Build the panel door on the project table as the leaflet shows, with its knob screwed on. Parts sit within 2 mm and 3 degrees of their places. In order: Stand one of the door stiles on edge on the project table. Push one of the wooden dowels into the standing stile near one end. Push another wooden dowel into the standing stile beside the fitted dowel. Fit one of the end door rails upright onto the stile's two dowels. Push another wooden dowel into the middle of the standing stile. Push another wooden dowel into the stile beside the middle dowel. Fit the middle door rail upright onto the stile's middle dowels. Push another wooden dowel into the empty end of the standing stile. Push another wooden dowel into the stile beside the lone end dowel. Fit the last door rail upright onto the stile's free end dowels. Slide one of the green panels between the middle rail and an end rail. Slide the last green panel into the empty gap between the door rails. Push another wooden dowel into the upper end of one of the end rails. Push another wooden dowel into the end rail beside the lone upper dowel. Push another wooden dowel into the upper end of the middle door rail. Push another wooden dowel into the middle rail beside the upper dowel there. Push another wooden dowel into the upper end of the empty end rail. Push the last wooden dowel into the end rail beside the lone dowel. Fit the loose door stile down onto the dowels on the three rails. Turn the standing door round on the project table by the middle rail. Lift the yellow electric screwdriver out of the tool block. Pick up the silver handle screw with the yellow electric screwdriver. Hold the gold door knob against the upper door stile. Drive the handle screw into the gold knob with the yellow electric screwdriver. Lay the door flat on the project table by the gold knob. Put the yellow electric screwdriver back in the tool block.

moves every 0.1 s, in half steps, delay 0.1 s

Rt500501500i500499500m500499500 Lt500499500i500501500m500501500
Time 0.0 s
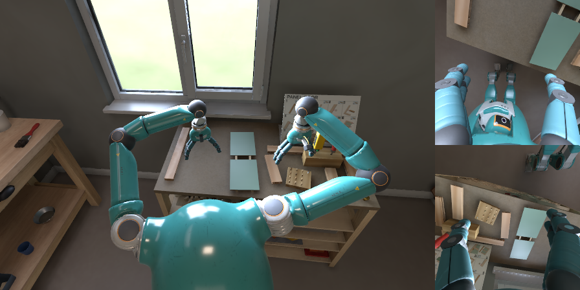C543 R571673411501600500402501482126t500425646i512574647m488574647e617651365 L476688435500600499598501519126t500575645i512426647m488426647e408642409

R499502501500498500500t500509500i500491500m500491500 Lt500491500i500509500m500509500
R495508506500494500500t500512500i500488500m500488500 Lt500488500i500512500m500512500
R489516515500490500500t500511500i500489500m500489500 Lt500489500i500511500m500511500
R484524520500484500500t500508499i500490499m500490499e498512526 Lt500491500i500511500m500511500
R480532528500476500500t500507500i500489500m500489500e497516533 Lt500493500i500511500m500511500
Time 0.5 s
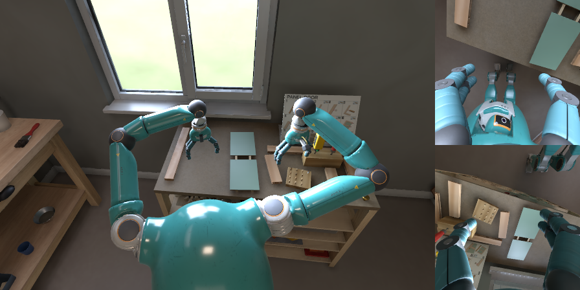C543 R570676414501600500403501476107t500437646i512561647m488561647e617651367 L476687435500600499598501519108t500563646i512438647m488438647e408642408

R477536536500470500500t500506500i500489500m500489500e496516537 Lt500494500i500511500m500511500
R476538538500468500500t500506500i500488500m500488500e493512537 Lt500494500i500511500m500511500
R476538538501468501500t500507500i500489500m500489500e491508533 Lt500494500i500511500m500511500
R476538538501466501500t500507500i500489500m500489500e490506531 Lt500493500i500511500m500511500
R476536538500466500500t500508500i500488500m500488500e488504533 Lt500492500i500504500m500504500
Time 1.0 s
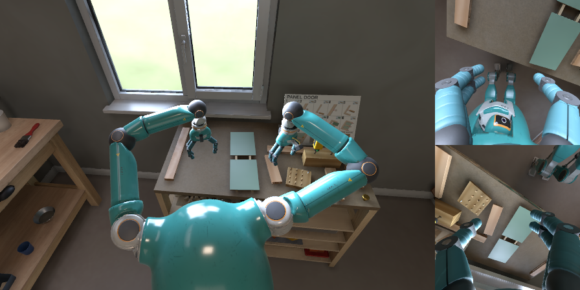C543 R564686423500600500413500450081t500447646i512545647m488545647e615654376 L476687435500600499598501519082t500554646i512454647m488454647e408642408

R477532533500470500500t500509500i500488500m500488500 Lt500491500i500505500m500505500
R477528528503476500500t500509500i500488500m500488500 Lt500491500
R482522519501482501500t500509500i500489500m500489500 Lt500500499
R489516512500488500500t500509500i500495500m500495500 Lt500490499i500511499m500511499
R495508506500494500500t500512500i500496500m500496500 Lt500497500i500501500m500501500
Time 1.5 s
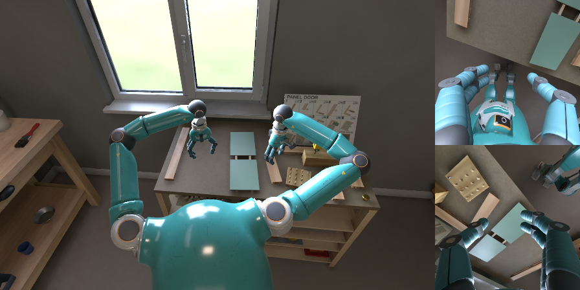C543 R558693431500600500427500431053t500459646i512529647m488529647e612655384 L476687435500600499598501519067t500544646i512461647m488460647e408642409

Rt500512500 Lt500489499i500506499m500506499
R500500500t500503499i500495499m500495499 Lt500501500i500495500m500495500
R500500500500500500500t500511497i500489497m500489497
Rt500504499i500497499m500497499
Rt500512498i500494499m500494499
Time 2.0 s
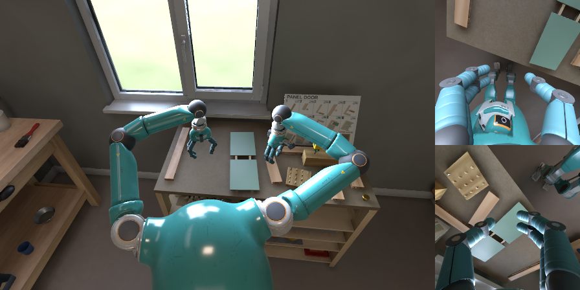C543 R557694431500600500429500430032t500472644i512521645m488521645e612655384 L476687435500600499598501519060t500539645i512462646m488462646e408642409

Rt500499501i500504501m500504501 B505502500
Ri500505501m500505501 B517507501
B532512502
B543517503
B547518504
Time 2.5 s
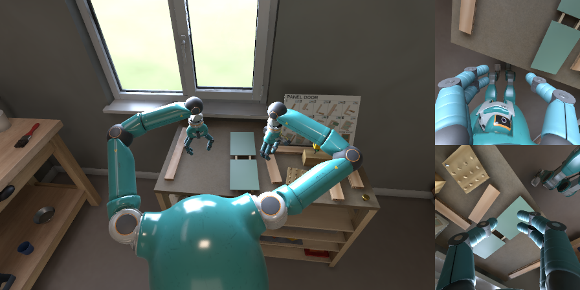C543 R552694439500600500429500430034t500474645i512525646m488525646e608655391 L471687443499600500598501519063t500540645i512461646m488461646e404642414

B543517503
B532513502
B516506501
hold
hold
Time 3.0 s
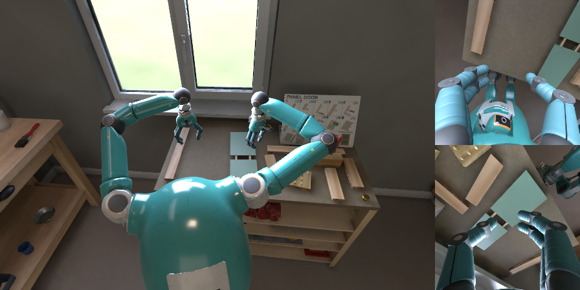C543 R540694457500600499430500429035t500473645i512525646m488525646e596655410 L459688460500600499598500520063t500540645i512461646m488461646e392642431

hold
hold
hold
hold
hold
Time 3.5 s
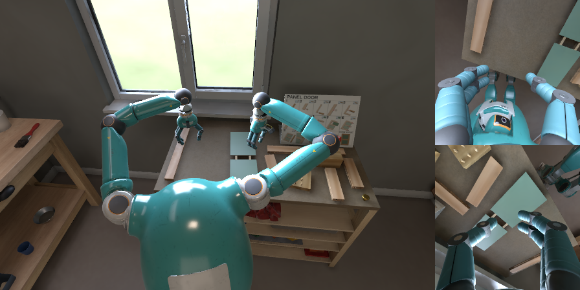C543 R541694455500600500430500429035t500473645i512525646m488525646e596655409 L460688458500600499598501520063t500540645i512461646m488461646e392642431

L496506504
L491516513500502500500
L482530525500506500500
L476540535500508500500
L469554545500510500500
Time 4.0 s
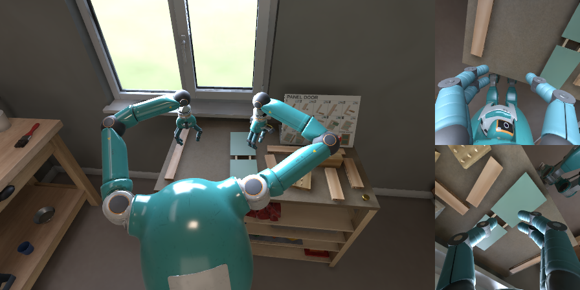C543 R541694455500600500430500429035t500473645i512525646m488525646e596655409 L457692462500600499599501517063t500540645i512461646m488461646e391644432

L464564554500512500500
L461568556500512500500
L461566556503514500500
L462566555503514500500
L462568555501512501500
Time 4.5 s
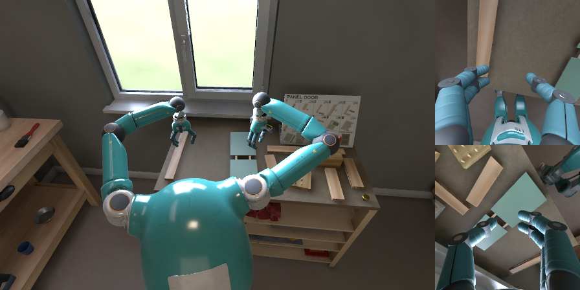C543 R541694455500600500430500429035t500473645i512525646m488525646e596655409 L447709476500600499600500506063t500540645i512461646m488461646e386655434

L462568555500512500500
L461568556500512500500
L461568556503512500500
L462566555503512500500
L466558548503512500500
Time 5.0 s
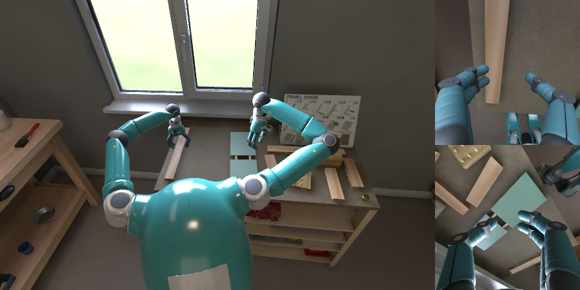C543 R541694455500600500430500429035t500473645i512525646m488525646e596655409 L436730493500600500600500493063t500540645i512461646m488461646e386669437

L472546539501510501500
L483532527500506500500
L489520517
hold
L499502501
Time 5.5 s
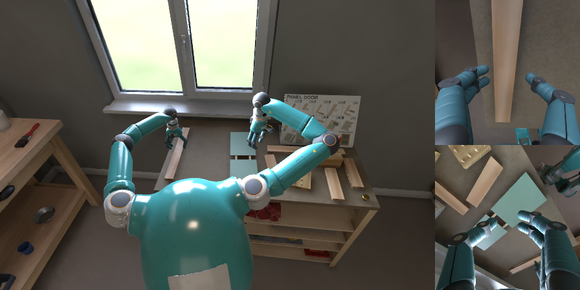C543 R542694455500600500430500429035t500473645i512525646m488525646e596655409 L431738499500600499599500488063t500540645i512461646m488461646e389674438

hold
hold
L500504500500502500500
L497512500
L496522499
L494528497503500500500
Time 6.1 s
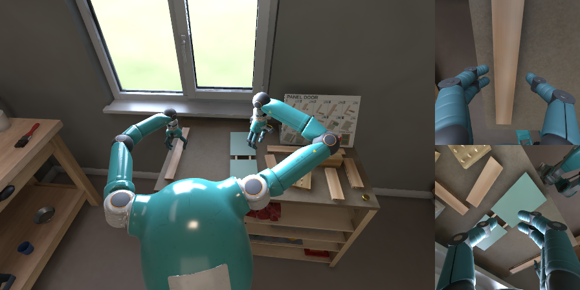C543 R541694455500600500430500429035t500473645i512525646m488525646e596655409 L431739499500600500599500487063t500540645i512461646m488461646e388675438

L496530499
L497530500500500500500
L499528499
L500524500
L500516500
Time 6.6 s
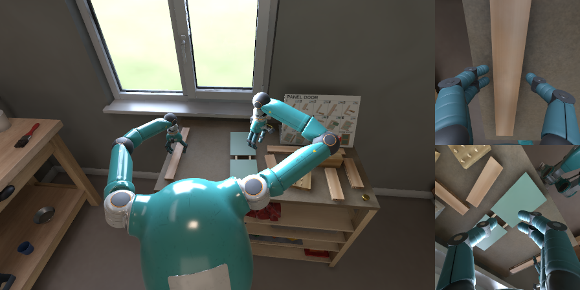C543 R541694455500600500430500429035t500473645i512525646m488525646e596655409 L430747499500600500599500487063t500540645i512461646m488461646e387679438

L500510500
hold
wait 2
Lt500495500i500505500m500505500
L500500500
Lt500495500i500505500m500505500
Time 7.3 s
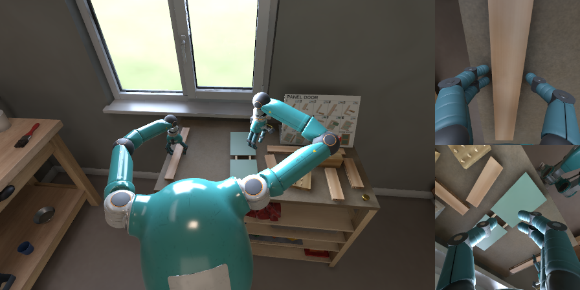C543 R541694455500600500430500429035t500473645i512525646m488525646e596655409 L430749499500600500599500487059t500539645i512462647m488462647e387680438

Lt500495500i500505500m500505500
Lt500495500i500505500m500505500
Lt500495500i500505500m500505500
Lt500495500i500501500m500505500
Lt500495499i500504499m500504499
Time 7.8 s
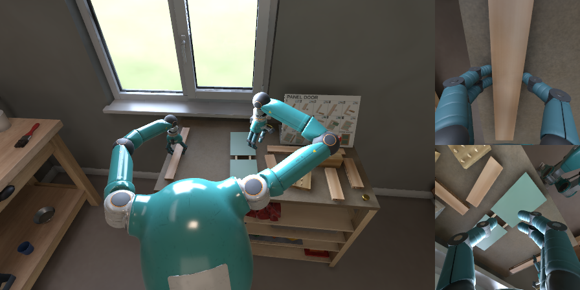C543 R541694455500600500430500429035t500473645i512525646m488525646e596655409 L430749499500600500599500487047t500532646i512468647m488468647e387680438

Lt500484495i500513497m500512497
Lt500474490i500521494m500520494
Lt500471489i500523493m500523493
Lt500471489i500524493m500524493
Lt500472490
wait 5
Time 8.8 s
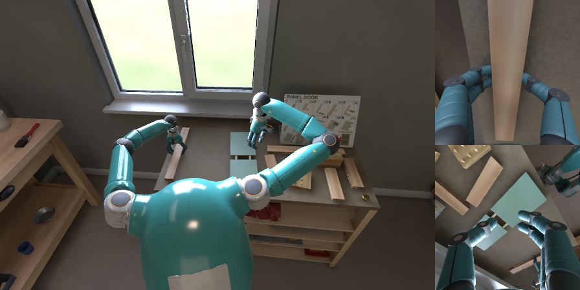C543 R541694455500600500430500429035t500473645i512525646m488525646e596655409 L430749499500600500599500487043t500530645i512469646m488469646e388680438

R499500501500496500500 L500492500
R497502503500492500500 L500486500
R493502507500484500500 L501472499
R490502510500478500500 L504462498500500497500
R488504513500472500500 L513458498498500493500
R486506515500466500500 L522460494498500487500
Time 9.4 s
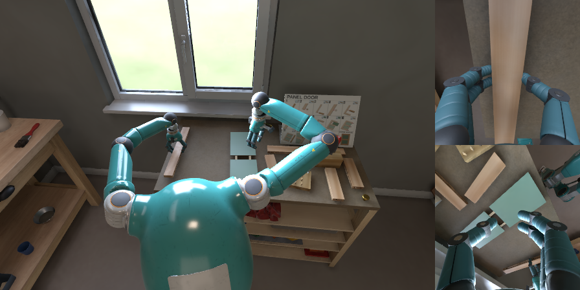C543 R540694457500600500440500420035t500473645i512525646m488525646e595655412 L431743499501600500599499487043t500530645i512469646m488469646e387677438

R486506517501464501500 L538466489499500477500
R485504516501466501500 L549474486498500470500e484500496
R485504516500466500500 L559480484496500466500e487506496
R488506516500466500500 L562480484496500463500
R486506515500464500500 L563480482496500463500
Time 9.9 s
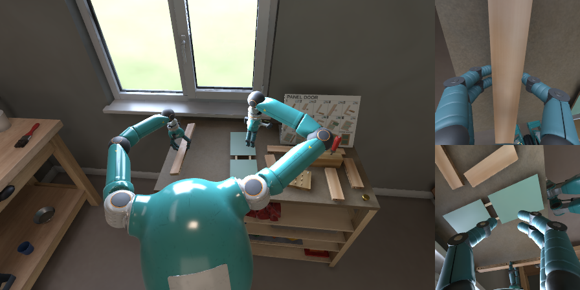C543 R536695461500600500466500406035t500473645i512525646m488525646e592655416 L442736496522597498597478488043t500530645i512469646m488469646e384677437

R486506515501464501500 L563484482496500463500
R485504516501466501500e489492512 L563482482496500463500
R486504517500466500500 L563484482496500463500
R486504517500466500500 L563486482496500463500
R486506515500466500500 L563488482495500462500
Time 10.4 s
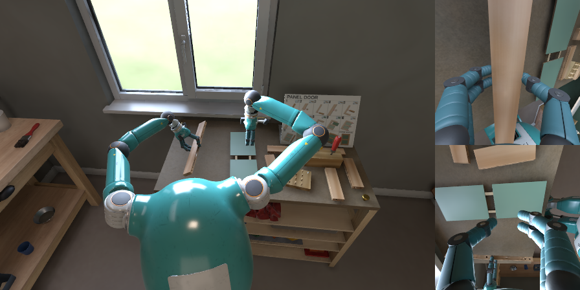C543 R532697466499600499502499400035t500473645i512525646m488525646e588653421 L462731491556582494582443489043t500530645i512469646m488469646e382686436

R486506515503464500500 L563484482496500463500
R485506516503464500500 L563484482496500463500
R485504516501466501500 L563484482496500463500
R486504515500466500500 L563486482496500463500
R488506516500466500500 L564486481496500463500
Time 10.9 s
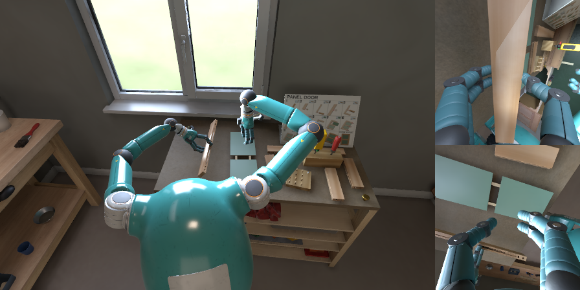C543 R529698470499600500531500405035t500473645i512525646m488525646e586653424 L478727487579561492560421492043t500530645i512469646m488469646e383696435

R488506516500464500500 L564486481496500463500
R485506516500464500500 L563486482496500463500
R485506516501466501500 L565488484496500463500
R485506516501466501500 L566488482496500463500
R486504515501466499500 L564486481496500463500
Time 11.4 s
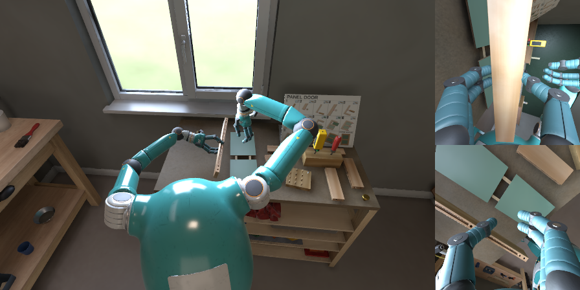C543 R524700475499600499563500422035t500473645i512525646m488525646e581653429 L498722481596527490527404496043t500530645i512469646m488469646e393714432

R486504515501466499500 L559488484496500466500
R485506516500466500500 L549490486496500472500
R485506516500464500500e482490510 L536492490497500480500
R485506516501464499500 L522494494500498489500
R484504515503466500500 L510496495500498494500
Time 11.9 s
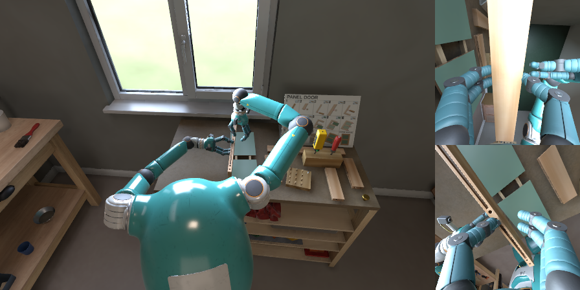C543 R521702479500600499585500447035t500473645i512525646m488525646e576651432 L511719478599502489502400500043t500530645i512469646m488469646e404724428

R484506515500466500500
R485506516500466500500
R485506516500466500500
R488504513500468500500
R488504510500474500500
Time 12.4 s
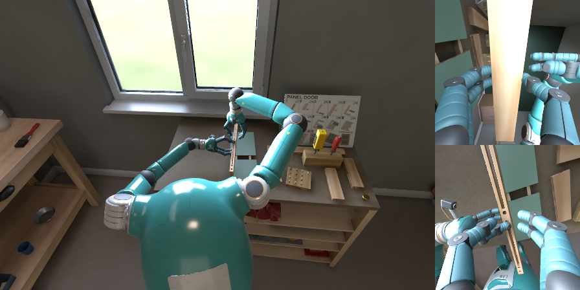C543 R516703484500600499597500477035t500473645i512525646m488525646e572651436 L512719478599500490500400500043t500530645i512469646m488469646e404724428

R490504507503482500500
R494502503503488500500
R499500501
hold
hold
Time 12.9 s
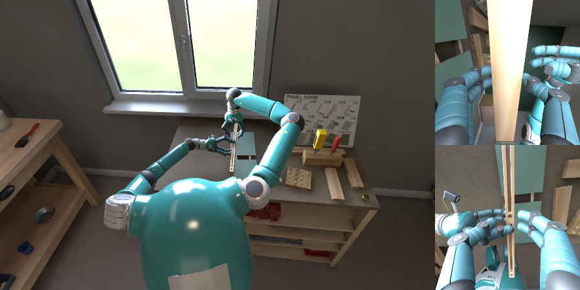C543 R515704485500600500599500489035t500473645i512525646m488525646e571651436 L512719477599500490500400500043t500530645i512469646m488469646e404724428

hold
R501506499497500500500t500501500i500499500m500499500
R503512500497502500500t500505499i500496499m500496499
R506526500497502500500t500501500i500499500m500499500
R506536500
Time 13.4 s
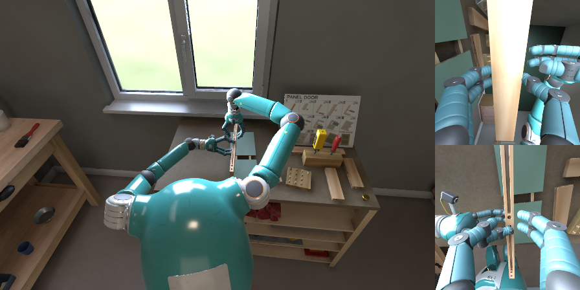C543 R515705485500600499599500488031t500476645i512524646m488524646e571651437 L512719478599500490500400500043t500530645i512469646m488469646e404724428

R503542500499500501500t500498501i500502501m500502501
R503540500
R501526499
R500512500
R500506500
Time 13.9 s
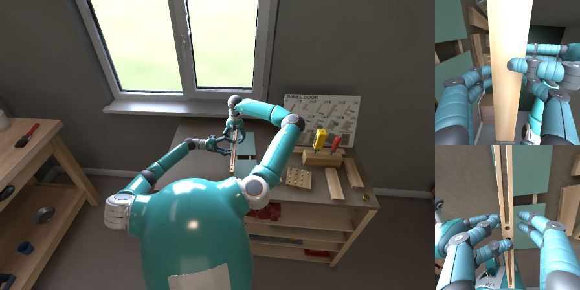C543 R516715485499600498599500488034t500474646i512525647m488525647e572654437 L512719478599500490500400500043t500530645i512469646m488469646e404724428

hold
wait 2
Rt500505500i500495500m500495500
hold
Rt500505500i500495500m500495500
Rt500505500i500495500m500495500
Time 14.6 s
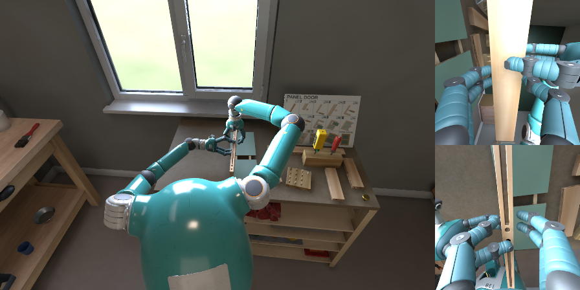C543 R516715485499600498599500488028t500477646i512522647m488522647e572654437 L512719478599500490500400500043t500530645i512469646m488469646e404724428

Rt500505500i500495500m500495500
Rt500505500i500495500m500495500
Rt500505500i500495500m500495500
Rt500505500i500494500m500494500
Rt500505498i500496498m500496498
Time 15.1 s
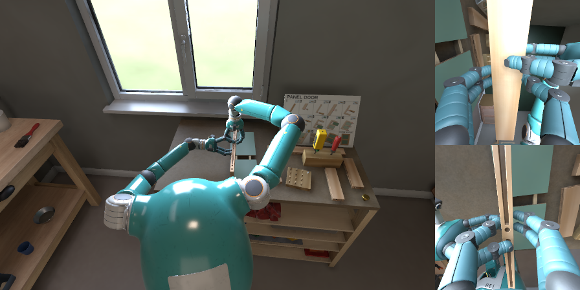C543 R516715485499600498599500488016t500483646i512516647m488516647e572654437 L512719478599500490500400500043t500530645i512469646m488469646e404724428

Rt500516493i500488495m500488495
Rt500525486i500481491m500480491
Rt500527485i500479490m500478490
Rt500527485i500478490m500478490
L500500500
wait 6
L500500500t500486496i500512497m500512497
Lt500499500i500501500m500501500
Lt500501500i500499500m500499500
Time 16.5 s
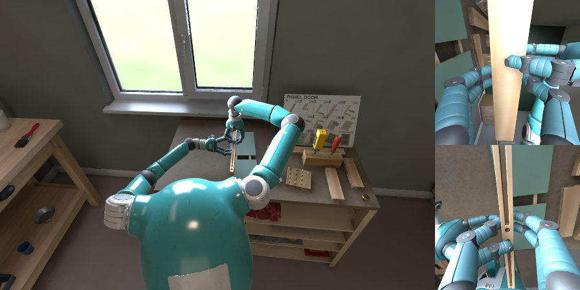C543 R516715485500600498599500488012t500486645i512514646m488515646e572654437 L512719478599500490500400500047t500532645i512468646m488468646e404724428

Lt500503500i500497500m500497500
Lt500503500i500497500m500497500
Lt500509500i500492500m500492500
Lt500511500i500489500m500489500
Li500492500m500492500
hold
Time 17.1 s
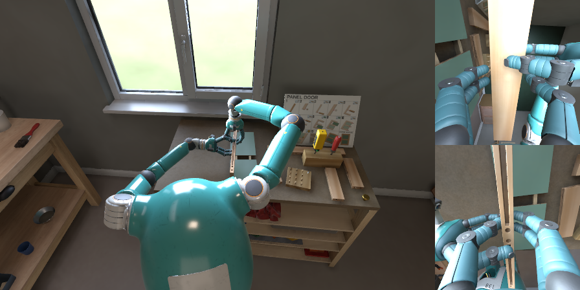C543 R516715485499600498599500488012t500486645i512515646m488515646e572654437 L512719478599500490500400500064t500541645i512459646m488459646e404724428

hold
hold
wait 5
L494500500
L483500501
L463496501
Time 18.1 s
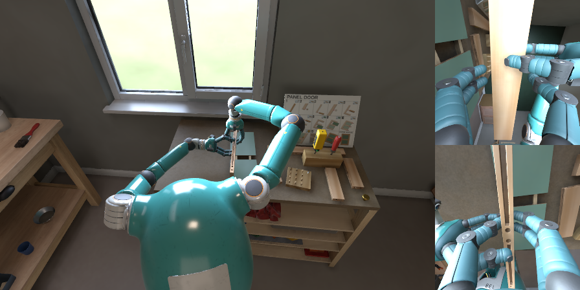C543 R516715485499600498599500488012t500486645i512515646m488515646e572654437 L510719478599500490500400500070t500544645i512457646m488457646e403724428

L442490503500502503500
L426476500502502507500
L418456494502502510500
R500498497499502501500 L418442489502502516500
R500498497499506501500 L419432487501502520500e417428507
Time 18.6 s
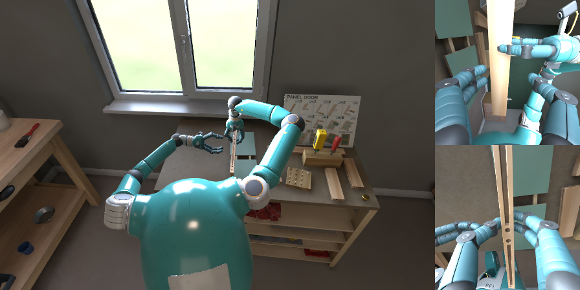C543 R516715485499600498599501488012t500486645i512515646m488515646e572654437 L491710477599508489508400499070t500544645i512457646m488457646e385718427

R501500496500514500500 L423430488501504525500
R500504494499520499500 L423434491502504530500
R501506493499528499500 L428450495502502532500
R501506490500534500500 L436470501504502534500
R502506489500536500500 L451494503504500531500
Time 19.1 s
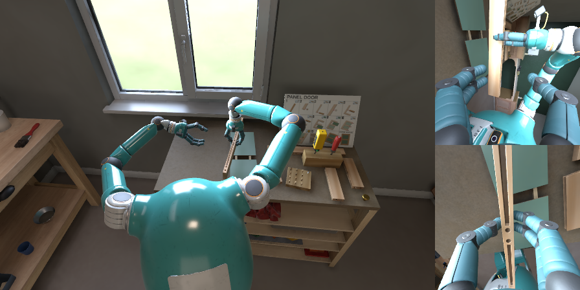C543 R516717484499600498595500470012t500486645i512515646m488515646e572653436 L472697475594533488532405497070t500544645i512457646m488457646e370699428

R503506491500536500500 L463514501505498524500
R503506491500536500500 L474524498505498515500
R501506490499536499500 L484522496502498507500
R501506490499536499500 L493514496
R501506490500536500500e506504497 L499506499
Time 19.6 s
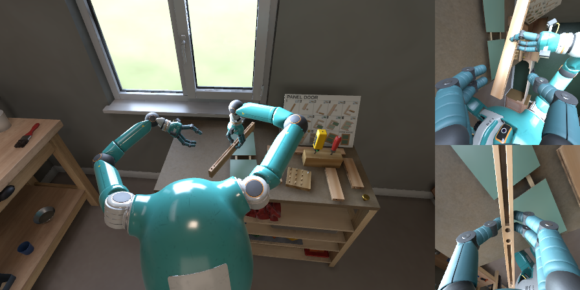C543 R517719481499600498580500440012t500486645i512515646m488515646e574653435 L464701474587548490547412495070t500544645i512457646m488457646e365691427

R502506489500536500500e510508495
R502506489500536500500
R501506490500536500500
R501506490499536499500
R501506490499536499500
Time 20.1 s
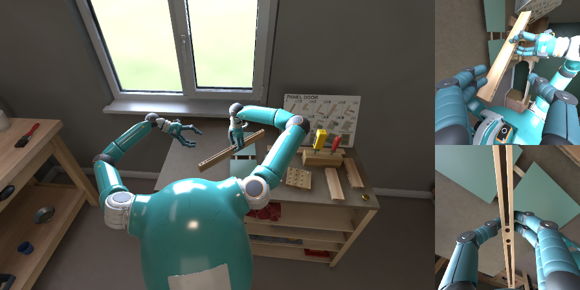C543 R517721478499600498552499415012t500486645i512515646m488515646e576653434 L464701474587547490547412495070t500544645i512457646m488457646e365692427

R501506490500536500500
R501506490500536500500
R501506490500536500500
R503506491500534500500
R503506491500536500500
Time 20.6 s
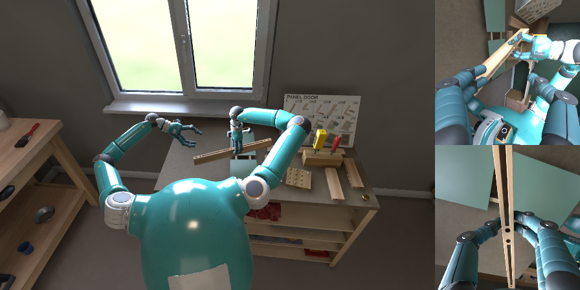C543 R517723475499600499521499402012t500486645i512515646m488515646e577653432 L464701474588547490547412495070t500544645i512457646m488457646e365692427

R502506489500536500500
R501506487500536500500e506506497
R501506490500536500500
R501508490500536500500t500526486m500477489
R501506490500536500500
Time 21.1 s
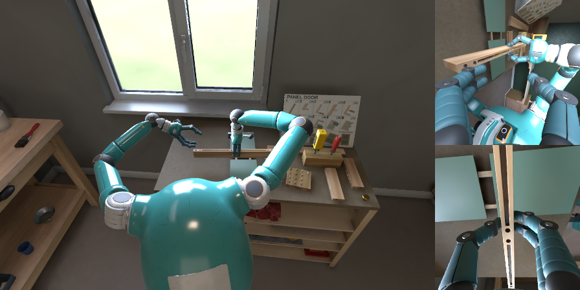C543 R518725473499600500490500400012t500486645i512515646m488515646e578653432 L464701474588547490547412495070t500544645i512457646m488457646e365692427

R501506490499536501500
R501506490499536501500
R503506491500536500500
R503506491500534500500
R501504490500530500500
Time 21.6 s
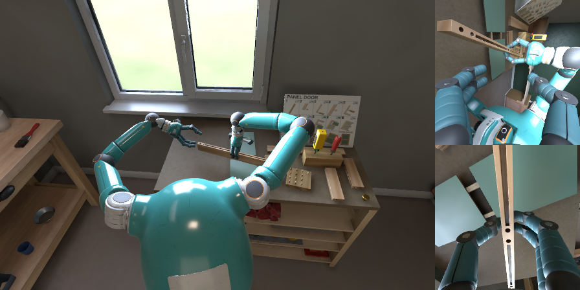C543 R518728470499600500457499410012t500486645i512515646m488515646e579653430 L464701474588547490547412495070t500544645i512457646m488457646e365692427

R500504492500524500500
R501502496500516500500
R501500499500508500500
hold
hold
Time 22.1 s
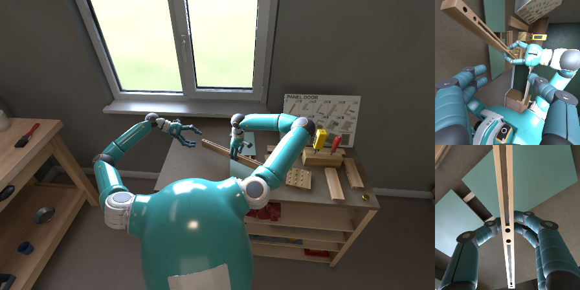C543 R519729469499600500443500418012t500486645i512515646m488515646e580653430 L464701474588547490547412495070t500544645i512457646m488457646e365692427

R499498499500500500500
hold
B500501504
B502505517
B505511534
B508516550
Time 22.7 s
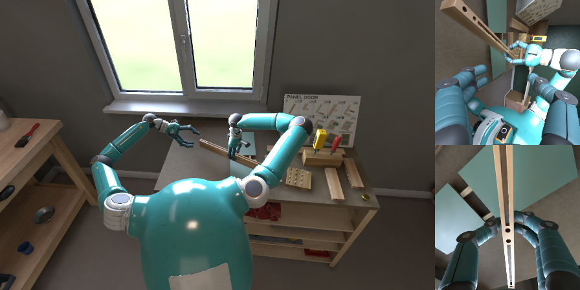C543 R514729470499600500446499416012t500486645i512515646m488515646e577653432 L459701474588548493548412496070t500544645i512457646m488457646e362692425

B510519560
B510521564
B510521563
B509518556
B507513543
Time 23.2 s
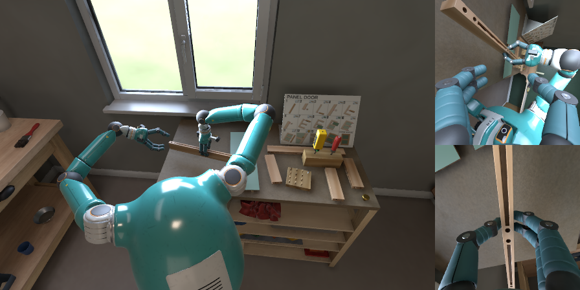C543 R469729479500600500468500405012t500486645i512515646m488515646e539653459 L416701470587547515547412508070t500544645i512457646m488457646e333692397

B504508527
hold
hold
hold
hold
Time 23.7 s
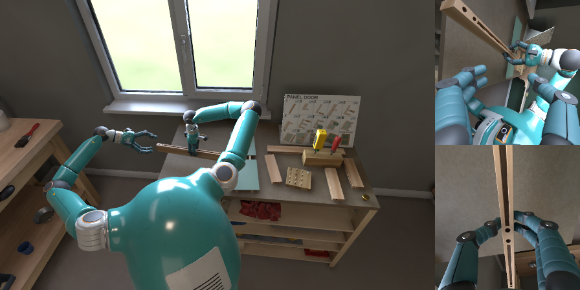C543 R462729480499600500472500404012t500486645i512515646m488515646e532653463 L409701468586547519546412510070t500544645i512457646m488457646e329692391

hold
hold
hold
R501500499500504500500
R501502499500508500500
R501502499500514500500
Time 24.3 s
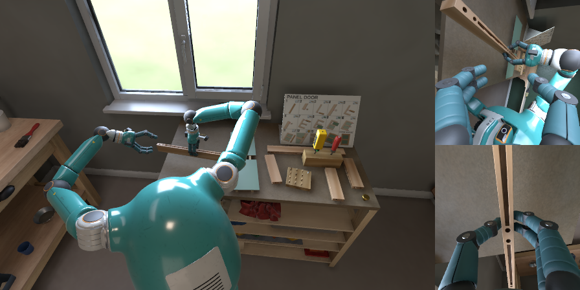C543 R462729480499600500471500404012t500486645i512515646m488515646e532653463 L409701468586547519546412510070t500544645i512457646m488457646e329692391

R501502496500522500500
R501504493501528499500
R501506493503532500500
R500510492501534501500
R501512490500534500500
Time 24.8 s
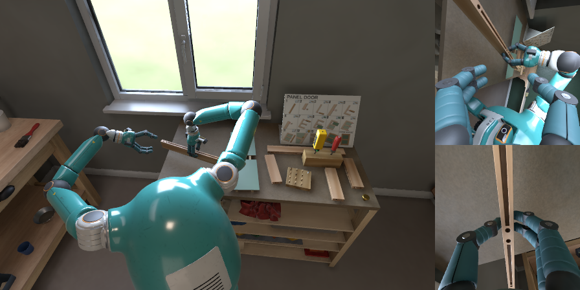C543 R462730479500600501452501412012t500486645i512515646m488515646e532653463 L408701468586547519546412510070t500544645i512457646m488457646e329692391

R501516490499534499500
R503520491497532500500
R504524493499526501500
R505528494500518500500
R504528496500510500500
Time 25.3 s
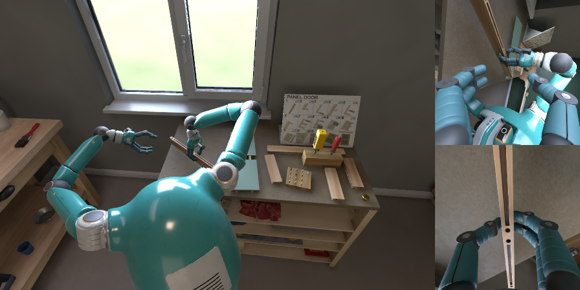C543 R462736476500600500428500431012t500486645i512515646m488515646e532653463 L408701468586547519546412510070t500544645i512457646m488457646e329692391

R500526497e497512506
R500522500
R500516500
R500512500
R500510500
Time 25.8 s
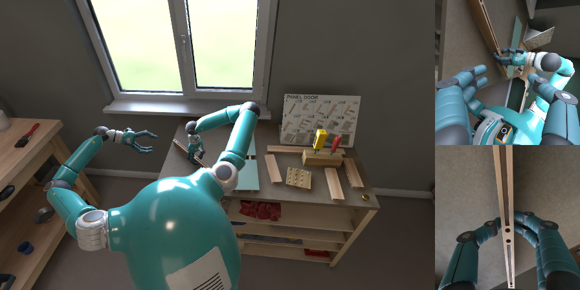C543 R463743476500600500425500434012t500486645i512515646m488515646e530655464 L408701468586547519546412510070t500544645i512457646m488457646e329692391

R500506500
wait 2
Rt500514494i500489496m500488495
Rt500499500i500499500m500499500
R501502499500502500500t500498500i500501500m500501500
Rt500497500i500503500m500503500
Rt500497500i500504500m500504500
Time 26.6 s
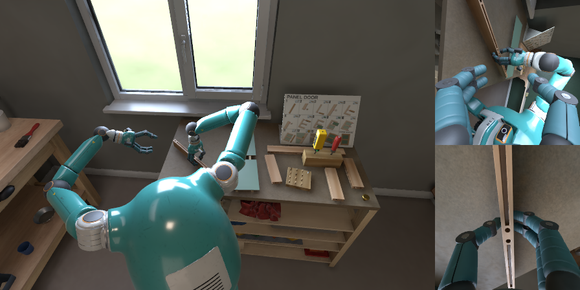C543 R463744476500600500425500434015t500483645i512516647m488516647e530655464 L408701468586547519546412510070t500544645i512457646m488457646e329692391

Rt500493500i500508500m500508500
Rt500491500i500509500m500509500
Ri500507500m500507500
hold
hold
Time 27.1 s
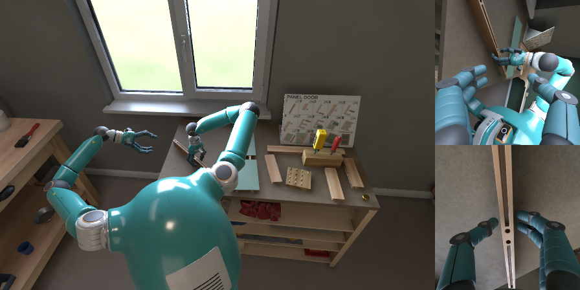C543 R463744476500600500424500434035t500474645i512525647m488526647e530656464 L408701468586547519546412510070t500544645i512457646m488457646e329692391

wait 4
R500498500
R500492500
R500480500
R500466500
R499458501
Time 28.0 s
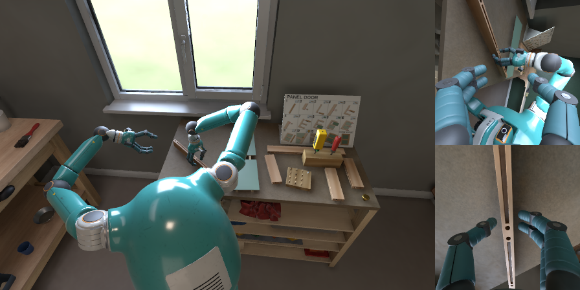C543 R463741475500600500424500434036t500473645i512526647m488526647e531655464 L408701468586547519546412510070t500544645i512457646m488457646e329692391

R499456501
R500464500
R500476500
R501486501
hold
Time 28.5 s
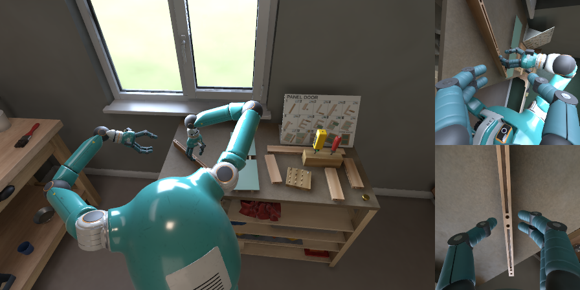C543 R463732476500600500425500434036t500473645i512526647m488526647e533653462 L408701468586547519546412510070t500544645i512457646m488457646e329692391

hold
hold
R499496499e493478496 L500494500e504506501
R499484499e477430484 L500480500e511510502
R499472501e459388470 L500472500e519506504
R503474503e446382464 L501478499e519506504
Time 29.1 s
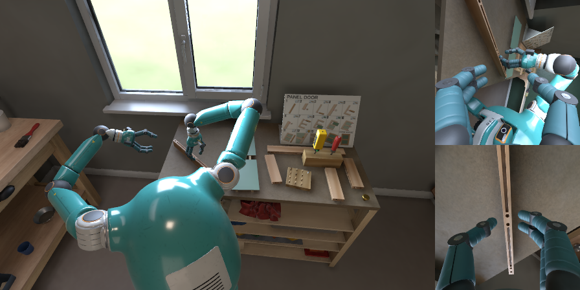C543 R463730475500600500425500434036t500473645i512526647m488526647e531646460 L408699468586547519546412510070t500544645i512457646m488457646e330693391

Re442408465 L500494500e514514502
R503502503 L500506500e507516501
R503502503e487488493
Re497496497
L500498500
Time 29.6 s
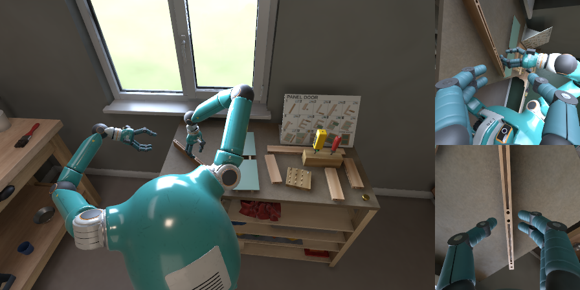C543 R463727476500600500425499434036t500473645i512526647m488526647e521627454 L408697468586547519546412510070t500544645i512457646m488457646e333695392

Lt500495500i500505500m500504500
Lt500487500i500512500m500512500
Li500512500m500512500
Lt500488500i500512500m500512500
Lt500489500i500512500m500512500
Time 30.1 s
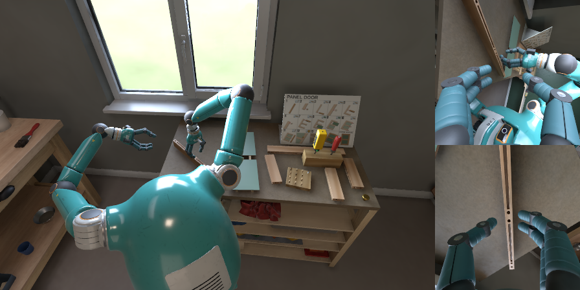C543 R463727476500600500425499434036t500473645i512526647m488526647e521627454 L408697468586547519546412510049t500533645i512467646m488467646e333695392

Lt500489500i500512500m500512500
Lt500489500i500511500m500512500
Lt500497499i500502499m500503499
Lt500488496i500509497m500509497
Lt500499500i500501500m500501500
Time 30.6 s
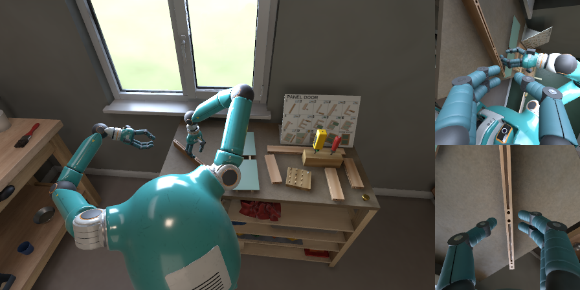C543 R463727476500600500425499434036t500473645i512526647m488526647e521627454 L408697468586547519546412510023t500520645i512480646m488480646e333695392

Lt500490497i500509498m500509498
Lt500503503i500499502m500499502
Lt500497500i500502500m500503500
Lt500490496i500508497m500508497
Lt500503501i500499501m500498501
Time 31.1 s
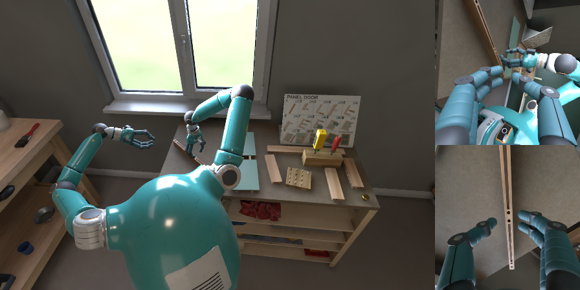C543 R463727476500600500425499434036t500473645i512526647m488526647e521627454 L408697468586547519546412510013t500515644i512484646m488485646e333695392

hold
hold
Lm500497501 B499499496
B497495484
B495490467
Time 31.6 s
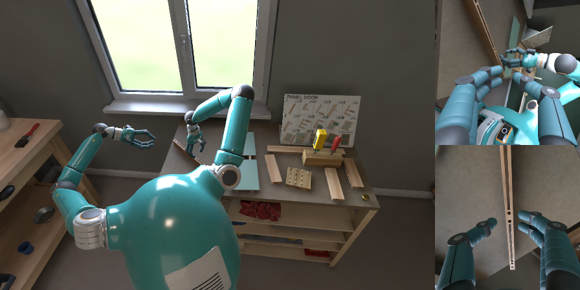C543 R464727476500600500424500435036t500473645i512526647m488526647e521627454 L410697468586547518546412510017t500518645i512484647m488483647e334695392

B493486451
B491483440
B489481435
B489480434
B490482438
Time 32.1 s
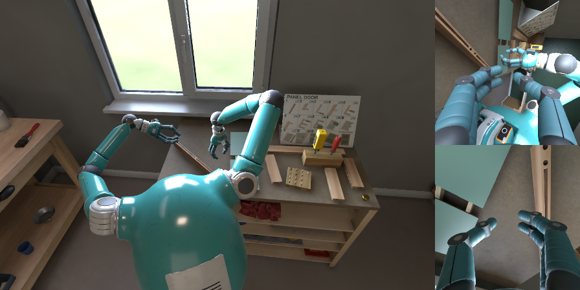C543 R503727470499600500411499454036t500473645i512526647m488526647e555627435 L449697475588547498547412499018t500518645i512483647m488483647e358695419

B491485448
B494489461
B497494479
B499497490
B499496486
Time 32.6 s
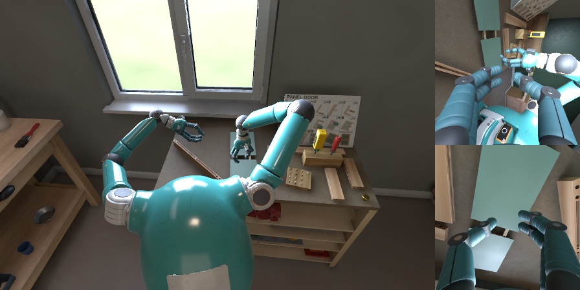C543 R524727463499600500406499465036t500473645i512526647m488526647e570627422 L470697475587548487547412493018t500518645i512483647m488483647e372695430

B499491470
B498484454
B497480442
B496478434
B496478433
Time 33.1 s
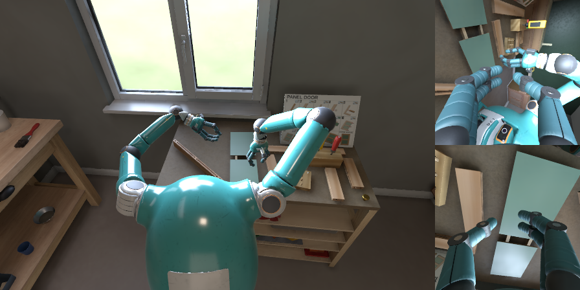C543 R548727454499600500402499480036t500473645i512526647m488526647e584627409 L496697474584547474545412486018t500518645i512483647m488483647e390695442

B497479437
B498482445
B498486458
B498492475
B499497489
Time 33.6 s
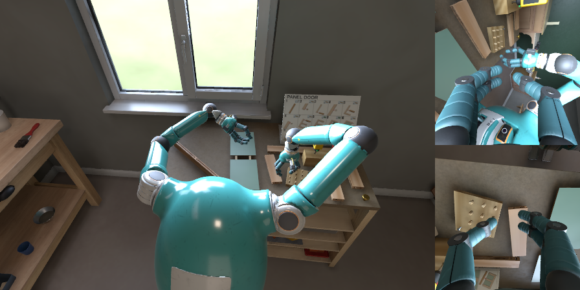C543 R577727436499600500400499500036t500473645i512526647m488526647e605627383 L531697466577548457542412477018t500518645i512483647m488483647e422695458

B501497488
B503492474
B504486457
B504481443
B504479435
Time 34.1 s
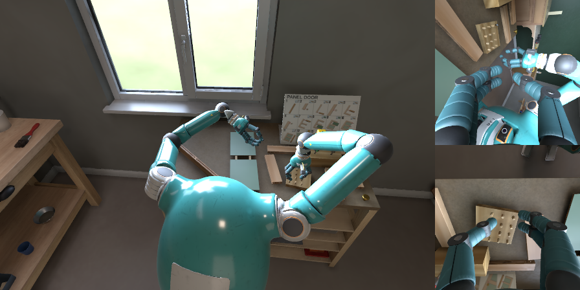C543 R593727424500600500401500513036t500473645i512526647m488526647e615627366 L551697460571547448538412472018t500518645i512483647m488483647e444695465

B504479433
B504480437
B503483445
B503487457
B502492473
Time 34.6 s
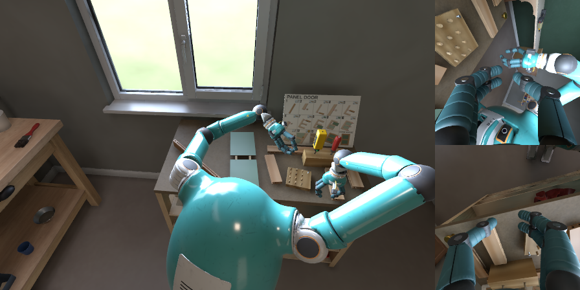C543 R616727401499600500405499533036t500473645i512526647m488526647e625627342 L582697444559548435532412465018t500518645i512483647m488483647e476695471

hold
hold
hold
hold
hold
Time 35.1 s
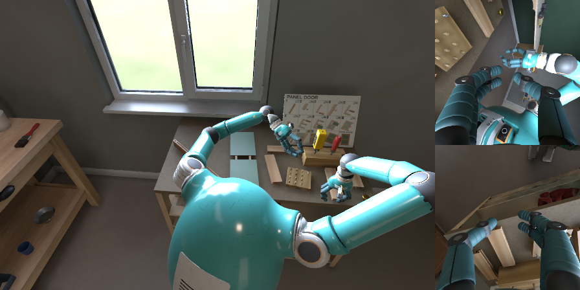C543 R619727397500600500407500535036t500473645i512526647m488526647e627627335 L586697441557547433531412464018t500518645i512483647m488483647e484695472

hold
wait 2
L499504501503500503500
L500512503506498505500
L500520506510498512500
L499530507516496518500
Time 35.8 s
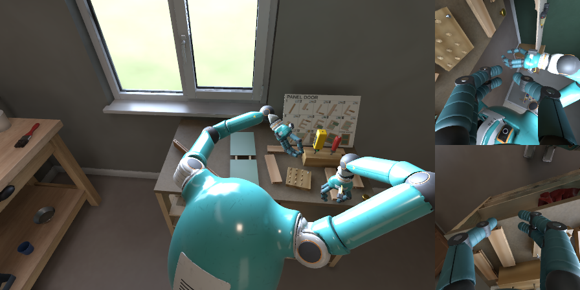C543 R619727397500600500407499536036t500473645i512526647m488526647e627627335 L586698442556550434533413462018t500518645i512483647m488483647e484694472

L500536508521494522500
L500540508523494525500
L500542508525494526500
L503542508525494526500
L503542508525494526500
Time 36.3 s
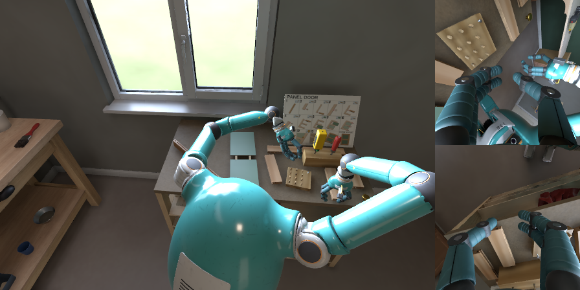C543 R619727397500600500407500536036t500473645i512526647m488526647e627627335 L586708444546572448551430449018t500518645i512483647m488483647e487687473

L503542508525494526500
L503542508525494526500
L504542507525494526500
L506542508525492526500
L504542507525492526500
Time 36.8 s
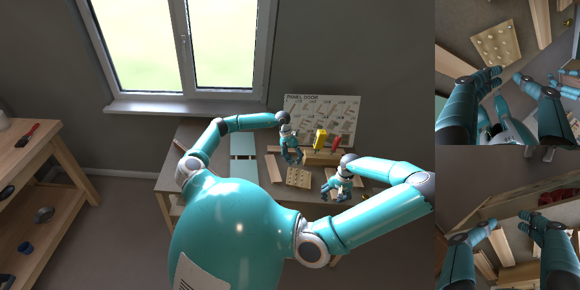C543 R619727397500600500407500536036t500473645i512526647m488526647e627627336 L586720447528591469568458440018t500518645i512483647m488483647e497680470

L504544507525494526500
L504542504526494525500
L504536504523494522500
L502532504520496519500
L500524503515496514500
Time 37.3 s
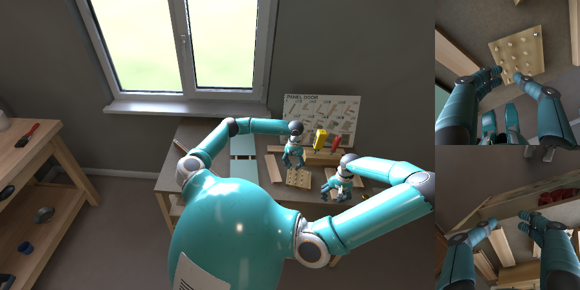C543 R619727397500600500407500536036t500473645i512526647m488526647e627627336 L587732449507599492578489438018t500518645i512483647m488483647e509677465

L501514501509498508500
L500506500504500504500
hold
L500500500
hold
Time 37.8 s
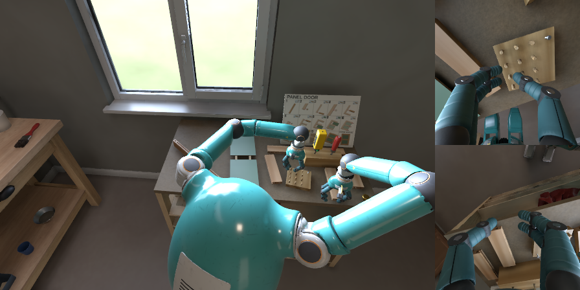C543 R619727397500600500407499536036t500473645i512526647m488526647e627627335 L587735450500600500579500439018t500518645i512483647m488483647e514676462

L500502500
L499508501
L497518500
L497526503
L499530501
L499530501
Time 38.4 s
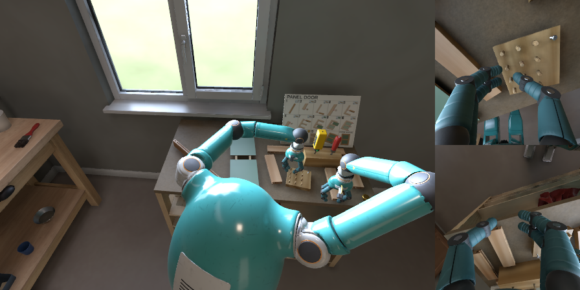C543 R619727397500600500407499536036t500473645i512526647m488526647e627627335 L586740450500600500579500439018t500518645i512483647m488483647e513678462

L499528499
L500522500
L501514501500498497500
hold
L499510501500500500500
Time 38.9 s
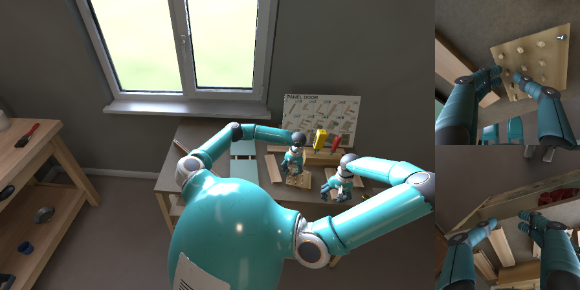C543 R619727397500600500407499536036t500473645i512526647m488526647e627627335 L586744450501600500580499440017t500518645i512483646m488483647e513681462

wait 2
L499504501
L499498501
Lt500501501
hold
L500498500
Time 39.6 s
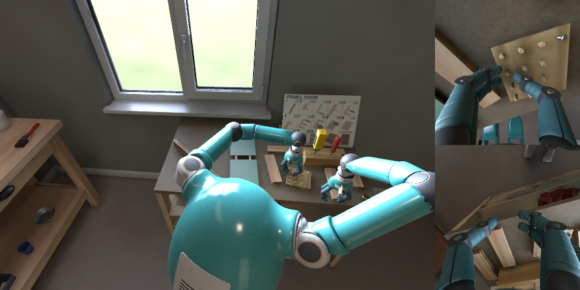C543 R619727397500600500407499536036t500473645i512526647m488526647e627627335 L586744450501600500580500440018t500519646i512483647m488483647e512681462

hold
Lt500499500
hold
Lt500494499i500504500m500504500
Lt500494499i500505500m500505500
Lt500494500i500505500m500505500
Lt500495500i500505500m500505500
Lt500495500i500505500m500505500
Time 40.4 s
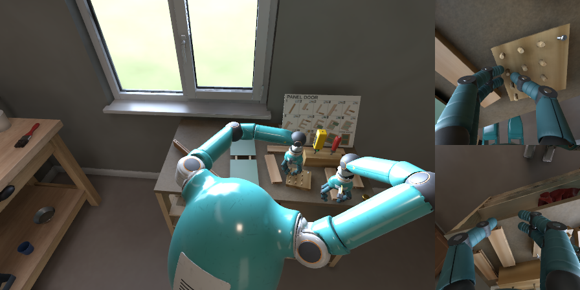C543 R619727397500600500407499536036t500473645i512526647m488526647e627627335 L586744450501600500580500440009t500513645i512487647m488487647e512681462

Lt500495500i500505500m500505500
Lt500495500i500506500m500506500
Lt500499499i500502499m500501499
Lt500496498i500504498m500502499
Lt500495497i500505497m500502498
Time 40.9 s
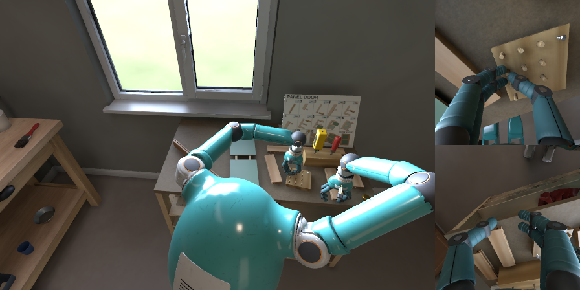C543 R619727397500600500407499536036t500473645i512526647m488526647e627627335 L586744450501600500580500439000t500509646i512490648m488493647e513681462

hold
Li500506498m500502499
hold
hold
hold
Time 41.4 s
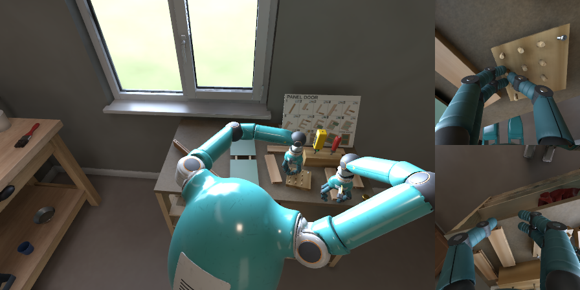C543 R619727397500600500407499536036t500473645i512526647m488526647e627627335 L586744450501600500580500440000t500508645i512490647m488495645e512681462

hold
hold
L500494500
L500490500
L500484500
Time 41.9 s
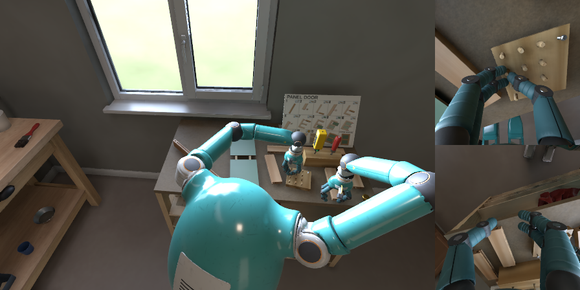C543 R619727397500600500407499536036t500473645i512526647m488526647e627627335 L586744450501600500580500440000t500508645i512490647m488495645e512681462

L500480500
L500478500
L500480500
L500486500
hold
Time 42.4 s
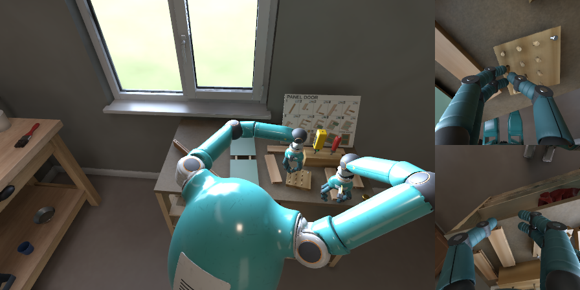C543 R619727397500600500407499536036t500473645i512526647m488526647e627627335 L586739451501600500580499439000t500508645i512490647m488495645e512678462

L500500500
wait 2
L497496500
L493490502
L480482509
L462480517500500503500
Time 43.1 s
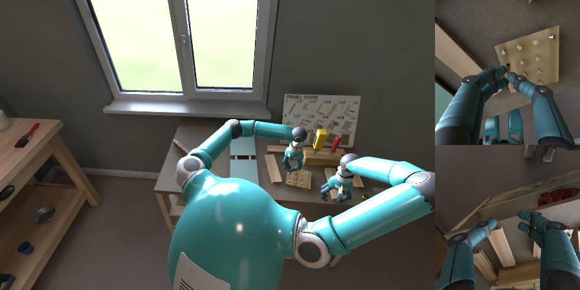C543 R619727397500600500407499536036t500473645i512526647m488526647e627627335 L585737451501600500580500439000t500508645i512490647m488495645e512677463

L439482525
L420484532500498503500
L409488538502498504500
L407492541502500504500
L405492543502500504500
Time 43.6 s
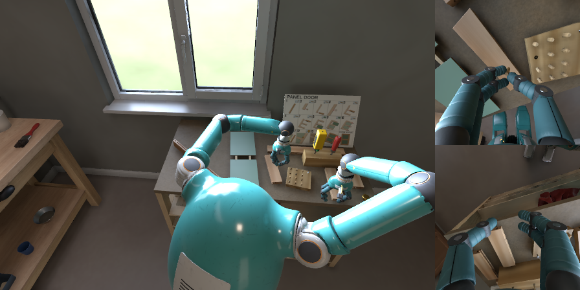C543 R619727397499600500407499536036t500473645i512526647m488526647e627627335 L568732458498600501580502440000t500508645i512490647m488495645e496674471

L405492543500500506500
L407492541500500506500
L405492543
L405492543502500504500e407480503
L407492544
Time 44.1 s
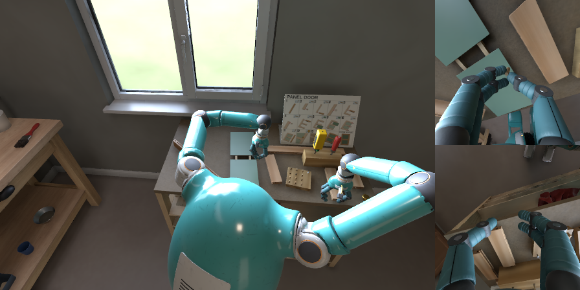C543 R619727397499600500407499536036t500473645i512526647m488526647e627627335 L540730470495600502580505440000t500508645i512490647m488495645e466671476

L407494544503500503500t500497499i500507497
L405494543
L405492543503500503500
L405494543
L405494543
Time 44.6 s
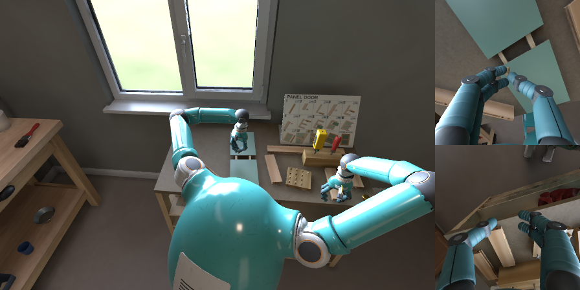C543 R619727397499600500407499536036t500473645i512526647m488526647e627627336 L516728481493600504580508440000t500508645i512491647m488495645e446667473

L407494541503500503500
L407494541
L404496541503502503500
L402496540
L404496539503502500500
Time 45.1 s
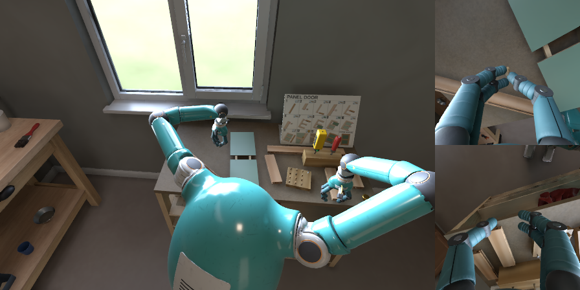C543 R619727397499600500407499536036t500473645i512526647m488526647e627627336 L488726493492599506579510440000t500508645i512491647m488496645e422661461

L404498539
L402498537503500500500
L402498534506502500500
L401500533
L402500532503502500500
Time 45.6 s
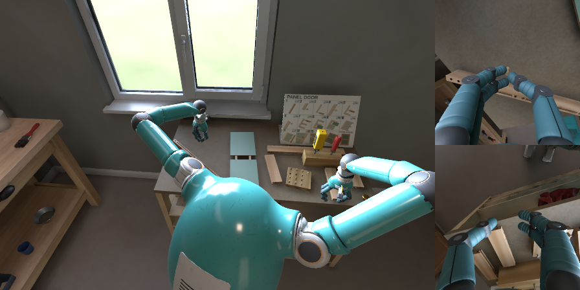C543 R619727397499600500407499536036t500473645i512526647m488526647e627627336 L464726502493599509579511439000t500508645i512491647m488496645e411655450

L402502532504502498500
L403504527e478488465
L409506524503502500500
L428510518503502500500
L445514512503500500500
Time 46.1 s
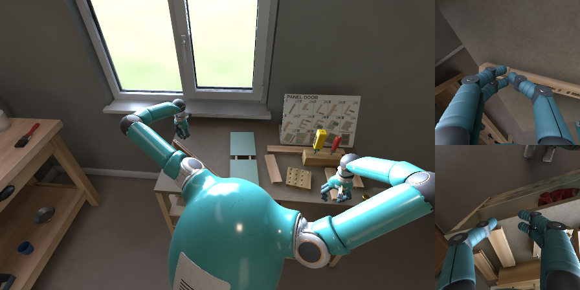C543 R619727397499600500407499536036t500473645i512526647m488526647e627627335 L438727510494599512578512438000t500508645i512491647m488496645e405650441

L472512507
L489510503
hold
hold
hold
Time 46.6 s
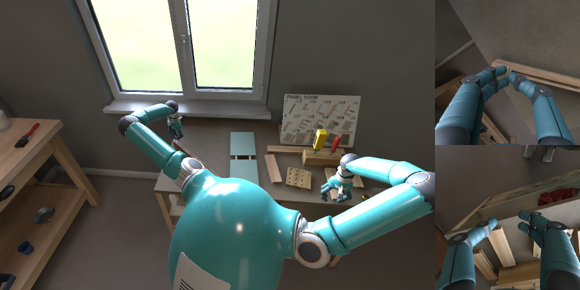C543 R619727397500600500407499536036t500473645i512526647m488526647e627627335 L430729511494599513578512438000t500508645i512491647m488496645e404650439

L497502497497500500500
L493502496496500499500
L491502495496500499500
L491502495496500499500
L494502497
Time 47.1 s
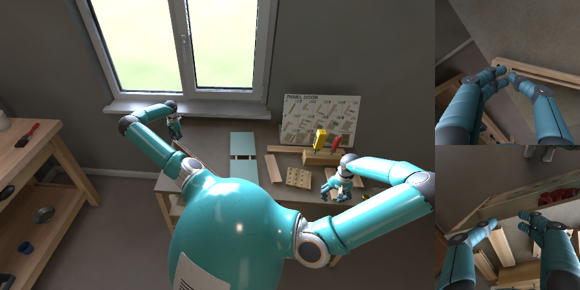C543 R619727397500600500407499536036t500473645i512526647m488526647e627627335 L429730510495599510578510438000t500508645i512491647m488496645e404650439

hold
hold
L500504500497500500500
L500510500496500502500
L500514500
L500514500499500501500
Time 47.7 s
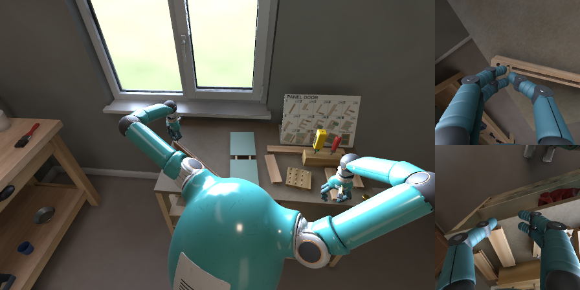C543 R619727397500600500407499536036t500473645i512526647m488526647e627627335 L428731510495600508578509438000t500508645i512491647m488496645e404650440

L500512500
L500508500
hold
hold
Lt500497499i500505498
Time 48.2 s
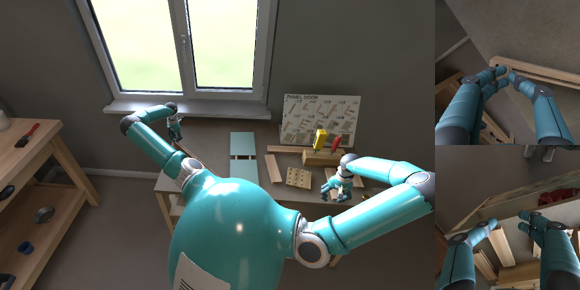C543 R619727397500600500407499536036t500473645i512526647m488526647e627627335 L428733510494600507578509438000t500508645i512491647m488496645e405651441

Lt500499500i500502499
Lt500501500i500499500m500499500
Lt500502500i500498500m500497500
Lt500504500i500497500m500496500
Lt500505500i500496500m500495500
Lt500508500i500493500m500491501
Li500495500
Lm500493502
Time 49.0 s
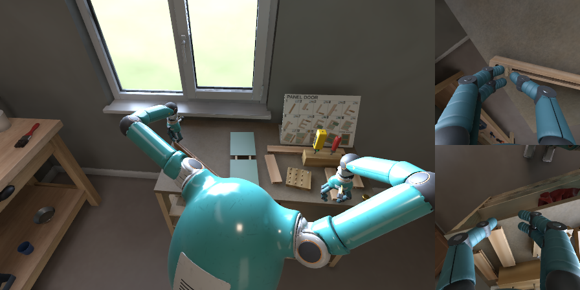C543 R619727397500600500407499536036t500473645i512526647m488526647e627627335 L428733510494600507578509438011t500515646i512485647m488489645e405651441

Lm500496501
hold
L500492500
L499484501
L496480507497500497500
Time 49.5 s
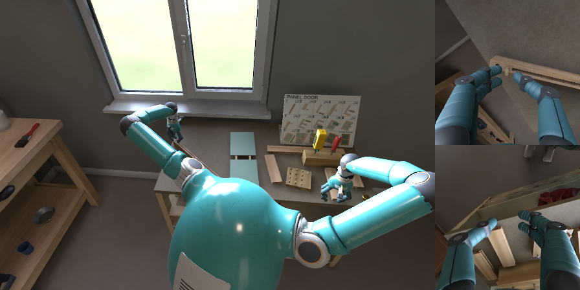C543 R619727397500600500407499536036t500473645i512526647m488526647e627627335 L428732510494600507578509438018t500518646i512483647m488483647e404651440

L492480514494500495500
L488488519491500495500
L487500520491500495500
L491512513494500495500
L494520503
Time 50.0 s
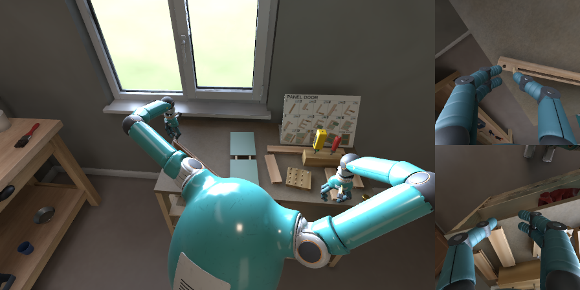C543 R619727397500600500407499536036t500473645i512526647m488526647e627627335 L426730514500600501578501437018t500518646i512483647m488483647e406653444

L499524499
L498530496
L497536497
L496540496
L494540497
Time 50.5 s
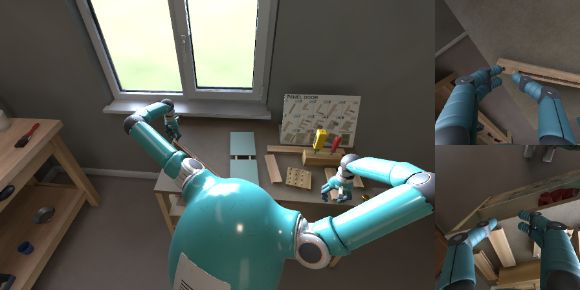C543 R619727396499600500407499536036t500473645i512526647m488526647e627627336 L426734513501600501578500437015t500515643i512483647m488483647e407653445

L491540497t500504503
Lt500506504
Lt500507505
L490534499
Lt500508506
Lt500509506
Lt500510506
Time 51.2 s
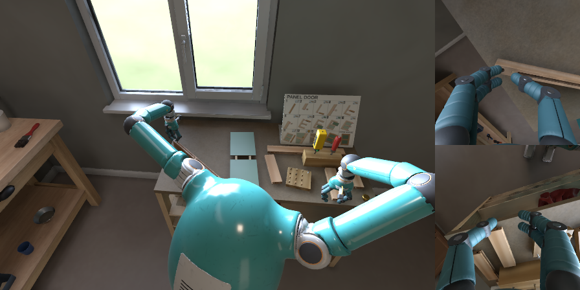C543 R619727396499600500407499536036t500473645i512526647m488526647e627627336 L427734513502600501578499437014t500514644i512483647m488483647e407654445

Lt500511506
L492532500
L493524502t500512505
L496508502t500512505
L500490500
L516470498499502504500
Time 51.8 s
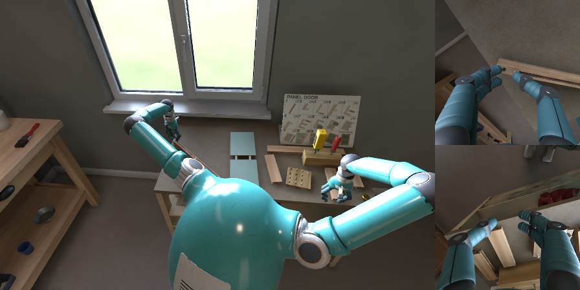C543 R619727397499600500407499536036t500473645i512526647m488526647e627627336 L426733514501600501578499437018t500518646i512483647m488483647e407654445

L537456496t500501500
L560464488500504500500t500494497
L582478483500504500500t500492496
L596490480500506500500
L601496477500506500500
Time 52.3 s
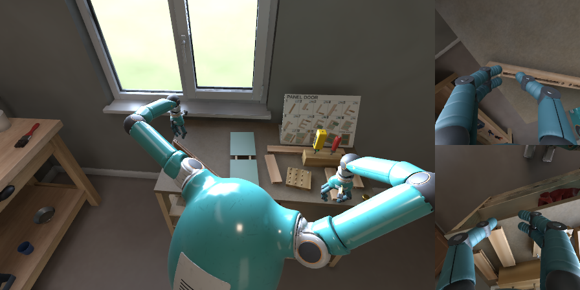C543 R619727397500600500407499536036t500473645i512526647m488526647e627627335 L438726512500600500576500435021t500521647i512483647m488483647e407653445

L601498474499506499500
L602500473499504499500
L601502471499504499500
L602504470500506500500e535512536
L604504468500506500500
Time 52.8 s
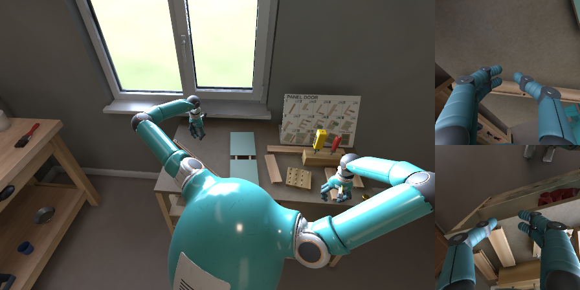C543 R619727397500600500407500536036t500473645i512526647m488526647e627627335 L465725505500600500573500432019t500519646i512483647m488483647e413657453

L602504467499504499500
L599506467499504499500
L599506467500506500500
L601508466500506500500
L599510464
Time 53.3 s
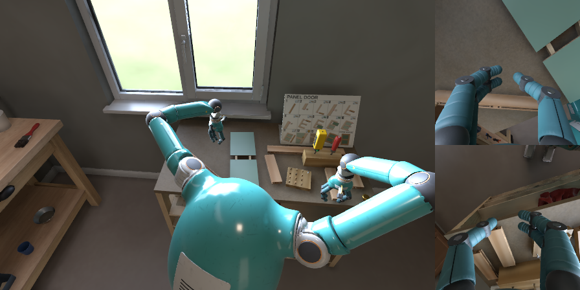C543 R619727397500600500407500536036t500473645i512526647m488526647e627627335 L493726496500600500570500428019t500519646i512483647m488483647e426661464

L598510466500504500500
L599510464500506497500e577518531
L599512464501506499500e582514527
L599512464500504500500e586512523
L598512466500504500500
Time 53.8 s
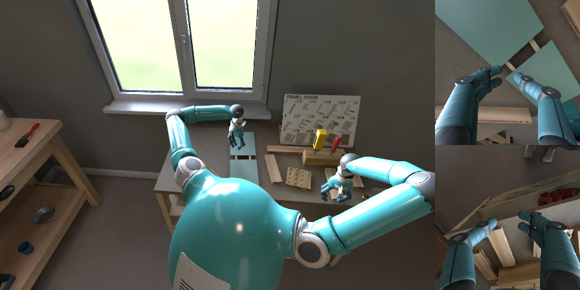C543 R619727397500600500407500536036t500473645i512526647m488526647e627627336 L523729486500600500566500425019t500519646i512483647m488483647e452668474

L598512466500504500500
L598512466500504500500
L598514466500504500500
L590514469501504499500
L576512475
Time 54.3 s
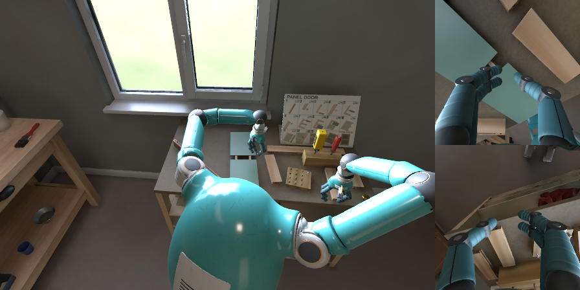C543 R619727397500600500407500536036t500473645i512526647m488526647e627627335 L549733477499600500563501422019t500519646i512483647m488483647e477672476

L552508483501502499500
L531504490
L515502495
hold
hold
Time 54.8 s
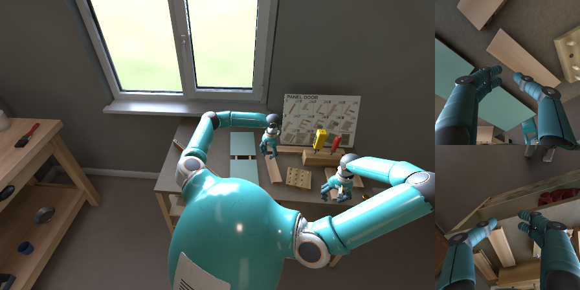C543 R619727397500600500407500536036t500473645i512526647m488526647e627627335 L560734474500600501562501422019t500519646i512483647m488483647e485673474

hold
B499502495
B497508481
B495516465
B494519456
B494517461
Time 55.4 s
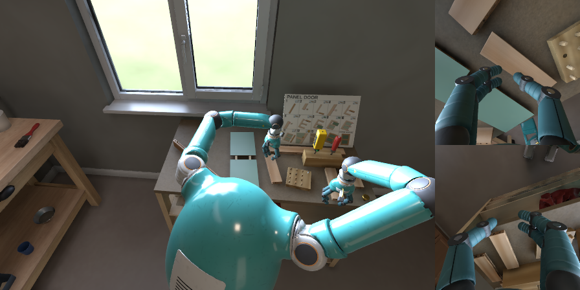C543 R619727391499600500409499541036t500473645i512526647m488526647e623627330 L563734471500600501558501418019t500519646i512483647m488483647e489673476

B496510477
hold
hold
hold
hold
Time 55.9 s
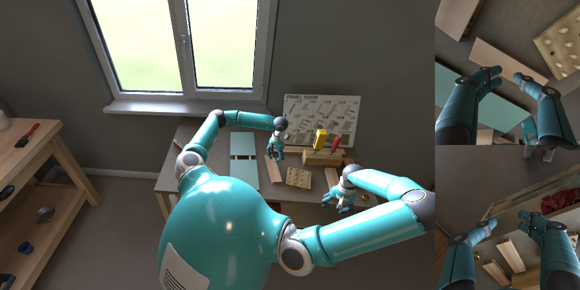C543 R616727384500600500412499547036t500473645i512526647m488526647e616627322 L567734468500600501551501414019t500519646i512483647m488483647e494673478

hold
hold
L501500499
L510496495
L522494488499502499500
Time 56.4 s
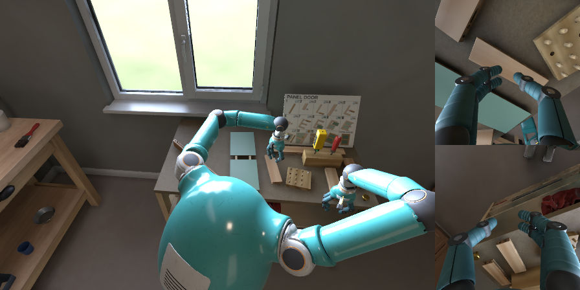C543 R616727384500600500412499547036t500473645i512526647m488526647e616627322 L568734467500600501551501414019t500519646i512483647m488483647e495673478

L543492477
L563494468499504499500
L572500466500504500500
L570510472500504500500
L550516481
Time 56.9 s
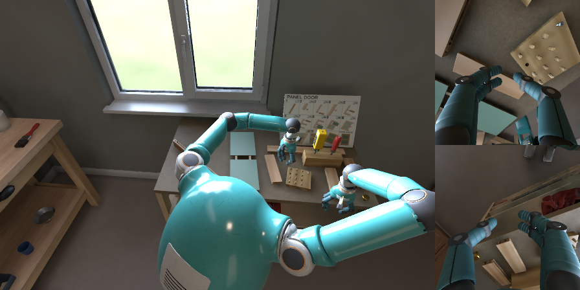C543 R616727384500600500412500547036t500473645i512526647m488526647e616627322 L582733461500600500549500413019t500519646i512483647m488483647e506674472

L531514490501502501500
L514508497
hold
hold
hold
L500506500
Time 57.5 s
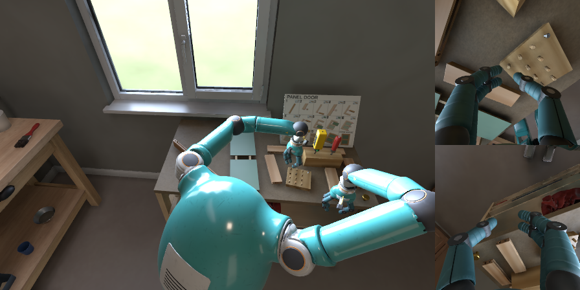C543 R616727384500600500412499547036t500473645i512526647m488526647e616627322 L588736459499600500548500412019t500519646i512483647m488483647e514675467

L501514499499500499500
L501522499
L500524497
L500526497501500499500
L501524499
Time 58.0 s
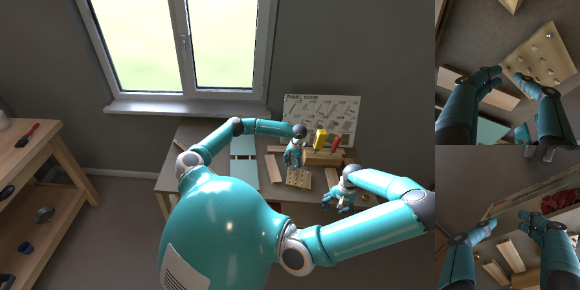C543 R616727384500600500412499547036t500473645i512526647m488526647e616627322 L588740458500600500548500412019t500519646i512483647m488483647e514677467

L500516500
L500510500
L500506500
hold
hold
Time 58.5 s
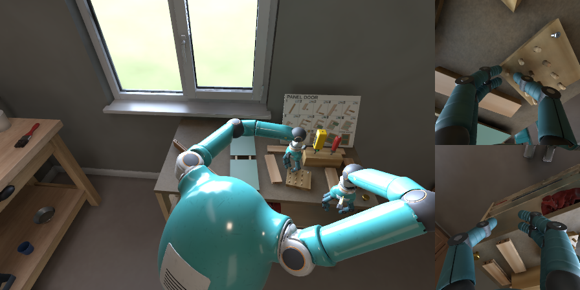C543 R616727384500600500412499547036t500473645i512526647m488526647e616627322 L588744458501600500548500412019t500519646i512483647m488483647e514680467

L497500500t500495500i500505500m500504500
Li500506500m500505500
Lt500495500i500506500
Lt500494500i500506500m500505500
Lt500495500i500506500m500505500
Lt500495500i500506500m500505500
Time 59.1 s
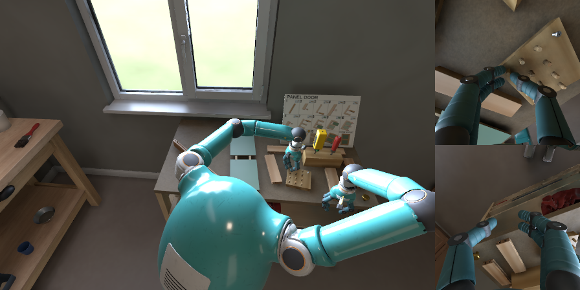C543 R616727384500600500412499547036t500473645i512526647m488526647e616627322 L588744458501600500548500412004t500511646i512490647m488489647e514680467

Lt500494500i500506499m500505500
L500498500t500499500i500503499m500503500
L500496500t500496498i500505498m500502499
L500490500t500495497i500506497
L500484500t500493497i500508497m500503499
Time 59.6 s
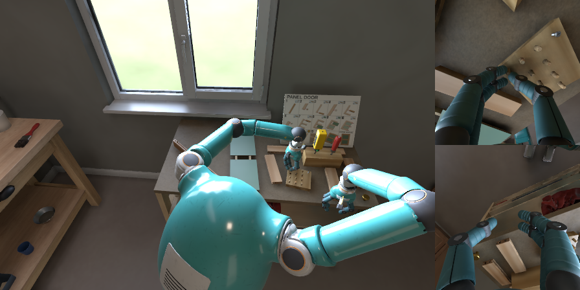C543 R616727384500600500412499547036t500473645i512526647m488526647e616627322 L588743458501600500548500412000t500510646i512492648m488494646e514679467

L500480500
L500478500m500502499
L499478499
hold
L500496500
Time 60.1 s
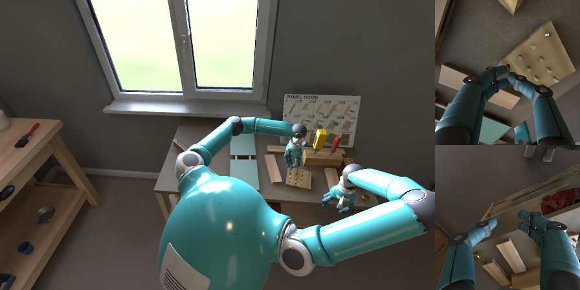C543 R616727384500600500412499547036t500473645i512526647m488526647e616627322 L588738458501600500548500412000t500508646i512491648m488496645e513676467

hold
hold
L499496499
L494490500
L480482506
L464478513
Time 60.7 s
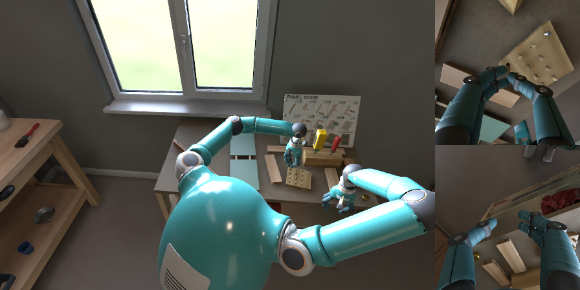C543 R616727384500600500412499547036t500473645i512526647m488526647e616627322 L587736458501600500548500412000t500508646i512491648m488496645e512675469

L440480520
L422484525
L409486530501500499500
L405488531
L403488533
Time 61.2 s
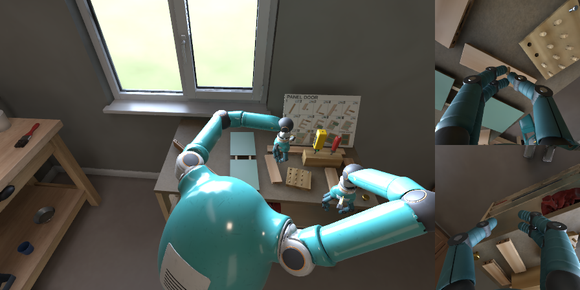C543 R616727384499600500412499547036t500473645i512526647m488526647e616627322 L568731465502600501548500412000t500508646i512491648m488496645e491672479

L405488534501498501500
L405488534
L405490534501500501500e404478509
L404490536503500500500
L406490536
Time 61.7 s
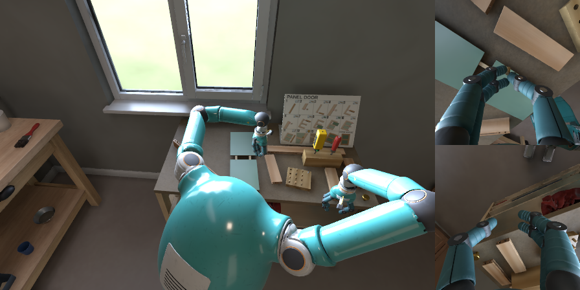C543 R616727384499600500412499547036t500473645i512526647m488526647e616627322 L544729473502600503549501413000t500508646i512491648m488496645e469669483

L406490536
L405490537501500501500
L406490538503500500500
L406490538
L406492536501498501500
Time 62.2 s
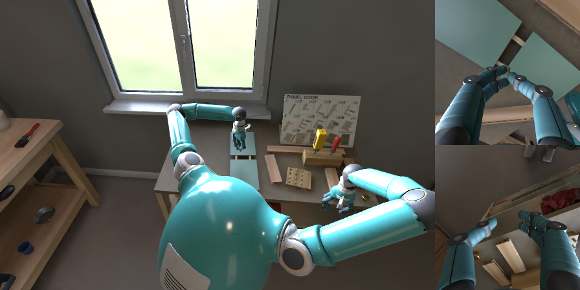C543 R616727384499600500412499547036t500473645i512526647m488526647e616627322 L516726483503600505549503413000t500508646i512491648m488496645e437662477

L405492537
L406494538503498500500
L406496538
L406496536503500503500
L404496536503498503500
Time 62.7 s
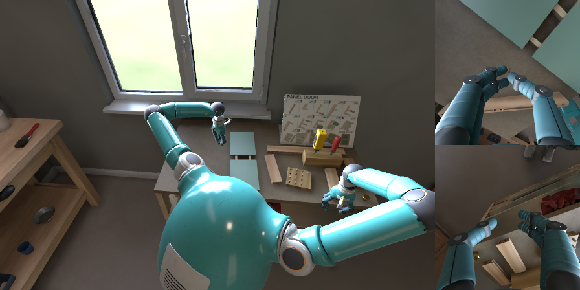C543 R616727384500600500412499547036t500473645i512526647m488526647e616627322 L493724492503600507550504413000t500508646i512491648m488496645e421656467

L404498536503498500500
L404500536503498500500e456478448
L404502536
L406502536501498501500
L402504534503498503500
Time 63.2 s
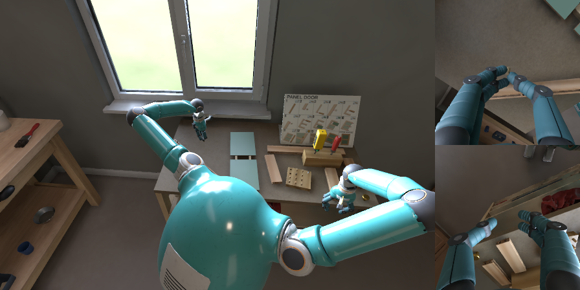C543 R616727384500600500412499547036t500473645i512526647m488526647e616627322 L464724503502600509551506414000t500508646i512491648m488496645e406648450

L403504533t500496498i500509496
L403506530504498501500
L403508530
L408510529
L415514527501500501500e493504490
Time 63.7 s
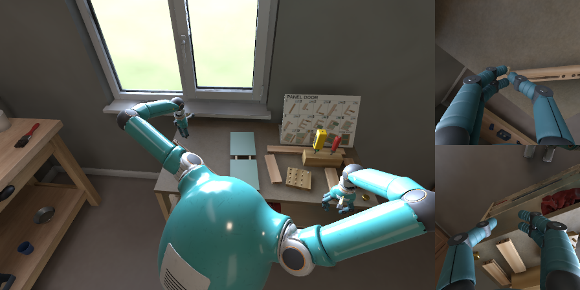C543 R616727384500600500412499547036t500473645i512526647m488526647e616627322 L440725510501599511552509415000t500509646i512492648m488496645e403645443

L433516522
L454516514
L475514506500498503500
L489510503
L497506500
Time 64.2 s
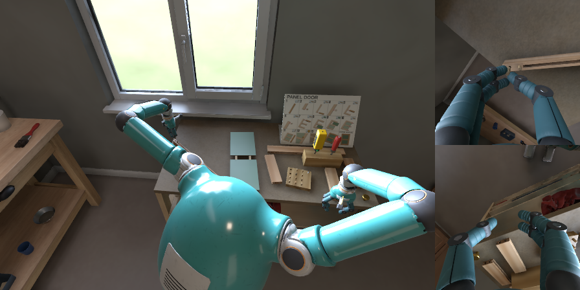C543 R616727384500600500412499547036t500473645i512526647m488526647e616627322 L424729515501599511553509415000t500509646i512492648m488496645e402645442

hold
hold
hold
L500502497499500499500
L501506496497500500500
L500504497497500500500
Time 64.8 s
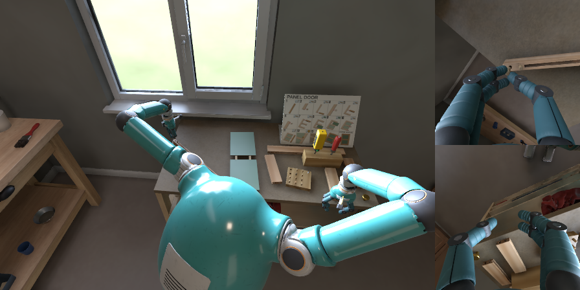C543 R616727384500600500412499547036t500473645i512526647m488526647e616627322 L424730515501599511553509416000t500509646i512492648m488496645e402646442

hold
hold
hold
L501504499
L501508499
L500512500
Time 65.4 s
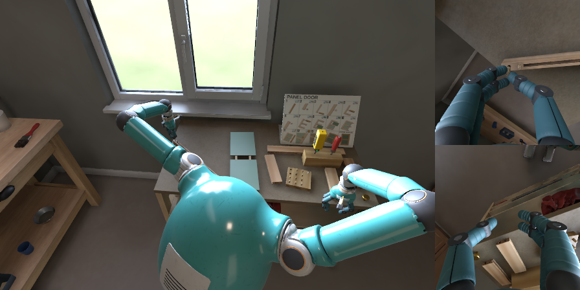C543 R616727384500600500412499547036t500473645i512526647m488526647e616627322 L424731514500600510553508415000t500509646i512492648m488496645e402646443

L500514500
L500512500
L499508499
hold
L500502500
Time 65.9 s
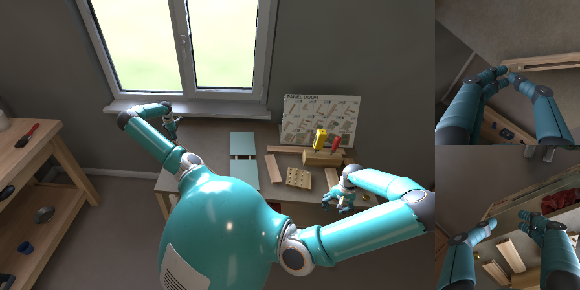C543 R616727384500600500412499547036t500473645i512526647m488526647e616627322 L424733514500600510553508415000t500508645i512492647m488496645e402646443

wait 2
Lt500497499i500507497
Lt500499500i500502499
Lt500501500i500499500m500499500
Lt500502500i500498500m500497500
Lt500504500i500497500m500496500
Lt500505500i500496500m500495501
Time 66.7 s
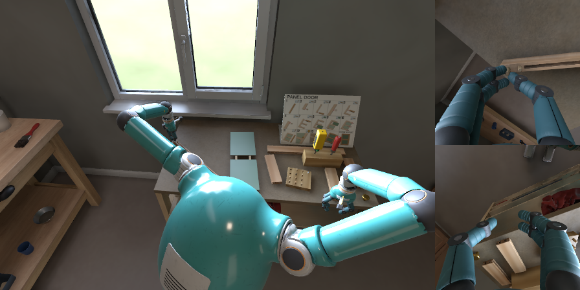C543 R616727384500600500412499547036t500473645i512526647m488526647e616627322 L424734514500600510553508415000t500510646i512490648m488496645e403646444

Lt500509500i500492499m500491501
Lt500506500i500494499m500491501
hold
Lm500495501
L500498500
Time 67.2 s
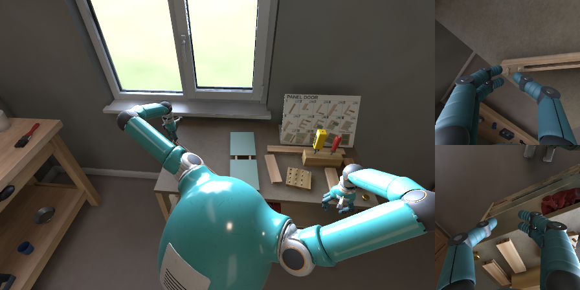C543 R616727384500600500412499547036t500473645i512526647m488526647e616627322 L424734514500600510553508415017t500518646i512483647m488485646e403646444

L500492500
L499486501
L499480507494500500500
L496478516490500499500
L497488524489500500500
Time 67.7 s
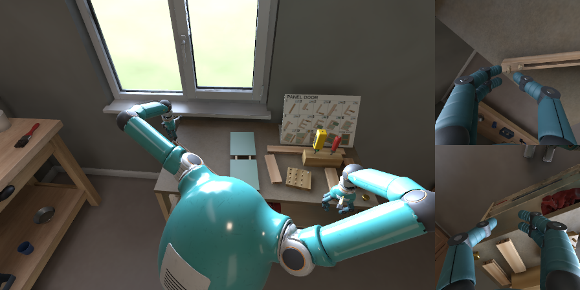C543 R616727384500600500412499547036t500473645i512526647m488526647e616627322 L424731515500600508553507415018t500518646i512483647m488483647e403646444

L497502524489502500500
L498514514492502500500
L499520504
L500524497
L498532496
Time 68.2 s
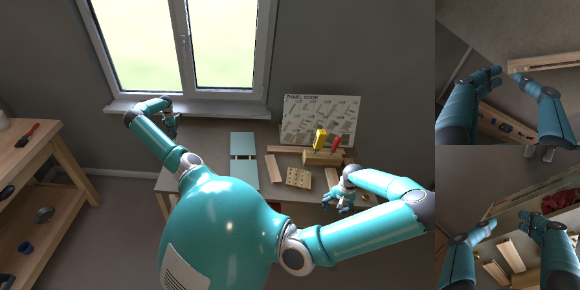C543 R616727384500600500412499547036t500473645i512526647m488526647e616627322 L423731519501600500552500415018t500518645i512483647m488483647e406649450

L497538497
L496540499
L496540499t500504503
L494540500
L494538500t500506504
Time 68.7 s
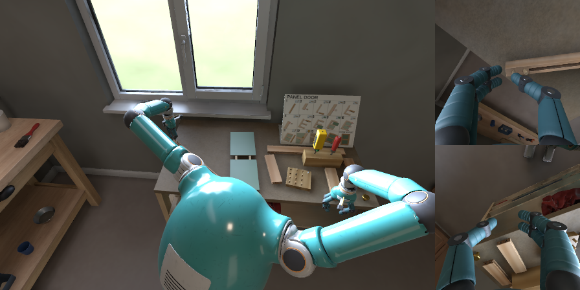C543 R617727383499600501412499547036t500473645i512526647m488526647e616627322 L424734518502600500552499415014t500514643i512483647m488483647e406650451

Lt500507505
Lt500508505
Lt500510506
Lt500511506
Lt500512507
R499498504t500496500i500504500m500504500 Lt500518506i500496500m500495500
R506500500t500487500i500513500m500513500 L494534503t500524506i500491500m500491500
R518504492t500485500i500515500m500514500e515518475 L494526503t500527505i500492500
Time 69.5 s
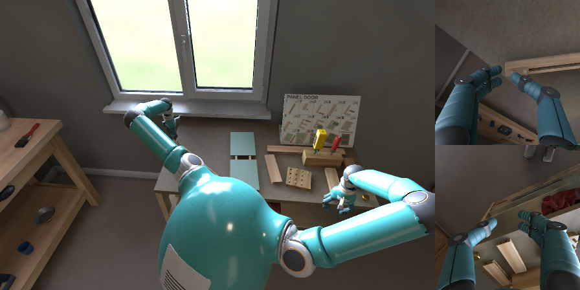C543 R617727383499600501412499547037t500473645i512526647m488527647e616627322 L424734518502600500552499415015t500514643i512482647m488483647e406650451

R542506482501498499500e525536455 L496512502t500527505
R565510468503496497500i500506500 L500496500t500527504
R582510459503496497500 L503476500t500522502
R592508455503498497500 L501456501t500504500
R598510454503498497500m500501500 L500464500t500493499
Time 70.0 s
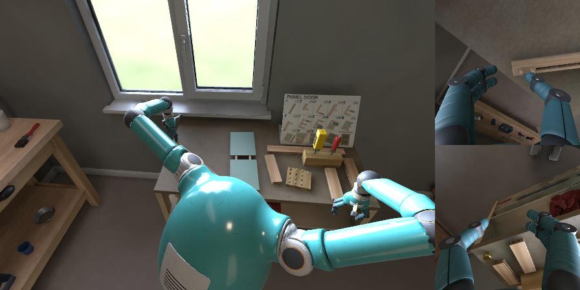C543 R630729377500600502411499545065t500458645i512541647m488540647e621635311 L423732519501600500552499415051t500543648i512474647m488474647e406649451

R600510457 L499478501t500485498
R601510460500500497500 L499490501t500486498
R599510461 Lt500490498
R599514464499502499500 L500500500
R598518466499504499500
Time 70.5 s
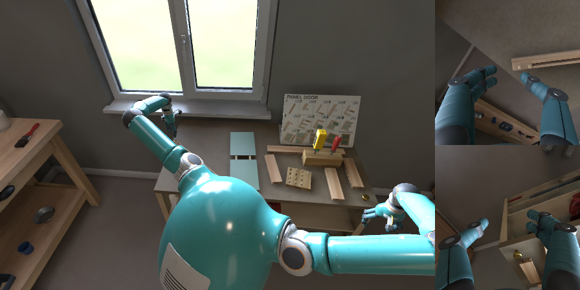C543 R657732365501600504411499545066t500458645i512541647m488541647e624642303 L423726519501600500552500415038t500530646i512474647m488474647e406648449

R590520472499504499500
R577520476496504499500
R553518484
R531512490499502499500
R513506495
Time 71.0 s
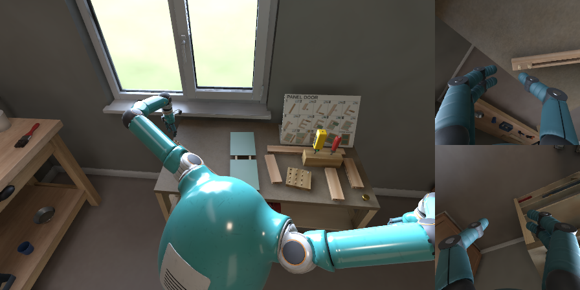C543 R679737358501600501412500548066t500458645i512541647m488541647e627646314 L423726519501600500552500415036t500528645i512474647m488474647e406648449

R504502498
hold
hold
B499502505
B495508520
B490516538
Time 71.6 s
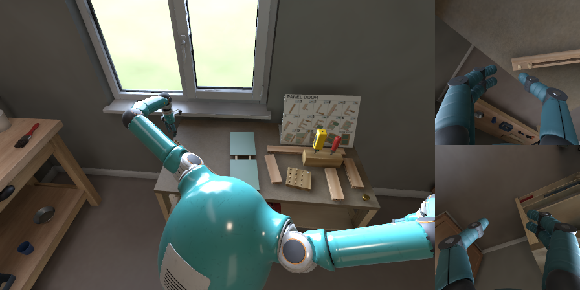C543 R680738359501600502412500547066t500458645i512541647m488541647e626646318 L421726518500600500553500415036t500528645i512474647m488474647e402648447

B486522550
B486523552
B488519543
B493510525
B497505512
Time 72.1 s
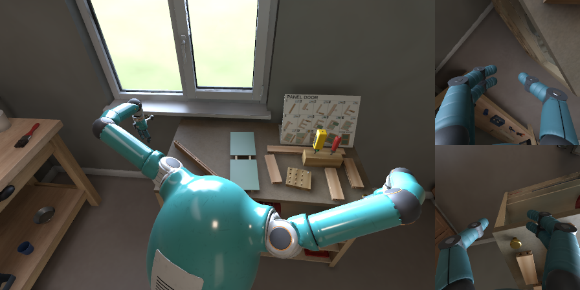C543 R663737389502600502406501533066t500458645i512541647m488541647e619646338 L382727505501600500566500425036t500528645i512474647m488474647e378648433

B498508517
B495516534
B492522548
B490525552
B492521544
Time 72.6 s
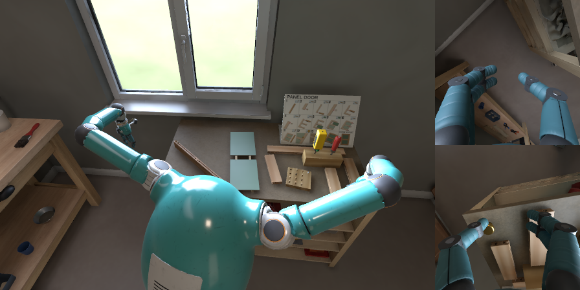C543 R651737409501600502403500523066t500458645i512541647m488541647e612646353 L360726495500600500573500432036t500528645i512474647m488474647e362648423

B495514528
hold
hold
hold
hold
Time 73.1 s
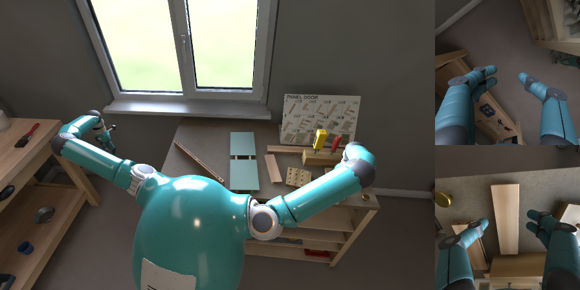C543 R639737424501600502401501514066t500458645i512541647m488541647e604646365 L341726484501600501579500439036t500528645i512474647m488474647e349648412

hold
hold
hold
hold
R500502500
hold
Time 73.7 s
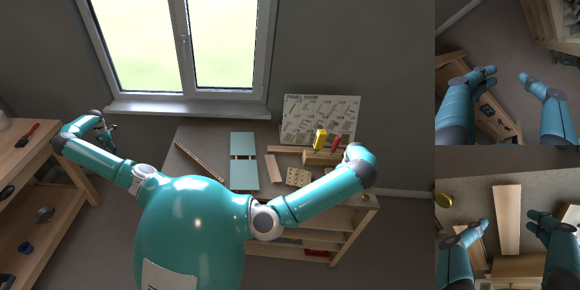C543 R639737424501600502401501514066t500458645i512541647m488541647e604646365 L341726484500600501579500439036t500528645i512474647m488474647e350648412

hold
hold
R500508500
R499516499500498500500
R500526497
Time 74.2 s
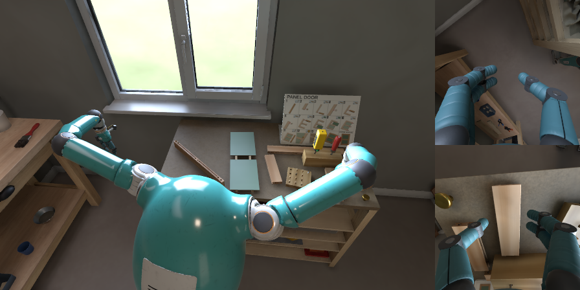C543 R639739424501600502401501514066t500458645i512541647m488541647e604646365 L341726484500600501579500439036t500528645i512474647m488474647e350648412

R500534497
R499536499
R500530500
R500522500
R500514500
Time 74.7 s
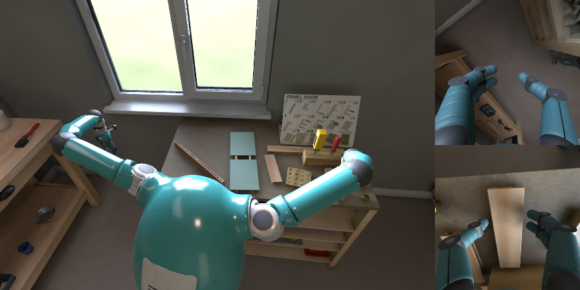C543 R639747423501600502401501514066t500458645i512541647m488541647e604650369 L341726484500600501579500439036t500528645i512474647m488474647e350648412

R500506500
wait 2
R500500500t500505500i500495500m500495500
hold
Rt500505500m500495500
Rt500505500i500495500m500495500
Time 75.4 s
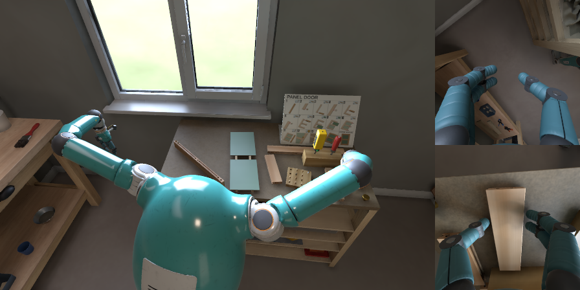C543 R639748423501600502401501514060t500461645i512538647m488538647e604650369 L341726484500600501579500439036t500528645i512474647m488474647e350648412

Rt500505500i500495500m500495500
Rt500505500i500495500m500495500
Rt500499500i500494500m500495500
Rt500506499i500495499m500495499
Rt500518496i500487497m500487497
Rt500530491i500481495m500481495
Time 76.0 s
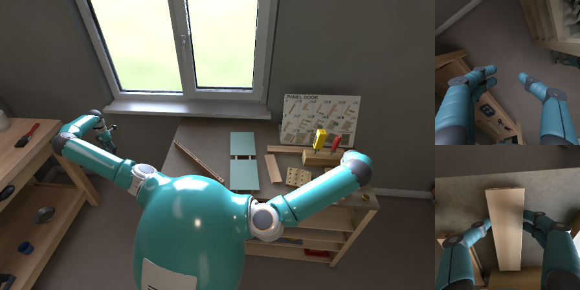C543 R639748423501600502401501513050t500465645i512532647m488532647e604650369 L341726484500600501579500439036t500528645i512474647m488474647e350648412

Rt500531490i500479494m500479494
Rt500531489i500477493m500477493
Ri500476493
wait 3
L510498498500496500500
L520494497500492500500
L539490493500484500500
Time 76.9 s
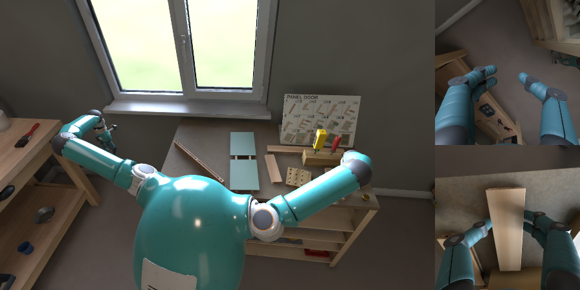C543 R639748423501600502401501514048t500467645i512532647m488532647e604650369 L342726484500600501580500439036t500528645i512474647m488474647e350648412

L558486491500474500500
L573482486500468500500
L580478485499464499500
L583478485500464497500
L584478486500464497500
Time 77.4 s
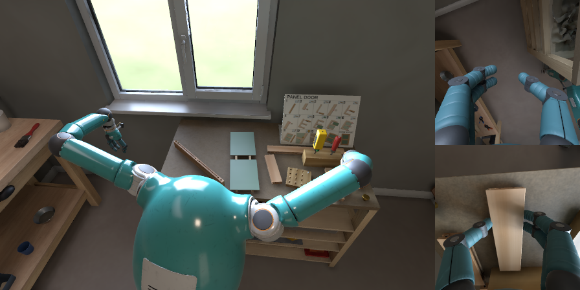C543 R639748423501600502401501514048t500467645i512532647m488532647e604650369 L360721481500600501593500463036t500528645i512474647m488474647e350645409

L586478484499462499500
L586478484499462499500e500506508
L586478484499462499500
R500498500 L584478486500462497500
R500494500 L586480484499462499500
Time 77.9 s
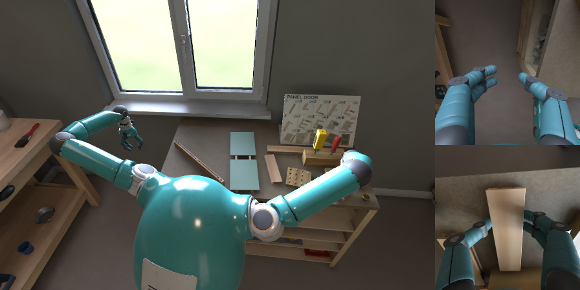C543 R639748423501600502401501514048t500467645i512532647m488532646e604650369 L381716477500600501600500493036t500528645i512474647m488474647e350645410

R500488500 L584480486499464499500
R500476500 L586478484499462499500
R497464500501500501500 L584478483499462499500
R487456499502496504500 L586478484500462497500
R476456499504492507500 L584478486500462497500
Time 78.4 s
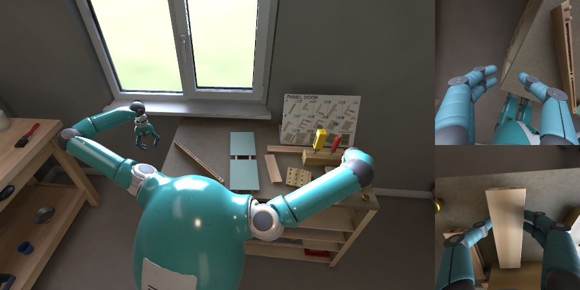C543 R638742423500600503401500513048t500467645i512532647m488532647e605647365 L406710473500600500595500531036t500528645i512474647m488474647e353650422

R460460501507486512500 L583478485499462499500
R446468499510480518500 L584480483499464499500
R438474499513478521500 L584480486499464499500e542524572
R434476501516478521500 L584478486500462500500e550516572
R432478505518478522500 L586478484500462500500e559514572
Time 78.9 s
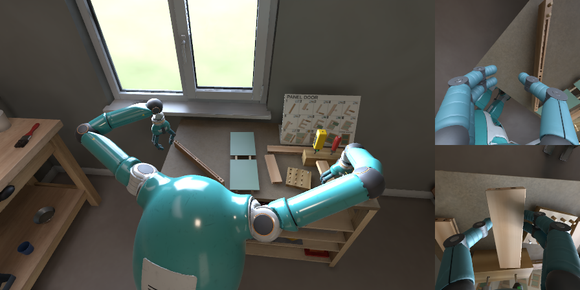C543 R626734423487599509401487499048t500467645i512532647m488532647e607646355 L427704469500600500581499559036t500528645i512474647m488474647e360655437

R431482504519478523500 L586478484499462499500e569512570
R431484507521480522500 L584478486499462499500e570506563
R431486507522480521500 L583480485499462499500e575502557
R432486508525482520500 L584478483499462499500e581494551
R434488509526484519500 L584478483499462499500
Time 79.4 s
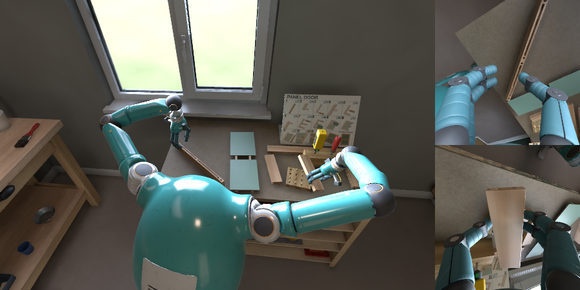C543 R607729425465591522408471475048t500467645i512532647m488532647e610652344 L450698465500600501556499583036t500528645i512474647m488474647e378658455

R434490512527486517500 L586478484500462500500
R434494512527486517500 L583480485500464500500
R434494512530488517500 L586478484499464499500
R437496512533490514500 L584478486499462499500e578458510
R440496515533492512500 L583478485500462500500e579452503
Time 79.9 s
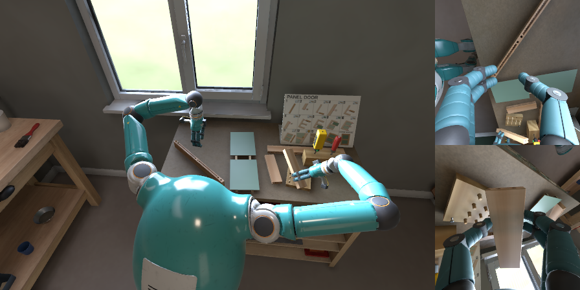C543 R588726429447576538418466455048t500467645i512532647m488532647e611657337 L473692461500600500525500597036t500528645i512474647m488474647e402654465

R441496516533492512500 L583478485501464499500
R440498518534494510500 L583480485500464497500
R441500516534494507500e500502503 L583480485499464499500
R451500514530496506500e502500507 L573480486500468500500
R458500513526498505500 L565484489500472500500
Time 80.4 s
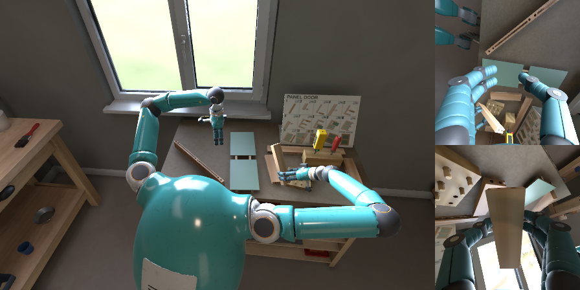C543 R572725434438556555424475440048t500467645i512532647m488532647e612660334 L496687457500600500490500599036t500528645i512474647m488474647e424645466

R461498513526500505500 L562484489501472499500
R458500516528500505500 L566484488501470499500
R452500519530500506500 L573482486500470500500
R444498522530502509500 L577480485499468499500
R440498523533504512500 L580478485500464497500
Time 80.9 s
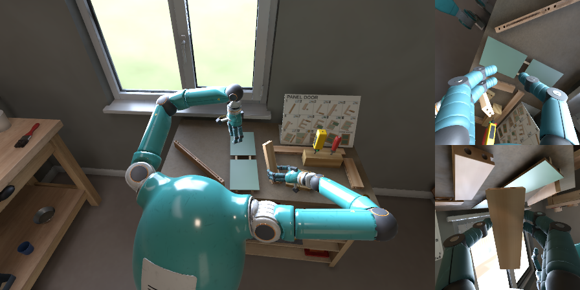C543 R559724438435537567426487434048t500467645i512532647m488532647e613670334 L514682454499600500463500593036t500528645i512474647m488474647e443641461

R436498528534506513500 L576480486501466499500
R436498528532506513500 L566484488500472500500
R439496527529504513500 L546488491500480500500
R446496526526504510500 L528492496501488499500
R460498520519504506500 L513496498501494499500
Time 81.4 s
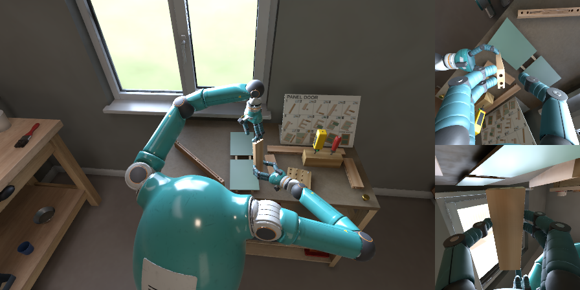C543 R542723446436507576424497436048t500467645i512532647m488532647e610704334 L533677451499600499439500579036t500528645i512474647m488474647e461637452

R473498511510502504500
R487498505
R496500502
R500500500500500500500
hold
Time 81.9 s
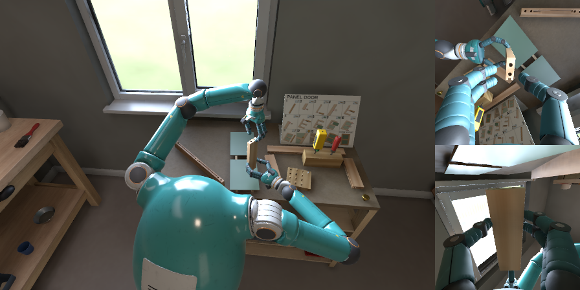C543 R536722449437498578422500437048t500467645i512532647m488532646e605716336 L534677451500600500437500577036t500528645i512474647m488474647e462637450

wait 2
L499506501t500499500i500501500m500501500
L499514504499502499500
L497530509496504499500
L497546509t500499500
L497564506499502499500
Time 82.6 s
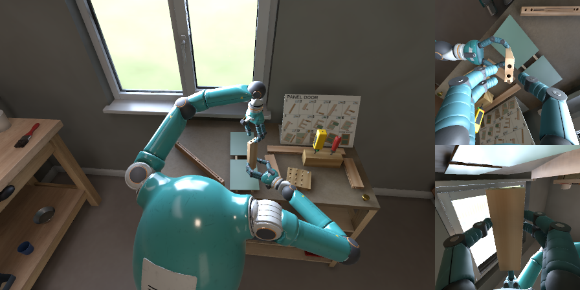C543 R536722449437498578422500437048t500467645i512532647m488532646e605716336 L534680451500600499438501578035t500527645i512475647m488475647e461639452

L499574501
L499582499499500499500
L501580499
L501572499
L500558497
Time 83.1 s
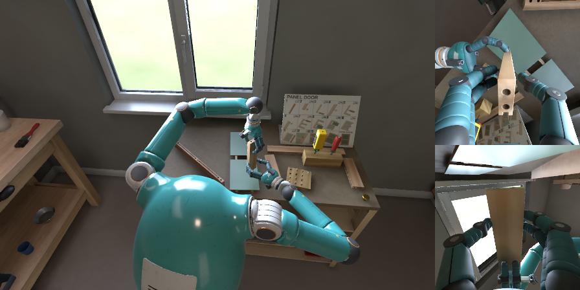C543 R536722449437498578422500437048t500467645i512532647m488532646e605716336 L534700452501600497438503579034t500526645i512475647m488475647e459649458

L500536497
L501520499
hold
L500502500
hold
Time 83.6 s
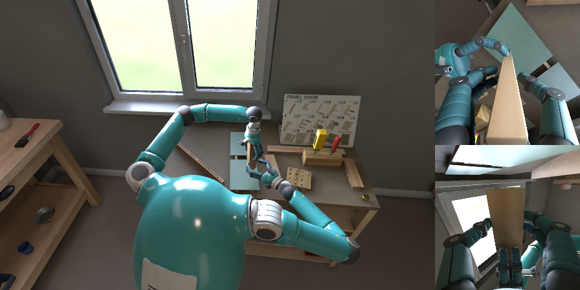C543 R536722449437498578422500437048t500467645i512532647m488532646e605716336 L534709452501600497438503579034t500526645i512475647m488475647e459653459

hold
Lt500495500i500505500m500505500
L500502500
Lt500495500i500505500m500505500
Lt500495500i500505500m500505500
Lt500495500i500505500m500505500
Lt500495500i500505500m500505500
Lt500495500i500505500m500505500
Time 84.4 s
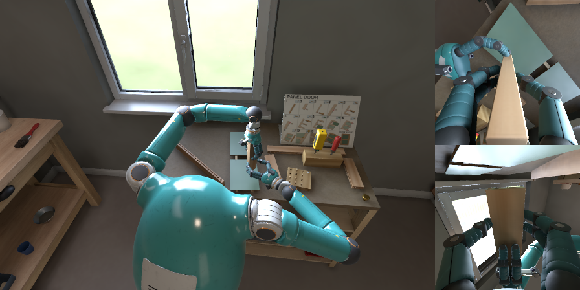C543 R536722449437498578422500437048t500467645i512532647m488532646e605716336 L534709452501600497438503579020t500519645i512482647m488482647e459653459

Lt500495500i500501500m500501500
Lt500496498i500505498m500504498
Lt500485493i500513495m500512495
Lt500476487i500521491m500520491
Lt500474485i500522490m500522490
Lt500474486i500522490
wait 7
Rt500516496i500488497m500488497
Rt500499500i500499500m500499500
Rt500498500i500501500m500501500
Rt500497500i500502500m500502500 L500500500
R500500500t500497500i500504500m500504500
Rt500493500i500509500m500508500
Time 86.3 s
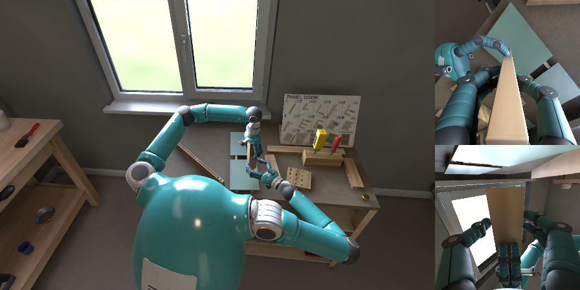C543 R536722449437498578422500437053t500464645i512534647m488534647e605716336 L534709452501600497438503579012t500514645i512485646m488485646e459654459

Rt500490500i500511500m500511500
hold
Rt500495500
hold
hold
hold
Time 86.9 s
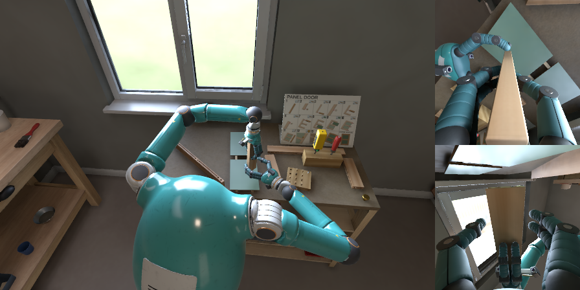C543 R536722449437498578422500437074t500454645i512545647m488545647e605716336 L534709452501600497438503579012t500514645i512485646m488485646e459654459

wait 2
R504500496
R509500487
R519500474
R531500461
R533500459
R523500470
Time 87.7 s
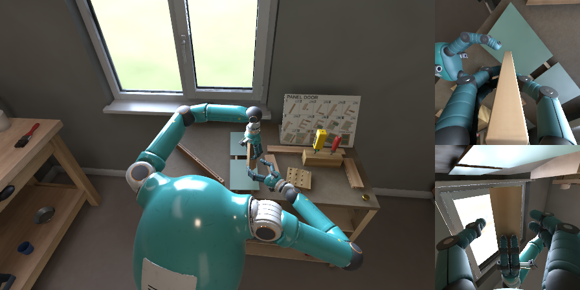C543 R540722444437498578422500437074t500454645i512545647m488545647e605714329 L534709452501600497438503579012t500514645i512485646m488485646e459654459

R514500483 L494500503500502500500
L485498505500504500500
L468498511500508500500
L448496517500514500500
L427496525500518500500
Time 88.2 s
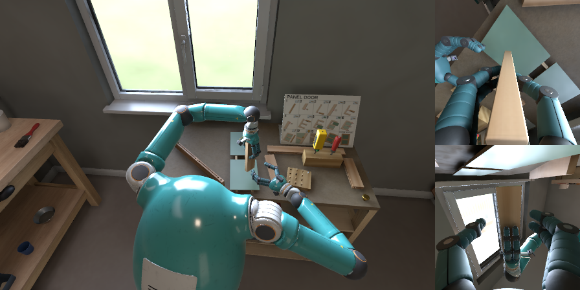C543 R544722439437498578422500437074t500454645i512545647m488545647e604712323 L531709453501600497441503581012t500514645i512485646m488485646e456653461

L412494530501522501500
L405494531501524501500
L403494530500526500500
L405494531500526500500
L403494533500526500500
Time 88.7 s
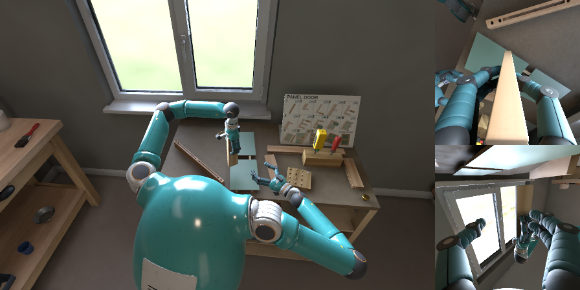C543 R544722439437498578422500437074t500454645i512545647m488545647e604712323 L507708460501600498459502591012t500514645i512485646m488485646e433654467

L403494533501526501500e404496497
L405496531501524501500
L405494531501524501500
L403494533499524501500
L403494533500526500500
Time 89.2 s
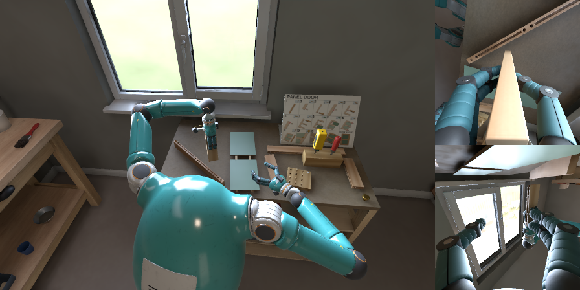C543 R544722439437498578422500437074t500454645i512545647m488545647e604712323 L481706469501600499481501598012t500514645i512485646m488485646e406654466

L405496531501526501500
L405496531501526501500
L405494531501526501500
L409494530501524501500e434494460
L420494527500520500500e445494462
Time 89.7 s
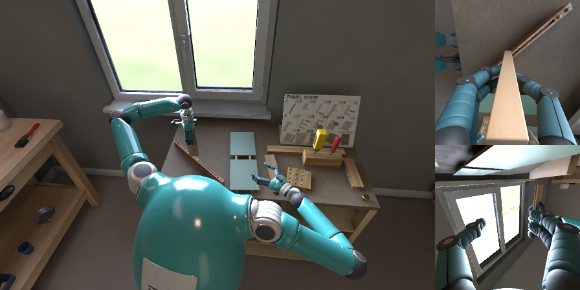C543 R544722439437498578422500437074t500454645i512545647m488545647e604712323 L455705477501600499506501600012t500514645i512485646m488485646e383655458

L440496520500516500500e459496470
L461498513501510501500
L479498508501506501500
hold
hold
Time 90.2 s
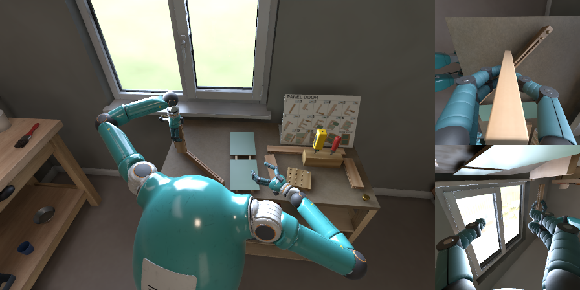C543 R544722439437498578422500437074t500454645i512545647m488545647e604712323 L440705482501600499518501598012t500514645i512485646m488485646e373654451

hold
hold
hold
B499503495
B496509487
B493516477
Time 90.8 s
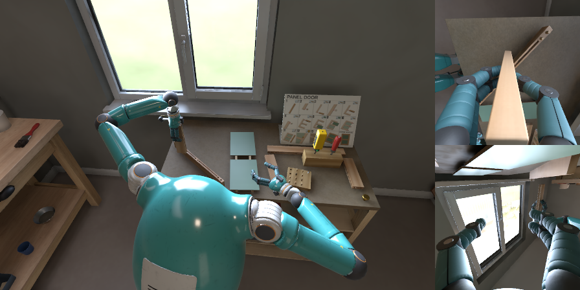C543 R544722439437498578422500437074t500454645i512545647m488545647e603712323 L441704482500600499519501598012t500514645i512485646m488485646e373654451

B491522469
B490527461
L499500501 B489530456
B488533452
B487535449
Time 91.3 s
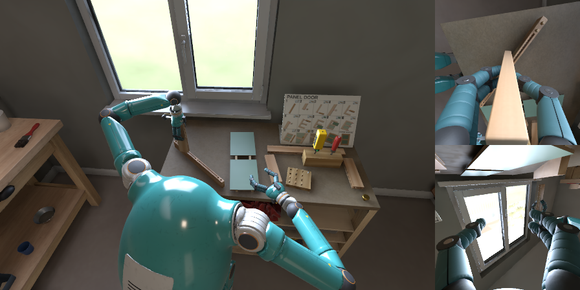C543 R541722428449498586414500449074t500454645i512545647m488545647e580712302 L445705485500600499533501594012t500514645i512485646m488485646e374654466

B486535449
B487535450
B488532453
B489529458
B491524465
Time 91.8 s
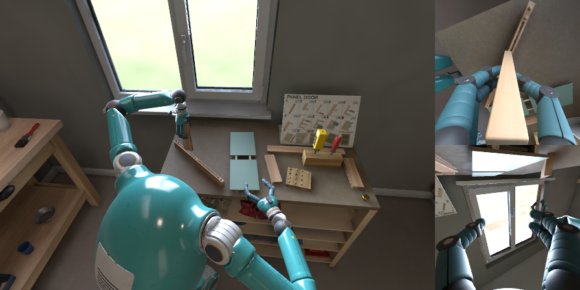C543 R534722414466498594406501466074t500454645i512545647m488545647e550712283 L450705488500600499550501587012t500514645i512485646m488485646e377654481

B493519472
B495513481
B497506491
hold
hold
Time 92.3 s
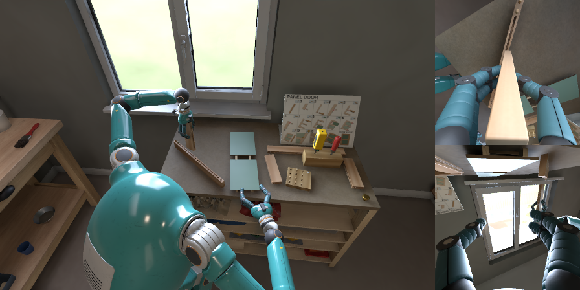C543 R530722408473498596404501473074t500454645i512545647m488545647e540712278 L452705489500600499556501583012t500514645i512485646m488485646e379654487

hold
Li500523490m500521491
hold
hold
hold
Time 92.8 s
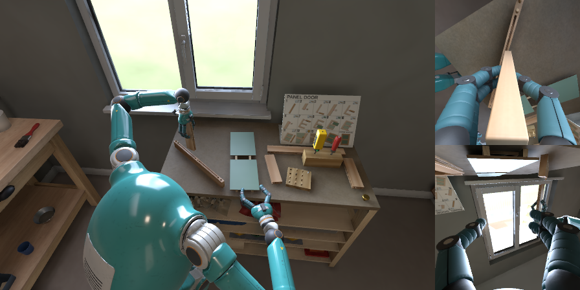C543 R531722408473498596404500473074t500454645i512545647m488545647e540712278 L453705489500600499556501583012t500514645i512485646m488486646e379654486

L495500506500502500500
L485500513501504501500
L470498526501510501500
L456496538501516501500
L445498550501520501500
L440502559501522501500
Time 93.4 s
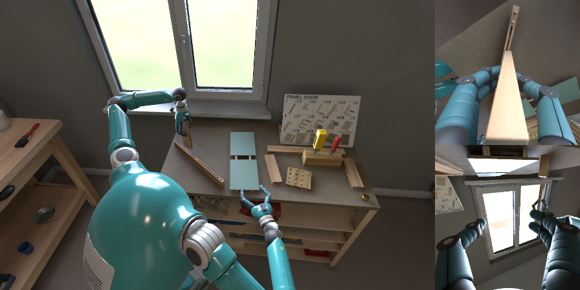C543 R531722408473498596404500473074t500454645i512545647m488545647e540712278 L447704494499600500562501578012t500514645i512485647m488486646e374654485

L445506556500520500500
L455510545500516500500
L470510532501512499500
L482508519
L492502509500502500500
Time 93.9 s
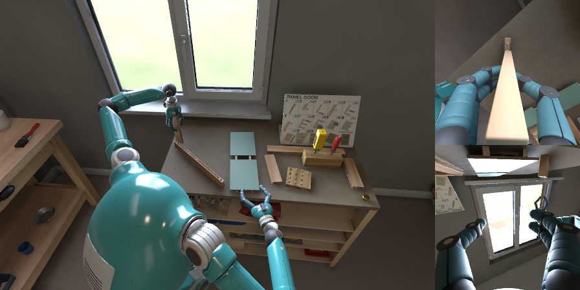C543 R531722408473498596404500473074t500454645i512545647m488545647e540712278 L434706507500600500574500567012t500514645i512485647m488486646e364655481

hold
hold
L501500499
hold
hold
L495500506
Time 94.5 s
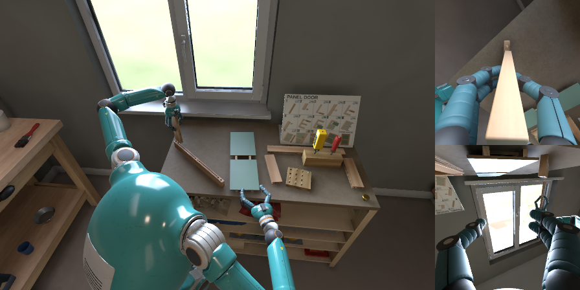C543 R531722408473498596404500473074t500454645i512545647m488545647e540712278 L433707508500600500575500567012t500514645i512485647m488486646e364655481

L486502512
L479504519497500500500
L478504521
L484506515
L492510506
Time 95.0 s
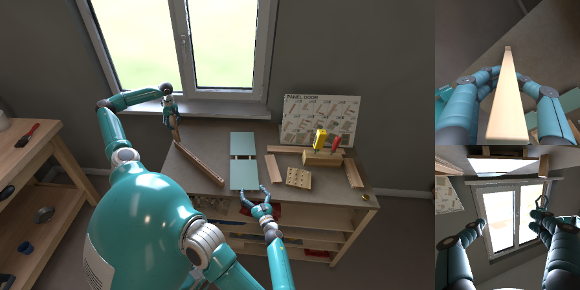C543 R531722408473498596404500473074t500454645i512545647m488545647e540712278 L429708512500600498575501566012t500514645i512485647m488486646e362655480

L497512503
L499512501
L500512500499502499500
L499512499
L499520499500500500500
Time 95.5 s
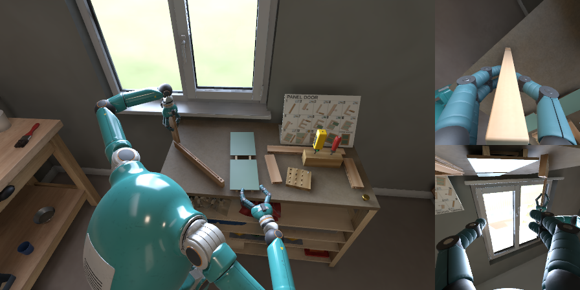C543 R531722408473498596404501473074t500454645i512545647m488545647e540712278 L428711512500600498575501566012t500514645i512485646m488486646e361655479

L499526499
L499528499
L497530500
L497530500
Li500522490
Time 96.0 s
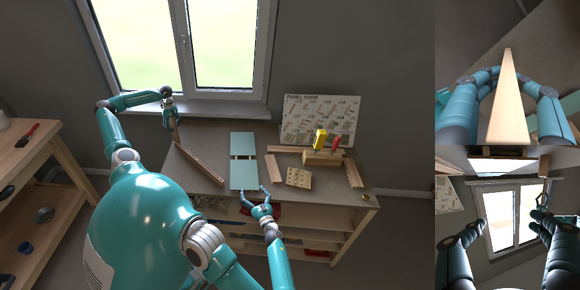C543 R531722408473498596404500473074t500454645i512545647m488545647e540712278 L428712512500600499575500566011t500514644i512485646m488485646e361655479

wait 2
L496534499
L494542497
L494552497
L493562496
L500502506500500500500
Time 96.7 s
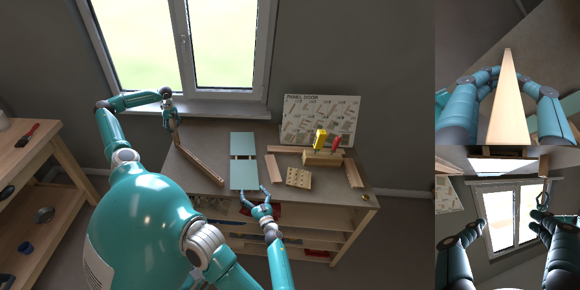C543 R531722408473498596404501473074t500454645i512545647m488545647e540712278 L428713511501600500575499566011t500514644i512485646m488486646e361655479

L502502507
hold
hold
L499504499
hold
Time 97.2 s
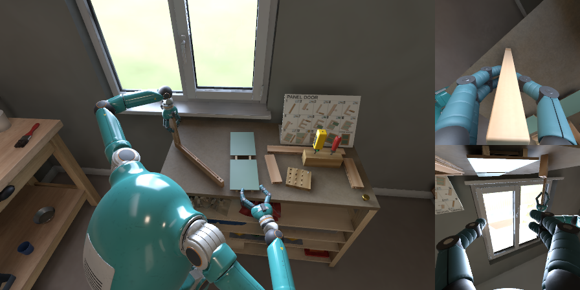C543 R531722408473498596404501473074t500454645i512545647m488545647e540712278 L428713512501600500575499566012t500514645i512486646m488486646e361656479

L499508499
L497512497
L497522497497500500500
L496534496496500502500
L494546495
L493556493494500503500
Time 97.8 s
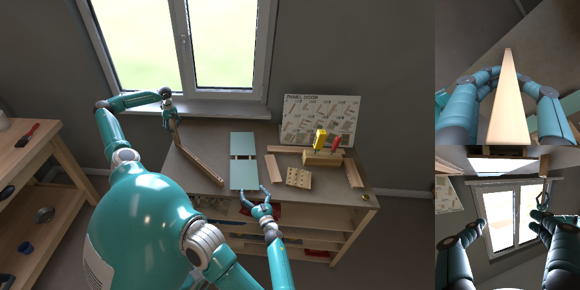C543 R531722408473498596404501473074t500454645i512545647m488545647e540712278 L428713512502600501575498566011t500514645i512486646m488486646e360655479

L500502506500500500500
hold
L502506504
hold
hold
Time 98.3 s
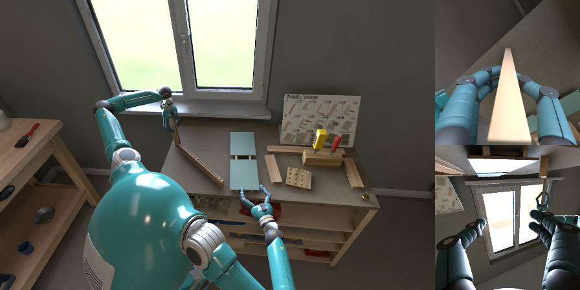C543 R531722408473498596404500473074t500454645i512545647m488545647e540712278 L428713513502600501575498566012t500514645i512486646m488486646e360656479

Lt500476488i500519492m500519492
L500506500t500489496i500509497m500509497
Lt500501500i500499500m500499500
Lt500502500i500498500m500498500
Lt500503500i500497500m500497500
Lt500503500i500497500m500497500
Lt500509500i500492500m500492500
Lt500508500
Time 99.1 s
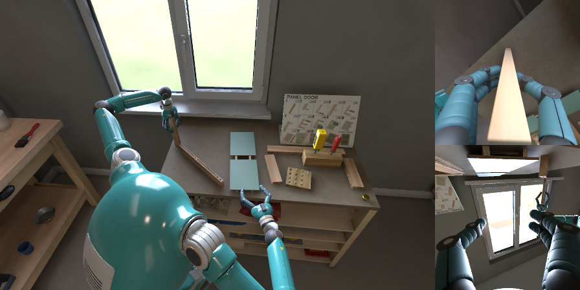C543 R531722408473498596404501473074t500454645i512545647m488545647e540712278 L428713512502600501575498566022t500520645i512481647m488481647e360655479

hold
hold
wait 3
L500500500
L500490500
L500468500
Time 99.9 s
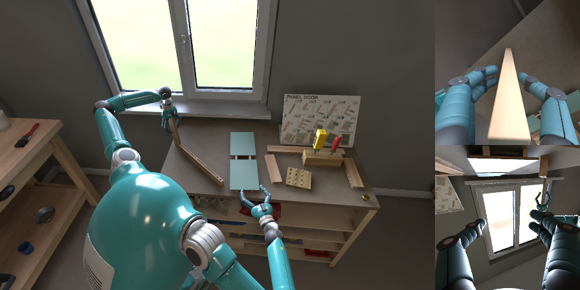C543 R531722408473498596404500473074t500454645i512545647m488545647e540712278 L427713512502600501575498566033t500526645i512475647m488475647e360655479

L500444500
L500426500
L501416499
L505420491500504500500
L513430480500510500500
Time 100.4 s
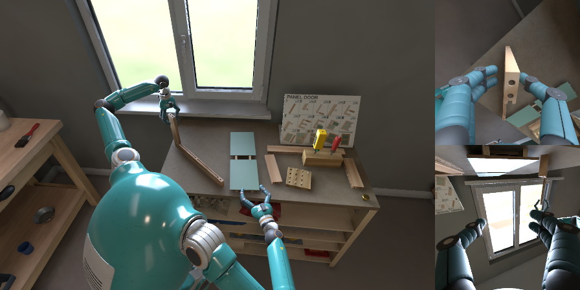C543 R531722408473498596404501473074t500454645i512545647m488545647e540712278 L428695512502600501575498566034t500526645i512475647m488475647e361654479

L524446465500518500500
L537462452500526497500
L549476445500532497500e524490509
L559486443501534499500
L565492448503536497500
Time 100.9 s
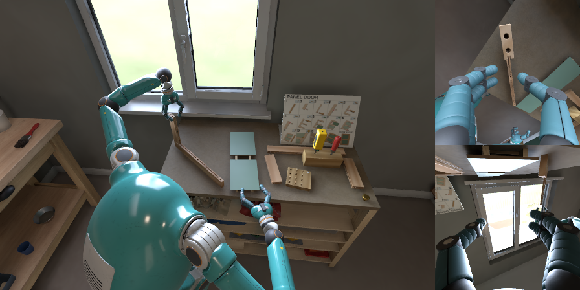C543 R531722408473498596404501473074t500454645i512545647m488545647e540712278 L439684499504600501589496545034t500526645i512475647m488475647e369651482

L569496452501536496500
L574500459501536499500
L580506465501536499500
L583514470501534499500
L584518475501536499500
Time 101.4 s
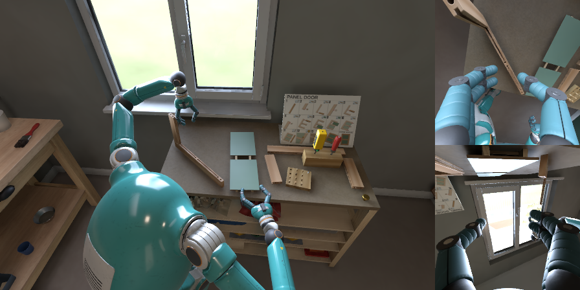C543 R531722408473498596404500473074t500454645i512545647m488545647e540712278 L457684490506600501599494516034t500526645i512475647m488475647e382652487

L586524479503536500500
L584532483503536500500
L583540487503536500500e574514503
L582546492501536501500
L579554495503534503500
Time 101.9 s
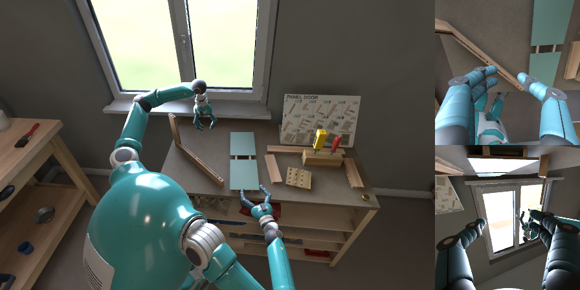C543 R531722408473498596404501473074t500454645i512545647m488545647e540712278 L480692485506600501598494482034t500526645i512475647m488475647e404656490

L576564497503534503500
L571572501501534501500
L564580502500534503500
L555586502502532504500
L548590504502530504500
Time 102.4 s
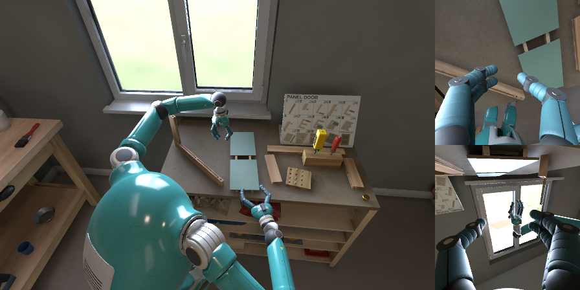C543 R531722408473498596404500473074t500454645i512545647m488545647e540712278 L500714485502600500586499449034t500526645i512475647m488475647e426667487

L537586504501524501500
L527578503501518501500
L517560502501510501500
L510538501500504500500
L504520501
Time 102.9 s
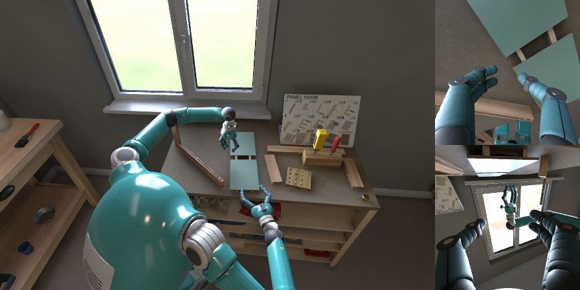C543 R531722408473498596404500473074t500454645i512545647m488545647e540712278 L507731486500600500578500437034t500526645i512475647m488475647e433675485

L501506501500500500500
hold
hold
hold
B500499500
B500496500
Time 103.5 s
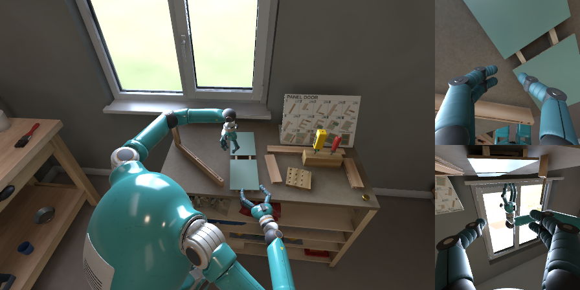C543 R531722408473498596404500473074t500454645i512545647m488545647e540712278 L507733486500600500578500437034t500526645i512475647m488475647e433676484

B501492501
B502488501
B502485501
B502482501
B502478502
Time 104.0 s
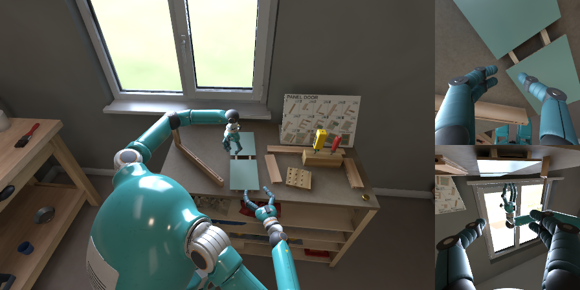C543 R535722405473498596404500473074t500454645i512545647m488545647e544712276 L512733483500600500578500437034t500526645i512475647m488475647e437676482

B503475502
B503472503
B503470503
B504468503
B504466502
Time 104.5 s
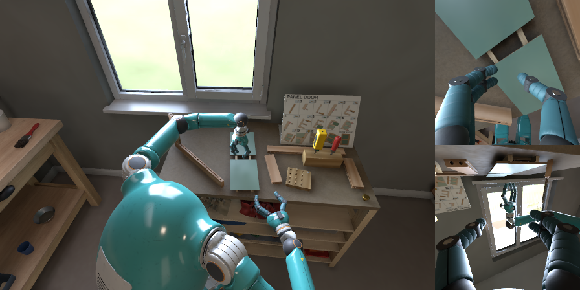C543 R548722397472498596404501472074t500454645i512545647m488545647e559712267 L524733474500600500579500438034t500526645i512475647m488475647e450676472

B504464503
B504463503
B505462503
B505461503
B504461503
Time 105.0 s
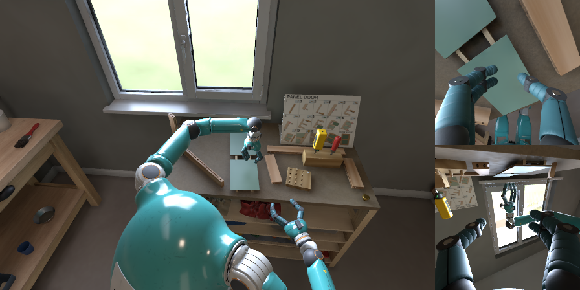C543 R563722387471498596404501471074t500454645i512545647m488545647e573712258 L538733464500600500579500439034t500526645i512475647m488475647e462676462

B504462503
B504462503
B505463503
B504464503
B504465503
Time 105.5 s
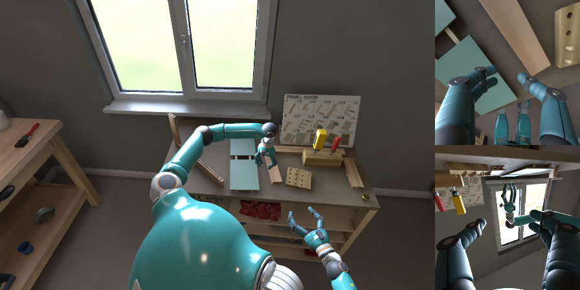C543 R580722377470498595405500470074t500454645i512545647m488545647e591712248 L554733454500600500580500440034t500526645i512475647m488475647e478676451

B504467503
B504470503
B503472502
B503474502
B502478502
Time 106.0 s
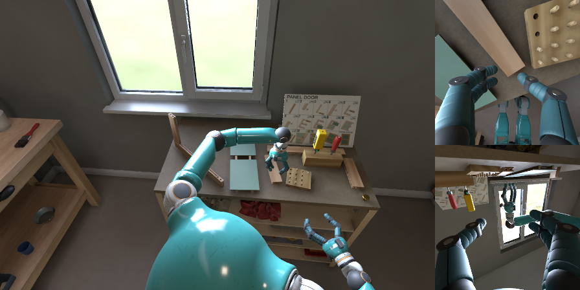C543 R594722368469498595405500469074t500454645i512545647m488545647e609712238 L567733444500600500580500441034t500526645i512475647m488475647e493676440

B502481502
B502484501
B502488501
B501492501
B500495500
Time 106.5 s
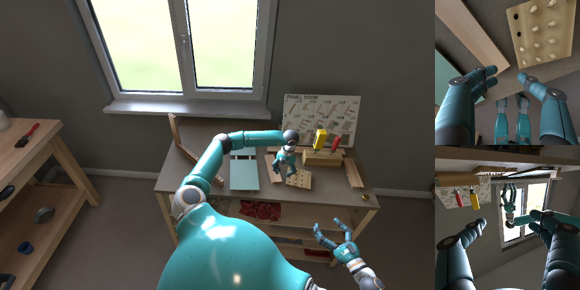C543 R601722364468498595405500468074t500454645i512545647m488545647e615712235 L573733441500600500581500441034t500526645i512475647m488475647e499676436

hold
hold
hold
hold
hold
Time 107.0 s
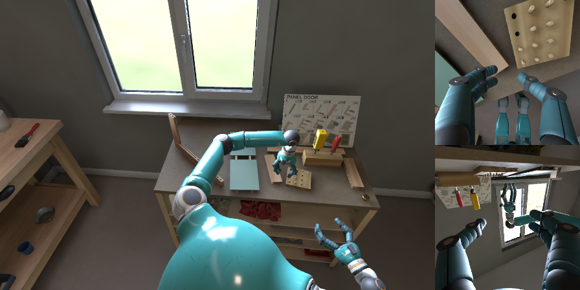C543 R601722364468498595405500468074t500454645i512545647m488545647e616712234 L574733440500600500581500441034t500526645i512475647m488475647e500676435

L518498492500506500500t500498500i500502500m500502500
L533500485501512499500t500496500i500505500m500505500
L539512482501516499500
L532522486500516500500t500496500i500505500m500505500
L518518492499510501500t500496500i500504500m500504500
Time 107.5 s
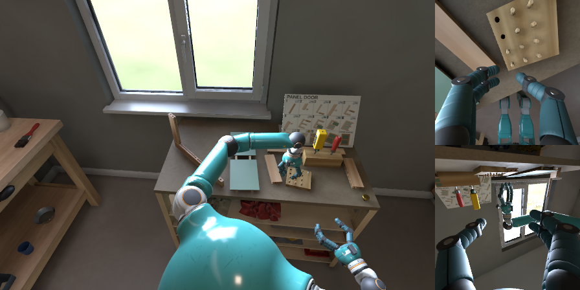C543 R601722364468498595405500468074t500454645i512545647m488545647e616712234 L580734437500600500575500434026t500523645i512479647m488479647e505676433

L506506497500504500500t500496500m500503500
L500500500t500494499i500505499m500505499
Lt500498500i500501500m500501500
L500502500t500495499i500505499m500504499
L500508500t500501501i500499501m500499501
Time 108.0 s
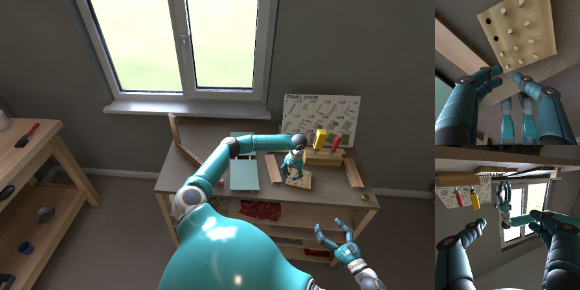C543 R601722364468498595405500468074t500454645i512545647m488545647e616712234 L582736437500600500573500431016t500517645i512484646m488484646e507678431

L499514499
L499520499
L500524497i500499500m500499500
L501526499
L500524500
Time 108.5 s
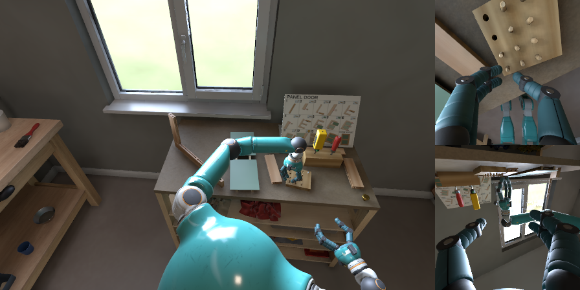C543 R601722364468498595405500468074t500454645i512545647m488545647e616712234 L582741436500600500573500432017t500518646i512483647m488483647e507680431

L500518500
L500510500
L500504500
hold
hold
L500500500t500496500i500505500m500504500
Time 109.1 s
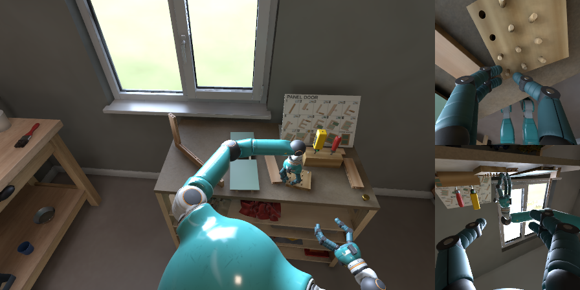C543 R601722364468498595405500468074t500454645i512545647m488545647e616712234 L582744436500600500573500432017t500518646i512483647m488483647e507682431

Lt500495500m500505500
L500500497t500495500i500505500m500505500
Lt500495500i500506500m500505500
L500500500t500495500i500505500m500505500
Lt500495500i500506500m500505500
Lt500497500i500503500m500506500
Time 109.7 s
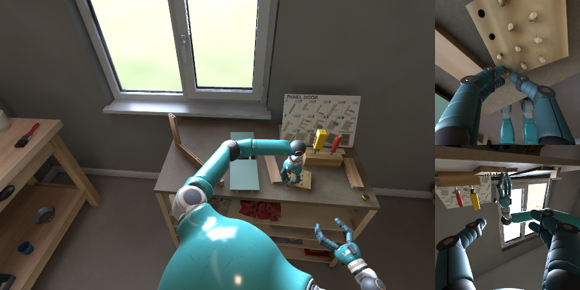C543 R601722364468498595405500468074t500454645i512545647m488545647e616712234 L581744436500600500573500432003t500510646i512491647m488490647e507682431

Li500502499m500501499
L500496500t500496498i500505498m500502499
L500490500t500495497i500505497m500502498
L500484500t500494497i500507497m500503499
L500480500
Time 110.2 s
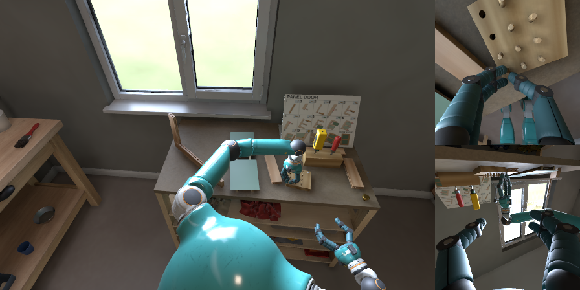C543 R601722364468498595405500468074t500454645i512545647m488545647e616712234 L582743436500600500573500432000t500509646i512491647m488494646e507681431

L500478500
L500480500
L500488500
hold
hold
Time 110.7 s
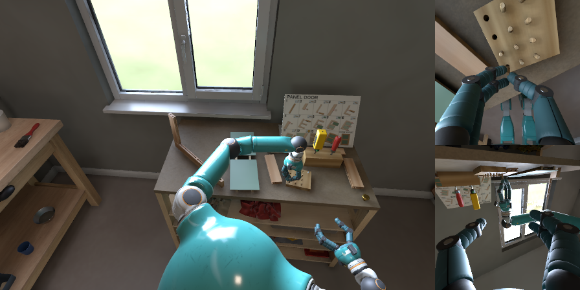C543 R601722364468498595405500468074t500454645i512545647m488545647e616712234 L582738436500600500573500432000t500508645i512491647m488496645e507679432

hold
L499494501
L494488503
L480484506
L464484513
L443488523501502501500
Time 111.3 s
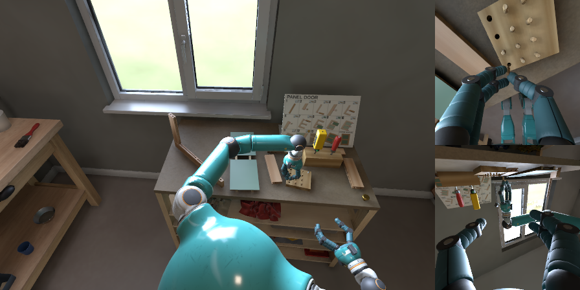C543 R601722364468498595405500468074t500454645i512545647m488545647e616712234 L579735437500600500573500432000t500508645i512491647m488496645e503677434

L426490529
L413492531501504501500
L409492533503504503500
L406492533503504503500
L405490531
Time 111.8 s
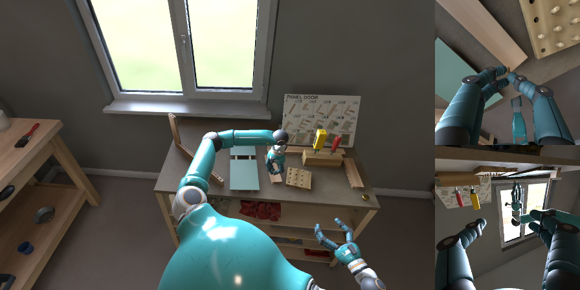C543 R601722364468498595405500468074t500454645i512545647m488545647e616712234 L560733444499600503571502430000t500508645i512491647m488496645e486675439

L406488530501502501500
L408488529501502501500
L406488530503504503500
L405488529
L405488529
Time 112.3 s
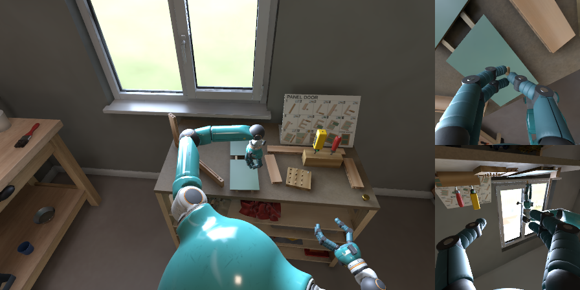C543 R601722364468498595405500468074t500454645i512545647m488545647e616712234 L534730452498600505569505428000t500508645i512491647m488496645e461671440

L405488529501502501500
L406488527
L405488526
L403490527499502501500
L403494527
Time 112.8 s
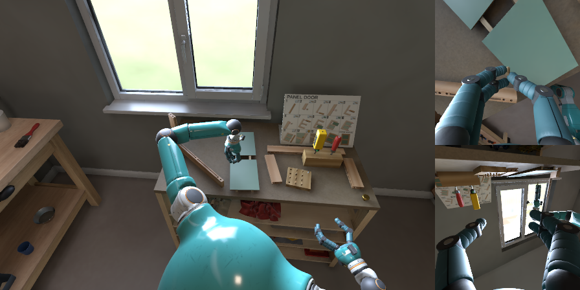C543 R601722364468498595405500468074t500454645i512545647m488545647e616712234 L508727459498600506568506427000t500508645i512491647m488496645e438665434

L405496526500502500500
L403498527
L403500527
L405504526
L409510524500502500500
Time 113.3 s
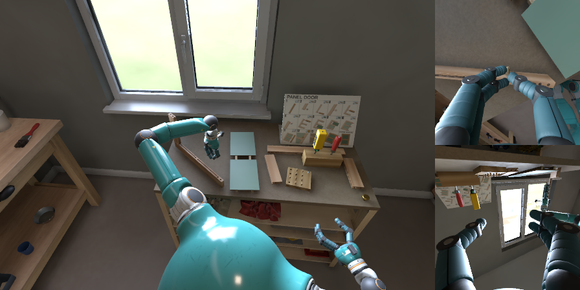C543 R601722364468498595405500468074t500454645i512545647m488545647e616712234 L482726467498600506567506426000t500508645i512491647m488496645e422656422

L414514524
L433516519t500496499i500508497
L452516513
L475514506
L492510503
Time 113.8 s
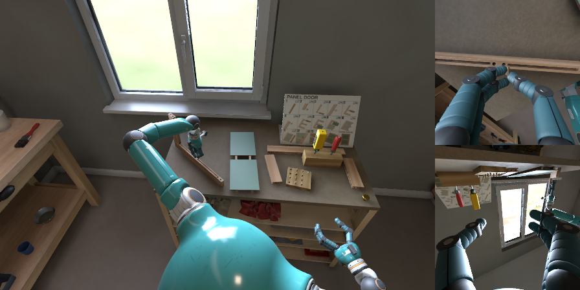C543 R601722364468498595405500468074t500454645i512545647m488545647e616712234 L461729472498600506566505425000t500509646i512491647m488496645e415650414

L499506501
L500502500
hold
hold
L503500503499500499500
L504498507
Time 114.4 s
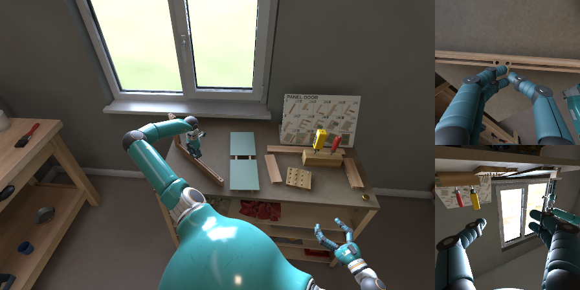C543 R601722364468498595405500468074t500454645i512545647m488545647e616712234 L461730472498600506566505425000t500509646i512492647m488496645e415650415

L504498507497500497500
L502498507496500499500
L502498504
hold
hold
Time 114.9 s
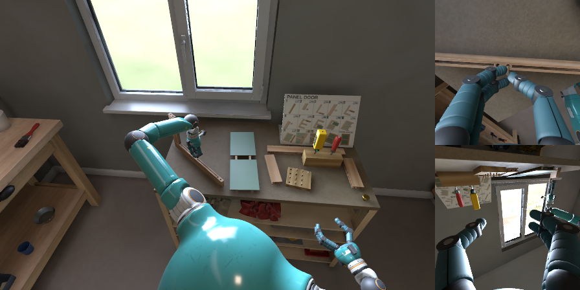C543 R601722364468498595405500468074t500454645i512545647m488545647e616712234 L461730474499600503566503425000t500509646i512492647m488496645e416652416

hold
L500504500
L499508501
L497512500
L499514499
L500512500
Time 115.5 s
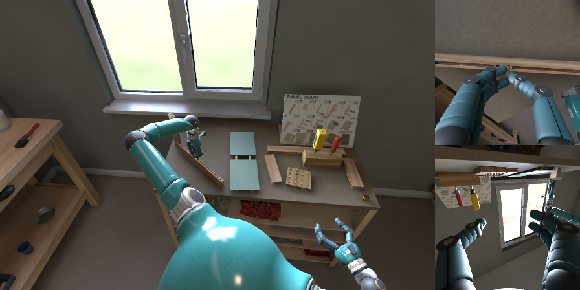C543 R601722364468498595405500468074t500454645i512545647m488545647e616712234 L461731474499600503566503425000t500509646i512492647m488496645e417652416

L500508500500500503500
hold
L500500500500500500500
hold
hold
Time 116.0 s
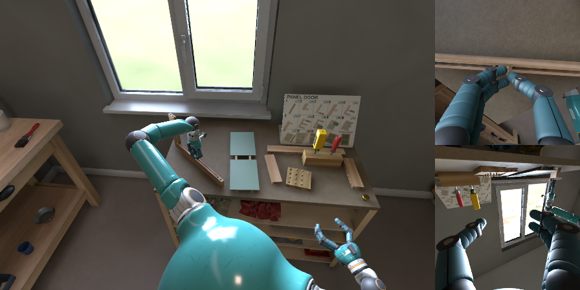C543 R601722364468498595405500468074t500454645i512545647m488545647e616712234 L461733474499600503566503425000t500509646i512492647m488496645e417653417

Lt500498499i500503499
Lt500499500i500500501
Lt500502500i500498500m500498500
Lt500503500i500497500m500497500
Lt500504500i500496499m500495500
Lt500508500i500493500m500491501
Li500494499m500490501
hold
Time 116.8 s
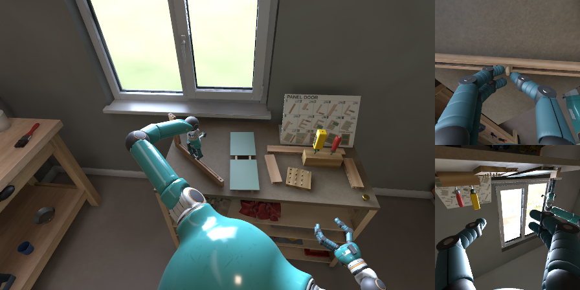C543 R601722364468498595405500468074t500454645i512545647m488545647e616712234 L461733474499600503566503425010t500515646i512486647m488490646e417653417

Lm500495501
Li500499500
L500496500
L500488500
L499482504
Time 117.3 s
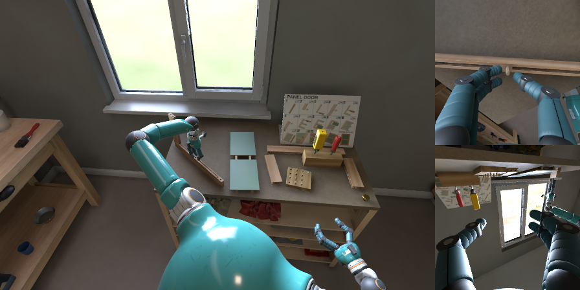C543 R601722364468498595405500468074t500454645i512545647m488545647e616712234 L461732474499600503566503425018t500518646i512483646m488484647e417652417

L496480513499500499500
L494484519497500497500
L492496520496500499500
L495508517496500499500
L497518509
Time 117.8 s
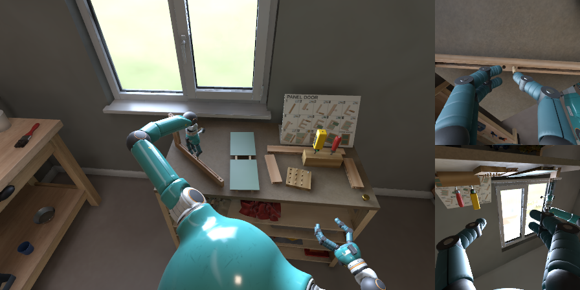C543 R601722364468498595405500468074t500454645i512545647m488545647e616712234 L460729477500600501566500425018t500518646i512483646m488484647e418653418

L497524500
L497526497
L497532497
L494540497
L494542497
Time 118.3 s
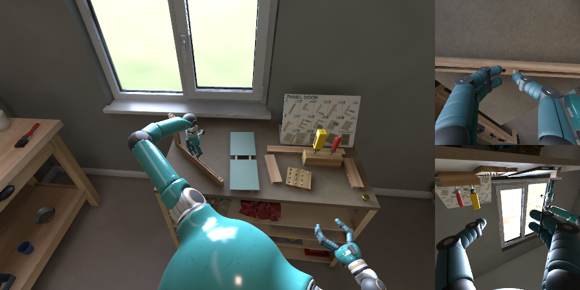C543 R601722363468498595405500468074t500454645i512545647m488545647e616712234 L460733478502600500566499425016t500516644i512483646m488484647e418655419

L493542499
L492540500
Lt500505503
Lt500505504
Lt500506505
Lt500507505
Lt500507505
Lt500508505
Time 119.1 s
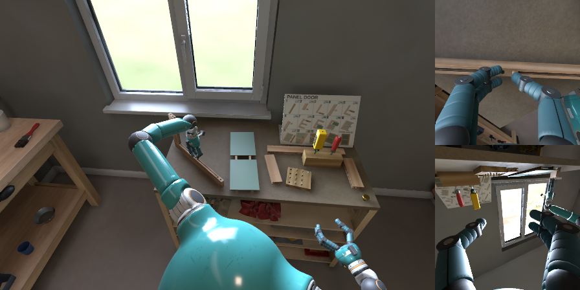C543 R601722363468498595405500468074t500454645i512545647m488545647e616712234 L460734477503600500566498425015t500515644i512483646m488484647e418655419

L492532500t500508505
L492528500t500509505
L493516502
L494498503t500509504
L507480501
L527462495501504501500
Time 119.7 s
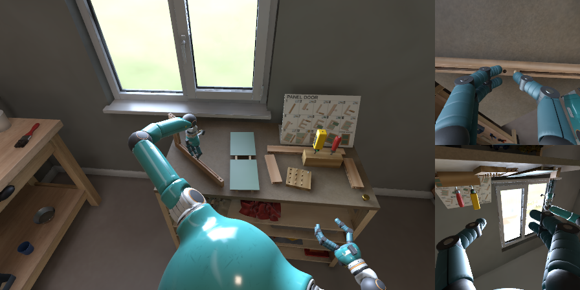C543 R601722364468498595405500468074t500454645i512545647m488545647e616712234 L460733478501600499566499425021t500522648i512483646m488484647e418655419

L551458490503506500500t500498499
L572472485501508501500t500494497
L589488482500510500500
L598496480500510500500
L604500477500510500500
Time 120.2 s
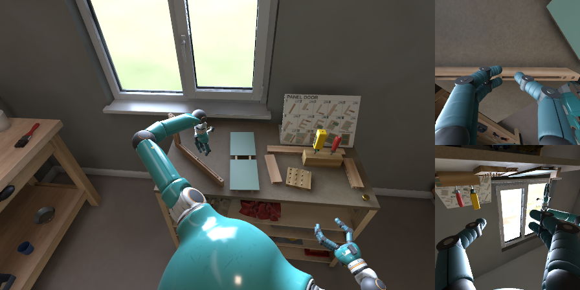C543 R601722364468498595405501468074t500454645i512545647m488545647e616712234 L475726475501600500562500421019t500520646i512483646m488484647e422657423

L605504475500510500500
L604506474500510500500
L602506473500510500500e562528536
L602506473500510500500e566524532
L602508473500510500500e572524529
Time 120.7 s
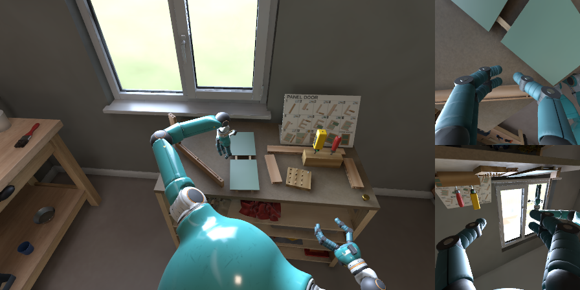C543 R601722364468498595405500468074t500454645i512545647m488545647e616712234 L502726469500600500554500416018t500519646i512483646m488484647e437666433

L601512471500510500500
L602510473501508499500
L601512471500508500500
L599510470499510499500
L599512470500510500500
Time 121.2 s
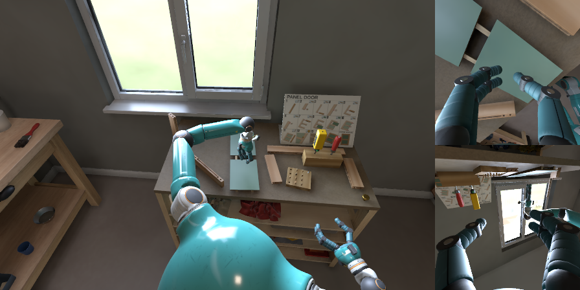C543 R601722364468498595405501468074t500454645i512545647m488545647e616712234 L530729461500600501547500412018t500519646i512483646m488484647e459673440

L599514470500510500500
L601514468500510500500
L601512468501510499500
L598512468501510499500
L599514467500510500500
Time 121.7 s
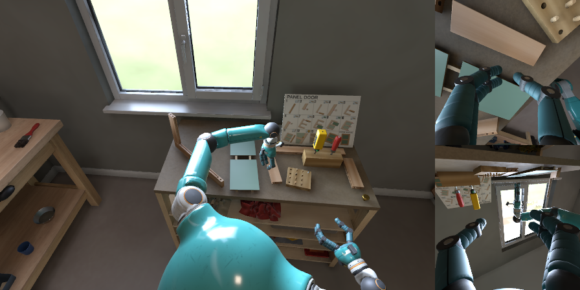C543 R601722364468498595405500468074t500454645i512545647m488545647e616712234 L558732453500600500538500407018t500519646i512483646m488484647e484678439

L594514470500510500500
L584512472500510500500
L564508478501508499500
L543504486
L521504492
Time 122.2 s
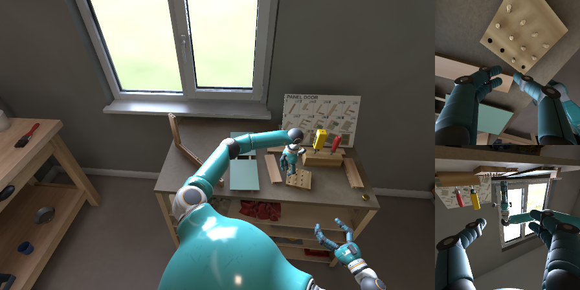C543 R601722364468498595405500468074t500454645i512545647m488545647e616712234 L581735445500600500530500404018t500519646i512483646m488484647e508680431

L508502497
hold
hold
hold
L499506499
L499514499499502501500
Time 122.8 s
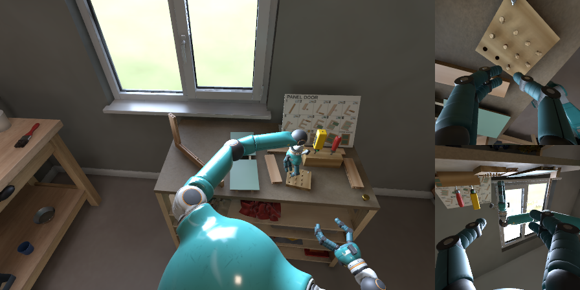C543 R601722364468498595405500468074t500454645i512545647m488545647e616712234 L584736444501600500529500404018t500519646i512483646m488484647e511680429

L499522499
L499526499
L499526499
L499522499
L500516500
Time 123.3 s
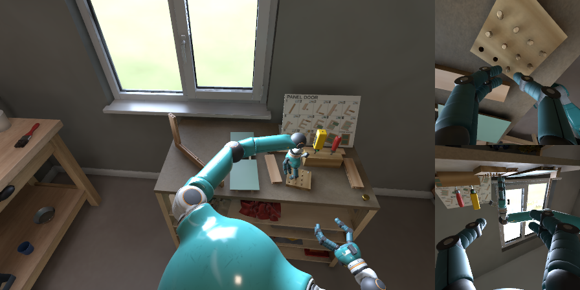C543 R601722364468498595405500468074t500454645i512545647m488545647e616712234 L583742444500600500529500404018t500519646i512483646m488484647e511683429

L500512500
hold
hold
hold
Lt500494500i500505500m500505500
hold
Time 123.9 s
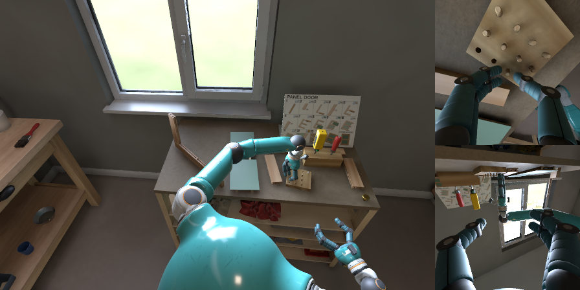C543 R601722364468498595405500468074t500454645i512545647m488545647e616712234 L583744444500600500529500404018t500519646i512483646m488484647e511684429

Lt500494500m500505500
Lt500494500i500505500m500505500
Lt500494500i500505500m500505500
Lt500494500i500505500m500505500
Lt500495500i500505500m500506500
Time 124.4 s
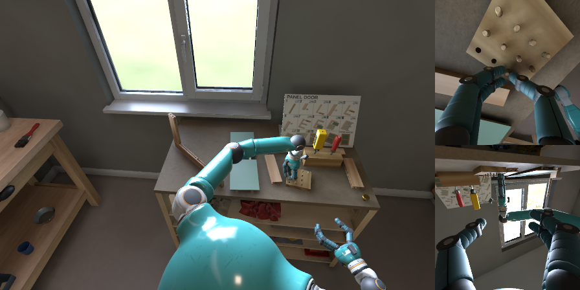C543 R601722364468498595405500468074t500454645i512545647m488545647e616712234 L583744444500600500529500404002t500509646i512490647m488491647e511684429

Lt500497498i500502499m500502499
Lt500495497i500504498m500502498
hold
Lt500494498i500507498m500503499
hold
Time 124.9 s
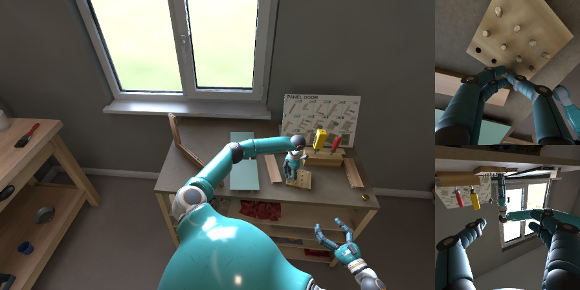C543 R601722364468498595405500468074t500454645i512545647m488545647e616712234 L583744444500600500529500404000t500507645i512490647m488495645e511684429

hold
hold
hold
hold
L500498500
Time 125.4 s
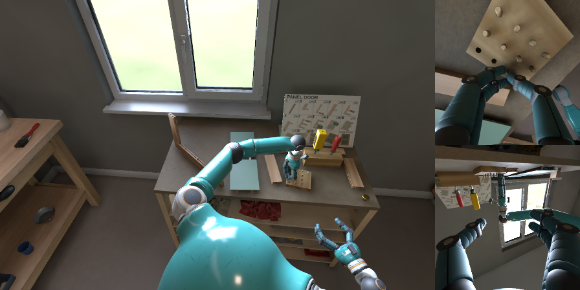C543 R601722364468498595405500468074t500454645i512545647m488545647e616712234 L583744444500600500529500404000t500507646i512490648m488496645e511684429

L500494500
L500486500
L500482500
L500478500
L500478500
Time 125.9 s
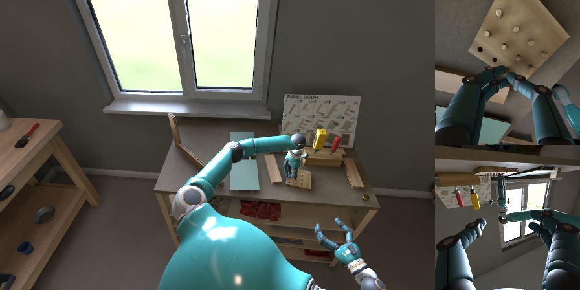C543 R601722364468498595405500468074t500454645i512545647m488545647e616712234 L583741444500600500529500404000t500507646i512490648m488496645e510682429

L500482500
hold
Li500508497
hold
hold
L497494500
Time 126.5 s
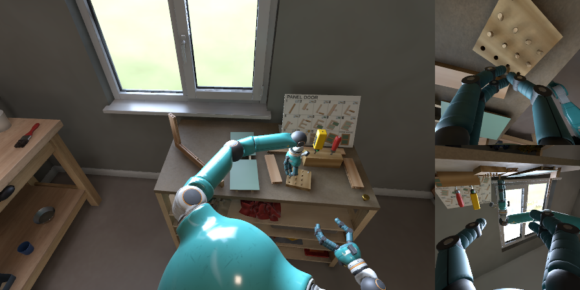C543 R601722364468498595405500468074t500454645i512545647m488545647e616712234 L583738444500600500529500404000t500507646i512490648m488496645e510681430

L493488502
L479482508
L462482514501500501500
L440484523503498503500
L423486529504498501500
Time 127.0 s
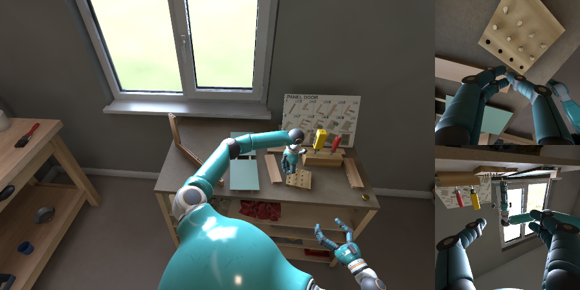C543 R601722364468498595405500468074t500454645i512545647m488545647e616712234 L577734446499600501528501404000t500507646i512490648m488496645e502679434

L411486534506498503500
L405486534504496504500
L405488534504496504500
L405486534504496504500
L403486533504496501500
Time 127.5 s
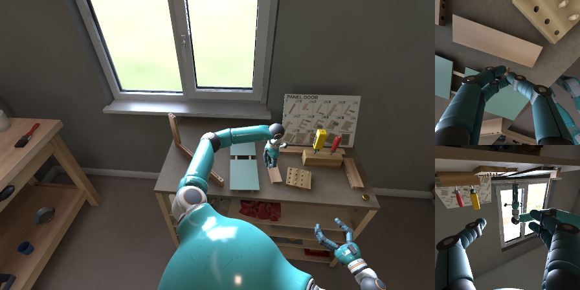C543 R601722364468498595405500468074t500454645i512545647m488545647e616712234 L555731454497600505531506405000t500507646i512490648m488496645e483676440

L405484531504496501500
L405484531504496501500
L405484531504494501500
L403484530503494500500
L402486529503494500500
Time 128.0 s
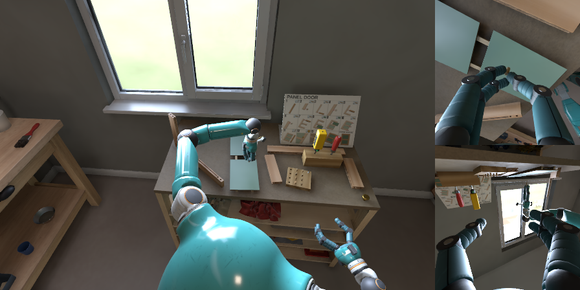C543 R601722364468498595405500468074t500454645i512545647m488545647e616712234 L529727463496599510535511407000t500507646i512490648m488496645e459672440

L403488527503492500500
L402490526503492500500
L400494524501494499500
L399496523501492499500
L400498522503492497500
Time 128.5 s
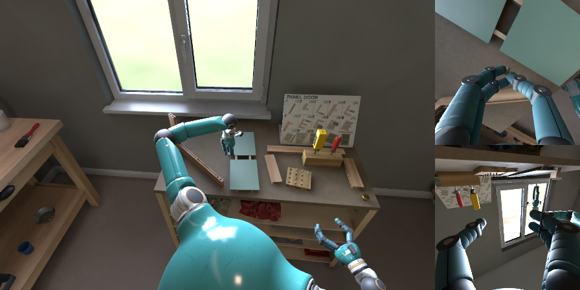C543 R601722364468498595405500468074t500454645i512545647m488545647e616712234 L502724470496599512541513410000t500507646i512490648m488496645e436665433

L400502522503492497500
L399506520501492496500
L400508519500492497500
L402510517500494497500
L410516514500496497500
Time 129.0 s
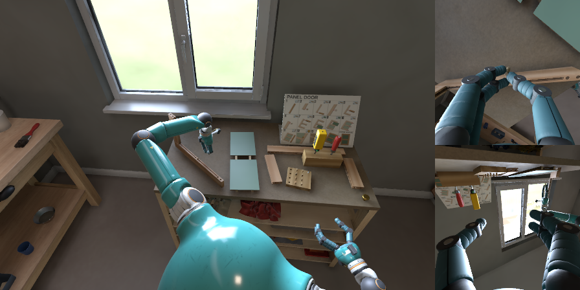C543 R601722364468498595405500468074t500454645i512545647m488545647e616712234 L475724475498599513548512413000t500507646i512490648m488496645e420655420

L428518512501496499500
L449518507
L472516504
L490512502
hold
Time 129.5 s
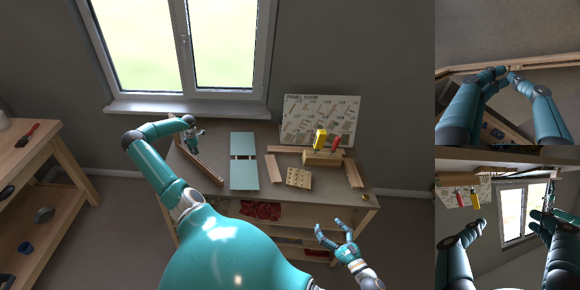C543 R601722364468498595405500468074t500454645i512545647m488545647e616712234 L458729478500599514551512415000t500507646i512490648m488496645e415649413

L500502500
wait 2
L501502499
L500506497501500501500
L501510496503500503500
L501510496504500501500
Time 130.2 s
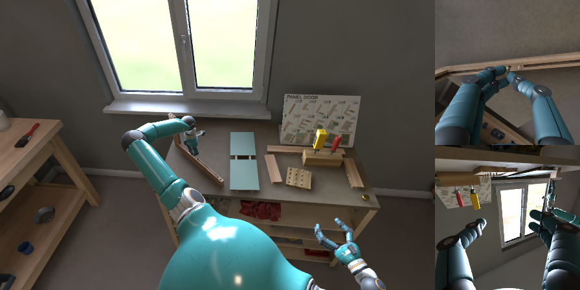C543 R601722364468498595405500468074t500454645i512545647m488545647e616712234 L458730478499599514550513415000t500507646i512490648m488496645e415649414

L500512497504500501500
L499512499
L500510500
L500506500
hold
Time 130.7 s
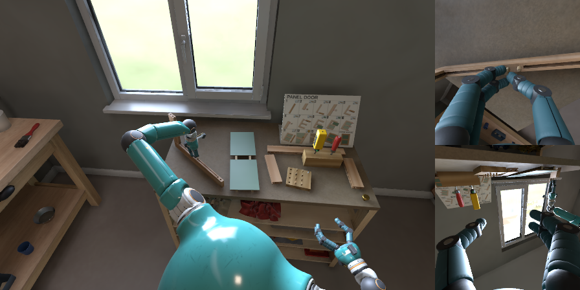C543 R601722364468498595405500468074t500454645i512545647m488545647e616712234 L458733477498599517550516415000t500507646i512490648m488496645e415649414

hold
Lt500498499i500504498m500501500
Lt500501500i500501500m500501500
Lt500502500i500499500m500498500
Lt500503500i500497500m500497500
Lt500504500i500496500m500495500
Lt500508500i500493499m500491500
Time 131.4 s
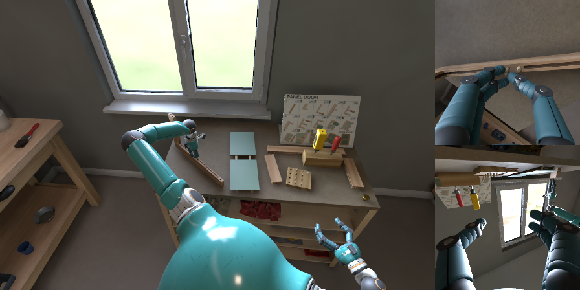C543 R601722364468498595405500468074t500454645i512545647m488545647e616712234 L458733477498599517550515415001t500509646i512488648m488495646e415649414

Lt500508500i500493499m500490501
Li500497499
Lm500495501
Li500501500
L500496500m500498500
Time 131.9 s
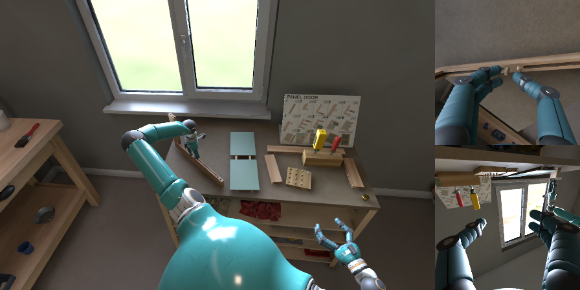C543 R601722364468498595405500468074t500454645i512545647m488545647e616712234 L458733477498599517550515415017t500518646i512482647m488485646e415649414

L500488500
L500482506496500499500
L498478514489500498500
L495484523482500499500
L495494528477500498500
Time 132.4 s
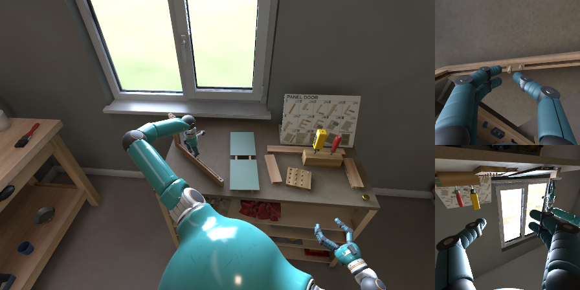C543 R601722364468498595405500468074t500454645i512545647m488545647e616712234 L457729479499599511551510414018t500518646i512483647m488483646e415650414

L498506523481500496500
L497516509490502499500
L497522500
L497526497
L497534497
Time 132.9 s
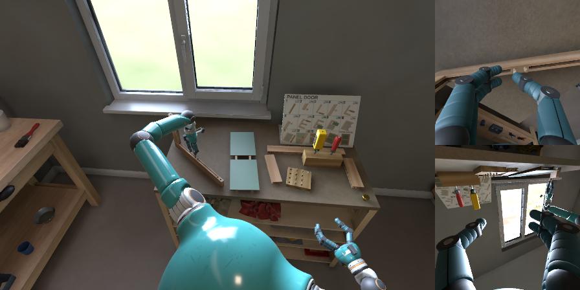C543 R601722364468498595405501468074t500454645i512545647m488545647e616712234 L457731482501600500550500413017t500517645i512483647m488483646e419656420

L494540497t500502501
L494540497499500501500t500503501
L493542499t500504502
L492540500t500506503
L492536500t500507504
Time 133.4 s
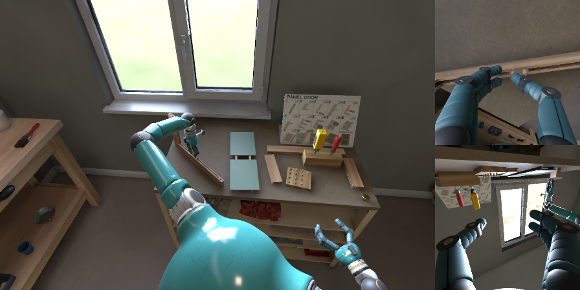C543 R601722363468498595405500468074t500454645i512545647m488545647e616712234 L458734482502600499550498413014t500514642i512483647m488483646e419657421

Lt500508505
Lt500508506
Lt500509506
Lt500510506
hold
R502500504500500497500t500503500i500498500m500498500 L492534500t500521505i500492500m500491500
R507500504500498494500t500512500i500491500m500491500 L494528500t500524505i500491500
R518502501498496487500t500504500i500498500m500498500 L494514500t500525504
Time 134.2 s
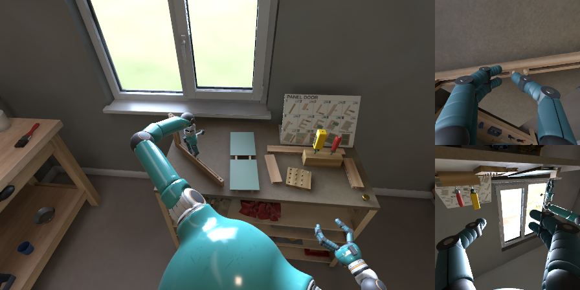C543 R601722363468498595405501468074t500454645i512545647m488545647e616712234 L457734482502600500550499413017t500516644i512482647m488482646e419657421

R530502498497494480500t500514499i500490499m500489499 L499494499t500525504
R538502495495492473500t500497500i500501500m500501500 L508470494t500522502
R544502491493490469500 L522440488t500508500
R543504489492490468500 L537432478t500494499
R544504491490490466500 L550432467t500487498
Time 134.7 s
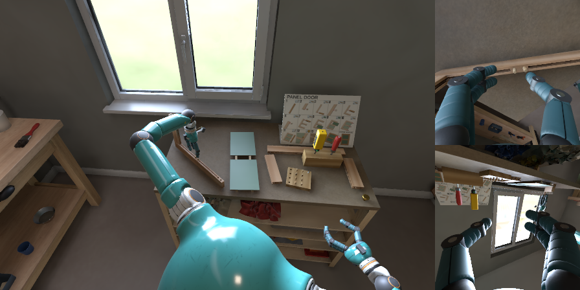C543 R609723362463508593409518462061t500461645i512539647m488539647e622703235 L459728481501600499550499413051t500542648i512474647m488474646e419655420

R542504493492488465500 L562434460t500487498
R541506492492486465500 L568436454
R541506489492488468500 L568442454
R541506489492488468500 L562448457
R538506489492486468500 L548460469499498499500
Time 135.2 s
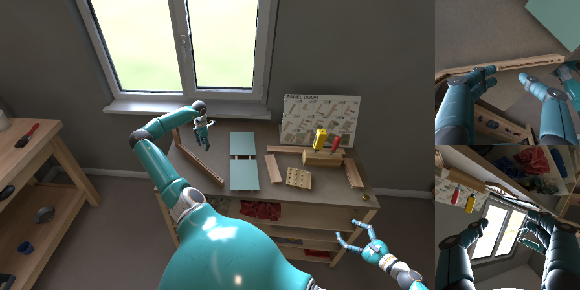C543 R621725359459528587424542451065t500458645i512541647m488541647e627689238 L475710470500600500550500413037t500528646i512474647m488474646e420653420

R536504490493486466500 L532474481
R536504490493486466500 L517486488
R536504487492486468500
R535506486492486468500
R536506485492486468500
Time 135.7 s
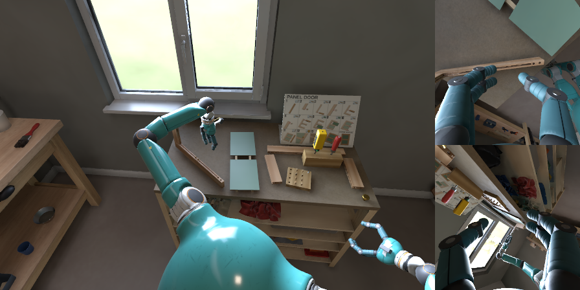C543 R631727356459546579447559439065t500458645i512541647m488541647e630680242 L483703465500600500551500414037t500528646i512474647m488474646e423654422

R536504485492484468500
R536504485489484468500
R536506485489486468500
R536506482490486469500
R536506479490484469500
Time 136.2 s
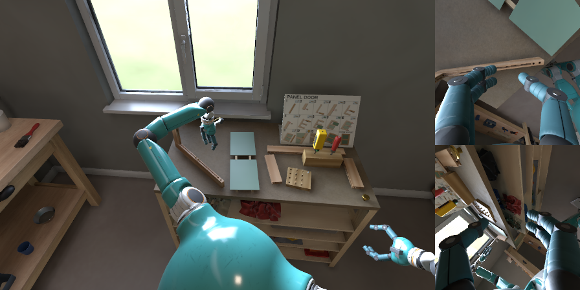C543 R641729352466564569476565428066t500458645i512541647m488541647e632674245 L483703465500600500550499414037t500528646i512474647m488474646e423654422

R536506479488484469500
R536506479485484469500
R539506476485482469500
R536506476486482474500
R532506478486486476500
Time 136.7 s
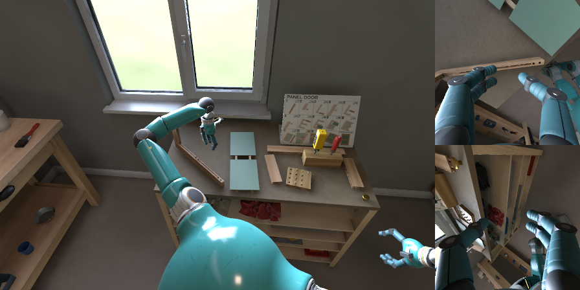C543 R652731345478581555510558419066t500458645i512541647m488541647e633669247 L483703465500600500550499414037t500528646i512474647m488474646e423655422

R525504482490490482500
R515502487493492488500
R508502491
R503502497499498499500
hold
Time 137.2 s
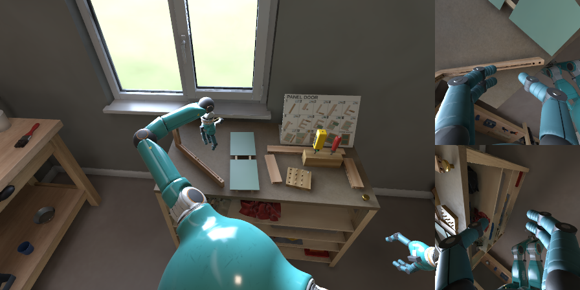C543 R657732341484586548522550416066t500458645i512541647m488541647e633668248 L483703465500600500550499414037t500528646i512474647m488474646e423654422

hold
hold
B502501504
B510502515
B521504530
R503502506 B531506545
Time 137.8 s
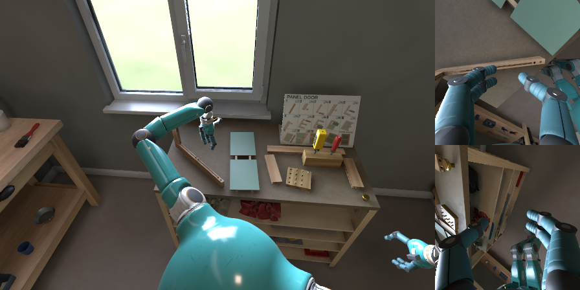C543 R657732347483586547525550417066t500458645i512541647m488541647e637669257 L479703466501600500553500415037t500528646i512474647m488474646e419654422

B539508558
B544510565
B546511569
B546511570
B544510566
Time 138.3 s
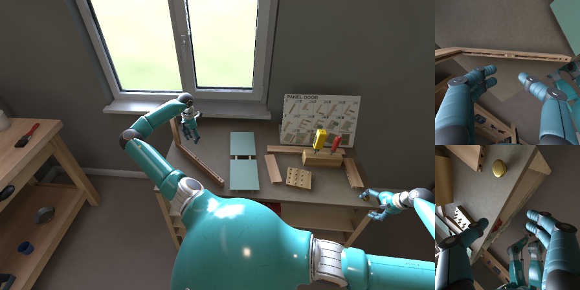C543 R654732397473587542541550424066t500458645i512541647m488541647e652669301 L456703478500600500569500428037t500528646i512474647m488474646e407654422

B538508557
B530506545
B520504531
B510502516
hold
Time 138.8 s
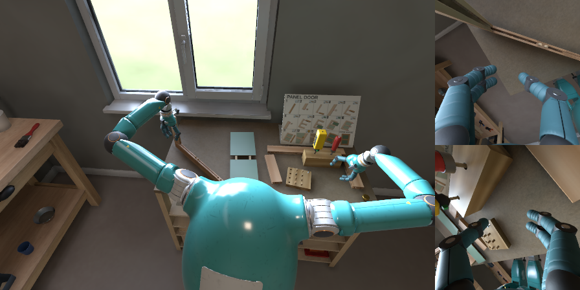C543 R641733443465587536555550433066t500458645i512541647m488541647e658669348 L431704483501600500582499443037t500528646i512474647m488474646e394654419

hold
hold
hold
hold
hold
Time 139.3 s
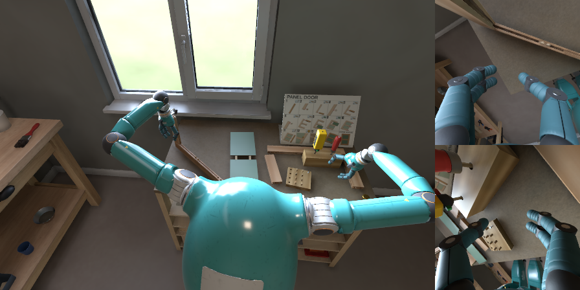C543 R641732444465587536556550434066t500458645i512541647m488541647e658669349 L430703483501600500582499443037t500528646i512474647m488474646e393654418

hold
R503500500500498497500
R508500500498494496500
R514500500497488492500
R523500499497484486500
R528498499495478482500
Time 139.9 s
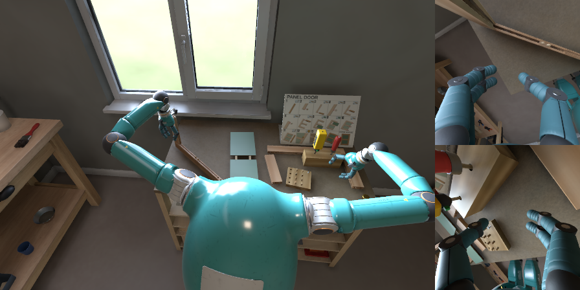C543 R643732444467589533562546437066t500458645i512541647m488541647e658671351 L430703483501600500582499443037t500528646i512474647m488474646e393655419

R534500499492474479500
R538500500492474479500
R538500500492474479500
R538502500492472479500
R540504502491472480500
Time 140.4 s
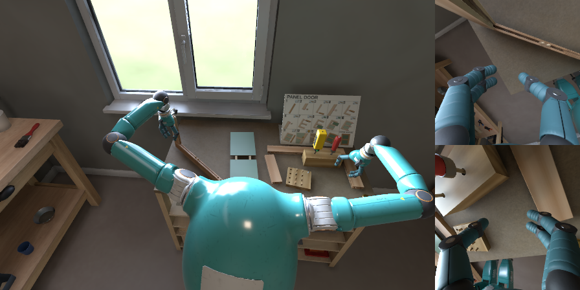C543 R652732444477595522581531450066t500458645i512541647m488541647e658675356 L430703483501600500582499443037t500528646i512474647m488474646e393655419

R541506503488472481500
R540508504488472481500
R538510506490472482500
R538514506490474482500
R534514505490476485500
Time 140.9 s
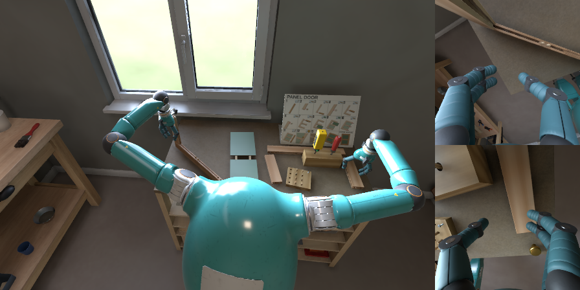C543 R664735445491599507596510475066t500458645i512541647m488541647e656680367 L430703483501600500582499443037t500528646i512474647m488474646e393655419

R528514505491480486500
R520510505493486490500
R511506502497492494500
R506504503500496497500
hold
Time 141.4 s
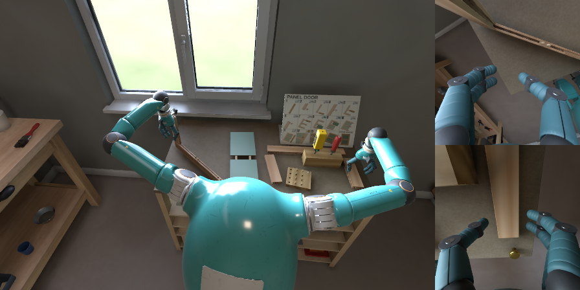C543 R670737446499600500599501488066t500458645i512541647m488541647e655682372 L430703483501600500582499443037t500528646i512474647m488474646e393655419

hold
hold
R497506500
R496516499
R493528499497500500500
R493534499
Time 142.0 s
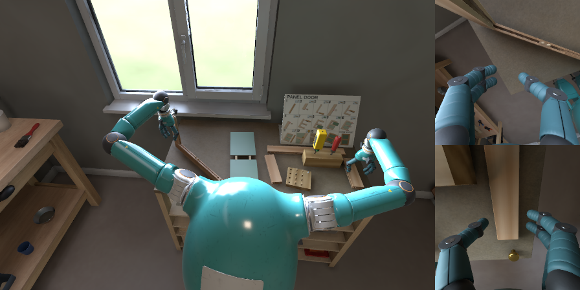C543 R669740446500600500599500488066t500458645i512541647m488541647e655683372 L430703483501600500582499443037t500528646i512474647m488474646e393654419

R497534500
R500530500
R500522500
R500514500
hold
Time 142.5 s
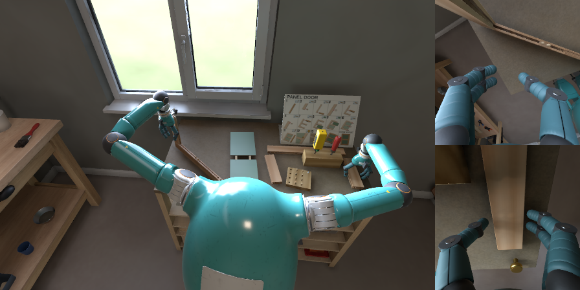C543 R669747446500600499599500488066t500458645i512541647m488541647e655686372 L430703483501600500582499443037t500528646i512474647m488474646e393655419

hold
hold
Rt500505500i500495500m500495500
R500502500
Rt500505500m500495500
Rt500505500i500495500m500495500
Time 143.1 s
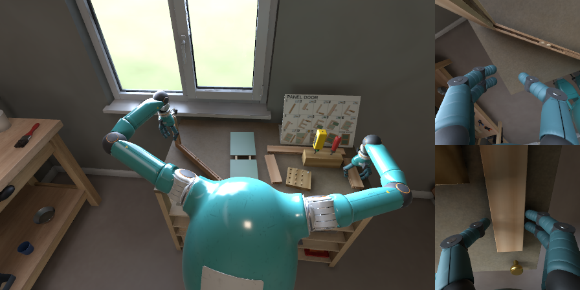C543 R669748446500600499599500488057t500463645i512537647m488537647e655686372 L430703483501600500582499443037t500528646i512474647m488474646e393655419

Rt500505500i500495500m500495500
Rt500505500i500495500m500495500
Rt500500501i500495500m500499500
Rt500510498i500492498m500492498
Rt500522494i500484496m500484496
Rt500531489i500478494m500477494
hold
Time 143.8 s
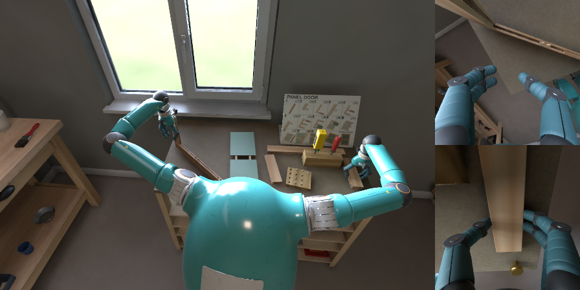C543 R669748446500600499599500488049t500466645i512532647m488533646e655686372 L430703483501600500582499443037t500528646i512474647m488474646e393655419

R500498500t500530489i500477494m500477494
hold
hold
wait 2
R500494500
R500486500
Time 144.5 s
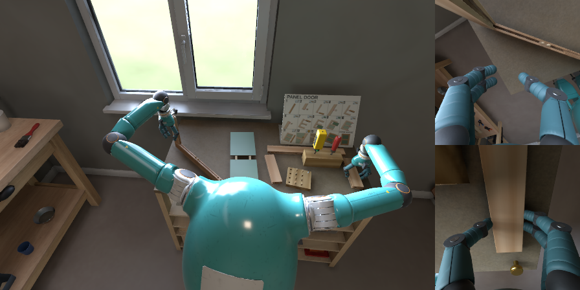C543 R669748446500600499599500488048t500468645i512532646m488532646e655686372 L430703483501600500582499443037t500528646i512474647m488474646e393655419

R500472500
R500458500501500501500
R499442501503500503500
R497428500504502504500
R493414502509504505500
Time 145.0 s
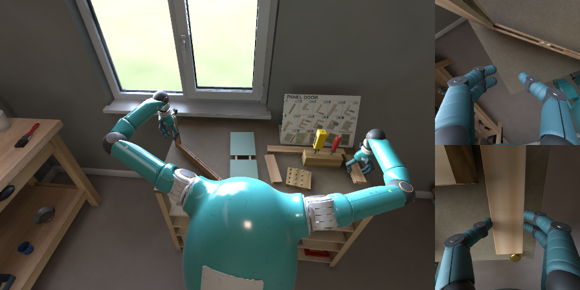C543 R668737446499600501599501488048t500468645i512533647m488533646e655683372 L430703483501600500582499443037t500528646i512474647m488474646e393655419

R489406503512502508500
R483402506515500511500
R475400509517500514500
R465404511520498513500
R455408513523496513500
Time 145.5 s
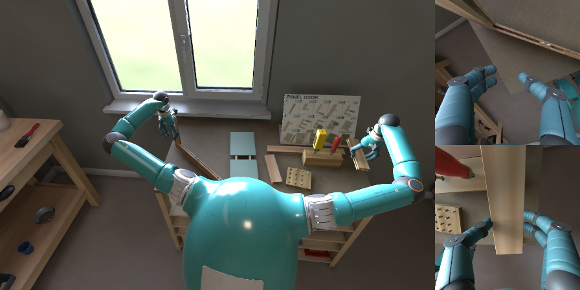C543 R664712447489598514598512488048t500468645i512533647m488533646e656673368 L430703483501600500582499443037t500528646i512474647m488474646e393655419

R445416515524494512500
R435424516527492512500
R426436518530488512500
R419446520530486512500
R411460518530486512500
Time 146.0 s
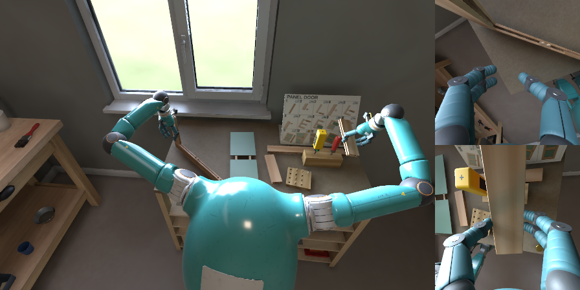C543 R646691452477590536597524500048t500468645i512533647m488533646e657667362 L430703483501600500582499443037t500528646i512474647m488474646e393655419

R410474517531484510500
R409488516531482510500
R407498514530480509500
R407510512530480509500
R410520511530480509500
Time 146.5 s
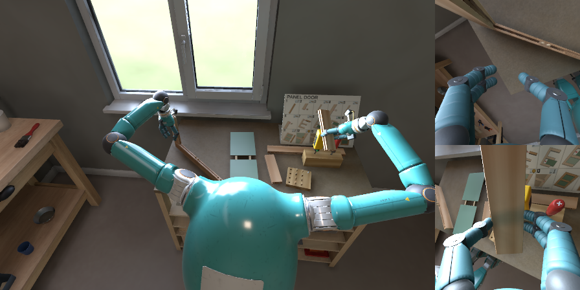C543 R621686457463575554593529523048t500468645i512533647m488533646e657666356 L430703483501600500582499443037t500528646i512474647m488474646e393655419

R411530507530478509500
R412536506530478509500
R415546503529478510500
R418552500527478509500
R421560497527478509500
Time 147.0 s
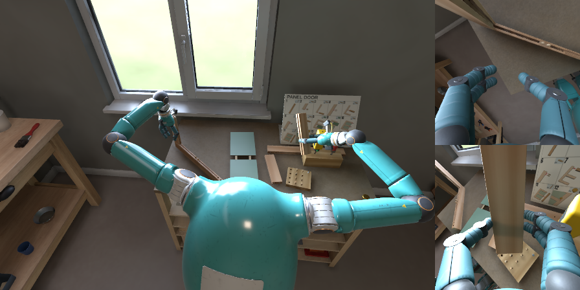C543 R597696458445555563583527549048t500468645i512533647m488533646e658678354 L430703483501600500582499443037t500528646i512474647m488474646e393655419

R422564495529478510500
R425572493527478512500
R430576492526480510500
R440572491524484509500
R452564490520486508500
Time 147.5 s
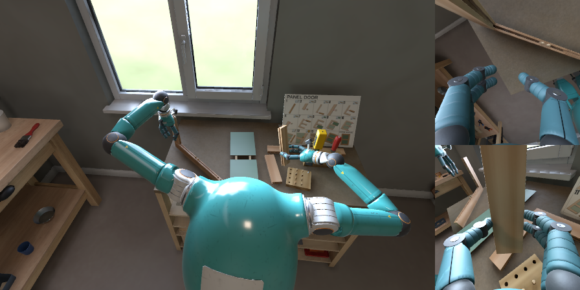C543 R575715456427531562568518571048t500468645i512533647m488533646e651711355 L430703483501600500582499443037t500528646i512474647m488474646e393655419

R469546493513490507500
R480528495507494504500
R491512497
R497504500
R500500500
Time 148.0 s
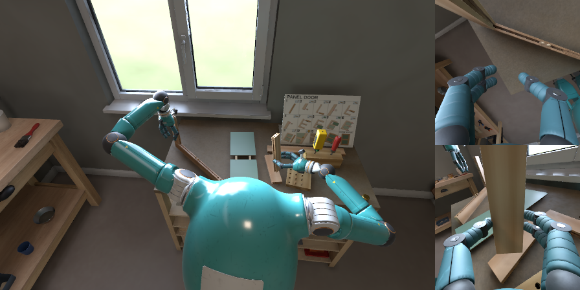C543 R570722455423524560564516575048t500468645i512533647m488533646e646721353 L430703483501600500582499443037t500528646i512474647m488474646e393654419

hold
L503500500
L510498498
L523494496
L545488493500502497500
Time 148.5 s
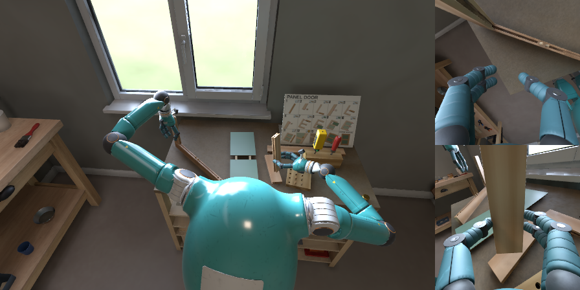C543 R570722455423524560564516575048t500468645i512533647m488533646e646720353 L431703483501600500582499443037t500528646i512474647m488474646e393655419

L568484489498502496500
L587482486497502494500
L598480483
L601482480498502496500
L603486478498502496500
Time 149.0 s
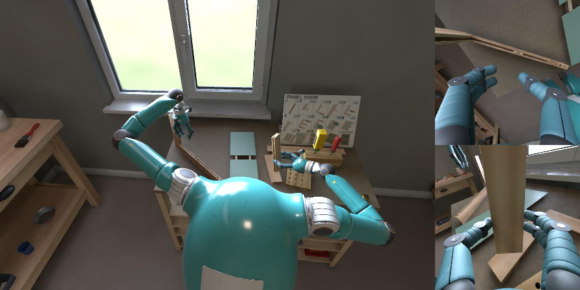C543 R570722455424524560564516575048t500468645i512533647m488533646e646720353 L455698479504600499581496442037t500528646i512474647m488474646e400660431

L601488477498502496500e546510554
Rt500529490i500476493 L602488475498502496500
L602488475
L600488476499502499500e566500556
L601486474500502500500e570484549
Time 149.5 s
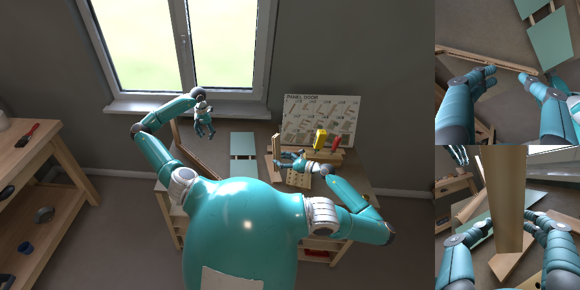C543 R570722455424524560564516575048t500468645i512533647m488533646e646720353 L483695472506600497580494440037t500528646i512474647m488474646e415662446

Re500500500 L602484475e575474543
L602484475501502501500e581472540
Re500498500 L601482477e585464533
L600478478501500501500e589460525
L600478478500500503500e593466521
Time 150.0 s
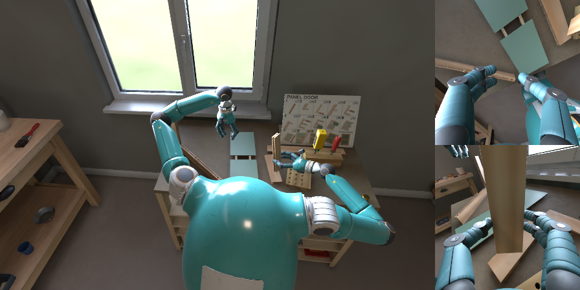C543 R570723455423524560564516575048t500468645i512533647m488533646e646720353 L510690466504600498579496439037t500528646i512474647m488474646e438654456

L600472478500502503500e595460512
L600472478501502501500e598456504
R492496500504498501500 L598468480503500503500e598462498
R480498501509498503500 L597470481e600468492
R463496504517498505500 L587472483501500501500e590462483
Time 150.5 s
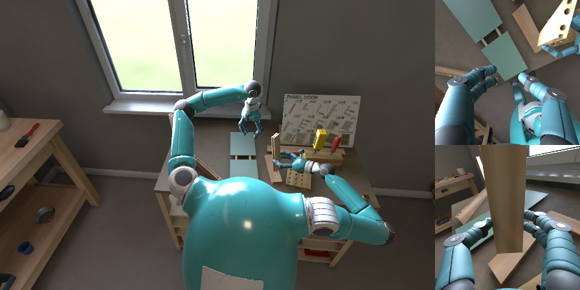C543 R568722455423523559563515576048t500468645i512533647m488533646e646721354 L535683461501600499579499439037t500528646i512474647m488474646e459645458

R448494506526498508500 L574476485501502501500e577466479
R439492506527498509500 L552480491e552478483
R439492506527498509500 L532488495500500500500
R455494504519498506500 L513496498
R472496504513500504500
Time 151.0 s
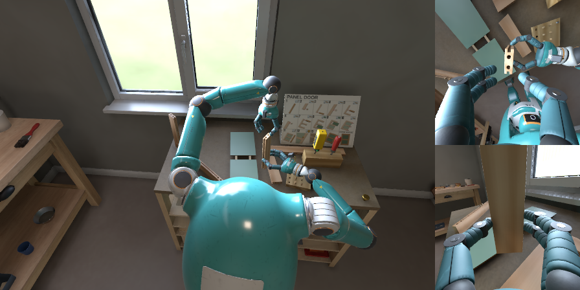C543 R553720457421502561561501579048t500468645i512533647m488533646e634735357 L550678459500600499579500439037t500528646i512474647m488474646e478638453

R489498500
hold
R500500500
hold
Lt500499500i500501500
L499506501t500495499i500504499m500503500
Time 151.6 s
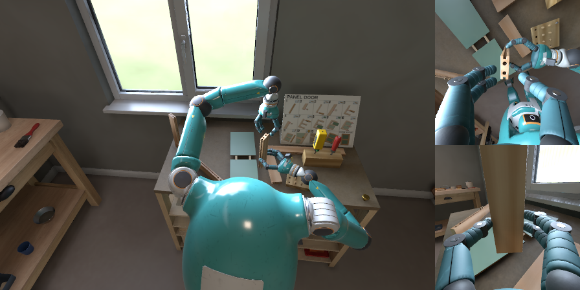C543 R552719457421500561561499579048t500468645i512533647m488533646e632737357 L550678459500600500579500439037t500528646i512474647m488474646e478638453

L497514503t500499500i500501500m500500501
L496532504499500499500m500501500
L496548504497500497500t500501500
L496564504
L499574501
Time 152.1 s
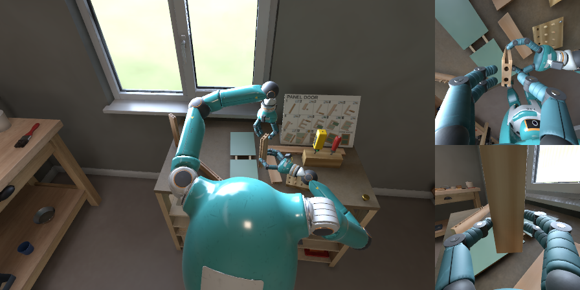C543 R552720457421500561561500579048t500468645i512533647m488533646e632737357 L549686459501600498579498439034t500526645i512475647m488475647e476642455

L501580499
L501580499
L501570499
L501558499
L500538500
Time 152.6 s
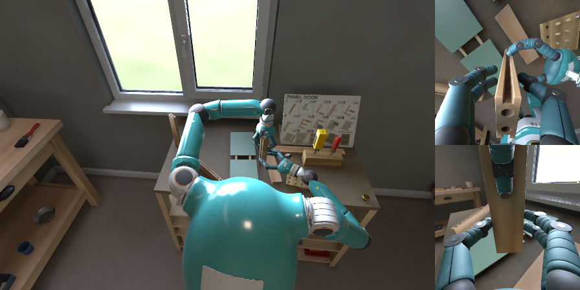C543 R552720457421500561561500579048t500468645i512533647m488533646e632737357 L549706459501600498579498439034t500526645i512475647m488476646e474652459

L500520500
hold
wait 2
Lt500495500i500505500m500505500
hold
L500502500i500506500
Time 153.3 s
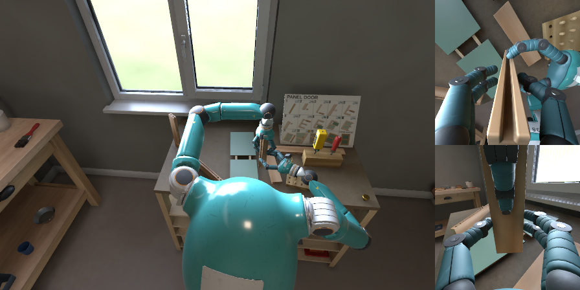C543 R552720457421500561561500579048t500468645i512533647m488533646e632737357 L549710459501600498579498439030t500524645i512477647m488477646e474655460

Lt500495500i500506500m500505500
Lt500496500i500505500m500505500
Lt500496500i500506500m500505500
Lt500496500i500506500m500505500
Lt500496500i500506500m500505500
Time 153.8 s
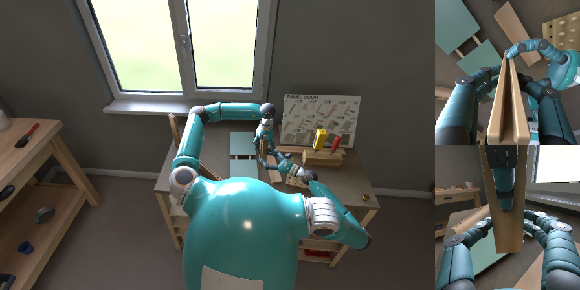C543 R552720457421500561561500579048t500468645i512533647m488533646e632737357 L549710459501600498579498439015t500517646i512485648m488485647e474655460

Lt500496499i500504498m500503499
Lt500486493i500512494m500511495
Lt500476487i500520490m500518491
Lt500473485i500522489m500521490
Lt500474486i500522490
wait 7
Rt500515496i500487497m500488498
Rt500500499i500499500m500499500
Rt500498500i500501500m500501500
Rt500498500i500503500m500503500
Rt500497500i500504500m500504500
Rt500493500i500508500m500508500
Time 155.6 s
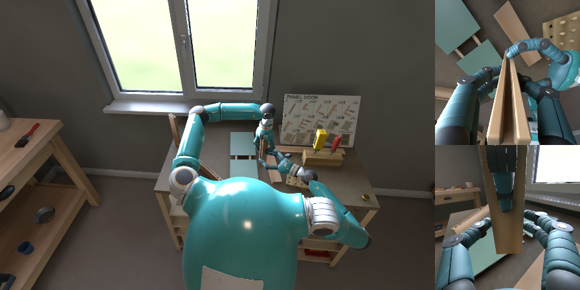C543 R552719457421500561561500579054t500464645i512535647m488535646e632737357 L549711459501600498579498439012t500515645i512486646m488486646e474655460

Rt500489500i500510500m500510500
Rt500491501
hold
hold
hold
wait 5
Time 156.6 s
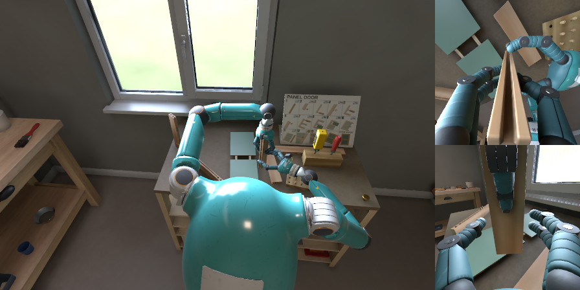C543 R552719457421500561561500579074t500454646i512545647m488545646e632737357 L549711459501600498579498439012t500515645i512486646m488486646e474655460

R504500496
R512500490
R526500481
R540500469
R540500466
R530500474
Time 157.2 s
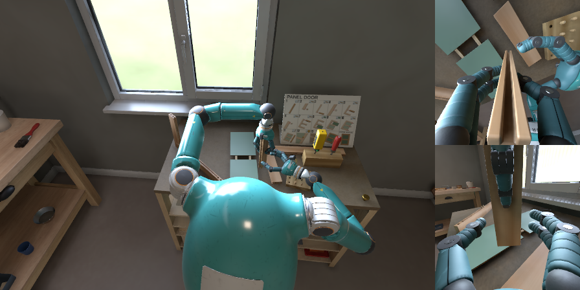C543 R559720452421500561561500579074t500454646i512545647m488545646e634736348 L549711459501600498579498439012t500515645i512486646m488486646e474655460

R518500487 L494498500500498500500
L487496502500494500500
L475494504500486500500e475488501
L459490506500480500500e459484500
L445486509500472500500
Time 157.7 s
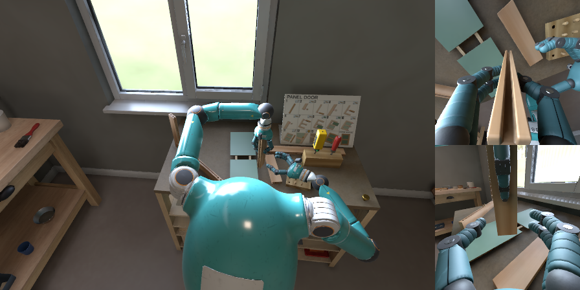C543 R562719449421500561561500579074t500454646i512545647m488545646e634736345 L547710460501600498582498443012t500515645i512486646m488486646e471654460

L435486511499468501500
L430484511499466501500
L430486511500464500500
L431488512500464500500
L431488512500464503500
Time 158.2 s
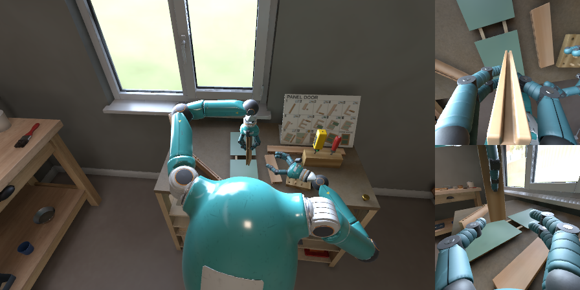C543 R562720450421500561561500579074t500454646i512545647m488545646e633736345 L529706462501600499595498470012t500515645i512486646m488486646e454651459

L430490514500464503500
L428492512499464501500
L428494512500464500500e433490475
L428496512501464501500e437492474
L427496511500464503500e438496472
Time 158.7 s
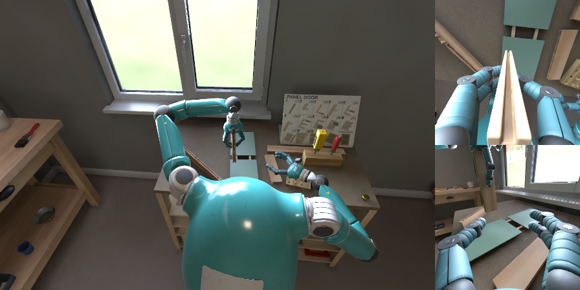C543 R562720450421500561561500579074t500454646i512545647m488545646e634736345 L510704466501600499600499503012t500515645i512486646m488486646e436649454

L425498512499464501500e437496468
L423500512500464500500
L422502510500464500500
L420504510499464501500
L418506508500464503500
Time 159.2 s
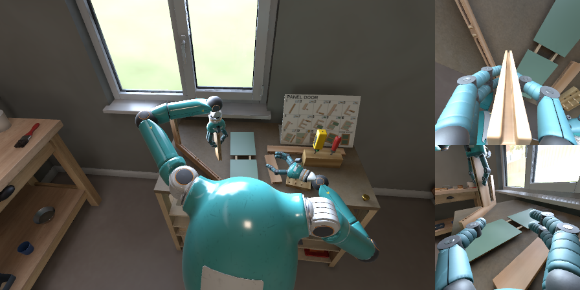C543 R562720450421500561561499579074t500454646i512545647m488545646e634736345 L489704468500600500593500537012t500515645i512486646m488486646e419649445

L420508507500466503500
L425508507500470500500
L441506505500476500500
L462504503501484501500
L482502502501492501500
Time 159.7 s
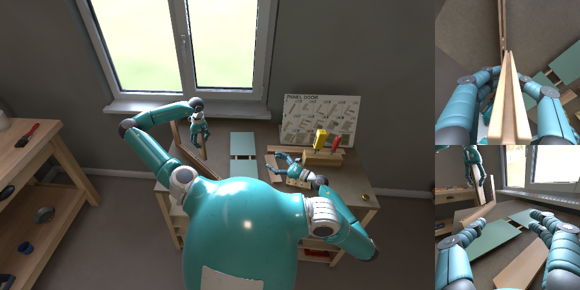C543 R562719449421500561561499579074t500454646i512545647m488545646e634736345 L469706470500600500578500562012t500515645i512486646m488486646e405650433

L493500502
hold
L500498500
hold
hold
L496500504
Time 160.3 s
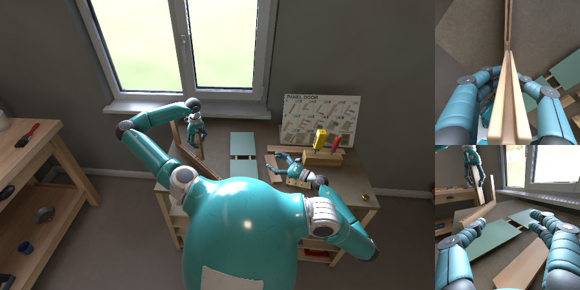C543 R562720450421500561561500579074t500454646i512545647m488545646e634736345 L467706470499600500576500565012t500515645i512486646m488486646e403650432

L489500512497500500500
L479500519
L477502522
L478504521
L482506516499500499500
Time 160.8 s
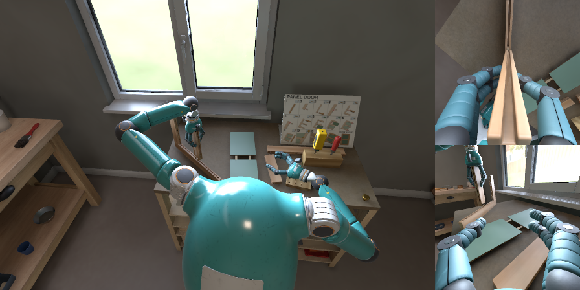C543 R562720450421500561561499579074t500454646i512545647m488545646e634736345 L463707474499600499576501565012t500515645i512486646m488486646e403651431

L492508509
L497510503
L500510500
L500510500
L500510500
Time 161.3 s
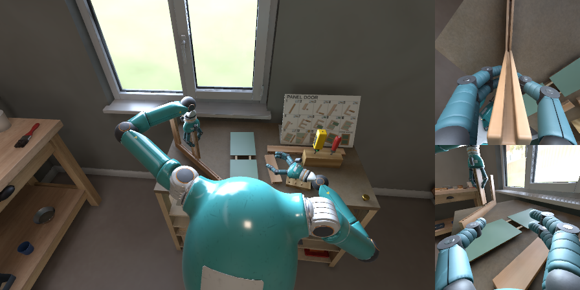C543 R562720450421500561561499579074t500454646i512545647m488545646e634736345 L461709476500600498576501565012t500515645i512486646m488486646e402652431

L500514497
L500516497
R500500500 L499522499
L497524497
L496524499
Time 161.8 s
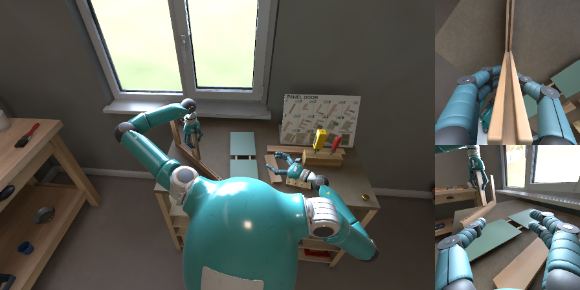C543 R562719449421500561561499579074t500454646i512545647m488545646e634736345 L461711476500600499576501565012t500515644i512486646m488486646e402652431

L496524499
hold
hold
L496528499
L497534497
L496544496
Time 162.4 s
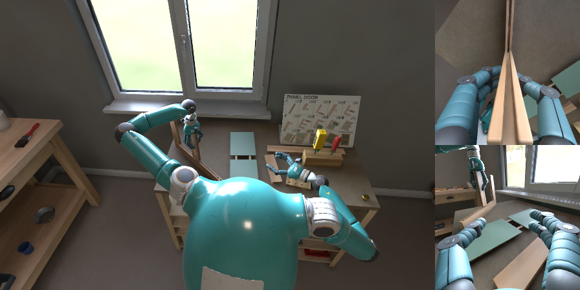C543 R562719449421500561561499579074t500454646i512545647m488545646e633736345 L461712475500600499576501565012t500515644i512486646m488486646e402653431

L494554495
L494556495
L494558495e500502500
L499502504500500500500e500500500
hold
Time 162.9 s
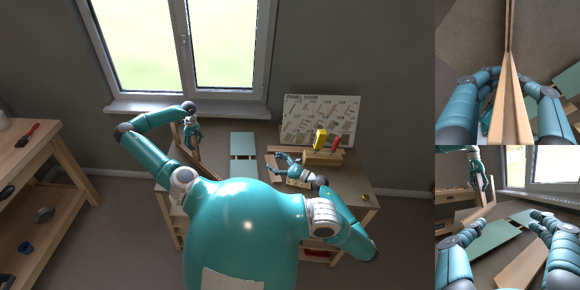C543 R562720449421500561561500579074t500454646i512545647m488545646e633736345 L461714475500600500576500565011t500515644i512486646m488486646e402652431

hold
hold
hold
hold
L499510499
L497518497
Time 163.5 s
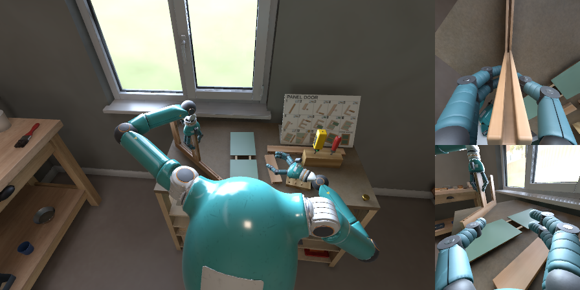C543 R562719449421500561561499579074t500454646i512545647m488545646e633736345 L461713476500600500576500565012t500515644i512486646m488486646e401653431

L497530494497500500500
L496542493
L494550492
L494556492
L499502504500500500500
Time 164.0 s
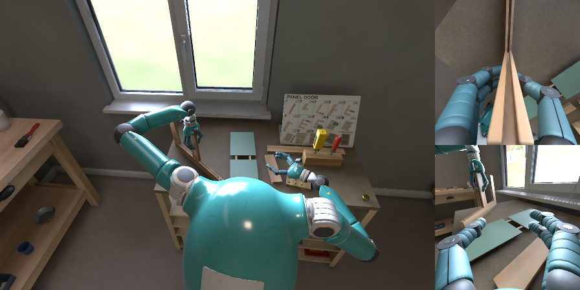C543 R562719449421500561561499579074t500454646i512545647m488545646e633736345 L460714476501600501576499565011t500515644i512486646m488487646e401653430

hold
hold
hold
hold
R504502501497500497500t500506500i500494500m500494500 Lt500483492i500515494m500514494
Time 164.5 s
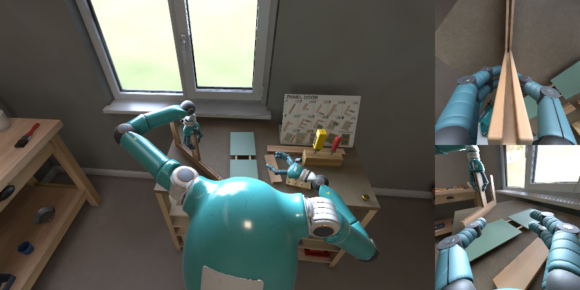C543 R562719449421500561561499579074t500454646i512545647m488545646e634736345 L460713476501600501576499565012t500515644i512486646m488486646e401653430

R508502500494500495500t500512500i500488500m500488500 Lt500496499i500504499m500503499
R514502500488502489500i500488500m500488500 Lt500501500i500499500m500499500
R521504501481502485500t500512500i500488500m500488500 Lt500502500i500498500m500498500
R525504499474502484500t500512500i500488500m500488500 L500498500t500503500i500497500m500497500
R528504496470502483500t500512500i500488500m500488500 L500486500t500505500i500493500m500494500
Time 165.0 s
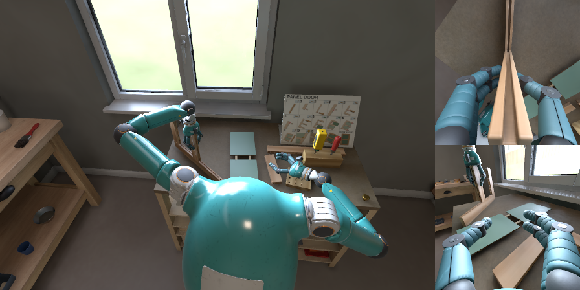C543 R565720449422511561562501578051t500465646i512533647m488533646e641727346 L460713476501600501576499565016t500517645i512484647m488484646e401653430

R528504493468502481500t500513500i500488500m500488500 L500464500t500509500i500491500m500491500
R528504493468504481500t500504499i500497500m500498500 L500444500t500506501
R528504491468506481500t500513496i500491498m500491498 L500428500i500496500
R527502489470506480500t500502500i500498500m500498500 L500420500
R525504488470506480500t500511497i500491498m500491498 L500424500t500501500
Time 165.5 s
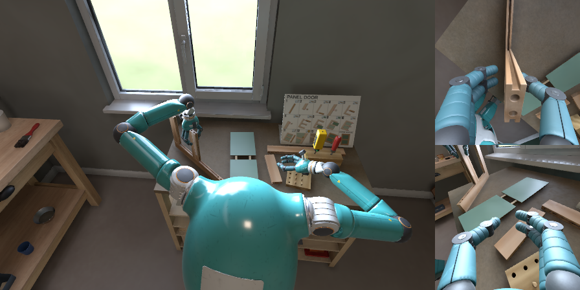C543 R573722448429542556566513574024t500480645i512521647m488521646e653705351 L460702476501600501576498565033t500525646i512475647m488476646e401651430

R525504488470506480500t500498502i500499501m500499501 L500436500
R524504486470506480500t500505499i500495499m500496499 L500456500
R522506485470506480500t500495502i500502501m500501501 L500474500
R522506485472508480500m500501501 L500490500
R522508485472508477500t500496501 L500498500
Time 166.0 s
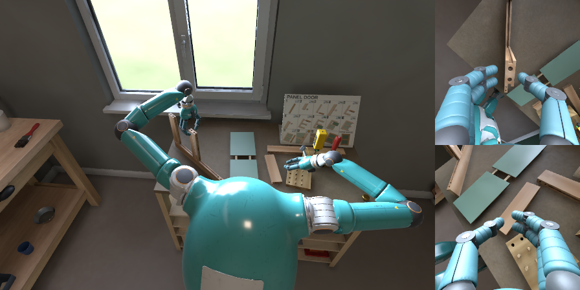C543 R580724444443569544573519566012t500486644i512515646m488515646e657690357 L460687476501600501576498565034t500526646i512475647m488475646e403648431

R522510485472508477500
R522510485472508477500
R524512484474508475500
R524512484474508475500
R521514484474510475500
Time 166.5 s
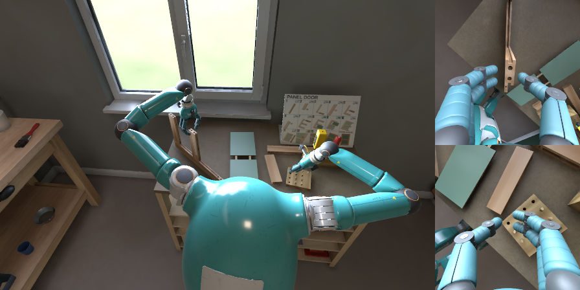C543 R587727439463589528582517555018t500482645i512517647m488517647e656684366 L460687476501600501576499565034t500526646i512475647m488475646e403648431

R521518484475510474500
R522520485478508474500
R522520485478510474500
R524522484479510475500
R522522485484508479500
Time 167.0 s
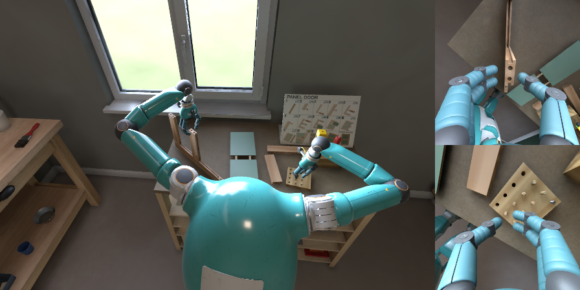C543 R594732434490599508590506543018t500482645i512517647m488517647e653686378 L460687476501600501576499565034t500526646i512475647m488475646e403648431

R518518487488506486500
R514514491493506490500
hold
hold
hold
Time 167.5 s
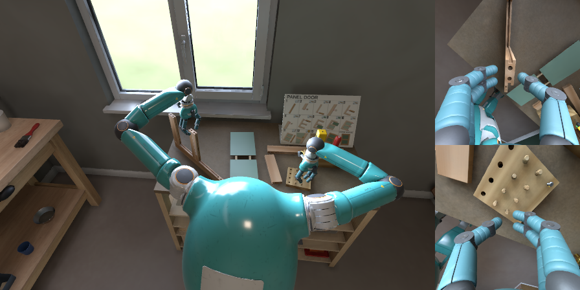C543 R598736431500600500592500539018t500482645i512517647m488517647e652686380 L460687476501600501576499565034t500526646i512475647m488475646e403648431

R500508500
R499514499499500501500
R499522499
R500526500
R500526500
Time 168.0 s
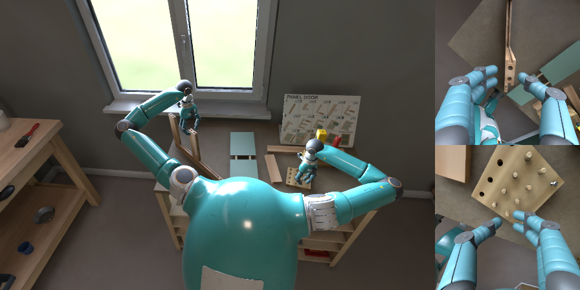C543 R598739431500600500592500539018t500482645i512517647m488517647e652688380 L460687476501600501576499565034t500526646i512475647m488475646e403648431

R500524500500498500500
R500518500
R500512500
R500506500
hold
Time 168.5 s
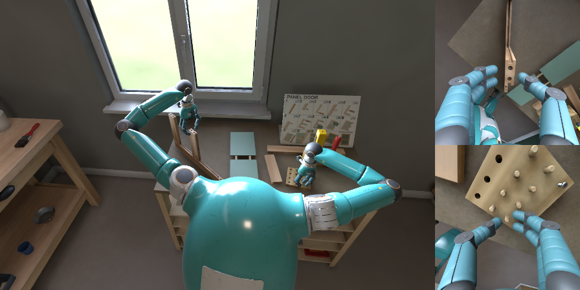C543 R598744431500600500592500539018t500482645i512517646m488517646e652690379 L460687476501600501576499565034t500526646i512475647m488475646e403648431

hold
R499502499
R499500499
R500498497
hold
R501500499
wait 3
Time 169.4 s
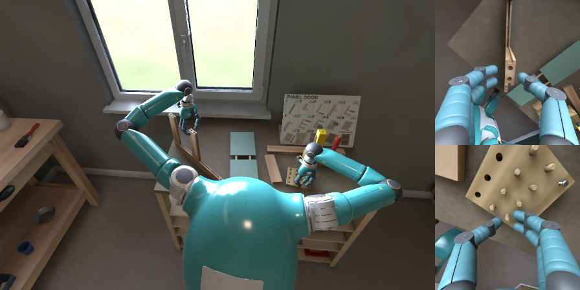C543 R598744431500600499592500539018t500482645i512517647m488517647e652690379 L460687476501600501576499565034t500526646i512475647m488475646e403648431

Rt500505500i500495500m500495500
hold
Ri500495500m500495500
Rt500505500i500495500m500494500
Rt500505500i500495500m500495500
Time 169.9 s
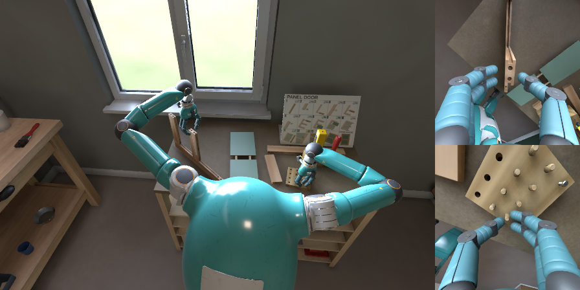C543 R598744431500600499592500539009t500487645i512512647m488512647e652690379 L460687476501600501576499565034t500526646i512475647m488475646e403648431

Ri500495500m500494500
Rt500505500i500495500m500494500
Rt500502499i500498499m500498499
Rt500504498i500496498m500498498
hold
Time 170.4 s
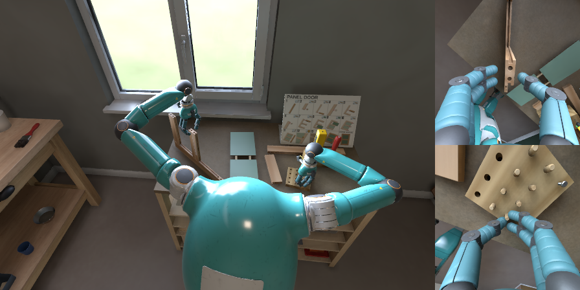C543 R598743431500600500592500539000t500491646i512509647m488505646e652690379 L460687476501600501576499565034t500526646i512475647m488475646e403648431

Rt500506498i500494498m500497499
hold
Rt500505499
hold
hold
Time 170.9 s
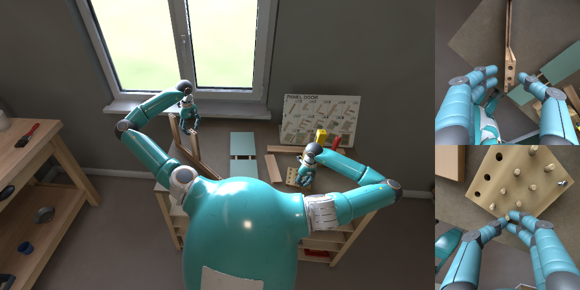C543 R598744431500600500592500539000t500492646i512510647m488503645e652690379 L460687476501600501576499565034t500526646i512475647m488475646e403648431

hold
R500498500
R500494500
R500488500t500504498i500492497
R500482500
R500478500
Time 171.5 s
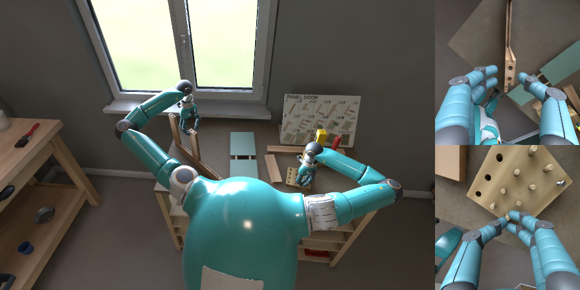C543 R598742431500600500592500539000t500492646i512510647m488503645e652689379 L460687476501600501576499565034t500526646i512475647m488475646e403648431

R500478500
R500482500
hold
hold
hold
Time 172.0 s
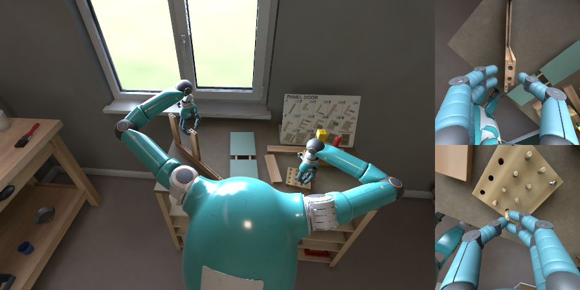C543 R598738431500600500592500539000t500492646i512509647m488503645e652687379 L460687476501600501576499565034t500526646i512475647m488475646e403648431

R497496500
R494488500500502500500
R480480501500506500500
R463476501499510501500
R439476503499516501500
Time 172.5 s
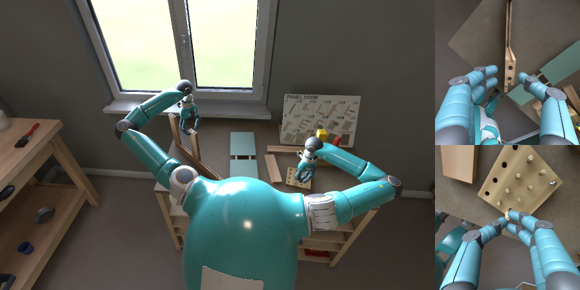C543 R595734431500600500593501537000t500492646i512509647m488503645e652687381 L460687476501600501576499565034t500526646i512475647m488475646e403648431

R419478504499522501500e467496568
R408480507499528501500e456490579
R404484509499532501500e450484582
R401490509497534503500e442484583
R400490510499534501500e433488580
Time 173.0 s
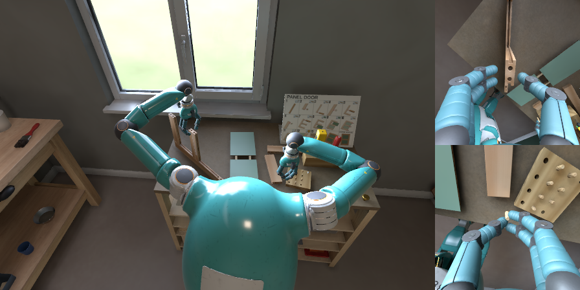C543 R572729432499600499599502513000t500492646i512509647m488503645e641686400 L460687476501600501576499565034t500526646i512475647m488475646e403648431

R400492510499534501500e426480576
R400494510499534499500e422480572
R400496510499534499500
R400496510499534499500
R400496508500534497500e406484554
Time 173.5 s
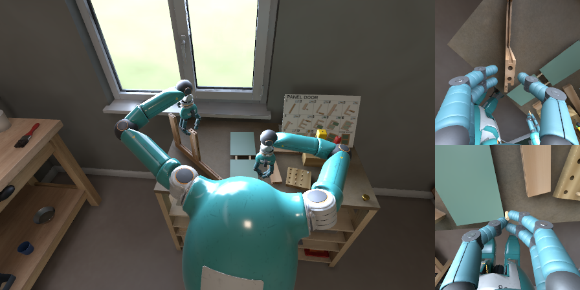C543 R545728435499600498598500482000t500492646i512509647m488503645e621682420 L460687476501600501576499565034t500526646i512475647m488475646e403648431

R400498508500532497500e407466547
R398498506500530497500e404474539
R400498505500528497500
R400500502500528497500
R400500502501526499500
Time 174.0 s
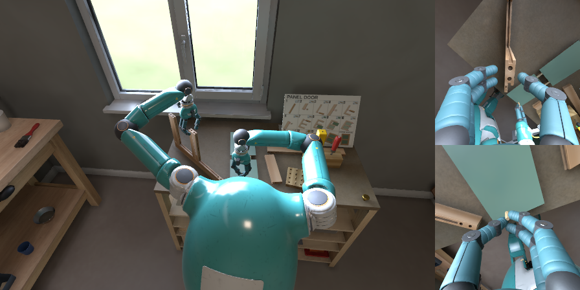C543 R518727436503600497589496455000t500492646i512509647m488503645e594677432 L460687476501600501576499565034t500526646i512475647m488475646e403648431

R404502500503524497500
R414504499503522497500
R431506498501518499500
R452508499500512500500
R475510501
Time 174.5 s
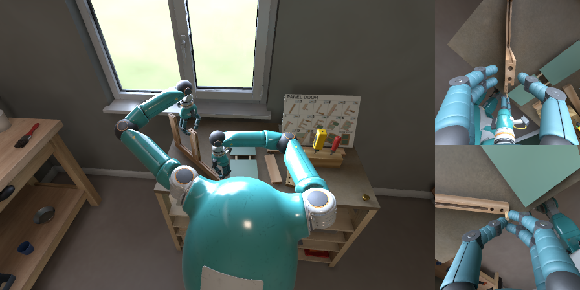C543 R494728436505600497578494437000t500492646i512509647m488503645e566676433 L460687476501600501576499565034t500526646i512475647m488475646e403648431

R490510502
hold
hold
hold
R503500503
R504500504
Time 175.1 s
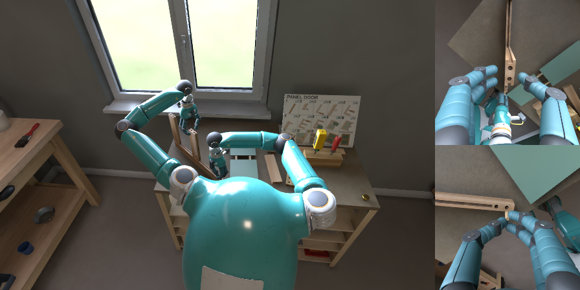C543 R493730436505600498578495437000t500492646i512509647m488503645e565676433 L460687476501600501576499565034t500526646i512475647m488475646e403648431

R506500505
R506502505
R504502504
R501500501
hold
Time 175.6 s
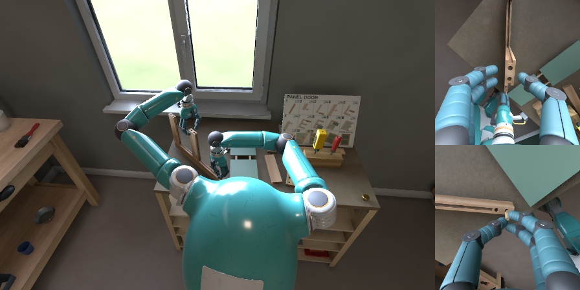C543 R494730437505600498578495437000t500492646i512509647m488503645e567677433 L460687476501600501576499565034t500526646i512475647m488475646e403648431

hold
R500504500
R500508500499502499500
R500510500
R500512500
R500510500
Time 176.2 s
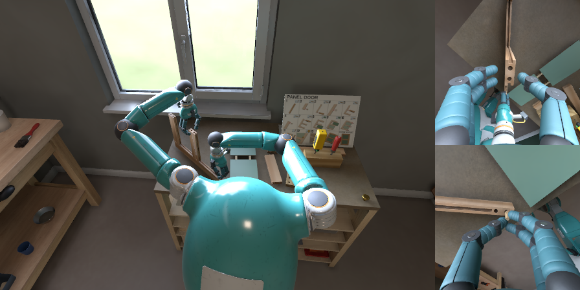C543 R494731437505600497577494437000t500492646i512509647m488503645e566677433 L460687476501600501576499565034t500526646i512475647m488475646e403648431

R500506500
R500504500
hold
hold
hold
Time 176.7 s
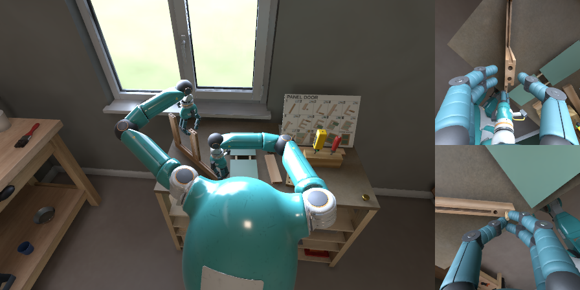C543 R494733437505600497577494437000t500492646i512509647m488503645e566678433 L460687476501600501576499565034t500526646i512475647m488475646e403648431

Rt500503499i500493497
Rt500502499i500495498m500501500
Rt500501500i500498500m500501500
Rt500499500i500501500
Rt500498500i500502500m500502500
Rt500497499i500504499m500503500
Rt500496499i500505499m500505500
Rt500491500i500507500m500511501
Rt500493500i500505500
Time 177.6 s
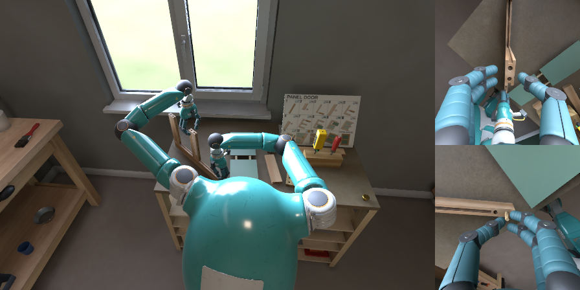C543 R494733437505600497577494437006t500488645i512513647m488507645e566678433 L460687476501600501576499565034t500526646i512475647m488475646e403648431

Rm500508501
Rt500499500
R500498500
R500492500
R500484500
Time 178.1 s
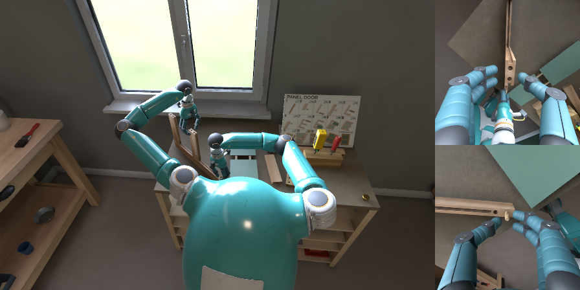C543 R494733437505600497577494437018t500482645i512517647m488516646e566678433 L460687476501600501576499565034t500526646i512475647m488475646e403648431

R506480497501498501500
R514480494503498506500
R521490492504500507500
R524502492504502507500
R517512494502500504500
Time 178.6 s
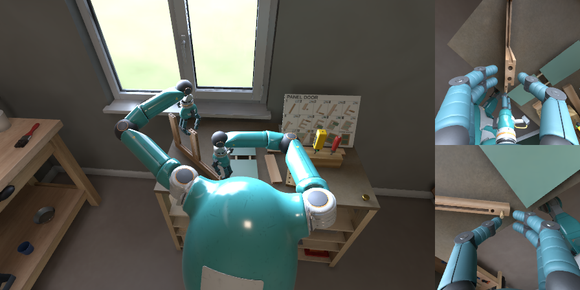C543 R498729436501600500578499437018t500482645i512517647m488516646e571676434 L460687476501600501576499565034t500526646i512475647m488475646e403648431

R508520497
R504526498
R504530498
R506534497
R507538496
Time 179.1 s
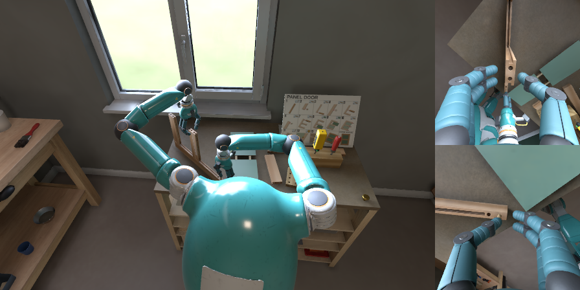C543 R499732436499600501578502437018t500482645i512517647m488516646e575679434 L460687476501600501576499565034t500526646i512475647m488475646e403648431

R508540497
R508540497
R510536495t500500502
Rt500499503
hold
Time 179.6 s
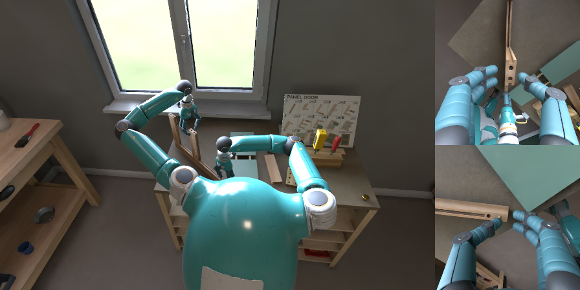C543 R499734436497600502578504437017t500482644i512517647m488516646e576681434 L460687476501600501576499565034t500526646i512475647m488475646e403648431

Rt500499504
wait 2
R508530497
R507524496t500499503
R506508497t500499503
R507490498
R514472500496504496500
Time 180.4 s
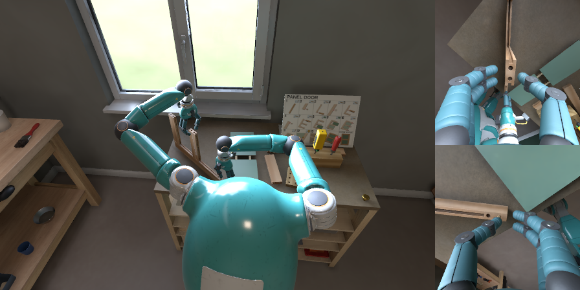C543 R499733436498600502578503437019t500481647i512517647m488516646e576680434 L460687476501600501576499565034t500526646i512475647m488475646e403648431

R530460500499508499500
R554466498500514500500t500501498
R575480499501518501500
R591492500500522503500
R599500500500526503500t500500499
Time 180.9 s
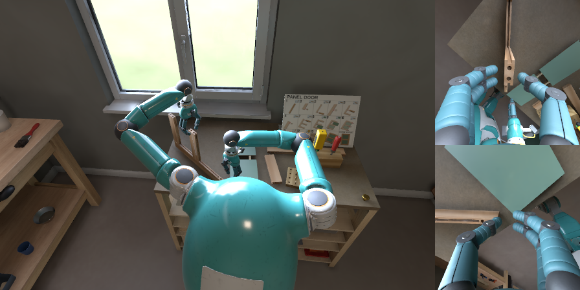C543 R510726436499600501571502430018t500482647i512517647m488516646e586676433 L460687476501600501576498565034t500526646i512475647m488475646e403648431

R603504498499528501500
R603506498499528501500
R602506499499528501500
R602508499499528501500
R602512499499528499500
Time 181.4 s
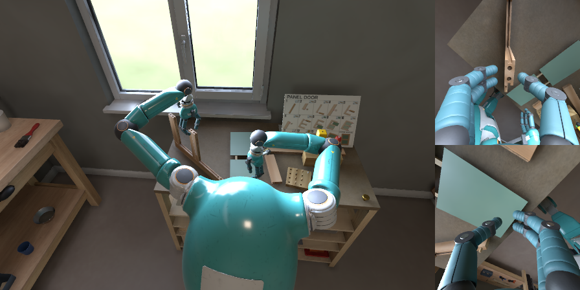C543 R541727436496600502549504413018t500482646i512517647m488516646e619679422 L460687476501600501576498565034t500526646i512475647m488475646e403648431

R602514499499528499500
R599516500497528497500
R599518500497526497500
R600520498498526496500
R600520498498524496500
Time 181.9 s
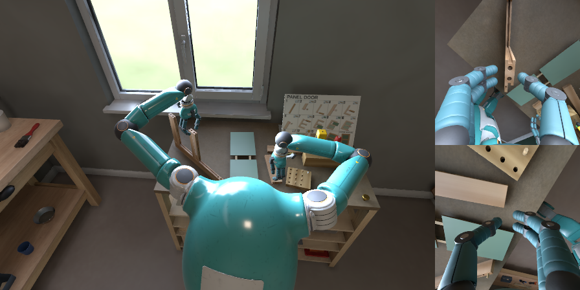C543 R568731436498600501525502403018t500482646i512517647m488516646e640679403 L460687476501600501576499565034t500526646i512475647m488475646e403648431

R588518500498520496500
R574516500499518499500
R552512500499512499500e523486461
R531508499500506497500
R514504500
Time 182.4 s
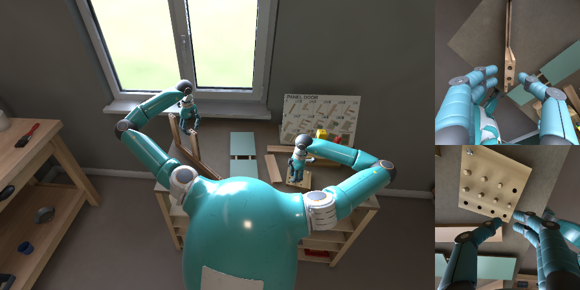C543 R588735435500600500509500400018t500482646i512517647m488516646e648676390 L460687476501600501576499565034t500526646i512475647m488475646e403648431

hold
hold
hold
hold
hold
hold
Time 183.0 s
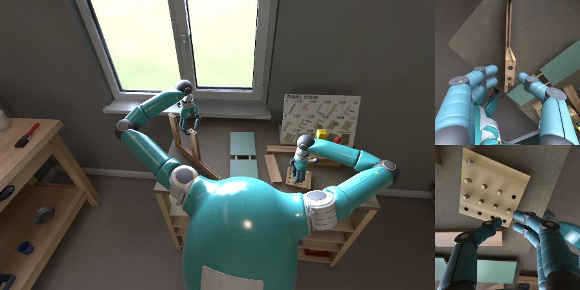C543 R589735435500600500508500400018t500482646i512517647m488516646e649676390 L460687476501600501576499565034t500526646i512475647m488475646e403648431

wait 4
R500506500
R500512497499500501500
R501520496
R501524496
R500526497
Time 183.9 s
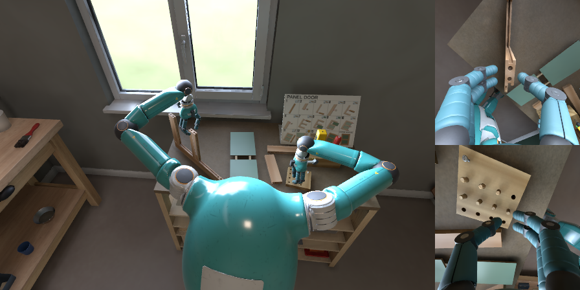C543 R589738435500600500508500400018t500482646i512517647m488516646e649677389 L460687476501600501576499565034t500526646i512475647m488475646e403648431

R500522500
R500516500
R500512500
hold
hold
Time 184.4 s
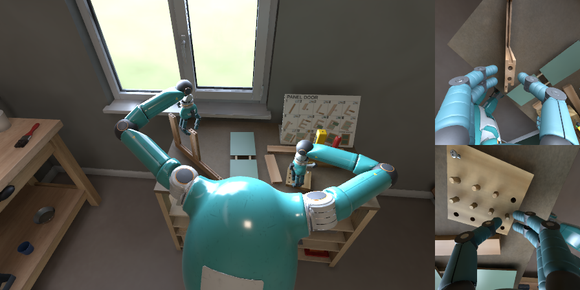C543 R589743435500600500508500400018t500482646i512517647m488516646e649680389 L460687476501600501576499565034t500526646i512475647m488475646e403648431

hold
R500500503t500506500i500495500m500495500
R499500504
Rt500506500i500495500
Rt500506500i500494500m500495500
Rt500506500i500494500m500495500
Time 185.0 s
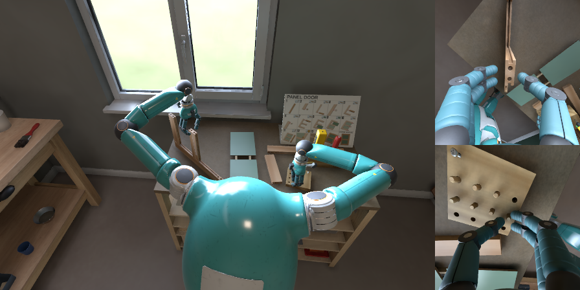C543 R589743435500600500508500400008t500488646i512513647m488512646e648680390 L460687476501600501576499565034t500526646i512475647m488475646e403648431

Rt500506500i500494500m500495500
Rt500501500i500499500m500495500
Rt500502499i500497499m500499500
R500496500t500505497i500494497m500498499
R500490500t500506497
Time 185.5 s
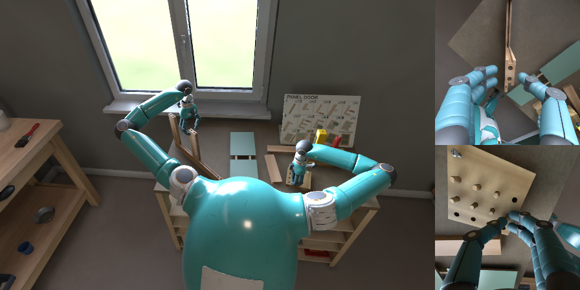C543 R589743435500600500508500400000t500491646i512510648m488507647e648680390 L460687476501600501576499565034t500526646i512475647m488475646e403648431

R500484500t500507497i500493497m500498498
R500480500t500506498m500498499
R500478500t500505498
R500480500
R500488500
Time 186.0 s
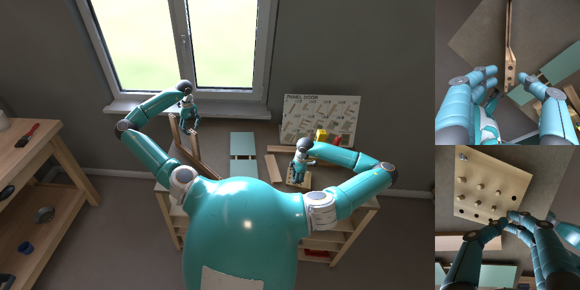C543 R589739435500600500508500400000t500493645i512510647m488505645e649678390 L460687476501600501576499565034t500526646i512475647m488475646e403648431

hold
hold
R499494501
R494486500
R479478499499494501500
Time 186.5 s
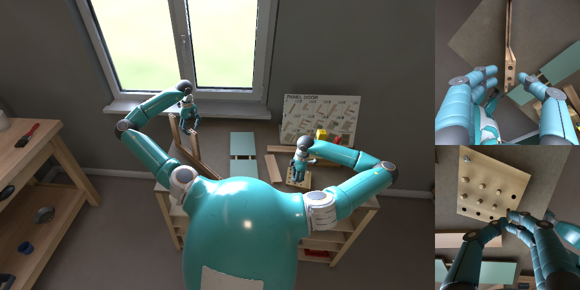C543 R588736435500600500508500400000t500493645i512510647m488504645e648677390 L460687476501600501576499565034t500526646i512475647m488475646e403648431

R458474499499486501500
R434472504499478501500
R414472507497474503500
R406474510497472503500e440500578
R401478515499472501500e430496580
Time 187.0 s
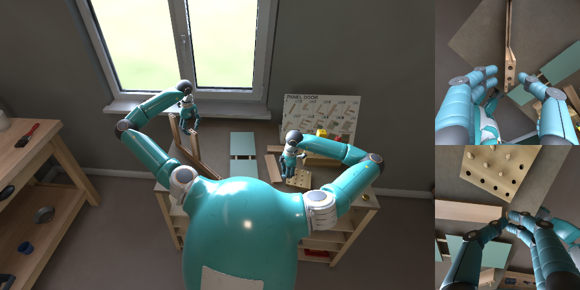C543 R572729436498600498525499403000t500493645i512510647m488504645e642677401 L460687476501600501576499565034t500526646i512475647m488475646e403648431

R399480517499472501500
R397482519499472501500
R399484517500474503500
R399486517501476501500
R399490517500476500500
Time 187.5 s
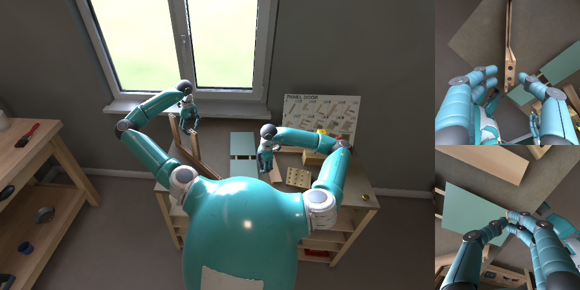C543 R545724440498600497549498413000t500493645i512510647m488504645e620677421 L460687476501600501576499565034t500526646i512475647m488475646e403648431

R397494516500476500500
R397498513501478501500
R397500510503478500500
R397504505501478499500
R397506502501480499500
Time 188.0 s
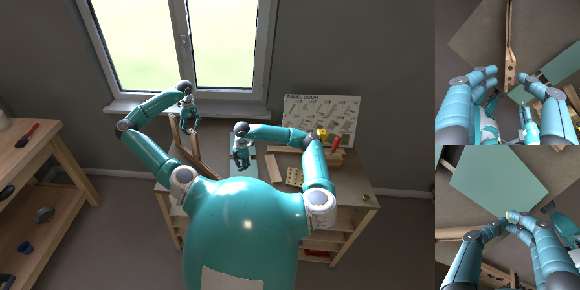C543 R517723444500600496567497426000t500493645i512510647m488504645e593676432 L460687476501600501576499565034t500526646i512475647m488475646e403648431

R400510499503482500500
R407514497501482501500
R428518495500486500500
R449520496501492499500
R472516498501496501500
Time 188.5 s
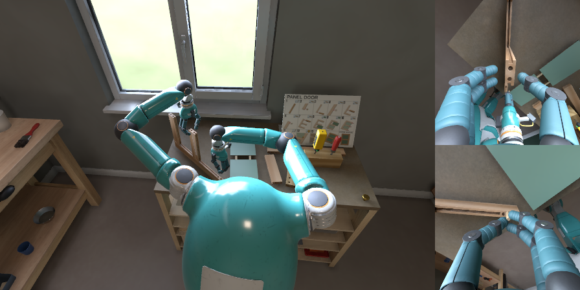C543 R492727443502600497578496437000t500493645i512510647m488504645e565675433 L460687476501600501576499565034t500526646i512475647m488475646e403648431

R487510499
R497506500
hold
hold
hold
R500502497501500496500
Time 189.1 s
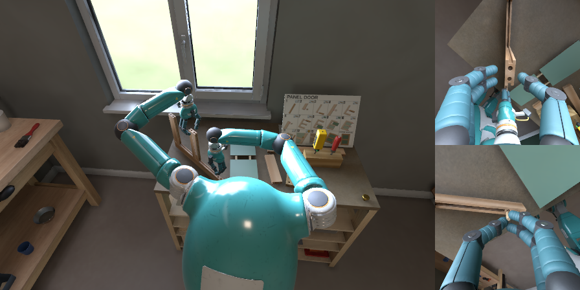C543 R491729443501600497578497438000t500493645i512510647m488504645e564676433 L460687476501600501576499565034t500526646i512475647m488475646e403648431

R500506494503500494500
R500504494501500496500
hold
R501500501
hold
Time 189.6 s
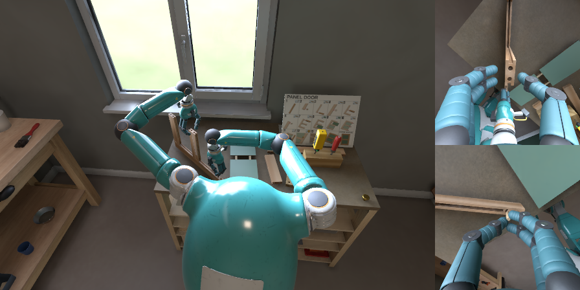C543 R491730442504600498578495438000t500493645i512510647m488504645e563676433 L460687476501600501576499565034t500526646i512475647m488475646e403648431

hold
R499504501
R499508501499500499500
R500512500
R500512500
R500510500
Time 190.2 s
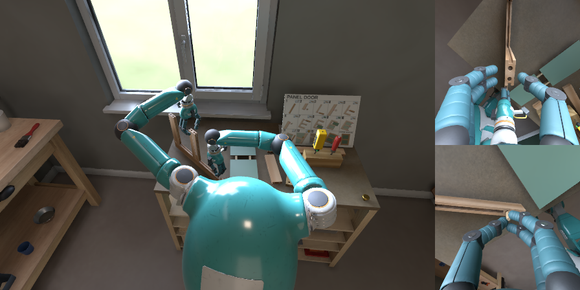C543 R491732442505600497578495438000t500493645i512510647m488504645e562677433 L460687476501600501576499565034t500526646i512475647m488475646e403648431

R500508500
hold
hold
R500502500
hold
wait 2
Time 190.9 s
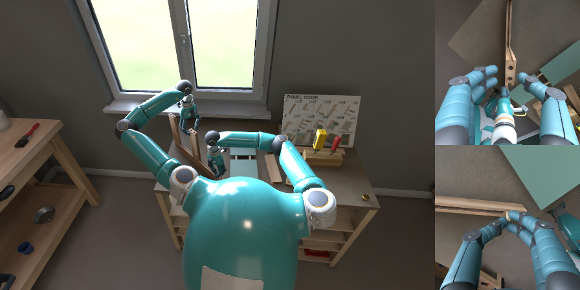C543 R491733442505600497578495438000t500493645i512510647m488504645e562678433 L460687476501600501576499565034t500526646i512475647m488475646e403648431

R500498500
hold
R500496500
R500494500t500504499i500492497
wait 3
R500502500503500500500
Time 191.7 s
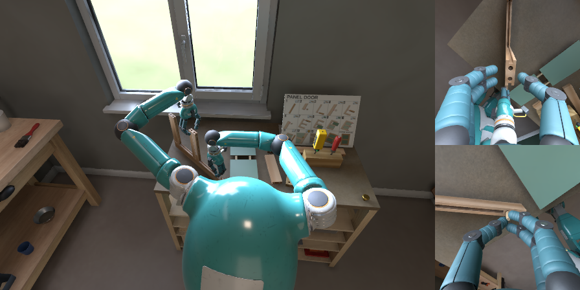C543 R491732442505600497578495438000t500493646i512510647m488504645e562677433 L460687476501600501576499565034t500526646i512475647m488475646e403648431

R500504500506500497500
R501506499
R501506499
hold
hold
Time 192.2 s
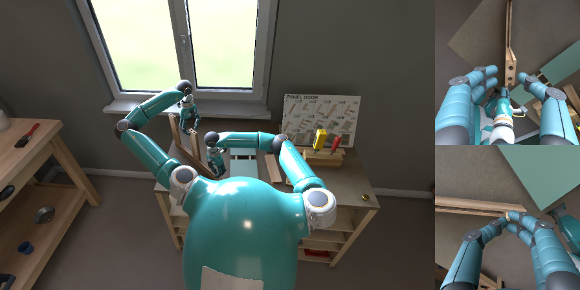C543 R491733442506600500578495438000t500493646i512509647m488504645e562677433 L460687476501600501576499565034t500526646i512475647m488475646e403648431

R500502500
hold
R500500500
R500498500
R500496500
R500496500
hold
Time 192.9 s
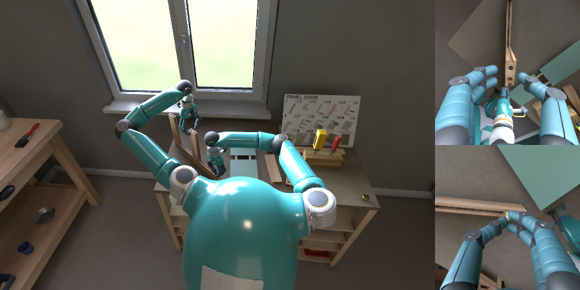C543 R491733442506600500578495438000t500492646i512509647m488504645e562677433 L460687476501600501576499565034t500526646i512475647m488475646e403648431

hold
hold
R500500500503500497500
R503500500503500494500
R501502499503500494500
R500506500
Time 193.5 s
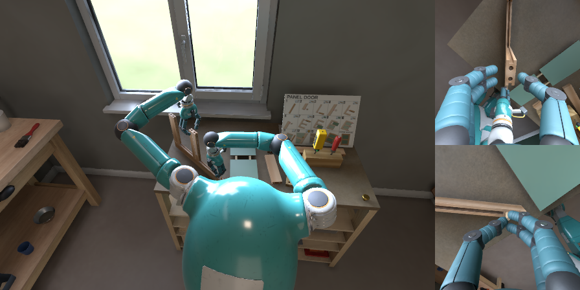C543 R491732442508600501578494438000t500492646i512509647m488504645e561676432 L460687476501600501576499565034t500526646i512475647m488475646e403648431

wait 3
Rt500503499i500497499
Rt500499500i500499500
Rt500498500i500502500m500502500
Rt500497500i500503500m500503500
Rt500496500i500504500m500505500
Rt500492500i500508500m500509501
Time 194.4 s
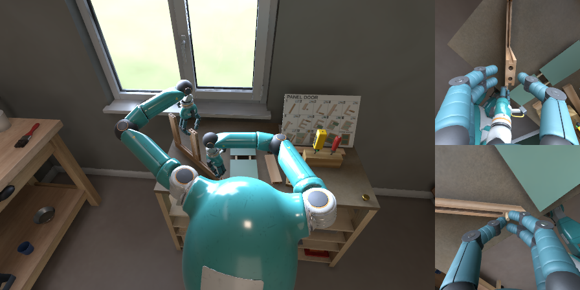C543 R491733442509600502578494438001t500490646i512510647m488505645e560676432 L460687476501600501576499565034t500526646i512475647m488475646e403648431

Rt500491499i500506499m500509501
Rt500494499m500508501
Rt500498499
hold
R500496500
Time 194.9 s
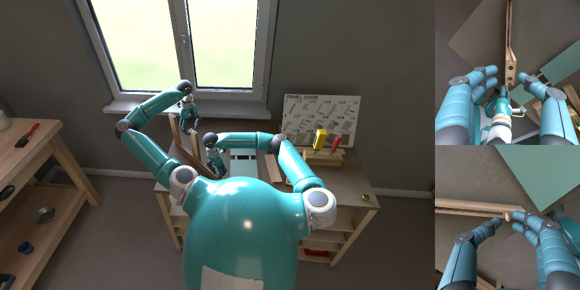C543 R491733442509600502578494438018t500481646i512517646m488516646e560676432 L460687476501600501576499565034t500526646i512475647m488475646e403648431

R500488500
R504480498500500503500
R513478495500500506500
R518484492497500509500
R524494492498500511500
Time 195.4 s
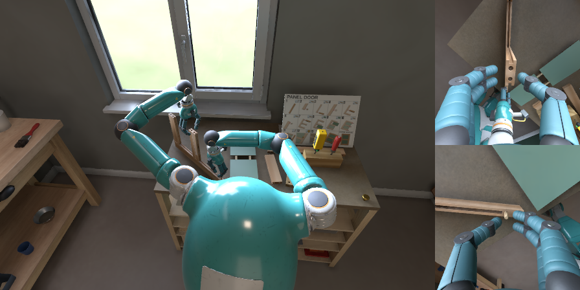C543 R493729441506600502578496438018t500482645i512517646m488517646e565675433 L460687476501600501576499565034t500526646i512475647m488475646e403648431

R521506492498500511500
R513516495
R504522498
R504526498
R506534497
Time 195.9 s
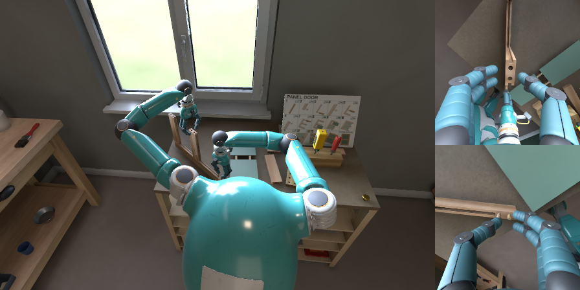C543 R496731440500600501578501438018t500482645i512517646m488517646e571677434 L460687476501600501576499565034t500526646i512475647m488475646e403648431

R506540497
R508540497t500499502
R508540497
R510540495
Rt500498503
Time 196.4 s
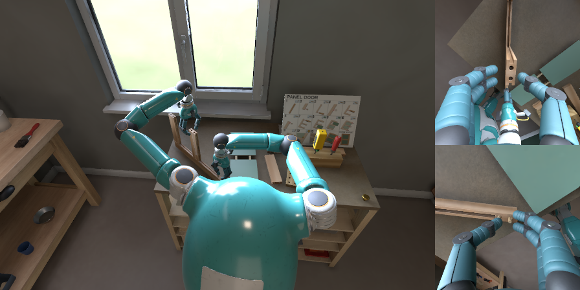C543 R496734440497600502578503438017t500483644i512517646m488517646e572679434 L460687476501600501576499565034t500526646i512475647m488475646e403648431

Rt500498504
hold
Rt500497504
Rt500497504
hold
R508536497t500486504i500509501m500510501 Lt500501500i500499500
R507532496t500474503i500518501m500518501
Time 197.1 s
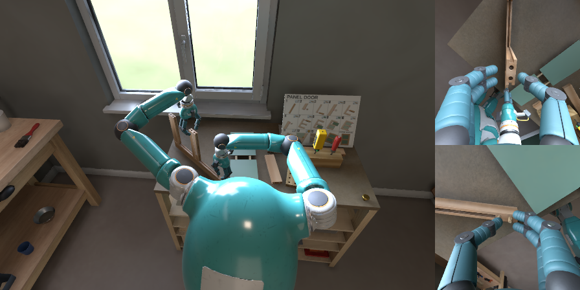C543 R496733440496600503578505438017t500483645i512517646m488517646e573679434 L460687476501600501576499565034t500526646i512475647m488475646e403648431

R506520497t500463501i500523500m500523500
R501502501t500461500
R502482507496498496500t500469499
R512456511499494499500t500499499
R536460520499488499500t500511500
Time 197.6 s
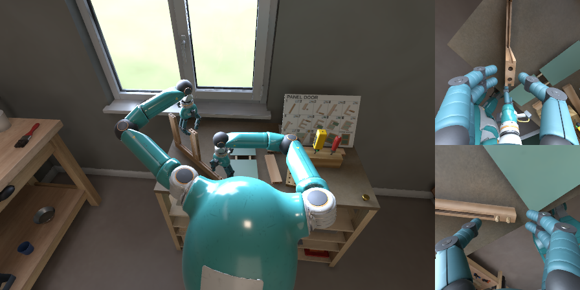C543 R497731441499600500579501438079t500444645i512540646m488540647e572679434 L460687476501600501576499565035t500527646i512474647m488475646e403648431

R558476529499482499500t500513500
R575492537499478501500
R586504540499474501500
R593512541499472501500
R592516539500472500500
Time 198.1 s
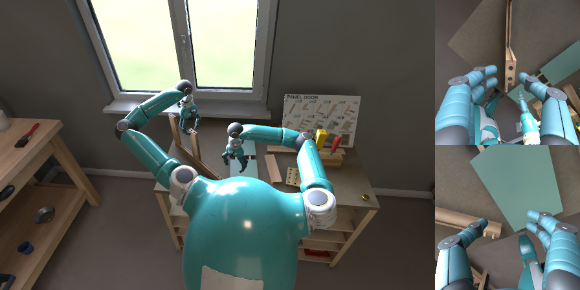C543 R518727451499600499591501457067t500457645i512541646m488541646e591676433 L460687476501600501576499565035t500527646i512474647m488475646e403648431

R592518539500474500500
R593520538500474500500
R593520538500472500500
R592520537501472499500
R593520538501474499500
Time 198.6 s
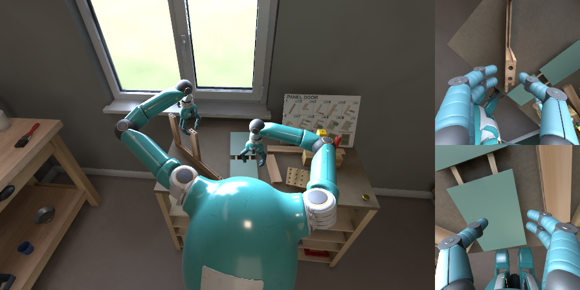C543 R543732461499600498598501482066t500458645i512541646m488541646e610679427 L460687476501600501576499565035t500527646i512474647m488475646e403648431

R593520538501474499500
R587520535501474499500
R576516530503478497500
R557512524501484499500
R537508516501488499500
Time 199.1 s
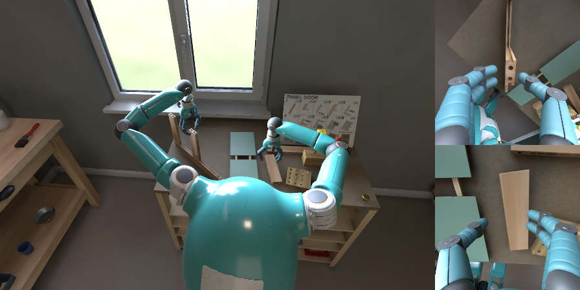C543 R563737470500600499600500501066t500458645i512541646m488541646e619680421 L460687476501600501576499565035t500527646i512474647m488475646e403648431

R520504508
R507502504
R501502501500500500500
hold
hold
R499506499
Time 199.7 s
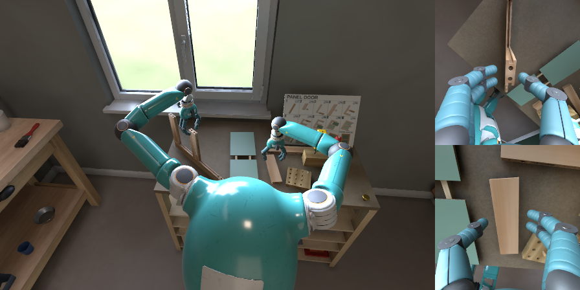C543 R567738471500600499600500505066t500458645i512541646m488541646e621680420 L460687476501600501576499565035t500527646i512474647m488475646e403648431

R496516499
R496528499500498500500
R499534499
R499534499
R497530500
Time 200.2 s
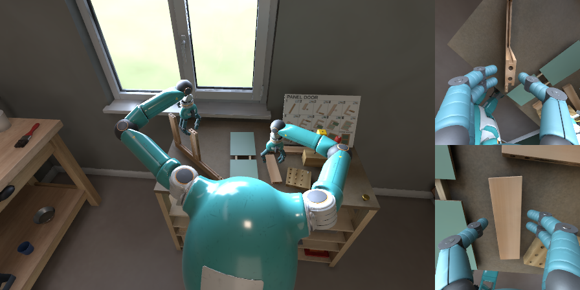C543 R566744471500600499600500506066t500458645i512541646m488541646e621683420 L460687476501600501576499565035t500527646i512474647m488475646e403648431

R500522500
R501514499
R500506500
R500502500
hold
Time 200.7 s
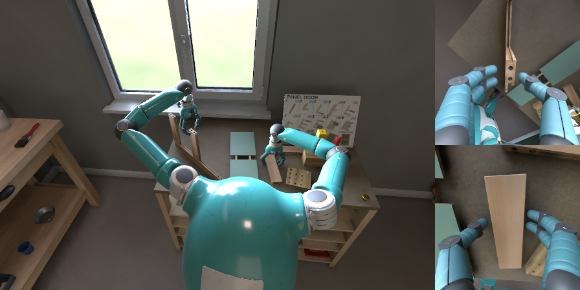C543 R566748471500600499600500506066t500458645i512541646m488541646e621685420 L460687476501600501576499565035t500527646i512474647m488475646e403648431

hold
Rt500505500i500495500m500495500
hold
R500502500t500505500i500495500m500495500
Rt500505500i500495500m500495500
Rt500505500i500495500m500495500
Rt500505500i500495500m500495500
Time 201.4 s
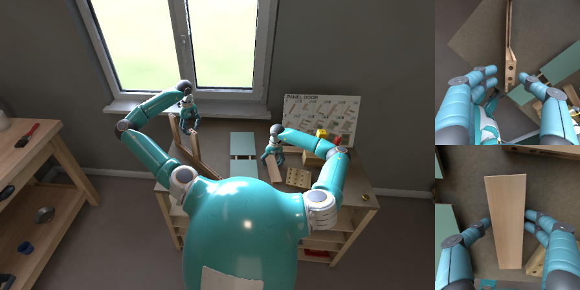C543 R566748471500600499600500506054t500464645i512535646m488535647e621685420 L460687476501600501576499565035t500527646i512474647m488475646e403648431

Rt500501500i500495500m500499500
Rt500505499m500496499
Rt500517496i500488498m500488498
Rt500528491i500481495m500480495
Rt500530490i500478494m500477494
R500498500t500530490i500476494m500476494
hold
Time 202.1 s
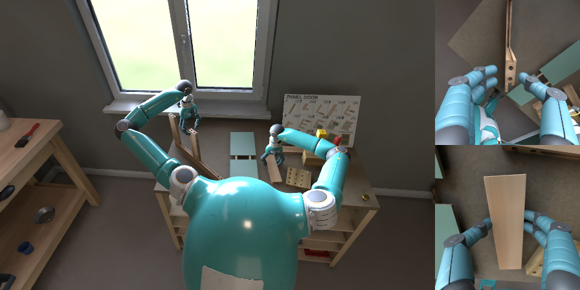C543 R566748471500600499600500506048t500468645i512532646m488532646e621685420 L460687476501600501576499565035t500527646i512474647m488475646e403648431

Ri500476493
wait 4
R500494500 L504496493
R500486500 L512492484
R500474500499500501500 L525484471501504499500
R499466499 L538478456503506497500e503486497
R496460493496504504500 L552470447504510496500e510480501
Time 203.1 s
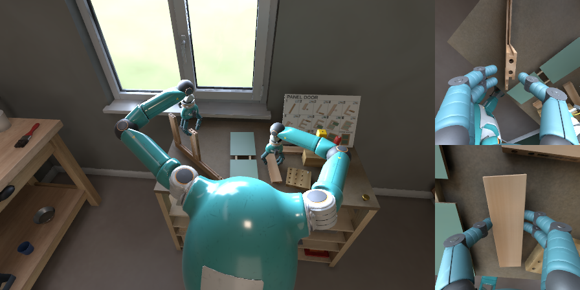C543 R566745471500600499600500506048t500468645i512532646m488532647e621684420 L463685473502600501576498564035t500527646i512474647m488475646e404648431

R494460486495508509500 L563466444506514497500
R489466479491512513500 L573464448504518498500
R485474475488516519500 L578466455503520497500
R482482472484520523500 L584470463501520499500
R482484472481520523500 L588472470503520500500
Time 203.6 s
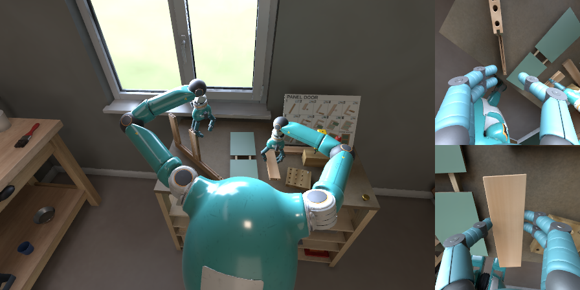C543 R563736467489599493599510497048t500468645i512532646m488532647e624681418 L481677459504600505585493553035t500527646i512474647m488475646e411642436

R482486472481520523500 L591478476501520501500e578472543
R482486475482522522500 L594482479499522501500e583474540
R482486478481522520500 L596490480497522503500e592476537
R482486481478522521500 L594498479496520504500
R482484484478522521500 L593502474496520504500
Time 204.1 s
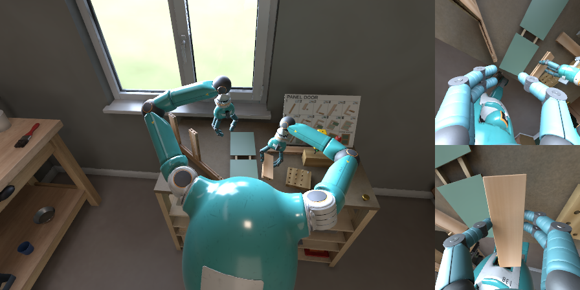C543 R558732459467592481593528474048t500468645i512532646m488532647e628685415 L505671453503600505593495535035t500527646i512474647m488475646e433636447

R482486484479520519500 L588506470496520504500
R483486486479520519500 L577508468496516502500
R481486488477522519500 L563510471496514502500
R481486488477522519500 L543508480
R483488489478520518500 L525506488499506501500
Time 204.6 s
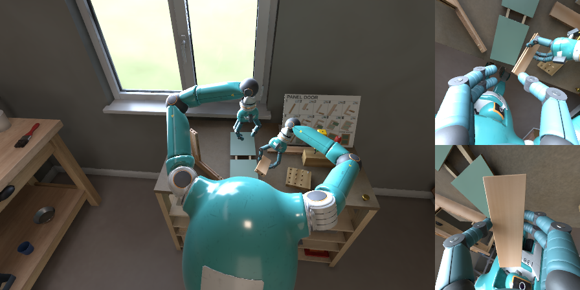C543 R552728455446580472579536450048t500468645i512532646m488532647e630689412 L527673445500600500598500520035t500527646i512474647m488475646e456634453

R481488491478520518500 L511504494
R481488491477520519500
R481488491477522519500 L500500500
R483488492477520519500
R483488492477520519500
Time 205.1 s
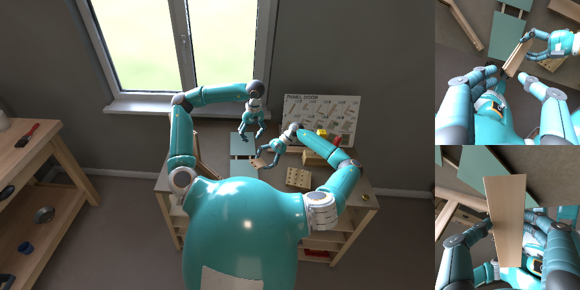C543 R546724452427561469559534427048t500468645i512532646m488532647e632696408 L531674444499600500599501517035t500527646i512474647m488475646e460634453

R483488492477520519500
R483488492477518519500
R481488491475518521500
R481488491475518521500
R481490491477518522500
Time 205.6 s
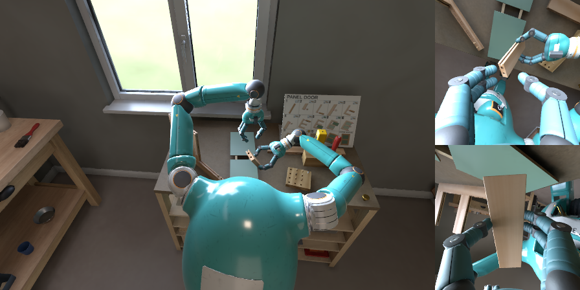C543 R542720450414542471541525413048t500468645i512532646m488532647e634701404 L531673444499600500599501517035t500527646i512474647m488475646e460634453

R483490489477516522500
R481490488477514522500e505526477
R481490488475512523500
R481492485477512525500
R484492485479510522500
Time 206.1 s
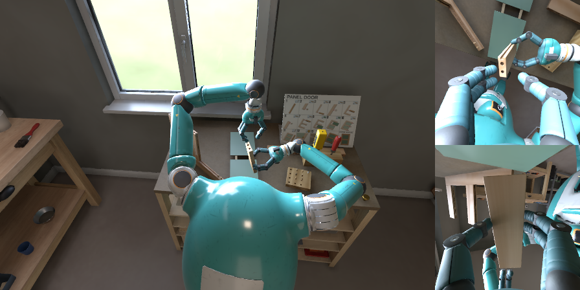C543 R536717447403515479523509403048t500468645i512532646m488532647e635711396 L531673444499600500599501517035t500527646i512474647m488475646e460634453

R485494486482508519500
R490494490489504515500
R493498493493502510500
hold
hold
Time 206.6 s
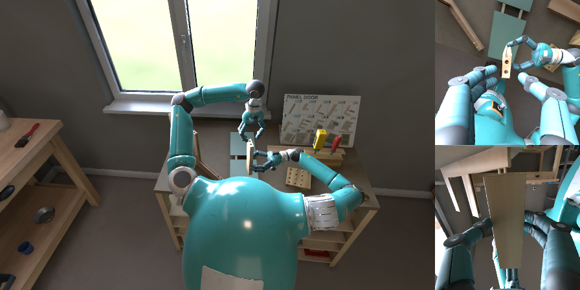C543 R533715444401499483517500401048t500468645i512532646m488532647e634716393 L531673444499600500599501517035t500527646i512474647m488475646e460634453

hold
hold
L499506501t500499500i500501500
L497516503500502497500
L497532506500504497500
L496546507
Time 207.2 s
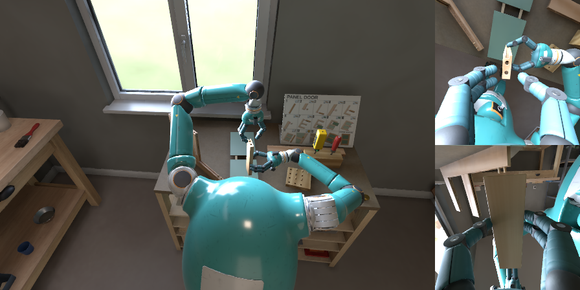C543 R533715444401499483517500401048t500468645i512532646m488532647e634717392 L531676444501600500599499516034t500526646i512475647m488475646e458636454

L499564504500502500500e490524510
L499574501
L500580500
R500498500 L500580500
L501570499
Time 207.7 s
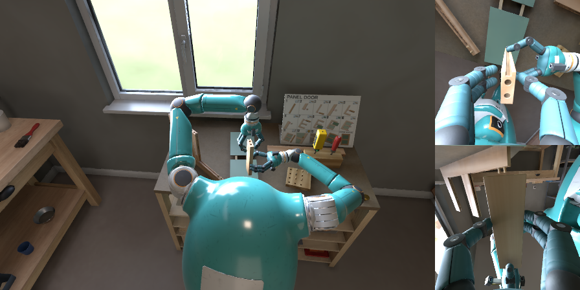C543 R533715444401499483517500401048t500468645i512532646m488532647e634717392 L530692445501600500599500515034t500526646i512475647m488475646e457642457

L501558499
L500538500
L499520501
L500506500
hold
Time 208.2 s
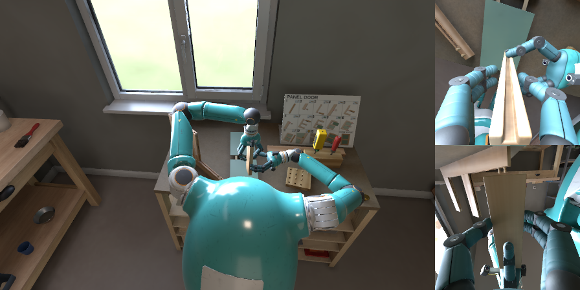C543 R533715444401499483517500401048t500468645i512532646m488532647e634717392 L530706445501600500599499515034t500526646i512475647m488475646e457649459

hold
Lt500495500i500505500m500504501
hold
Lt500495500i500506500m500504500
Lt500495500i500506500m500506500
Lt500495500i500506500m500506500
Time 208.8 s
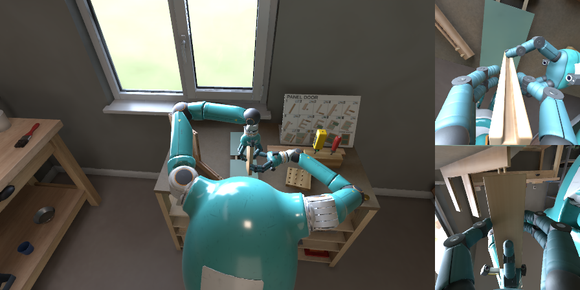C543 R533715444401499483517500401048t500468645i512532646m488532647e634717392 L530706445501600500599499515025t500521646i512480647m488478647e457649459

Lt500495500i500506500
Lt500495500i500506500m500506500
L500504500t500495500i500501500m500506500
Lt500500499i500500499m500503499
Lt500489495i500510496m500508496
Lt500479490i500519492m500516493
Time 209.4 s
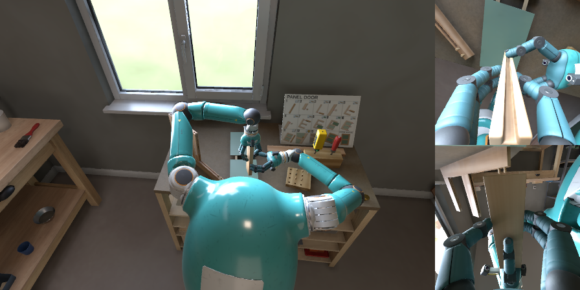C543 R533715444401499483517500401048t500468645i512532646m488532647e634717392 L530706445501600500599499515015t500517646i512484647m488485647e457649459

Lt500472485i500524489m500522490
L500502500
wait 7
Rt500515497i500488498m500487498
Rt500500499i500499500m500499500
Rt500499500i500501500m500501500
Rt500498500i500503500m500503500 L500500500
R500500500t500497500i500504500m500504500
Rt500492500i500508500m500508500
Rt500489500i500510500m500510500
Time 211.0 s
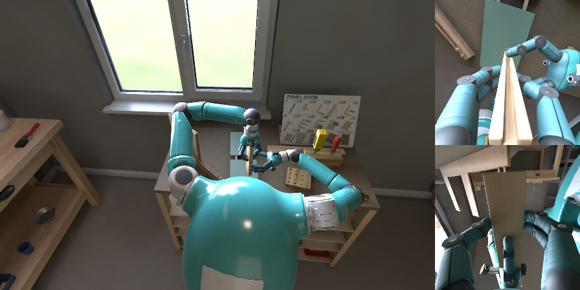C543 R533715444402499483517500401054t500464645i512535647m488535647e634717393 L530706445501600500599500515012t500515645i512486647m488486646e457649459

hold
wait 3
Rt500500501
hold
hold
R506500500
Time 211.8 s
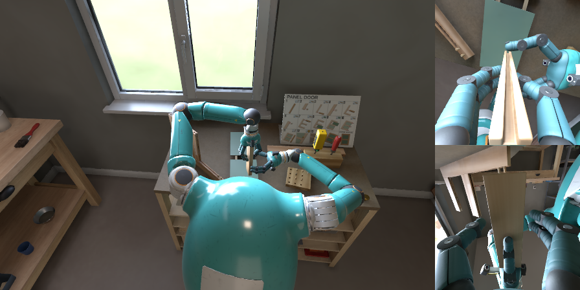C543 R533715444401499483517500401074t500454646i512545647m488545647e634717392 L530706445501600500599499515012t500515645i512486647m488486646e457649459

R516500501
R533500506
R548500510
R553500508 L500500500
R538502506
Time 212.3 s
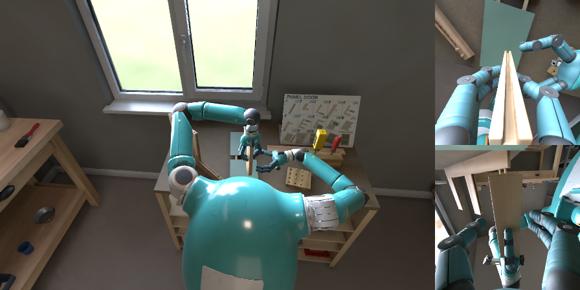C543 R542715446401499483517500401074t500454646i512545647m488545647e637715390 L530706445501600500599499515012t500515645i512486647m488486646e457649459

R521500504 L500498497
R509500503 L498492496500496500500
L498482490500490500500
L497472483500482500500
L498466479500478500500
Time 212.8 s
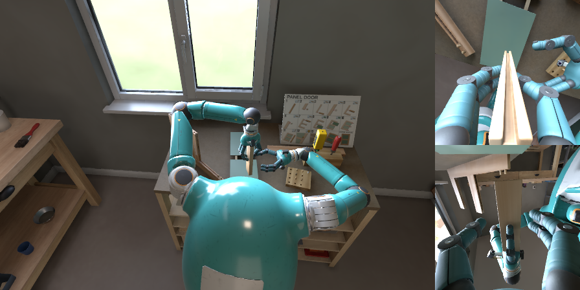C543 R545715446401499483517500401074t500454646i512545647m488545647e638714389 L530703443501600500598499520012t500515645i512486647m488486646e457648459

L498464479500476500500
L498468482500480500500e502470489
L498478487500486500500
L498490493500492500500
L500496497
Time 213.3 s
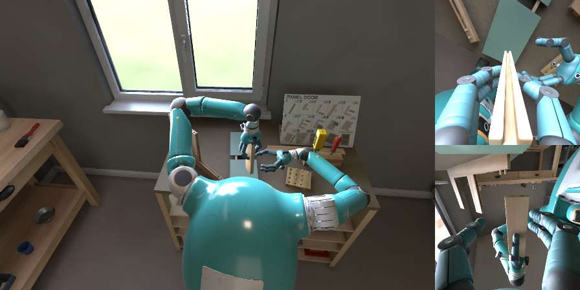C543 R545715446402499483517500401074t500454646i512545647m488545647e638714389 L530696439501600500593499537012t500515645i512486647m488486646e457641456

hold
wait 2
B500502505
B499508519
B497516537
B496522550
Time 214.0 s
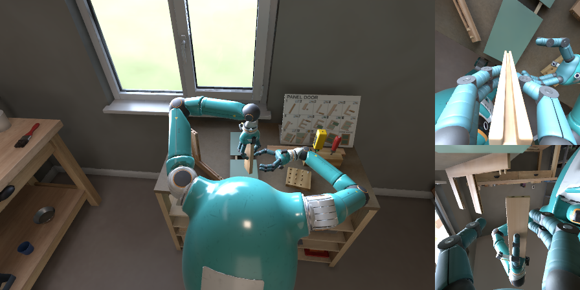C543 R540715447402498479521500402074t500454646i512545647m488545647e632714396 L525696439500600500591500541012t500515645i512486647m488486646e448641453

B496524553
B496521546
B497513531
hold
hold
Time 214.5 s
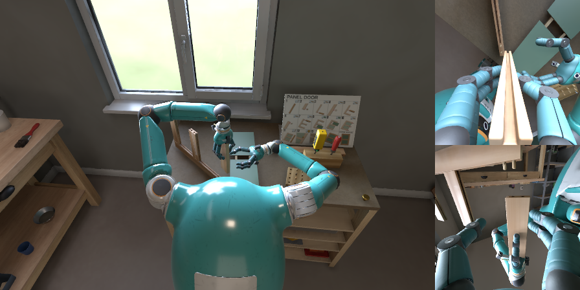C543 R512715450407499464536500407074t500454646i512545647m488545647e614714413 L498696440501600500584499555012t500515645i512486647m488486646e424641443

hold
R500500500
hold
hold
hold
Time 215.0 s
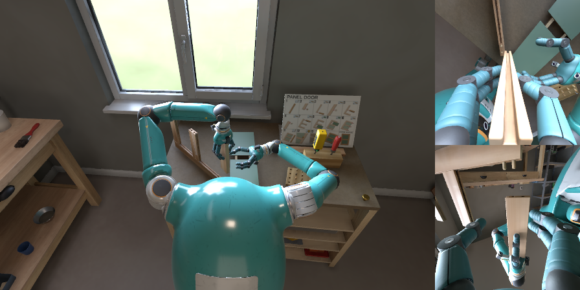C543 R514715450407499464536500407074t500454646i512545647m488545647e615714412 L500696440501600500584499554012t500515645i512486647m488486646e425641443

L498504496500496500500
L495510487501490501500
L495528482501484501500
L497544480500480500500
L500544486500482500500
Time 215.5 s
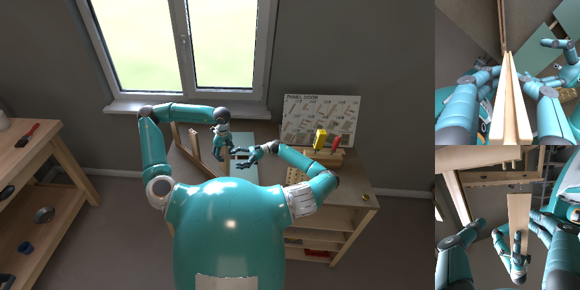C543 R514715450407499464536500407074t500454646i512545647m488545647e615714412 L499699437500600501580499560012t500515645i512486647m488486646e425641444

L504532493500488500500
L503516497
L501504499
hold
hold
L495498506499500499500
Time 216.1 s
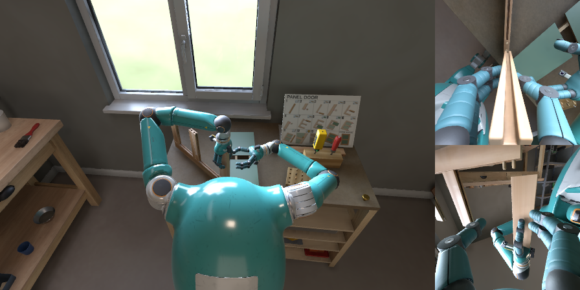C543 R514715450407499464536500407074t500454646i512545647m488545647e615714412 L499706435500600501574499567012t500515645i512486647m488486646e426644445

L488500513
L479502519
L475502523497502500500
L475502523
L478504521
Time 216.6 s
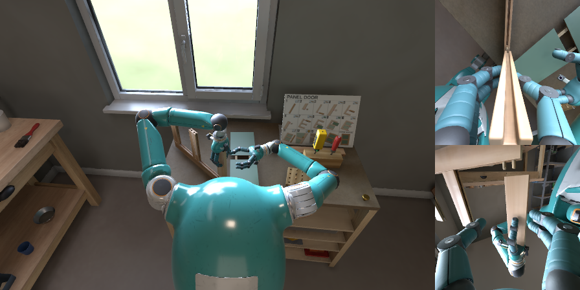C543 R514715450407499464536500407074t500454646i512545647m488545647e615714412 L496706439500600500574500567012t500515645i512486647m488486646e421646444

L486506512
L496510504
L499510501
L500510500
L500512500
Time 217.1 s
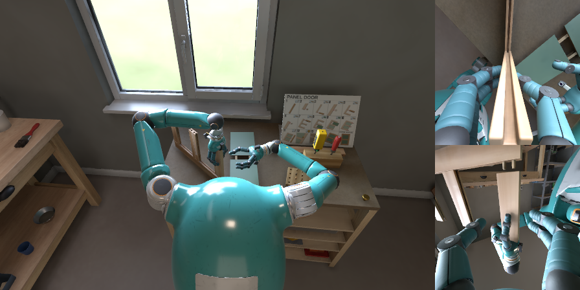C543 R514715450407499464536500407074t500454646i512545647m488545647e615714412 L493709442500600499575500567012t500515645i512486647m488486646e418648444

L500514500
L499516499
L497524497m500522490
L496528499
L496532499497500500500
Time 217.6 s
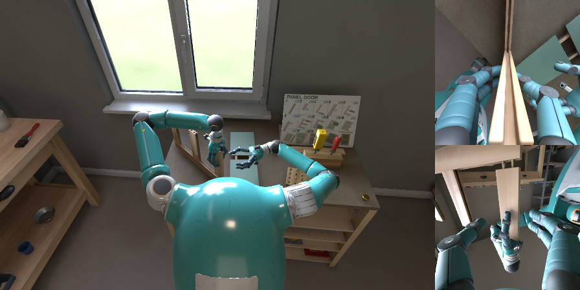C543 R514715450407499464536500407074t500454646i512545647m488545647e615714412 L493710442501600500575499567011t500514645i512486646m488486646e418649444

hold
L497532500
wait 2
L497530500
L497526500
L497520500e497502500
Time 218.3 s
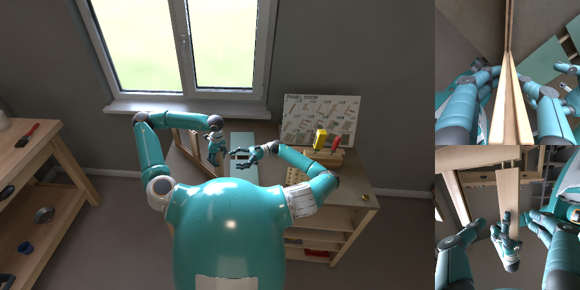C543 R514715450407499464536500407074t500454646i512545647m488545647e615715412 L493710442501600500575499567011t500514645i512486646m488486646e418649444

L497510500
L499500499
L500490500
L503482497
L507478496
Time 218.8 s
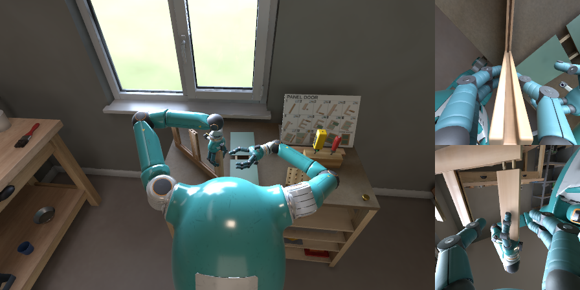C543 R514715450407499464536500407074t500454646i512545647m488545647e615714412 L492709442501600499575500567012t500515645i512486646m488486646e418648443

L510486490
L512492487
L516496482
L516496480
L515498481
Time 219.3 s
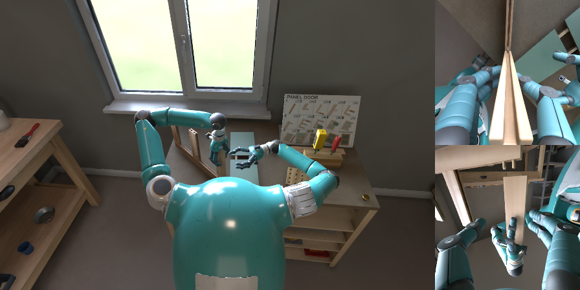C543 R514715450407499464536500407074t500454646i512545647m488545647e615714412 L496706438501600499575500567012t500515645i512486646m488486646e421645444

L514500485
L510500490
L505500494
L503500497
hold
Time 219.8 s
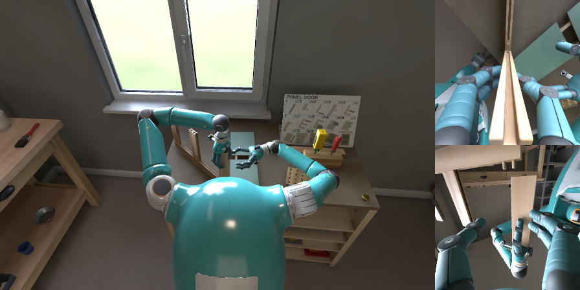C543 R514715450407499464536500407074t500454646i512545647m488545647e615714412 L498706435501600499575500567012t500515645i512486646m488486646e424645445

hold
L496500504
L489502512
L481506520
L477508525
L478508523
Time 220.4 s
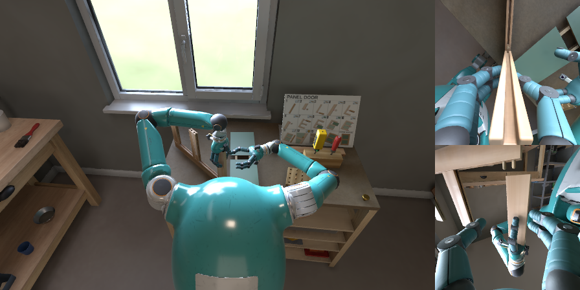C543 R514715450407499464536500407074t500454646i512545647m488545647e615714412 L495707439501600499575500567012t500515645i512486646m488486646e420646444

L482508519501502499500
L490510510
L497510503
L500510500
L500510500
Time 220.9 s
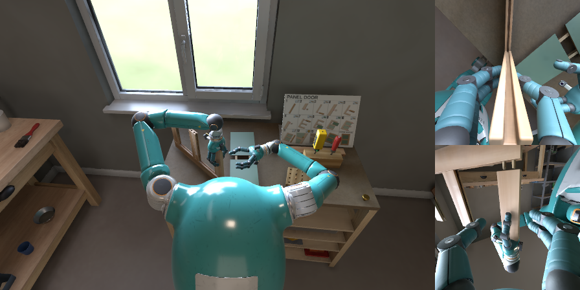C543 R514715450407499464536500407074t500454646i512545647m488545647e615714412 L492709442501600499575499566012t500515645i512486646m488486646e417648443

L500512500
L500514500
L497520500
L496526499
L494528500
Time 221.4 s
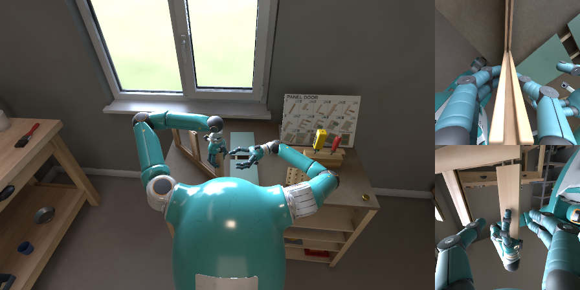C543 R514715450407499464536500407074t500454646i512545647m488545647e615714412 L493712441501600500575499566012t500514645i512486646m488486646e417650444

L496528502
L496528502
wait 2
L493530502
L493536502e493514502
L492544500e493516502
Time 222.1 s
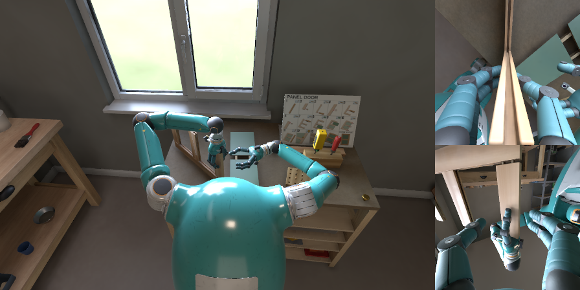C543 R514715450407499464536500407074t500454646i512545647m488545647e615714412 L493713441501600500575499566011t500514645i512486646m488486646e418650444

L492552500
L492554500
R499502504 L499500504500500500500
hold
hold
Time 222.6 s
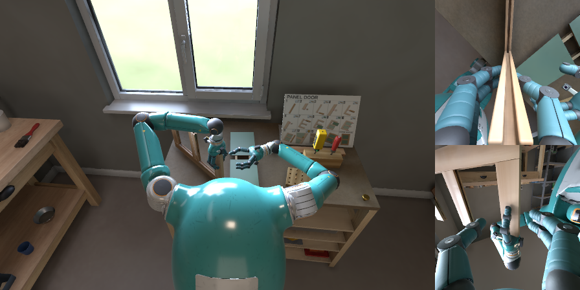C543 R514716450407499464536500407074t500454646i512545647m488545647e615715412 L492713441501600501575499566012t500515645i512486646m488486646e418650444

L499502499
hold
hold
L499508499
L497516500497500500500
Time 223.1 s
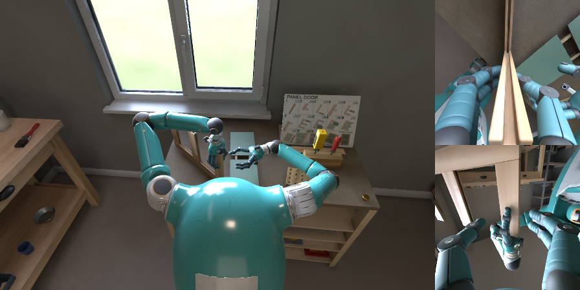C543 R514715450407499464536500407074t500454646i512545647m488545647e615715412 L492713442501600501575498566012t500515645i512486646m488486646e417650444

L496528499
L494540497497500500500
R500502503 L491546497494500500500
L500500503500500500500
hold
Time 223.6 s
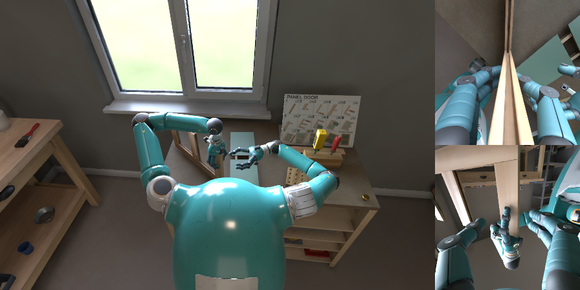C543 R514716450407499464536500407074t500454646i512545647m488545647e615715412 L492713442501600501575498566012t500515645i512486646m488486646e417650444

L502504504
hold
hold
Lt500475487i500522491m500520491
Lt500487495i500511496m500510496
Lt500501500i500500501m500500501
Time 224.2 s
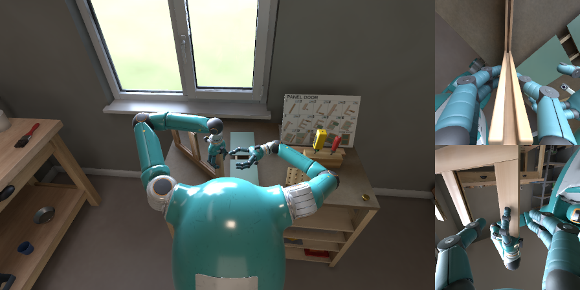C543 R514715450407499464536500407074t500454646i512545647m488545647e615715412 L493713442502600502575498566013t500516645i512485647m488485647e417650444

Lt500502500i500498500m500498500
Lt500503500i500497500m500497500
Lt500503499i500496499m500496499
Lt500508500i500491500m500491500
Li500492500
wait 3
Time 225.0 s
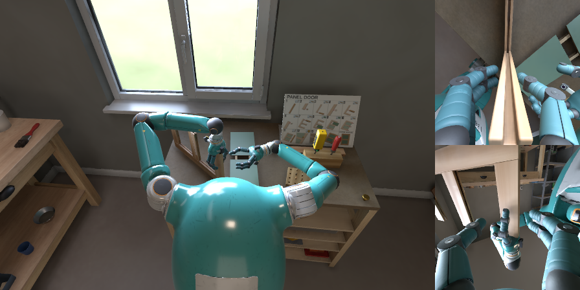C543 R514715450407499464536500407074t500454646i512545647m488545647e615715412 L493713442502600502575498566032t500525645i512475647m488475647e417650444

hold
Lt500501500
L497500500
L497490500
L499472501
L500452500
L500434500
L501420499
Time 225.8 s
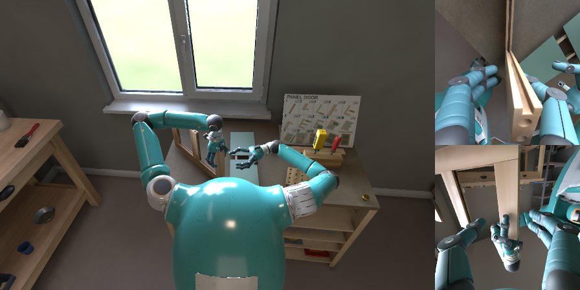C543 R514715450407499464536500407074t500454646i512545647m488545647e615715412 L492708442502600501575498566034t500526645i512475647m488475647e417648443

L501420499e501458484
L500430500
L500448500
L500468500
L500484500
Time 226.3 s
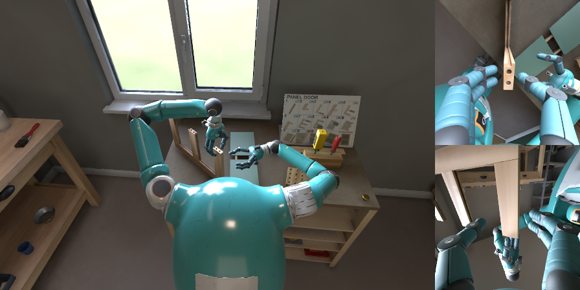C543 R514715450407499464536500407074t500454646i512545647m488545647e615715412 L492689442502600501575498566034t500526645i512475647m488475647e417639440

hold
hold
hold
hold
hold
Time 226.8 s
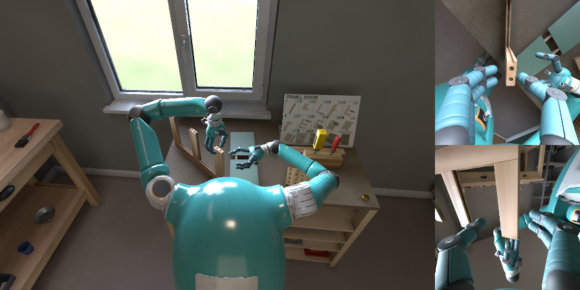C543 R514715450407499464536500407074t500454646i512545647m488545647e615715412 L492687442502600501575498566034t500526645i512475647m488475647e418638439

R500492500 L500492500e500508506
R500474500503500500500e494488495 L500474500e506512511
R500456500e487478491 L501458499503500500500e510506512
R500454500e485468489 L501456499e509498508
R500464500e484466488 L500464500500500500500e507496504
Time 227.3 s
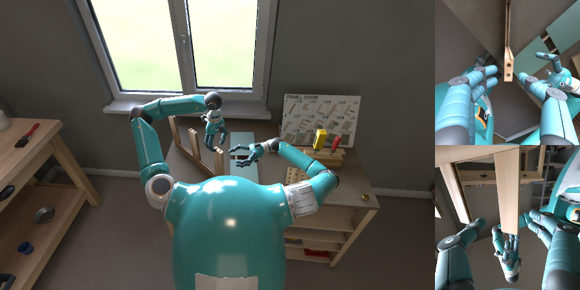C543 R514708450407499464536501407074t500454646i512545647m488545647e613710411 L492680442502600503575497566034t500526645i512475647m488475647e419639441

R500484500497500500500e485482489 L499482501497500500500e507508504
R500500500e490500493 L500500503497500500500e507520507
R500508500497500500500
hold
hold
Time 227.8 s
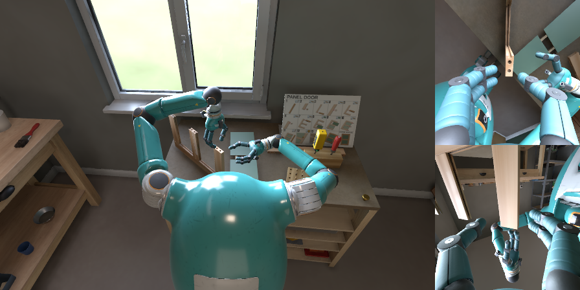C543 R514706450407499464536500407074t500454646i512545647m488545647e611708409 L492677442502600501575498566034t500526645i512475647m488475647e420641442

hold
Rt500506500i500493500m500494500 L500500500i500501500m500501500
Rt500511500i500488500m500488500 Lt500494499i500505499m500505499
Rt500511500i500488500 Lt500499500i500501500m500502500
Rt500512500i500488500m500488500 Lt500493498i500506498m500506498
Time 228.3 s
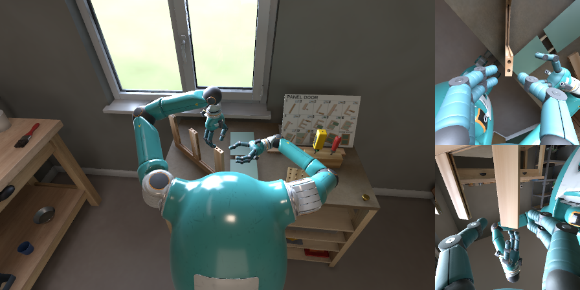C543 R514705450407499464536500407061t500460646i512538647m488538647e611708409 L492677442502600501575498566030t500524645i512477646m488477647e420641442

Rt500512500i500488500m500488500 Lt500501501i500499500m500499500
Rt500513500i500488500m500488500 Li500499500m500499500
Rt500513500i500488500m500487500 Li500498501
Rt500506498i500496499m500495499
Rt500503500i500498500m500498500
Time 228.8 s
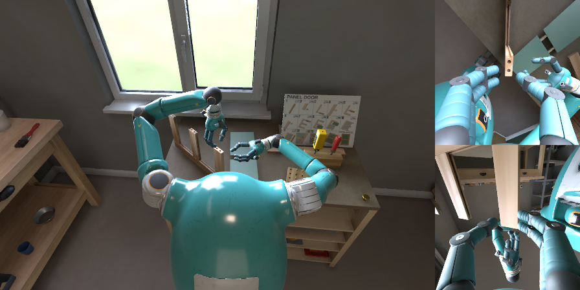C543 R514705450407499464536500407026t500478646i512521647m488521647e611708409 L492677442502600501575498566030t500524646i512477646m488477646e420641442

Rt500505498i500497499m500496499
Rt500515495i500489497m500489497
Rt500502500i500496500m500497500
Rt500507498i500494498m500494498
Rt500494503i500503502m500503502
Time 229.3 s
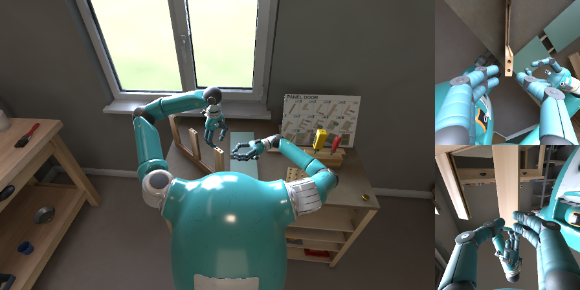C543 R514705450407499464536500407009t500488643i512514645m488514645e611708409 L492677442502600501575498566030t500524646i512477647m488477646e420641442

hold
hold
Rt500497501
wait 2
B499501498
B496505489
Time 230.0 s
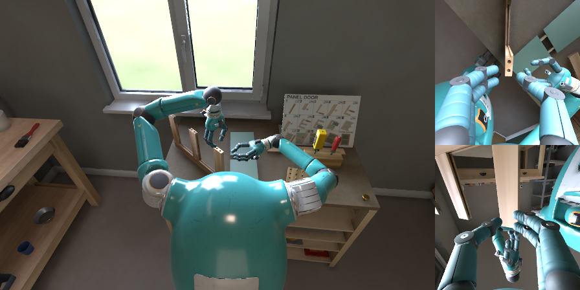C543 R514705450407499464536500407018t500482646i512517647m488517647e611708409 L492677442502600501575498566030t500524646i512477647m488477646e420641442

B491512475
B486519460
R496498496 B481526447
B478531438
B477534431
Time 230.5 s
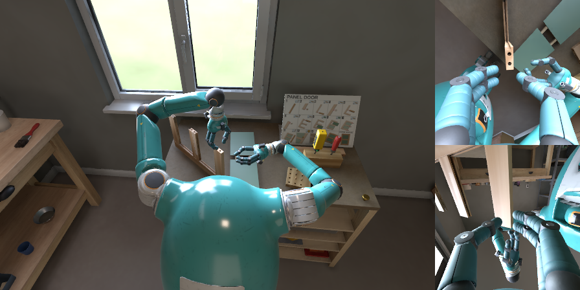C543 R518705442403499477523500403018t500482646i512517647m488517647e608708383 L496677436502600501583498555030t500524646i512477647m488477646e425641447

B476535428
B476535428
B477534432
B479530438
B482525447
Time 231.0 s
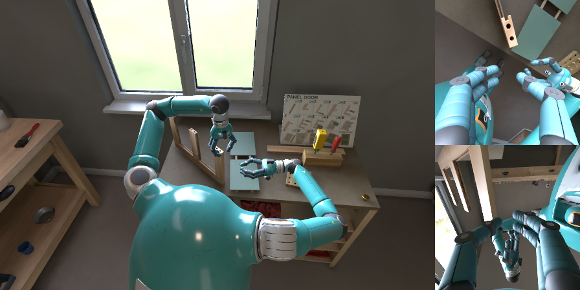C543 R522705425400499501499500400018t500482646i512517647m488517647e597708351 L499677425502600501594498534030t500524646i512477647m488477646e432641452

B486519460
B491513474
B496505488
hold
hold
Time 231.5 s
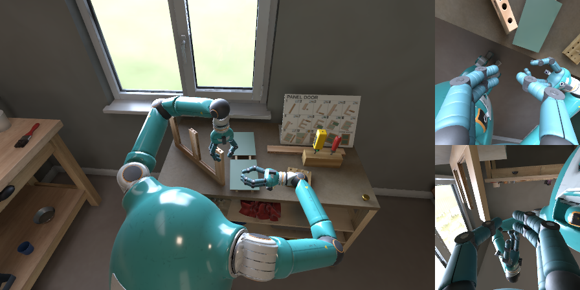C543 R522705416401499515485500401018t500482646i512517647m488517647e588708333 L500677419503600500598497521030t500524646i512477647m488477646e438641455

hold
hold
hold
hold
hold
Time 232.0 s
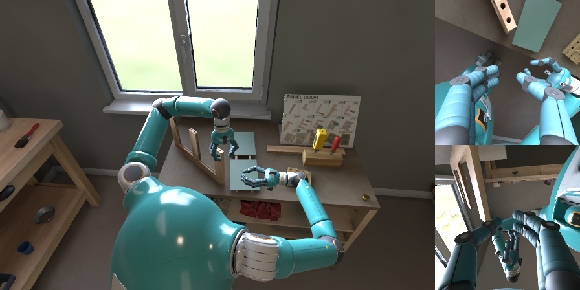C543 R523705416401499514486500401018t500482646i512517647m488517647e588708333 L500677420502600500598498521030t500524646i512477647m488477646e438641455

R507496504500498497500 L501504499501498501500
R516490507501498496500 L503512500504494501500e501486496
R524482512504496490500 L507522501510488501500e504478493
R530476515507494484500 L510532501514482502500e514480491
R533472520511492477500 L513542498517478505500e528482488
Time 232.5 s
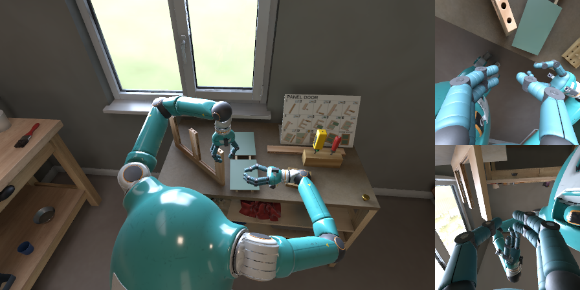C543 R526703418401502513487502401018t500482646i512517647m488517647e589705335 L501679420501600504597498526030t500524646i512477647m488477646e438639454

R532472522515490473500 L514548500520476505500e535478483
R529472522517488473500 L514548500524474503500e539482482
R523480522517488473500 L514552500523474502500
R519482523519488471500 L516552498523474502500
R516484524520488472500 L514552500524474501500
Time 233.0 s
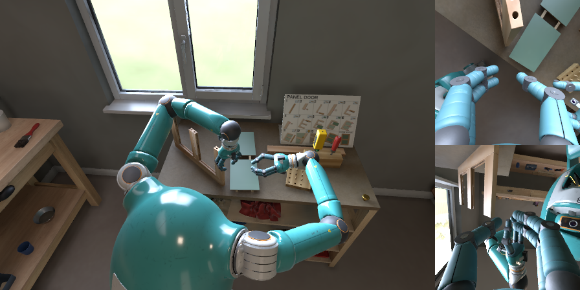C543 R534697423403524505499517401018t500482646i512517647m488517647e591693345 L504692420494597523589494546030t500524646i512477647m488477646e448635450

R514486524519486474500 L516550498525474499500e553498476
R511490524519486474500 L516550498524476498500e551484469
R508490527519484474500 L514550500524476498500e550492470
R508496527518484475500 L513552501525476496500
R505496527518482475500 L514550500524476495500
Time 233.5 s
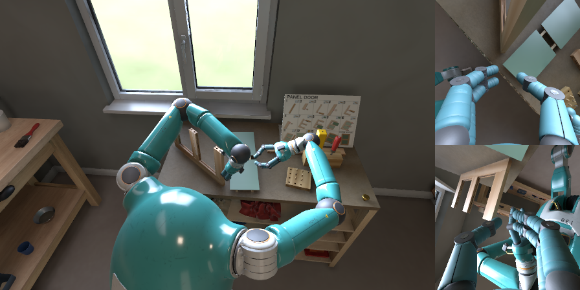C543 R538695429412547500518533407018t500482646i512517647m488517647e589682356 L508706420486590542575482563030t500524646i512477647m488477646e462635443

R504502525518482475500 L516554498524478495500e557514463
R502502527519482474500 L516552498525478494500e558508456
R502506527518482475500 L514550500527478492500e557516454
R501510525518480475500 L514552500527480492500e554530457
R501508525519480477500 L514550500528482491500e552524450
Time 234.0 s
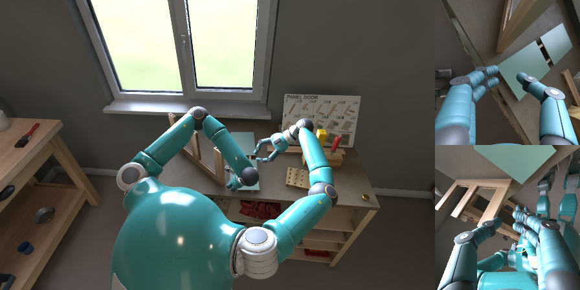C543 R539696437427568495544541420018t500482646i512517647m488517647e582672368 L513721421479577561558459571030t500524646i512477647m488477646e481641431

R498518526516480477500 L513554498528482491500e553526443
R498516526516480477500 L514548500527482489500e546534448
R498524526516478477500 L513546501522484491500e537542458
R501524525516478477500 L511538502521486492500
R499528524516478477500 L508528500514492494500
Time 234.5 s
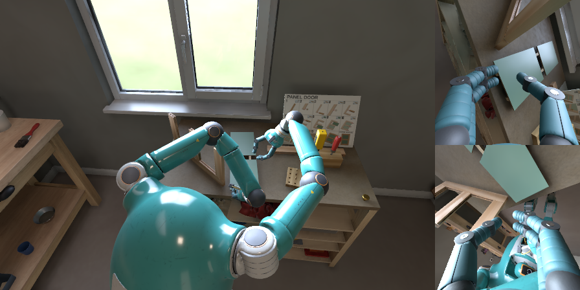C543 R539700444442581494565541436018t500482646i512517647m488517647e577669374 L516733421474563573543440567030t500524646i512477647m488477646e491649420

R499532524516478477500 L504518498508496497500
R499534524515478475500 L503506500504498498500
R501538523513478477500 L500502500
R505544521512478476500
R506548520512476476500
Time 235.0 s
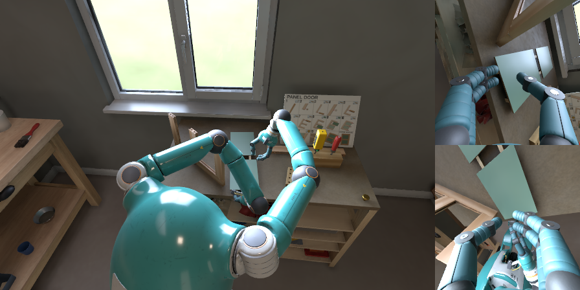C543 R540709450462592496584533458018t500482646i512517647m488517647e571667379 L517737421472558577538433564030t500524646i512477647m488477646e494654416

R508550521511476477500
R509556520509476476500
R513560518508476474500
R516562515506476476500
R519560512505478477500
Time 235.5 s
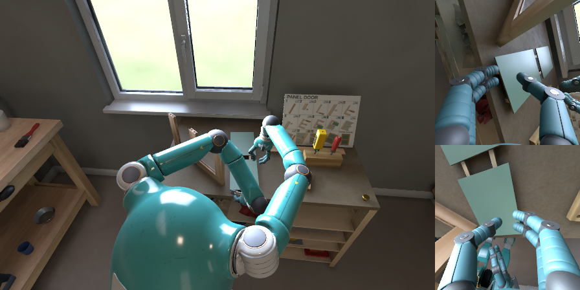C543 R543726456487599498598513483018t500482646i512517647m488517647e565671383 L517737421473558577538433564030t500524646i512477647m488477646e494653416

R516552509502482480500
R513538507502488486500
R507524504503494491500
hold
R500502500
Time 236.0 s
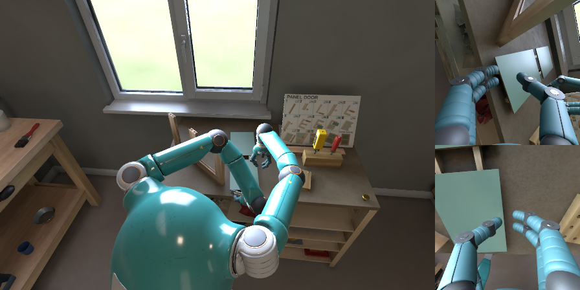C543 R547736458500600500600500495018t500482646i512517647m488517647e562673384 L517737421473558577538433564030t500524646i512477647m488477646e494653416

R500500500500500500500
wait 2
R500508500
R499516499500498500500
R499526499
R499530499500498500500
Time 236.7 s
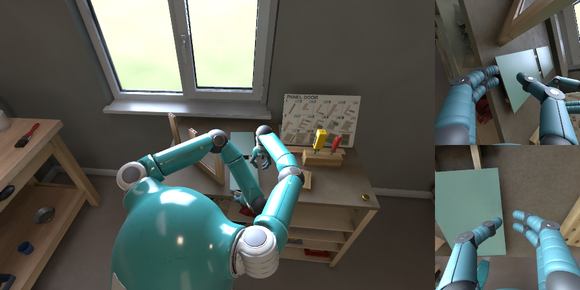C543 R547740458500600500600500496018t500482646i512517647m488517647e562675384 L517737421473558577538433564030t500524646i512477647m488477646e494653416

R499528499
R500520500
R503512500
R504510498
R504512498
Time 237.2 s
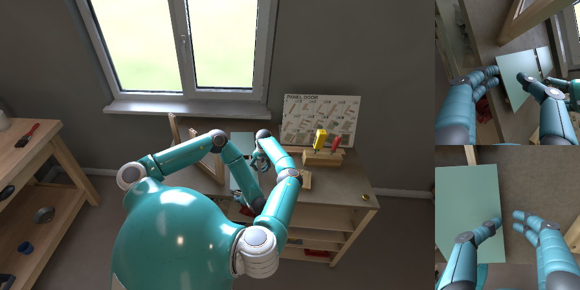C543 R547744458500600500600500497018t500482645i512517647m488517647e561678384 L517737421473558577538433564030t500524646i512477647m488477646e494653416

R506512500
R503510500
R503508500
hold
hold
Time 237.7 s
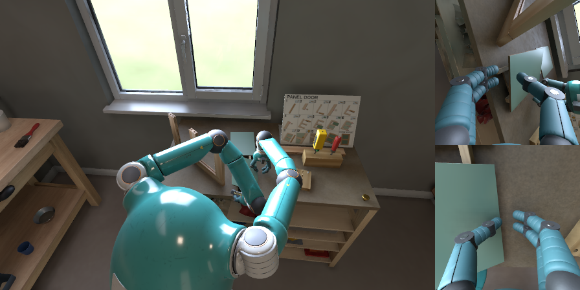C543 R548746458500600500600500497018t500482645i512517647m488517647e561678384 L517737421473558577538433564030t500524646i512477647m488477646e494653416

hold
L497504506500500494500
L496508513500500492500
L496512521500498489500
L497512527500498489500
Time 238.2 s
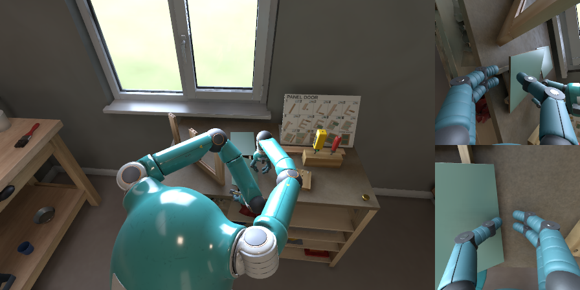C543 R548746458500600500600500497017t500482645i512517647m488517647e561679384 L516738423475559577535432564030t500524646i512477647m488477646e493653417

Rt500499500 L498508531500500492500
L501502531
L501500528
L501500520
L502500510
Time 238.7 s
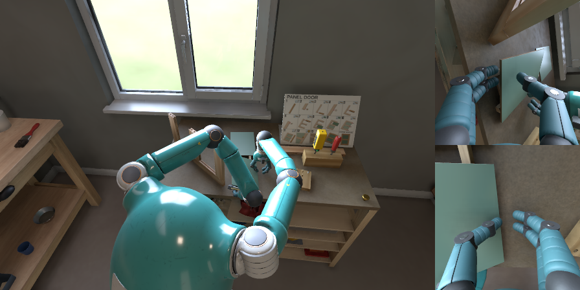C543 R548746458500600500600500497018t500482645i512517647m488517647e561679384 L516739431478560577532430564030t500524646i512477647m488477646e490653423

hold
Rt500498501
L500498500
Lt500495500i500504500m500503500
L500500500t500494500i500505500m500504500
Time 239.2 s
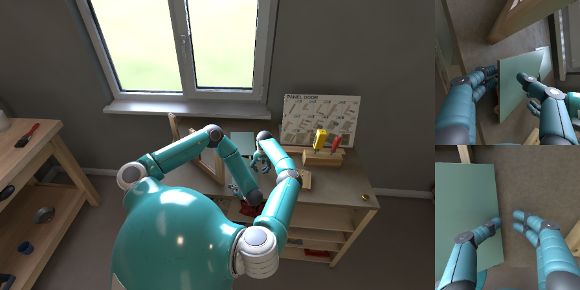C543 R548746458500600500600500497018t500482645i512517647m488517647e561678384 L516739431478560577532430564030t500524646i512477647m488477646e489652423

Li500505500
Lt500494500i500505500m500504500
Lt500494500i500505500m500504500
Lt500494500i500505500m500504500
Lt500494500i500505500m500504500
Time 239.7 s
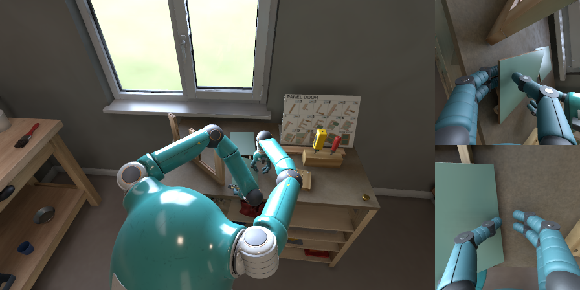C543 R548746458500600500600500497018t500482645i512517647m488517647e561678384 L516739431478560577532430564014t500515646i512484647m488483646e489652423

Lt500494500i500505500m500504500
Lt500494500i500506500m500504501
Lt500500499i500500499m500501500
Lt500489495i500509496m500507497
Lt500479489i500517492m500515493
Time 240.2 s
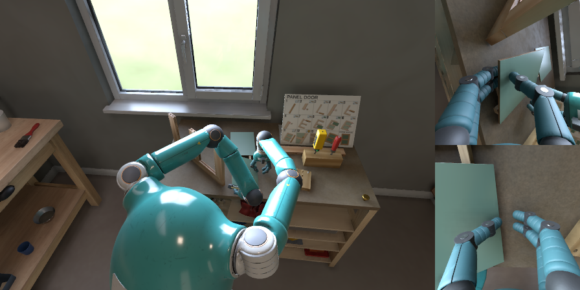C543 R548746458500600500600500497018t500482645i512517647m488517647e561679384 L516739431478560577532430564007t500511646i512487647m488486647e490652423

Lt500472483i500523489m500521490
L500500500t500475484
Lt500476486i500524489m500521490
Rt500498501 Lt500478487i500524488
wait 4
Lt500479488m500522489
hold
hold
R500496500t500489501i500508500m500508500
R500490500t500488501
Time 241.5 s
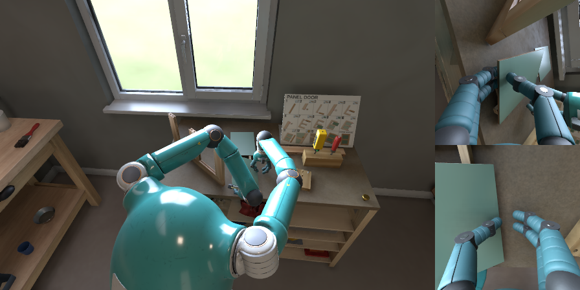C543 R548746458500600500600500497018t500482646i512517647m488517647e561678384 L516739431478560577532430564001t500506643i512488647m488487646e490653422

R508476500t500487501
R520464499t500492500 L500498500
R532448498499504501500t500499499 L500494500
R537438493499508501500t500504499 L503488500497500497500t500479489i500525487
R532434492499516501500 L507478501498500493500
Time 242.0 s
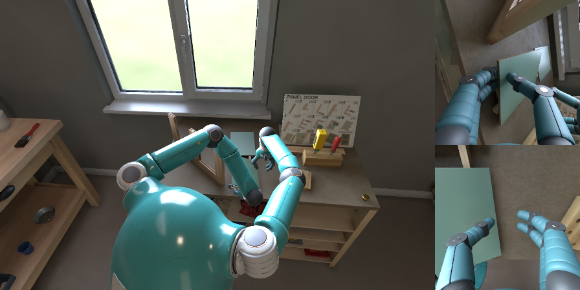C543 R553737457499600500600501495038t500469646i512525647m488524647e565673383 L516738431478560577531430564001t500506643i512488647m488488646e489651423

R521436489497524503500 L509466503498500490500
R512440487497530506500t500502500 L506452508498498484500
R505444486497532506500 L503440511496498477500
R501446487497534506500 L498430514494498475500
R500448489497534506500 L491424519489498473500t500478487i500522489m500518491
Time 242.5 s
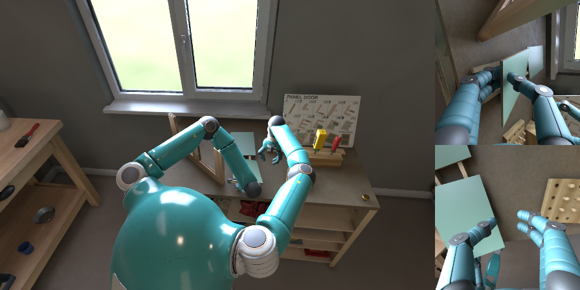C543 R557722454496600499596503473034t500474646i512525647m488525647e569666381 L518728433486563576522427565000t500507645i512490646m488490645e485643426

R501450487497534506500 L485422525484498474500
R498452487497534509500e510488495 L483420527479498478500e408432545
R498452487497534509500e512484490 L485418527475498482500t500476486i500519490m500516492e404438541
R498454487497534506500e514480488 L490420526470498488500e404452536
R500452486497534506500 L494420521469500495500t500475485i500517492
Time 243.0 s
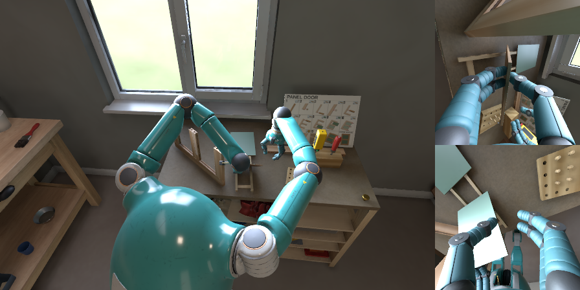C543 R557707450489599499581508441034t500474646i512525647m488525647e574660377 L515705439501578562504438578000t500508645i512493644m488491644e458622440

R498450484497534506500 L498416514470504500500
R498448482499534507500 L500410506470510502500i500515493
R497450483497534509500 L500410497472514504500
R498446482497534509500 L501406487475516506500
R498446479497534509500 L501404482476516505500
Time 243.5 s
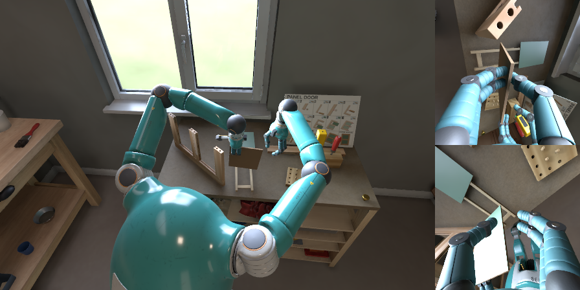C543 R556694447484599501560511420034t500474646i512525647m488525647e577655374 L514685441503592540510460591000t500508646i512493644m488491644e444617443

R499444477497534509500 L502402477476514505500
R498442476497532509500 L501402476475512506500e497474483
R499444477497528509500 L501404473473510505500
R501454479497524506500e512466478 L499406472475508504500
R501470484499518504500e511472483 L496416475476506505500t500474483m500515493
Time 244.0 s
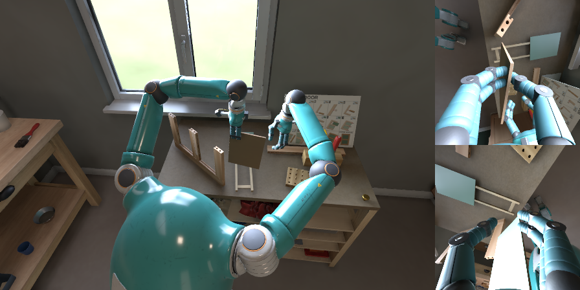C543 R556678440477597506530513405034t500474646i512525647m488525647e582647367 L514656433502599513524486596000t500508645i512493644m488492644e441610439

R500478492500512503500 L495428479480504503500
R498490496 L495450485487502502500
L497470492492500500500
hold
L500496500
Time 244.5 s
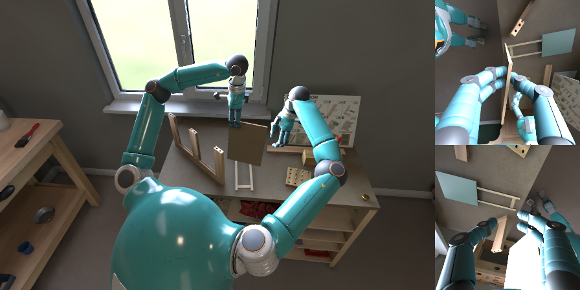C543 R555674438476597507523513403034t500474646i512525647m488525647e583645366 L513641429500600500527500596000t500508645i512493644m488491644e443608436

L500500500
hold
hold
hold
B499502499
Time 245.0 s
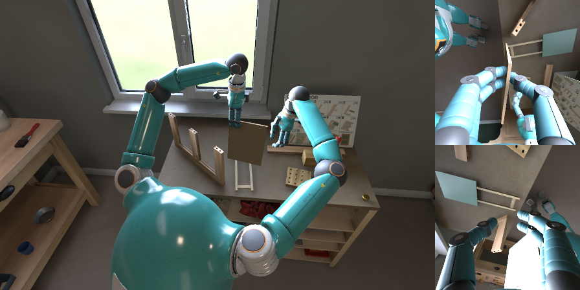C543 R555674438476597507523513403034t500474646i512525647m488525647e583645366 L513641429500600500527500596000t500508645i512493644m488491644e443608436

B495507496
Li500515493 B490514493
B485521489
B481527486
B478532483
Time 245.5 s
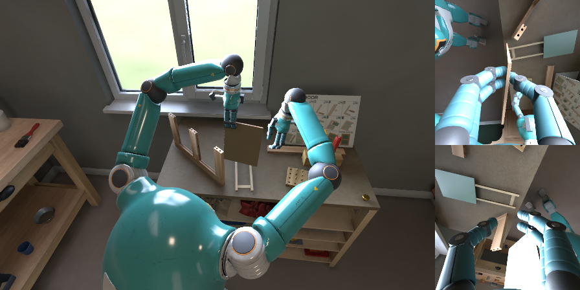C543 R550674436476597508520513403034t500474646i512525647m488525647e577645363 L508641427500600500529500596000t500508645i512492644m488491644e439608436

B477534482
B477533482
B479531483
B481527485
R503502500499500501500 B485522488
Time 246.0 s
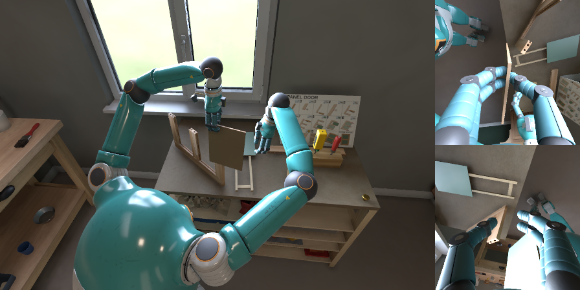C543 R534674429477597509513513402034t500474646i512525647m488525647e554645354 L491641423500600500536500593000t500508645i512492644m488491644e422608437

B490515492
B495507496
B497504498
B496507497
Lt500474483i500515494m500515494 B492513493
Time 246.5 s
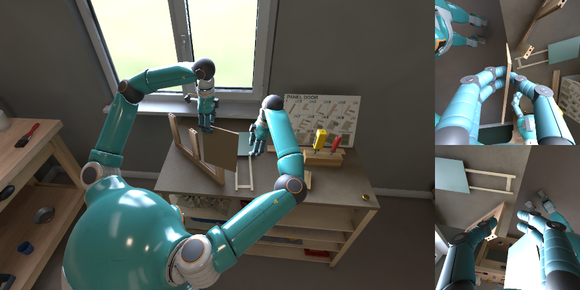C543 R530674427477597509512512401034t500474646i512525647m488525647e549645352 L487641422500600500537500593000t500508645i512492644m488491644e418608437

B487521490
R494496500 B483527487
B481531485
B480534484
B479535484
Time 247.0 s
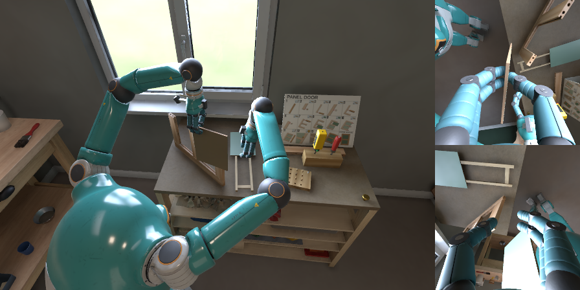C543 R519674424477597510507512401034t500474646i512525647m488525647e536645349 L476641421500600500541500591000t500507645i512492645m488490645e409608439

B480533484
B481530485
B484527487
B487522489
B491515492
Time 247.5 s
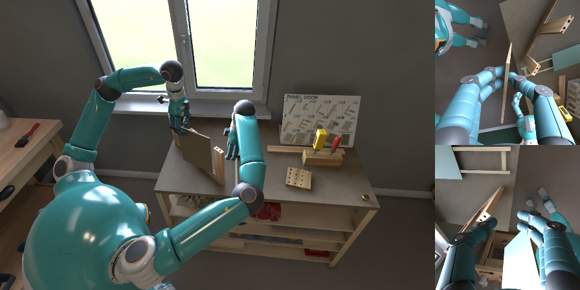C543 R504674422478597511502512401034t500474646i512525647m488525647e517645346 L461641421500600500546500589000t500507645i512491645m488490645e396608443

Lm500516492 B495508496
B498503499
B499505498
B497511496
B494518493
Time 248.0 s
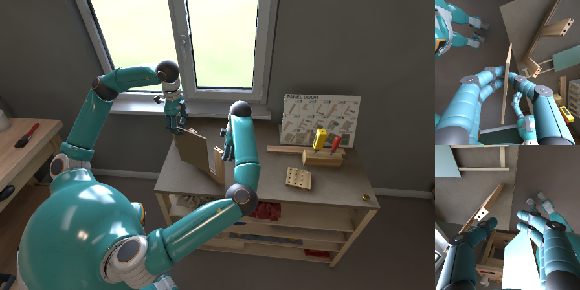C543 R502674421478597512500512401034t500474646i512525647m488525647e512645345 L459641422500600500548500588000t500507645i512491645m488491645e392608445

B492523491
B491528490
B490532488
B489534487
B489535487
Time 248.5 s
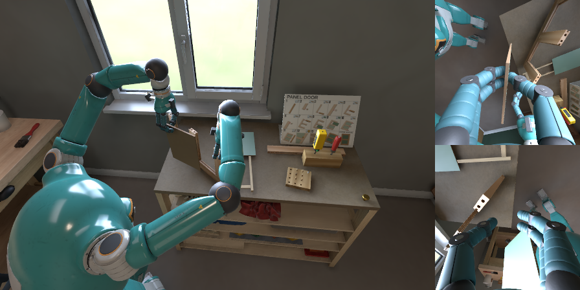C543 R491674424478597513497512401034t500474646i512525647m488525647e500645347 L448641426500600500551500586000t500507645i512491645m488491645e384608451

B488536487
B489535486
B490533487
B491530489
B491526490
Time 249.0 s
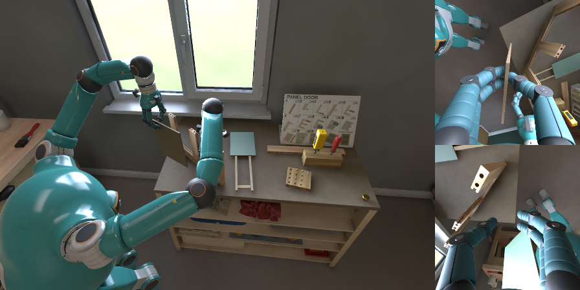C543 R478674429479597514492512401034t500474646i512525647m488525647e483645351 L435641433500600500555500583000t500507645i512491645m488491645e372608460

B493521492
B495516494
B497510496
hold
B500503499
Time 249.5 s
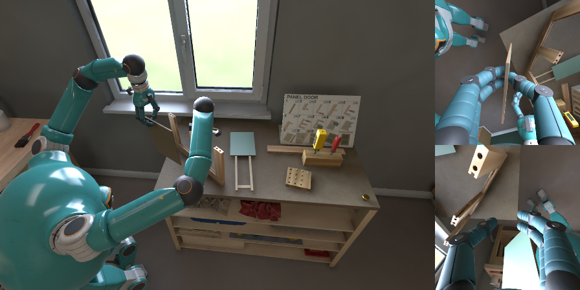C543 R471674431479597514489512401034t500474646i512525647m488525647e473645353 L428641436500600500557500582000t500507645i512491645m488491645e365608466

B501508497
B502515494
B502521492
B502526491
B503530489
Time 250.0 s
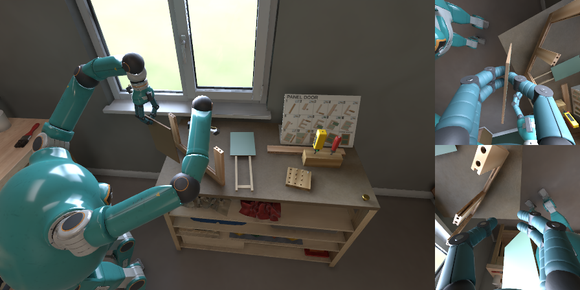C543 R469674435480597515487512402034t500474646i512525647m488525647e468645358 L426641441500600500559500581000t500507645i512491645m488491645e363608473

B504533488
B504535487
B504535487
B504535487
B504534487
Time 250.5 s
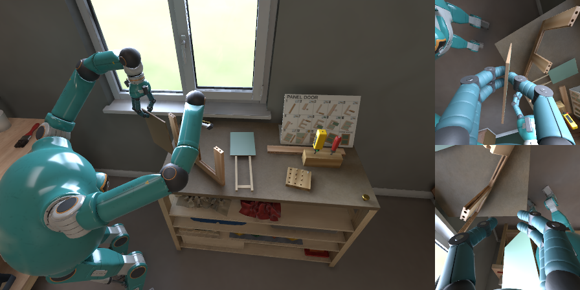C543 R463674445480597515483512402034t500474646i512525647m488525647e461645366 L420641453500600500562500578000t500507645i512491645m488491645e360608485

B504531488
B504528489
B503523491
B502518493
B501513496
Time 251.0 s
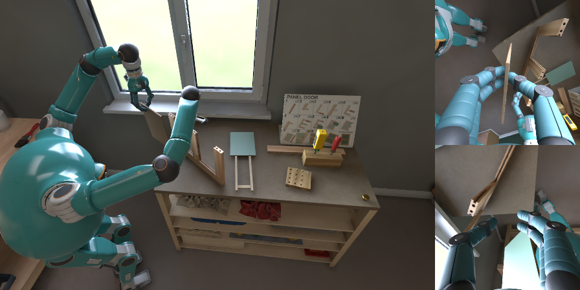C543 R458674454481597516479512403034t500474646i512525647m488525647e451645376 L416641463500600500566500575000t500507645i512491645m488491645e356608500

B500507498
B501504498
B505506496
B510513493
B515520490
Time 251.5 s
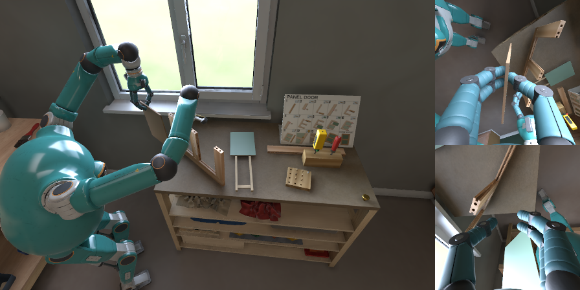C543 R458674455481597517478512403034t500474646i512525647m488525647e450645378 L416641465500600500567500575000t500507645i512491645m488491645e356608503

B520526488
B523530485
B524533483
B525533483
B525532484
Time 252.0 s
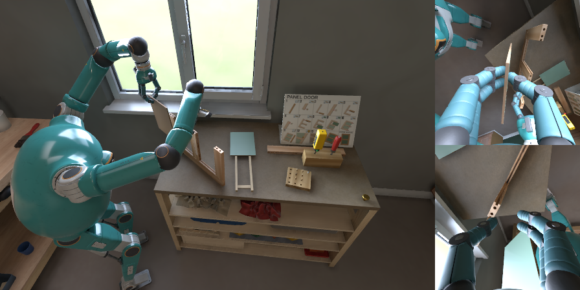C543 R463674467482597518472512405034t500474646i512525647m488525647e451645390 L422641480500600500570500571000t500507645i512491645m488491645e363608518

B523531485
B520527486
B516521489
B511515492
B506509496
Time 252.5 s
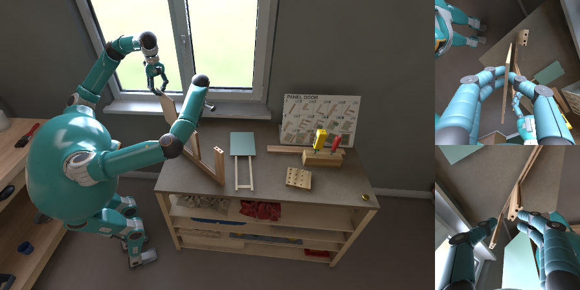C543 R469674479483597518468512406034t500474646i512525647m488525647e453645402 L428642494500600499574500567000t500507645i512491645m488491645e372608536

hold
hold
hold
hold
hold
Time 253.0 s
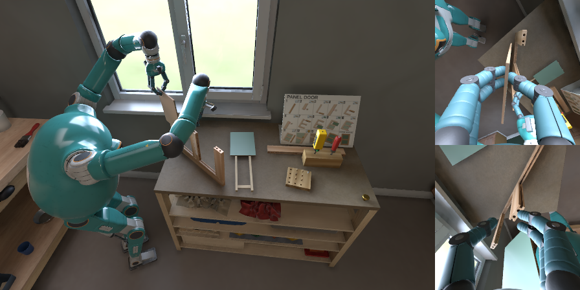C543 R469674479483597518467512406034t500474646i512525647m488525647e453645404 L428641494500600500574500567000t500507645i512491645m488491645e373608538

R500500500499504501500 L510484515499502501500
R498500496499508501500 L524470528497502503500
R497502492499516504500 L531472534500502500500
R495504487499522507500 L529484533503502497500
R492502485499528510500 L518492522
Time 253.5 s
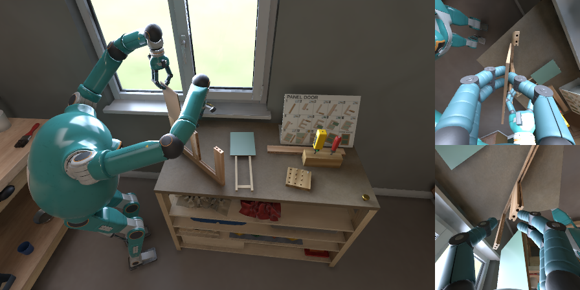C543 R468675478482597519457510410034t500474646i512525647m488525647e453646402 L434636501499600500575501566000t500507645i512491645m488491645e375608536

R490504485498532511500 L506496508
R490512485498534511500
R491518486499534513500
R493524490499530513500
R494526495499526510500 Lt500474482i500515494
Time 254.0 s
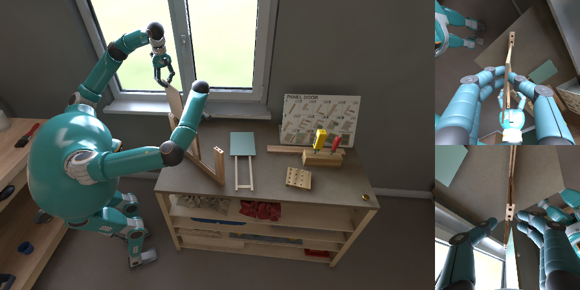C543 R466677475479595523433503426034t500474646i512525647m488525647e454648396 L434636502500600500575500566000t500507645i512491645m488491645e375608535

R496522496500518506500
R499516499502512504500
R500508500
hold
hold
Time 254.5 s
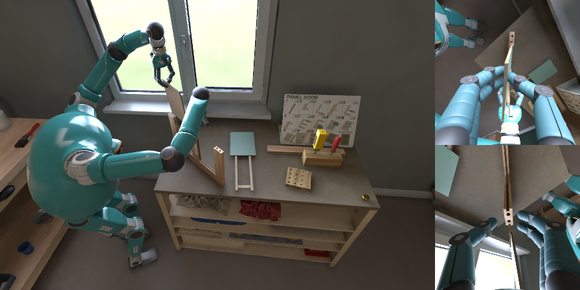C543 R465682474478594526424500435034t500474646i512525647m488525647e454651392 L435636502500600500575500566000t500506644i512491646m488490645e375608535

R500504500499500501500 L501502499
Re497494500 L503504500e499494501
R500504500e491484497 Le494484503
Re487476496 L500500500t500475484i500517493m500517492e490474502
Re486476498 Le490474502
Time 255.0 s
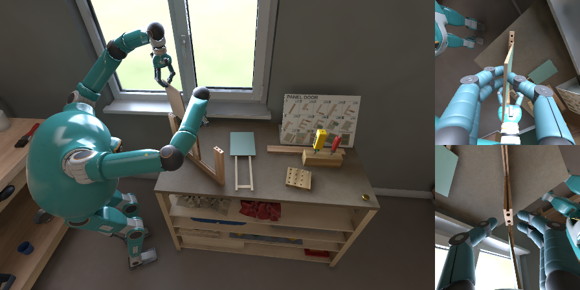C543 R465682474477594526424500435034t500474646i512525647m488525647e454649392 L435636502500600500575500566000t500506644i512490646m488490645e375606536

R501504499e484478499 L500504500e490476499
R501500499e484478499 L500498500e490478496
R500498500e487484499 L500496500e490482496
Re493494502
R500502500
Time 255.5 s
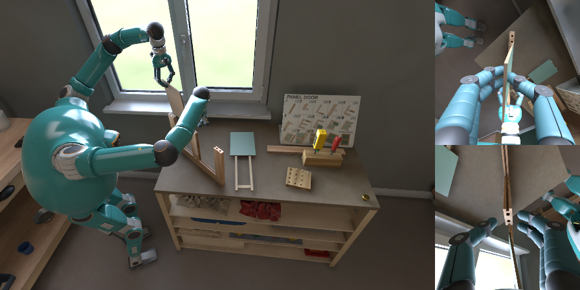C543 R465682474477594526424499435034t500474646i512525647m488525647e450643392 L435636502500600500575500566000t500506644i512490646m488490645e372600535

R500502500500500497500 L500500500
R500498500
hold
Rt500503500i500497500m500497500
R500502500500498500500t500505500i500495500m500494500 L501498501
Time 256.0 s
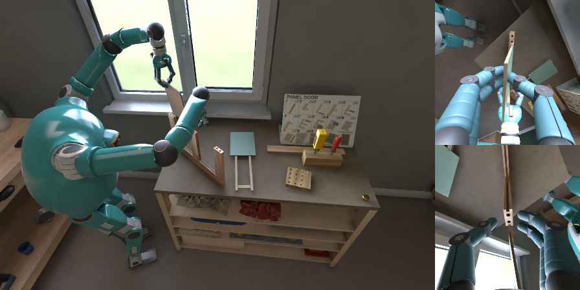C543 R465682474478594526424500435034t500474646i512525647m488525647e449643391 L435636502500600500575500566000t500506644i512490646m488490645e372600535

R499510501t500505500i500495500 L506500503499500501500
R494520503500496500500t500505500i500495500m500494500 L511502502496500504500
R492526506500494500500t500505500i500495500m500495500 L516502504493498507500t500476484i500518492
R490530507t500506498i500495498m500495498 L519502504495498509500
R492532509t500502500i500498500m500498500 L519504504495498509500
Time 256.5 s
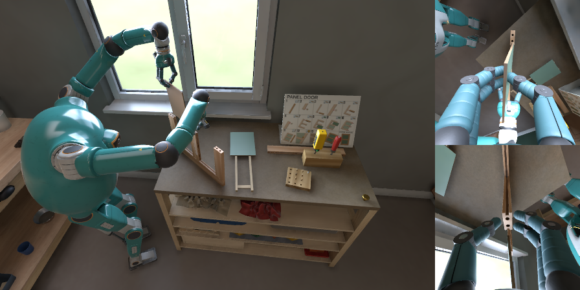C543 R464687475477594525427500432019t500481646i512518647m488517647e450645392 L437637503496600496575506566000t500506644i512490646m488490645e374601533

R493528507t500505498i500496498m500495498 L514502502495498506500
R495520506t500507498i500495499m500494499 L510502501496498504500
R496510504t500508497i500494498m500493498 L504500501
Rt500508497m500493498
R499504501
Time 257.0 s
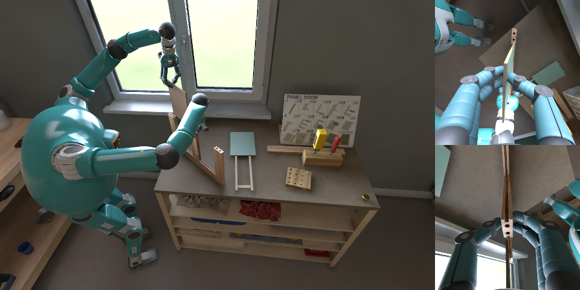C543 R463692476477594525427500432014t500484645i512515646m488515646e450648392 L440637503491599493573511567000t500506644i512490646m488490645e378604529

hold
Rt500507498
Rt500506498
Ri500496499m500494498
L499498499
L497500497500498500500
L497502497
L497502497
L497502497
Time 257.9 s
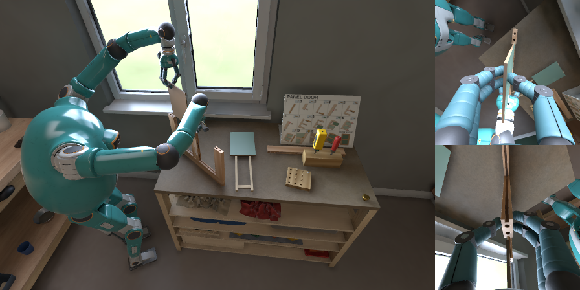C543 R463692476477594525427500432014t500484645i512515646m488515646e450648392 L440638503491599493573511568000t500506644i512490646m488490645e378604530

hold
hold
hold
L500502500t500476485i500519491
L500506500
L500508500
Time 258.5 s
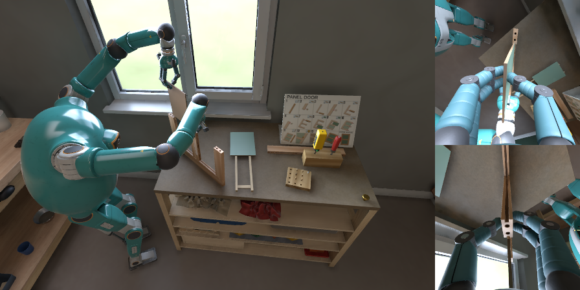C543 R463692476477594525427500432014t500484645i512515646m488515646e450648392 L439638502491599493573511568000t500506644i512490646m488490645e378604530

L503506500
L503504497
L503504497
L503504497
hold
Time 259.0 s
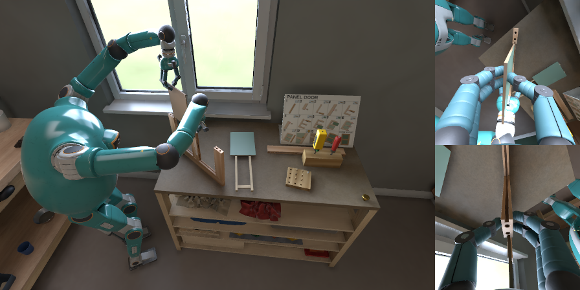C543 R463692476477594525427500432014t500484645i512515646m488515646e450648392 L440640502491599493573511568000t500506644i512491646m488490645e378604530

hold
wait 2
L500496500
L500492500
L500486500
L499482501
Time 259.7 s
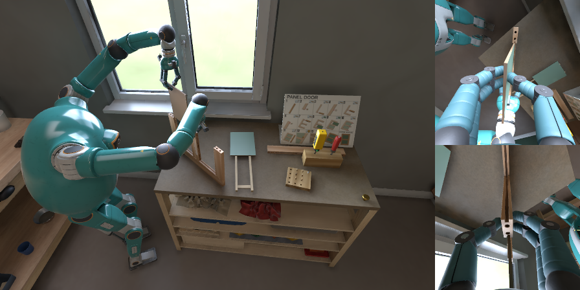C543 R463692477477594525427500432014t500484645i512515646m488515646e450648392 L440639501491599493573511568000t500506644i512491646m488490645e378604530

L496482502
L493486502499500499500
L490490502497500497500
L484494502496500499500
L482496502496500499500
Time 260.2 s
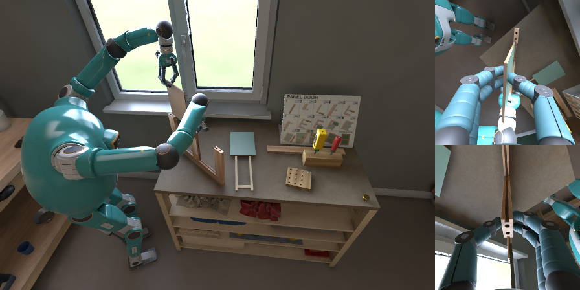C543 R463692477477594525427500432014t500484645i512515646m488515646e450648392 L438636501492599492573511567000t500506644i512491646m488490645e377603530

Ri500497500 L483498503496500499500
L486500503496500499500
L490500502
Rt500505499 L494500500
Lt500477486i500519490
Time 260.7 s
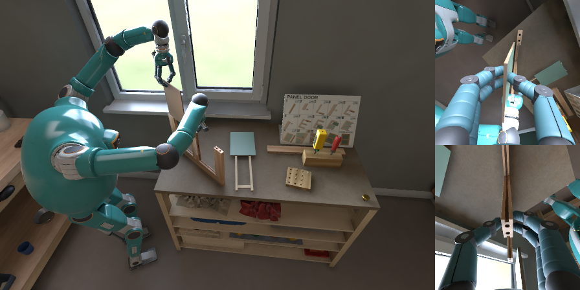C543 R463692477477594525427500432014t500484645i512515646m488515646e450648392 L434636502493599489573512567000t500506644i512491646m488490645e373602535

Rt500504499i500497499
Ri500498499m500495498
Rt500503499i500499500m500496499
Rt500502499m500497499
L503500500
Ri500499500 L507500501
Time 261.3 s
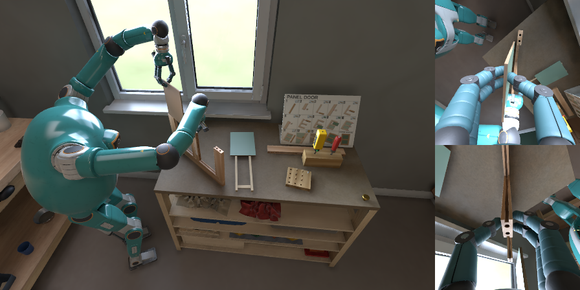C543 R463692477477594525427500432015t500483645i512516647m488515646e450648392 L434636502493599489573513567000t500506644i512491646m488490645e373602535

Rt500503499m500496499 L513502504
Rt500504499i500498499 L517504505501500501500
Rt500505499 L520506505
Rm500495499 L521506504501498501500
L516504504
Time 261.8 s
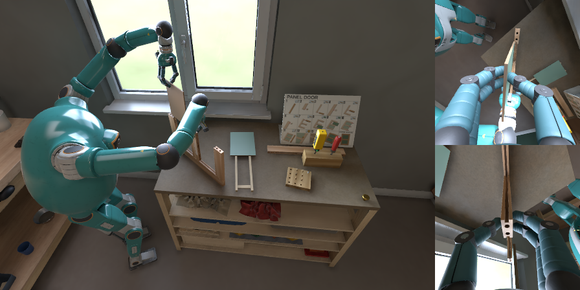C543 R463692477477594525427500432015t500484645i512516646m488515646e450648392 L438637503492599490573513567000t500506644i512491646m488490645e376603532

Rt500504499 L509502503501500501500
Rt500503499m500496499 L504500501
Rt500502499i500499500
Rt500501499m500497499 L500498500
Ri500500501
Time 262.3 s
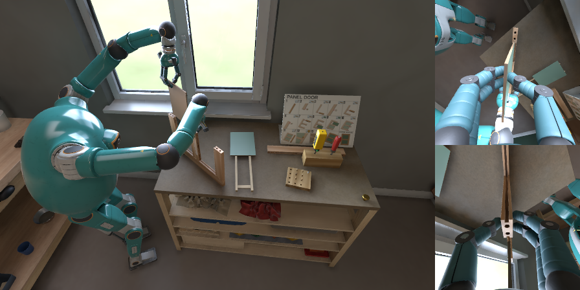C543 R463692477477594525427500432015t500483645i512516646m488515646e450648392 L440637503491599491572513568000t500506644i512491646m488490645e378604530

Ri500499500
Rt500504499i500498499m500496499 L500502500
Rt500505499i500497498 L499504501
L499506501500498500500
Rm500495498 L499504501
hold
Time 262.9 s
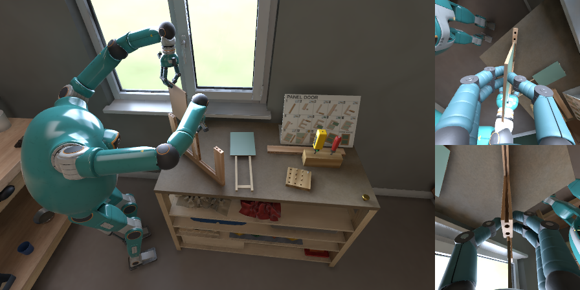C543 R463692477477594525427500432015t500483645i512515646m488515646e450648392 L440638503491599491572513568000t500506644i512491646m488490645e378604530

Rt500504499 L500500500
hold
hold
L500502500
hold
Ri500499500m500496499 L500504500
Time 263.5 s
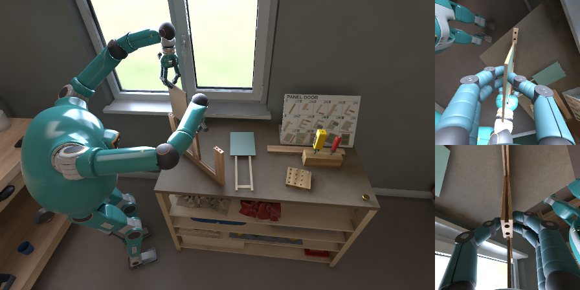C543 R463692477477594525427500432015t500483645i512515646m488515646e450648392 L440638503491599491572513568000t500506644i512491646m488490645e378604531

L500506500
L500508500
L501506499
Rt500503499 L504506498
L504506496
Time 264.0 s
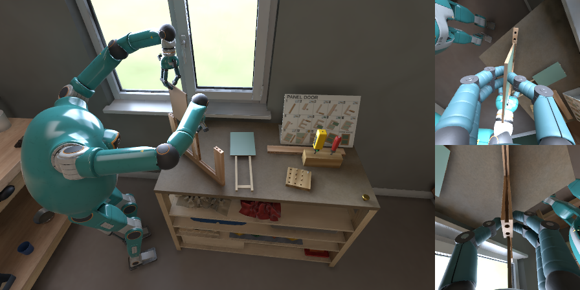C543 R463692477477594525427500432015t500484645i512516646m488515646e450648392 L440640503491599491572513568000t500506644i512491646m488490645e378605531

Ri500499500m500496499
L501502499
Rt500502499m500497499 L503502500
hold
hold
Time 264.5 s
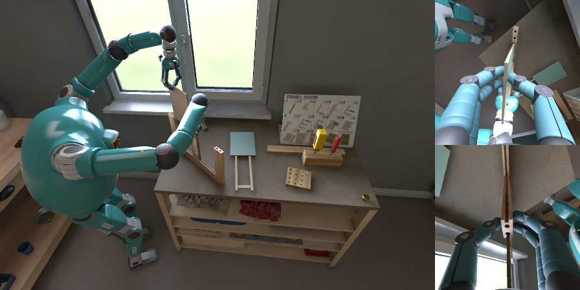C543 R463692477477594525427500432015t500483645i512516647m488515646e450648392 L441641502491599491572513568000t500506644i512491646m488490645e379605531

Rt500503499
Rt500505499m500496499
Ri500498499m500495498 L500500500
L500496500
L500490500
Rt500503499i500499500m500496499 L499486499
L499482499
L496482499
Rt500502499i500499500m500497499 L492484500499500499500
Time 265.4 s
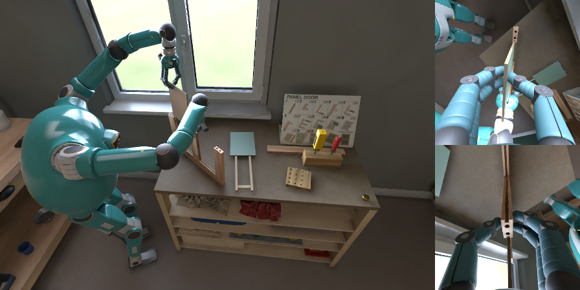C543 R463692477477594525427500432015t500484645i512516647m488515646e450648392 L440638502491599491572513568000t500506644i512491646m488490645e379605530

L486488500
L482494499497500497500
L480498498
Rt500504499m500496499 L482498499497500497500
L484498499
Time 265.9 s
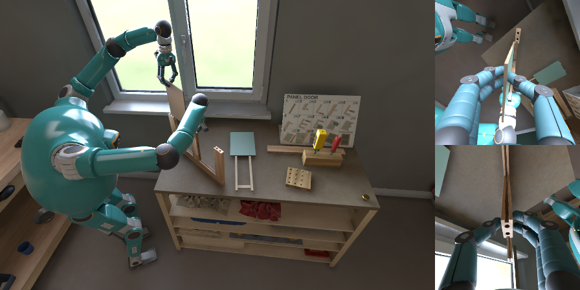C543 R463692477477594525427500432015t500483645i512516647m488515646e450648392 L436636502493599489572513568000t500506644i512491646m488490645e375603534

L489498500
L494498500
Rt500503499 L497500500499502499500
hold
Rt500502499m500497499 L500500500500500500500
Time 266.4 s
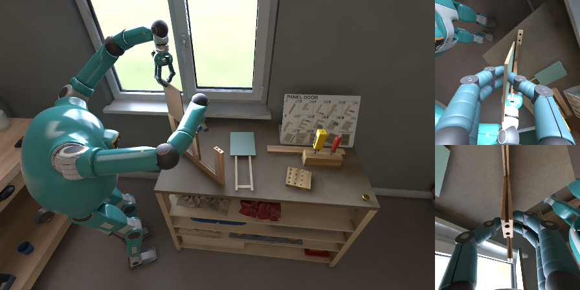C543 R463692477477594525427500432015t500484645i512516647m488515646e450648392 L434636502494599489573512568000t500506644i512491645m488490645e373602536

hold
hold
Rt500503499 L501500501
Rt500504499m500496499 L506500503
Rt500505498i500498499 L514502502501500501500
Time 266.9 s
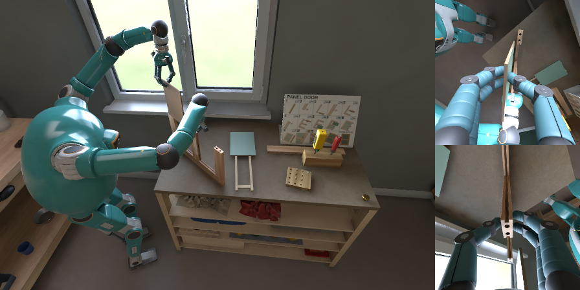C543 R463692477477594525427500432015t500483645i512516647m488515646e450648392 L434636502494599489573512568000t500506644i512491645m488490645e373602536

Rm500495498 L519504504503500503500
L521506504503498503500
Rt500504499 L520506502
Rt500505498i500497499m500494498 L514504502501500501500
Rt500506498 L509500503
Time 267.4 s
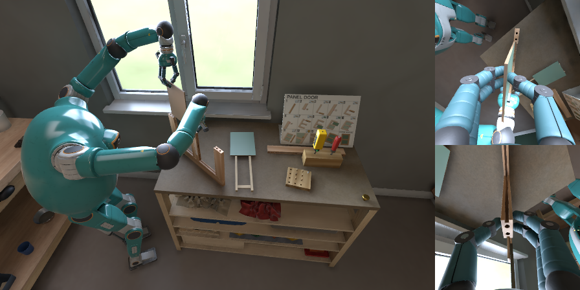C543 R463692477477594525427500432015t500484645i512516646m488515646e450648392 L439637503492599490572513568000t500506644i512491646m488490645e377604532

L504500501
hold
hold
hold
L500500500
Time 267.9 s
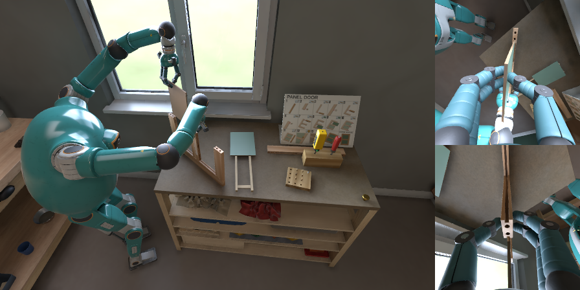C543 R463692477477594525427500432014t500484645i512516646m488515646e450648392 L440637503491599491572513568000t500506644i512491646m488490645e378604530

L501502501
L501504501
L501504499500498500500
hold
L500500500
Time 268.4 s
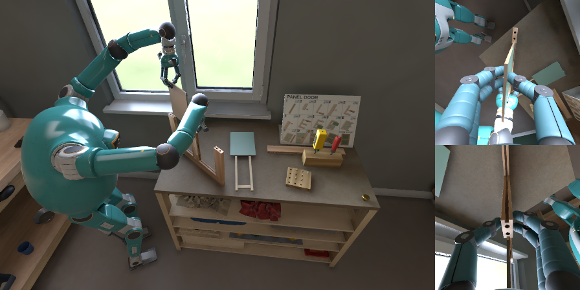C543 R463692477477594525427500432014t500484645i512516646m488515646e450648392 L440638503491599491571512569000t500506644i512491645m488490645e378605530

Lt500478487i500520490
hold
hold
hold
L499500501500502500500
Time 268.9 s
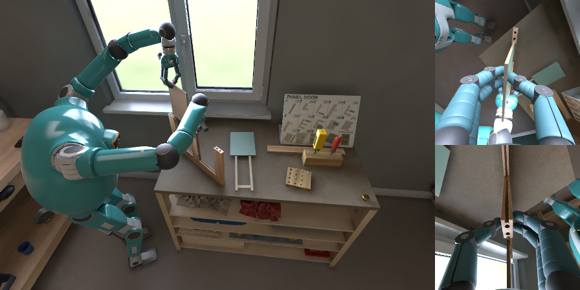C543 R463692477477594525427500432014t500484645i512516646m488515646e450648392 L440638503491599491571512569000t500507644i512491645m488490645e378605530

hold
hold
hold
L500502500
L501504499
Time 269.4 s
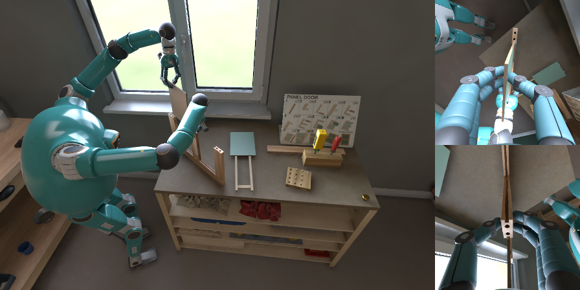C543 R463692477477594525427500432014t500484645i512516646m488515646e450648392 L440638503491599491572512568000t500507644i512491645m488490645e378605531

L501506499
L501506499
L503506497500498500500
L503506497
L503504497
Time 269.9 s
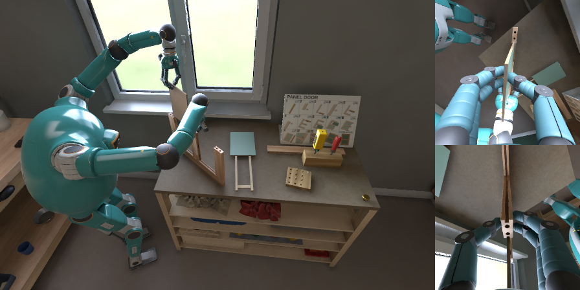C543 R463692477477594525427500432014t500484645i512516646m488515646e450648392 L441640503491599491571512569000t500507644i512491645m488490645e379605531

L503502497
hold
hold
L500500500
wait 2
L499500501
L499502501499500499500
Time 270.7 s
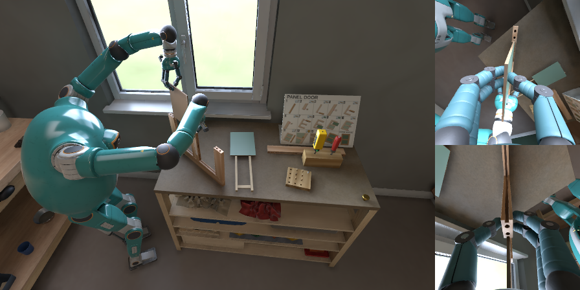C543 R463692477477594525427500432014t500484645i512516646m488515646e450648392 L441641502491599491571512569000t500507644i512491645m488490645e379606530

L497504503
L497504503497500497500
L497504503
L496504504497500497500
L496504504
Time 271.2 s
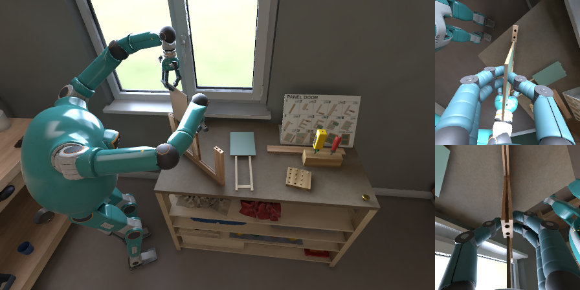C543 R463692477477594525427500432014t500484645i512516646m488515646e450648392 L440642503493599490572512569000t500507644i512491645m488490645e378606533

L496504504496500499500
L497504503
L496506504497500497500
L496506504
L496506504497500497500
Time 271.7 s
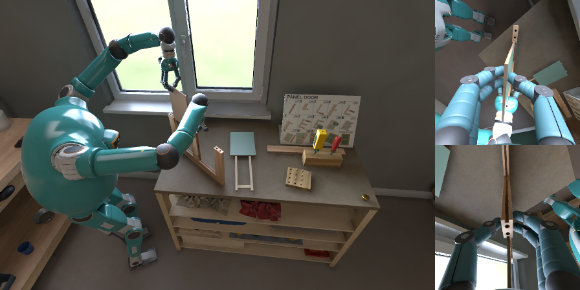C543 R463692477477594525427500432014t500484645i512516646m488515646e450648392 L439643504494599487572513568000t500507644i512491645m488490645e376607537

L497504503
hold
hold
L499504501
L497508503499500499500
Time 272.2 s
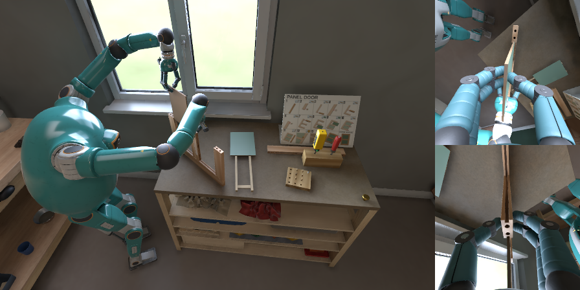C543 R463692477477594525427500432014t500484645i512516646m488515646e450648392 L439645504495599486572513568000t500507644i512491645m488490645e375607539

L496516504
L495522506497500497500
L496534504
L497544503
L499558501
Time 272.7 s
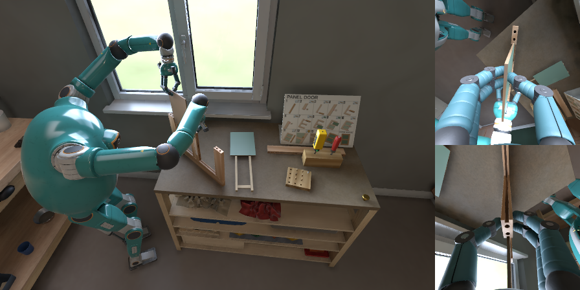C543 R463692477477594525427500432014t500484645i512516646m488515646e450648392 L438651505497599485572513568000t500507644i512491645m488490645e373609543

L500570500500502500500
L500576500e501524517
L500578500
L499580501
L499582501
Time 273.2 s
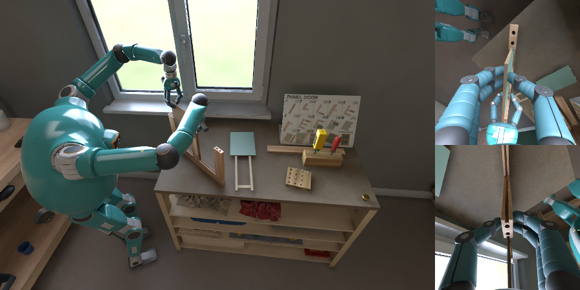C543 R463692477477594525427500432014t500484645i512516646m488515646e450648392 L438671505496599485573513568000t500507644i512491646m488490645e374616548

L500578500
L499574501
L499560501
L499546501
L499532501
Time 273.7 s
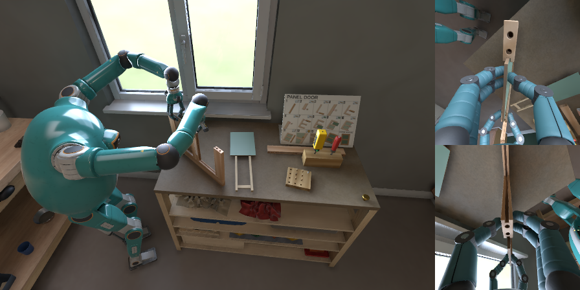C543 R463692477477594525427500432014t500484645i512516646m488515646e450648392 L438691505496599485573513568000t500507644i512491645m488490645e375626551

L499522501
L499514501
L499514501500500500500
hold
hold
Rt500505498i500499500m500495498 Lt500483491i500515493m500513494
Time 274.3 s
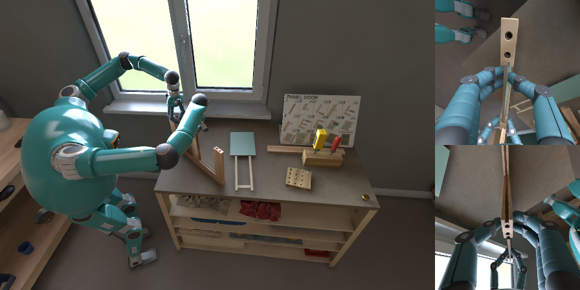C543 R463692477477594525427500432014t500484645i512516646m488515646e450648392 L438693505497599485573512568000t500506644i512491645m488490645e376627551

Rt500502500m500498500 Lt500494497i500506498m500505498
Rt500499500i500501500m500501500 Lt500501500i500499500m500499500
Rt500498500i500502500m500502500 Lt500503500i500498500m500498500
Rt500496500i500504500m500504500 Lt500503500i500497500m500497500
Rt500495500i500505500m500504500 L500500500t500504500i500496500m500496500
Rt500493500i500507500m500507500 Lt500516501i500488501m500487501
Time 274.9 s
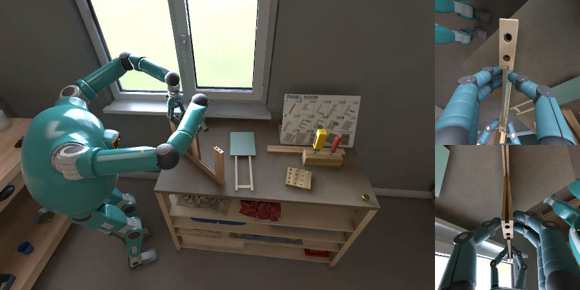C543 R463692477477594525427500432020t500481645i512518647m488518646e450648392 L438695506497599485573513568005t500510644i512488646m488487645e376628552

Rm500506500
Rt500496500i500504500 Li500490500m500492501
Li500495500m500496501
Lt500502500
Rm500501500
Lt500501500
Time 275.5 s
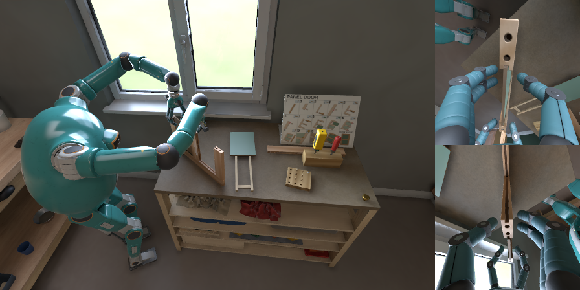C543 R463692477477594525427500432033t500474645i512525647m488525646e450648392 L438695505497599485573513568033t500526645i512476646m488475647e376628551

hold
R500500500 L500498500
R501496499 L500492500
R503488497 L500482500
R505476494 L500466503500502500500
R505466494 L499452504501504499500
R500454503501500496500 L499444510500510497500
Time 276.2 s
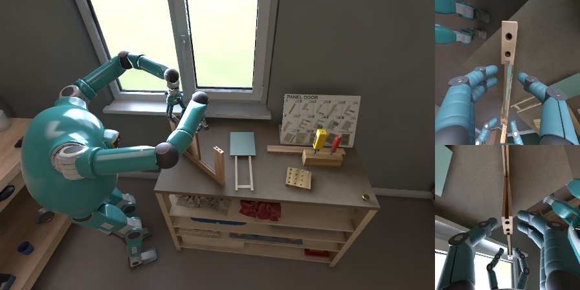C543 R463688476477594525427500432034t500474645i512525647m488525646e450647392 L438689506497599485573512567033t500526645i512476646m488475647e375626551

R492446514503500491500 L499442518500518497500
R483448533504500484500 L502452530501524496500
R476456552505498477500 L507470537501528493500
R471466569508496471500 L513486542501532493500
R470476579509494470500 L514498546503532494500
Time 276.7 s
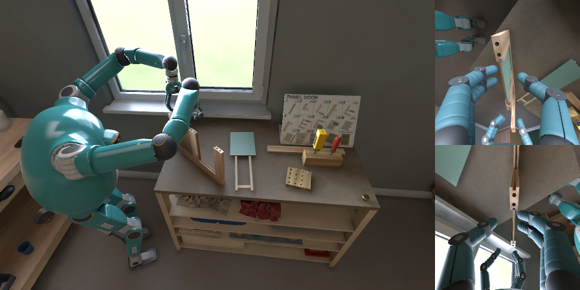C543 R460676484490595528428513432034t500474645i512525647m488525646e449639396 L439677513499599486586508551033t500526645i512476646m488475647e372622552

R474488574509492476500 L513504548504532496500
R479494563508492480500 L511504546506532497500
R487498543505494486500 L507500539506528497500
R491498527504494493500 L504498531504524498500
R495498511 L499496521503516500500
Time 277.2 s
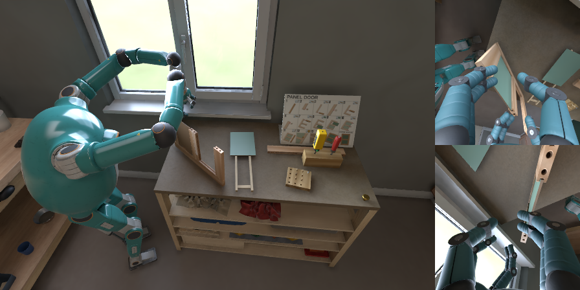C543 R455673501507594534437531429034t500474645i512525647m488525646e447636407 L441677525499599490597504525033t500526645i512476646m488475647e372624554

R497500503501500499500 L499496513503510500500
R500500500
hold
hold
hold
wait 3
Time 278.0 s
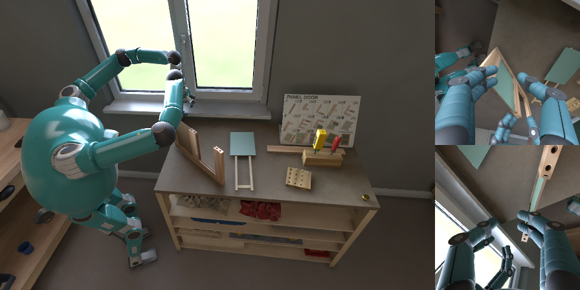C543 R454673502507593535438532429034t500474645i512525647m488525646e447636408 L441677527498600491598503518033t500526645i512476646m488475647e371624554

L500500497
hold
L500500500
hold
B499499500
B498496502
B495490505
B490483508
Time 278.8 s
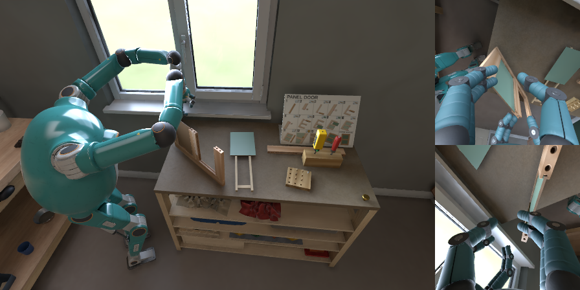C543 R454673501507593535438532428034t500474645i512525647m488525646e447636406 L441677527498600491598504519033t500526645i512476646m488475647e370624552

B486477510
B484472513
B482469515
B481467516
B481466516
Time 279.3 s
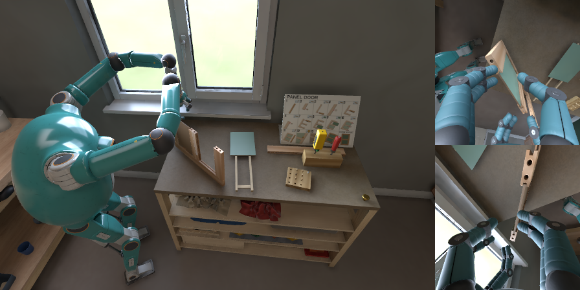C543 R450673491506593535441532426034t500474645i512525647m488525646e447636397 L436677516499600491597503523033t500526645i512476646m488475647e365624540

B481466515
B482469514
B484473513
B488478511
B491484507
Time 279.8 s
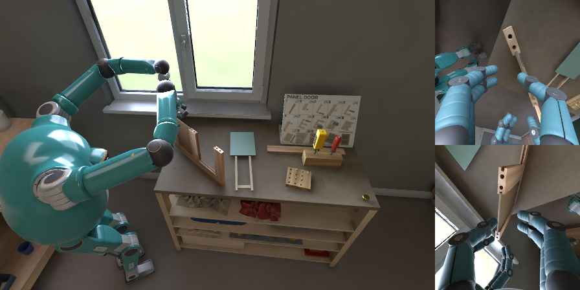C543 R446673478504593536445532423034t500474645i512525647m488525646e448636384 L430677502499600491596503528033t500526645i512476646m488475647e358624522

B495491504
B498496502
B500496502
B501490504
B501483506
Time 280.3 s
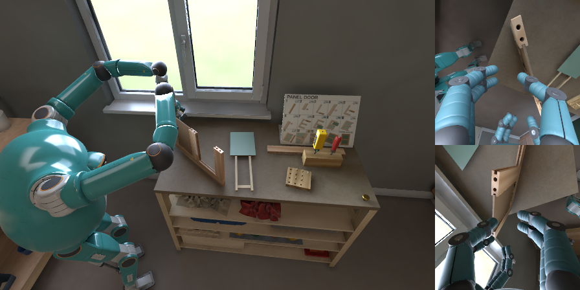C543 R445673474503593536446532422034t500474645i512525647m488525646e449636380 L429677498499600491595503530033t500526645i512476646m488475647e357624517

B500477508
B500473510
B501469512
B501467513
B501465514
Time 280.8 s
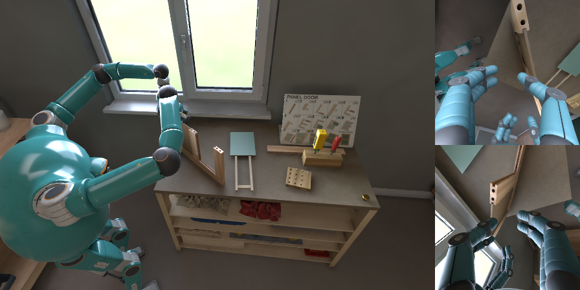C543 R450673467502593536449532420034t500474645i512525647m488525646e458636372 L433677490500600491594503533033t500526645i512476646m488475647e361624504

B501464514
B502465514
B501467513
B501470512
B501474510
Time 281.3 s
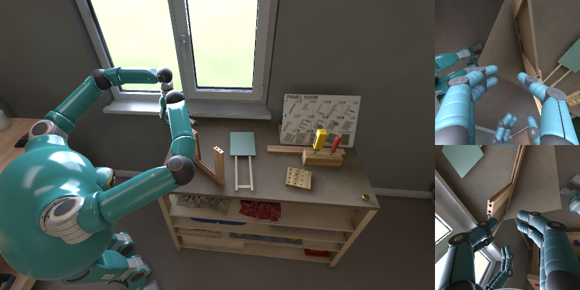C543 R457673458500593536453532418034t500474645i512525647m488525646e468636365 L439677480500600491593503538033t500526645i512476646m488475647e365624493

B501479508
B500484506
B500489504
hold
B502497502
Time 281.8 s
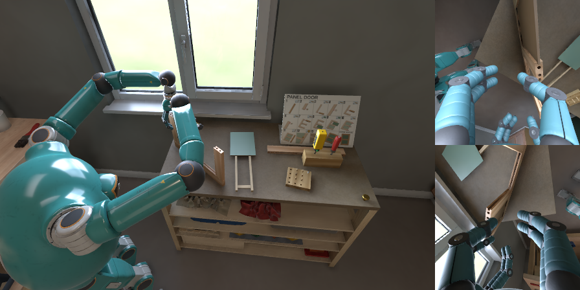C543 R461673452499593536456532416034t500474645i512525647m488525646e475636359 L442677474500600491591504540033t500526645i512476646m488475647e368624485

B505492504
B508485507
B511479509
B514473511
B516469513
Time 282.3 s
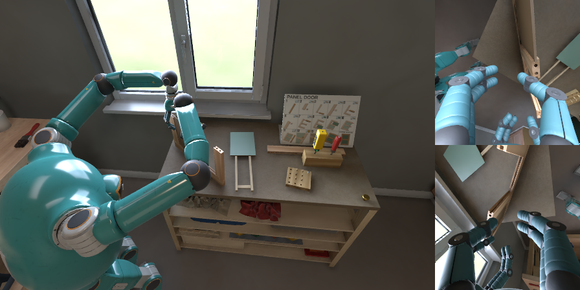C543 R466673452498593536458532415034t500474645i512525647m488525646e484636359 L447677473500600491591503542033t500526645i512476646m488475647e374624481

B517467514
B518466514
B518466514
B518467515
B516470514
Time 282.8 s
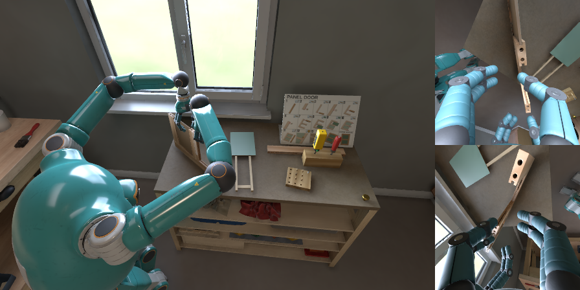C543 R480673449496593536462532413034t500474645i512525647m488525646e503636358 L460677470501600491588503547033t500526645i512476646m488475647e387624474

B514473512
B512478509
B509483507
B505489505
B502495502
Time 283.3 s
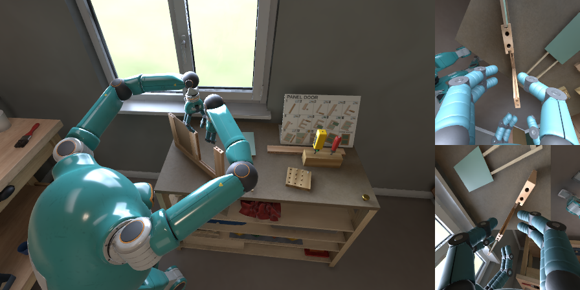C543 R490673448495593536465532412034t500474645i512525647m488525646e515636358 L469677468501600491586504550033t500526645i512476646m488475647e394624470

B503496502
B508491505
B514483509
B519476512
B523471515
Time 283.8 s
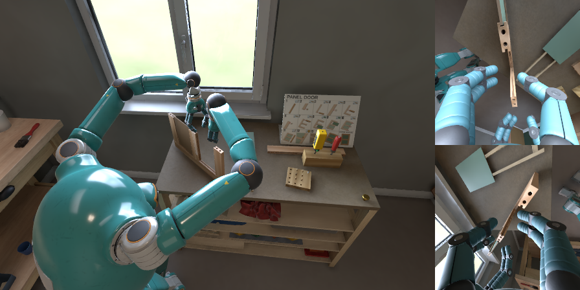C543 R494673450495593535467532411034t500474645i512525647m488525646e523636360 L473677469502600491585503552033t500526645i512476646m488475647e400624469

B526468516
B527467517
B526468517
B524470516
B521474513
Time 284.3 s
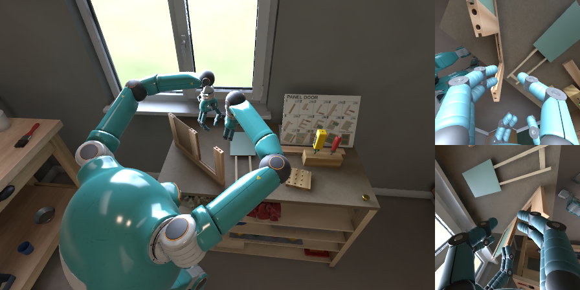C543 R511673453492593535473532409034t500474645i512525647m488525646e544636365 L488677471502600491582504557033t500526645i512476646m488475647e414624467

B517480510
B511486507
B505493504
B503496503
B507493505
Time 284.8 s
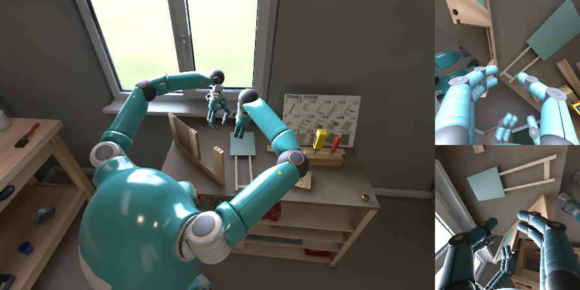C543 R518673456491593535475532408034t500474645i512525647m488525646e553636368 L495677473502600491580504560033t500526645i512476646m488475647e420624466

B514485509
B521477512
B525472515
B528469518
B530467519
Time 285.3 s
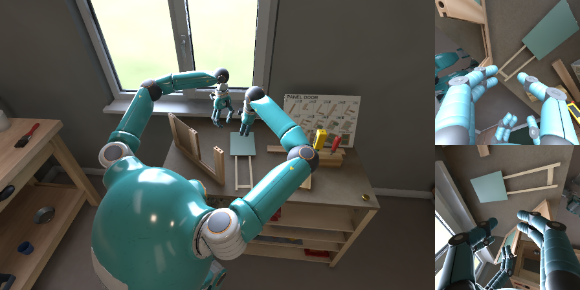C543 R526673459490593534479532408034t500474645i512525647m488525646e564636373 L502677476502600491578504563033t500526645i512476646m488475647e428624467

B530468518
B527471517
B523475515
B518480511
B512487507
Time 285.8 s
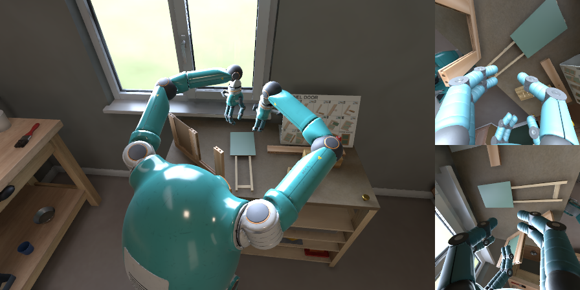C543 R542673468487593533485532406034t500474645i512525647m488525646e586636385 L517677482503600492573504568033t500526645i512476646m488475647e444624468

B505495503
hold
hold
hold
hold
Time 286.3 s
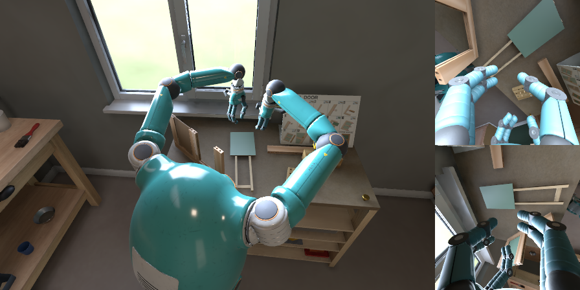C543 R543673469487593533486532406034t500474645i512525647m488525646e588636386 L518677483503600492573503569033t500526645i512476646m488475647e445624468

hold
hold
hold
hold
hold
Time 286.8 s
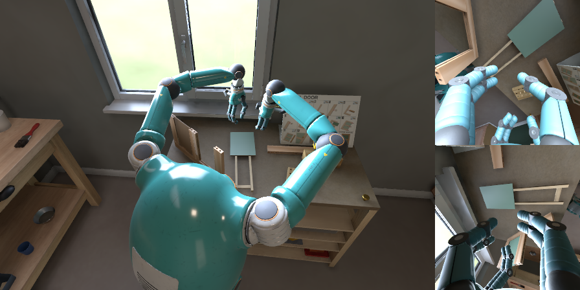C543 R543673469487593534486532406034t500474645i512525647m488525646e588636386 L518677483503600492573503568033t500526645i512476646m488475647e445624468

R493506502501502499500t500502500i500498500m500498500 L499510504500504500500t500497500i500503500m500503500
R484514502504504496500t500504499i500497499m500497499 L496522510500508500500t500495500i500505500m500505500
R472528504508506491500t500501500i500498500m500498500 L491542519503516500500m500505500
R466544507512506487500t500505499i500495499m500496499 L488560524504524498500t500495500i500505500m500505500
R465562508518506481500t500499501i500501501m500501501 L485578530504530498500t500499500i500501500m500501500
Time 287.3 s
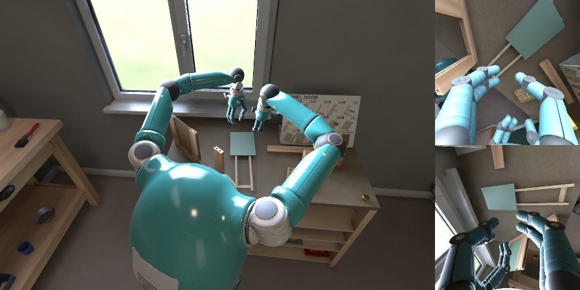C543 R539677469493592538485537408029t500477645i512523646m488523646e587636386 L517683486502600493579503562025t500522645i512480646m488479647e445627469

R469576507519506477500i500501501m500500501 L484588537504534498500t500493498i500505499m500506499
R476586505519502474500m500501501 L483592539506536500500t500498500i500502500m500502500
R486590506519500471500i500501500 L483592539506536500500t500494498i500505498m500505498
R493594507519496471500 L484592537506536500500t500501501i500500501m500500501
R499596510516494471500 L484592537506534500500
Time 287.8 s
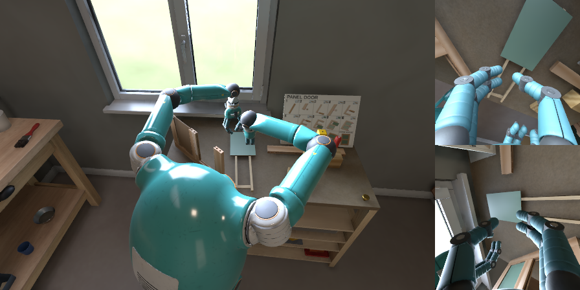C543 R534701472517581556495557418030t500476645i512523647m488523647e582646392 L512710497501600496595500530014t500516644i512485645m488484646e443642472

R505594513515492470500 L483592539504534501500m500499501
R505594515515490470500e474548519 L481590537504536501500
R502592518513488471500e469550518 L484582534503532500500
R501588520513488471500e468554517 L487570529503526500500
R501578520513488474500e468552514 L492548520503520500500
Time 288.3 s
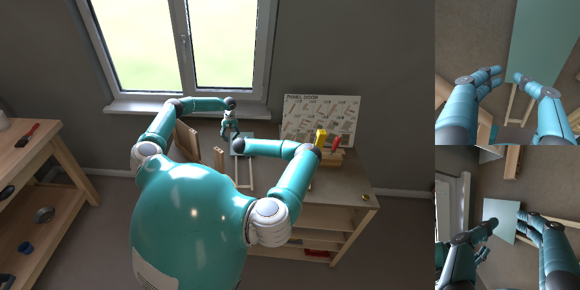C543 R535726477531567568520565427030t500476646i512523647m488523647e575660397 L508732506500600499600500501018t500518645i512483647m488484647e445654472

R498566517511490480500e469546510 L495530511503512500500
R498542514508492486500e475530506 L497510506
R497528509504496490500 L499504501
R499514504501498496500
hold
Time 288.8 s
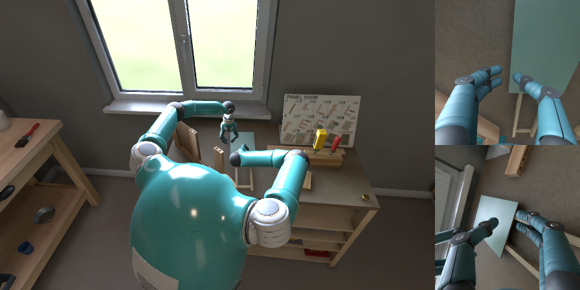C543 R534737480534558574532567433030t500476646i512523647m488523647e569668399 L507737508500600500600500496018t500518645i512483647m488484647e445657472

hold
hold
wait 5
L499508501500502500500
L497516503
L497528503
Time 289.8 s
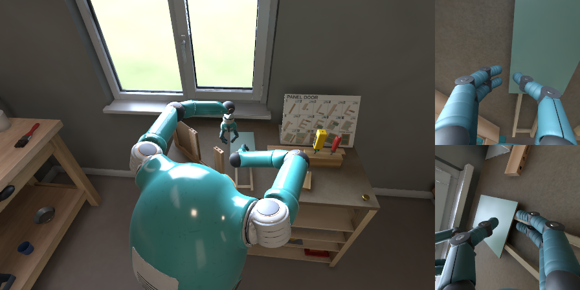C543 R534737480534558574532567433030t500476646i512523647m488523647e569668399 L507737508500600500600500495018t500518645i512483647m488484647e445657472

L497532503
L497530500
L499522499
L497516500
L496512502
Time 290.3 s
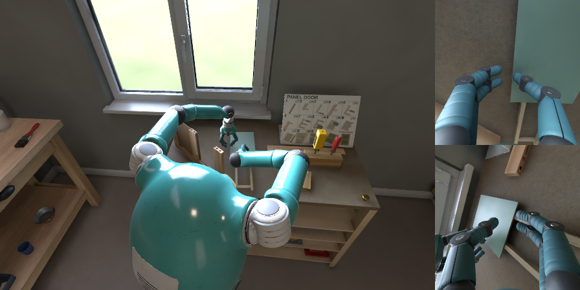C543 R534737480534558574532567433030t500476646i512523647m488523647e569668399 L506745508500600500600500495017t500518645i512483647m488484647e446662471

L496510502
L496512502
L497512500
L497510500
hold
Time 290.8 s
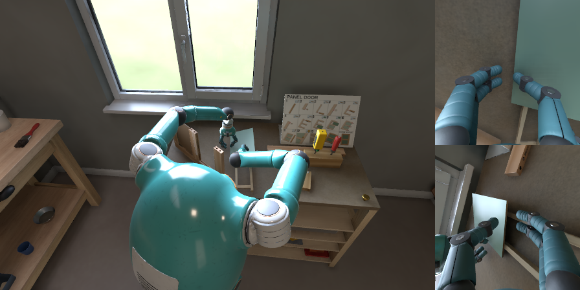C543 R534737480534558574532567433030t500476646i512523647m488523647e569668399 L506747508500600500600500495018t500518645i512483647m488484647e446663471

hold
Lt500501501
hold
R501500501
R502502507502500504500
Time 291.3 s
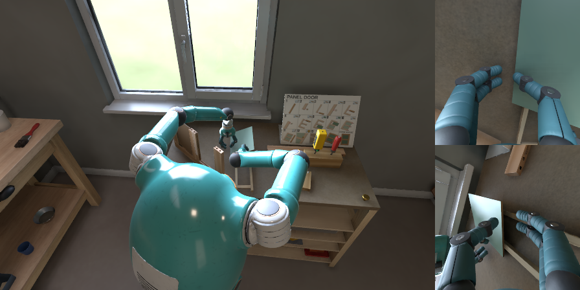C543 R534737480534558574532567433030t500476646i512523647m488523647e569668399 L505747508500600500600500495017t500518645i512483647m488484647e446663471

R503506514502500507500
R505508521502500507500
R504508528503500508500
R504506534
R503502535
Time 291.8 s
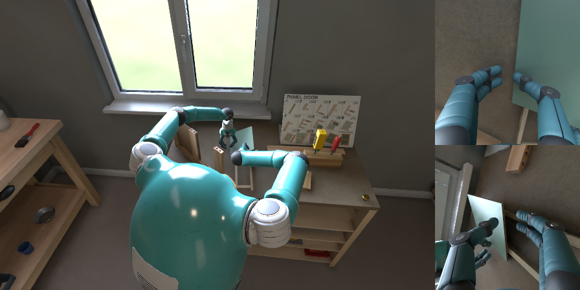C543 R535738485531559575528569434030t500476646i512523647m488523647e569670399 L505747508500600500600500495017t500518646i512483647m488484647e446663471

R501498528
R499498518
R502500510
Lt500502501
hold
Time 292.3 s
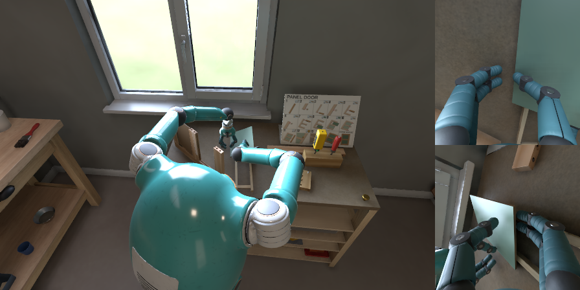C543 R535738491531559575528570434030t500476646i512523647m488523647e565671400 L505747508500600500600500495017t500518646i512483647m488484647e446663471

R499500499 Lt500502500
hold
Rt500504500i500495500m500495500
Rt500505500
R501500501t500505500i500495500m500495500
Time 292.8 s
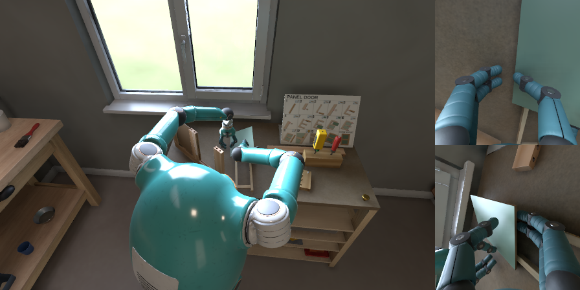C543 R535738491530559575528570434027t500477646i512521647m488521647e565671400 L505747508500600500600500495018t500518645i512483647m488484647e446663471

Rt500505500i500495500m500495500
Rt500505500i500495500m500495500 Lt500502501
Rt500505500i500495500m500495500
Rt500505500i500495500m500494500
Rt500505500i500495500m500494500
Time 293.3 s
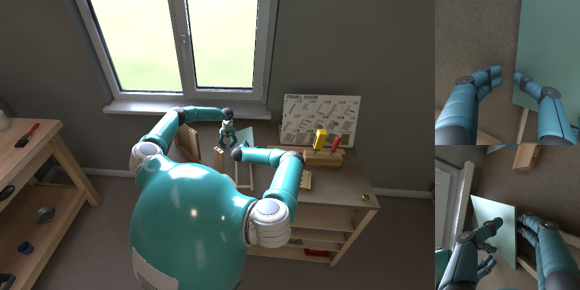C543 R535738491530559575528570434013t500484645i512515647m488515647e565671400 L505747508500600500600500495018t500518645i512483647m488484647e446663471

Rt500505500i500495500m500494500
Rt500500499i500494500m500499500
Rt500506497i500495497m500494497
Rt500516492i500488494m500486493
Rt500526486i500482490m500479489
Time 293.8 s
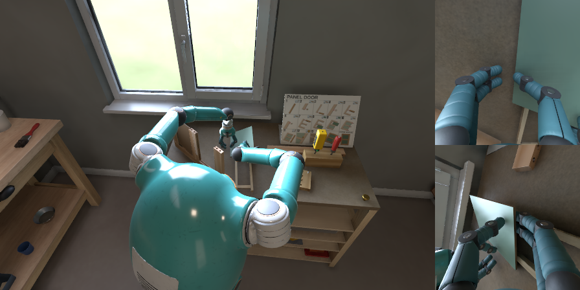C543 R535738491530559575528570434006t500487645i512510647m488510647e565671400 L505747508500600500600500495018t500518645i512483647m488484647e446663471

R500502500t500527485i500480490m500479489
Rt500525486m500478489
Rt500523487
R499500499i500479489
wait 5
L500496500t500511501i500492500m500491500
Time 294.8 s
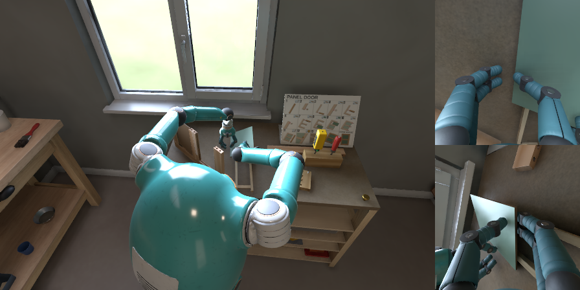C543 R535739491530558575528570434002t500491644i512510646m488510647e565671400 L505747508500600500600500495018t500518645i512483647m488484647e446663471

L499490499t500512501
L489476500t500512501
R501498499 L479462502t500508500m500497500
R499494499499500501500 L470446500t500501500
R497488500499500504500 L466432495t500497499
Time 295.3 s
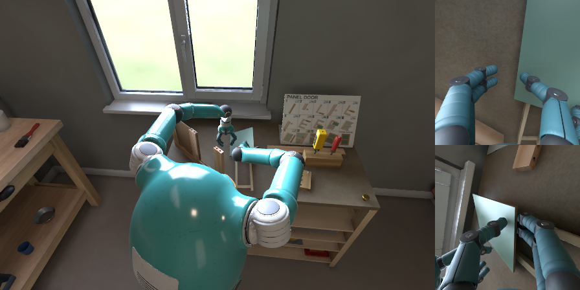C543 R535738491530559575527570434001t500491644i512510646m488509646e566671400 L502741508500600500600500495039t500531646i512475647m488475647e443660472

R494478500499500507500 L473420491t500495499
R493466499499500513500 L483410486496500499500e465442503
R491452497499500518500 L492406482494498497500
R494444497498502523500e531462490 L498404479493496499500
R501434499497502527500e536454485 L502400477493492499500
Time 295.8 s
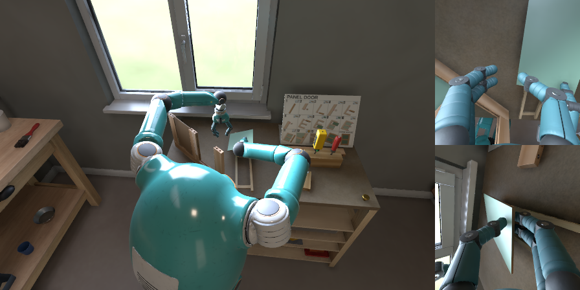C543 R533728491522563575517573434000t500491644i512508645m488507646e571664399 L497715504502600497600498496034t500527645i512475647m488475647e431643473

R508432497494500530500e540454480 L502402477491488497500
R517430494487502529500e539448479 L502404474490484496500
R518428492481502526500e529444483 L501406473489482498500
R514424494478502521500i500483492m500482491e518440490 L498410470487480496500
R512422493472502515500 L498418468486476495500
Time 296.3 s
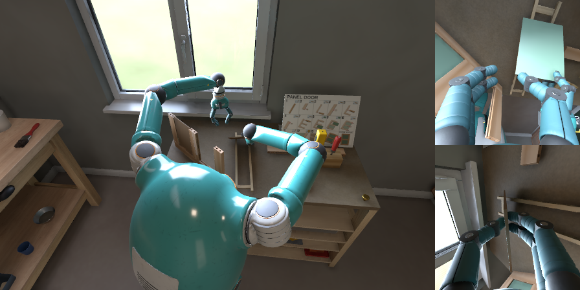C543 R536711489507574567500567426000t500490645i512506644m488507645e579653395 L498691498505599490599496510034t500527645i512475647m488475647e428634472

R508420488471504511500t500525485i500486493 L497436465484472496500
R502418483472506509500 L497450465483470498500
R499420472473510511500 L497470462482470499500
R500418462476516511500 L500482462483470498500
R503418453481524512500 L502494463486474498500
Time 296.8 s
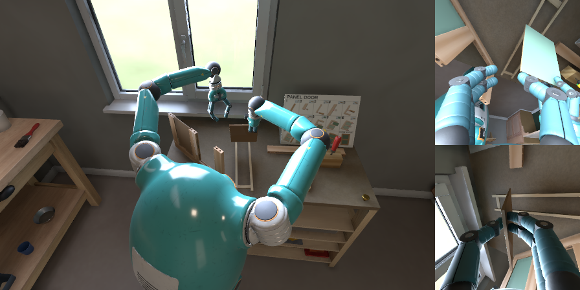C543 R537690483502589545489545412000t500490645i512505644m488506645e578638395 L497677488512597478593496536034t500527645i512475647m488475647e423628470

R503416448485528513500 L500500467487478499500
R502416445485528513500 L501504476490484499500
R505416445483528512500 L501502487494490500500
R504416446483530512500 L500502494497496500500
R504418446485530510500i500487494m500483491
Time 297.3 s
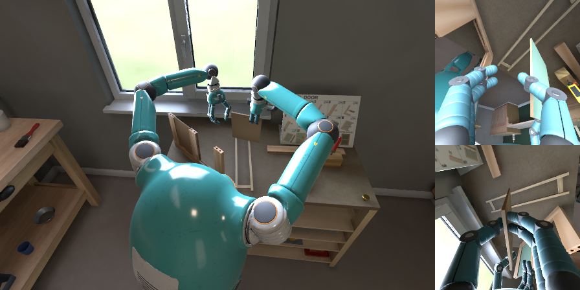C543 R538665467502596529459527413000t500490645i512505644m488506645e579623389 L498677481517595472586499551034t500527645i512475647m488475647e419628469

R502416445483530509500
R502418445485530508500
R503426450486526506500
R503438459489522506500e492462482
R502456472493516504500e493470488
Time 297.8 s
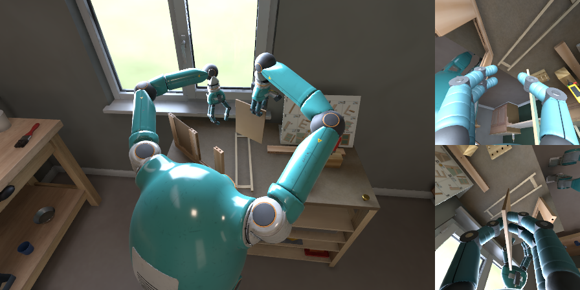C543 R539645453501599516437513424000t500490645i512506644m488506645e578611384 L498677481517594472586499551034t500527645i512475647m488475647e419628469

R501474484494510503500
R501490493
hold
hold
Rt500526484i500488495 B500501501
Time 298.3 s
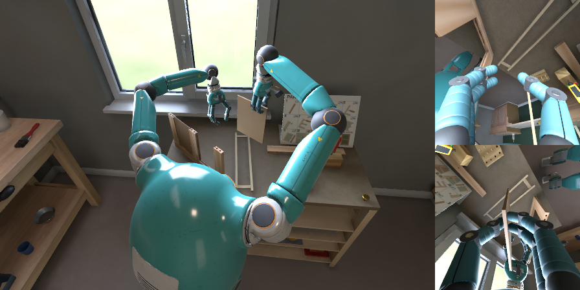C543 R539641450501599514433511426000t500490645i512506644m488506645e577609383 L498677481517594472586499551034t500527645i512475647m488475647e419628469

B498505507
L500500500 B494512518
B490520530
R490498502501500499500 B487526538
R492498500 B486528540
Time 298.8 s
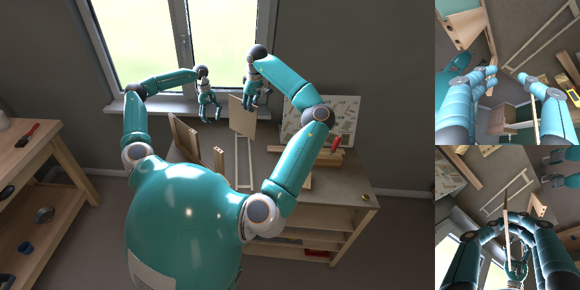C543 R526641455500599514438511422000t500490645i512506644m488506645e570609388 L483677483519595473583500556034t500527645i512475647m488475647e408628467

B487526537
B490520529
B494512518
hold
hold
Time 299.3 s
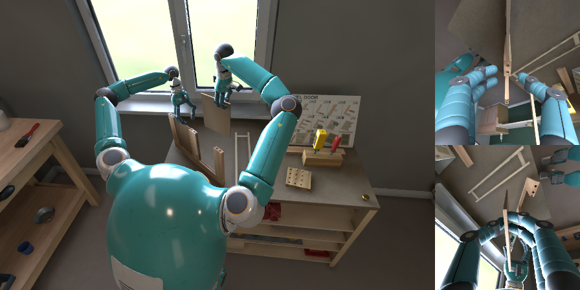C543 R501641461499599514447511416000t500490645i512506644m488506645e551609401 L455677484522594475576499565034t500527645i512475647m488475647e381628459

hold
hold
hold
R497498500
hold
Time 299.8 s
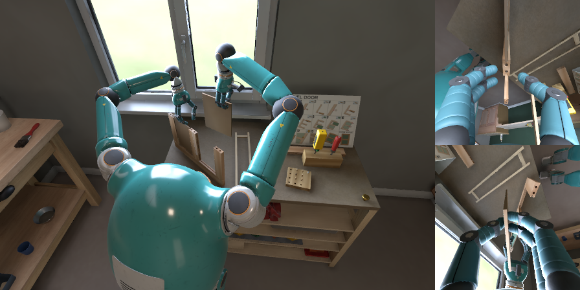C543 R503641461499599514447511416000t500490645i512506644m488506645e552609401 L457677484522594475576499565034t500527645i512475647m488475647e381628459

hold
hold
hold
R491494497499502501500 L498506496500498500500
R483490495497506503500 L501514493499496501500
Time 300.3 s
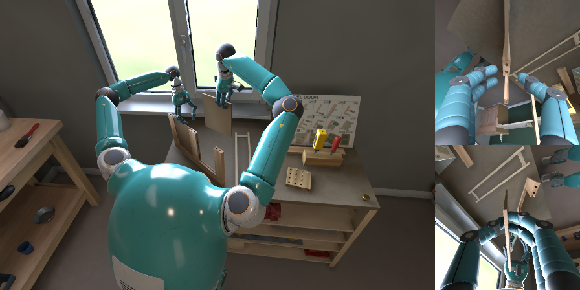C543 R502641461498599514446511416000t500490645i512506644m488506645e551609401 L457677484522594476576499565034t500527645i512475647m488475647e381628459

R466480487496512507500t500526483i500488495m500484492 L504522493497496500500
R450474478493516507500 L505526494
R435472467490520505500 L503518497
R428476460487522502500
R437488462487522499500e455472501
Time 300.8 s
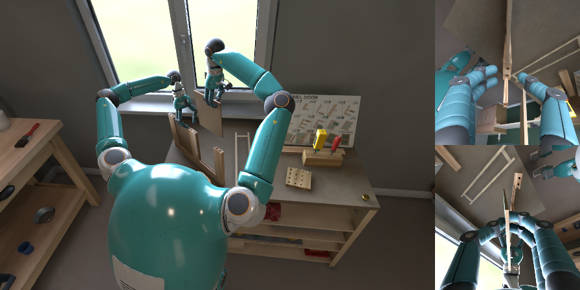C543 R490636455496600508435504424000t500491644i512507645m488507645e545605402 L458682482522594475575500566034t500527645i512475647m488475647e380630460

R452500469489520498500e462470497
R472506480493514496500e476484497
R488506489494508497500e486492500
R497508497
Ri500485494m500483492 L501498501
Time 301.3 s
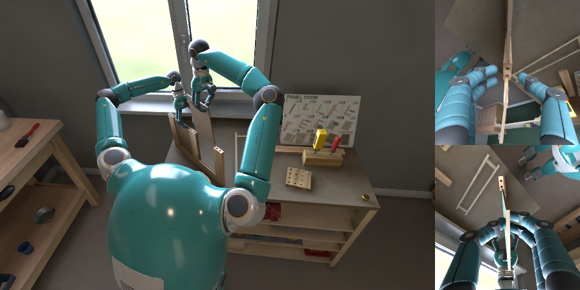C543 R481636448500600500425500434000t500491644i512507645m488507645e536600402 L458682482522594475575500566034t500527645i512475647m488475647e381630460

hold
hold
R503500503500500500500 L500506500t500496500i500505500m500505500
R504500507499500501500 L499512499t500495500i500506500
R507504512494498503500 L500522497499500499500i500506500m500505500
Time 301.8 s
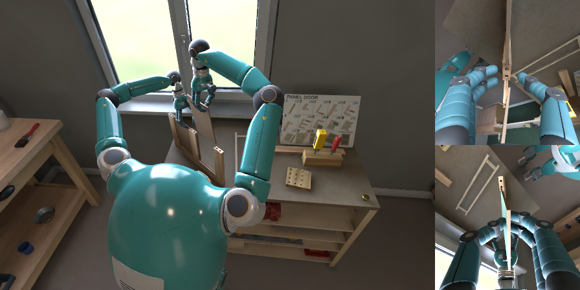C543 R482636449500600500425499434000t500492644i512508646m488507645e536600402 L458683482522594475575500566031t500525645i512477647m488477647e381630460

R510506515493496504500 L501528496t500495500i500506500m500506500
R512506519492496506500 L505534494t500495500
R510504518492498506500 L508534491t500495500
R509504514494498503500 L507528493t500495498i500506498m500505498
R506502508e494496500 L503520494t500490496i500510497m500509497
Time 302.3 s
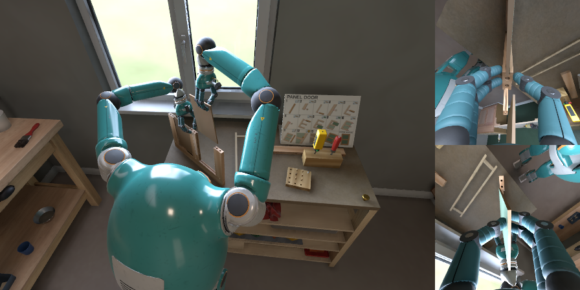C543 R484638453495600492427491432000t500492643i512508646m488507645e535604405 L459691481523594474575500566017t500518645i512483647m488484647e380633460

L501510496t500500501i500501500m500501500
R500498500499500501500t500524485i500484492m500482491 L501504499t500501501
Lt500498500i500502499m500501500
Lt500494497i500505498m500504498
Lt500496498i500504499m500503499
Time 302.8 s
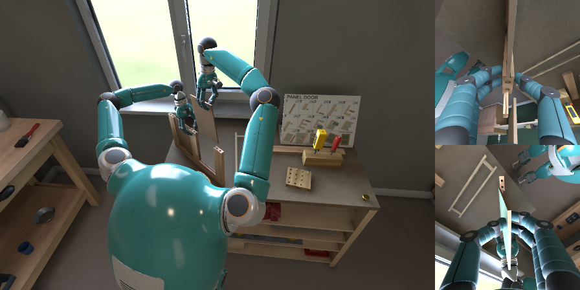C543 R485638454495599491428490432000t500492643i512508646m488507645e534603405 L459693480523594474575500566016t500517645i512485647m488485647e380635461

hold
Lt500496499
Lt500495499i500504499m500503499
R499498501500498503500
R499498501499498507500 Lt500496499
R499498501497498509500 Lt500497499i500503499m500502500
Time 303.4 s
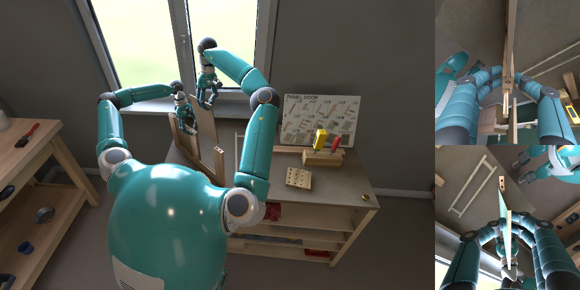C543 R484638454494599491428489431000t500492643i512508646m488507645e534604405 L459693480523594474575500566015t500517645i512485647m488485646e380635461

R500498500497498509500 Lt500498499
R500498500497498506500 Li500502499m500501500
Lt500499500
Li500501500
hold
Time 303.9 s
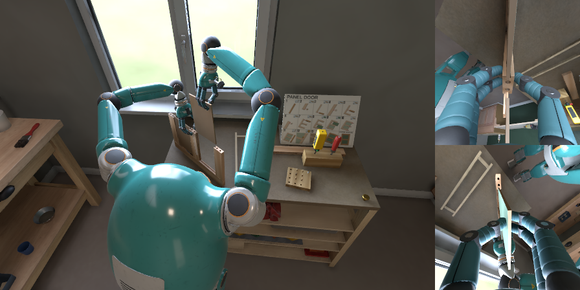C543 R484638454489599488430484431000t500492643i512508646m488507645e535605405 L459693480523594474575500566015t500517645i512485647m488485647e380635461

R500500500
Lm500500499
R500502500 Lt500499500
R499504499
R499506499 Lm500501500
R499506499500502500500
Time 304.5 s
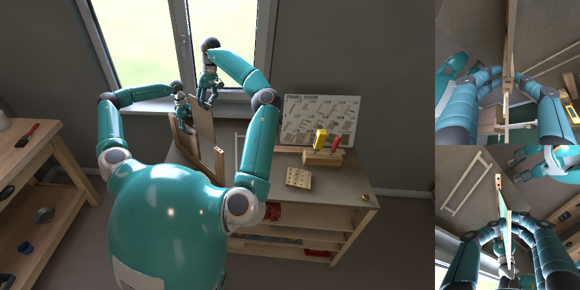C543 R484638454489599488430484430000t500492643i512508646m488507645e536605406 L459693480523594474575500566016t500518646i512484647m488484646e380635461

Lt500499499
hold
hold
R500500500
R500502500 Lt500498499
R501506501 Lt500497499i500502499
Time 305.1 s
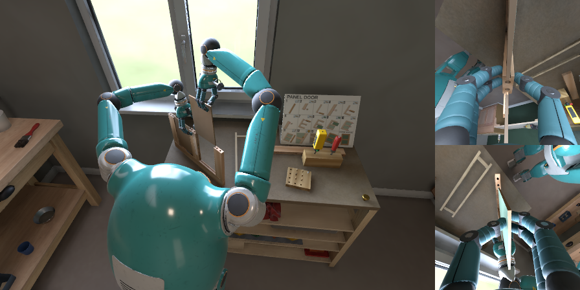C543 R484639454489599488429484431000t500492643i512508646m488507645e536605406 L459693480523594474575500566016t500518645i512484647m488485646e380635461

R501508501 Li500503499m500502500
R499506501 Lt500497499
R497504503
R496504504
R497504503
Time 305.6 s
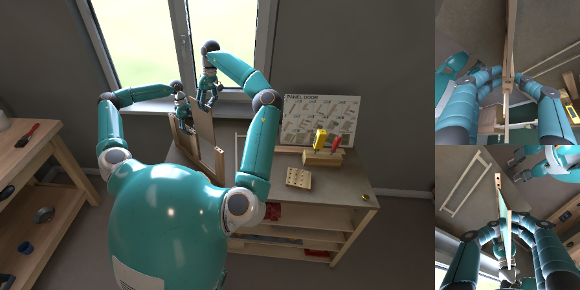C543 R483641454489599488429484431000t500492643i512508646m488507645e536606406 L459693480523594474575500566015t500517645i512485647m488485647e380635461

Rt500523486i500483492 Lt500498499i500502499
Lt500498500m500501500
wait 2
R500500500501500501500
R501502499 Lt500499499
R503502497501500501500 Li500501500
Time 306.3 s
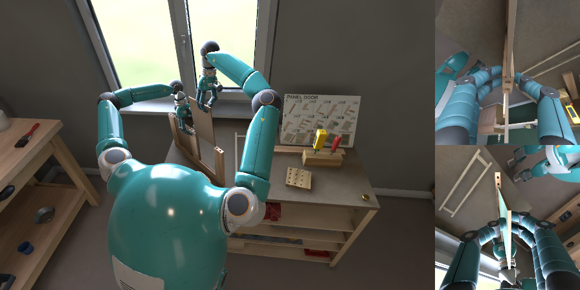C543 R483641454488599489429484431000t500492643i512508645m488507645e536606406 L459693480523594474575500566016t500517646i512485647m488485647e380635461

R503504497503500503500
R504504496 Lt500499500
R504504496503500503500 Lt500498499i500502499
R504504496503500503500 Lm500501499
R504506496503500503500
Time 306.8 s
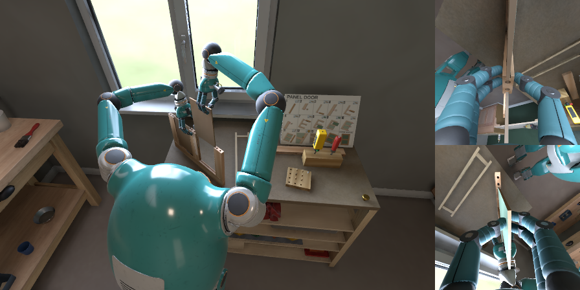C543 R484643453487599490430484431000t500492643i512508645m488507645e540607405 L459693480523594474575500566016t500518645i512484647m488485647e380635461

R504506496503500503500
R504506496503500503500 Lt500495499i500504499m500503499
R503506497 Lt500493498i500505498m500505498
R503504497 Li500506498
hold
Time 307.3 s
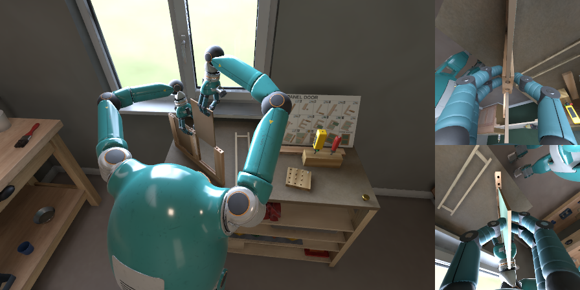C543 R485644452485599493430484431000t500492643i512508645m488507645e543608404 L459693480523594474575500566015t500517645i512485647m488485646e380635461

Lt500496499i500505499m500504499
Li500504499m500503499
hold
Lt500497499i500503499m500502499
R500502500501500501500 Lt500498500i500502500m500502500
R501506499 Lm500501500
R504514496502500504500 Lt500499500i500502500
R506520497
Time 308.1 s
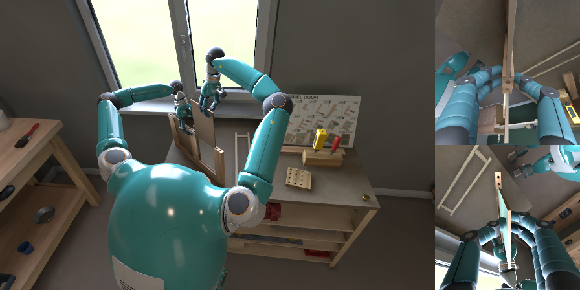C543 R485645452484599493430484430000t500492643i512508646m488507645e545608404 L459693480523594474575500566015t500517646i512484647m488485647e380635461

R506530497503500503500 Li500502499
R503540497 Lt500499499
R501554499
R501568501i500482491 Lm500501500
R500578500 Lt500499500i500501500
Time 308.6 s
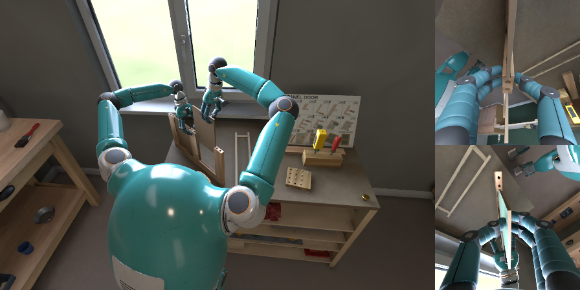C543 R486655451482598495430484430000t500492643i512508646m488507645e550612404 L459693480523594474575500566016t500518645i512485647m488485647e380635461

R500582500
R500582500
R500582500
R501580499
R501576499
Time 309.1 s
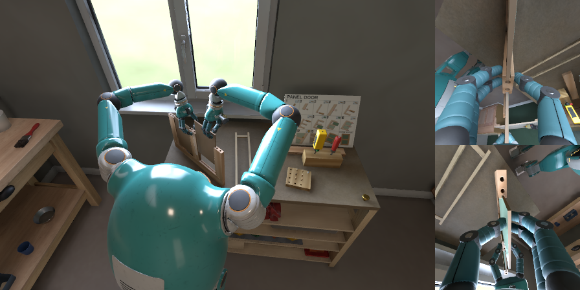C543 R486677452482598494430483430000t500492643i512508645m488507645e554622406 L459693480523594474575500566016t500518646i512484647m488485647e380635461

R501564499
R501548499
R503532500
R501524499
R501516499
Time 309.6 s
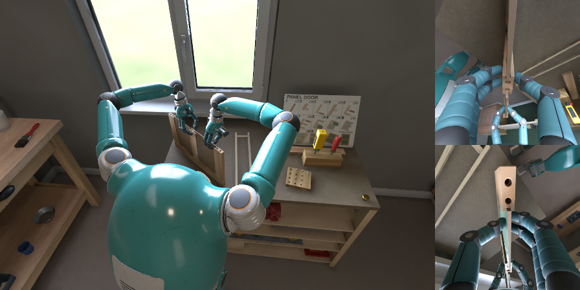C543 R486692452482598494430483430000t500492643i512508645m488507646e555630408 L459693480523594474575500566016t500518646i512484647m488485647e380635461

R503512497
R504512498
Rt500522488
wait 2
Rt500511495i500490496m500490496 Lt500499500i500501500m500501500
Rt500500499i500499500m500499500 Lt500499500i500501500m500500501
Rt500499500i500501500m500501500 Lt500502500i500498500m500498500
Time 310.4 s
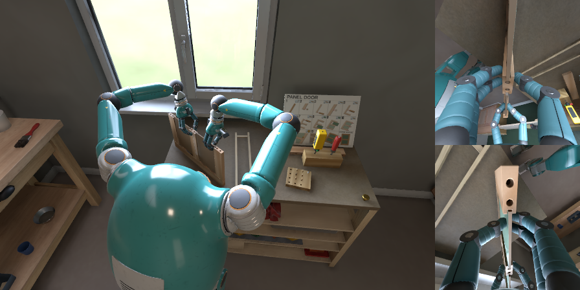C543 R486694452482598495430484430000t500492643i512508646m488508646e556631408 L459693480523594474575500566016t500518646i512484647m488485647e380635461

Rt500497500i500502500m500502500 Lt500503500i500497500m500497500
R500502500t500497500i500503499m500503499 Lt500505500i500495500m500495500
Rt500491501i500509500m500510500 Lt500508500i500491500m500492500
Rt500484501i500514500m500515500 Lt500506500
Rt500487502i500512501m500513501 Li500495499m500495499
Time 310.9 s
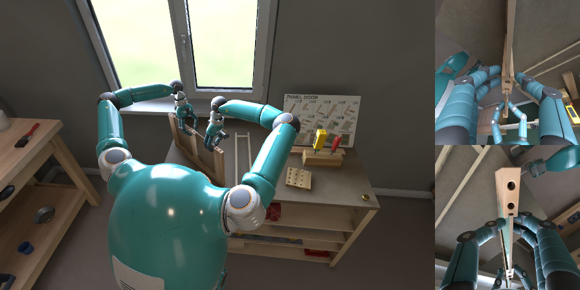C543 R486695451482598495430484430008t500487643i512512646m488512646e556631408 L459693480523594474575500566026t500522646i512480647m488480647e380635461

hold
hold
Ri500502500
hold
R500496500 L499496501
R500486500 L497488503
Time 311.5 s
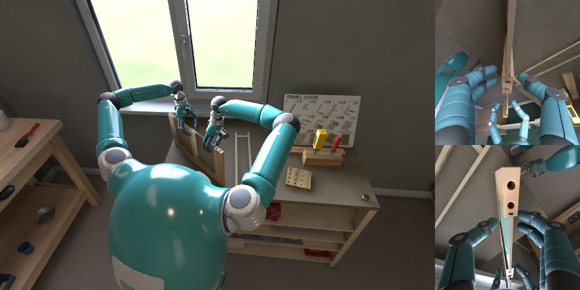C543 R486695451482598495430484430033t500475645i512525646m488525646e556631408 L459693480523594474575500566034t500526646i512475646m488475646e380635461

R500470500 L495476506
R500454500 L490464510
R500454500 L490460510
R500466500 L493470507
R500480500 L496484504
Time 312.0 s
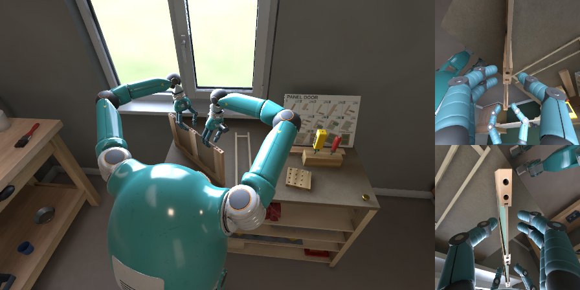C543 R486686451482598495430484430033t500475645i512525646m488525646e555627407 L457685482523594474575500566034t500526646i512475646m488475646e380632460

L497494503500498500500
hold
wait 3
R500498500 L500498500
R500496500e501496501 L500496500e499500501
R500496500e504504504 Le497506506
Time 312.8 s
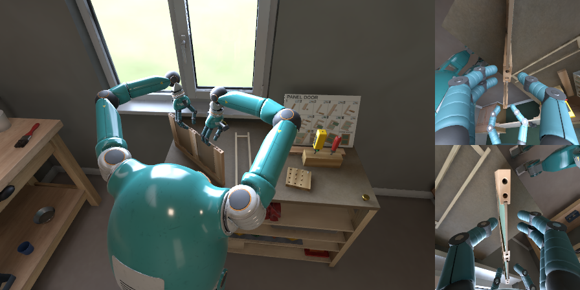C543 R486683451482598495430484430033t500475645i512525646m488525646e555625407 L457683483523594475574500567034t500526646i512475646m488475646e379631460

Re507516510 Le495518509
Re509518511 L500494500e495524509
Re507524512 Le496530510
Re506526511 Le498530511
Re505522510 Le500528508
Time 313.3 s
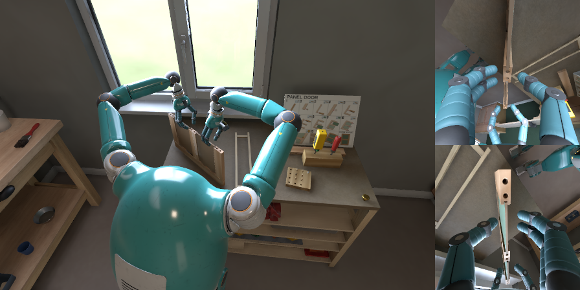C543 R486683451482598495430484430033t500475645i512525646m488525646e557631410 L457683483523594475574500567034t500526646i512475646m488475646e379638462

R500500500e503526508 L500500500e502532510
Re502528510 Le503534508
R500500500e500530508 L501500499e503534508
Re499524507 Le504530507
R500500500499500501500e499518504 L500500500e504522504
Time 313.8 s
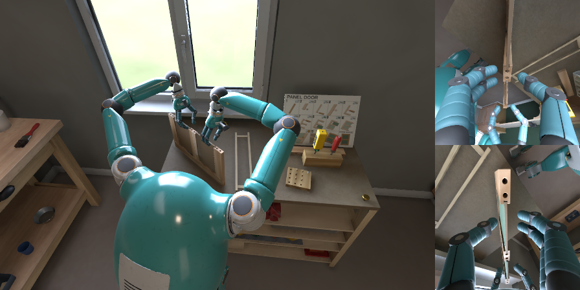C543 R486684451482598495430484430033t500475645i512525646m488525646e558639412 L457683483523594475574500567034t500526646i512475646m488475646e379647465

R500500500e499512501 L501502501e500514503
R500502500
L500500500
hold
L500504500
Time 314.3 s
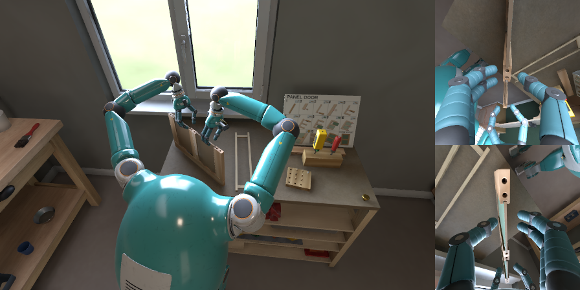C543 R486683451482598494431483430033t500475645i512525646m488525646e558640412 L457683483523594475574500567034t500526646i512475646m488475646e380648465

hold
Rt500502500i500498500m500498500
R508498500501496499500t500505500i500496500m500495500
R518492501501492499500
R538486503503486497500t500505500i500496500m500495500
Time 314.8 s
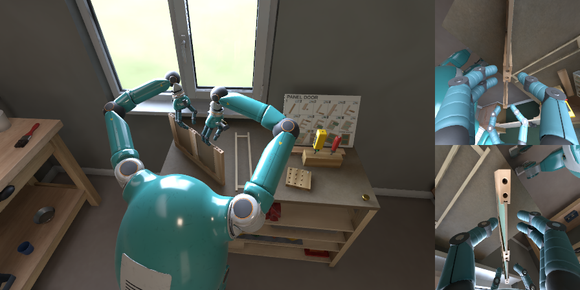C543 R487683451482598494431483429030t500476645i512524646m488523647e558640412 L457683483523594475574500567034t500526646i512475646m488475646e380649465

R560484504504480496500t500504500i500496500m500496500
R582490503505474494500i500496500
R595500501504470493500t500504499i500497499m500497499
R600514501504468493500t500501500i500499500m500499500
R599526500505470494500t500503499i500498499m500497499
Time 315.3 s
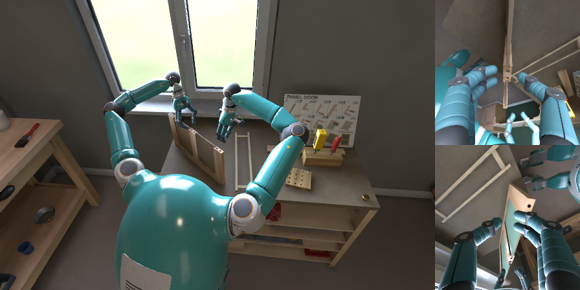C543 R504680452487599495446489416019t500482645i512518646m488518646e566641407 L457683483523594475574500567034t500526646i512475646m488475646e380649465

R598536498504472493500t500507498i500495499m500494499
R596544497504472493500t500499501i500499501m500500501
R592550496503472494500t500497501m500502501
R590552494504474496500
R589554493504476496500
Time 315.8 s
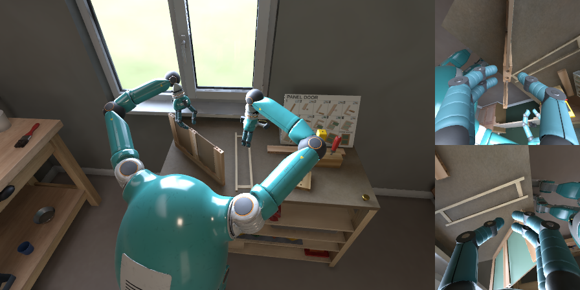C543 R531690452493600496471494405014t500484645i512516646m488515646e580649397 L457683483523594475574500567034t500526646i512475646m488475646e380649465

R585558492503476497500e535526456
R586560490501474496500e532522454
R585562489503474497500
R583562487503476497500
R583562485503476497500
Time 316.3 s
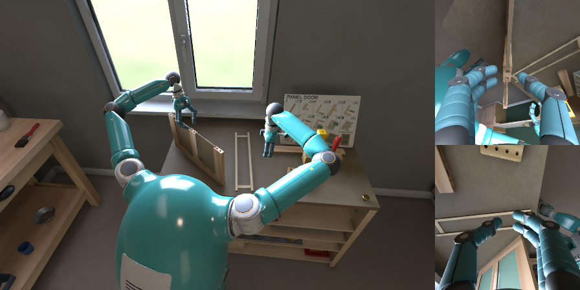C543 R556708449496600497496497400018t500482645i512517647m488517647e591658382 L457683483523594475574500567034t500526646i512475646m488475646e380649465

R582564483503476497500
R581564480503478497500
R580562479503482497500
R579562478503488497500
R574558476503492497500
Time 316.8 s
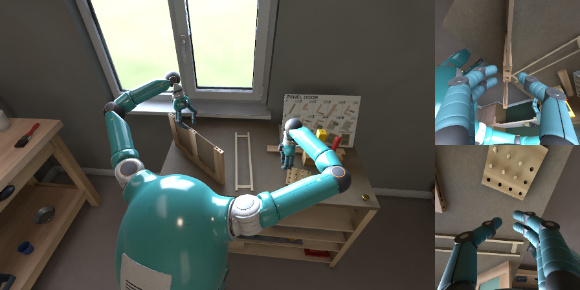C543 R579725445498600499515499401018t500482645i512517647m488517647e596665371 L457683483523594475574500567034t500526646i512475646m488475646e380649465

R564550478503496497500
R546536483
R529522489500500497500
R513510495
R504504498
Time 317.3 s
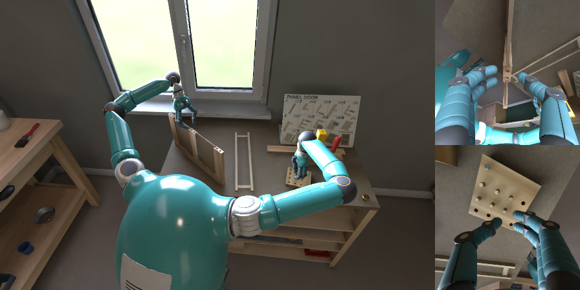C543 R592735440500600500518500402018t500482645i512517647m488517647e598667366 L457683483523594475574500567034t500526646i512475646m488475646e380649465

hold
hold
R497506503e499494504
R493512507501498501500
R492520509
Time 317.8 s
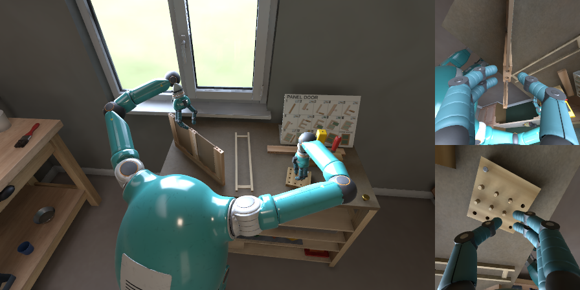C543 R592736441500600500518500402018t500482645i512517647m488517647e597667366 L457683483523594475574500567034t500526646i512475646m488475646e380649465

R493526507
R496526504
R499522501
R500516500
R500512500
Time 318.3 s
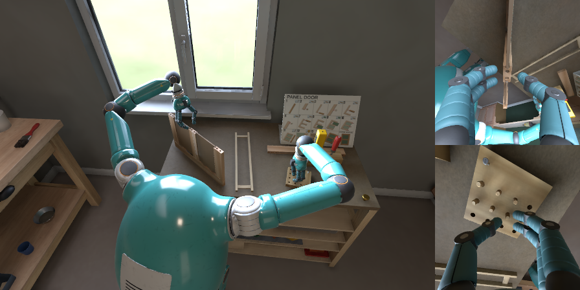C543 R590742442500600501518501402018t500482645i512517647m488517647e597669368 L457684483523594475574500567034t500526646i512475646m488475646e380649465

hold
hold
hold
Rt500505500i500494500m500495500
hold
Rt500505500i500494500m500495500
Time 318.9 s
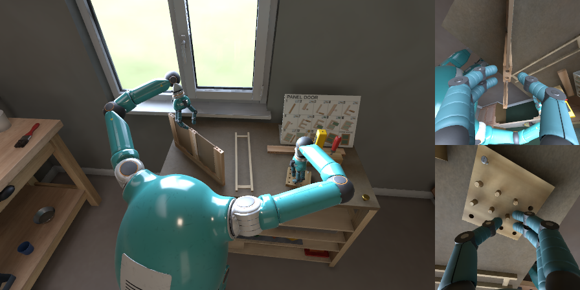C543 R590743442500600501518501402012t500485645i512514647m488514647e597670368 L457683483523594475574500567034t500526646i512475646m488475646e380649465

Rt500505500i500494500m500494500
Rt500505500i500494500m500495500
Rt500505500i500494500m500494500
Rt500501500i500499500m500494500
Rt500503499i500496498m500498499
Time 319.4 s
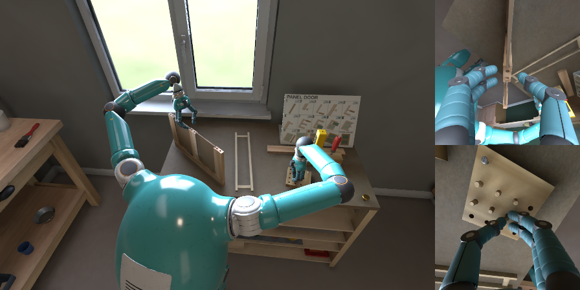C543 R590743442500600501518501402001t500490646i512508648m488508647e597669368 L457683483523594475574500567034t500526646i512475646m488475646e380649465

Rt500505497i500495497m500498498
hold
Rt500506498i500493498m500498499
hold
Rt500504499
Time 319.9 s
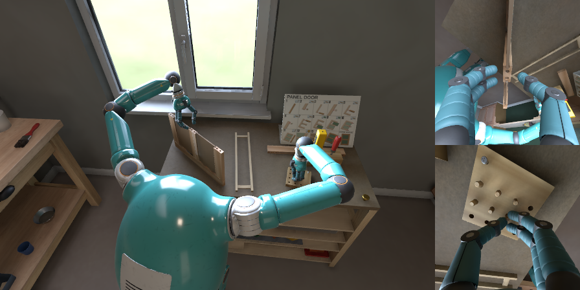C543 R590743442500600501518501402000t500491645i512509647m488504645e597669368 L457683483523594475574500567034t500526646i512475646m488475646e380649465

hold
hold
hold
R499498499
R499494499
R500488500
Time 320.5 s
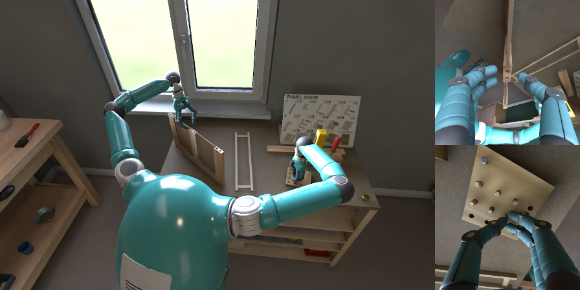C543 R590743442500600500518501402000t500491645i512508648m488504645e597669368 L457683483523594475574500567034t500526646i512475646m488475646e380649465

R500482500
R500478500
R500478500
R500482500
hold
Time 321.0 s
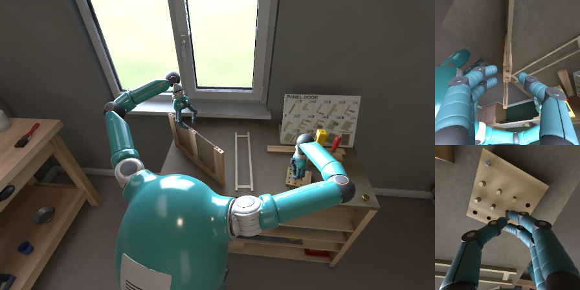C543 R590739442500600501518501402000t500491645i512508648m488504645e597668367 L457683483523594475574500567034t500526646i512475646m488475646e380649465

hold
hold
R500494500
R496484502
R480470503500494500500
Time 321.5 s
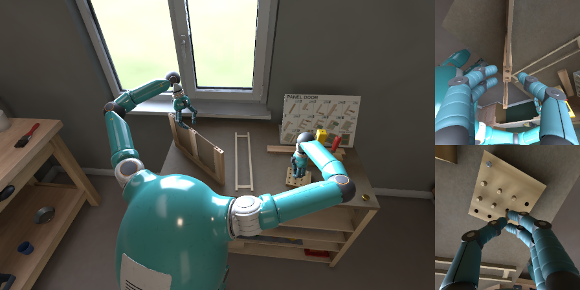C543 R590736442500600501518501402000t500491645i512508648m488504645e597667367 L457683483523594475574500567034t500526646i512475646m488475646e380649465

R465458505499490501500
R445444509499484501500
R431438509500480503500
R421434508500478503500
R418434506499478501500
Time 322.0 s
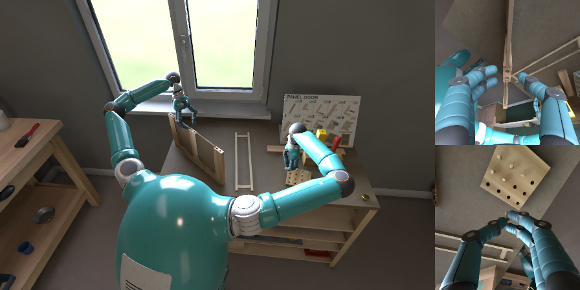C543 R577723443499600500531501405000t500491645i512508648m488504645e596664370 L457683483523594475574500567034t500526646i512475646m488475646e380649465

R417434504500480500500e485472530
R418434503500480500500
R417434501499480501500i500492496
R415434500499480501500
R416434498500480500500
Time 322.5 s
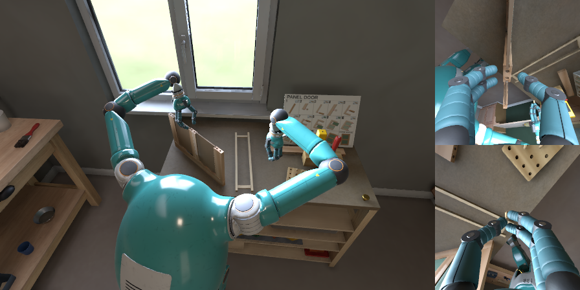C543 R555705444499600500549501413000t500491645i512508648m488504645e592657378 L457684483523594475574500567034t500526646i512475646m488475646e380649465

R415438497500480500500
R412440497499480499500
R412442497499478499500e462468549
R411444496499478499500e456460547
R408446493499478499500e451458547
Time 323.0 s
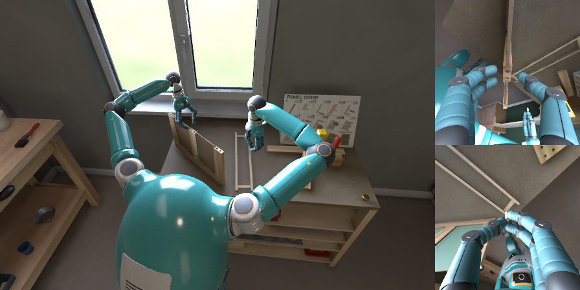C543 R529687443501600499567499426000t500491645i512508647m488504645e581647393 L457684483523594475574500567034t500526646i512475646m488475646e380649465

R405452490499478499500e443450543
R404460492499478499500e439452542
R404472492497480497500e435466546
R408484490497484497500e436476545
R426498491500492497500
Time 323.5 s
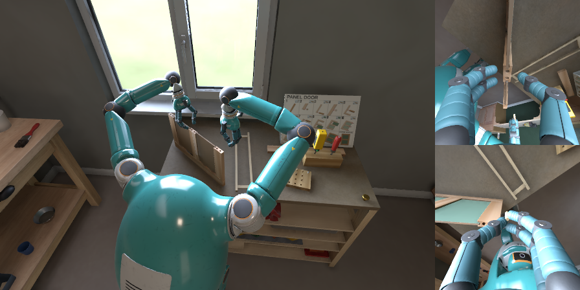C543 R506678440504600498579496439000t500491645i512508647m488504645e568638403 L457684483523594475574500567034t500526646i512475646m488475646e380649465

R445506495500496497500
R470512497
R490510499
R499506499
R500502500
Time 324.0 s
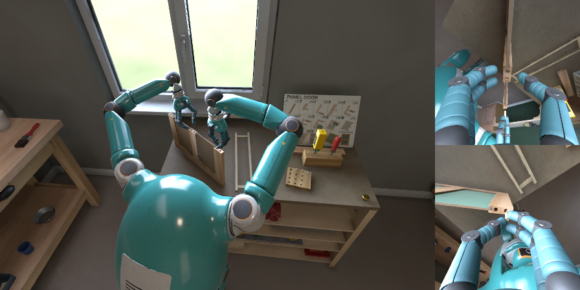C543 R496679439506600498581494441000t500491645i512508647m488504645e559636409 L457684483523594475574500567034t500526646i512475646m488475646e380649465

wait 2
R500504500
R500506500500500503500
R499510501
R499514501499500504500
R499516501
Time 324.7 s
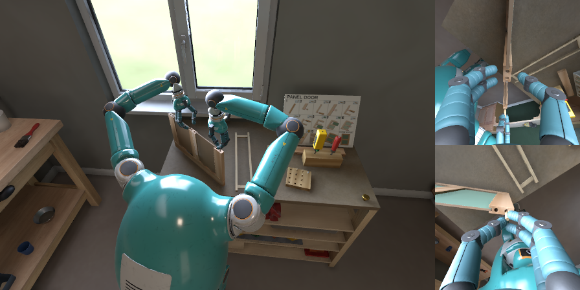C543 R495680439504600498581495441000t500491645i512508647m488504645e560637409 L457683483523594475574500567034t500526646i512475646m488475646e380649465

R501512501
R500510500
R500506500
hold
hold
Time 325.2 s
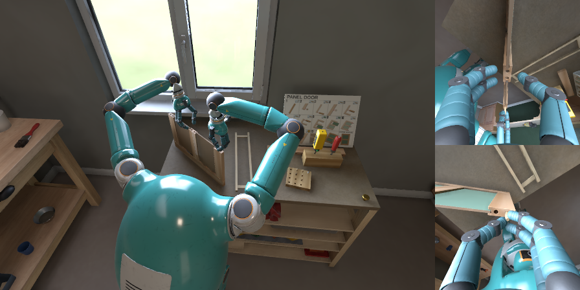C543 R495683439503600497581496441000t500491645i512508647m488504645e561639409 L457683483523594475574500567034t500526646i512475646m488475646e380649465

R500504500t500502499i500496499
Rt500499500i500499500
Rt500498500i500501500m500502500
Rt500497500i500503500m500503500
Rt500496500i500504500m500505500
Rt500492500i500509500m500510501
Rt500494500i500507499m500510501
hold
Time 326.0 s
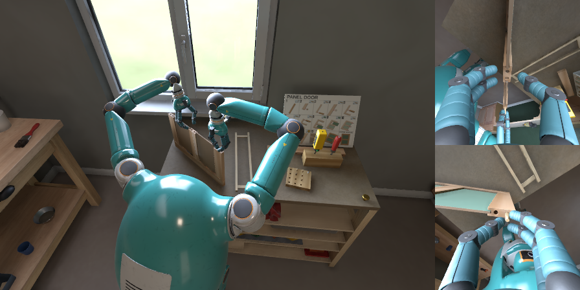C543 R495684439503600497581496441007t500486645i512513647m488508645e561639410 L457684483523594475574500567034t500526646i512475646m488475646e380649465

Rm500505501
hold
R500496500
R500488500
R503482500501500501500i500499500
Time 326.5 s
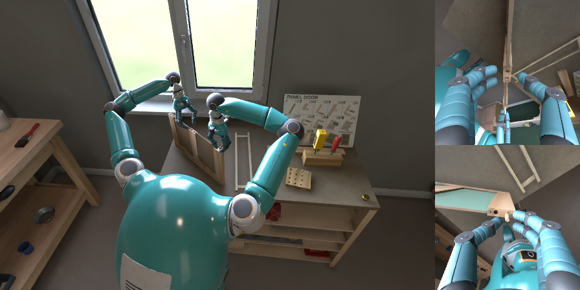C543 R495683439503600497581496441018t500482645i512518646m488516646e561639410 L457683483523594475574500567034t500526646i512475646m488475646e380649465

R510478498503500503500
R518484495503500503500
R522494491503500503500
R520506491503500503500
R513516495
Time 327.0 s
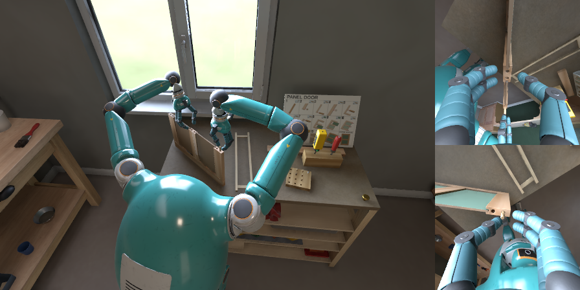C543 R498679438501600499581499441017t500482645i512517646m488517647e564638406 L457683483523594475574500567034t500526646i512475646m488475646e380649465

R506522500
R503526500
R504532498
R506538497t500499501
R506540497496500499500
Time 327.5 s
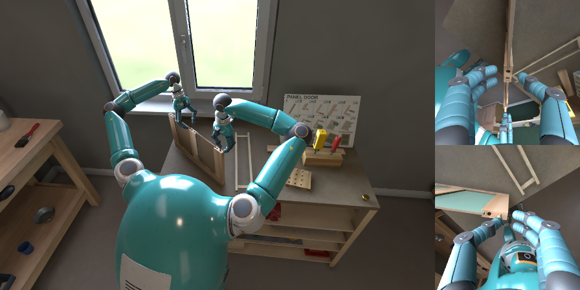C543 R500683438499600502581502441017t500483644i512517646m488517647e567640405 L457683483523594475574500567034t500526646i512475646m488475646e380649465

R506540497t500498502
R507538498
Rt500497503
R508534497t500496504
Rt500496505
Rt500495505
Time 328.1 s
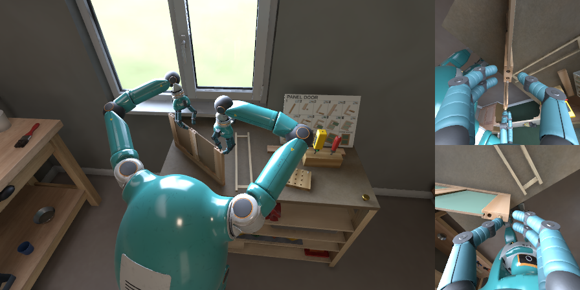C543 R499684438497600503581504441016t500484643i512517646m488517647e568641405 L457684483523594475574500567034t500526646i512475646m488475646e380649465

Rt500495505
Rt500494505
R507534498
R507528498
R506518497t500493504e494496503
R504500498
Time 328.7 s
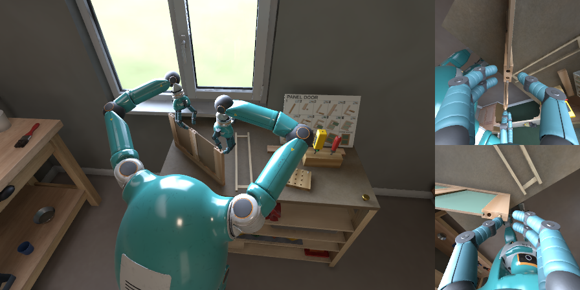C543 R500684438497600502581504441017t500483646i512517646m488517647e568641405 L457684483523594475574500567034t500526646i512475646m488475646e380649465

R513484501t500494503
R524472503
R543474504500504497500t500501498
R565492506499510499500t500504497
R584514507499514499500
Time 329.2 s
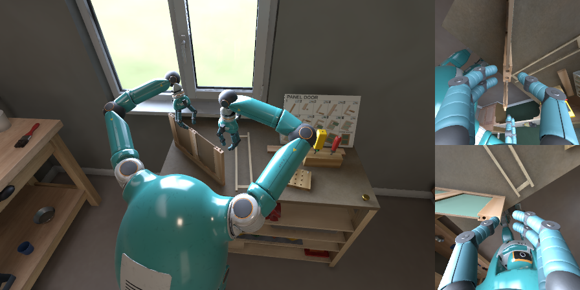C543 R507679438500600500580501439022t500478648i512517646m488517647e569639402 L457683483523594475574500567034t500526646i512475646m488475646e380649465

R594530508497518497500t500503498
R592540510497520497500
R588546508500520497500
R587550507500520497500
R585556509500522497500e534524458
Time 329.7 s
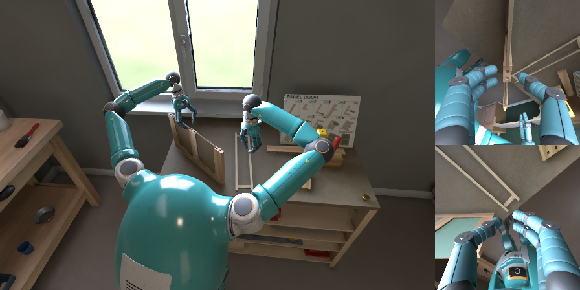C543 R531688441501600499568499427018t500482645i512517646m488517647e582646391 L457683483523594475574500567034t500526646i512475646m488475646e380649465

R582560511501522499500e531524458
R578562510500520500500e527526462
R577566509500520500500
R577568509500520497500
R578568510501520499500
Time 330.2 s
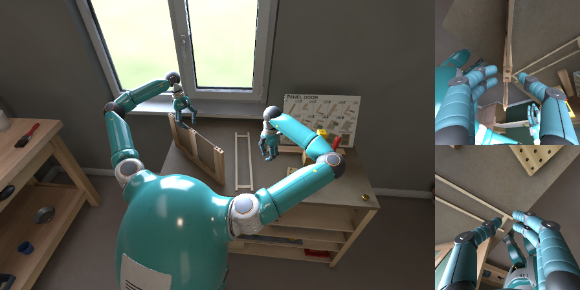C543 R553705443501600498552498415018t500482645i512517646m488517647e590653381 L457683483523594475574500567034t500526646i512475646m488475646e380649465

R575568510501520499500
R575568510501520499500
R577566512503522500500
R580564512503522500500
R582558511503520500500
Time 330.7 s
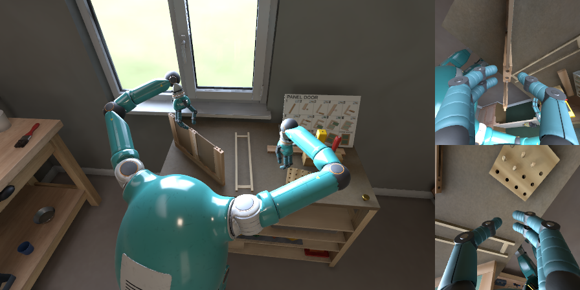C543 R574723447501600499534499406018t500482645i512517646m488517647e594661375 L457683483523594475574500567034t500526646i512475646m488475646e380649465

R580552509501518501500
R571542509501518501500
R555530508501514499500
R537520504501508499500e500502500
R519510504501504499500
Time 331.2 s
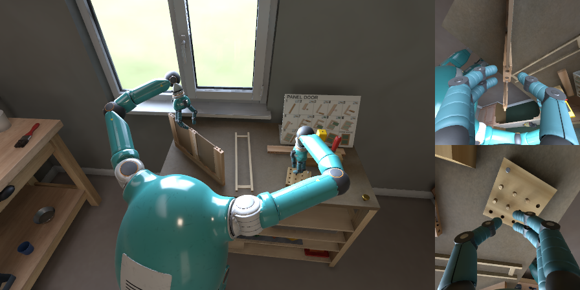C543 R592735449499600500519500402018t500482645i512517646m488517647e595667374 L457684483523594475574500567034t500526646i512475646m488475646e380649465

R507502501
hold
R500500500500500500500
R500500500
R499504499
R499510499
R499516499
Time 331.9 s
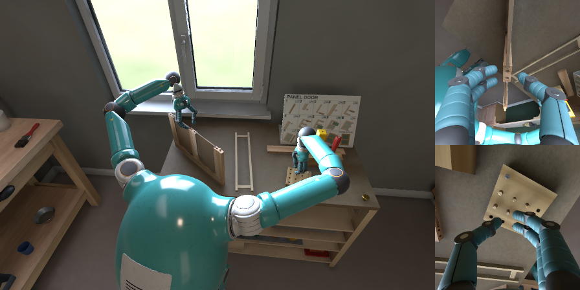C543 R593736449500600500518500402018t500482645i512517646m488517647e595667374 L457683483523594475574500567034t500526646i512475646m488475646e380649465

R496522499499500501500
R496526499
R499524499
R501520499
R500514500
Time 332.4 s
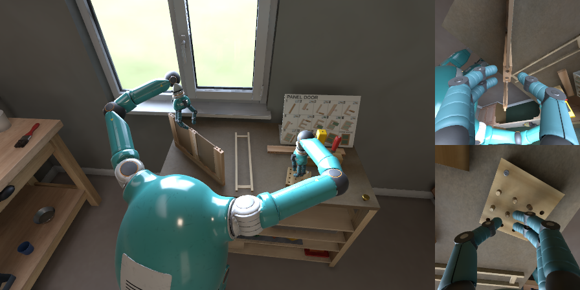C543 R593741449499600500518500402018t500482645i512517646m488517647e595669375 L457683483523594475574500567034t500526646i512475646m488475646e380649465

R500508500
hold
hold
hold
Rt500505500i500495500m500495500
hold
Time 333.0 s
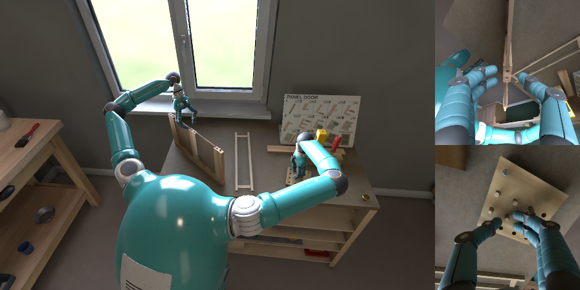C543 R593743449499600500518500402018t500482645i512517646m488517647e595670375 L457683483523594475574500567034t500526646i512475646m488475646e380649465

Rt500505500m500495500
Rt500505500i500495500m500495500
Rt500505500i500495500m500495500
Rt500505500i500495500m500495500
Rt500505500i500495500m500495500
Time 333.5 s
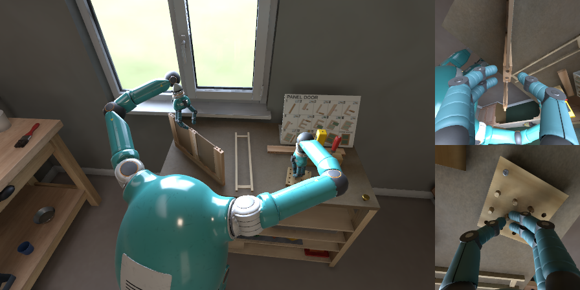C543 R593743449499600500518500402003t500490646i512510647m488509647e595670375 L457683483523594475574500567034t500526646i512475646m488475646e380649465

Rt500502499i500499499m500499499
Rt500504498i500496498m500498499
hold
Rt500505498i500494498m500497499
hold
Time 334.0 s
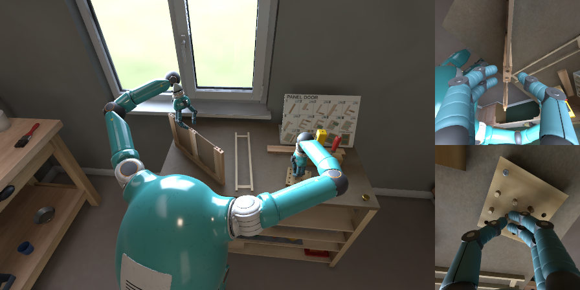C543 R593743449499600500518500402000t500492645i512509647m488506646e595670375 L457683483523594475574500567034t500526646i512475646m488475646e380649465

hold
Ri500494498
hold
hold
R500498500
R500494500
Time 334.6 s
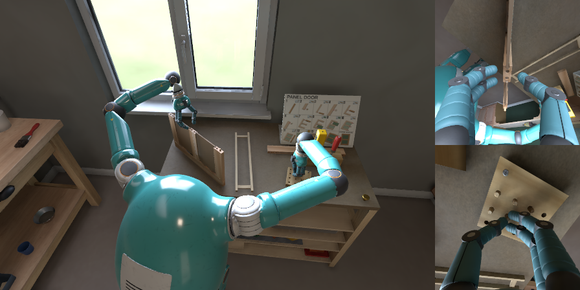C543 R593743449499600500518500402000t500492645i512509647m488504645e595670375 L457683483523594475574500567034t500526646i512475646m488475646e380649465

R499486501
R499482501
R500478500
R500478500
R499482499
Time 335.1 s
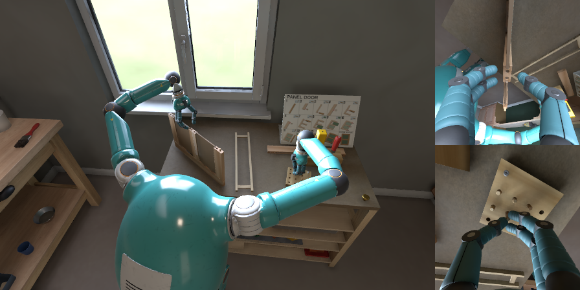C543 R593740449499600500518500402000t500492645i512509647m488504645e595668375 L457683483523594475574500567034t500526646i512475646m488475646e380649465

hold
hold
hold
R499494501
R496486502
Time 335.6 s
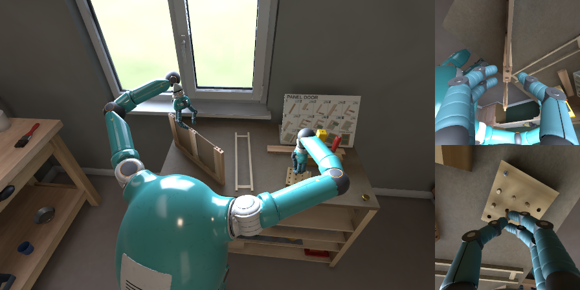C543 R593737449499600500518500402000t500492645i512509647m488504645e595667374 L457683483523594475574500567034t500526646i512475646m488475646e380649465

R483474498500496500500
R466464495500490500500
R447452495501484501500
R432444497501480501500
R422442498503480500500
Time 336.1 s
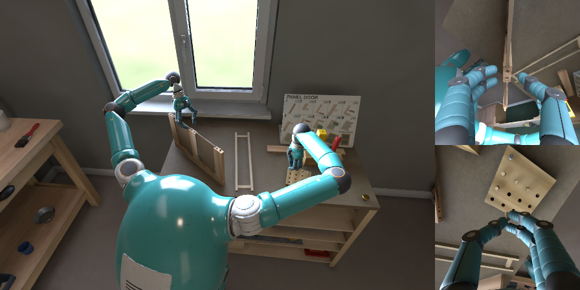C543 R582726448499600501529501404000t500492645i512509647m488504645e595663373 L457683483523594475574500567034t500526646i512475646m488475646e380649465

R418440500501480501500e491472513
R418438503501480501500
R418438506500480500500
R418440506500480500500t500503499i500493497
R418440506500480500500
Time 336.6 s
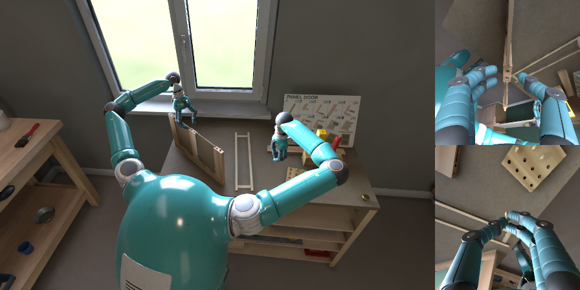C543 R562711448499600502545502411000t500492645i512509647m488504645e593658377 L457684483523594475574500567034t500526646i512475646m488475646e380649465

R418440506500480500500
R417440507499480499500
R417440507499482499500e466466545
R415442506500482497500
R415444503500480497500
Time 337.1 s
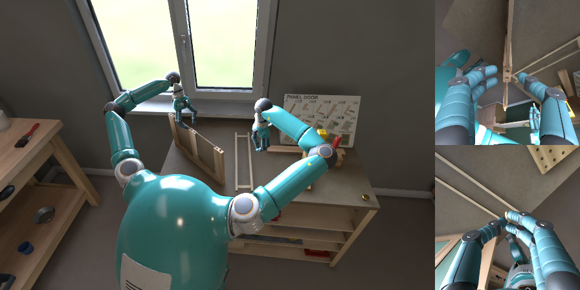C543 R539695450501600502560501420000t500492645i512509647m488504645e585651389 L457683483523594475574500567034t500526646i512475646m488475646e380649465

R412448503497480497500
R411450502497480497500
R409454497497478497500
R408460493497480494500e435452538
R406466489497484494500e429446532
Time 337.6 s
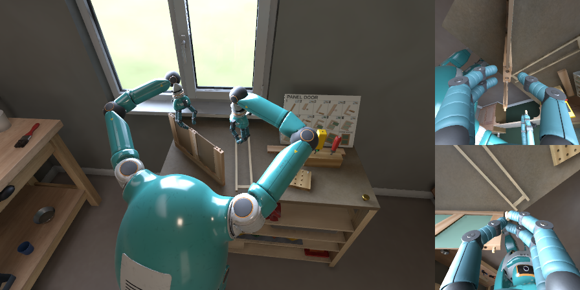C543 R513680449505600500576496435000t500492645i512509647m488504645e568639404 L457684483523594475574500567034t500526646i512475646m488475646e380649465

R406478483497490494500e432458529
R414492480496494496500
R433504481497496497500
R453510486499498499500
R474512492
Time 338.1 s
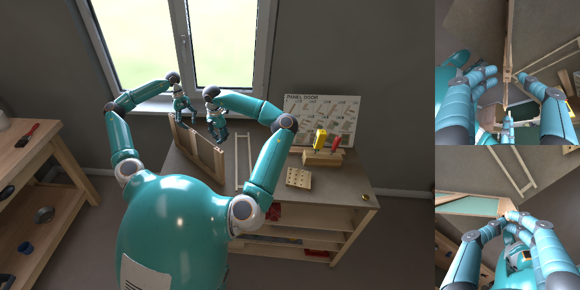C543 R494678445509600498579491439000t500492645i512509647m488504645e555633410 L457684483523594475574500567034t500526646i512475646m488475646e380649465

R490510496
R499506499500500500500
hold
hold
R500500500499500501500
R500500500499500504500
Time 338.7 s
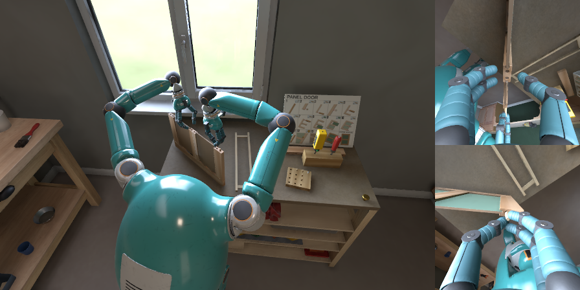C543 R492680444509600498579491440000t500492645i512509647m488504645e553633411 L457683483523594475574500567034t500526646i512475646m488475646e380649465

R501500499497500506500
R501500499497500506500
R500500500499500504500
hold
hold
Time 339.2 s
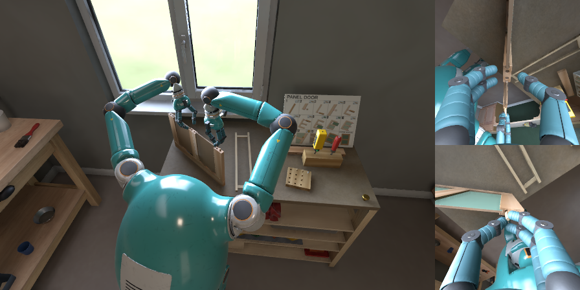C543 R492680444505600496579494440000t500492645i512509647m488504645e554634411 L457683483523594475574500567034t500526646i512475646m488475646e380649465

R501504499
R500508497501500499500
R500512497503500497500
R499514499
R500512500
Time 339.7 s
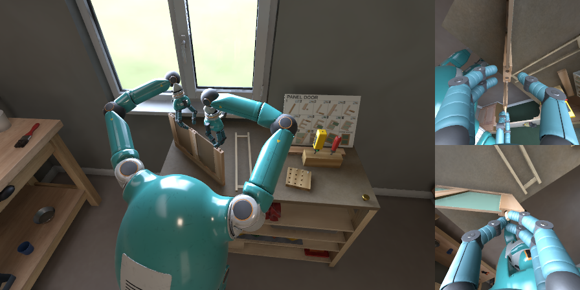C543 R492682443506600497579493440000t500492645i512509647m488504645e554635411 L457683483523594475574500567034t500526646i512475646m488475646e380649465

R500508500
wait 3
Rt500503499i500495498
Rt500501500i500498500
Rt500499500i500501500m500501500
Rt500498500i500502500m500503500
Rt500497499i500504499m500504500
Rt500496500i500505500m500505501
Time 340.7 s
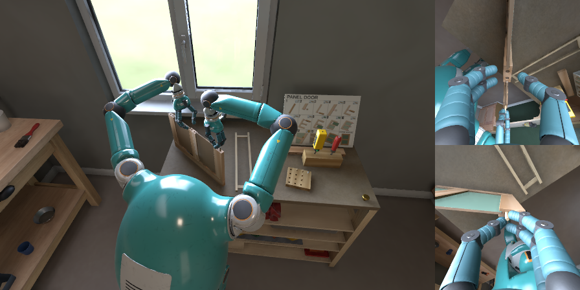C543 R492683443506600498579493440000t500490646i512510647m488504645e555635412 L457683483523594475574500567034t500526646i512475646m488475646e380649465

Rt500491500i500507500m500510501
Rt500493500i500505500m500509501
Rt500496500i500503500
Rm500504501
hold
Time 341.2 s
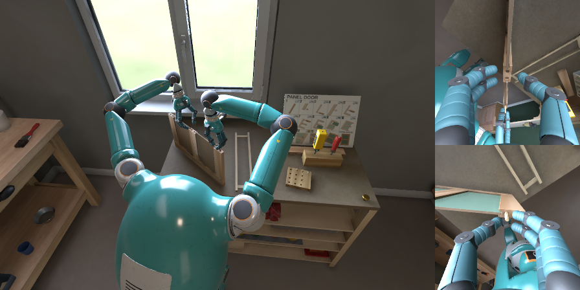C543 R492683443506600497579493440017t500482646i512517646m488516646e555636412 L457683483523594475574500567034t500526646i512475646m488475646e380649465

R500492500
R503486500m500501500
R507480498501500501500
R515478495503500506500
R521488492503500508500
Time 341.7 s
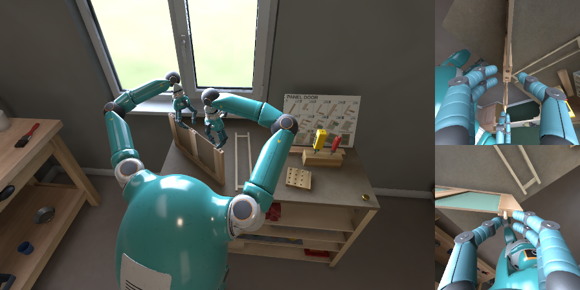C543 R493680443506600498580494440018t500482646i512517646m488517647e555635411 L457683483523594475574500567034t500526646i512475646m488475646e380649465

R524502492503500508500
R517512494502500507500
R508518497
R501524499
R503530500
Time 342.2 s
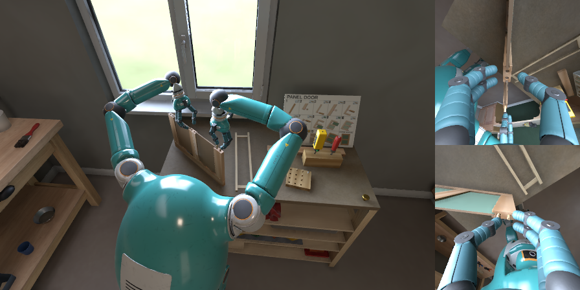C543 R496681442499600501580501439018t500482645i512517646m488517647e562636407 L457683483523594475574500567034t500526646i512475646m488475646e380649465

R504536498
R506540497
R506540497t500498501
R507540496t500498502e503508503
R507538496
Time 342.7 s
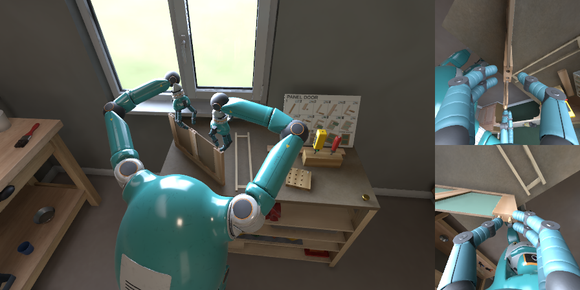C543 R496684442497600503579504439016t500484643i512517646m488517647e564638407 L457683483523594475574500567034t500526646i512475646m488475646e380649465

Rt500497504
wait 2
Rt500496504
Rt500496504
Rt500495505 L501498501
R506532497 L503488497503500500500
R506524497 L502476489506500503500
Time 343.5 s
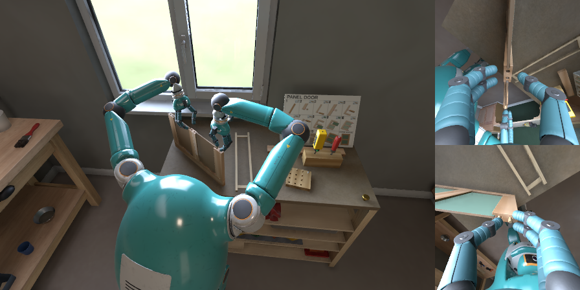C543 R496684442497600503579505439016t500483645i512517646m488517647e564637406 L457683482523594475574500567034t500526646i512475646m488475646e380648465

R506508497t500494504 L495470479512500508500
R507488498 L486470474513500512500
R518474501496502496500 L482480478509500511500
R535464500499504499500t500501499 L482494484506500508500
R564480496497508500500t500503497 L488500492
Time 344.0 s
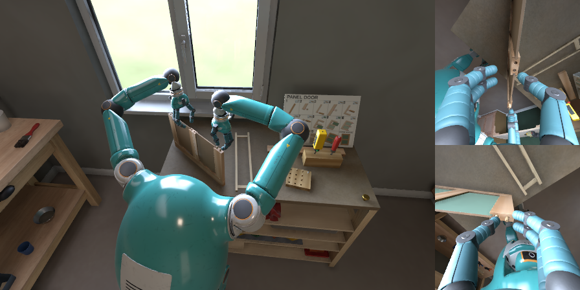C543 R499680442499600500579501439022t500478649i512517646m488517647e564636406 L454677478516597483574499567034t500526646i512475646m488475646e379645463

R586500493499510501500t500504497
R599520491499514501500
R600532490499516501500t500501499 L501502499
R597542487499516501500e560528436
R596546486500516500500e552522433
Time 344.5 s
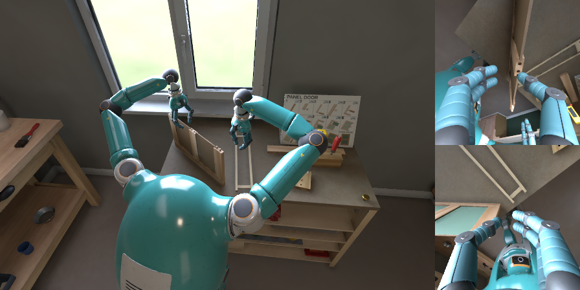C543 R521681440497600499572501431018t500482646i512517646m488517647e578641393 L453677477515598484574500567034t500526646i512475646m488475646e378644462

R594548484499516499500
R594550484499516499500
R594552484500514500500
R590552483500512500500
R589554482500514500500
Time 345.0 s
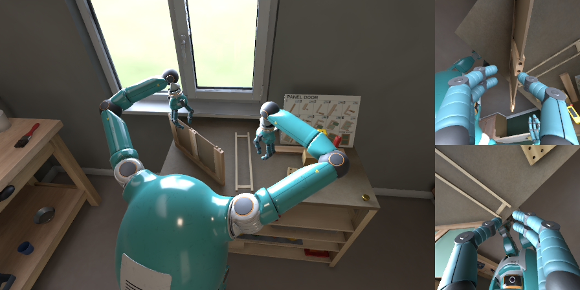C543 R549696435496600499560501420018t500482646i512517646m488517647e592650372 L453677476515598484574500567034t500526646i512475646m488475646e378644462

R591554481499514499500
R591554481500514497500
R590554480500512497500
R590554480500512497500
R590554480500514497500e506506459
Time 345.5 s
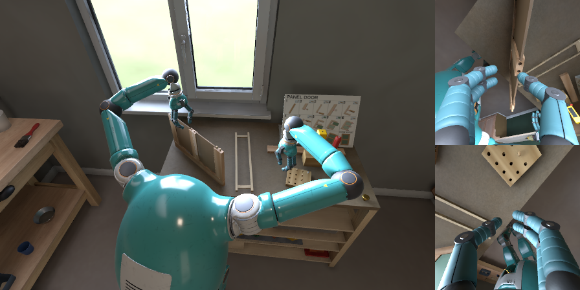C543 R571709431497600499551501414018t500482646i512517646m488517647e596654360 L453677476515598484574500567034t500526646i512475646m488475646e378644462

R590552480501514499500
R591550479501512499500
R591550476500514497500
R591546476500514497500
R584538477500514497500
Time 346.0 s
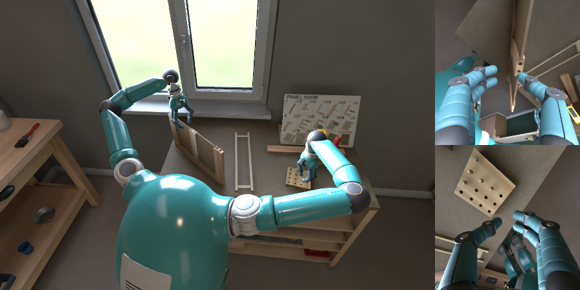C543 R595723425498600499540500408018t500482646i512517646m488517647e598657351 L453677476515598484574500567034t500526646i512475646m488475646e378644462

R573532481501512496500
R552522486501510496500
R532514492
R514506497
hold
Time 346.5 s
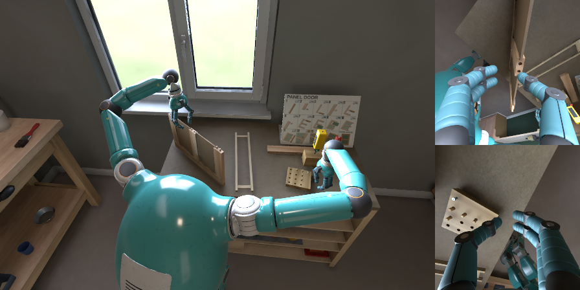C543 R612731421500600500531500405018t500482646i512517646m488517647e598659348 L453677476515598484574500567034t500526646i512475646m488475646e378644462

hold
B500500501
B500502511
B499505528
B498509545
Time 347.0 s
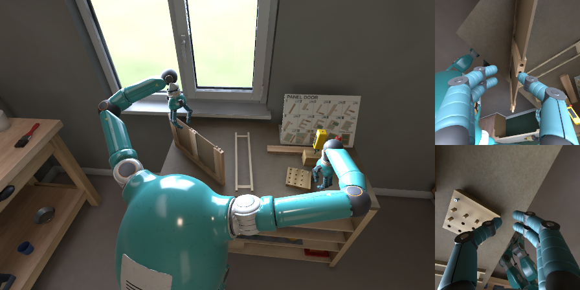C543 R609731427500600500534500406018t500482646i512517646m488517647e597659354 L448677476515598485572500569034t500526646i512475646m488475646e373644460

B497511556
B497511557
L500500500 B498509550
B499507536
B499503517
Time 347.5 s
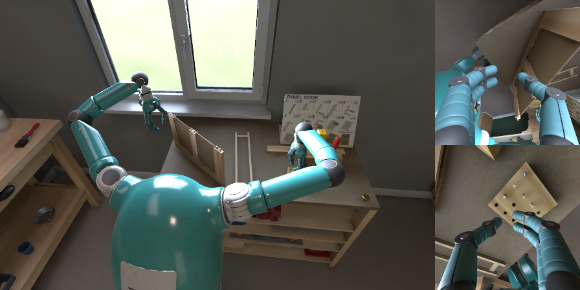C543 R588731453500600500550500414018t500482646i512517646m488517647e590659377 L420677474518598488558500581034t500526646i512475646m488475646e352644445

hold
hold
hold
hold
hold
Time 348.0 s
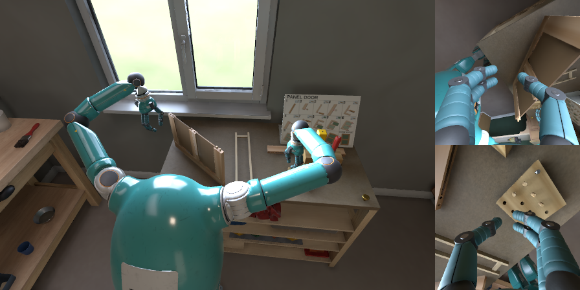C543 R587731455500600500552500414018t500482646i512517646m488517647e589659381 L418677473518598488557500582034t500526646i512475646m488475646e348644442

hold
hold
R518506501500504500500
R537512504500506500500
R543520504500506500500
R538522503500506500500
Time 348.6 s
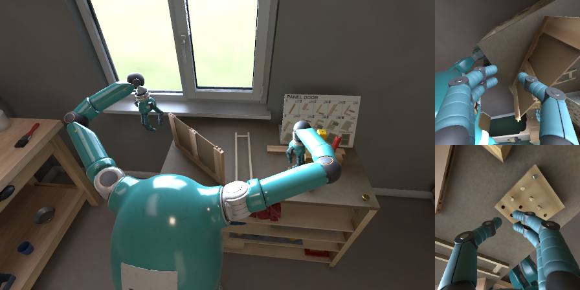C543 R590732456500600500550500413018t500482646i512517646m488517647e589660382 L418677473518598488557500582034t500526646i512475646m488475646e348644442

R524516501
hold
hold
hold
R500506500
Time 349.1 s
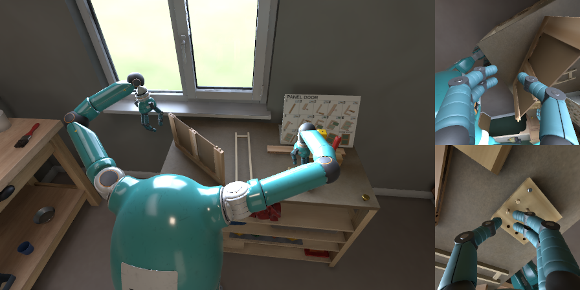C543 R595735456500600500547500412018t500482646i512517646m488517647e589661383 L418677473518598488557500582034t500526646i512475646m488475646e348644442

R500512500
R499522499
R499526499
R499526499
R500522500
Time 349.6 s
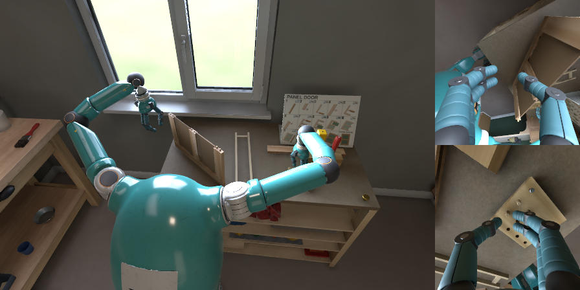C543 R595740456500600500547500412018t500482646i512517646m488517647e589663384 L418677473518598488557500582034t500526646i512475646m488475646e348644442

R500516500
R500510500
R500506500
hold
hold
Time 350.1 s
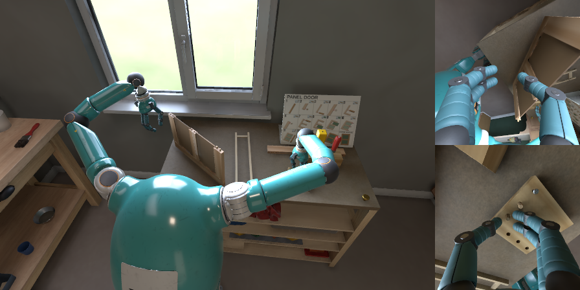C543 R595743456500600500547500412018t500482646i512517646m488517647e589664384 L418677473518598488557500582034t500526646i512475646m488475646e348644442

hold
R500500497t500505500i500495500m500495500
hold
R500500497t500505500i500495500m500495500
Rt500506500i500495500m500494500
Rt500505500i500495500m500495500
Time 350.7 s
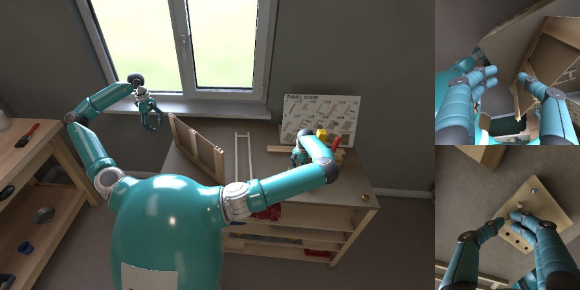C543 R595744455500600500547500412008t500487646i512512647m488512647e589663384 L418677473518598488557500582034t500526646i512475646m488475646e348644442

Rt500505500i500495500m500494500
Rt500505500i500495500m500494500
R500498500t500503499i500498499m500498499
R500494500t500505497i500496498m500498498
R500490500t500504497i500496497
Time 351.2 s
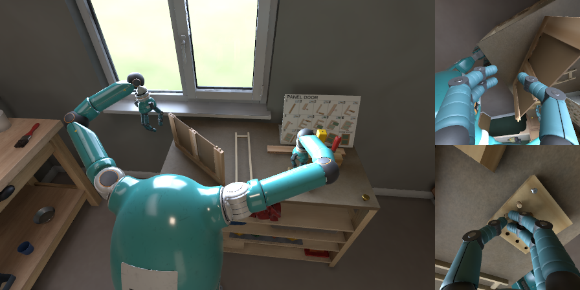C543 R595743455500600500547500412000t500492646i512510647m488505646e589663383 L418677473518598488557500582034t500526646i512475646m488475646e348644442

R500486500t500506497i500492497m500497499
R500482500t500506499
R499478501
R499478501
R500486500
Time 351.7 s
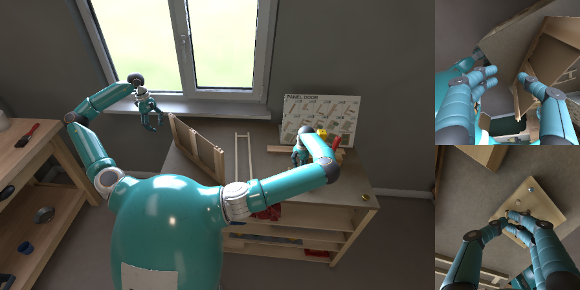C543 R595739456500600500547500412000t500493646i512510647m488504645e589662383 L418677473518598488557500582034t500526646i512475646m488475646e348644442

hold
hold
hold
R497494500
R493486502
R480472503
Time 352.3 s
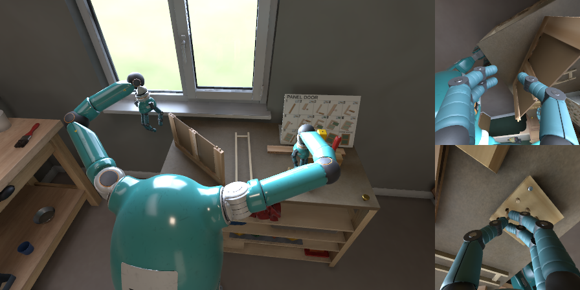C543 R595737456500600500547500412000t500493646i512510647m488504646e589662382 L418677473518598488557500582034t500526646i512475646m488475646e348644442

R462462508
R441454516497498500500
R424450519
R416450523
R412448524499500501500e487486534
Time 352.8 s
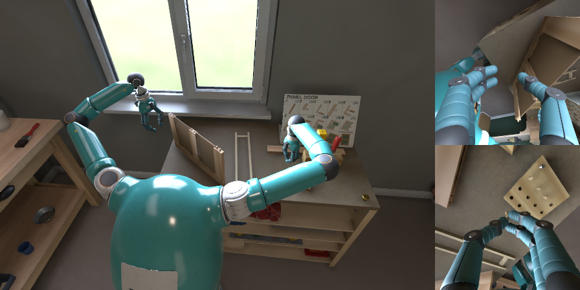C543 R578724459500600499548499412000t500493646i512510647m488504646e588659386 L418677473518598488557500582034t500526646i512475646m488475646e348644442

R409448524496498502500
R410450526
R409452527
R409452527499500501500
R407452526496498502500
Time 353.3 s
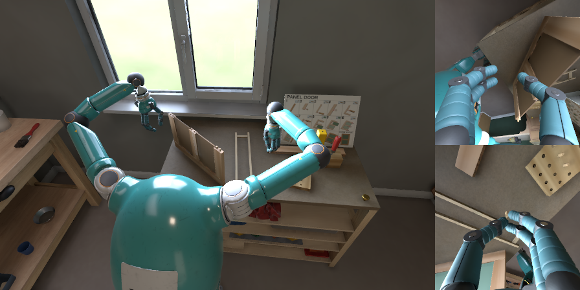C543 R556711465500600497549497413000t500493646i512510647m488504646e584657395 L418677473518598488557500582034t500526646i512475646m488475646e348644442

R409452524e464484559
R407454526e459480558
R407454523500498500500e455478557
R407456523499498499500
R406458521499498499500
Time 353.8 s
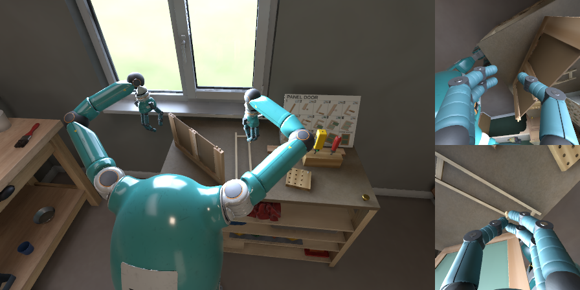C543 R529697472501600495550495414000t500493646i512510647m488504646e571651414 L418677473518598488557500582034t500526646i512475646m488475646e348644442

R403458522
R403460519500498500500
R403462516
R401464512500498497500
R401466509e422460534
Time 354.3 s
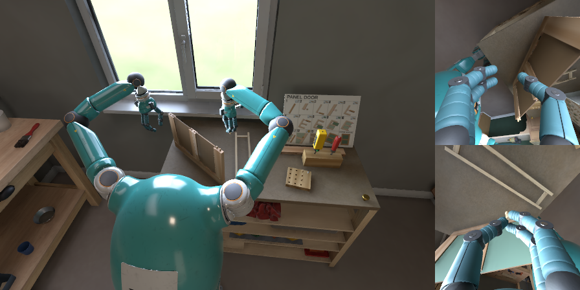C543 R505687477502600495552494415000t500493646i512510647m488504646e557647426 L418677473518598488557500582034t500526646i512475646m488475646e348644442

R400468508501498499500e419452525
R398468503501498499500e417464524
R398474501501498499500e414476524
R401478498501498499500
R406484495501498499500
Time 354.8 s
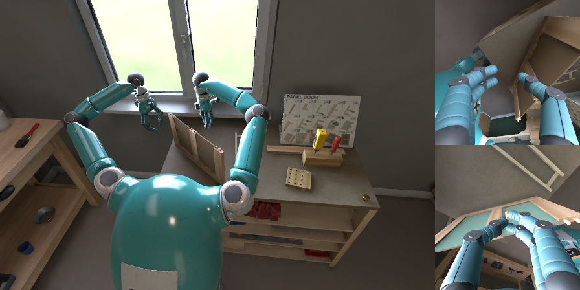C543 R477679477505600495553493416000t500493646i512510647m488504646e534638434 L418677473518598488557500582034t500526646i512475646m488475646e348644442

R425492493501498499500
R446500493
R470506497
R489508500
hold
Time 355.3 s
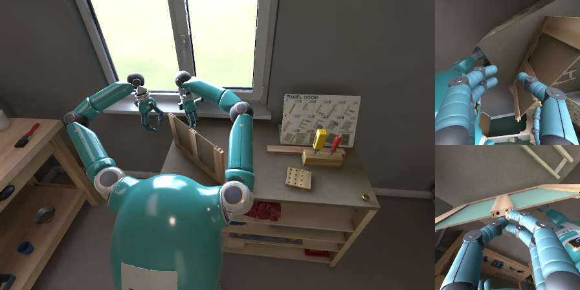C543 R462679476506600496554493416000t500493646i512510647m488504646e519637436 L418677473518598488557500582034t500526646i512475646m488475646e348644442

R500502500
hold
hold
R500504497
R501508496
R501506496500500497500
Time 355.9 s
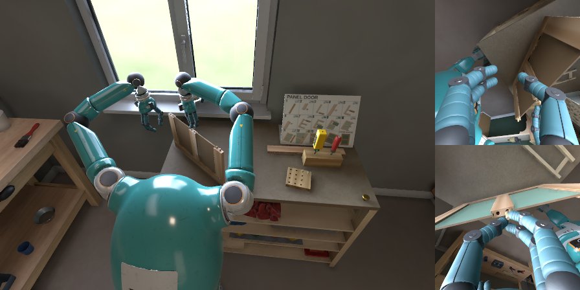C543 R462680475506600496554493416000t500493646i512510647m488504646e520637437 L418677473518598488557500582034t500526646i512475646m488475646e348644442

hold
hold
hold
R500504500500500503500
R499506501499500504500
R499510501
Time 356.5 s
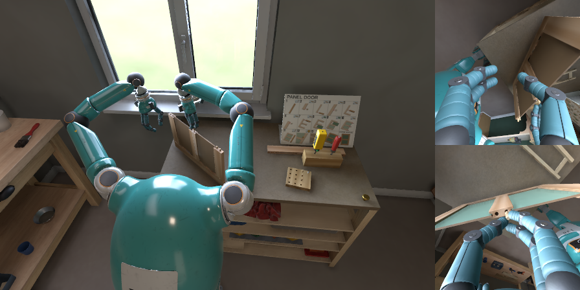C543 R462680475507600496554493416000t500493646i512510647m488504646e520637437 L418677473518598488557500582034t500526646i512475646m488475646e348644442

R500512500
R500512500
R500508500
hold
hold
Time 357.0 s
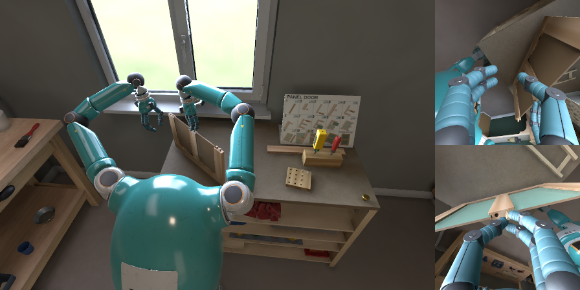C543 R462683475505600496554493416000t500493646i512510647m488504646e520639437 L418677473518598488557500582034t500526646i512475646m488475646e348644442

hold
Rt500502499i500496499m500499500
Rt500499500i500499500m500499500
Rt500498500i500501500m500502500
Rt500497500i500503500m500503500
Rt500496500i500504500m500505500
Rt500491499i500508499m500509500
Rt500491499m500510500
Rt500494499i500503499m500509501
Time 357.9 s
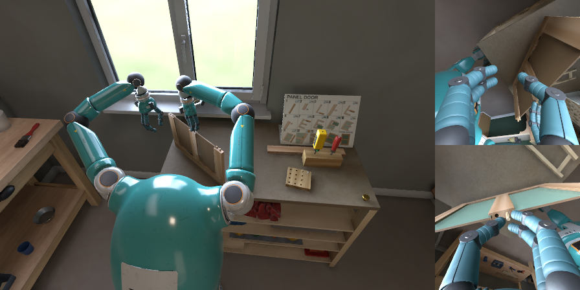C543 R462683475506600496554493416010t500486646i512516647m488510646e520639437 L418677473518598488557500582034t500526646i512475646m488475646e348644442

hold
hold
R500496500
R500488500
R503482497501500501500
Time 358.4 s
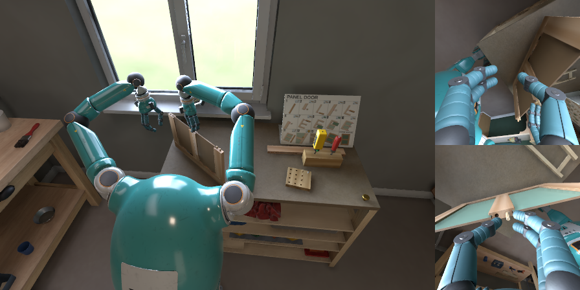C543 R462683475505600496554493416018t500482645i512518647m488517646e520639437 L418677473518598488557500582034t500526646i512475646m488475646e348644442

R511478491504500504500
R518482487504500507500
R522494485504500507500
R518508490504500504500
R508516494503500503500
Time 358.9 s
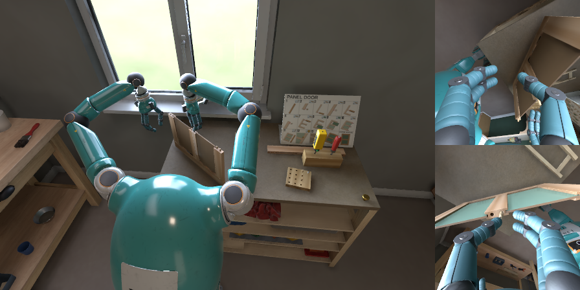C543 R466679473501600499554499416018t500482645i512518647m488517646e527637435 L418677473518598488557500582034t500526646i512475646m488475646e348644442

R503522497
R501526499
R504532498t500500501
R504538498
R504540498
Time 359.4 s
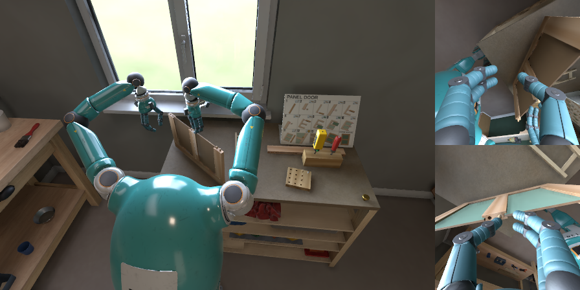C543 R466683472499600502554502416018t500482644i512518647m488517646e531639435 L418677473518598488557500582034t500526646i512475646m488475646e348644442

R507540498t500499502
R507540498
hold
Rt500498503
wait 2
R506530497t500497504
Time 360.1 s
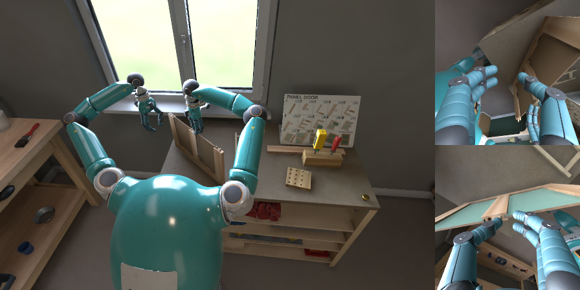C543 R466684472498600504554504416017t500483644i512518647m488517646e532640435 L418677473518598488557500582034t500526646i512475646m488475646e348644442

R504522498
R504506498
R504490498
R516476498496498496500
R532466495
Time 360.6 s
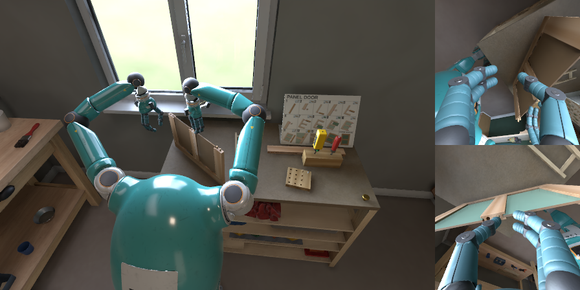C543 R467682472500600501554501416020t500480648i512518647m488517646e531639435 L418677473518598488557500582034t500526646i512475646m488475646e348644442

R558478488497496500500t500501498
R579498486499494501500t500502498
R593516486500494500500t500502498e580508468
R598524483499492499500
R598530483497492500500
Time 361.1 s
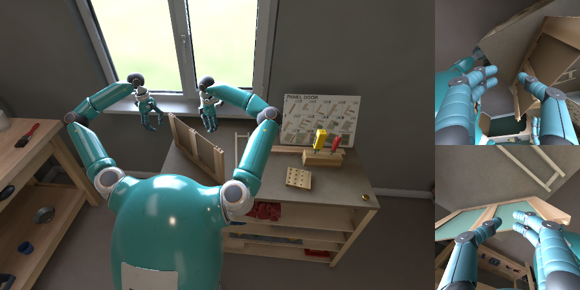C543 R486680469500600500558500419018t500482646i512518647m488517646e545639429 L418677473518598488557500582034t500526646i512475646m488475646e348644442

R598534483499492501500
R597538481500492500500
R594540481499492499500
R593542483499492499500
R593544483500492500500e558520442
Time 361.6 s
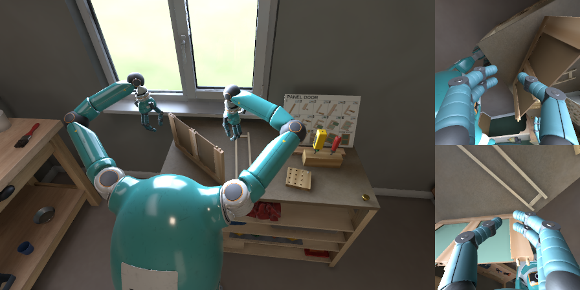C543 R515691464499600499565500424018t500482646i512518647m488517646e569647414 L418677473518598488557500582034t500526646i512475646m488475646e348644442

R591546481500494500500e552518439
R590550480500494500500e546518439
R588552479499492499500
R588550479500492500500
R588554479500494500500
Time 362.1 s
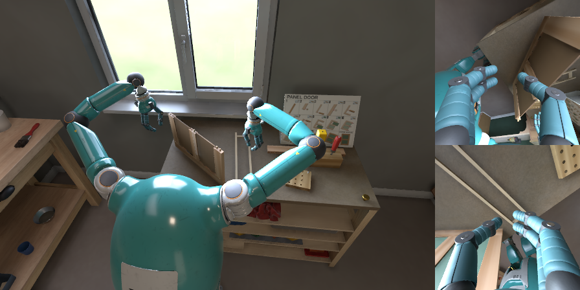C543 R537703459499600498570500428018t500482646i512518647m488517646e580651400 L418677473518598488557500582034t500526646i512475646m488475646e348644442

R587552477501494499500
R587552477501492499500
R587552475501492499500
R588552473500494497500
R588550473500494497500
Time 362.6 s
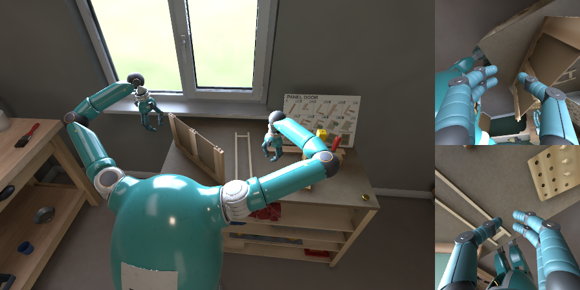C543 R561718453499600499574500433018t500482646i512518647m488517646e587655384 L418677473518598488557500582034t500526646i512475646m488475646e348644442

R588548473501494499500
R590546469501494499500
R589542466501496499500
R588538467501496499500
R581532469501494499500
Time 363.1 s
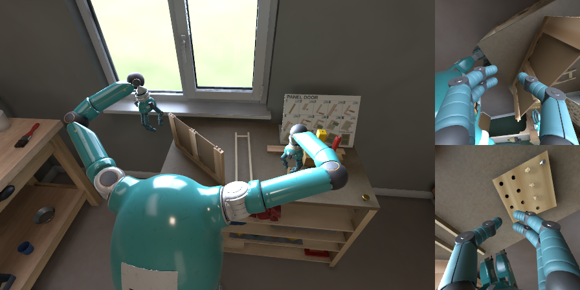C543 R585730445500600500577500437018t500482646i512518647m488517646e590656372 L418677473518598488557500582034t500526646i512475646m488475646e348644442

R570526472
R550518479
R529510486500498500500
R513504495
hold
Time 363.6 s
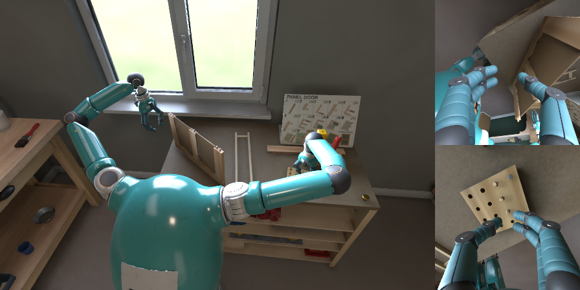C543 R599735439500600500579500439018t500482646i512518647m488517646e590656368 L418677473518598488557500582034t500526646i512475646m488475646e348644442

R500500500
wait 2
R499506499
R496514499
R496522499
R496526499
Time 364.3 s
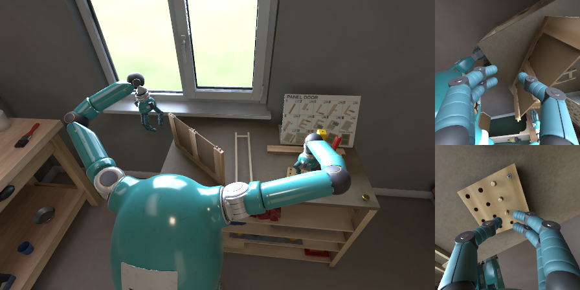C543 R598738439500600500579500439018t500482646i512518647m488517646e590656368 L418677473518598488557500582034t500526646i512475646m488475646e348644442

R499526499
R500522500501500499500
R500516500
R500512500
R500506500
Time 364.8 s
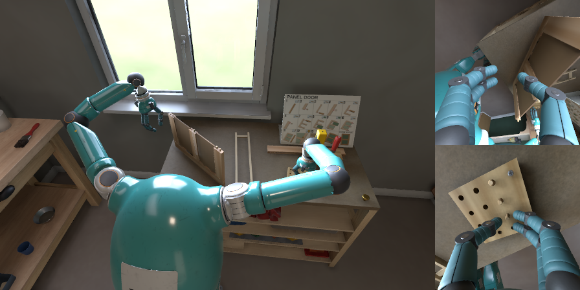C543 R598743439500600500579500439018t500482646i512518647m488517646e590657369 L418677473518598488557500582034t500526646i512475646m488475646e348644442

hold
hold
R499500499t500506500i500495500m500495500
hold
Rt500506500i500495500
Rt500506500i500495500m500495500
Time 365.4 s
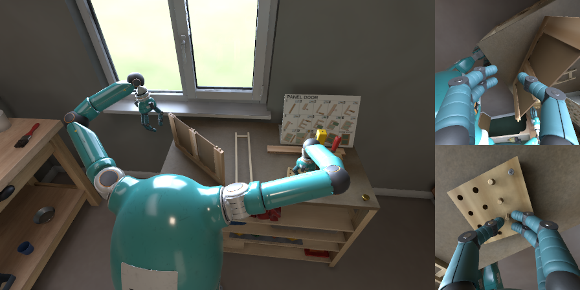C543 R598744439500600500579500439008t500488646i512513647m488513647e590657369 L418677473518598488557500582034t500526646i512475646m488475646e348644442

Rt500506500i500495500m500495500
Rt500506500i500495500m500495500
Rt500501500i500499500m500495500
Rt500502499i500498499m500499500
R500496500t500505497i500495498m500498499
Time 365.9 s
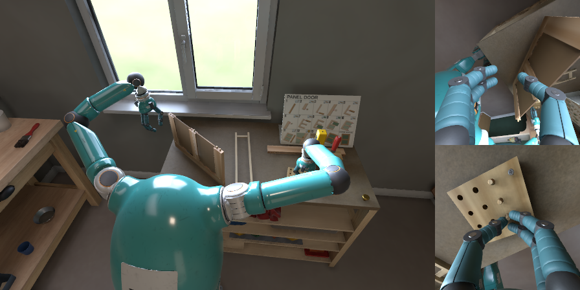C543 R598744439500600500579500439000t500492646i512511647m488507647e590657369 L418677473518598488557500582034t500526646i512475646m488475646e348644442

R500490500t500507497i500494498
R500484500m500498499
R499480499t500505498
R500478500i500493497
R500480500
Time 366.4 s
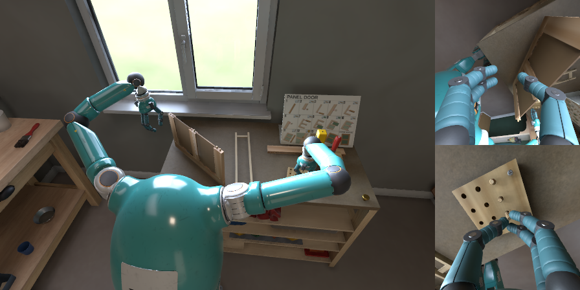C543 R598740438500600501579500439000t500494645i512511647m488505646e590656368 L418677473518598488557500582034t500526646i512475646m488475646e348644442

R500486500
hold
hold
hold
R499494501
R494486503
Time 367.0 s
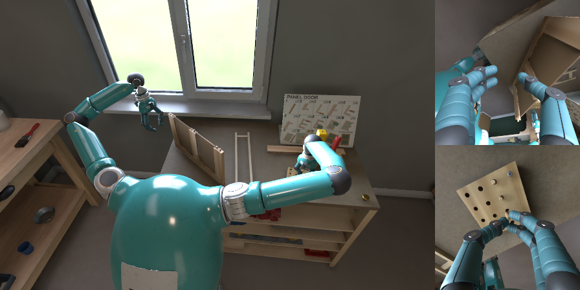C543 R598737438500600500579500439000t500494645i512511647m488505646e590656367 L418677473518598488557500582034t500526646i512475646m488475646e348644442

R479474505499500501500
R462464511
R441456519499500504500
R424452525497500506500
R415450527497498506500
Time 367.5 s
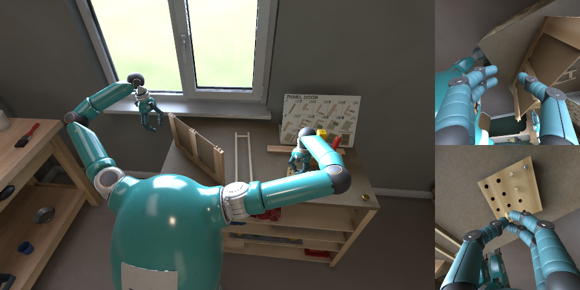C543 R588728441499600500579501439000t500494645i512511647m488505646e590655367 L418677473518598488557500582034t500526646i512475646m488475646e348644442

R410448528499498504500e495494531
R413446528499500504500
R415442530499500504500
R416444528497500506500
R416444531
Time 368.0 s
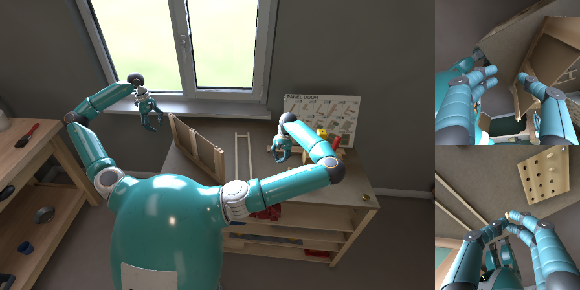C543 R564713449495600498580503440000t500494645i512511647m488505646e589654376 L418677473518598488557500582034t500526646i512475646m488475646e348644442

R416444531499498501500
R415442530499498501500
R416442528e474484563
R415444530497500500500t500503499e467478568
R415448530499500499500
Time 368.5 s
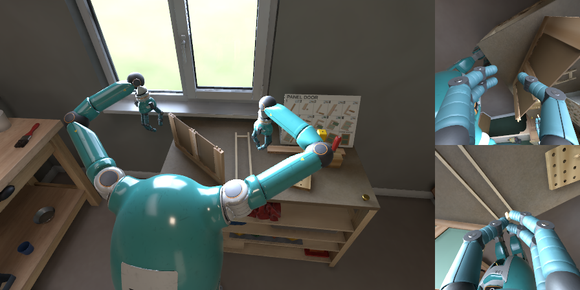C543 R542698457494600497580503440000t500494645i512511647m488505646e584652393 L418677473518598488557500582034t500526646i512475646m488475646e348644442

R413450531500500497500
R410452531500500497500
R408452531500498494500
R408458529501500493500e431470567
R406462530501500493500e426470562
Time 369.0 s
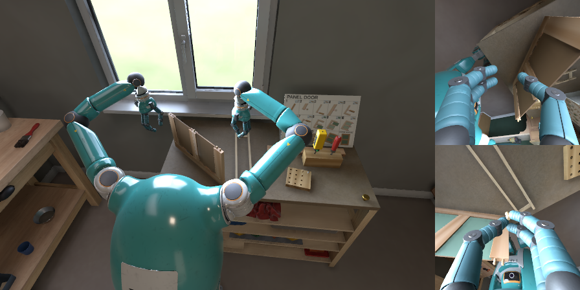C543 R517684465499600496581499441000t500493646i512511647m488505646e570646412 L418677473518598488557500582034t500526646i512475646m488475646e348644442

R402468529501500493500e417468559
R400472527500500492500e411460548
R400478527501500490500e404458541
R400484527501500490500e398462536
R399490526503500491500e393464529
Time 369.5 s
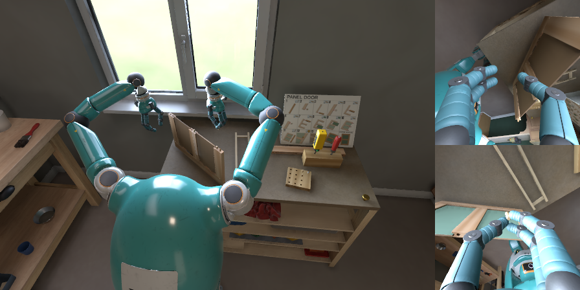C543 R491677472507600497580492441000t500493646i512511647m488505646e547636427 L418677473518598488557500582034t500526646i512475646m488475646e348644442

R396494526503500491500e388476526
R399502523503500491500
R406508521503500491500
R427514517501500493500
R445516512501500496500
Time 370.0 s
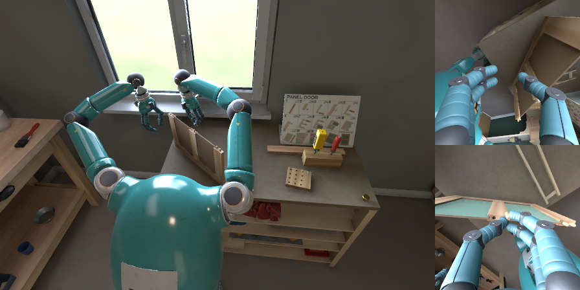C543 R463677479517599498579485440000t500493646i512511647m488505646e512633435 L418677473518598488557500582034t500526646i512475646m488475646e348644442

R469514507
R489510503i500492497
R499506501
hold
hold
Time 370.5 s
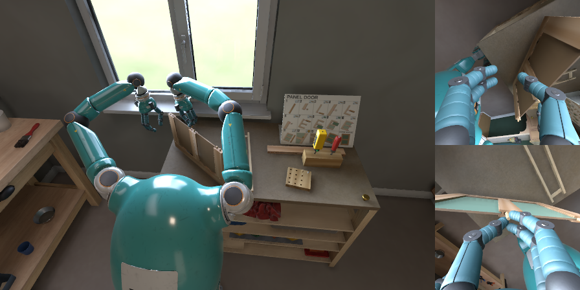C543 R459679480517598498579485440000t500493646i512510647m488505646e508634436 L418677473518598488557500582034t500526646i512475646m488475646e348644442

R499500499500500503500
R498502496500500506500
R498502496500500508500
R500502497500500508500
hold
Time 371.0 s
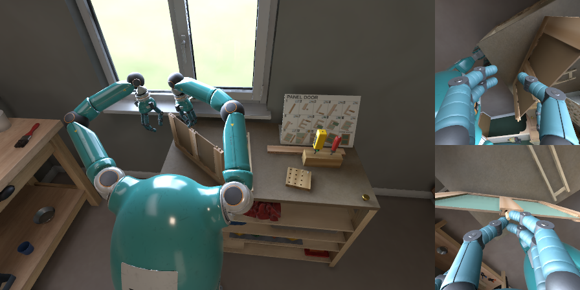C543 R458680479513599499579489440000t500493646i512510647m488505646e510634436 L418677473518598488557500582034t500526646i512475646m488475646e348644442

R500500500499500501500
hold
hold
R501506499
R501510499
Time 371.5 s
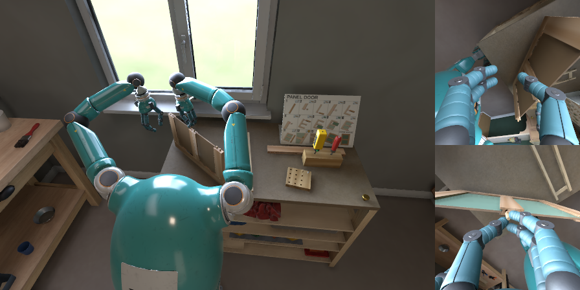C543 R458680479511599498580490440000t500493646i512510647m488505646e511634436 L418677473518598488557500582034t500526646i512475646m488475646e348644442

R500512500
R500512500
R500512500
R500508500501500501500
hold
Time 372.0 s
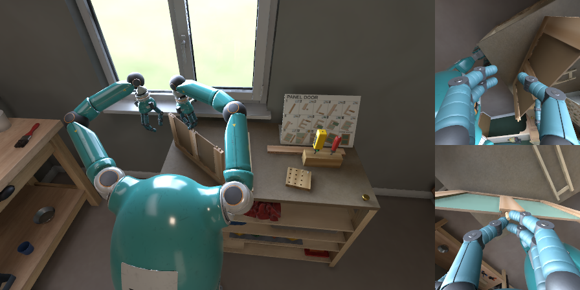C543 R458683479511599499580490440000t500493646i512510647m488505646e513636436 L418677473518598488557500582034t500526646i512475646m488475646e348644442

R500502500
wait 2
Rt500502500i500496499
Rt500499500i500499500
Rt500498500i500502500m500502500
Rt500497500i500503500m500503500
Rt500496499i500504499m500505500
Rt500491500i500508500m500509501
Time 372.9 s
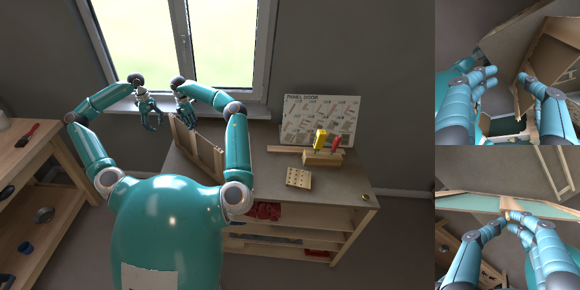C543 R458683479511599499580491440002t500491646i512513647m488507646e513636436 L418677473518598488557500582034t500526646i512475646m488475646e348644442

Ri500506500m500509501
Rt500494500i500503500
hold
Ri500499500m500502500
R500496500
R500488500i500499500
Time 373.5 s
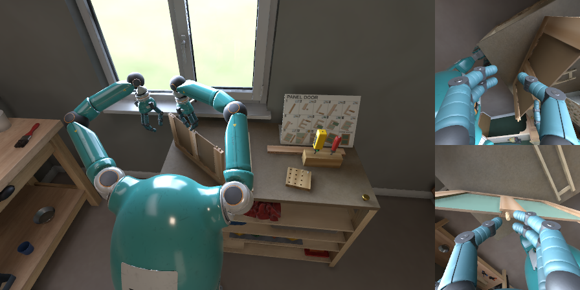C543 R458683479511599499580491440018t500482646i512518647m488516647e513636436 L418677473518598488557500582034t500526646i512475646m488475646e348644442

R504480498500500503500
R511476497500500506500
R520482494502500510500
R524492492502500516500
R522506494502500513500
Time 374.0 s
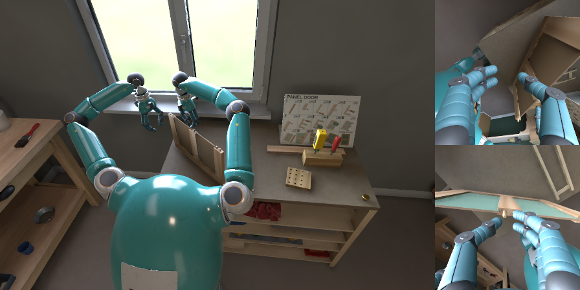C543 R460679478507600499580494440018t500482646i512517647m488517647e517634435 L418677473518598488557500582034t500526646i512475646m488475646e348644442

R514516497502500507500
R504522498500500503500
R501526499
R504532498
R504538498
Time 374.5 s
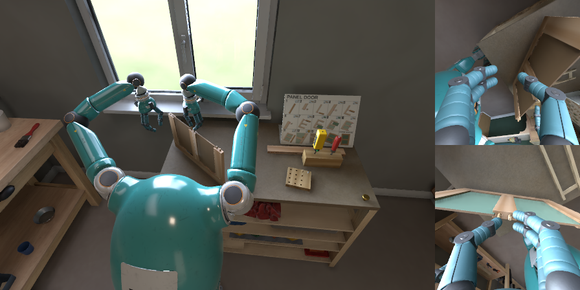C543 R463682477499600501580501440018t500482645i512517647m488517647e525636435 L418677473518598488557500582034t500526646i512475646m488475646e348644442

R507540498
R507540498
R507540498
Rt500499502
Rt500499503
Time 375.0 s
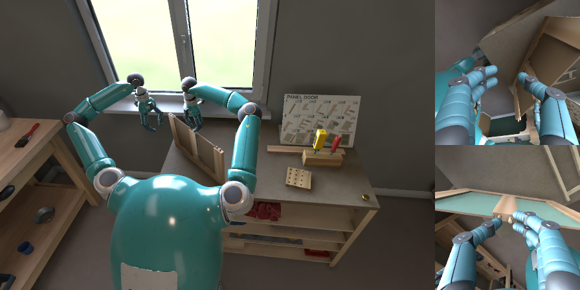C543 R463684477497600503580504440018t500482644i512517647m488517647e527637435 L418677473518598488557500582034t500526646i512475646m488475646e348644442

hold
hold
R506530497t500499503
R504522498
R504504498t500499503
R507486498
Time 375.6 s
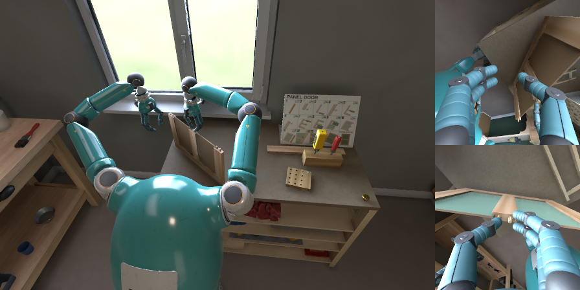C543 R464683477498600502580502440019t500481646i512517647m488517647e527637435 L418677473518598488557500582034t500526646i512475646m488475646e348644442

R518470498
R535460497e515476484
R562474492499502499500t500501499
R583492490497504500500t500501498
R599510488497506500500
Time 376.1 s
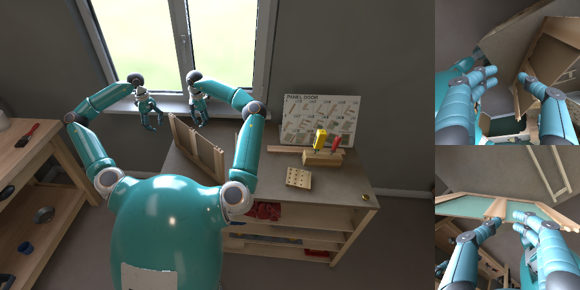C543 R474677476500600500579500439019t500482647i512517647m488517647e531633432 L418677473518598488557500582034t500526646i512475646m488475646e348644442

R603520487496508499500
R600528484496508499500
R598534483499508499500
R600538481499508499500
R597542481497510500500e569518452
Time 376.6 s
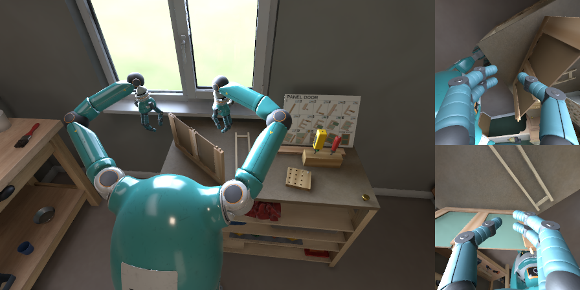C543 R504685471500600498574498433018t500482646i512517647m488517647e557639422 L418677473518598488557500582034t500526646i512475646m488475646e348644442

R593546480499510499500
R591548479499508499500
R591552479499506499500
R593554477499508499500
R590554477500508500500
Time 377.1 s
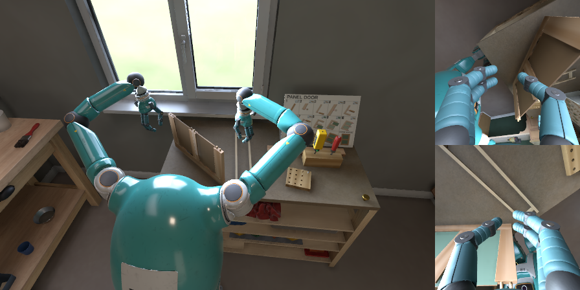C543 R526697466500600497570497428018t500482646i512517647m488517647e571644411 L418677473518598488557500582034t500526646i512475646m488475646e348644442

R588554476500508500500
R588554476501506499500e536516444
R588554476501506499500
R587554475500506500500
R590556474500506500500
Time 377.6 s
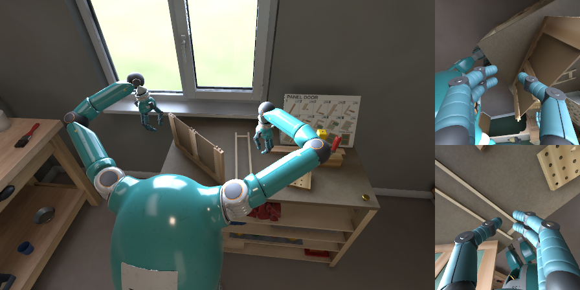C543 R553713459500600497564498423018t500482646i512517647m488517647e584652393 L418677473518598488557500582034t500526646i512475646m488475646e348644442

R590552474501506499500
R593550474501506499500
R593548474501506499500
R593546474501506499500
R594542473504506498500
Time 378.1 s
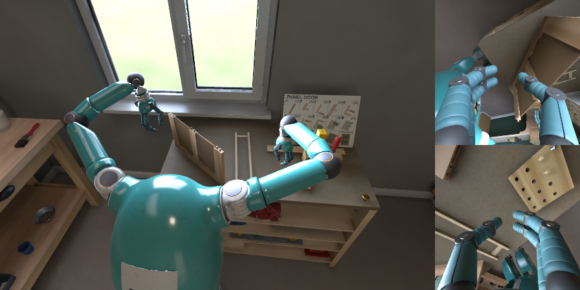C543 R578726453500600498560498420018t500482646i512517647m488517647e588655380 L418677473518598488557500582034t500526646i512475646m488475646e348644442

R593540474
R587534477501504499500
R576528481501504499500
R553518487
R532510492501502499500
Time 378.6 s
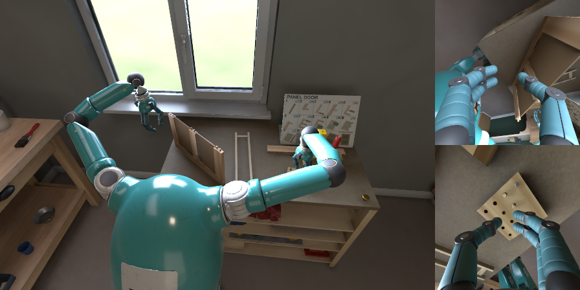C543 R598735448500600500557500418018t500482646i512517647m488517647e589657375 L418677473518598488557500582034t500526646i512475646m488475646e348644442

R515504495
hold
R500500500500500500500
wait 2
R497506500
R497514500
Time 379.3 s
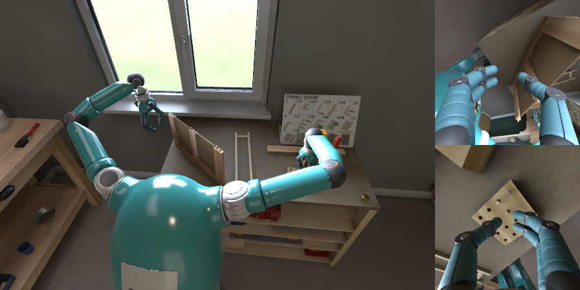C543 R601735447500600500556500417018t500482646i512517647m488517647e590657375 L418677473518598488557500582034t500526646i512475646m488475646e348644442

R499522499499500501500
R498524496
R499524499
R500522500
R500518500e499500507
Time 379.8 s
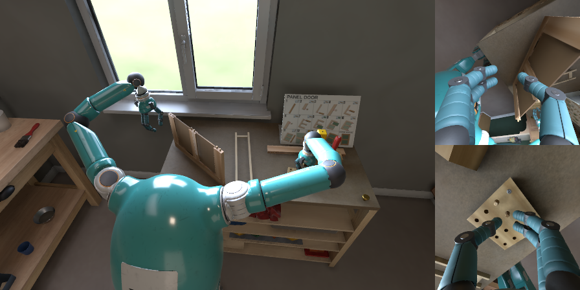C543 R600741446499600500556500417018t500482646i512517647m488517647e590658376 L418677473518598488557500582034t500526646i512475646m488475646e348644442

R500512500e499498507
Re499496501
hold
R500500500
hold
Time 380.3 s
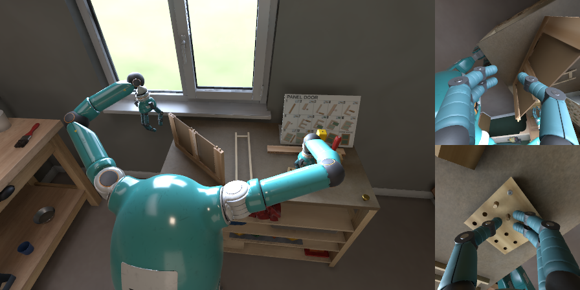C543 R600743446500600500556500417018t500482646i512517647m488517647e589658377 L418677473518598488557500582034t500526646i512475646m488475646e348644442

Rt500505500i500495500m500496500
Ri500494500m500495500
R500502497t500506500
Rt500506500i500494500m500495500
Rt500506500i500494500m500495500
Rt500506500i500494500m500495500
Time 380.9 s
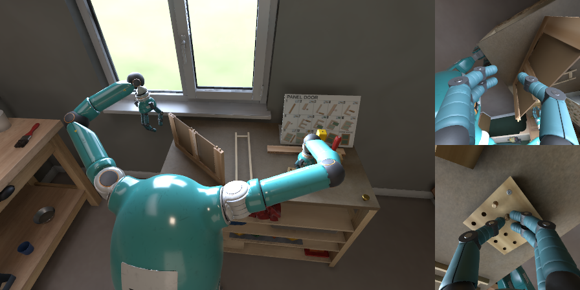C543 R600744446500600500556500417007t500488646i512511647m488512647e589658377 L418677473518598488557500582034t500526646i512475646m488475646e348644442

Rt500501500i500499500m500495500
Rt500502499i500497499m500497500
R500500500t500505498i500495498m500498499
R500496500t500507497i500493497m500498498
R500490500
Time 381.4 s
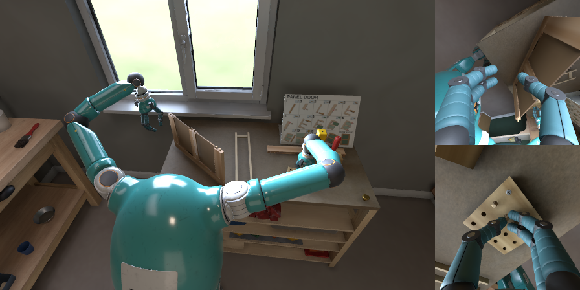C543 R600744446500600500556500417000t500491646i512509648m488506647e589658377 L418677473518598488557500582034t500526646i512475646m488475646e348644442

R500484500
R500480500
R499478501
R499478501
hold
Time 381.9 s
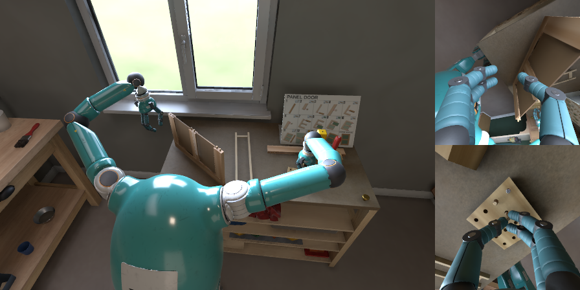C543 R600739446500600500556500417000t500492646i512509648m488505645e589657375 L418677473518598488557500582034t500526646i512475646m488475646e348644442

hold
R500500500
hold
R500498500
R500494500
R499488501
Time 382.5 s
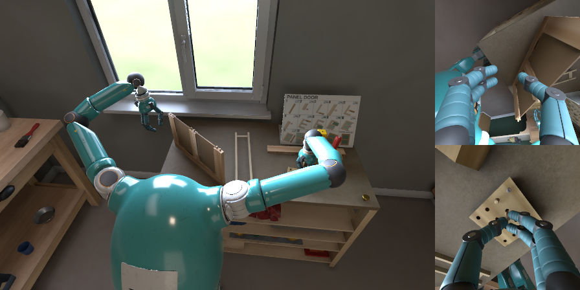C543 R600737446500600500556500417000t500492646i512509648m488505645e589657375 L418677473518598488557500582034t500526646i512475646m488475646e348644442

R490474507500502500500
R481458515500504500500
R470444524499506499500
R460438531497508500500
R452432537497510500500
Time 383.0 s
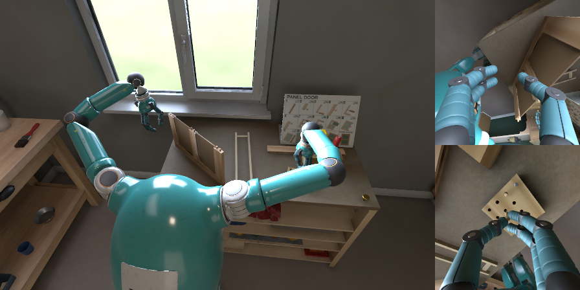C543 R595727450500600499553499416000t500492646i512509648m488505645e589656376 L418677473518598488557500582034t500526646i512475646m488475646e348644442

R450432538499510499500
R457438534499510499500
R464450527497508500500
R474466519
R485480513500502500500
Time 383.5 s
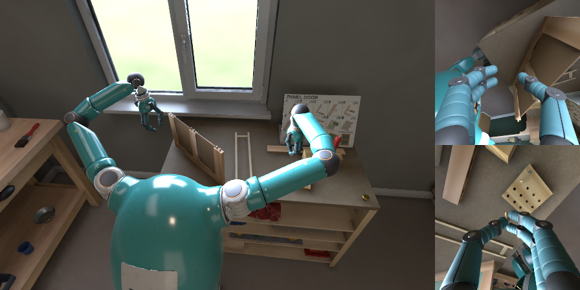C543 R583710459501600497546497411000t500492645i512509648m488505645e586653385 L418677473518598488557500582034t500526646i512475646m488475646e348644442

R495490506500502500500
R499498501
hold
hold
B500500501
B501504510
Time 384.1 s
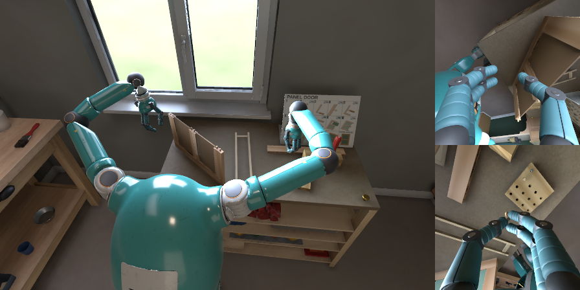C543 R582709460501600497545497411000t500492645i512509648m488505645e586653386 L418677473518598488557500582034t500526646i512475646m488475646e348644442

B501511526
R496498502 B501518543
B502524556
B502527563
B502527564
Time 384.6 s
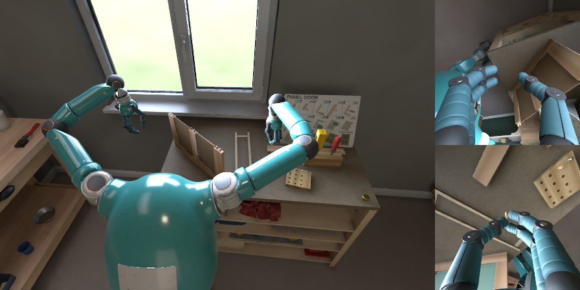C543 R558709479501600497558497418000t500492645i512509648m488505645e575653403 L393677469519598491545500589034t500526646i512475646m488475646e332644432

B502523558
B502518546
Rt500504499i500492497 B501512529
B500505513
B502504512
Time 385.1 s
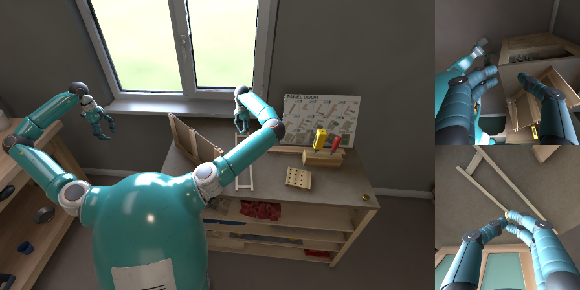C543 R523709498502600498571497429000t500492646i512509648m488505645e550653429 L363677460521598494529500596034t500526646i512475646m488475646e307644409

R504502498501500501500 B505509525
B507517544
B509522557
B510525564
B510525563
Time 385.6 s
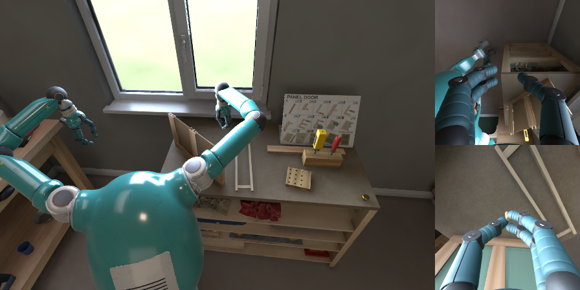C543 R495709511502600498580498440000t500492646i512509648m488505645e535653444 L341677451521598497515500599034t500526646i512475646m488475646e295644396

B509522557
B507517545
B504510529
R504500501 B502504512
hold
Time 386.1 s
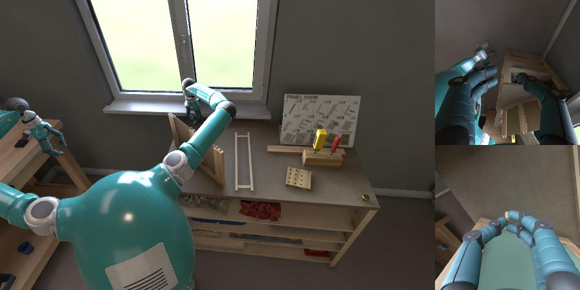C543 R457709522502600499589497454000t500492646i512509648m488505645e504653464 L316677437522598501498500600034t500526646i512475646m488475646e278644371

hold
hold
hold
R496490499500502500500
R492478500500506500500
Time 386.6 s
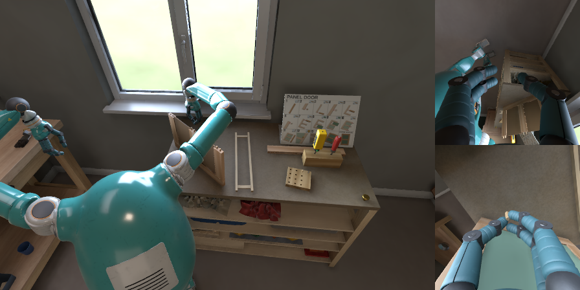C543 R458709522502600499589497454000t500492646i512509648m488505645e505653464 L317677437522598501499500600034t500526646i512475646m488475646e278644372

R482456499500510503500
R472436498500514503500
R462420497499518501500
R453412494500522500500
R443418488500524497500
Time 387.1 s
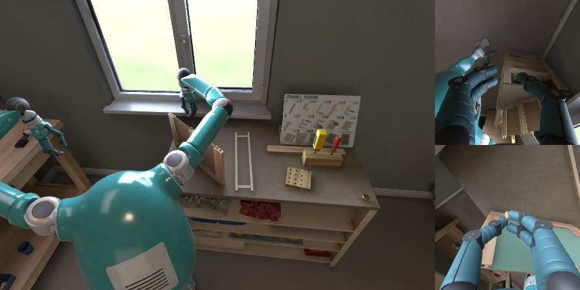C543 R451693521500600498582499443000t500492646i512509648m488505645e501650466 L317677437521598501499500600034t500526646i512475646m488475646e278644372

R436428481497524494500
R430446470497522492500e444468519
R428464463495518490500
R439486465497512492500
R457502473498506493500
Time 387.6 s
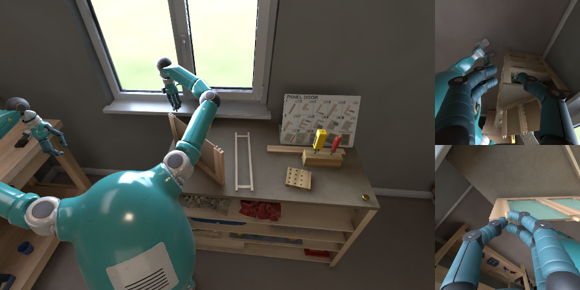C543 R434678514507600496569492428000t500492646i512509648m488505645e487643471 L317677437521598501499500600034t500526646i512475646m488475646e278644372

R477508484
R491510492
hold
hold
hold
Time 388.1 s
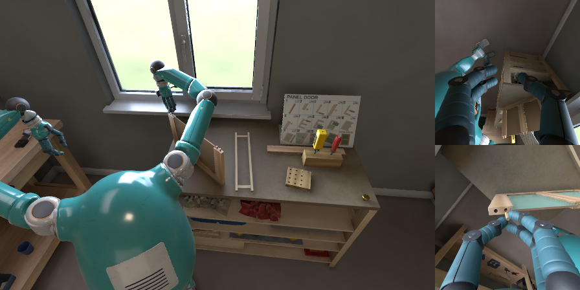C543 R429679510509599496568491427000t500492646i512509648m488505645e484643472 L317677437521598501499500600034t500526646i512475646m488475646e278644372

R501502501
R501506501500500503500
R503510503500500506500
R504512501
R501512501
R500512500
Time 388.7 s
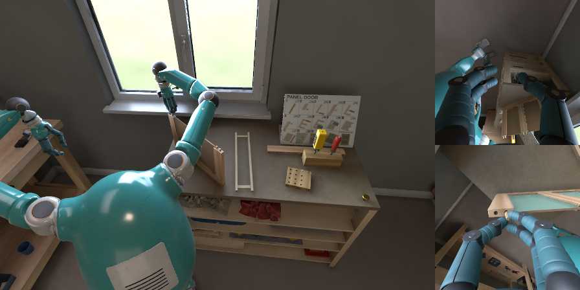C543 R430681511507600496568492427000t500492646i512509648m488505645e485644472 L317677437521598501499500600034t500526646i512475646m488475646e278644372

R500510500
hold
R500502500
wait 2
Rt500502499i500496498
Rt500499500i500499500
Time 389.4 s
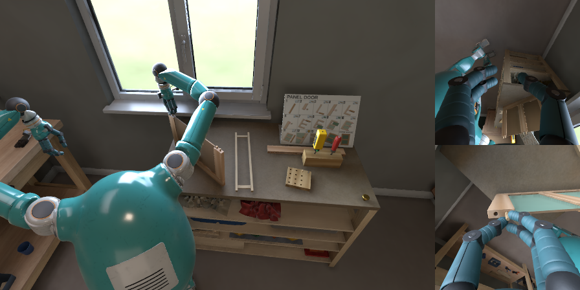C543 R430683511507600496568492427000t500492646i512509648m488505645e486644472 L317677437521598501499500600034t500526646i512475646m488475646e278644372

Rt500498500i500502500m500502500
Rt500497500i500503500m500503500
Rt500496500i500504500m500505500
Rt500491500i500507500m500509501
Rt500492499i500506499m500508501
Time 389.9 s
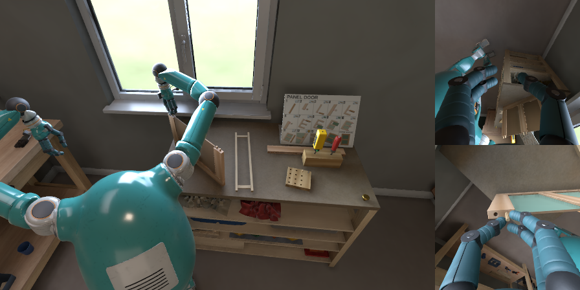C543 R430683511507600496568492427005t500488646i512513648m488508645e486644472 L317677437521598501499500600034t500526646i512475646m488475646e278644372

Rt500495499i500504499m500507501
Rm500504501
hold
R500496500
R500490500
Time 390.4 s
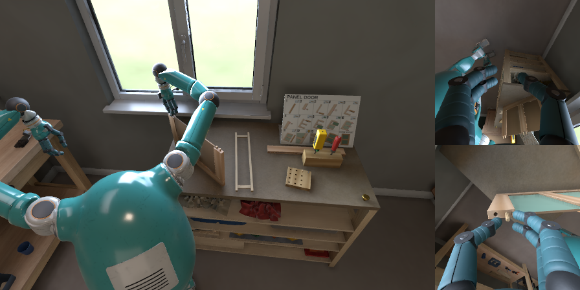C543 R430683511507600496568492427018t500482645i512517647m488516646e486644472 L317677437521598501499500600034t500526646i512475646m488475646e278644372

R504482498501500501500m500501500
R511478494503500506500
R518484490504500507500
R522494488506500508500
R518506490504500507500
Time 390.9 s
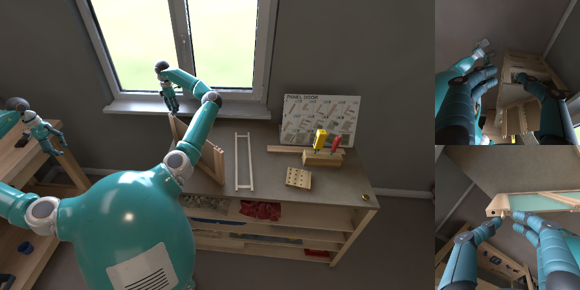C543 R432679509503600499568497427018t500482645i512517647m488517646e489644470 L317677437522598501499500600034t500526646i512475646m488475646e278644372

R511516494502500504500
R503522497
R501528499
R504534498
R506538500t500500501
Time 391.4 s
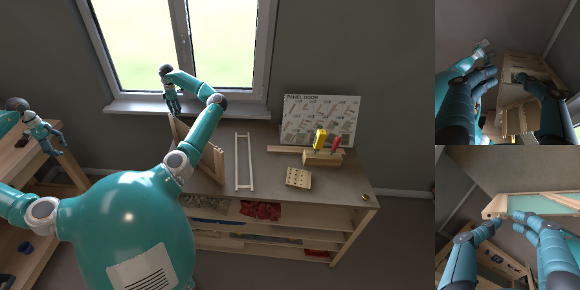C543 R434682508499600502568502427018t500482644i512517647m488517646e495645468 L317677437522598501499500600034t500526646i512475646m488475646e278644371

R506542500
R507542498
R507540498t500499503
hold
hold
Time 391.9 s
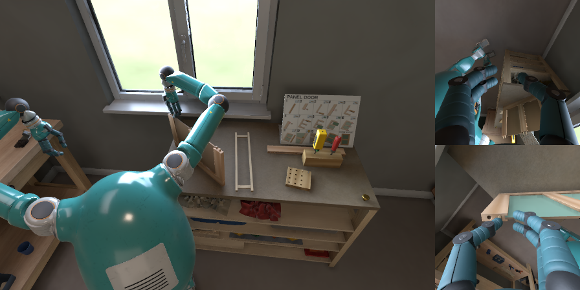C543 R434684508497600503568504427017t500483644i512517647m488517646e496646467 L317677437522598501499500600034t500526646i512475646m488475646e278644372

Rt500498504
Rt500497504
hold
Rt500496504
hold
R508536500
R508532500t500496503
R506520500t500496503
R503502500t500496503
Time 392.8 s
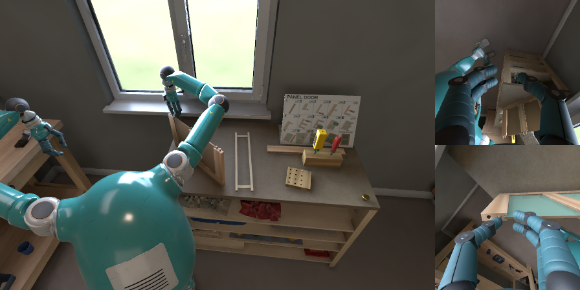C543 R434683508498600502568503427018t500482646i512517647m488517646e496646467 L317677437522598501499500600034t500526646i512475646m488475646e278644372

R506486508493502496500
R513470518494506500500t500498501
R525472526497512503500t500501499
R537496537497516506500t500503497e508498494
R545526545496522507500e515504492
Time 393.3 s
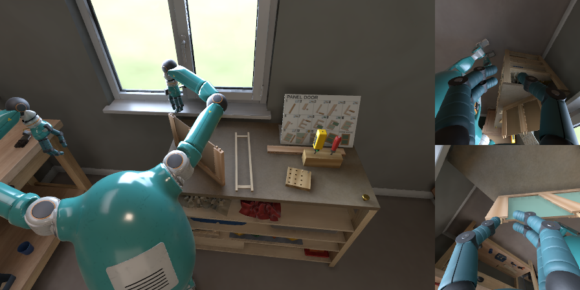C543 R438679512497600499564501423020t500480648i512517647m488517646e495645468 L317677437521598501499500600034t500526646i512475646m488475646e278644372

R547552547496524507500e520516494
R542574542497526506500
R535586536499526501500
R525590532499524499500
R519594529500522497500
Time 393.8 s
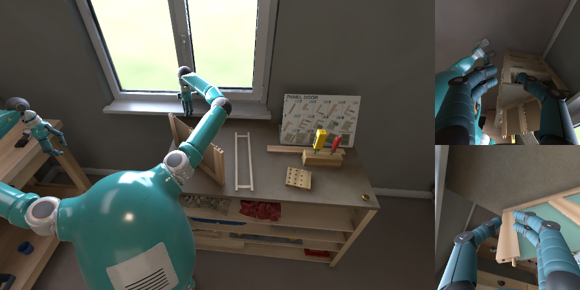C543 R449696524492600497544501410018t500482646i512517647m488517646e499650467 L317677437521598501499500600034t500526646i512475646m488475646e278644372

R515596531501522496500
R511592535501522493500
R508584535503520491500
R507574534503518491500
R504556528503514494500
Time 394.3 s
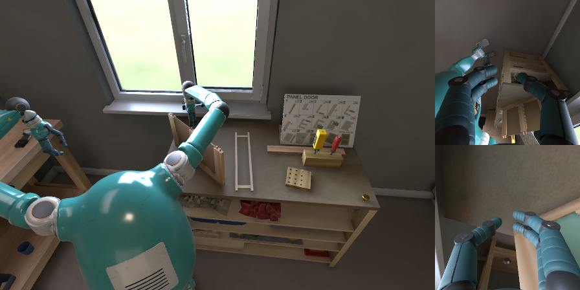C543 R452722534498600499524499403018t500482646i512517647m488517646e495658472 L317677437521598501499500600034t500526646i512475646m488475646e278644372

R503536520503510497500
R502518510
R502506504501502499500
hold
hold
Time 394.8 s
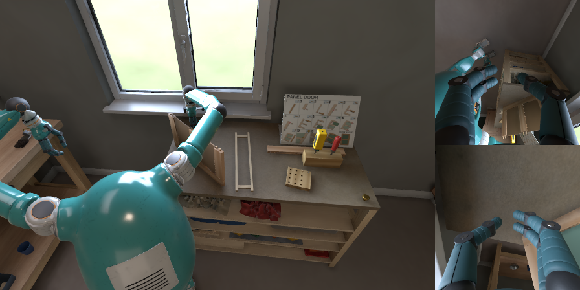C543 R453727536500600500519500402018t500482646i512517647m488517646e493660473 L317677437521598501499500600034t500526646i512475646m488475646e278644372

hold
B499499496
B498496484
R500500500 B496492468
B494487453
B493484441
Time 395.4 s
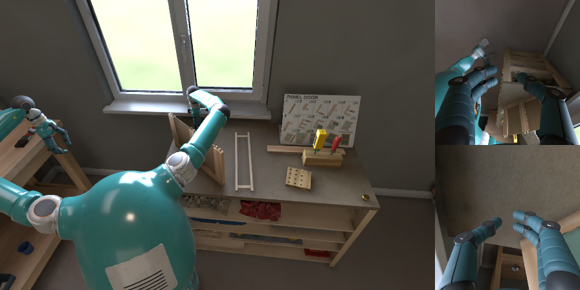C543 R463727534500600500515500401018t500482646i512517647m488517646e501660469 L322677442522598500503500600034t500526646i512475646m488475646e281644378

B492483434
B491483433
B491484436
B493486442
B494488453
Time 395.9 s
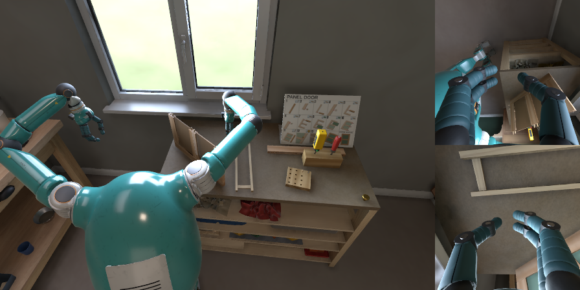C543 R513727517500600500491500400018t500482646i512517647m488517646e534660445 L355677460521598494527500596034t500526646i512475646m488475646e300644408

B496492468
B498496485
B500498490
B500495481
B500490464
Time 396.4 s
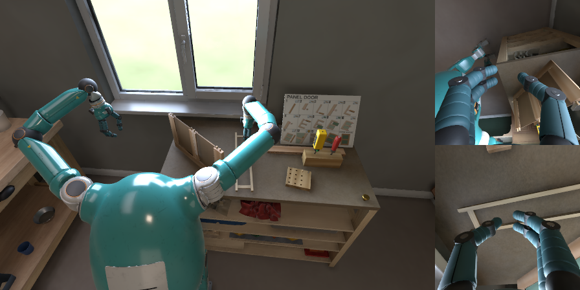C543 R534727505500600501480500402018t500482646i512517647m488517646e548660431 L371677466520598492537500593034t500526646i512475646m488475646e310644420

B499485449
B499482438
B498480433
B498481433
B498482437
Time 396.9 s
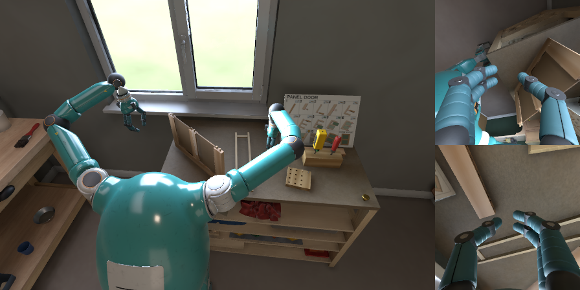C543 R573727478500600500460500409018t500482646i512517647m488517646e573660400 L406677475518598488557500582034t500526646i512475646m488475646e339644446

B499485445
B500488458
B500493474
B500497490
hold
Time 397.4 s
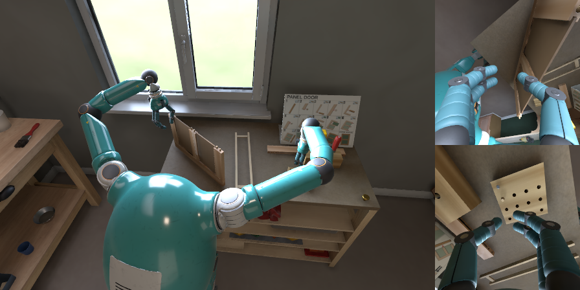C543 R598727454500600501446500416018t500482646i512517647m488517646e583660380 L432677477515598485569500573034t500526646i512475646m488475646e358644457

hold
hold
hold
hold
hold
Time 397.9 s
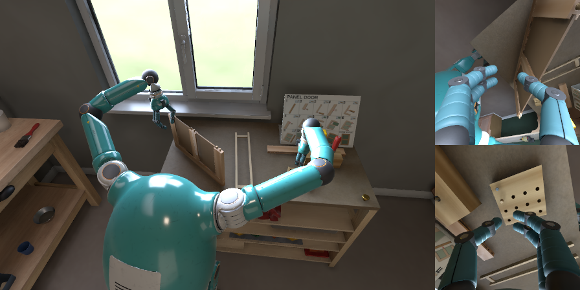C543 R598727454500600500446500416018t500482646i512517647m488517646e583660380 L431677477516598485569500573034t500526646i512475646m488475646e358644457

R503502500
R511514500501504501500
R521530501501508501500
R524538503500512500500
R519538509499512499500
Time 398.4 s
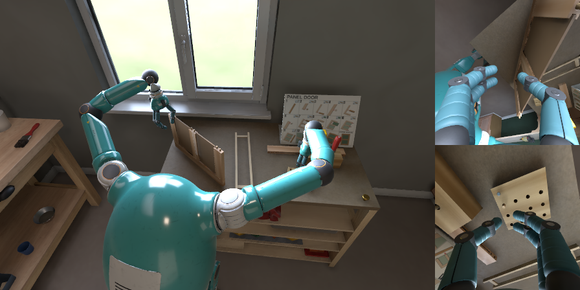C543 R601731454499600501442500418018t500482646i512517647m488517646e583662381 L431677477516598485569500573034t500526646i512475646m488475646e358644457

R509524505
hold
hold
R500506500
R501512501
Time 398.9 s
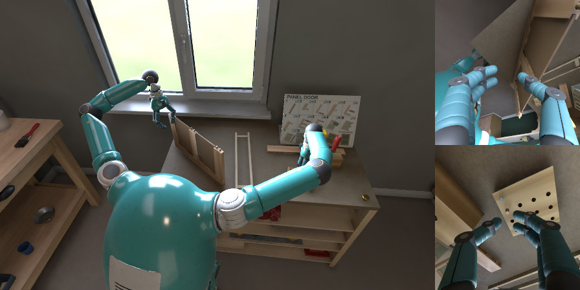C543 R602736455500600500439500421018t500482646i512517647m488517646e582664383 L431677477516598485569500573034t500526646i512475646m488475646e358644457

R500520500
R500524500499500499500
R500526500
R500522500
R500516500
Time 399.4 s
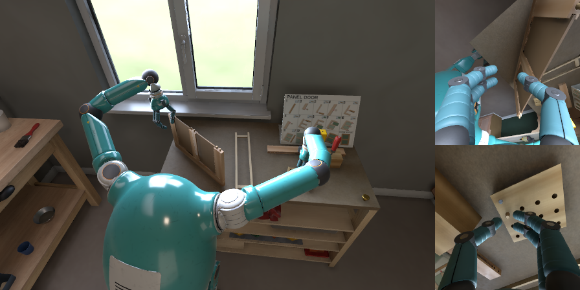C543 R603741455500600500439500421018t500482646i512517647m488517646e582666384 L431677477516598485569500573034t500526646i512475646m488475646e358644457

R500510500
R500506500
hold
hold
hold
R501500496t500505500i500495500m500496500
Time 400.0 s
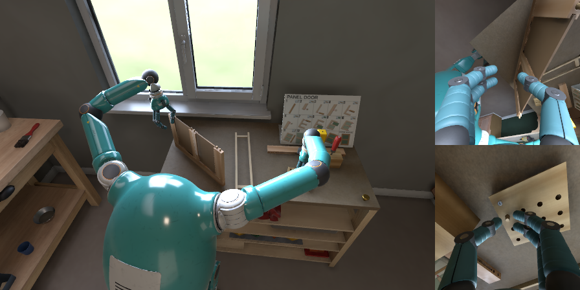C543 R602743455500600500439500421018t500482646i512517647m488517646e582668385 L431677477516598485569500573034t500526646i512475646m488475646e358644457

R503500494
Rt500505500i500495500m500496500
Rt500505500i500495500m500496500
R500500500t500505500i500495500m500496500
Rt500505500i500495500m500496500
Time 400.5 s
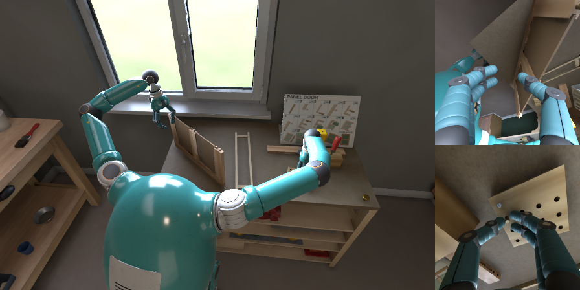C543 R603743454500600500439500421005t500489646i512511647m488512646e583667384 L431677477516598485569500573034t500526646i512475646m488475646e358644457

Rt500501500i500494500m500495500
Ri500495500m500495500
R499494499t500499500m500495500
R500490500t500503499i500498499m500499500
R500484500t500507498i500497498m500498499
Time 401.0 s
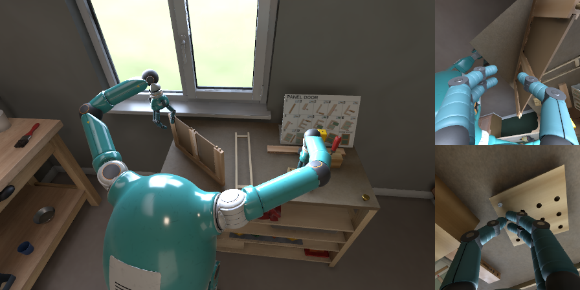C543 R603743454500600500439500421000t500490646i512505647m488506647e583667384 L431677477516598485569500573034t500526646i512475646m488475646e358644457

R500480500i500497498
R500478500t500505498m500498499
R500480500i500497499
R500486500
hold
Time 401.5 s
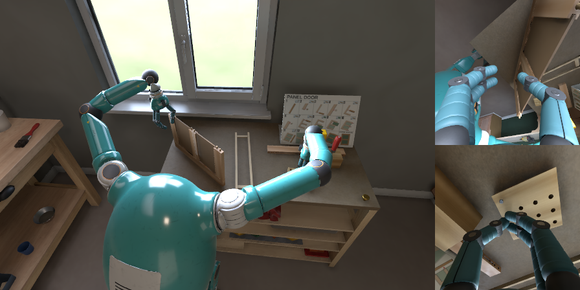C543 R603737454500600500439500421000t500495644i512504646m488505646e583665383 L431677477516598485569500573034t500526646i512475646m488475646e358644457

Rt500501500i500499500m500499500
hold
Rm500500499
Rt500498500i500502500m500503500
Rt500492500i500508500m500508500
Rt500488500i500512500m500511501
Rt500490501i500511501
hold
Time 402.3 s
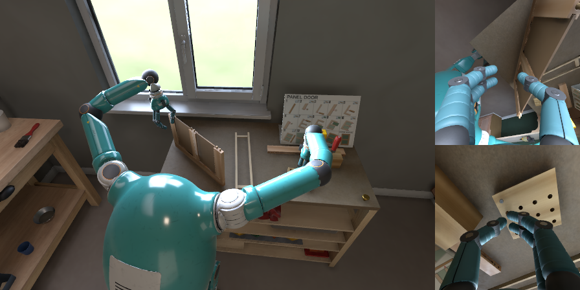C543 R603737454500600500439500421005t500488645i512509646m488511646e583665383 L431677477516598485569500573034t500526646i512475646m488475646e358644457

Ri500504500m500503500
Rt500499500
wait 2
R500502500
R499506501
R497510503501500501500
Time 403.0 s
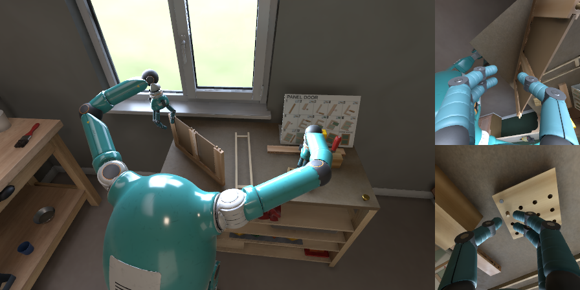C543 R603738454500600500439500421018t500482646i512517646m488517646e583665383 L431677477516598485569500573034t500526646i512475646m488475646e358644457

R496516502
R497522500
R499524501
R501522501
R500518500
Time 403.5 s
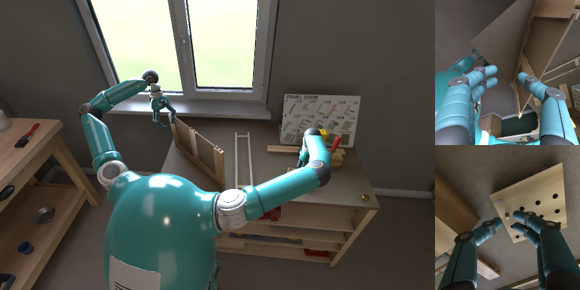C543 R602743455500600500439500421018t500482646i512517646m488517646e583668384 L431677477516598485569500573034t500526646i512475646m488475646e358644457

R500512500
hold
R500506500
Ri500500501
hold
Rm500501501
R499502501i500501501
R500498503
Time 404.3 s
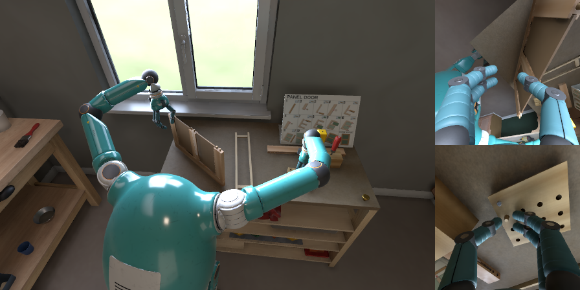C543 R602744454500600500439500421017t500482646i512516646m488516646e583668384 L431677477516598485569500573034t500526646i512475646m488475646e358644457

R500496503i500501501m500501501
R499498504
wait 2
Rm500499499
Ri500499499
Rt500504500i500494499m500494499
Rt500505500m500495500
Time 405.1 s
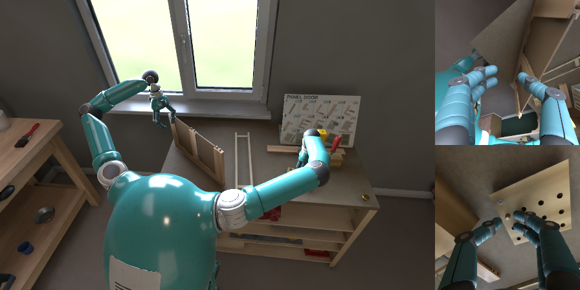C543 R602744455500600500439500421018t500482646i512517647m488517646e582668384 L431677477516598485569500573034t500526646i512475646m488475646e358644457

Rt500505500i500495500
Rt500505500i500495500m500496500
Rt500505500i500496500m500495500
Rt500505500i500495500m500495500
Rt500505500i500495500m500495500
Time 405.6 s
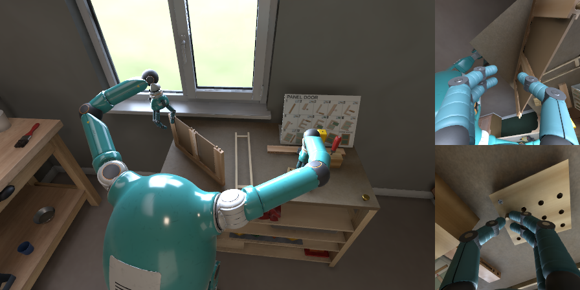C543 R602744455500600500439500421004t500489646i512510647m488511646e582668384 L431677477516598485569500573034t500526646i512475646m488475646e358644457

Rt500499500i500500499m500495500
Rt500503498i500497498m500499499
Rt500505497i500496497m500499498
Ri500496499
Ri500495499m500499500
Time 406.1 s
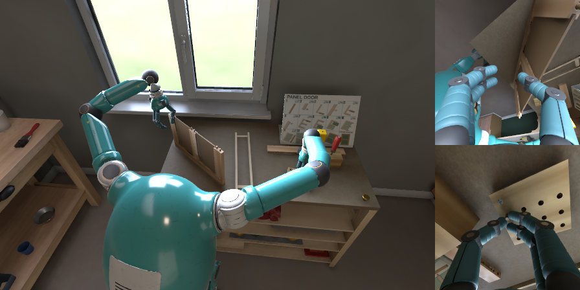C543 R602743455500600500439500421000t500491645i512509646m488505646e582668384 L431677477516598485569500573034t500526646i512475646m488475646e358644457

Rt500504499m500499500
Ri500494498
hold
hold
hold
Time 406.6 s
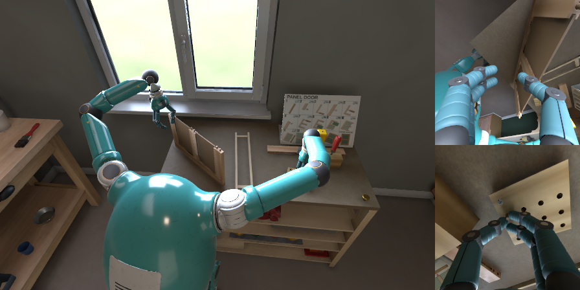C543 R602744455500600500439500421000t500492645i512510647m488505645e582668384 L431677477516598485569500573034t500526646i512475646m488475646e358644457

R500494500
R500490500
R500484500
R500482500
R499478501
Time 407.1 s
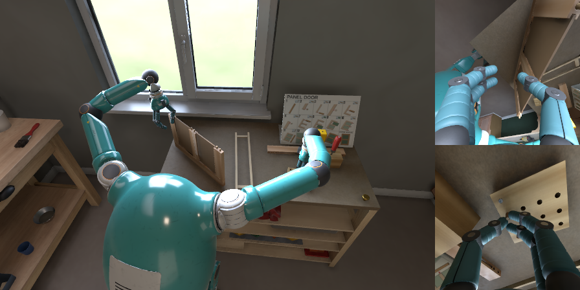C543 R602742455500600500439500421000t500492645i512510647m488505645e583667384 L431677477516598485569500573034t500526646i512475646m488475646e358644457

R499478501
R500486500
hold
hold
R500490500
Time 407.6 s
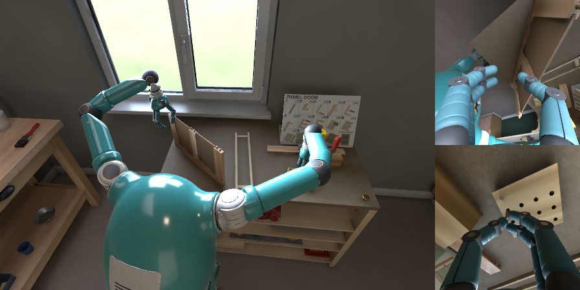C543 R602738455500600500439500421000t500492645i512510647m488505645e583666384 L431677477516598485569500573034t500526646i512475646m488475646e358644457

R500476500
R501452501
R501436501
R500442500e496474496
R499462499e497480500
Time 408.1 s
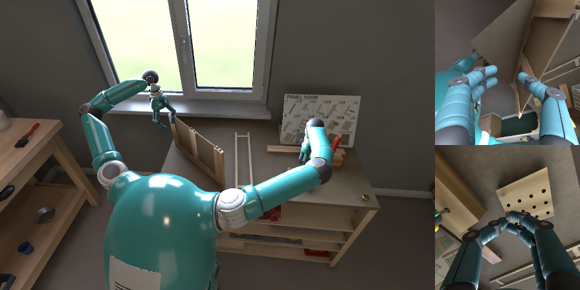C543 R602726455500600501439501421000t500492645i512510647m488505645e582662383 L431677477516598485569500573034t500526646i512475646m488475646e358644457

R497480500
R500494500
hold
hold
B500501501
B500505508
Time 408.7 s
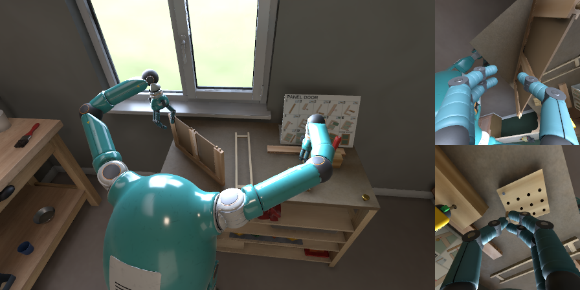C543 R602723455500600500439500421000t500492645i512510647m488505645e582660383 L431677477516598485569500573034t500526646i512475646m488475646e358644457

Rt500503499i500493497 B499513521
B497521534
B497526542
B497527543
B497523538
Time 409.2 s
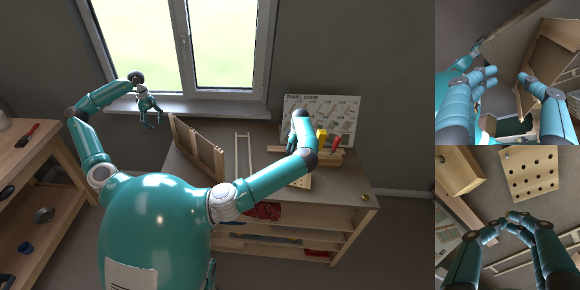C543 R584723470500600500446500416000t500492646i512509647m488505645e571660396 L412677477517598487562500578034t500526646i512475646m488475646e341644450

B498516527
B499508514
B500505509
B501510517
B501519531
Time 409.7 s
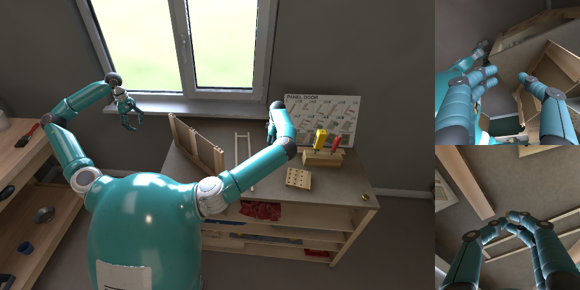C543 R565723484500600500454500411000t500492646i512509647m488505645e558660409 L393677475518598489555500584034t500526646i512475646m488475646e324644442

B501526541
B502527544
B502525540
B501519530
B500510516
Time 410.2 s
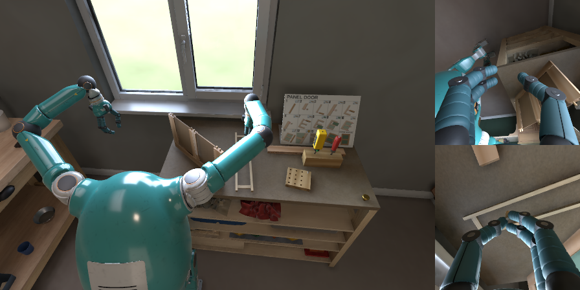C543 R533723504500600500467500406000t500492646i512509647m488505645e537660429 L364677471520598491542500591034t500526646i512475646m488475646e301644429

B501505509
B503509516
B504517530
B505524542
B506528546
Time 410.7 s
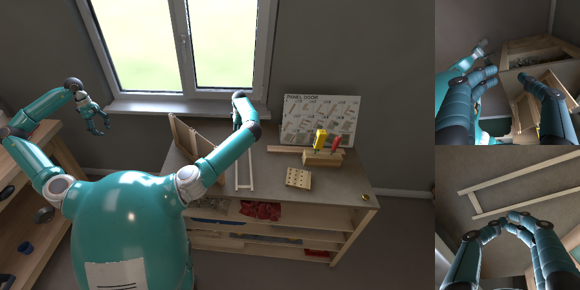C543 R513723515499600500476500403000t500492646i512509647m488505645e520660443 L348677467520598493534500594034t500526646i512475646m488475646e285644417

B506526542
B505519531
B503509516
B502505510
B504509518
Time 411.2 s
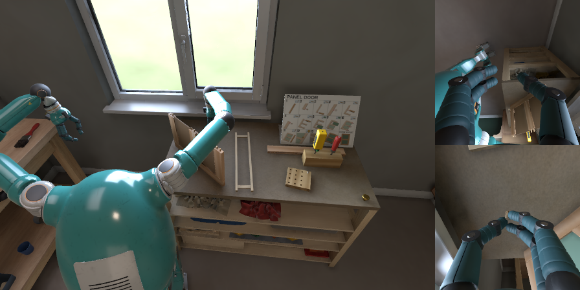C543 R482723527500600500487500401000t500492646i512509647m488505645e502660454 L324677460521598495523500597034t500526646i512475646m488475646e271644406

B508518534
B511525544
B512527547
B510523540
B506515528
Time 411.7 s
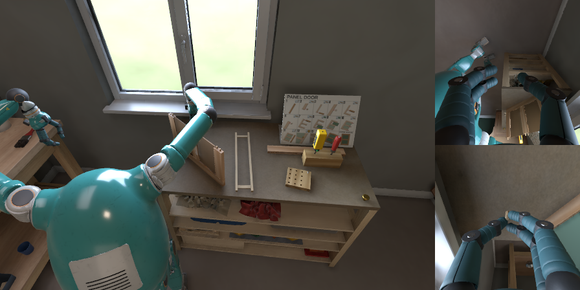C543 R451723538500600500499500400000t500492646i512509647m488505645e479660468 L301677452522598498511500599034t500526646i512475646m488475646e256644392

B502506512
hold
hold
hold
hold
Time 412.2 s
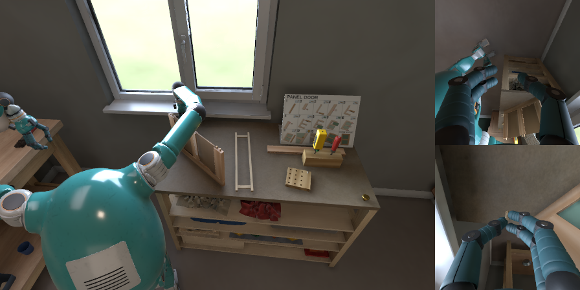C543 R439723541500600500504500400000t500492646i512509647m488505645e470660473 L294677448521598499506500600034t500526646i512475646m488475646e250644385

hold
hold
R500498500
R500490497
R501480493501498499500
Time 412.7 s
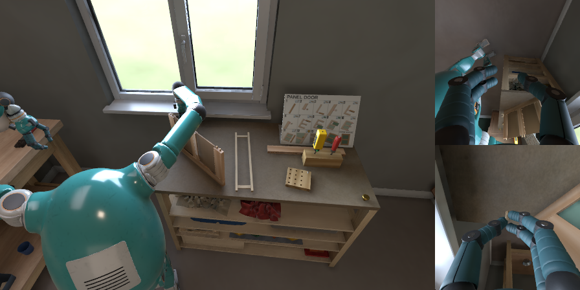C543 R438722541500600500504500400000t500492646i512509647m488505645e470660473 L294677448521598499506500600034t500526646i512475646m488475646e250644385

R502460486503492497500
R502438483504486496500
R502422480503480494500
R498412479503474494500
R494410480501470493500
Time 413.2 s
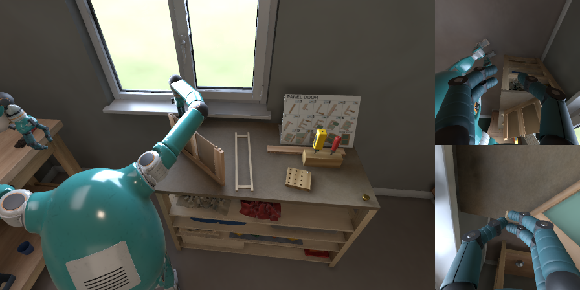C543 R439705536504600504519503402000t500492646i512509647m488505645e473653469 L294677448521598499506500600034t500526646i512475646m488475646e250644385

R490412482501468493500
R482418481498466493500
R478426477497466494500
R473436467494466495500
R469448454493468496500e494478495
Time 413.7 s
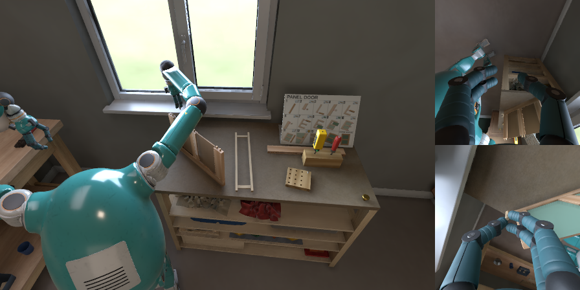C543 R435685531507600505546501411000t500492646i512509647m488505645e471648468 L294677448521598499506500600034t500526646i512475646m488475646e250644385

R466462443491470497500e501480490
R467478439492474500500
R473494447493480502500
R480502460494486500500
R488508478496492502500
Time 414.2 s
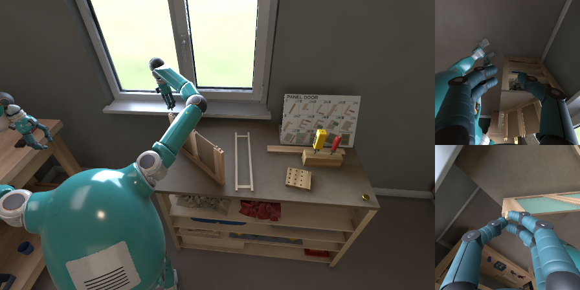C543 R427678516509600500567494426000t500492646i512509647m488505645e473645466 L294677448521598499506500600034t500526646i512475646m488475646e250645385

R494510492
hold
hold
hold
R503500500500500503500
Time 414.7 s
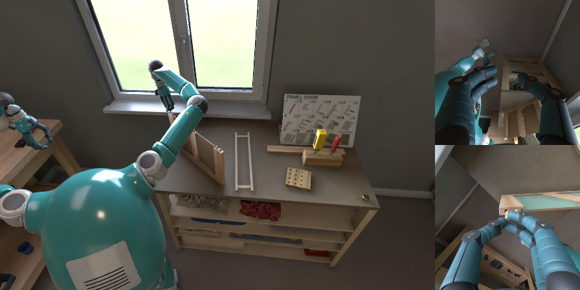C543 R426679515508600499568494427000t500492646i512509647m488505645e473645466 L294677448521598499506500600034t500526646i512475646m488475646e250645385

R503500500500500508500
R503500500502500510500
R503500500502500510500
hold
R500500500
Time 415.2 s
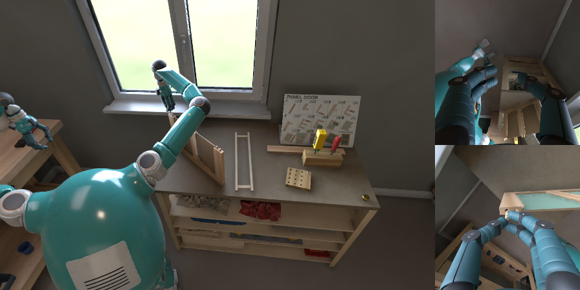C543 R427679514501600500568500427000t500492646i512509647m488505645e476646464 L294677448521598499506500600034t500526646i512475646m488475646e250645385

hold
hold
R500504500500500503500
R500508500
R500512500
R497514500
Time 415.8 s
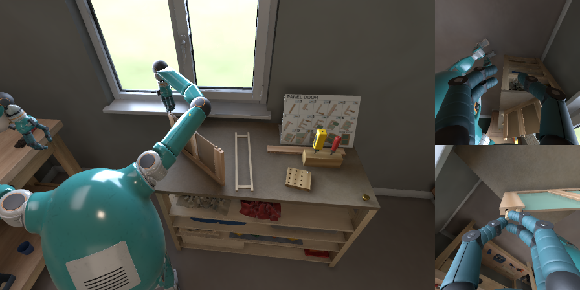C543 R426680515499600500568501427000t500492646i512509647m488505645e477646464 L294677448521598499506500600034t500526646i512475646m488475646e250645385

R499512499
R500510500
hold
hold
hold
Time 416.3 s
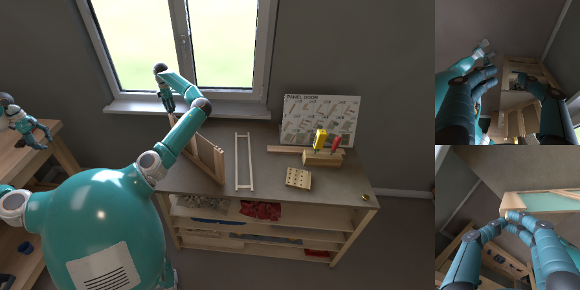C543 R426683515499600500568501427000t500492646i512509647m488505645e477647463 L294677448521598499506500600034t500526646i512475646m488475646e250645385

Rt500502499i500497499
Rt500499500i500499500
Rt500498500i500502500m500502500
Rt500497500i500503500m500503500
Rt500496500i500504500m500505500
Rt500492500i500508500m500509501
Ri500505500m500509501
Ri500504500
Rm500504501
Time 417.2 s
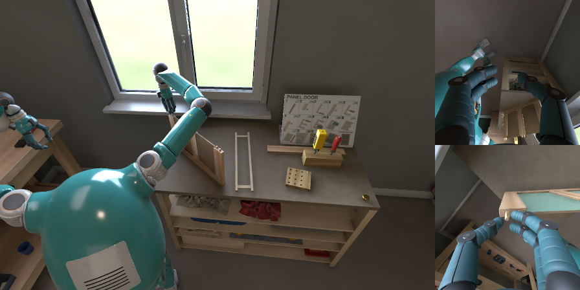C543 R426683514499600500568501427013t500484646i512516647m488512646e477647463 L294677448521598499506500600034t500526646i512475646m488475646e250645385

hold
R500496500m500502501
R500488500m500501500
R503482497
R510480495
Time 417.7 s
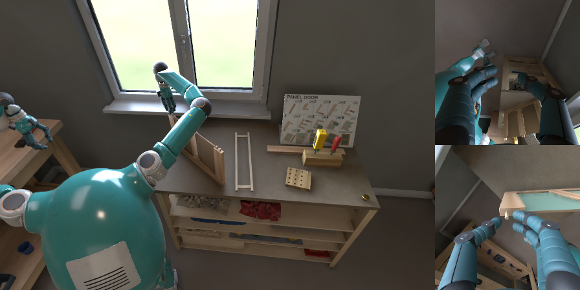C543 R426681514499600500568501427018t500482646i512517647m488517647e477647464 L294677448521598499506500600034t500526646i512475646m488475646e250645385

R518484492
R521496489499500499500
R517508491
R508518494
R504522498
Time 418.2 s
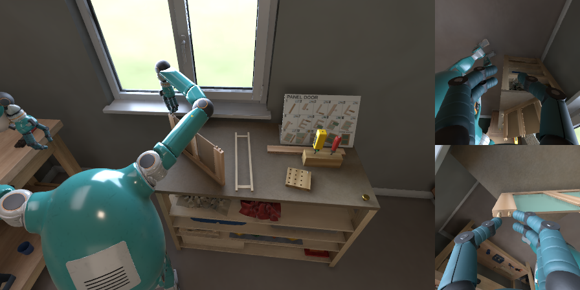C543 R430680512500600500568500427018t500481646i512517647m488517646e480647461 L294677448521598499506500600034t500526646i512475646m488475646e250645385

R503528500
R504534498
R506538497
R506542497t500500501
R507542498
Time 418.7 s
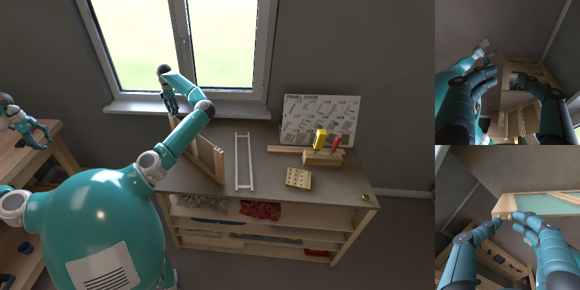C543 R430683512498600502568503427018t500482644i512517647m488517646e481648460 L293677448522598499506500600034t500526646i512475646m488475646e250644385

R508540500494500495500
hold
Rt500499503
hold
R508536497t500498504
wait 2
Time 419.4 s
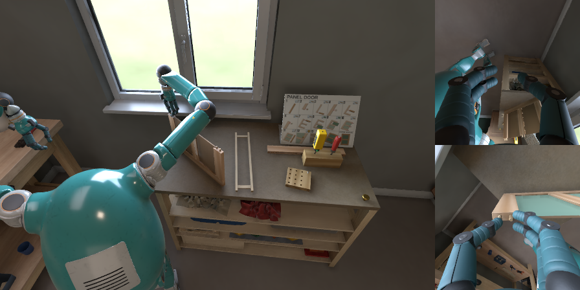C543 R430684512497600503568504427017t500483644i512517647m488517646e482648460 L293677448522598499506500600034t500526646i512475646m488475646e250645385

Rt500497504
R510534498t500487504i500509500m500509500 Lt500501499i500499500m500499500
R508530500t500475503i500517500m500518500
R506518500t500466501i500521500m500522500 Lt500501500
R500500503t500465500
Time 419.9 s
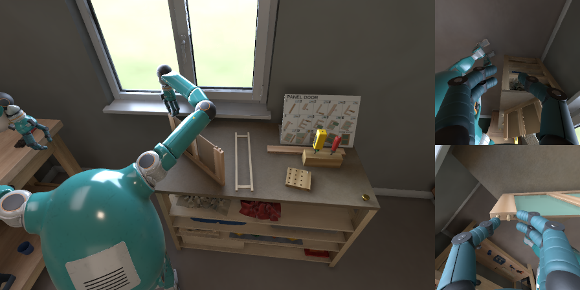C543 R431684512498600502568503427033t500477645i512527647m488527647e482648460 L294677448522598499506500600036t500527645i512474646m488474646e250645385

R500480508496498496500t500469499
R506458511499492499500t500498499e486484506
R516464512499484501500t500510500e492488503
R526480519499478504500t500514500e497494500
R533498523499472504500
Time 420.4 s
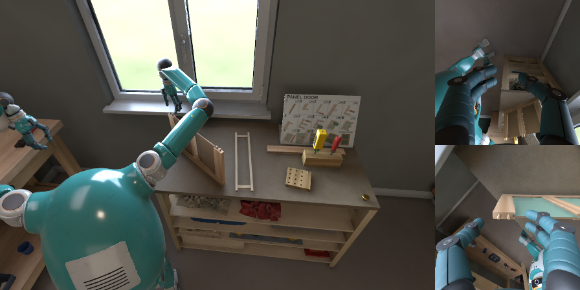C543 R433677514499600500574501433069t500453646i512539647m488539646e480646461 L293677448521598499506500600036t500527646i512474646m488474646e250644385

R536506526500466503500
R536512523500464503500
R535516519500464503500
R536520514501466501500
R534522513500466500500
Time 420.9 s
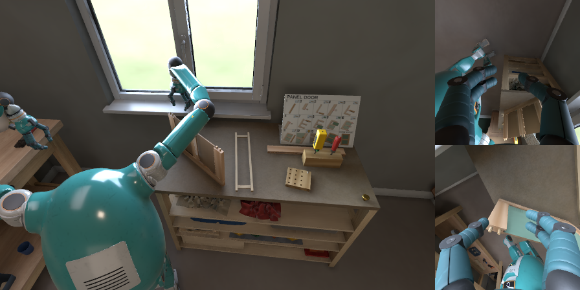C543 R442680520495600498591503459063t500459645i512539647m488539646e481647461 L294677448521598499506500600036t500527646i512474646m488474646e250644385

R531524510500464500500
R529524508501464499500
R528526505501464499500
R526526502501464499500
R524528501501464499500
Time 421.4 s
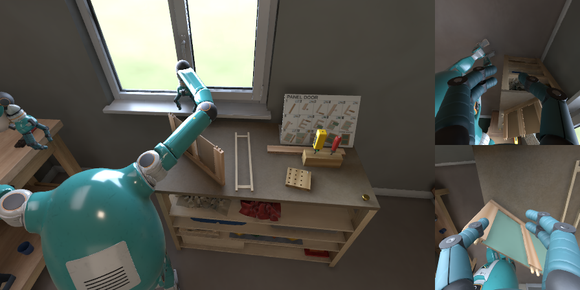C543 R451687522496600497600503491063t500459645i512539647m488539646e483650460 L294677448521598499506500600036t500527646i512474646m488474646e250644385

R523528499501464499500
R521530498501464499500
R518530498500466497500
R517530497500466497500
R515530495500464497500
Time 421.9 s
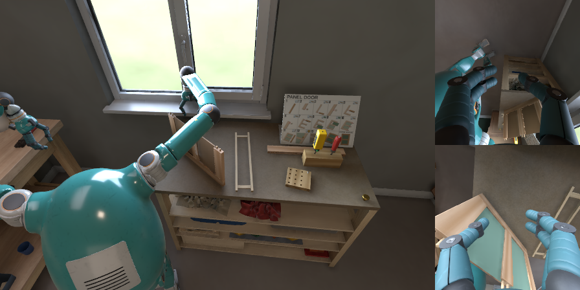C543 R457695522499600496596502528063t500459645i512539647m488539646e487652457 L294677448521598499506500600036t500527646i512474646m488474646e250644385

R513530495501464496500
R511532494501466496500
R508532494500466494500
R508530494500464494500
R504530496500464494500
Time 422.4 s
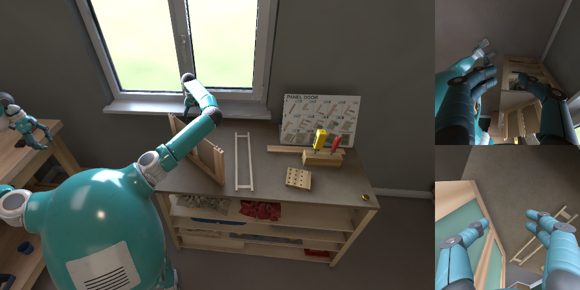C543 R460704521505600497581498558063t500459645i512539647m488539646e489653455 L294677448521598499506500600036t500527646i512474646m488474646e250644385

R503530494498466496500
R501530496497466494500
R500530497498466493500
R496530496498466493500
R493528496498466493500
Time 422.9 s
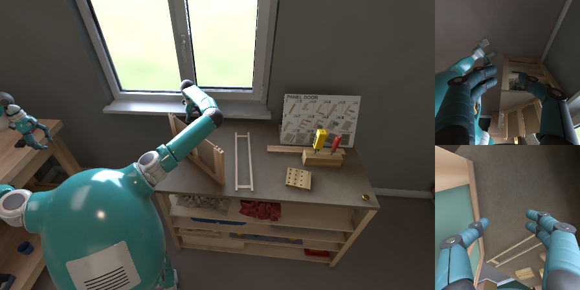C543 R460712520511599498558495581063t500459645i512539647m488539646e490655455 L294677448521598499506500600036t500527646i512474646m488474646e250644385

R494528497498466493500
R493526499497470494500e495498506
R493518499498478496500
R494510500500486497500
R499508499
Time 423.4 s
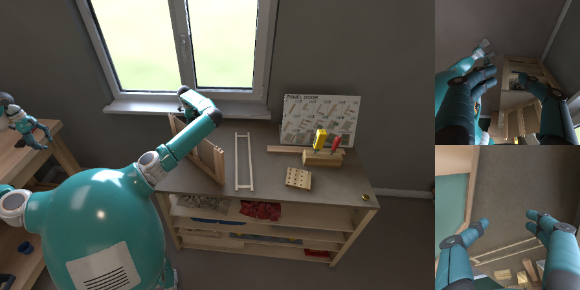C543 R458717519516599500538494592063t500459645i512539647m488539646e489655455 L294677448521598499506500600036t500527646i512474646m488474646e250644385

R500504500500498500500
hold
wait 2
B499499500
B496495499
B491489498
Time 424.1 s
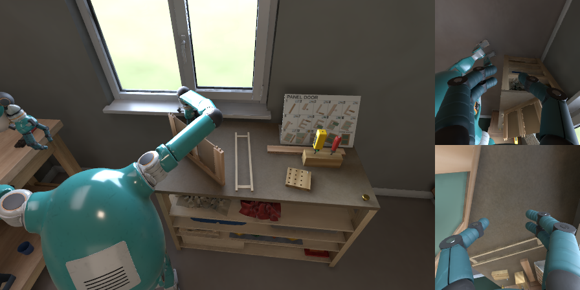C543 R458718519516599500536494593063t500459645i512539647m488539646e489655455 L294677448522598499506500600036t500527646i512474646m488474646e250644385

B487484498
B483479497
B479474497
B476471496
B473468496
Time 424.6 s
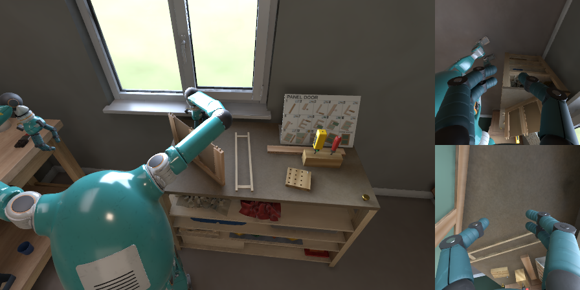C543 R473718514516599500537494593063t500459645i512539647m488539646e506655449 L308677445522598499507500600036t500527646i512474646m488474646e266644382

B472466495
B471464495
B470464495
B470464495
B471465495
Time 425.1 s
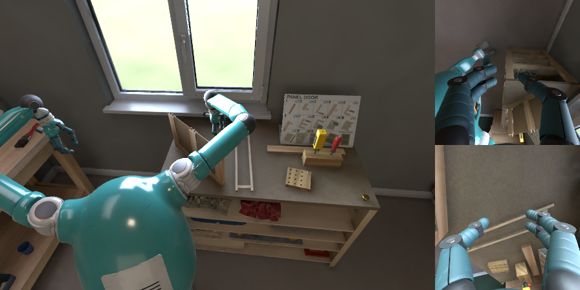C543 R497718506516599500539494592063t500459645i512539647m488539646e526655442 L331677440521598498509500600036t500527646i512474646m488474646e286644378

B474468496
B476471496
B479474496
B482478497
B486483498
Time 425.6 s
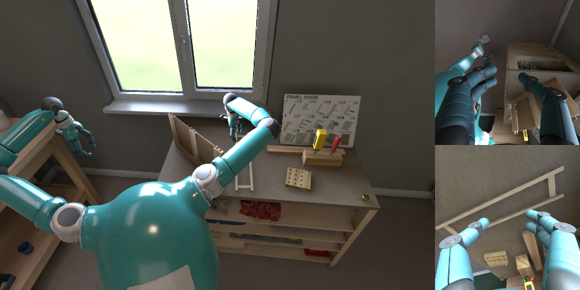C543 R521718497516599499540494591063t500459645i512539647m488539646e548655433 L353677434521598498510500599036t500527646i512474646m488474646e307644373

B490488498
B495494499
B499498500
B499496500
B498491499
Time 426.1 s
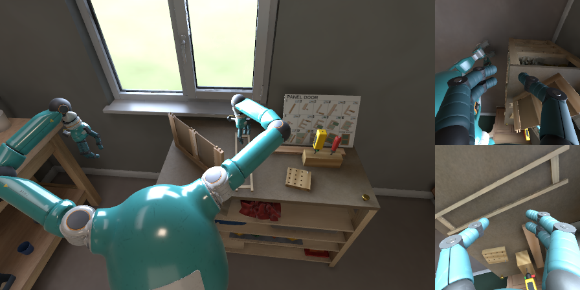C543 R528718495516599499541494591063t500459645i512539647m488539646e556655430 L360677432521598498511500599036t500527646i512474646m488474646e314644371

B496486498
B495481497
B493477497
B492474497
B492471497
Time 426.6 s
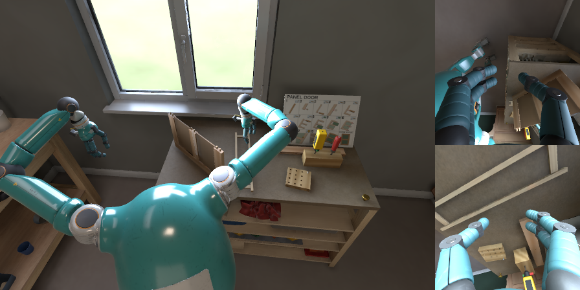C543 R537718495516599499541494591063t500459645i512539647m488539646e565655429 L369677433522598498511500599036t500527646i512474646m488474646e322644373

B491468496
B491466496
B490464496
B490463495
B489463495
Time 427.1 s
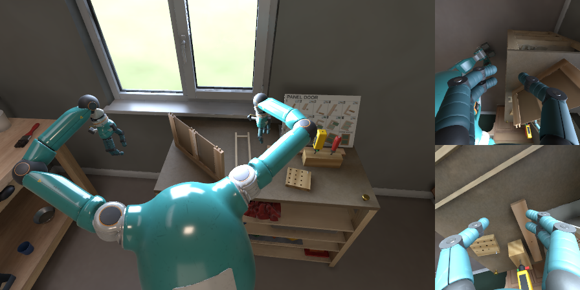C543 R560718495516599499543494590063t500459645i512539647m488539646e589655429 L391677436521598497513500599036t500527646i512474646m488474646e345644376

B489463495
B490464496
B491465496
B491467496
B491469496
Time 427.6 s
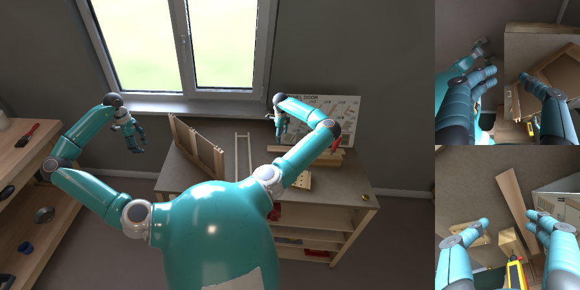C543 R581718494516599499544494589063t500459645i512539647m488539646e606655428 L411677437521598497515500599036t500527646i512474646m488474646e362644379

B492473497
B493476497
B495480497
B496484498
B497489499
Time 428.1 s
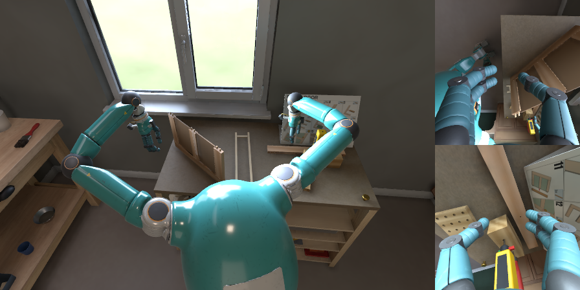C543 R598718493516599499545494589063t500459645i512539647m488539646e622655427 L427677439521598497516500599036t500527646i512474646m488474646e378644381

B498493499
hold
hold
hold
hold
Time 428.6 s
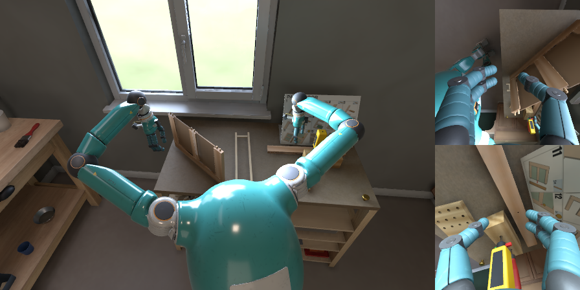C543 R602718493516599498546494589063t500459645i512539647m488539646e626655426 L431677439521598497516500599036t500527646i512474646m488474646e381644381

hold
R501506501500496500500
R502516504499492499500
R503528508497486497500
R507536510497478497500
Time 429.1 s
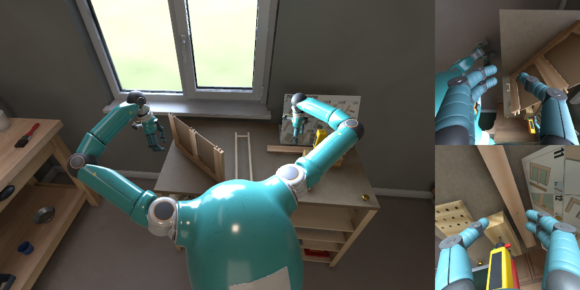C543 R602719493516599498543494590063t500459645i512539647m488539646e626655427 L431677439521598497516500599036t500527646i512474646m488474646e381644381

R513546509496472499500
R519552509494468497500
R526554508494470497500
R527548506496476499500
R521534504497484500500
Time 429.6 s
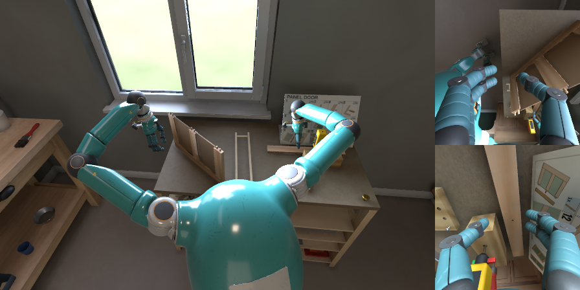C543 R606732496519598498519498598063t500459645i512539647m488539646e625658429 L431677439521598497516500599036t500527646i512474646m488474646e381644381

R514522502497490500500
R507512501
R503504500500498500500
hold
hold
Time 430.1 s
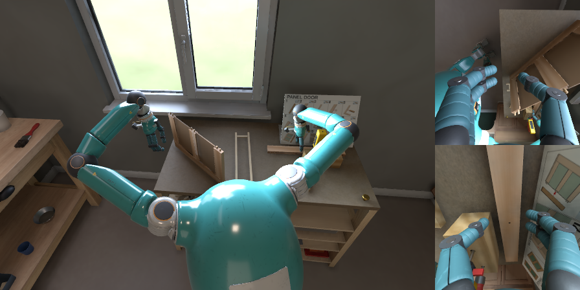C543 R610738496519598498510500599063t500459645i512539647m488539646e625660430 L431677439521598497516500599036t500527646i512474646m488474646e381644381

R500506503
R500514503
R499526504
R500532503
R501534501
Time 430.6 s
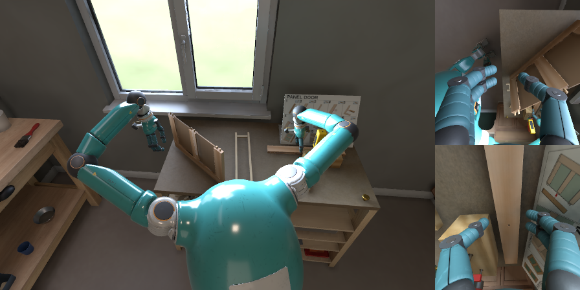C543 R610741497519598498510500599063t500459645i512539647m488539646e624661431 L431677439521598497516500599036t500527646i512474646m488474646e381644381

R500530500
R500522500
R500512500
hold
R500502500
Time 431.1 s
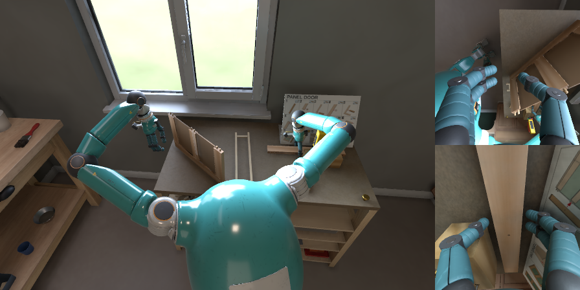C543 R610747497519598498510500599063t500459645i512539647m488539646e623663433 L431677439521598497516500599036t500527646i512474646m488474646e381644381

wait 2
Rt500504500i500496500m500496500
Rt500505500i500495500m500495500
Rt500505500i500495500
Rt500505500i500495500m500495500
Rt500505500i500495500m500495500
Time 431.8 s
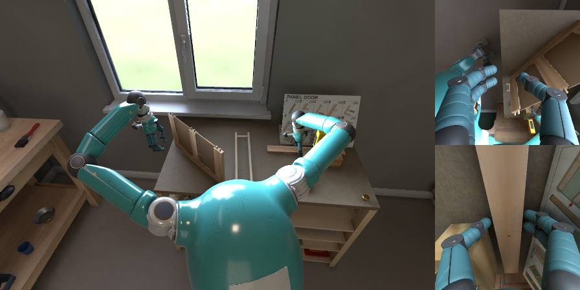C543 R610748497519598498510500599055t500463646i512535647m488536646e623663433 L431677439521598497516500599036t500527646i512474646m488474646e381644381

Rt500505500i500495500m500495500
Rt500505500i500495500m500495500
Rt500501500i500499500m500499500
Rt500511497i500491498m500492498
Rt500522493i500483495m500484496
Rt500530489i500476493m500477494
Ri500477493m500478494
Rt500529489i500476493m500477494
Rm500478494
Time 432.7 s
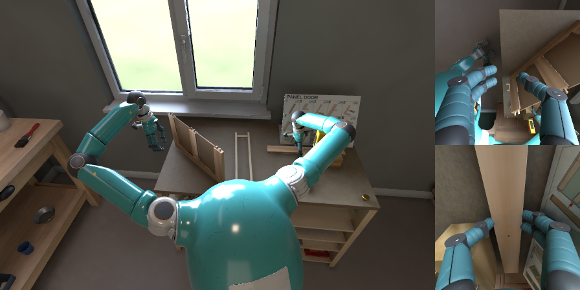C543 R610748497519598498510500599044t500469645i512530646m488530646e623663433 L431677439521598497516500599036t500527646i512474646m488474646e381644381

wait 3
R500498500499498499500
hold
R499498501500500500500
hold
hold
R500494500
R500486500
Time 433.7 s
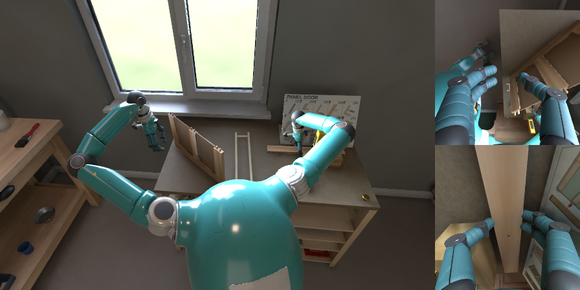C543 R610748497519598498510500599044t500469645i512530646m488530646e623663433 L431677439521598497516500599036t500527646i512474646m488474646e381644381

R500472500
R497458500
R494440503
R490428507499502501500
R486416515497502503500t500527491i500473492m500482495
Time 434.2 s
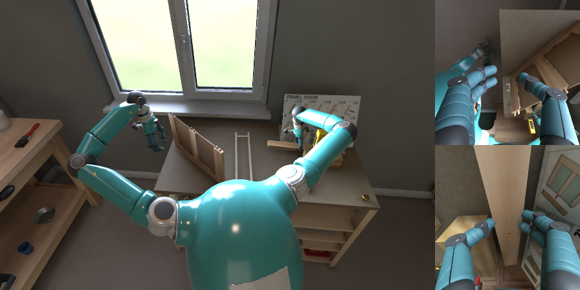C543 R609739498519598498510500599041t500471644i512531647m488527646e624661431 L431677439521598497516500599036t500527646i512474646m488474646e381644381

R481408520497504503500e483476512
R475402523497504503500
R471400525497504503500
R468402525494506503500
R464404527494506503500
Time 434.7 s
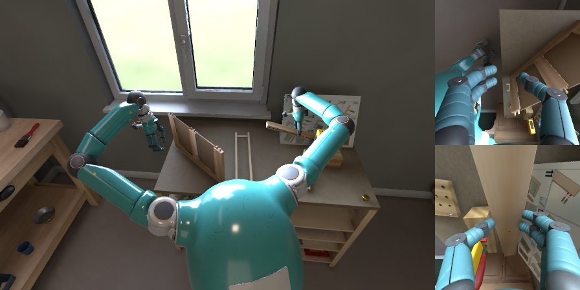C543 R604714503516599495513503599041t500471645i512531647m488527646e620656435 L431677439521598497516500599036t500527646i512474646m488474646e381644381

R461412527497508503500
R461422524497512503500
R462436520499520501500
R467450515500528500500
R472464512501532499500
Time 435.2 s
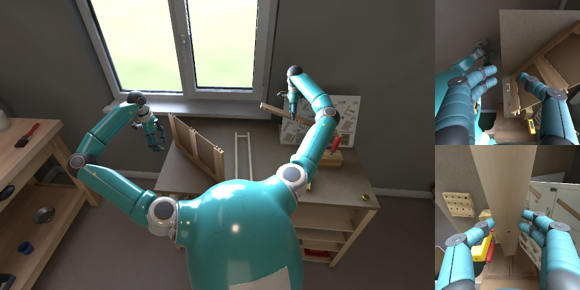C543 R594692509512599490524507597041t500471645i512531647m488527646e607651444 L431677439521598497516500599036t500527646i512474646m488474646e381644381

R476474511501534496500
R479482508501536496500
R480484506503538497500
R479486505503536497500
R477488504501536499500
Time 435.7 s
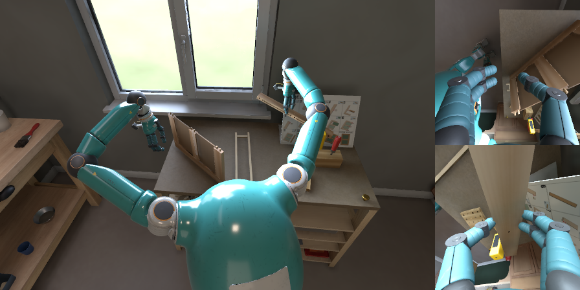C543 R587685512510599488557504582041t500471645i512531647m488528647e598649449 L431677439521598497516500599036t500527646i512474646m488474646e381644381

R477490504501538499500i500474491m500479493e479486505
R479496502500538500500t500516494i500484495m500484495e480484506
R479498502499536501500i500491498m500488497e482490505
R483498501499530501500t500489509i500508507m500507506
Rt500489509i500507506m500507506
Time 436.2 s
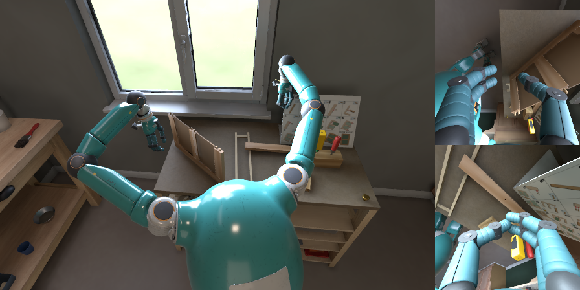C543 R581683512507599486579504561000t500498636i512505640m488506640e594646450 L431677439521598497516500599036t500527646i512474646m488474646e381644381

Rt500491508i500505505m500505505
R500500500500500500500t500498503i500500502m500500502
Rt500503501i500497501m500497501
Rt500505500i500496500m500496500
Rt500495500i500505500m500504500
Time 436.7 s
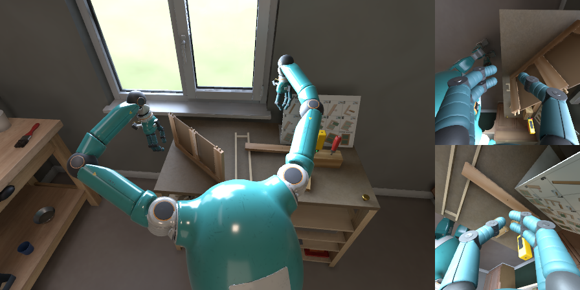C543 R580683512506599485583504556003t500490645i512510647m488511647e593646451 L431677439521598497516500599036t500527646i512474646m488474646e381644381

R500508497500496500500t500485500i500514500m500514500
R500516494501492501500t500476500i500523500m500522500
R501530493502486504500t500473500i500525500m500526500
R500544489503480506500t500481500i500520500
R498560484504474507500
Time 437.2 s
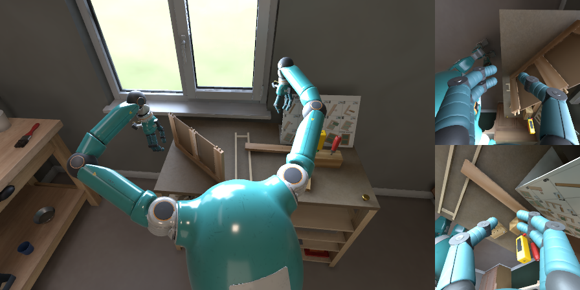C543 R580686511505599486579504561041t500470646i512528647m488528647e596647449 L431677439521598497516500599036t500527646i512474646m488474646e381644381

R498568482504470507500
R499572480504468507500
R499572480504466507500
R499572480504466507500
R499570483504468507500
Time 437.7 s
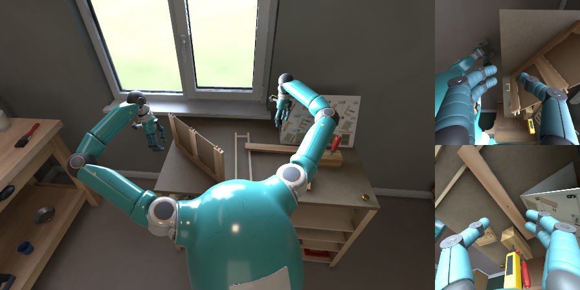C543 R580706506502600492556506583062t500460646i512539647m488539646e611655442 L431677439521598497516500599036t500527646i512474646m488474646e381644381

R499570483506468505500
R501572482506466505500
R499572480506466505500
R499570480506468505500e519506482
R499562483507472504500
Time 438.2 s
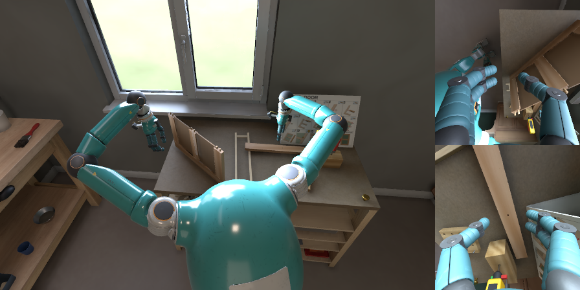C543 R579726501499600497528503596062t500460646i512539647m488539646e618659438 L431677439521598497516500599036t500527646i512474646m488474646e381644381

R498552487506476503500
R500536492503484503500
R501522496501490501500
hold
hold
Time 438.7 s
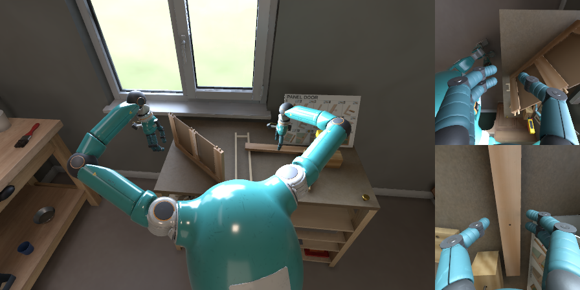C543 R579736499497600500512500599062t500460646i512539647m488539646e619660436 L431677439521598497516500599036t500527646i512474646m488474646e381644381

R499500499
hold
R500502500
R501506501
R502514504
R502524504
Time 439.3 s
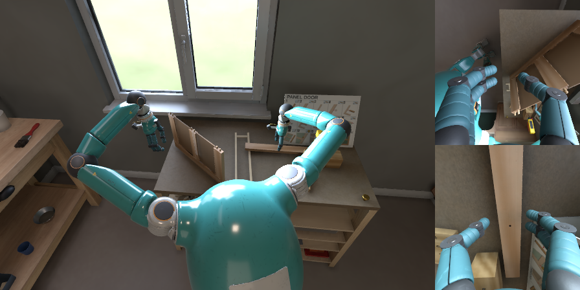C543 R579738499497600500511500599062t500460646i512539647m488539646e619661436 L431677439521598497516500599036t500527646i512474646m488474646e381644381

R502530504501498501500
R501530501
R501528501
R500522500
R500514500
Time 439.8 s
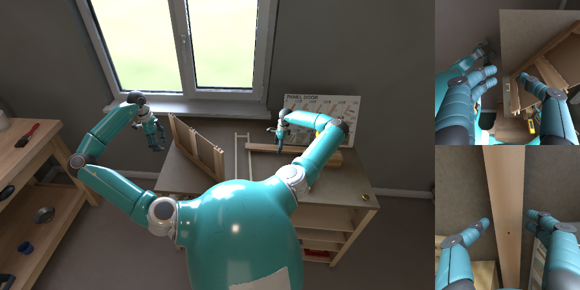C543 R580745500496600500511500599062t500460646i512539647m488539646e619663438 L431677439521598497516500599036t500527646i512474646m488474646e381644381

R500506500
hold
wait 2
Rt500505500i500495500m500495500
hold
Rt500505500i500495500m500495500
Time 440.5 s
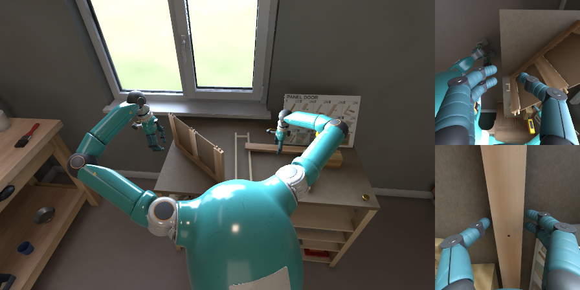C543 R579747500496600501511500599059t500462646i512538647m488537646e618664438 L431677439521598497516500599036t500527646i512474646m488474646e381644381

Rt500505500i500495500m500495500
Rt500505500i500495500m500495500
Rt500505500i500495500m500495500
Rt500506500i500495500m500495500
Rt500506498i500496499
Rt500517495i500488497m500488497
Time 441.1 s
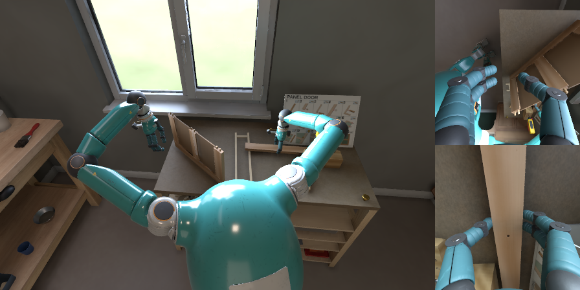C543 R580747499496600501511500599045t500469645i512531647m488531647e618664438 L431677439521598497516500599036t500527646i512474646m488474646e381644381

Rt500527490i500480494m500480494
Rt500530489i500477493m500477493
Rt500530489i500477493m500477493
hold
hold
Rt500529489
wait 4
R500496500
hold
hold
hold
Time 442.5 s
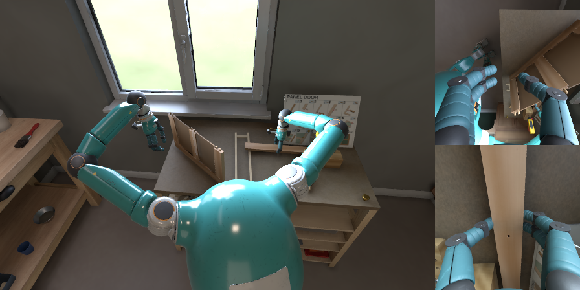C543 R580746500496600500511500599043t500470645i512530646m488530646e618664438 L431677439521598497516500599036t500527646i512474646m488474646e381644381

R500494500 L504498501500496500500
R500486500 L510496504499492501500
R499472499 L520494508497484503500
R497460500 L529492513496476504500
R492444500 L533488517496470504500
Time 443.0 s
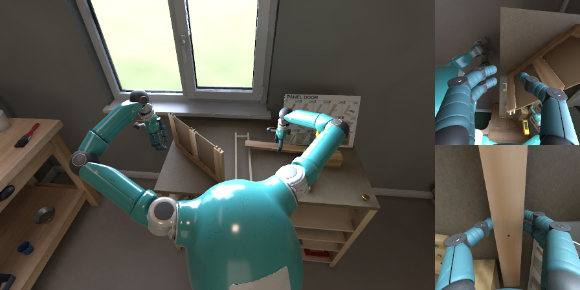C543 R579742499496600501511500599043t500470645i512530646m488530646e619663437 L434676441520598497507501600036t500527646i512474646m488474646e382644383

R486432500500498497500 L536486517496466504500
R477418504 L537486519494466503500
R469410507500498497500 L536488520494466503500
R463406507501500496500e479474513 L536488520496464504500
R461404504e476470514 L536486520496464504500
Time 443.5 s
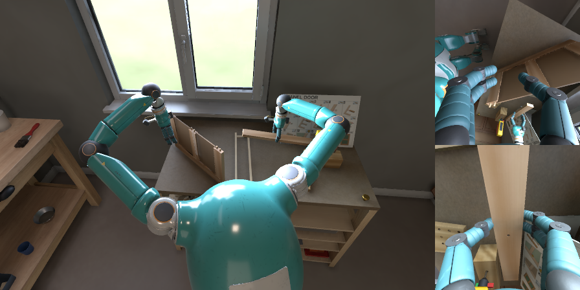C543 R573719501499600501510499600043t500470645i512530646m488530646e617657438 L444672446516599498472506596036t500527646i512474646m488474646e391638392

R458404504503504500500 L539486520496464504500
R456406506500508503500 L539488520496464504500
R452408504497510509500 L537486521496464504500
R448408500498510514500 L537486521497464503500
R446412499498512517500 L539486520499466504500
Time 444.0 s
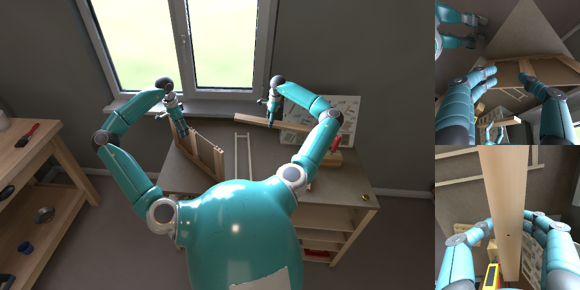C543 R560694501493600501516500599043t500470645i512530646m488530646e610650442 L455669452512599499442508581036t500527646i512474646m488474646e401633400

R445412498495514520500 L539488520497466506500e543474518
R446416496492514523500 L539488520497464503500
R446422493491516524500 L539486520497464503500
R446430490488518524500e476478505 L539488520499464504500
R447436486487518526500 L539486520499464504500
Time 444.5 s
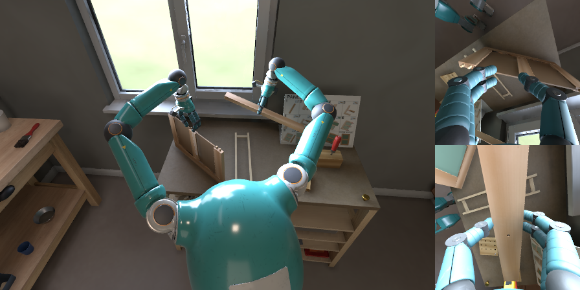C543 R546674500474597497528510595043t500470645i512530646m488530646e604646445 L464665457508600500420507560036t500527646i512474646m488474646e410629404

R451446485484518526500 L537488519499466504500
R457458484484518526500 L539488517499466504500
R460468484482518525500 L540488516499464504500
R461474483481520523500 L540488516499464504500
R461480483480520525500 L539490514499464504500
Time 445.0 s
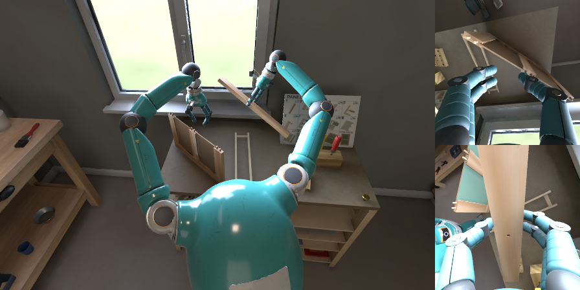C543 R534662495452587489539532586043t500470645i512530646m488530646e601644446 L475662462504600500405504530036t500527646i512474646m488474646e423624408

R464486483480518525500 L537490513500466503500
R467494483479518522500 L534490510500468503500
R467496483479518522500 L529492508500472503500
R465500481478518523500 L520494505500480503500
R467502483478518523500 L511496502499490501500
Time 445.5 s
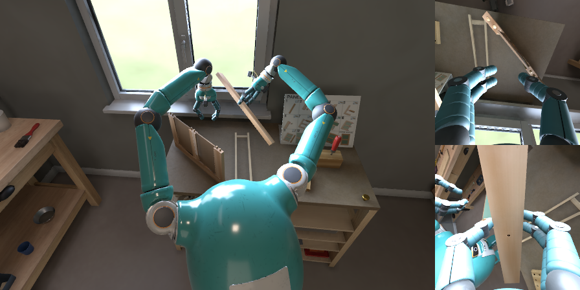C543 R523659490432572484543556570043t500470645i512530646m488531646e604647445 L483660465500600500400500501036t500527646i512474646m488474646e436622411

R466506484478518523500 L507498501500496500500
R466508484478518523500
R464512483478518523500e525514485
R464514483478516523500e522510485 L499500499
R463516484478516523500
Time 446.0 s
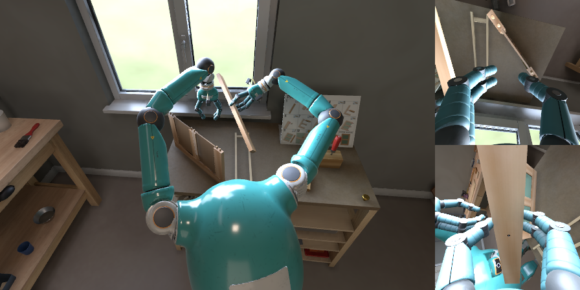C543 R512662485415550484538580547043t500470645i512530646m488531646e612652441 L485659466500600500400500498036t500527646i512474646m488474646e438622411

R461518486478516523500
R460520484478514523500
R458520483478514523500m500476493
R457522484477514525500
R456524483477514525500
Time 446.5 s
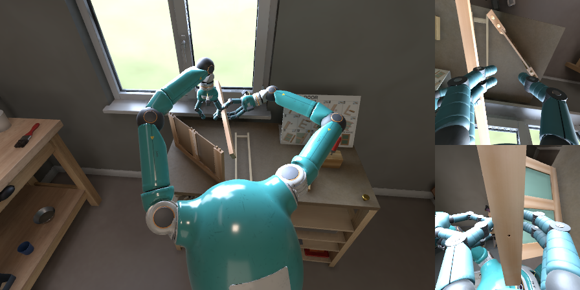C543 R500667481404527489524594524043t500470645i512530646m488531646e615658440 L485659466500600500400500498036t500527646i512474646m488474646e438622411

R454526485477512525500
R453528483478512523500
R454526485481510523500
R461522486484508520500 L500500500
R474518490488506513500
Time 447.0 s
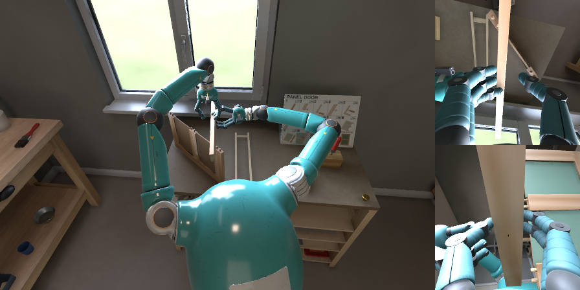C543 R489673477400506495505600505043t500470645i512530646m488531646e614667443 L485659466500600500400500498036t500527646i512474646m488474646e438622411

R484510493493504507500
R491504497496502504500
hold
R500498500
hold
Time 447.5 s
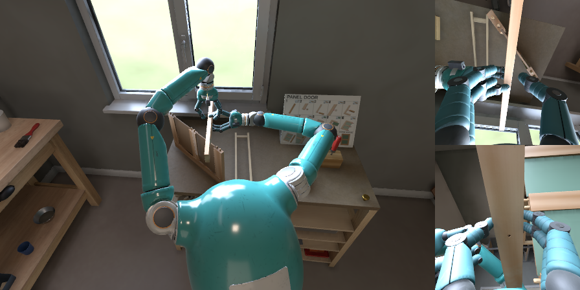C543 R486675476400500498500600500043t500470645i512530646m488531646e612674445 L485659466500600500400500498036t500527646i512474646m488474646e438622411

Lt500499500
L500506500500502500500i500501500m500501500
L497514500499504501500
L494526500500506503500
L494538500500508503500
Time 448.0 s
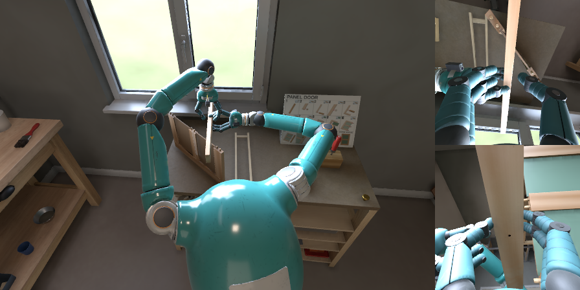C543 R486675476400500498500600500043t500471645i512530646m488531646e612674445 L484662466499600500400499501035t500527646i512475646m488475646e437623412

L497546500
L500544500500504500500
L500530500
L497514500
L499506499
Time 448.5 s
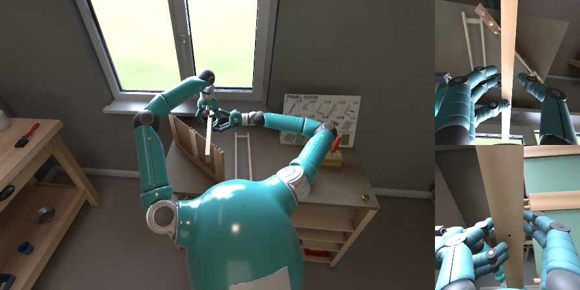C543 R486675476400500498500600500043t500471645i512530646m488531646e612674445 L484671466499600500400499504035t500527646i512475646m488475646e434626413

L500502500
hold
hold
Lt500495500i500504500m500504500
Li500505500m500505500
Lt500495500
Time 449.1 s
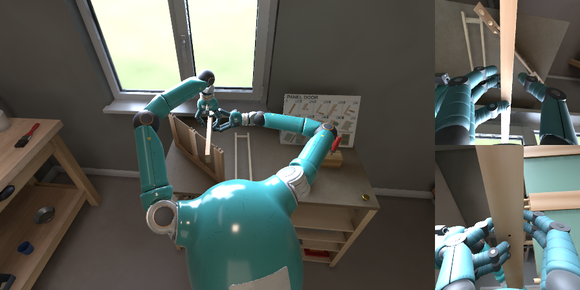C543 R486675476400500498500600500043t500471645i512530646m488531646e612674445 L483672466499600500400499504033t500526646i512475646m488475646e433626413

L500502500t500494500i500505500m500505500
Lt500495500i500505500m500505500
Lt500495500m500505500
Lt500495500i500505500m500505500
Lt500495500i500505500m500505500
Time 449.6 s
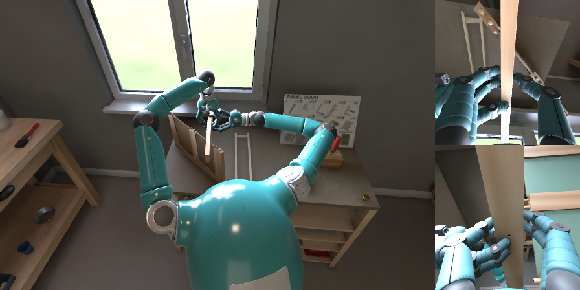C543 R486675476400500498500600500043t500471645i512530646m488531646e612674445 L483672466499600500400499504017t500517646i512483647m488483647e433626413

Lt500499500i500501500m500501500
Rt500528490m500475492 Lt500489495i500508497m500508497
Lt500479489i500516493m500516493
Lt500472484i500522490m500522490
Lt500474485
L500498500t500474485i500522490m500522490
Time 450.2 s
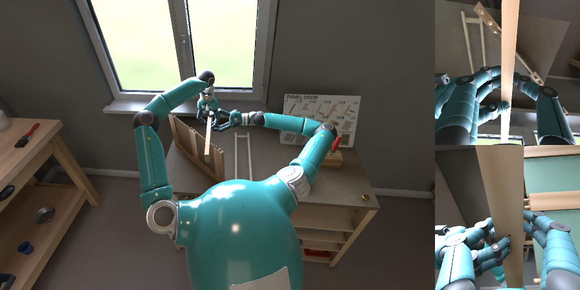C543 R486674476400500498500600500043t500471645i512530646m488531646e612674445 L483672466499600500400499504012t500514645i512484646m488485646e433626413

Lt500474486
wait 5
Rt500514497i500488498m500487497
Rt500501500i500499500m500499500
Rt500499500i500501500m500501500
Rt500498500i500503500m500502500
Rt500497500i500503500m500503500
Rt500491500i500507500m500507500
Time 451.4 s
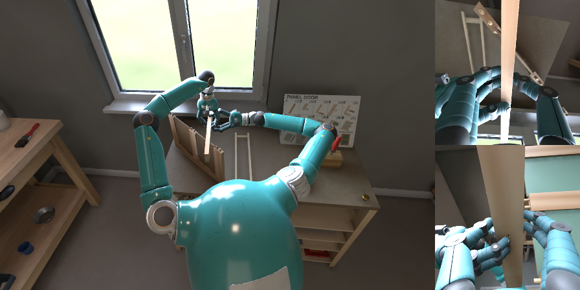C543 R486674476400500498500600499048t500468645i512533647m488533647e612674445 L483672466499600500400499504012t500513645i512485646m488485646e433626413

Rt500483500i500516500m500517500
Rt500483500i500516500m500516500
hold
Rt500494500m500504500
Rm500501500
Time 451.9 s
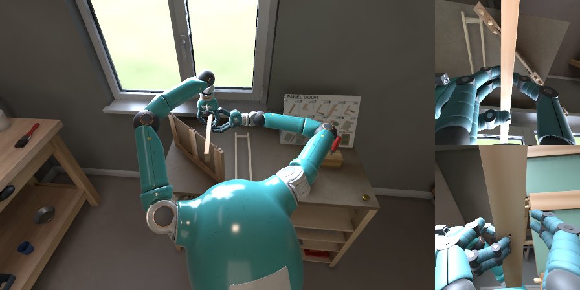C543 R486674476400500498500600499081t500451645i512549647m488549647e612674445 L483672466499600500400499504012t500513645i512485646m488485646e433626413

hold
hold
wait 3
R506502500
R516500498
R531498499
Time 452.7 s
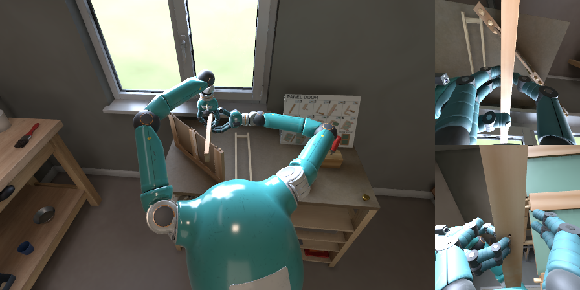C543 R486675476400500498500600499085t500449645i512550647m488550647e613674444 L483672466499600500400499504012t500513645i512485646m488485646e433626413

R550498500497500497500
R559496498494502492500e538460462
R558492497488504486500
R548490496482504484500 L499496499501502501500
R537488496478506479500 L500492500501504501500
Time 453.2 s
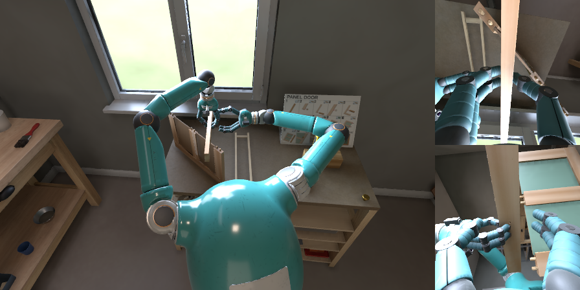C543 R499674476400506500506600495085t500449645i512550647m488550647e621666436 L483672466499600500400499504012t500513645i512485646m488485646e433626413

R527488498475508477500 L499490501500510500500
R524488498475510477500 L497484503500520500500
R521488498475510477500 L496478504500526500500
R520488499475512477500 L496472507500530500500
R518490501474512478500 L496472507500532500500
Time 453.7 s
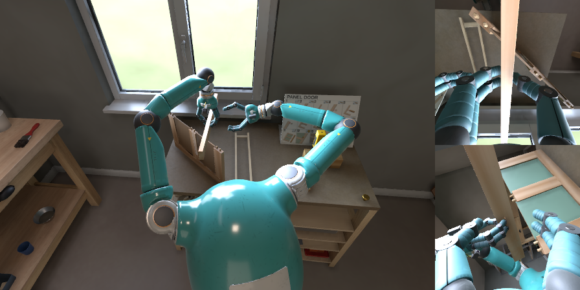C543 R507672475404527504525593473085t500449645i512550647m488550647e624655429 L483669467498600500402498517012t500513645i512485646m488485646e434626413

R516490501474512478500 L497476506500530500500
R513490501475514477500 L499482504500522500500
R513490501475514477500 L497488503500514500500
R511492502475516477500 L499492501
R509492503477516478500 Lt500475487m500523489
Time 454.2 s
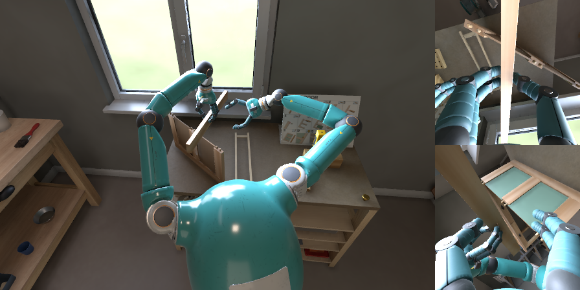C543 R512669476414551507540574447085t500449645i512550647m488550647e622650429 L482663468499600500408499540012t500513645i512485646m488485646e437626413

R507490501477516478500
R509490503477516478500e479476513
R509490503478516477500
R507490501478518477500 L499498499
R506492503478518477500
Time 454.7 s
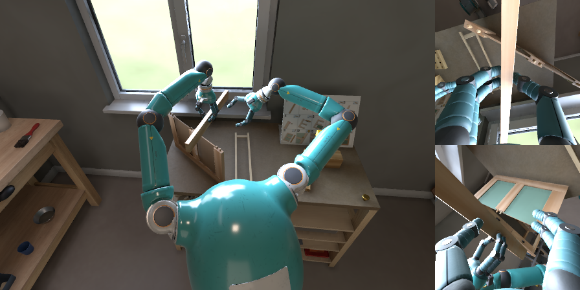C543 R515668477427568507544554429085t500449645i512550647m488550647e618646432 L482663468499600500408499540012t500514645i512485646m488485646e437626413

R506490503481518477500
R507490501481518477500 L500498500500502500500
R507490501482518475500
R506490500482518475500
R506488500484518474500
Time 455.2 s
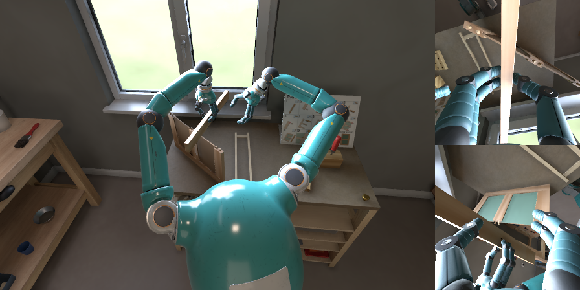C543 R517665478447585503539528412085t500449645i512550647m488550647e608639438 L482663468498600500409499541012t500514645i512485646m488485646e437626413

R508488500485518475500 L500498500
R508488500487516479500
R507492498490514485500
R507494498494510489500
hold
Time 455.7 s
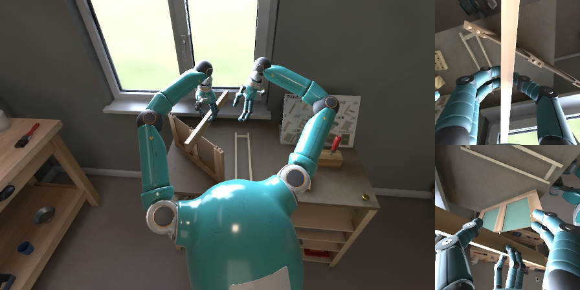C543 R520662477465594499529510405085t500449645i512550647m488550647e600634441 L482663468498600500409499541012t500514645i512485646m488485646e437626413

hold
R500500500500500500500
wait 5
R501500499
hold
hold
hold
hold
B500502498
B500506495
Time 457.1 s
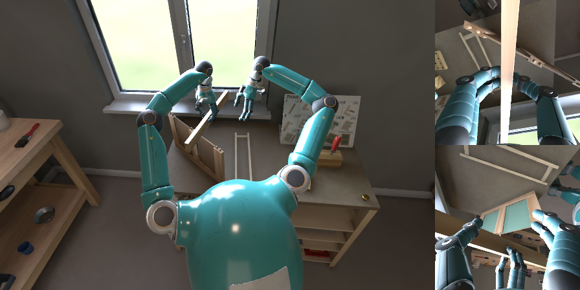C543 R520662477466594499528509404085t500449645i512550647m488550647e600634441 L482663468498600500409499541012t500514645i512485646m488485646e437626413

B500509493
R496500499 B501511491
B501514489
B501516486
B501519484
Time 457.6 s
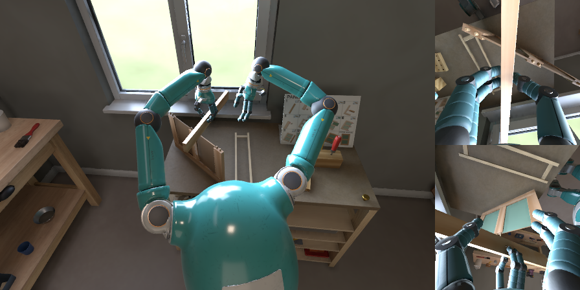C543 R519662476466594500525509404085t500449645i512550647m488550647e598634437 L481663468498600500410499543012t500514645i512485646m488485646e434626414

B501521482
B501524480
R500500500 B502526478
B502528477
B502530475
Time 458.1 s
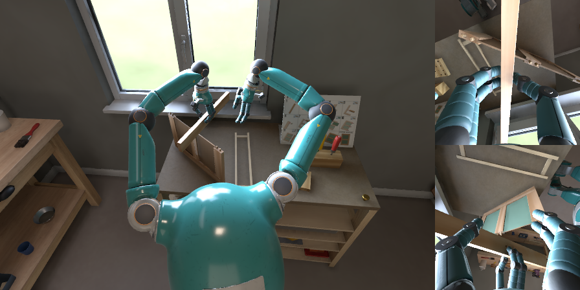C543 R517662472466594503517509402085t500449645i512550647m488550647e591634426 L477663467498600500414499550012t500514645i512485646m488485646e426626418

B502531473
B503533472
B503535471
B502536470
B502537469
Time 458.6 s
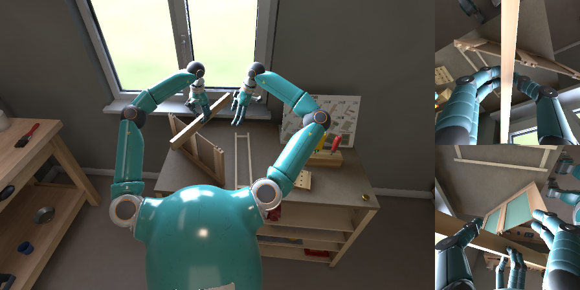C543 R512662468466594507507509401085t500449645i512550647m488550647e582634414 L473663467498600500419499559012t500514645i512485646m488485646e416626423

B503538468
B503539467
R499500501499500499500 B503540467
Lt500476488i500523490 B503540466
B503540466
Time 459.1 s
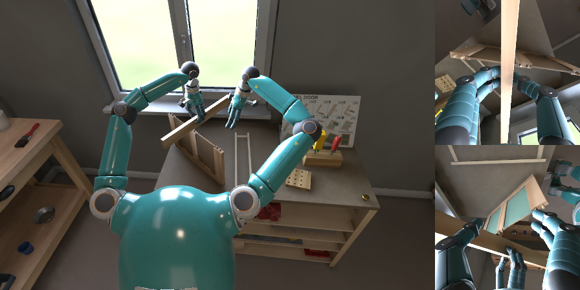C543 R508662463468594510496509400085t500449645i512550647m488550647e571634403 L468663467498600500426499568012t500514645i512485646m488485646e408626429

B503539467
B503539467
B503539467
B503539467
B503538469
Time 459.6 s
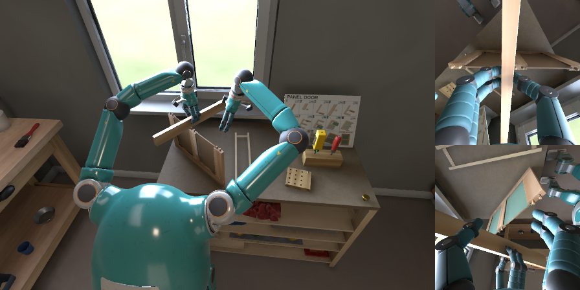C543 R502662459469594514483509402085t500449645i512550647m488550647e557634391 L463663467498600500436499577012t500514645i512485646m488485646e398626438

B503537469
B502535470
B502534471
B502532473
B502530475
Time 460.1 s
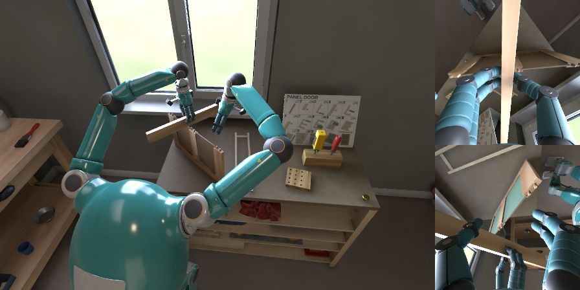C543 R495662456471594517472509404085t500449645i512550647m488550647e543634382 L458663468499600501445499583012t500514645i512485646m488485646e390626447

B502529476
B502527478
B502524480
B501522481
B501520483
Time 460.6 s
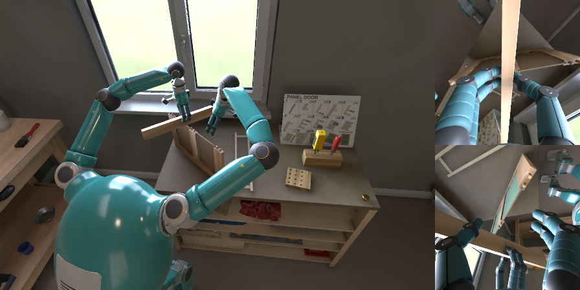C543 R490662454473594520463509408085t500449645i512550647m488550647e530634376 L454663470499600501453499588012t500514645i512485646m488485646e384626455

B501517485
B501515488
B500512490
B500509492
B500506494
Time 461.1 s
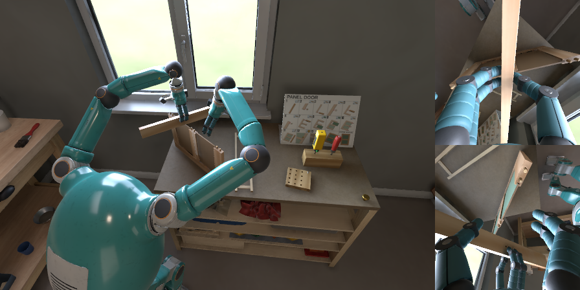C543 R487662453474594521459509409085t500449645i512550647m488550647e524634373 L452663471499600501457499590012t500514645i512485646m488485646e382626459

B501504497
hold
hold
hold
hold
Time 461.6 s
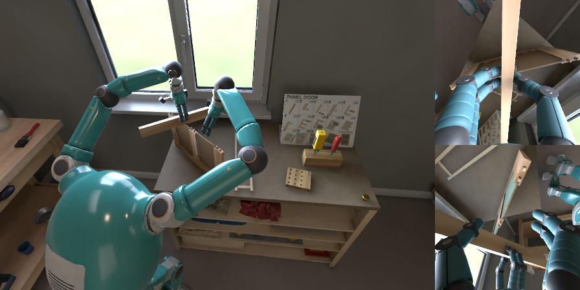C543 R487662453474594521458509410085t500449645i512550647m488550647e523634373 L452663471499600501458499591012t500514645i512485646m488485646e382626460

hold
hold
R498496496499502499500 L500498500500504500500
R497490489496506496500 L501498499500510500500
R496482477490510490500 L500500497500518497500
R500478467485514486500 L499500499500524497500
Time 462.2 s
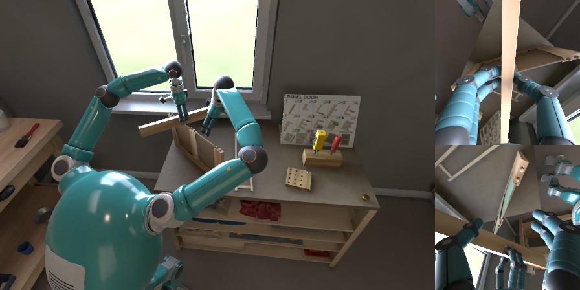C543 R487661451477595520455508411085t500449645i512550647m488550647e522632373 L452663471499600501463499593012t500514645i512485646m488485646e382626460

R511482461483520486500 L500500500500530497500
R527492454481524485500 L501500501499536499500
R544508450481526485500 L503500503500538500500
R554520452483526486500 L503500503501536499500
R558528456485526489500 L502502504501536499500
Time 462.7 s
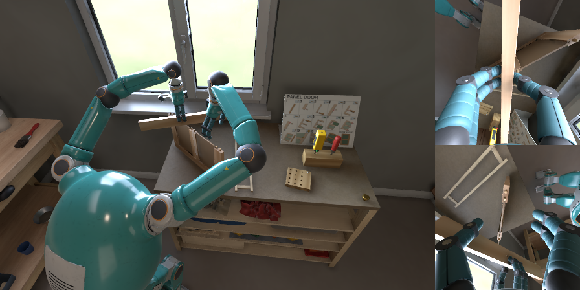C543 R494659439493600507438502421085t500449645i512550647m488550647e522631369 L452664471501600500493500600012t500514645i512485646m488485646e381628462

R553532461487524491500 L502502507500536500500
R537526472491516495500 L503504508500536500500
R522518482496510496500 L502504510501538499500
R510510493 L502506510501538499500
L503508511500536500500
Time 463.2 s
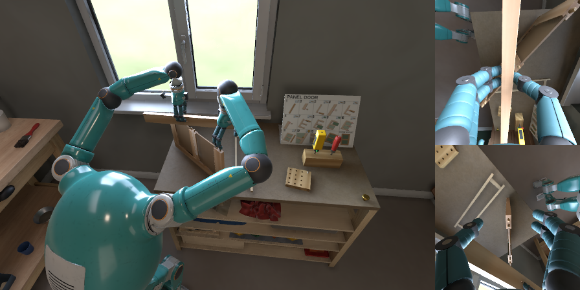C543 R505665431500600500427500432085t500449645i512550647m488550647e525634364 L453665473501600500524499597012t500514645i512485646m488485646e382630463

L505510510500536500500
L505512510501536501500
L505514510501536501500
L505518510500536503500
L505520510499534501500
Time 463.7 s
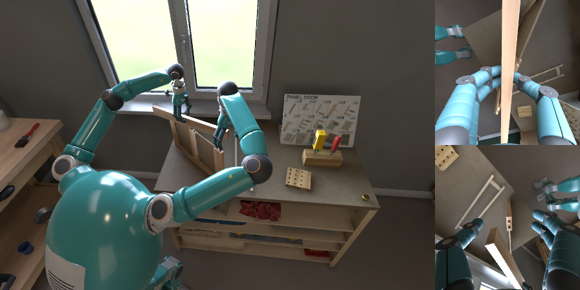C543 R505666431500600500426500432085t500449645i512550647m488550647e525634364 L454668476501600500555499583012t500514645i512485646m488485646e383633464

L505520510500528500500
L504516507501520501500
L503510503501512501500
L501504501500506500500
hold
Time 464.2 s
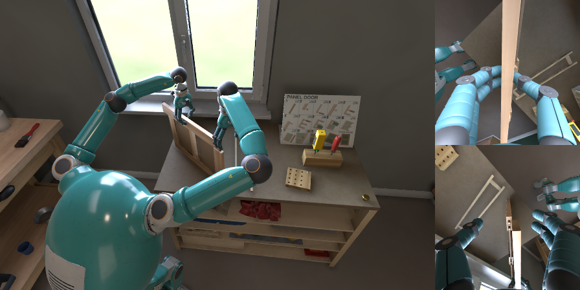C543 R505666431500600500427500432085t500449645i512550647m488550647e525634364 L455673478499600500573500568012t500514645i512485646m488485646e385636465

hold
hold
R496500504t500510500i500492500m500492500e496492502 L503498503
R488500513t500513500i500488500m500489500 L506500505501500499500
R475502523i500488500m500489500 L510504510501502496500
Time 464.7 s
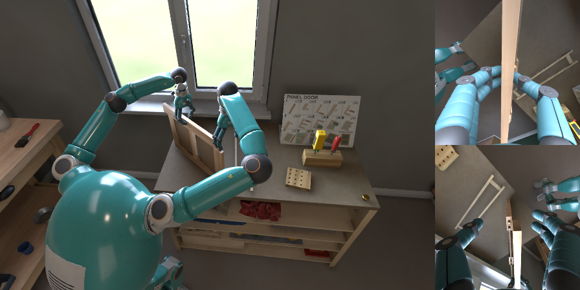C543 R505666432500600500426500432083t500450645i512549647m488549647e524633364 L455674479500600500574500568012t500514645i512485646m488485646e385636465

R467504532499500501500i500488500m500488500 L515506514503502494500
R463506539t500505500i500488500m500488500 L515504514
R462508541t500511500i500488500m500488500 L510506510501500496500
R467522532t500512500i500488500m500488500 L506506505
R477536522t500512500i500488500m500487500
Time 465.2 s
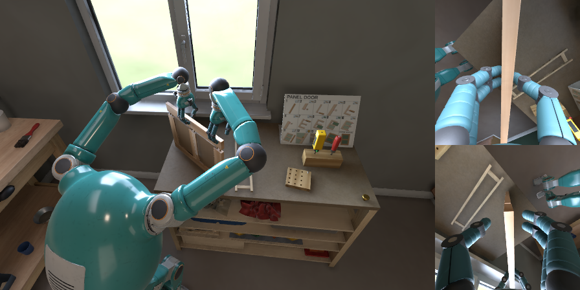C543 R496667440500600499427499432050t500464646i512531647m488532647e521631373 L459675482503600502574496567012t500514645i512485646m488485646e387637465

R488554513t500512500i500488500m500487500
R496568504t500511500i500495500m500494500e510516498
R500572500t500505500i500495500m500495500e512518493 L500500500
R499566499t500501500i500499500e511518494
R499556499t500504498i500494498m500494498
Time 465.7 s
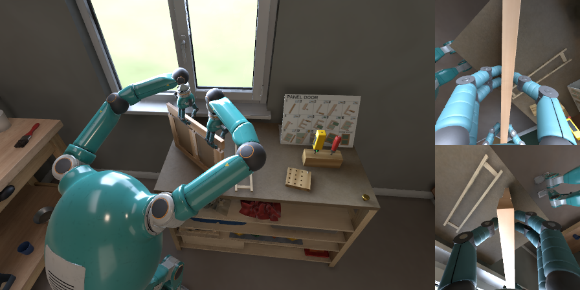C543 R493682444500600499427499432020t500481646i512518647m488518647e522634375 L459676482504600502574496567012t500514645i512485646m488485646e387638465

R501544499t500509496i500492497m500491497
R501528499t500512496i500490497m500490497
R500516500t500509497i500493498
R500510500t500510497i500493498m500491497
Rt500509497m500492497
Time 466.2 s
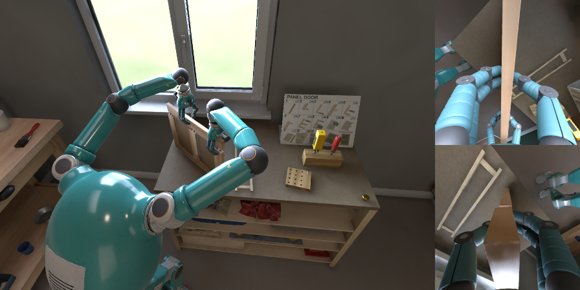C543 R493692443500600500427500432013t500484644i512514645m488514646e524637375 L459676482504600502574496567012t500514645i512485646m488485646e387638465

Rt500508497i500494498
Rm500493498 L500498500
Rt500507498i500495499m500494498
hold
hold
hold
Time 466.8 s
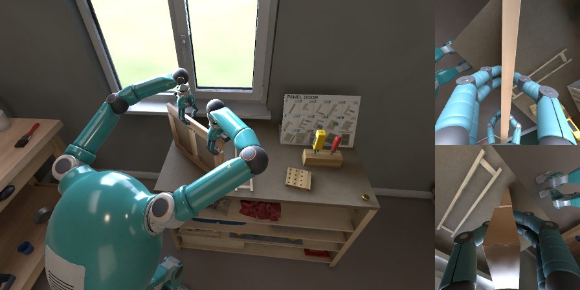C543 R493692444500600500427500432014t500483644i512514646m488514646e524638375 L459676482504600502574496567012t500514645i512485646m488485646e387638465

hold
Rt500507498 L500498500500500503500
Rt500506498m500495498
Ri500496498 L500498503500502503500
Ri500496499m500495499 L499496504500502503500
L499498501502500504500
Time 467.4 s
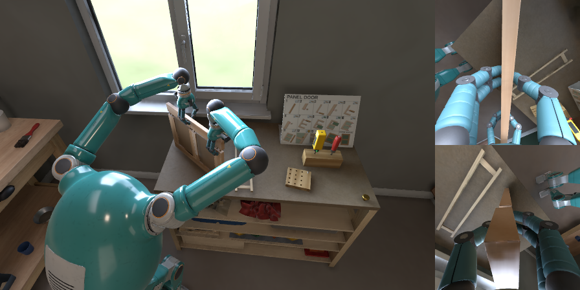C543 R493692444500600500427500432014t500483644i512514646m488514646e524638375 L459676482502600502575497567012t500514645i512485646m488485646e388638464

Rt500507498i500495499 L500500500502500504500
Rm500494498 L501502501500500503500
L500504503
Rt500506498i500496498 L499506501
Rt500505498m500495498 L500508500
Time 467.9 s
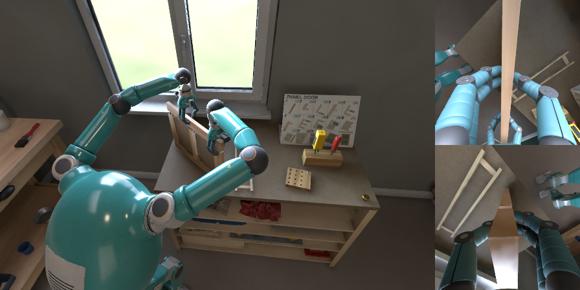C543 R493692444500600500427500432014t500483644i512514646m488514646e524638375 L458676482499600503575499566012t500514645i512485646m488485646e390638463

Ri500496499 L500508500499500499500
L500508500497500497500
Rt500507498i500495499m500494498 L500508500
Rt500508497i500494498
L501506501
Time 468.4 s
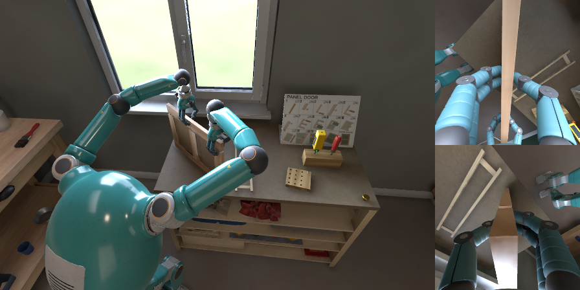C543 R493692443500600500427500432014t500483644i512514646m488514646e524638375 L458678482500600502575499567012t500514645i512485646m488485646e388639465

Ri500495498 L501506501
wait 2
R506498497t500504499i500497499m500497499 L501508501t500487495i500512496m500512495
R510492493t500499500i500499500m500499500 Lt500501500i500501500m500501500
R515492487t500498500i500501500m500501500 Lt500502500i500499500m500499500
R516496485t500497500i500503500m500503500 L501508499t500502500i500497500m500497500
R512510490t500497500i500504500m500504500 L510510490t500502500i500496500m500496500
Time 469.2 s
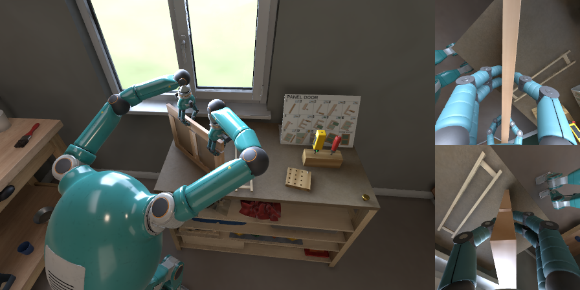C543 R495691442500600500427499432017t500481645i512515646m488515646e525638372 L458679482500600502575499567016t500517646i512484646m488484646e388640465

R505522494t500492500i500511500m500511500 L521512478t500508500i500491500m500491500
R503524497t500490500i500514500m500514500 L538522459497498500500t500515500i500486500m500487500
R501516499t500491500 L552530442t500513500i500489500
R500508500t500494501i500507501 L559536434t500508500
L556540437500498500500
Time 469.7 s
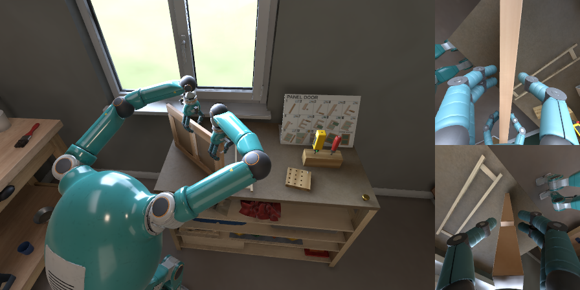C543 R496696440500600499427499432041t500471645i512529646m488529646e526640372 L467684472500600500574500567042t500530646i512471646m488472646e397642460

L540546455
L522548474
L510538490499500499500
R500502500 L503528497
R501512499 L499524501
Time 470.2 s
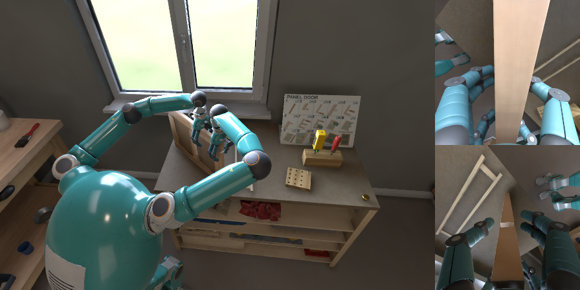C543 R496696441500600499427499432045t500468646i512530647m488530646e526640372 L475695464500600500573500568045t500532646i512470646m488470646e402647458

R500522497 L496528502
R500528497 L494530500
R501534496 L494536500
R503542494 L494546503
R504548496 L495556506
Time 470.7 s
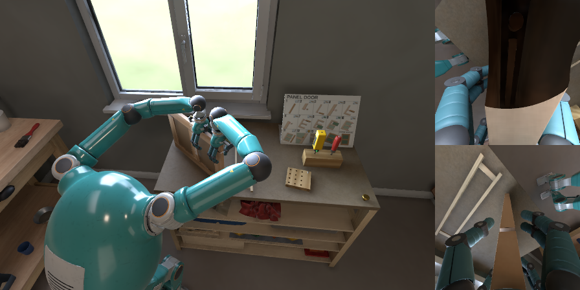C543 R495699440500600501427501432045t500468646i512530647m488530646e527641371 L474699463501600501573499568045t500532646i512470646m488470646e400649460

R507552496 L497560509
R510556498 L498564511
R506504508499500501500 L506506508499500501500
hold
hold
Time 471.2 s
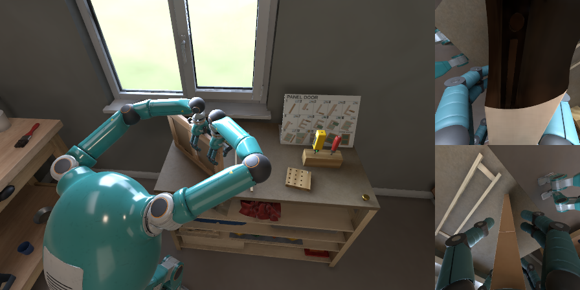C543 R495700439501600501427501432045t500468646i512530647m488530646e527642371 L473700463500600502573499568045t500532646i512470646m488470646e400649460

hold
hold
hold
hold
hold
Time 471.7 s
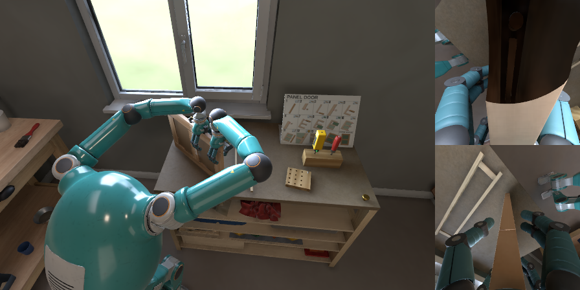C543 R495700440500600502427501432045t500468646i512530647m488530646e527642371 L474700463500600501573499568045t500532646i512470646m488470646e400649460

hold
R503500500 L500500503
R500492503 L497494506
R491482513 L486486517
R475474526 L471480531
R458480545 L454486550
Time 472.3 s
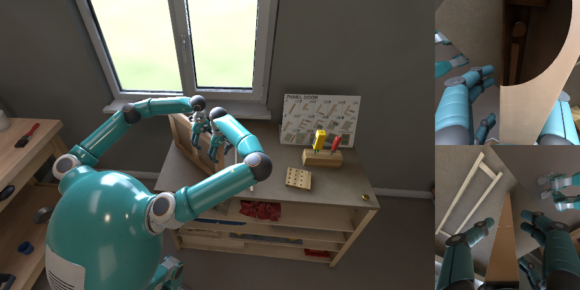C543 R495698441500600501427501432045t500468646i512530647m488530646e526641372 L473699465500600501573499568045t500532646i512470646m488470646e399648461

R444492563e464482576 L440494567
R436500574e456484585 L435500576
R432500576500500500500e450490585 L435502576
R432502576e445496585 L433502574
R432500576500500500500 L433500574
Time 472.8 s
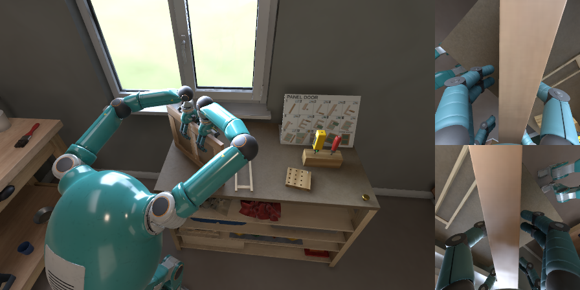C543 R480695458500600501427501432045t500468646i512530647m488530646e516637391 L458697482501600501573499568045t500532646i512470646m488470646e384647471

R432500576 L434500573
R432502576 L433502574
R433502577 L435500576
R435502576500500500500 L436500574500500500500
R437502570 L439504569
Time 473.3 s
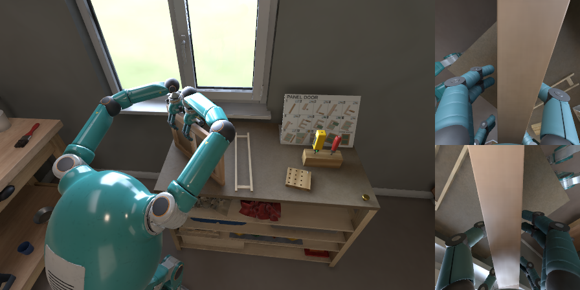C543 R459695480500600500427500432045t500468646i512530647m488530646e493640416 L438697504501600501573499568045t500532646i512470646m488470646e368649478

R445504561 L447506560
R463506542 L465508541499500501500
R481510523 L481510520
R496518507 L493516504
R501526499 L497524500
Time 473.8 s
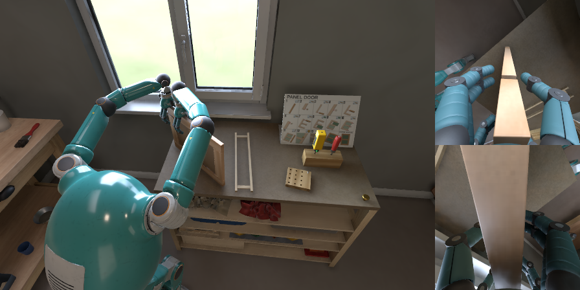C543 R449697492500600499427500432045t500468646i512530647m488530646e481643424 L428698515501600499573500568045t500532646i512470646m488470646e363651479

R503530497 L496534499
R504536496 L496546499500500500500
R507546496 L496556499
R511556497 L496564502
R514562500 L497570503
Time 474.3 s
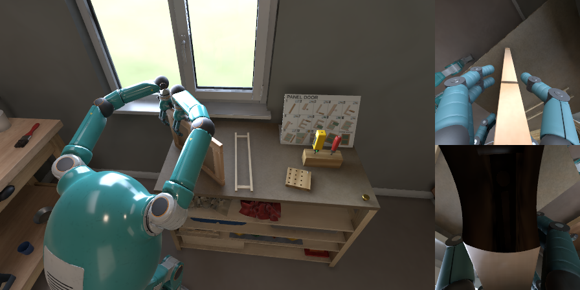C543 R447700491501600501427501432045t500468646i512530647m488530646e482644424 L426700514502600501573498568045t500532646i512470646m488470646e361652480

R517566499 L499572504
R506506511499500501500 L506506511499500501500
hold
hold
hold
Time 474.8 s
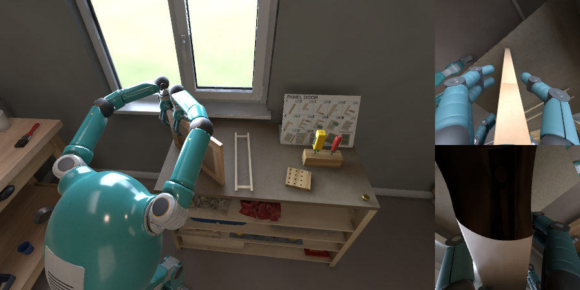C543 R448700492502600499427501432045t500468646i512530647m488530646e480645425 L427701515502600501574498568045t500532646i512470646m488470646e361653480

R500508497 L497508497
hold
hold
R503502500 L501502501
R504494498 L501494499
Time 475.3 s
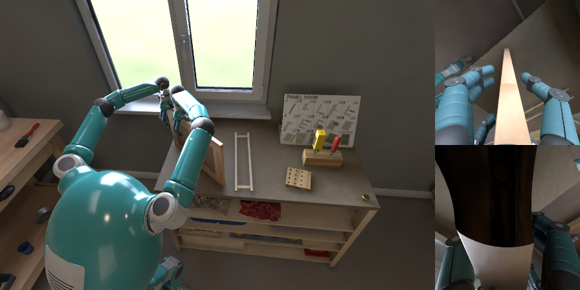C543 R448700492501600500427501432045t500468646i512530647m488530646e481644424 L427701515502600501573498568045t500532646i512470646m488470646e361653480

R512482490 L512484487
R523474475 L527478471
R541480453 L546482450
R556490437 L560492436
R566498430 L568500427499500501500
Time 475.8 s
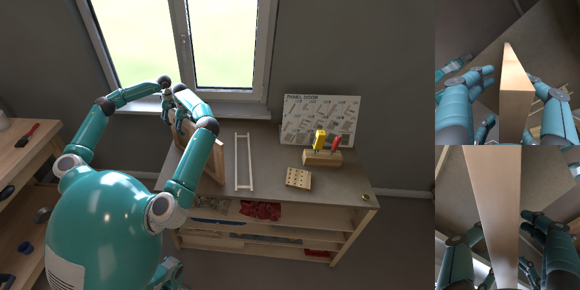C543 R453696486501600501427501432045t500468646i512530647m488530646e488641420 L432697510502600501573498568045t500532646i512470646m488470646e364650479

R570500426 L570502423
R571502424499500501500 L570500423
R570502423e570492426 L570500423
R568502424e563494422 L571502424
R570500426e557498419 L568502427499500501500
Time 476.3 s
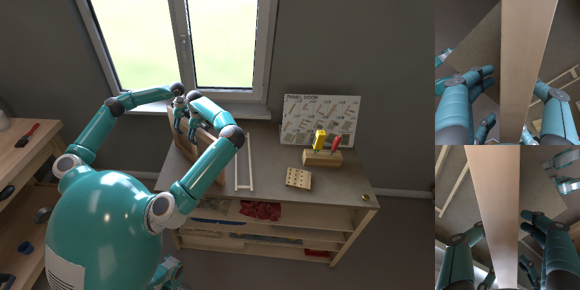C543 R472696466500600501427501432045t500468646i512530647m488530646e510638401 L451697489501600501573499568045t500532646i512470646m488470646e378649474

R570502426 L561506431
R568500427 L555504439
R563504430499500501500 L540508458
R555506439 L521508478
R538508459 L507506493
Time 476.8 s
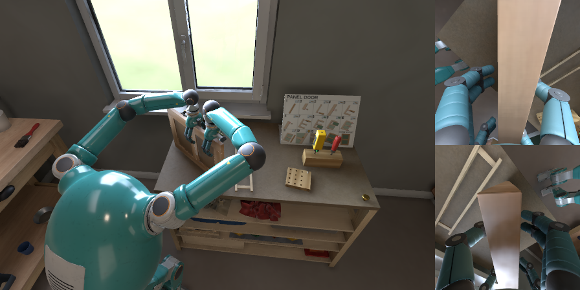C543 R490696446500600501427501432045t500468646i512530647m488530646e524640379 L466698472500600500573499568045t500532646i512470646m488470646e392649466

R521510478 L501504499
R507516490 L499514501
R503524494 L496524502
R501530496 L494530500
R500530497 L494534500
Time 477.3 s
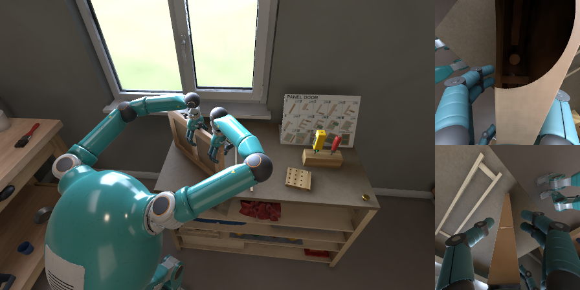C543 R496700440500600501427500432045t500468646i512530647m488530646e527642371 L467701471501600500574499568045t500532646i512470646m488470646e393650466

R501538496 L493546502
R506548497 L496558504
R507556498e504510498 L496566507
R506506508499500501500 L507506507499500501500
R507502510
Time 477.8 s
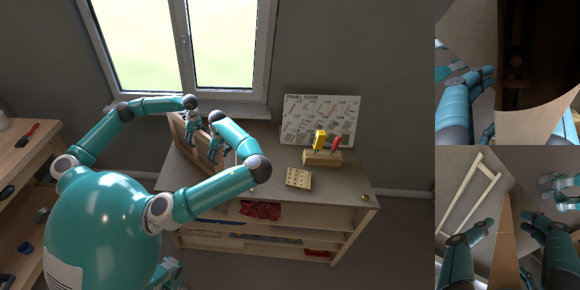C543 R495701439501600502427502432045t500468646i512530647m488530646e527642371 L466701470502600501573498568045t500532646i512470646m488470646e392650467

R506506508
hold
L497508500
hold
hold
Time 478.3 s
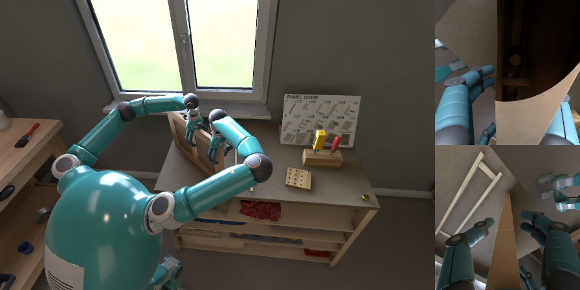C543 R495700440500600502427502432045t500468646i512530647m488530646e527642371 L467701471502600501573498568045t500532646i512470646m488470646e392650467

hold
hold
R500498500t500504500i500496500m500496501 L499500501
R501486501 L499488501
R501462501t500503499i500497499m500499500 L500466500
R500440500t500511497i500491498m500493498 L500442500
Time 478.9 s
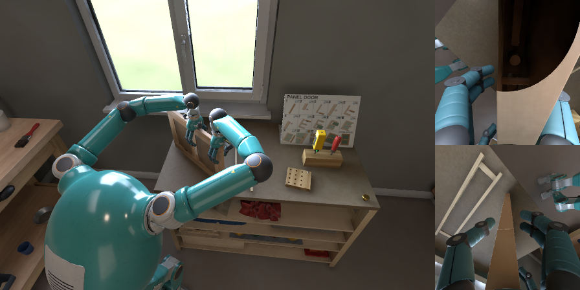C543 R496699440500600501427501432040t500471646i512528647m488528647e527642371 L467700471501600501573498568045t500532646i512470646m488470646e392650467

R499422499t500501500i500499500m500498500 L500424500
R499414501500502500500m500499500 L499416501
R495414506500506500500 L492414503500502497500
R489422509499510501500 L480418509501504496500
R483434512499518501500 L461430513500506494500
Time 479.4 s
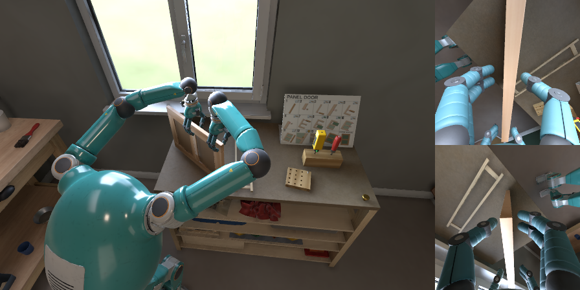C543 R495679440500600502425501433035t500474645i512525647m488525646e524636372 L466680472503600501574498567045t500532646i512470646m488470646e393640462

R481450515499526501500 L445446512500508494500
R478466518499532501500 L430468508
R478480521499534501500 L422488501
R474490522499534501500e479480522 L428506498500498503500
R470496524499532501500 L440516496499496507500e445494517
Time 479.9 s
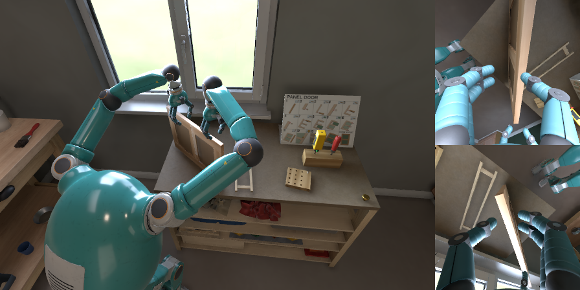C543 R490666444499600501412500453036t500473646i512526647m488526646e519631378 L451667474507600501577494564045t500532646i512470646m488470646e377634468

R470500524499528499500 L460516498499496507500e465488505
R470502521499524499500 L477510501497496506500e482488499
R475500518500518500500 L490506502
R483500512500510500500
R492500506500504500500 L500500500
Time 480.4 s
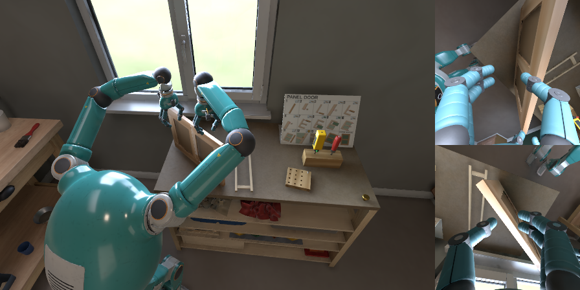C543 R482665450500600500403500477036t500473646i512526647m488526646e513626385 L441670473502600500575498567045t500532646i512470646m488470646e368633470

R496500502
hold
hold
hold
B500497505
B500491515
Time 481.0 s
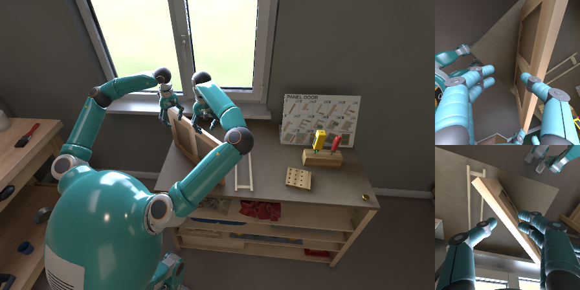C543 R480665451500600500403500478036t500473646i512526647m488526646e513626386 L440670474502600500574498567045t500532646i512470646m488470646e368633470

B501485526
B502480535
B502475544
B502471551
B503467557
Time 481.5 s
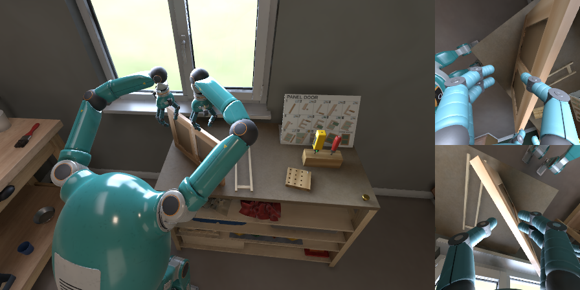C543 R478665458500600500406500466036t500473646i512526647m488526646e518626395 L435670475502600500566498575045t500532646i512470646m488470646e365633464

B503465561
B504464563
B504465562
B503466560
B503469556
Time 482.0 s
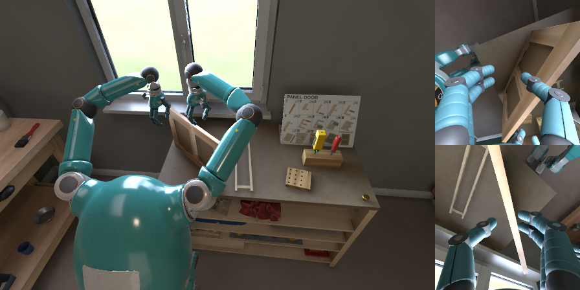C543 R471665471500600500417500444036t500473646i512526647m488526646e525626422 L425670477502600501545498589045t500532646i512470646m488470646e359633447

B503472551
B502476543
B501480534
B501486525
B501492515
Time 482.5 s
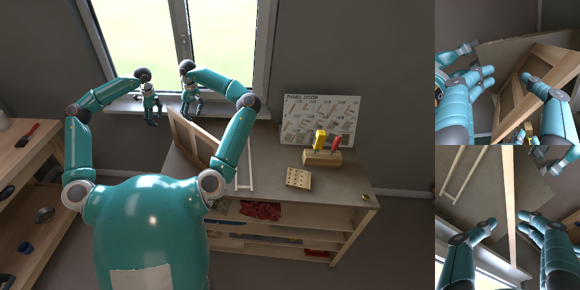C543 R465665477500600500427500432036t500473646i512526647m488526646e525626437 L419670477501600501531498595045t500532646i512470646m488470646e357633437

hold
hold
hold
hold
hold
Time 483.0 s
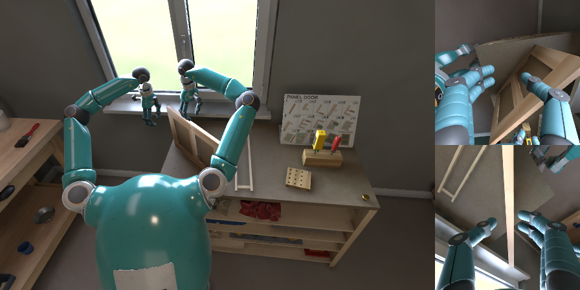C543 R464665478500600500427500431036t500473646i512526647m488526646e525626438 L418670477501600501530498595045t500532646i512470646m488470646e357633437

hold
hold
R493510502500502500500
R487520502
R489526503
R493526504
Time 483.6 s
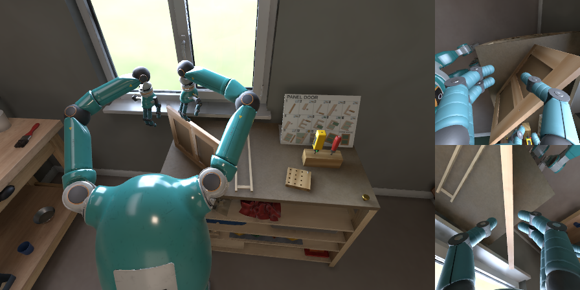C543 R462667478500600500427500432036t500473646i512526647m488526646e524627439 L418670477501600501530498595045t500532646i512470646m488470646e357633437

R496518502
hold
hold
hold
R500506500
R500512500
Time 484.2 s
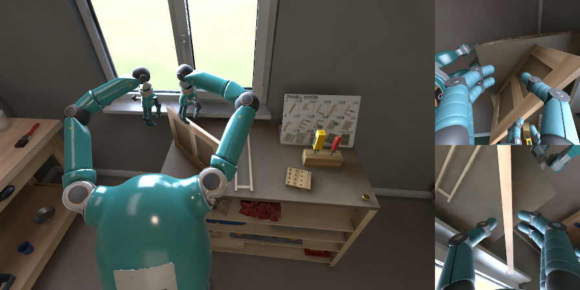C543 R461671478500600500427500432036t500473646i512526647m488526646e524628440 L418670477501600501530498595045t500532646i512470646m488470646e357633437

R499522501
R499532501
R500542500499500499500
R501552499
R501564499
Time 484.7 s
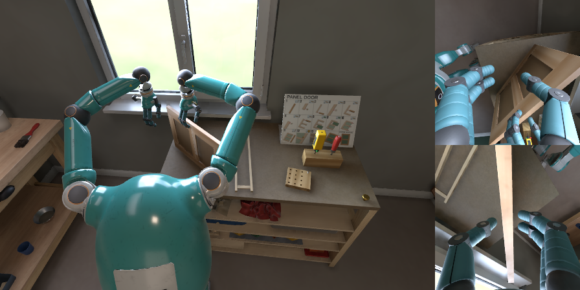C543 R461678478500600500427500432036t500473646i512526647m488526646e525631441 L418670477501600501530498595045t500532646i512470646m488470646e357633437

R500572500
R500570500
R500560500e507514504
R500538500
R499518499
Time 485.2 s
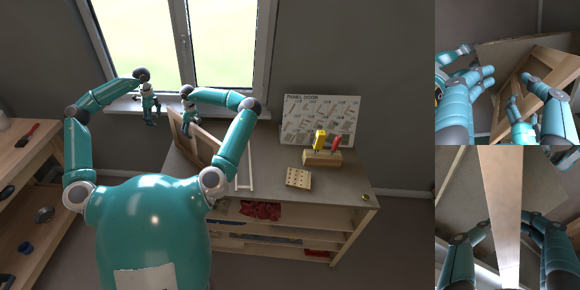C543 R461697478500600500427500432036t500473646i512526647m488526646e528637443 L418670477501600501530498595045t500532646i512470646m488470646e357632437

R499508499
hold
hold
Rt500504500i500496500m500496500
Rt500505500i500495500m500495500
R501502501t500505500i500495500
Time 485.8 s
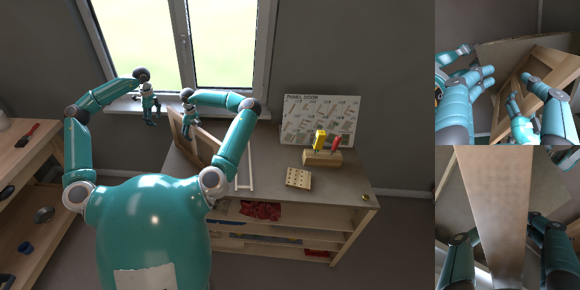C543 R461698478500600500427500432033t500475646i512524647m488525646e528637443 L418670477501600501530498595045t500532646i512470646m488470646e357633437

Rt500505500i500495500m500495500
Rt500505500i500495500m500495500
Rt500505500i500495500
Rt500505500i500495500m500495500
Rt500505500i500495500m500495500
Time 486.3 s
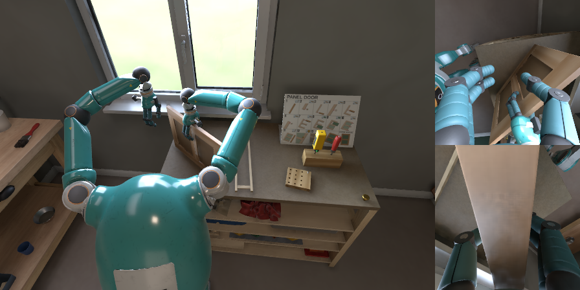C543 R461699478500600500427500432018t500482645i512517647m488518646e528637443 L418670477501600501530498595045t500532646i512470646m488470646e357633437

Rt500505500i500498500
Rt500505498i500496498m500497499
Rt500515493i500488495m500489496
Rt500524487i500480491m500481492
Rt500527485i500478490m500479490
R499498499i500477490m500478490
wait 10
R500496500
hold
hold
R500494500
R500492500
R501488501500502500500
R504484501500504500500
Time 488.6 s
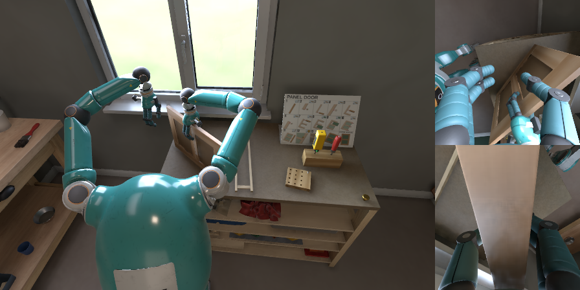C543 R461699478500600499427500432012t500486645i512515646m488515646e528637443 L418670477501600501530498595045t500532646i512470646m488470646e357633437

R510480501501508501500
R516480501501510501500
R523474502500514500500
R528478505500518500500
R534486505500522500500
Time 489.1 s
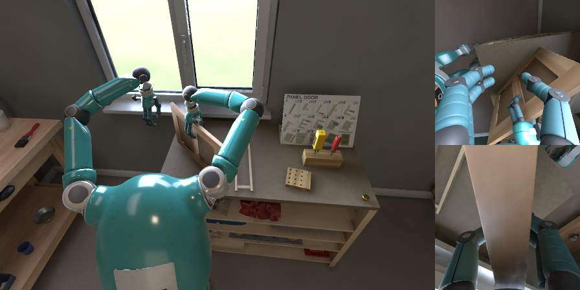C543 R465695479500600500420500439012t500486645i512515647m488515646e531636441 L418670477501600501530498595045t500532646i512470646m488470646e357632437

R538492506500524500500
R538492506500524500500
R538492506501524499500
R538492506500522497500
R538492506499522499500
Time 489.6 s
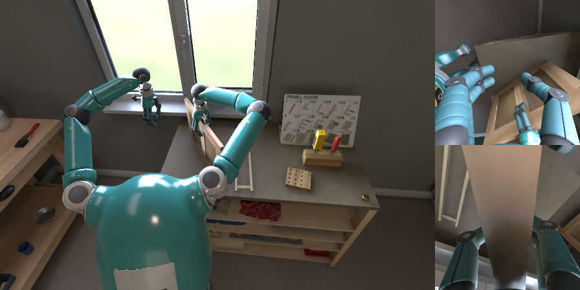C543 R476695481500600500409500458012t500486645i512515647m488515646e537637437 L418670477501600501530498595045t500532646i512470646m488470646e357633437

R538492506500524500500
R538494506500524500500
R538492506500524500500
R537492504500524500500
R537492504500524500500
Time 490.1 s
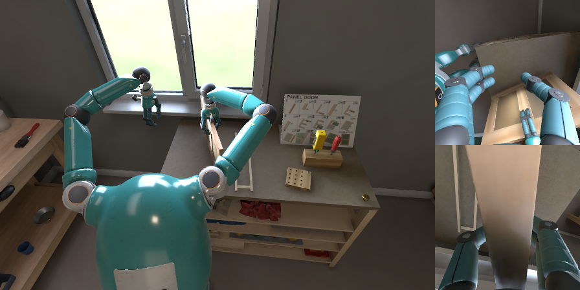C543 R485695483500600500403500477012t500486645i512515647m488515646e542639434 L418670477501600501530498595045t500532646i512470646m488470646e357633437

R536494506500522500500
R533496506500520500500e511496485
R528498505500518500500
R520498502500514500500
R514502500500510500500
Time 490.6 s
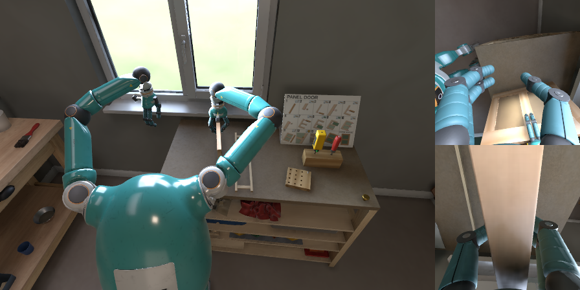C543 R495696485500600500400500499012t500486645i512515647m488515646e547640429 L418670477501600501530499595045t500532646i512470646m488470646e357633437

R508502500
R504502498
R501500499
hold
hold
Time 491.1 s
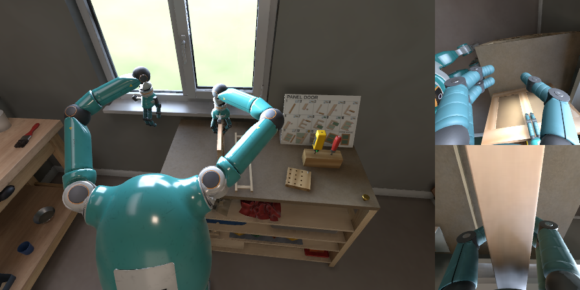C543 R497698485500600500400500502012t500486645i512515647m488515646e547641429 L418670477501600501530498595045t500532646i512470646m488470646e357633437

R499492499
hold
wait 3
R499494499
hold
hold
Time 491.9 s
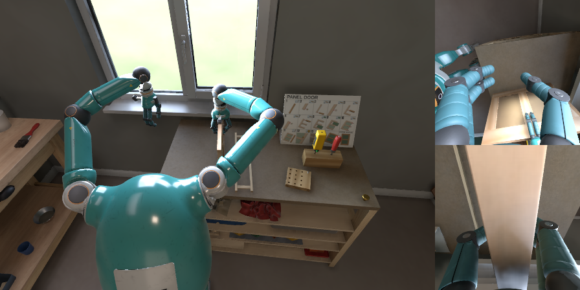C543 R497698485500600500400500502012t500486645i512515647m488515646e547641429 L418670477501600501530498595045t500532646i512470646m488470646e357633437

hold
R499500499t500514494i500488495m500489495 L504490493500496500500t500508500i500492500m500491500
Rt500499500i500499500m500499500 L511480485500492500500i500491500
R501500499t500498500i500501500m500501500 L518466475500486500500
Rt500497500i500503500m500503500 L522458471500482500500
R501500499500502500500t500498500i500504500m500504500 L520462475500486500500t500502500
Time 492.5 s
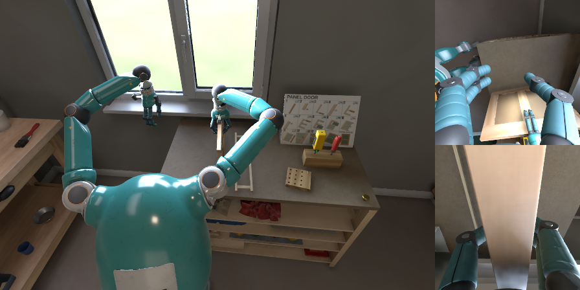C543 R497698485500600500400500502015t500483645i512516647m488516647e547641429 L420666474501600501524499597059t500538646i512462647m488462646e359630436

Rt500493500i500508500m500508500 L514474483500490500500
R500494500t500484500i500515500m500515500 L505488491500494500500
R500482500i500514500m500514500
R500464500
R500448500
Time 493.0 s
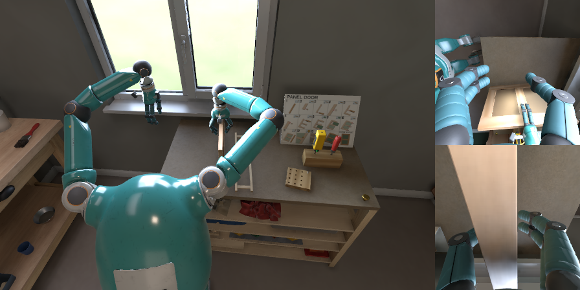C543 R497697485500600500400500503041t500470646i512528647m488528647e547640429 L423661470501600501516498599062t500540646i512461646m488461646e361627434

R500434500
R500424500
R500420500
R497422500e482472499
R497432500
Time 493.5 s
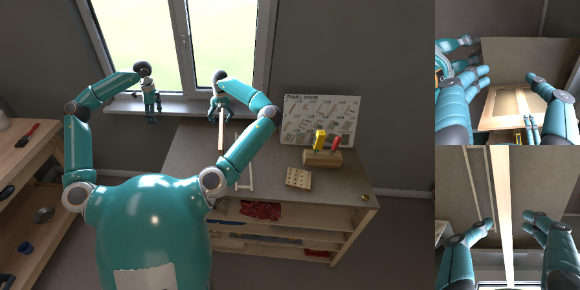C543 R497679485500600500400500503050t500466645i512533647m488533647e545636429 L423661470501600501516498599062t500540646i512461646m488461646e361627434

R500448500 L500498500
R501466501
R501482501
hold
R500498500
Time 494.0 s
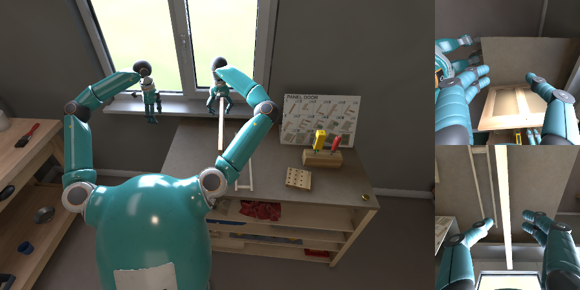C543 R497666485500600500400500503050t500466645i512533647m488533647e541631429 L423660470501600501516498599062t500540646i512461646m488461646e361627434

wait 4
R501500501
hold
hold
hold
B500498497
B499493489
B497485479
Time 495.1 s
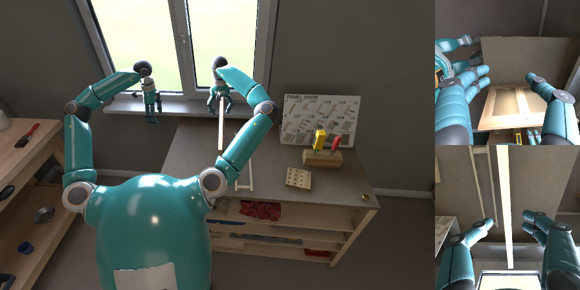C543 R498666485500600500400500503050t500466645i512533647m488533647e542631429 L424660470501600501517498599062t500540646i512461646m488461646e362627434

B496477469
B495471461
B495469457
B495469457
L499500499 B495472461
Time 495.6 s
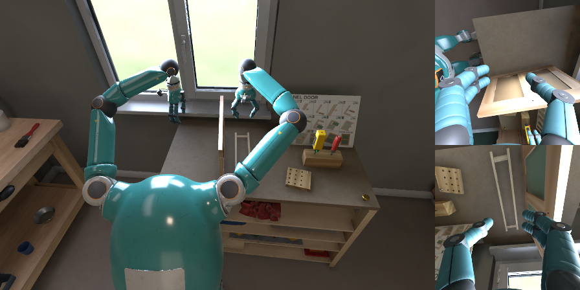C543 R529666474500600500401500516050t500466645i512533647m488533647e563631414 L454660469501600501530499596062t500540646i512461646m488461646e385627441

B496477468
R497500500 B497484477
B499492488
B500496493
B501492489
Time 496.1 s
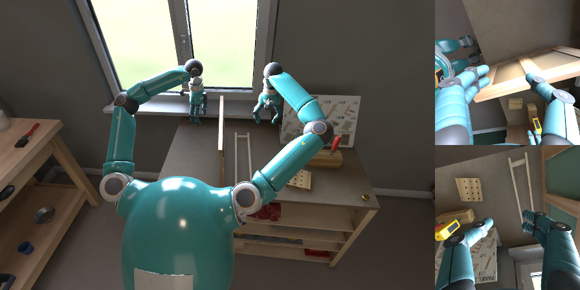C543 R550666464499600500403499525050t500466645i512533647m488533647e580631399 L474660466501600501538498592062t500540646i512461646m488461646e405627445

B501484479
B502476468
B502471461
B502469458
B501469458
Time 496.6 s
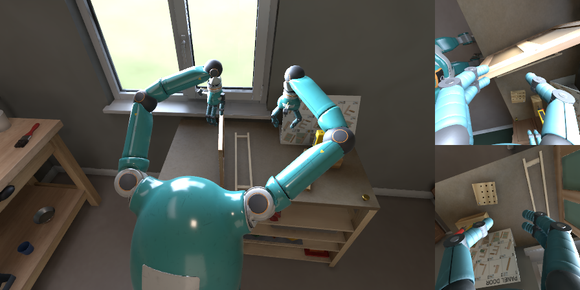C543 R572666453500600500406500535050t500466645i512533647m488533647e593631388 L497661463501600501548499588062t500540646i512461646m488461646e424627449

B501472462
B501477469
B501485478
B501493489
B501496493
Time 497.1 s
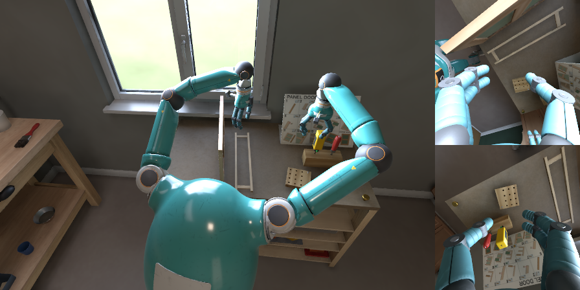C543 R596666437499600500411499546050t500466645i512533647m488533647e611631368 L523660456501600501558499582062t500540646i512461646m488461646e452627451

B503491487
B505483475
B507475464
B508470456
B509469454
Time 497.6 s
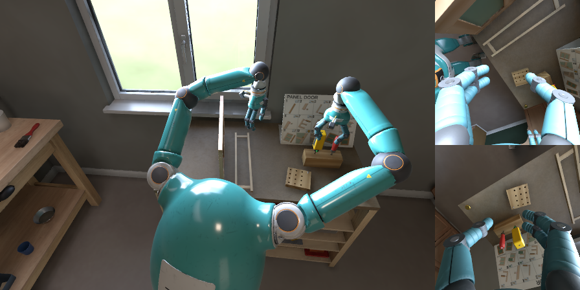C543 R615666425500600500416500555050t500466645i512533647m488533647e623631354 L544661451502600501566498575062t500540646i512461646m488461646e473627453

B509470455
B508474461
B506480470
B503488482
B501495492
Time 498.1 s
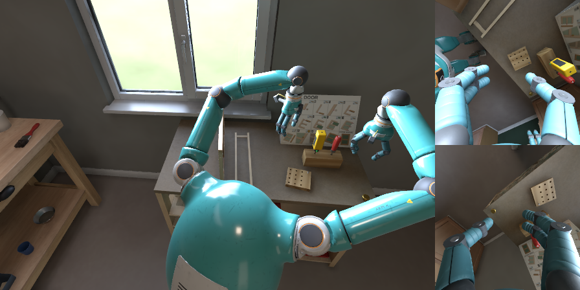C543 R637666406499600500424499565050t500466645i512533647m488533647e635631336 L570661441501600501575499566062t500540646i512461646m488461646e497627452

B503494490
B508487479
B512479466
B515472457
B517469453
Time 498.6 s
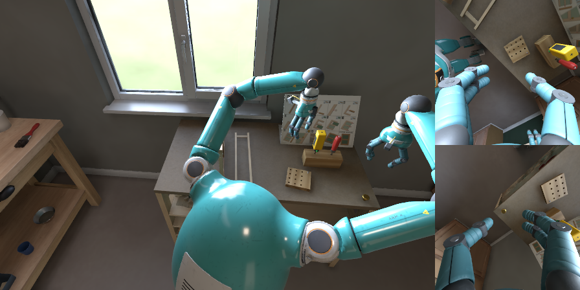C543 R649666395500600500429500571050t500466645i512533647m488533647e641631326 L585661435502600500580498560062t500540646i512461646m488461646e512627452

B516470454
B514474459
B511481470
B506489482
hold
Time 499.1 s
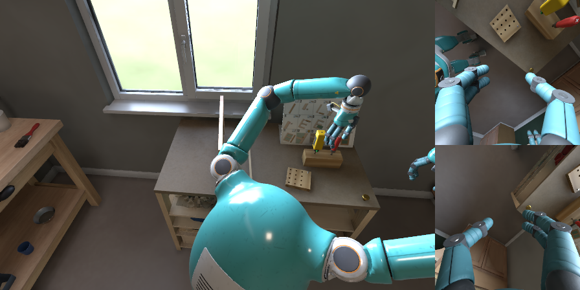C543 R672666370499600500441499581050t500466645i512533647m488533647e654631301 L614661420501600500588499548062t500540646i512461646m488461646e548627447

hold
hold
hold
hold
hold
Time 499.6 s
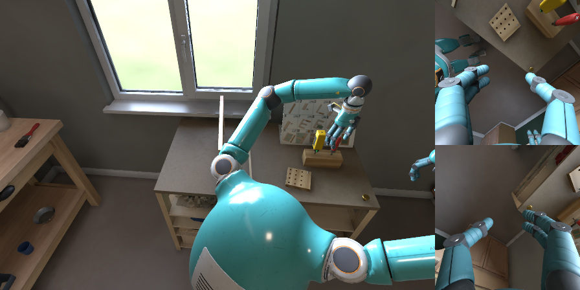C543 R670666371500600500441500581050t500466645i512533647m488533647e653631301 L613660420502600500588498548062t500540646i512461646m488461646e547627447

hold
L502502510500496500500
L506504520500492500500
L511510538500484503500
L515514555500476503500
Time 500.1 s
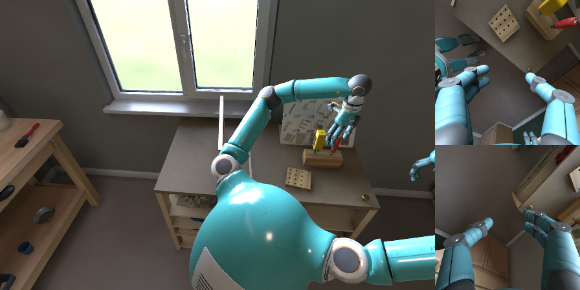C543 R671666371500600500441500581050t500466645i512533647m488533647e653631301 L614661423502600500586499551062t500540646i512461646m488461646e547627447

L514518567501470501500
L512522575501466501500
L511524573501464501500
L509528572501464501500
L509530569500464500500
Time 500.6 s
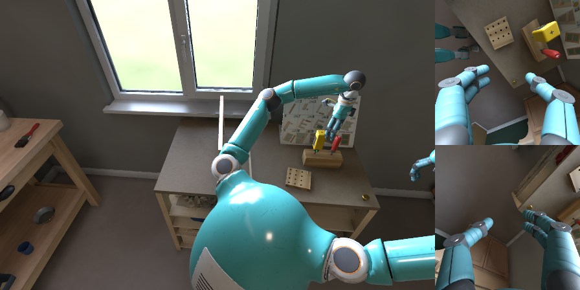C543 R671666371500600500441500581050t500466645i512533647m488533647e653631301 L617667441499600501567500575062t500540646i512461646m488461646e548631450

L508534570500464500500
L509538569500464500500
L509540569501464499500
L512544566501464499500
L512546566501466499500
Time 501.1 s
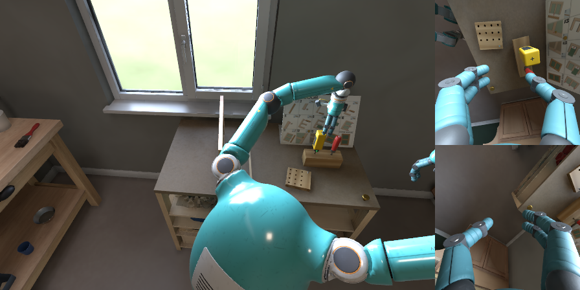C543 R671666371500600500441500581050t500466645i512533647m488533647e653631301 L620678462499600500534500594062t500540646i512461646m488461646e549638454

L515546560500468500500
L514542552499472499500
L513530536500480497500
L506518522501488499500
L503508511
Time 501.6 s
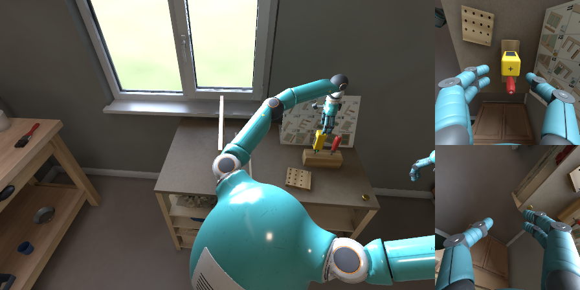C543 R671666371500600500441500581050t500466645i512533647m488533647e653631301 L623687473500600499514501599062t500540646i512461646m488461646e553644453

hold
hold
hold
L500504500
L500512500
L500528503
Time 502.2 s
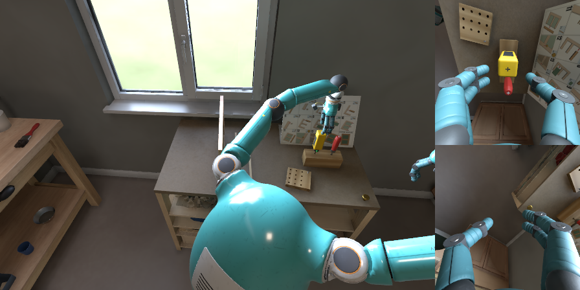C543 R671666371500600500441500581050t500466645i512533647m488533647e653631301 L623688474500600500513500599062t500540646i512461646m488461646e553645453

L500542503
L500556503
L501566501
L500572500
L500570500
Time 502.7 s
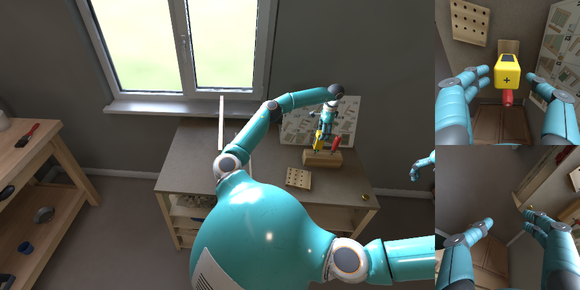C543 R671666371500600500441500581050t500466645i512533647m488533647e653631301 L623701475500600500512500599062t500540646i512461646m488461646e552650457

L500562500
L500548500
L500530500
L500516500
hold
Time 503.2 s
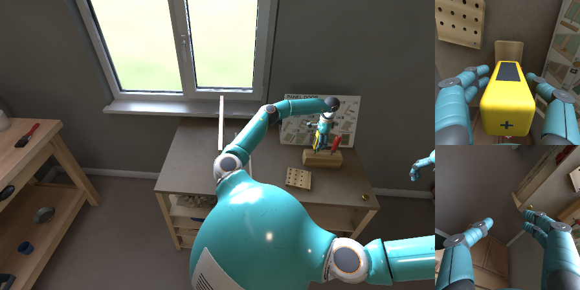C543 R671666371500600500441500581050t500466645i512533647m488533647e653631301 L623715475500600500512500599062t500540646i512461646m488461646e550657460

hold
hold
Lt500495500i500505500m500505500
L500500500
Lt500495500i500505500
Lt500495500i500505500m500505500
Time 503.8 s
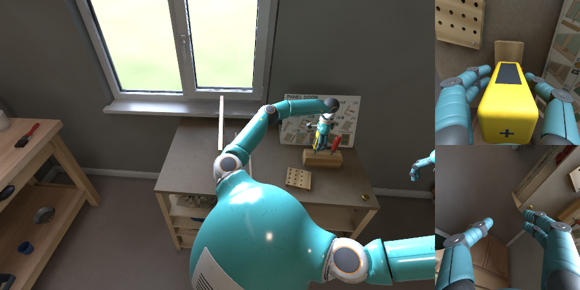C543 R671666371500600500441500581050t500466645i512533647m488533647e653631301 L623716475500600500513500599054t500536646i512465646m488465646e550657460

Lt500495500i500505500m500505500
Lt500495500i500505500m500505500
Lt500494500i500505500m500505500
Lt500494500i500505500m500505500
Lt500494500i500505500m500505500
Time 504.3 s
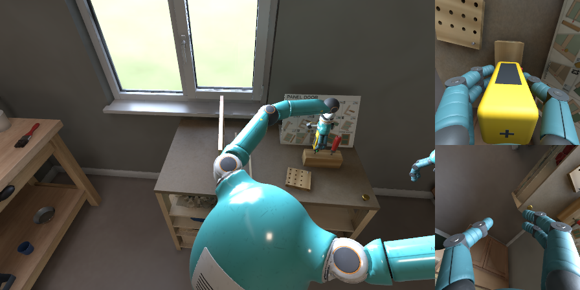C543 R671666371500600500441500581050t500466645i512533647m488533647e653631301 L623716475500600500512500599042t500530646i512471647m488471646e550657460

Lt500500499i500505500m500505500
Lt500493498i500504499m500504499
Lt500482494i500512497m500512497
Lt500471489i500519494m500519494
Lt500470488i500522493m500521493
Lt500470487i500523492m500522492
hold
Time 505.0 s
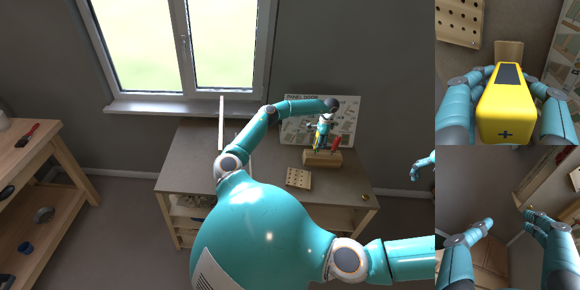C543 R671666371500600500441500581050t500466645i512533647m488533647e653631301 L623716475500600500512500599036t500526645i512473647m488474646e550657460

hold
Lt500471488
hold
hold
hold
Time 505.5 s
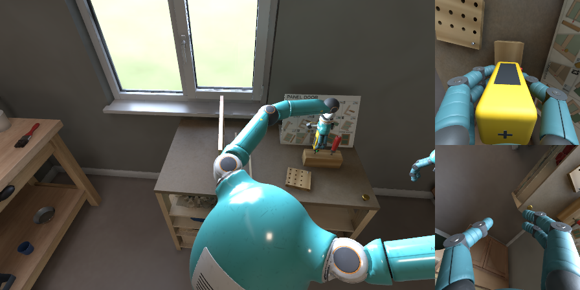C543 R671666371500600500441500581050t500466645i512533647m488533647e653631301 L623716475500600500512500599036t500526645i512474646m488474646e550657460

hold
hold
hold
L500492500
L500482500
L500466500
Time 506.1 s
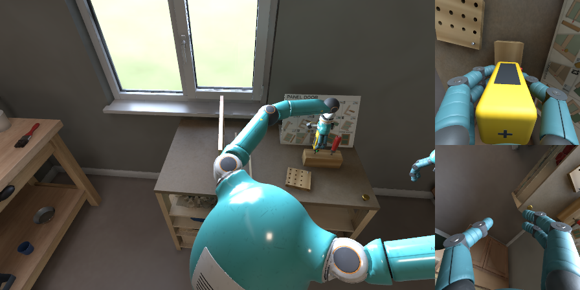C543 R671666371500600500441500581050t500466645i512533647m488533647e653631301 L623716475500600500513500599036t500526645i512474646m488474646e550657460

L500452500
L500442500
L500436500
L499436499500502500500
L498440496500506500500
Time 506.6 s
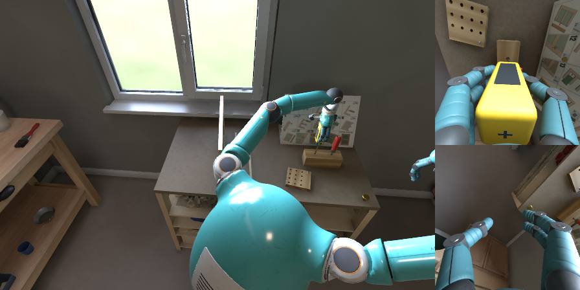C543 R671666371500600500441500581050t500466645i512533647m488533647e653631301 L623700475500600500513500599036t500526645i512474646m488474646e551650457

L498452493501514501500
L498464490501520501500
L495476487500528500500
L494486486500534500500
L492492485500536500500
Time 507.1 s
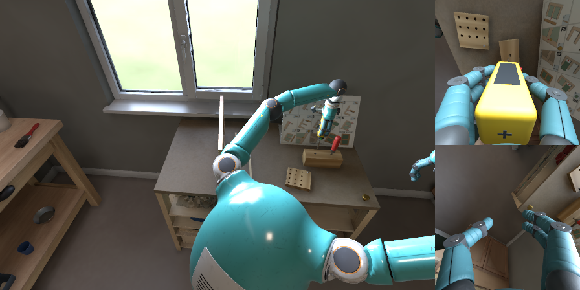C543 R671666371500600500441500581050t500466645i512533647m488533647e653631301 L623692472500600500531500595036t500526645i512474646m488474646e552647456

L492494482500536500500e489490506
L491496480499536501500e489488503
L492498479499536501500e490496505
L492502479500536500500e489500509
L491502480500534500500
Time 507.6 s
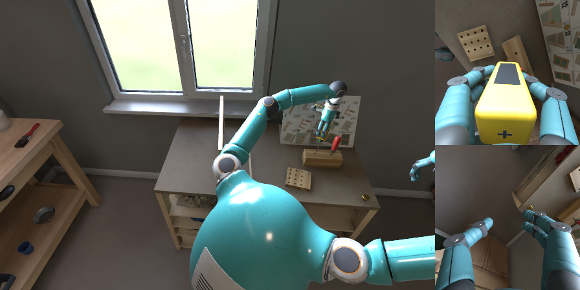C543 R671666371500600500441500581050t500466645i512533647m488533647e653631301 L621692467499600500561501579036t500526645i512474646m488474646e549645457

L489504479500536500500
L489506479499536501500
L491508480499536501500
L489510479500536500500
L488510481500536500500
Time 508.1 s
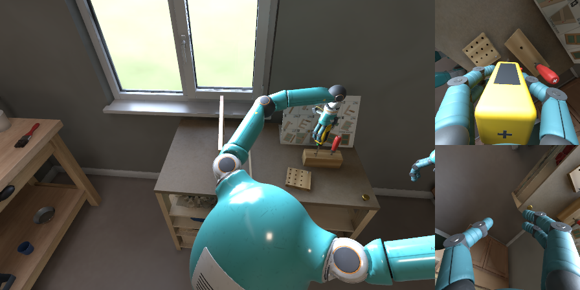C543 R671666371500600500441500581050t500466645i512533647m488533647e653631301 L618694462499600500584501554036t500526645i512474646m488474646e545645460

L488510481499536499500
L490512482499536499500
L488514483500536500500
L490514485500536500500
L490514485500536500500
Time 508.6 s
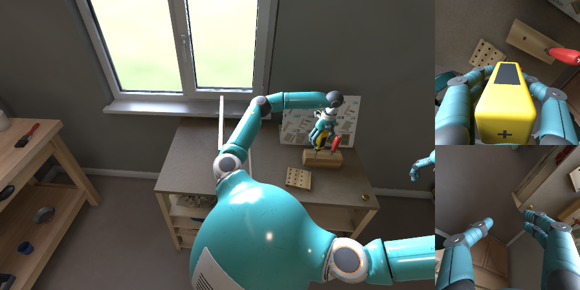C543 R671666371500600500441500581050t500466645i512533647m488533647e653631301 L615698457500600500598501520036t500526645i512474646m488474646e541648463

L488514486500536500500
L487516488500536500500
L488516489500536500500
L490516490500534500500
L491514495500532500500
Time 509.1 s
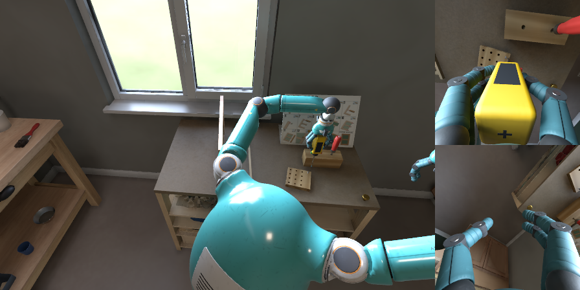C543 R671666371500600500441500581050t500466645i512533647m488533647e653631301 L612703454500600500599500486036t500526645i512474646m488474646e539650465

L493512496500528500500
L494506497500520500500
L496502499500512500500e493496502
hold
hold
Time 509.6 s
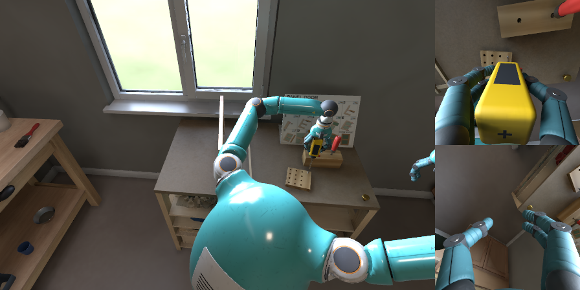C543 R671666371500600500441500581050t500466645i512533647m488533647e653631301 L610705453500600500595500470036t500526645i512474646m488474646e537651466

hold
hold
L500502497
L501506496
L503512494503500500500
L501514496504500501500
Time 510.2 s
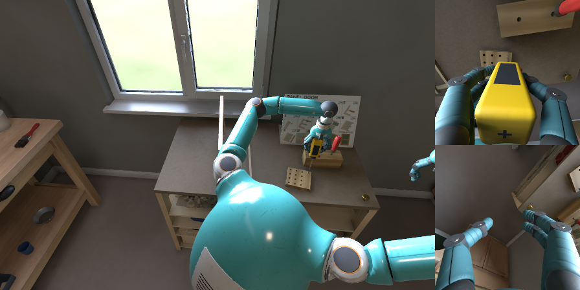C543 R671666371500600500441500581050t500466645i512533647m488533647e653631301 L610706453500600500595500470036t500526645i512474646m488474646e537651466

L500514497
L500512497
L500510497
L500508500
L500506500
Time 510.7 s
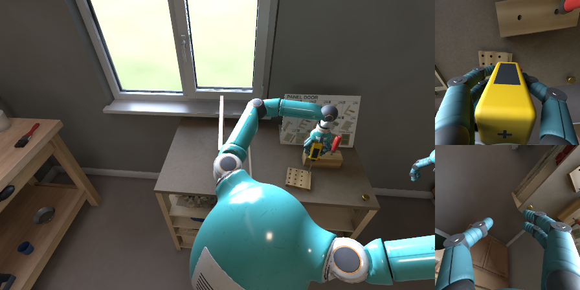C543 R671666371500600500441500581050t500466645i512533647m488533647e653631301 L611710452499600502595501470036t500526645i512474646m488474646e538653466

hold
L500502500
hold
L500494500
L500486500
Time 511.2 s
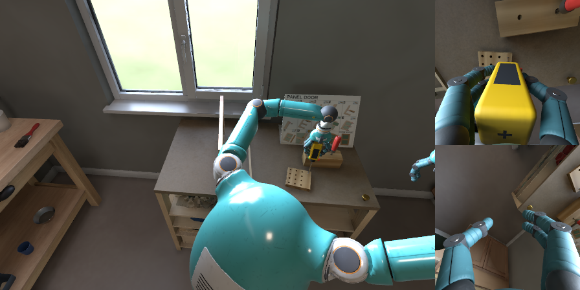C543 R671666371500600500441500581050t500466645i512533647m488533647e653631301 L611710452499600502595502470036t500526645i512474646m488474646e538653466

L500474500
L500468500
L500464500
L500464500
L501476499
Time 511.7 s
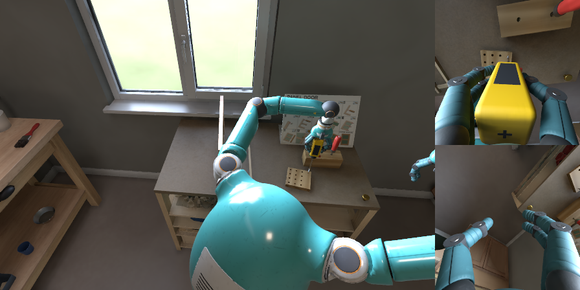C543 R671666371500600500441500581050t500466645i512533647m488533647e653631301 L611702452499600502595501470036t500526645i512474646m488474646e538650465

L500490500
hold
hold
R499510504500498500500t500501500i500498500m500499500 Lt500472489i500524491m500523492
R499522513500496500500i500499500
R499542524500494500500
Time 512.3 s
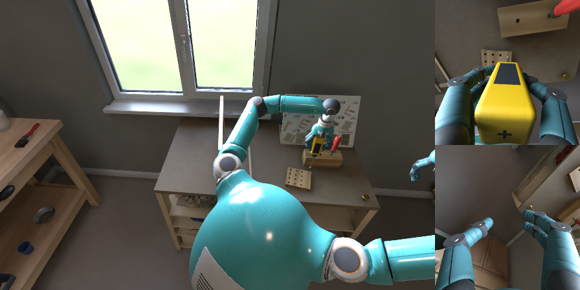C543 R670667371500600500440500580050t500466645i512533647m488533647e654631301 L611701452499600502595501470036t500526645i512474646m488474646e538649465

R498560534500490500500
R497578544500486500500
R496586548500486500500
R496590551501486499500
R496592551501484499500
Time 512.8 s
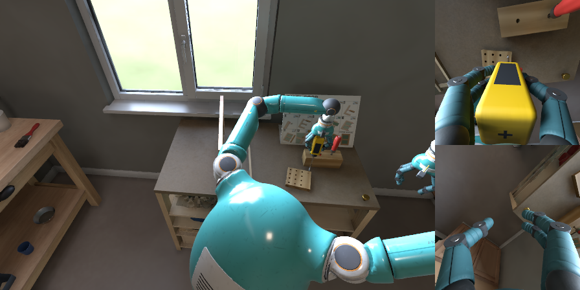C543 R670684381500600500433500574049t500467645i512532647m488532647e657636308 L611701452499600502595501470036t500527645i512474646m488474646e538650465

R496590551500484500500
R497590552500484500500
R497590552501484499500e504526551
R496590551501486499500e503530552
R496588551501486499500
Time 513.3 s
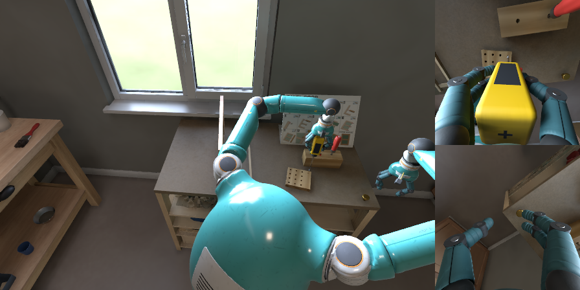C543 R669709395500600499422500563049t500467645i512532647m488532647e659644321 L611702452499600502595501470036t500527645i512474646m488474646e538650465

R497588550500484500500
R499582545500486500500
R497570538501488499500
R497548527501492499500
R498528517
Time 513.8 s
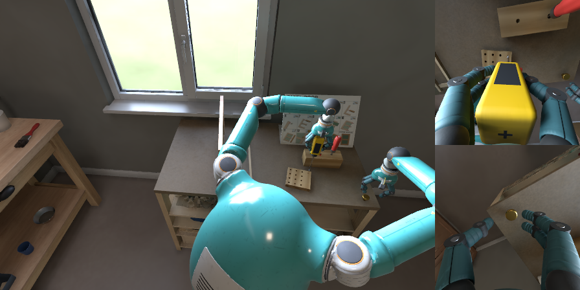C543 R668732408500600499415500553049t500467645i512532647m488532647e659655336 L611701452499600502595501470036t500527645i512474646m488474646e538650465

R500512508
R501504501
R500500500501498501500
hold
R500498500500500500500
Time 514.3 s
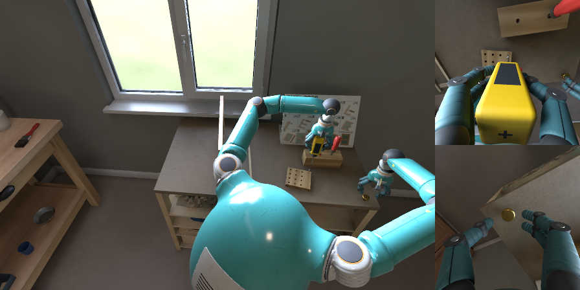C543 R668736410499600500414500551049t500467645i512532647m488532647e659658338 L611701452499600502595501470036t500527645i512474646m488474646e538650465

R500500500
R501506501
R503514503
R503524503
R504532504500500497500
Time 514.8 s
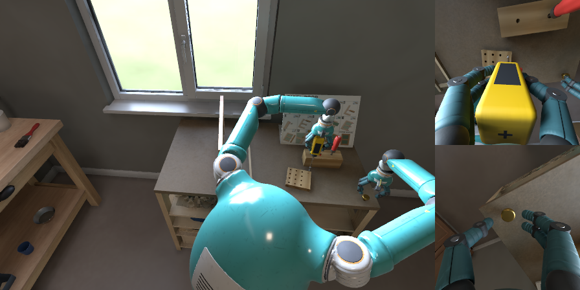C543 R668738411500600500414500551049t500467645i512532647m488532647e659660339 L611701452499600502595501470036t500527645i512474646m488474646e538650465

R503532503
R500528503
R500520500
R499514499
hold
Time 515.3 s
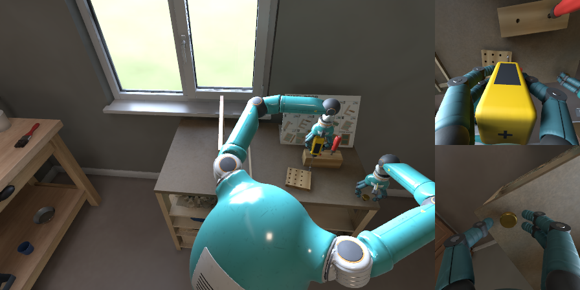C543 R669745411501600500414501551049t500467645i512532647m488532647e659663341 L611701452499600502595501470036t500527645i512474646m488474646e538650465

hold
hold
hold
Rt500504500i500495500m500496500
Rt500505500i500494500m500495500
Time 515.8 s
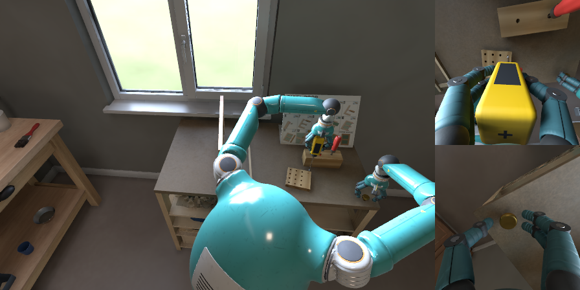C543 R668745411501600500414501551047t500467645i512532647m488532647e659663341 L611701452499600502595501470036t500527645i512474646m488474646e538650465

R500500500t500505500m500495500
Rt500505500i500494500m500495500
Rt500505500i500494500m500495500
Rt500505500i500494500m500495500
Rt500505500i500494500m500495500
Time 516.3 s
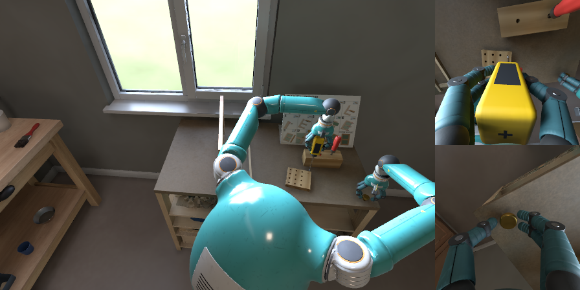C543 R669745411501600500414501551033t500474645i512523647m488525647e659663341 L611701452499600502595501470036t500527645i512474646m488474646e538650465

Rt500505500i500494500m500495500
Rt500505500i500494500m500495500
Rt500501500i500498499m500499500
Rt500511496i500491496m500492497
Rt500521491i500484493m500484494
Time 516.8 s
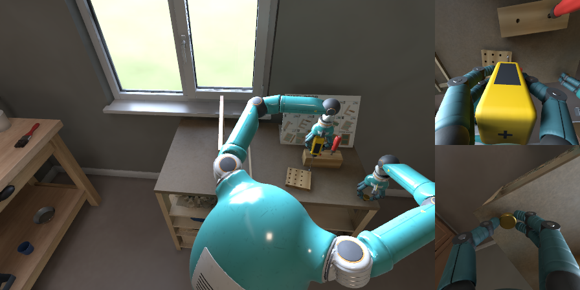C543 R668745411501600500414501551025t500478646i512518647m488521647e659663341 L611701452499600502595501470036t500527645i512474646m488474646e538650465

Rt500529486i500478491m500478491
Ri500479491
Ri500478491m500478491
hold
hold
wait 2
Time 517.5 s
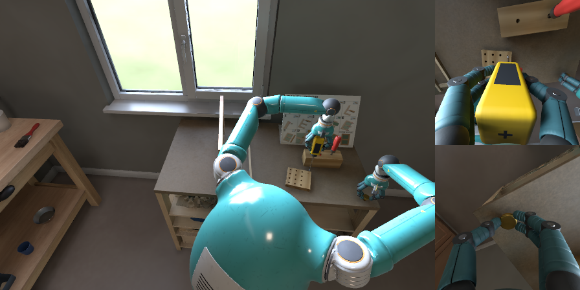C543 R668745411501600500414501551021t500481645i512517646m488520646e659663341 L611701452499600502595501470036t500527645i512474646m488474646e538650465

hold
hold
hold
R500494500 L501490496497500500500
R501486499 L504478493494500497500
R501472499 L507458487488500492500e494482497
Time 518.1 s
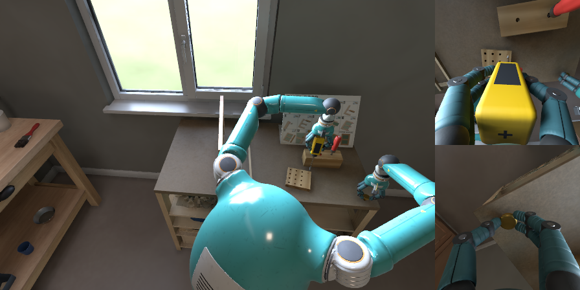C543 R669744411501600500414501551021t500481645i512517646m488520646e659662340 L611700451500600500595500470036t500527645i512474646m488474646e539649465

R500460497501500501500 L511440483484502488500
R500448492506500505500 L513424477480502484500
R504440481512500508500e510468454 L516414474475500482500
R506436470519498512500e512470429 L517408473474500484500
R506432462525496515500e514476409 L517408470474502484500
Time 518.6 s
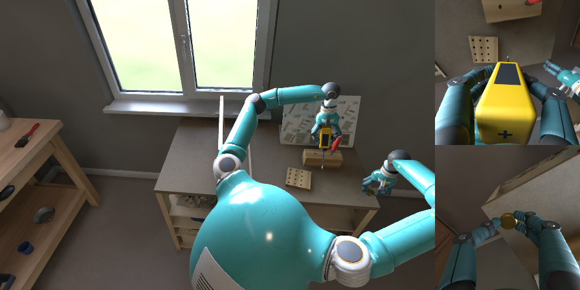C543 R669732409497600506414494550021t500481645i512517646m488520646e660657334 L615682446512598482594483471036t500527645i512474646m488474646e536645465

R507430454529496519500e512484399 L519410468474502481500
R507430452530496520500 L517412473474502481500
R508426453530496520500 L517406473474502481500
R508432450529496519500 L517412473475500482500
R510428452532496519500 L519412471474500481500
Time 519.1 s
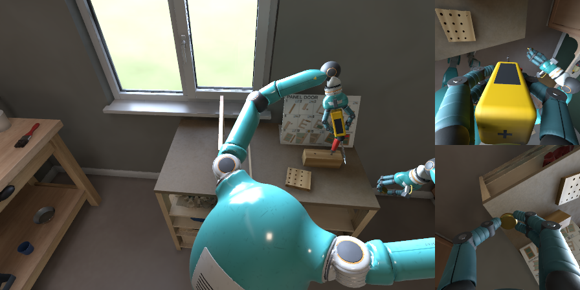C543 R671713397479592532416466542021t500481645i512517646m488520646e663653308 L620657437528587459589461476036t500526645i512474646m488474646e538641462

R508430453532496519500 L517412470474500481500
R508430453530496517500 L516412471474502481500
R508432453530496517500 L517412473475502482500
R508432453532496519500 L515422475478500485500
R508432453532496519500 L512436478481500488500
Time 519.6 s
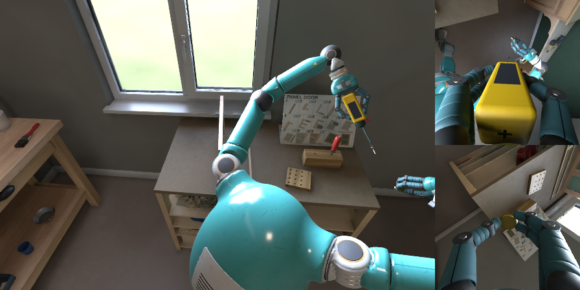C543 R672693385463574556422442525021t500481645i512517646m488520646e659653287 L626633429541569440580442487036t500526645i512474646m488474646e541637458

R507430454532498519500 L508456486487500491500
R507432454532498519500 L505472491493500493500
R507432454530498517500 L503488497496500496500
R507432454532498516500
R506438459529498516500 Lt500473490
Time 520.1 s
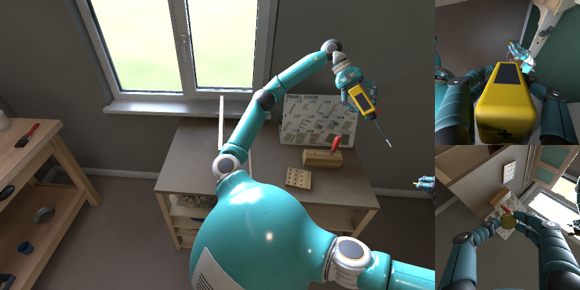C543 R674674373451547573433426504021t500481645i512517646m488520646e654653275 L627625426545561434576436493036t500526645i512474646m488474646e543635456

R506448464526498513500
R503464476519498509500
R501478484510500507500
R500490494
R499498499501500501500
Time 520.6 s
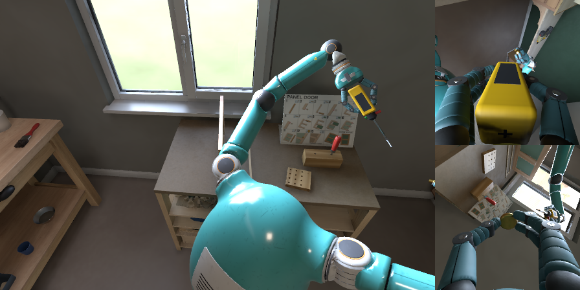C543 R675663366447529579441420490021t500481645i512517646m488520646e651653269 L627625426545561434576436493036t500527645i512474646m488474646e543635456

R500500500
hold
B500501501
B498504507
B494511517
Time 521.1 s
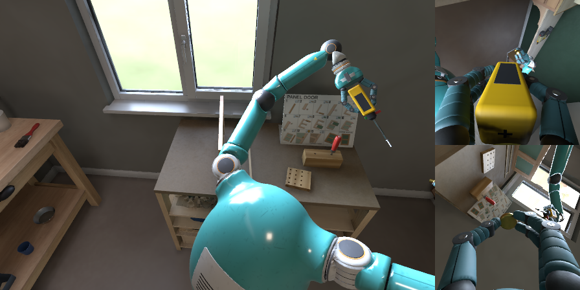C543 R675663366446528579441420489021t500481645i512517646m488520646e650653270 L627625426545561435576436493036t500527645i512474646m488474646e543635456

B490518529
B486524540
B483529548
B482531552
B481531552
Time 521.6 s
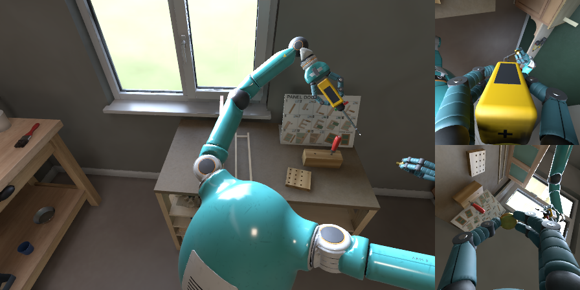C543 R657663390436529571443420481021t500481645i512517646m488520646e646653288 L601625443554561441576436504036t500527645i512474646m488474646e517635460

B482530549
B485526544
B488521535
B492514525
B496507512
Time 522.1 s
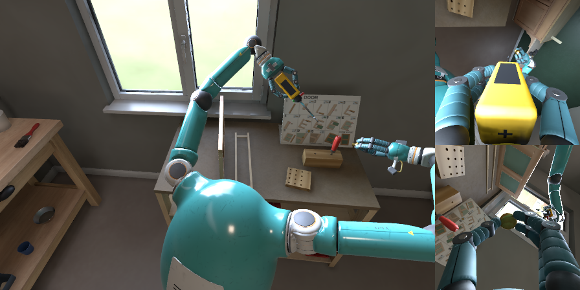C543 R629662415425529559447420472021t500481645i512517646m488520646e635653315 L565625458563560451575435517036t500527645i512474646m488474646e476636460

B499504506
B499508511
B497515522
L490496505500500500500 B495522533
B494528541
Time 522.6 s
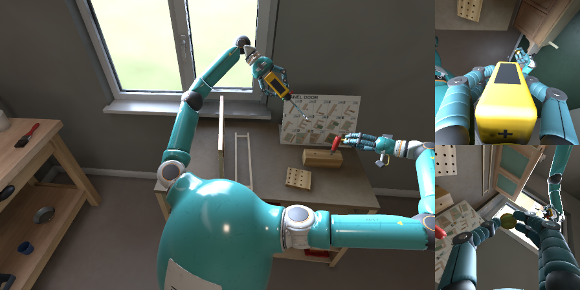C543 R622663422422528555449420469021t500481645i512517646m488520646e633653322 L556625462565561454574436520036t500527645i512474646m488474646e468635460

B493532546
B493533548
B493532548
B493530545
B494527540
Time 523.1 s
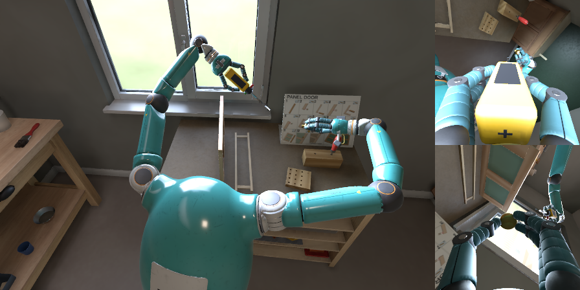C543 R588663447413529541455420461021t500481645i512517646m488520646e618653349 L516625475572561467569436533036t500527645i512474646m488474646e432635458

B495521532
B497515522
B498507511
B500504506
B501507510
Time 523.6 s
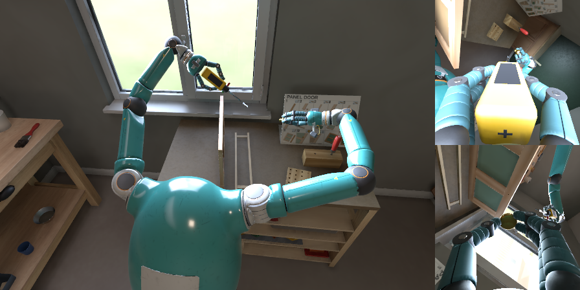C543 R570663457410529533459420457021t500481645i512517646m488520646e606653365 L496625478575561473566436539036t500527645i512474646m488474646e410635453

B502514521
B502521532
L490498502 B503527540
B503532545
B503534548
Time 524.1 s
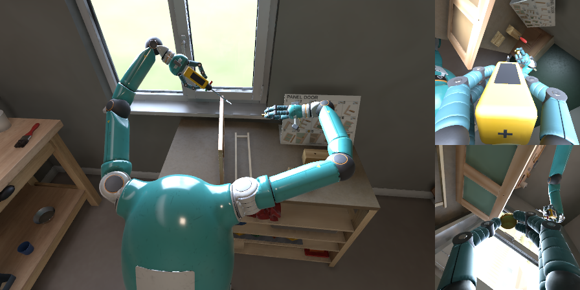C543 R545663472407529522464420452021t500481645i512517646m488520646e592653384 L469625484577561483561436547036t500527645i512474646m488474646e386635448

B503534549
B503532547
B502528542
Lm500524491 B502523535
B502517526
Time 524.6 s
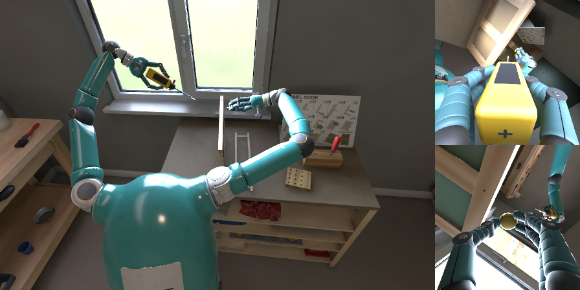C543 R509663486404529507472420447021t500481645i512517646m488520646e572653405 L432625486579561495553436556036t500527645i512474646m488474646e359635439

B501510515
hold
hold
R504500498
hold
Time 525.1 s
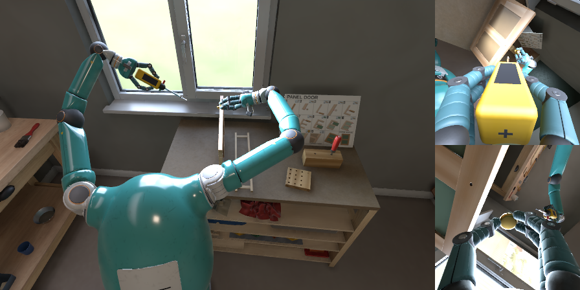C543 R501663488404529504474420446021t500481645i512517646m488520646e564653412 L424625485579561498551436557036t500527645i512474646m488474646e350635435

hold
hold
hold
R508504497500500503500 L503508500500500497500
R517508491499502507500 L506520503500500494500
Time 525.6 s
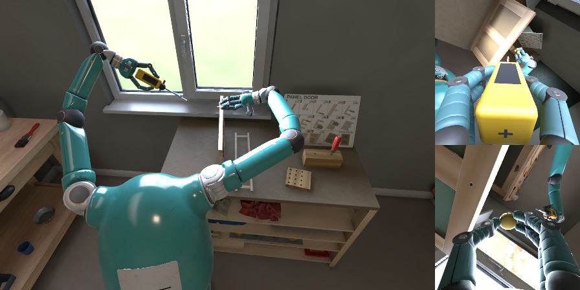C543 R501663488404528503475420446021t500481645i512517646m488520646e564653411 L424626485580560498550435557036t500527645i512474646m488474646e350636435

R531520485496502513500 L511540505500502486500
R540532480498502517500 L520554505499502480500
R542552479501502523500 L524576506499502475500
R536566482505500527500i500479492m500477490 L530586503499504469500
R520568491506496522500 L531592502499504469500
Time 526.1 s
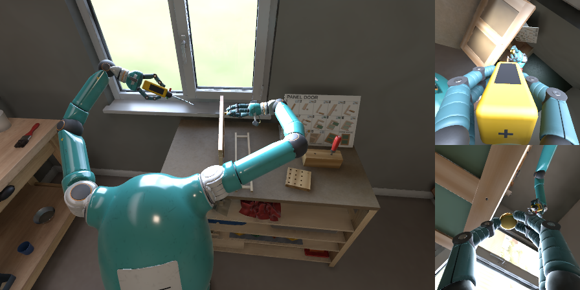C543 R510671484401513505487416447021t500481645i512517646m488520646e566653407 L430640487589546496540428557036t500527645i512474646m488474646e342649437

R506562500509496517500 L531592499499502469500
R497544503507496510500 L532592498499500469500
R494526503503498506500 L534592496499500469500
R494512503 L537592493500500470500
L535590495501498473500
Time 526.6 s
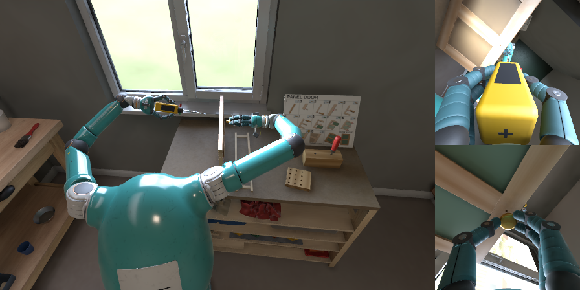C543 R511683484400500503498418442021t500481645i512517646m488520646e566658411 L439665486598518495518420557036t500527645i512474646m488474646e335678437

L531578493501498476500
L528566493501498482500
L521544495500498489500
L511524497500500494500
L504510498
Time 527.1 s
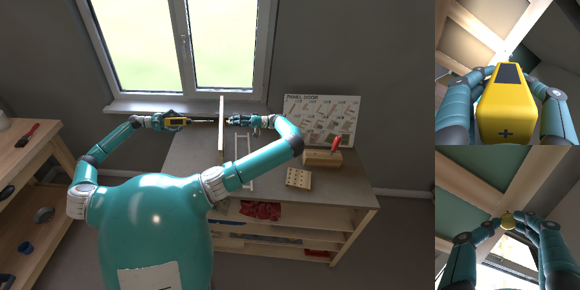C543 R511684484400500503498418442021t500481645i512517646m488520646e566658412 L446682485600501497502418557036t500527645i512474646m488474646e339701434

L500504500500500500500
L500500500
hold
hold
R497502497 L506500500
R491504495 L510502501500498503500
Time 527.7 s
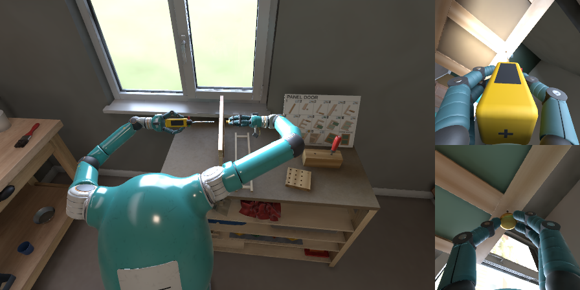C543 R511684484400500503498418442021t500481645i512517646m488520646e566658412 L447683485600500497502418557036t500527645i512474646m488474646e339703434

R486504495 L516506501
R484504496 L517506502500498503500
R489502498 L519508504
R493500499 L519504504500500503500
L516502501
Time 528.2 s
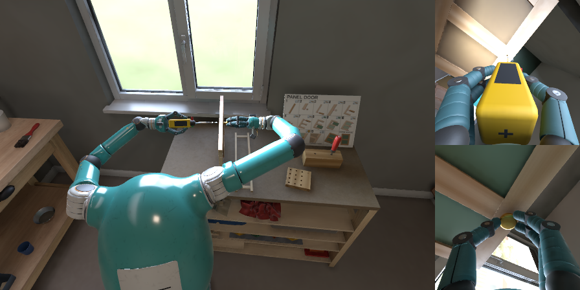C543 R507685483400500503498418442021t500481645i512517646m488520646e566658411 L452685486600503498503418557036t500527645i512474646m488474646e342702436

L508498500
R500500500
hold
hold
L503500500
R497500500
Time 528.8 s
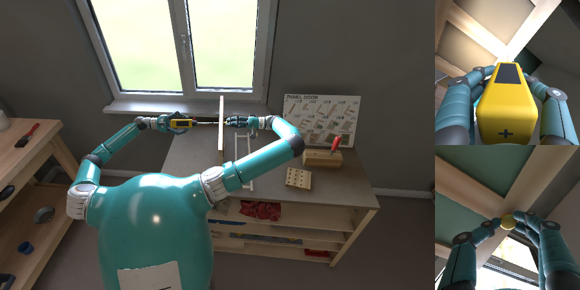C543 R507685483400500503498418442021t500481645i512517646m488520646e566658411 L453685486600503498504418557036t500527645i512474646m488474646e343702436

L504500498
L506498500
L508498500e500492503
R500500500 L508500500
L508500500
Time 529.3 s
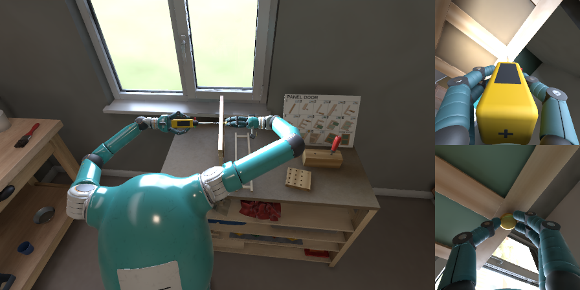C543 R507685483400500503498418443021t500481645i512517646m488520646e566658411 L454685486600503498504418557036t500527645i512474646m488474646e344701437

L510498498
L510498498
L507498498
hold
hold
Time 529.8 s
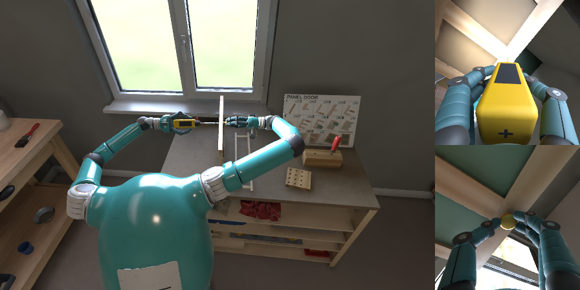C543 R507685483400500503498418442021t500481645i512517646m488520646e566658411 L457685486600503498503418557036t500527645i512474646m488474646e345701438

hold
R497500500 L506498500
L511498500
R496500499 L513500498
R494500500 L513500498
hold
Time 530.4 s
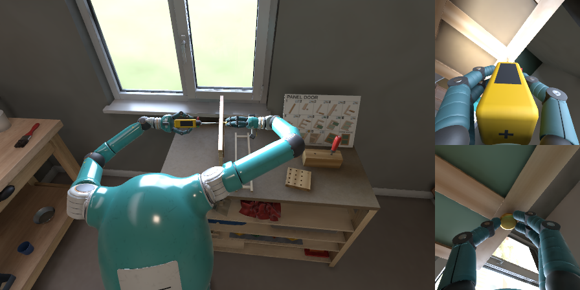C543 R507685483400500503498418442021t500481645i512517646m488520646e566658411 L458685486600503498503418557035t500527645i512474646m488474646e346701438

hold
hold
hold
R490498499
hold
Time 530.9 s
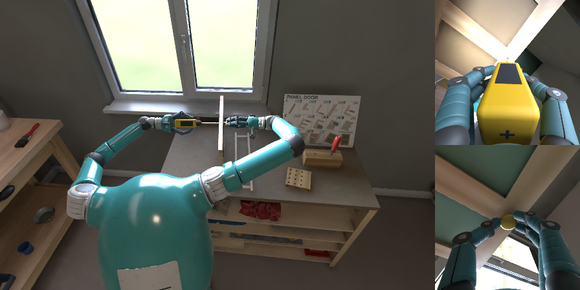C543 R507685484400500503498418443021t500481645i512517646m488520646e566658411 L458685486600503498504418557035t500527645i512474646m488474646e346701438

R491498497501498501500
L510496495
R490500499
R490502499
hold
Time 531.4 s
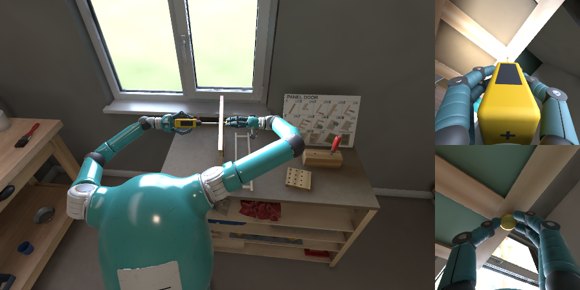C543 R507685483400500503498419442021t500481645i512517646m488520646e566658411 L458685486600503498504418557035t500527645i512474646m488474646e346700438

hold
R490500499 L510500495
R490498499
hold
L510500495
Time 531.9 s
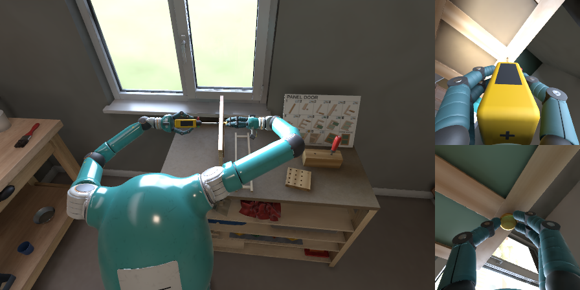C543 R507685483400500503499419442021t500481645i512517646m488520646e566658411 L458685486600503498504418557035t500527645i512474646m488474646e346700438

R490498502 L510502493
hold
hold
Rm500478492 L510498495
hold
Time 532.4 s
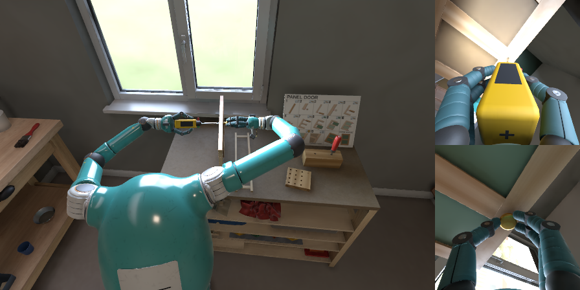C543 R507685484400500503498418442021t500480645i512517646m488519646e566658411 L458685485600503499503418557035t500527645i512474646m488474646e346701438

hold
hold
L511498497
R489498498 L510498498
R490498496 L510500498
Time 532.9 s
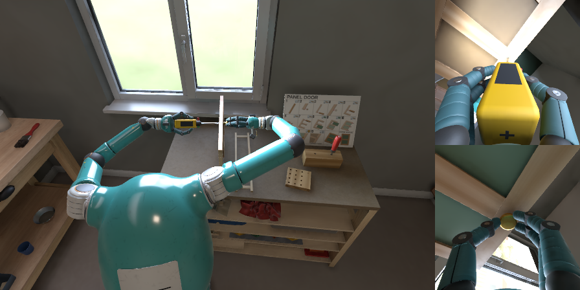C543 R507685484400500503498418442021t500481645i512517646m488520646e566658411 L458685485600503499503418557035t500527645i512474646m488474646e346701438

R490498496
L511502497
hold
hold
hold
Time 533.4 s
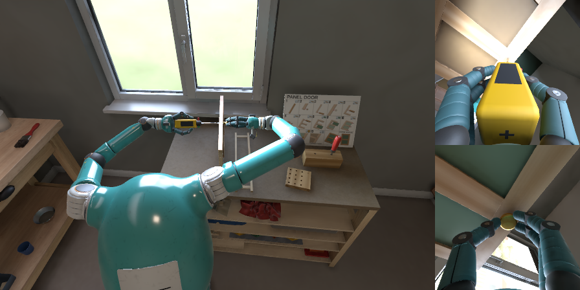C543 R507685483400500503498419442021t500481645i512517646m488520646e566658411 L458686486600503499503418557035t500527645i512474646m488474646e346701438

hold
L510498495
R492500500 L508496494
hold
L510498495
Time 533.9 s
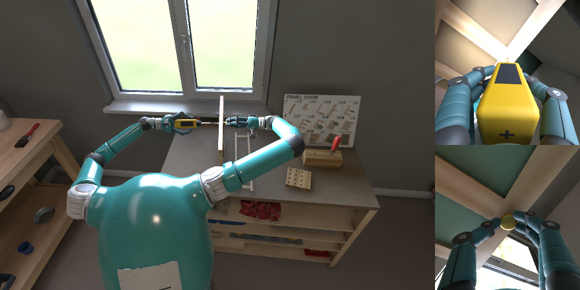C543 R507685483400500503498419442021t500481645i512517646m488520646e566658411 L458685486600503499503418557035t500527645i512474646m488474646e346701438

R490500499
hold
hold
hold
hold
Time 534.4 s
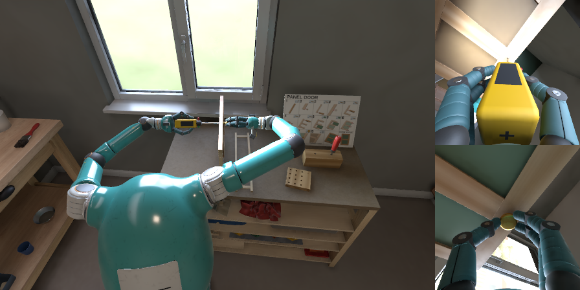C543 R507685483400500503498419442021t500481645i512517646m488520646e566658411 L458685486600503499503418557035t500527645i512474646m488474646e346701438

hold
hold
R492500500
hold
hold
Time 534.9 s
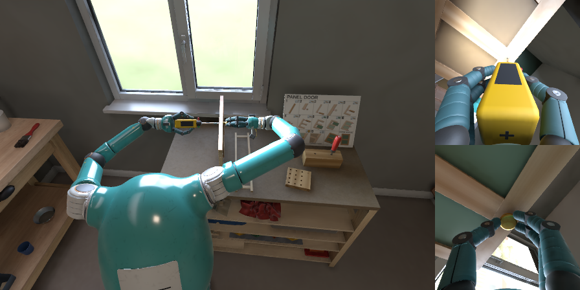C543 R507685483400500503498419442021t500481645i512517646m488520646e566658411 L459685486600503499503418557035t500527645i512474646m488474646e346701438

hold
hold
hold
hold
hold
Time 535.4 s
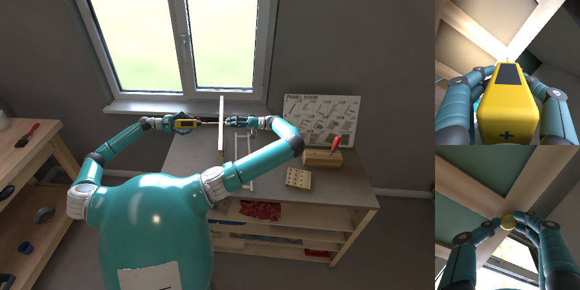C543 R507685483400500503498419442021t500481645i512517646m488520646e566658411 L459685486600503499503418557035t500527645i512474646m488474646e346701438

hold
R490500499 L510500495
hold
L511500494
hold
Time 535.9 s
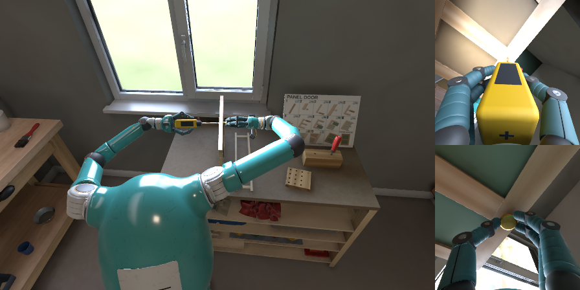C543 R507685483400500503498419442021t500481645i512517646m488520646e566658411 L459685486600503499503418557035t500527645i512474646m488474646e346701438

hold
hold
hold
hold
hold
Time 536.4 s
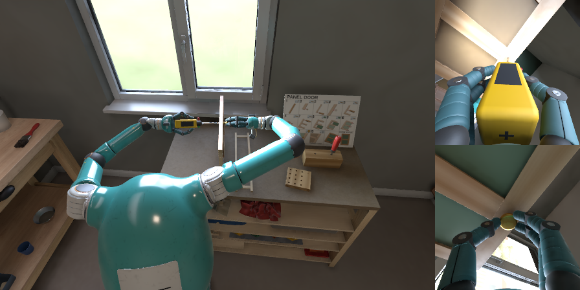C543 R507685483400500503498419442021t500481645i512517646m488520646e566658411 L459685485600503499503418557035t500527645i512474646m488474646e346701438

hold
hold
hold
hold
hold
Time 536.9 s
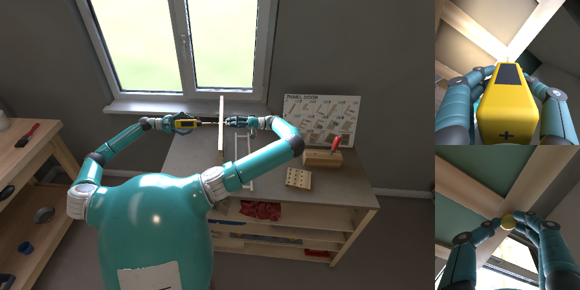C543 R507685483400500503498419442021t500481645i512517646m488520646e566658411 L459685485600503499503418557035t500527645i512474646m488474646e346701438

hold
hold
hold
hold
hold
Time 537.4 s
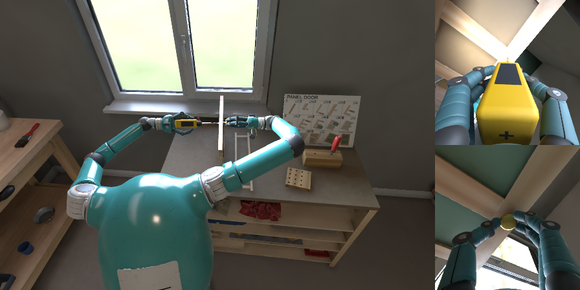C543 R507685483400500503498419442021t500481645i512517646m488520646e566658411 L459685485600503499503418557035t500527645i512474646m488474646e346701438

hold
hold
hold
hold
hold
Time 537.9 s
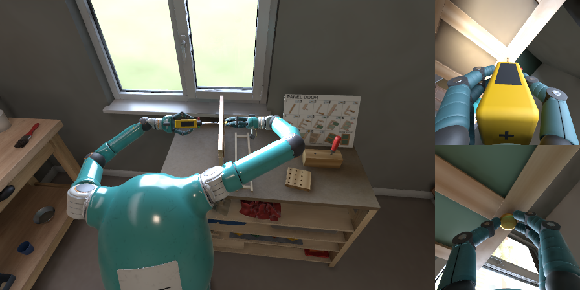C543 R507685483400500503499419442021t500481645i512517646m488520646e566658411 L459685485600503499503418557035t500527645i512474646m488474646e346701438

R492500500 L510500495
hold
R490500502 L511500494
hold
hold
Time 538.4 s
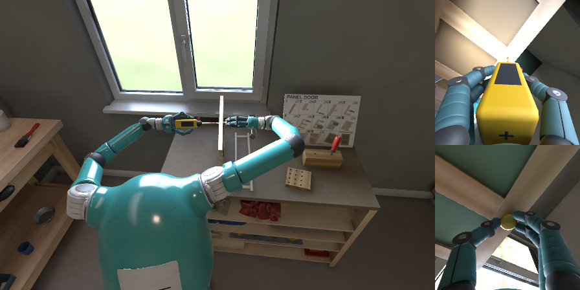C543 R507685484400500503498419442021t500481645i512517646m488520646e566658411 L459685485600503499503418557035t500527645i512474646m488474646e346701438

hold
hold
hold
hold
hold
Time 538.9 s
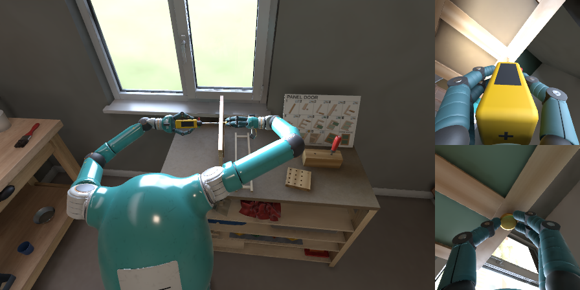C543 R507685484400500503499419442021t500481645i512517646m488520646e566658412 L459685485600503499503418557035t500527645i512474646m488474646e346701438

hold
hold
L511500494
Rt500526488i500478491
hold
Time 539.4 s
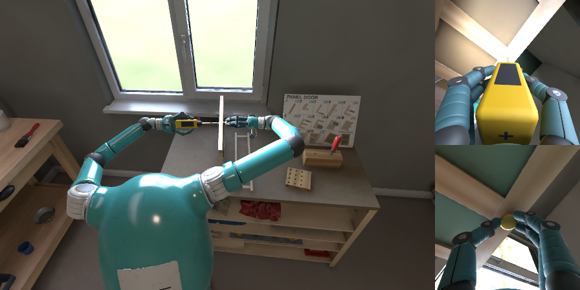C543 R507685484400500503499419442021t500481645i512517646m488520646e566658412 L459685485600503499503418557035t500527645i512474646m488474646e346701438

L511500497
hold
Lt500473491i500524491m500523492
hold
hold
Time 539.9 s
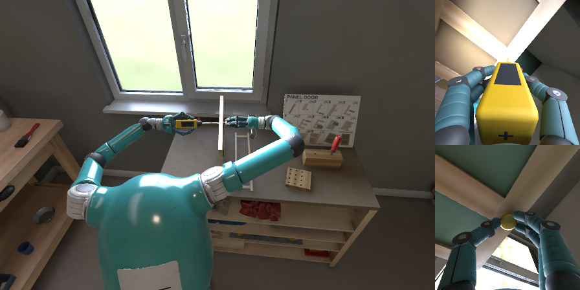C543 R507685484400500503499419442021t500481645i512517646m488520646e566658412 L459685485600503499503418557035t500527645i512474646m488474646e346701438

hold
hold
hold
hold
hold
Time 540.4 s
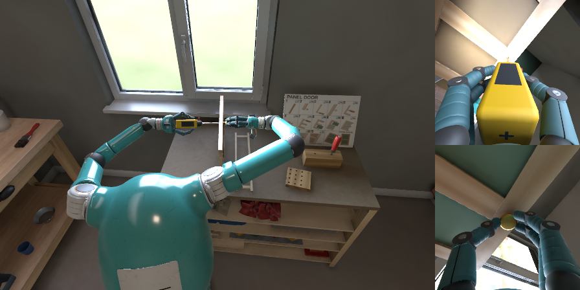C543 R507685484400500503499419442021t500481645i512517646m488520646e566658412 L459685485600503499503418557035t500527645i512474646m488474646e346701438

R492500500500500500500
hold
hold
hold
hold
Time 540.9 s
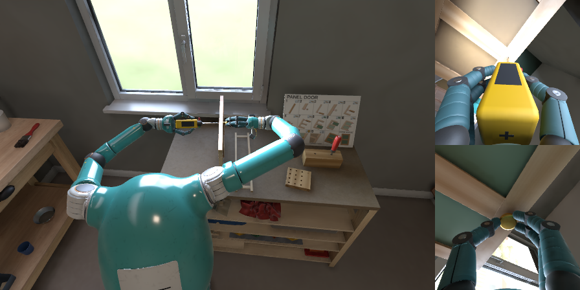C543 R507685484400500503498419442021t500480645i512517646m488519646e566658412 L459685485600503499503418557035t500527645i512474646m488474646e346701438

hold
hold
hold
hold
hold
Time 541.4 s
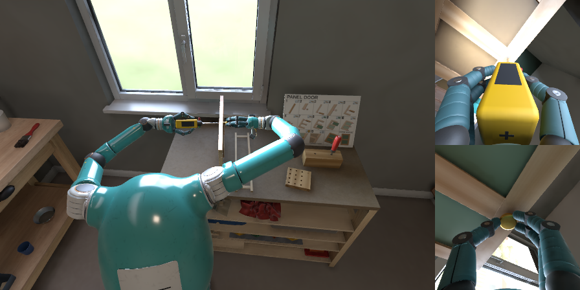C543 R507685484400500503498419442021t500480645i512517646m488519646e566658412 L459685485600503499503418557035t500527645i512474646m488474646e347701438

hold
hold
hold
hold
hold
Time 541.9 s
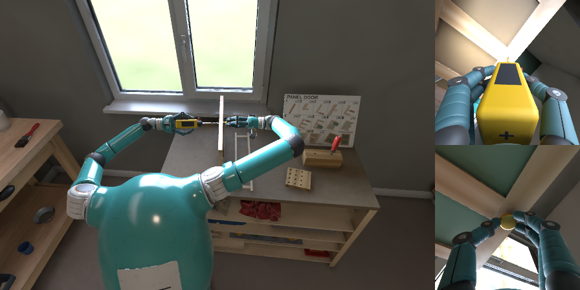C543 R507685484400500503498419442021t500480645i512517646m488519646e566658412 L459685485600503499503418557036t500527645i512474646m488474646e347701438

L510498495
R491498497 L511498494
hold
hold
hold
hold
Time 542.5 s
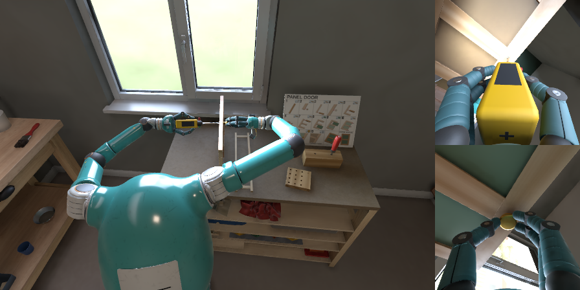C543 R507685484400500503498419442021t500480645i512517646m488519646e566658411 L460685485600503499503418558036t500527645i512474646m488474646e347701438

hold
L513498495
hold
hold
hold
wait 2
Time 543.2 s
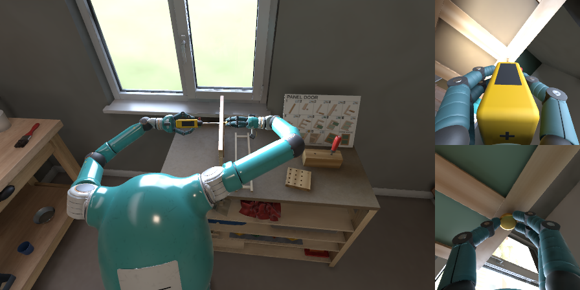C543 R507685484400500503498419442021t500480645i512517646m488519646e566658411 L460685485600503499503418558035t500527645i512474646m488475646e347701438

hold
hold
hold
hold
R489498498
L513500495
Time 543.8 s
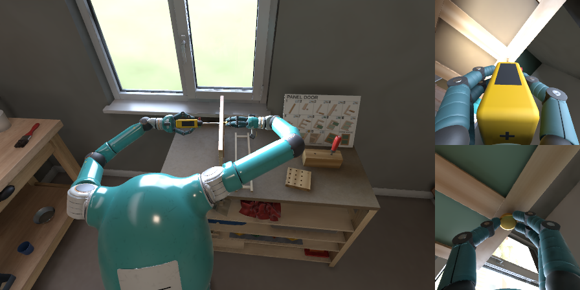C543 R507685484400500503498419442021t500480645i512517646m488519646e566658411 L460685485600503499503418558035t500527645i512474646m488475646e347701438

R487498496 L514500494
R486498498
hold
hold
hold
hold
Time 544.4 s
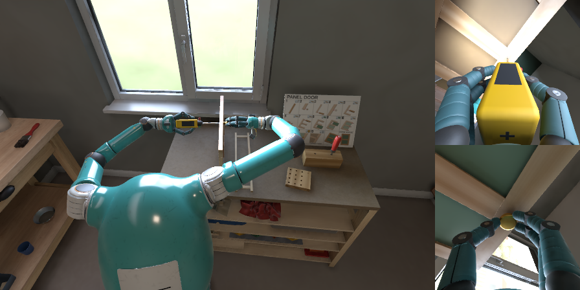C543 R507685484400500503498419442021t500480645i512517646m488519646e566658411 L460685485600503499503418558035t500527645i512474646m488475646e347701438

hold
hold
Rt500527487i500480492m500479492
R489498498
R491500497
R494500497 L510500495
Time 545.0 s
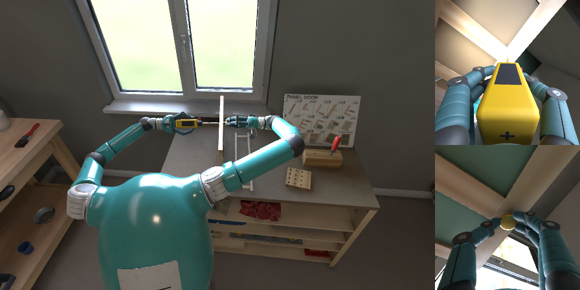C543 R507685484400500503498419442021t500480645i512517646m488519646e566658411 L460685485600503499503419558035t500527645i512474646m488475646e347701438

R496500499 L504500496501500501500
R497500500501500499500 L496500499
L486500498
R499502499 L475498501500500500500
L463492501499500501500
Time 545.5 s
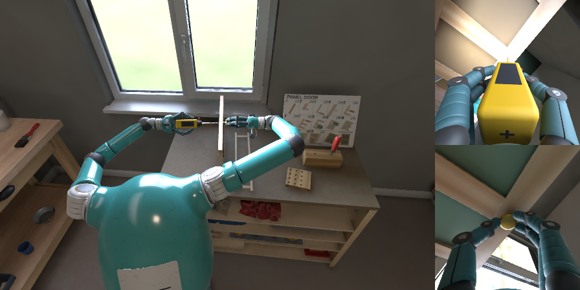C543 R507685484400500503498419441021t500480645i512517646m488519646e566658412 L459685485600503499503418558036t500527646i512474646m488474646e346701438

R501502499500500500500 L460474501495502506500
L465452500490502510500
L473430499484500515500
L482412502478498521500
R496500499500500497500 L489400500477498522500t500472489m500522492
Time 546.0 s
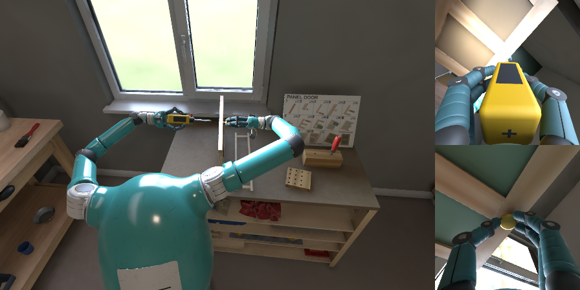C543 R507685484400500503499419441021t500480645i512517646m488519646e566658412 L449676485600510498508424564036t500527646i512474646m488474646e339691438

R487498499500500494500 L492394500475496523500
R473498499500500489500 L493396499475494523500
R455496499499502480500 L493396499475494523500
R438496499501502473500 L493396499475492523500
R426500500500500467500 L494396497477490522500
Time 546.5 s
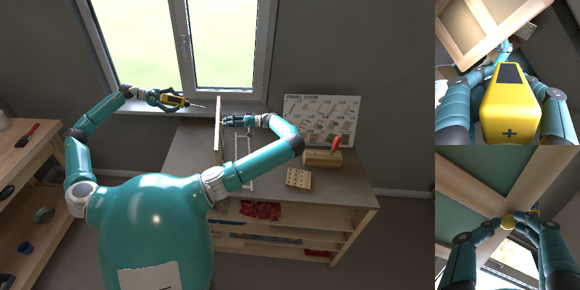C543 R501684484400508503492419442021t500480645i512517646m488520646e566657410 L447650486595530498520443580036t500527646i512474646m488474646e341661440

R418504500499500466500 L496394496477490522500
R416510498499500466500 L494396497477490522500
R419514498500500465500 L496404496481490520500
R421520497500500465500e483496536 L496414496484490518500
R422524498499500466500e477494545 L496434496488492513500
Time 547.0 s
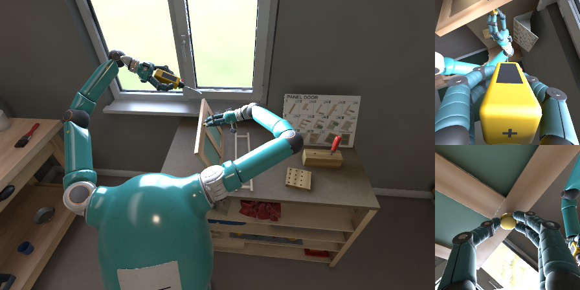C543 R480686484407538503468426441021t500480645i512517646m488520646e564655414 L445623485587549497522466592036t500527646i512474646m488474646e356635437

R423528497499500466500e473494549 L498456496493494507500
R424530500500500465500e465494558 L499476499497496503500
R425532501500500465500e460492561 L500490500499498501500
R426536500500500467500e454488561
R431538498500500467500e444484563
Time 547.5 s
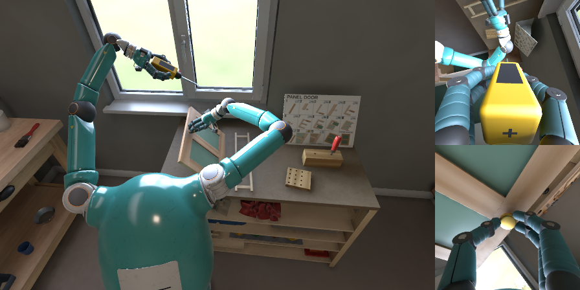C543 R458697484427568502443442442021t500480645i512517646m488520646e553653432 L444613484584554497520475595036t500527646i512474646m488474646e367626433

R433542498500500467500
R436546498500500467500
R438548499502500466500
R441552499502500466500
R446556499500500467500
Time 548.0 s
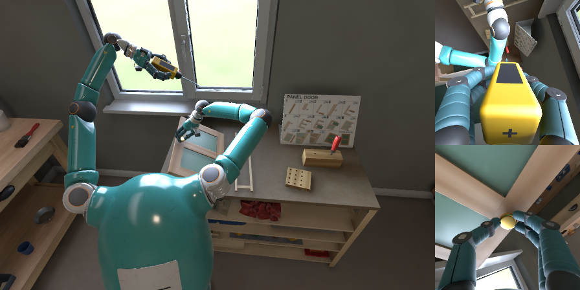C543 R443710484450586502429460442021t500480645i512517646m488519646e538650445 L444612484584554498519474595036t500527646i512474646m488474646e367626433

R452560499500500467500
R456562500500500467500
R462564500500500467500e402500534
R470558500501500473500
R477548498501500476500
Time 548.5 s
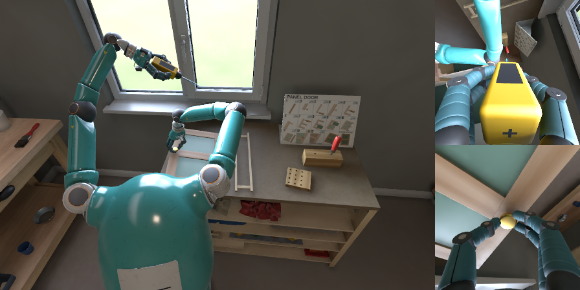C543 R432729484479598502420485442021t500480645i512517646m488519646e512650458 L444612484584554498519474595036t500527646i512474646m488474646e367626433

R484538499501500482500 L499500499
R490526499501500487500
R493518499501500490500
R496514499500500492500
R496510499500500494500
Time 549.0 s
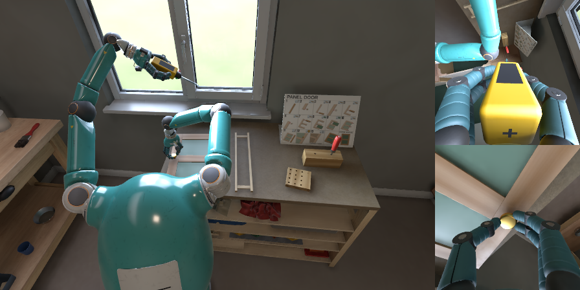C543 R428740484496600503419499442021t500480645i512517646m488519646e496654462 L444612484584554498519474595036t500527646i512474646m488474646e366626433

R499504499500500497500
R499500499
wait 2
Rt500514495i500489497m500489496
Rt500500501i500499500m500499500
Rt500499500i500501500m500501500
Rt500498500i500503500m500503500
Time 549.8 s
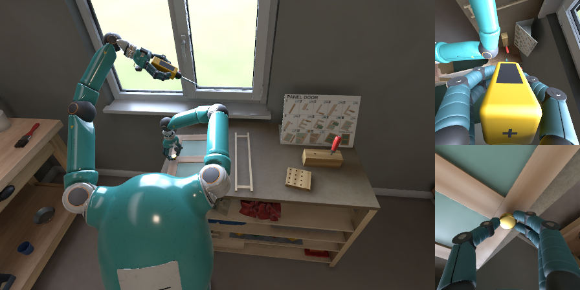C543 R427741484498600503419500442023t500479646i512518647m488520647e495655462 L444612484584554498519474595036t500527646i512474646m488474646e366626433

Rt500497499i500504500m500504500
Rt500493500i500510500m500508500
Rt500486500i500514500m500511500
Rt500490500i500511500
Rt500495500
hold
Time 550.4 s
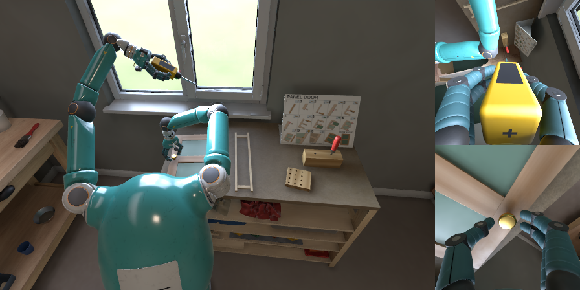C543 R427741484498600503419500442047t500467646i512531647m488531647e495655462 L444612484584554498519474595036t500527646i512474646m488474646e366626433

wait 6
R500498500
R500492500
R500484500
R500474500
R500460500
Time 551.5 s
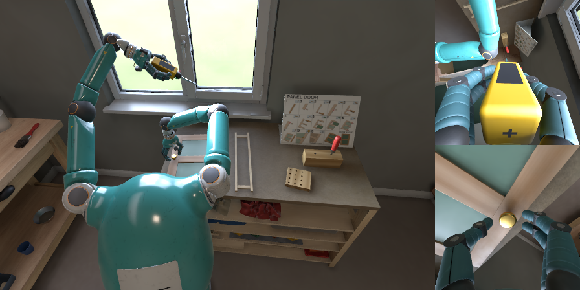C543 R427739484498600503419500442050t500466645i512533647m488533647e495654461 L444612484584554498519474595036t500527646i512474646m488474646e366626433

R499446499
R500440500
R500442500
R500452500
R500466500
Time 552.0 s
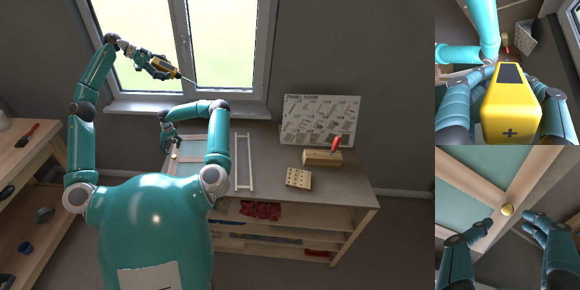C543 R427725484498600503419500442050t500466645i512533647m488533647e498646459 L444612484584554498519474595036t500527646i512474646m488474646e366626433

R500482500
R500494500
hold
hold
hold
B500496495
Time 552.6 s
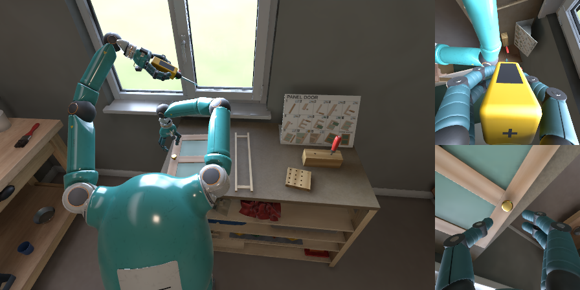C543 R427721484498600503419500442050t500466645i512533647m488533647e498645459 L444612484584554498519474595036t500527646i512474646m488474646e366626433

B499490486
B498482475
Lt500471488i500523492m500521493 B497476466
B497471460
B497468456
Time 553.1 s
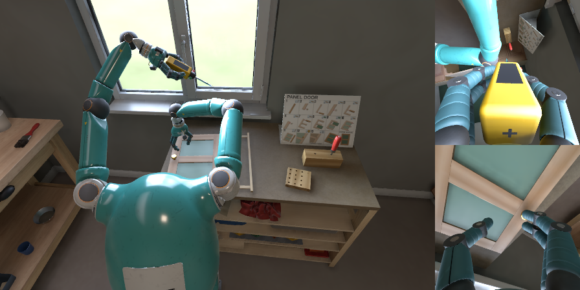C543 R447721484499600503414500449050t500466645i512533647m488533647e511645455 L463612483583554491527474593036t500527646i512474646m488474646e379626438

B496467454
B496467454
B496470457
B497474462
B498478469
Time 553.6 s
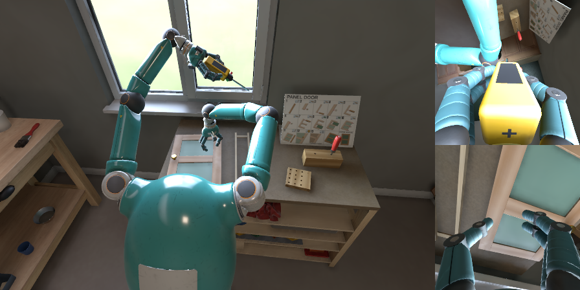C543 R486721480499600503407500464050t500466645i512533647m488533647e545645440 L502613476581555477542474587036t500527646i512474646m488474646e411626446

B499484478
B499492488
B500497494
B501494491
B503487481
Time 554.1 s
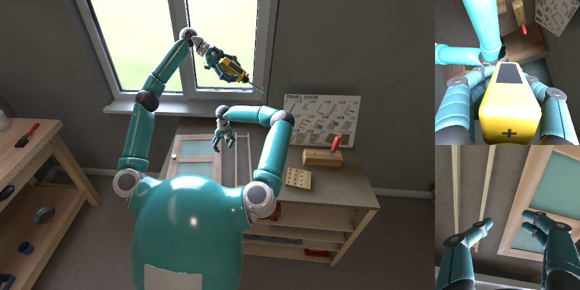C543 R500721477500600503405500470050t500466645i512533647m488533647e560645431 L515612472579554472548474584036t500527646i512474646m488474646e427626448

R507500498500500500500 B505479470
R508500500 B506472461
B506468455
B506467453
B506467452
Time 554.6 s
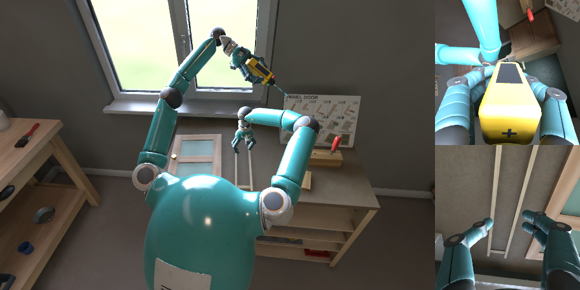C543 R530721472500600503402500483050t500466645i512533647m488533647e579645421 L545613465575554462558474577036t500527646i512474646m488474646e449626452

B506468454
B506471459
B505476466
B504483474
B502490484
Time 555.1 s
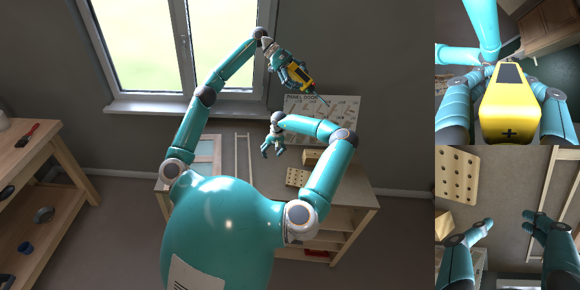C543 R564721461500600503400500498050t500466645i512533647m488533647e606645402 L578613452568555451570474567036t500527646i512474646m488474646e483626453

B501496493
B503495492
B507488481
B511480467
B515473457
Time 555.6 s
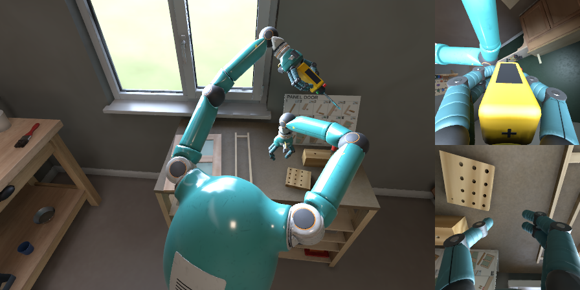C543 R574721457501600503400501503050t500466645i512533647m488533647e614645395 L587612447565554447573474563036t500527646i512474646m488474646e493626454

B517468450
B518466447
B517467448
B516470451
B514474457
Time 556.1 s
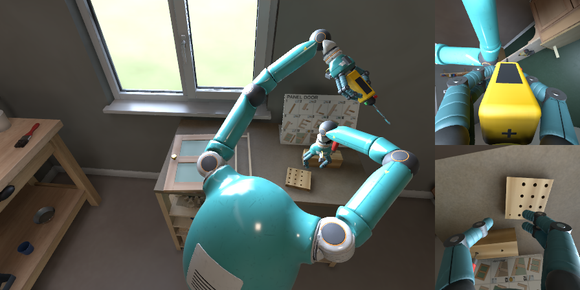C543 R614721439501600503403500522050t500466645i512533647m488533647e639645373 L625613427554554436584474548036t500527646i512474646m488474646e532626452

B511480467
B507487479
hold
hold
hold
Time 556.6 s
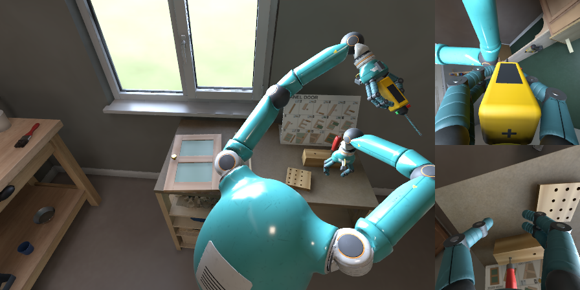C543 R631721429501600503405500531050t500466645i512533647m488533647e652645357 L641613415548555431588474541036t500527646i512474646m488474646e554626448

hold
hold
hold
hold
hold
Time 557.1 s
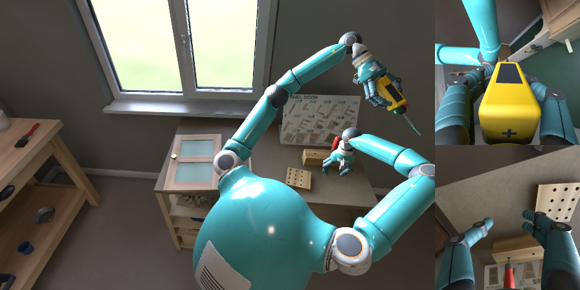C543 R630721429501600503405500531050t500466645i512533647m488533647e651645358 L640612416548554431588474541036t500527646i512474646m488474646e553626448

R503492491 L499506507500498503500
R506484479 L498516517502494507500
R513468460 L495532531505490513500
R519454444500502500500 L492546544508486518500
R522448436499502501500 L490558554509482522500
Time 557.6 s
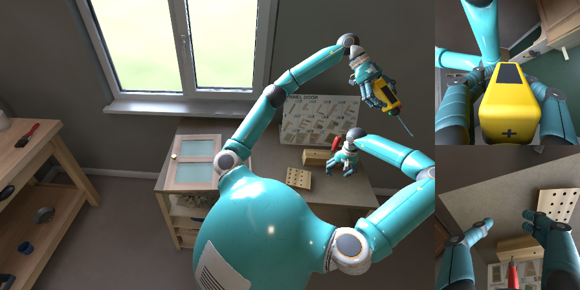C543 R632716423501600503405500531050t500466645i512533647m488533647e653643353 L639618421548559435587479545036t500527646i512474646m488474646e552627450

R521450437 L491564560511480527500
R515464454 L489568561511478527500
R509478473 L489570558511476527500
R504490487 L488568557509476525500
R501496496499502499500 L488566554509476525500
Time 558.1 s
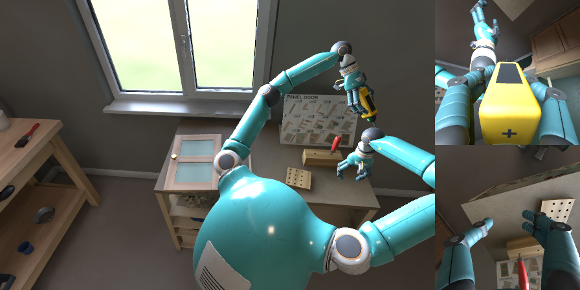C543 R636706411501600503405500531050t500466645i512533647m488533647e657638338 L636637437543575451579494561036t500527646i512474646m488474646e548630456

R500500500 L486568553509474525500
R499500501500500500500 L487568549509474525500
L487568549509474525500
L486568547511474524500
L487568546511476524500
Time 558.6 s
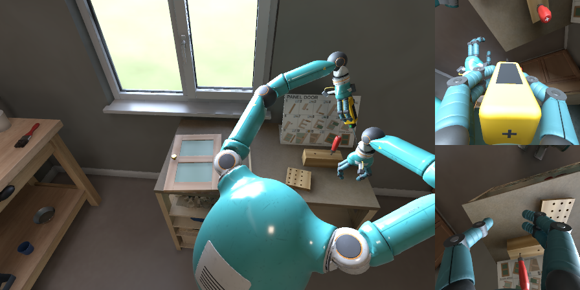C543 R636706411501600502405500532050t500466645i512533647m488533647e657637338 L633656451534588467562505578036t500527646i512474646m488474646e545633460

L487568543509476525500
L487566543509474522500
L487566540509474522500
R500500500 L486568539511474524500
L486568536512474525500
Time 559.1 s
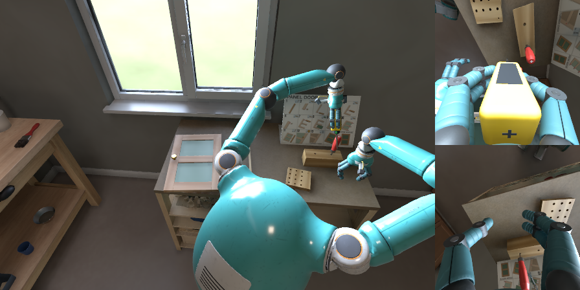C543 R636706411501600502405500532050t500466645i512533647m488533647e657637338 L629675463519596482540509591036t500527646i512474646m488474646e546637462

L486564536512476522500e515510495
L487564534513476521500
L487558529512478519500
L488550524512480517500
L492532517509486511500
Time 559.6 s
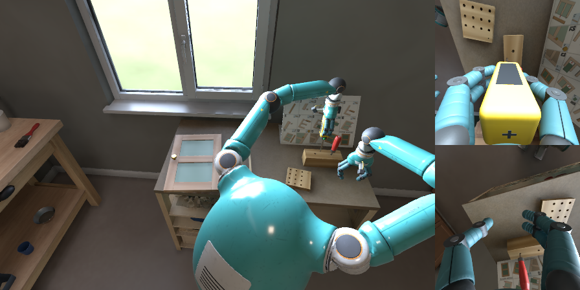C543 R636706411501600502405500532050t500466645i512533647m488533647e657637338 L625693473502600495517505598036t500527646i512474646m488474646e550641461

L496518510504492507500
L496508504502496504500
hold
hold
L501496499
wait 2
L500502500501502499500
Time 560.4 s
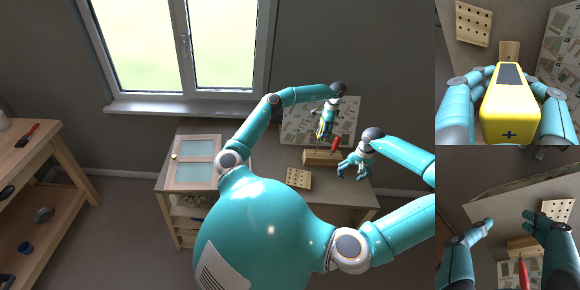C543 R636706411501600502405500532050t500466645i512533647m488533647e657637338 L624697475497600498511502599036t500527646i512474646m488474646e552643460

L500506500503502497500
L499512501504502496500
L499520501
L500530500
L501538499501500499500
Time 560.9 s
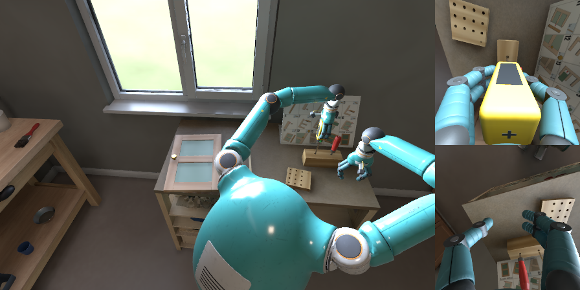C543 R636706411501600502405500532050t500466645i512533647m488533647e657637338 L624700475499600501513499599036t500527646i512474646m488474646e550644462

L500546500
L499552501
L500546500
L499534499
L499518499
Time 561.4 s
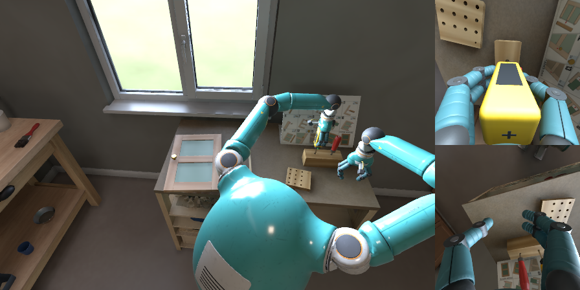C543 R636706411501600502405500532050t500466645i512533647m488533647e657637338 L624713475500600501513499599036t500527646i512474646m488474646e550649464

L500510500
hold
hold
hold
L500498500t500484495i500512497m500511497
Lt500500499i500501500m500501500
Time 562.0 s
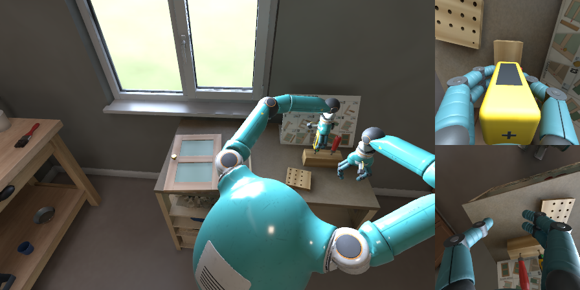C543 R636706411501600502405500532050t500466645i512533647m488533647e657637338 L624716475500600501513499599036t500527646i512474646m488474646e550650465

Lt500502500i500499500m500499500
Lt500503500i500498500m500498500
Lt500503500i500496500m500496500
Lt500508500i500492500m500492500
Lt500510499i500490500m500490500
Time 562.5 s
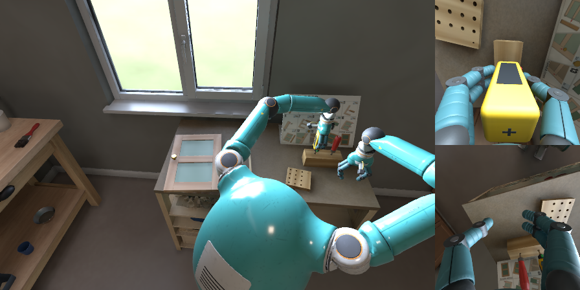C543 R636706411501600502405500532050t500466645i512533647m488533647e657637338 L624716475500600501513499599043t500531646i512471646m488471646e550650465

hold
hold
Lt500501500m500497500
hold
hold
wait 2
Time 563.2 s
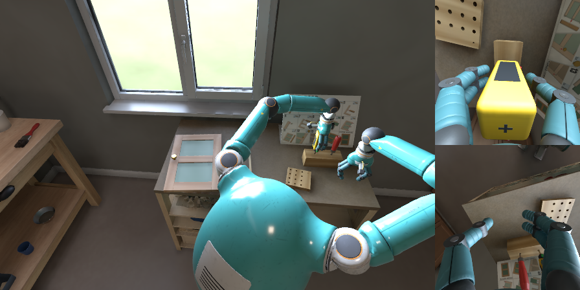C543 R636706411501600502405500532050t500466645i512533647m488533647e657637338 L624716475500600501513499599061t500540645i512462646m488461646e550650465

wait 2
L500496500
L500488500
L500472500
L500454500
L499436499
L499424499
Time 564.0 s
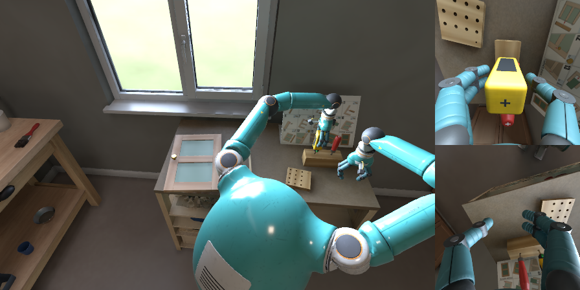C543 R636706411501600502405500532050t500466645i512533647m488533647e657637338 L624708475500600501513499599061t500540645i512462646m488461646e550648464

L500418500
L500416500
L500418500
L501424499
L501440499
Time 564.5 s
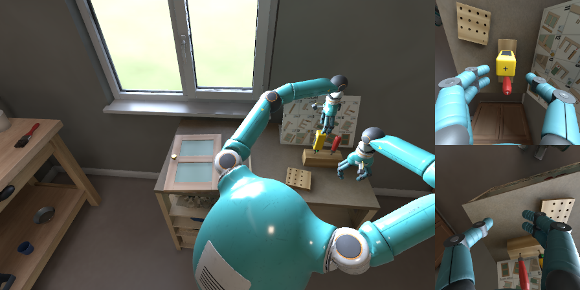C543 R636706411501600502405500532050t500466645i512533647m488533647e657637338 L624684475500600501513499599061t500540645i512462646m488461646e552638458

L500460500
L499480501
L499492501
L500498500
hold
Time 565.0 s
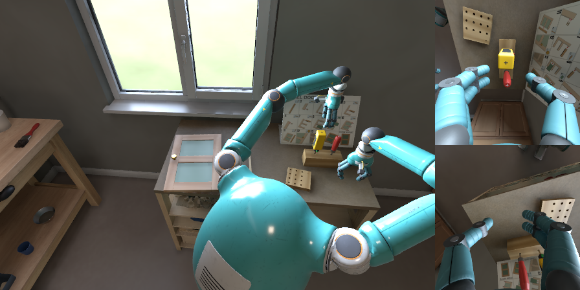C543 R636706411501600502405500532050t500466645i512533647m488533647e657637338 L624678475500600501513499599061t500540645i512462646m488461646e553636456

hold
hold
hold
hold
hold
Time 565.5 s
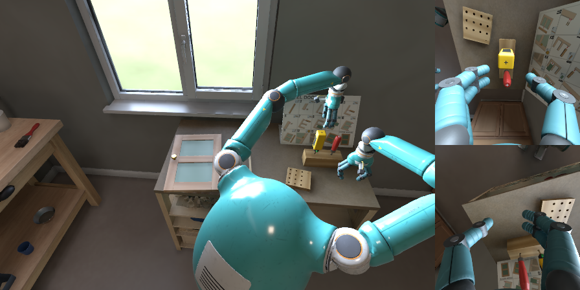C543 R636706411501600502405500532050t500466645i512533647m488533647e657637338 L624678475500600501513499599061t500540645i512462646m488461646e553636456

hold
hold
hold
hold
hold
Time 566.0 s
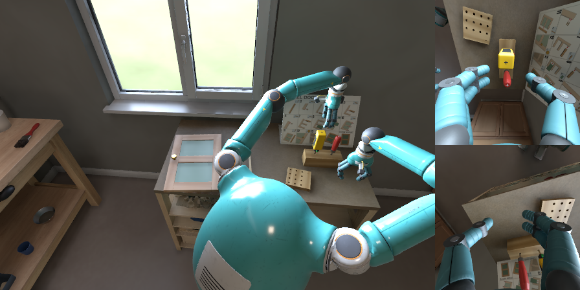C543 R636706411501600502405500532050t500466645i512533647m488533647e657637338 L624678475500600501513499599061t500540645i512462646m488461646e553636456

done
